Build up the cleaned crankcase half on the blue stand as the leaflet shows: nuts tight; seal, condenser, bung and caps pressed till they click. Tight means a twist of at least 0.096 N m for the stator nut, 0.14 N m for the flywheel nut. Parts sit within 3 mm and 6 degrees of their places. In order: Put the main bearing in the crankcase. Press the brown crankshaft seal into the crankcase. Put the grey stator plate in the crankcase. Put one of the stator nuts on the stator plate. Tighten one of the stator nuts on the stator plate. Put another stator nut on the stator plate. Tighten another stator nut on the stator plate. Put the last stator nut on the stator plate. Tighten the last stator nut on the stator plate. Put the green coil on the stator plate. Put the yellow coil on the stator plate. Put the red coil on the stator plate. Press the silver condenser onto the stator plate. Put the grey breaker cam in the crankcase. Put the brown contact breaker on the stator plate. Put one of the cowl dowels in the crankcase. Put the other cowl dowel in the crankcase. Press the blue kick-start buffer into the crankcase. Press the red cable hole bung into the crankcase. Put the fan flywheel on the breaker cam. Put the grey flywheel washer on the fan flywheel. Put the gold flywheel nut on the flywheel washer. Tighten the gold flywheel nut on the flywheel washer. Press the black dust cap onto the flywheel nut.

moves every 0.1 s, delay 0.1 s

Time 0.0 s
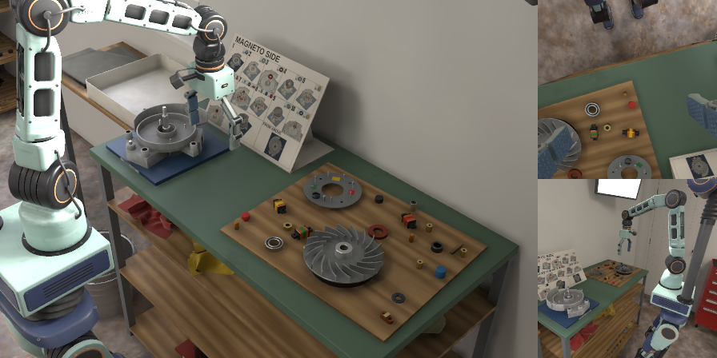C536 R466717592500600500432500573138e393621551

hold
B504497500
B513491498
B524483497
B534476495
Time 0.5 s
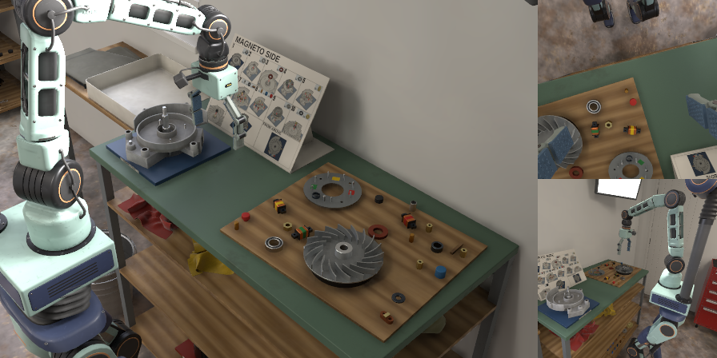C536 R472717593501600500432501574138e399621552

B539472495
B539471495
B534474495
B527480496
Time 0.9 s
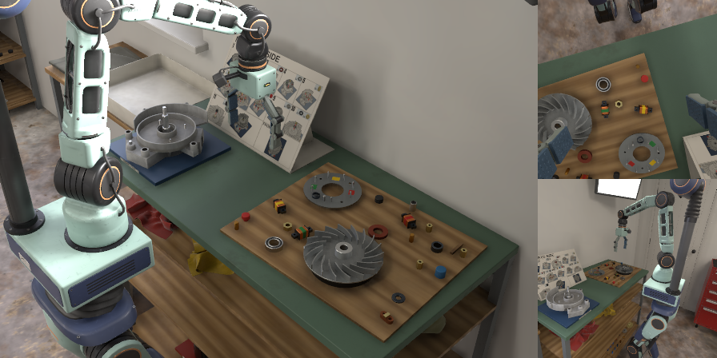C536 R492717594500600500433500574138e415621554

B515490498
hold
hold
hold
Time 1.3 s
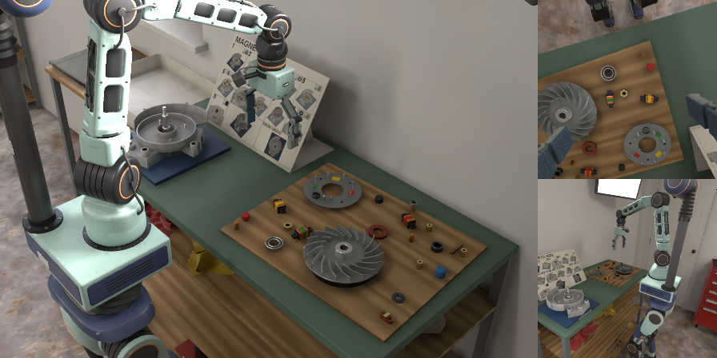C536 R499717594500600500434500575138e425621555

hold
hold
hold
hold
R502501500
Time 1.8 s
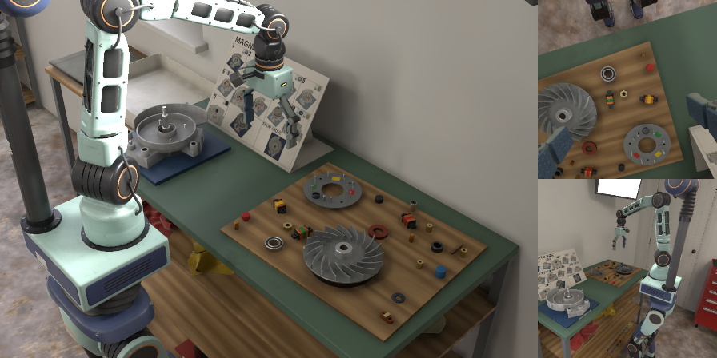C536 R499717594500600500434500575138e424621555

R505502500
R511505500499499499500
R517509500498499498500e511504510
R521513500498499498500e517505511
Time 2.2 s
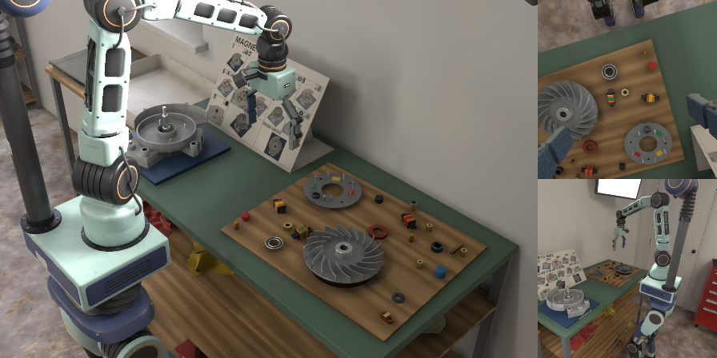C536 R501718594501600499433501574138e426621557

R525516498498498499500e521506512
R528519498e525508512
R528522497500498500500e527510509
R527523496500498500500e528511505
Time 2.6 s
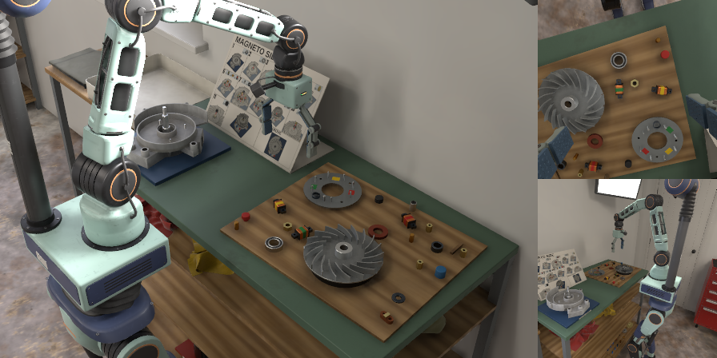C536 R514726593502600496431504573138e439626563

R526523495501498500500e528511502
R524522494502498501500e527510499
R519520495503499501500e523509497
R515516496e518507496
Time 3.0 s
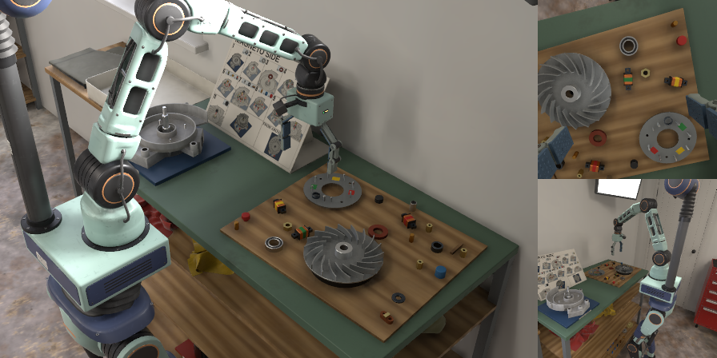C536 R525737591500600498429502570138e451630564

R510510497501500500500e511504496
R505505498501500500500
hold
hold
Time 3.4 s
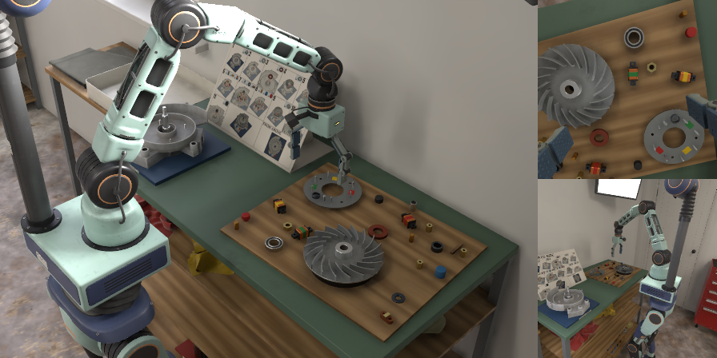C536 R528741590500600500429500570138e454632563

hold
hold
R494507497500500500460
R486516494500500500460
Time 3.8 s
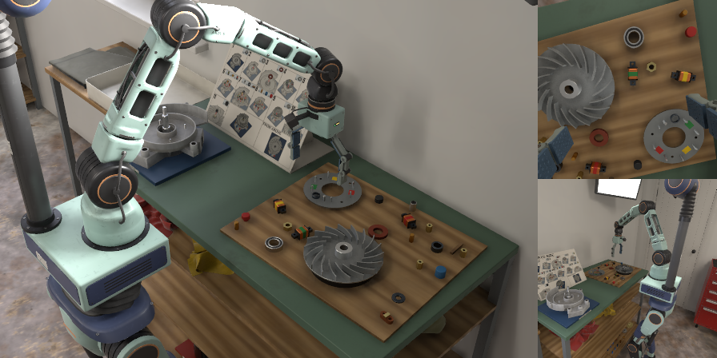C536 R528741590500600500429500570138e454632563

R477527491500500500460
R470537488500500499460
R465543485500500500460
R464543484500500500460
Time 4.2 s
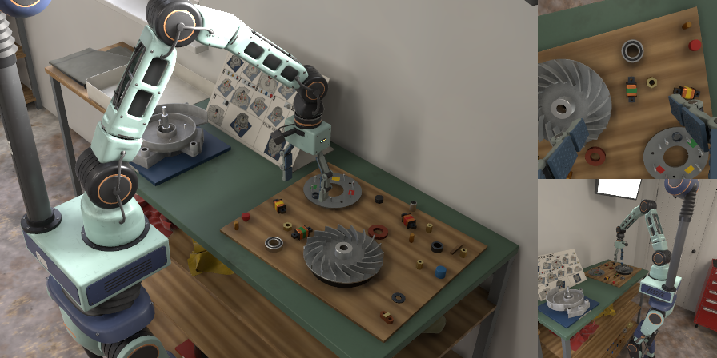C536 R519752586500600500429500570099e452630562

R467540485
R471537488
R481528492
R490520496
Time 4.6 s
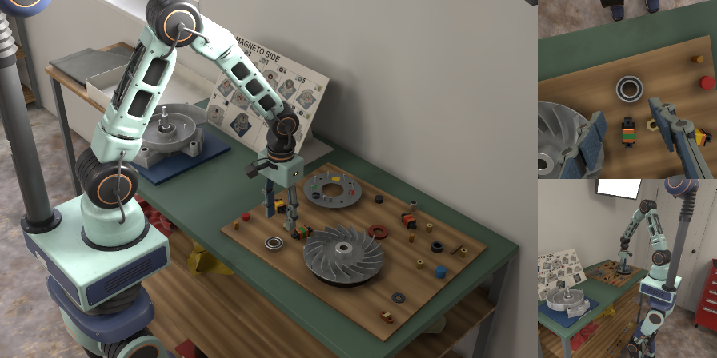C536 R504770579501600500429500570059e453631562

R496511498
hold
hold
hold
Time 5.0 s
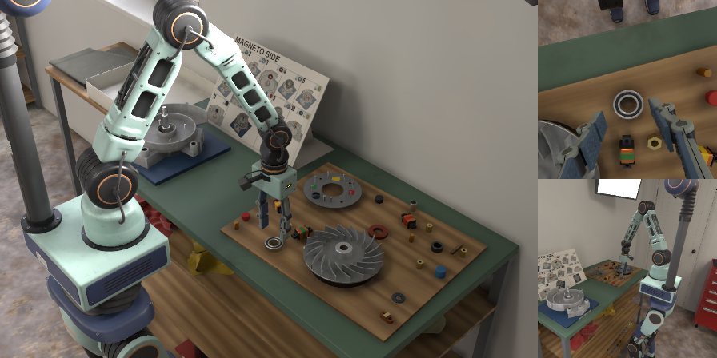C536 R502776578500600500429500570059e455632563

R500511501
R500522501
R501524501
R501519501
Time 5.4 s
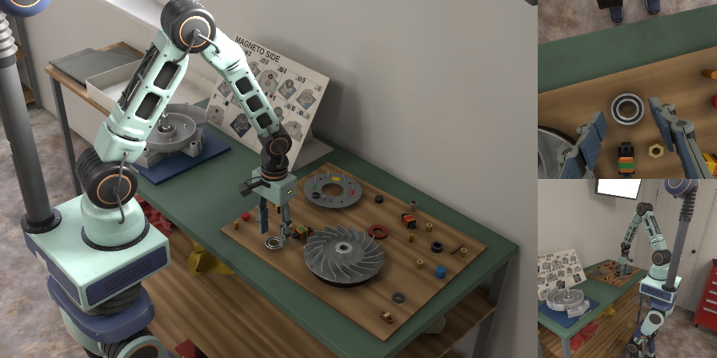C536 R502782579500600500429500570059e459635565

R500511501
hold
R500500500
R500500500500500500460
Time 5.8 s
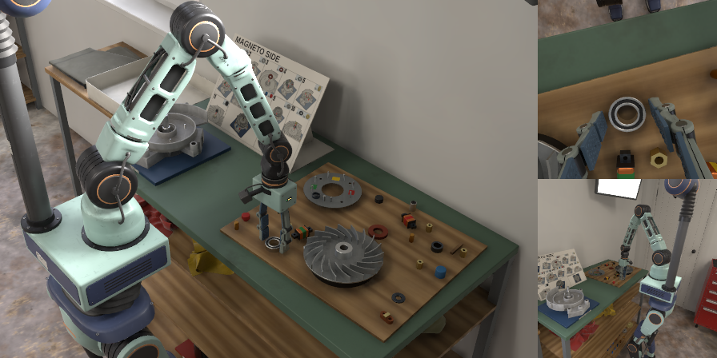C536 R502786579500600500429500570059e463638566

R500500500500500500460
R500500500500500500460
R500499500500500500460
R500499500500500500490
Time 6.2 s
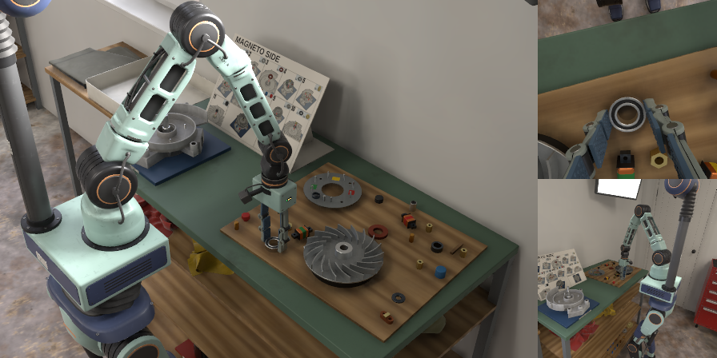C536 R502786579500600500429500570046e463638566

R500500500500500500490
R500500500500500500490
hold
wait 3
R498491503500499500500
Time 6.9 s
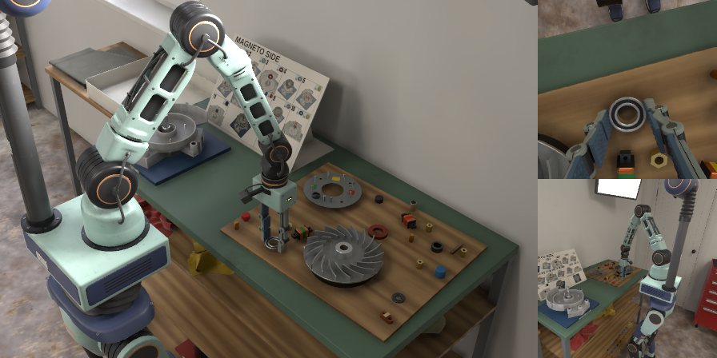C536 R502786579500600500429500570045e463638566

R494482508
R485478520500496500500
R476478534500494500500
R469481543500492500500
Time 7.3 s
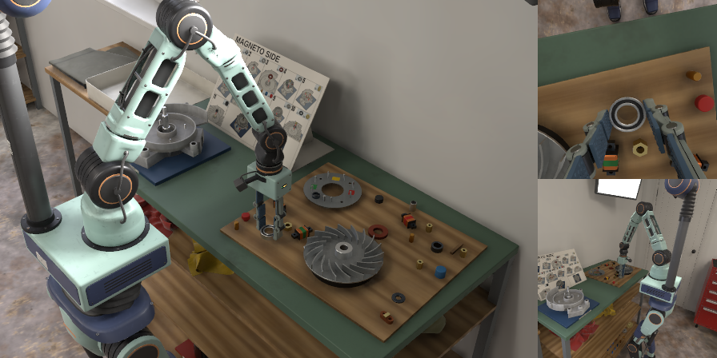C536 R497778585500600500426500567045e457634566

R467484546500491500500
R467485547500491501500
R466485549500492501500
R466485548500492500500
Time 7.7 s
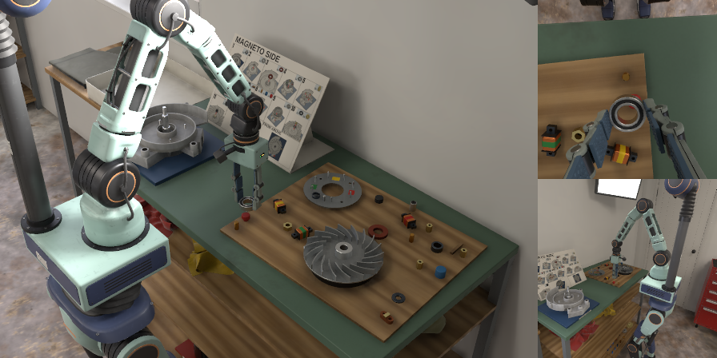C536 R483771606500600500418501557045e444630572

R465485548501491500500
R466485548501491501500
R467485547500491501500
R466485548500491501500
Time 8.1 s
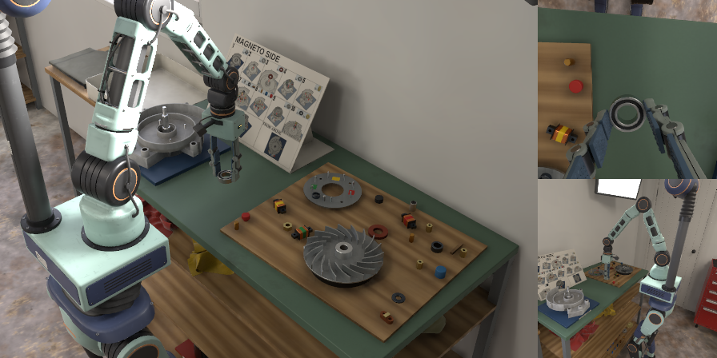C536 R468765627500600500411501546045e436629577

R466485548501491500500
R466485548501491500500
R467485547501492500500
R467485547501492500500
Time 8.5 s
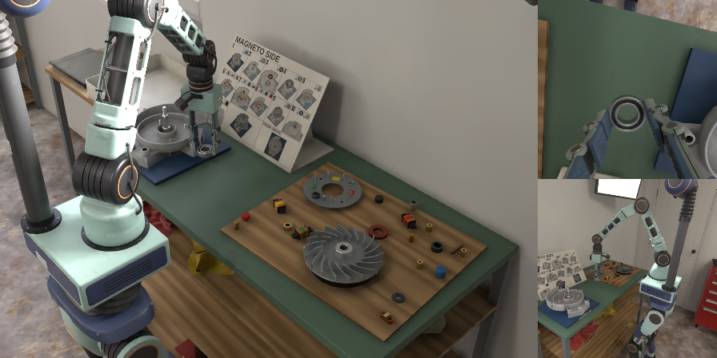C536 R451757651501600500405501532045e430632586

R466486547500491500500
R466485548500491501500
R466485548501492501500
R467485547501492500500
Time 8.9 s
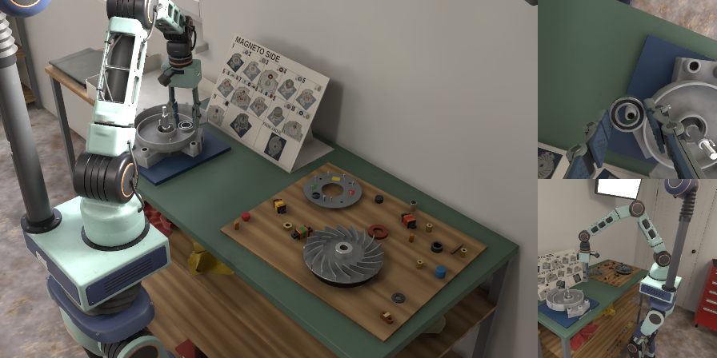C536 R438751670500600499402500521045e427637593

R468486546501491500500
R471489542501492500500
R476492535501494500500
R483498524501496500500
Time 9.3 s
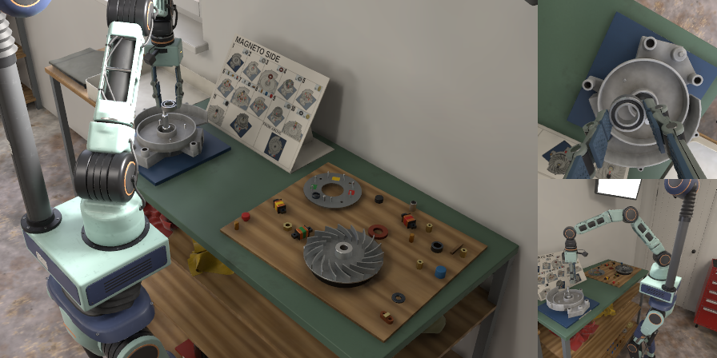C536 R424746689500600499400500508045e423646605

R490504514501497500500
R496504506
hold
hold
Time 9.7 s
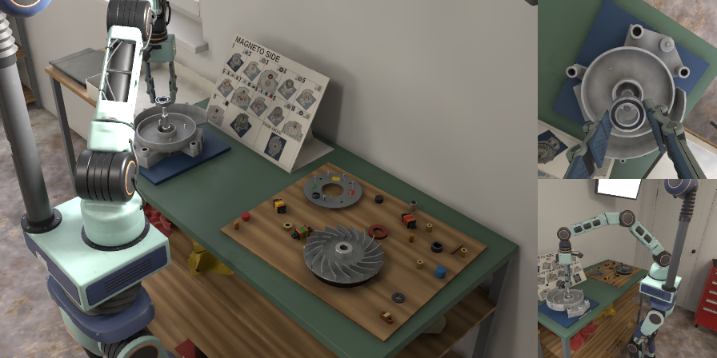C536 R421747695501600500400501505045e421652610

hold
R501511501
R502522502
R502531502
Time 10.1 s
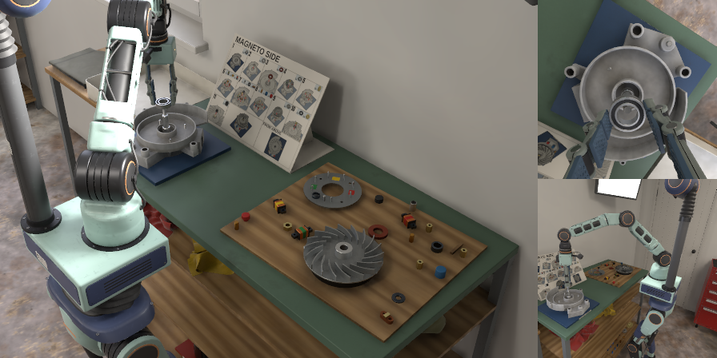C536 R421752695501600500400501505045e421653612

R501533500
R500530500
R500525500
R500516500
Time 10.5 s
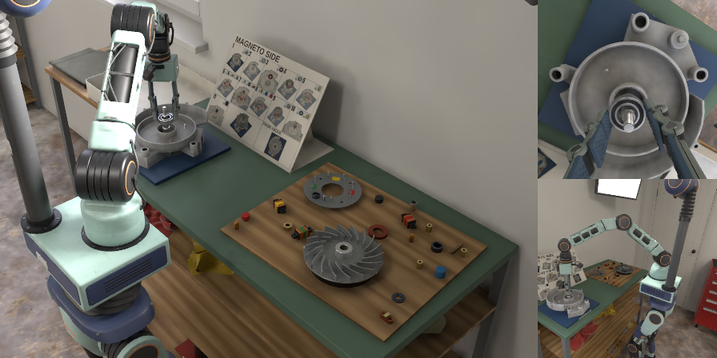C536 R421765695501600500400501505045e421658615

R500509500
R499507500
R499508500
R500509499
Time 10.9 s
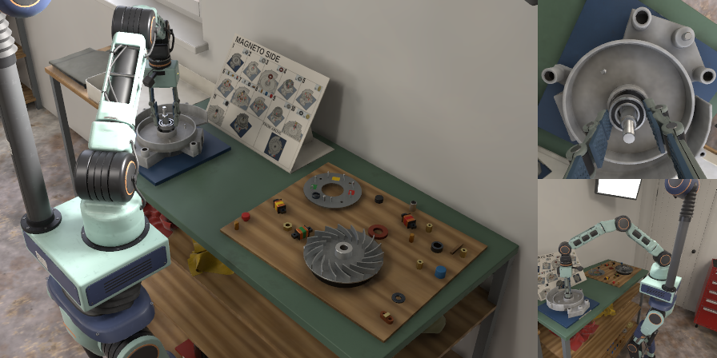C536 R421767695501600500400500505045e421659616

hold
R499508499499500500500
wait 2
R499504499
R499500499499500500510
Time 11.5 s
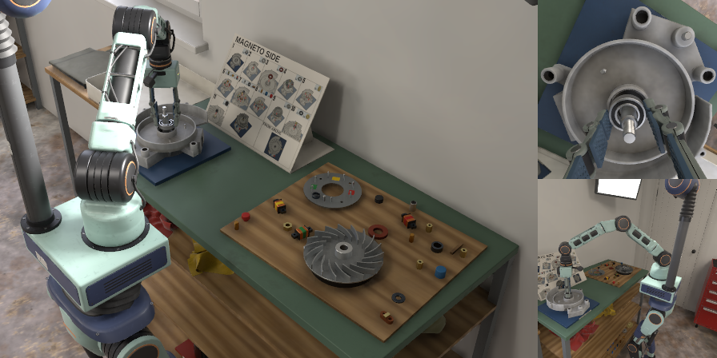C536 R421767695500600501400500505045e422659616

R499499499499500500508
hold
hold
R500499500
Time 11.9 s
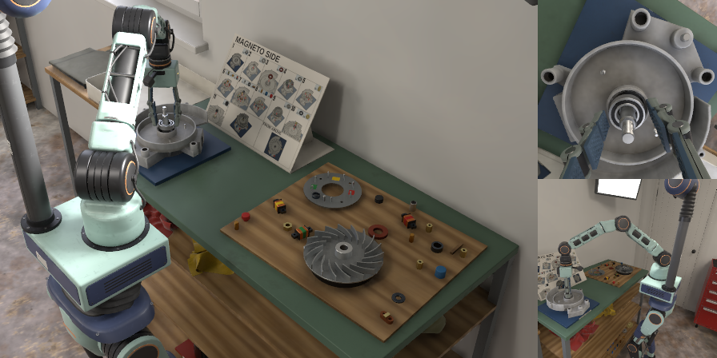C536 R421767695500600500400500505053e422659616

R500495500
R500490500500500500477
R500492500
hold
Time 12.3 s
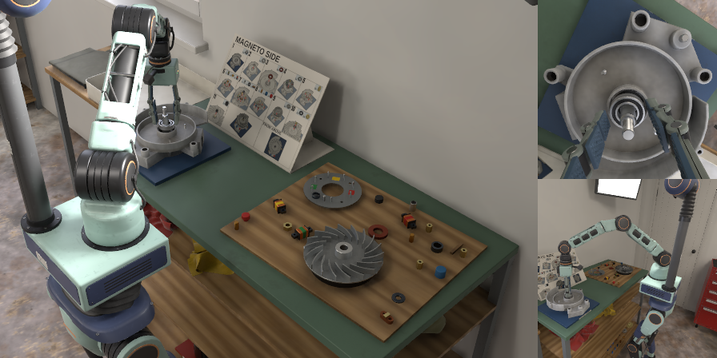C536 R421765695500600500400500505048e422658615

hold
R500501500
R500506500
R500511500
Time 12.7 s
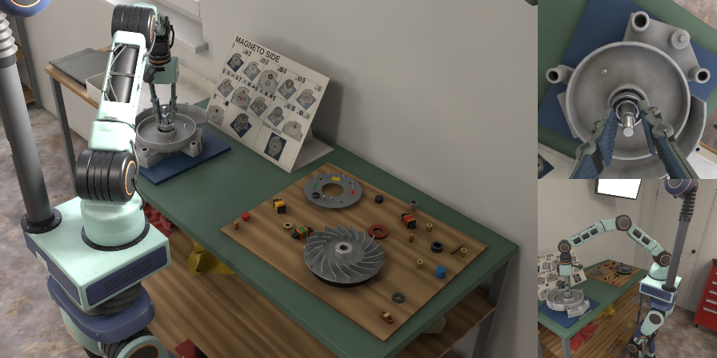C536 R421764695500600500400500505030e422658615

R500514499
R501518499
R501523499
R501527500
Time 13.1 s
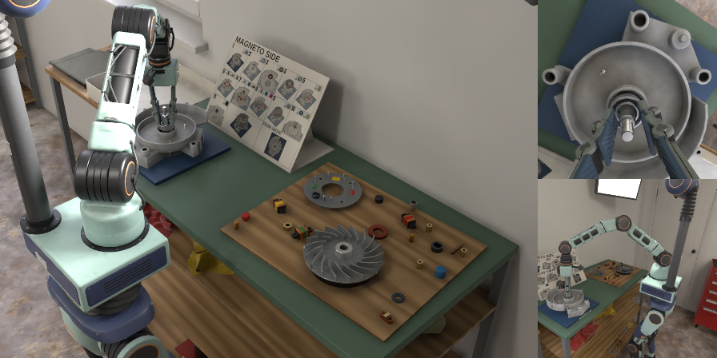C536 R421766695500600500400500505030e422659616

R501527500
R501528500
R501523500
R502523500
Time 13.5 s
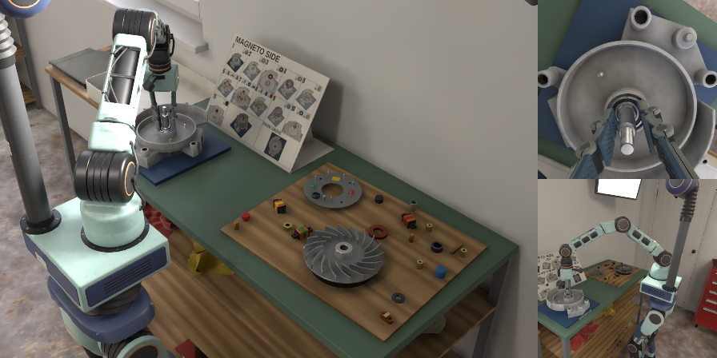C536 R421770695499600501400499505030e422661617

hold
hold
R502517500
R502510501
R502503501
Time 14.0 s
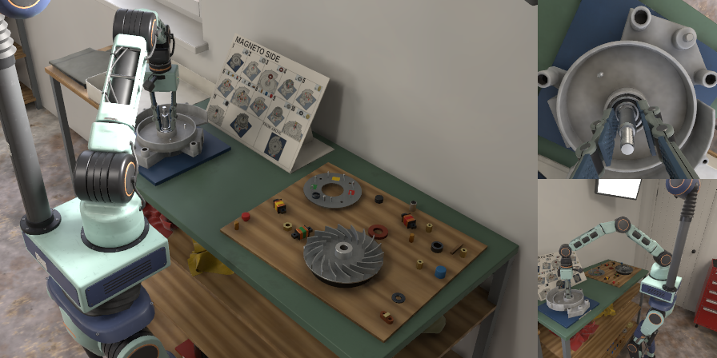C536 R421770695499600500400499505030e422661617

R502497501502500499495
R502496502514500499500
R501496501526500498496
R501497499532501498500
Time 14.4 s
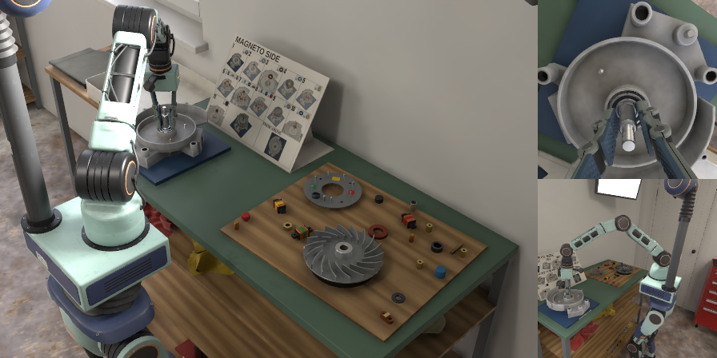C536 R421770696500599513400500505026e421651610

R501498500531500498500
R500503499520500499500
R500509500507500500500
R501514501
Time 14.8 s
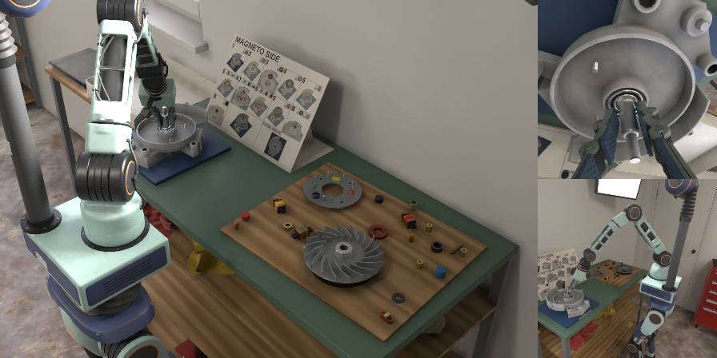C536 R421769694502588548400500505026e418643602

R501517501
R501522500
R501526500
R501524500
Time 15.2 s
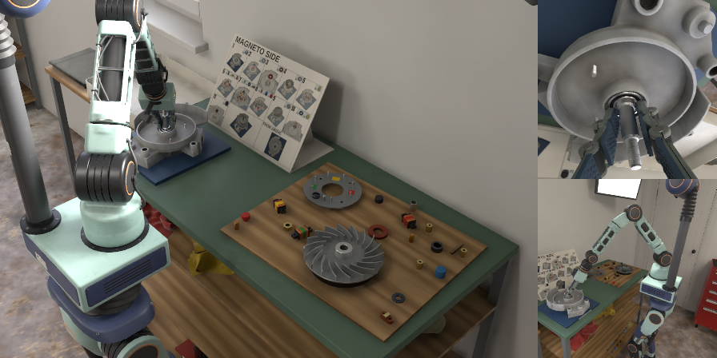C536 R421770694502587550400500505026e418643603

hold
hold
R501513500
R501501500
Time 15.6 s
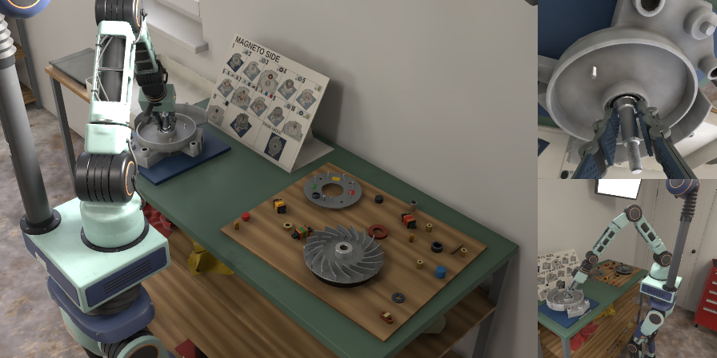C536 R421771694502586550400500505026e418644603

R501479500
R501455500
R501441500
R502445498499500500538
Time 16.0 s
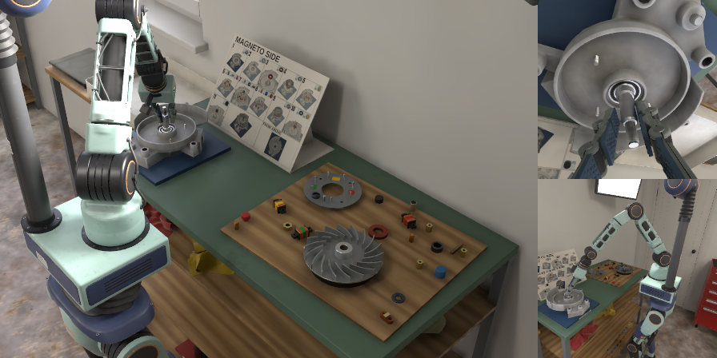C536 R421761694502588548400500505026e419639597

R511458493
R523473485498500500500
R537490475496500501500
R545503470495500501500
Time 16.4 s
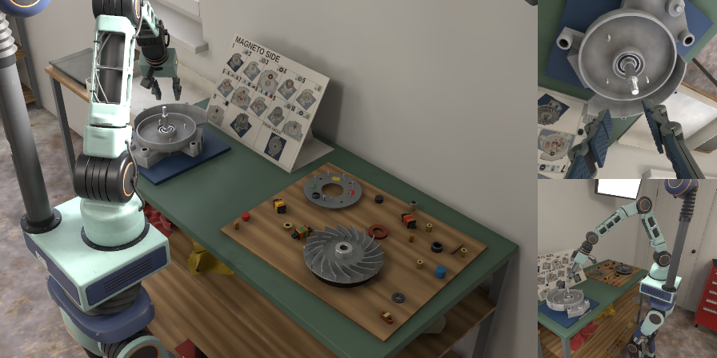C536 R426742690503588547400500505050e422631585

R550511467495500500500
R550512466495500500500
R549513466495500500500
R549513466495500500500
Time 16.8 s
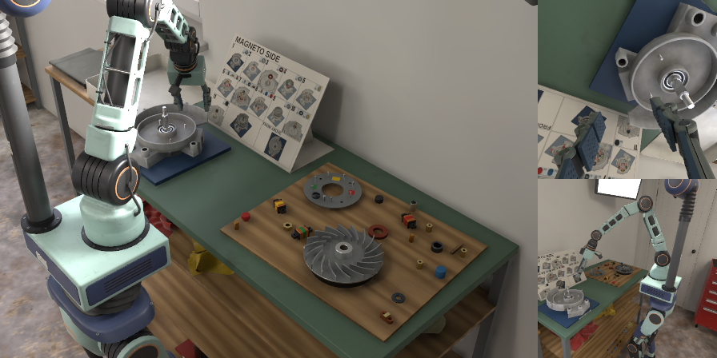C536 R447745676502592540400500505064e432629578

R550513466495501500500
R550512466495501501500
R550513466495500500500
R551513466495500500500e519506495
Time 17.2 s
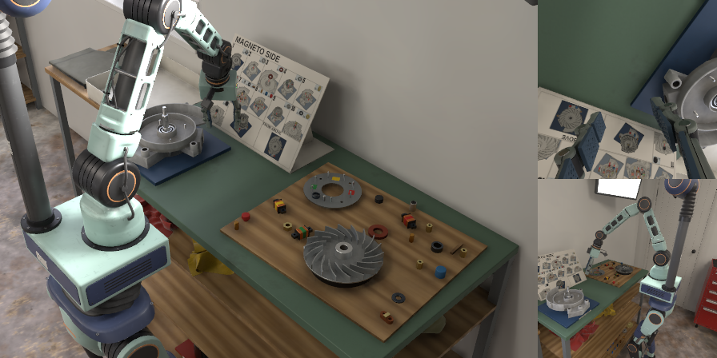C536 R469751661502594534400500506064e442630574

R550512466494501500500
R549511467495501500500
R550513466495500500500
R550512467495500500500
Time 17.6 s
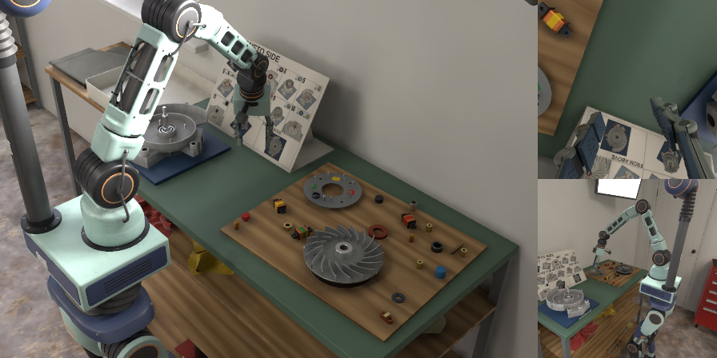C536 R491756646501596526400499506064e452633571

R550512467495501499500
R550513466495501499500
R550513466495500500500
R550512466495500500500
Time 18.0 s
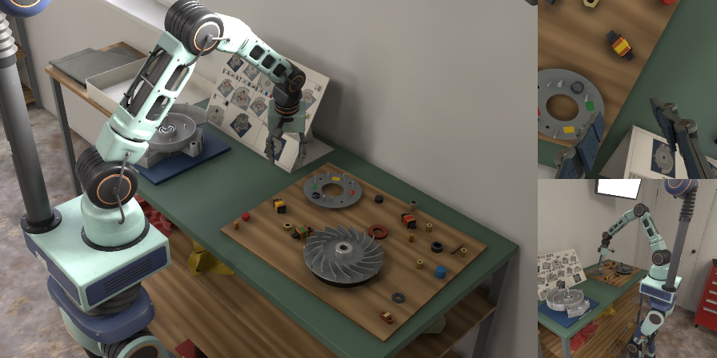C536 R513761631501598519400500507064e463639569

R550512466495501500500
R549512466495501500500
R550512466495500499500
R549512467496500499500
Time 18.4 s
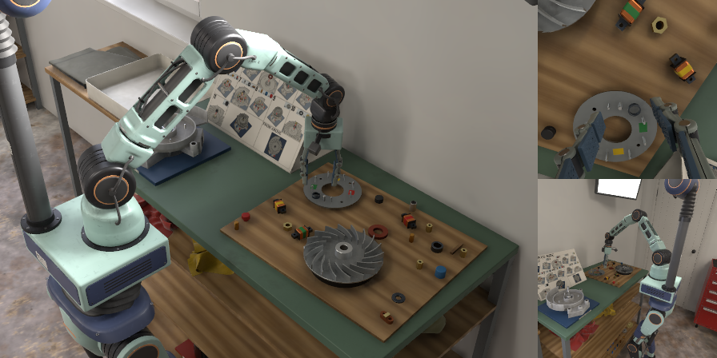C536 R538767614500599511400499507064e477651566

R550512465495501499500
R549513466495501500500
R545513470496500500500
R540512473496500499500
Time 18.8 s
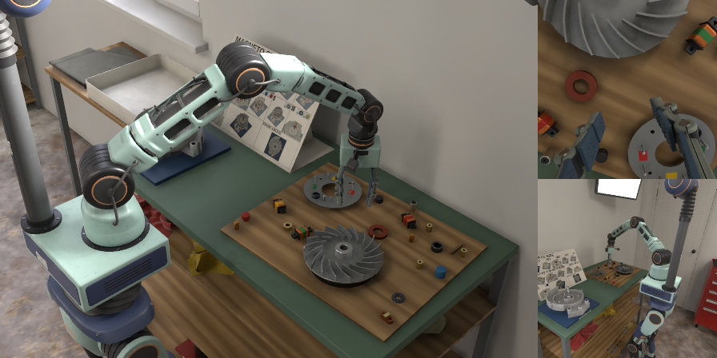C536 R559773598499600504400499508064e489666564

R528512482
R516513490498500499500
R507508495499500499500
hold
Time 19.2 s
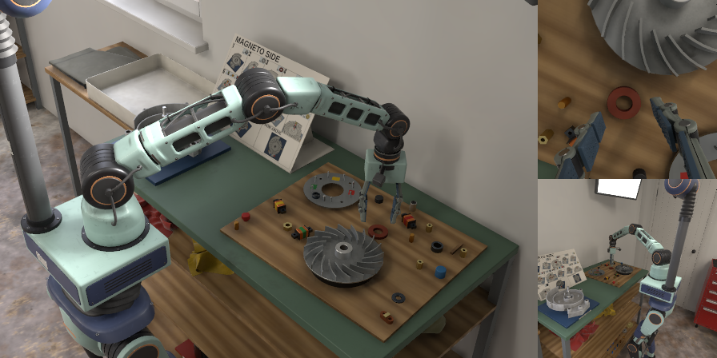C536 R570778591499600500400499508064e493675563

hold
hold
hold
hold
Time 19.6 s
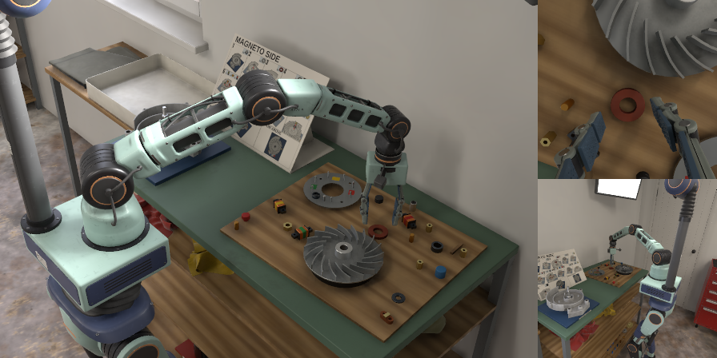C536 R570778591500600500400500508064e493675563

R500510501
R500519501
R500522500
R500517500
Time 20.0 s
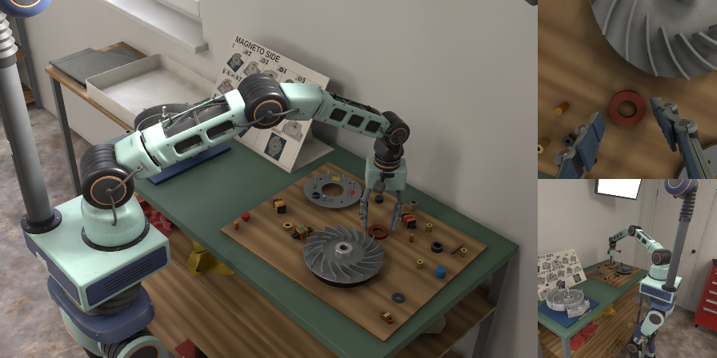C536 R570785591500600500400500508064e495678564

R500509500
hold
R500500500
R500500500500500500477
hold
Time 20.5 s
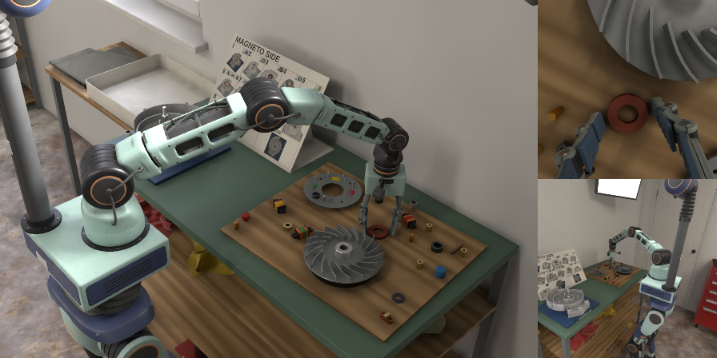C536 R570787591500600500400500508064e495680564

hold
hold
hold
hold
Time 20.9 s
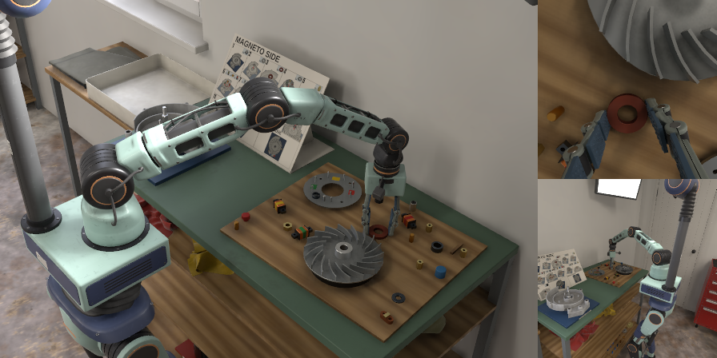C536 R570787591500600500400500508050e495680564

hold
hold
R497491502
R492482506
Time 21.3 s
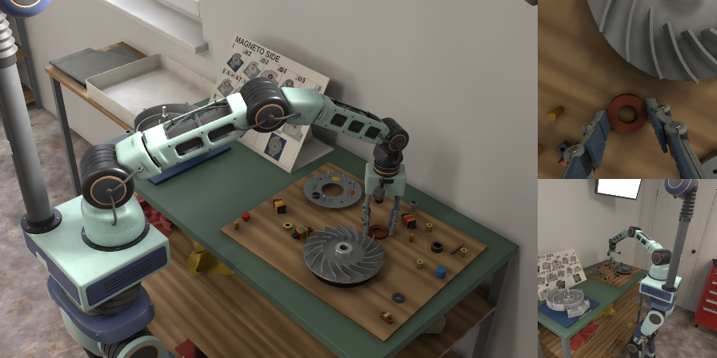C536 R570787591500600500400500508049e495680564

R478478515
R464480524
R456482530
R452484533
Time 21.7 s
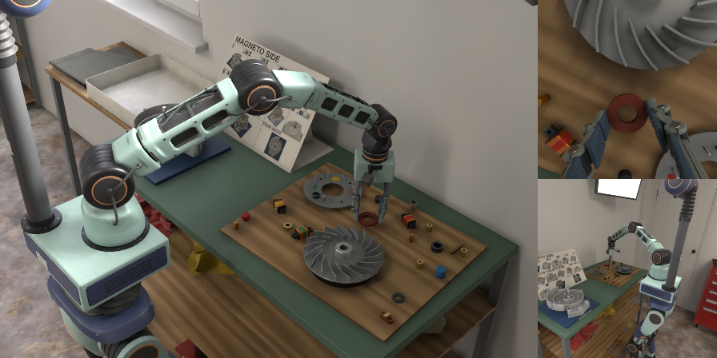C536 R559778599501600500400501508049e486664568

R451486534
R451487533
R452486533500499501500
R452486533
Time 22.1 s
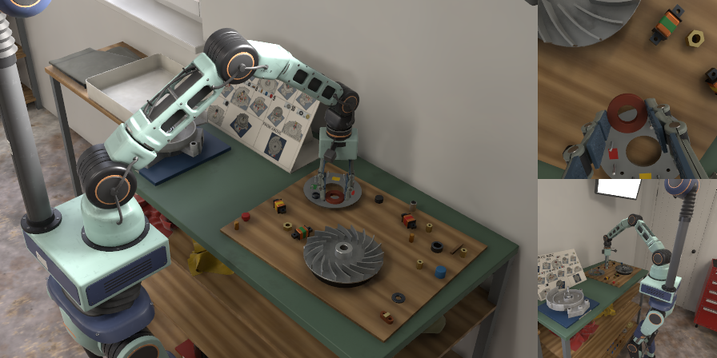C536 R540772613501600500400501508049e477654573

R451486534
R450486534
R451486533
R452487533
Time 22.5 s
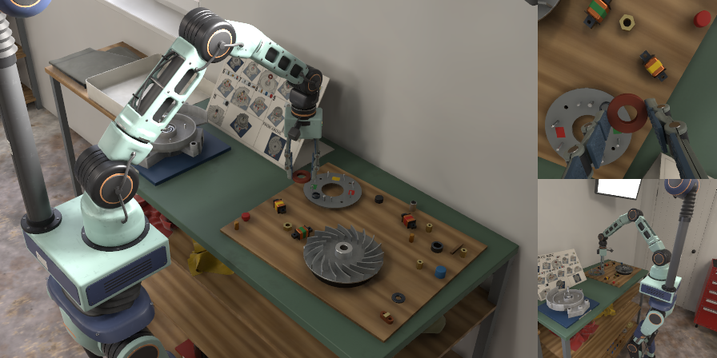C536 R518766628501600500400501507049e465645578

R452487533
R451486534
R451486533500499501500
R452486533
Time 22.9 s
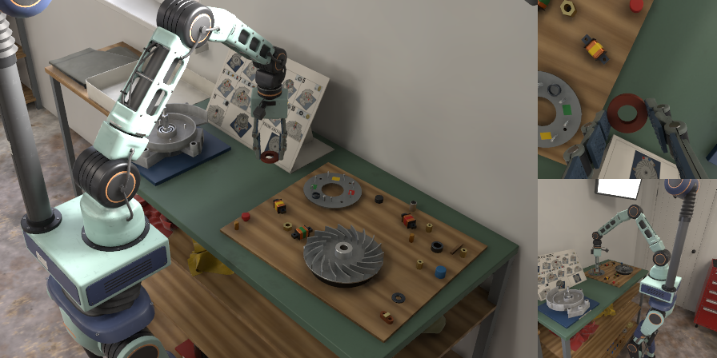C536 R496760643501600500400500507049e454641583

R452486534
R452486533
R452487533
R451487534
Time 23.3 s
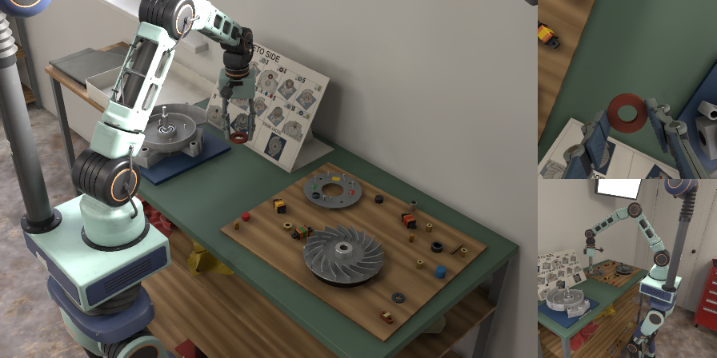C536 R475754657500600500400500506049e444639588

R451486534
R451486533
R452486533500499500500
R452487533
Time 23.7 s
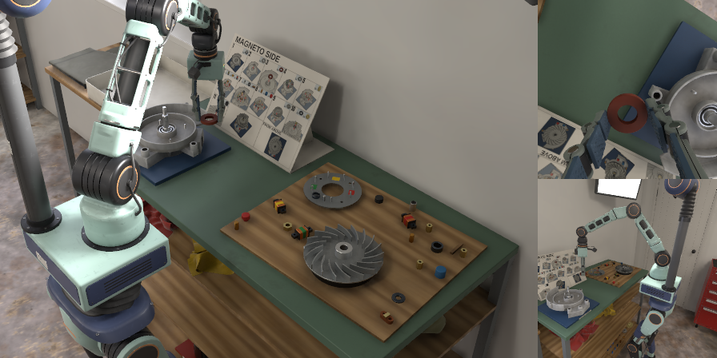C536 R454747672500600500400500506049e436640595

R450487534
R453488533
R457494530
R465504524
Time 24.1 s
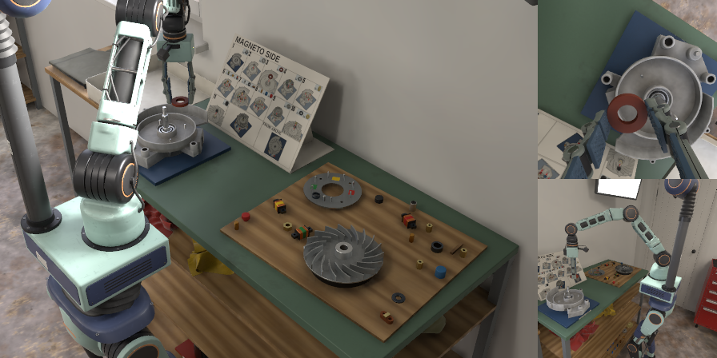C536 R430741689500600500400500505049e425648606

R478520516
R489533508
R496534503
R499525500
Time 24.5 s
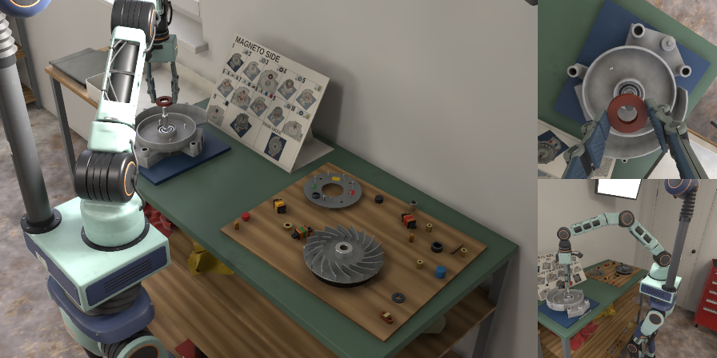C536 R421749695500600500400500505049e423653611

R500511500
R501503499
hold
R500500500
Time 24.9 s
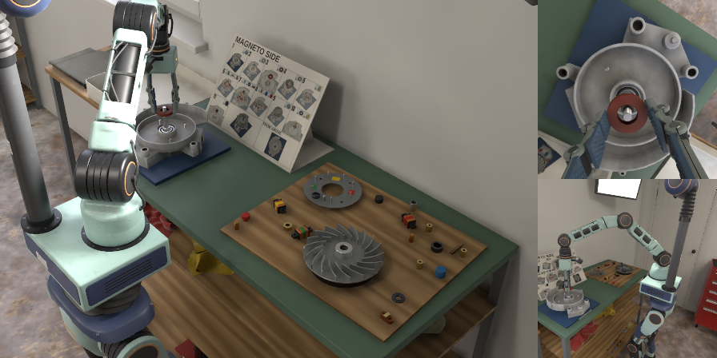C536 R421756695500600500400500505049e423655613

R500502501
R500511500
R500521499
R499525500
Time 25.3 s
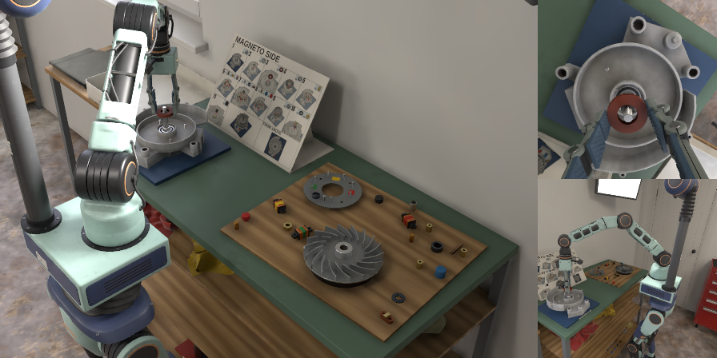C536 R421759695500600500400500505049e423657614

R499522500
R500516500
R500509500
R500508500
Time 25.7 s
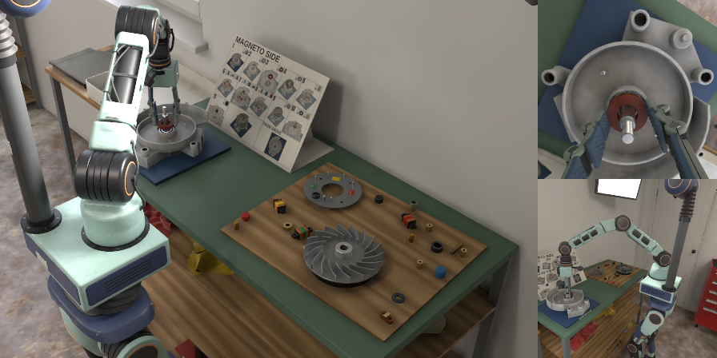C536 R421767695500600500400500505049e423659616

R500510500
R500507500
hold
hold
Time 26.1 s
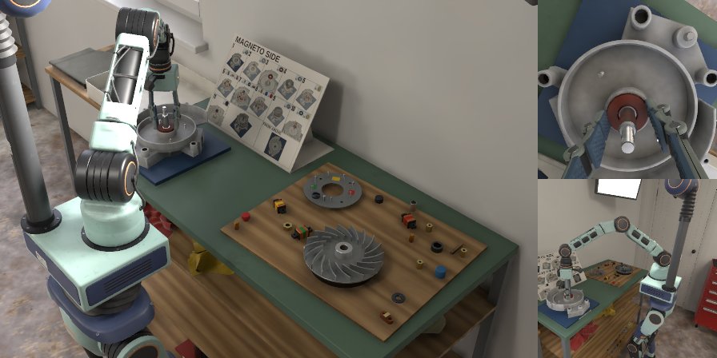C536 R421770695500600500400500505049e423661617

R500501500
R500500500500500500510
R500500500500500500507
hold
hold
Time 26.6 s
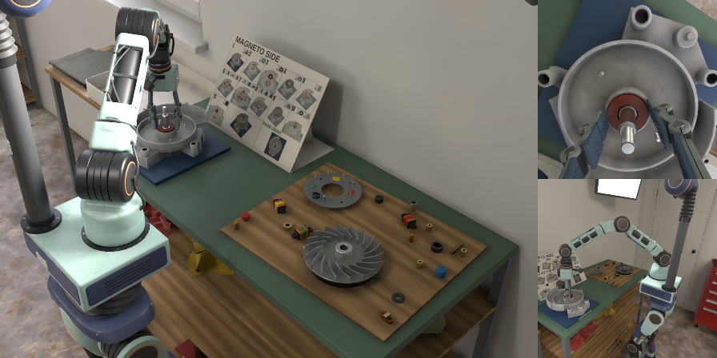C536 R421770695500600500400500505057e423660616

R500499500
R500495500
R500492501500500500472
R500494501
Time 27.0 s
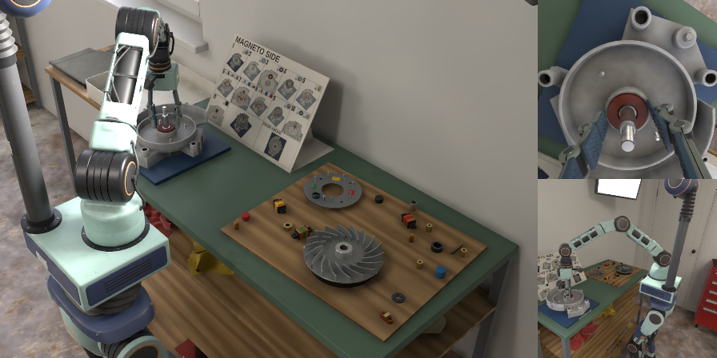C536 R421769695500600500400500505055e423660616

R500498500
hold
R500501500
R500504500
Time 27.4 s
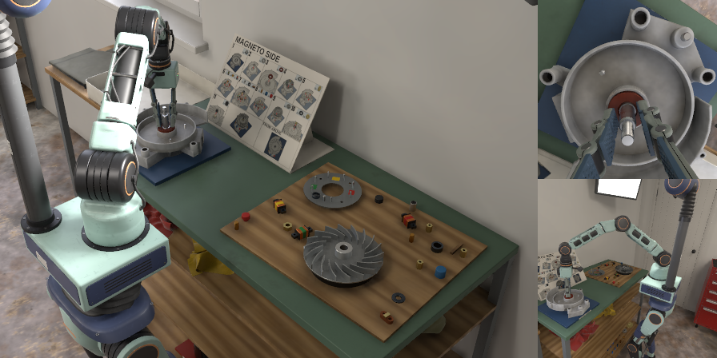C536 R421768695500600500400500505029e423659616

R500507500
R500506500
hold
hold
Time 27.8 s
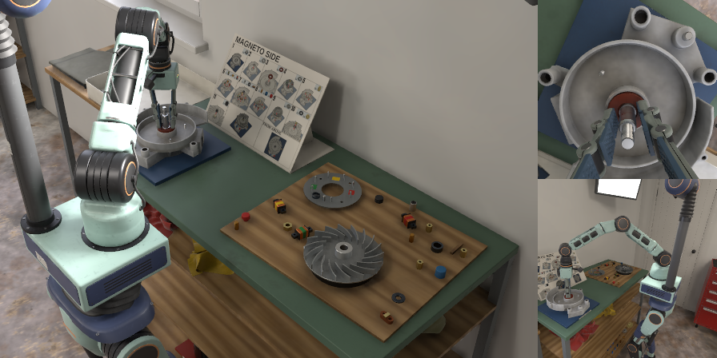C536 R421769695500600500400500505029e423660616

R500508500
R500512500
R500516500
R501519500
R501520500
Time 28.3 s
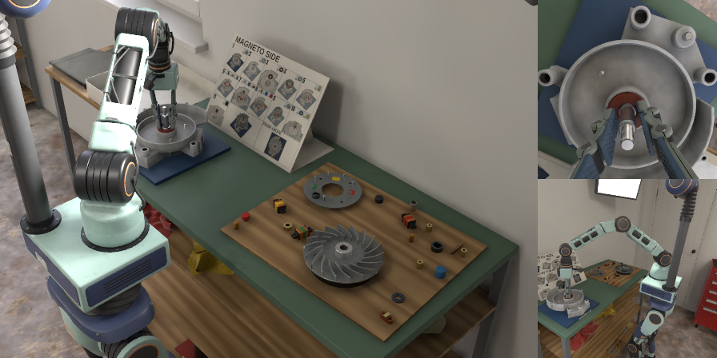C536 R421769695500600501400500505029e423660617

R501519500
R501516500
R501512500
R501507500
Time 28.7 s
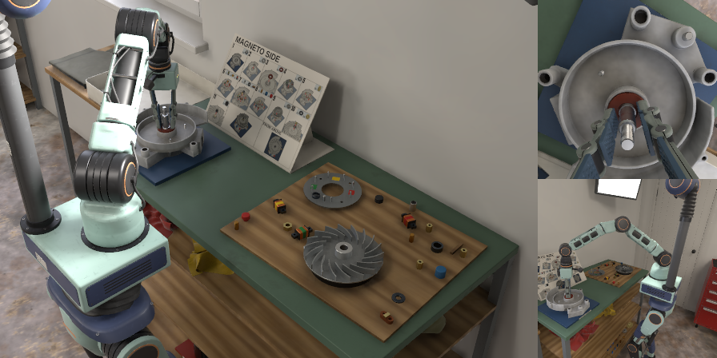C536 R421769695500600500400500505029e423661617

R501504500
R501503500
hold
hold
R504494497500500500540
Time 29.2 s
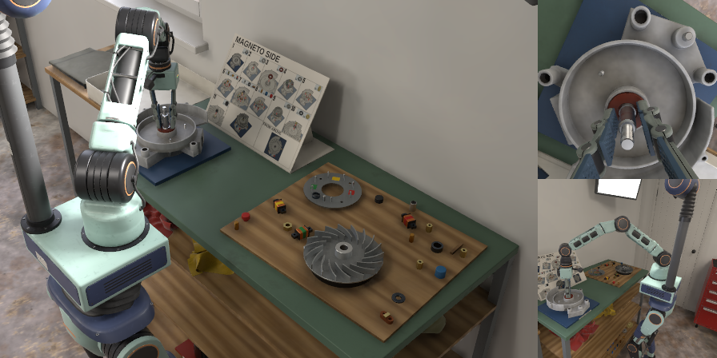C536 R421769695500600500400500505029e423660616

R511487493500499500540
R525486484500499500540
R539492474500498500540
R554497466499498500540
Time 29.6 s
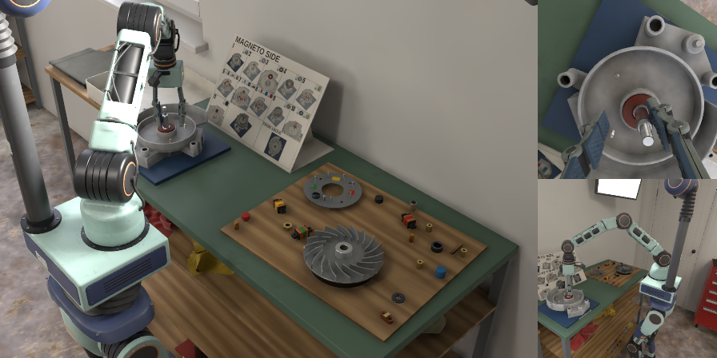C536 R426765691499600501400499503062e426656613

R561499462499498500540
R554504464499497500540
R551504466500497500540
R554503467500497500528
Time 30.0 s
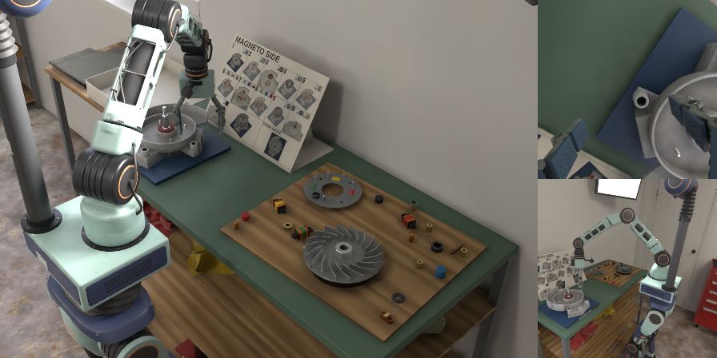C536 R451766675500600500400500500113e437648603

R556503468499497499500
R555504470499498499500
R555504472500498500500
R558504473500498500500
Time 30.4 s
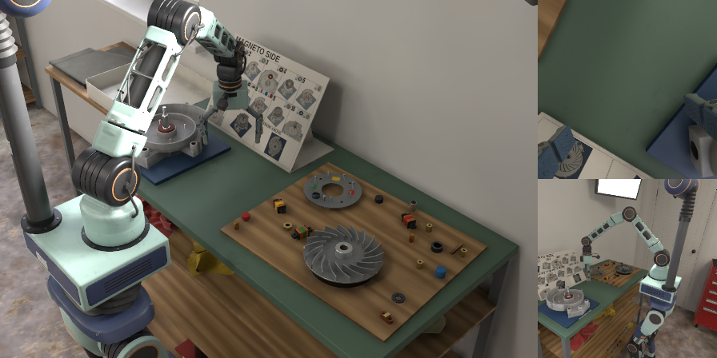C536 R478767659499600500400499495134e451646593

R559504475500497500500
R557503478500497499500
R559503478499498499500
R559503479499498500500
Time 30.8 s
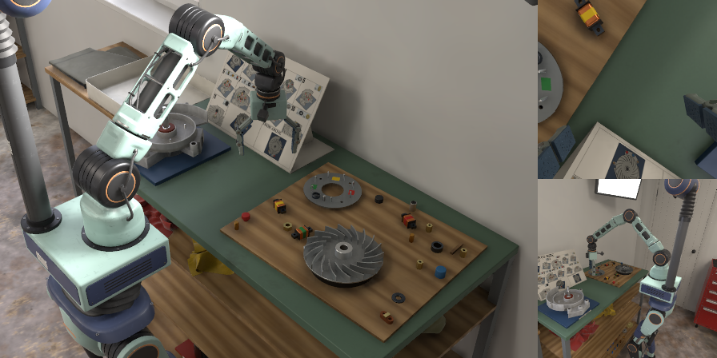C536 R504768649499600500400499491134e463651588

R560503480500498500500
R560503480501498499500
R558504481500498499500
R551507483500498499500
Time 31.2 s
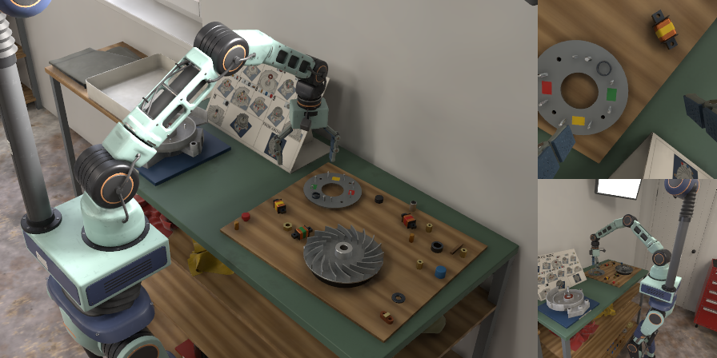C536 R528770640499600500401499488134e473657585

R542511486500498499500
R525515492
R513517497
R505510500
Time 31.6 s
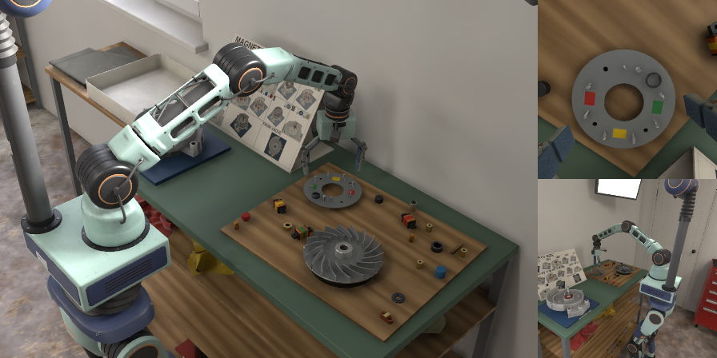C536 R543775635499600500401499485134e482669583

R501503499
hold
hold
hold
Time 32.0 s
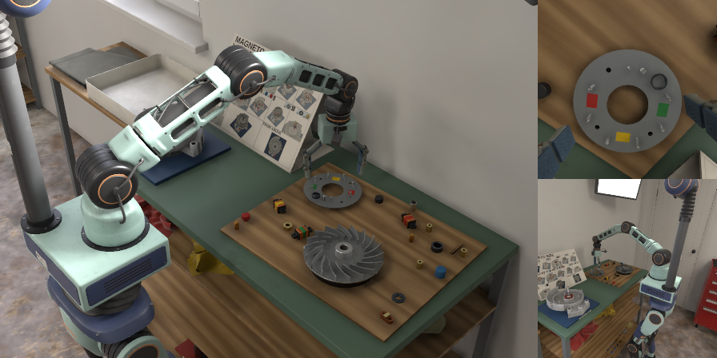C536 R544777635500600500401500486134e483671583

hold
R499500501
hold
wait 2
R500507500
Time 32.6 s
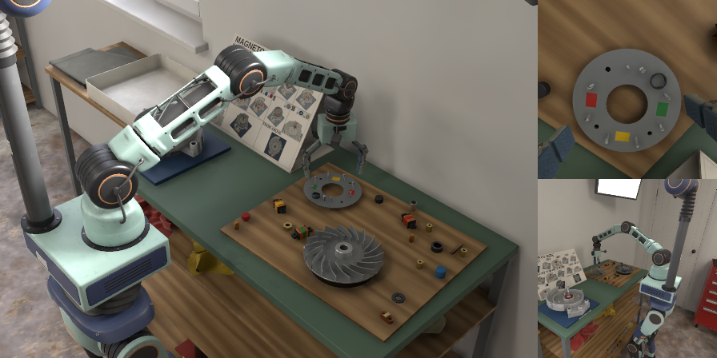C536 R543777635500600500401500486134e483670584

R500514500
R500518500
R500518501
R500517500
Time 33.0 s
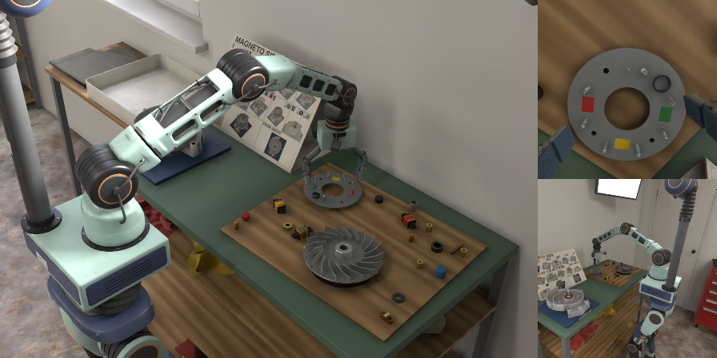C536 R543783635500600500401500486134e484673584

R500514500
R500508500
hold
hold
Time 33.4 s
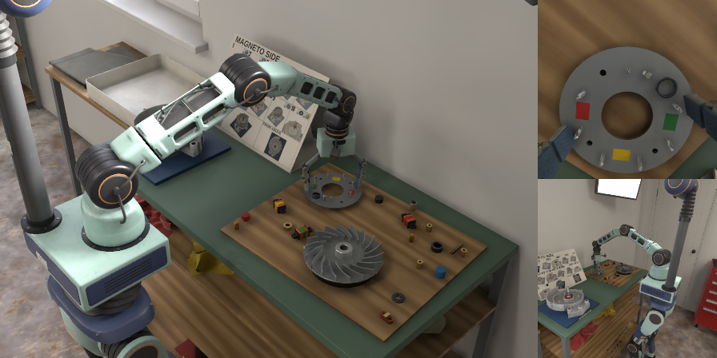C536 R543788635500600500401500486134e485676585

R500500500500500500480
R500500500
hold
hold
hold
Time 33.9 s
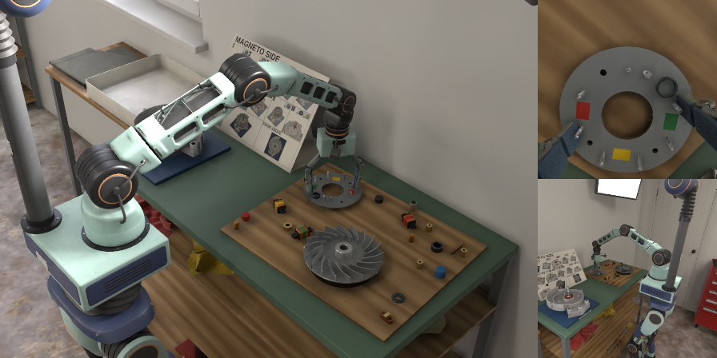C536 R543788635500600500401500486122e485676585

hold
hold
R500500500500500500490
hold
hold
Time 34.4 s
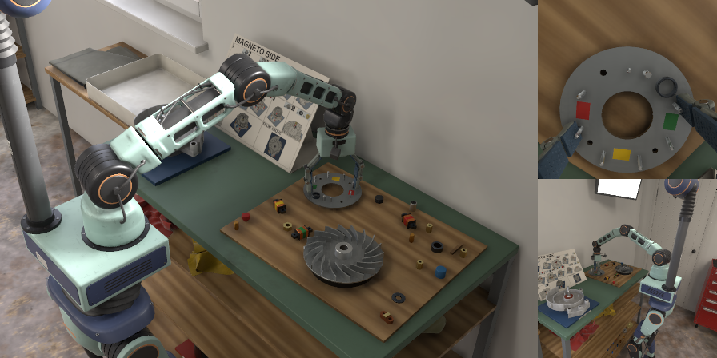C536 R543787635500600500401500486121e485676585

hold
hold
R500490500
R500477500
R498462501
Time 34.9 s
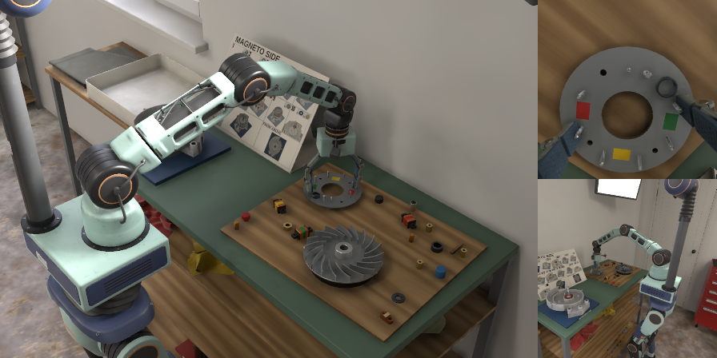C536 R543786635500600499401500486121e484675585

R492454504
R477456511
R461465518500501500500
R451477524
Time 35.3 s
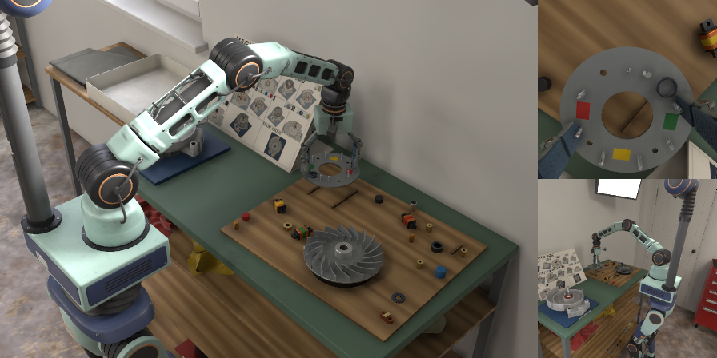C536 R536767639500600500401500486121e476660584

R447484526
R444487527
R445488526
R445488526500501501500
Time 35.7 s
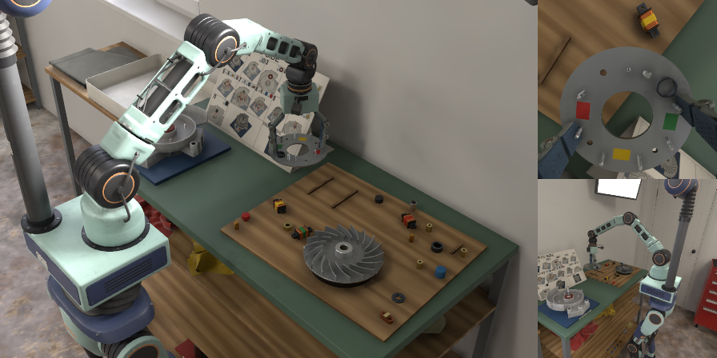C536 R513760650501600500401501487121e463650588

R445488526
R444488527
R444488527
R445488526500501500500
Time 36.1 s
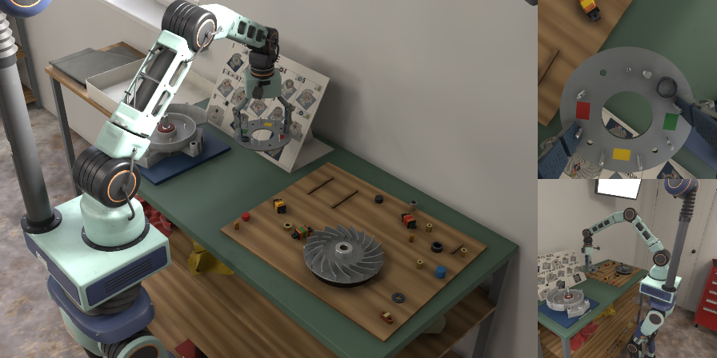C536 R491755661500600500401500488121e455646591

R445488526
R445488526
R444487527500500501500
R445488526500501501500
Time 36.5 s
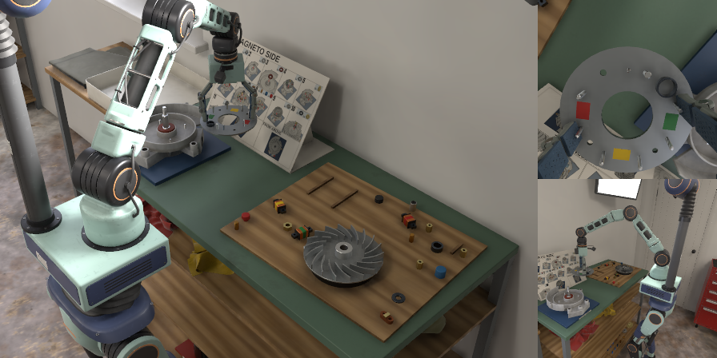C536 R467750673500600500401500489121e444644596

R444488526
R445488527
R446488527500500500500
R448492525500501500500
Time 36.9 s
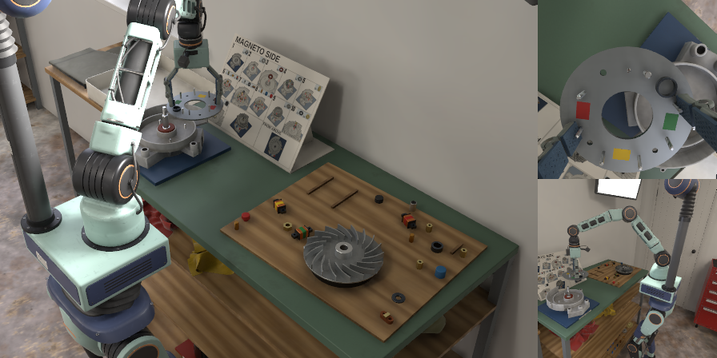C536 R442745685500600500401500490121e434646602

R453499522
R467516516
R482534509
R493547504
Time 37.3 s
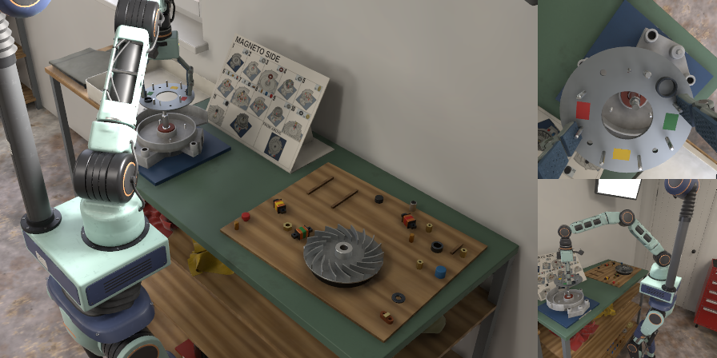C536 R422746694501600499400501491121e425652610

R499550500
R501540499
R501526499
R500511500
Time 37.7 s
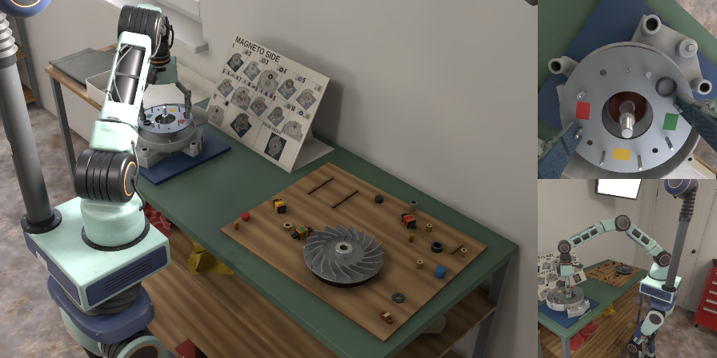C536 R421766695500600499400500491121e425660616

R500503500
hold
hold
hold
R500501499
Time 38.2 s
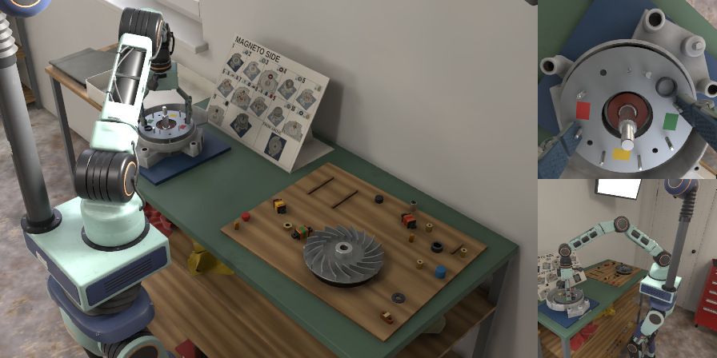C536 R421770695500600500400500491121e425661616

R499503499
R500505500
R500506500
R500507500
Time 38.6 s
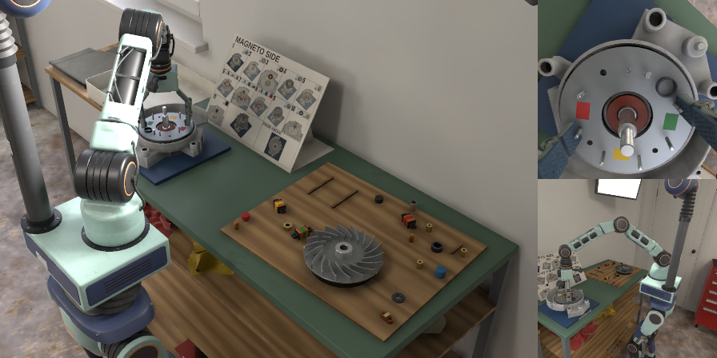C536 R421772695500600500400500491121e425662617

R500508500
R500506500
hold
hold
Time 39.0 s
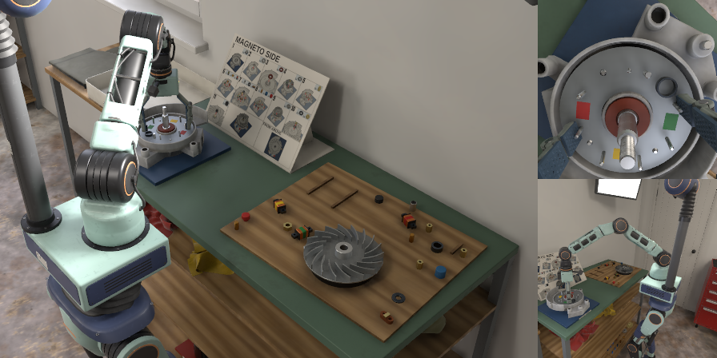C536 R421775695500600500400500491121e425663618

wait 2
R500503500
R500507500500501500510
R500506500500501500508
R499502500
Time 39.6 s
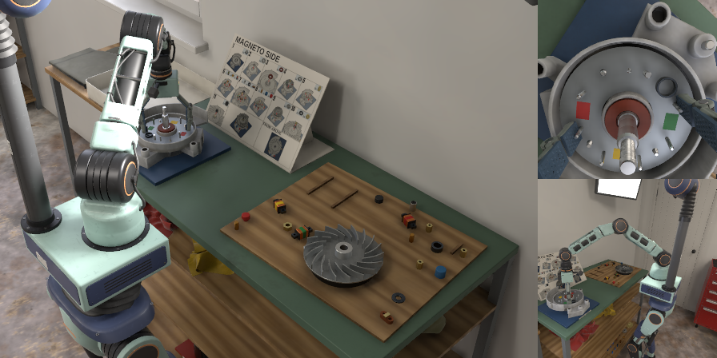C536 R421776695500600499400500491121e425664618

hold
hold
hold
hold
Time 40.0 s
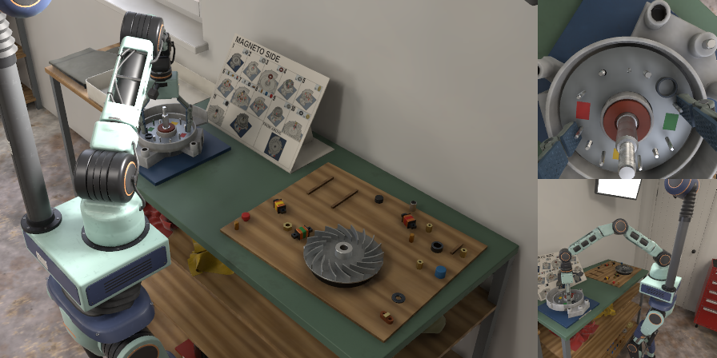C536 R421777695500600500400500492124e425664618

hold
hold
hold
R500489500
R500476500
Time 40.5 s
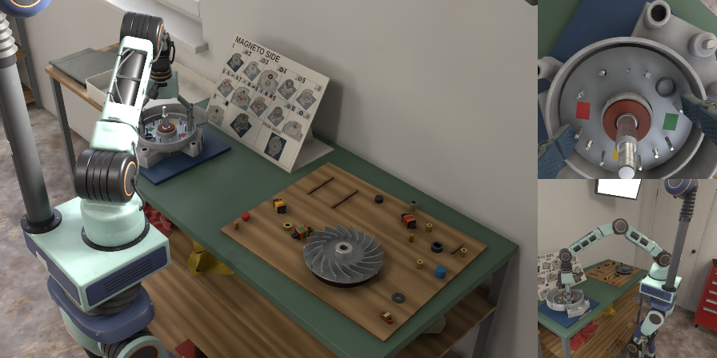C536 R421776695500600499400500492129e425664618

R500460500
R501449499
R502443499
R504446497500500500460
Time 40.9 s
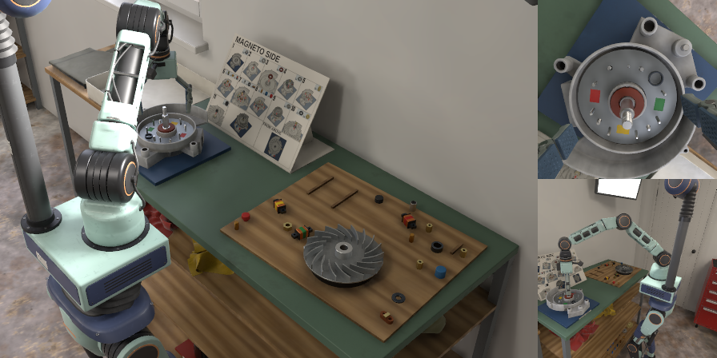C536 R421754695500600500400500492129e424654612

R514458489500501500460
R527476479499503500460
R539492469499505500460
R546503464500506500460
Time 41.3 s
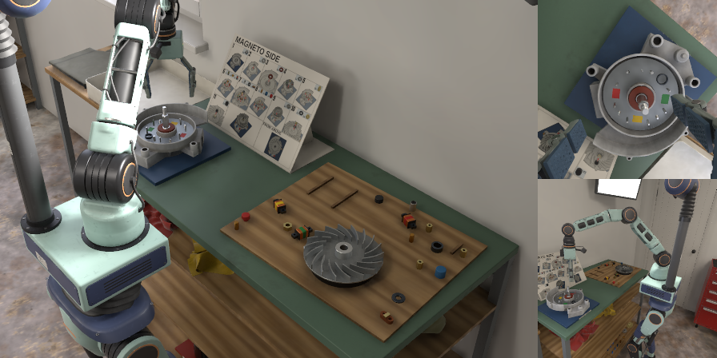C536 R429742688500600500400500495104e427647605

R549508461501506500460
R549510461500506500460
R549510461500506500460
R549510462500505500473
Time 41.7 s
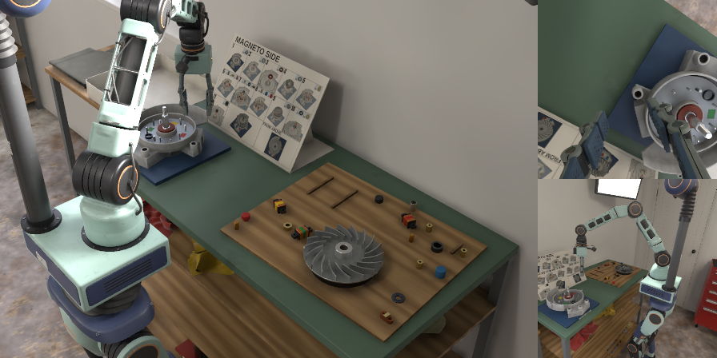C536 R451745671500600501400500504047e434639593

R549510461500505500500
R549510462500506500500
R550510462500506500500
R549510461500506499500
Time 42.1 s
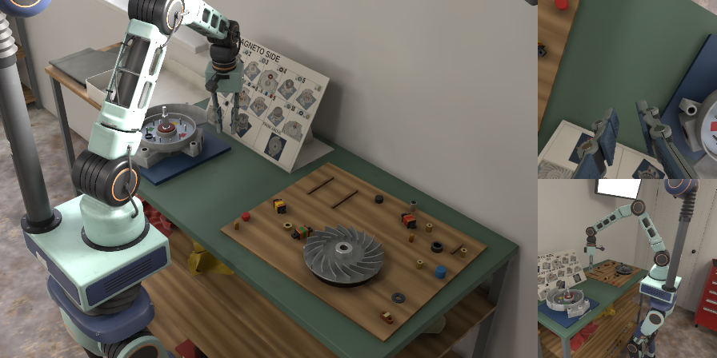C536 R472750654500600502401499513027e441635584

R549510461501506499500
R548510462501506500500
R549510461500506500500
R549510461500506499500
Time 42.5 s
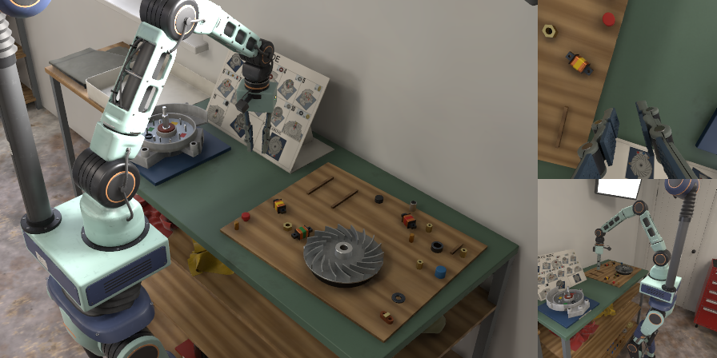C536 R497755634500600503403499523027e451635576

R549510462500506499500
R550510461500506499500
R549510462501506499500
R548510462501506499500
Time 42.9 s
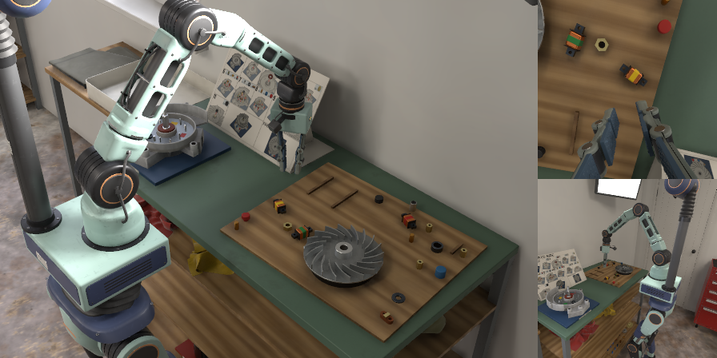C536 R516759619501600504405500530027e458637572

R549509462501506499500
R549510462500506500500
R549510461500506500500
R548510461501505499500
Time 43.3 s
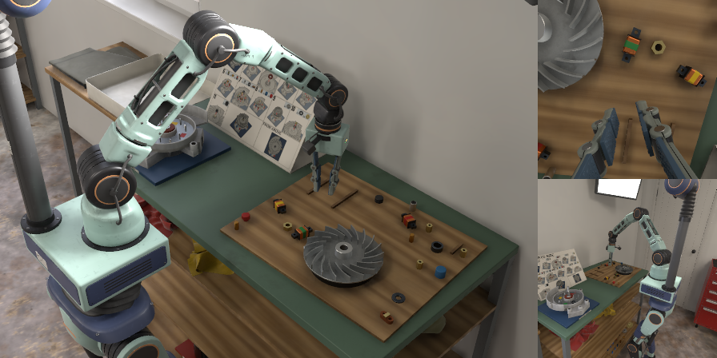C536 R537763602501600505408499539027e469643566

R549510461501506498500
R549510462500506499500
R550510462500506499500
R549510461501506499500
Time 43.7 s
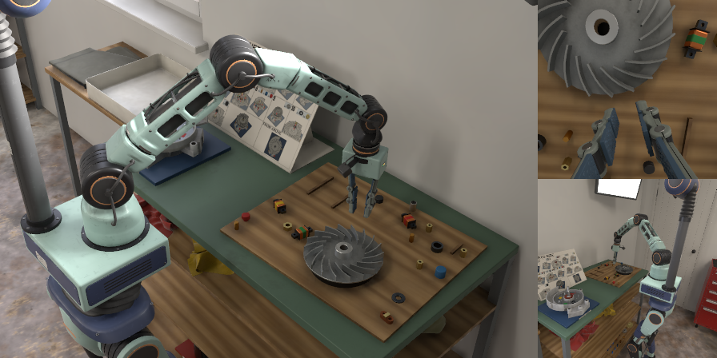C536 R561768583502600505412499548027e485657558

R549510460501506499500
R548510462501506498500
R546511465500506498500
R542511468500505499500
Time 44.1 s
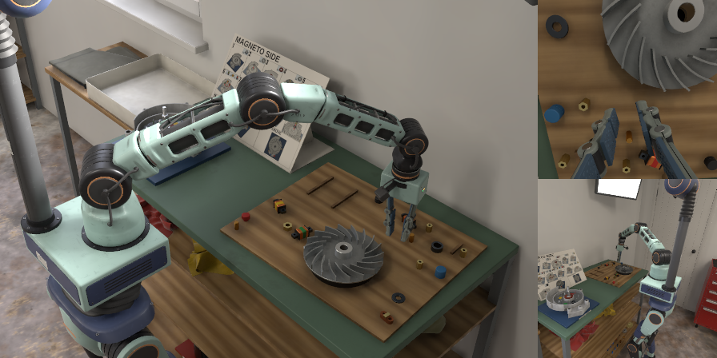C536 R580772567503600506416499555027e494670552

R530512477500503499500
R517512487500502498500
R508506496500501498500
R503501499
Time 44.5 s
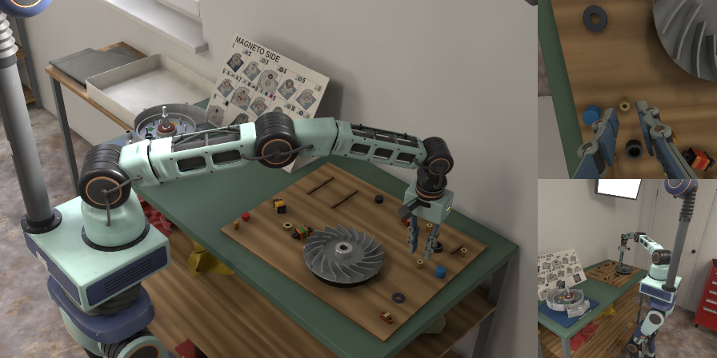C536 R590777559504600506419499558027e501691548

hold
hold
hold
hold
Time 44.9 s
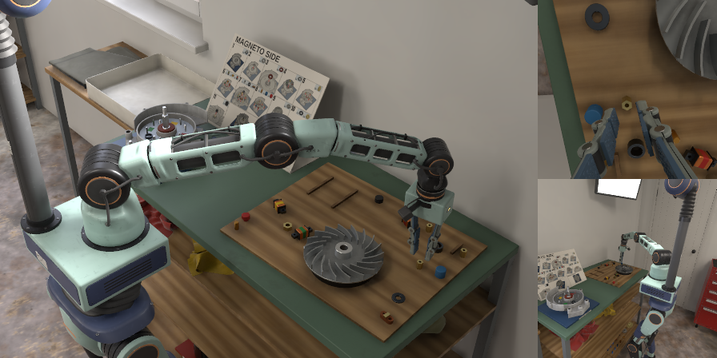C536 R591777558505600506419500558027e501692547

R501500501
hold
hold
hold
R500505500500505500500
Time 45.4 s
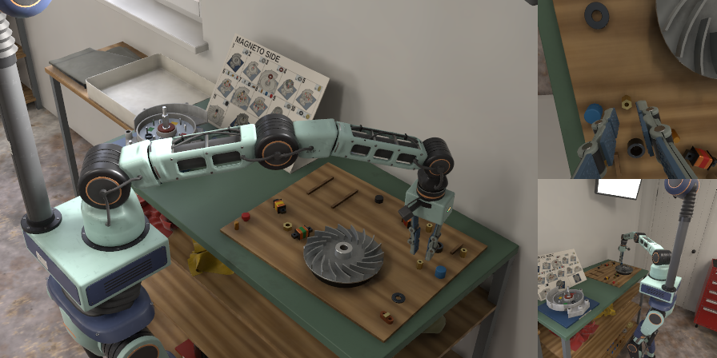C536 R591777559505600506419500558027e501692548

R500511500500510500500
R500515500500512500500
R500517499500511500500
R500516499500506500500
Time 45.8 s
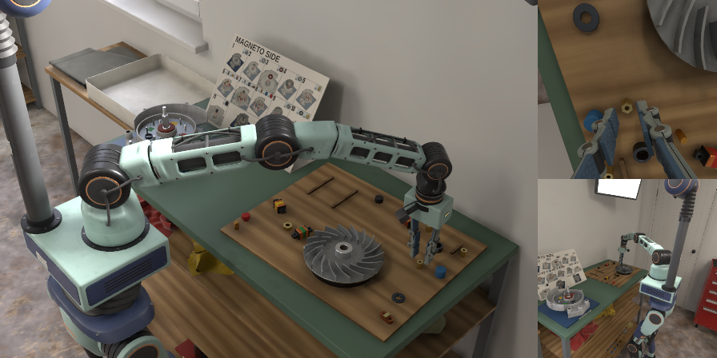C536 R591781559505600506426500568027e502693548

R500513500500502500500
R500507500
hold
hold
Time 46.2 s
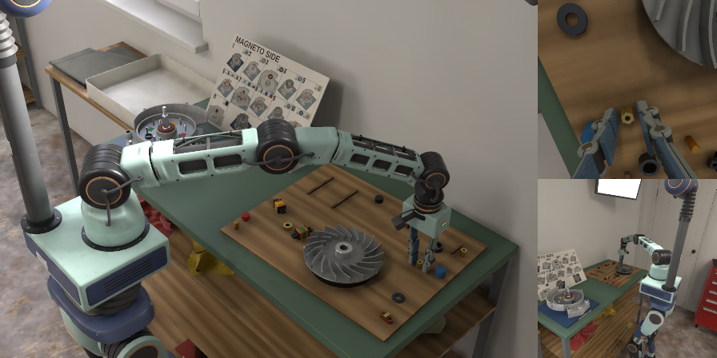C536 R591787559505600505431500572027e502696548

R500500500500500500481
hold
hold
hold
hold
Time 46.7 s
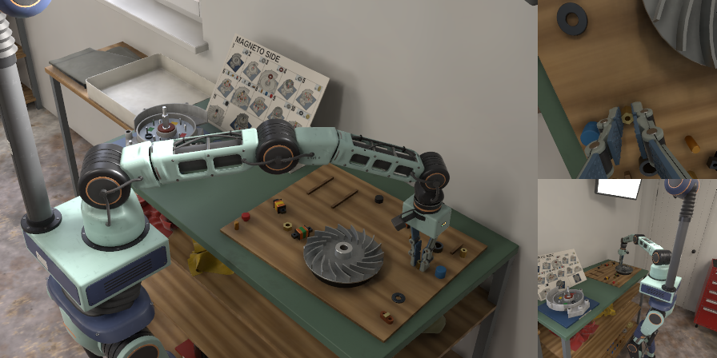C536 R591787559506600505431500572014e502696548

hold
hold
hold
R500489500
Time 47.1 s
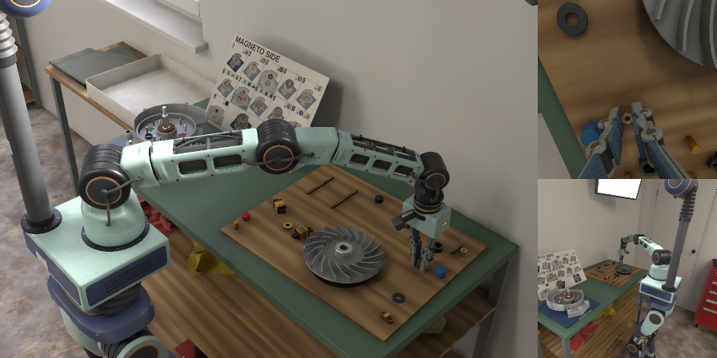C536 R591787559506600505430500572013e502696548

R498479502500499500500
R490469508500495500500
R479468515500490500500
R466474524500484500500
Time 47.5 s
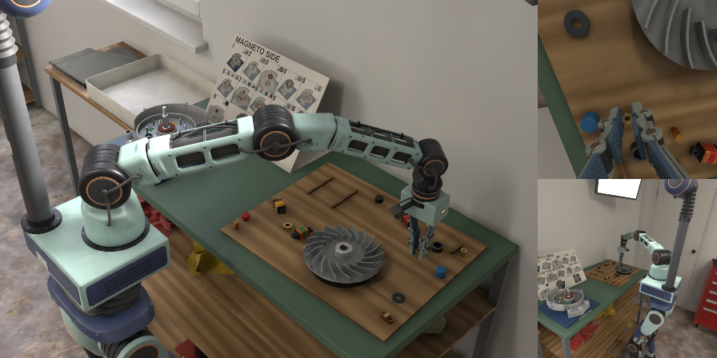C536 R587775562506600506425500566013e498681549

R456484532500479501500
R451490536500477501500
R450493537500477501500
R449494536500476501500
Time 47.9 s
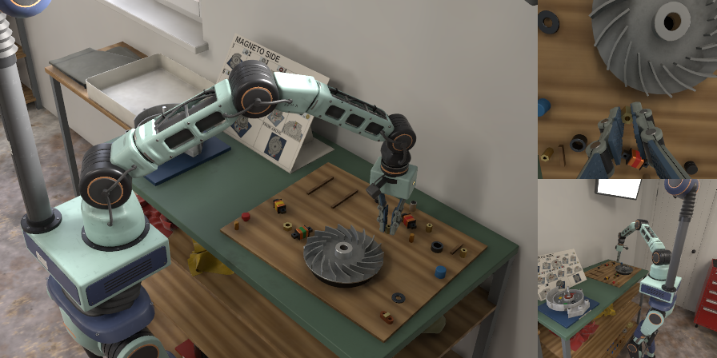C536 R569770575504600507409501542013e490664552

R450495536500476501500
R451495536500477501500
R451494536500477501500
R451494535500477501500
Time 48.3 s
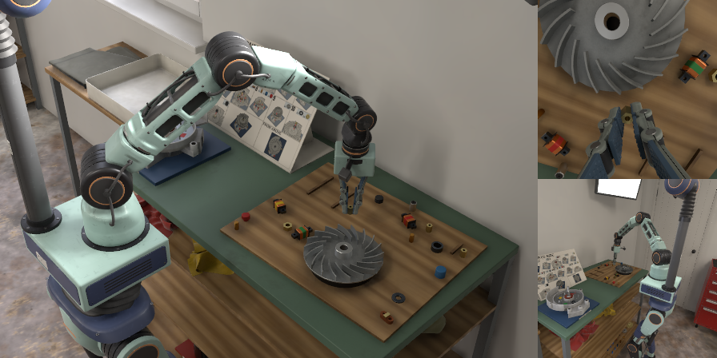C536 R547767591502600508400501508013e480650556

R450494536500476501500
R452495535500477501500
R451496536500477501500
R452496535500477501500
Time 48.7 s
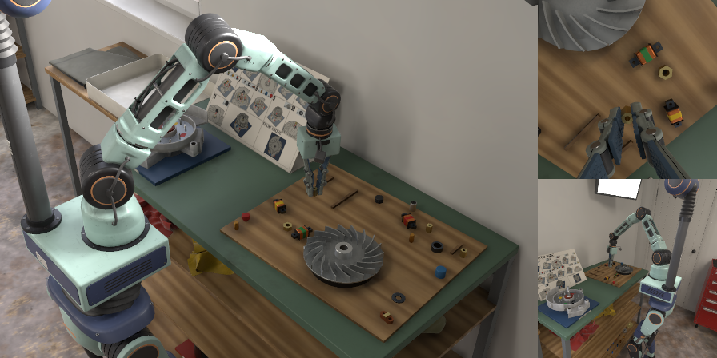C536 R526765607498600508404500472013e471643560

R451497536500476501500
R451497536500476500500
R451498536500477500500
R451498536500477501500
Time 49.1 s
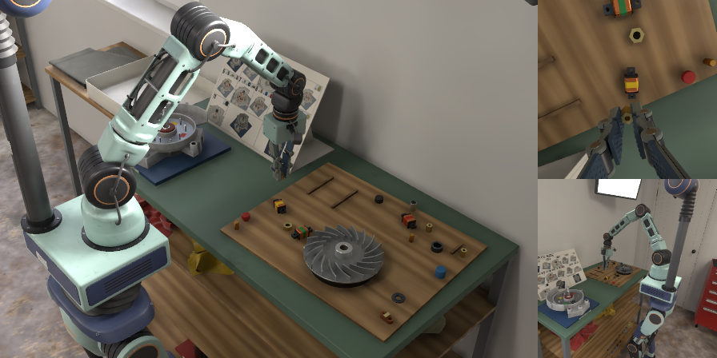C536 R504764623496600506421500439013e464639565

R451499535500477501500
R451500535500476500500
R451500536500476500500
R451500536500477501500
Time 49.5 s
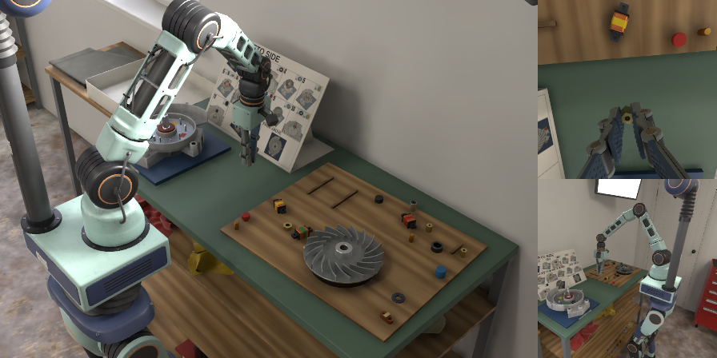C536 R482763639494600504448500415013e459638572

R451500536501477501500
R452501536501477501500
R452501535501477500500
R451501535501477500500
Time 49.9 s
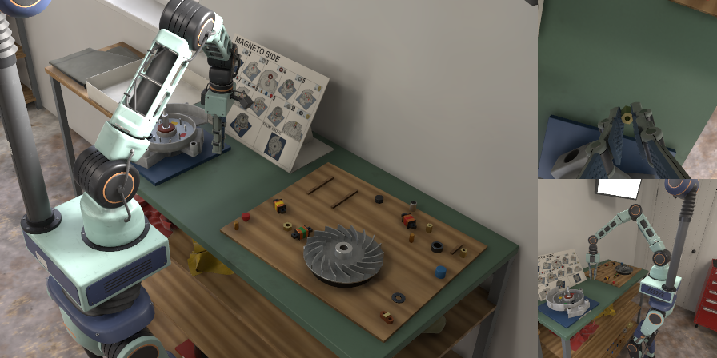C536 R461764655492600501481500402013e456642582

R450501536500476500500
R452502535500477500500
R453502535501477501500
R459502530501480501500
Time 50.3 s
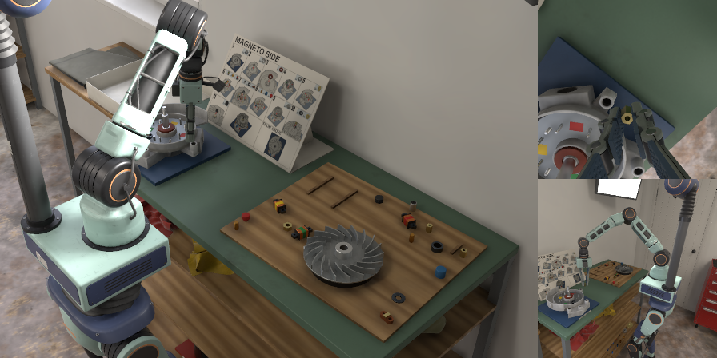C536 R439764671492600498517499401013e451648595

R467503524501484500500
R479507516501490500500
R487509509501494500500
R495506504
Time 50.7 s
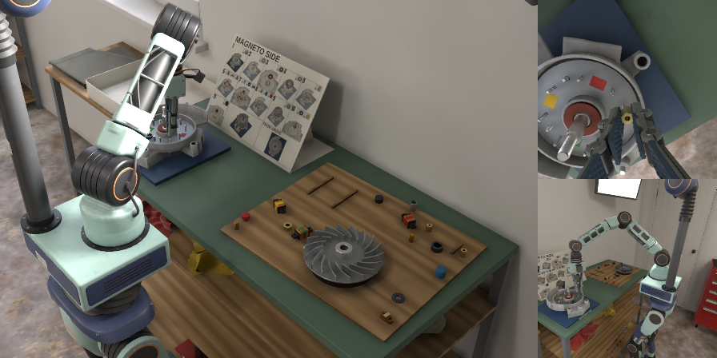C536 R426766680493600497537500407013e447655605

hold
hold
hold
hold
R499502500
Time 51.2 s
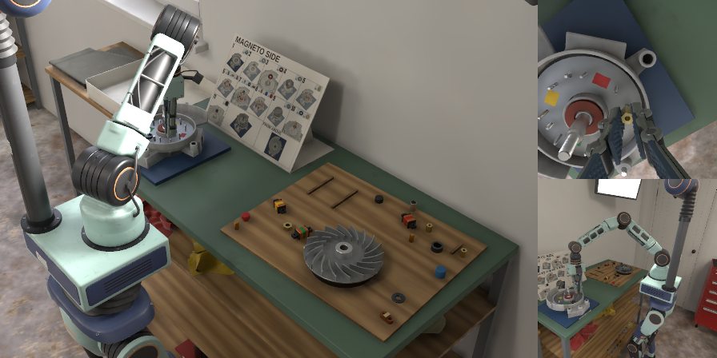C536 R426767681493600498538500408013e446656606

R499504499
R499505499
R500505500
R500506500
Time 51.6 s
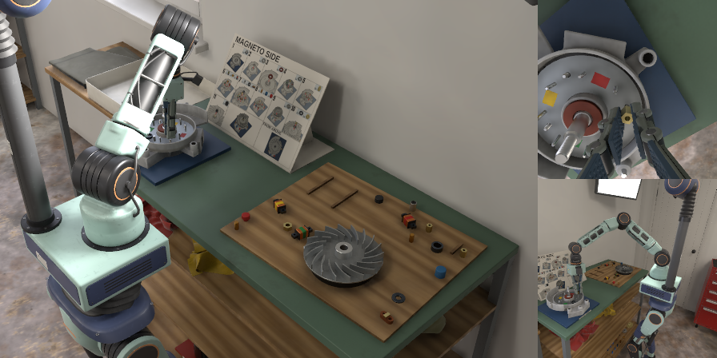C536 R425769681493600498538500408013e446657607

R500506500
R500506500
R500506500
R500504500
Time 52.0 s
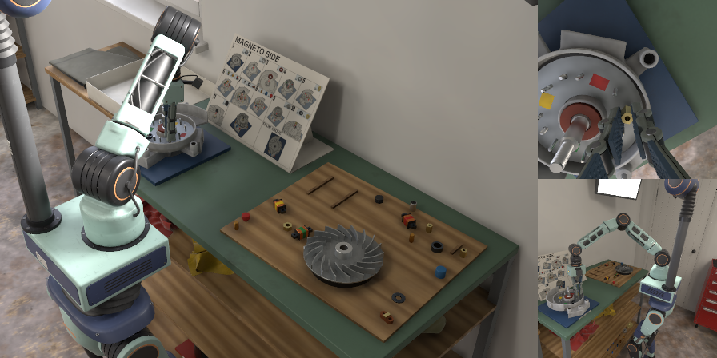C536 R425772681493600497538500408013e446658608

hold
hold
R501501500499524500500
R501501499499545500510
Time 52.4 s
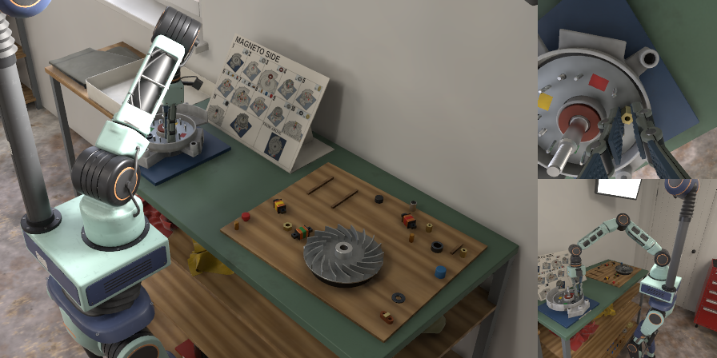C536 R425772681493600498533500406013e446659608

R501501499500532500507
R500501500500511500500
hold
R500498500500497499500
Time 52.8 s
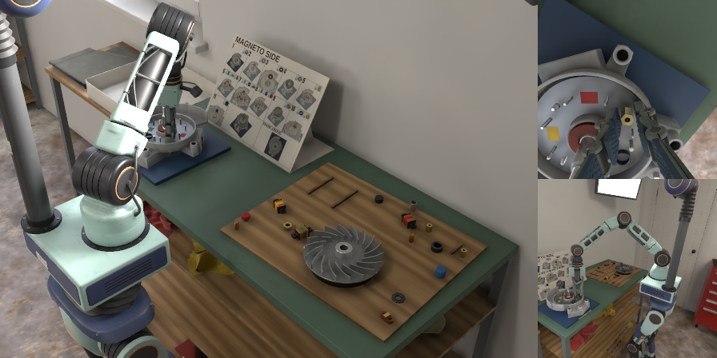C536 R425772681492600501495500400020e443655607

R500494500500480498500
R499490500500462496500
R499489500501455495500
R499490500502453496500
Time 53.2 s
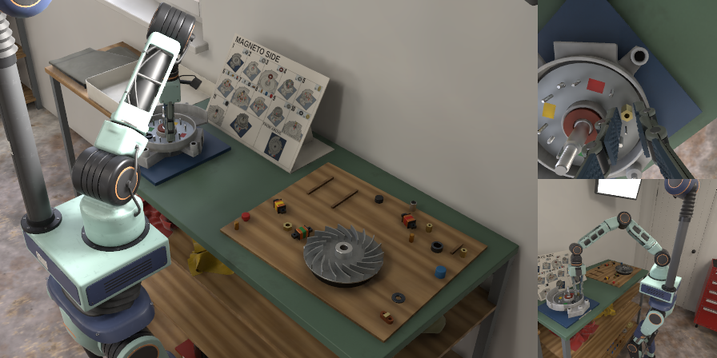C536 R425769681497600499533500406020e444656607

R500493500502453498500
R500498500501456499480
R500501500500474500500
R500501500500491500500
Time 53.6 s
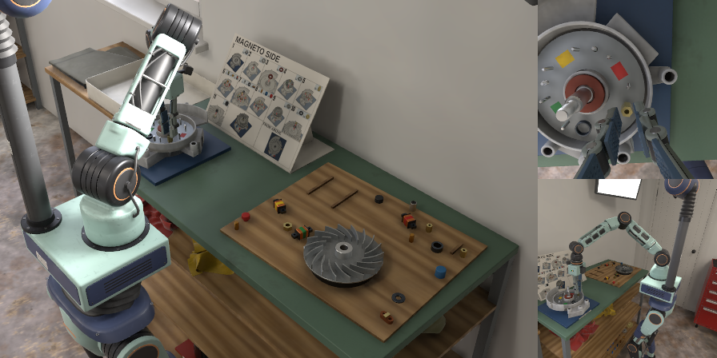C536 R425767680500600500585500447013e447657606

hold
hold
hold
R500501500500505500500
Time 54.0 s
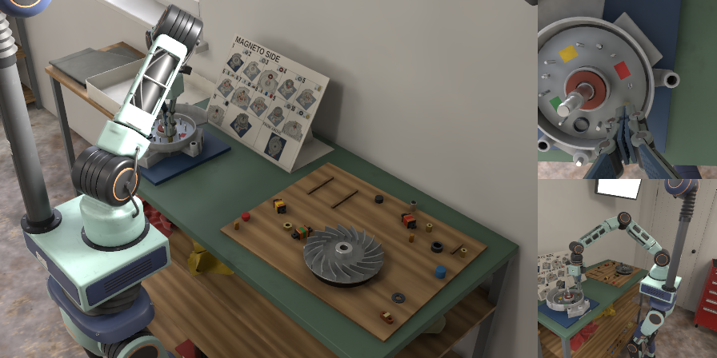C536 R425767680500600500586500449000e448657606

R500508500500525500500
R499515500500547500500
R499511500500556500500
R499510501499559500500
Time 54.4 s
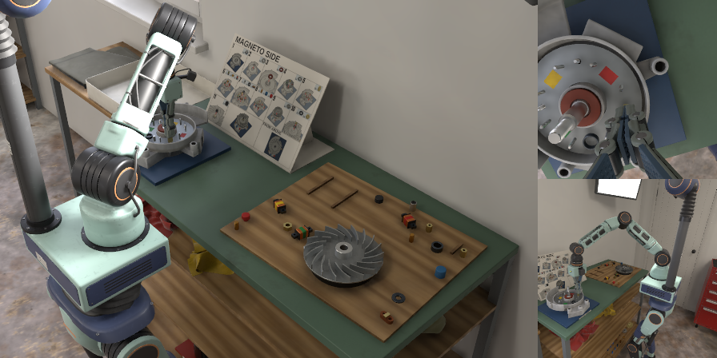C536 R425769680500600501553500415000e445656607

R499510501499560500500
R500510501500559500500
R500510501500558500500
R500511501499559500500
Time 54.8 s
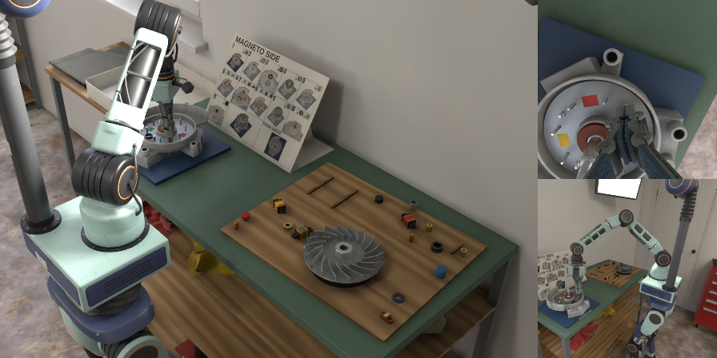C536 R425769680500600501456500410000e435652607

R500511501499560500500
R500511501499559500500
R500511500499558500500
R500511500499559500500
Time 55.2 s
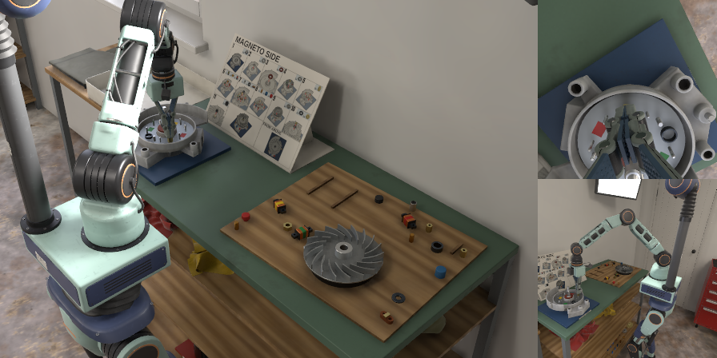C536 R425769680499600500402500478000e427650608

R500511500499559499500
R500511500499560499500
R500511500499560500500
R500511499499559500500
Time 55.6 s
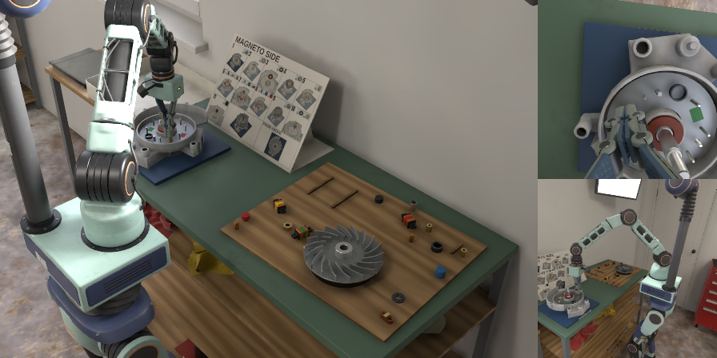C536 R425769681500600500415500553000e421650608

R500511499499559500500
R500511499499558500500
R500511499499559500500
R499511499499559500500
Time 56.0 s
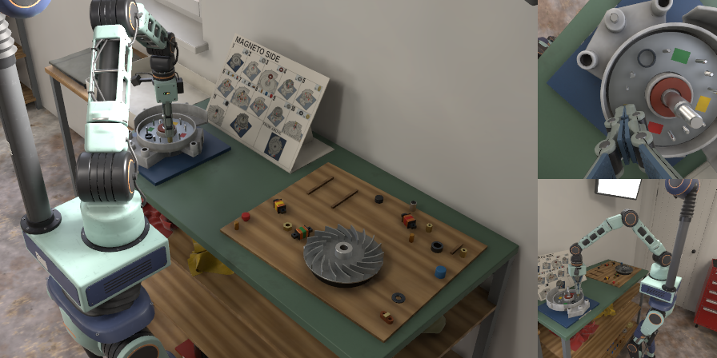C536 R425769681500600501488499599000e413650609

R499511499499560500500
R499510499498559500500
R499506499498559500500
R498501499499551500500
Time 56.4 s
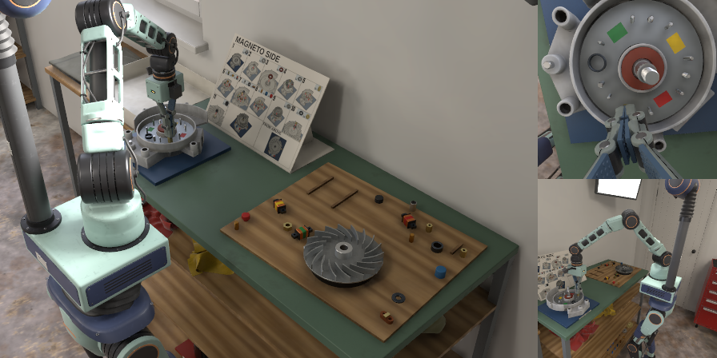C536 R425769681500600500571500570000e405651610

R498498499500509500500
R499496499500465500500
R501496500500445500500
R501498500500441500500
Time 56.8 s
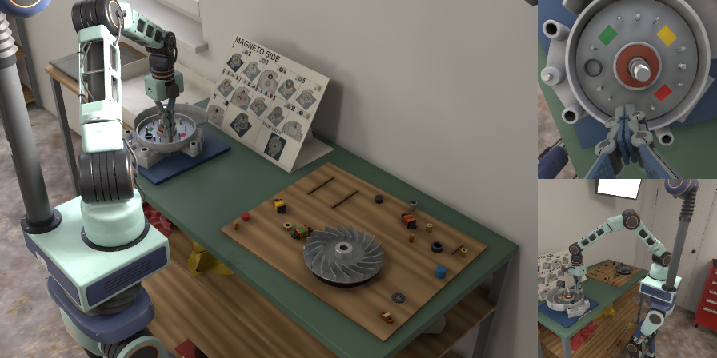C536 R425768680500600500558500582000e406650609

R500500500500441500500
R500501500500441500500
R500500500501441501500
R500500500500441501500
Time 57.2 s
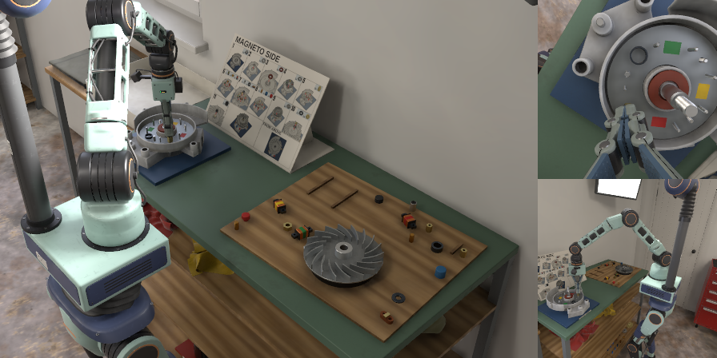C536 R425768681500600500483500598000e411649609

R500500500500442500500
R500501500500441500500
R500500500500441501500
R501500500500442501500
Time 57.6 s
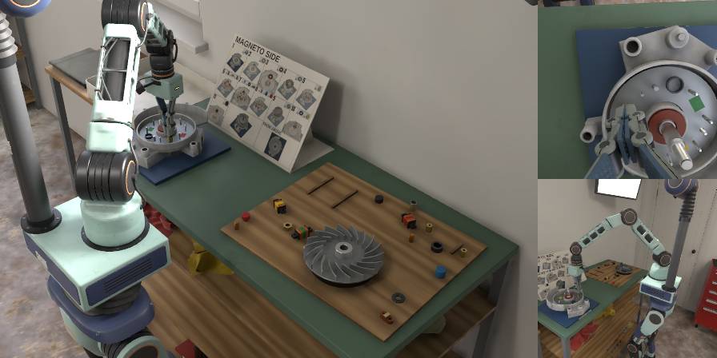C536 R425768680500600500412500548000e419649608

R500500500500441500500
R500501500500441500500
R500500500500441500500
R501500500500442501500
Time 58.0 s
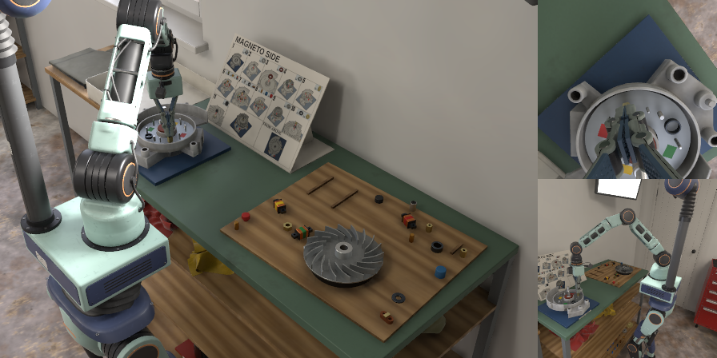C536 R425768681500600500408500461000e427649607

R500500499500442501500
R500501500500441500500
R500501500501442500500
R500500500500441501500
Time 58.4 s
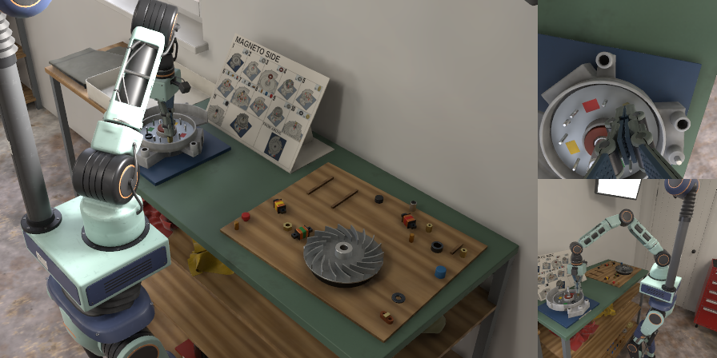C536 R425768681500600500483500402000e437652607

R500500499500441500500
R500500500500442500500
R500502500500441500500
R501504501500445501500
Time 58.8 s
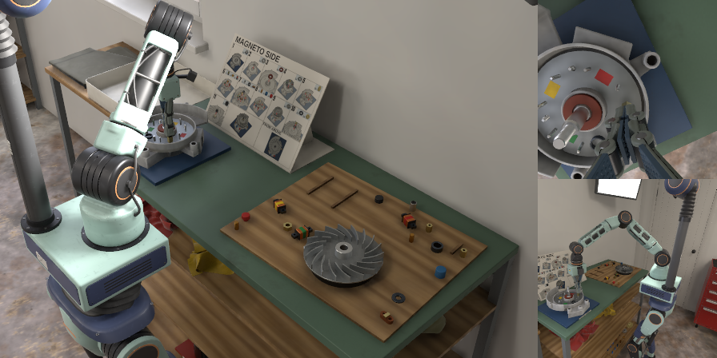C536 R425768680500600500558500418000e443654606

R500503500500466501500
R500501500
hold
R500501500500500500500
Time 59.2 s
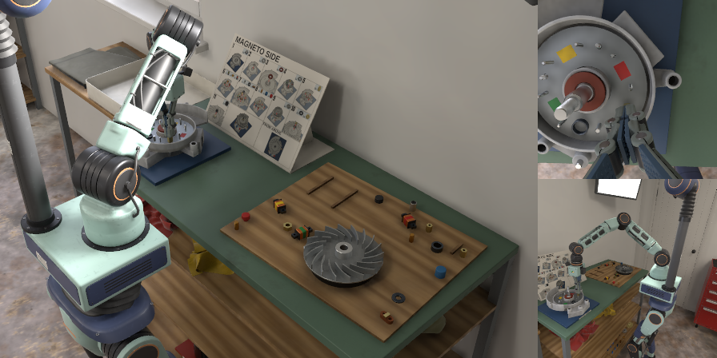C536 R425769681500600500586500448000e448657606

hold
R500501500500504500500
R500505500500525500500
R499510500500547500500
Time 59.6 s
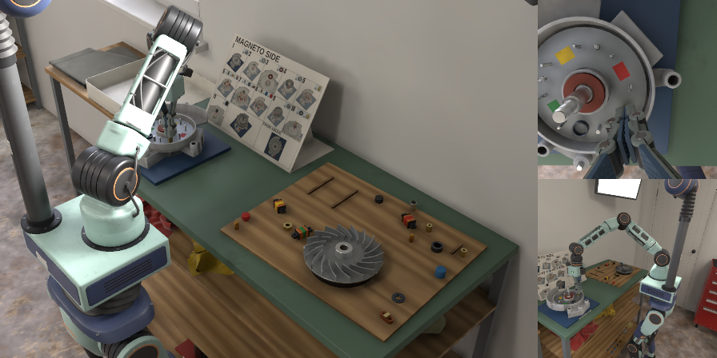C536 R425769681500600500582500443000e447657607

R499510500500558499500
R499510500499559500500
R500510500499559500500
R500510500499560500500
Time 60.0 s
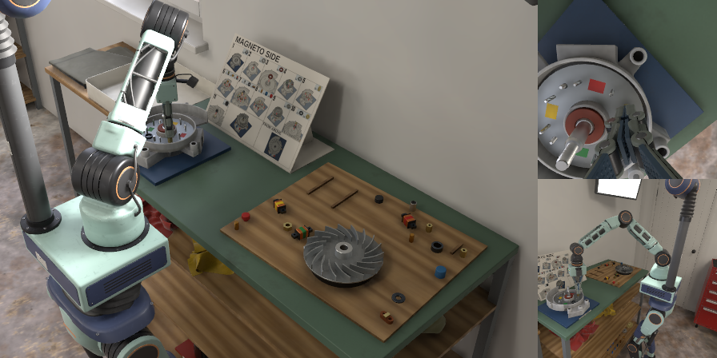C536 R425769680500600500500500400000e439653607

R499510500499560500500
R499510500499559500500
R500511500499559500500
R500511500499560500500
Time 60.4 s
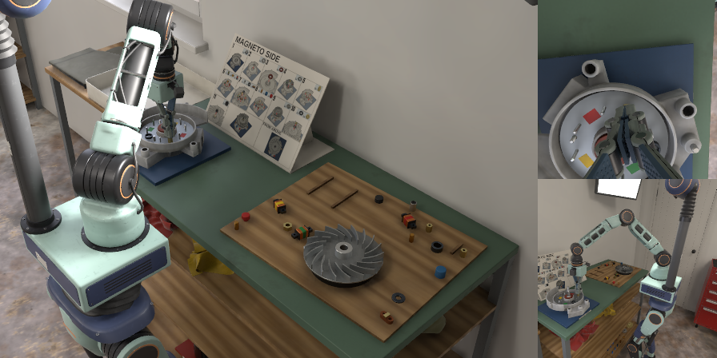C536 R425769680500600500429500429000e433651608

R500511500499560500500
R500511500499559500500
R500511500499559500500
R500511500499559499500
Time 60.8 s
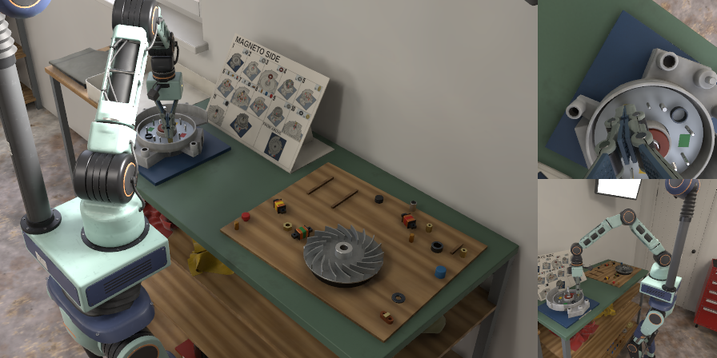C536 R425769680499600501402499522000e423650608

R500511500499560499500
R500511500499559500500
R500511500499560500500
R500511500499560500500
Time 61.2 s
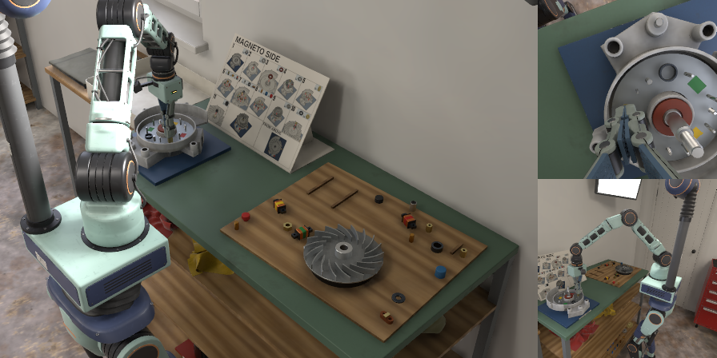C536 R425769681500600500457499590000e415650609

R500511499499559500500
R499511499499559500500
R499511499499560500500
R499510499499560500500e476509505
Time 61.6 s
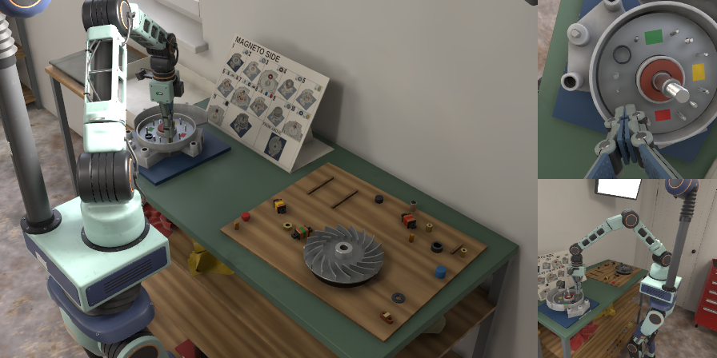C536 R425769681500600501532499595000e409650609

R499506499498560500500e476508504
R499501499498551500500
R499498499499510500500
R499496499500465500500
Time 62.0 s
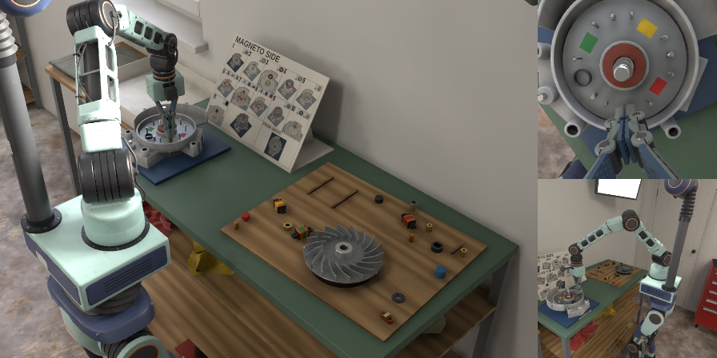C536 R425769681499600500588501547000e400652610

R501496500501446500500
R500498501501442500500
R500500501500441500500
R500500500500441500500
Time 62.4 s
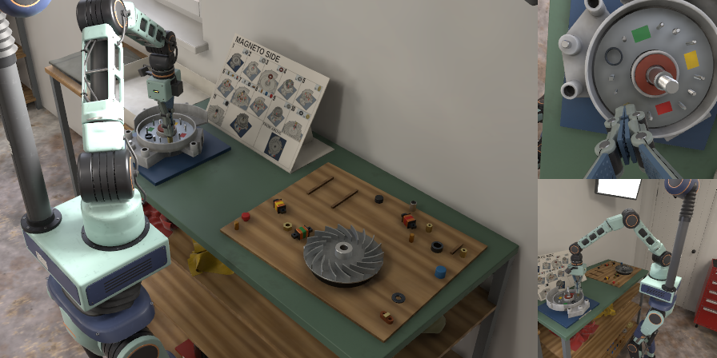C536 R425768681500600500517500599000e408650609

R500500500500441500500
R500500500500441500500
R500500500500441501500
R501500500500442501500
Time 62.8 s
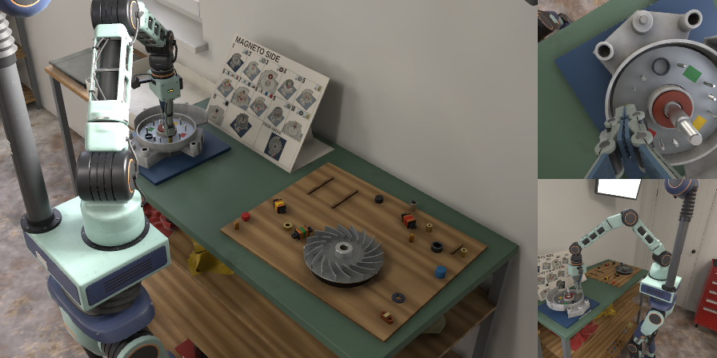C536 R425768681500600500441501581000e414649608

R501500500501442500500
R500500500501441500500
R499500500500441500500
R500501500499442500500
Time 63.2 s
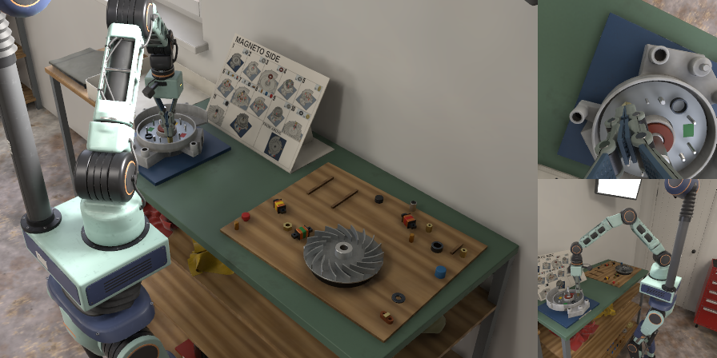C536 R425768681500600501400500505000e422648607

R500501500500442500500
R500500500500441501500
R500500499500441501500
R501500500500442500500
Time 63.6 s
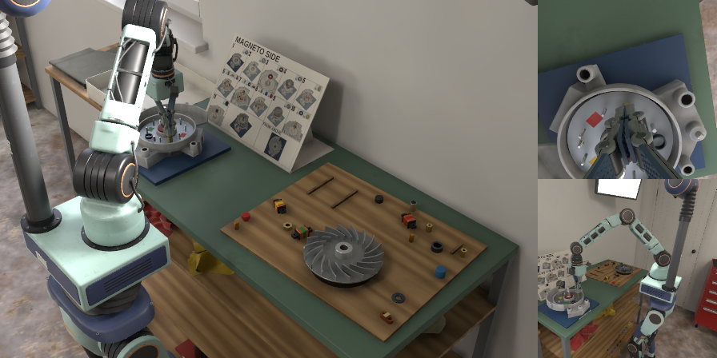C536 R425768681500600500434500425000e430650607

R500501500500442500500
R500500500500441500500
R500500500500442500500
R500501500500442500500
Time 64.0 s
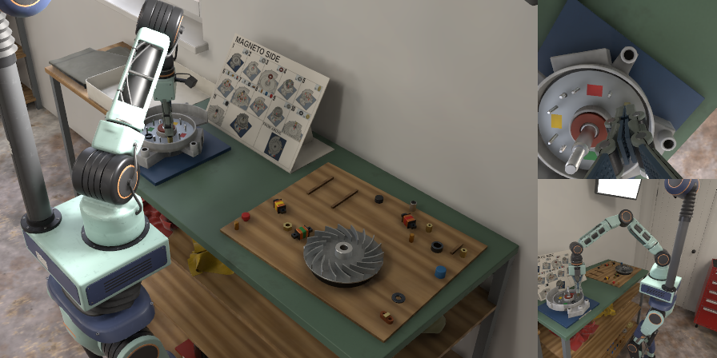C536 R425768680500600500516500401000e438652607

R500502500500441501500
R500505500500450501500
R500509500500491500500
R500511500500535500500
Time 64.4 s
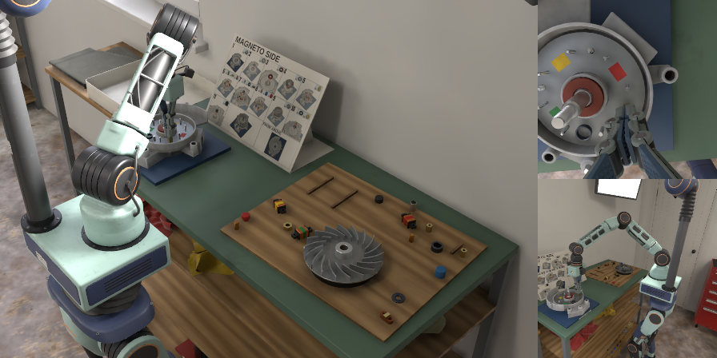C536 R425769681500600500579500438000e445656607

R499510500500555500500
R499510500499560500500
R499510500499560500500
R499510500499561500500
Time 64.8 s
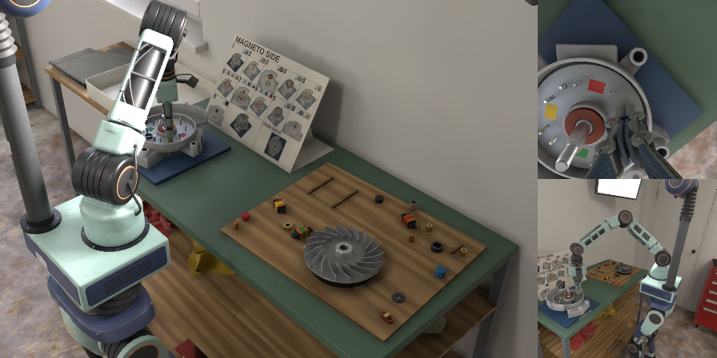C536 R425769680500600500500500400000e438653607

R499510500499560500500
R499510500499560500500
R499510501499561500500
R499510501499561500500
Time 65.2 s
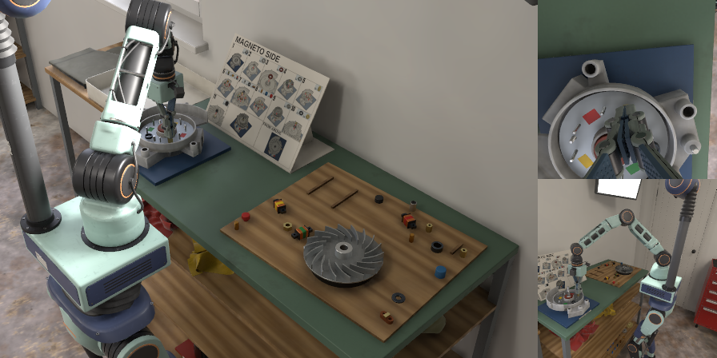C536 R425769680500600500429500429000e432651608

R500511501500560499500
R500511500500560499500
R500511500499560500500
R500511500499560500500
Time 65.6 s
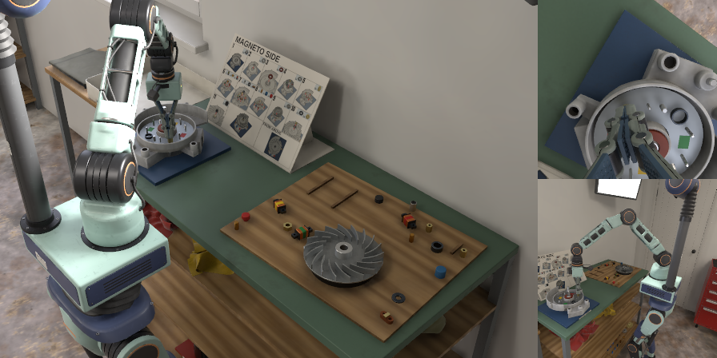C536 R425769680500600501401500511000e423650608

R500511500499560500500
R500511500499561500500
R500511500499561500500
R500511500499561500500
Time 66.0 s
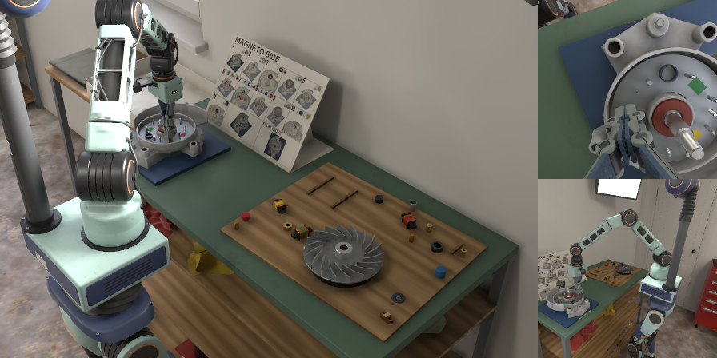C536 R425769681500600500446499584000e416650609

R500511500499560500500e476507505
R500511499499560500500e476508505
R500511499499561499500e478509505
R499510499498561499500
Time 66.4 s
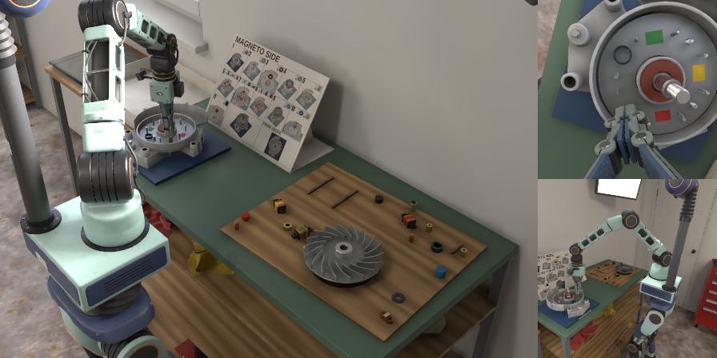C536 R425769681499600501532499595000e407651610

R499506499498560500500
R499502499499556500500
R499501499500535500500
R499501499500512500500
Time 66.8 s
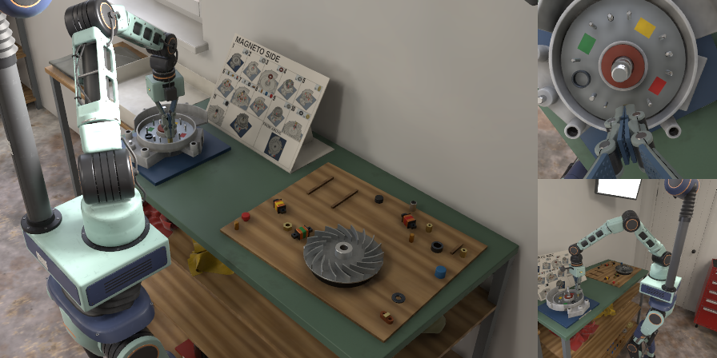C536 R425769681500600500591500541000e399653610

hold
hold
R499498500500476500500
R499496500500452500500
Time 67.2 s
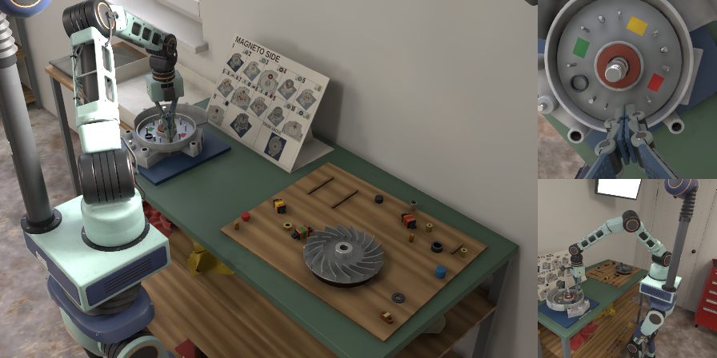C536 R425769680500600500591500541000e398653610

R501496501500443500500
R501498500500441500500
R500499500501442501500
R500500500500441501500
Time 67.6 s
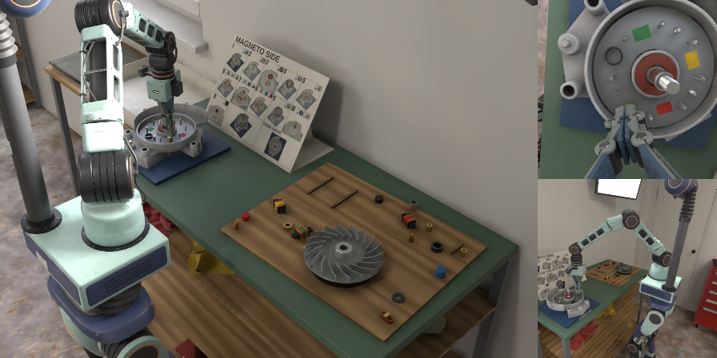C536 R425768680500600500527500596000e405651609

R500500500500441500500
R500500501500442500500
R500500500500442500500
R500500500500441501500
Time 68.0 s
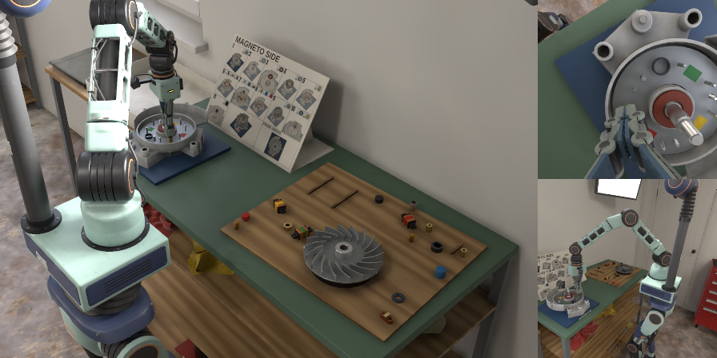C536 R425768680500600500442501581000e413649609

R500500500500442501500
R501500500500441501500
R500500500500441500500
R500500500501442500500
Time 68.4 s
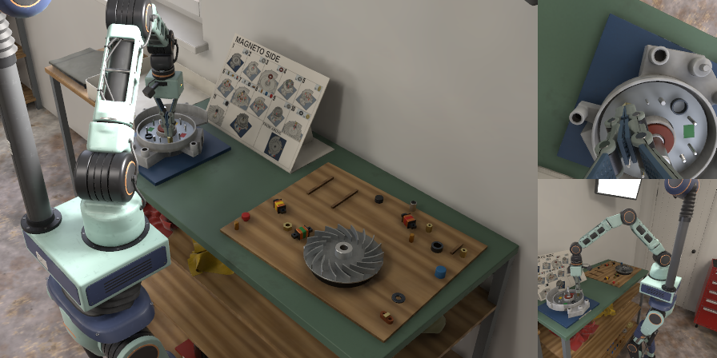C536 R425768680500600500400500506000e421649608

R500500500500441501500
R501500500500441500500
R500501500500442500500
R499501499500442500500
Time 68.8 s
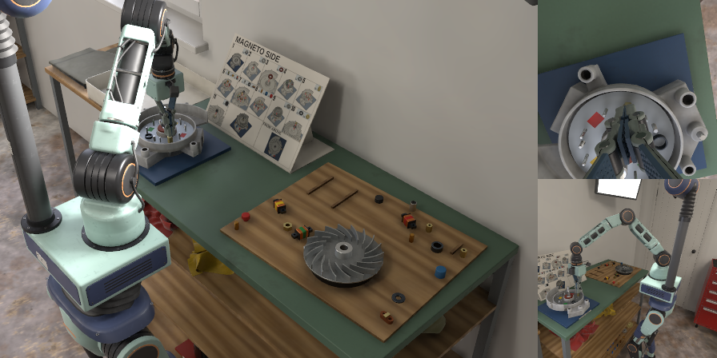C536 R425768681500600500433500426000e429650607

R500500500500441501500
R501500500500442501500
R501500500500441500500
R500501500500441500500
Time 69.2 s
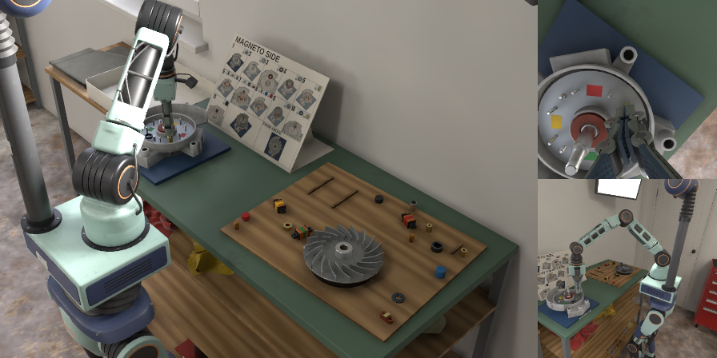C536 R425768681500600500517500401000e437652607

R499503500500442500500
R500505500500450500500
R500509500500491501500
R500511500500535501500
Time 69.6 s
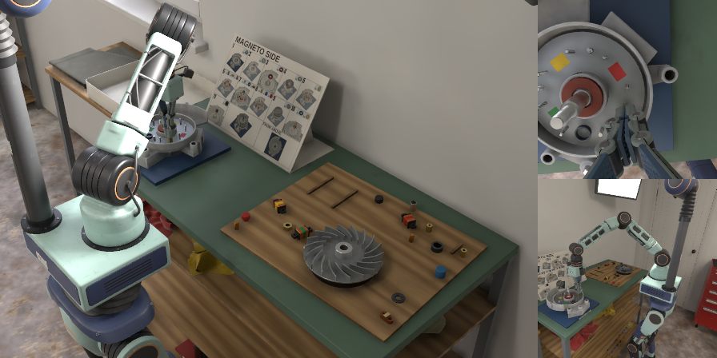C536 R425769680500600500579500439000e444656607

R500510500500556500500
R500510500499560499500e477494504
R500510500499560500500
R500510500499560500500
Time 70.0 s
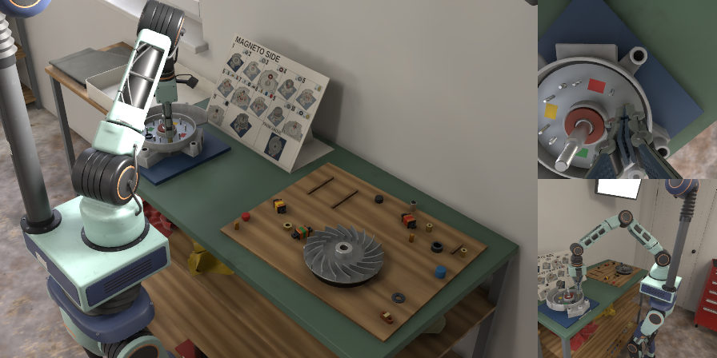C536 R425770680500600500511500401000e438653607

R500510500499561500500
R500510500499560500500
R500511500499560500500
R500511500499560500500
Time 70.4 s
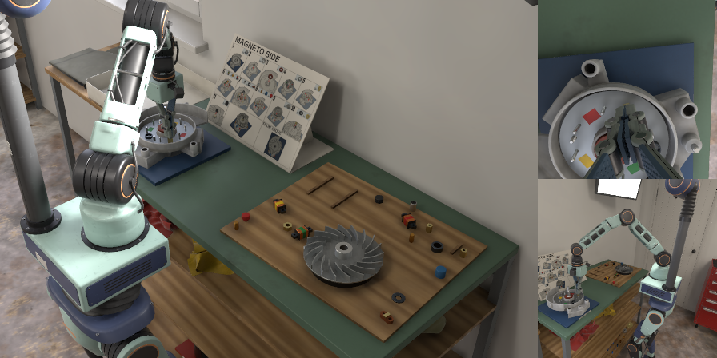C536 R425770681499600501430500429000e430651608

R500511500499561500500
R500511500499561500500
R499511500499559500500
R499511499499560500500
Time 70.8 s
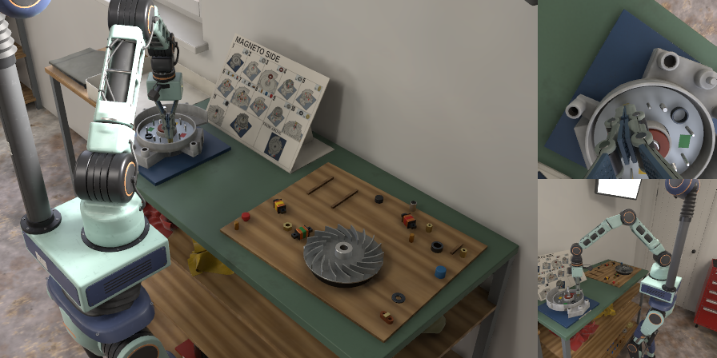C536 R425770681500600501402499522000e421650609

R499511499499560500500
R499511499499560500500
R499511500498561500500
R499511500498560500500
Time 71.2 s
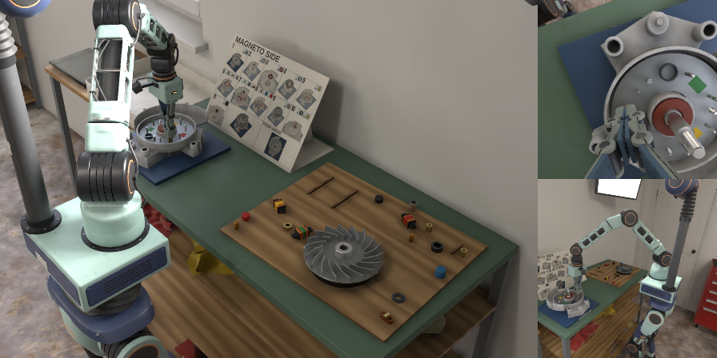C536 R425770681500600501446499584000e415650609

R499511500499560500500
R499511499500560500500
R499511500499561500500
R499510500498560500500
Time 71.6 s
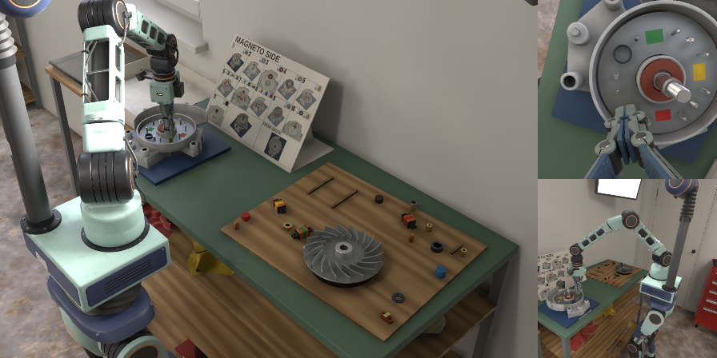C536 R425770681500600501532499595000e407651610

R499506500499560500500e476509504
R498501500499553499500e478506501
R498498500499511499500
R499496500500466500500
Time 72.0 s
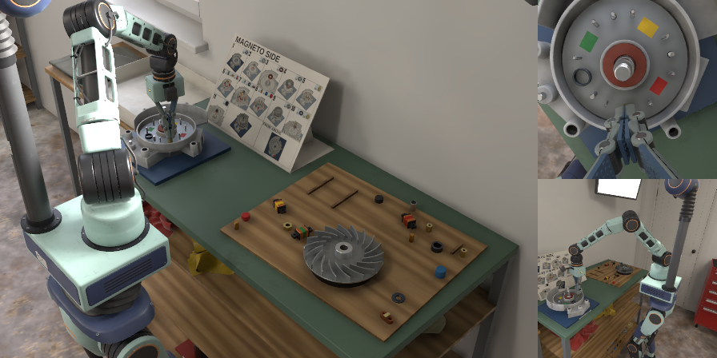C536 R425769680500600499585500553000e399653611

R501496500501446500500
R500498500501442500500
R500499501500441501500
R501499501500441501500
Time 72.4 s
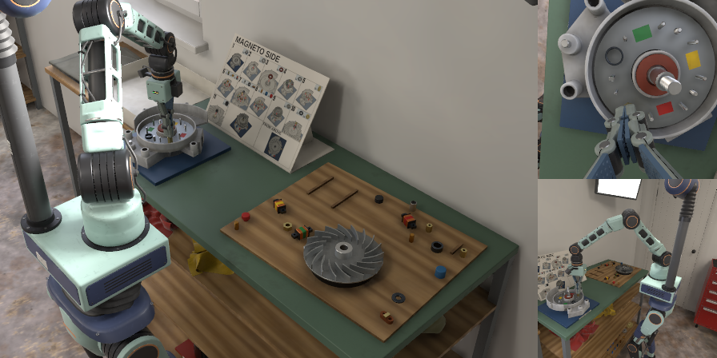C536 R425768680500600500515500599000e406650609

R501500500500442500500
R499500500500442500500
R500500500501442501500
R501500500501441501500
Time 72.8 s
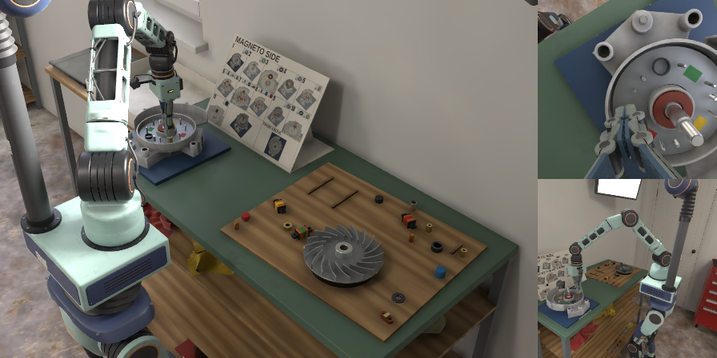C536 R425768681500600500442500581000e412649609

R500500500500441500500
R499500500500441500500
R500501500500442500500
R501501500500442500500
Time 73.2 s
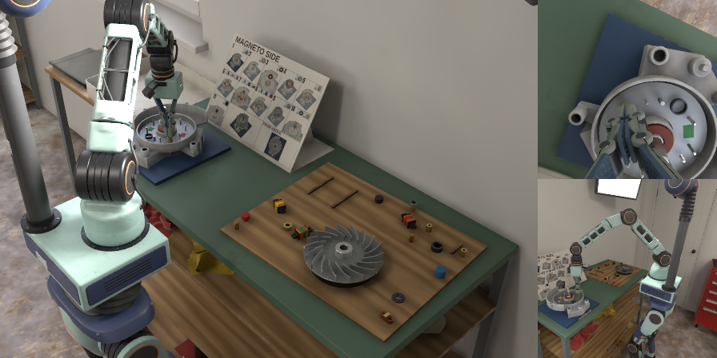C536 R425768680500600500400500494000e422649608

R500500500500441500500e514502499
R500500500500442500500
R500500500500442500500
R501500500500441501500
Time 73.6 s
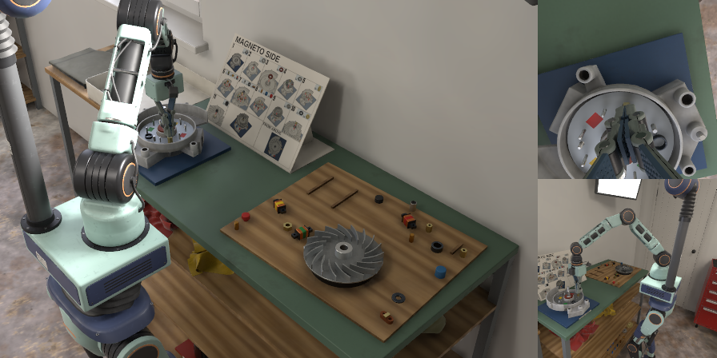C536 R425768680500600500433500426000e427649607

R501500500500441501500
R500501500500440500500
R499501500500441500500
R500500500500442500500
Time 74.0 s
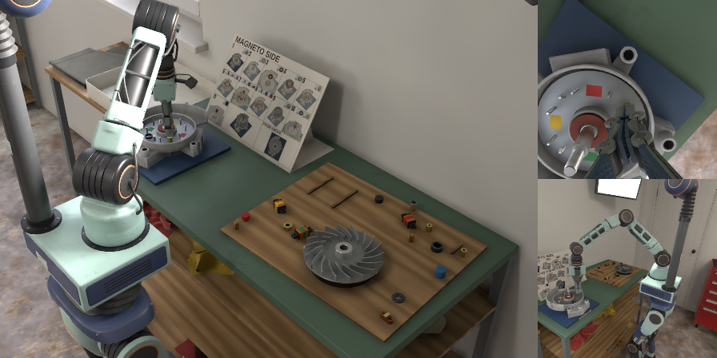C536 R425768681500600500528500404000e437652607

R501502500500442500500
R500504500500446501500
R500504500500466501500
R500501500500488500500
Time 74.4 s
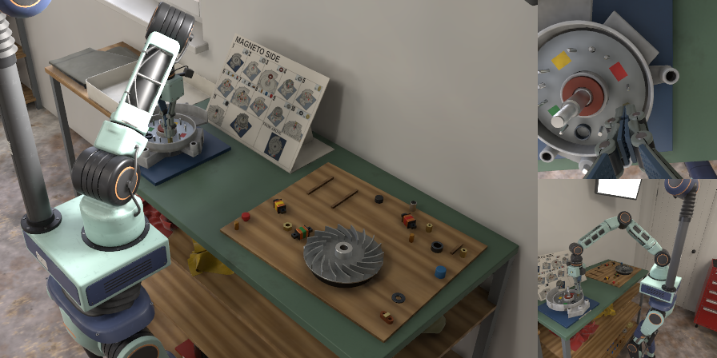C536 R425769681500600500585500447000e444656607

hold
hold
R500506500500525500500
R500511500500550500500
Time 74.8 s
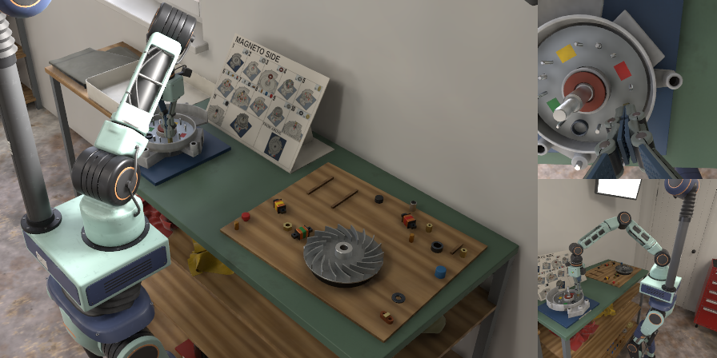C536 R425770681500600500577500437000e443655607

R500510500500559500500
R500510500499560500500
R500510500499559500500
R500510500499559500500
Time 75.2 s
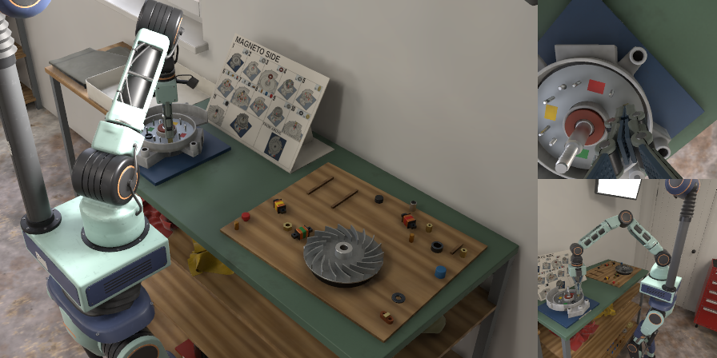C536 R425770681500600500510500401000e437653608

R499510500499559500500
R499510500499560499500
R499511500499559499500
R499511500499559500500
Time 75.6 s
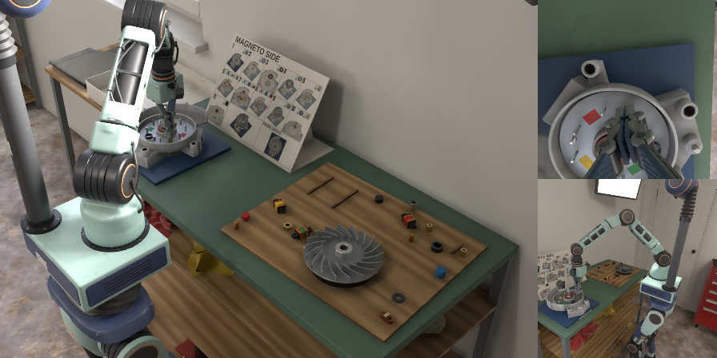C536 R425770680500600500421500438000e427650608

R500511500499559500500
R499511500499559500500
R499511500499559500500e478502505
R499511500499560500500
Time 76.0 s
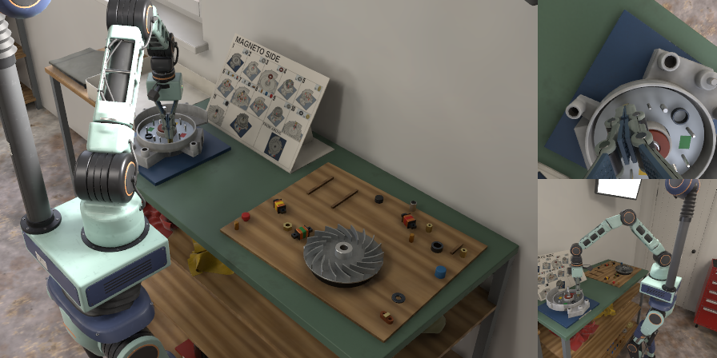C536 R425770681500600500401500512000e422650609

R499511500499559500500
R499511500499559500500
R499511500499560500500
R499511500499560499500
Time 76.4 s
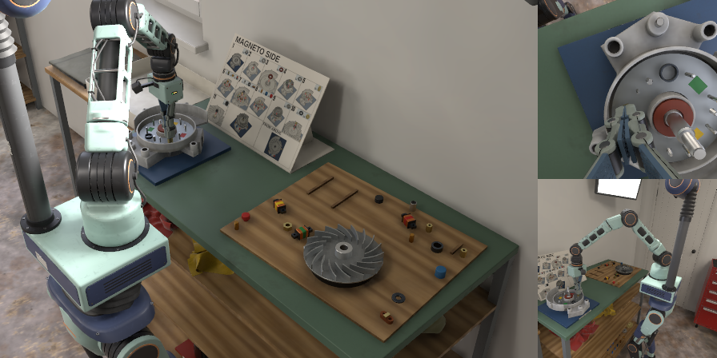C536 R425770681499600500447499585000e413650610

R499511500499559499500
R499511500499559500500
R499511500499560500500
R499510500499560500500
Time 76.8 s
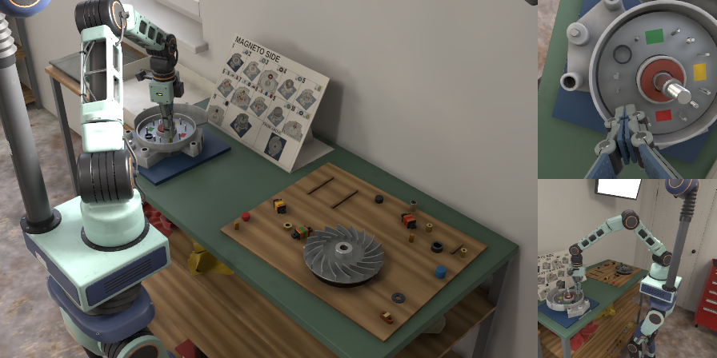C536 R425770681500600500533500595000e405651610

R499506499499559500500
R498501499499551500523
R497498499500512500500
R499495499501468500500
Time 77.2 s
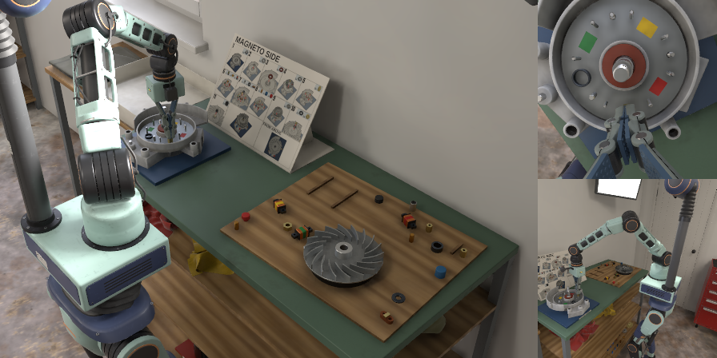C536 R425769681500600500586500552005e398653611

R501496500501449500500
R500498501500445500500e513496498
R500500501500444500500
R500500500500444500500
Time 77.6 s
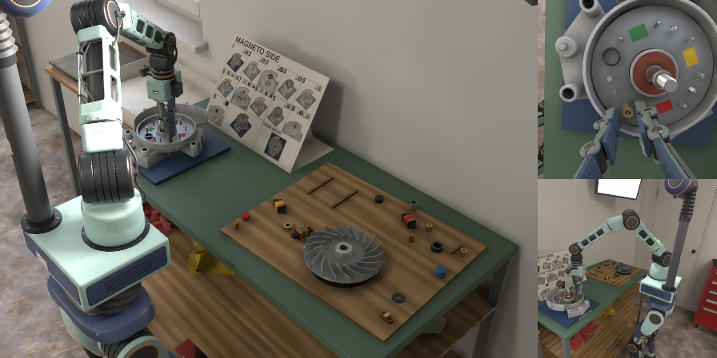C536 R425768680500600500531500595023e403651610

R501499500500445500500
R500501500500449500500
R500506500500469501500
R500511500500489501485
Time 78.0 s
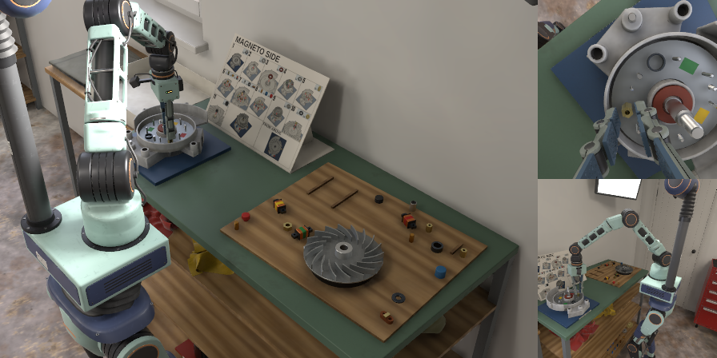C536 R425769681500600500456500590023e410650609

R499509500
hold
hold
R500500500500500500500
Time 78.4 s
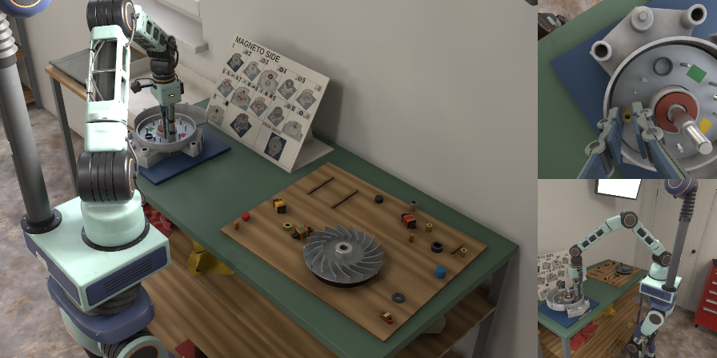C536 R425771680500600500453500588014e411651610

hold
R500500500500503500500
R500500500500519500500
R500500500500532500500
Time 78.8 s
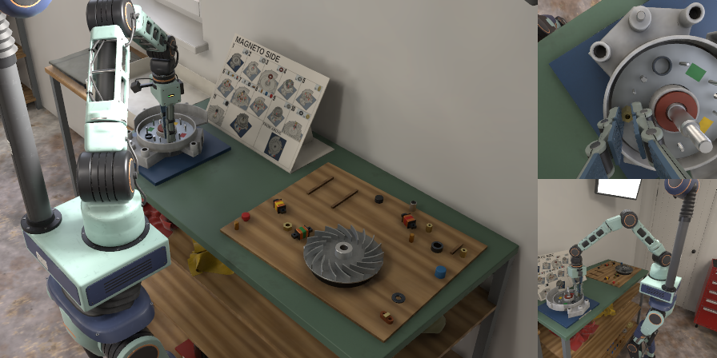C536 R425771680500600500458500591014e411651610

R500500500500524500500
hold
hold
hold
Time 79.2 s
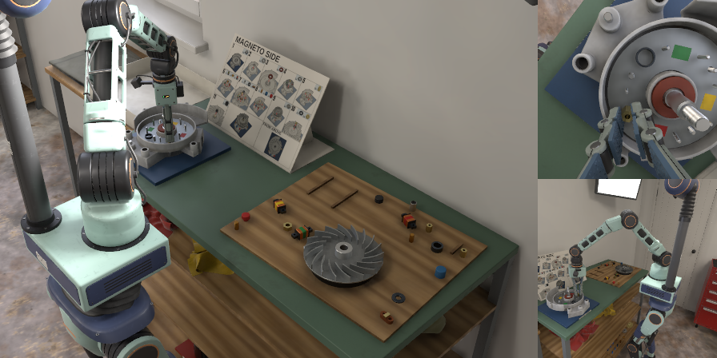C536 R425771681499600500484500599013e408651610

R500500500500501499510
R500500500500501499507
R500500500500500500500
hold
hold
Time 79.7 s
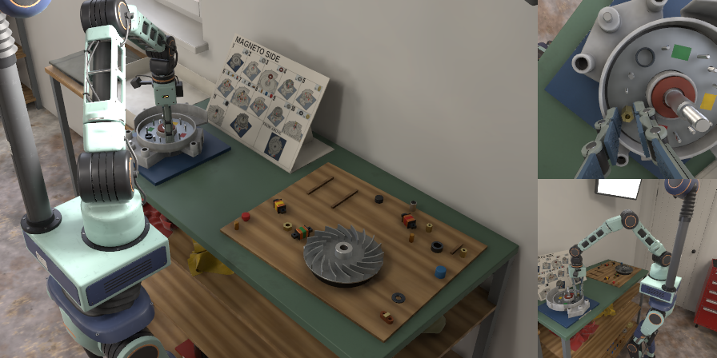C536 R425771680500600500484500599020e408651610

hold
hold
R500490500
R502479499500500500507
R512472494500499499500
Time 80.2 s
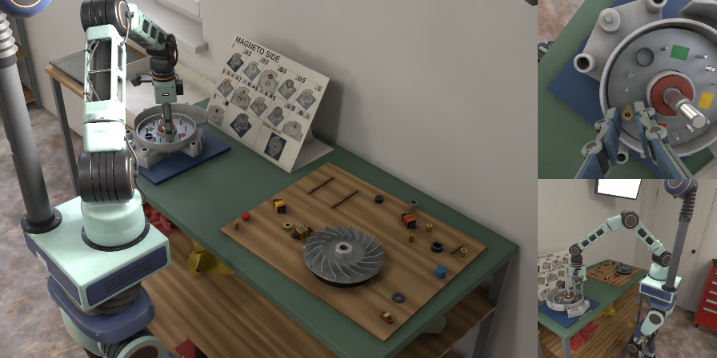C536 R425767680500600500484500599021e408649608

R524473488500498499500
R539483481500497498500
R550495475500496497500
R555502474500496497500
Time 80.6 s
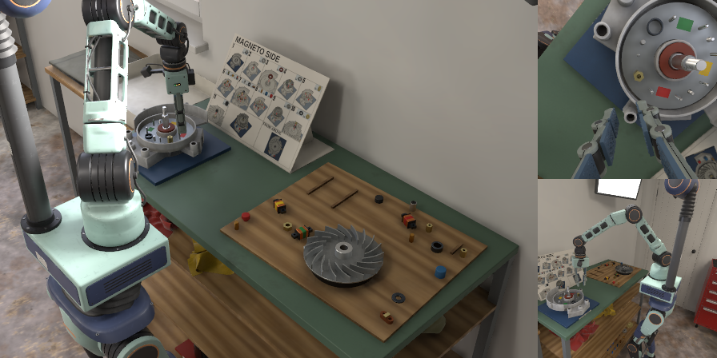C536 R438759674503600501481500598027e412644603

R555504473500496497500
R556505473501495497500
R556505473501495497500
R555505473500496497500
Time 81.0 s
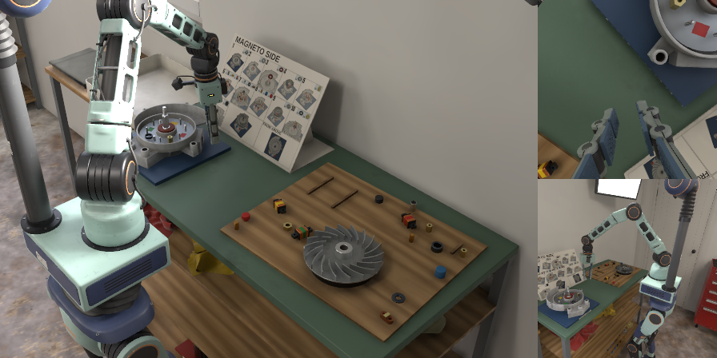C536 R466761660507600502473500596027e424640598

R554505474501496497500
R555505473501495497500
R555505473501495496500
R556505473501496496500
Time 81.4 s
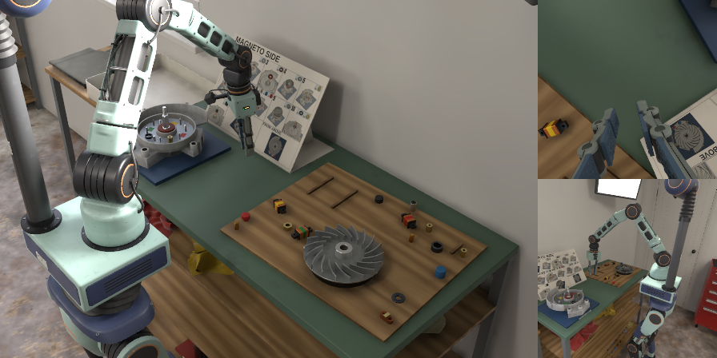C536 R487763650510599504467500594027e432640595

R555505473501496497500
R555505473501496497500
R555505473501495497500e527507493
R555505474501495496500
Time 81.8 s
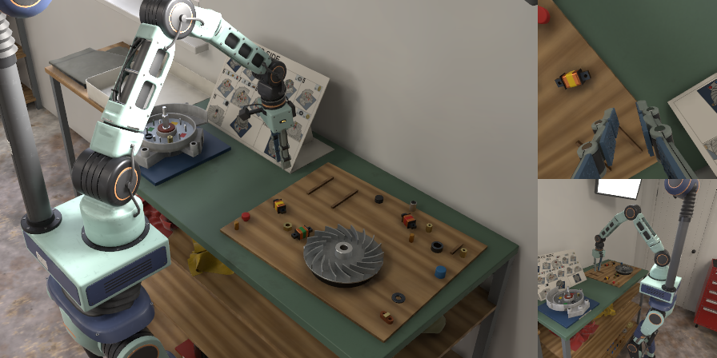C536 R511766638514599506461500592027e445641591

R555505474501496496500
R555505474502496497500
R556505472502495497500
R556505472502495497500
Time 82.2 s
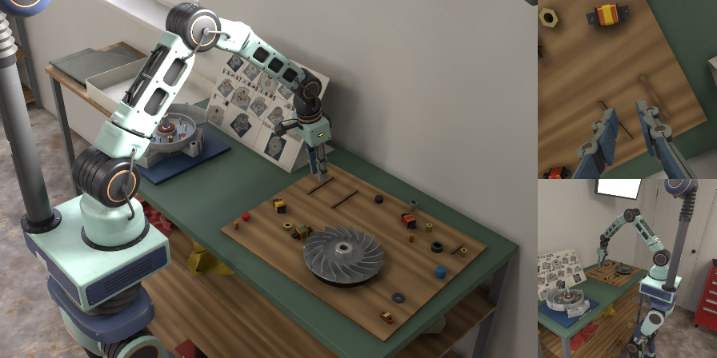C536 R536768626518598509454500589027e459646587

R555504473502496497500
R554504474502496497500
R555505474502496496500
R555505473502495496500
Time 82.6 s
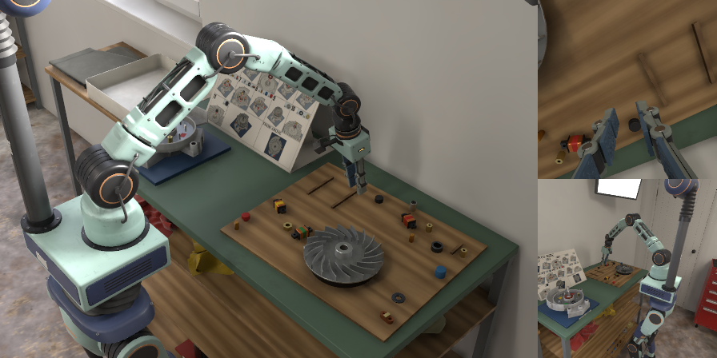C536 R563770612522597513448500585027e477657577

R555505473502495497500
R555505473502496497500
R555505474502496496500
R551505476502496496500
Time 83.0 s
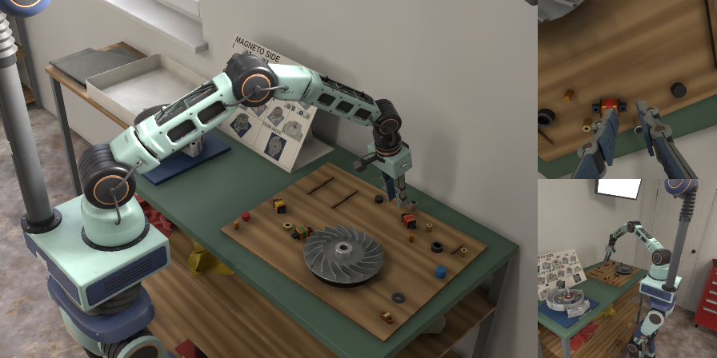C536 R584772601523596517442500582027e488668569

R546506478502496497500
R533509484
R519511491501499498500
R508506498
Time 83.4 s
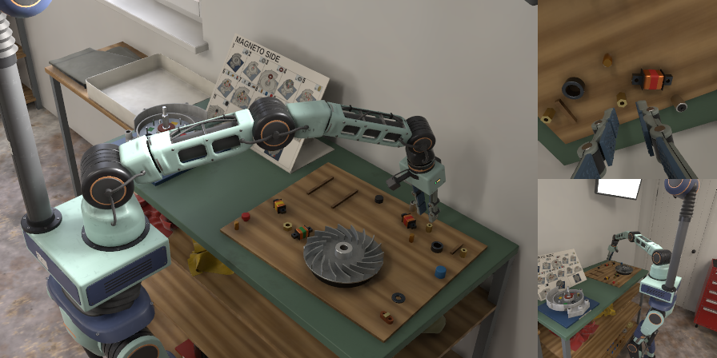C536 R601777593525595520438500579027e499692561

R503501500
R501499501
hold
R500501500
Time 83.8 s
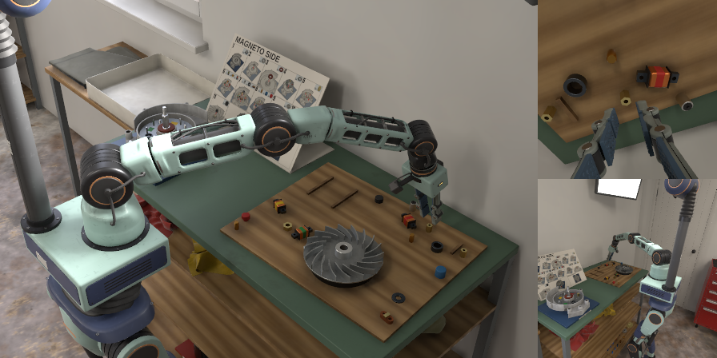C536 R602777592526594520438500579027e500693561

R501507500501500499500
R501514501
R500519500501500499500
R500520501
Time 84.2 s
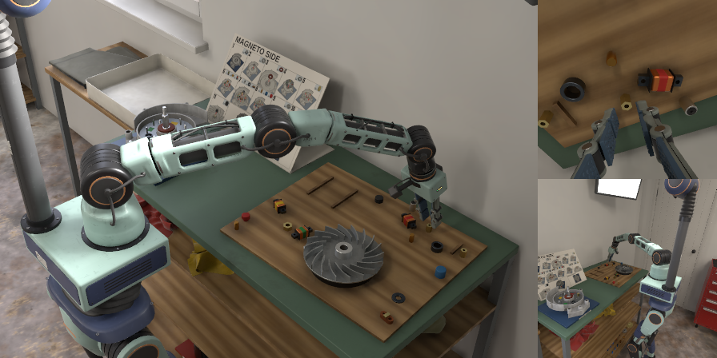C536 R602781593527594521438500579027e500694561

R500518500
R500514500
R500508500
hold
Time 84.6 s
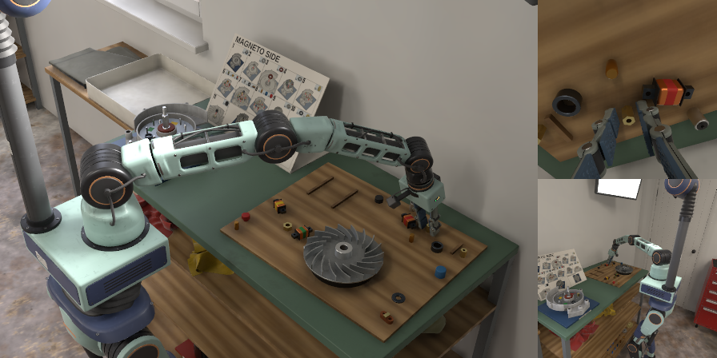C536 R603787592528594522438500579027e500697560

hold
R499501500
R499497500500500500490
R499496500500500500480
R500497500
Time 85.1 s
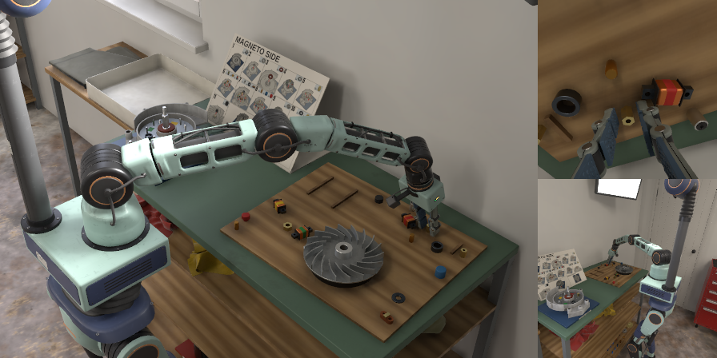C536 R602786592528594522438500579023e500696561

hold
hold
R500500500
hold
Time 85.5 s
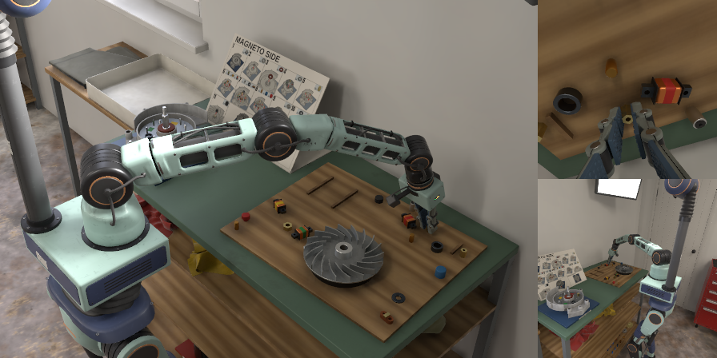C536 R602786593528594522438500579013e500696561

hold
R500490500
R498479501
R489470507500497500500
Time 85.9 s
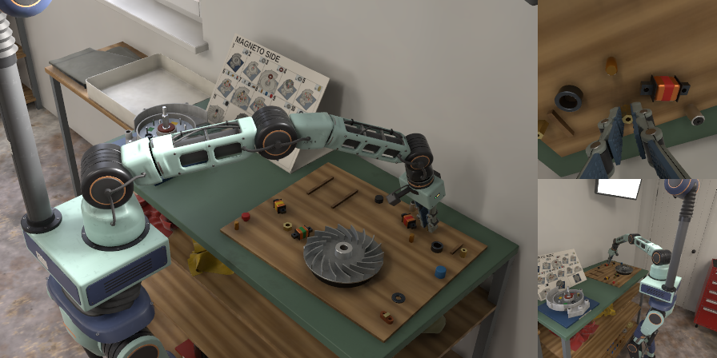C536 R602783593528594522438500579013e500695560

R478469514500494500500
R465475523500491501500
R455486529500489501500
R450493532500487500500
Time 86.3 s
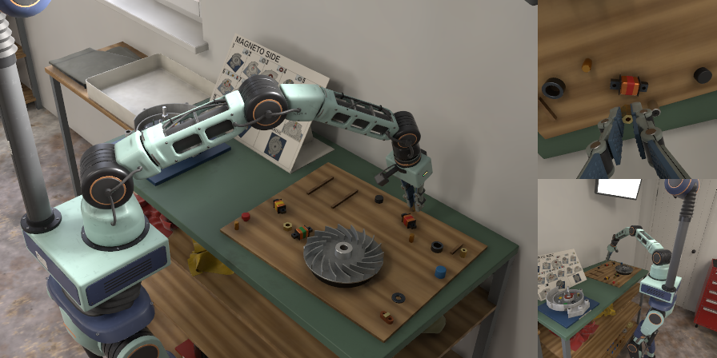C536 R588771602525593525429500570013e492672562

R448496533499487501500
R449497532499487501500
R449497533500487501500
R449496532500487501500
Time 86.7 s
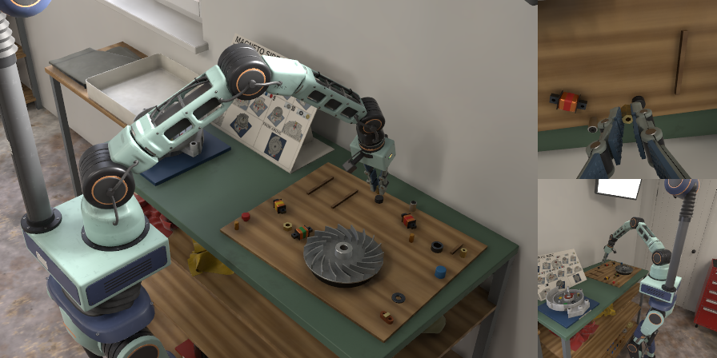C536 R568770615521593529417501556013e485661565

R449497532500487501500
R450497532500487501500
R449497532500487501500
R449496532500487501500e482487511
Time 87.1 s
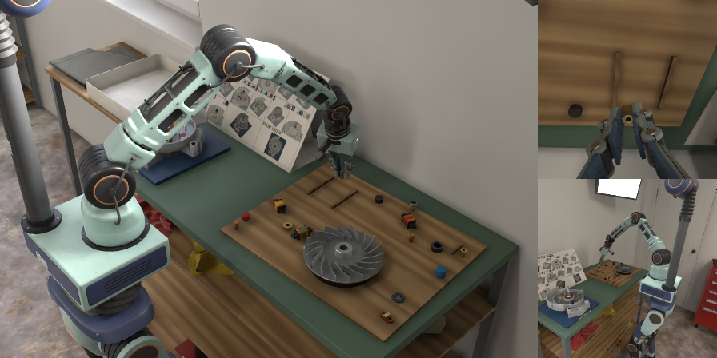C536 R546768629515594532408501539013e477651567

R448497533500487501500
R449496532500487501500
R449496532500487501500
R450497532500487500500
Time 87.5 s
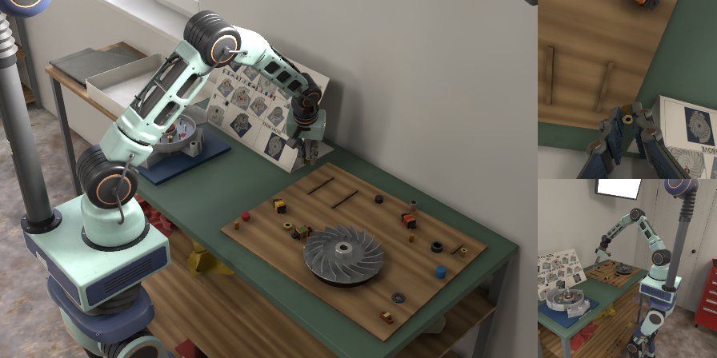C536 R520767645506594534402500518013e468645573

R449497533500487500500
R449496532500487501500
R449496532500487501500
R449497532500487500500
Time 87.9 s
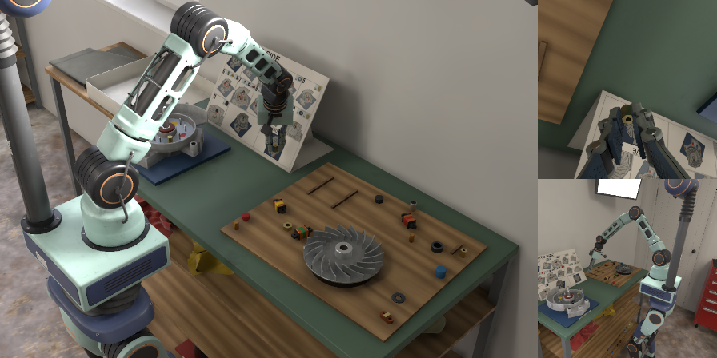C536 R501765658500594535400500501013e463643577

R449497533501487500500
R449496533501487501500
R450496532500487501500
R449496532500487500500
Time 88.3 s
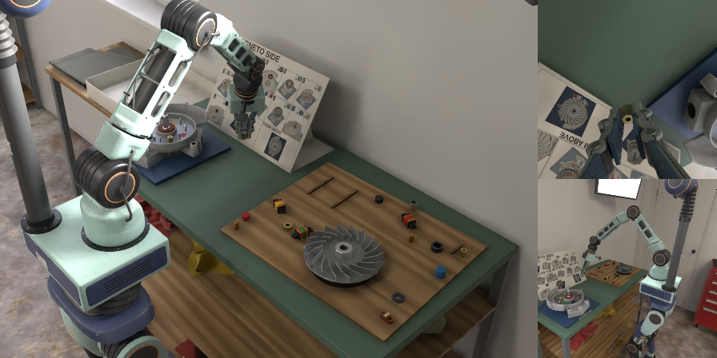C536 R478764673493594534402500481013e457643584

R449496532501487500500
R448497532501487500500
R450497532500488500500
R451496531500488500500
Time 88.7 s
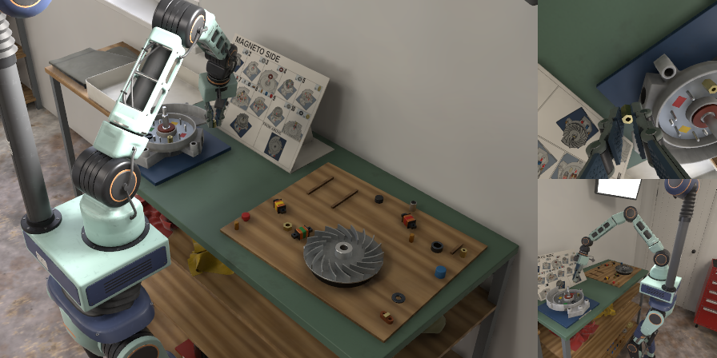C536 R456762687487594533408500462013e451645593

R454498528501489500500
R466503522501491500500
R476508516501494501500
R486512509500496501500
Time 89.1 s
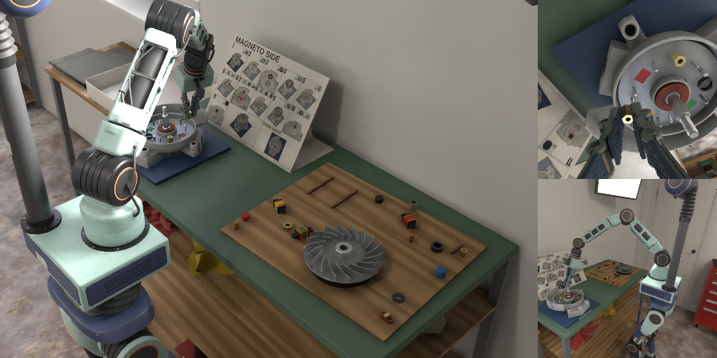C536 R438763698482594530415500448013e444650602

R494513504
R498509501
hold
R500500500
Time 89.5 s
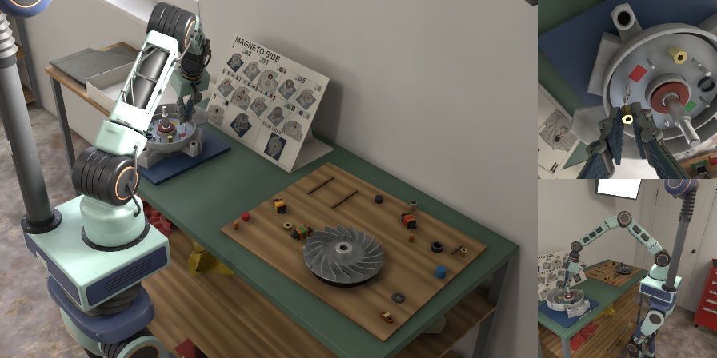C536 R435767700481594530416500446013e444654605

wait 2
R500502500
R500505501
R500506501
R500506501
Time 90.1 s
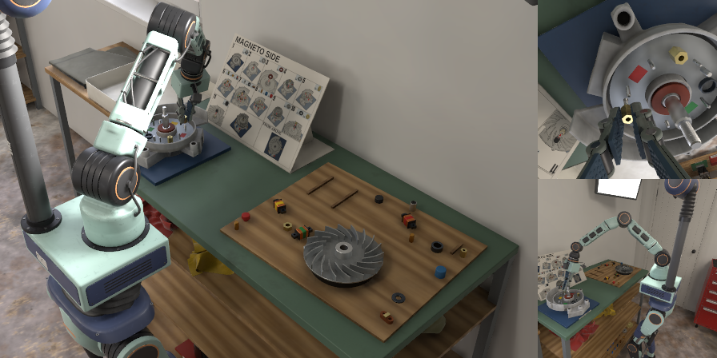C536 R435768700481594530416500446013e444655606

R500506500
R500506500
R500508500
R500506500
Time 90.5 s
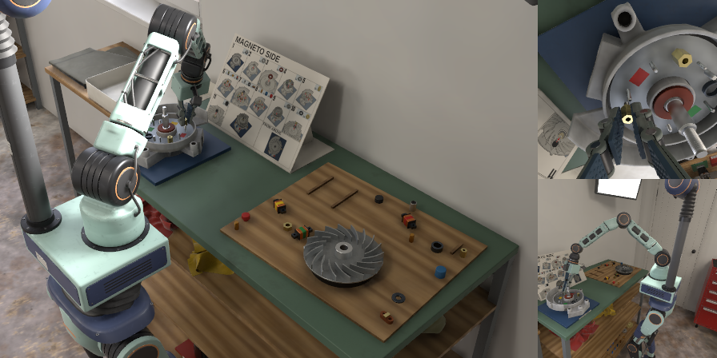C536 R435771700481594530416500446013e445656607

R500503501
hold
hold
R498504500500524500500
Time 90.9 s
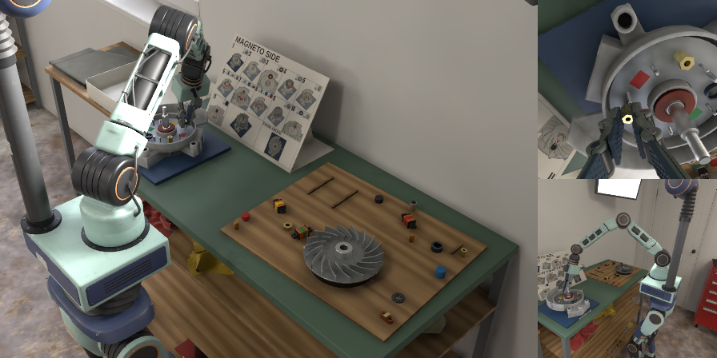C536 R435771700481594530416500446013e445657607

R497503500500545500510
R498503500500533500507
R499502501499511500500
hold
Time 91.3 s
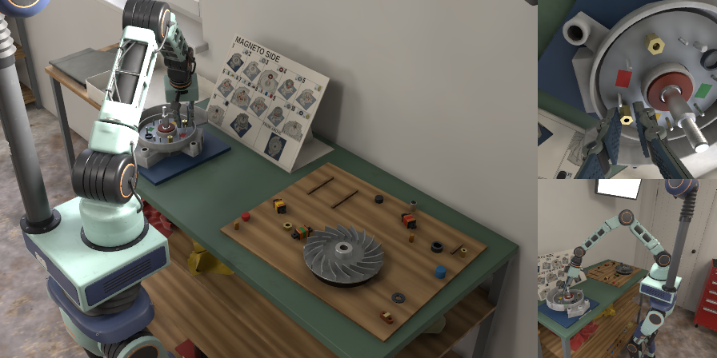C536 R434772700495593535401500486020e431651607

R500499500498500500500
R499497502490500499500e488509511
R499493504481500498500
R498489505477500497500
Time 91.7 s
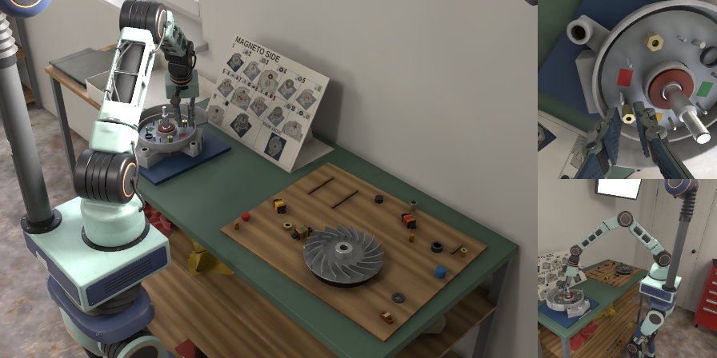C536 R434771701496597525401500487020e428653610

R500490503478497496500
R500494501487478496500
R500498500496457498480
R501500500500449500500
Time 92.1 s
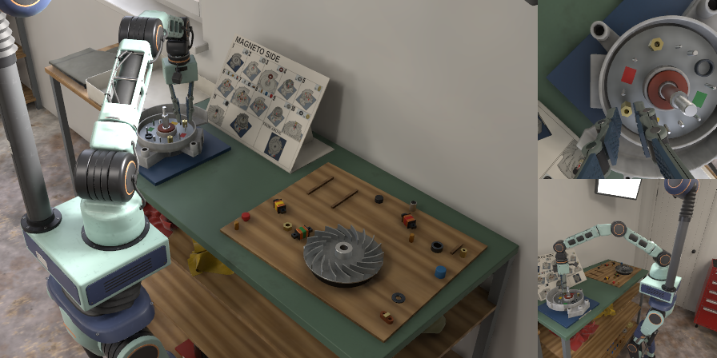C536 R434767702500600500411500455020e425667620

R500502500500447501500
R500502500500447501500
R500500500501448500500
R500499500501447500500
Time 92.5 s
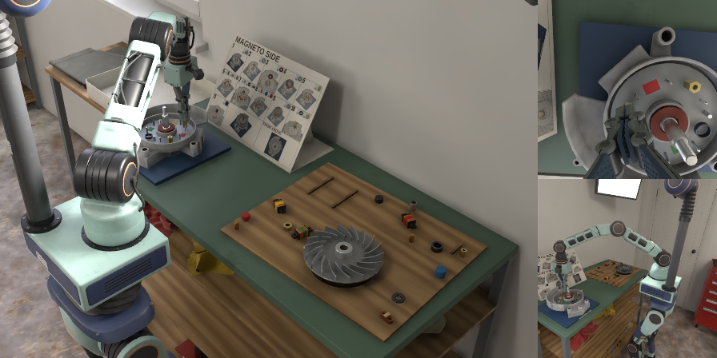C536 R434768702500600500471500404000e431668619

R500500501500447500500
R500501500500447500500
R500500500500447500500
R500501500500448500500
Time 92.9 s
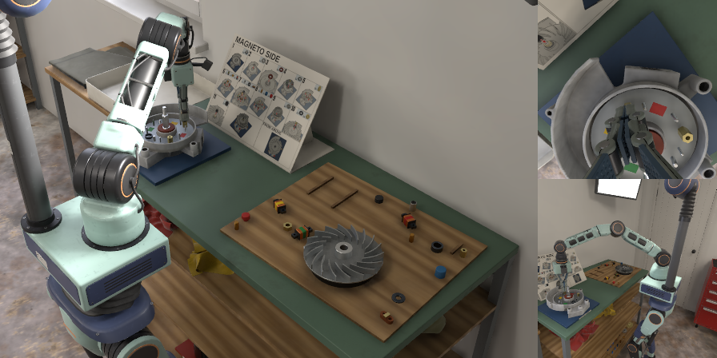C536 R434768702500600500540500408000e434669619

R500504500500456501500
R500509500500494501500
R500511500500536500500
R500511500500555500500
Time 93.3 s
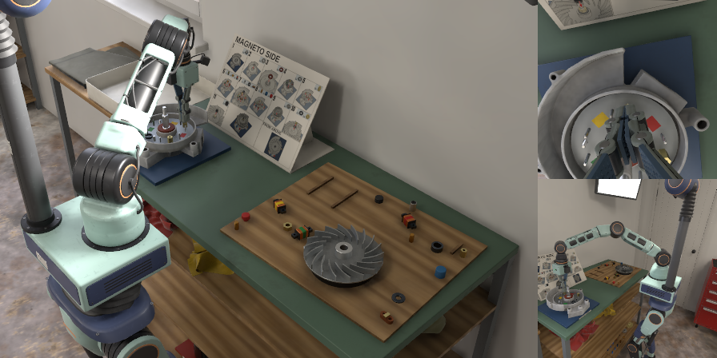C536 R434769702500600500566500425000e437671619

R499511500499560500500
R499511500499560500500
R499511500499559500500
R499511501499561500500
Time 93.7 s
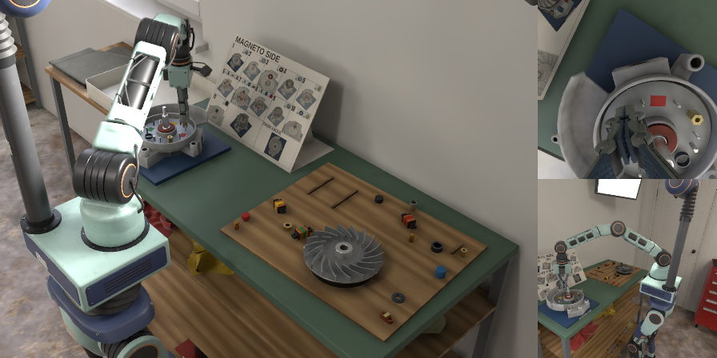C536 R434769702500600501485501401000e433669619

R499511501499560500500
R499511501499560500500
R499511501499561500500e483502504
R499512501499561500500
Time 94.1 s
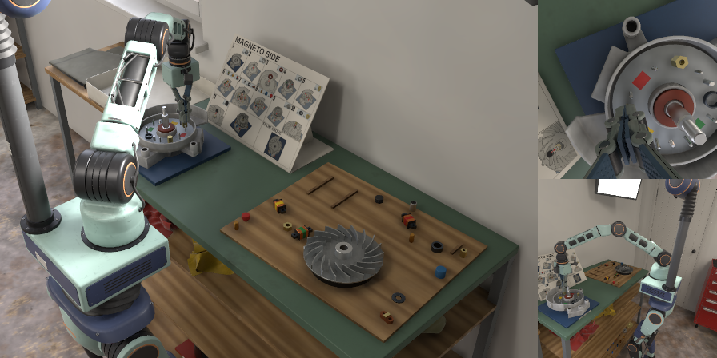C536 R434769702500600500413500450000e428668620

R499512502499560499500
R499512502499559500500
R499512502500560500500
R499512502500560500500
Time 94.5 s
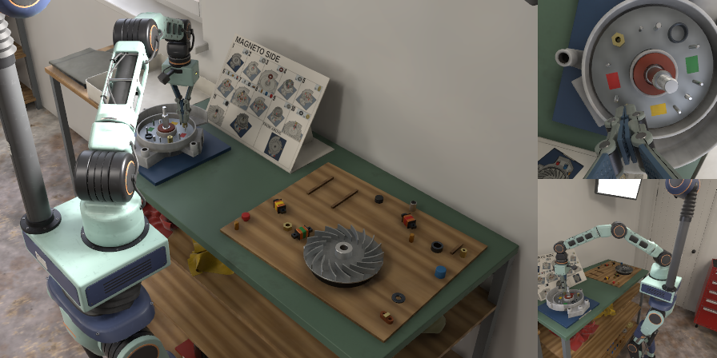C536 R434769701500600500411500546000e420668621

R499512502499561500500
R500512502499560500500
R500512502499561500500
R500512502500560499500
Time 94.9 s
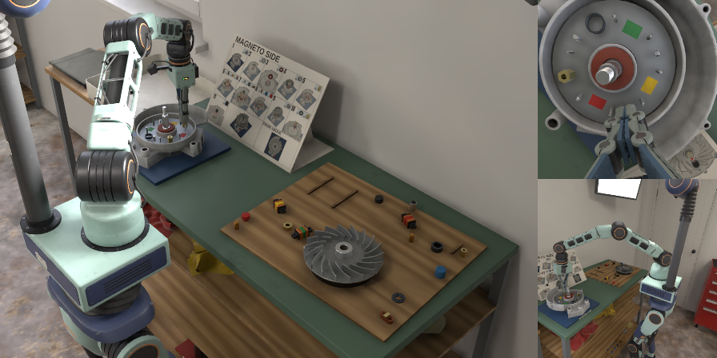C536 R434769702500600500470500595000e416669622

R500512502499560499500
R500512502499561500500
R500511501500561500500
R500507501500560499500
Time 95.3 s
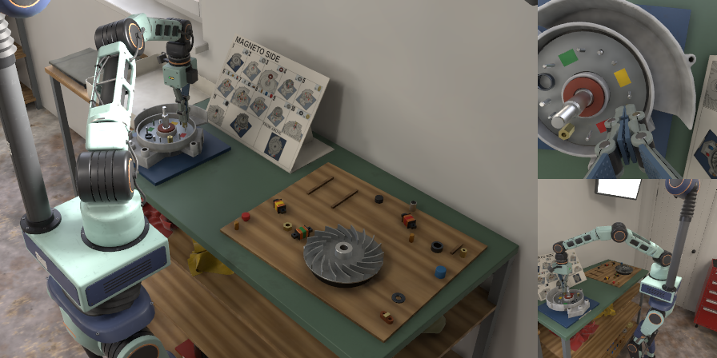C536 R434769702500600500556500583000e411670623

R500502501499552500500e487506501
R500499501499511500500
R500497500500467500500
R500496500501446500500
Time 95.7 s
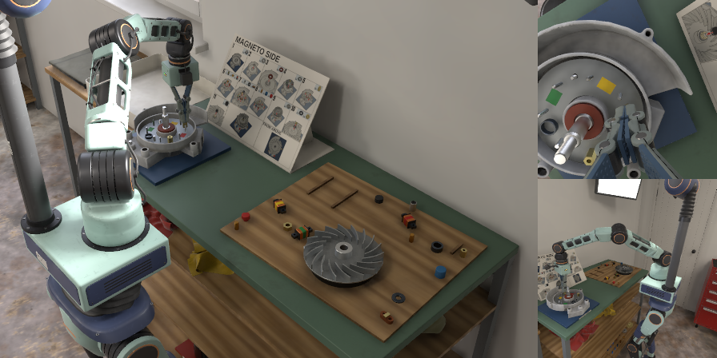C536 R434769702500600499583501556000e407672623

R501498500501442500500
R500499501501441500500
R500500500500442500500
R500500500500442500500
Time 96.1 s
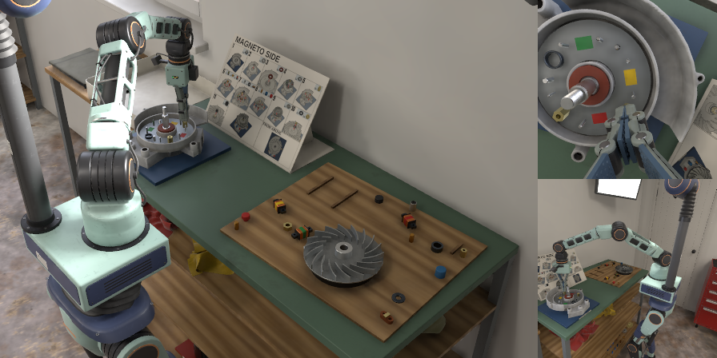C536 R434768702500600500509500600000e412669622

R500500501500441501500
R501500500500440501500
R500500500500441500500
R500500500501442500500
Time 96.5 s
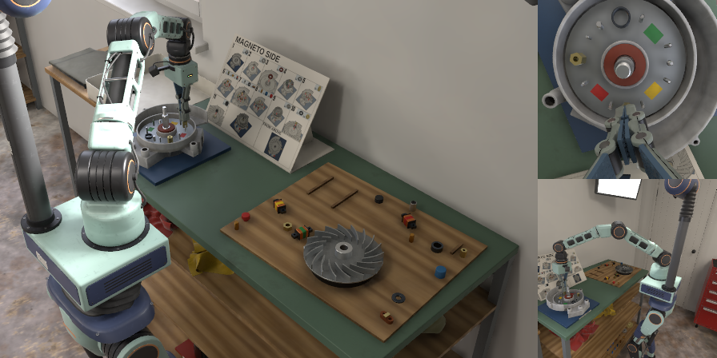C536 R434768702500600500428500569000e418668621

R500500500500442500500
R500501500500442500500
R500501500500441500500e509500499
R500500500500442500500
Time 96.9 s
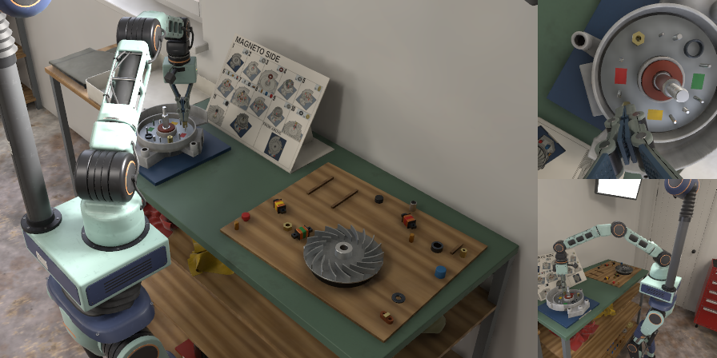C536 R434768702500600500401500487000e423667620

R500500500500442501500
R500501500500441501500
R501500500500442500500
R500500499500442500500
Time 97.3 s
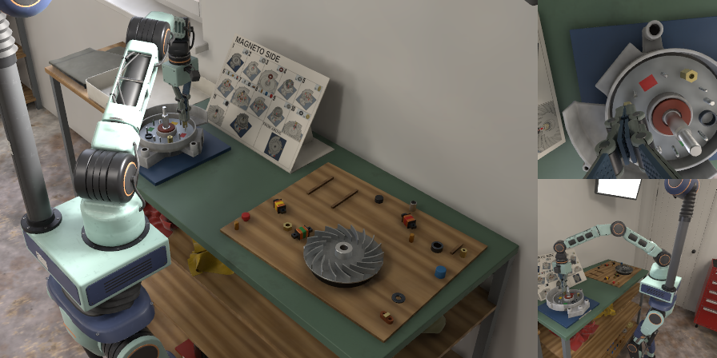C536 R434768702500600500448500415000e428668620

R500500500500442500500
R500500500501442500500
R500500500501442500500
R500502500500440500500
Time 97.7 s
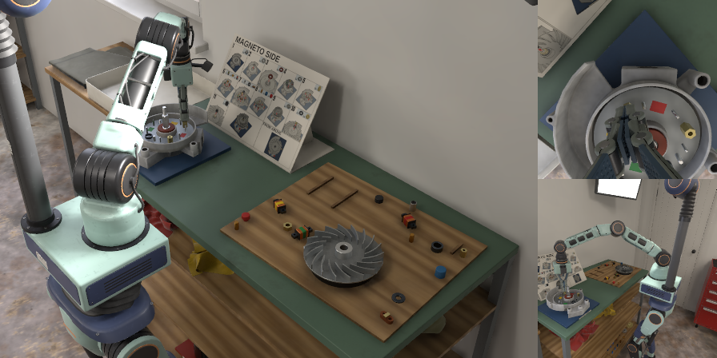C536 R434768702500600500544500410000e435669619

R500504500500445500500
R500504500500466501500
R500501500500488501500
R500500500500498500500
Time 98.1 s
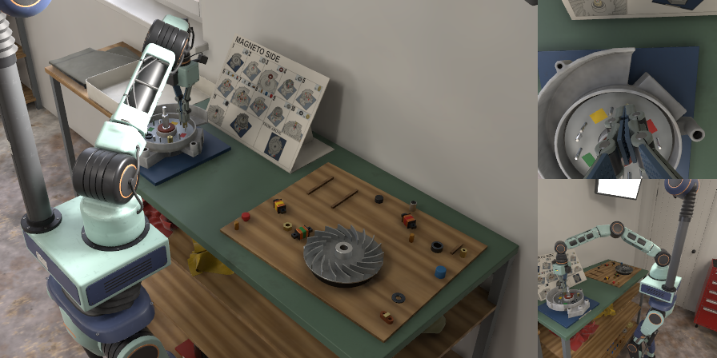C536 R434769702500600500583500444000e438670619

hold
hold
hold
R500506500500525500500
R500510500500550500500
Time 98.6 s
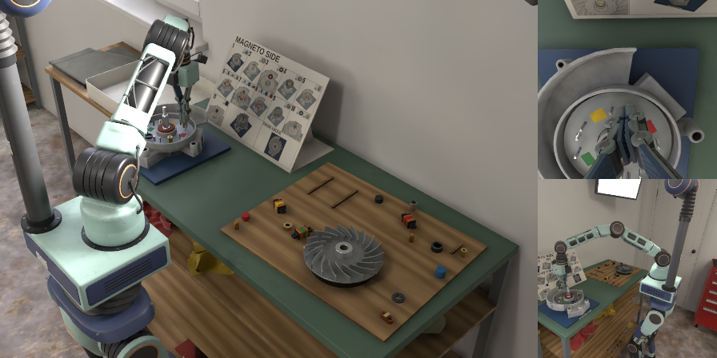C536 R434769702500600500583500445000e438670619

R500511500499559500500
R499511500499559500500
R499511500499559500500
R499511500499559500500
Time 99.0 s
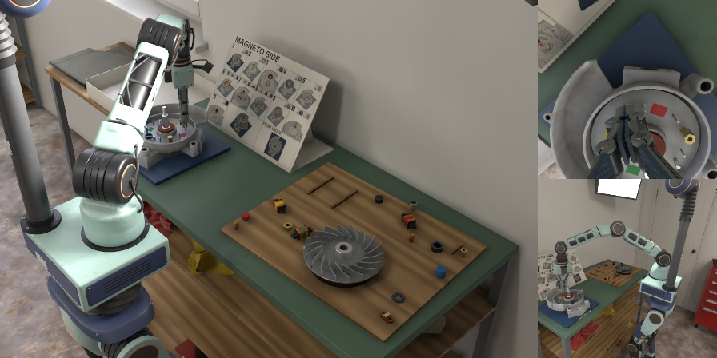C536 R434769702500600501517501401000e433669619

R499511501499560500500
R499511501499559500500
R499512501499560500500e483502503
R499512501499560500500
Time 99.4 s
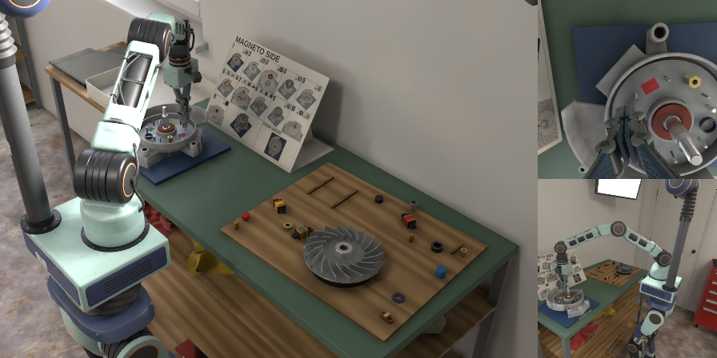C536 R434769702500600500434500425000e428668620

R499512501499560500500
R499512502499559500500
R499512502499559500500
R499512502500559499500
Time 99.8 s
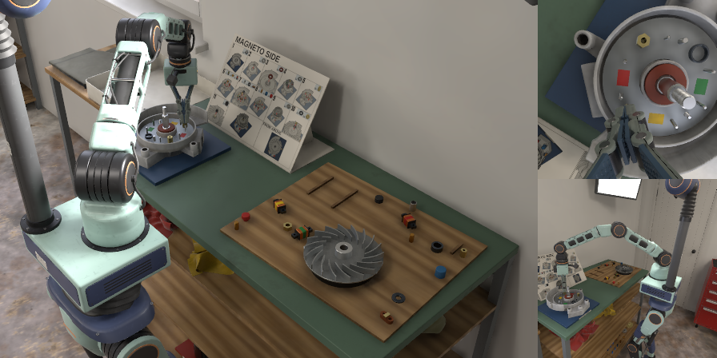C536 R434769701500600500400500505000e422668621

R499512502500560499500
R499512502499560500500
R500512502499559501500
R500512502500559500500
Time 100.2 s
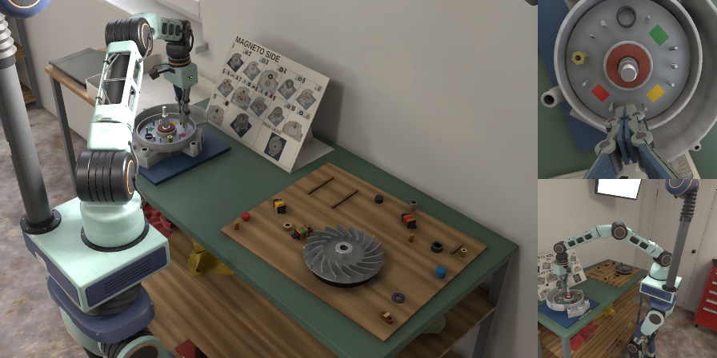C536 R434769701500600500450500587000e416669622

R500512502500560499500
R500512502499560499500
R500512502499560500500
R500511501500560500500
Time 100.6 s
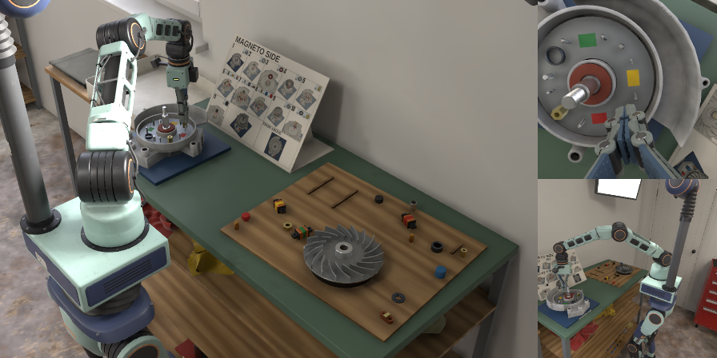C536 R434769702500600500526500597000e411670623

R500507501500560500500
R500502501499552500500e487507502
R500499501499510500500
R500497500500465500500
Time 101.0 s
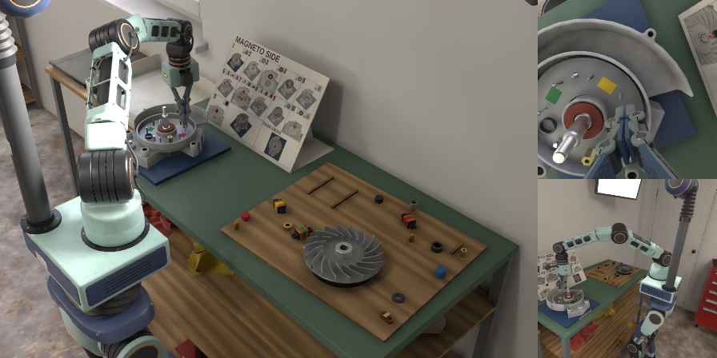C536 R434769702499600500590500544000e407672623

R500496500501445500500
R500498500501442500500
R500500501500441500500
R501501500500441500500
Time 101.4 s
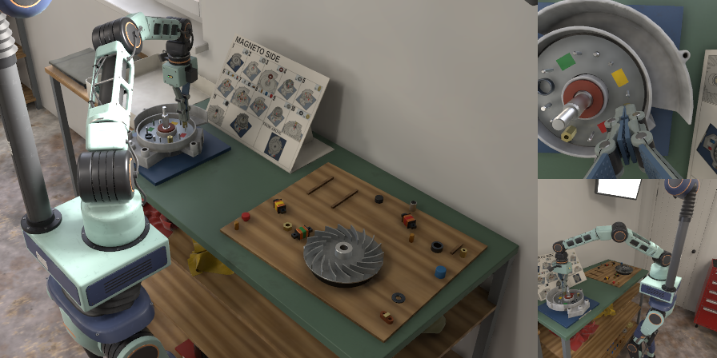C536 R434768702500600500542500591000e410669622

R500500500500441500500
R500500500501442500500
R500500500501442501500
R500500500500441500500
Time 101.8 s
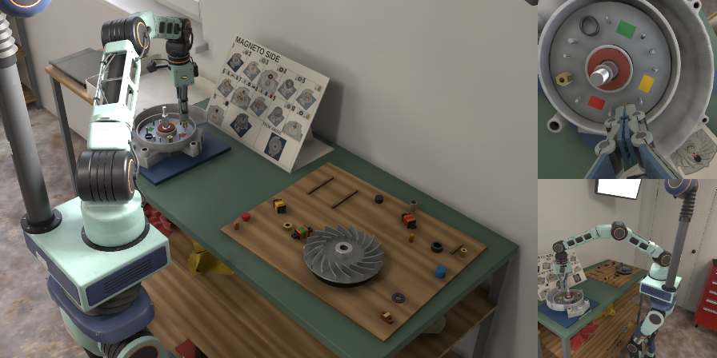C536 R434768702500600500455500589000e415668621

R500500500500441500500
R500500500500441500500
R501500500500442500500
R500501500500442500500e509501500
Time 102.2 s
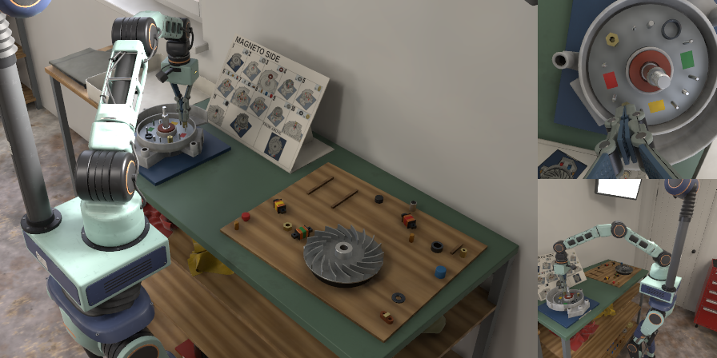C536 R434768702500600500402500520000e421667620

R500501500500442500500
R499500500500442500500
R500500500500441500500
R500500500500441500500
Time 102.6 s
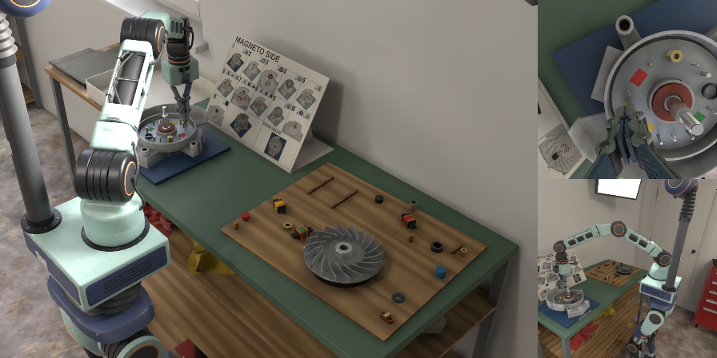C536 R434768702500600500422500437000e426667620

R500500500500440501500
R501500499500442500500
R501500500500441500500
R499500500500442500500
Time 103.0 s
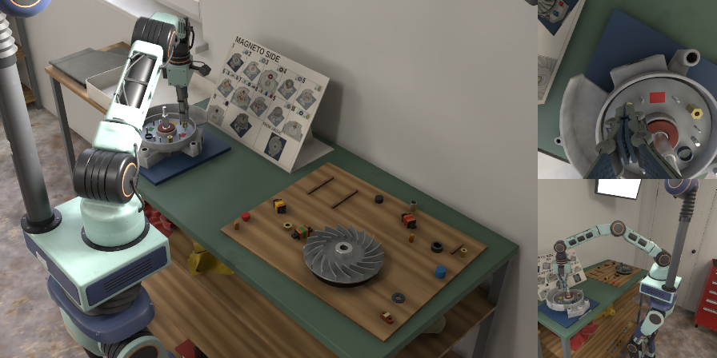C536 R434768702500600500512500401000e433669619

R500503500500441500500
R500505500500449501500
R500509500500491501500
R500511500500535500500
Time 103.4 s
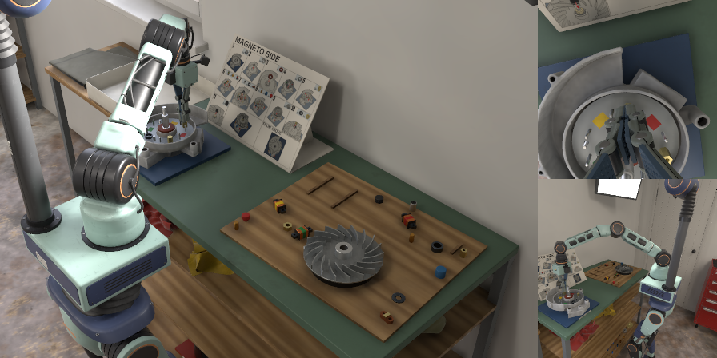C536 R434769702500600500576500434000e437670619

R500511500500556499500
R500511500499560500500
R500511500499560500500
R500511500499560500500
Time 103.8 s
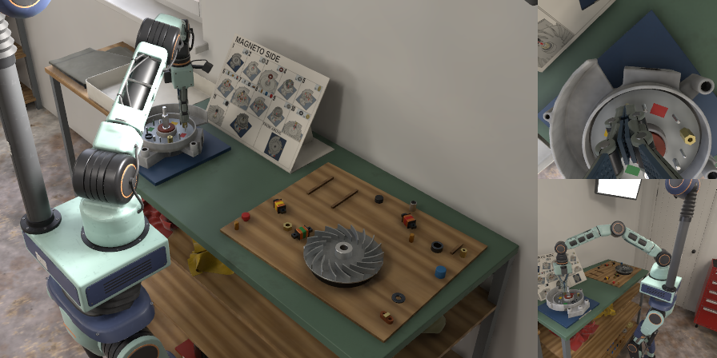C536 R434769702500600501506501400000e432669620

R499511500499560500500
R499511500499561500500e483502505
R499511501499560500500
R499511501499560500500
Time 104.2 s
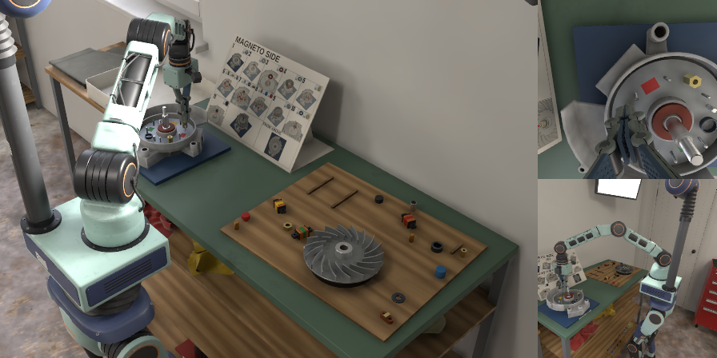C536 R434769702500600500434500425000e427668620

R499512501499560500500
R499512501499560500500
R499512501500560500500
R499512501500560500500
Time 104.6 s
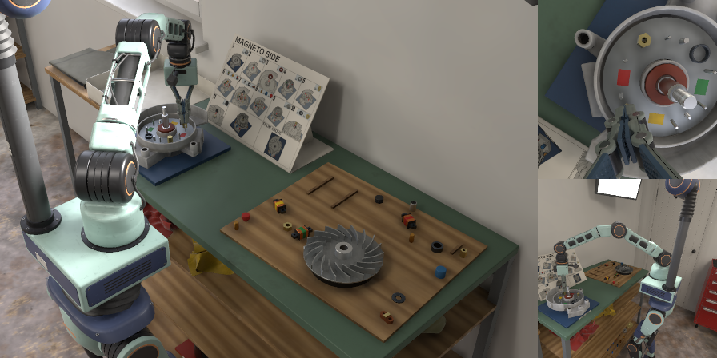C536 R434769702500600500400500504000e422668621

R499512502499560500500
R499512502499560500500
R499512502499561500500
R499512502499560500500
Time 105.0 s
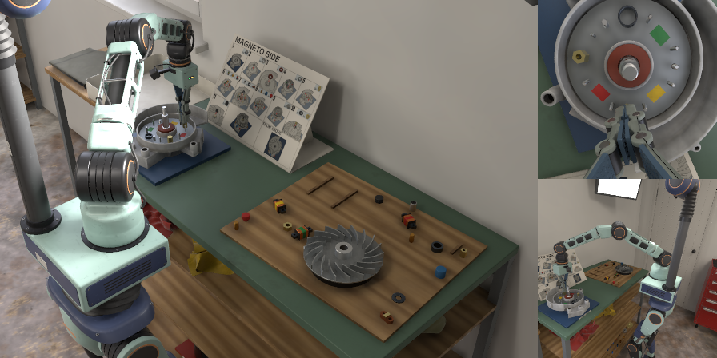C536 R434769701500600500449500586000e415669622

R499512502499561500500
R500512502499560499500
R500512502499560499500e484510504
R500511502500561500500e484508503
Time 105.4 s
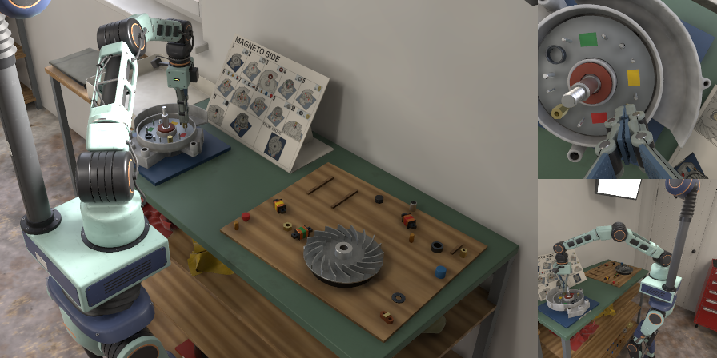C536 R434769702500600500525500597000e412670623

R500507501500561500500
R500503501499556499500
R500502501499536499500
R500501501500514500500
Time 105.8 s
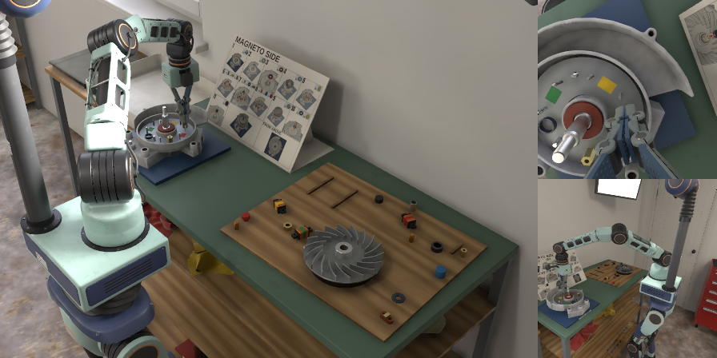C536 R434769702500600500590500543000e406672623

hold
hold
R500499501500476500500
R500497501500451500500
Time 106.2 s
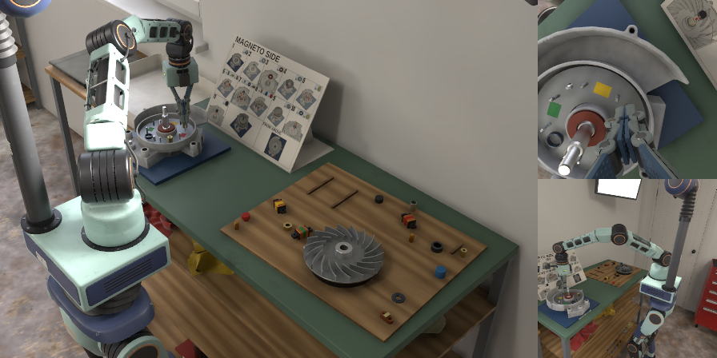C536 R434769702500600500595500533000e405672623

R501496501501442500500
R500497500501442501500
R500500500500442500500
R500500501500441500500
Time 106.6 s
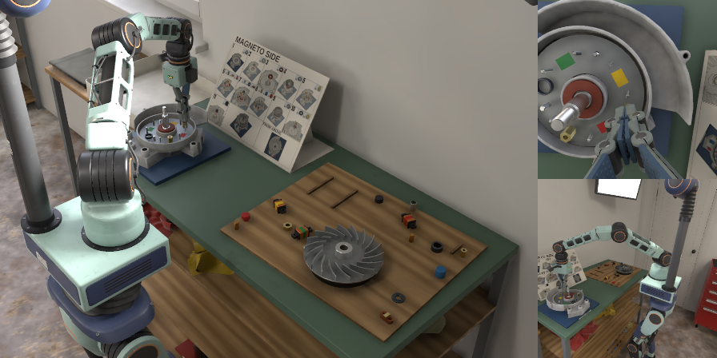C536 R434768702500600500542500591000e410670622

R500500500500441501500
R501500500500441501500
R500500500501442500500e508496498
R499500500501442500500
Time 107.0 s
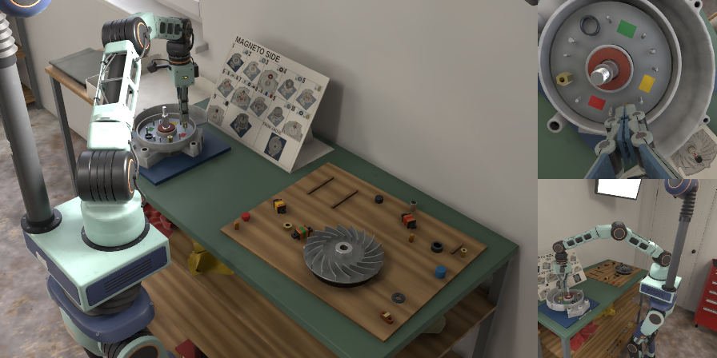C536 R434768702500600500445500584000e416668621

R500500500500441500500
R501500500500441500500
R500501500500442500500
R499500500500441500500
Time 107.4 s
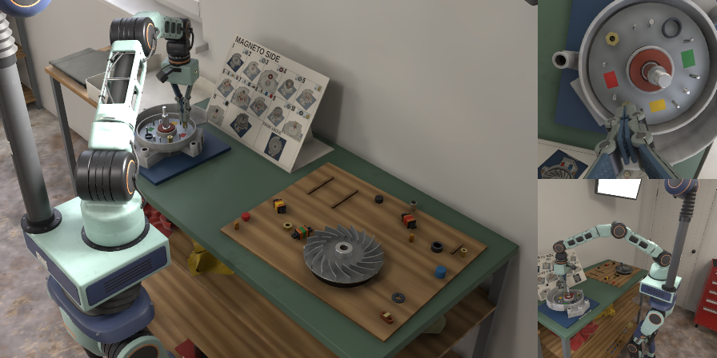C536 R434768702500600500400500510000e421667621

R500500500500441500500
R501500500500441501500
R500500500500442501500
R500501500500442500500
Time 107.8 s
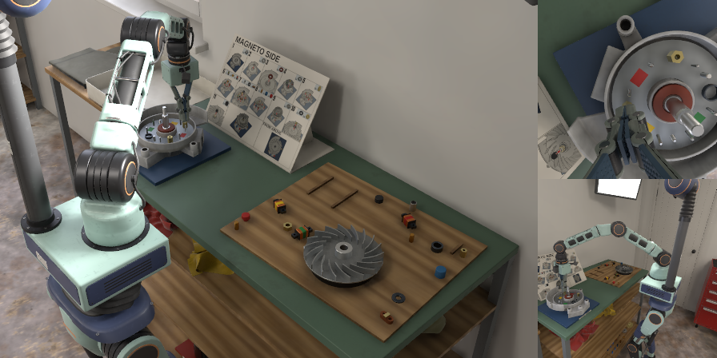C536 R434768702500600500430500428000e427668620

R500500500500441500500
R500500500500442500500
R501500500501441500500
R500501500501441500500
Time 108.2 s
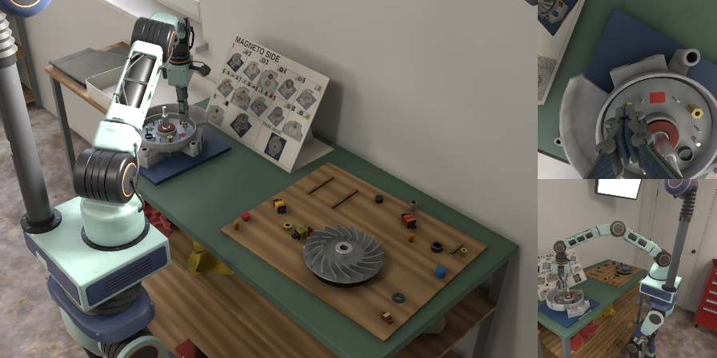C536 R434768702500600500513500401000e433669619

R500502500500442500500
R500505499500449500500
R500509500500491500500
R500511500500536500500e490502504
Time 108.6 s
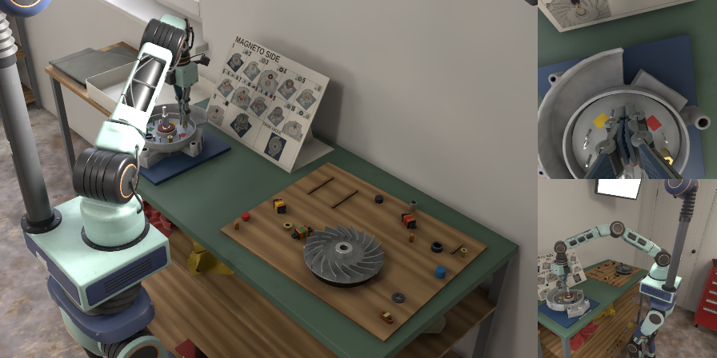C536 R434769702500600500576500435000e437670619

R500511500499556500500e485500503
R499511500499560500500
R499511500499560500500
R499511501499560500500
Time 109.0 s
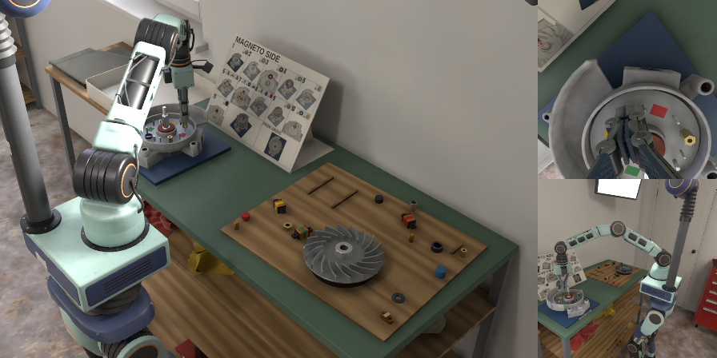C536 R434770702500600500518500402000e432669620

R499511501499560500500
R499511501499560500500
R499512501500561500500
R499512501500560500500
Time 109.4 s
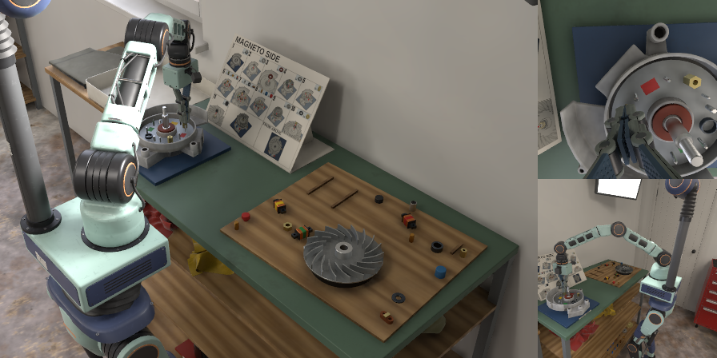C536 R434770702500600500434500425000e427668621

R499512502499560500500
R499512502499561500500
R499512502499560500500
R499512502500560500500
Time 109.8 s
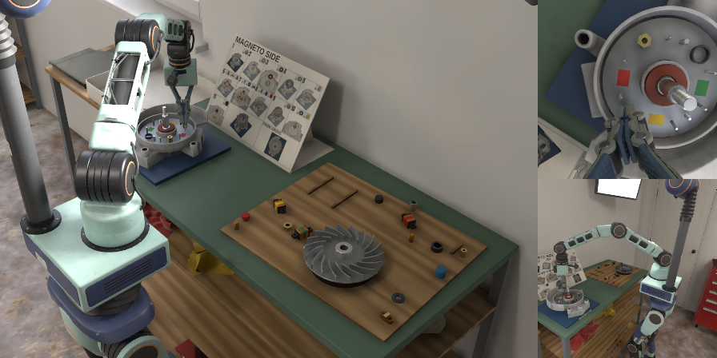C536 R434770701500600500400500504000e421668621

R499512502500560500500
R500512502499560500500
R500512502499560500500
R500512502499560499500e483508504
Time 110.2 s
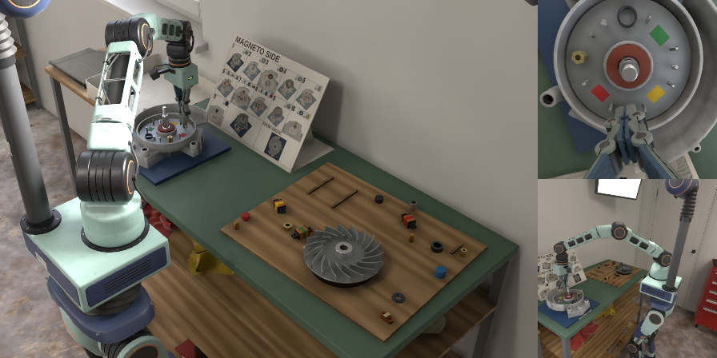C536 R434770701500600500441500580000e416669622

R500512502499561499500e483509504
R500512502499560500500e485509503
R500512501500560500500
R500511501500561499500
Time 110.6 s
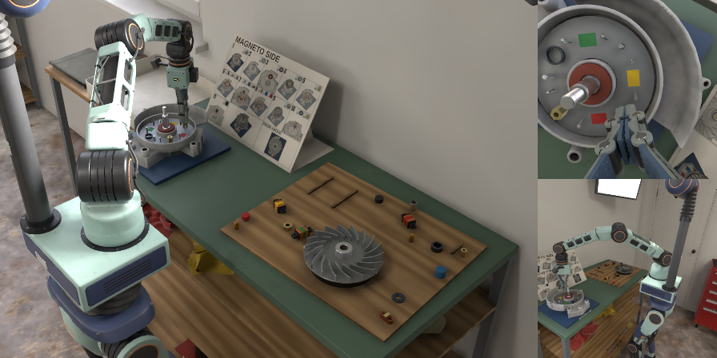C536 R434770702499600500536500593000e409671623

R500507501499561499500
R500502501499553500500
R500499501499510500500
R500497500500466500500
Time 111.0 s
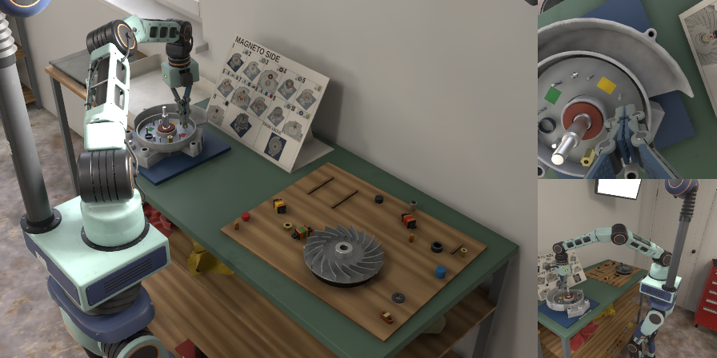C536 R434770702500600500589500545000e405672623

R500496500501447500500
R500497501501442500500
R500500500500440500500
R500500500500441501500
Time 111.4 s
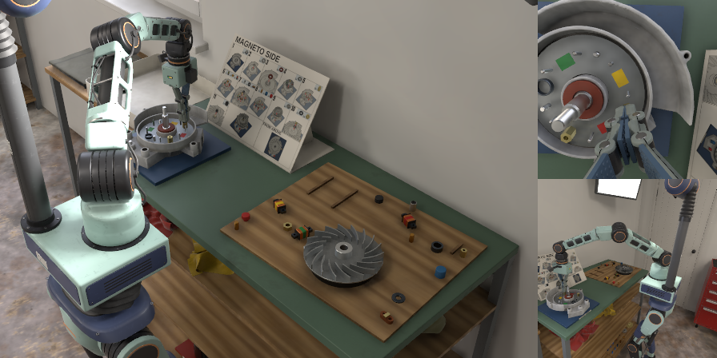C536 R434768702500600500542500591000e409670622

R500499500500441501500
R500500501500442500500
R500501501500441500500e509499498
R501500500500442500500
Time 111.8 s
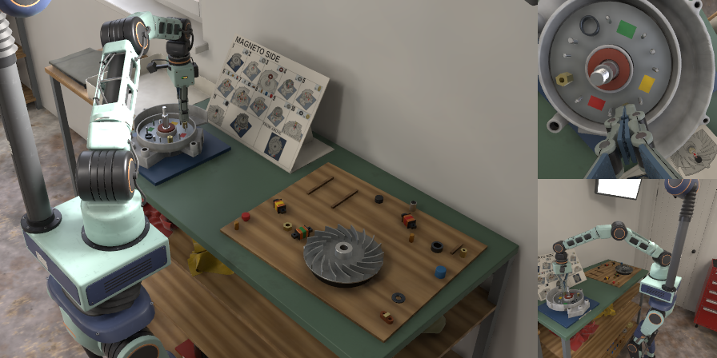C536 R434769702500600500446500584000e416668622

R500499499500441501500
R500500500500441501500
R500501500501442500500
R500500500501441500500
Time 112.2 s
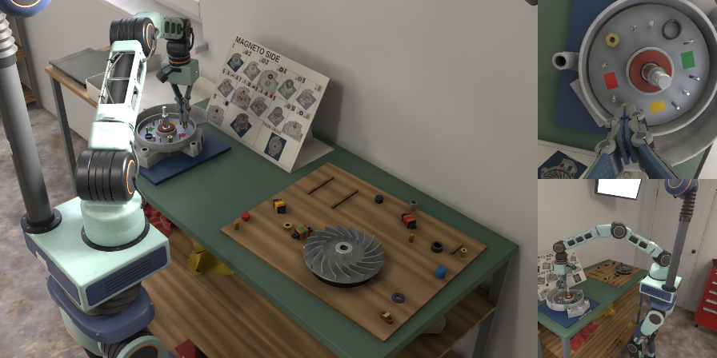C536 R434768702500600500402500521000e420668621

R500499500500442500500
R501501500500442500500
R500501500500441500500
R500500500500442500500
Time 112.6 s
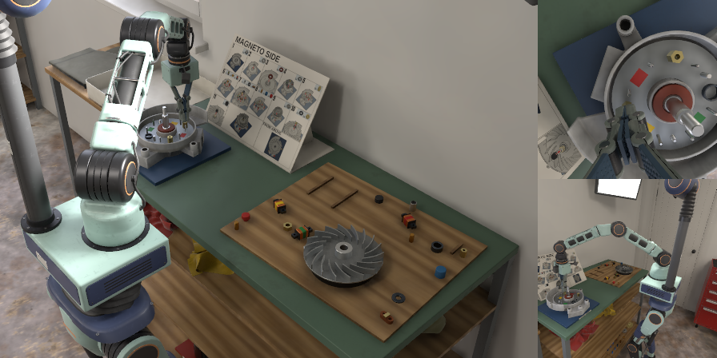C536 R434768702500600500423500436000e426667620

R500500500500441500500
R500501500500442500500e509502499
R500500500500442500500
R500500500500441500500
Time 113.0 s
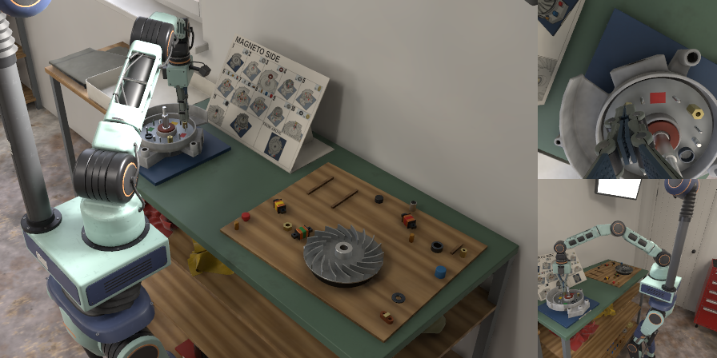C536 R434769702500600500512500401000e432668619

R500502500500442501500
R500504500500445501500
R500503500500466500500
R500501500500489500500
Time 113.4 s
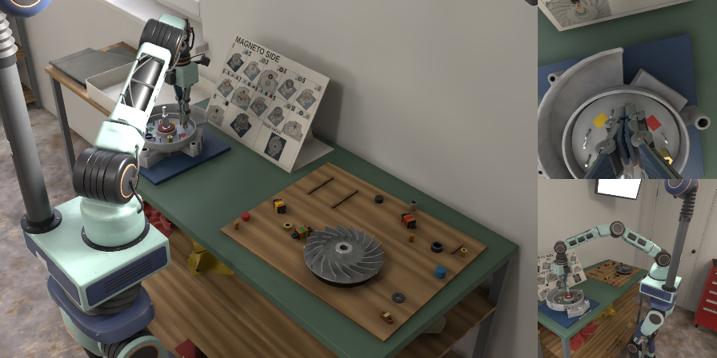C536 R434770702500600500581500441000e436670619

hold
hold
R500506500500525500500
R500510500500550500500
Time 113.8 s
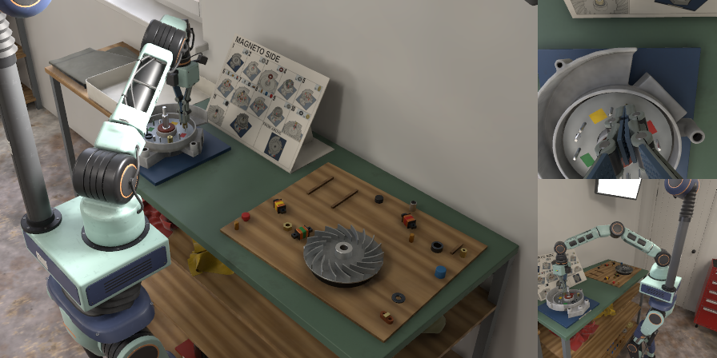C536 R434770702500600500580500441000e436670619

R500511500500558500500
R499511500499560500500
R499511500499560500500
R499511500499560500500
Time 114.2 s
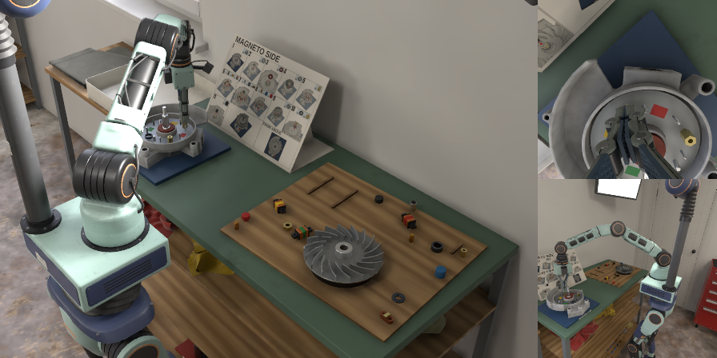C536 R434770702500600501517501402000e432669620

R499511501499559500500
R499511501499559500500
R499512501499560500500
R499512501499560500500e483504504
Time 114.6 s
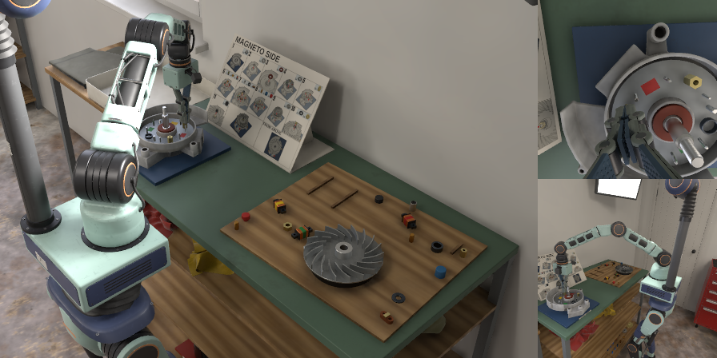C536 R434770702500600500435500424000e427668620

R499512502499560500500
R499512502499560500500
R499512502500560500500
R499512502500559499500
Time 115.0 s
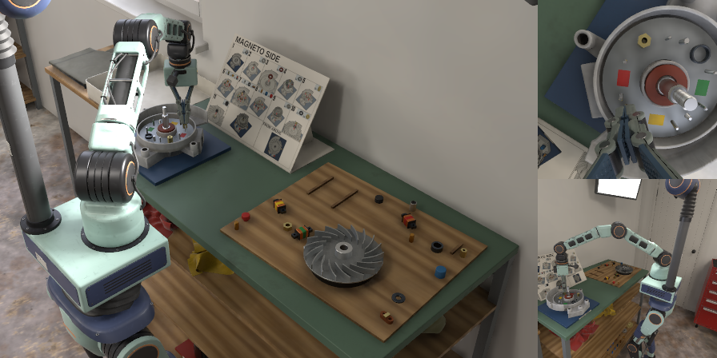C536 R434770701500600500400500505000e421669621

R499512502499559500500
R499512502499560500500
R500512502500560500500
R500512502500560500500
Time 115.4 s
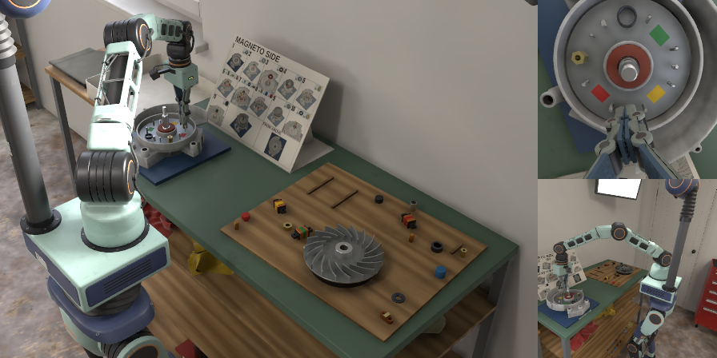C536 R434770701500600500441500581000e415669622

R500512502499559500500
R500512502499559499500
R500512501499559499500
R500511500499561500500e485510504
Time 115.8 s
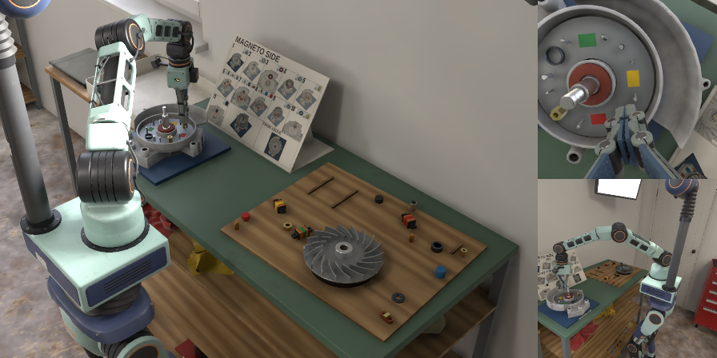C536 R434770702500600500536499593000e409671623

R499507500500561500500
R498502500500553500500
R498499500500516500500
R499496500500480500523
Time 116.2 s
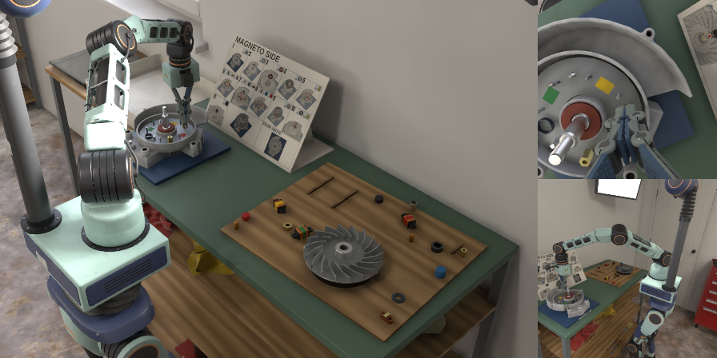C536 R434770702500600500591500542000e405673623

R500495500500478500500
R500498500500492500500
hold
hold
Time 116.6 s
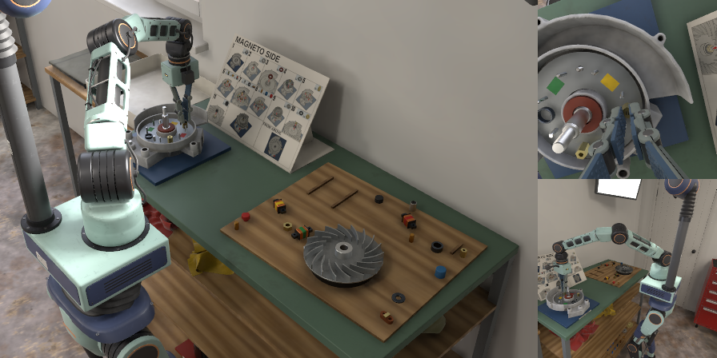C536 R434768702500600500578500562015e406671623

hold
R500501500
R500506500
R500511500500500500485
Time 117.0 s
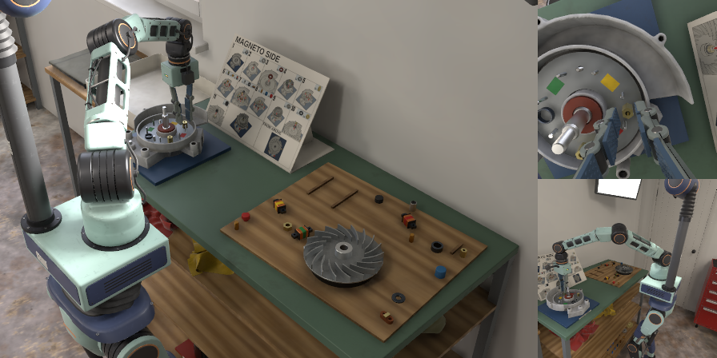C536 R434769702500600500579500562023e406672623

R500509500
hold
R500500500
hold
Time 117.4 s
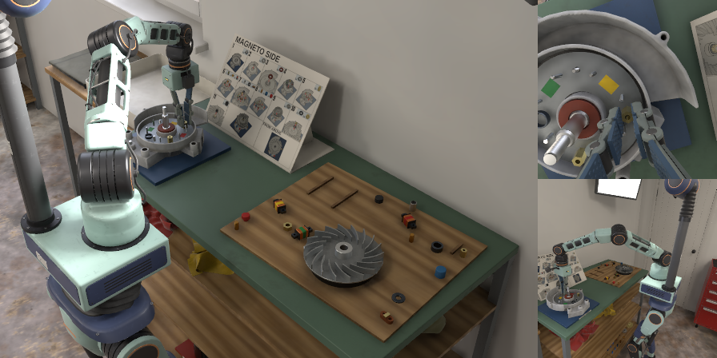C536 R434772702500600500579500562014e406673624

hold
R500500500500503500500
R500500500500518500500
R500500500500532500500
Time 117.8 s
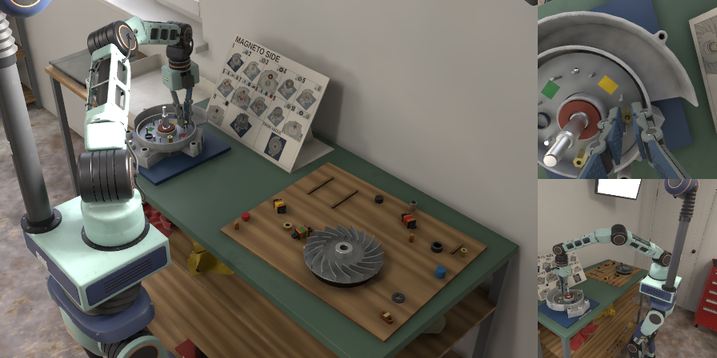C536 R434772702500600500585500552013e406673624

R500500500500524500500
R500500500500510500500
hold
hold
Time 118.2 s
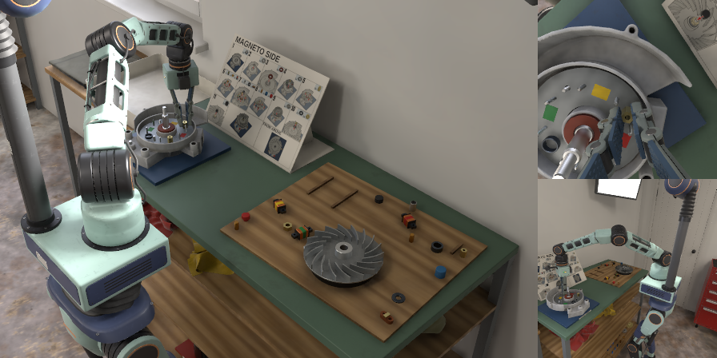C536 R434772702500600500594500533013e405674624

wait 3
R499500499
hold
hold
R499500499500507500500
R499500499500513500500
R499500499499510500500
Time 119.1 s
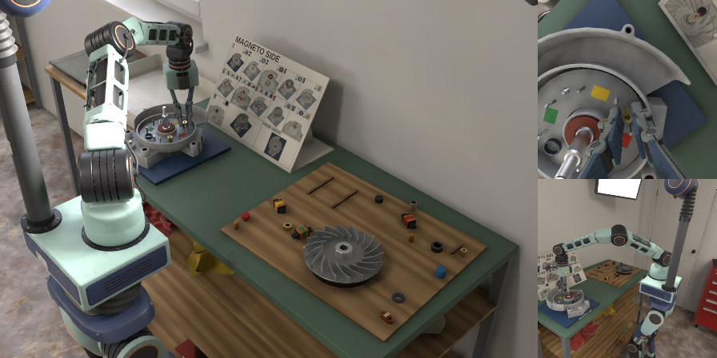C536 R434772702500600501597500524013e404673624

hold
hold
R499500499500502500510
R499500499500501500506
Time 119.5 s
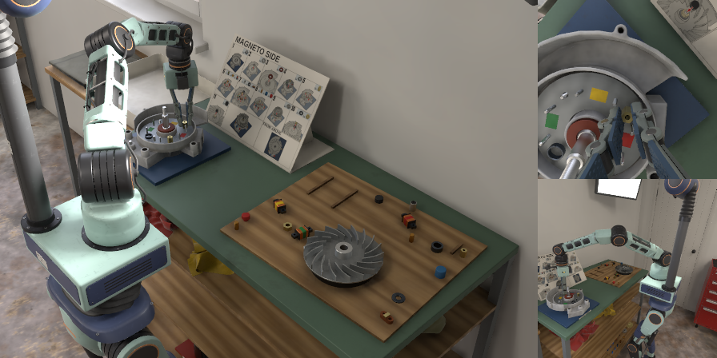C536 R434772702500600500598500522013e404674624

hold
hold
hold
hold
R500490499
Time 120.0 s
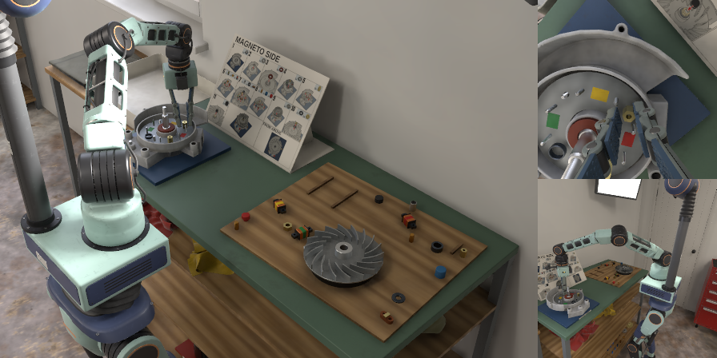C536 R434772702500600500598500521020e404674624

R500479496
R498466486
R497458476
R495456467e486458472
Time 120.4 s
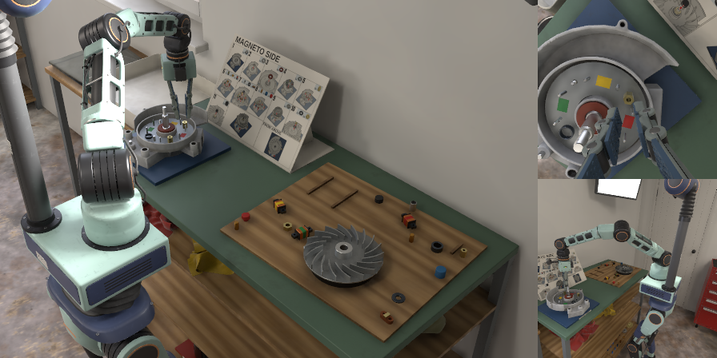C536 R433761698500600500598500521020e403667620

R495458460e485458467
R495464460
R496470464
R497483474
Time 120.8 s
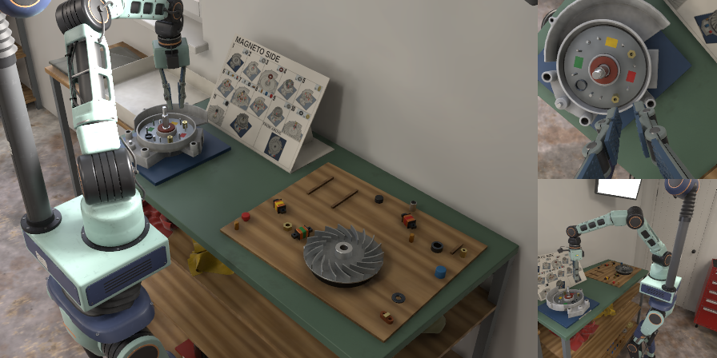C536 R431743681500600501598500521020e397648606

R498495484
R499501493
hold
hold
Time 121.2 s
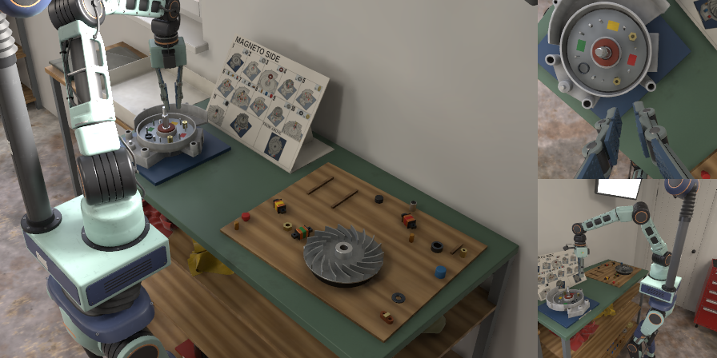C536 R430741675500600500598500521020e396642599

hold
B500499500
B500496500
B500490500
B500485500
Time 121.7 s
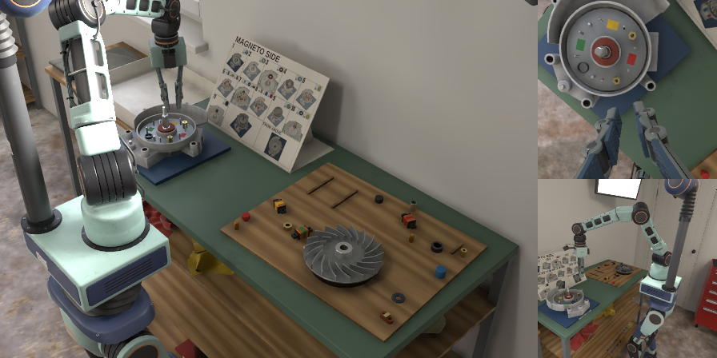C536 R431741674500600500598500521020e397642598

B500480500
B500476500
B500472500
B500469500
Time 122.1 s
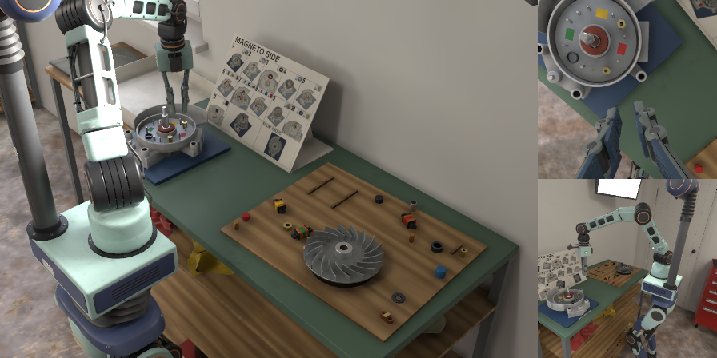C536 R436741668500600500598500521020e402642593

B500466501
B500465501
B500464500
B500464500
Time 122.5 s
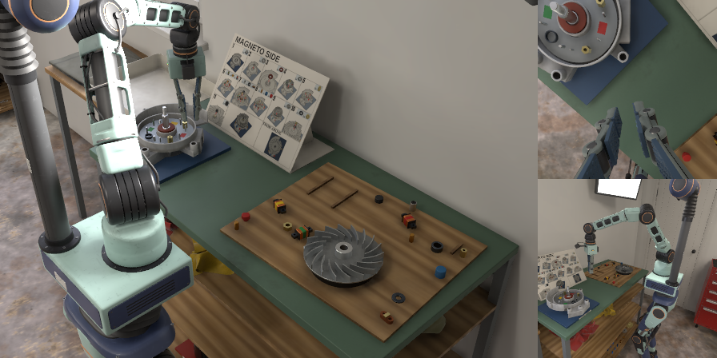C536 R446741658500600500598500521020e411642582

B500464500
B500466500
B500468500
B500471500
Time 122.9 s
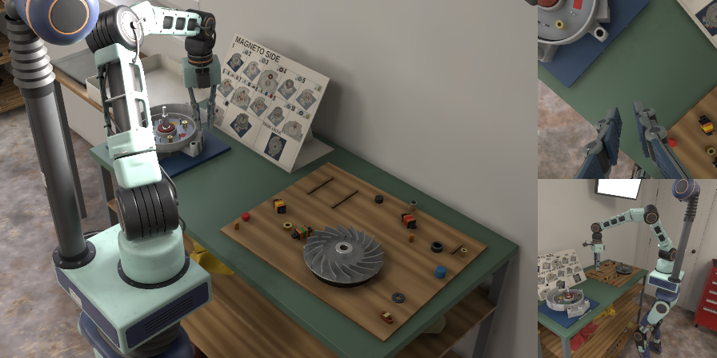C536 R456741646500600500598500521020e422642570

B500475500
B500478500
B500482500
B500488500
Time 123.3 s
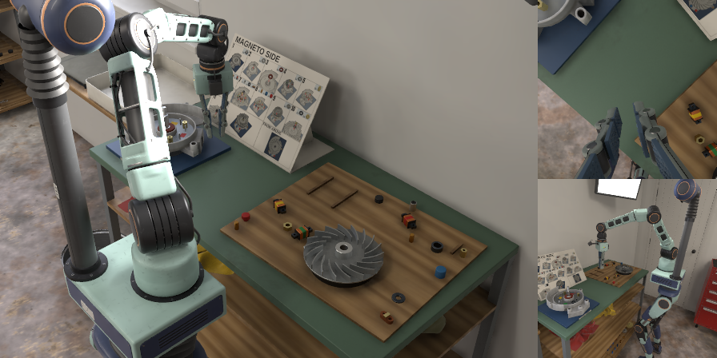C536 R464741637500600500598500521020e429642561

B500493501
hold
hold
hold
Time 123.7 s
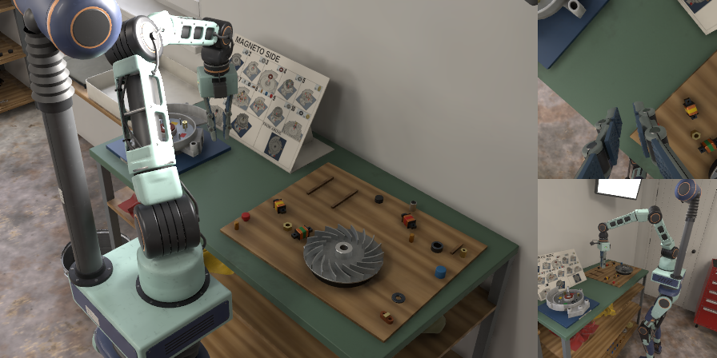C536 R466741634500600500598500521019e432642559

hold
hold
R504492498500499500508
R511486495500498500500
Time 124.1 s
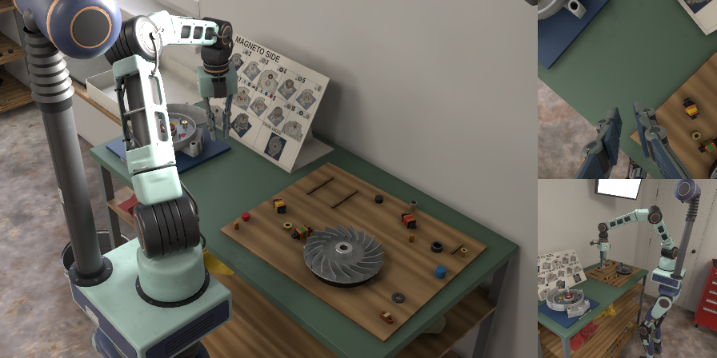C536 R466740634500600500598500522020e432642558

R527490489499495500500
R542501483499491500500
R553509479499489500500
R556512477498488499500
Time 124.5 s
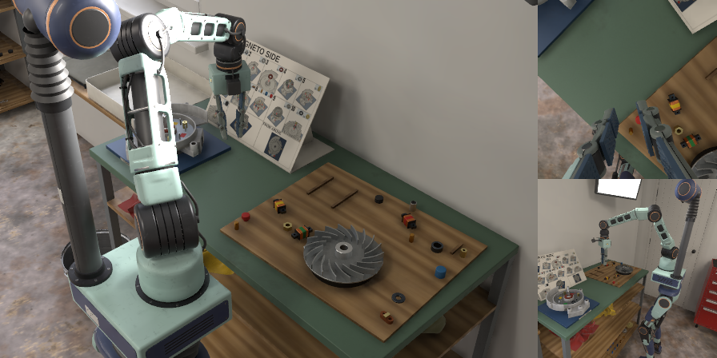C536 R480738629500600499595500532028e440639557

R557514476498488499500
R558515476499488499500
R557514476499488499500
R558513476498488499500
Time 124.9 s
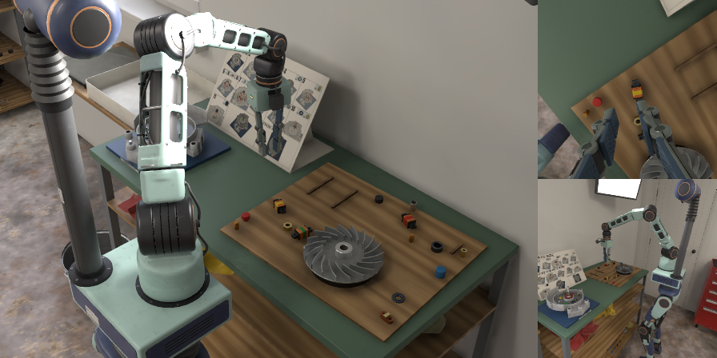C536 R506744618502600497588500548028e452641559

R558514477499488499500
R558514476499488498500
R556513476499488498500
R557514476499487498500
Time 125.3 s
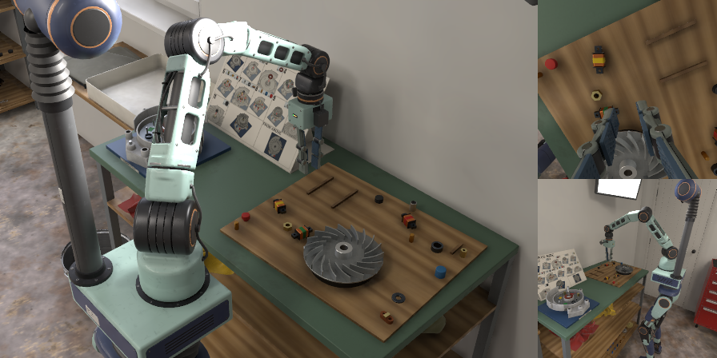C536 R531750607504600495577500564028e467645562

R558514476499488498500e533515504
R559514476499488498500
R557514477499488498500
R557514476500488498500
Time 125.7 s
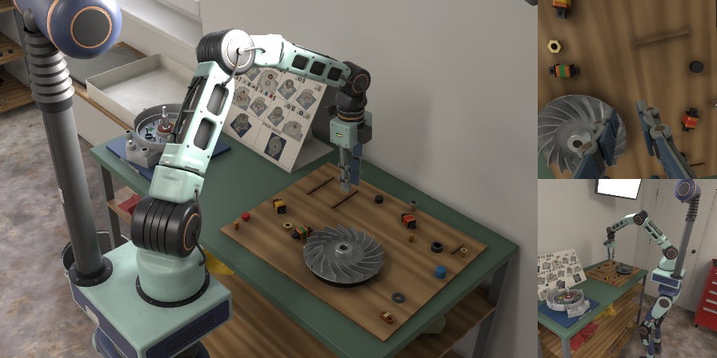C536 R553756598506600494566501575028e479650562

R557513477500488498500
R558513476499488498500
R558514477499488498500
R558515476500488497500
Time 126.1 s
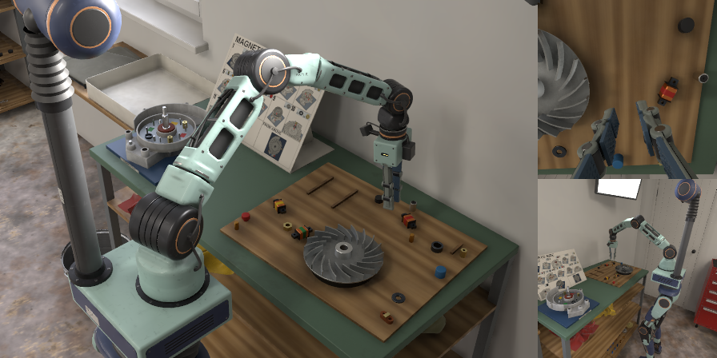C536 R579762587509599494551501586028e497660560

R557514476500488497500
R557513477500488497500
R554514479501488498500
R548514481501490498500
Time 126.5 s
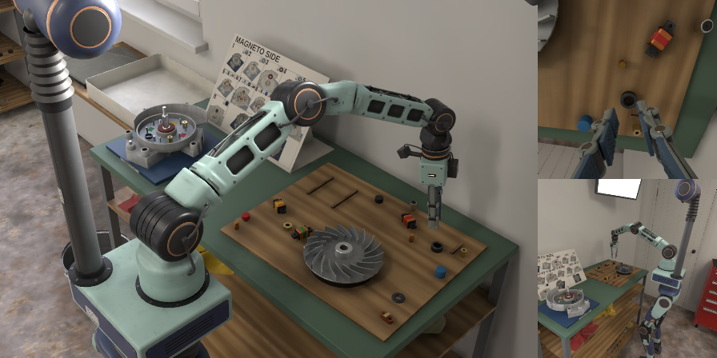C536 R604768576513599494534501594028e515675552

R534514486500493498500
R519514493500496498500
R508508498
hold
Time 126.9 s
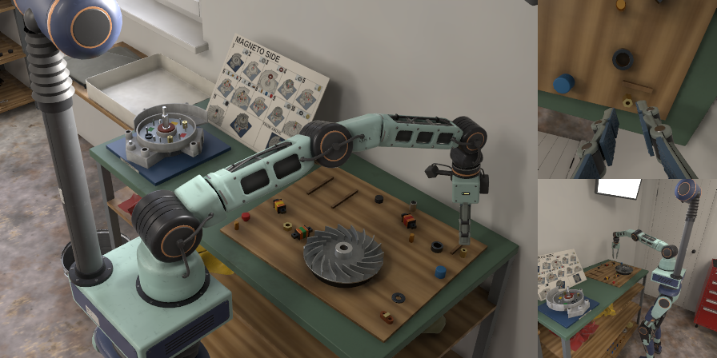C536 R619774570515599496523500597028e527692543

hold
hold
hold
hold
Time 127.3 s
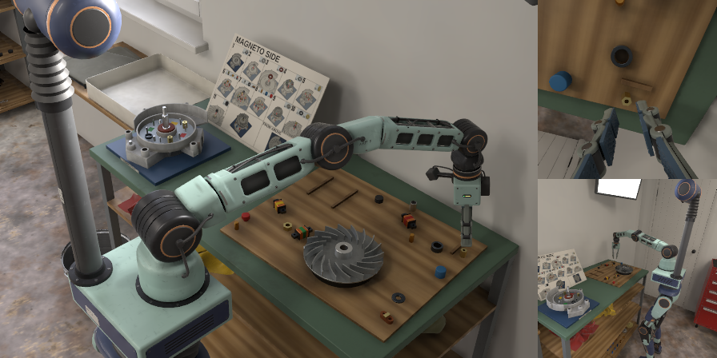C536 R620775569516599496523500597028e527692543

hold
R501500501
hold
hold
hold
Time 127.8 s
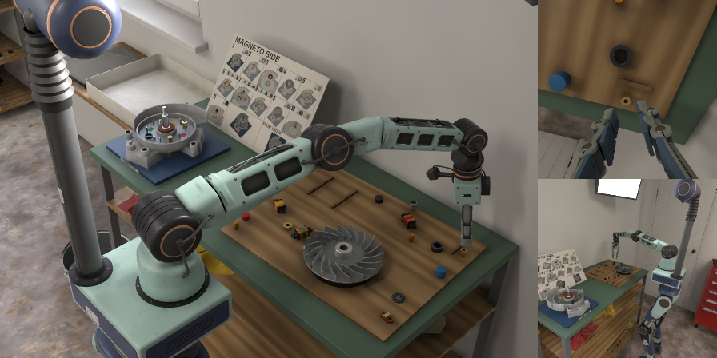C536 R620775570516599496523500597028e527693543

R500511500500499500500
R499521499
R499524499
R500518500
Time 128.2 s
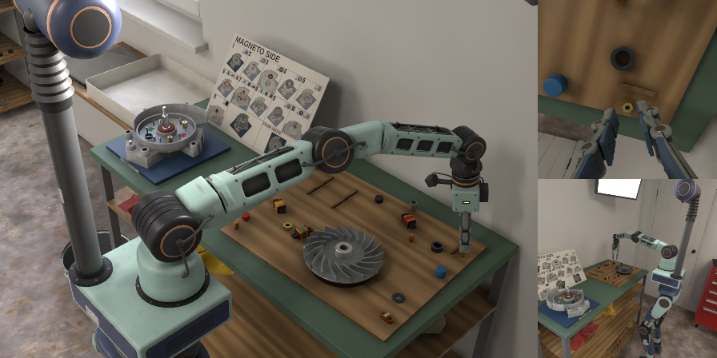C536 R620781569515599496522500598028e527694543

R500511500
hold
hold
R500499500500500500480
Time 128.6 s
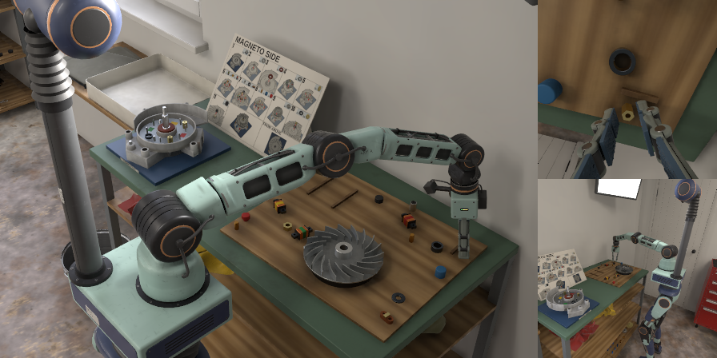C536 R620785569516599496522500598028e528697544

hold
hold
hold
hold
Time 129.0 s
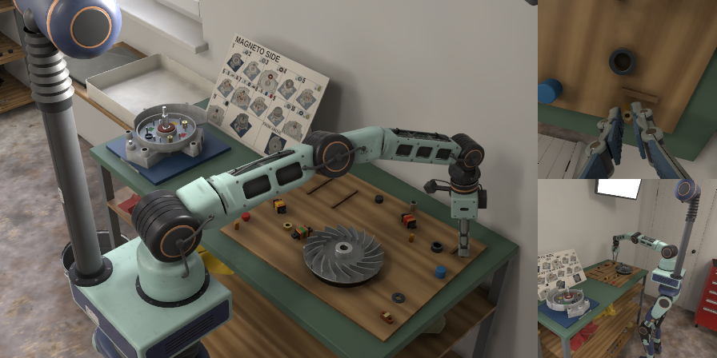C536 R620784569516599496522500598013e528697543

hold
hold
hold
R498491500
R494481498
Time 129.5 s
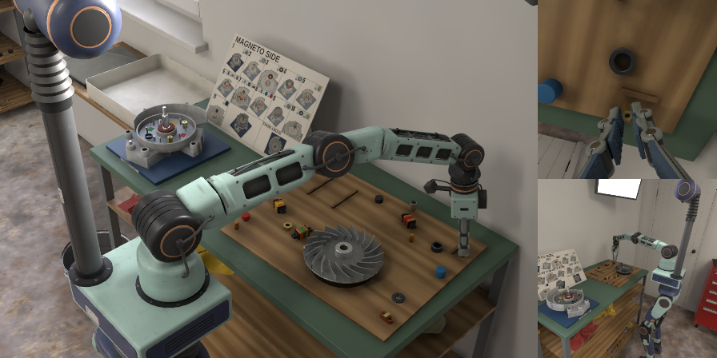C536 R620784569516599496522500598013e528697543

R484470494
R473464489
R464460485e467436507
R459462483
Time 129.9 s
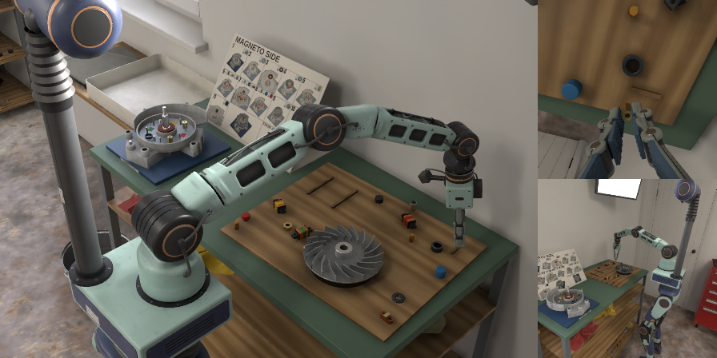C536 R613773567516599497522499598013e521678546

R458463483
R457462482
R457462482
R459464483
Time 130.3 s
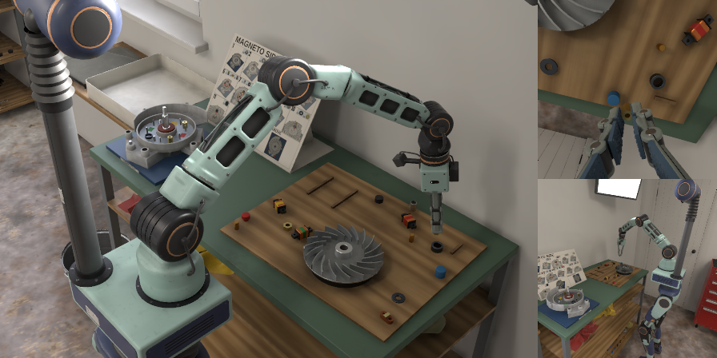C536 R595756560517599497522499598013e504653545

R463468484
R467473485
R476485489
R486496494
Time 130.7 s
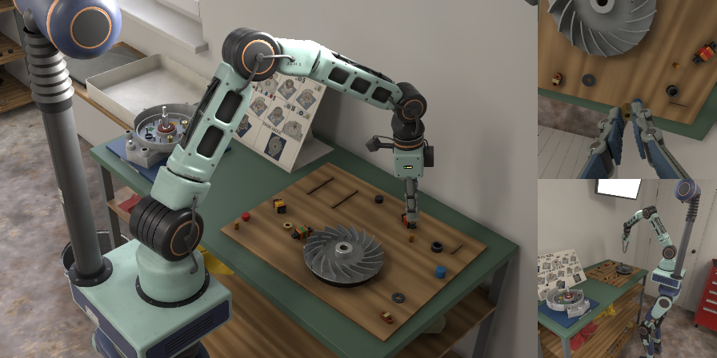C536 R578741553517599497522499598013e488637538

R494501498
hold
hold
hold
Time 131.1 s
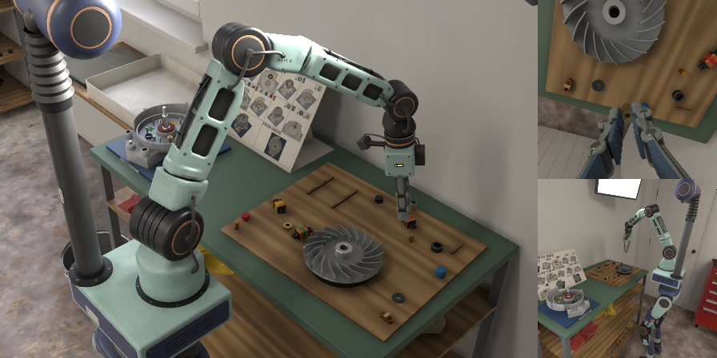C536 R575740551515599496522500598013e485635536

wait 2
B500503500
B500508500
B500513500
B500518500
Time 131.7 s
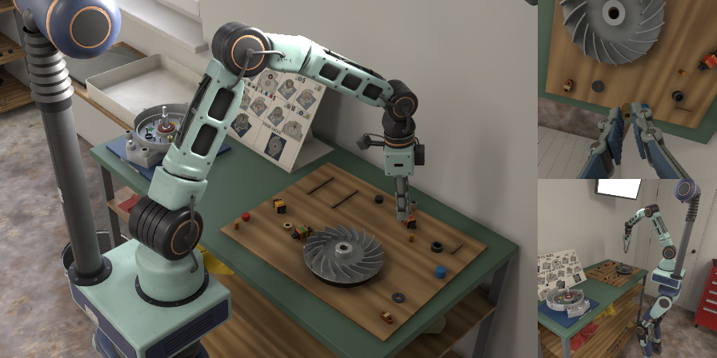C536 R574741552515599497522500598013e485635537

B500523500
B500527500
B500530500
B500532500
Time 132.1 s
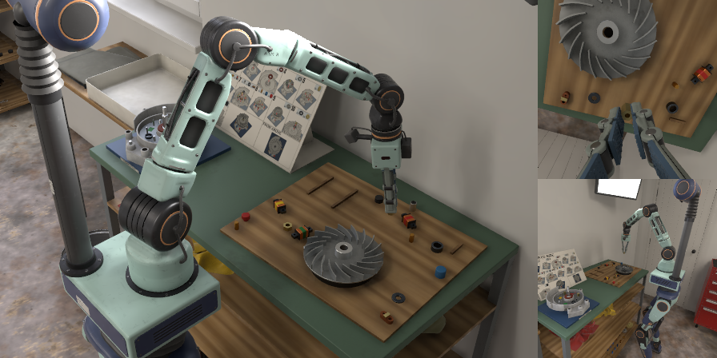C536 R566740561515599497522500598013e476635547

B500534500
B500536500
B500536500
B500535500
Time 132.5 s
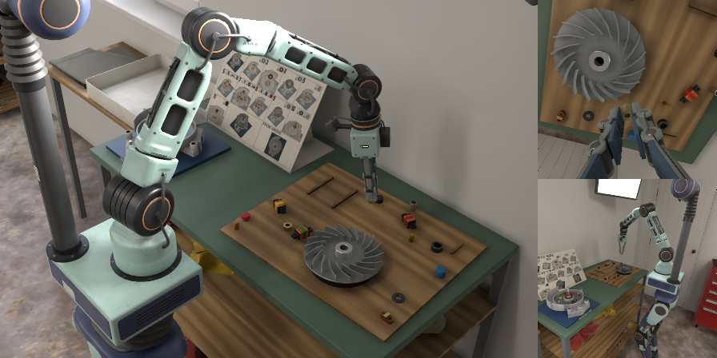C536 R557740571515599497522500598013e468635556

B500534500
B500532500
B500529500
B500525500
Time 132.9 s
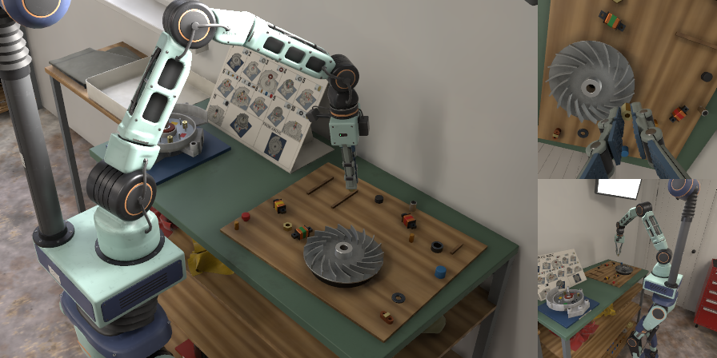C536 R547740582516599496522500598013e458635567

B500521500
B500516500
B500511500
B500506500
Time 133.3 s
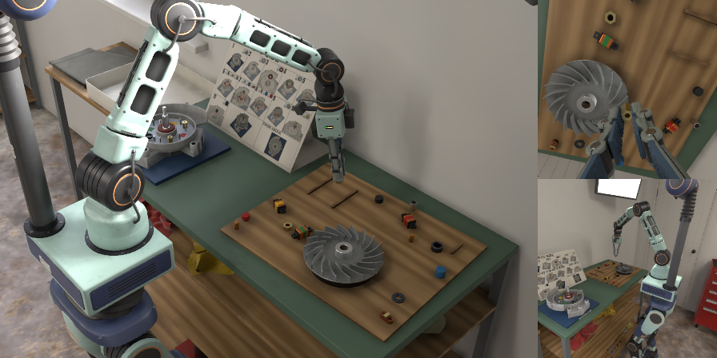C536 R540740589516599496522500598013e451635574

hold
hold
hold
hold
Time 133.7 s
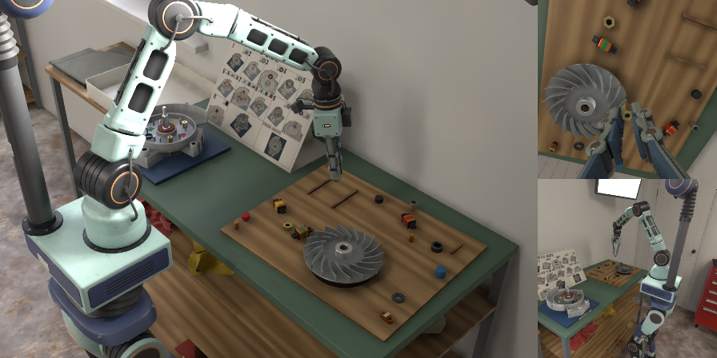C536 R540740590515599496522500598013e451635575

hold
R497491503
R492484507500499500500
R479486519500496500500
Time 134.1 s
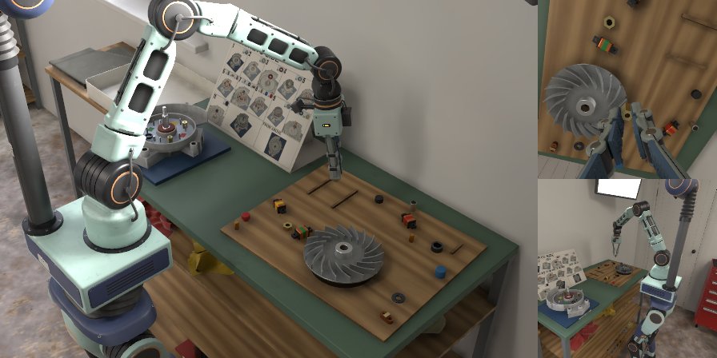C536 R539739591515599497522500598013e450634575

R466493531500494500500
R458498538499493500500
R456502541500492501500
R455504542500491501500
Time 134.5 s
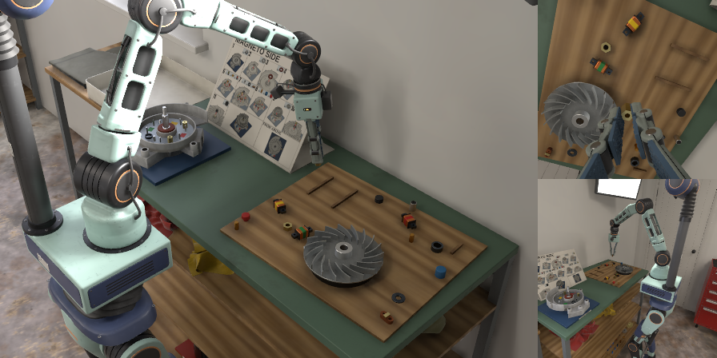C536 R523735605516599498513500599013e438629574

R455504541500492501500
R454503542500492500500
R455503542500492500500
R455503542501492501500
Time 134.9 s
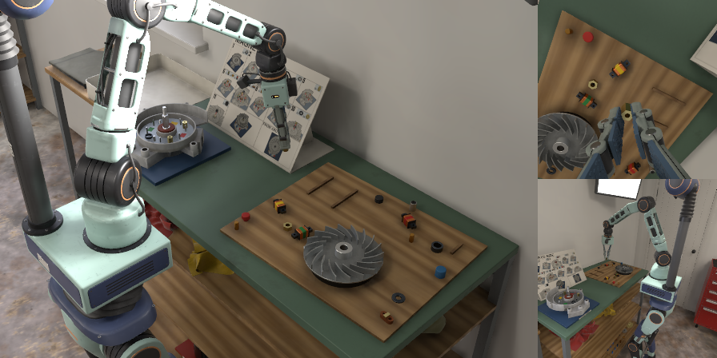C536 R506737621516599499501501600013e431628575

R455504541501492501500
R455504541500492500500
R455504542500492500500
R455504542500492501500
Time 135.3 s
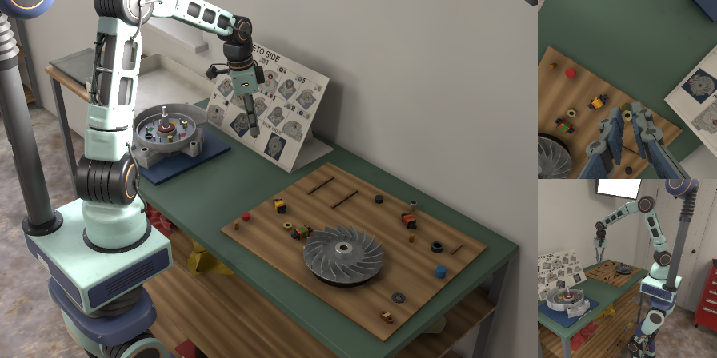C536 R486738640516599501489500599013e425629579

R455504541501492501500
R455503541501491500500e484508517
R455503541501491500500
R455503542500492500500
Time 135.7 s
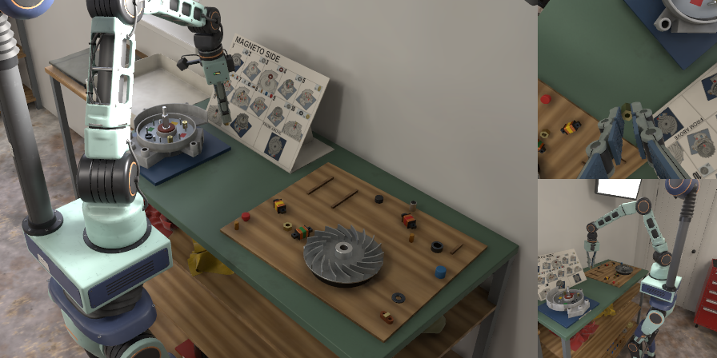C536 R466740658516599503476500597013e419632586

R455504542500492501500
R455504542501492501500
R455504541501492500500
R455503541501492500500
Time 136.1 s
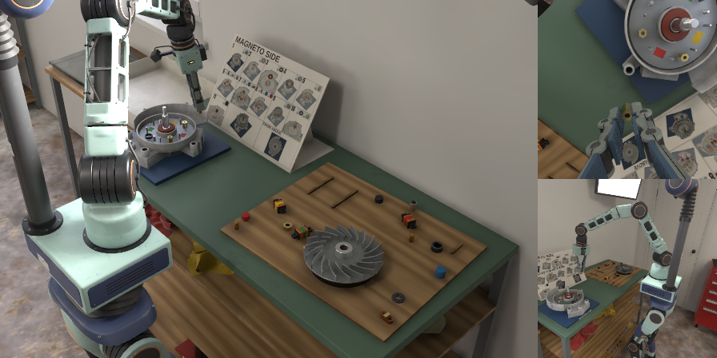C536 R446742677515599505465501594013e413638596

R455504542501492500500
R455504542501492500500
R456505541501492500500
R463513535501493501500
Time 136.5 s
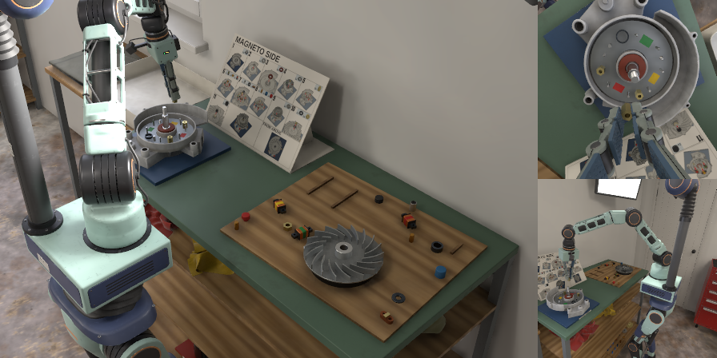C536 R424743698514599507452501588013e405653610

R471523527501494501500
R483537516
R493545507
R499538502
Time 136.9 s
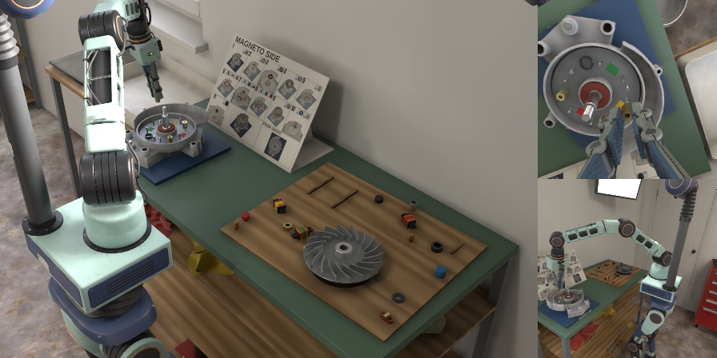C536 R413753708513599508446501584013e403663617

R501525500
R501511499
hold
R500499500
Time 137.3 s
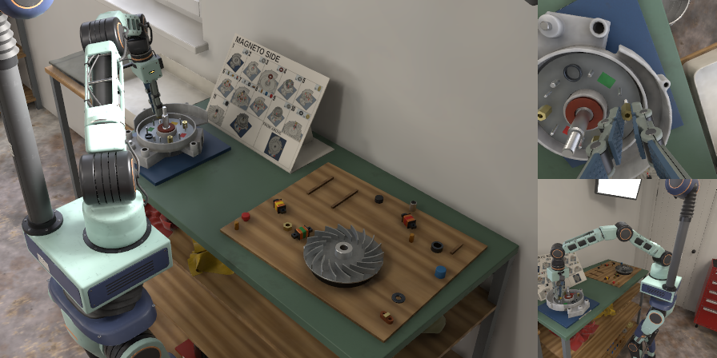C536 R413766708513599509447500585013e402667619

hold
R500501500
R500502500
R501503500
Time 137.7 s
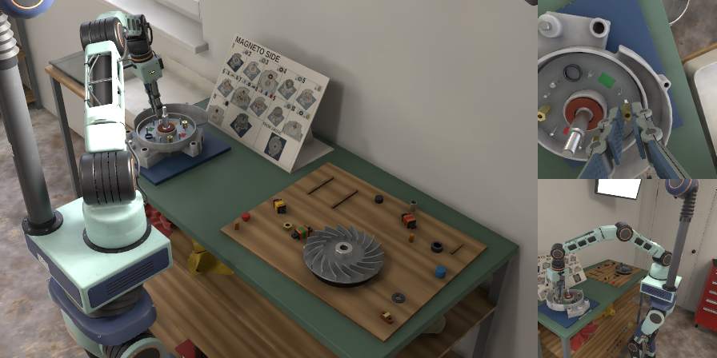C536 R413766708513599509447500584013e402668619

R501504500
R500505500
R500506500
R500506500
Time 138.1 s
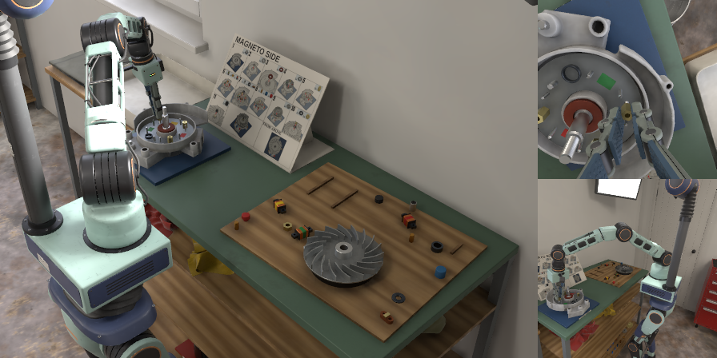C536 R413768708513599509447500585013e402668619

R500506500
R500506500
hold
hold
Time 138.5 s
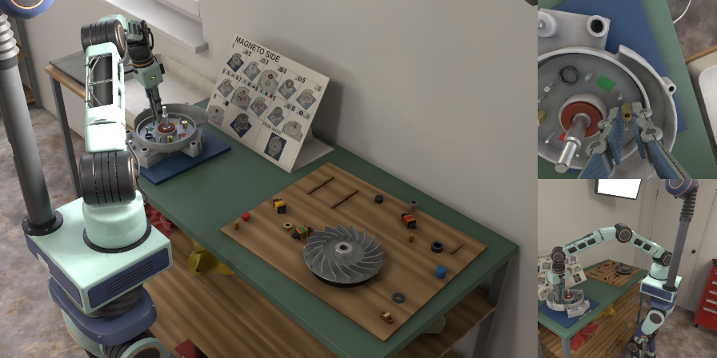C536 R413770708513599509447500584013e402669620

R499502501500524500500
R499502502500544500510
R499501501500532499507
R499501501500512500500
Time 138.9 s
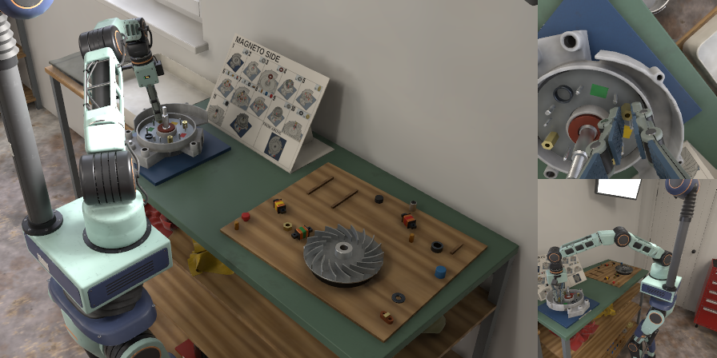C536 R413770708516599502485500599020e400676622

R500500500
hold
R501497500500500504500
R502494501499500508500
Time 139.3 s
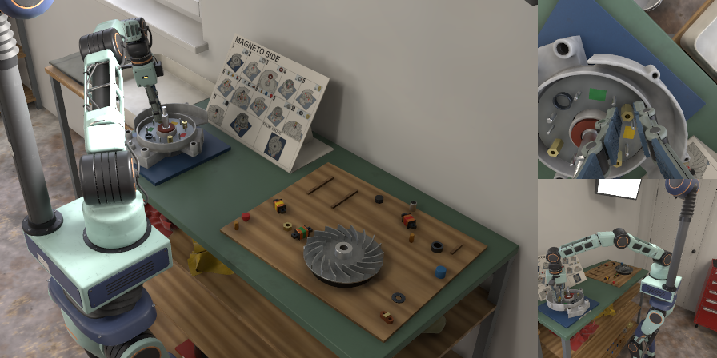C536 R413770708515599502487500599020e400676623

R504492501499500510500
R502494500498496510500
R501496500498477506500
R500499500499457503480
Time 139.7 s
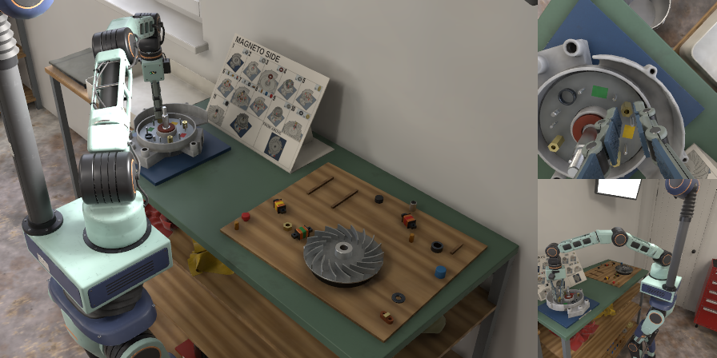C536 R414767708501600500480500598020e407676623

R500501500500448501500
R500501500501446500500
R500501500500445500500
R500500500500446500500
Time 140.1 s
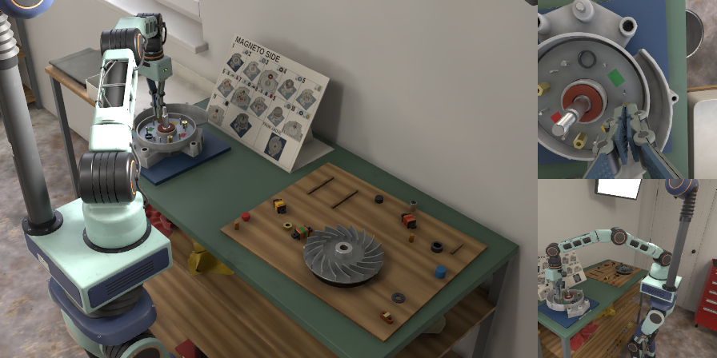C536 R414767709500600500417500555000e412675623

R501501500500446500500
R500500500500447500500
R500500500500446500500
R500500500500445500500
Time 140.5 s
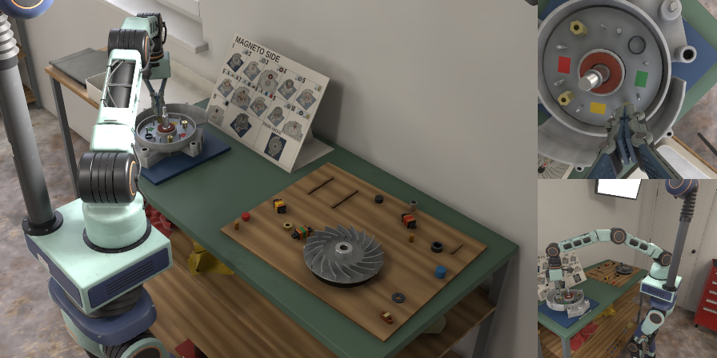C536 R414767709500600500403500477000e415676623

R500500500500446500500
R500500500500446500500
R500500500500446501500
R500500500500446501500
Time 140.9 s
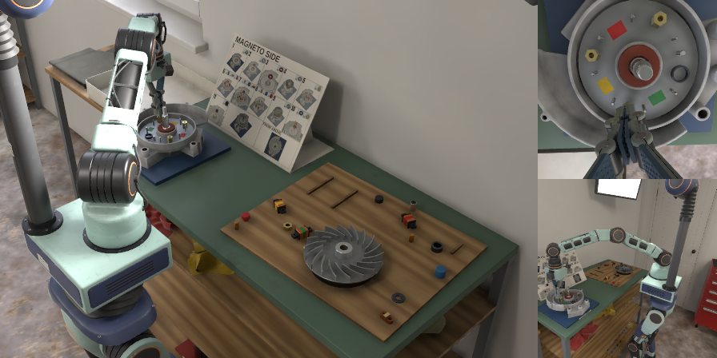C536 R414767709500600500461500408000e420676623

R500500500500446500500
R500500500500446500500
R500500500500445500500
R501501500500446500500
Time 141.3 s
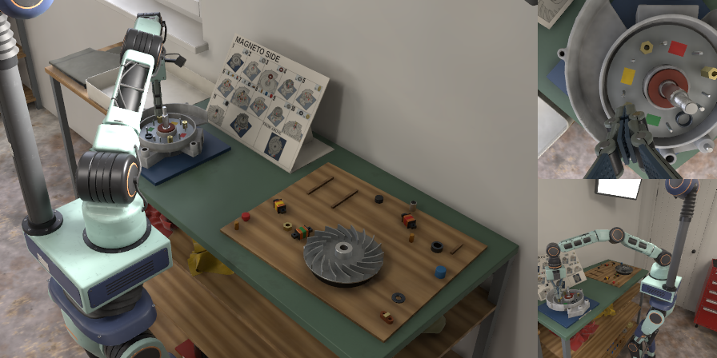C536 R414767709500600500532500405000e422677624

R500502500500447500500
R500504500501454500500
R500508500501493500500
R500511500500536500500
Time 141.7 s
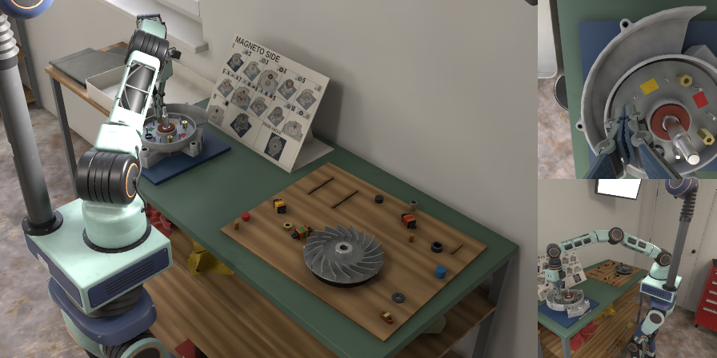C536 R414769709500600500584500446000e425678624

R499510500499555500500
R499510500499560500500
R499510500499560500500
R499510501500561500500
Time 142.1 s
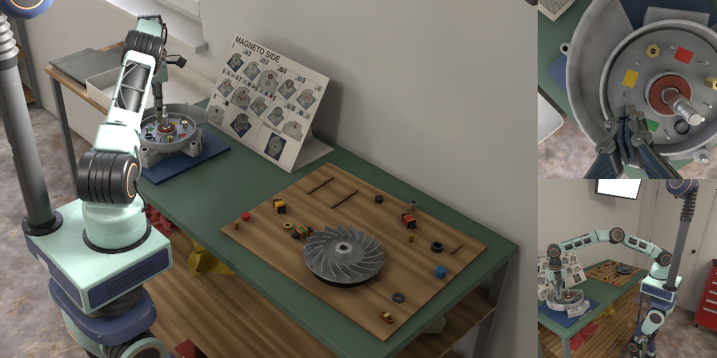C536 R414769708500600500520500402000e423678624

R499510501500560500500
R499510502499560500500
R499510502499560500500
R500510502500560500500e486501502
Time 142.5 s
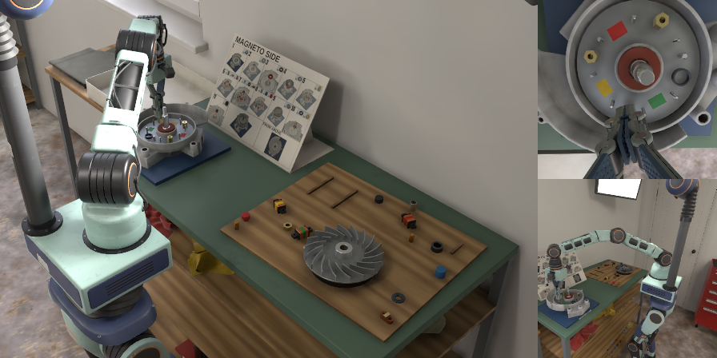C536 R414769708500600500436500423000e419677624

R500510502500560500500e486501501
R500510502499561499500e489504501
R500510502499560499500e490504501
R501511502500559500500
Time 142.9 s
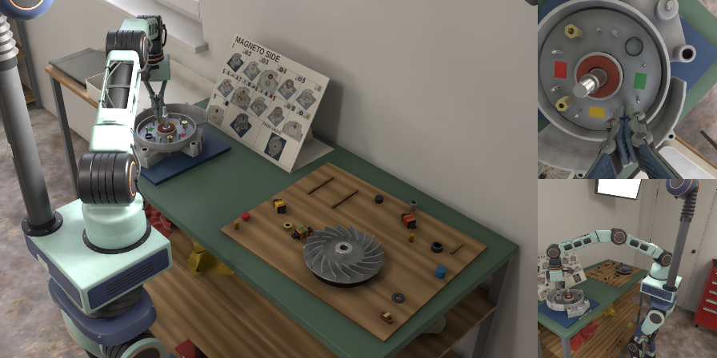C536 R414769708500600500400500502000e414676624

R501511502500561500500
R501511502499561500500
R501511502499560499500
R502511501499560499500
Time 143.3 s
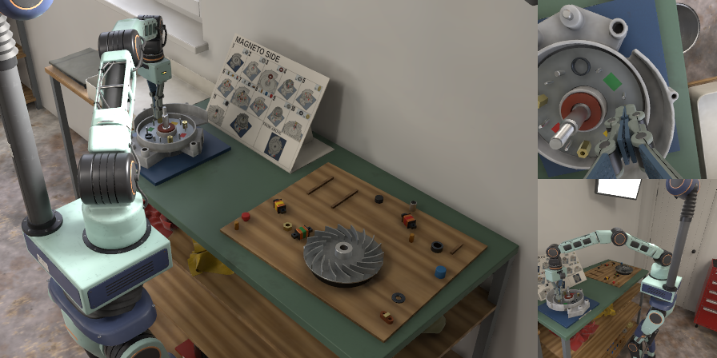C536 R414769708500600500448500586000e409677624

R502511501499560500500
R502511501499561500500
R502511500499560499500
R501510500499561499500
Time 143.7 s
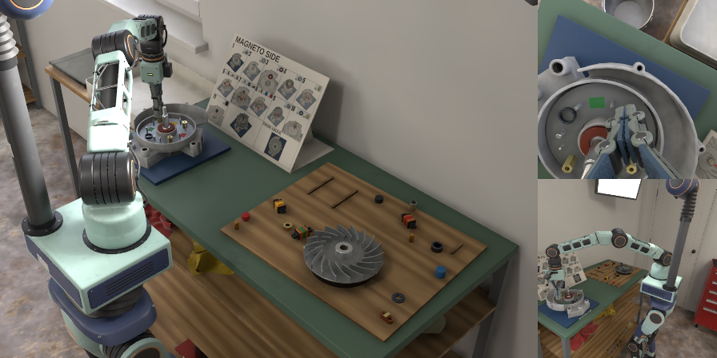C536 R414769709500600500534500594000e406678624

R501506500499561499500
R501501499499557500500
R501500499500535500500
R500500499500513499500
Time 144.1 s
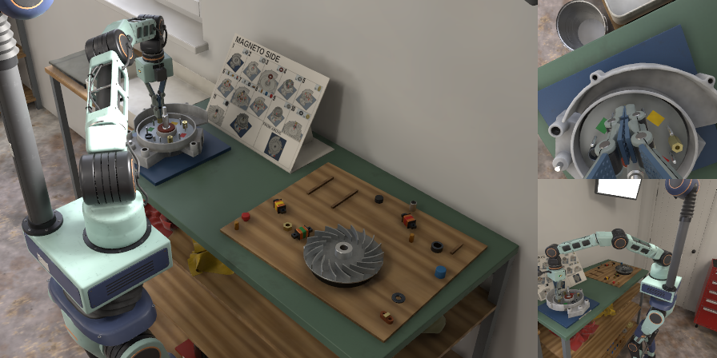C536 R414769709499600500587500549000e404678624

hold
hold
R500498501500475500500
R501495500500450500500
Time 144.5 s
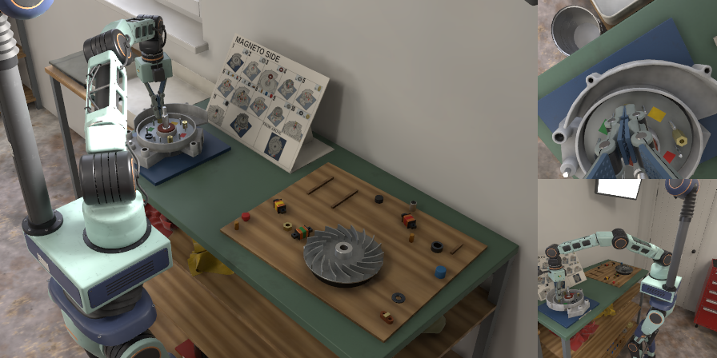C536 R414769708501600500582500557000e403678624

R501496500500442501500
R500499500500441501500
R500500501500441500500
R500500500500441500500
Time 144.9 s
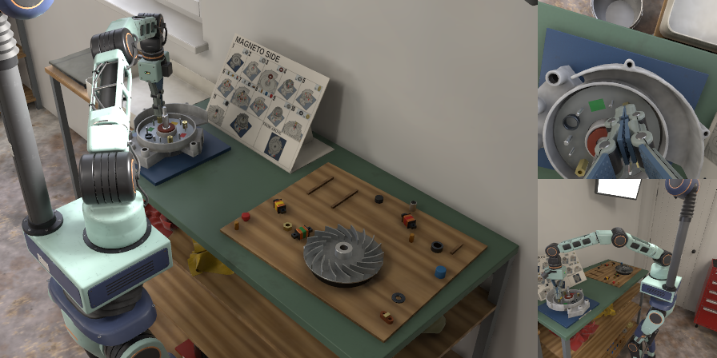C536 R414768708500600500519500598000e407676623

R500500500500441500500
R500500500500441500500
R500500500500441500500
R500500500500441501500
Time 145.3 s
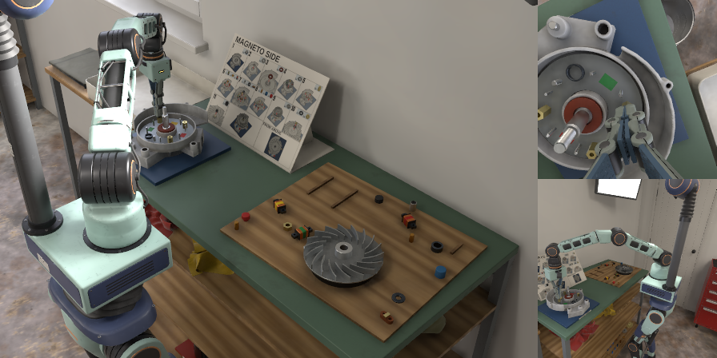C536 R414768709501600500435500576000e410676623

R500500500500441501500e506500500
R500500500500441500500
R500500500500441500500
R500500500500442500500
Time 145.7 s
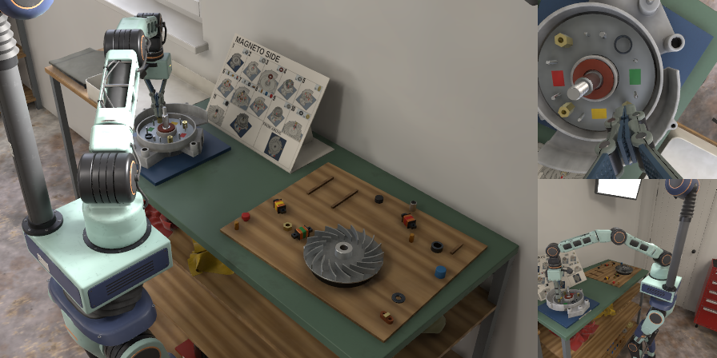C536 R414767709500600500401500486000e414676623

R500501499500441500500
R500500500500441500500
R500500500500441501500
R500500500500441501500
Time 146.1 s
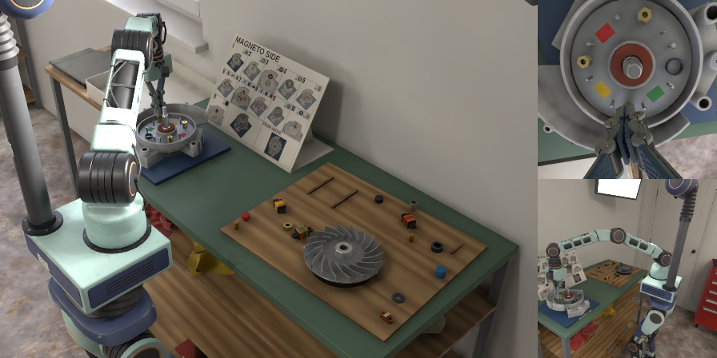C536 R414768709500600500449500414000e418676623

R500500500500442500500
R500500500500441500500
R500501500500441500500
R501501500500441500500
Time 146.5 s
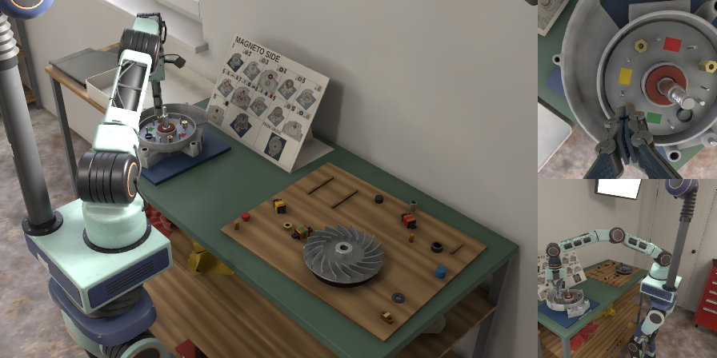C536 R414768709500600500535500406000e422677624

R500502500500441501500
R500505500500450501500
R500509500501491500500
R500511500501535500500
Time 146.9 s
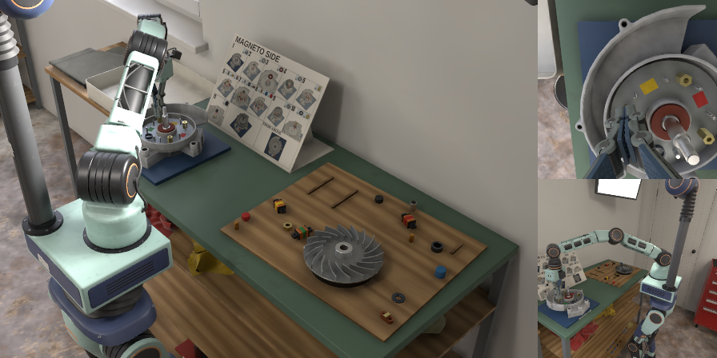C536 R414769709500600500584500446000e425679624

R500510500500555500500
R500510500499560500500
R499510500499560500500
R499510501499561500500
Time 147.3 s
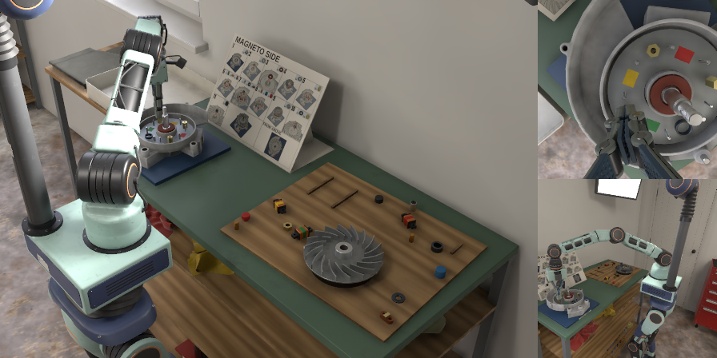C536 R414769708500600501520501402000e422677624

R499510501499560500500
R499510501499560500500
R500510501499560500500
R500510502499560500500
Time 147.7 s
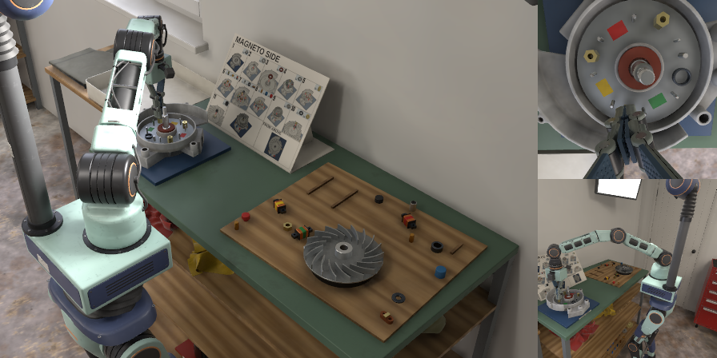C536 R414769708500600500436500423000e418676624

R500510502499560500500
R500510502500560499500
R500510502500560499500
R500510502500561500500
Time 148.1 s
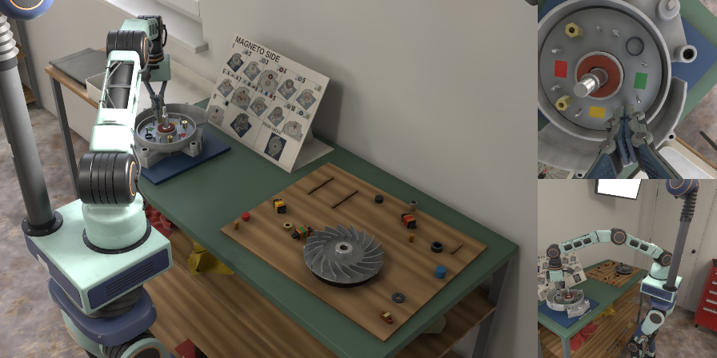C536 R414769708500600500401500513000e413676624

R501511502499560500500
R501511502499560500500
R501511501500560499500
R501511501500560499500
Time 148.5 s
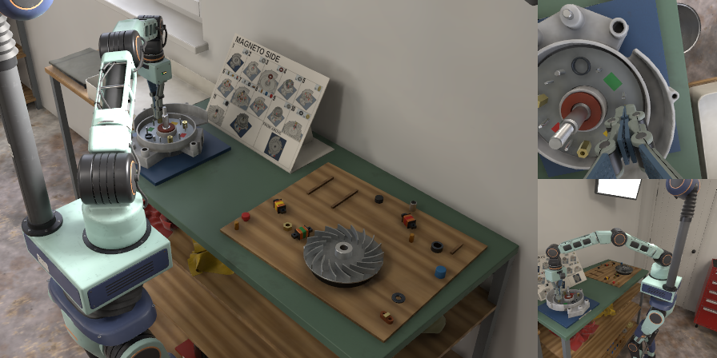C536 R414769708500600500439500579000e411677624

R501511501499561500500
R501511501499561500500
R501511501499561499500
R501510500499560499500
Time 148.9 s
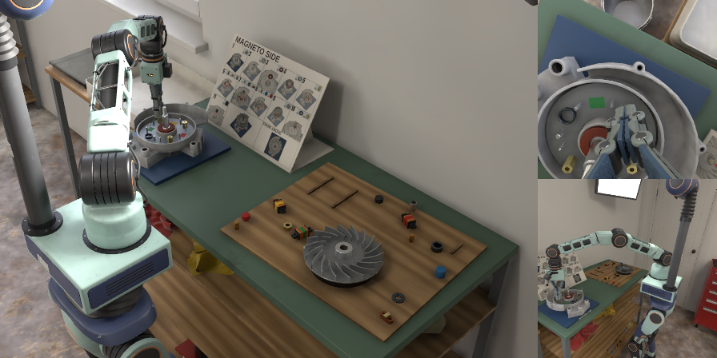C536 R414769708500600500523500597000e407677624

R501506500499560500500
R501501500499552500500
R501498500500511500500e494499499
R500495500500466499500
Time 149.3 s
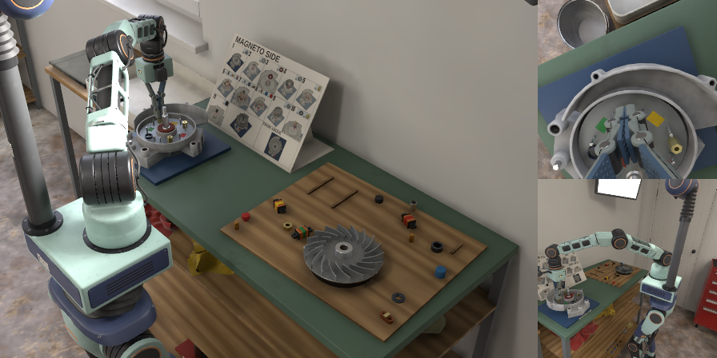C536 R414769709500600500584500555000e404678624

R499495500500446500500
R500498500500442500500
R501500500501442500500
R500500500500441500500
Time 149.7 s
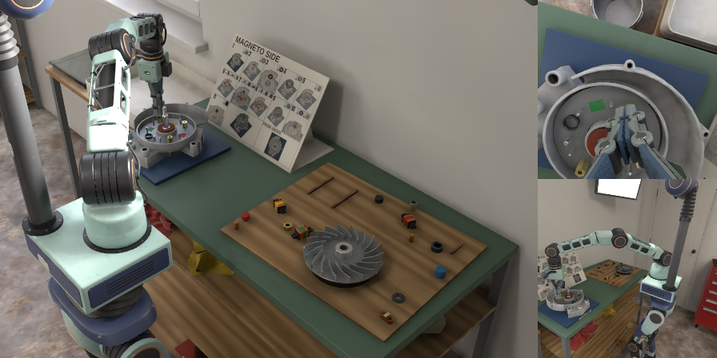C536 R414768708500600500507500600000e406676623

R500500500500442500500
R500500500500442501500
R500500500500441501500
R501500501500442500500
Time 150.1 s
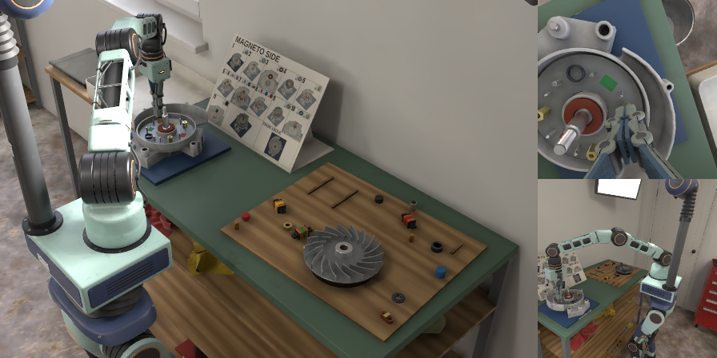C536 R414768708500600500435500576000e409676623

R500500500500441500500
R500500499500441500500
R500500500500442500500
R500500500500442500500
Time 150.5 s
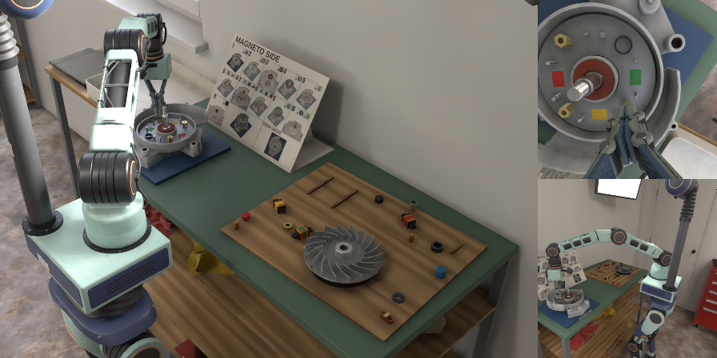C536 R414768708500600500400500496000e413675623

R500501500500442501500
R500500500500440501500
R500500500500441500500
R500500500500441500500
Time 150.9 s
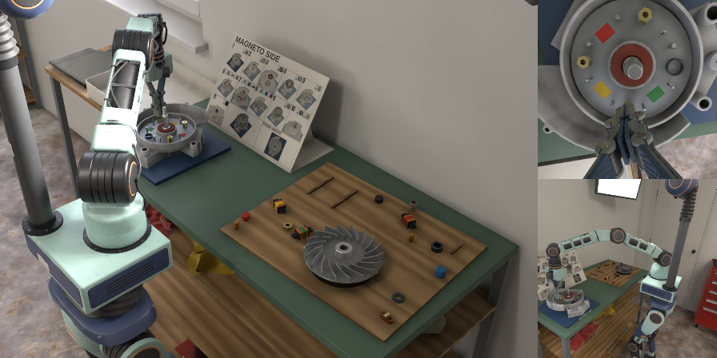C536 R414768709500600500440500420000e418676623

R500501500500442500500
R501501500500442500500
R500500500500441500500
R500500500500441501500
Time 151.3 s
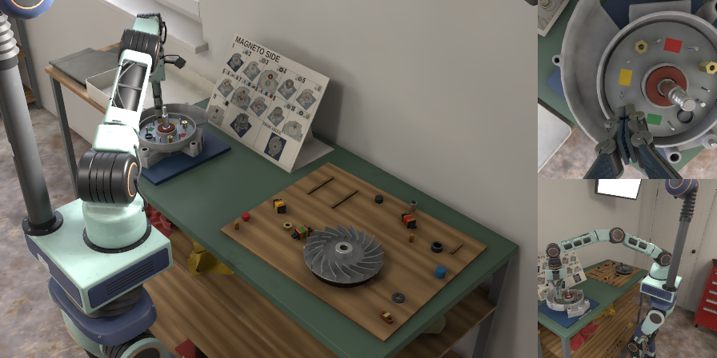C536 R414768709500600500525500403000e421677624

R500502500500441501500
R500504500501445500500
R499503500501466500500
hold
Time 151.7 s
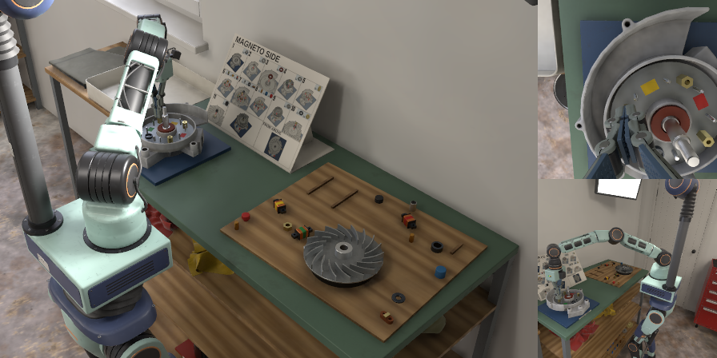C536 R414769708500600500588500452000e425678624

hold
R500500500500500500500
hold
R500501500500504500500
R500506500500525500500
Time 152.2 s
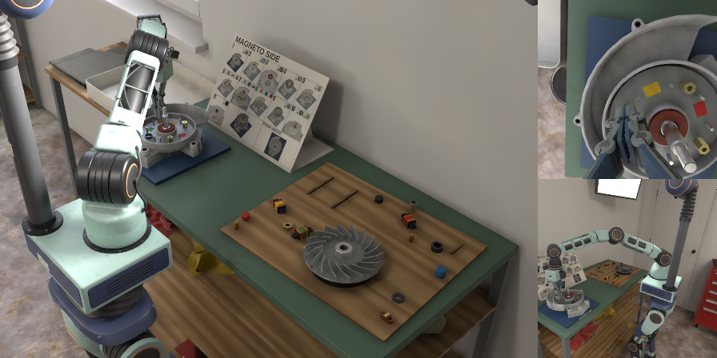C536 R414769708500600500590500455000e425678624

R500510500500547500500
R500510500499557500500
R500510500499559500500
R499510500499559500500
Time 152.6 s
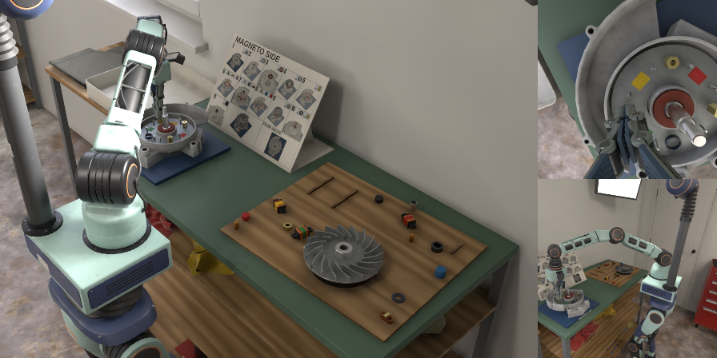C536 R414769708500600501550501414000e423678624

R499510501499560500500
R499510501499559500500
R500510501499560500500
R500510501500559500500
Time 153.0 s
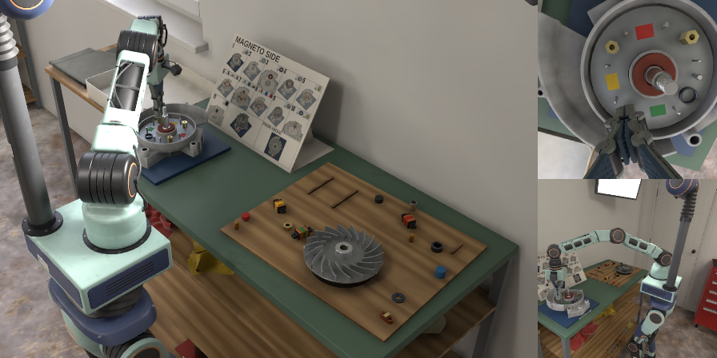C536 R414769708500600500454500411000e419677624

R500510501500560499500
R500510502499559499500
R500510502499560500500
R500510502500560500500
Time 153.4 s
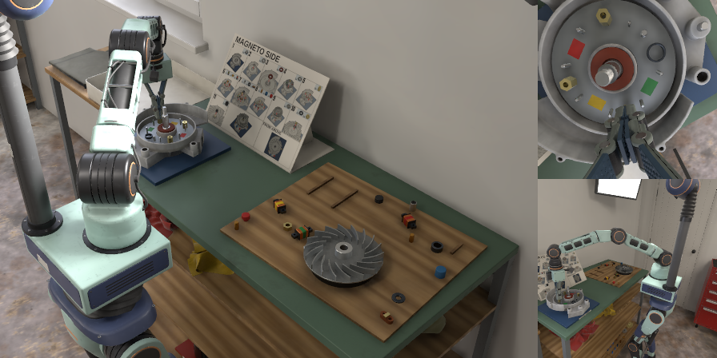C536 R414769708500600500405500469000e415677624

R500510502500559500500
R501511502499559500500e487505500
R501511502499560500500
R501511501499560499500
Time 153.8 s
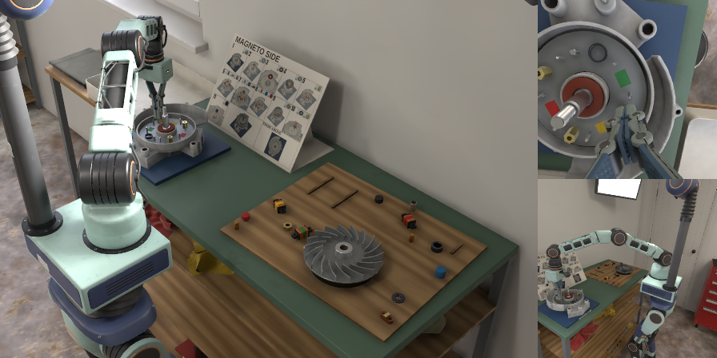C536 R414769708499600500424499564000e410677624

R501511501500559499500
R501511501500559499500
R501511501499559500500
R501511501499559500500
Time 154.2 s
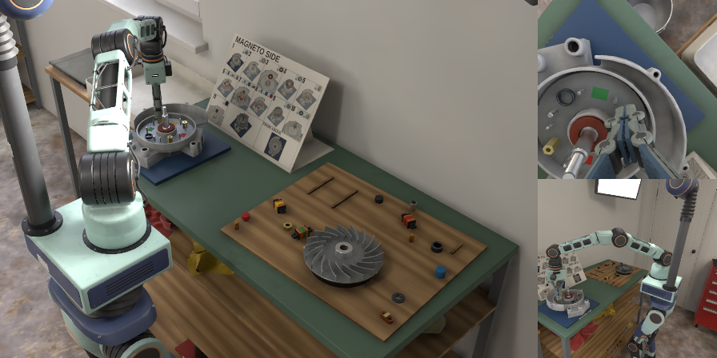C536 R414769708500600501502499600000e406678624

R501510500499560500500
R501506500499560499500
R501501500499552499500
R501498500499510500500
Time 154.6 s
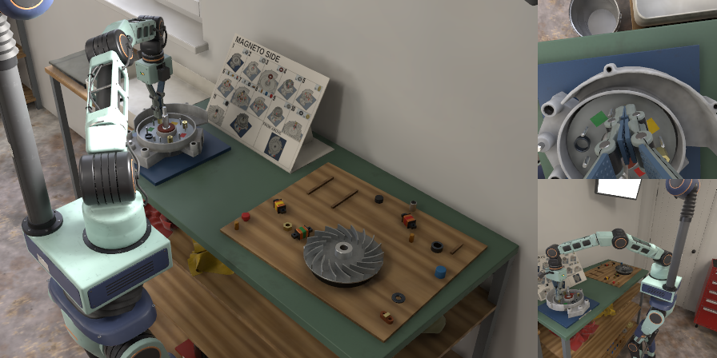C536 R414769709500600501572500569000e403678624

R501496500500465500500
R501496500500445500500
R499498499500442500500
R500500500500441500500
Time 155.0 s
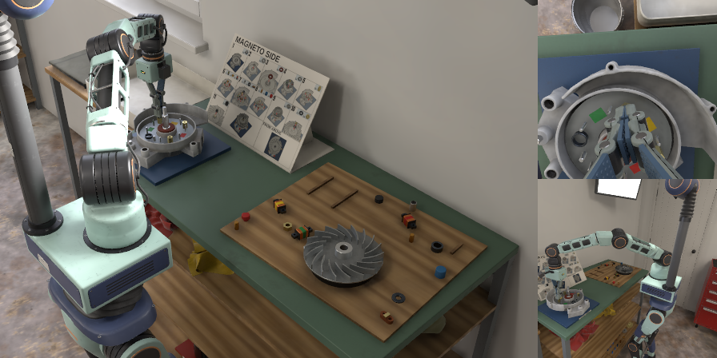C536 R414768709500600500550500586000e405678624

R500500500500440500500
R500500500500442501500
R500500500500442501500
R500500500500441500500
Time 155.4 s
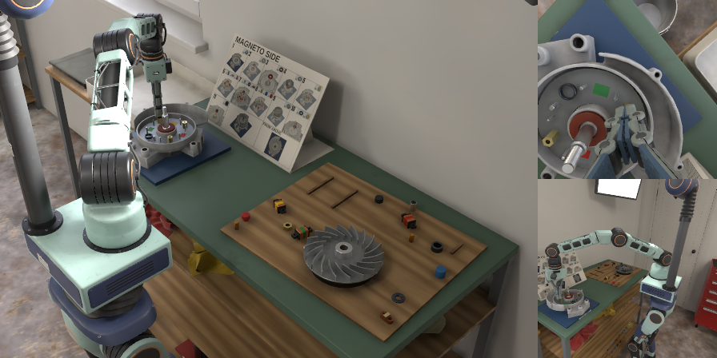C536 R414768708500600500464500593000e408676624

R500500500501441500500
R500500500500441501500
R501500500500441500500
R500501500500442500500
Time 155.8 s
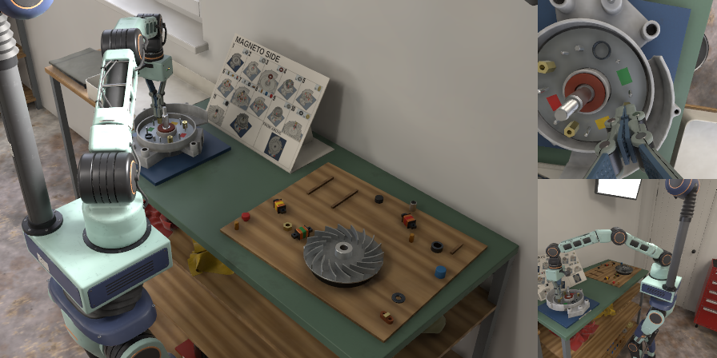C536 R414768709500600500402500519000e414676623

R499500500500441500500
R500500500500442500500
R500500500500442500500
R500500500500441500500
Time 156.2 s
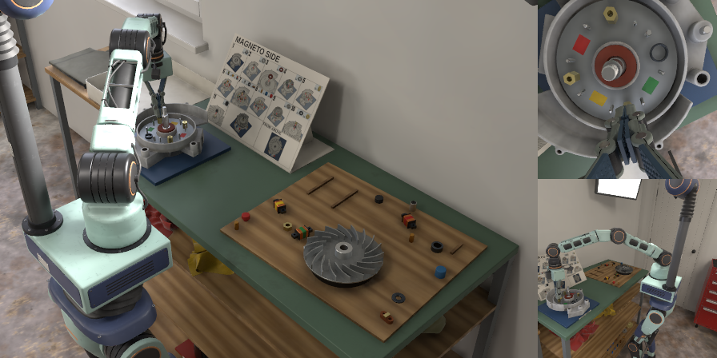C536 R414768709500600500417500444000e416676623

R500500500500441500500e505501500
R500500500500442500500
R500500500500442501500
R501501500500442501500
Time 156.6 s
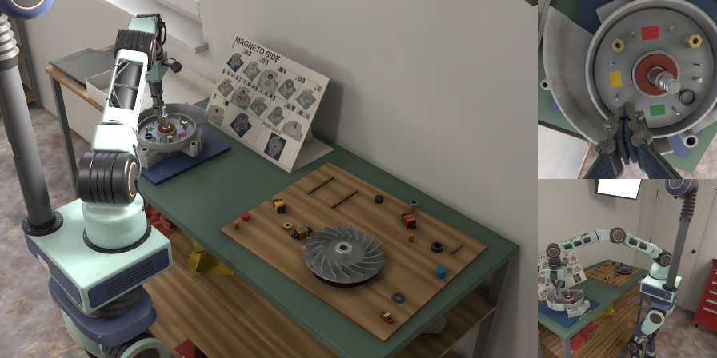C536 R414768709500600500503500400000e421677624

R500501500500441500500
R499502500500441500500
R500505500500449500500
R501509500500490500500
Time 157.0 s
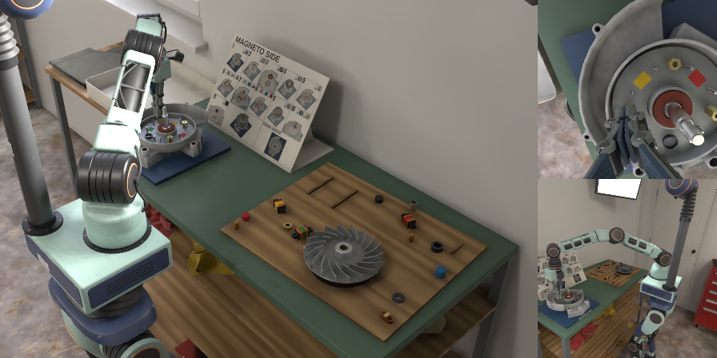C536 R414768709500600500572500431000e423678624

R500511500500535500500
R499510500500556500500
R499510500500560500500
R499510500499560500500
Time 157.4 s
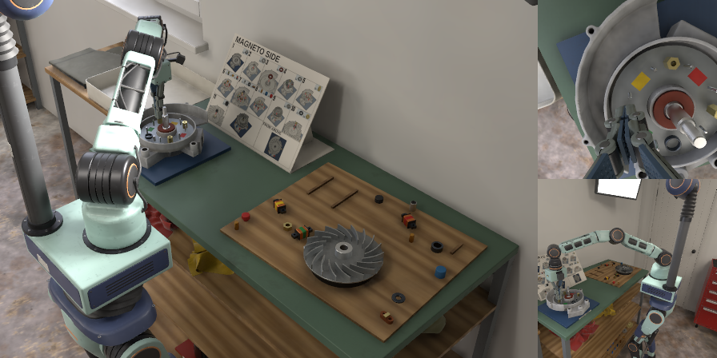C536 R414770708500600500551500414000e422678624

R499510501499560500500
R499510501499560500500
R499510501499561500500
R499510502499561500500
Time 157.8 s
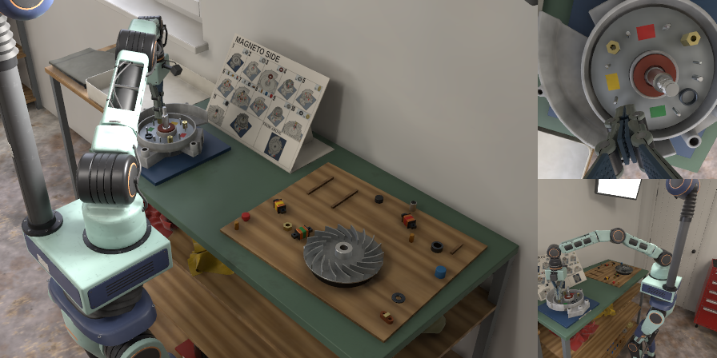C536 R414770708500600500465500406000e419677624

R499510502500560499500
R500510502500559499500
R500510502500560500500
R500510502500560500500
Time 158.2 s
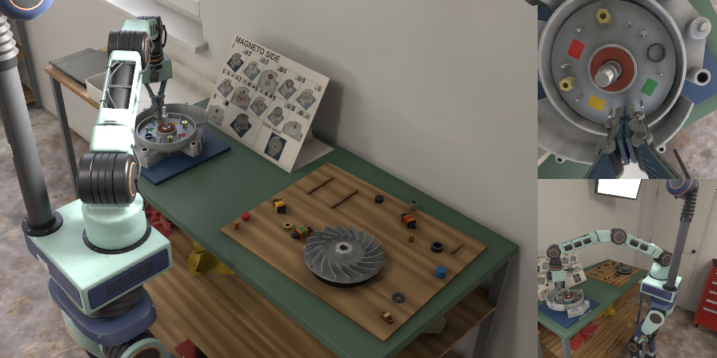C536 R414770708500600500405500469000e415676624

R501510502499560500500
R501511502499560500500
R501511502500560499500
R501511502500560499500
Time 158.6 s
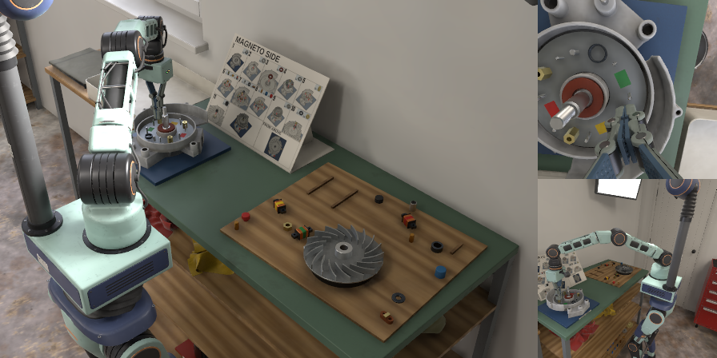C536 R414770708499600500416499555000e411677624

R502511501499560500500
R502511501499560500500
R502511501499561499500e487507501
R502511500499561499500e486507501
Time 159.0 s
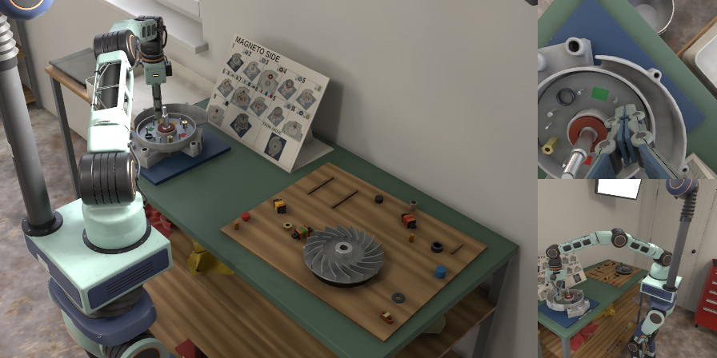C536 R414770708499600500501500600000e406678624

R501510500499560499500
R501506500499560500500
R501501499499556500500
R501500499499535499500
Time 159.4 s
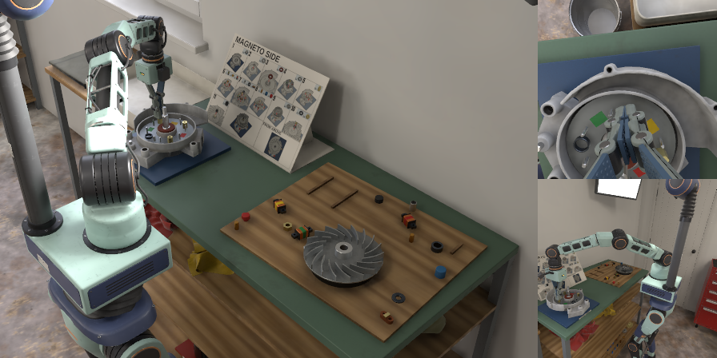C536 R414770709500600500572500570000e403679624

R500500499500513499500
R500500500500503500500
hold
hold
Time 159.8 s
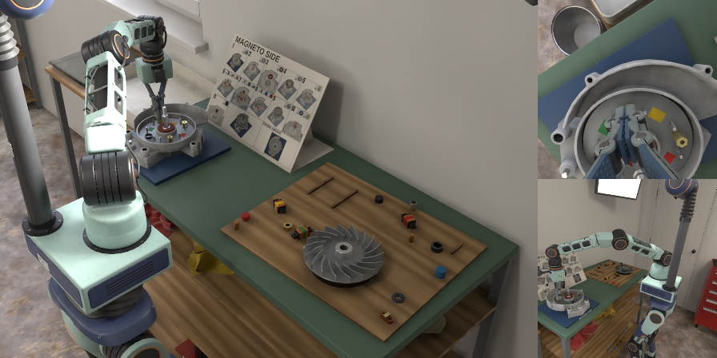C536 R414769708500600500590500544000e402679624

R499498501500475500500
R499496501500450500500
R501496500501442500500
R501498500501441500500
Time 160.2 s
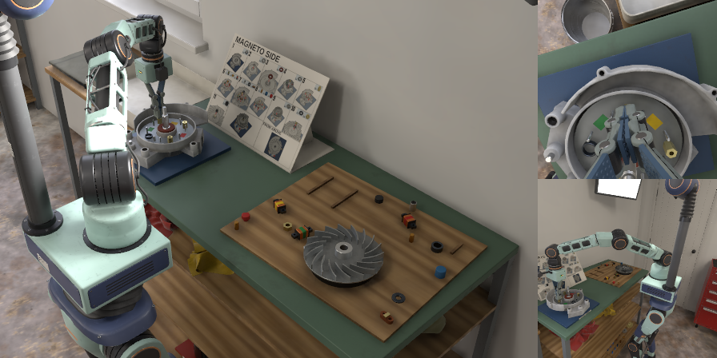C536 R414769709500600500568500574000e403679624

R500499500500441500500
R500500500500441500500
R500500500500442500500
R501500500500441500500
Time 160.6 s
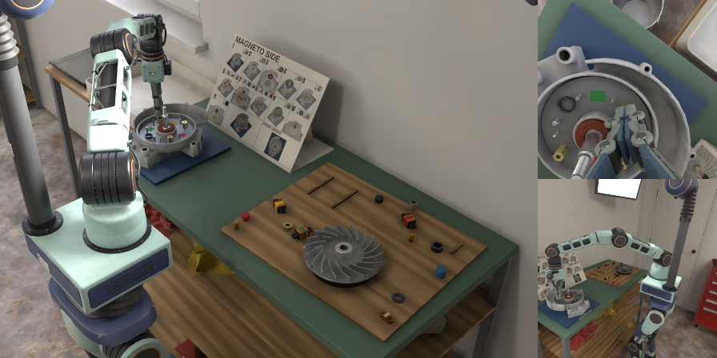C536 R414768709500600500485500599000e407676623

R500500500500441501500
R500500500500441501500
R500500500500441500500
R500500500500441500500
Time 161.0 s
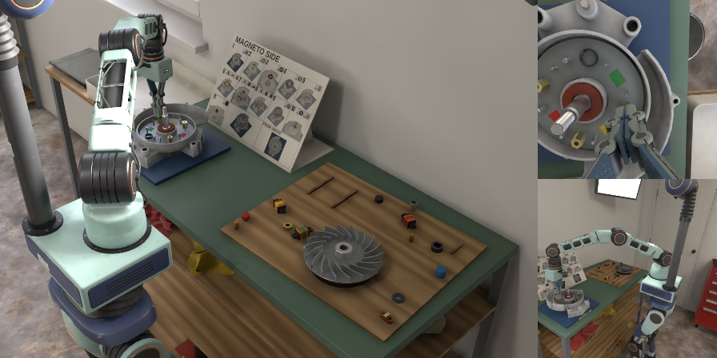C536 R414768708500600500414500550000e411676623

R500500500500442500500
R501500500500442500500
R500500500500441500500
R500501500500442500500
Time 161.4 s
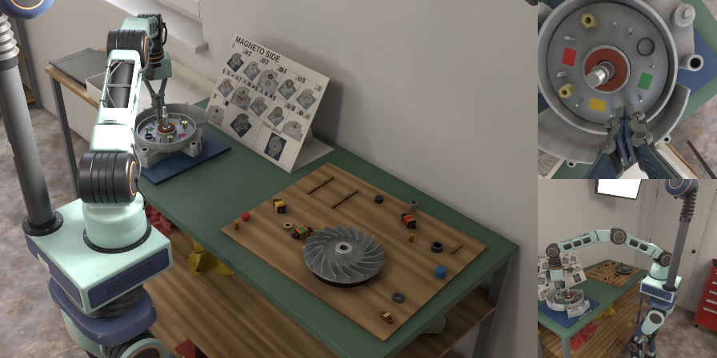C536 R414768709500600500407500464000e415676623

R500501500500442500500e505500500
R500500500500441500500
R500500500500442500500
R500500500500441501500
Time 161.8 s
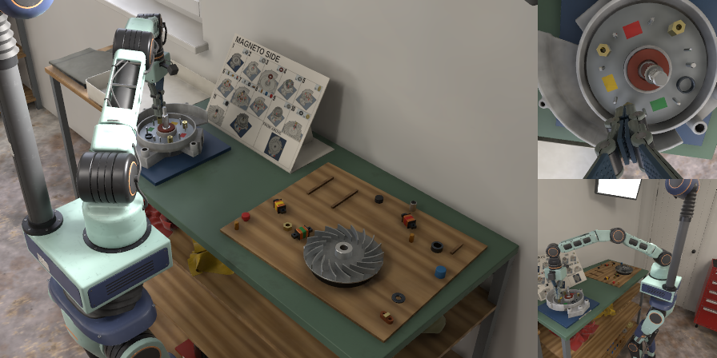C536 R414768709500600500470500405000e418676624

R500500500500442501500
R500501500500442500500
R500503500500441500500
R500505500500449500500
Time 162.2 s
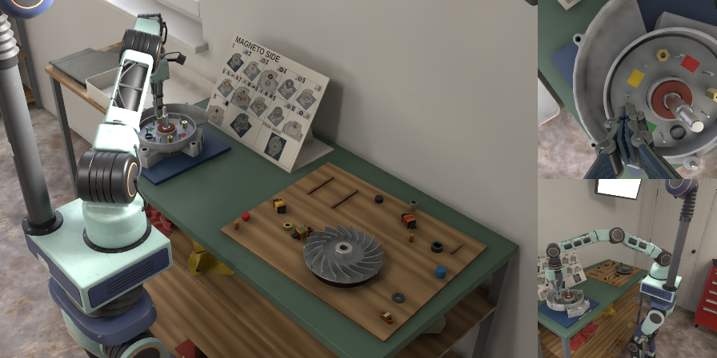C536 R414768709500600500565500424000e423678624

R500508500501491500500
R499511500500535500500
R499510500500555500500
R499510500499560500500
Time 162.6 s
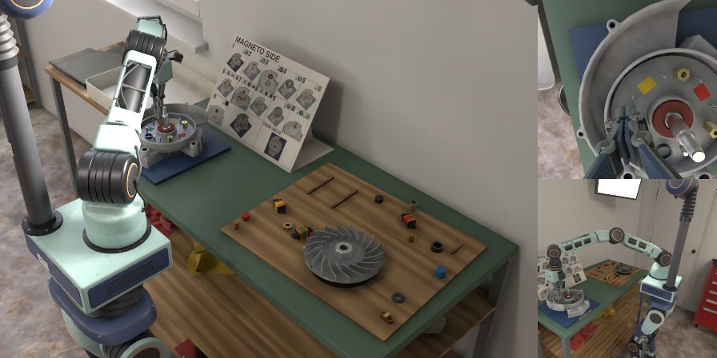C536 R414770709500600500569500428000e423678624

R499510500499560500500
R499510500499561500500
R499510501500560500500
R499510501500560500500
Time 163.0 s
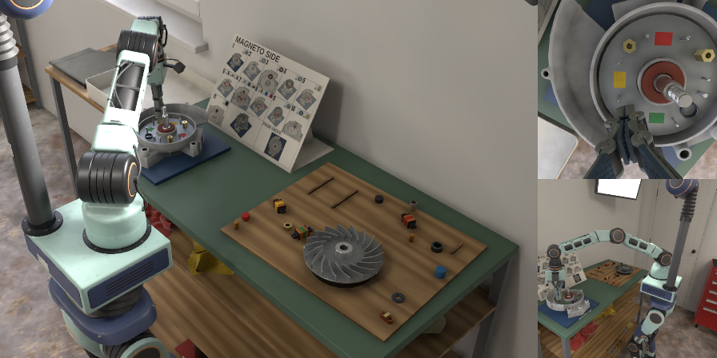C536 R414770708500600500476500403000e419677624

R499510502499561500500
R499510502499561500500
R499510502500561500500
R500510502500560500500
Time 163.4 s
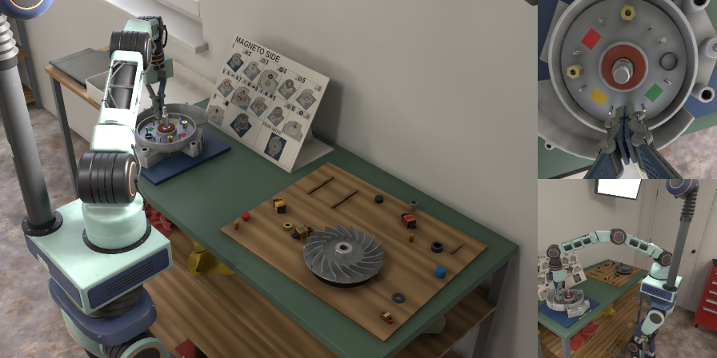C536 R414770708500600500414500449000e416677624

R500510502499559500500
R500510502499560499500
R501511502500560499500
R501511502500559500500
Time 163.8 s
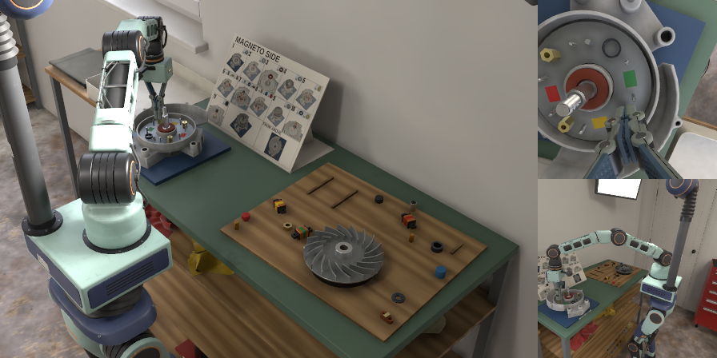C536 R414770708500600500406500535000e412677624

R501511502500560500500
R501511502499561499500e487508501
R502511501499561499500e487508502
R502511501499561500500e489507501
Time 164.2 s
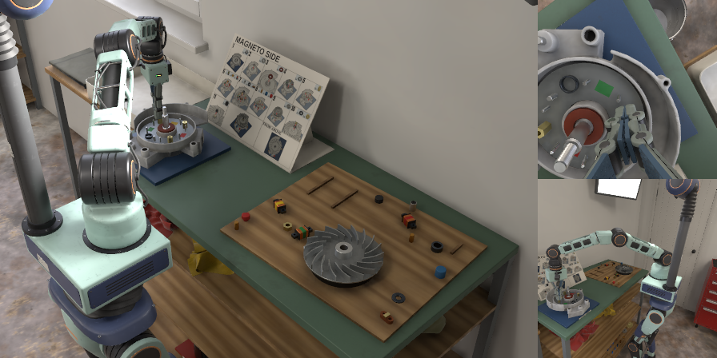C536 R414770708500600500468500595000e408677624

R502511501499560500500
R501510500499560499500
R500506499499560499500
R498501499499552500523
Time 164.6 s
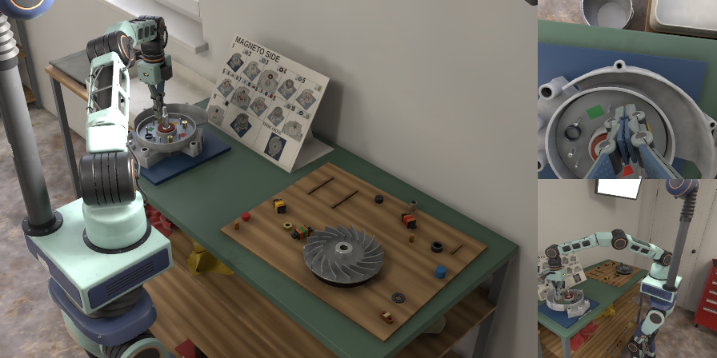C536 R415770709500600500554500584000e404679624

R498497500500511500500
R499495500501466500500
R500495500501446500500
R501498500500442500500
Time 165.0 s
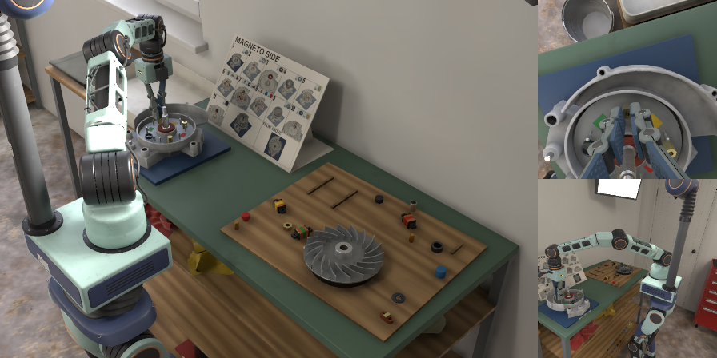C536 R414768708500600500559500580023e404677623

R500500501500441500500
R500500501500441500500
R500499500500442500500
R500501500500446501500
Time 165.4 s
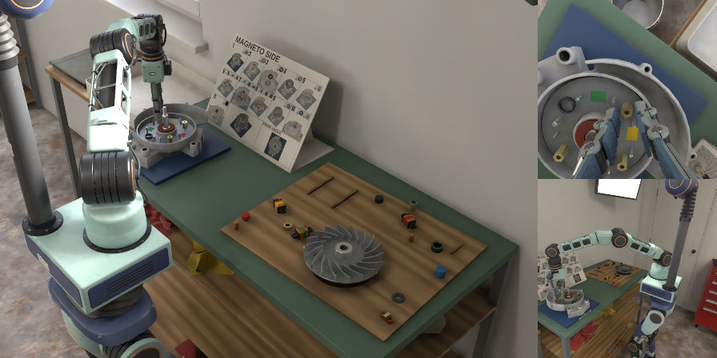C536 R414768709501600500486500599023e407677623

R500507500500467501500
R500511500500488500485
R500508500
R500503500
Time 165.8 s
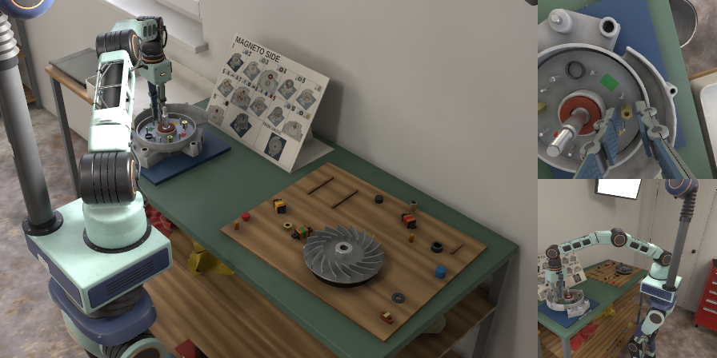C536 R414771709500600500438500578023e409677624

hold
hold
hold
R500500500500503500500
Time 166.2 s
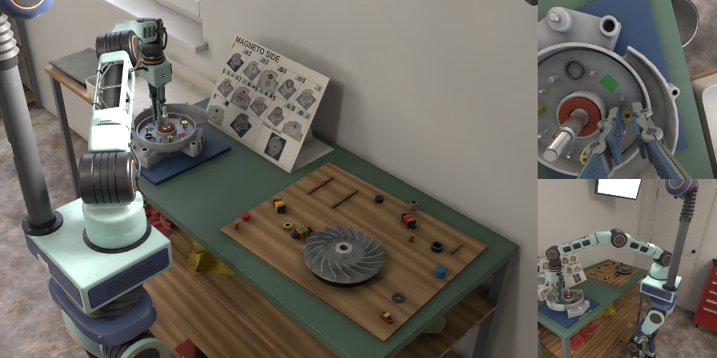C536 R414771708500600500438500578014e409678624

R500500500500519500500
R500500500500533500500
R500500500500524500500
R500500500500509500500
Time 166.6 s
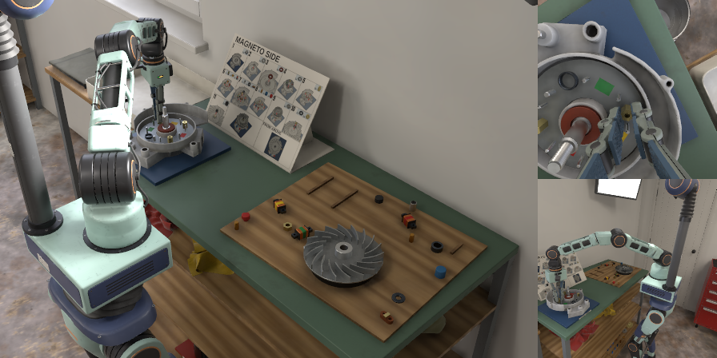C536 R414771708500600500460500592013e408678624

hold
hold
R499500500500501500510
R500500500500501500507
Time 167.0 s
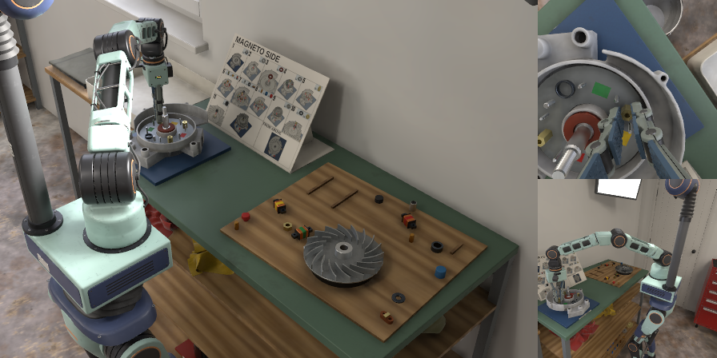C536 R414771708500600500467500594013e408678624

hold
R500500500
hold
hold
R500491500
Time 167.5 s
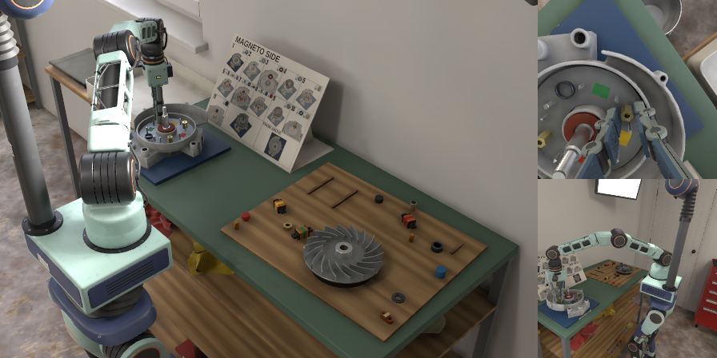C536 R414771708500600500468500595020e408678624

R500479500
R500463500
R501453499
R505453495
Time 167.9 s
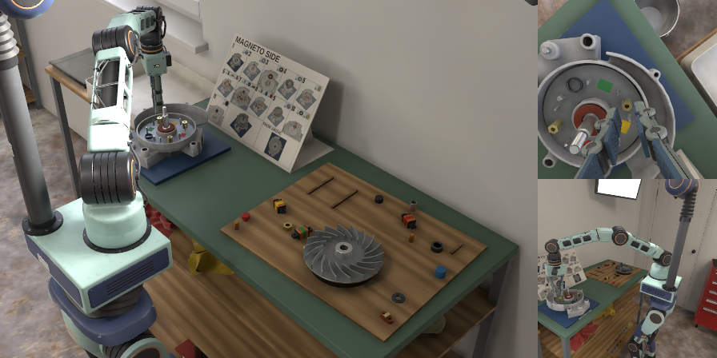C536 R414759709500600500468500595020e408674623

R510462489500499500515
R521478477e502466481
R532491465500498500500
R537502458499498500500
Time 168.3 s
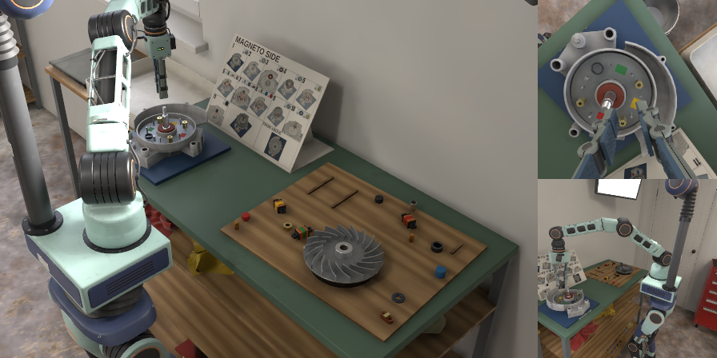C536 R421746701500600501467500594033e409662616

R539508456499498500500
R540512456499497500500
R539512456
R539511456500498499500
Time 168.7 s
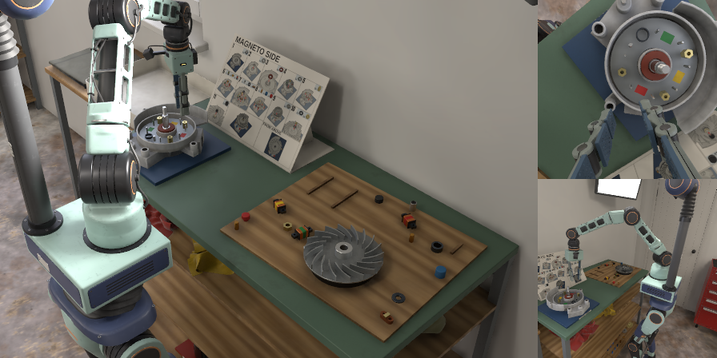C536 R440750679499600500463499593035e416644602

R540511455500497499500
R540511455499497500500
R540511456499498500500
R539511457499498500500
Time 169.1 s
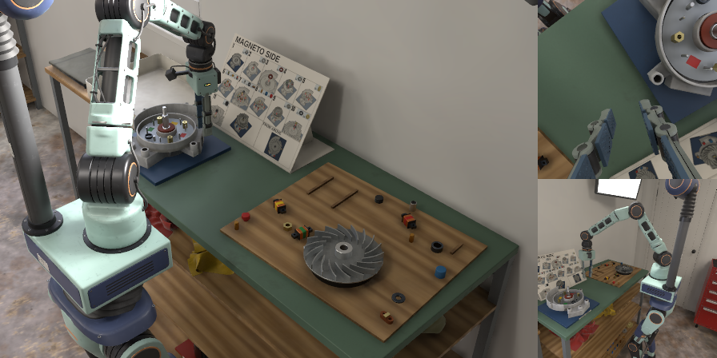C536 R455754662500600501459499591035e421639595

R539511456499498500500
R540511456499498500500
R539510457500498499500
R539511456500498499500
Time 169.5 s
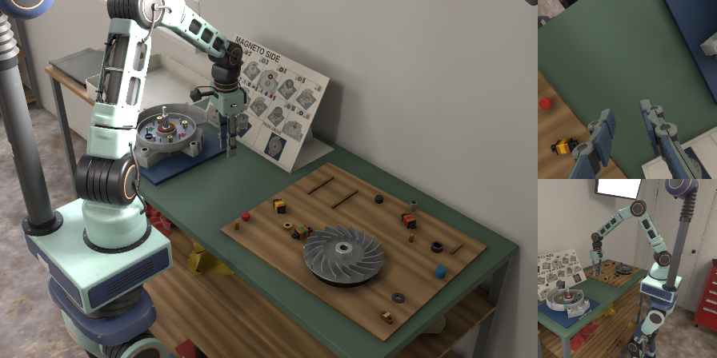C536 R475760640500600501456499590035e432634587

R539511456499498500500e517499491
R539511457499497500500e518501493
R539511456
R540511455500498499500
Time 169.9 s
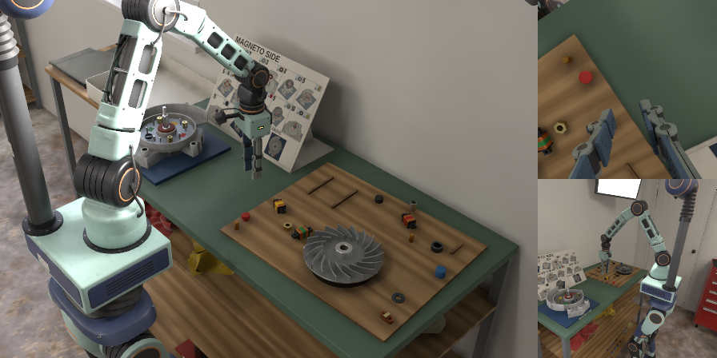C536 R492765620500600500453500588035e441634582

R540511456500498499500
R539511457500498500500
R539511457499498500500
R536511460499498499500
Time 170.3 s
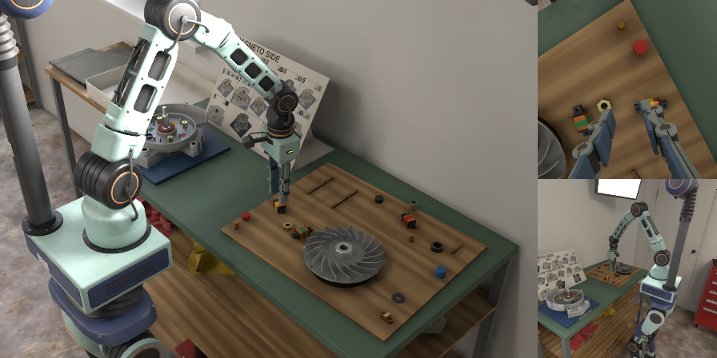C536 R510770600499600500450500587035e453637577

R531511466500498499500
R522512476
R512512486500499500500
R505507495
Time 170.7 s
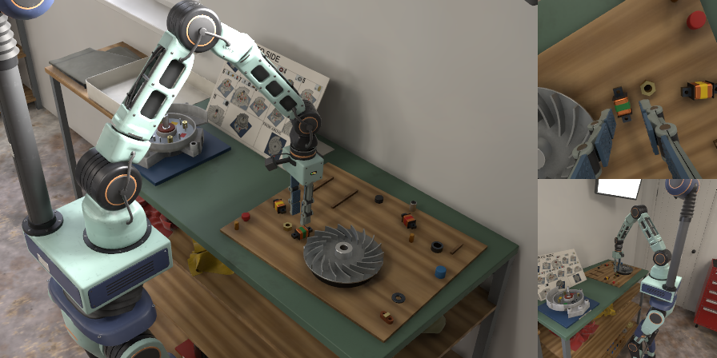C536 R519774590499600501448499586035e460640574

hold
R500500500
hold
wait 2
R500510501
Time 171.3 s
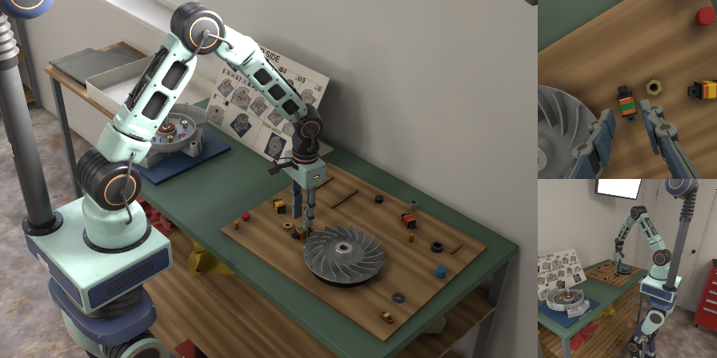C536 R520775589500600500448500585035e462641574

R501520500
R501522500
R501518500
R500510500
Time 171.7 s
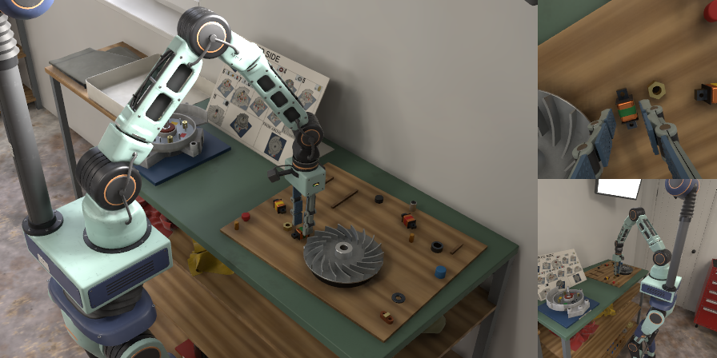C536 R520783589500600500448500585035e467645576

hold
hold
R500500500500500500478
hold
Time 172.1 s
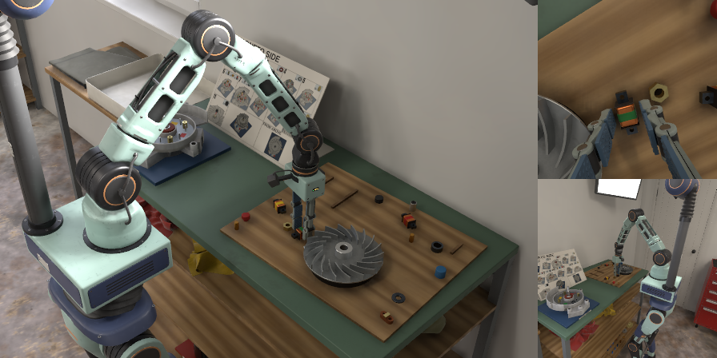C536 R520785589500600500448500585035e467646576

hold
hold
hold
hold
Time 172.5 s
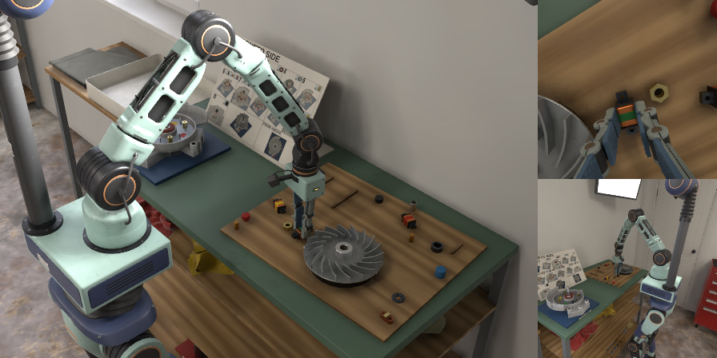C536 R520785589500600500448500585022e467646576

hold
hold
R498491502500499500500
R493482507500498500500
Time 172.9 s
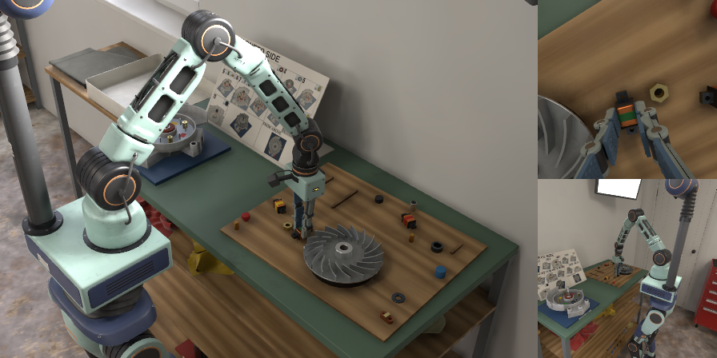C536 R520784589500600500447499585022e466645576

R482477518500497499500
R471479528499495500500
R462481536499493500500
R459484539500493500500
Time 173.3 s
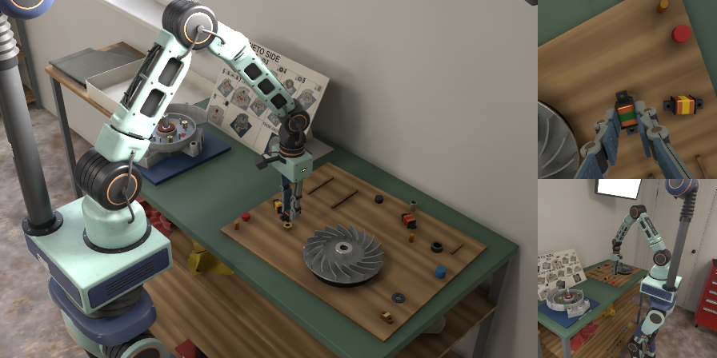C536 R511775598500600500442500582022e458640577

R458486540500493501500
R458486540500492501500
R459486541500492501500
R458485541500493501500e473495509
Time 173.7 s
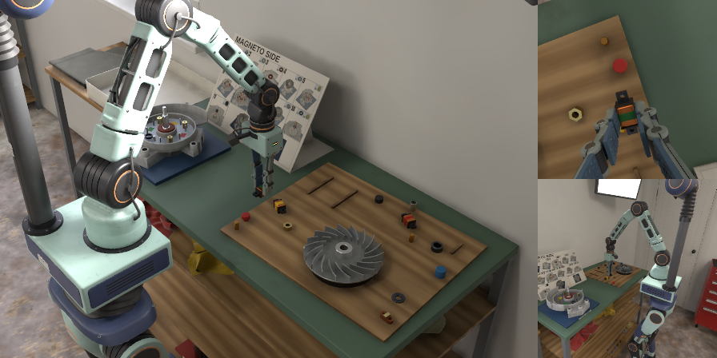C536 R492769616501600500433501575022e445635580

R458485541500493500500
R458486540500493500500
R458486541501492501500
R459486541501492501500
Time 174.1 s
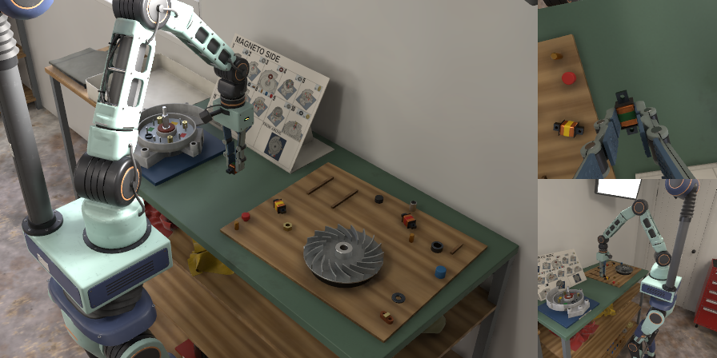C536 R471762637500600500424500565022e432633585

R459486540500493500500
R458485541500493500500
R458486541500492500500
R459486540501492501500
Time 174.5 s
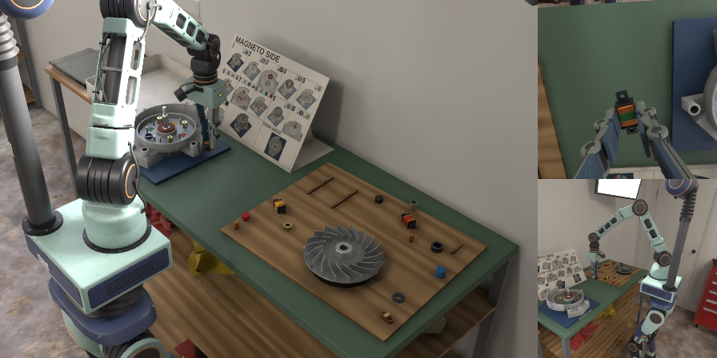C536 R455756653501600499418501558022e426634588

R459486540501493501500
R458486540500493500500
R458486541500492500500
R459486541501493500500
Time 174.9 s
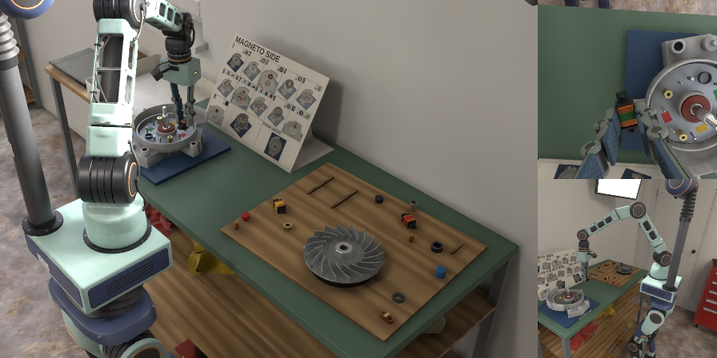C536 R437750671500600499412501548022e420638595

R459485541501493501500
R458486540501492501500
R460489539501493500500
R464494536501494500500
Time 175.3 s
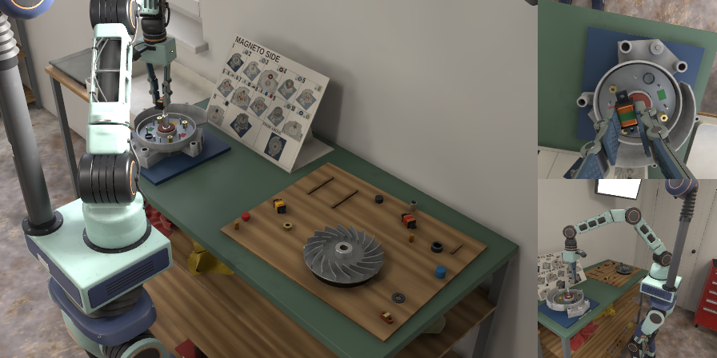C536 R419744689500600499407500538022e414646604

R473509527501495500500
R483525517501497501500
R492539509501498501500
R498545503
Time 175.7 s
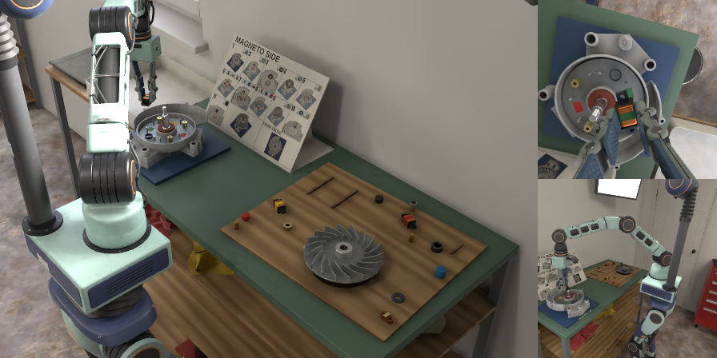C536 R408753699500600499405500531022e409660615

R500538500e496511507
R501525499
R500510499
R501503499
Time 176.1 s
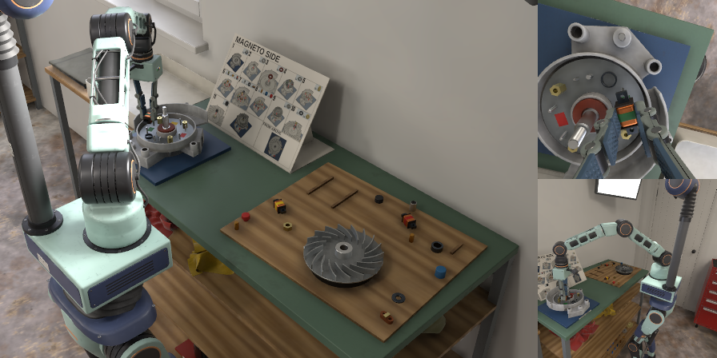C536 R408765699500600500405500531022e408663617

hold
hold
R500501500
R500504500
R500505500
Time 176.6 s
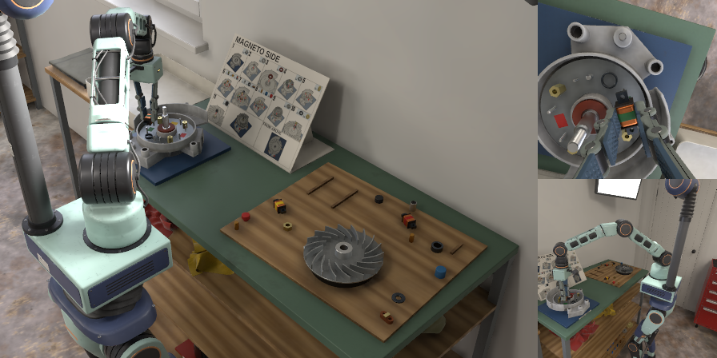C536 R408765699500600500405500531022e408663617

R500505500
R500506500
R500507500
R500505500
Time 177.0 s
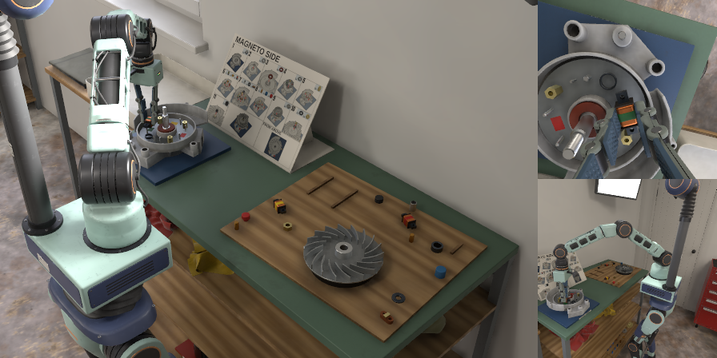C536 R408768699500600500405500531022e408664618

hold
hold
R500503500
R500506500500500500510
R500505500500500500507
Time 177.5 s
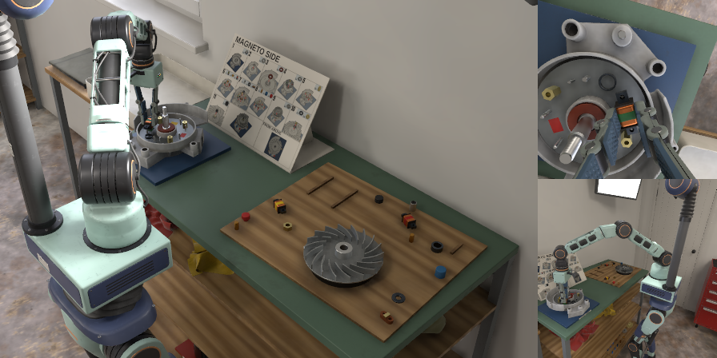C536 R408769699500600500405500531022e408665618

hold
hold
hold
hold
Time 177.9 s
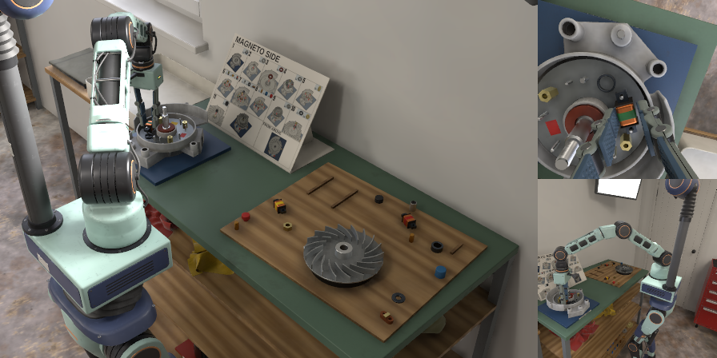C536 R408771699500600500405500531029e408666619

hold
hold
R501501499
hold
hold
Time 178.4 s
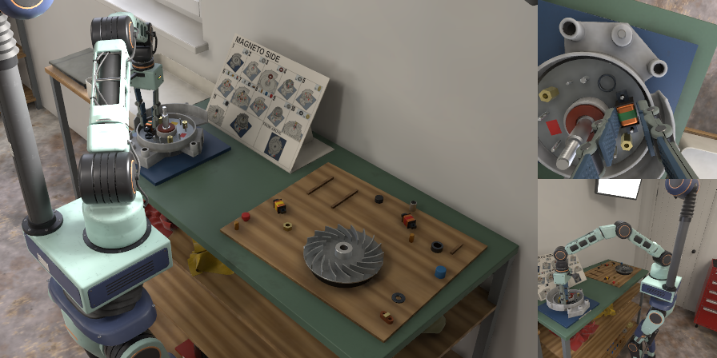C536 R408771699500600500405500531029e408666618

hold
R501490500
R501477500
R500459500
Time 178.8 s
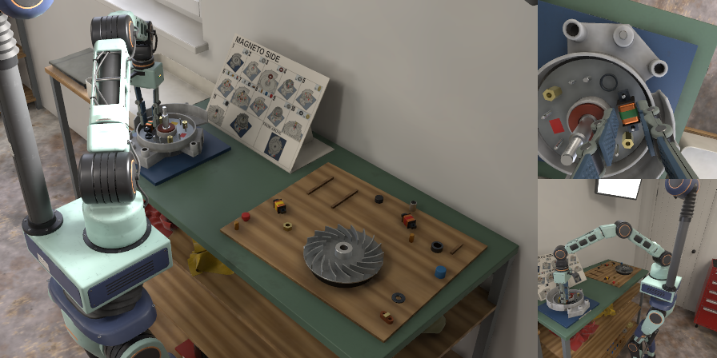C536 R408768699500600500405500531029e409665618

R500450499500500500506
R506452495500498500500
R515465487499496500500
R529484476499494500500
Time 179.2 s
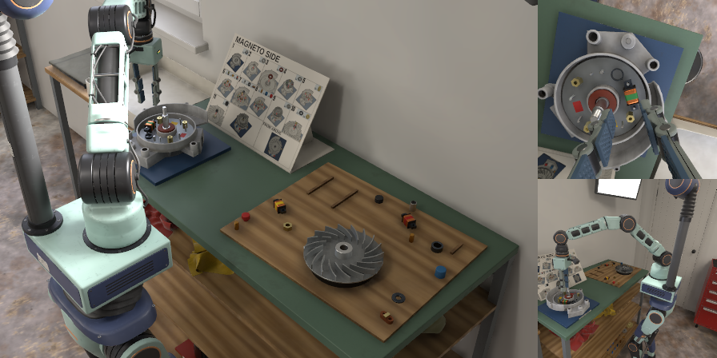C536 R411747696500600500404500528035e411654611

R540499467500492500500
R547509462500491500500
R548513460500490500500
R547515460499490500500
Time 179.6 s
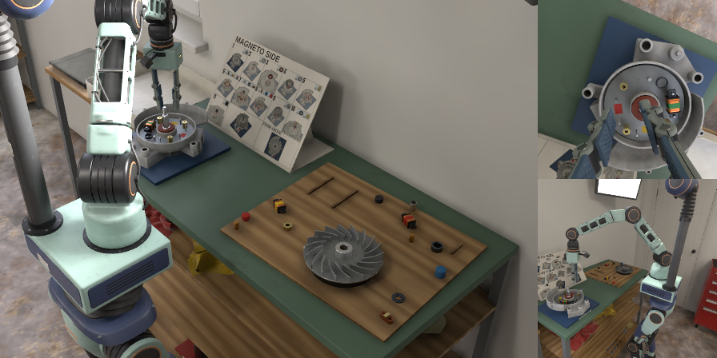C536 R428748683500600501401500517035e417645603

R547515460499491500500
R547515462500491500500
R547515461500490499500
R547514460499490499500
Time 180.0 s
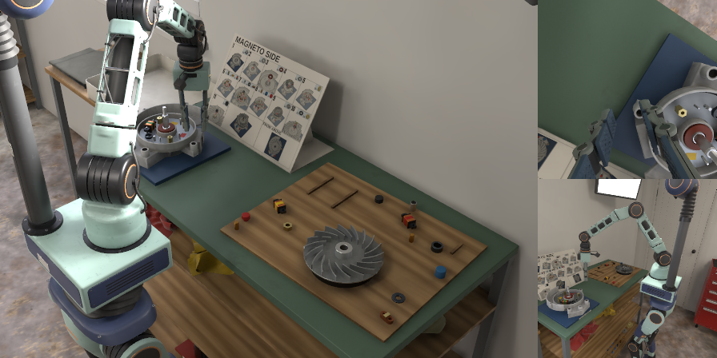C536 R451756663500600501400500500035e429637592

R548514460499490500500
R548515461500490500500e520498488
R548515461500491500500
R546514461499491499500
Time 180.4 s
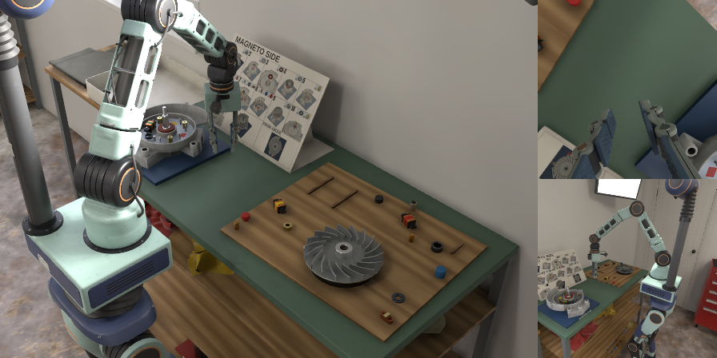C536 R473762645499600501401500485035e439636586

R547515460499490499500
R548515460500490500500
R547515460500490500500
R545515464500491499500
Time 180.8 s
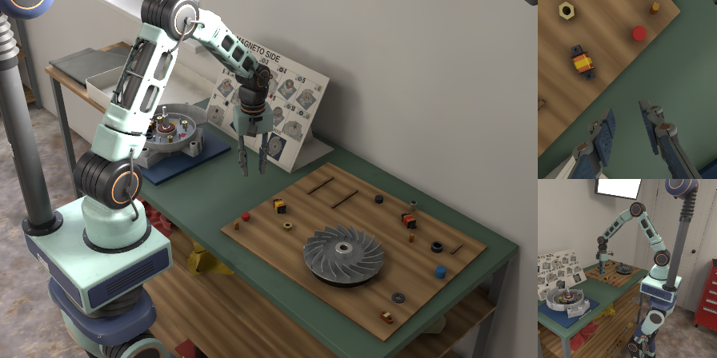C536 R491768629499600500404499472035e448637582

R538515469500492499500
R527514478500494499500
R515513487
R506508495499499499500
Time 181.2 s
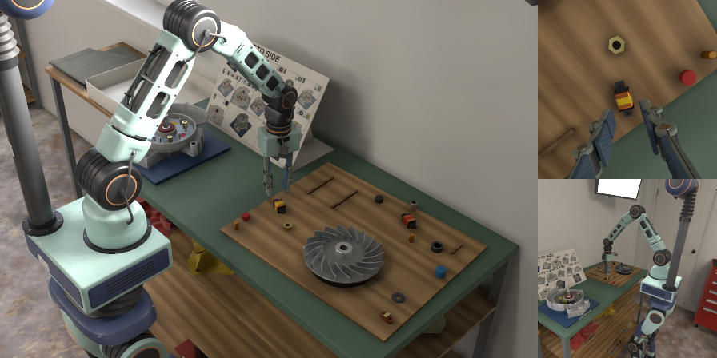C536 R505775617500600501407500462035e459641577

hold
R500500500500500500500
hold
hold
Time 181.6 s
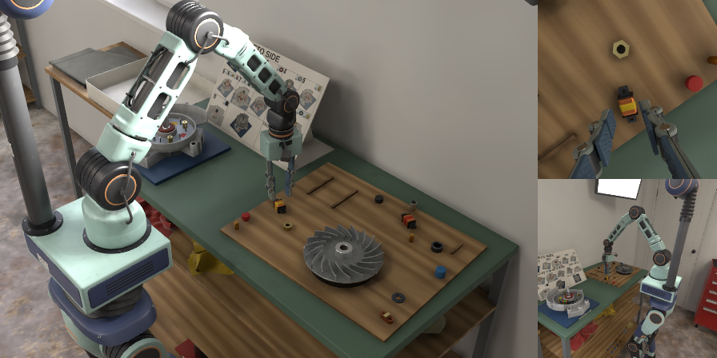C536 R506776616500600500408500462035e460642577

R500509500
R499518501
R500521501
R500517500
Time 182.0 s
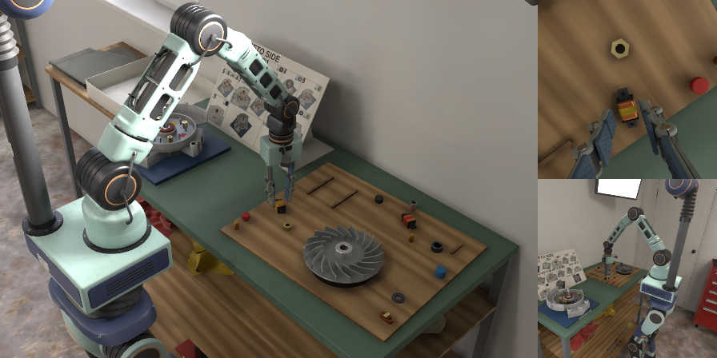C536 R506781617500600500408500462035e462644579

R500510499
R500503500
hold
R500500500500500500478
hold
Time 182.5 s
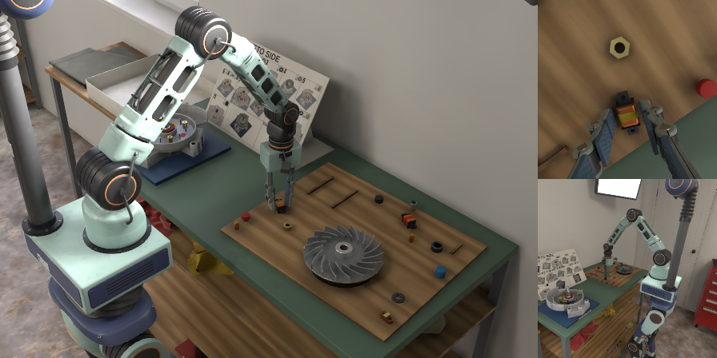C536 R506785617500600500408500462035e464646580

hold
hold
hold
hold
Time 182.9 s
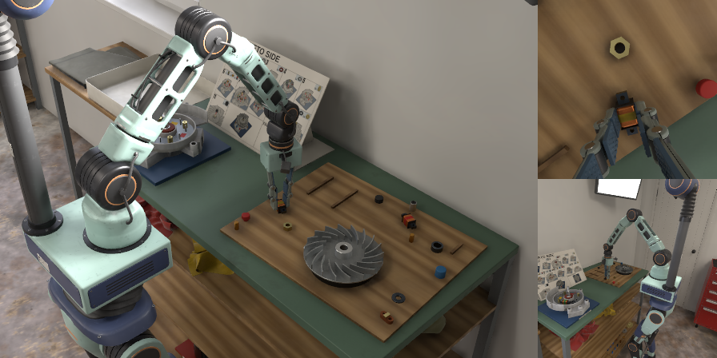C536 R506785616500600500408500462022e464646580

hold
hold
R497491503
R493482508500498500500
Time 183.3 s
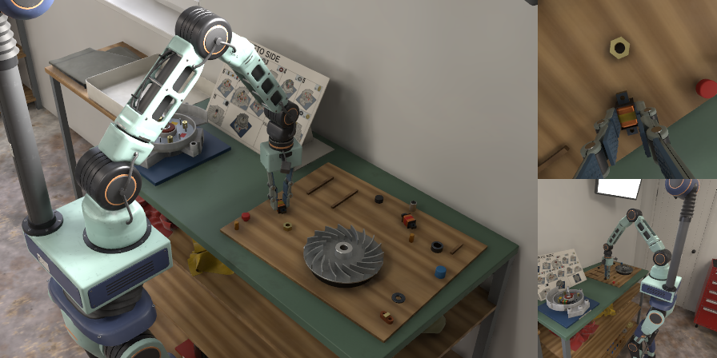C536 R506785616500600500408500462022e464646580

R482478520500494500500
R471479532500491500500
R464482541499489500500
R461485544500488500500
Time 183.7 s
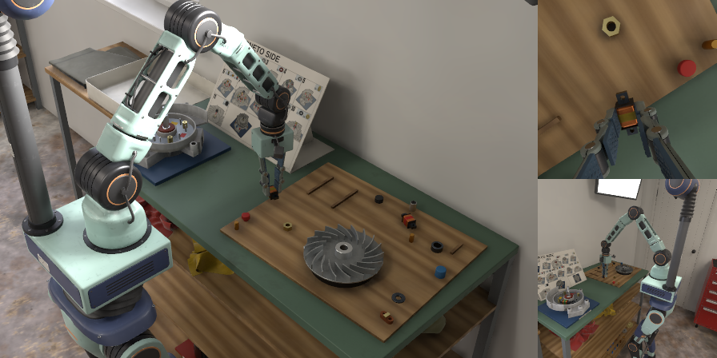C536 R499776625500600500411500455022e458642581

R460486545500488500500e478498517
R460486544500488500500e479500517
R459486545501488500500e482502516
R460487545501488501500
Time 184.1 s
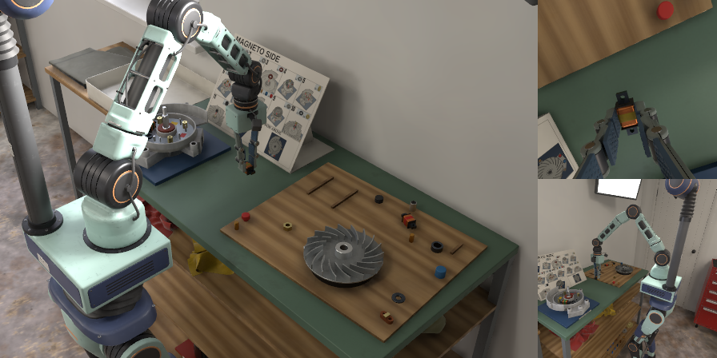C536 R481770645500600499421500439022e448641588

R460486545501488501500
R460486545500488500500
R460487544500488500500
R460487545501487500500
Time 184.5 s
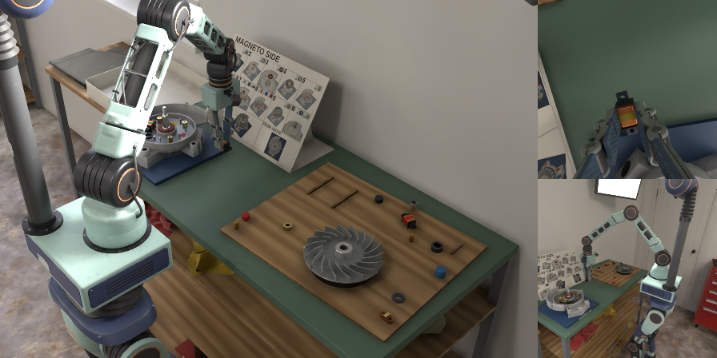C536 R464764664500600499433500426022e442644596

R461487544501488500500
R460486545501488501500
R460486545501488500500
R461487544501488500500
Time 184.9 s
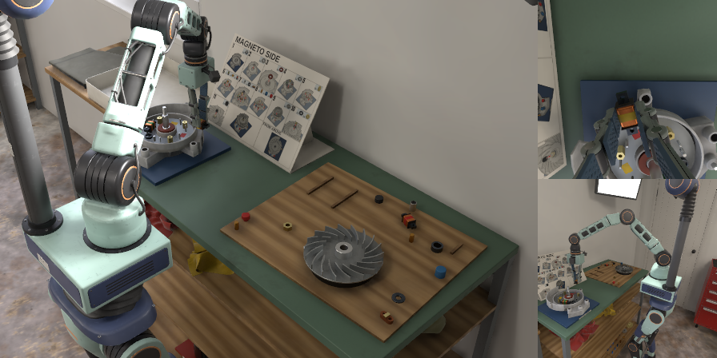C536 R446758684500600500449500414022e435651606

R462490542501488500500
R466495539501490500500
R475509529501493500500
R485523518501495501500
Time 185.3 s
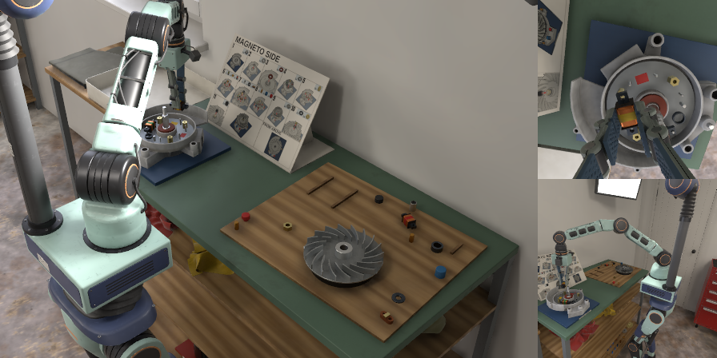C536 R429754703500600499464500407022e428665617

R494526509
R499522503
R500511500
hold
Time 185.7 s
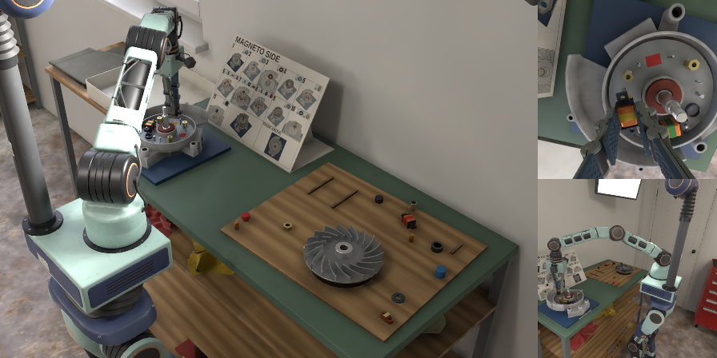C536 R425765708499600500469500405022e426674622

R501499500
hold
R500500500
R500503500
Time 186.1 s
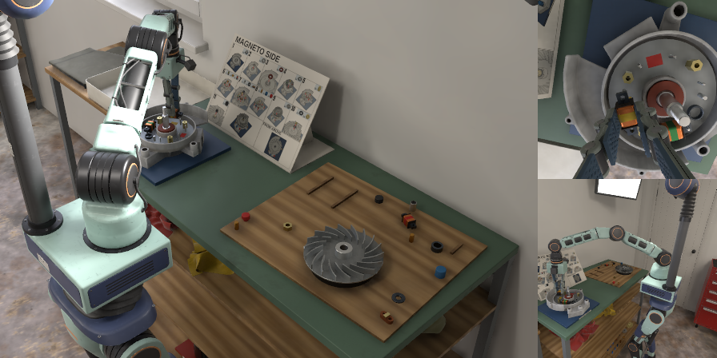C536 R425765708499600500468500405022e426674622

R500505500
R500506500
R500505500
R500506499
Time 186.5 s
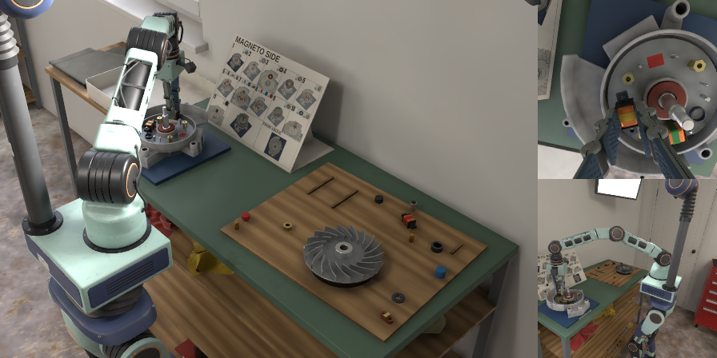C536 R425767708499600500468500405022e426675622

R500506499
R501504500
R501502500
hold
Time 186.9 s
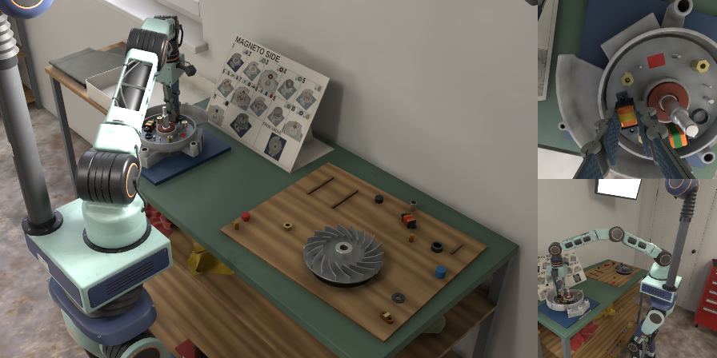C536 R425769708499600500469500405022e426676623

hold
R501503500
R501506500500500499510
R501505500500500499507
hold
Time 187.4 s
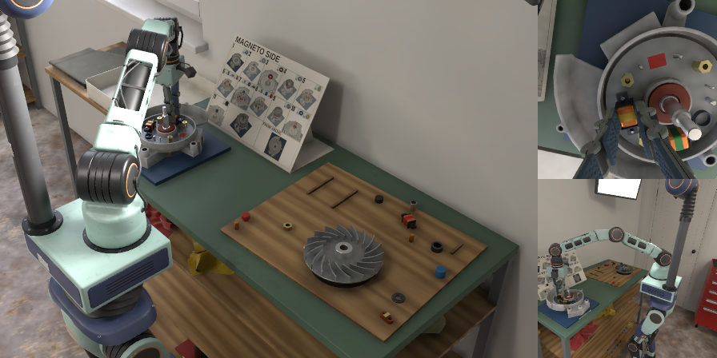C536 R425771708500600500469500405025e426676623

hold
hold
hold
R499491500
R500479500
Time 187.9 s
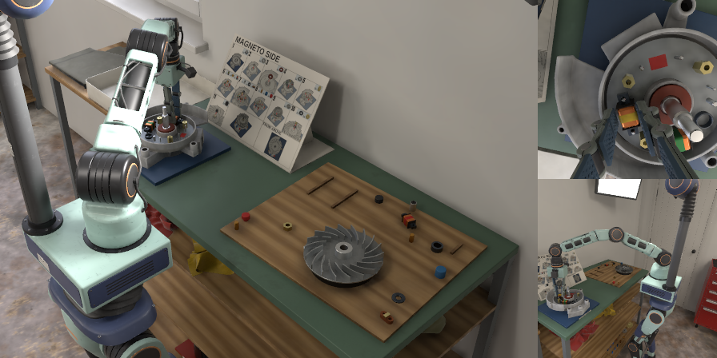C536 R426771708500600500468500405029e426676623

R501465499
R505459496500500500506
R517466489500502500500
R530478481500505500500
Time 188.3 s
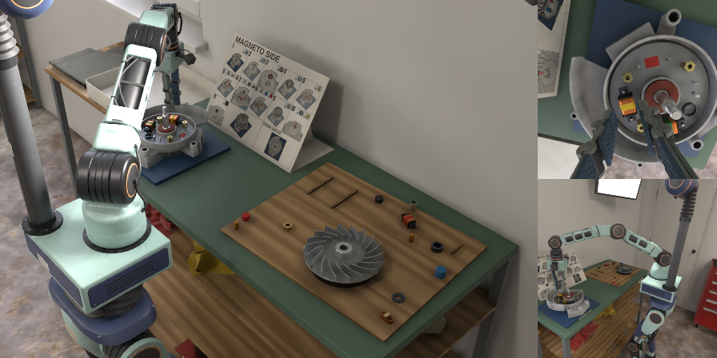C536 R426757707500600501469501405029e426670620

R541491474501507500500
R548500469502508500500
R550506467501508499500e519476476
R551507468501508499500e517481479
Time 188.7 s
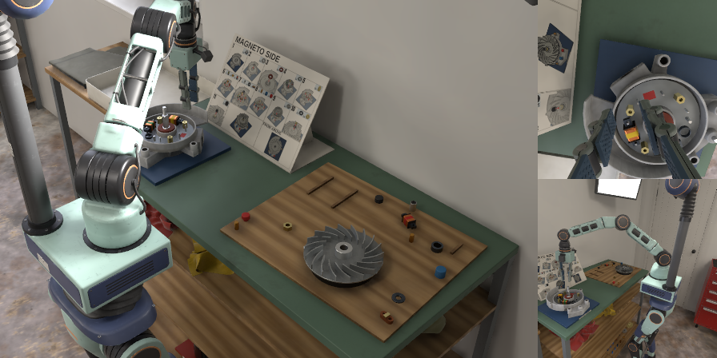C536 R443752696500600503460503409035e434657610

R550507468501508499500
R552507467501508499500
R551507468501508499500
R550507468501508499500
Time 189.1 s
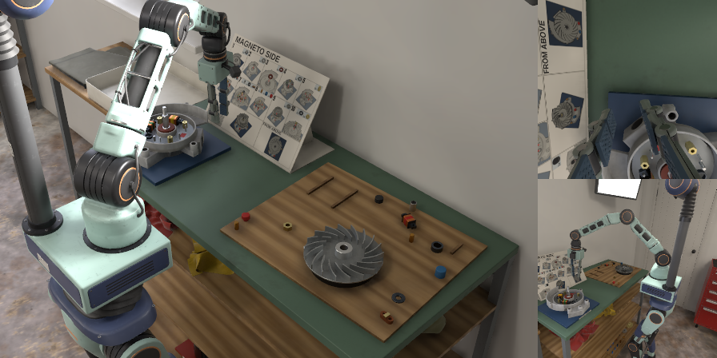C536 R466755681502600505449505414035e443649601

R550507468501508499500
R551507468501508499500
R550506468501508498500
R550507468501508498500
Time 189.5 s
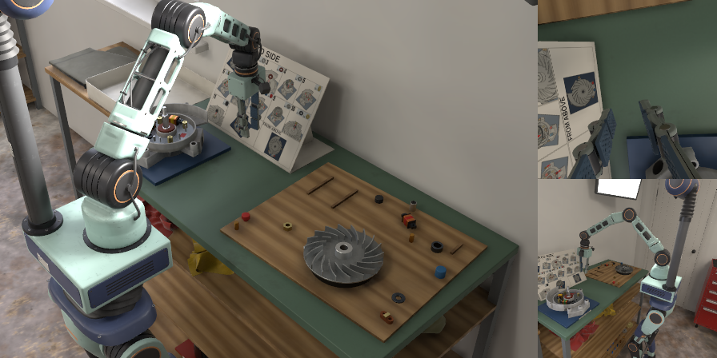C536 R488758667504600506439507421035e451647593

R550507468501508499500
R550507468501508499500
R550507468501508498500
R551507467501508498500
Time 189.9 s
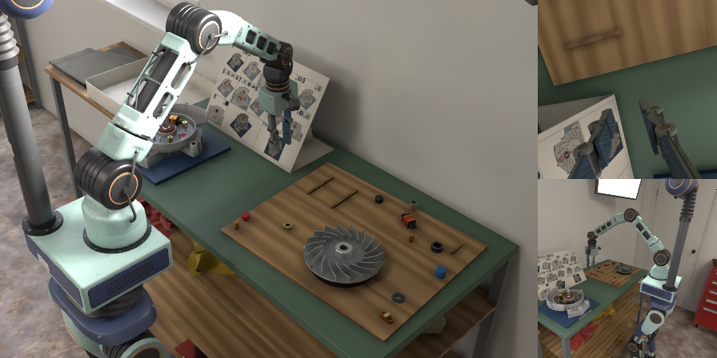C536 R510761653507600507429510430035e460647587

R550507468501508498500
R551507468501508498500
R550506469501508498500e519512491
R551507467501508498500e520514491
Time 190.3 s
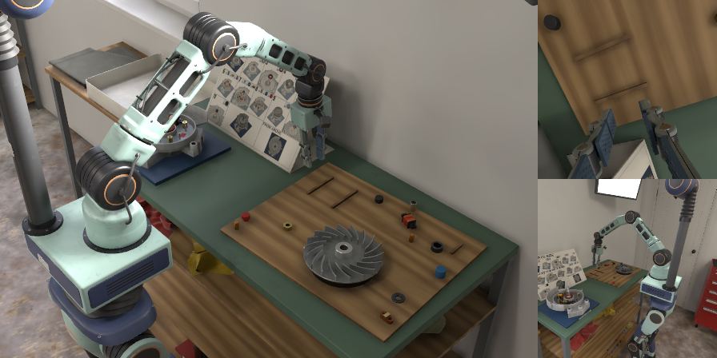C536 R532765638510599508422513439035e469651581

R550507468501508498500
R551507467501508498500
R550507467501508498500
R550507468501508498500
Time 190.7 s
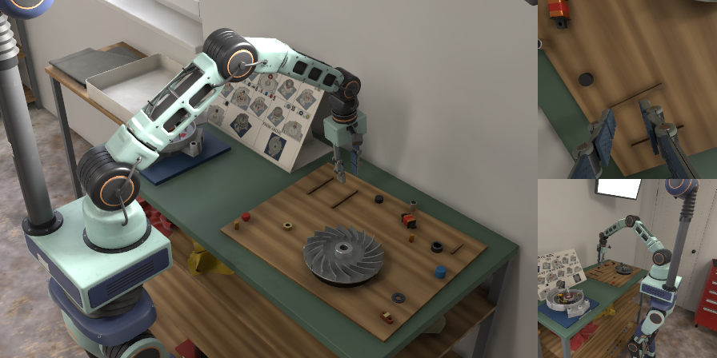C536 R555768624513599508415515449035e479659577

R550507468501508498500
R550507468501508498500
R546508470501507498500
R541508474500507497500
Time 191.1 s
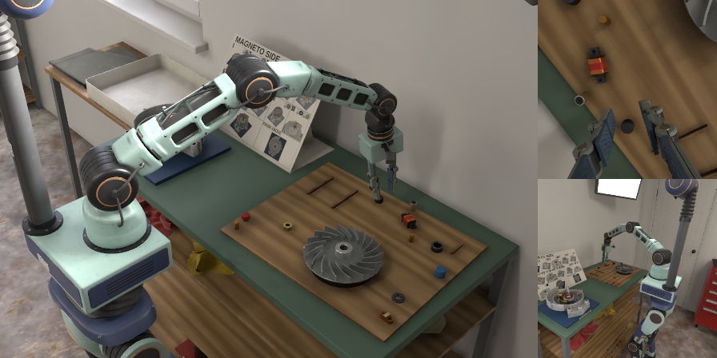C536 R577771609516599507410517460035e490672571

R529510482500505498500
R517511490
R508507496500501499500
hold
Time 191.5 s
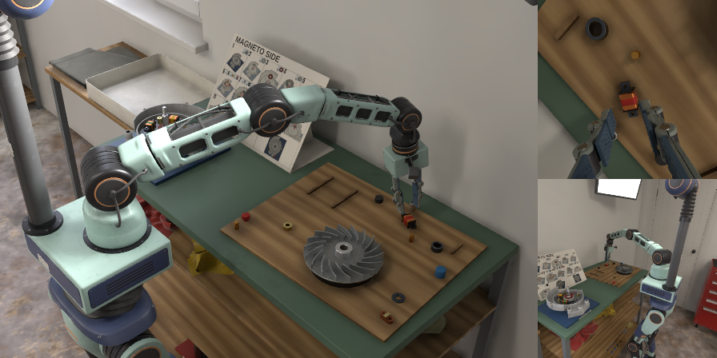C536 R590775600518598507408519467035e497686568

hold
R500500500500500499500
hold
hold
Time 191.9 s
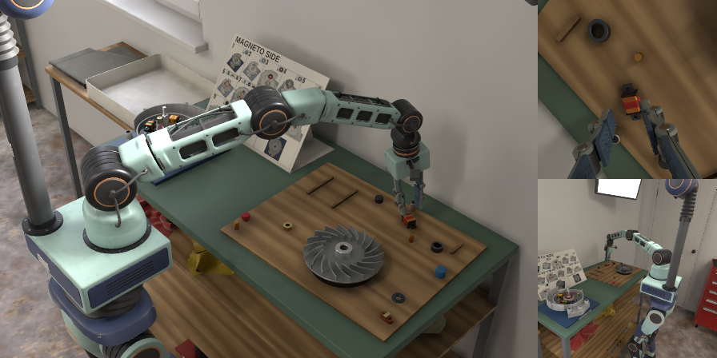C536 R591776600519598506408520467035e497686568

R499510500
R499519500
R500521500
R501517500
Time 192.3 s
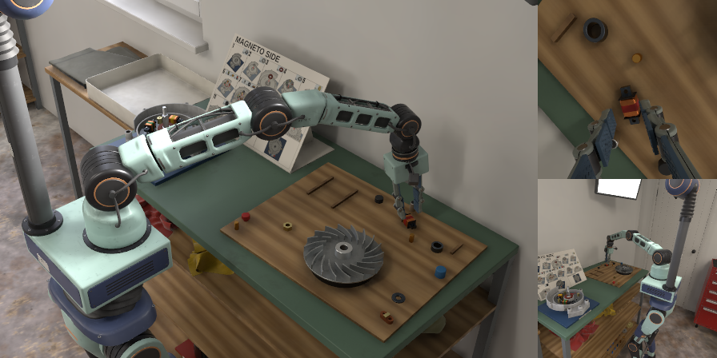C536 R590780600519598506408520467035e497688568

R500511500
hold
hold
R500499500500500500478
R500500500
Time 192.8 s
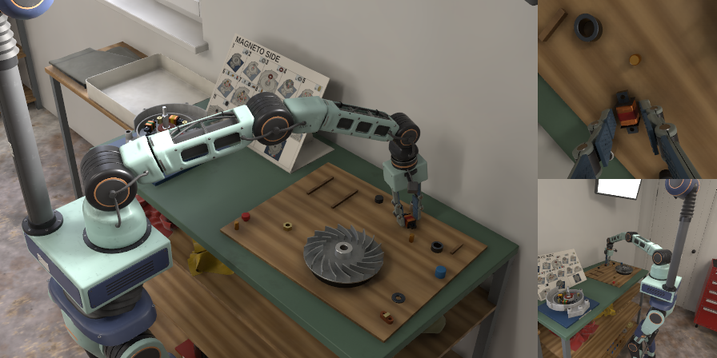C536 R591784600519598506408520467035e498691568

hold
hold
hold
hold
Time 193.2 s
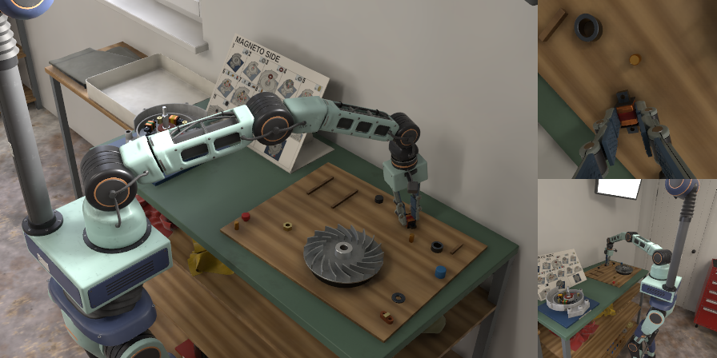C536 R591784600519598506408520467024e498691568

hold
hold
R496491502
R490483506500501500500
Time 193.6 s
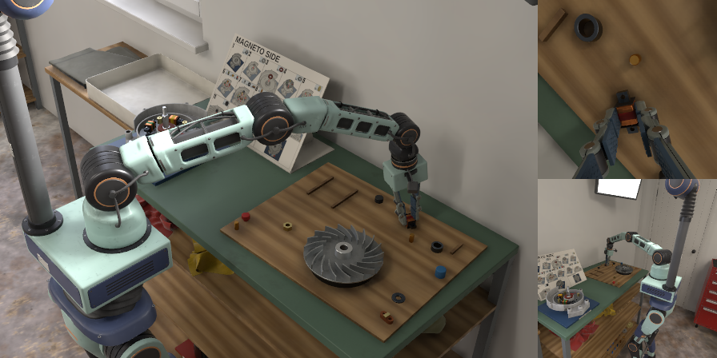C536 R590784600519598506408520467023e497689568

R476480515500503500500
R461484522500505501500
R451487528499506501500
R448491529499506501500
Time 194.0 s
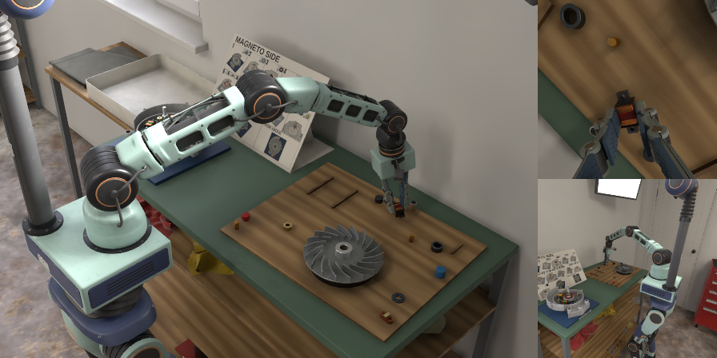C536 R578777608519598506406520473023e488671573

R446493530500506501500
R446493530500506501500e467472523
R446493530499506501500
R447494530499507501500
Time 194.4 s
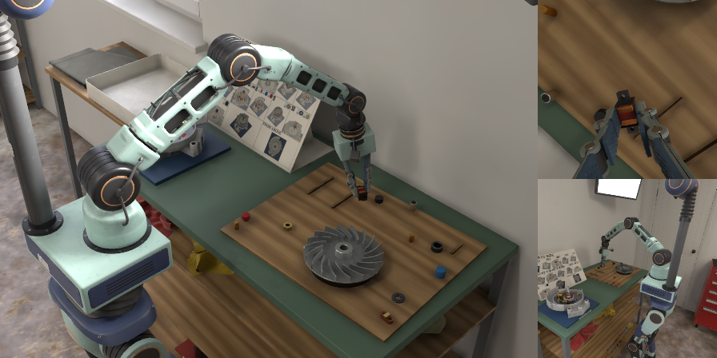C536 R557774619519598504404520480023e477660580

R448493530500507501500
R447493530500506501500
R447493530499506501500
R447493530499506501500
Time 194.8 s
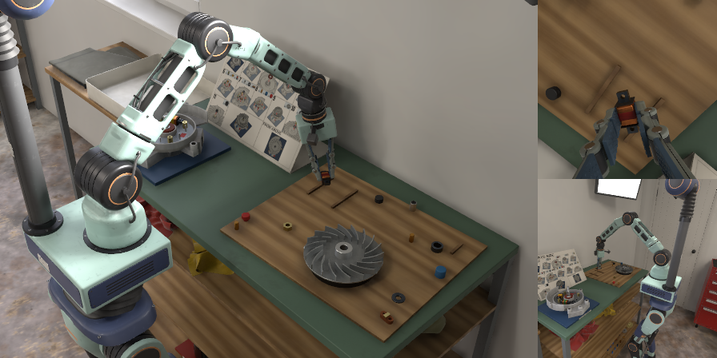C536 R534771633519598502402519490023e462651589

R447493530500506501500
R447493530500506501500
R447494530500506501500
R446494531500507501500
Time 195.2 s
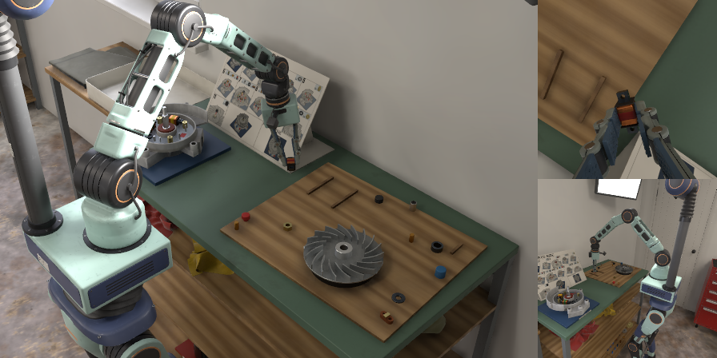C536 R511768646519598500402519499023e448647595

R446493530500507501500
R448493530500506501500
R448493530500506500500e469502513
R447494530500506500500e469504513
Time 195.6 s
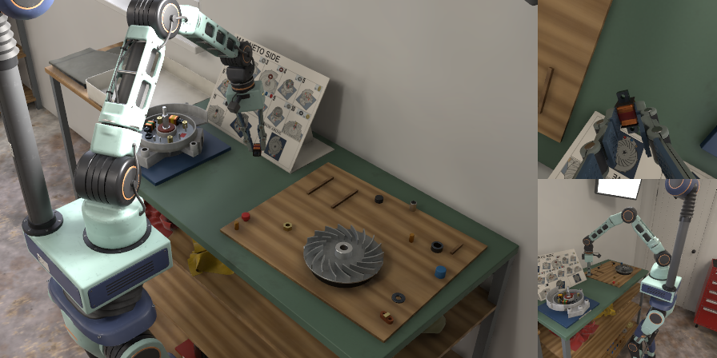C536 R487765660518598498402518509023e435646600

R447494530500506501500e473506512
R448493530500506501500
R447493530500506501500
R447494530500506500500
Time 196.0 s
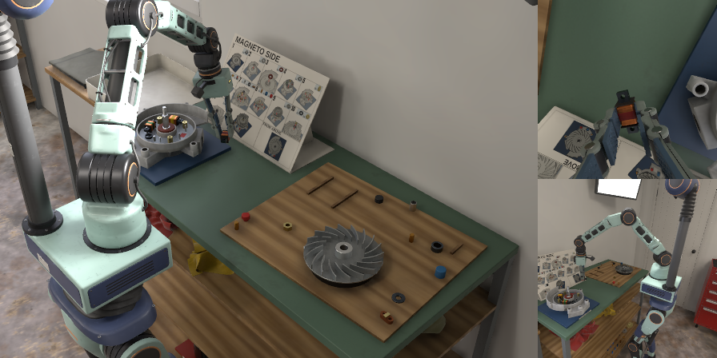C536 R461762675517598496404518520023e419650607

R450494529501506500500
R452495527501506501500
R462500521500505501500
R473506516500503500500
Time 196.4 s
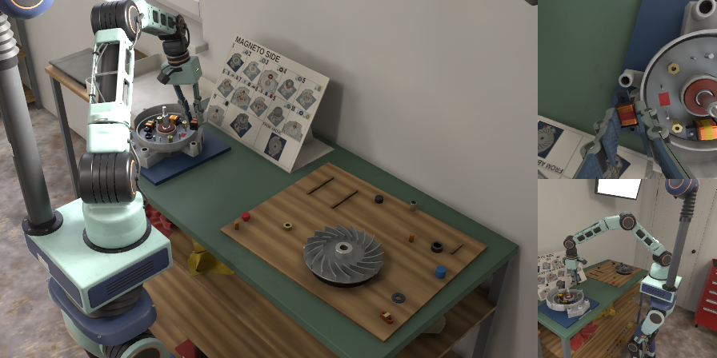C536 R441759686517598495406517528023e412654611

R485511509
R493513504501501501500
R498509501
hold
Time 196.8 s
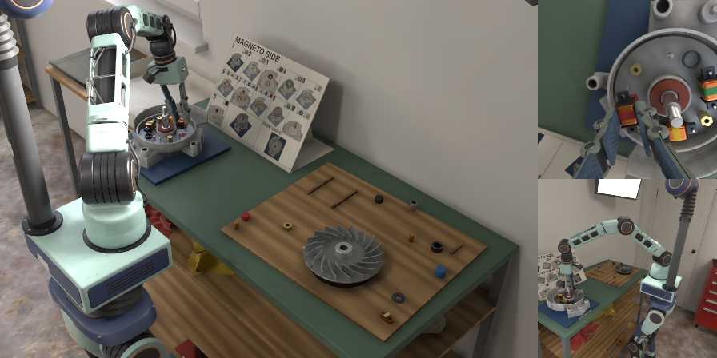C536 R433764691516599495406517531023e409660615

hold
R500499500
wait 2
R500501500
R500503500
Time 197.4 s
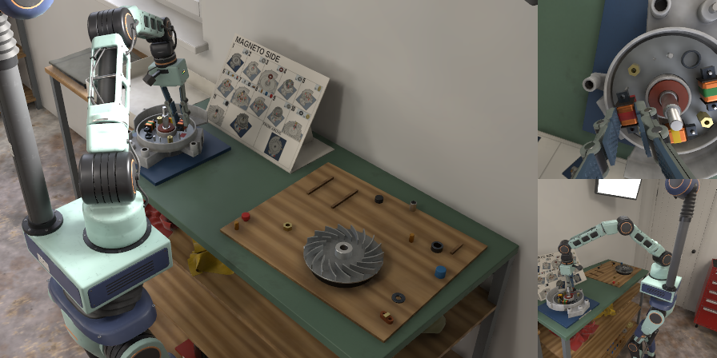C536 R433765691516599495406517531023e409660615

R500505500500499500500
R500506500
R500506500
R500506500
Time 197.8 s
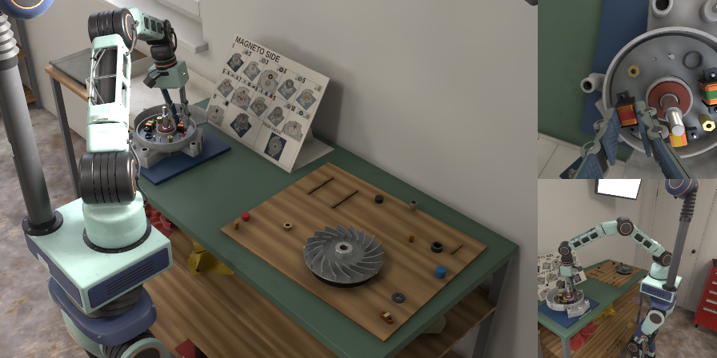C536 R433767691516599495406517530023e409661616

R500504500
hold
hold
R500503500
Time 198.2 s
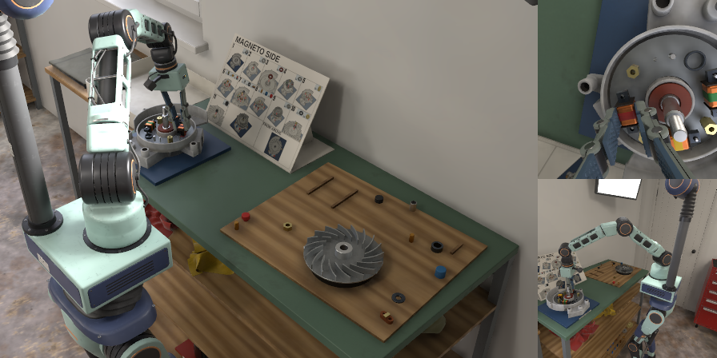C536 R433768691516599495406517530023e409662616

R500506500500500500510
R500505500500500500506
hold
hold
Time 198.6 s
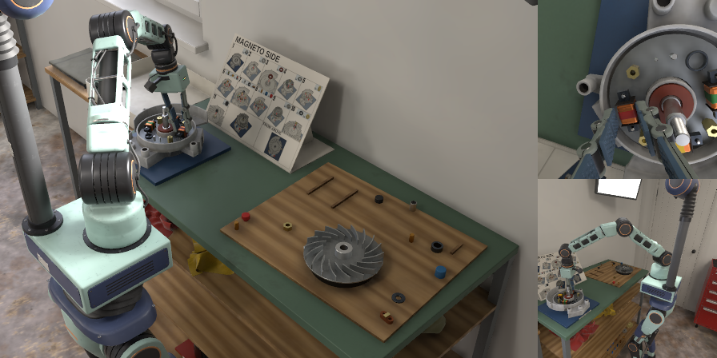C536 R433770691516599495406516530028e409662617

hold
hold
R500492500
R502481499
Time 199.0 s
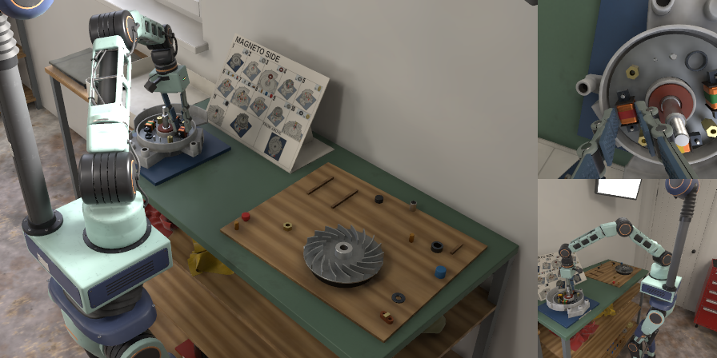C536 R433770691516599495406516530028e409662617

R512472495501501500500
R525471489502502500500
R539482482503504500500
R550494477503505501500
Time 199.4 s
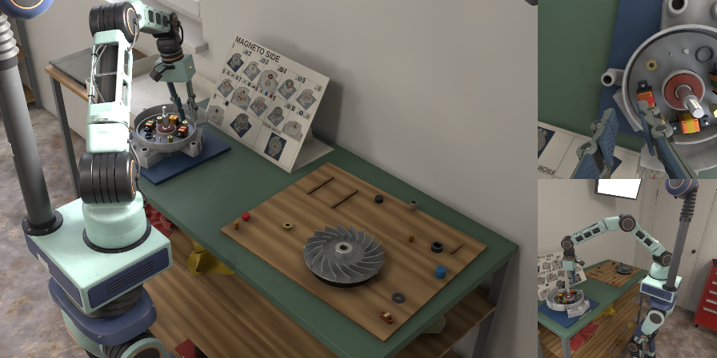C536 R443758686516599498407516534029e414653610

R555501475503504501500
R556503475504504500500
R556504474504505500500e521491489
R556505475503505500500
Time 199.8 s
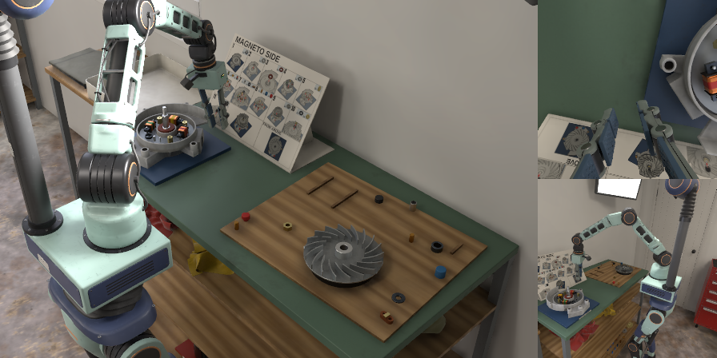C536 R468759675515599502410512541029e424647604

R556505475503504499500
R555504475504504499500
R556504474504505500500
R557504474504505500500
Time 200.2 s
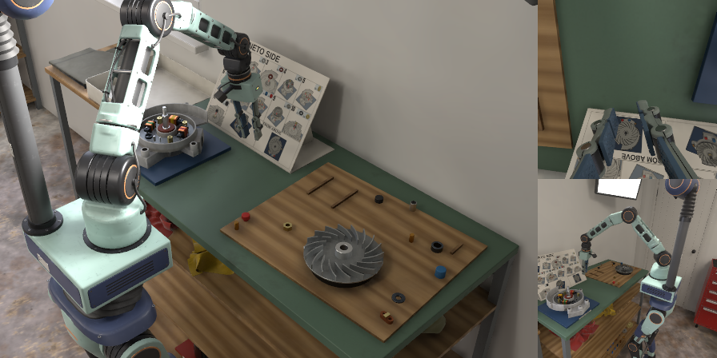C536 R493761663515599507413510548029e436646600

R556504476504504499500
R555504475504504499500
R556504475504504499500
R557505474504504499500
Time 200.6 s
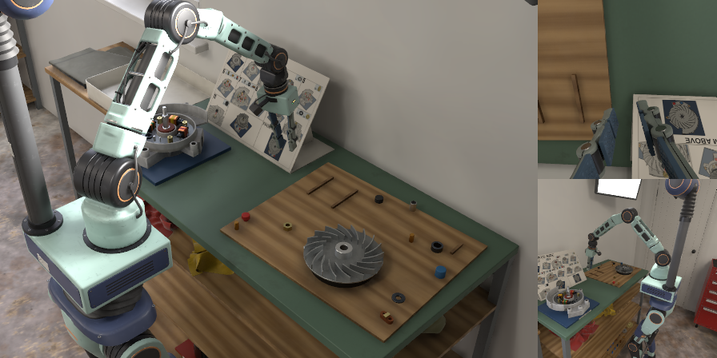C536 R514763654516598511416508553029e446647596

R555504475504504499500
R555504475504505499500
R556504475504505499500
R555505475504504499500
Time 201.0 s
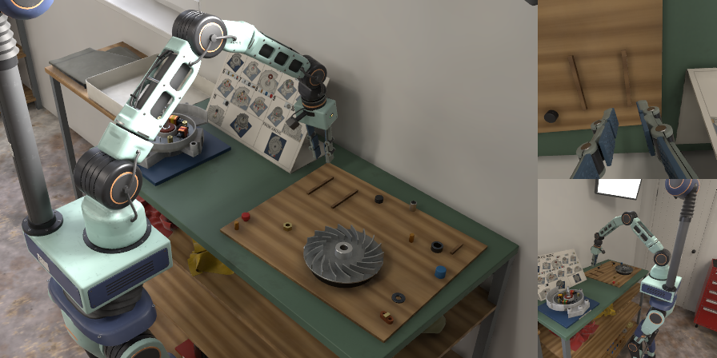C536 R539765642518597515420505559029e461651590

R556504475504504499500
R556504475504504498500
R556504475504504498500
R556504474504504498500
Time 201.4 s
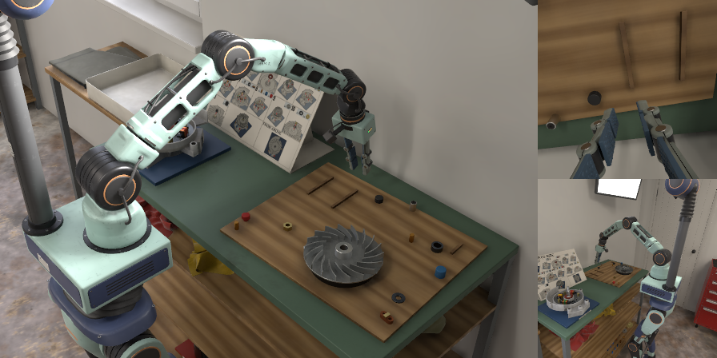C536 R564767631520596520423503564029e476660584

R556504474504504498500
R555505475504504498500
R547508479503504498500
R538511484503503498500
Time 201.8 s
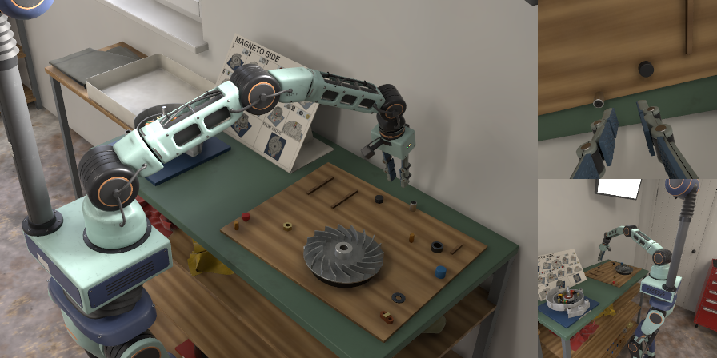C536 R588769619523595523427501569029e490677576

R524514491
R512516495501501499500
R505510499
hold
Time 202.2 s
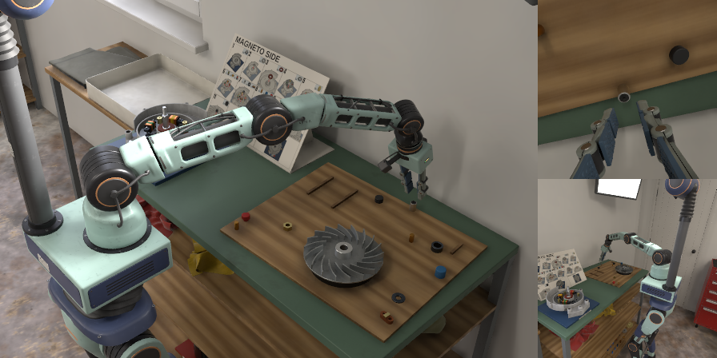C536 R597775615524594525429500570029e497694571

hold
hold
R500509500501500499500
R500518500
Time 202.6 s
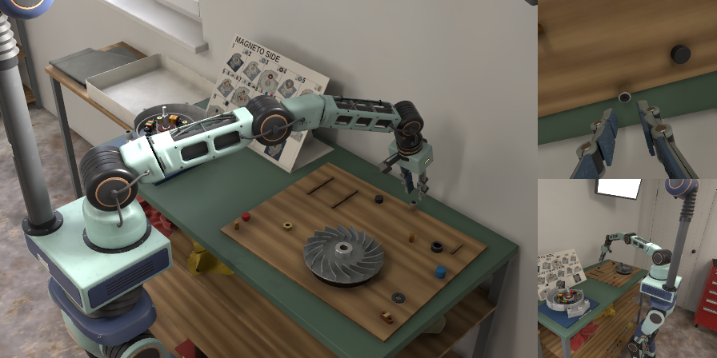C536 R597777616525593526429500570029e497693571

R500522500501500499500
R500522501
R500520500
R500516500
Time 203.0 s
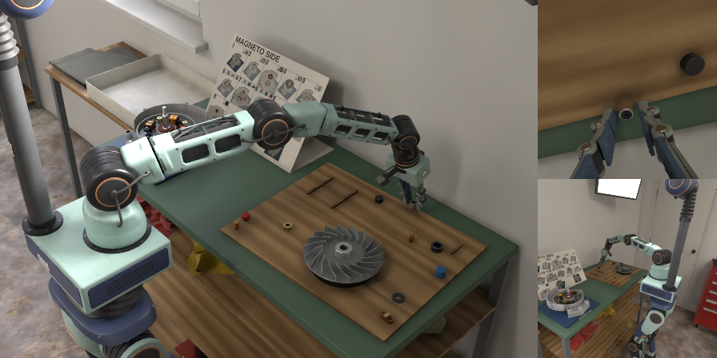C536 R597785616526593526429500570029e498696571

R500510499
hold
hold
R499498500
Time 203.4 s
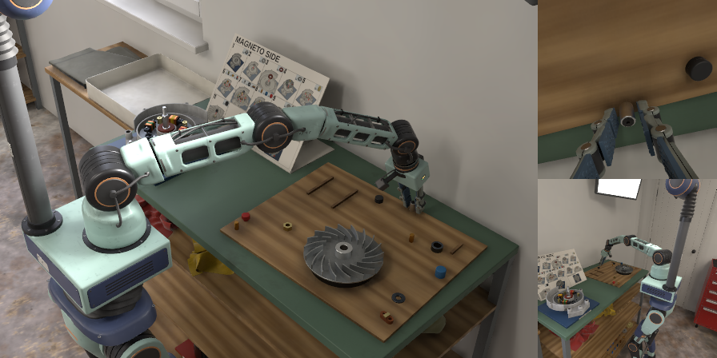C536 R597787616527593526429500570029e498698571

R499491500500500501490
R499490499500500500471
R499495499
R500499500
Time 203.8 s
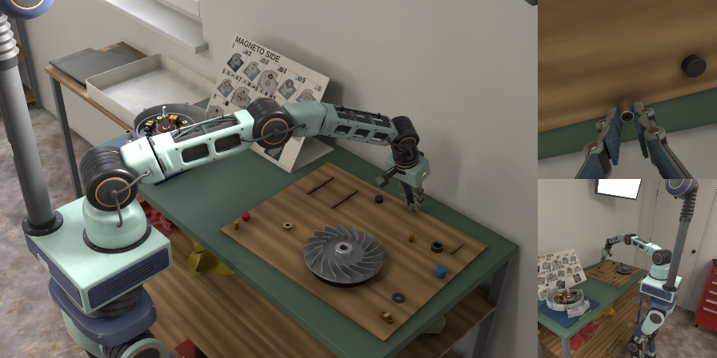C536 R596784615526593526429500570017e498695571

hold
hold
hold
hold
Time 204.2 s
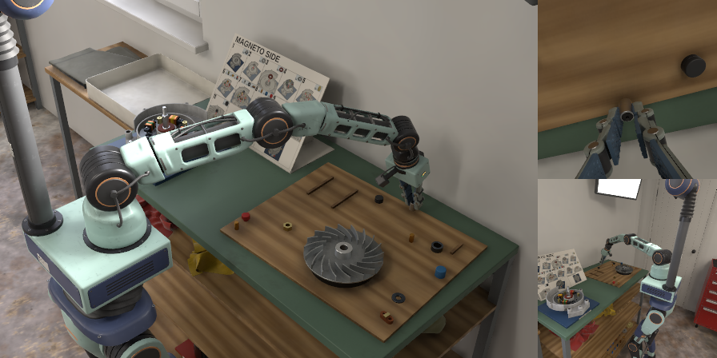C536 R596784615526593526429500570016e498695571

R496491502
R489482505500498500500
R472479511500495500500e485456508
R455484517500492500500
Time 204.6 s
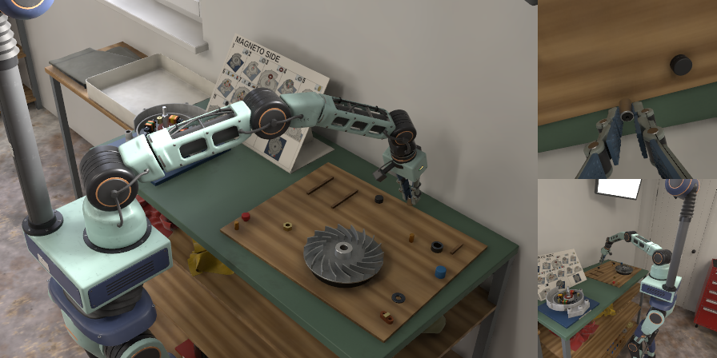C536 R593779617526593527427500569016e496689571

R445488521499490500500
R440491522499489501500
R440493522500488502500
R440493522500488502500
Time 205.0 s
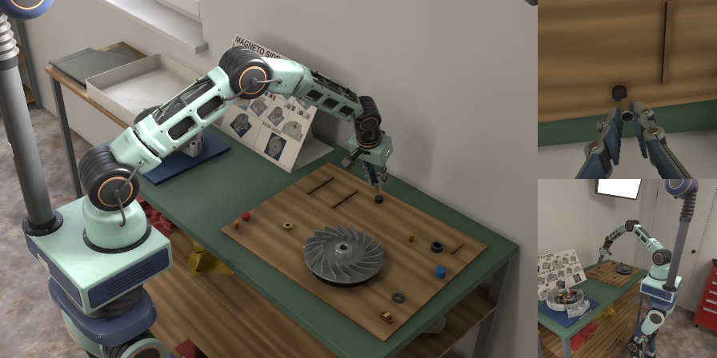C536 R569774626522593531418501557016e485666574

R440493522499489501500
R439493523499489501500
R440492523500489501500
R441493522500489501500
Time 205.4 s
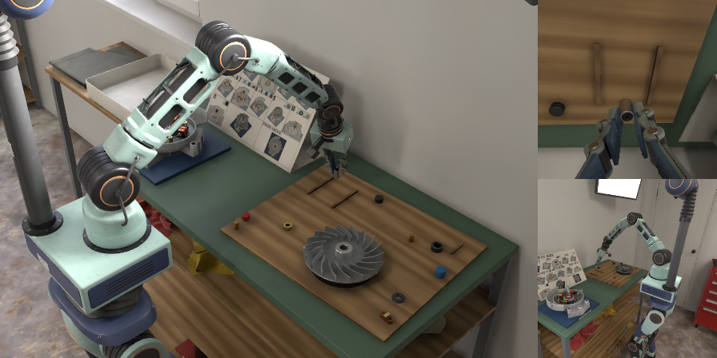C536 R542771636516593533409501542016e475652575

R440493522500488501500
R440492522500488501500
R440492522500489501500
R441492522499489501500
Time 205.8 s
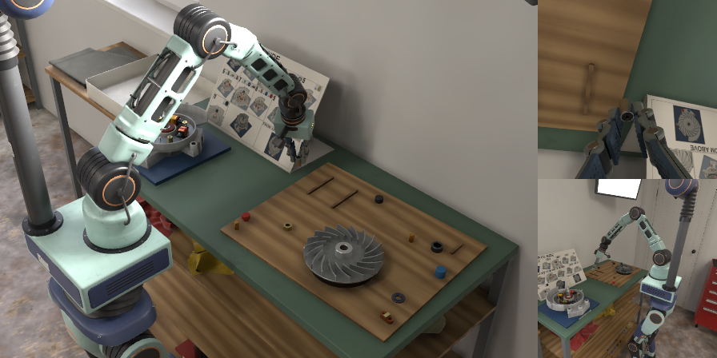C536 R513767647509593536403500524016e462642576

R442492523499489501500e475488508
R441492522500489501500e475489508
R441492522500489500500
R441492523500489500500
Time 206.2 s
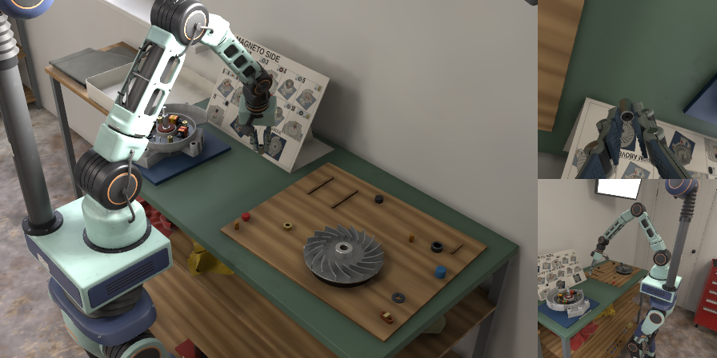C536 R490764656504593537400500509016e453638578

R440493523500489501500
R441493522500489501500
R441492522500489501500
R440491522500488500500
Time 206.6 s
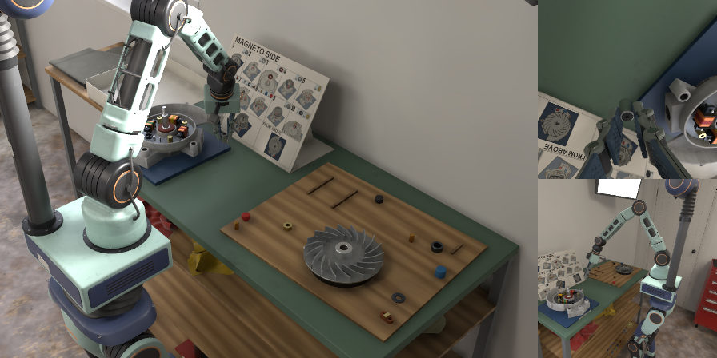C536 R464760666497593537400500493016e443635581

R440492522500489500500
R442492522500489501500
R442492523501489501500
R442493522501489500500
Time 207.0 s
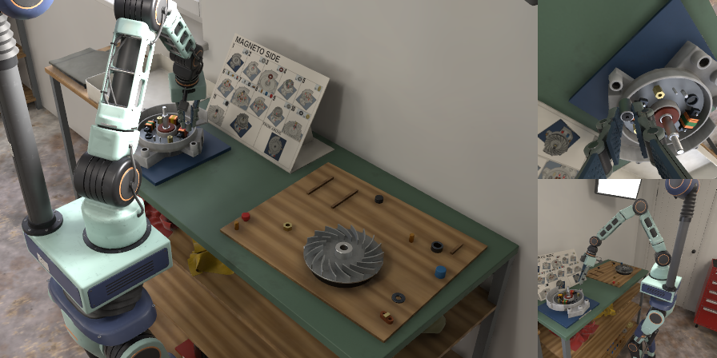C536 R437756676491593535403500476016e433634585

R443494521500489500500
R446498520500490500500
R459512515500493501500
R474525510501495501500
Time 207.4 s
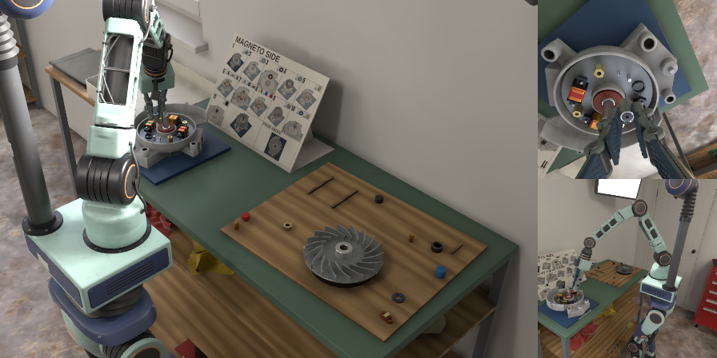C536 R413755686486593534408500461016e425636591

R489528505
R497523501
R500513499
hold
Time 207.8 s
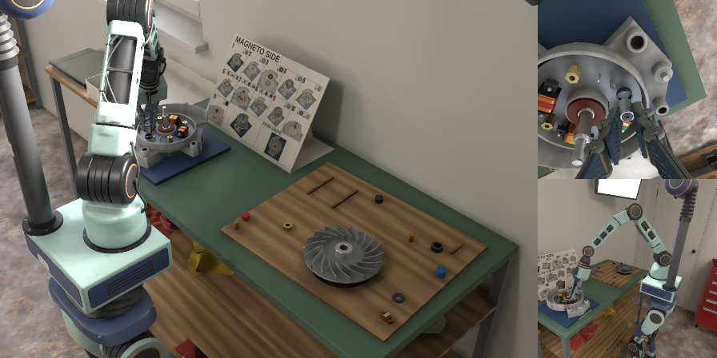C536 R408766687484593534409500458016e424642599

hold
hold
R500502500
R500504500
R500505500
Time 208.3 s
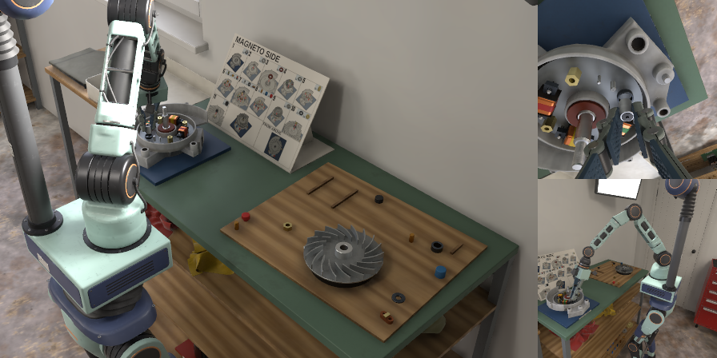C536 R409767687484593534409500458016e424642599

R500506499
R500509499
R501511500
R501513500
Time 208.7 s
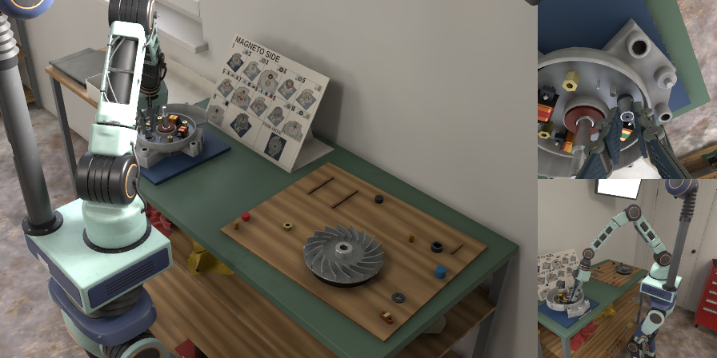C536 R408770687484593534409500458016e425644601

R501514499
R501515500
R501515500
hold
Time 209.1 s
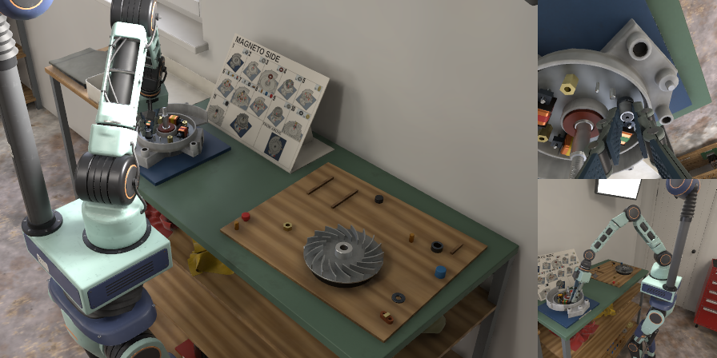C536 R408771687484592535409500458016e426644601

hold
R501507500
R501500500
R501498500
hold
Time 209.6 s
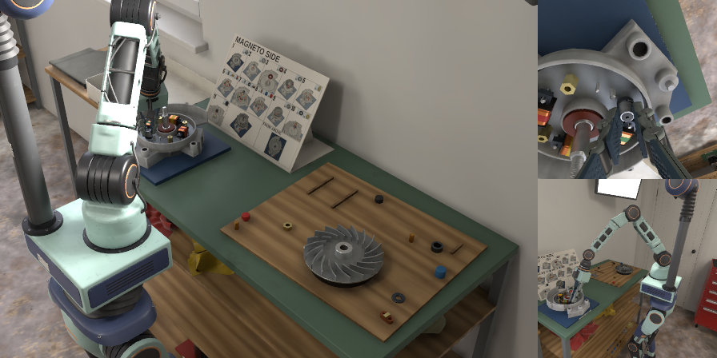C536 R408771687484593534409500458016e425644601

hold
R501498500500500500510
R501498500500500500507
hold
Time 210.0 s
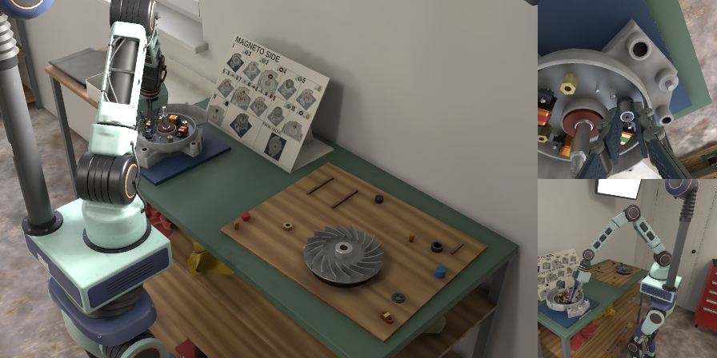C536 R409771687484593534409500458019e425644601

hold
hold
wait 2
R500490500
R500478500
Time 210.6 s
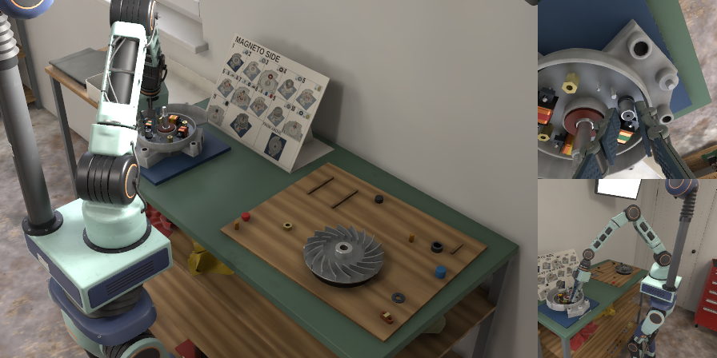C536 R409770687484593534409500458024e425644601

R500463499e491483482
R502455498499501500518e491481477
R511458492499503500500e496481474
R524470485500506500500e501483474
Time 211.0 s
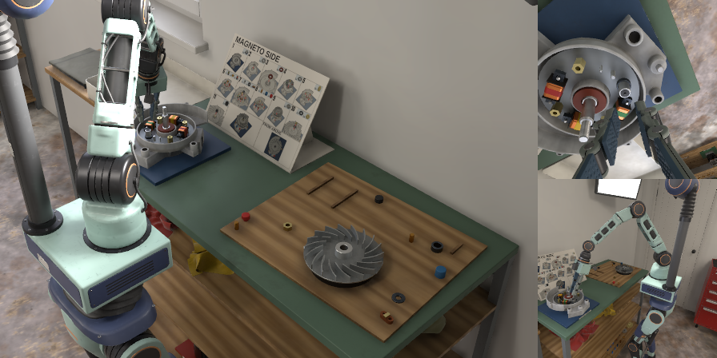C536 R409755687484593534409500459026e422637593

R537486476500510500500e505485475
R546499469499513500500e508487477
R550506467498514500500
R551508466498515500500
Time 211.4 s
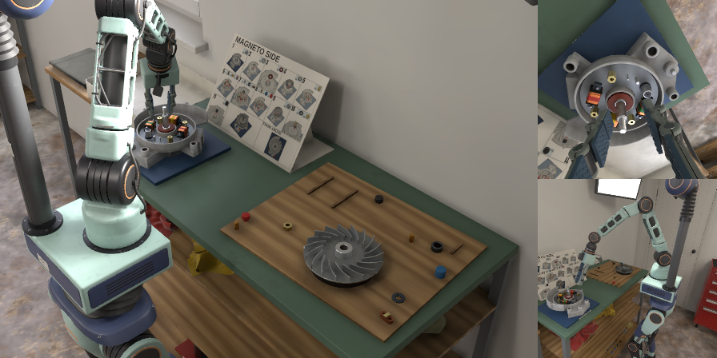C536 R427748675491593536403500475042e425629580

R551509466499515499500
R552509465499515499500
R551508465499515500500
R551508466499514500500
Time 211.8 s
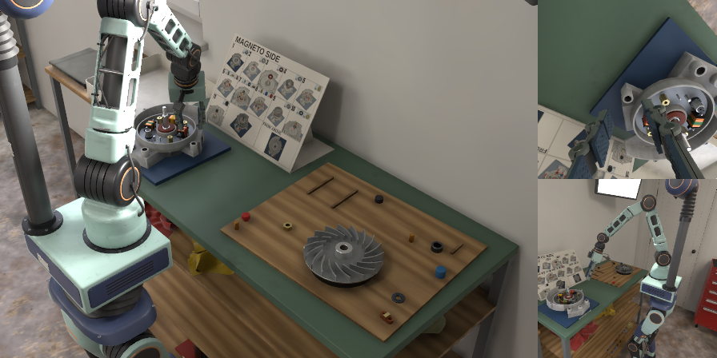C536 R447751661498593536400500495042e428627574

R551509466498514500500
R551508467498515499500
R552508468499515499500
R552508468499514500500
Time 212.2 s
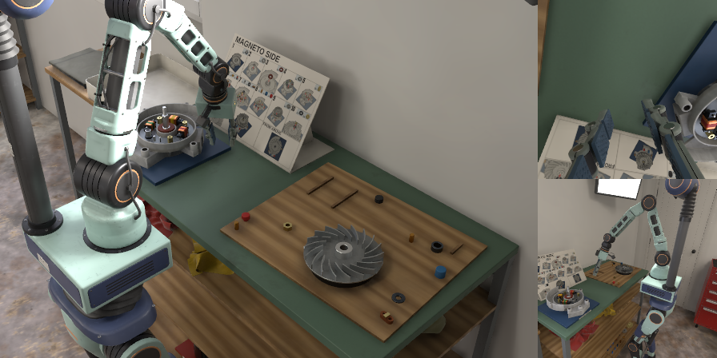C536 R469755646505594534401500517042e434626570

R553509468499514500500
R553508469499514500500
R553508469498515500500
R553508470498515500500
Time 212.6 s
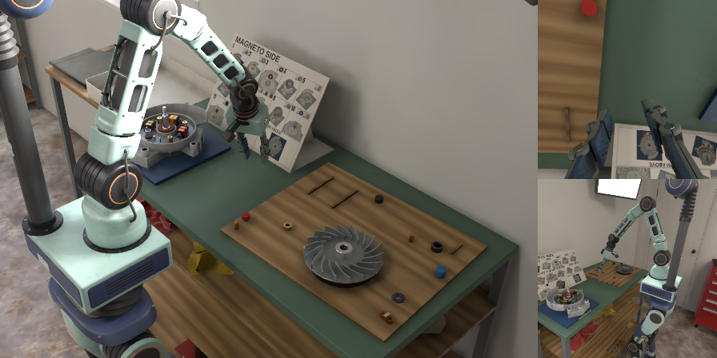C536 R492758632512594531407499538042e442628568

R554508470499514500500
R555508470499514499500
R554508472499514499500
R554508473499514500500e523515506
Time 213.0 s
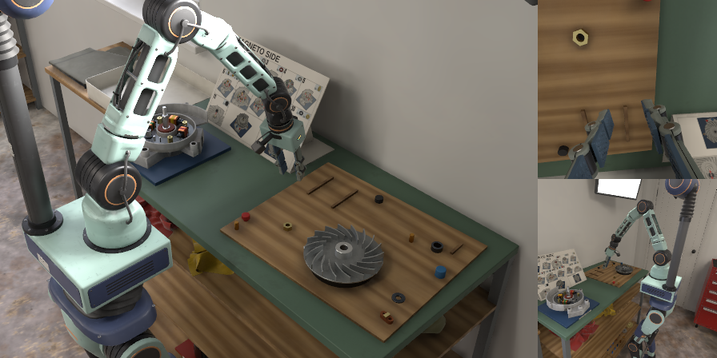C536 R516762618518595526418500557042e452632568

R555508473500514500500e524517507
R555508474500514500500e525519505
R556507473499515500500
R555507474499514500500
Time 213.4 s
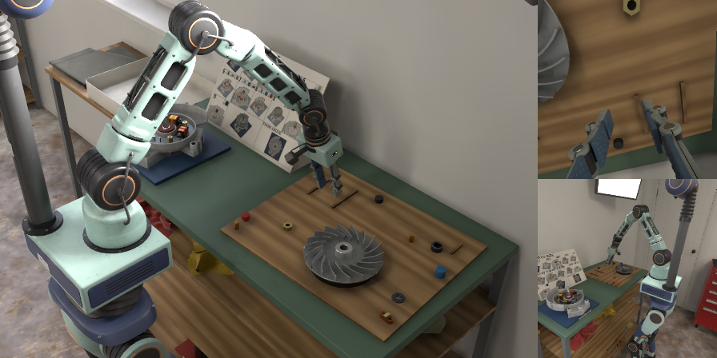C536 R544766604522595520434499575042e466643571

R555508475500514499500
R555508475500514499500
R556507475499514500500
R557508474499514500500
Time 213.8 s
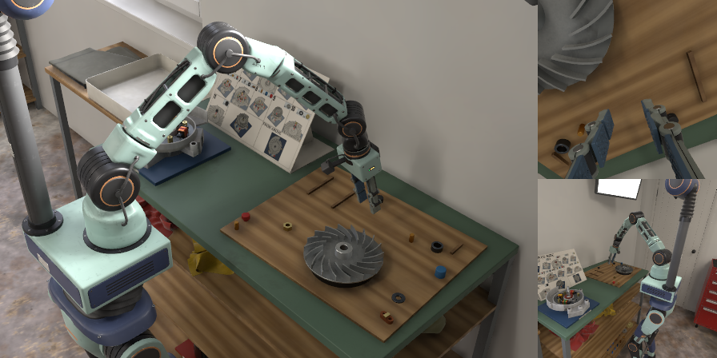C536 R565769594525596515450500586042e476652572

R557509474500514500500
R556508474500514499500
R551507477500512499500
R546507480500511499500
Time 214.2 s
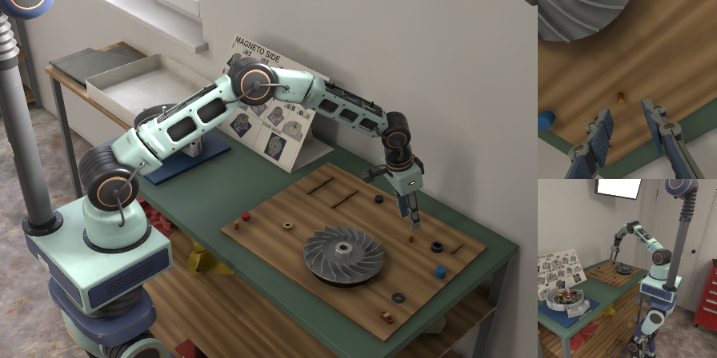C536 R593773581526596508471500596042e494678568

R533510485500508499500
R520511492500504499500
R510506497500502498500
hold
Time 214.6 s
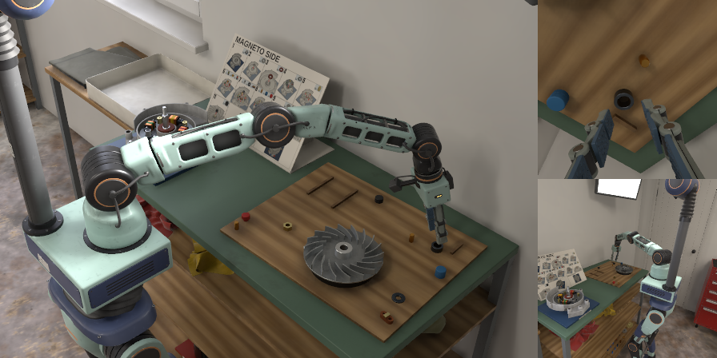C536 R605778576526596505481500598042e500694563

hold
hold
R500507500
R500513500
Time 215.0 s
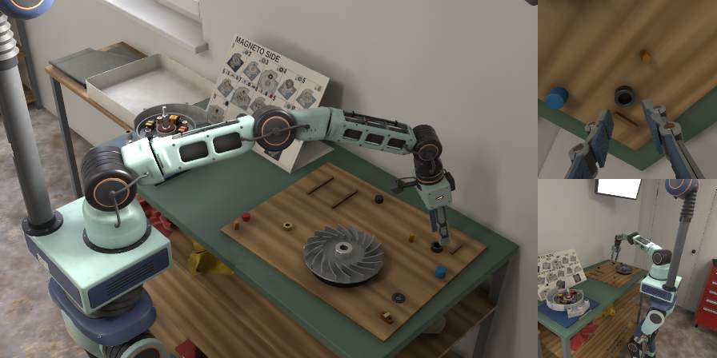C536 R605778576528596505482500598042e500694563

R500518500
R500518499
R500516499
R500513500
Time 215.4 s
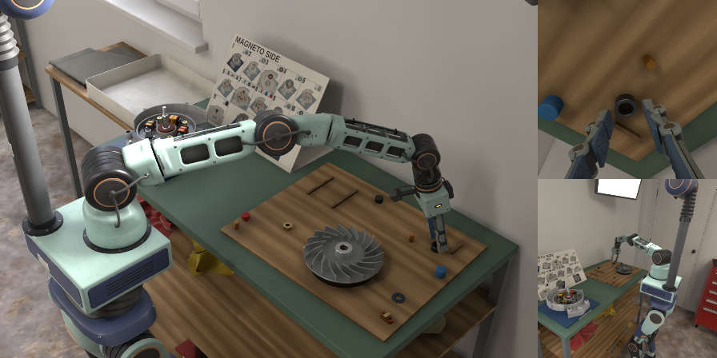C536 R605785575527596505481501598042e501698563

R500507501
hold
hold
R500501500
R500498500500500501490
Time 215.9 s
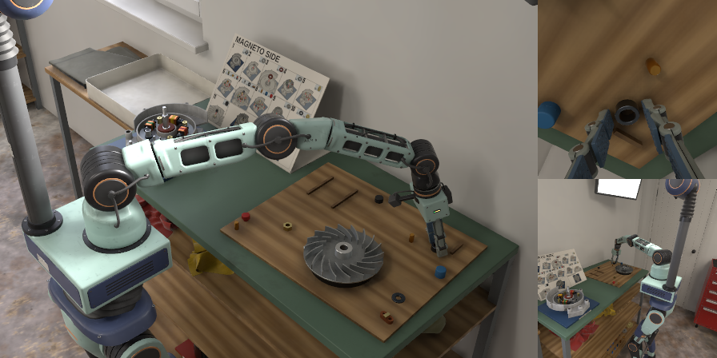C536 R605787575528596505481500598042e501699563

R500497500500500501490
R500498500500500500479
hold
hold
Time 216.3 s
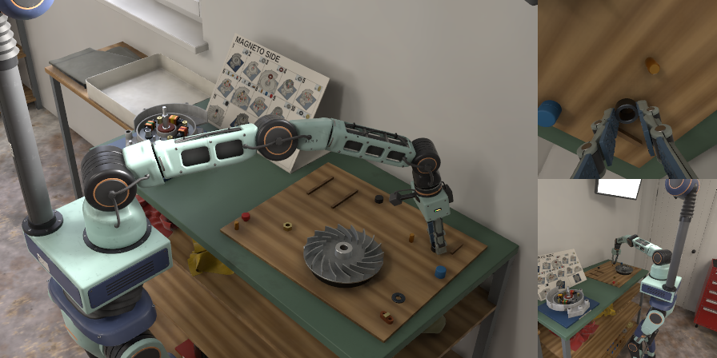C536 R605786575527596505481500598027e501699563

hold
hold
R500500500500500500490
hold
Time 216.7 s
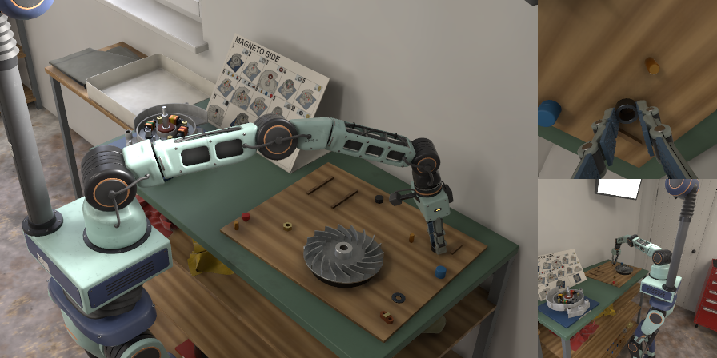C536 R605786575527596505481500598027e501699563

hold
R497490502
R493479505
R480471514
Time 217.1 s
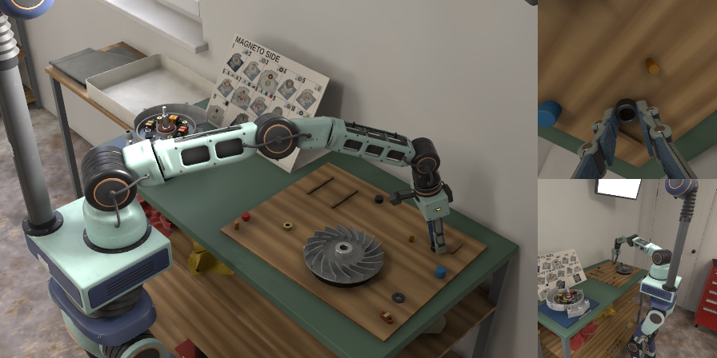C536 R604785576527596505481500598027e500697563

R465472523
R453476530e466442532
R448484532e463452531
R446489533500501501500
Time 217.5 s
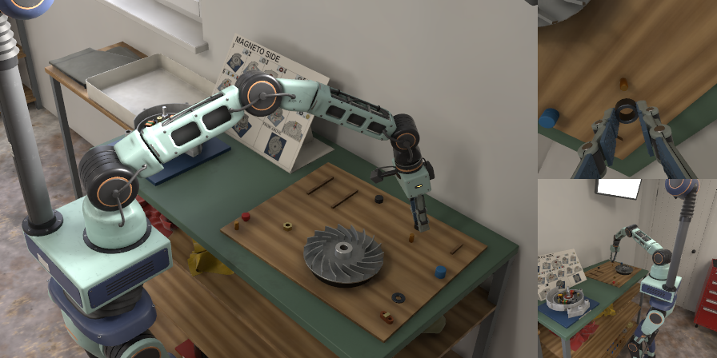C536 R591773585528596505481500598027e490674573

R447490533
R447489533
R447489534
R447489534
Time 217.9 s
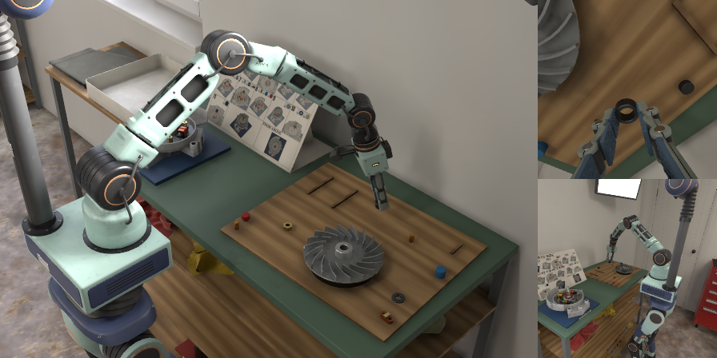C536 R568768600528596505482500598027e473657583

R447490533
R447490533499501501500
R447489534
R447489534
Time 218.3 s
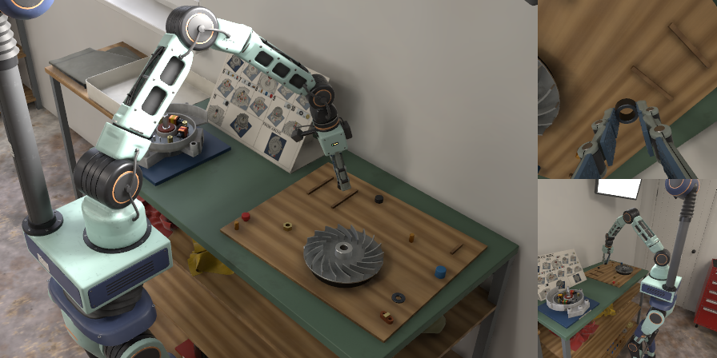C536 R541763617528596505483500599027e451645591

R447489534e459489511
R448489534e460492510
R447489534e461493507
R447489534
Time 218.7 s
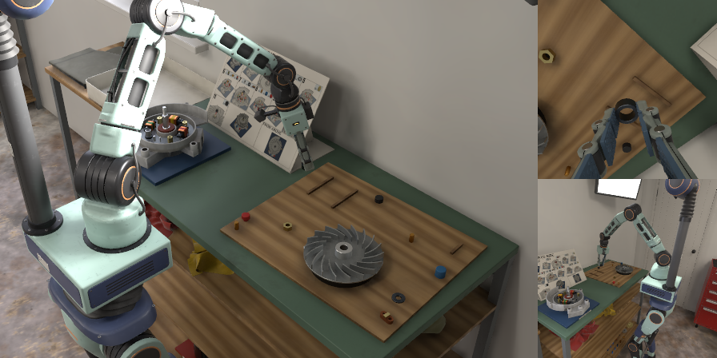C536 R521758630528596505483500599027e437641594

R447489534
R448489533
R448489534500501501500
R448489534
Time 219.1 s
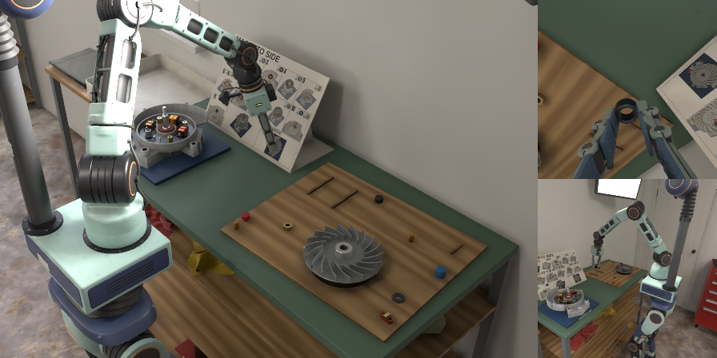C536 R495753647528596505483500599027e417639596

R448490534
R448490533
R447489533e471506504
R447489533
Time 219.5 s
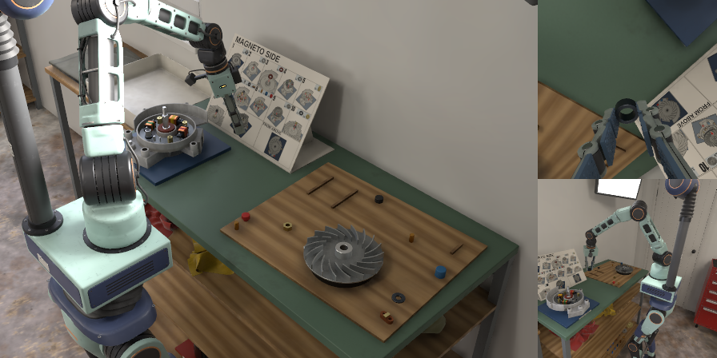C536 R474749660527596504484500599027e407639596

R447489534500500500500
R448490534
R449490534
R448489534
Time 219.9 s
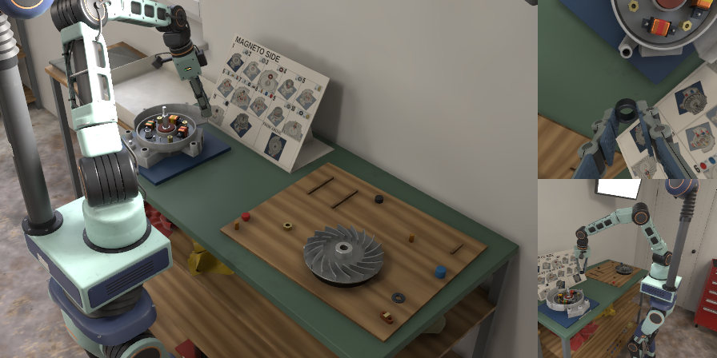C536 R451744675528596504484500599027e396644599

R448490533
R452495530
R459503526500501501500
R473520518
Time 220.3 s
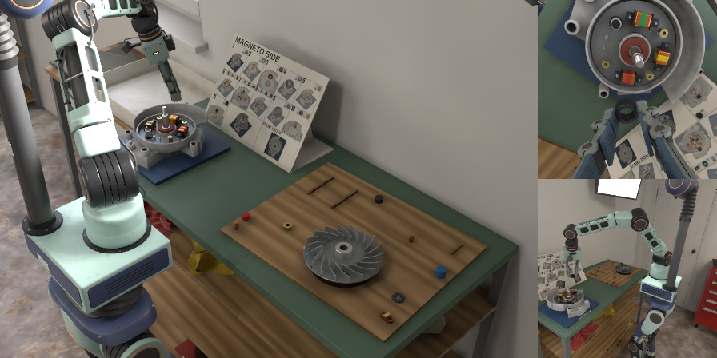C536 R426740691528596504484501599027e388654606

R487535510501500500500
R496535504e492514507
R499524500e494509504
R500512499
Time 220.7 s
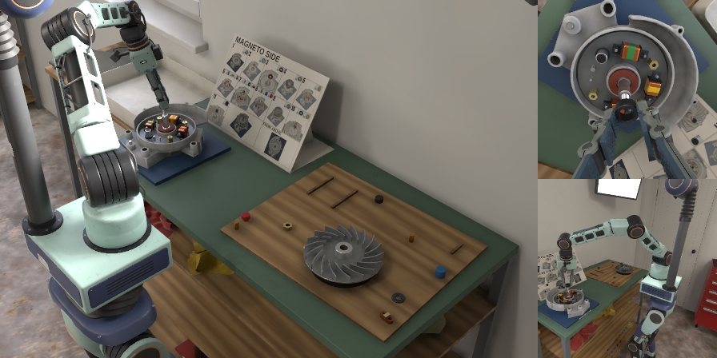C536 R420752695528596504485500599027e385660609

R500504500
hold
hold
R501501499
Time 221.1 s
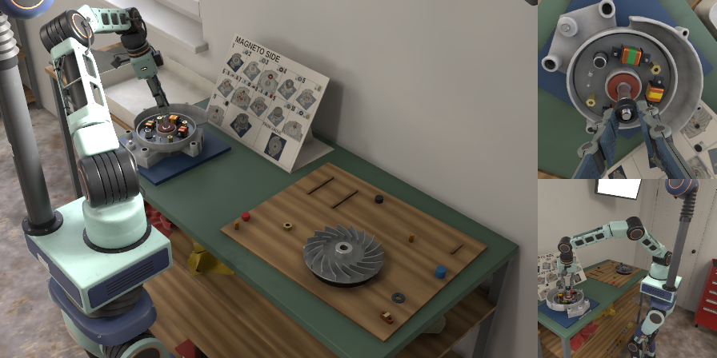C536 R420755695527596504485500599027e384661610

R501503499
R501505500
R500506501
R500506500
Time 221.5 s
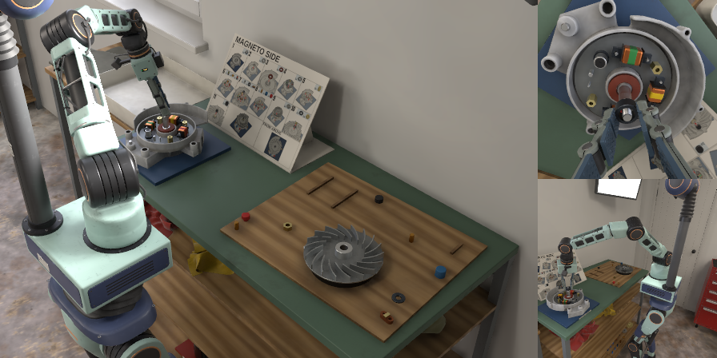C536 R421756695527596504485500599027e384661610

R500506500
hold
hold
R501500500
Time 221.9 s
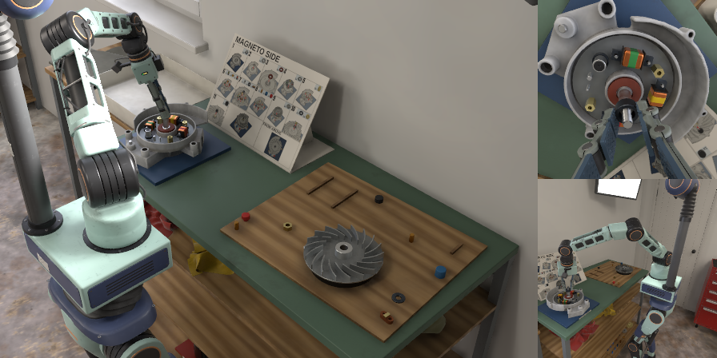C536 R420759695527596504485500599027e384662611

hold
R501501500
R501505500
R501510500
R501514500
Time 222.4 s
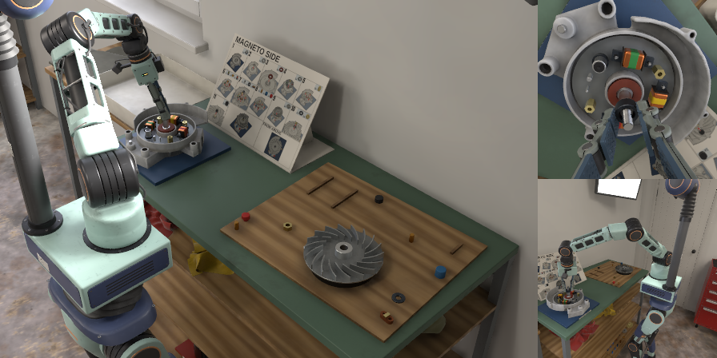C536 R420761695527596504485500599027e384663611

R501515500
R501513500
R501511500500500500510
R501507500500500500509
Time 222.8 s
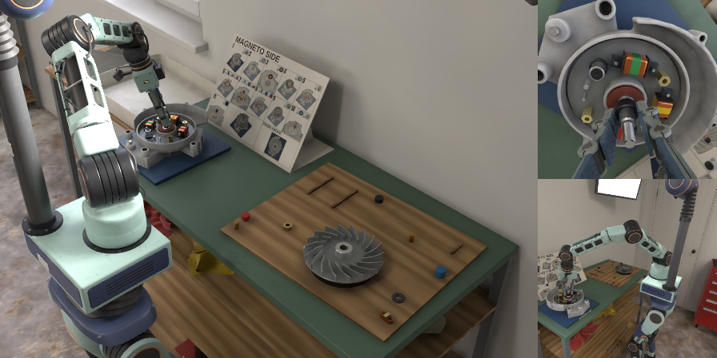C536 R420766695527596504485500599027e384665612

hold
hold
hold
hold
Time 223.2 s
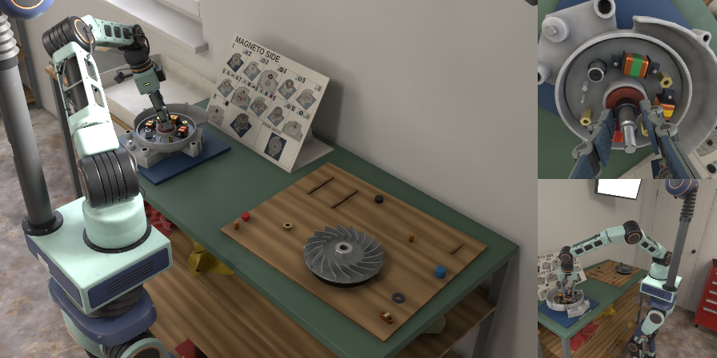C536 R421767695527596504485500599036e384666613

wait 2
R500490500
R500478500
R500462500
R500453499500500500492
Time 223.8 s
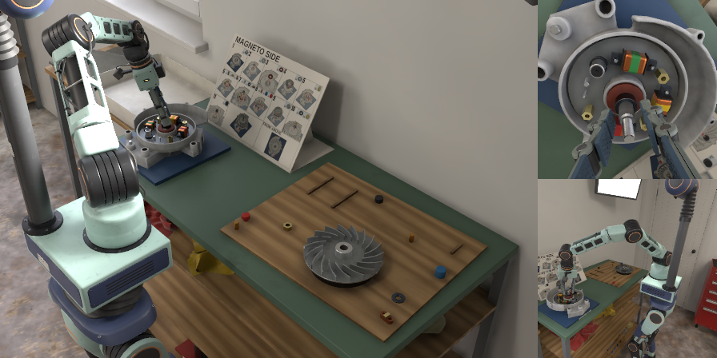C536 R421762695527596504485500599036e384664612

R504453495500501500500
R511461487499502501500
R522476474499505501500e505477482
R532489462500507501500e505474479
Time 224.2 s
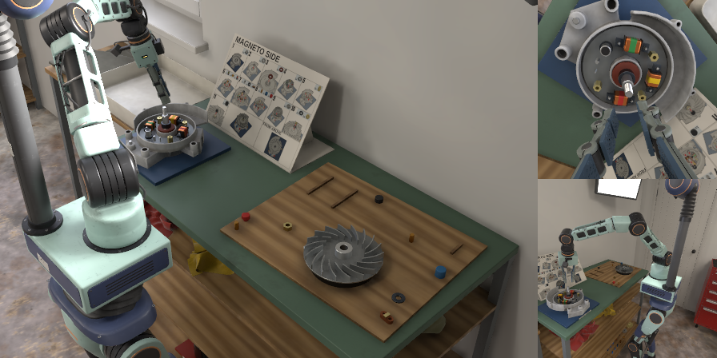C536 R423743692527596504486500599028e387654606

R536499455500508502500e509474478
R538504453499508502500e512477480
R538506454499508502500e513480482
R539506454499508502500e515482483
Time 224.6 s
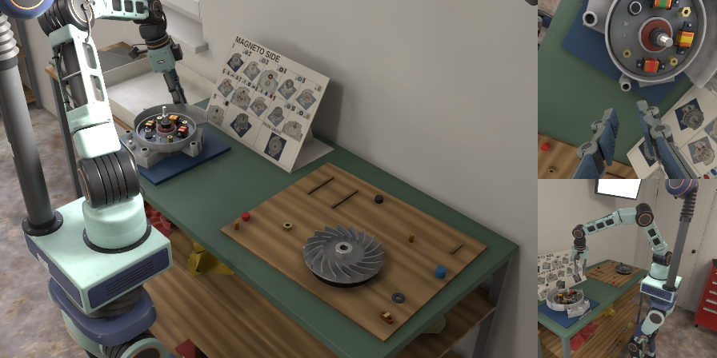C536 R440742671524597501499500600028e392640594

R538506454499508502500e516484484
R538506454500509502500e516486485
R538506454500509502500
R538506453499508502500
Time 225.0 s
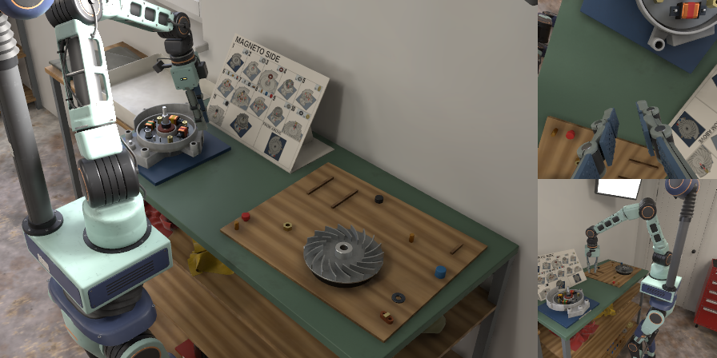C536 R457744650520598498512499599028e400634587

R539507453499508501500
R538507453500508501500
R538507454500508502500
R539508454500509502500
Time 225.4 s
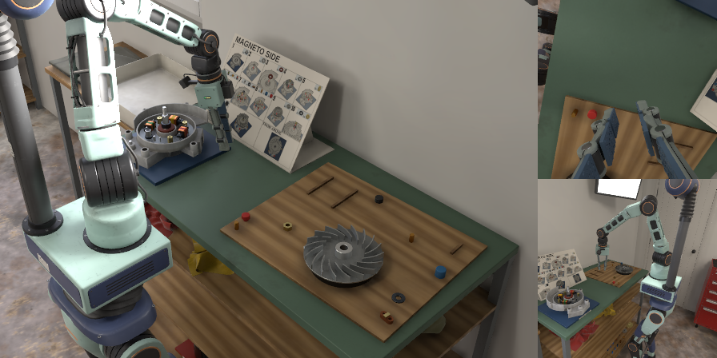C536 R472747632518598496522500597028e407630583

R539509454500509502500
R537508454500508502500
R537508454501508501500
R538509454501508501500e525503503
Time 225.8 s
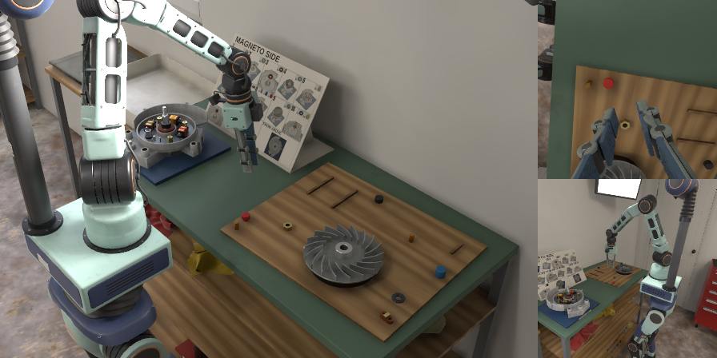C536 R489751611513599495535500594028e418629581

R538510454500508501500
R539511455500508501500
R538511455501508502500
R538510454501508502500
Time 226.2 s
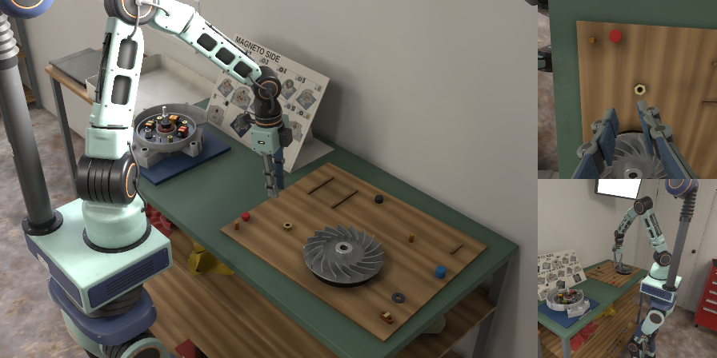C536 R505755591510599495546500589028e431631582

R538511453501508501500
R538512454501508501500
R538512454501508501500
R538512454501508501500
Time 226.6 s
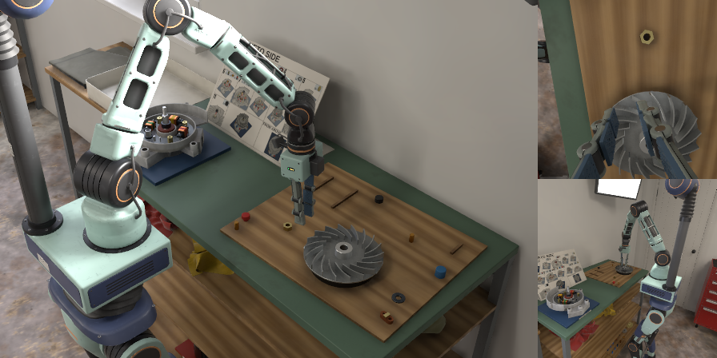C536 R522760570506600496557500582028e449636580

R537512455501508501500
R538512455501508500500e541524488
R538512454501508500500
R538512454501508501500
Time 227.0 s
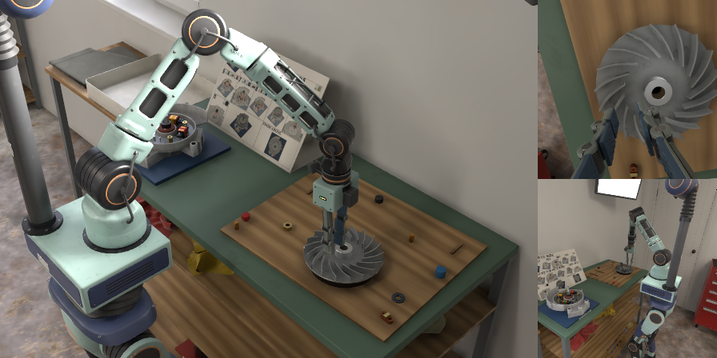C536 R541766547503600497567500574028e472649573

R538512454501508501500
R537513455501508500500
R534513459501508500500
R530513464501507500500
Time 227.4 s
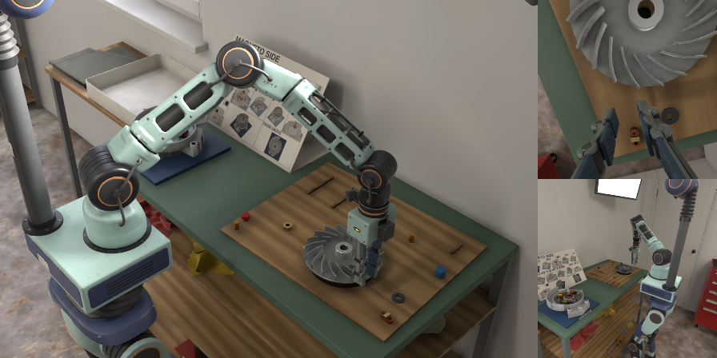C536 R555771529500600498575501566028e485659564

R522513474501504499500
R513512485501502499500
R505507495500501499500
hold
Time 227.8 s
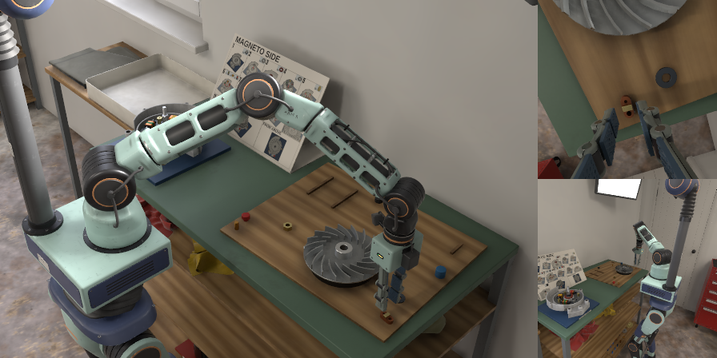C536 R565777517499600500580500560028e494670554

hold
hold
hold
R500500500
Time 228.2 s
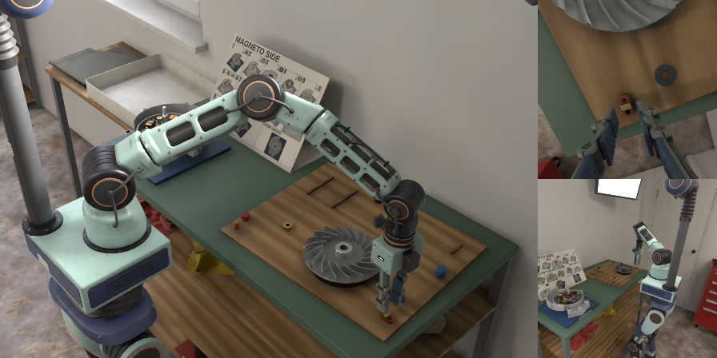C536 R565778517500600500580500560028e494670554

R500505499
R500515498500501500500
R500521498
R500519499e505512501
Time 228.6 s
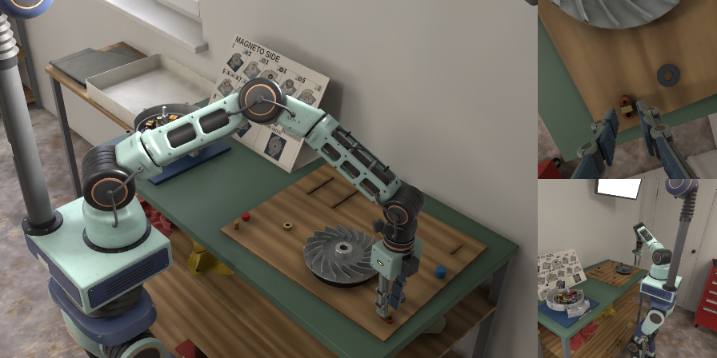C536 R565782517500600500580500560028e495672554

R499514500
hold
hold
hold
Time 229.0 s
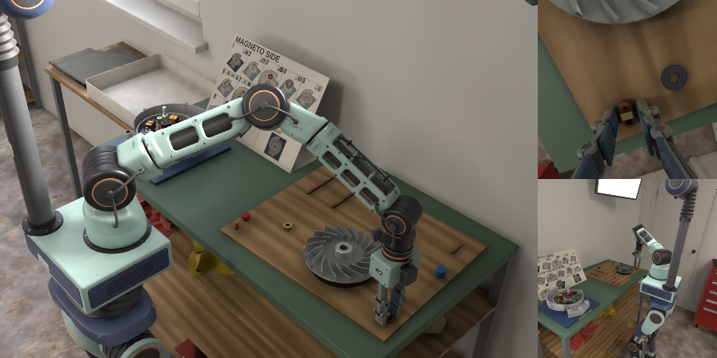C536 R565787516500600500580500560028e497676554

R500500500500500500480
hold
hold
hold
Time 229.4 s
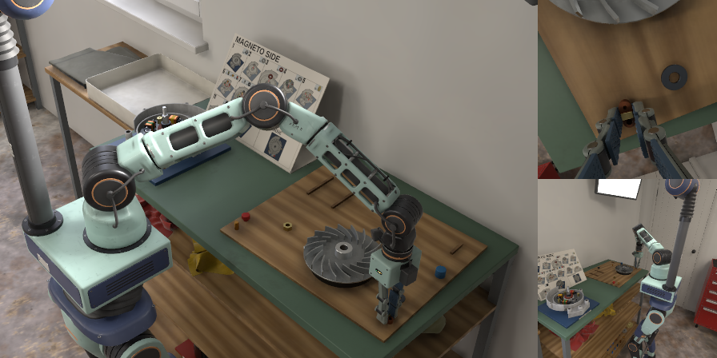C536 R565787516500600500580500560015e497676554

hold
hold
hold
hold
R500490500
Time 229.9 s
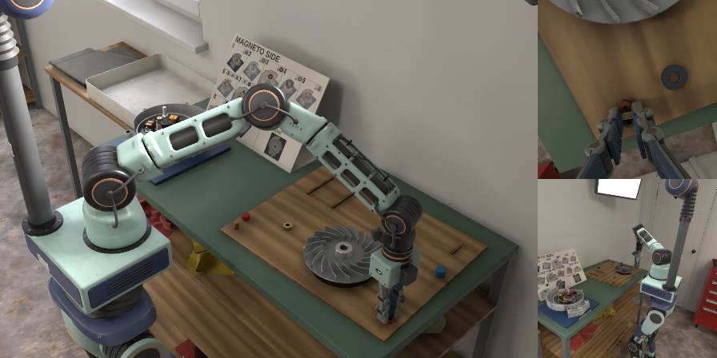C536 R565787516500600500580500560014e497676554

R500478500
R496466505500497500500
R489463512500492501500
R478469525500484500500
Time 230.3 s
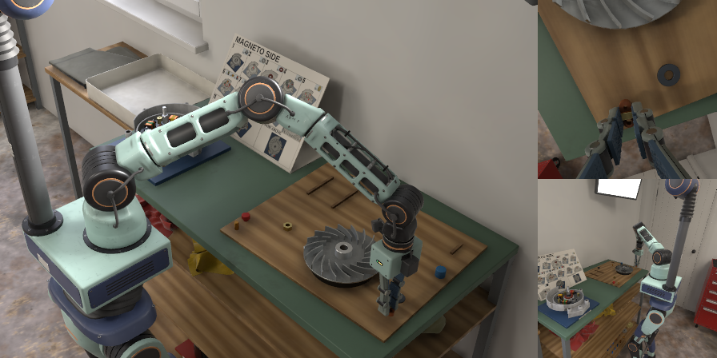C536 R564776518501600500578500562014e492667556

R466481536500477500500
R460491544500472501500e468466524
R457496547500470501500
R457498547500470501500
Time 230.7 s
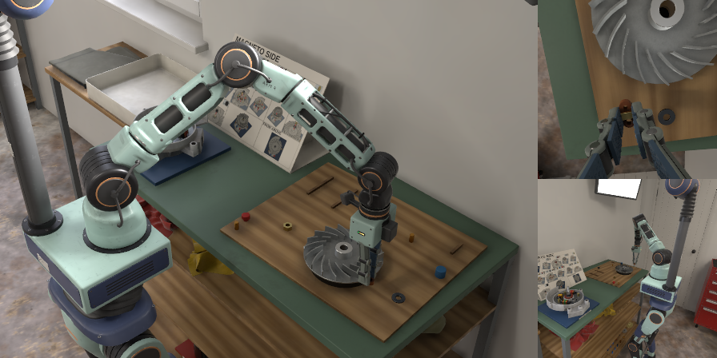C536 R551769532501600500556499583014e482654563

R457498547500470501500
R458498547500470501500
R458499547500470501500
R457498546500471501500
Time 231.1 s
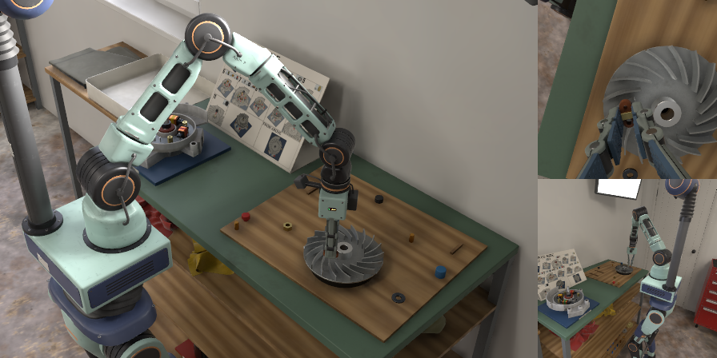C536 R533768552501600500513500599014e466642569

R458498545500471501500
R458498547500470501500
R458499547500470501500e472489506
R458498546500471501500e473490506
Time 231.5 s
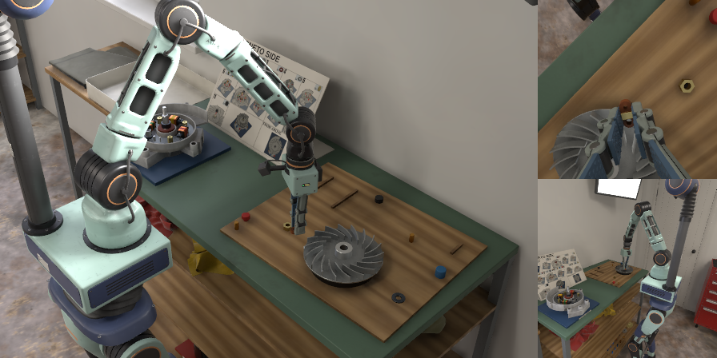C536 R514767573501600500468501595014e452634571

R457498546500471501500e476491504
R458498545501471501500e479493503
R458499546501470501500
R458498547501470500500
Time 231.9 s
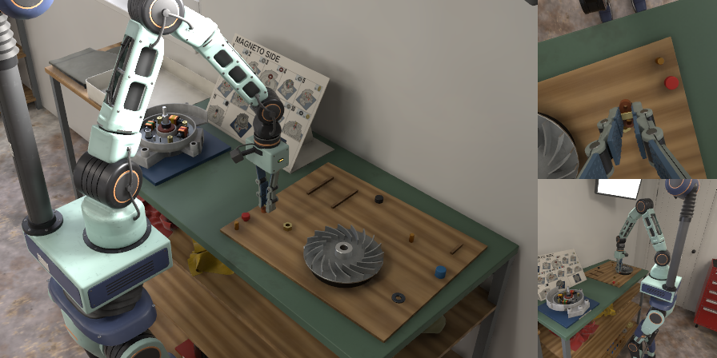C536 R495766594500600500429501571014e441630573

R457498547500470500500
R457498546500470501500
R458499546501470501500
R458499546501471501500
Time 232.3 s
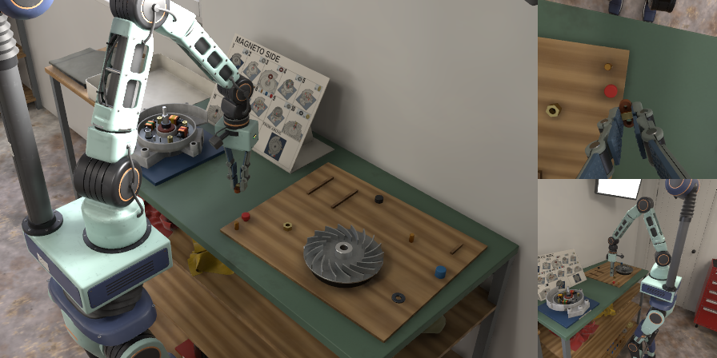C536 R476766615500600499405501531014e433629576

R457498547500471500500
R458498547501470500500
R458498546501470501500
R459498545501471501500
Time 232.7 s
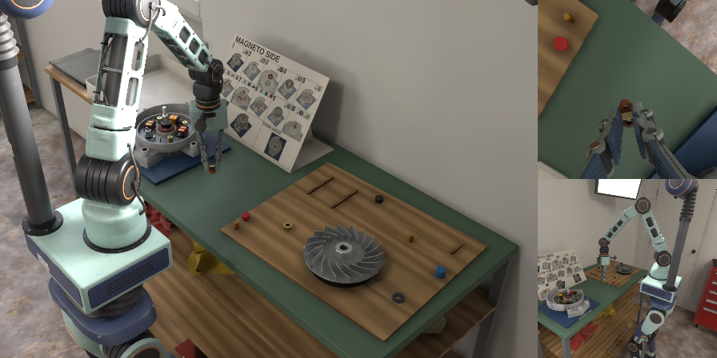C536 R458765636501600500401501486014e428631582

R458498546501471501500e489511521
R458498547500470500500
R458499547500470500500
R458499546501471501500
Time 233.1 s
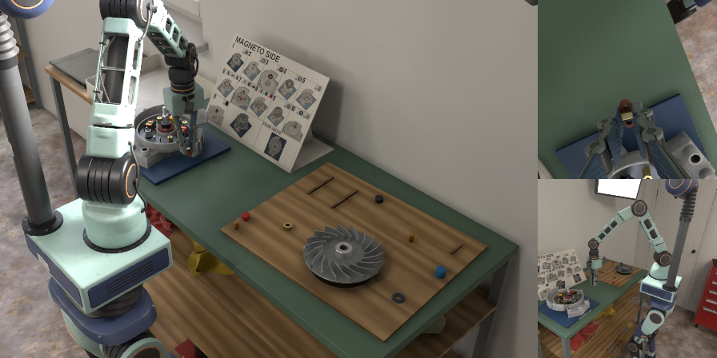C536 R439764656500600499418500443014e424636592

R459498545501471501500
R464499540501475500500
R471502533501480500500
R480506522501486501500
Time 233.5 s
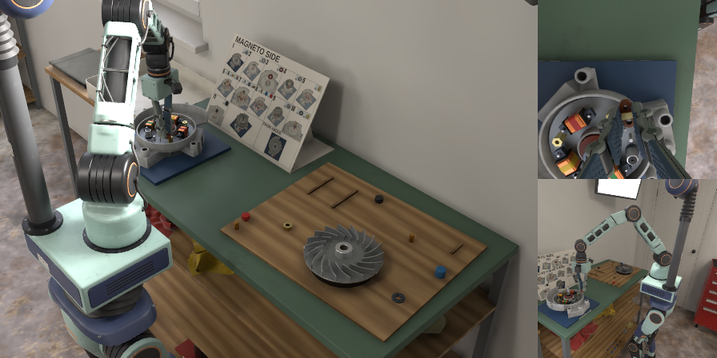C536 R420764677500600499452499412014e420647605

R489508512501492501500
R496506505
R499501502501499500500
R500500500
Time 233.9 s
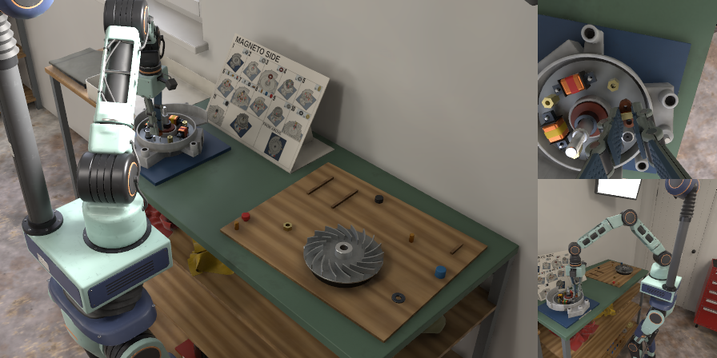C536 R416766682500600500462500408014e419650608

hold
hold
R500502500500499500500
R499504499500498500500
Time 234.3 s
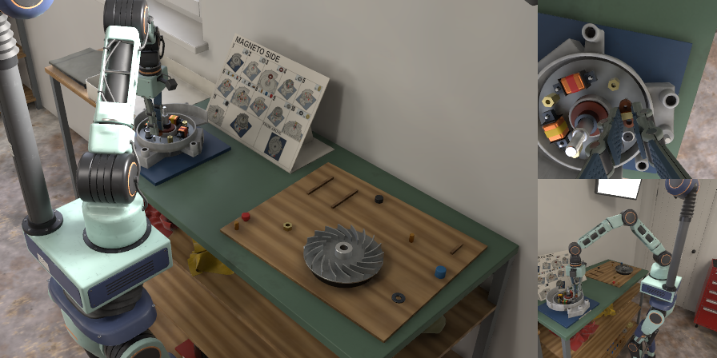C536 R416766682500600500462500407014e419650608

R499506499500498500500
R500506500
R500507500
R500507500
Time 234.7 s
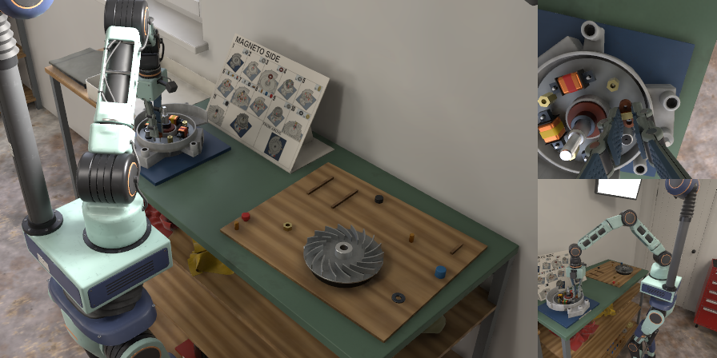C536 R415769682500600500464500407014e420651609

hold
R500501500
hold
hold
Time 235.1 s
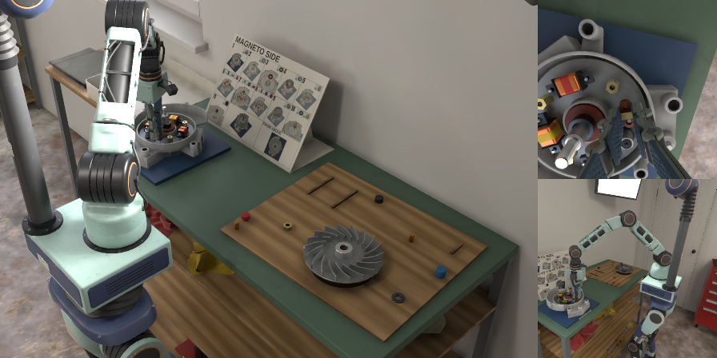C536 R415770682500600500464500407014e420652609

R500505500
R500509500500500500510
R500507500500500500507
hold
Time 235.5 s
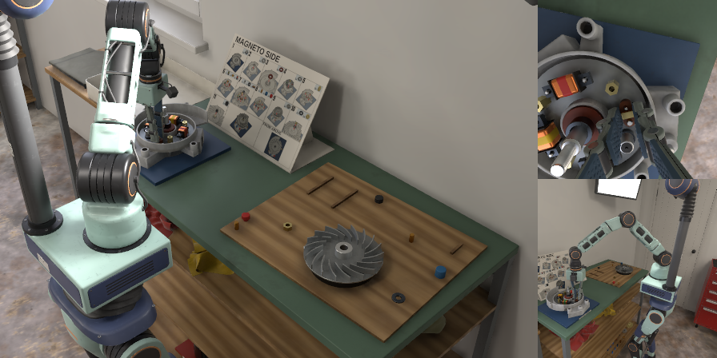C536 R415773682500600500464500407021e420653610

hold
hold
hold
R500490499
R502479497500501500503
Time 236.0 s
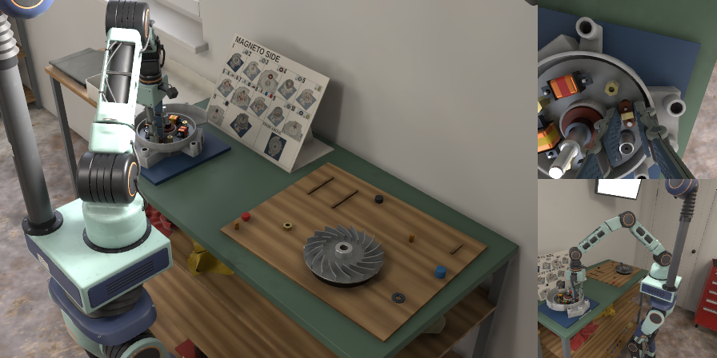C536 R415773682500600500464500407022e420653610

R508472489500504500500
R517474478500508500500
R527485464500513500500e505474472
R534497453499516500500e506475471
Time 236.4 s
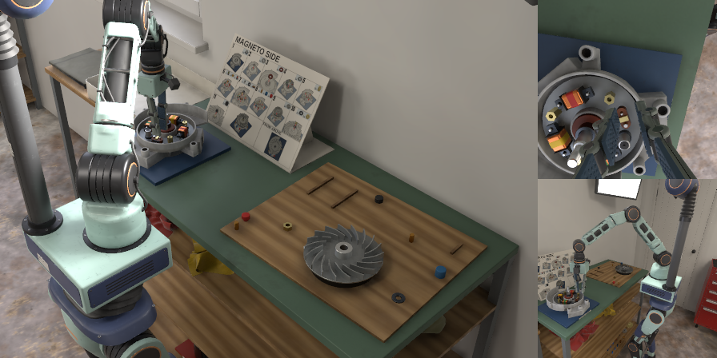C536 R421762675500600501456501410025e421645603

R537505450499518500500
R538508449499519500500
R538508449499518500500
R537507449499518500500
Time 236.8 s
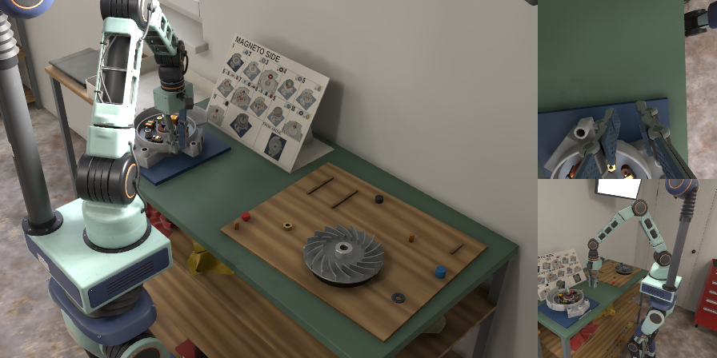C536 R437764653500600500433500425025e424635590

R537508449499518500500
R537508450499518500500
R538508449499518499500
R538508449500518499500
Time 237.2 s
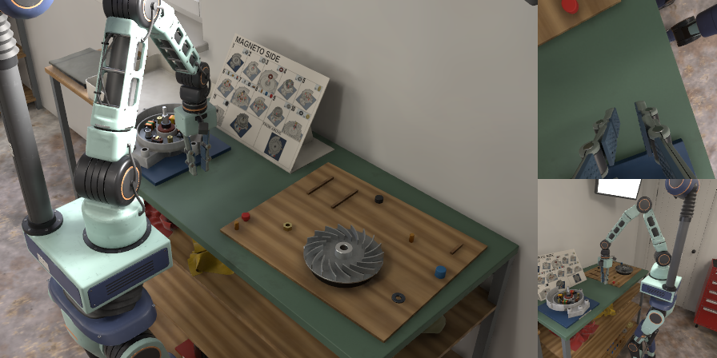C536 R453767630500600500415500447025e429630580

R537508450500518500500
R537508450499518500500
R535508452499517500500e511500491
R531509458499515500500e512501494
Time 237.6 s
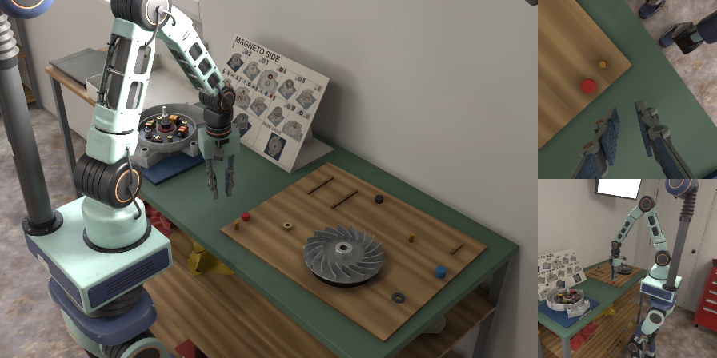C536 R471771605499600501403500475025e437628571

R521511471499511499500
R513512483499507499500
R505507493
hold
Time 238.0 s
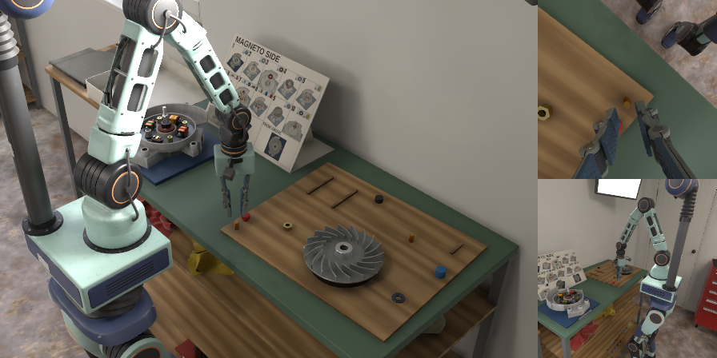C536 R477775596500600500401500486025e441629571

R500500500
hold
hold
hold
R499510500
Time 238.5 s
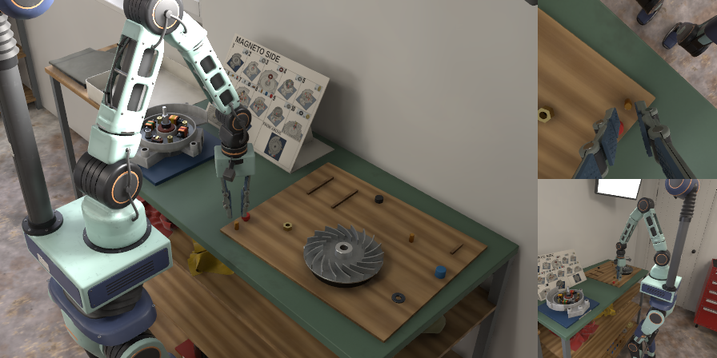C536 R478776596500600500401500486025e441629571

R499519501
R500521501
R500517500
R500510500
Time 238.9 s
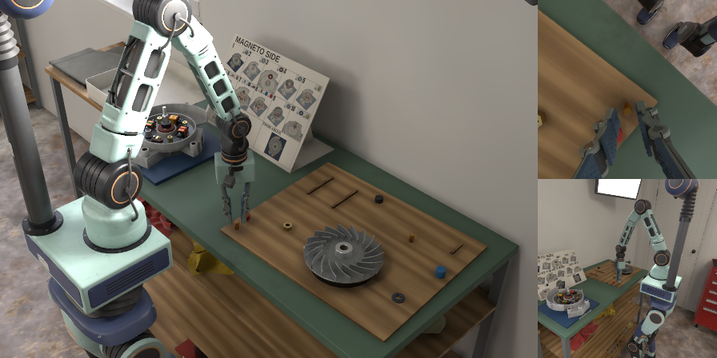C536 R477782596500600500401500486025e446633575

R500503500
R500500500
R500500500500500500475
R500500500
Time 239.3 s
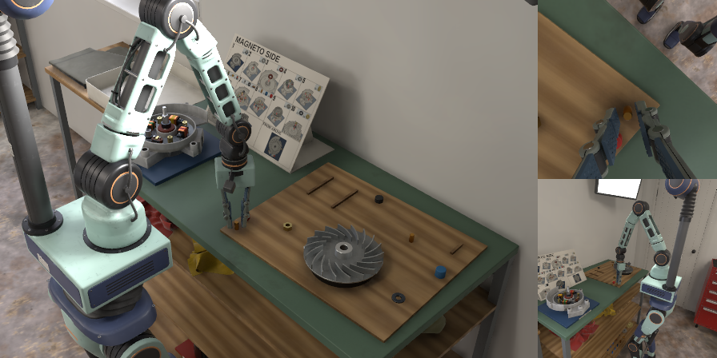C536 R477784596500600500401500486025e448634577

hold
hold
hold
hold
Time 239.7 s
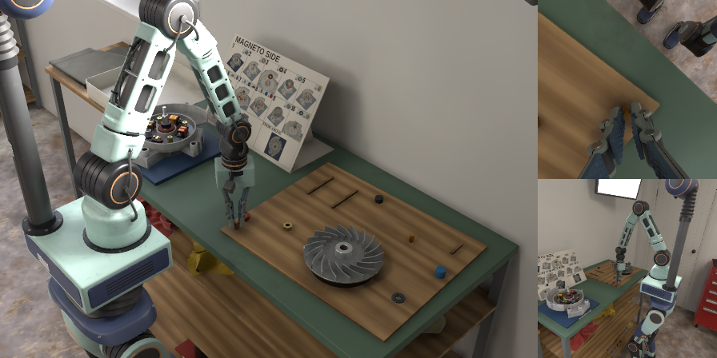C536 R477785596500600500401500486011e448634577

hold
hold
R498491502
R494481507
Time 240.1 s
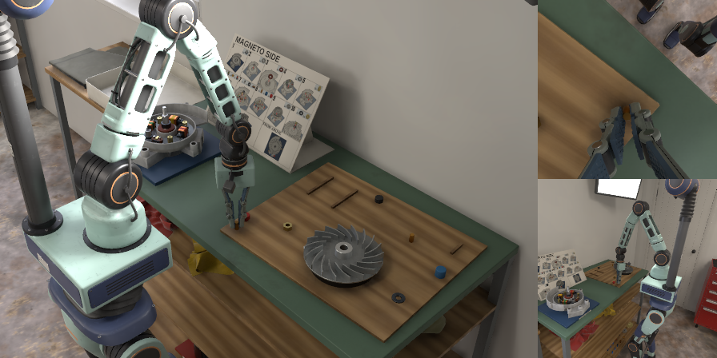C536 R477784596500600500401500486010e446633576

R483477518
R472477531
R466479539
R462481542
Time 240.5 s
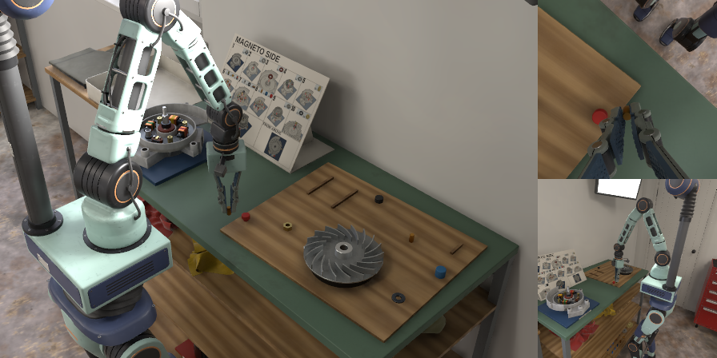C536 R470775604500600500401500486010e437629574

R462483543
R461483544
R461484543
R461486543
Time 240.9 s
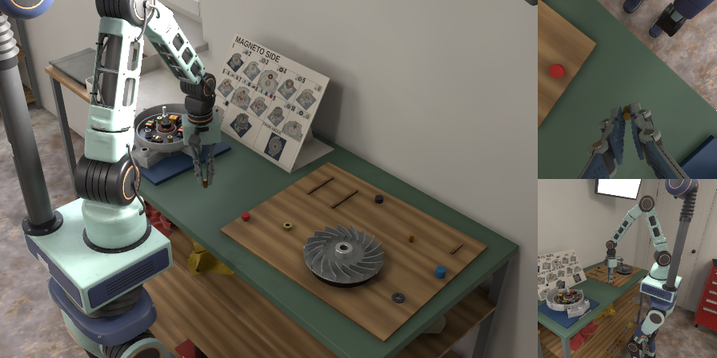C536 R454767623501600500401501486010e426628577

R460488544
R460491545e482508518
R460493545
R460496545
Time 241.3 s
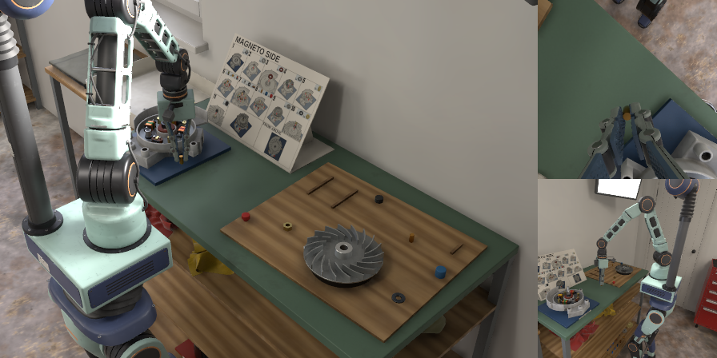C536 R434761646500600499401500486010e416632585

R461498545
R460500545
R459502545
R460504545
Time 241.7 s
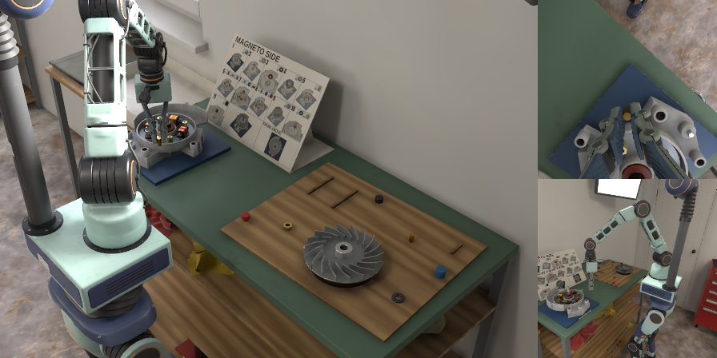C536 R418760663500600499401500486010e411637594

R461505545
R462505544
R467506538
R473507530e485527519
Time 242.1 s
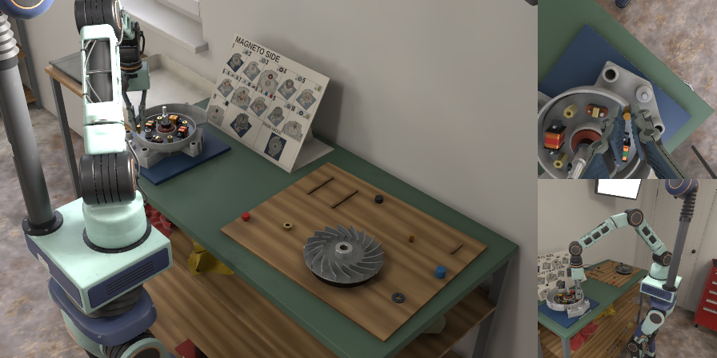C536 R401762683500600499401500486010e404650607

R482508520e489520513
R490509511e494512508
R496506505
hold
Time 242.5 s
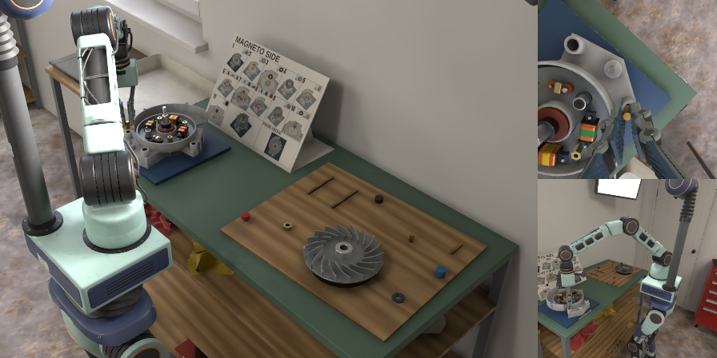C536 R392766693500600500401500486010e399659613

hold
hold
R501502501
R501504501
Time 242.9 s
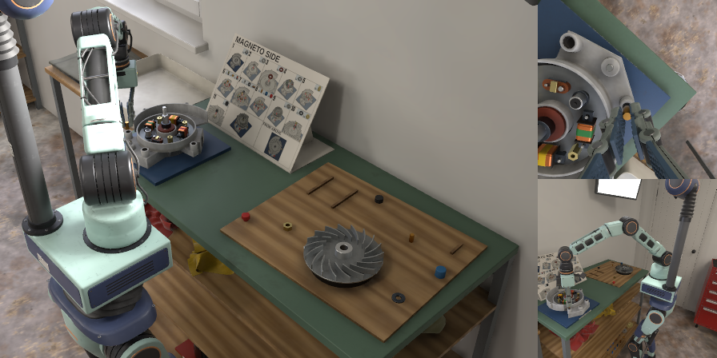C536 R392767693500600500401500486010e399659613

R500505501
R500505500
R500507500
R500509500
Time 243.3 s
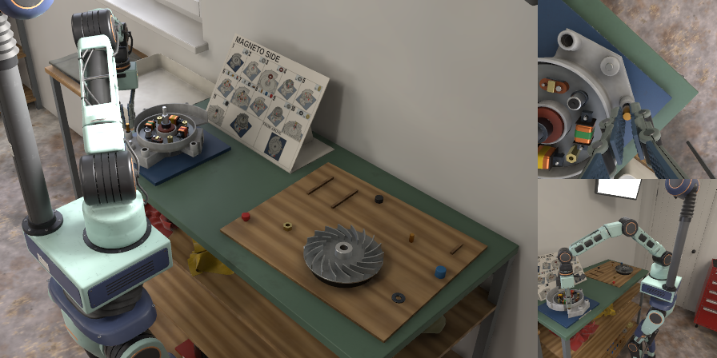C536 R392769693500600500401500486010e399661614

R500510500
R500513500
R500518500
R500520500
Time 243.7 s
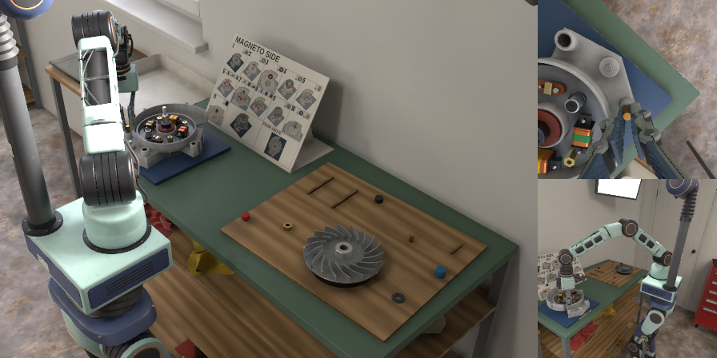C536 R392770693500600501401500486010e399662615

R500519500
hold
hold
R501509500
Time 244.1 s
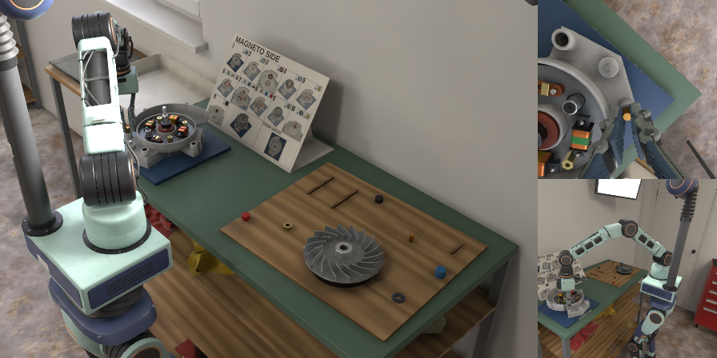C536 R392771693500600501401500486010e399662615

R501503500499499500510
R501501500499499500509
R500500500
hold
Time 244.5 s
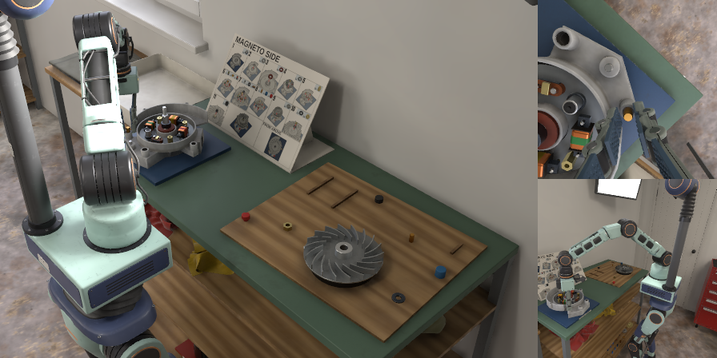C536 R392772693500600500401500485019e399662615

hold
hold
hold
R501489500
R503479499500501500505
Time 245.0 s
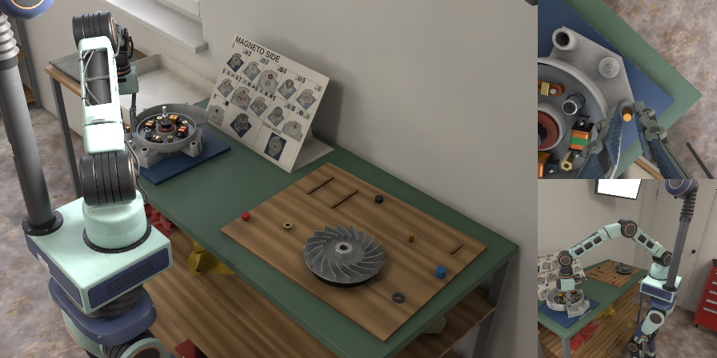C536 R392770693500600500401500485019e399661615

R512472494
R524472487501501500500
R538482479502501500500
R549493472502502500500
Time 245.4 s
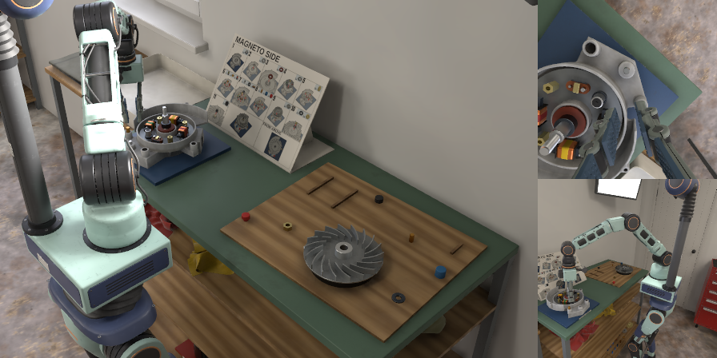C536 R402760688500600502401501487024e404650607

R553501471501503501500
R554503471501503501500
R553504471502502500500
R554504470502502499500
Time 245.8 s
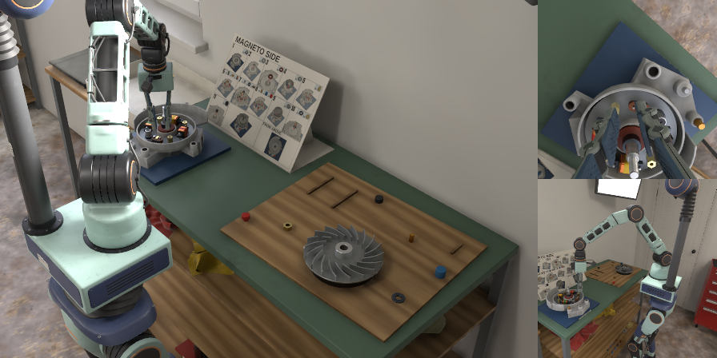C536 R423760676499600505400499491024e413643601

R554504470501502500500e520489485
R554504471501502500500
R553504471502502500500
R555504470502503500500
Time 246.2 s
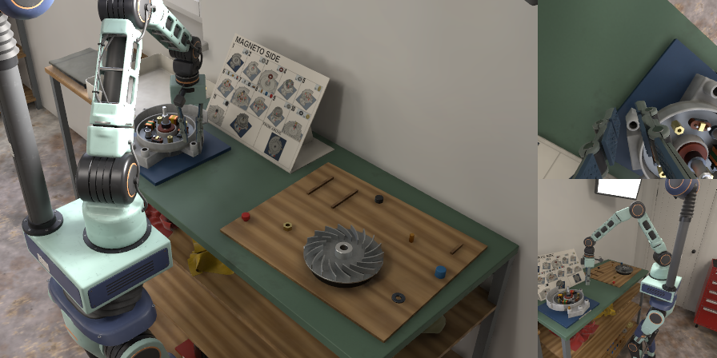C536 R447762663499600508400500493024e423638594

R555504470502503500500
R555503471502502499500
R554504470502502499500
R554504470502502500500
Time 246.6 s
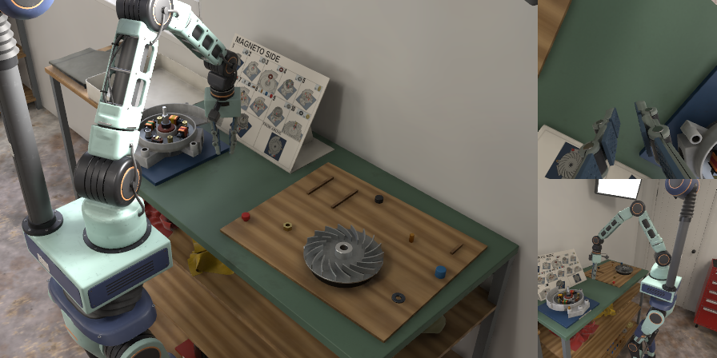C536 R471763650500599512400500497024e434635587

R555504470501503500500
R554504471502503500500
R554504471502502499500e525506491
R555503471502502499500
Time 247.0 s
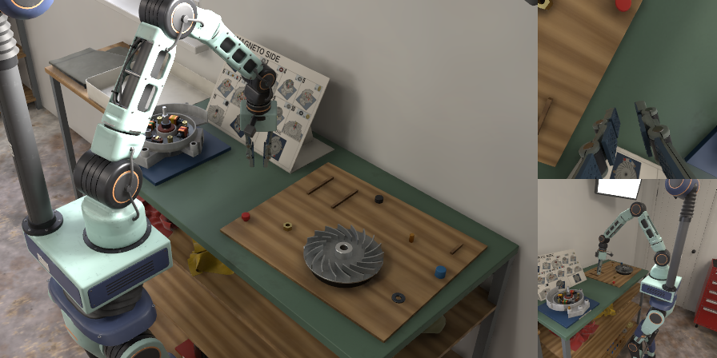C536 R498766635500599515400500501024e449637581

R554504471502502499500
R554504470502503500500
R554504470502503500500
R555504471502503499500
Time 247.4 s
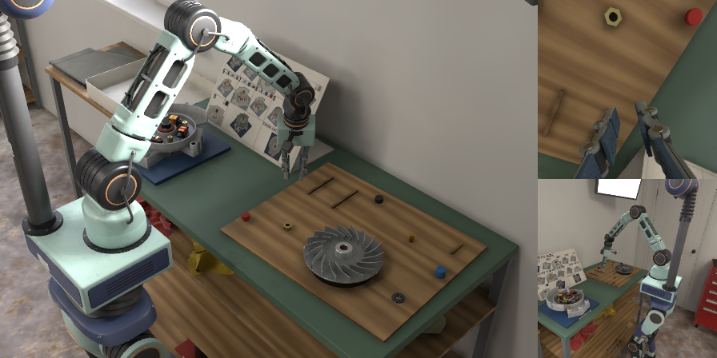C536 R519767623500598518400499505024e459640577

R554504471502502499500
R554503470502502499500
R554504470503502499500
R554504471503503499500
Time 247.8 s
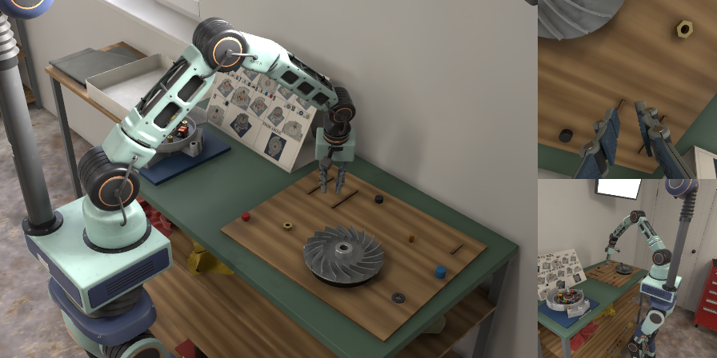C536 R546769608501598521400499508024e477651568

R555504471502503499500e529528488
R555504470502502499500e529532487
R555504470502502499500e529537484
R554504470503503499500
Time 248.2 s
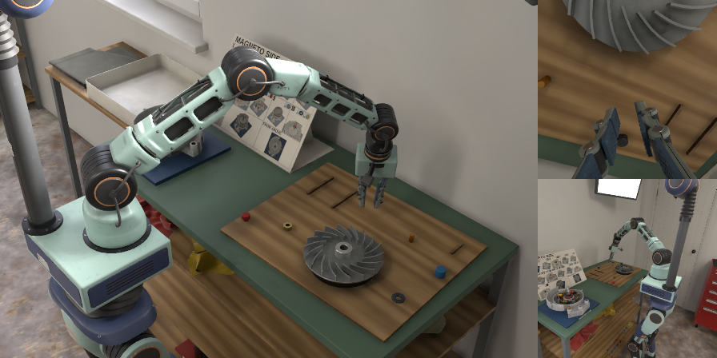C536 R570771594502597524401499511024e490666562

R550504473503503499500
R546505476502502498500
R533508484501502498500
R519510491
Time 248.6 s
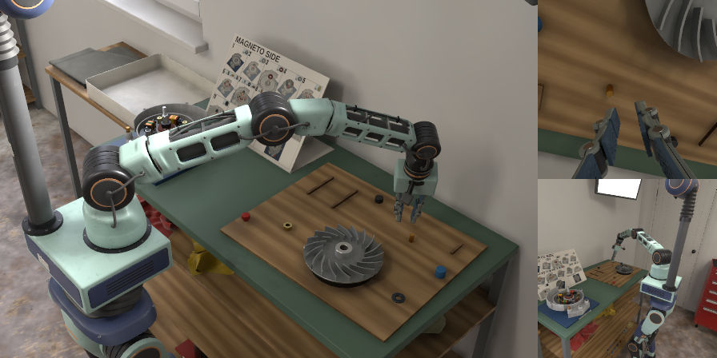C536 R587773584503596527401499514024e499683555

R509506497
R504501499
hold
hold
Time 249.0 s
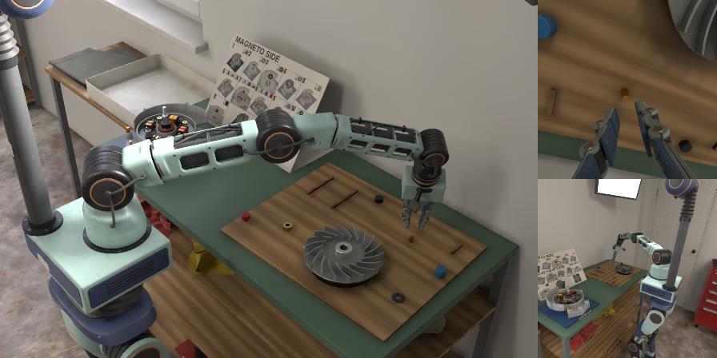C536 R590775583504596527401500515024e502692554

hold
hold
R500500501
R500499501
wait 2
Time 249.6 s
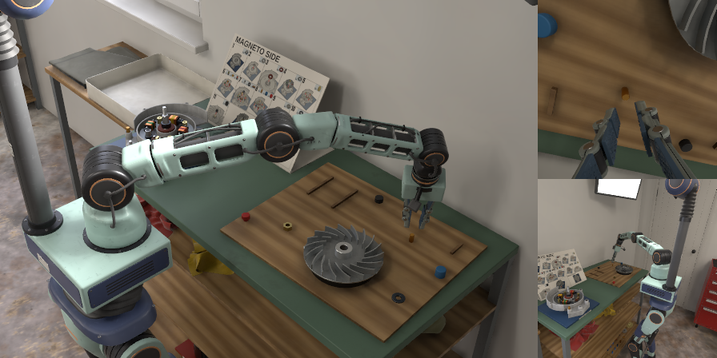C536 R591775583504596527401500515024e502692554

hold
R499509500
R499518500
R499523500
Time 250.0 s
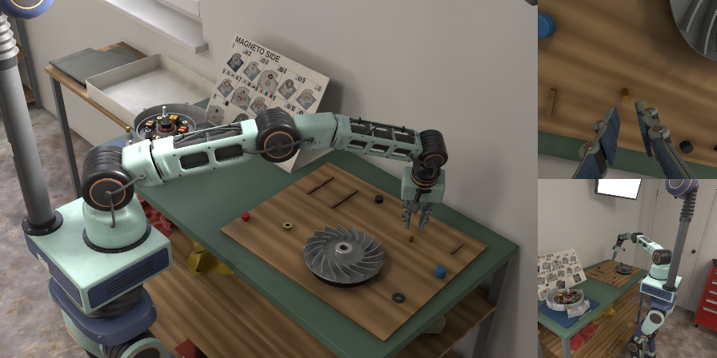C536 R590777583504596527401500515024e502692554

R500522500
R500520500
R500516500
R500510499
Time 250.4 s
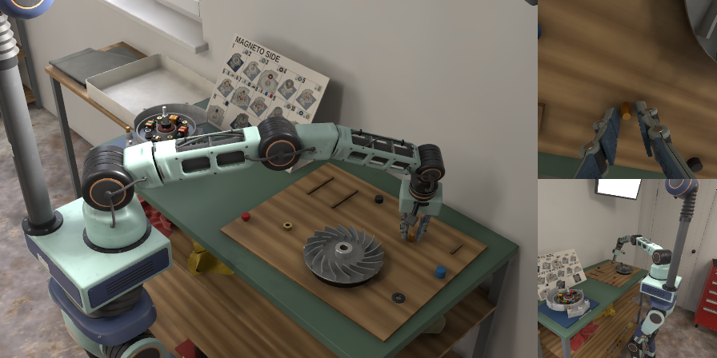C536 R590787583504596527401500515024e503697554

hold
hold
R500496500
R500490500500500500490
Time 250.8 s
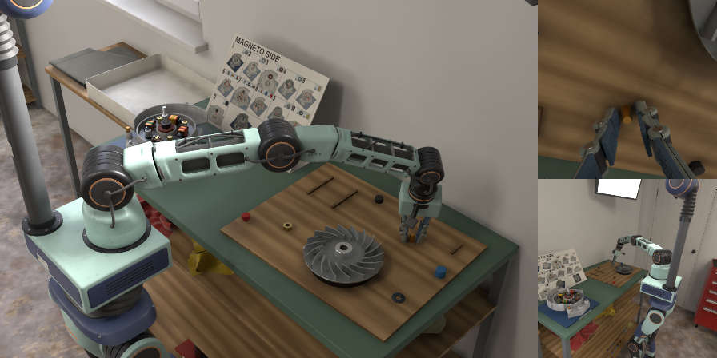C536 R590787583504596527401500515024e503698554

R501490501500500500476
R500496500
hold
hold
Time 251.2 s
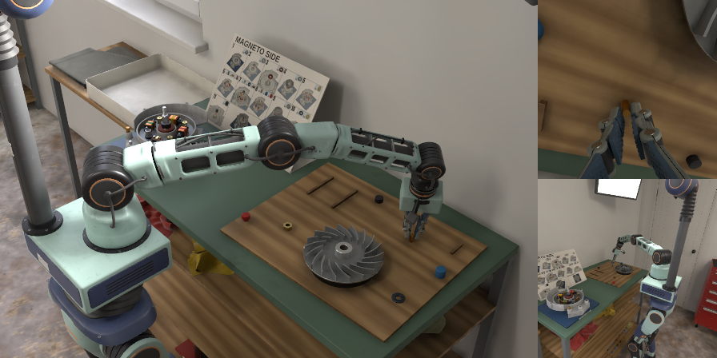C536 R590784583504596527401500515011e502697554

hold
hold
hold
R496491502500499500500
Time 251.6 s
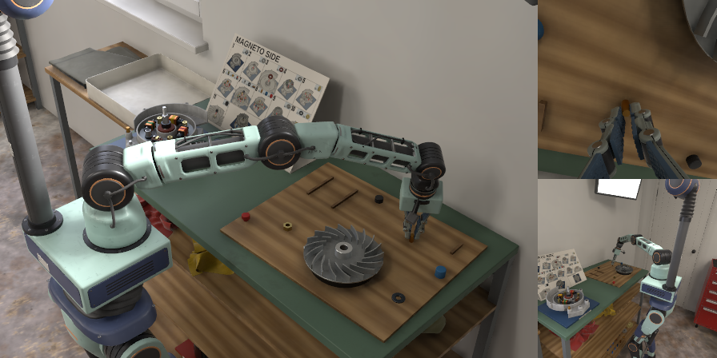C536 R590784583504596527401500515010e502697554

R491483506500498500500
R477480516500495500500
R462485524500492500500
R452489530500489500500
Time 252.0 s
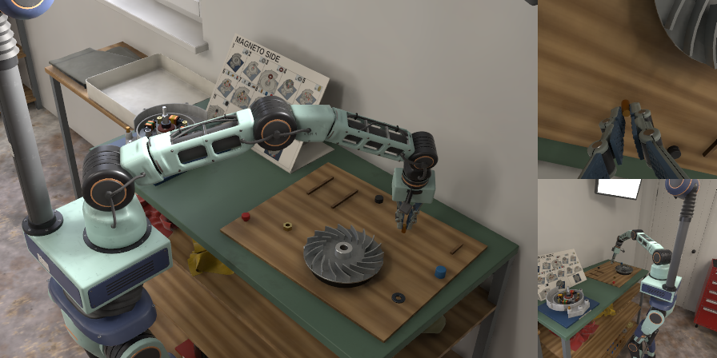C536 R581777590503596528400501508010e497679557

R448493532500488501500e477458517
R447496532499488501500e477465517
R447495532499489501500e478469514
R447494532500489501500e478473512
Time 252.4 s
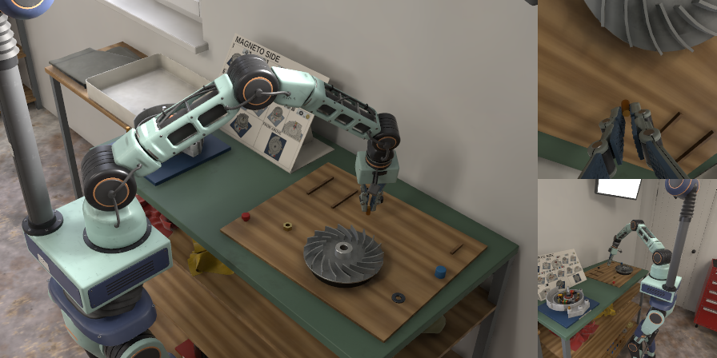C536 R561775602499596527400501493010e490665562

R448495533500488501500
R448495532500489501500
R448495532500489501500
R447494533500488501500
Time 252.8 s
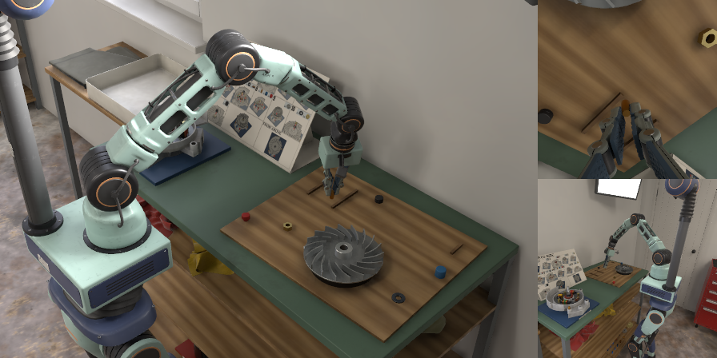C536 R535772618494596527403501474010e477651568

R448494533500488501500
R448495532500489501500
R448495532500489501500
R449495532500489500500
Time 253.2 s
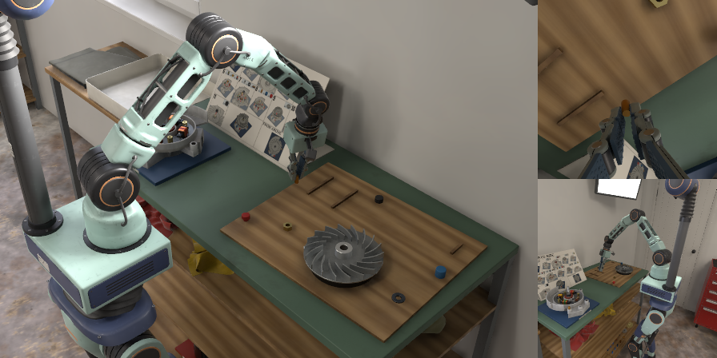C536 R515770631489596525409500459010e470647572

R449495533500488500500e479491516
R449494532500488501500
R448494532500489501500
R448495532500489500500
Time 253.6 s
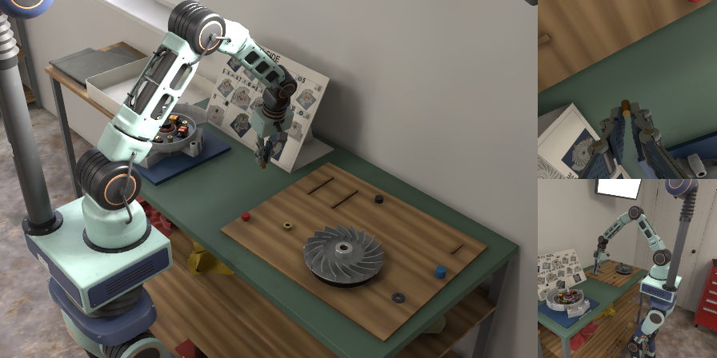C536 R492768646485596523417500444010e461643578

R449495532500489500500
R448494532500489501500
R449494532500489501500
R448495533501488500500
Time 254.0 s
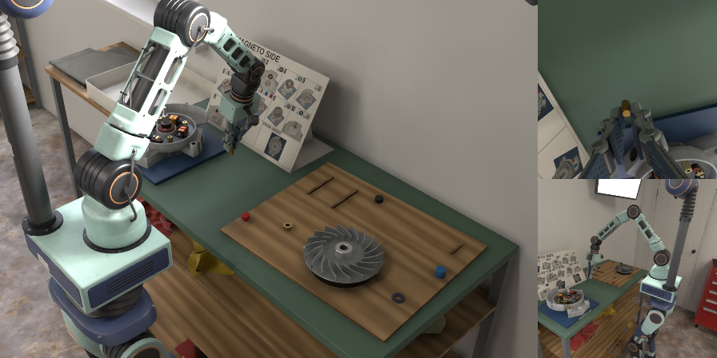C536 R466765662480596519430500429010e451642587

R450496532501489500500
R456497527500491500500e482505518
R464499522500492501500e485506516
R475503516501494501500e492507512
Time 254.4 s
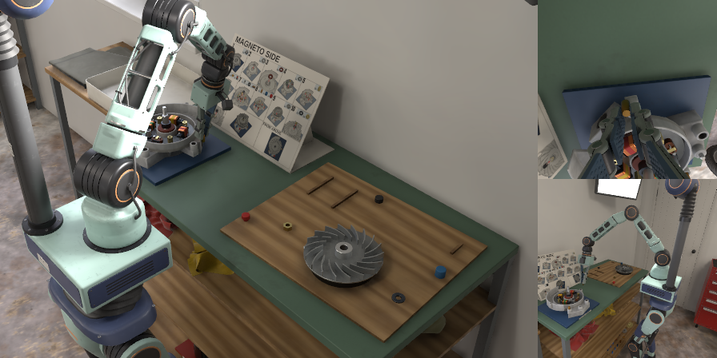C536 R448764673478596516440500420010e445644593

R487507509501497500500e498506508
R494505504
hold
hold
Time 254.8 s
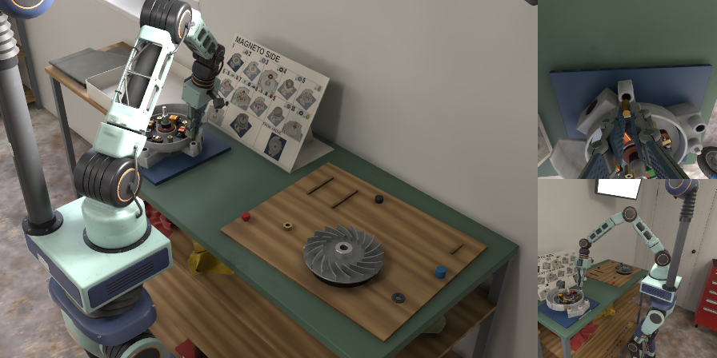C536 R443766677477596516443500418010e443646597

hold
R500503499
R500506499
R500507500
R500507500
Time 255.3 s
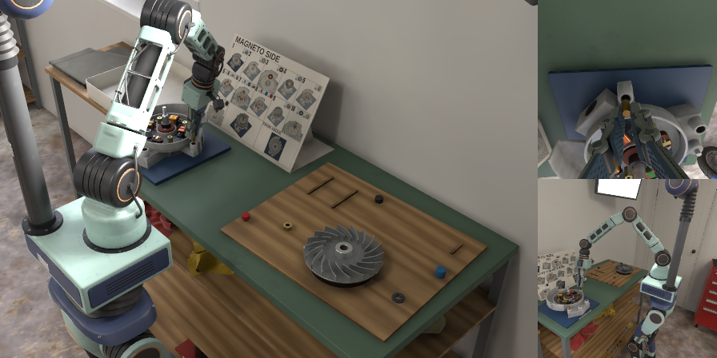C536 R443767677477596516443500418010e443646597

R499508500
R500509500
R500511501
R500514501
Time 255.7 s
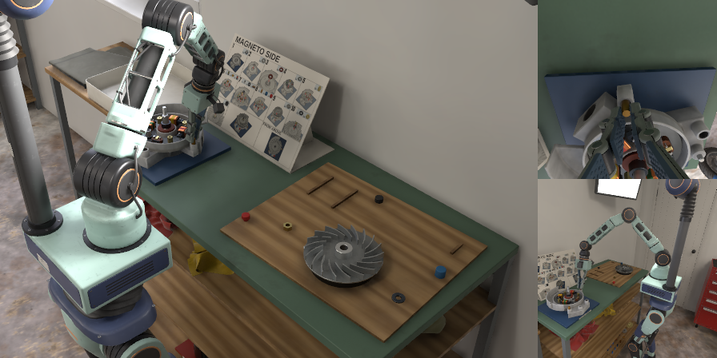C536 R443770676477596516443500418010e444648598

R500516501
R500517501
R500518501499500500500
hold
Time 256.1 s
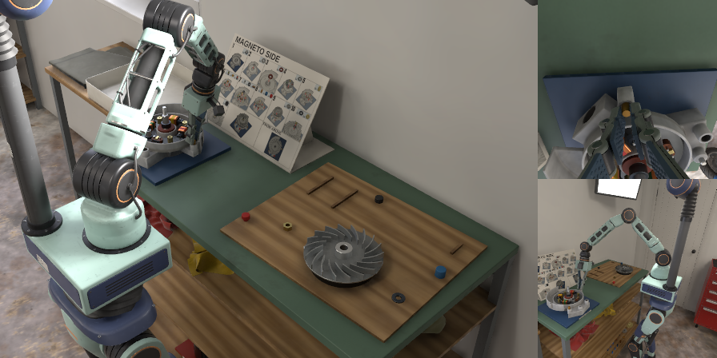C536 R443771676477596517443501418011e445649599

hold
R500520501
R500524501
R500525501
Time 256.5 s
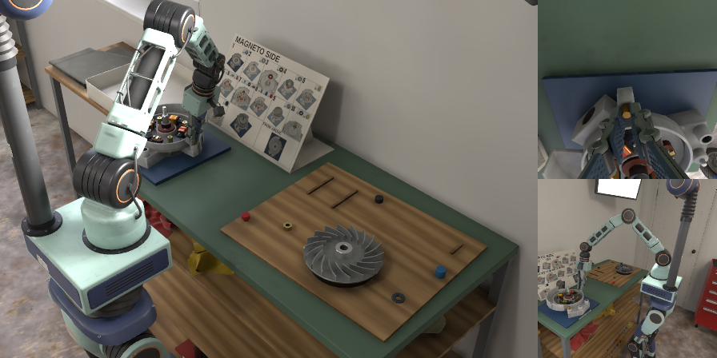C536 R443772676477596516443501418010e445649600

hold
hold
R500519501
R500513501
R500507501
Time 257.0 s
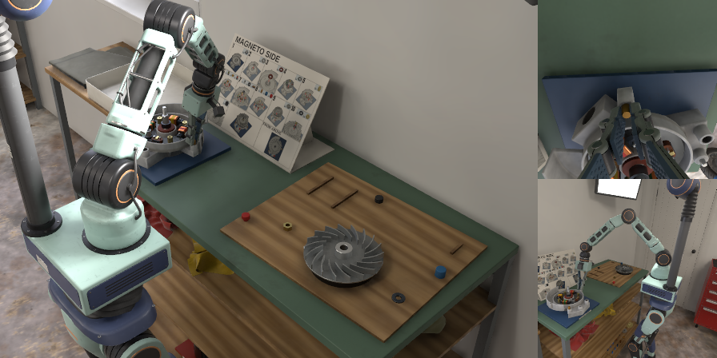C536 R443772676477596517443501418010e445649600

R500503501499500500510
R500501501499500500509
hold
hold
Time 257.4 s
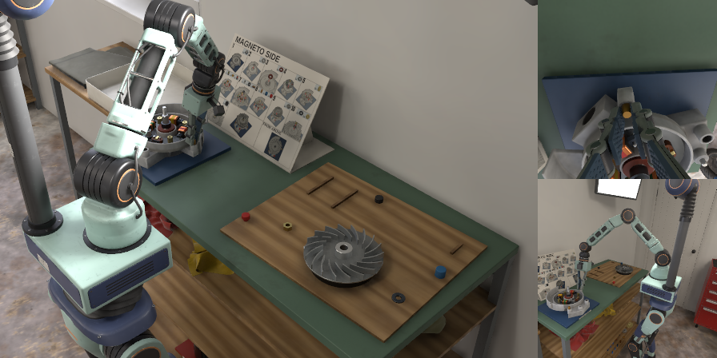C536 R443772677477596515443500418019e444649599

hold
hold
R501492498
R506483495500502500518
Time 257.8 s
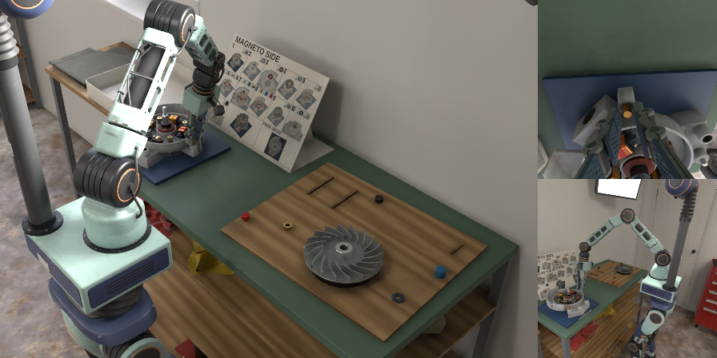C536 R443771676477596515443500418019e444649599

R519479486501508500500
R532482476500513500500
R542490469499517500500
R546499465499519500500
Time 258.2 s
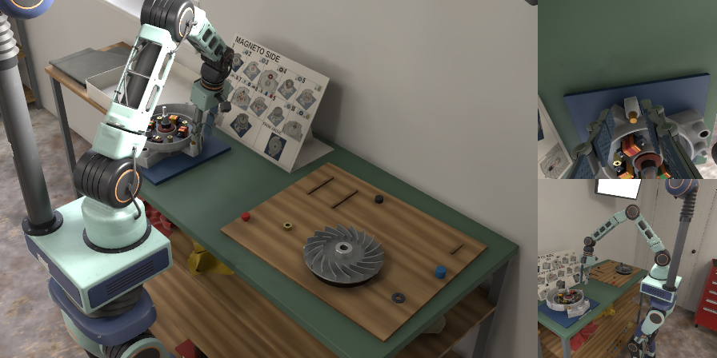C536 R453763669480596519432500427037e445642592

R548503463499519500500
R549503463499519499500e506492482
R549504463499520499500e506494485
R548503463499520499500
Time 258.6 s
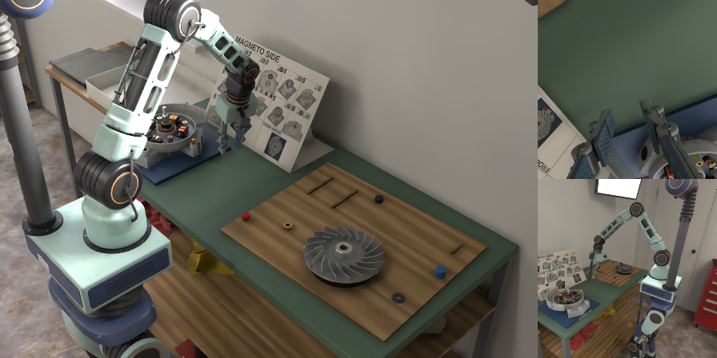C536 R474764652487596523413500450037e449638582

R549504462499520500500
R549504462499520500500
R550504463499520499500
R549503464499520499500
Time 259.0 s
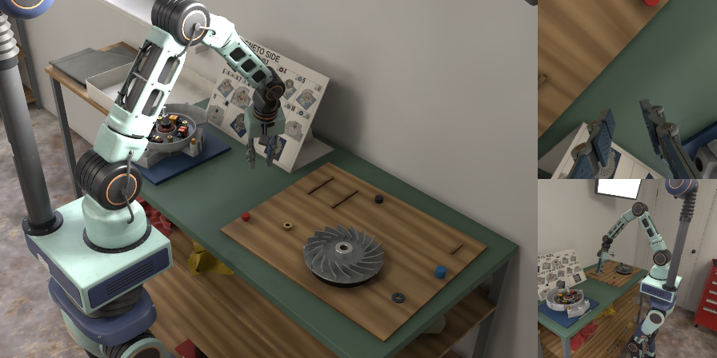C536 R496766635494597525402500479037e454636575

R548503463499520500500
R549503462498520500500
R549504462498519500500
R549504463499520499500e515509497
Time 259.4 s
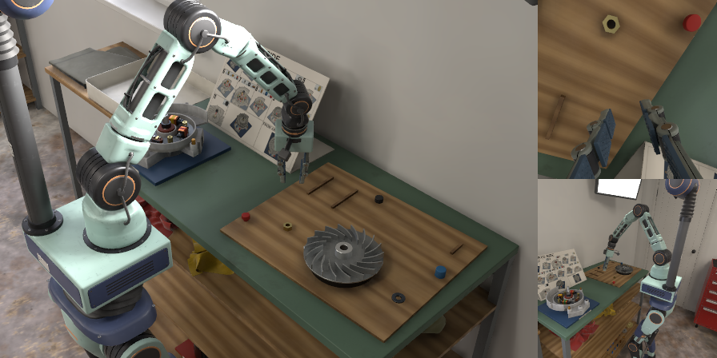C536 R517767619502597524400499509037e460638571

R549504463499520500500e515510497
R548503463499520500500e517512497
R549503462499520500500
R549503463499520499500
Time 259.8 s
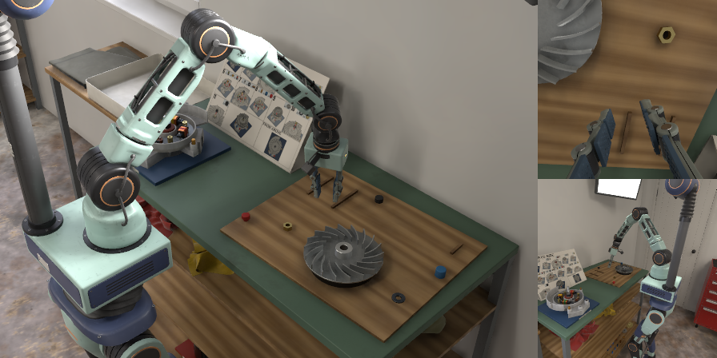C536 R539768602508597521408499539037e467643569

R549504463499520499500
R548504462499520500500
R549503462500520500500
R549503463500520499500
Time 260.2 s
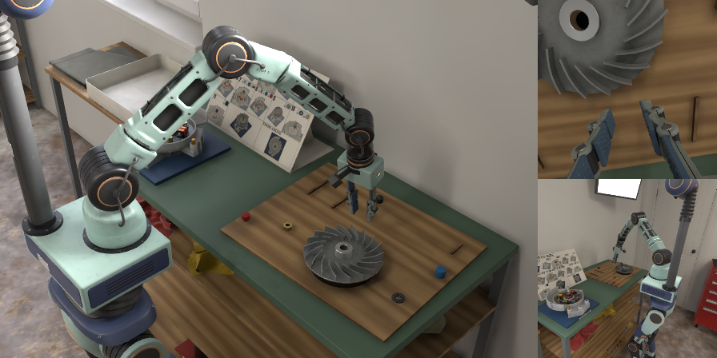C536 R560770585513598517424499565037e477651567

R548504463499519499500
R548504462499519500500
R549503462499520500500
R549503463500520500500
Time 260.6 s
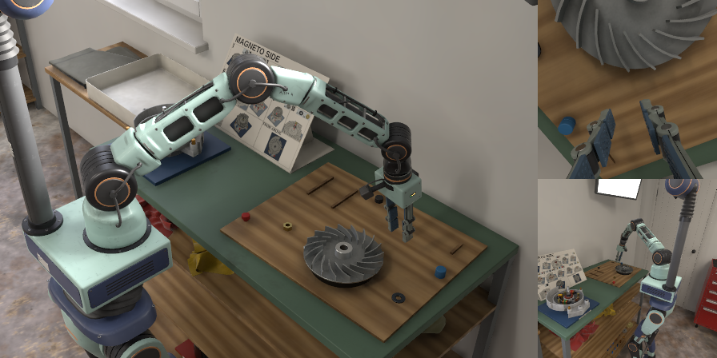C536 R582771568517598511446499584037e488664563

R546504466500519499500
R540505469500516499500
R528507479500511499500
R517509488500506499500
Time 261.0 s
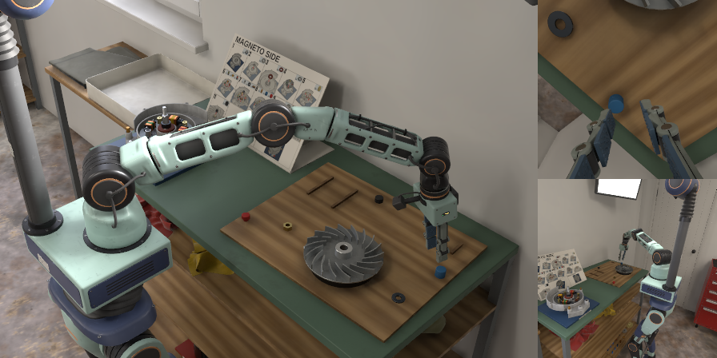C536 R600773554518598506471499596037e500685554

R508506497500503499500
hold
R501499500
R501499500
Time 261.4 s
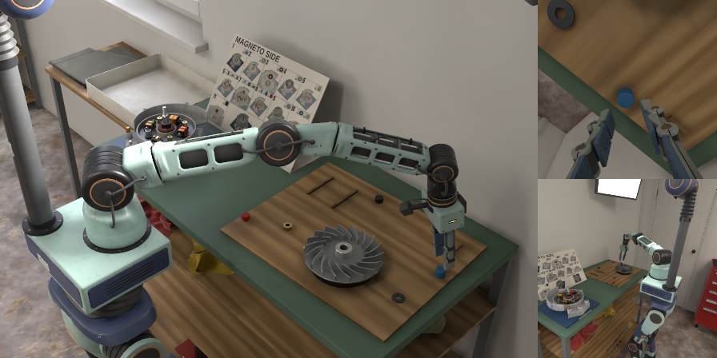C536 R603776552519598505475500597037e503694550

hold
R500502501
R500508501
R500515501
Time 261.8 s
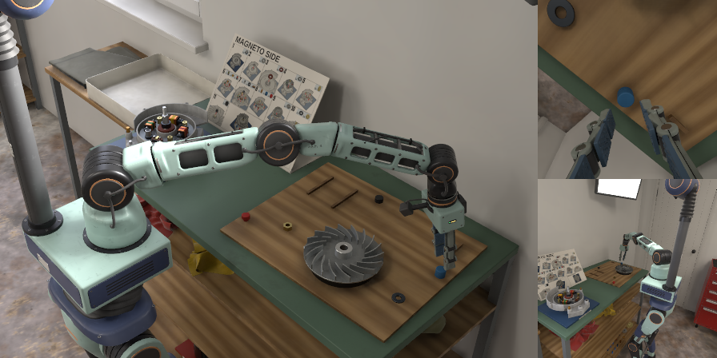C536 R603777552519598505475500597037e503695550

R500520500
R500522500
R500520500
R500515500
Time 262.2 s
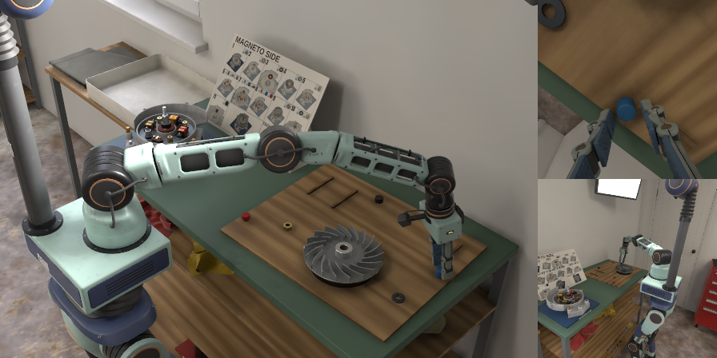C536 R603785552519598505475500597037e503698550

R500509500
hold
hold
R500500500
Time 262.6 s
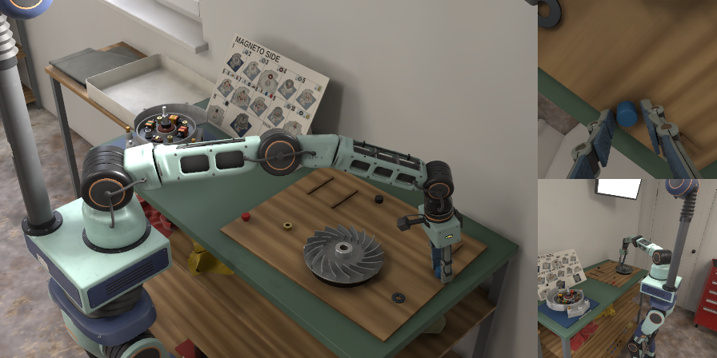C536 R603787552519598505475500597037e503700550

R499496500500499500463
R500495500
hold
hold
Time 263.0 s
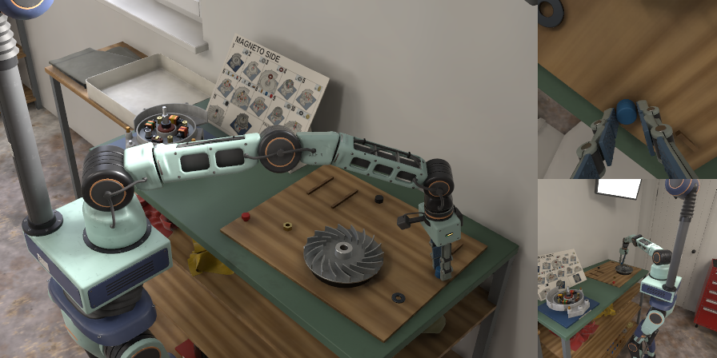C536 R603786552519598505474500597024e503699551

hold
hold
hold
hold
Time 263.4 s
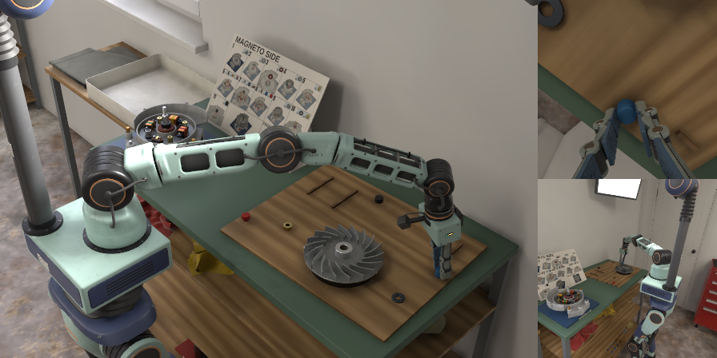C536 R603786552519598505474500597024e503699551

hold
hold
R500501499
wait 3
R499490500
R497479501
R488469508e490463517
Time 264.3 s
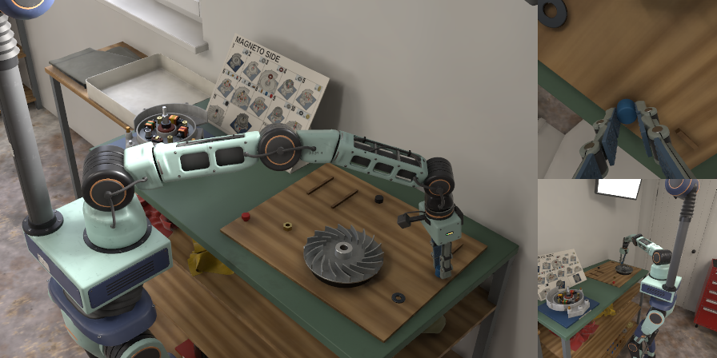C536 R602781552519598505474500597024e502694551

R475467516500501500500
R461474525
R450485530499501501500
R445493532
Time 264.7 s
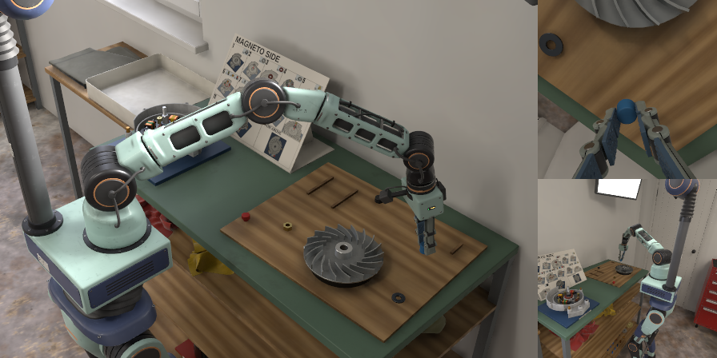C536 R590771560521598505475500597024e495675561

R445495532500501502500
R445496532
R445496532500501502500
R446495532
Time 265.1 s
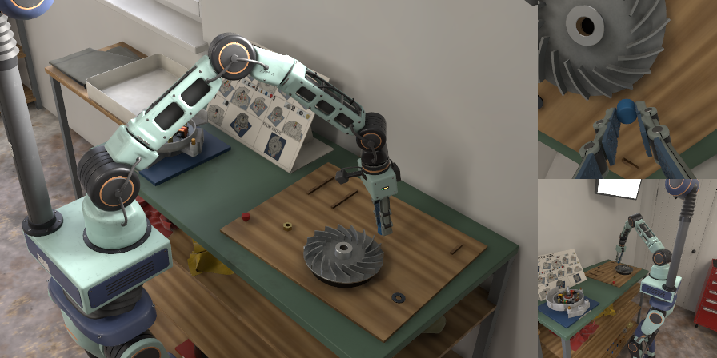C536 R566768574520598505476500597024e479655572

R446495532499501501500e462476519
R446496532e461478518
R445496533500501501500e461481514
R446496532
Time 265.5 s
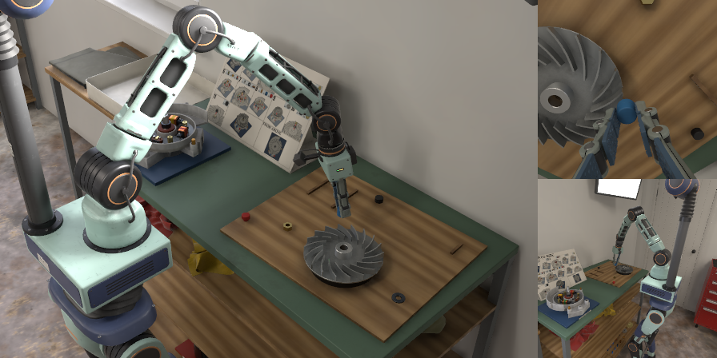C536 R539766591520598505478500597024e457641580

R446496532500501501500
R446496533500501501500
R447497532499501501500
R446498532499501501500
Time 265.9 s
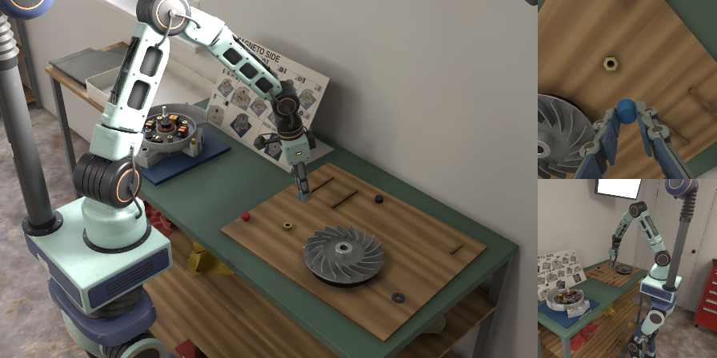C536 R515764605520598504479500598024e440635584

R446498532500501501500
R447498532500501501500
R446498533500501501500e461497507
R446499533500501500500
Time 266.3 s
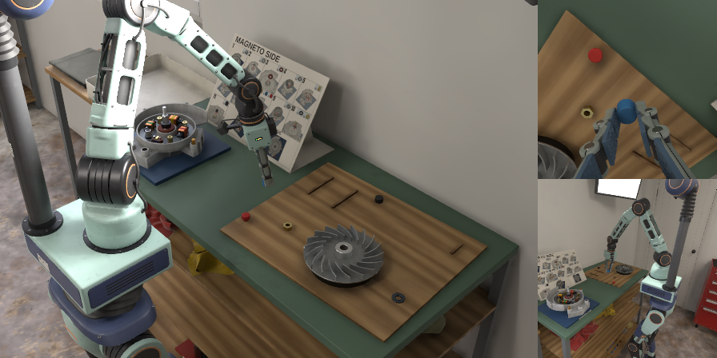C536 R495763618520598504481500598024e428633585

R445499533500501500500
R446499532
R447500532500501501500
R446500533
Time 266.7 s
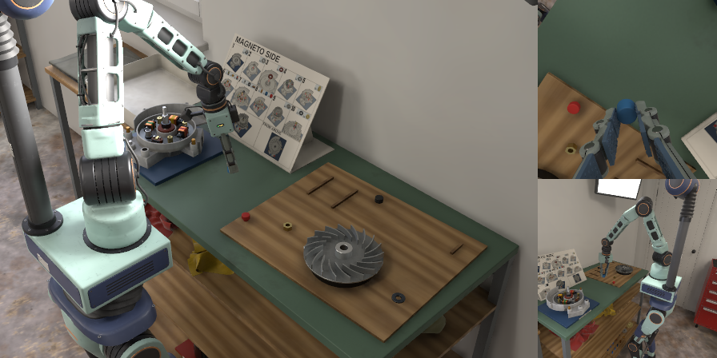C536 R471763632520598503482500598024e411633588

R446500533500501500500
R446501532500501500500
R446501532
R447501532501501501500e470513506
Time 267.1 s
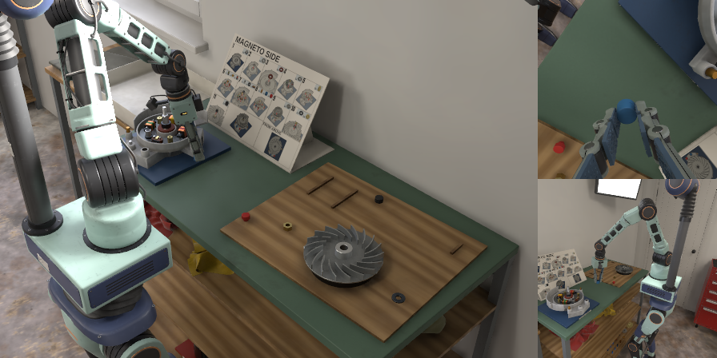C536 R447763647520598503484501599024e396636590

R447501532
R447502533500501501500
R447502532
R446501533500501500500
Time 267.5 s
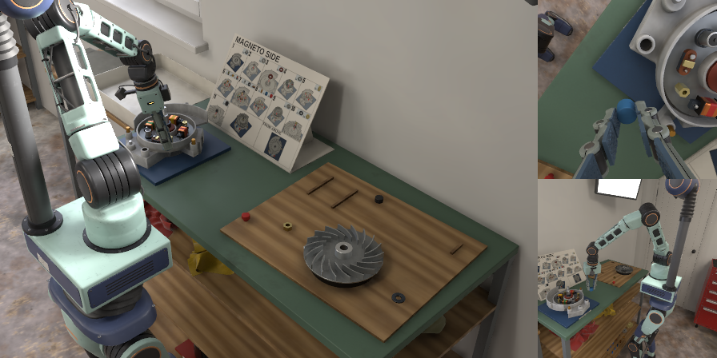C536 R423764662520598502485501599024e383643593

R447501532
R454503528
R463504523501501501500
R475507515
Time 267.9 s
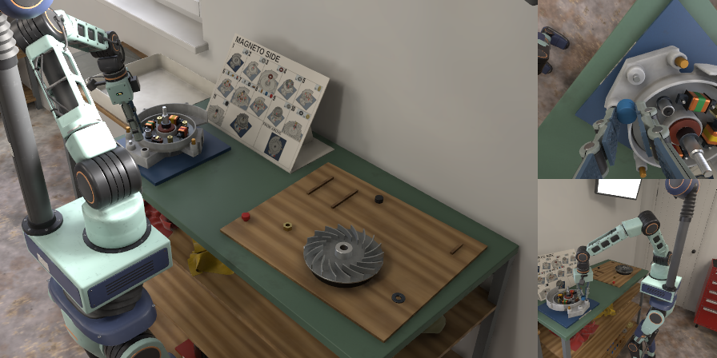C536 R401764675521598502487501599024e374653597

R485509508
R494506504
hold
hold
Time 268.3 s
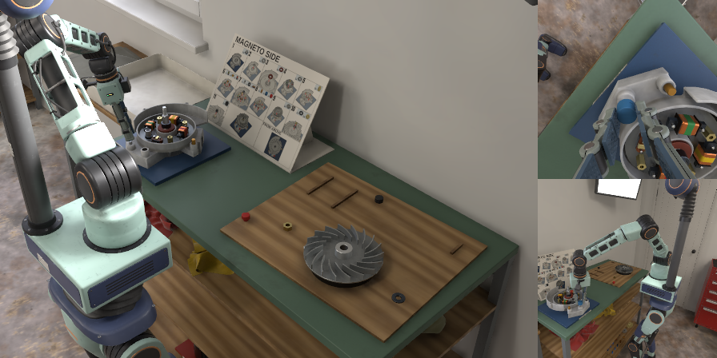C536 R396767678520598502487500599024e371657600

hold
R501501500
R502502500
R502504500
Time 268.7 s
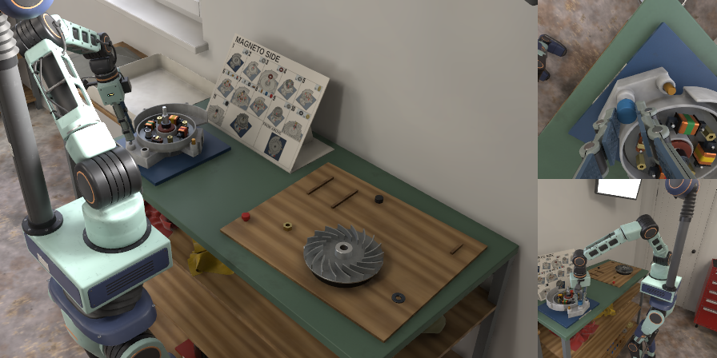C536 R396767678520598503487500599024e371657600

R501506500
R500508500
R500510500
R500512500
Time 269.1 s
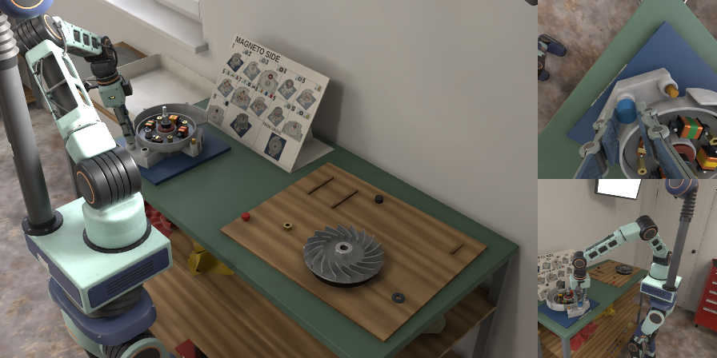C536 R396770678520598503487500599024e371658600

R500512500e496508503
R501515500e496509504
R501519500
R501520500
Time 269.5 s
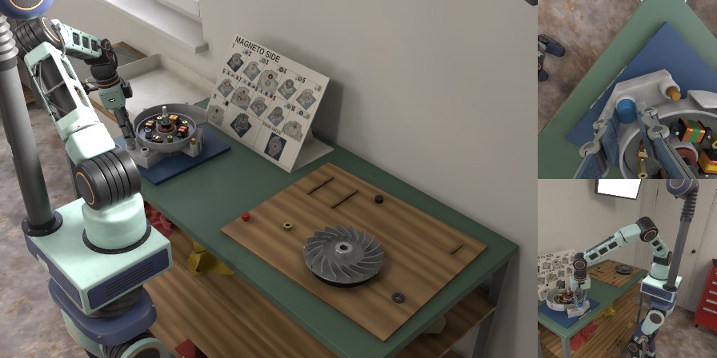C536 R396771678520598503487499599024e370660601

hold
hold
R501515500
R501509500
R501504500
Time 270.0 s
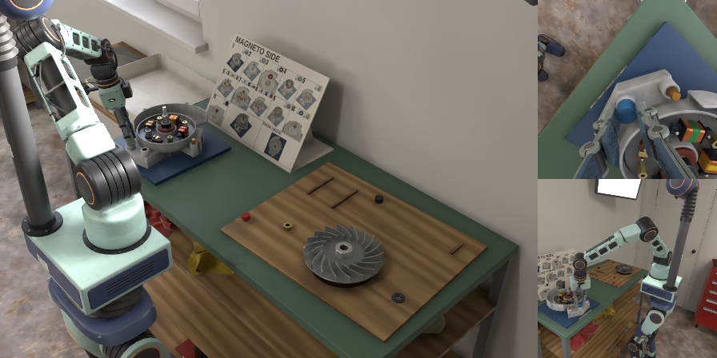C536 R396771678520598503487500599024e370660601

R501499500
R501498500
hold
hold
R501498500500500500510
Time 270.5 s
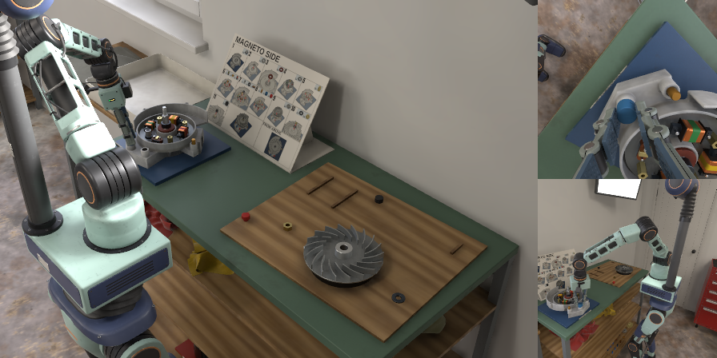C536 R396771678520598503487500599024e370659601

R501498500500500500507
hold
hold
hold
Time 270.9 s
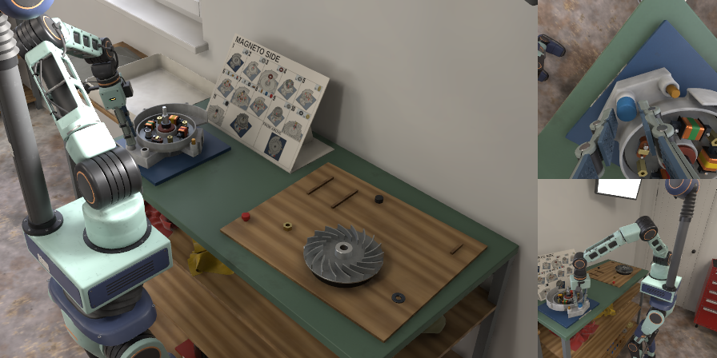C536 R396771678520598503487500599031e371659601

hold
R500491500
R501480499500500500504
R509474492
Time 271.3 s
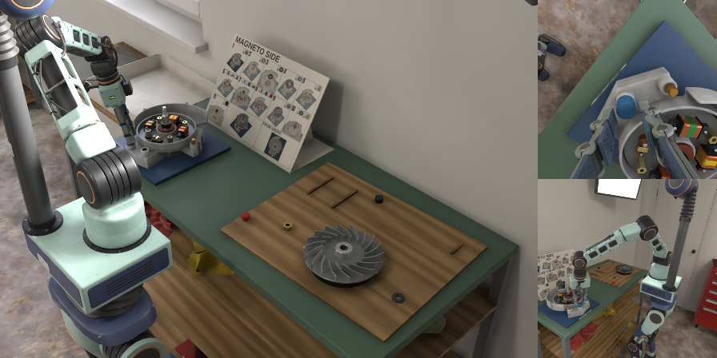C536 R396768678520598503487500599031e371658600

R520474484499500501500
R532485474499499502500
R542497466499499503500
R546505462499500503500e523477488
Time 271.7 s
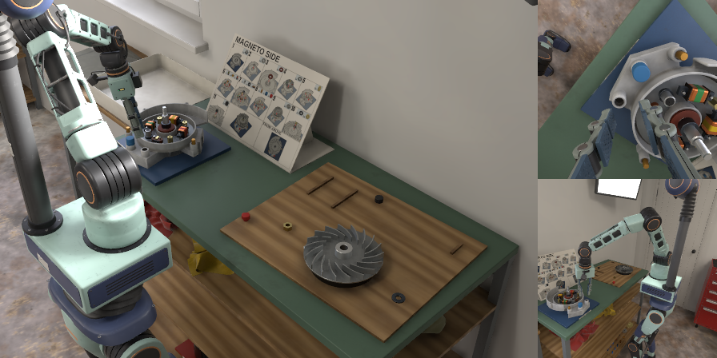C536 R409760667517599502486500599035e379645593

R547508461499500503500e524481490
R546509461499499503500e526483492
R546508462499499503500
R546508462499500503500
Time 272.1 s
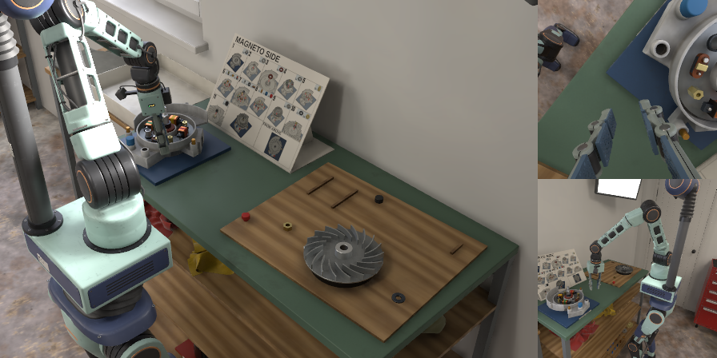C536 R430763650512599502485500599035e391637589

R546509462499500502500
R546509462499499502500
R547508461499499503500
R546508462499500503500
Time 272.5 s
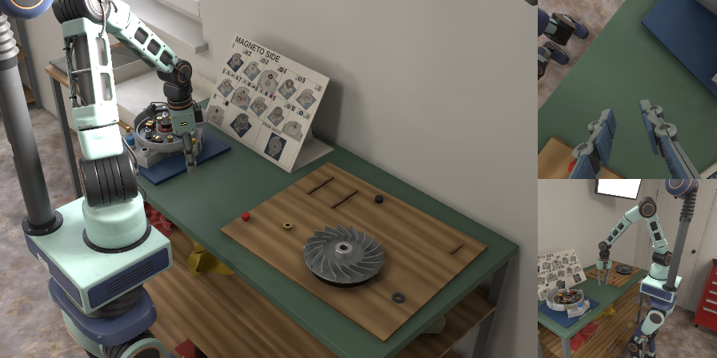C536 R448767635508600501484500599035e402634587

R546509462499500502500
R546508462499500502500e532500501
R546508462500499503500e534502501
R544509465500499503500e534505501
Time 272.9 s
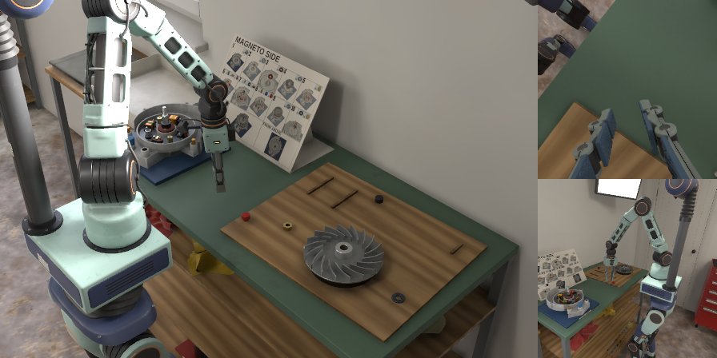C536 R468770618503600501484500599035e417632587

R538510469499500502500e531506502
R525511479
R514511488
R506508494500500500500
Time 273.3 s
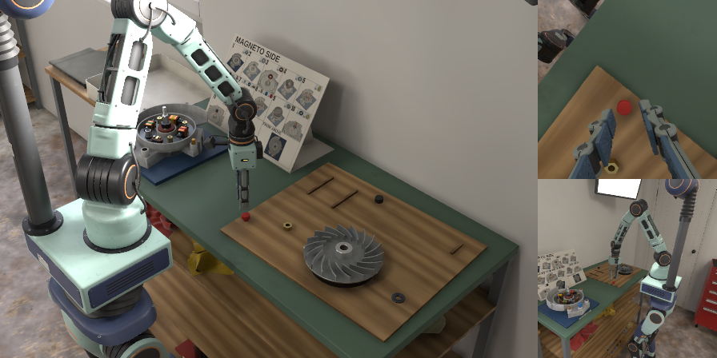C536 R483776605500600500484500599035e433635588

R502502498
hold
hold
hold
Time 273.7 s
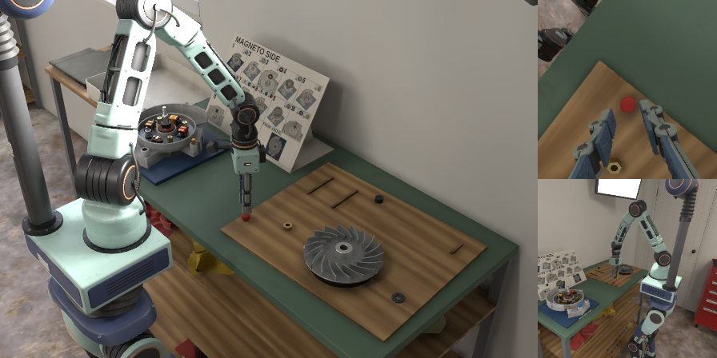C536 R483776605500600500484500599035e434636588

hold
R500510500
R500519501
R500521501
R500517500
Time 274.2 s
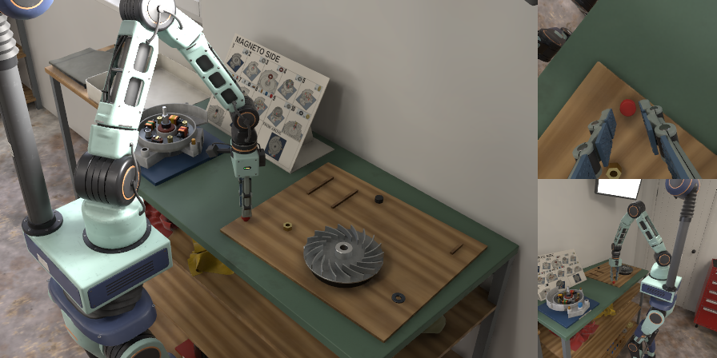C536 R483780605500600500484500599035e436638590

R500509499
R500503500
hold
R500500500500500500465
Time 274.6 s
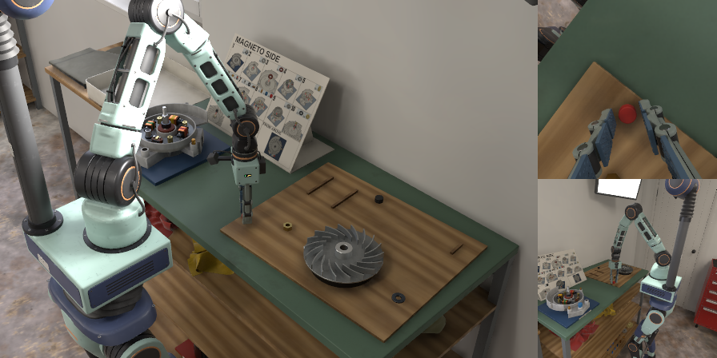C536 R483785605500600500484500599035e439640592

hold
hold
hold
hold
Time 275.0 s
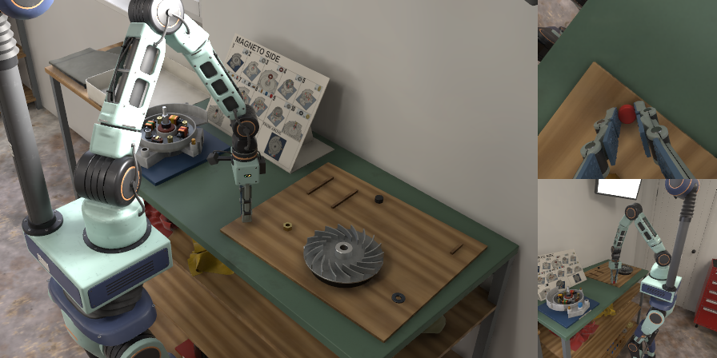C536 R483785605500600500484500599022e439640592

hold
hold
hold
R496490503
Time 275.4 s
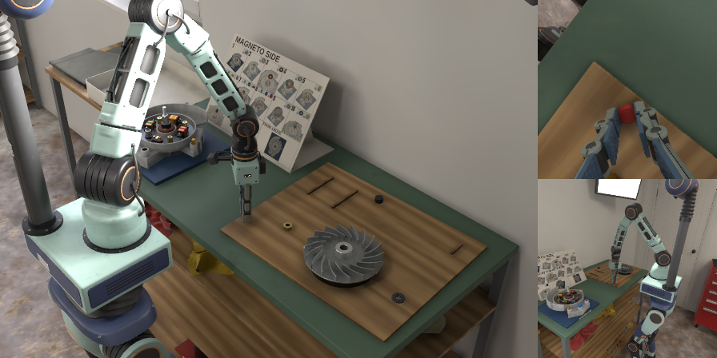C536 R483785605500600500484500599021e439640592

R491481508500499500500
R477480519
R463484530499499500500
R454487538
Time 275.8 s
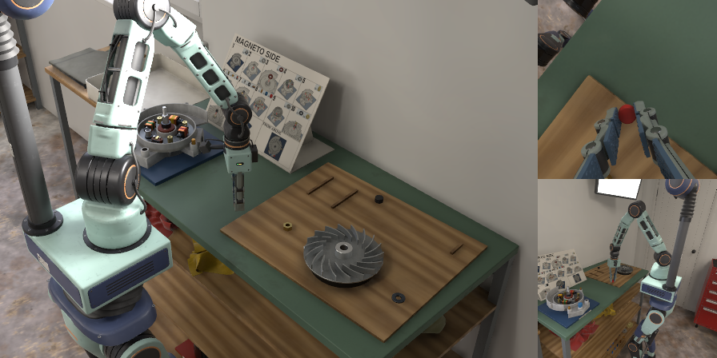C536 R474777613500600500482500598021e428636590

R452489541500499500500e461498504
R451490541500498501500
R451490540
R451490540500499500500
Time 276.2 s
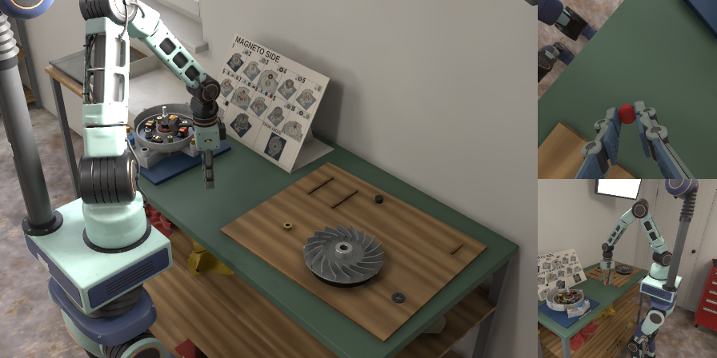C536 R455773629500600499481501598021e415635592

R452491540501498500500
R452491541
R452491541500499501500
R451490541500499501500e474511507
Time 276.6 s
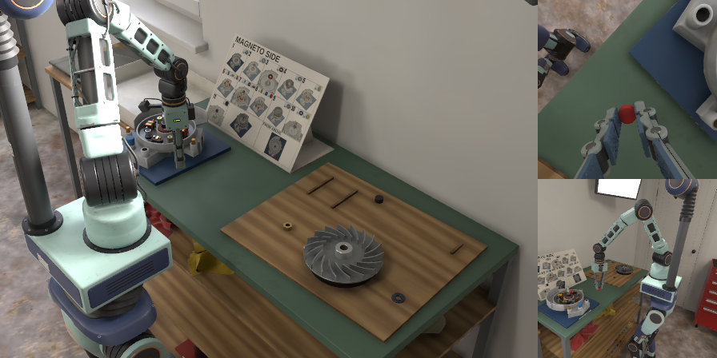C536 R434769647500600500479500598021e402637593

R452491540501498501500e474513508
R457493536e479513508
R465496530e485512508
R475501521e491510508
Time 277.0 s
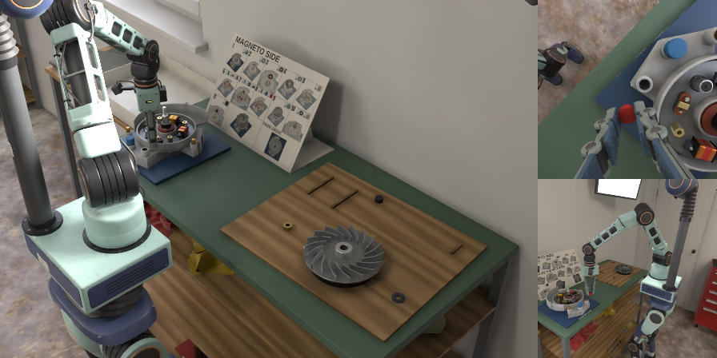C536 R414765664500600500477500597021e391643596

R485506512500499500500
R494505505
hold
hold
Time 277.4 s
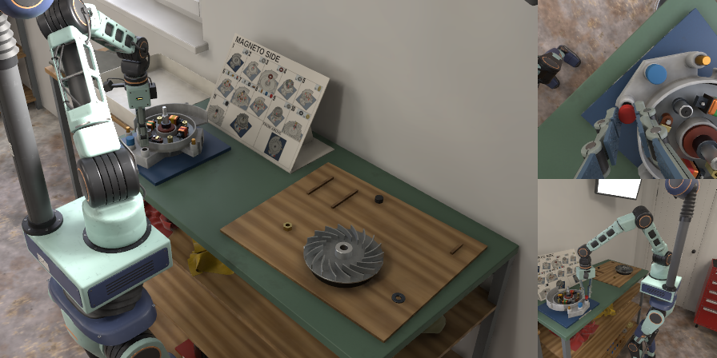C536 R408767669500600499476501597021e388647599

hold
R500502500
R500505500
R501506499
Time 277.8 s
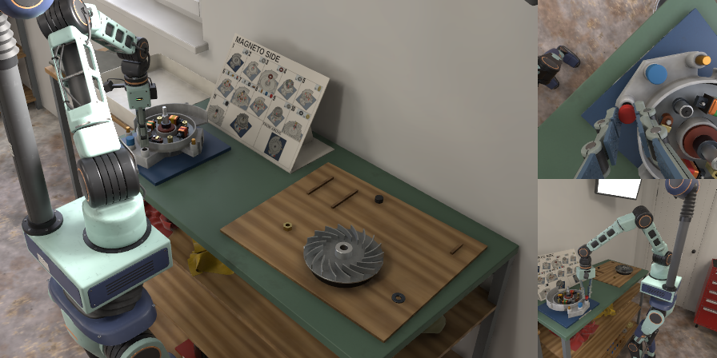C536 R408768669500600500476500597021e388647600

R501506499
R500508500
R499512500
R500513500
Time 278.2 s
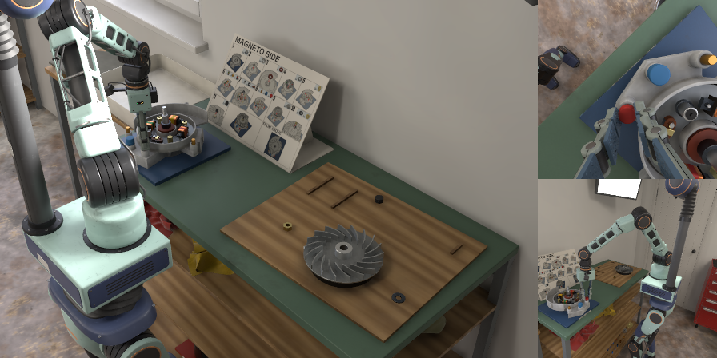C536 R408770669500600500476500597021e388648601

R501516500
R501521500
R501524500
R501522500
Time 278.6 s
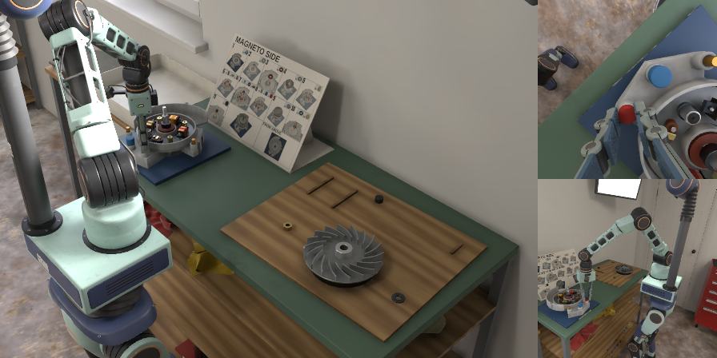C536 R408772668499600500476500597021e388649602

hold
hold
R501512500
R501503500499500500510
R501501500499500500508
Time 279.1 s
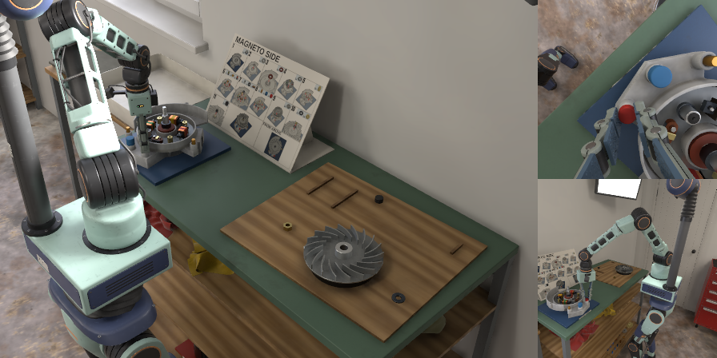C536 R408772668499600500476499597021e388649601

hold
hold
hold
hold
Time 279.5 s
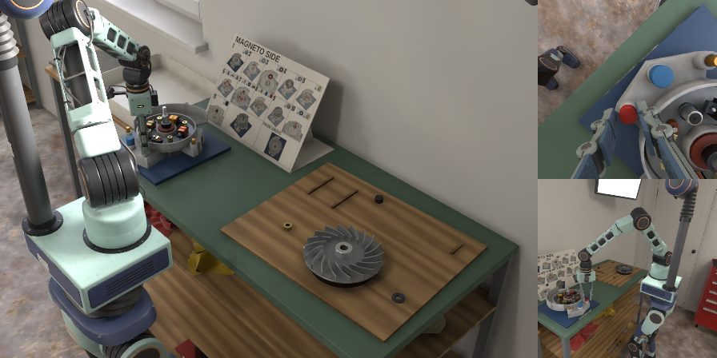C536 R408772668499600499476500597029e388649602

R500489501
R502479499501500499525
R511471492
R521471482500500500500
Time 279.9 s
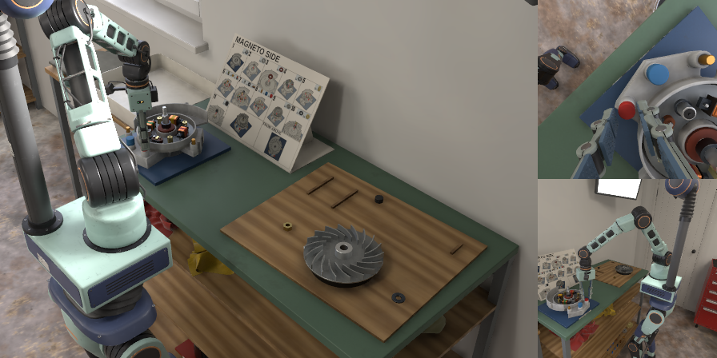C536 R409768669500600500476500597029e389647599

R534481473
R544493466499501500500e518483485
R548499463e519486487
R549501463500501500500e522488488
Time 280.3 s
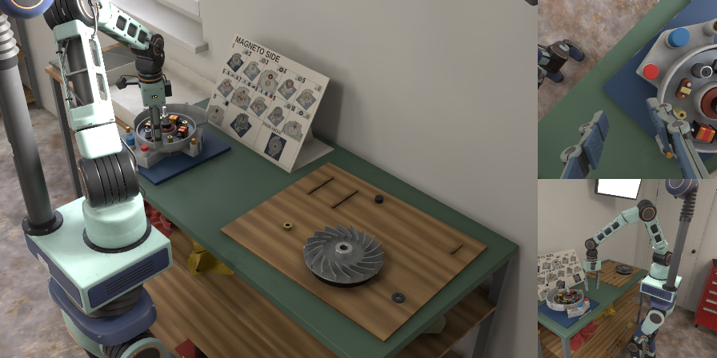C536 R423759657500600500477500597054e395637591

R550502462
R549502462499501500500
R549502462
R548503463
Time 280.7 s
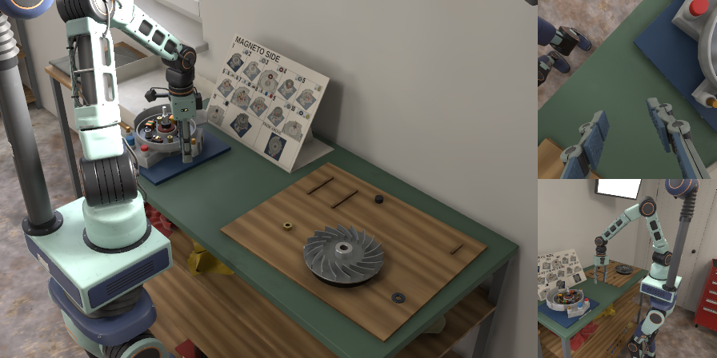C536 R444760640499600501478499598054e406632586

R548503463500501499500
R549502463
R549502463e521500500
R549502462499501500500
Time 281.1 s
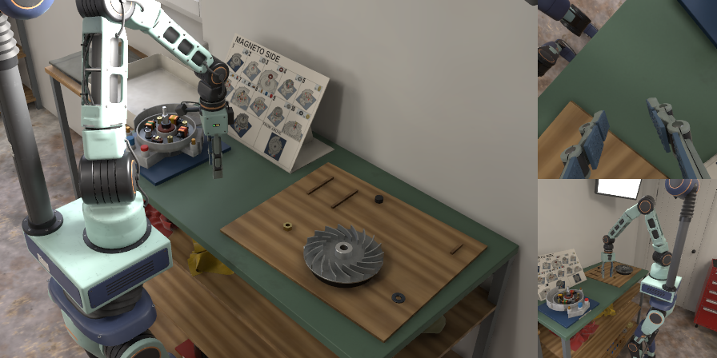C536 R466761623500600501479499598054e417630582

R549502462
R549502463
R548503463500501499500
R549503462
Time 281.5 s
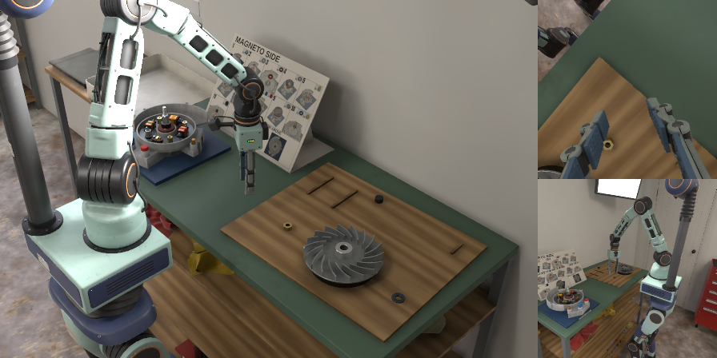C536 R487762606499600500480499598054e429631582

R549502462499501499500
R549502463
R549502464500501499500e532514500
R549502462
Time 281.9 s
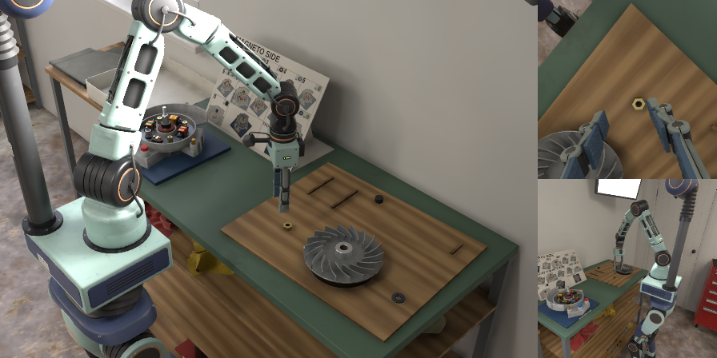C536 R509763589499600500481500598054e444635582

R549502462500501499500
R548502463
R545503465
R540504469500501499500
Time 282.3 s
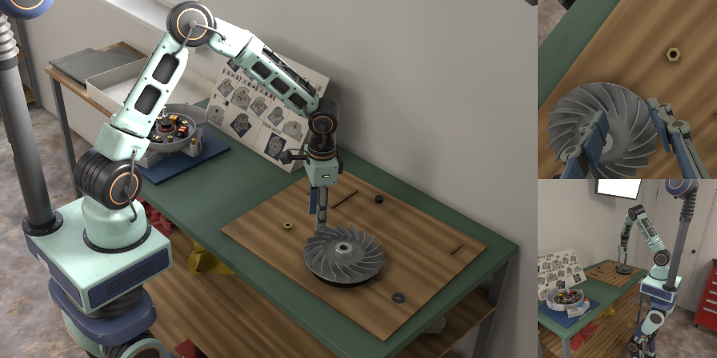C536 R531764573499600500482499598054e460642579

R529508478
R517510487
R507507495
hold
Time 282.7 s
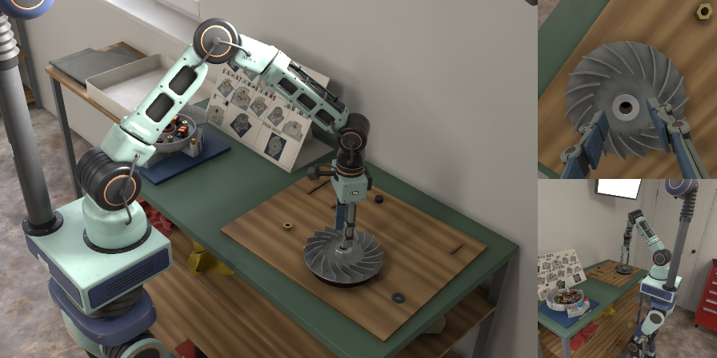C536 R544767562499600500483499599054e471649575

hold
hold
hold
R500507500
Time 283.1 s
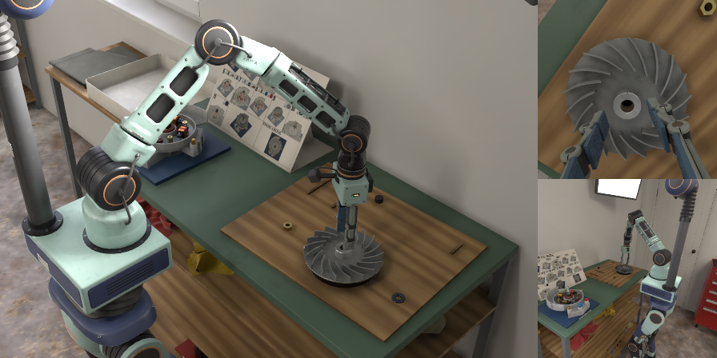C536 R544767562500600500483500599054e471649575

R501515500
R500519500
R500518500
R500517499e507510505
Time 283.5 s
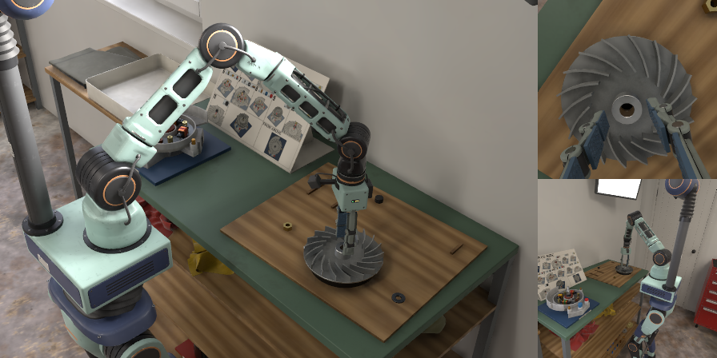C536 R544773562500600500483500599054e474652576

R500514500
R500508500
hold
hold
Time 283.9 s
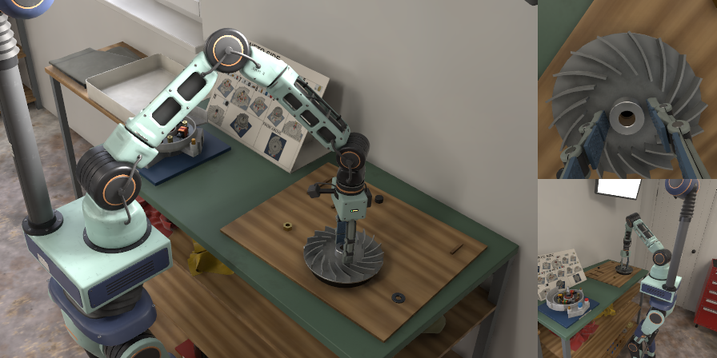C536 R544779562500600500483500599054e476655577

R500500501500500500460
R500500500500500500460
R500500500500500500460
R500500500500500500460
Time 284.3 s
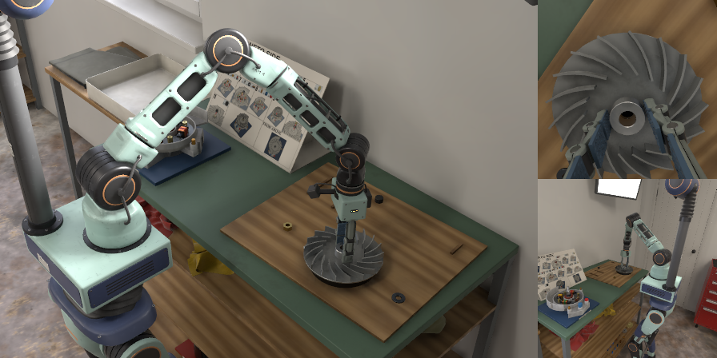C536 R544779562500600500483500599040e476655577

hold
hold
hold
hold
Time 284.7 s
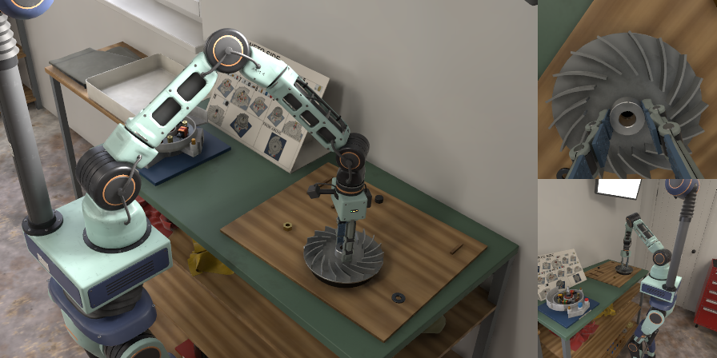C536 R544779562500600500483500599040e476655577

R498490502
R493481507
R485473518
R475467527500501500500
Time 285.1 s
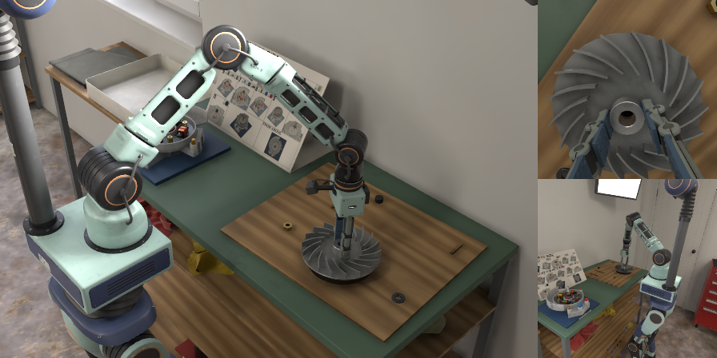C536 R542775564500600500483500599040e474653577

R469472533500502500500
R469479534
R467483535500501500500
R467483535e470488511
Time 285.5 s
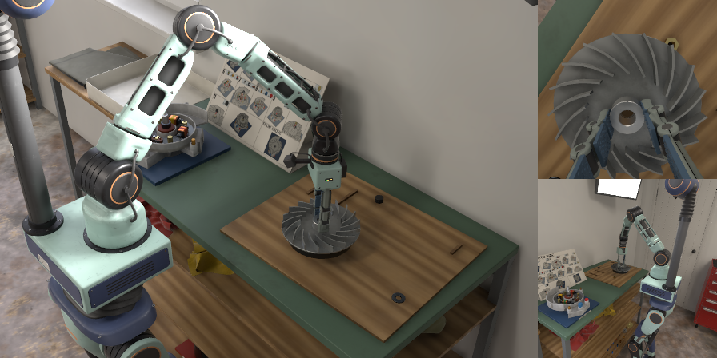C536 R527766580500600500486501599038e457642583

R468484534500501500500e471490510
R468484534
R467483534501501500500
R467483534
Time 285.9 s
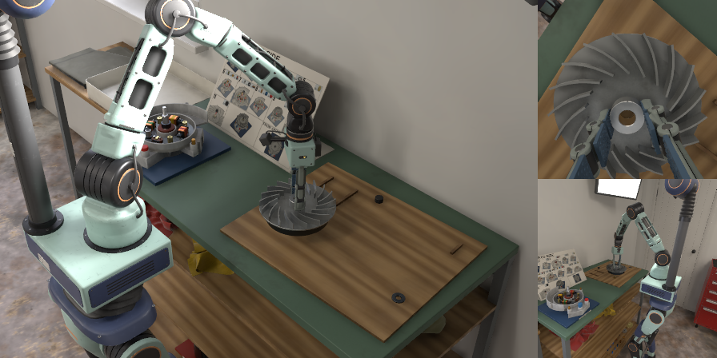C536 R515762594501600499487501599038e447639586

R468484533500501501500
R468484534
R467484534501501500500
R467484533
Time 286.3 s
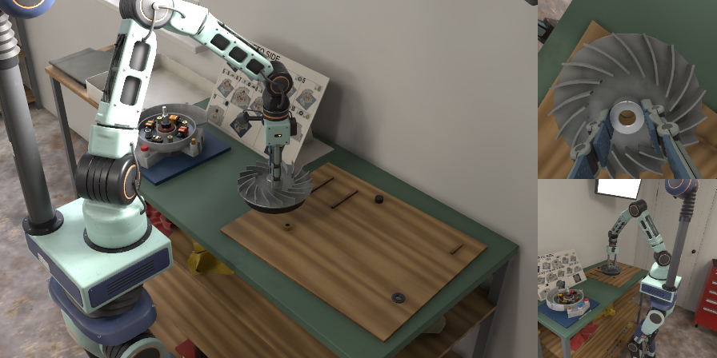C536 R501757609500600499489501599038e435635587

R468483533501501501500e477498503
R468483534e478499504
R468484534500501500500e481499501
R468484534
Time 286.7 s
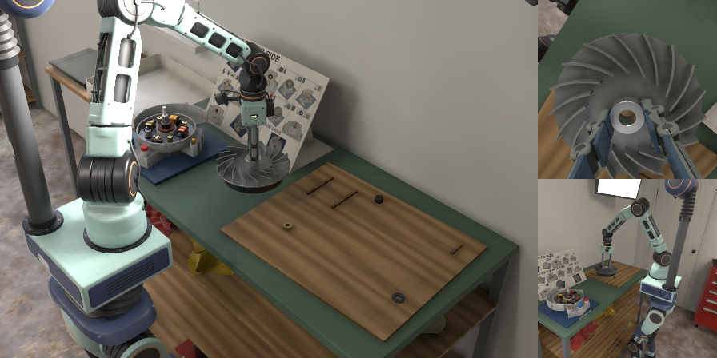C536 R487752624500600499491501600038e424633588

R467483534
R467483534501501500500
R467484534
R468484534
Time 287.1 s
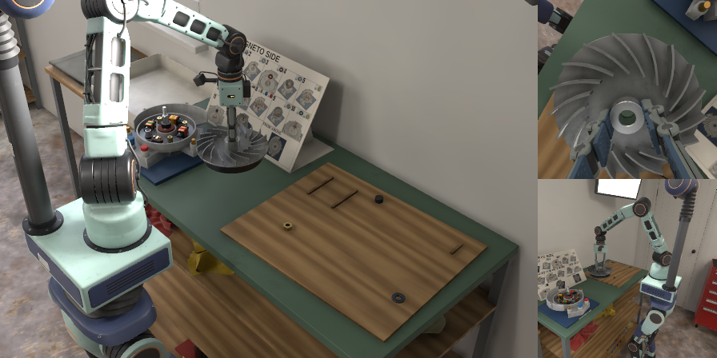C536 R472747640500600499493501600038e416633589

R468484533501500500500
R468483533501501500500
R468484533500501500500e485508510
R468484534e485510512
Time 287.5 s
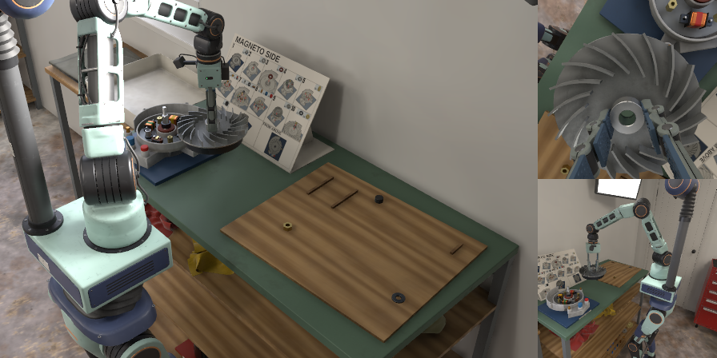C536 R458742655500600499495501600038e410635591

R468484533501501500500
R468483533
R468483533501501500500
R469484533501501500500
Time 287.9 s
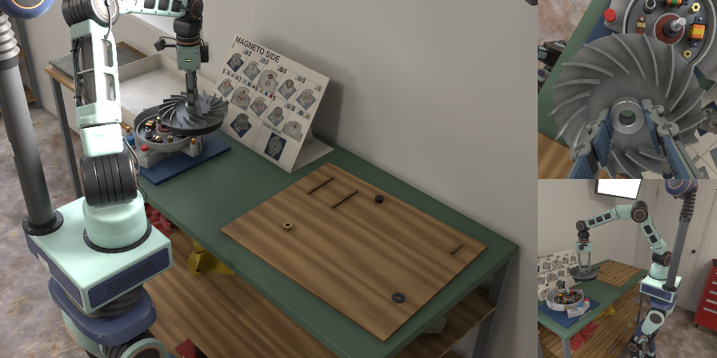C536 R442737672500600499497501600038e403642598

R468483534
R468483534501501500500
R469485533
R471491532
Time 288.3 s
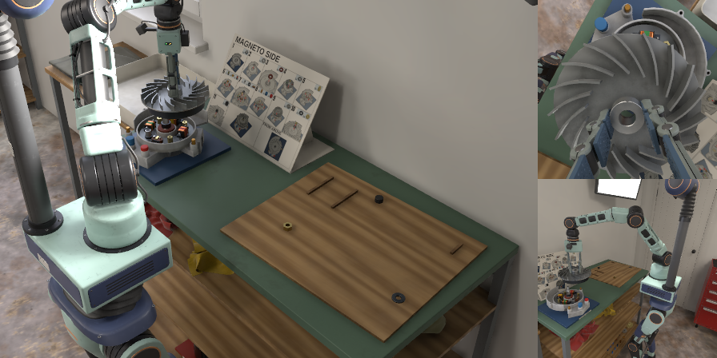C536 R430733685501600498499502600038e400647604

R477505524502500501500e493520516
R486521515e492518513
R494533506501500500500e495514510
R499536501e497511508
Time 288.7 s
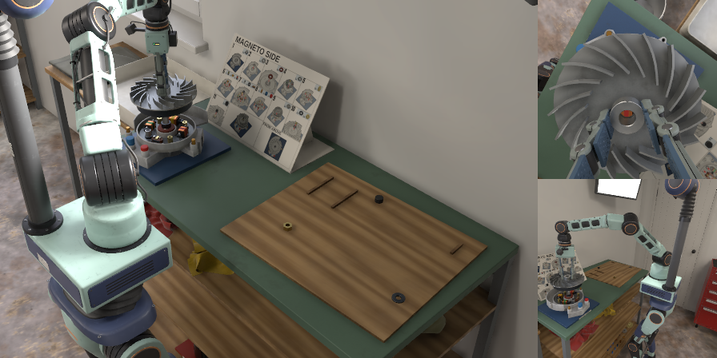C536 R421741695500600500499500600038e397657611

R500530499e498509506
R500518499e499506504
R500504499e500502502
Re500499500
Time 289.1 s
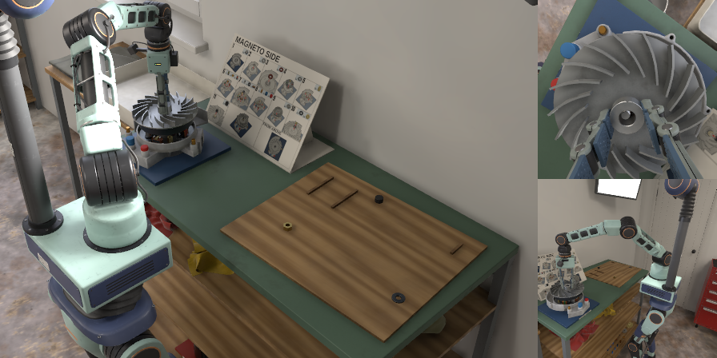C536 R421755695500600499499501600038e396661614

hold
hold
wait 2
R500492498
R500492497
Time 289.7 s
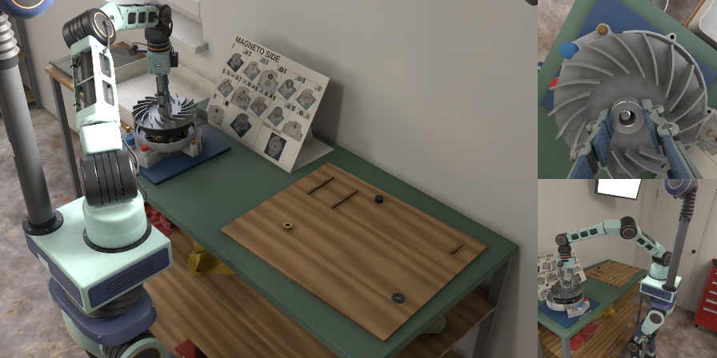C536 R421755695500600500499500600038e396661614

R500492498
hold
hold
hold
R500494498500491501500
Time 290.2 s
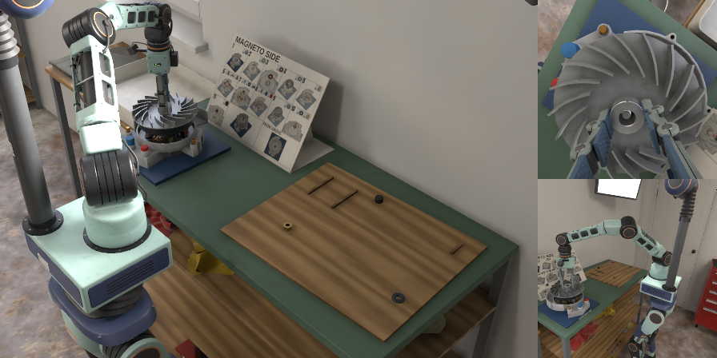C536 R421754695500600500499500600038e396661614

R500494498500484502500
R500496499500489502500
R500498499
R499500499
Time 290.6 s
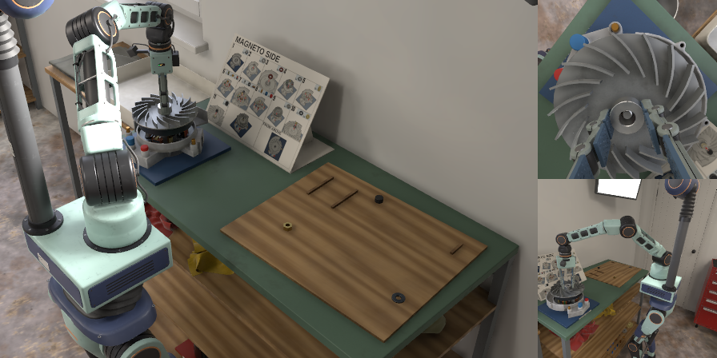C536 R421755695498600499484501599038e398661614

R500500499
R500498498
hold
R500493499
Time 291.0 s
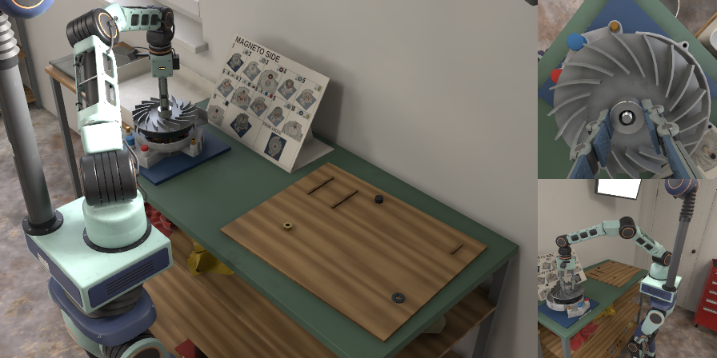C536 R421757695498600499484501599038e398662615

hold
R500494499
R500498499
R500503498
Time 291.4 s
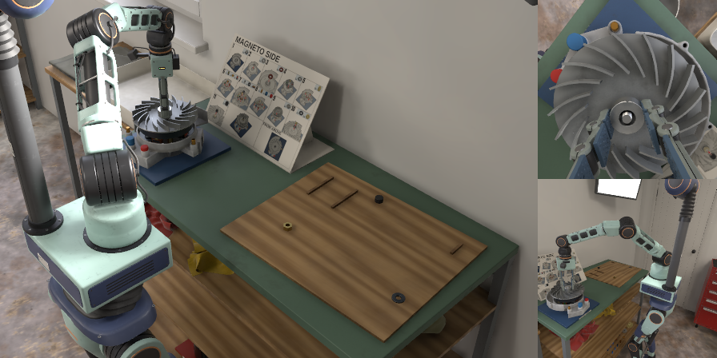C536 R421757695498600499484501599038e398662615

R500505498
R500508499501499500512
R500504499
R500503498499500500500
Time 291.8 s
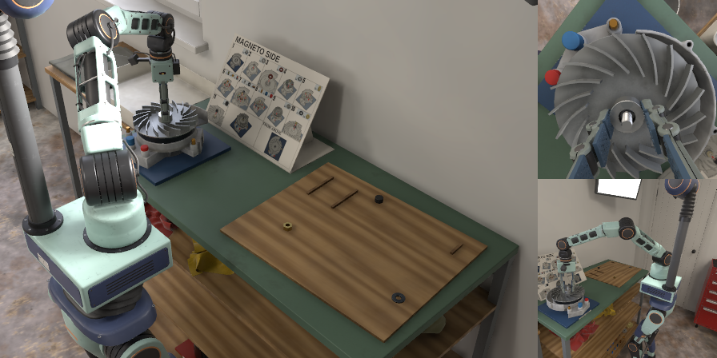C536 R421761695498600501483499599047e398663615

hold
hold
hold
hold
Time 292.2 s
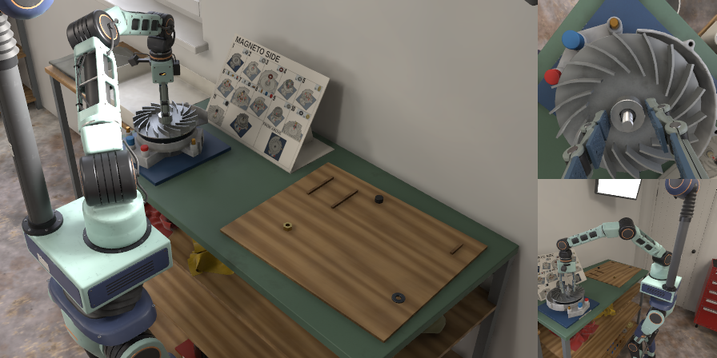C536 R421762695498600500483500599050e398663616

hold
R500501500
R499502501
hold
hold
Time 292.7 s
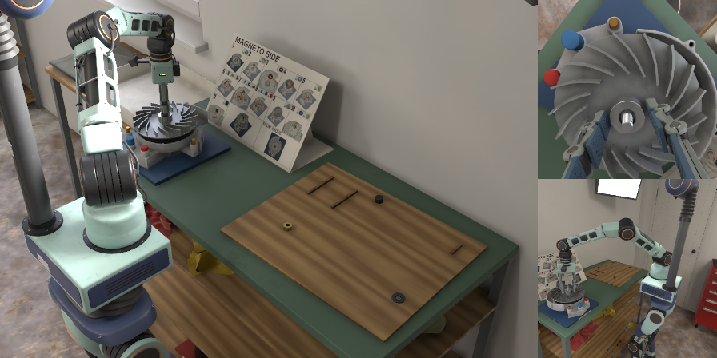C536 R421762695498600499483500599050e398664616

hold
R501490500
R501478500
R501465498
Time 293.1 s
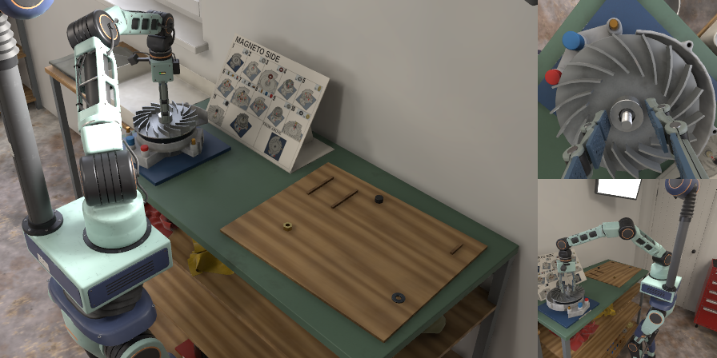C536 R421759695498600500483500599050e398663615

R504460495500500500494
R514467485
R525479474
R535493464
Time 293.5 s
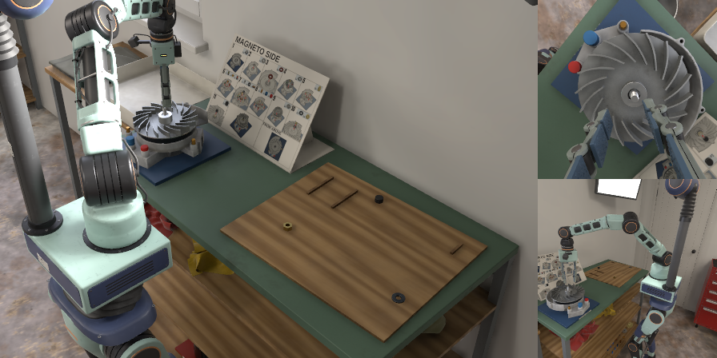C536 R427744689498600500483500599044e400652608

R540503458e507477481
R542508456
R540509458
R541510457
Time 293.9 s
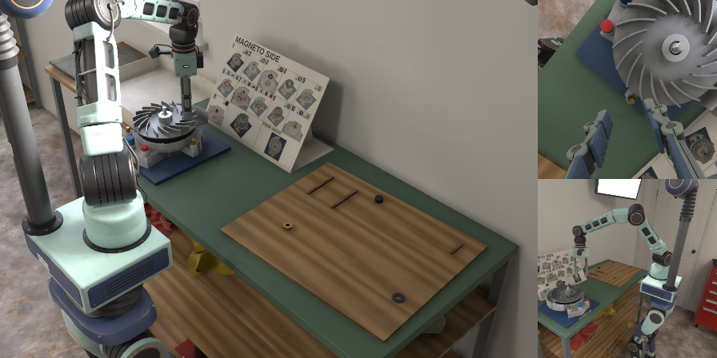C536 R443746672498600500483499599044e403644602

R542510456
R541509457500500499500
R541509458
R541509457e516494492
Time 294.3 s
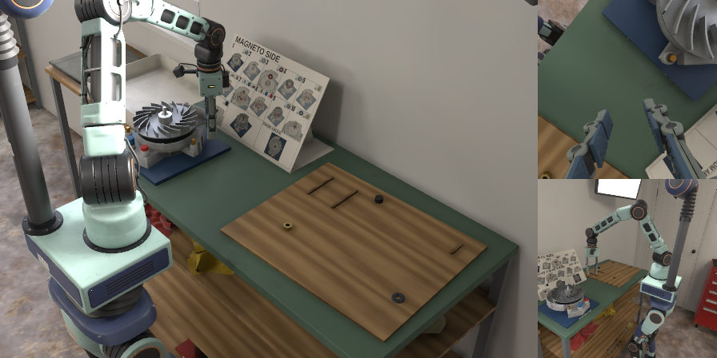C536 R463751650498600501483499599044e413637594

R541509457499501499500
R541509457
R541509457
R542509457
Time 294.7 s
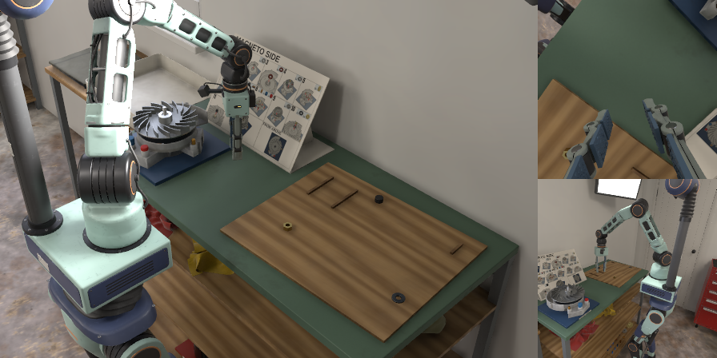C536 R479754633499600500484500599044e419635591

R541509458
R541510457
R541510457e526505498
R541509457e527507498
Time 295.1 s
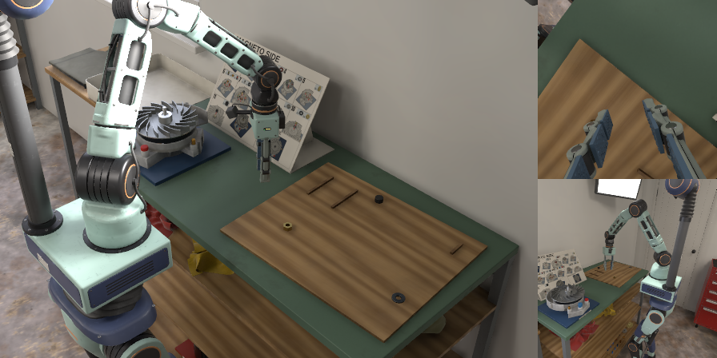C536 R497759614498600500484500599044e431635589

R542509456e530508497
R542509457500500499500e532509495
R542510457e533510494
R541509458e533512493
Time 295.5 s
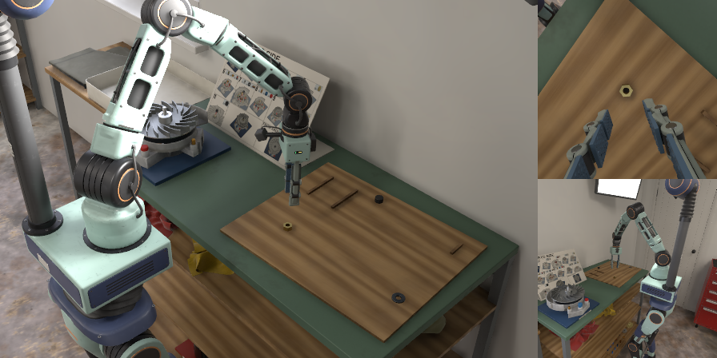C536 R516763595499600500484500599044e445639587

R541509456e535514491
R541510456e535515489
R541510457500501499500e536517486
R541509457e535519484
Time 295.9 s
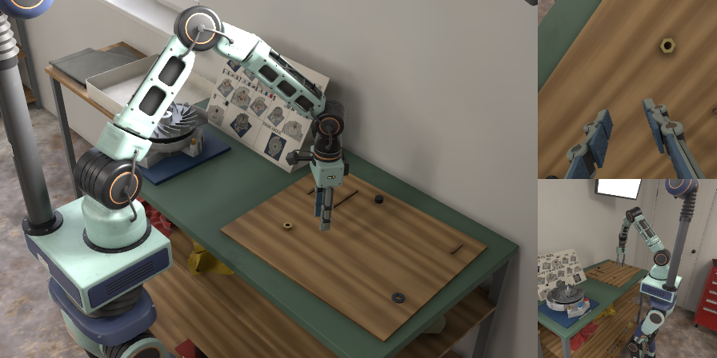C536 R534767575499600500484500599044e461645583

R541509457e535521482
R541509457e534522480
R542510457e534525478
R541510457e532527476
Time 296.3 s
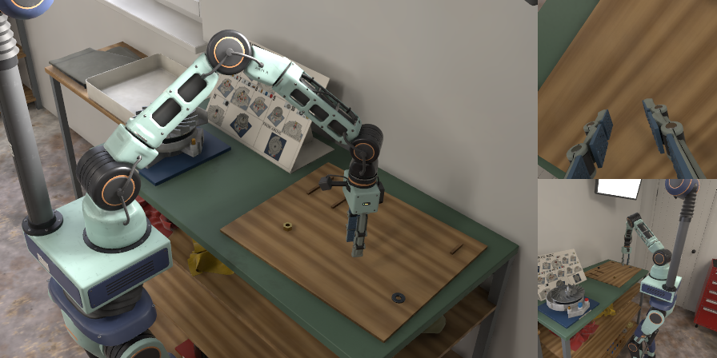C536 R552771556499600500485500599044e477655575

R541510457e531530473
R538509461e527529472
R533510466e522528473
R523511475500500498500e516523481
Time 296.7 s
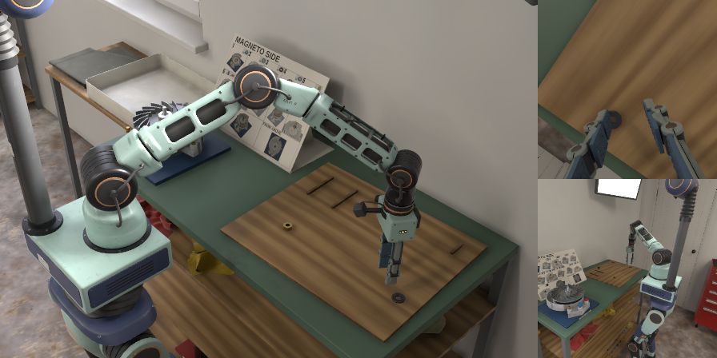C536 R571776536499600500485500599044e494672559

R513512486
R506507495
hold
hold
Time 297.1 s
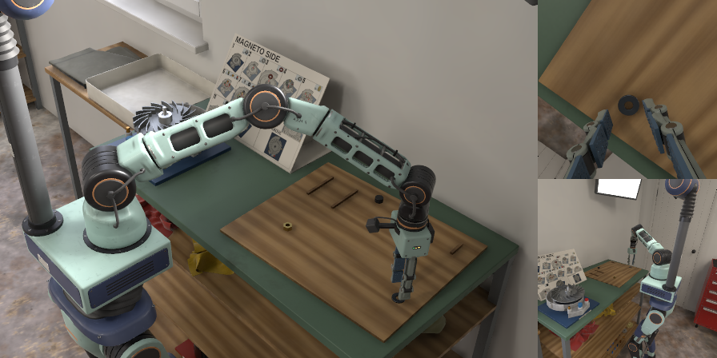C536 R574780532500600500485500599044e497677556

hold
hold
R500510500
R500519501
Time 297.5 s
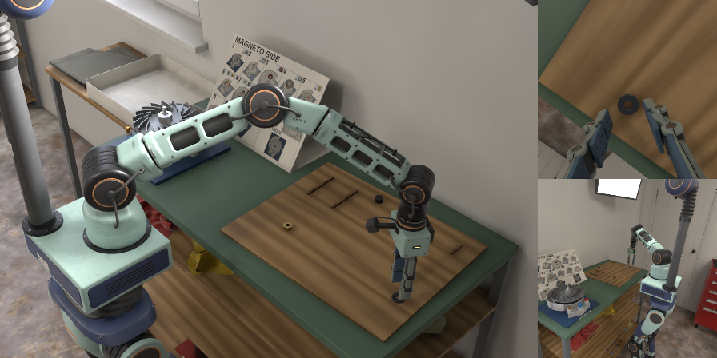C536 R574780532500600500485500599044e496676557

R500522501
R500517501
R500510500
hold
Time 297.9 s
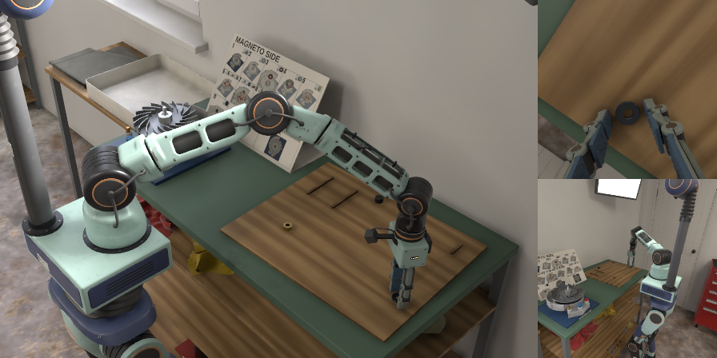C536 R574788532500600500485500599044e498681557

hold
R500504500500500500490
R500504500500500500490
R500504500500500500490
R500504499500500501490
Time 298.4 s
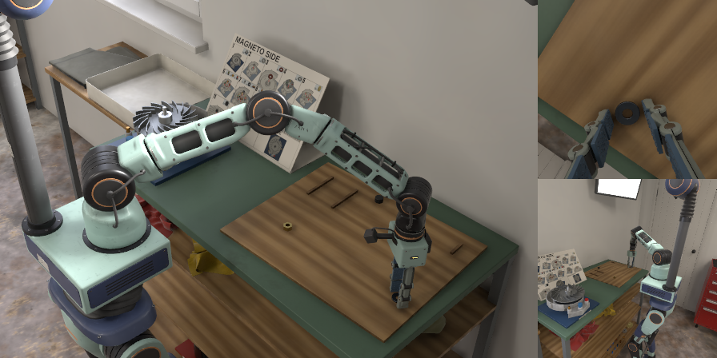C536 R574787533500600500485501599038e498681557

R500504500500500500490
R500503501501500500490
hold
hold
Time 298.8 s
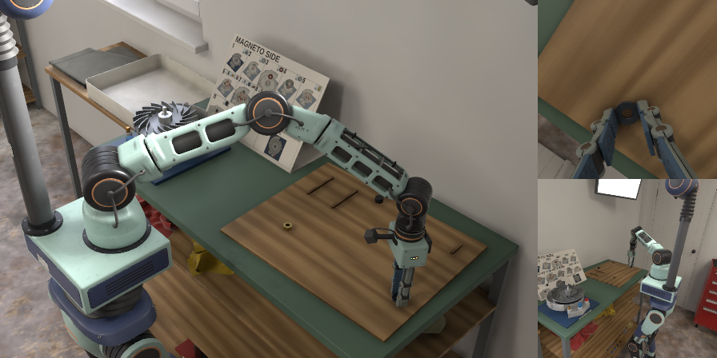C536 R574788532500600500485500599029e498681556

hold
hold
R497495503
R492486508
R481480519
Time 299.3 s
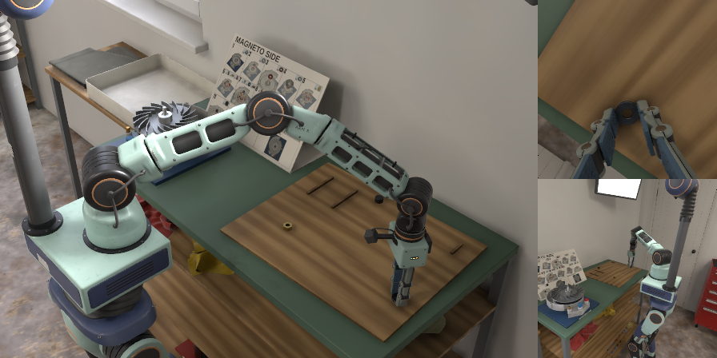C536 R574787533500600500485500599029e498680557

R470481531
R463485540
R460489542499500501500e470470533
R459490543e469474531
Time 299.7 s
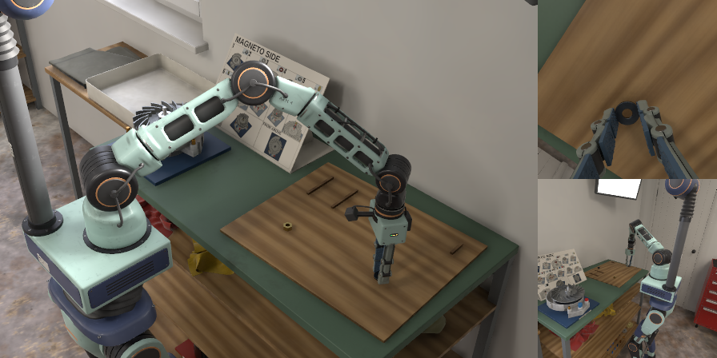C536 R562779545501600500485500599029e488665566

R459490544e468475526
R458490543e467476523
R459491542e467479520
R459491544e465481518
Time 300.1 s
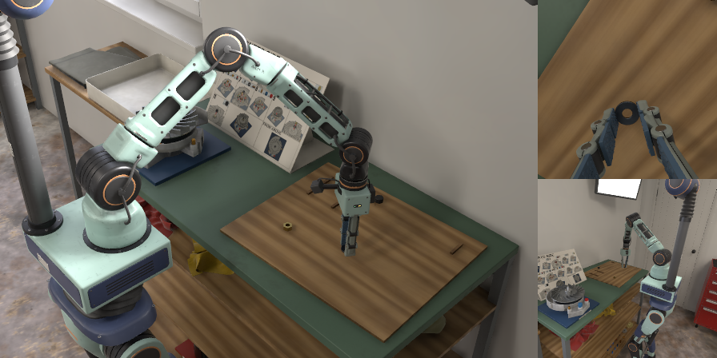C536 R542774567501600500485500599029e470651581

R459490544e465482517
R459490542e465484515
R459491542
R459491543
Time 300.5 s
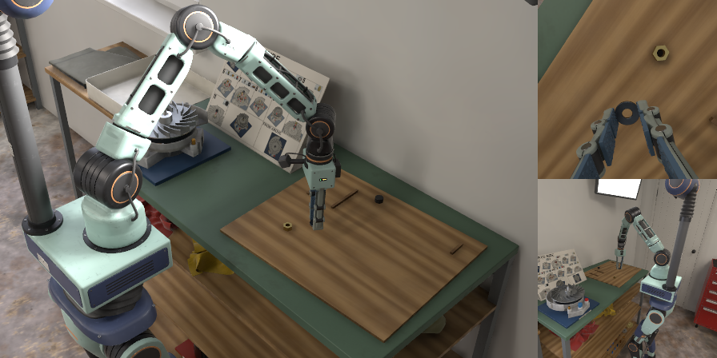C536 R526771584501600500485500599029e457645586

R460490543
R459490543
R458491543
R459491543e468495508
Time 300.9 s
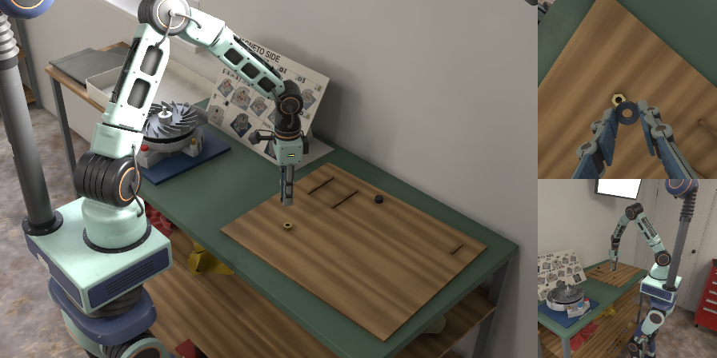C536 R505766605501600500485500599029e438638590

R460491543e469497508
R459490544
R459490543
R459491542
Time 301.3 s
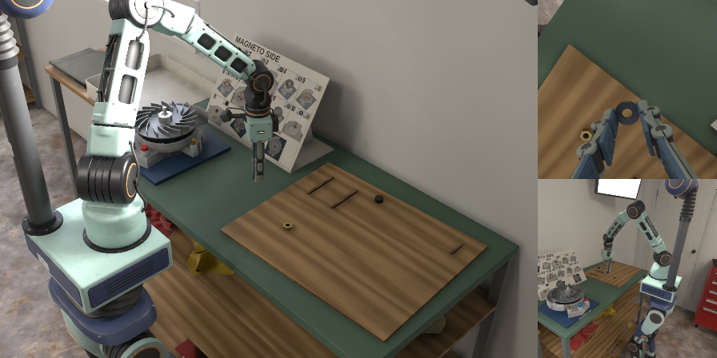C536 R487762625501600500485500599029e424637593

R458491543
R459491543
R459491543e476507509
R459491543
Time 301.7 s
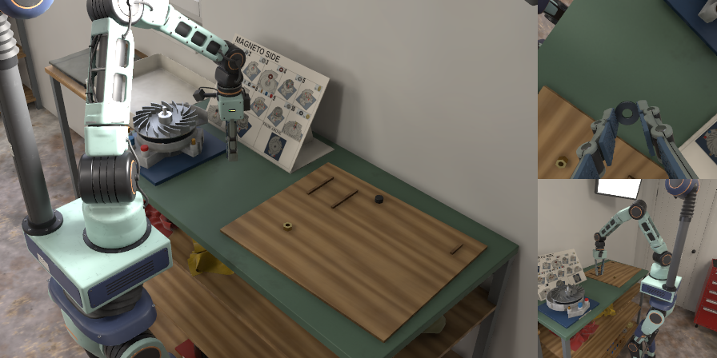C536 R471758641501600500485500599029e416638595

R459490544
R459490543
R459491543
R459491543
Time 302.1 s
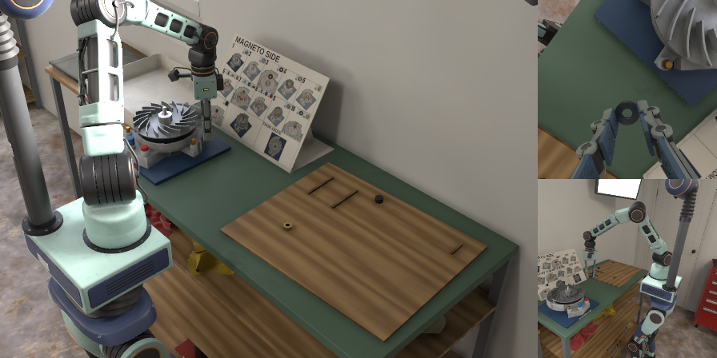C536 R453754661501600500485500599029e407642599

R459491543e483518515
R460491543
R460491542
R464493537
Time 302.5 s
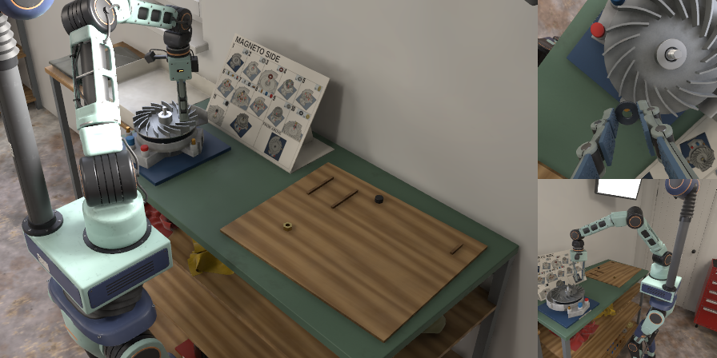C536 R433749683500600500485500599029e398652607

R472497530
R481502521
R489506513
R496504505
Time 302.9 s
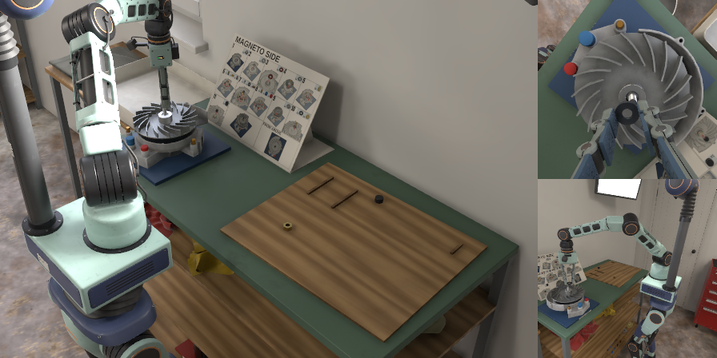C536 R422748694501600500485500599029e397658612

hold
hold
R500500500
hold
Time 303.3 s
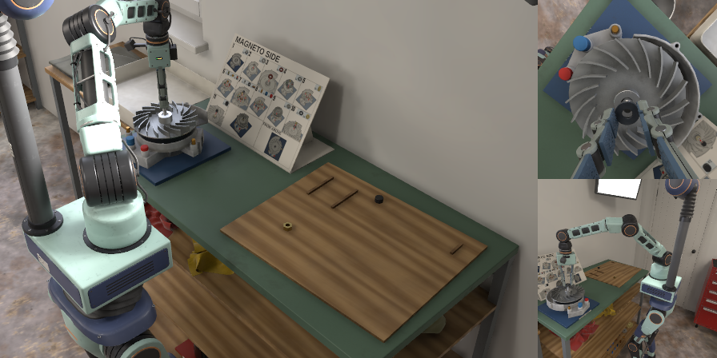C536 R421749695500600501485499599029e397659612

R500502500499500500500
R501504500
R501505501
R500505500
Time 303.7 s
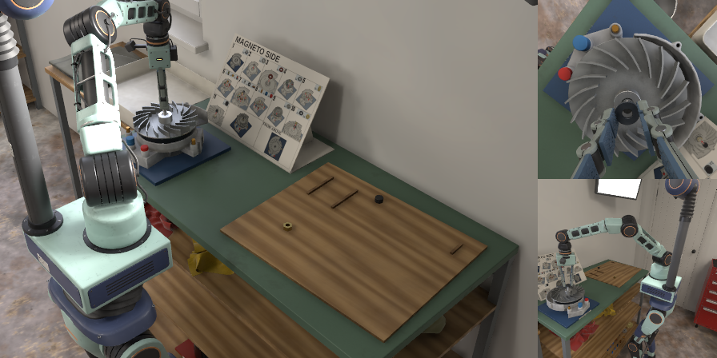C536 R421750695500600500485500599029e397660613

R499506500
R499506500
R500504500
hold
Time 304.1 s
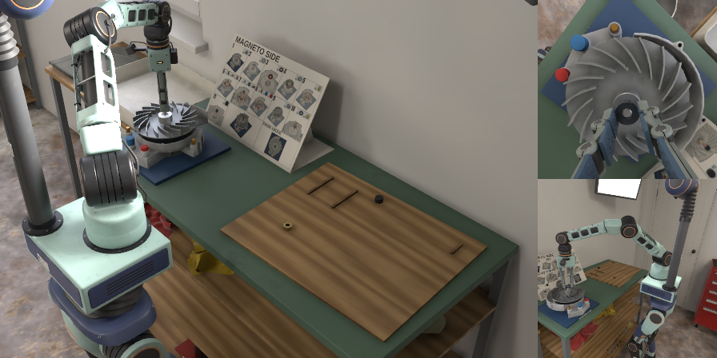C536 R421753695500600500485500599029e397661614

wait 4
R500499500
hold
hold
hold
R500504500
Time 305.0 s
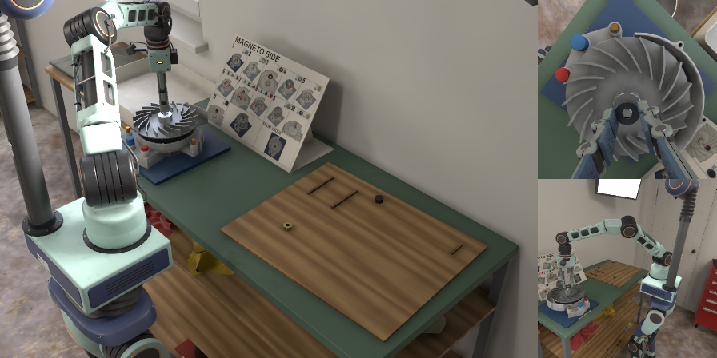C536 R421753695500600500485500599029e397660613

R500509500
R500512500
R500510500500500500510
R500506500500500500508
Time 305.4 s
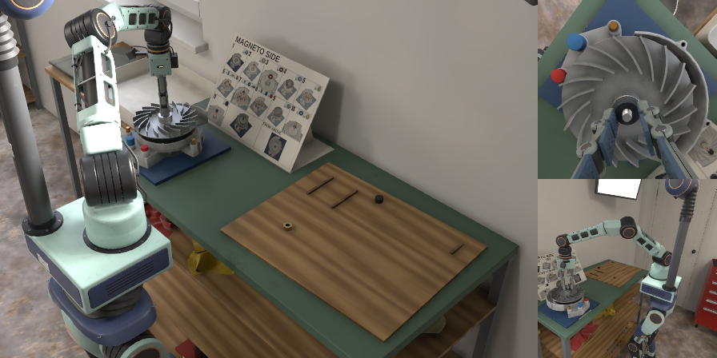C536 R421757695500600500485500599029e397662614

hold
hold
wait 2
R500490500
R502480498
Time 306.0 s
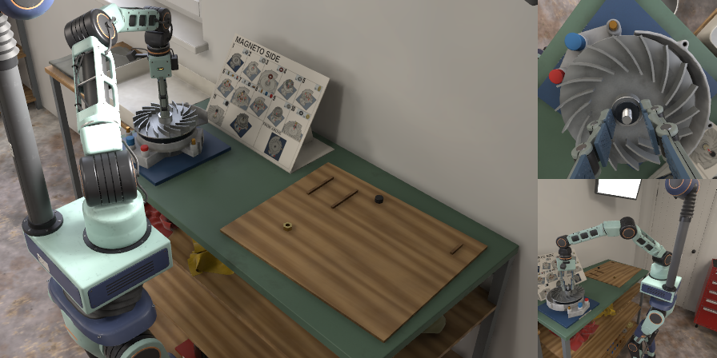C536 R421758695500600500485500599037e397662615

R507475492500497500500e500486491
R515477484500493500500e502480487
R525487473500489500500e507475482
R535500463500485500500e512474480
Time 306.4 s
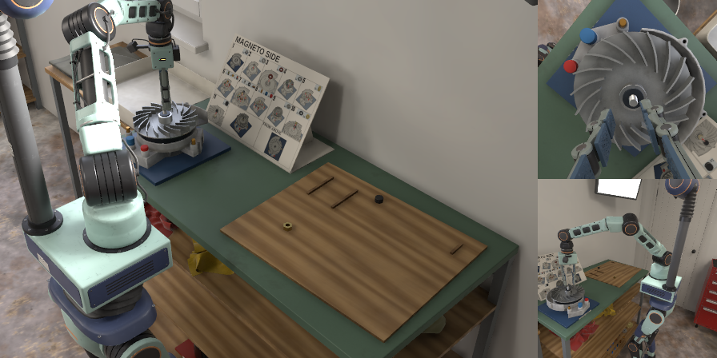C536 R424748692500600500480500598037e397656611

R539509458500483500500e515476481
R539512458500483500500e517479484
R539514458499482500500e518482486
R538514458499482500500e520485487
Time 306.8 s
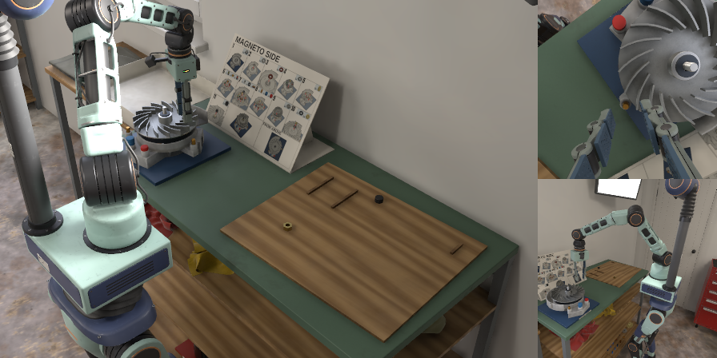C536 R441751674500600501457499590037e404645602

R539514457499482500500e522487487
R540513457500482500500e523489487
R540513458500483500500
R540514458500483499500
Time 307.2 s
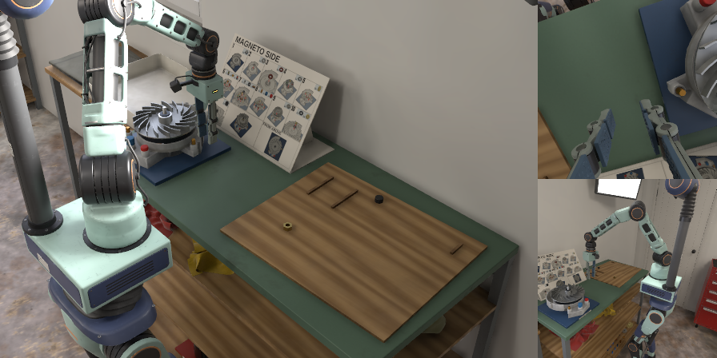C536 R458757655499600501434499575037e413639596

R539514458500482499500
R539513458499482500500
R540514458499482500500
R539514459500483500500
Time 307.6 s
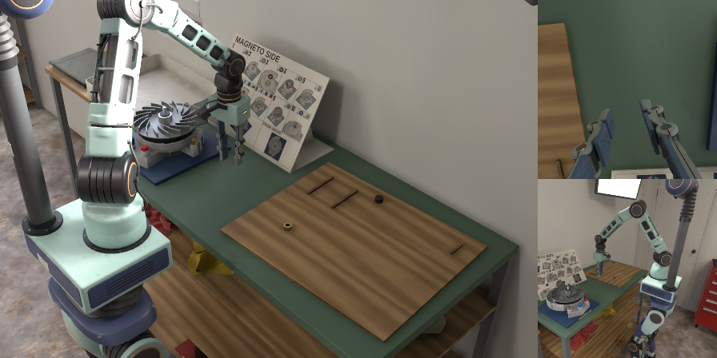C536 R475763636500600500416500555037e426636591

R539513458500483499500e527501492
R539513458500482499500e527503492
R539514457500482500500
R540514457500483500500
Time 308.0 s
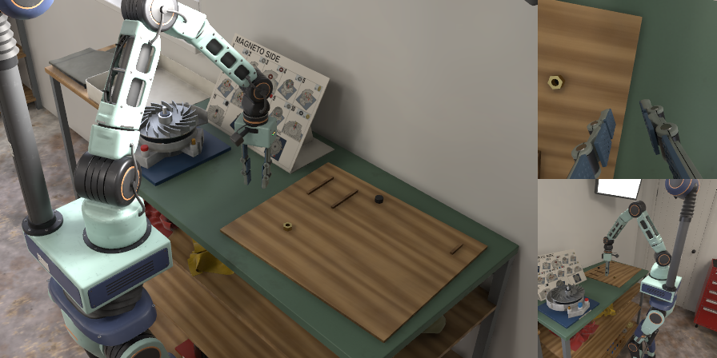C536 R492769617500600500405500531037e438636587

R536513462500484499500
R530513468500486499500
R520514478499490500500
R513513487499495499500
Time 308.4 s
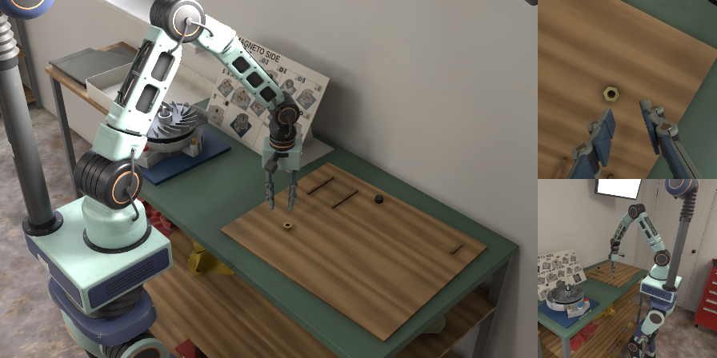C536 R508775600500600501400499507037e453639581

R506508495500498499500
hold
hold
hold
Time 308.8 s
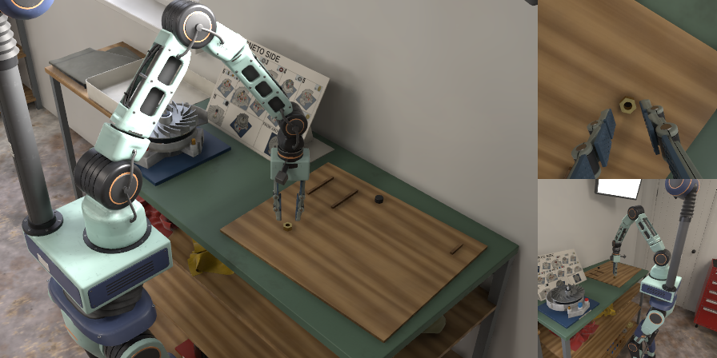C536 R511779597500600500400500502037e457641581

R499508500
R499517500
R500520500
R500517500
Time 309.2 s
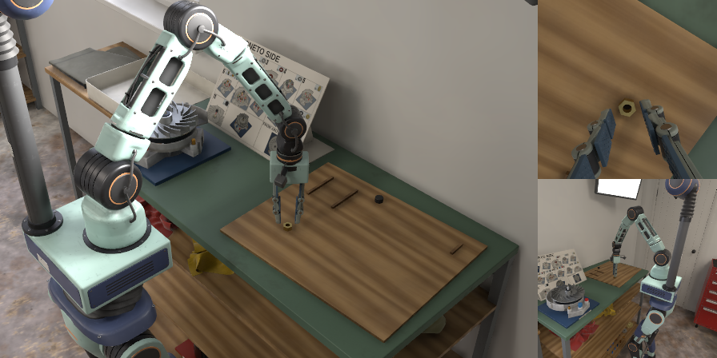C536 R511782597500600500400500502037e459643582

R500509500
R500503500
R500500500
R499500500500500500473
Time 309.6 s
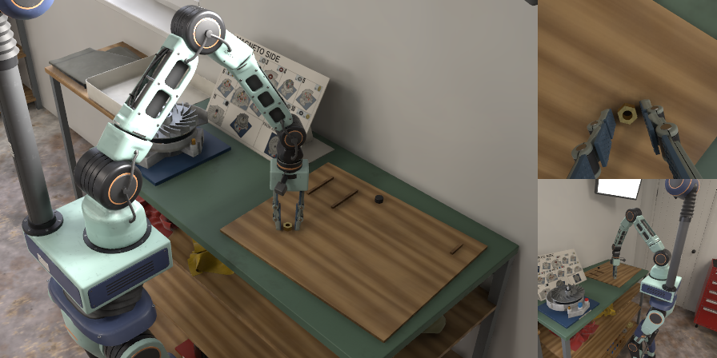C536 R511787597500600500400500502037e461646583

hold
hold
hold
hold
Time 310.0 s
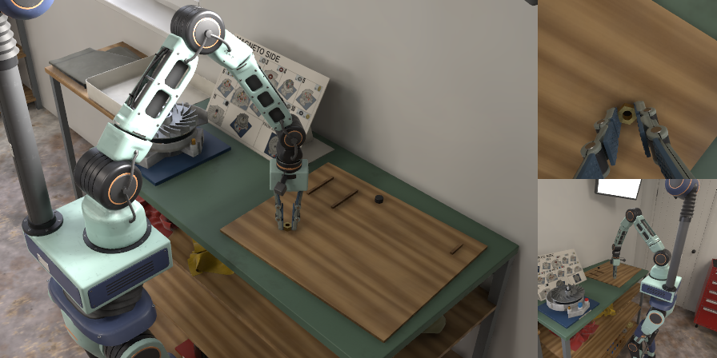C536 R511787597500600500400500502022e461646583

hold
hold
hold
R498490502500498500500
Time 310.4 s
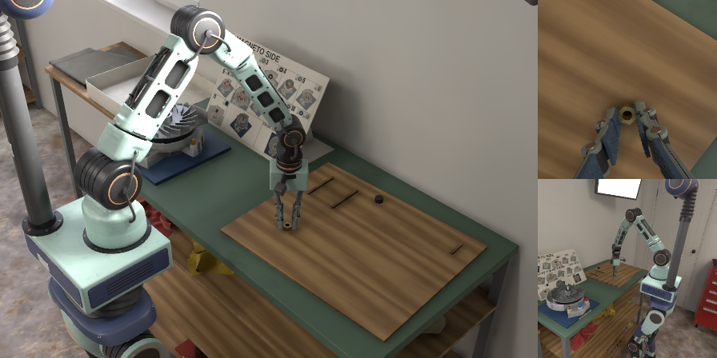C536 R511787597500600500400500502021e461646583

R494481507500494500500
R482477519500486500500e478486501
R471479531500477500500e473486504
R463481540499470500500
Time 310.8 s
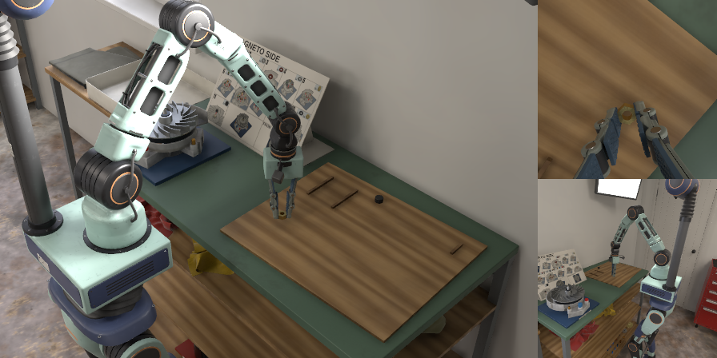C536 R505779603500600500401500486021e456641582

R460483543499467500500
R459484544500467500500
R459484544501467501500
R458484545501466501500
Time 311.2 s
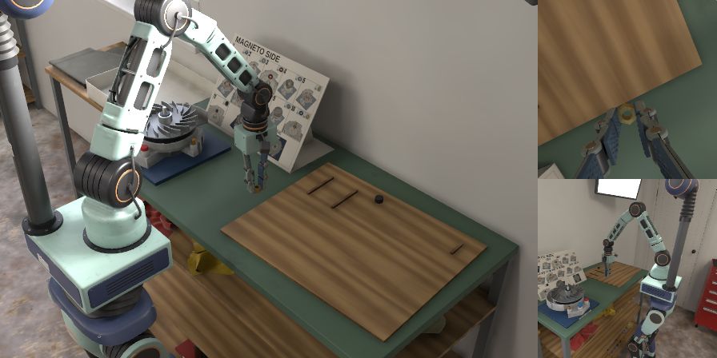C536 R488772622501600500420500441021e444636584

R459484545500466501500
R459484545500466500500
R459485544500467500500e486501509
R458484544501466501500e487503511
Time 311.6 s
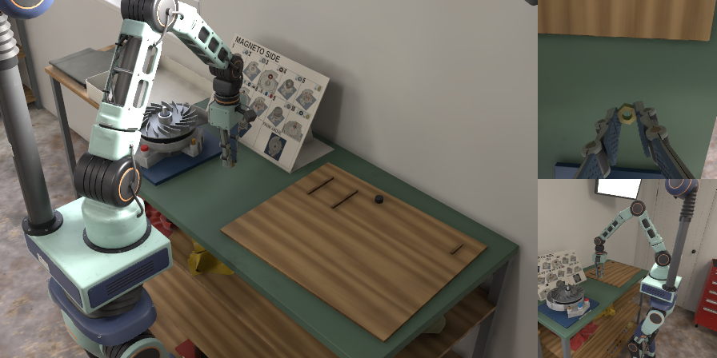C536 R470764642501600499460500408021e437635586

R459485544501467501500
R459484544500467501500
R459484545500466500500
R459484545501466500500
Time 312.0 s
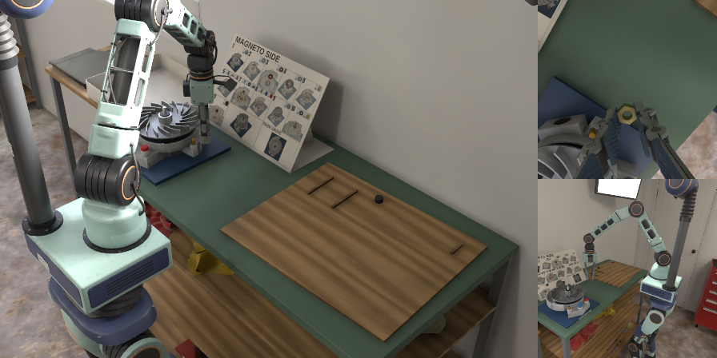C536 R449757664500600499518499402021e431639593

R459484544501466501500
R459484544501467501500
R460485544501468501500
R464488539501471500500e489521523
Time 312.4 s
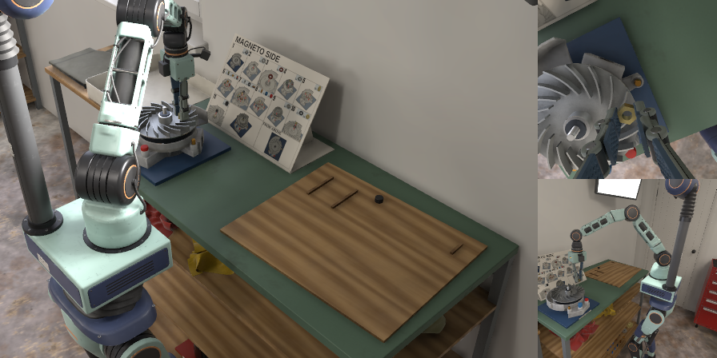C536 R433750682500600499559500419021e429644600

R471492532501476500500e488520521
R479498523501483500500
R488504514501489500500
R495504506
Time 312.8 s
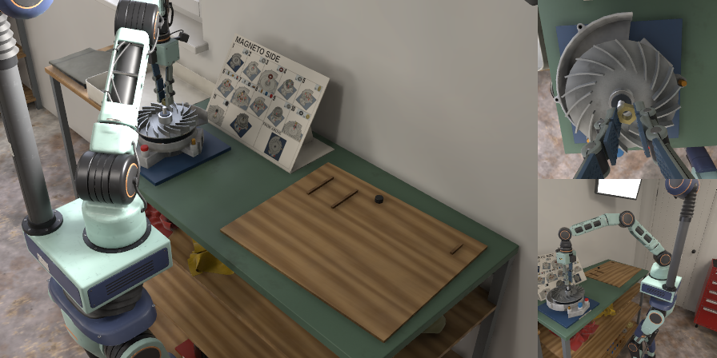C536 R422748694501600499582499443021e425653609

R499501502500499501500
hold
hold
R499502499
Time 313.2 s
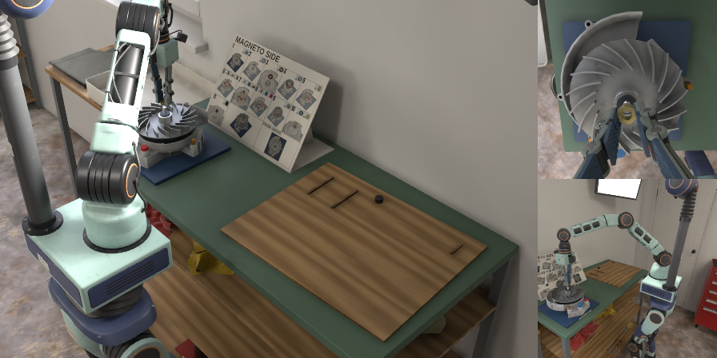C536 R421749695500600500583500445021e425655611

R499505499
R500506500
R500506500
R500506500
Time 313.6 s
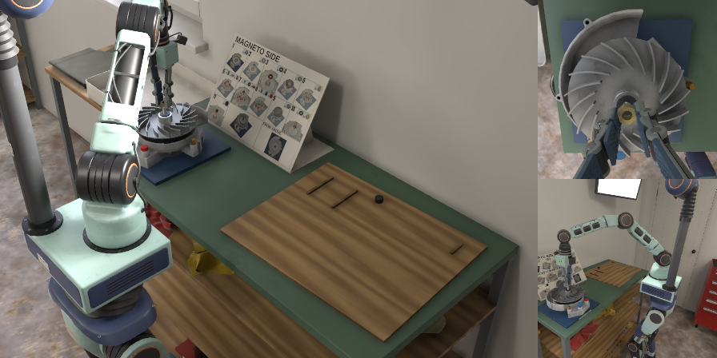C536 R421751695500600500583500445021e425655611

R500507500
hold
hold
hold
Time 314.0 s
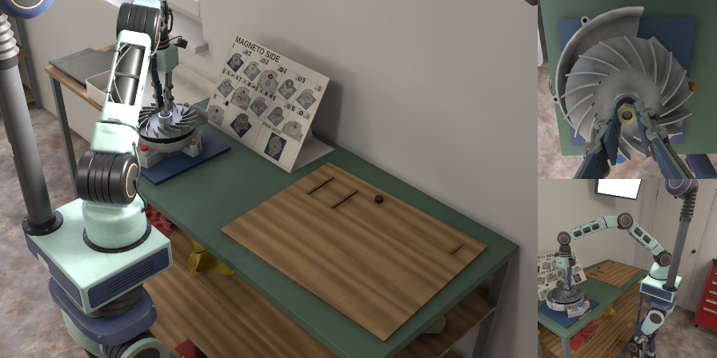C536 R421753695500600499583500445021e425656612

hold
R500500500
R500503500
R500507500
R500508500
hold
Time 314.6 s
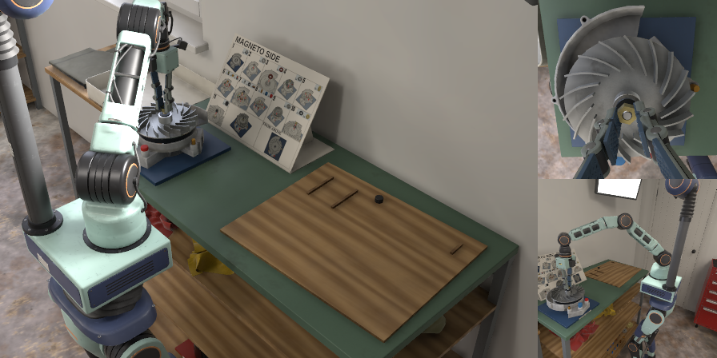C536 R421755695500600500583500445021e425656612

R501502500500500500500
hold
hold
R501501500500524500500
R501501500500549500500
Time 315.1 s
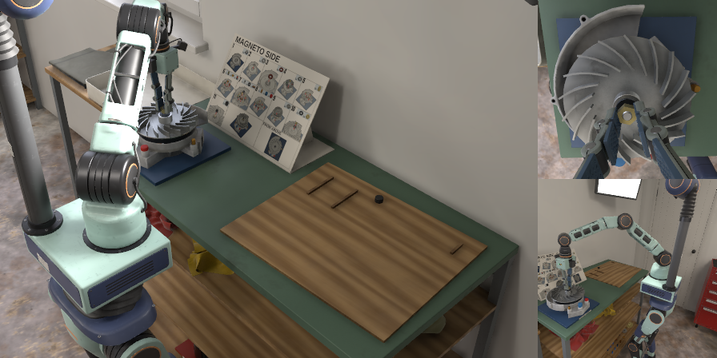C536 R421755695500600500575500433021e424656612

R501501500500557500500
R500501500500556500500
R500501500499557499500
R501501500499558500500
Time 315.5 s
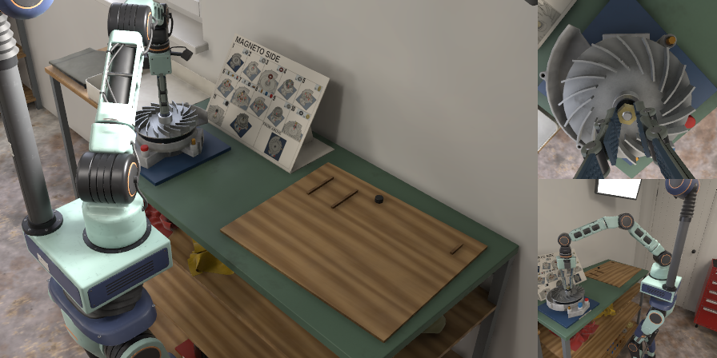C536 R421755695499600500508500400021e420655612

R501501500500557500500e484500501
R501501500499557499500
R500501500499557499500
R500501500499557500500
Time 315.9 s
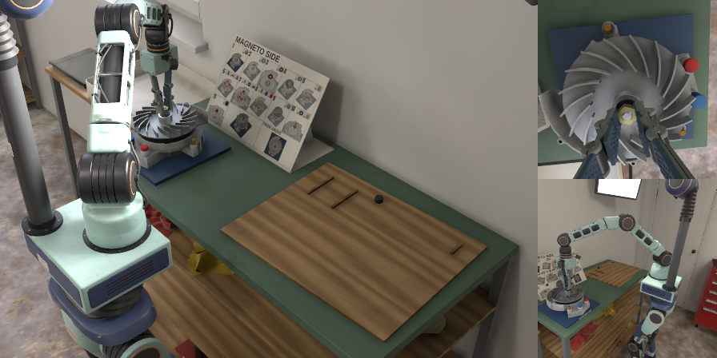C536 R421755695500600500429500430021e414656612

R500501500499557500500
R500501500499557500500
R500501500499557500500
R500501500499557500500e484505502
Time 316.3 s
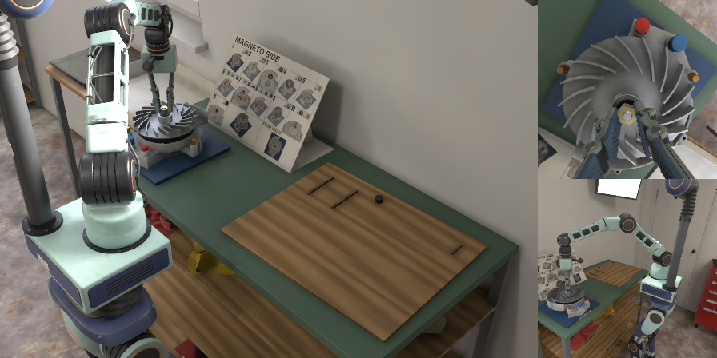C536 R421755695500600501402500520021e407657613

R500501500499557500500
R500501500499557500500
R500501500499557500500
R500501500499558500500
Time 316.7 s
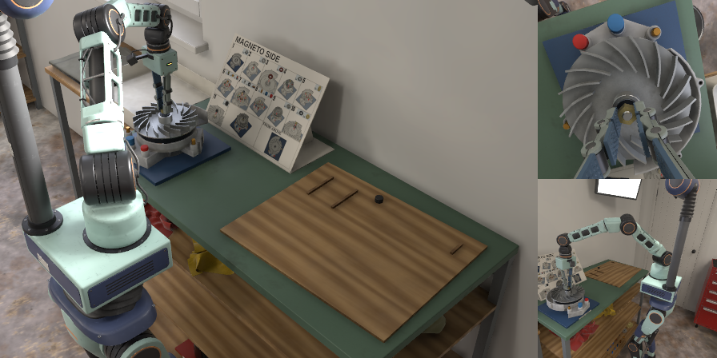C536 R421755695500600500443500582021e403658613

R500501500499558500500
R500501500499557499500e485509502
R500501500499557499500
R500501500499557500500
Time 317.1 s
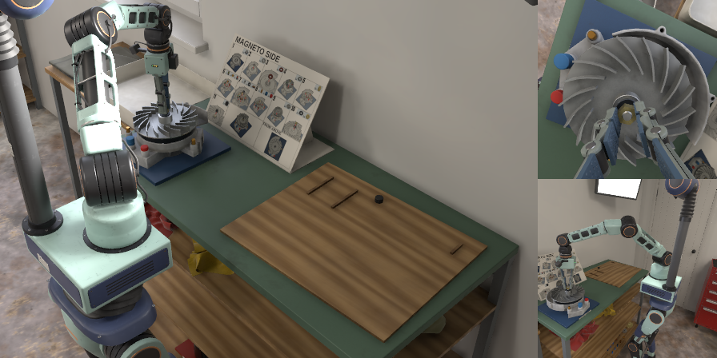C536 R421755695500600500526500596021e397660614

R500501500499558500500
R500501500499554500517
R500501500499534500500
hold
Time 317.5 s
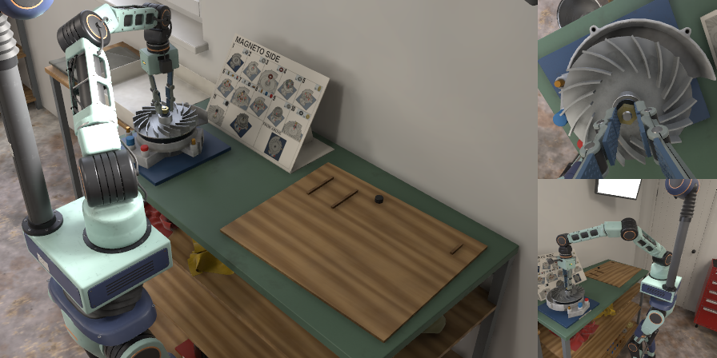C536 R421755695500600500588500548027e393663614

hold
R500500500500496500500
R500500500500476500500e502498500
R500499500500454500500
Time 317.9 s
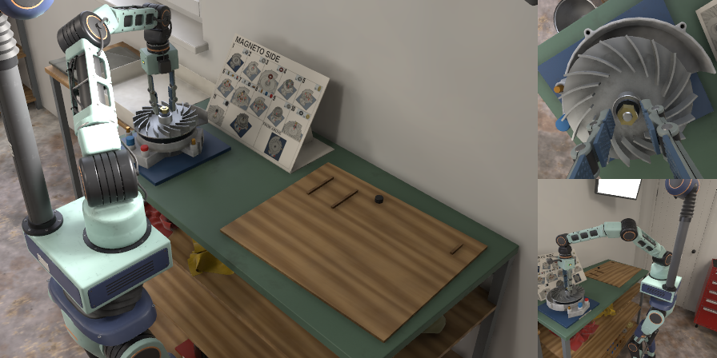C536 R421755695500600500586500550038e392664615

R500499500501444500500
R500500500501443500500
R500500500500443500500
R500499501500443500500e511496499
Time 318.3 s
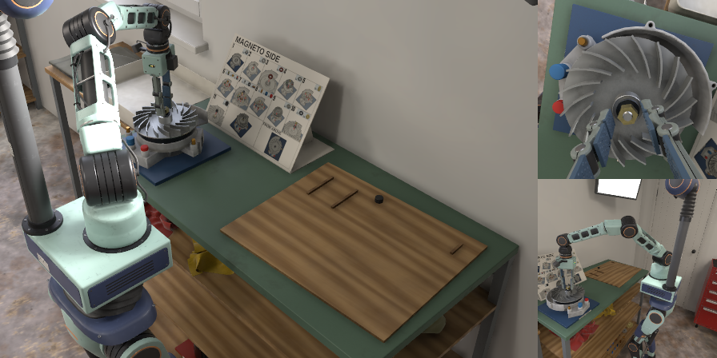C536 R421755695500600500521500598038e396661614

R500499500500442501500
R500500499500442501500
R501500500500443500500
R500500500500443500500
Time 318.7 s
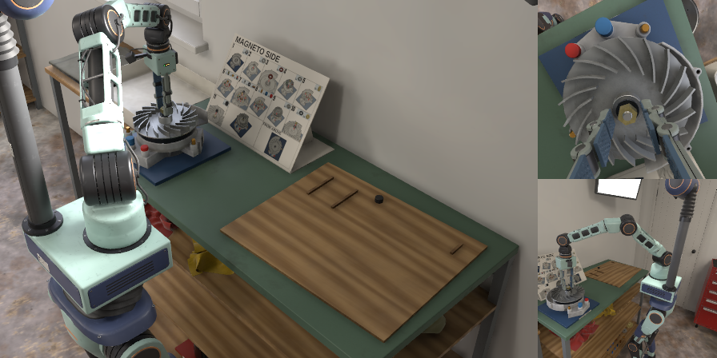C536 R421755695500600500438500578038e402658613

R500499500500443500500e510497499
R500500500500442500500
R499501500500443501500
R500500500500443501500
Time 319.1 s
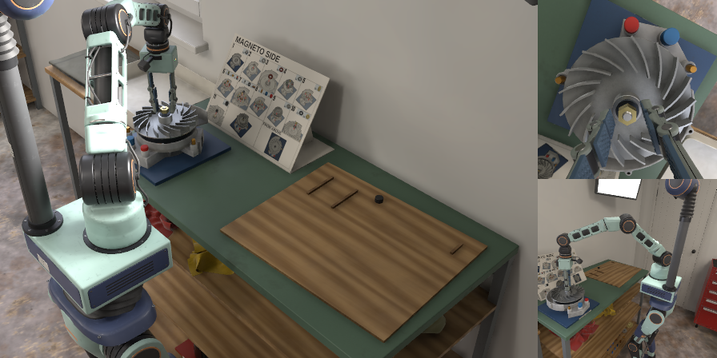C536 R421755695500600500400500503038e407657613

R501499500500443500500
R500499500501443500500
R500500500501443500500
R501500500500443500500e510499500
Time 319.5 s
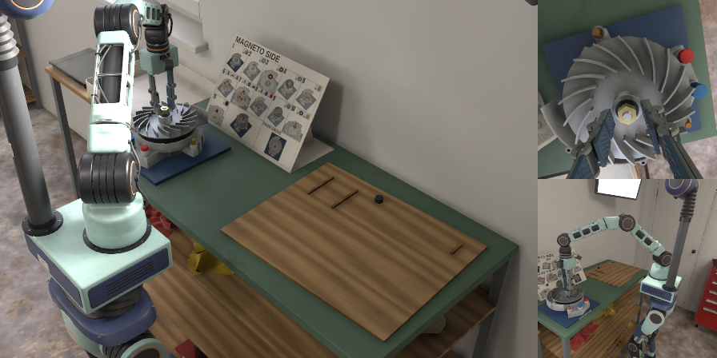C536 R421755695500600500442500418038e415655612

R500501500500444500500
R499501500500443500500
R500500500500443500500
R500500500500443501500
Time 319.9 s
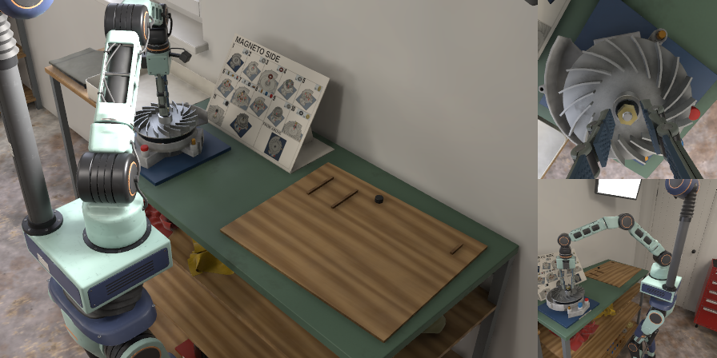C536 R421755695500600500526500403038e420656612

R500500500500444501500
R500500500500447500500
R500500500500467500500
hold
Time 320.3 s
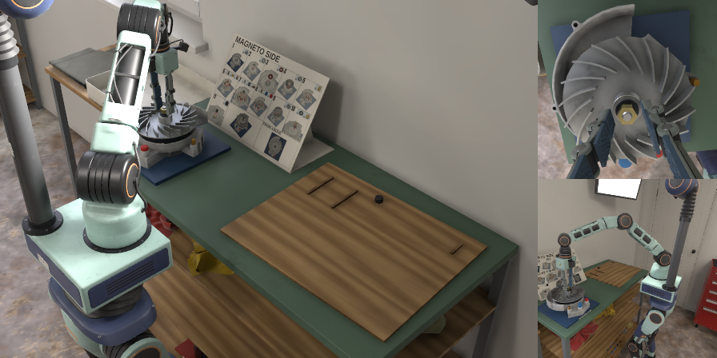C536 R421755695500600500583500444038e426657612

R500500500500499500500
hold
R500500500500500500472
hold
hold
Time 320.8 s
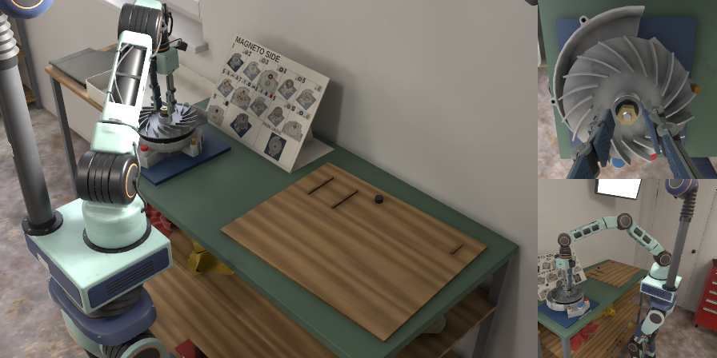C536 R421755695500600500583500445036e426657612

hold
hold
hold
R500500500500504500500
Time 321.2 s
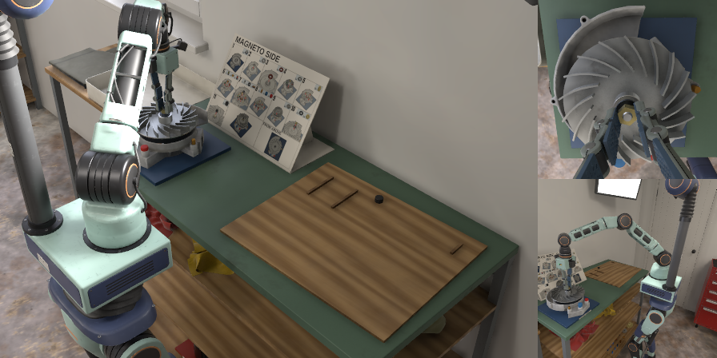C536 R421755695500600500583500445021e426657612

R500500500500524500500e491498499
R500500500500546500500
R500500500500556500500
R500500500500558500500
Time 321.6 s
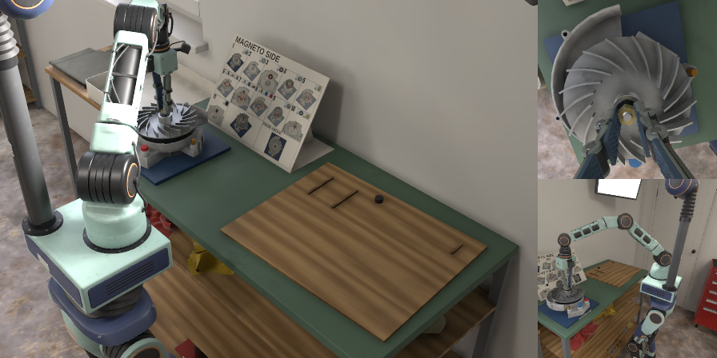C536 R421755695500600500559500419021e423656612

R500500500499557499500
R500500500499557499500
R500500500500557500500
R500500500500557500500e484501501
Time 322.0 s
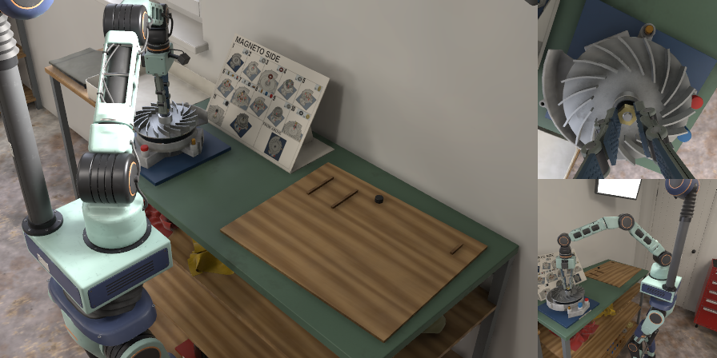C536 R421755695500600500475500403021e417656612

R500500500499557500500
R500500500499557500500
R500500501499558500500
R500500501499557500500
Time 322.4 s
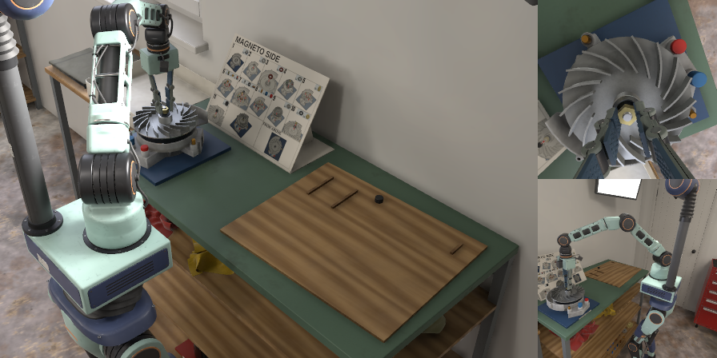C536 R421755695500600500406500466021e410656612

R500500501499557500500
R500500501500558500500
R500500501500558499500e484504502
R500500501499558499500
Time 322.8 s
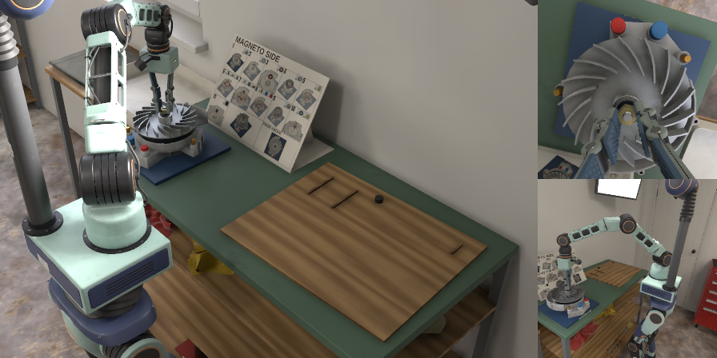C536 R421755695500600500409500540021e406657613

R500500500500557500500
R501501500500557500500
R501501500499558499500e485508502
R501501500499558499500
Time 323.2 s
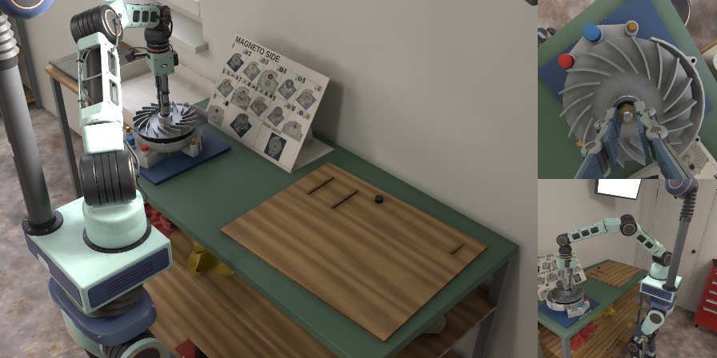C536 R421755695499600500472500596021e400659613

R500501500499557499500
R501501500499557500500
R501501500499557500500
R500501500499553500517e488510502
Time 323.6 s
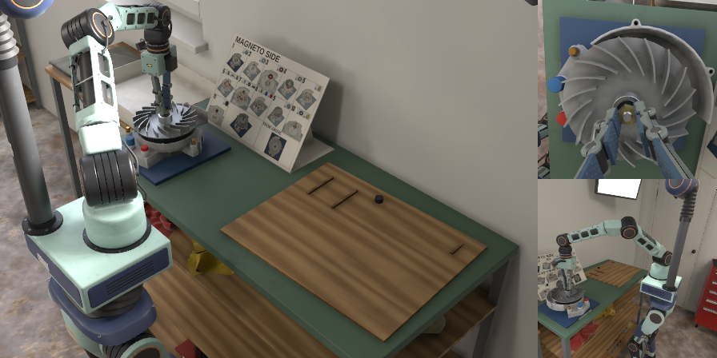C536 R421755695500600501565500576021e394663614

R500501500499533500500
R500501500499512500500
hold
hold
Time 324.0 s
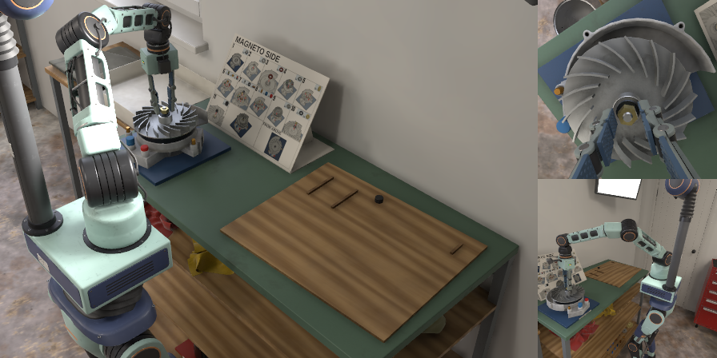C536 R421755695500600500590500544038e392665615

hold
R500500500500496500500
R500500500500475500500
R500500500500454500500
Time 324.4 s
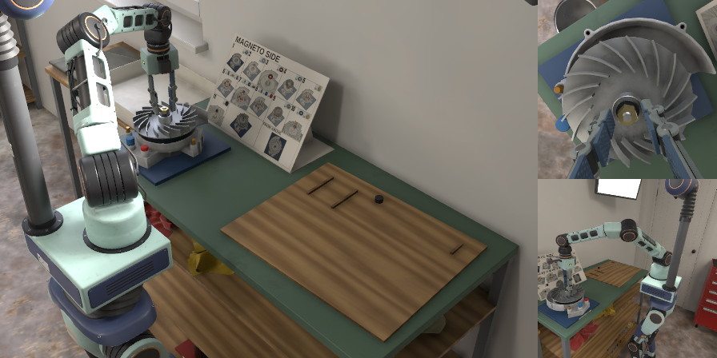C536 R421755695500600500586500551038e392665615

R501499500501445500500
R500499500501443500500
R500500499500442500500
R500500500500442500500e510495499
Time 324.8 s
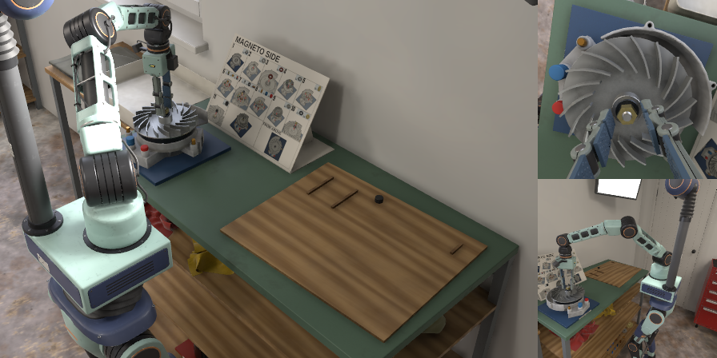C536 R421755695500600500520500598038e396661614

R500500500500443500500
R500499500500444500500
R500499500500443501500
R500500500500442501500
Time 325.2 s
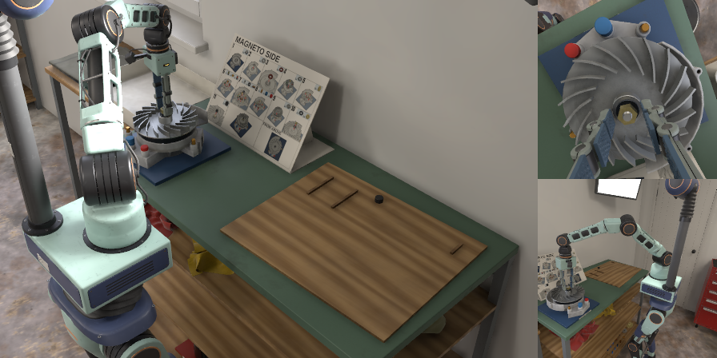C536 R421755695500600500430500571038e403658613

R500500500500443500500
R500500500500443500500e509497499
R500500500500443500500
R500500500500443500500
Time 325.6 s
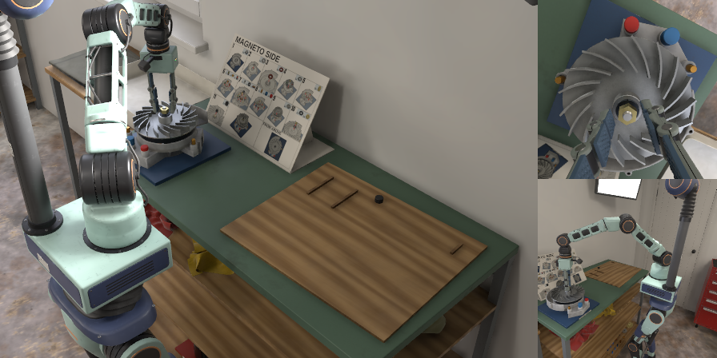C536 R421755695500600500400500503038e407657613

R501500500500443501500
R500500500500443501500
R500500500501443500500
R500500500501442500500
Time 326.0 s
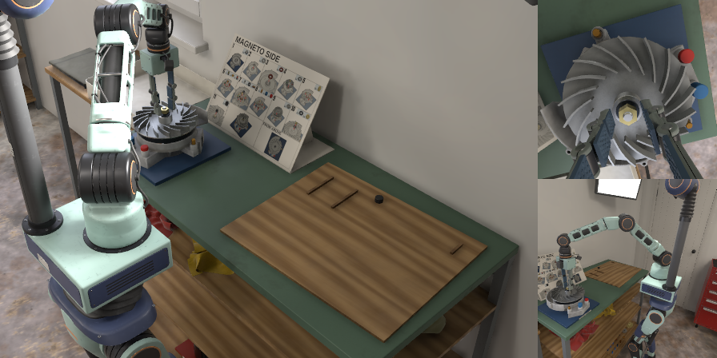C536 R421755695500600500433500426038e413656613

R500500500500442500500e511500500
R500500500500444500500
R499500500500443500500
R500500500500443500500
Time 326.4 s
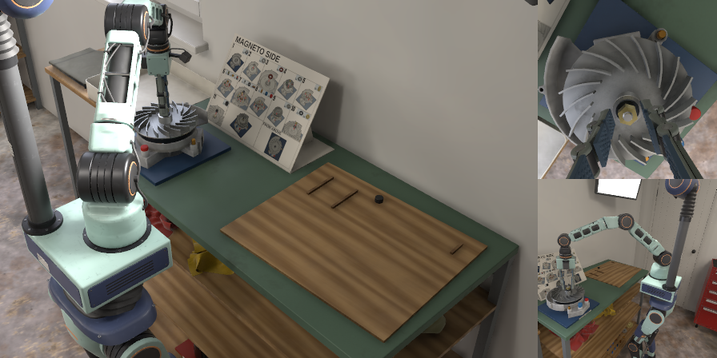C536 R421755695500600500525500403038e420656612

R501500500500443500500
R500500500500447501500
R500500500500467501500
R500500500500489500500
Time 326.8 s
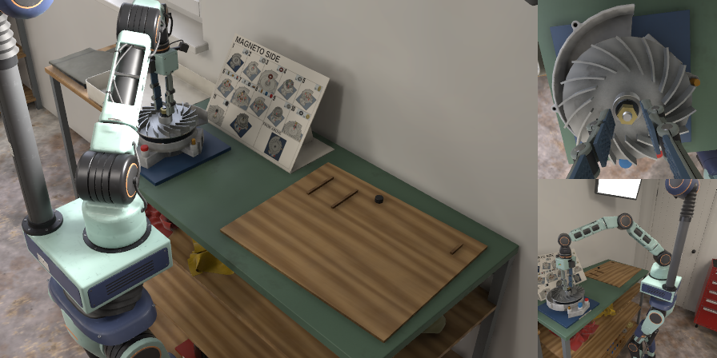C536 R421755695500600500583500444038e426657612

hold
R500500500500500500500
hold
hold
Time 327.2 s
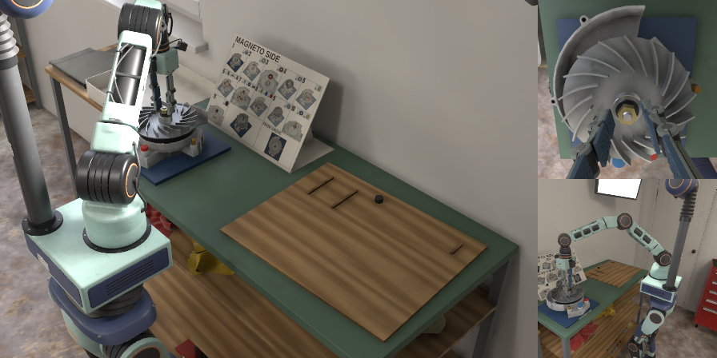C536 R421755695500600500583500445038e426657612

R500500500500500500472
hold
hold
hold
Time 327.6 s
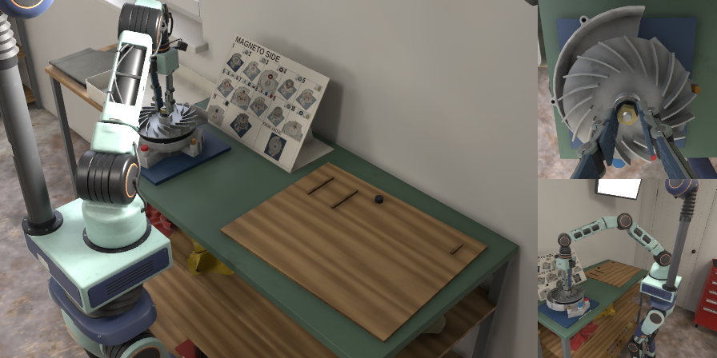C536 R421755695500600500583500445023e426657612

hold
hold
R500500499500504500500
R500500499500525500500e491499500
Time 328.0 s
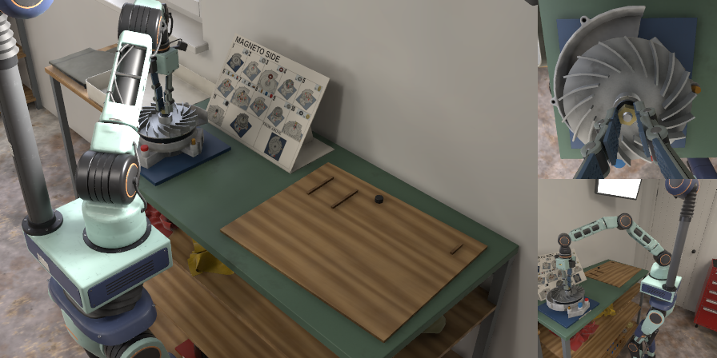C536 R421755695500600500583500444021e426657612

R500500499500546500500
R500500499500555500500
R500500500499557500500
R500501500499558500500
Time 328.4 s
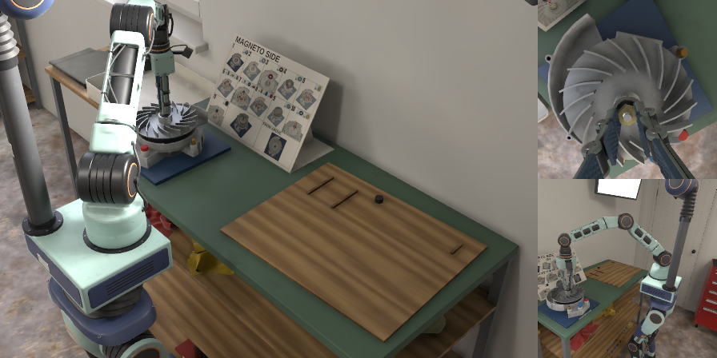C536 R421755695500600500520500402021e420656612

R499501500500558500500
R499501500499557499500e483500501
R499501500499557500500
R500501500499557500500
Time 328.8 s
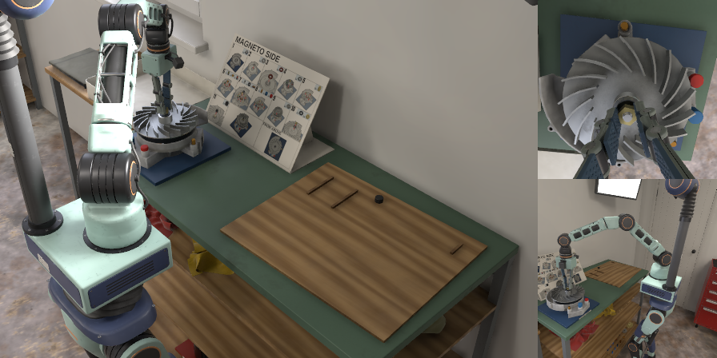C536 R421755695500600500446500416021e415656612

R500501501499558500500
R500501501499558500500
R500501501499558500500e484505501
R500501501500557500500
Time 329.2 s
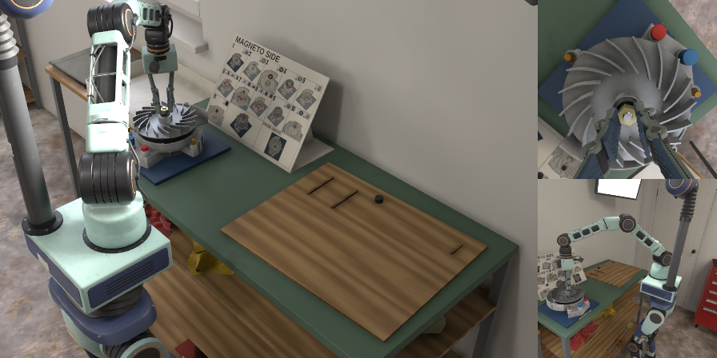C536 R421755695500600500400500498021e408657613

R500501501500557499500
R500501501499557500500
R501501501499558500500
R501501501500558499500
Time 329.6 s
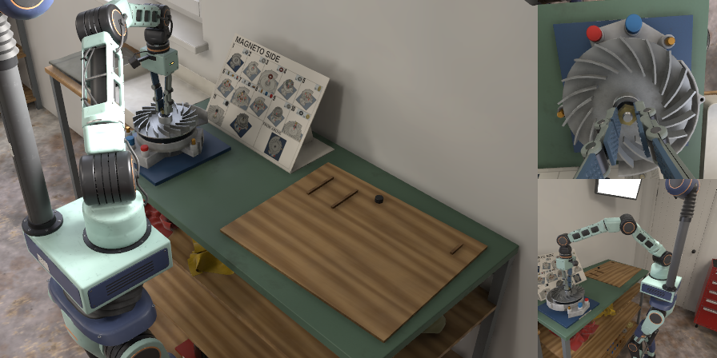C536 R421755695499600500435500576021e403658613

R501501501500557499500
R501501501499558499500e485508502
R501501500499557499500
R501501500499557499500
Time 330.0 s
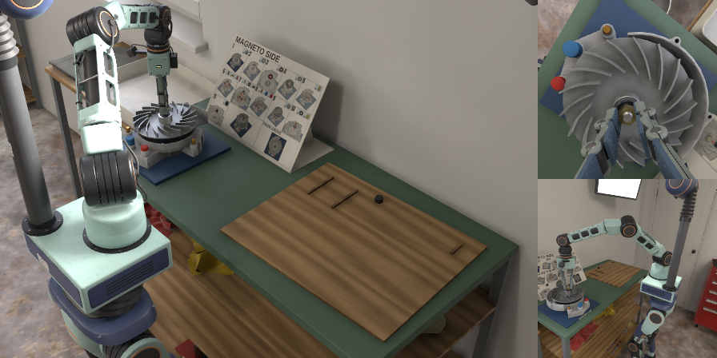C536 R421755695499600500505500600021e398660614

R501501500499557499500
R501501500499558500500
R501501500499553500517e488510502
R501501500499532500500
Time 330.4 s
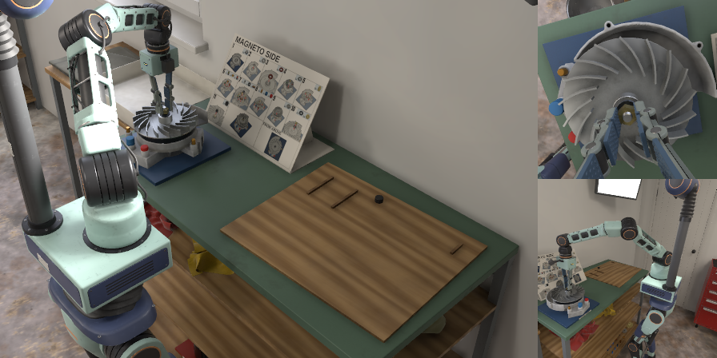C536 R421755695500600501579500561021e394663614

R500501500499512500500
hold
R500500499500495500500
R500500500500475500500
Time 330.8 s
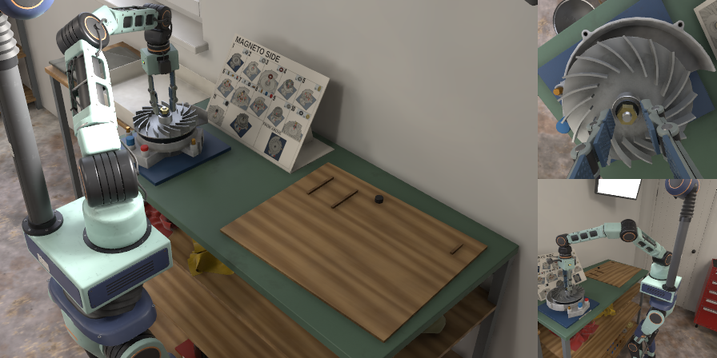C536 R421756695500600500590500545038e392665615

R500500500500454500500
R500500500501445500500
R500499500501443500500
R500499500500442500500
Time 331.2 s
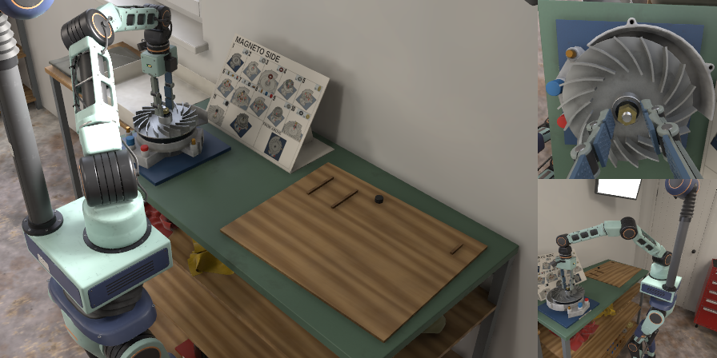C536 R421756695500600500541500591038e395662614

R500500500500443500500e510495499
R500500500500443500500
R500500500500443500500
R500499500500443501500
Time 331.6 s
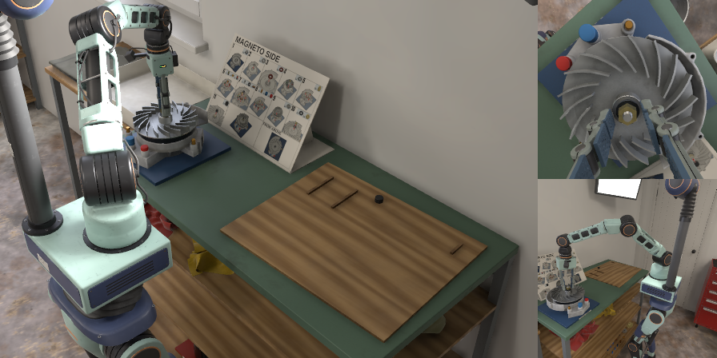C536 R421756695500600500456500590038e400660614

R500500500500443501500
R500500500500443500500
R500500500500443500500e509497499
R500500500500443500500
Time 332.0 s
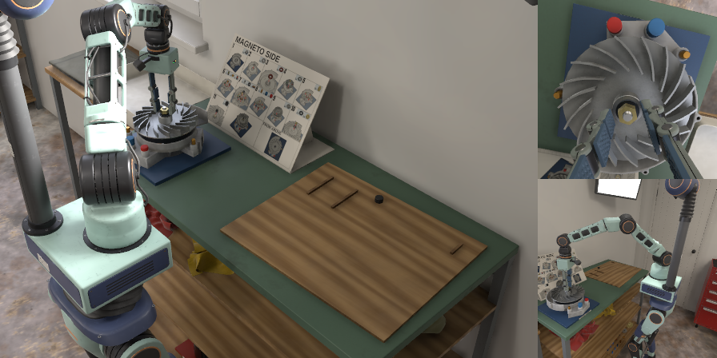C536 R421756695500600500401500514038e407657613

R500500500500443500500
R500500500500443501500
R500500500500442501500
R500500500501442500500
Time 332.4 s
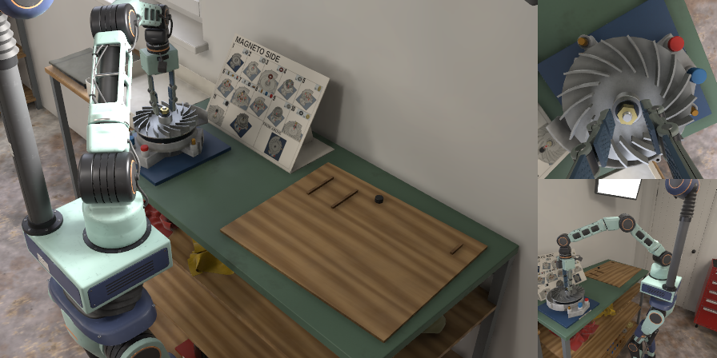C536 R421756695500600500426500433038e413656613

R500500500501444500500
R500499500500444500500e510501500
R501500500500443500500
R500501500500443500500
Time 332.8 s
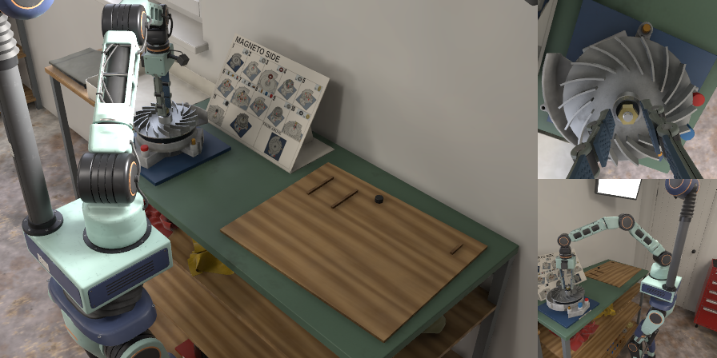C536 R421756695500600500503500400038e418656612

R500500500500442500500
R500500500500442500500
R500500500500447500500
R500500500500468501500
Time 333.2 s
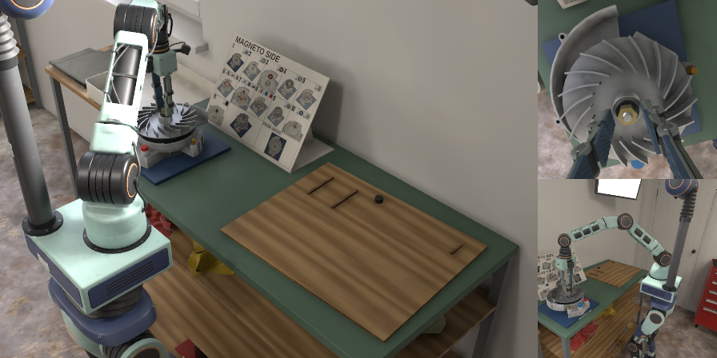C536 R421756695500600500577500436038e425657612

R500500500
R500500500500498500500
hold
hold
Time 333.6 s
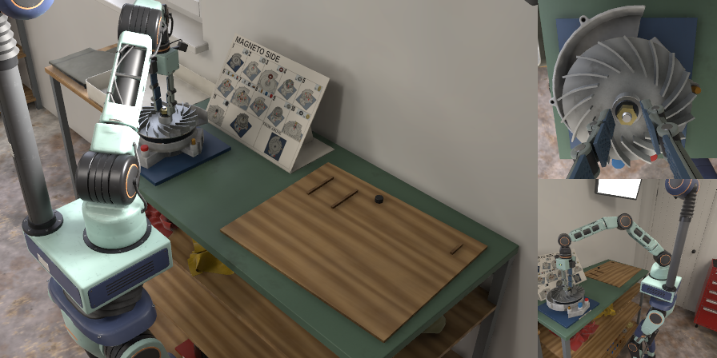C536 R421756695500600500584500445038e426657612

R500500500500501500472
hold
hold
hold
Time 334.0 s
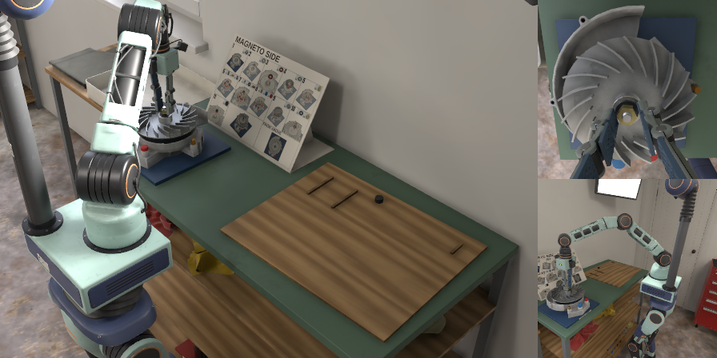C536 R421756695500600500583500445024e425657612

hold
hold
R500500499500504500500
R500500499500524500500
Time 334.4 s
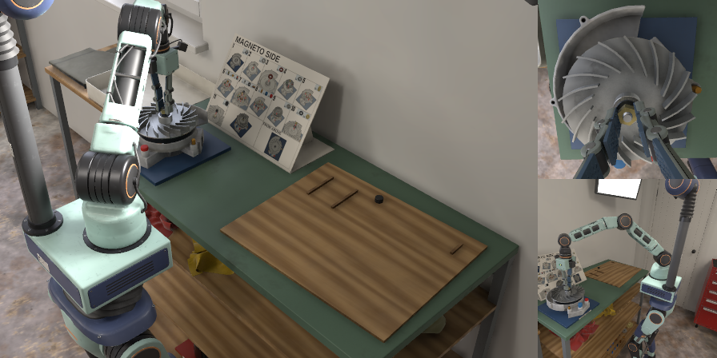C536 R421756695500600500583500444021e425657612

R500500499499546500500e486498501
R500500499499556500500
R500500500500557499500
R500500500500556499500
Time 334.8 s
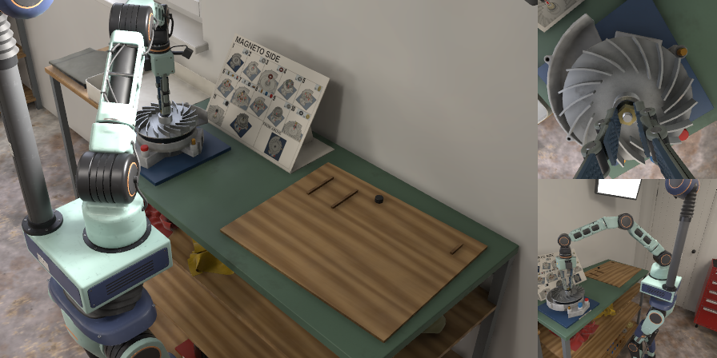C536 R421756695500600500529500404021e421656612

R500500500499557500500
R500500500499558500500
R500500500499558500500
R499500500499557500500e484503502
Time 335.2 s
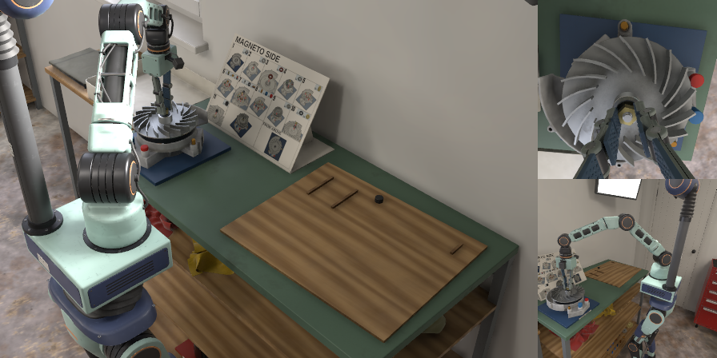C536 R421756695500600500445500416021e416656612

R500500501499556499500
R500501501499556499500
R500501501500558500500
R500501501500558500500
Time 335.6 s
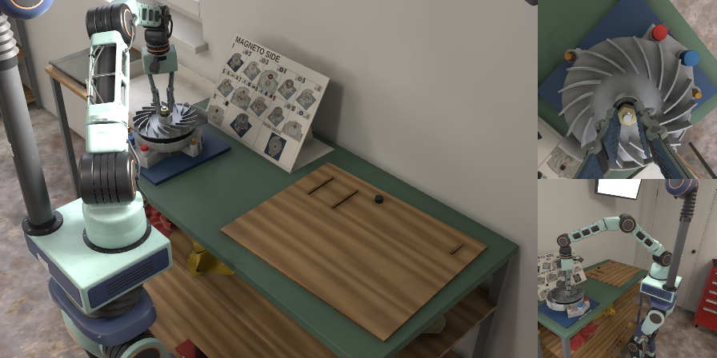C536 R421756695500600500401500488021e409657613

R500501501500557500500
R500501501500558500500
R500501501499558500500e485506502
R501501501499556500500
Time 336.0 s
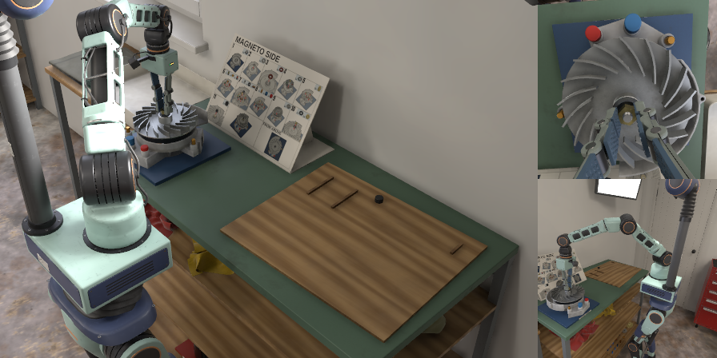C536 R421756695500600500435500576021e402658613

R501501501500557499500
R501501500500558499500
R501501500499558499500
R501501500499557499500e486509502
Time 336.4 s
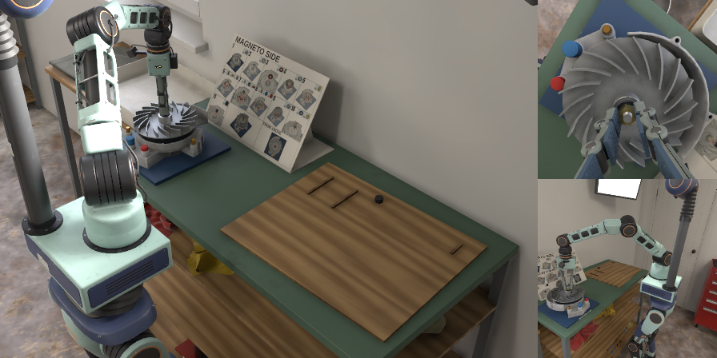C536 R421756695500600500505500600021e398660614

R501501500499557499500
R501501500499558500500
R501501500499554500517
R500501500499533499500
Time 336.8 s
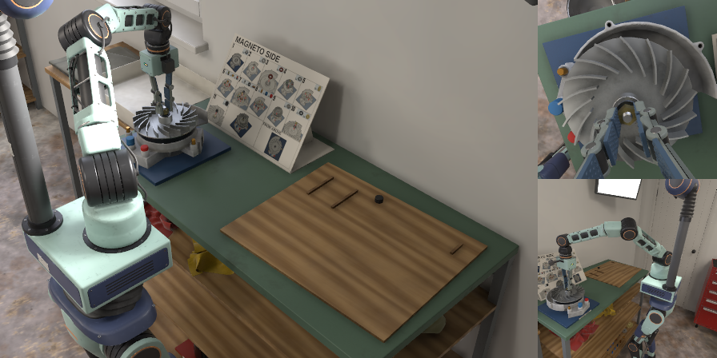C536 R421756695500600500585500553022e392664615

R500501500499511500500
hold
R501500499500496500500
R500500499500477500500
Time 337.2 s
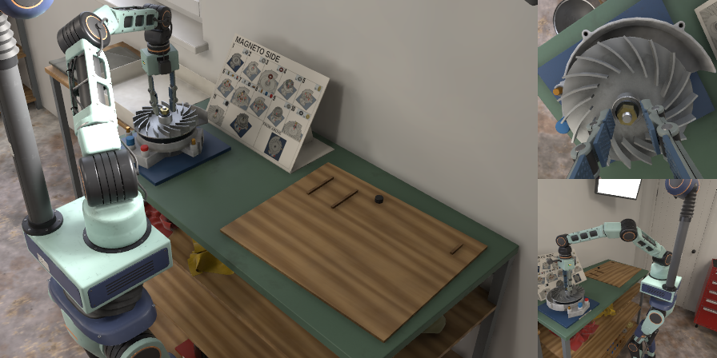C536 R421756695500600500589500545038e392664615

R499500500500456500500e505497499
R500500501501446500500
R500500500501445500500
R501499499500445500500
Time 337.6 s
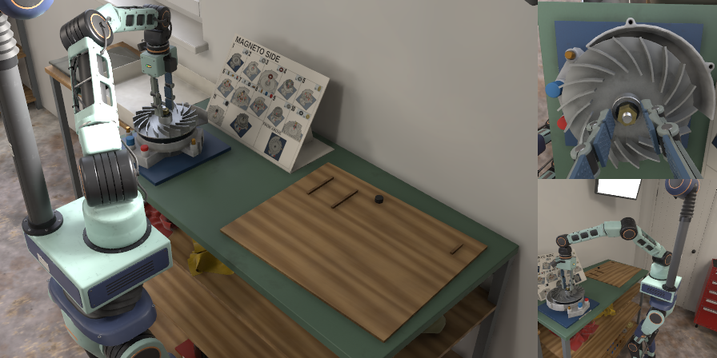C536 R421756695500600500544500590038e394663614

R500499500500445500500
R500500501500445500500
R500500500500446500500
R500500500500446501500e510496499
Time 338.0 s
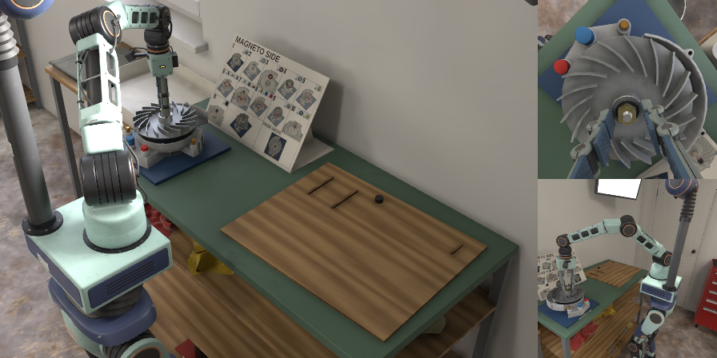C536 R421756695500600500462500592038e400660614

R500500500500445501500
R500500500500445500500
R500500500500445500500
R500500499500445500500
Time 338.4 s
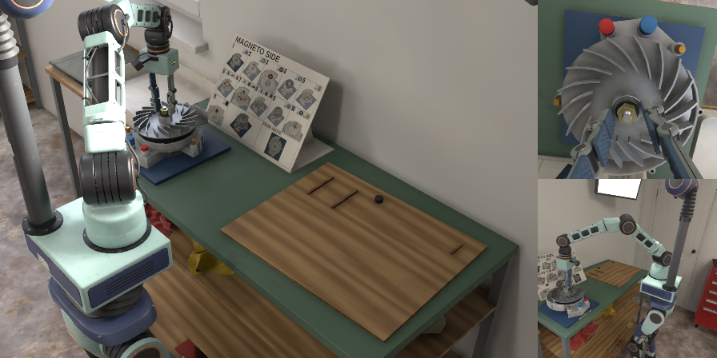C536 R421756695500600500406500534038e405658613

R500500500500445500500
R500500500500446501500
R500500500500445501500e511498499
R501500500501445500500
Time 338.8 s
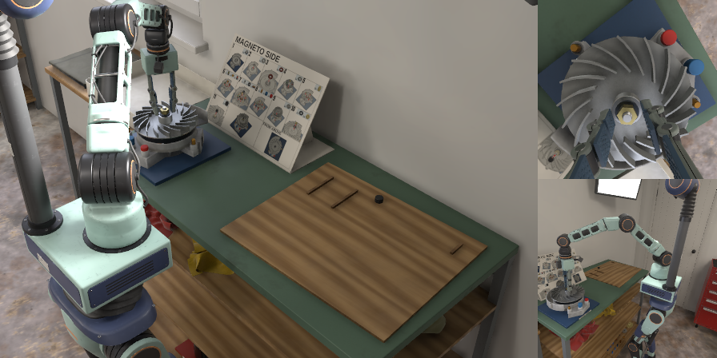C536 R421756695500600500417500444038e412656613

R500500500501445500500
R500499500500446500500
R500499500500448500500
R500500500500468500500
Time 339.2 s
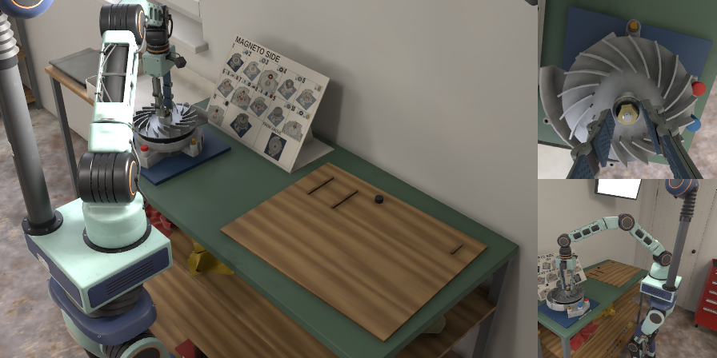C536 R421756695500600500475500403038e416656612

R500500500500489500500
hold
hold
R500500500500500500472
hold
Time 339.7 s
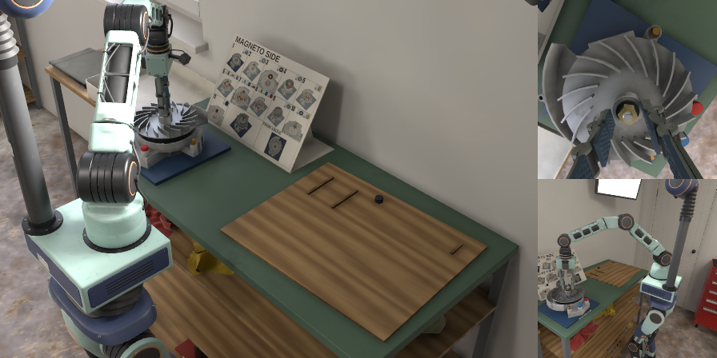C536 R421756695500600500494500400038e418656612

hold
hold
hold
hold
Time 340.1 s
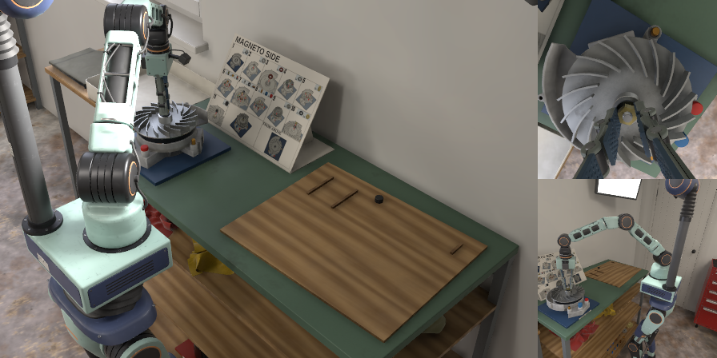C536 R421756695500600500494500400021e418656612

R500500500500504500500
R500500500500524500500
R500500500500545500500
R500500500500554500500e485502501
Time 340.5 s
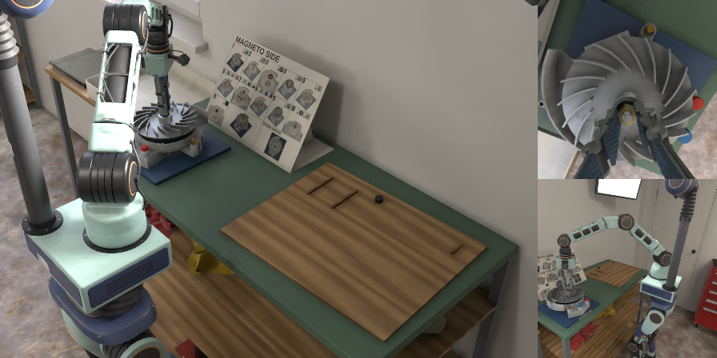C536 R421756695500600500478500402021e417656612

R500500500500555500500
R500501500500555500500
R500501500500556500500
R500501501499556500500
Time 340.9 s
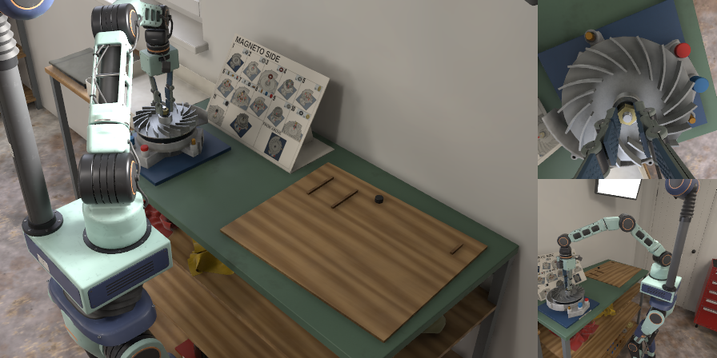C536 R421756695500600500413500450021e411656612

R500501501499555500500
R500501501500555500500e485503501
R500501501500556500500
R500501501500556499500
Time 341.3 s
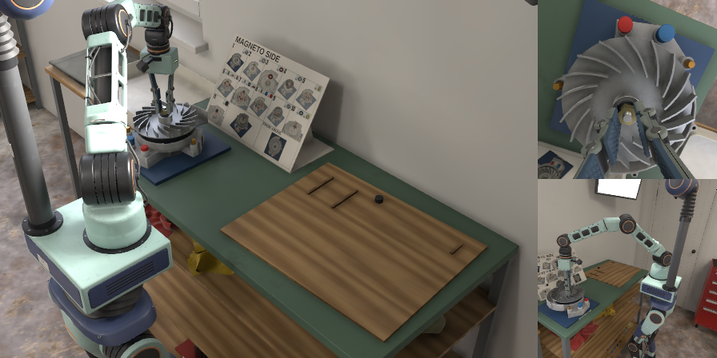C536 R421756695500600500409500542021e404658613

R500501500500556499500
R501501500499556500500
R501501500499555500500
R501501500499556499500e485508502
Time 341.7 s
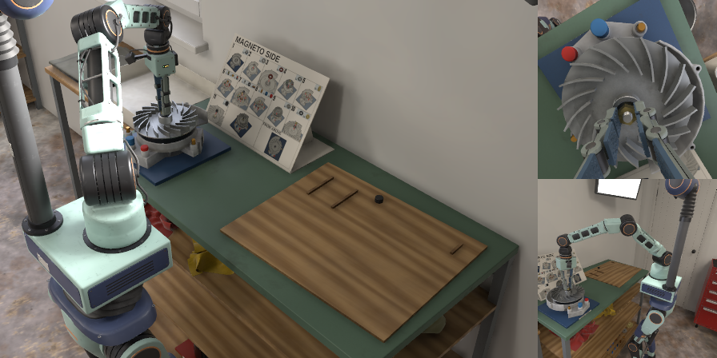C536 R421756695499600500471500596021e400660614

R500501500499555499500
R500501500499555499500
R501501500499555500500
R501501500499555500500
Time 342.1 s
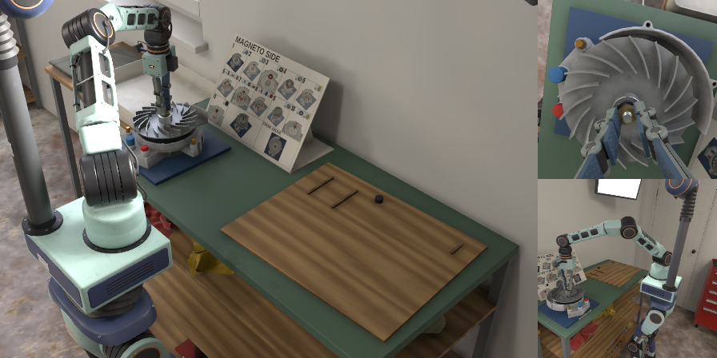C536 R421756695500600500544500590021e395662614

R500501500499552499500e488510502
R500501500499533499500
hold
hold
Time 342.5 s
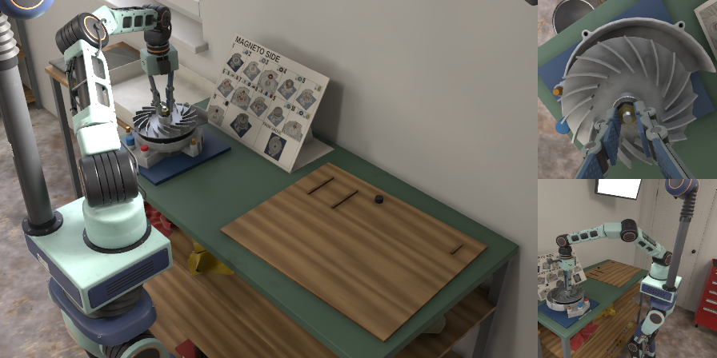C536 R421756695500600500590500543021e391665615

R500501499500503500500
hold
hold
R500501500500502500517
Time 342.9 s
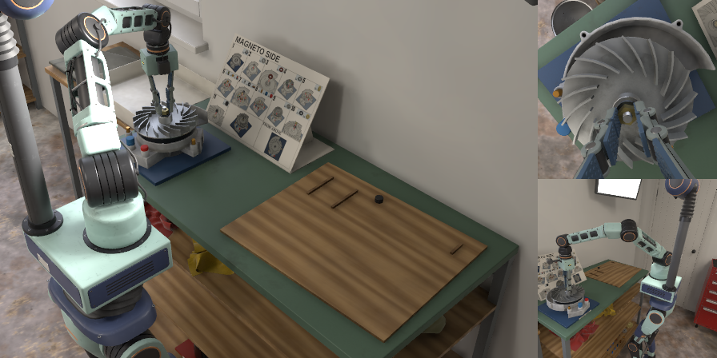C536 R421756695500600500591500542021e391665615

hold
hold
hold
hold
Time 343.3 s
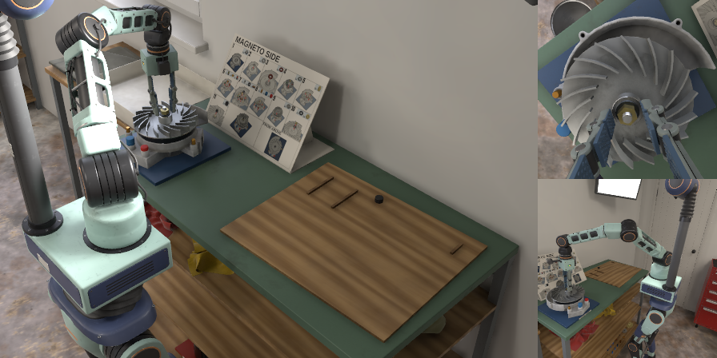C536 R421756695500600500591500541038e391665615

hold
R501489500
R503479499
R512474494500498500497
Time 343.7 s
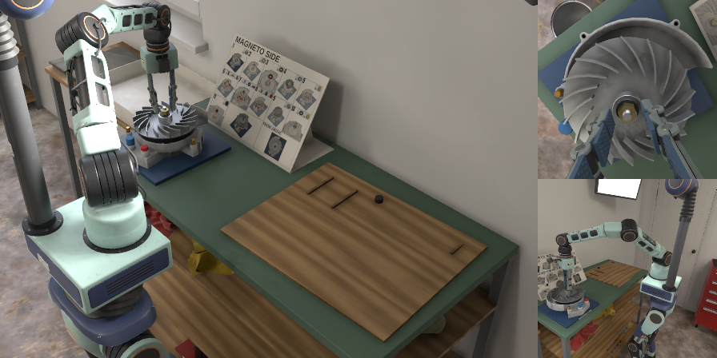C536 R421753695500600500592500540038e391664614

R523476489499495500500
R539487483499491500500
R551500478499488500500
R555508476498487499500e520493500
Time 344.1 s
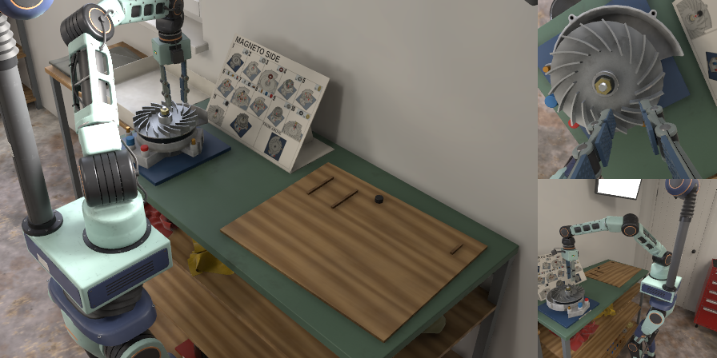C536 R434746689500600499587500549035e396658612

R556511476498487499500e521497502
R556512476499487499500e523497501
R556512476499487499500
R556511475499487498500
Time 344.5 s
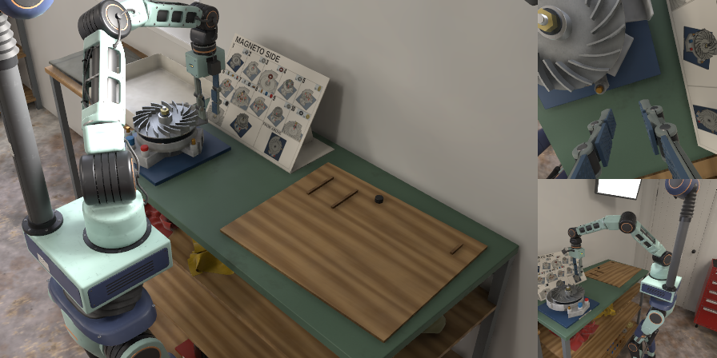C536 R459750678502600498575500566035e406656612

R555512476499487498500
R556512476499487499500
R556511476499487499500
R556511476499487498500
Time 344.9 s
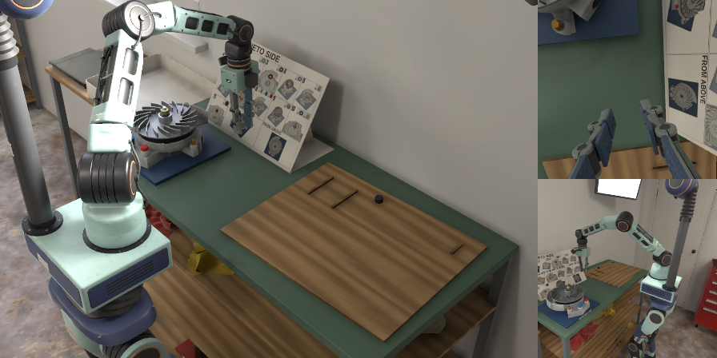C536 R484756667504600496561501579035e419656612

R555511476500487498500
R556512475500487498500e533509499
R557512475500487498500e534511498
R556512476500487498500e536512496
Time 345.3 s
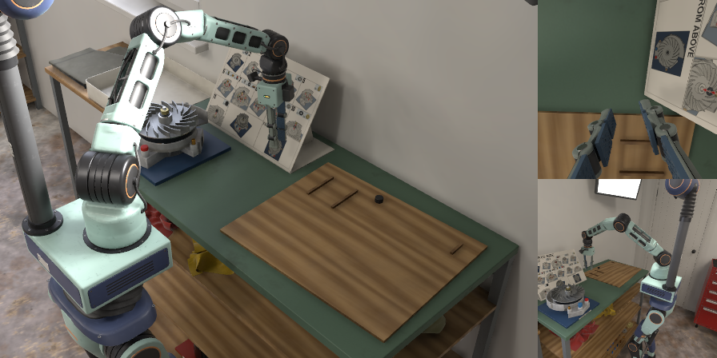C536 R508761656507600496544500590035e434659612

R556511476500487498500
R557511475500487498500
R557511476500487498500
R556512476500487498500
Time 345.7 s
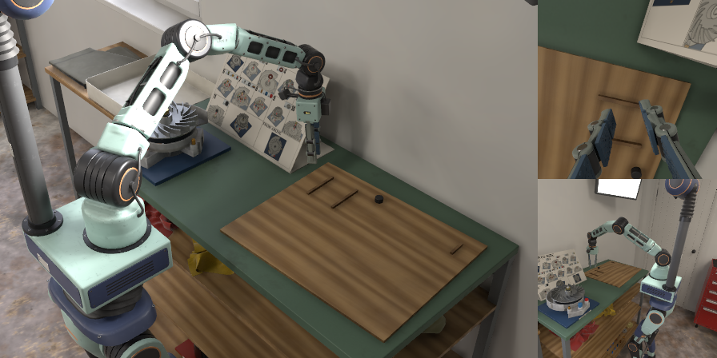C536 R533766645509600497525500597035e451665609

R556512476500487498500
R557512475500487498500
R555512476501487498500
R551512477501488498500
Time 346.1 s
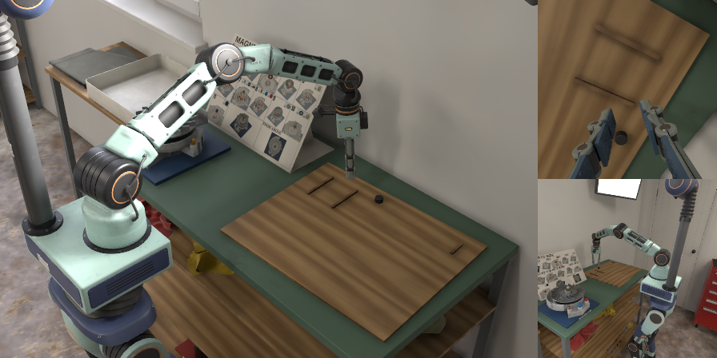C536 R558771634511599499505501600035e470676602

R545511480501490498500
R532512487500493498500
R519513493500496498500
R508508498501498499500
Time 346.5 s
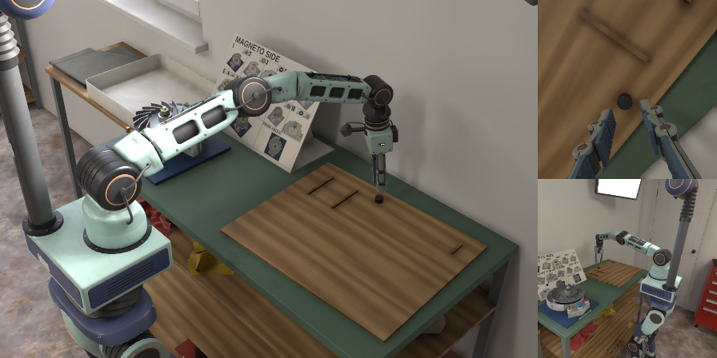C536 R575777626513599501491500600035e485691592

hold
hold
hold
R499510500
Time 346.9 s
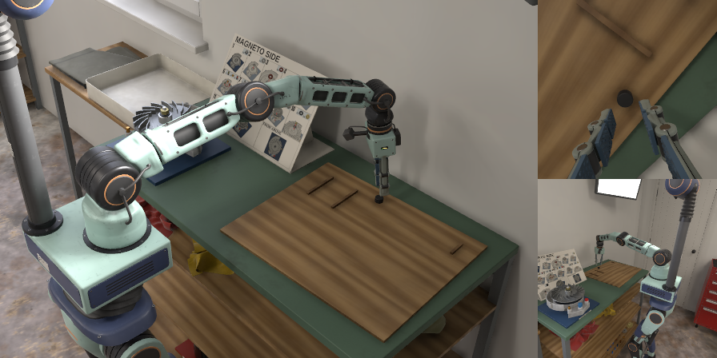C536 R576778626514599502490500600035e487693591

R498519500
R498522500
R499517500
R500510500
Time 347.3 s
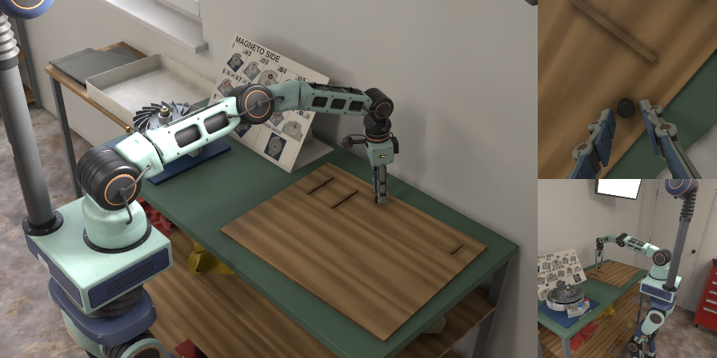C536 R575785626514599502490500600035e487695591

hold
R500500500
R500499499500500500465
hold
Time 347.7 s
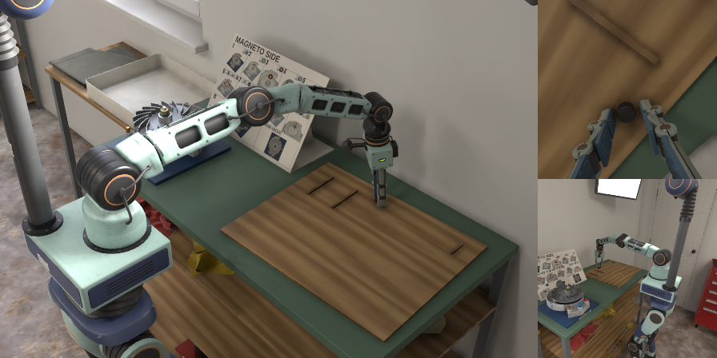C536 R575787626514599502490500600035e487697591

R500500500
hold
hold
hold
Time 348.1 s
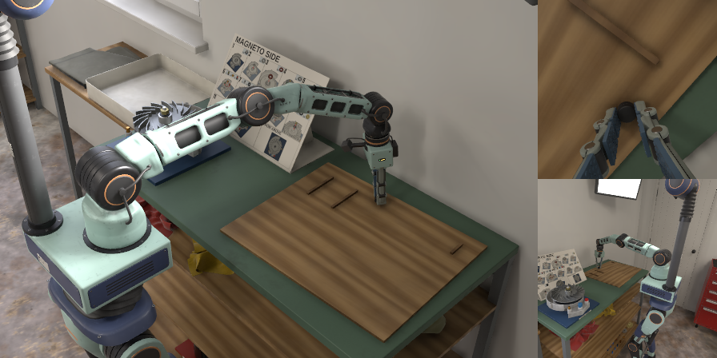C536 R575787626514599502490500600022e487697591

hold
hold
R497491502
R491482504
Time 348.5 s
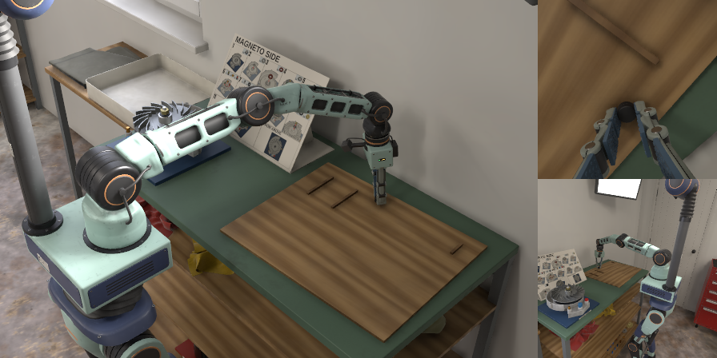C536 R575786626514599502490500600022e487695592

R476479511e477467518
R461481517499499500500
R450483522
R446486523
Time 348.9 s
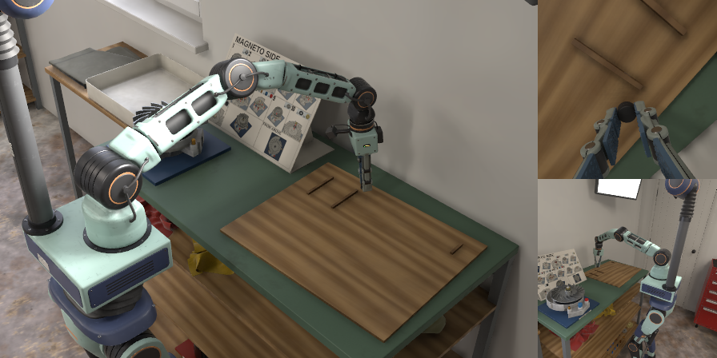C536 R563778632514599502489500599022e478683598

R446488523
R445488524
R445488524
R446488524500499501500
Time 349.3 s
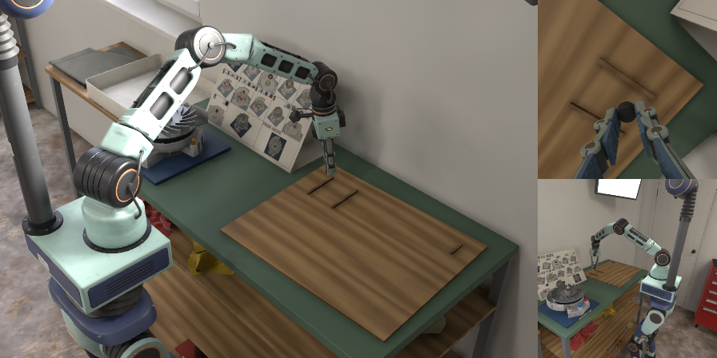C536 R539772642515599502489500599022e459667605

R445488524
R446487523
R446488523e461487505
R446488524499499501500
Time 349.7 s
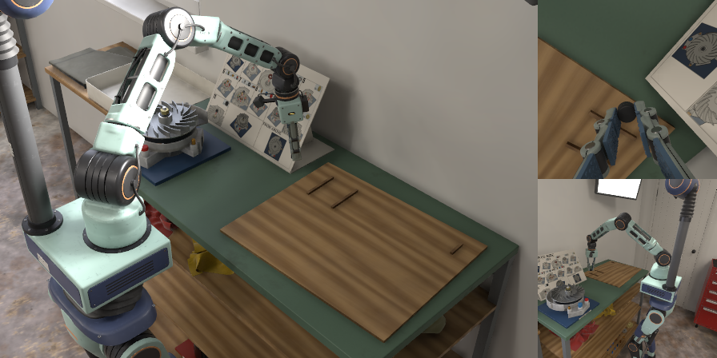C536 R512766654514599502488499599022e438656608

R446488524
R445487524
R446488523
R446488525500499500500
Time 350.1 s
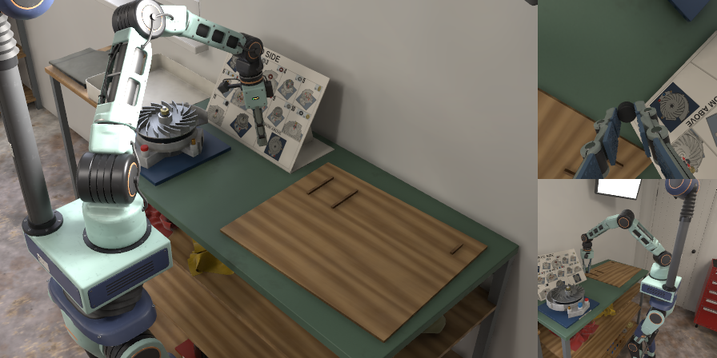C536 R488760665514599502488500599022e422651608

R446489524
R445488524
R446488524500499501500
R447488524e473503501
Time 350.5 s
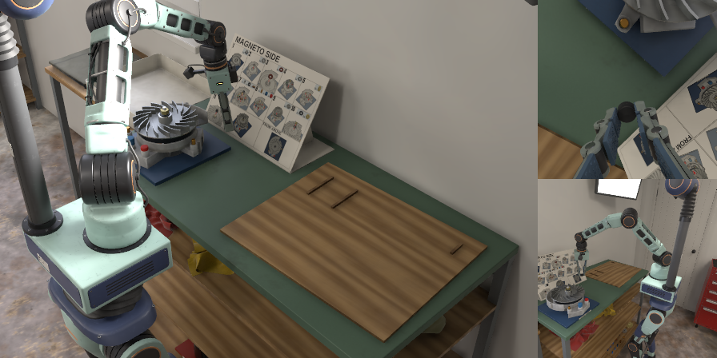C536 R466756674514599502487500599022e412650608

R446488524
R445488524
R445488524500499500500
R448489523
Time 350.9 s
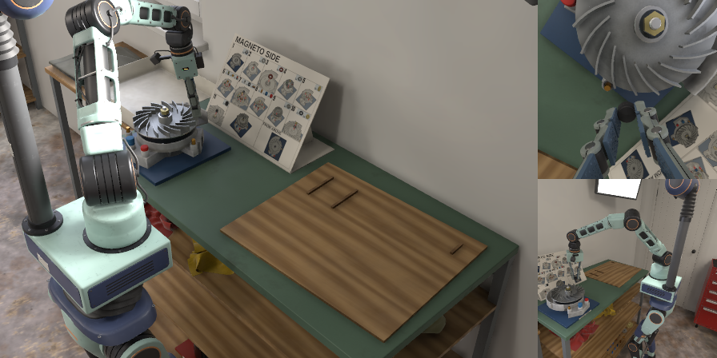C536 R440750687514599502486500599022e398652608

R454491520
R461494517
R474500512
R485505507
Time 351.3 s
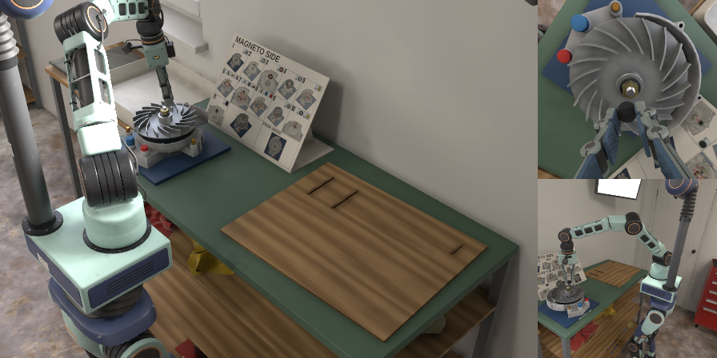C536 R422747694514599502485500599022e393657610

R494505503
hold
R500500500
hold
hold
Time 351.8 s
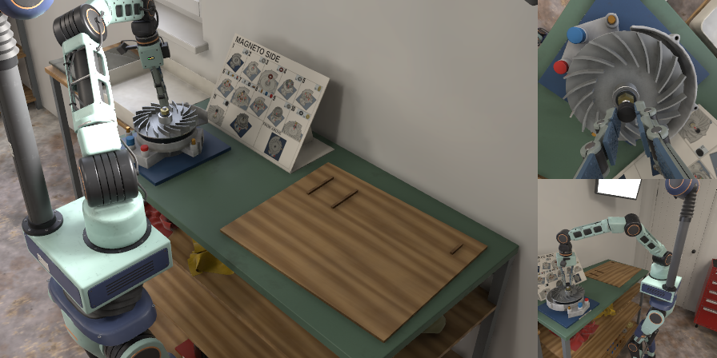C536 R421749695514599502485500599022e392658610

R501502500
R501504500
R501505500
R500505500
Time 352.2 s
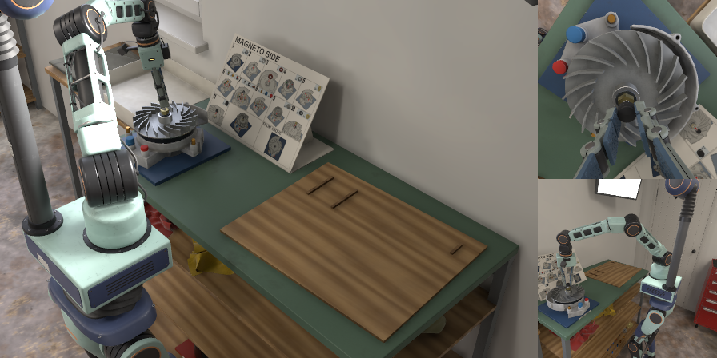C536 R421750695514599502485500599022e392658611

R500507500
R500510500
R500511500
R500511500
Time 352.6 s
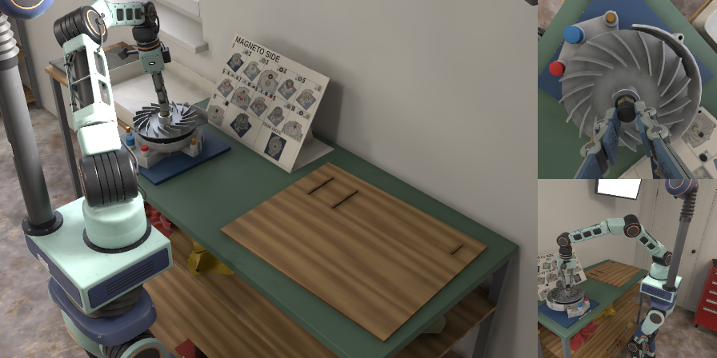C536 R421752695514599502485500599022e392659611

R500516500
R500520500
R500520500
hold
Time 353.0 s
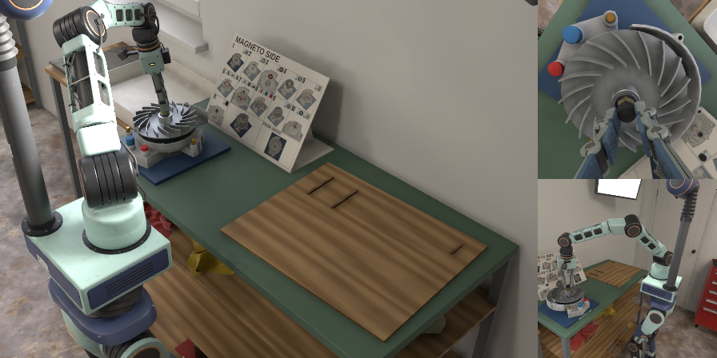C536 R421753695514599503485499599022e392659611

hold
R500514500
R500509500
R500503500
R500499500
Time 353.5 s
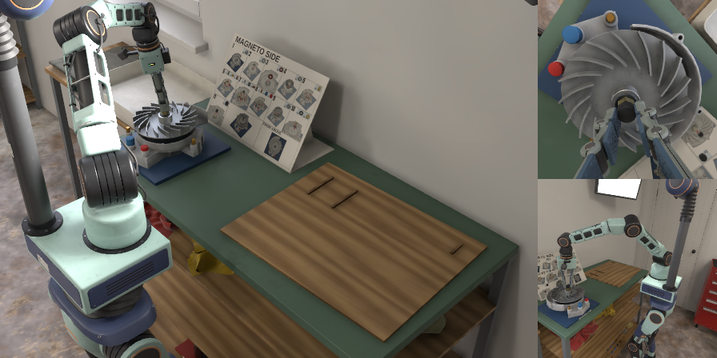C536 R421753695514599503485499599022e392659611

R500498500
hold
hold
R500498500499499500510
R500498500499499500508
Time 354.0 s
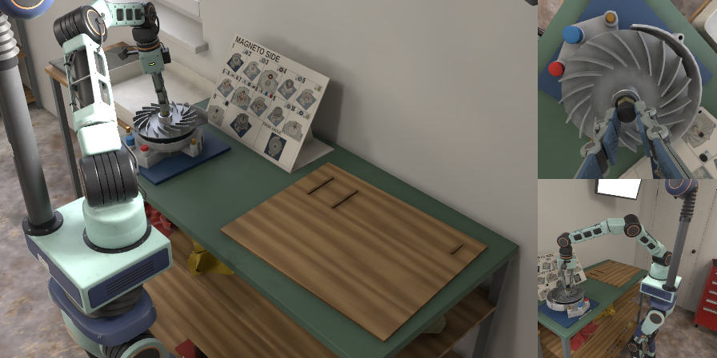C536 R421753695514599502485500599022e392658611

hold
hold
hold
hold
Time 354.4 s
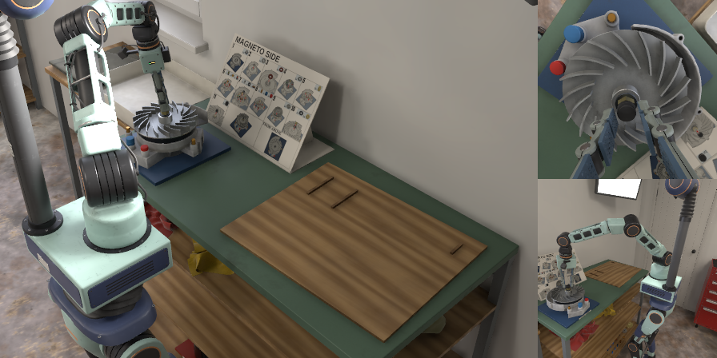C536 R421752695514599502484500599030e392659611

hold
R500490500e498498498
R500479498500500500540e499493495
R499472490500500502540e501484488
R500471480500500503540
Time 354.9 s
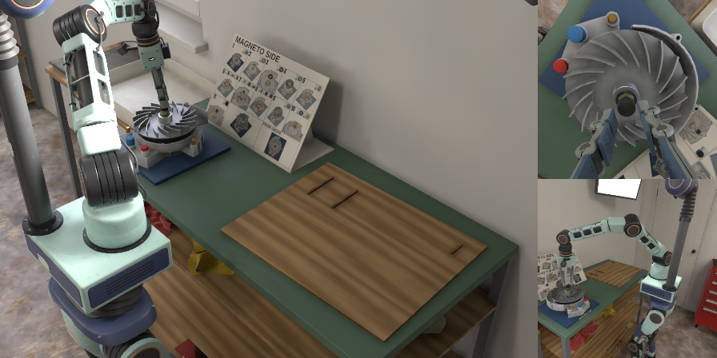C536 R421748695514599502484500599033e392657610

R499474467499500504536
R497478457499500505500
R497480454499500506500
R498482456498500506500
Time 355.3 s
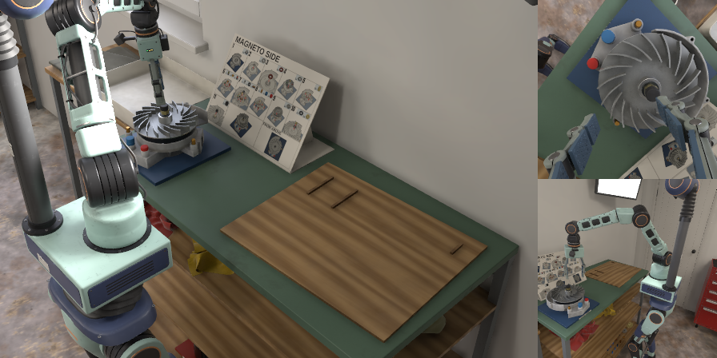C536 R420736681508600502484499599080e393644598

R499486465498500505500
R499490475498501503500
R499495488
hold
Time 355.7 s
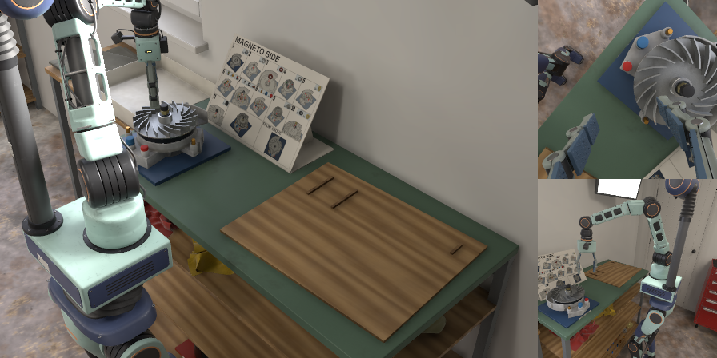C536 R420730666500600501485499599080e397633585

hold
hold
hold
hold
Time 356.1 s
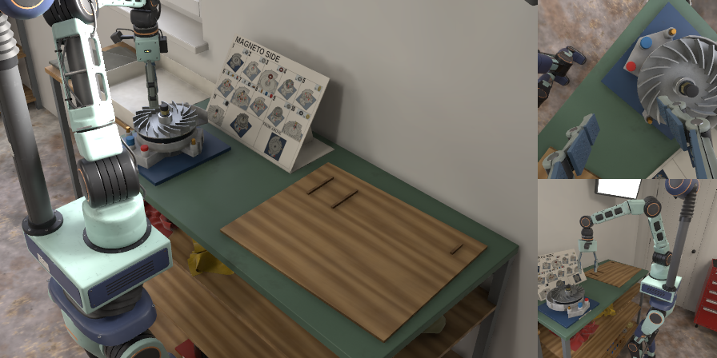C536 R419730665500600500485500599080e397633584

hold
hold
hold
hold
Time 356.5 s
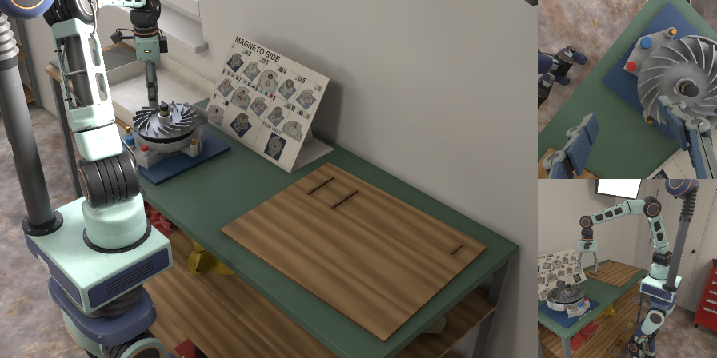C536 R419730665500600500485500599080e397633584

hold
hold
hold
hold
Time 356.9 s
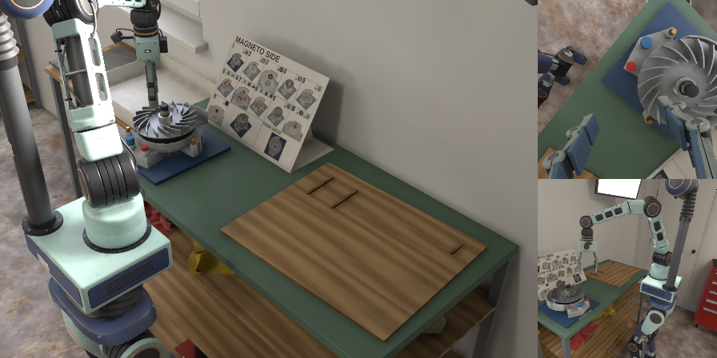C536 R419730665500600500485500599080e397633585

done
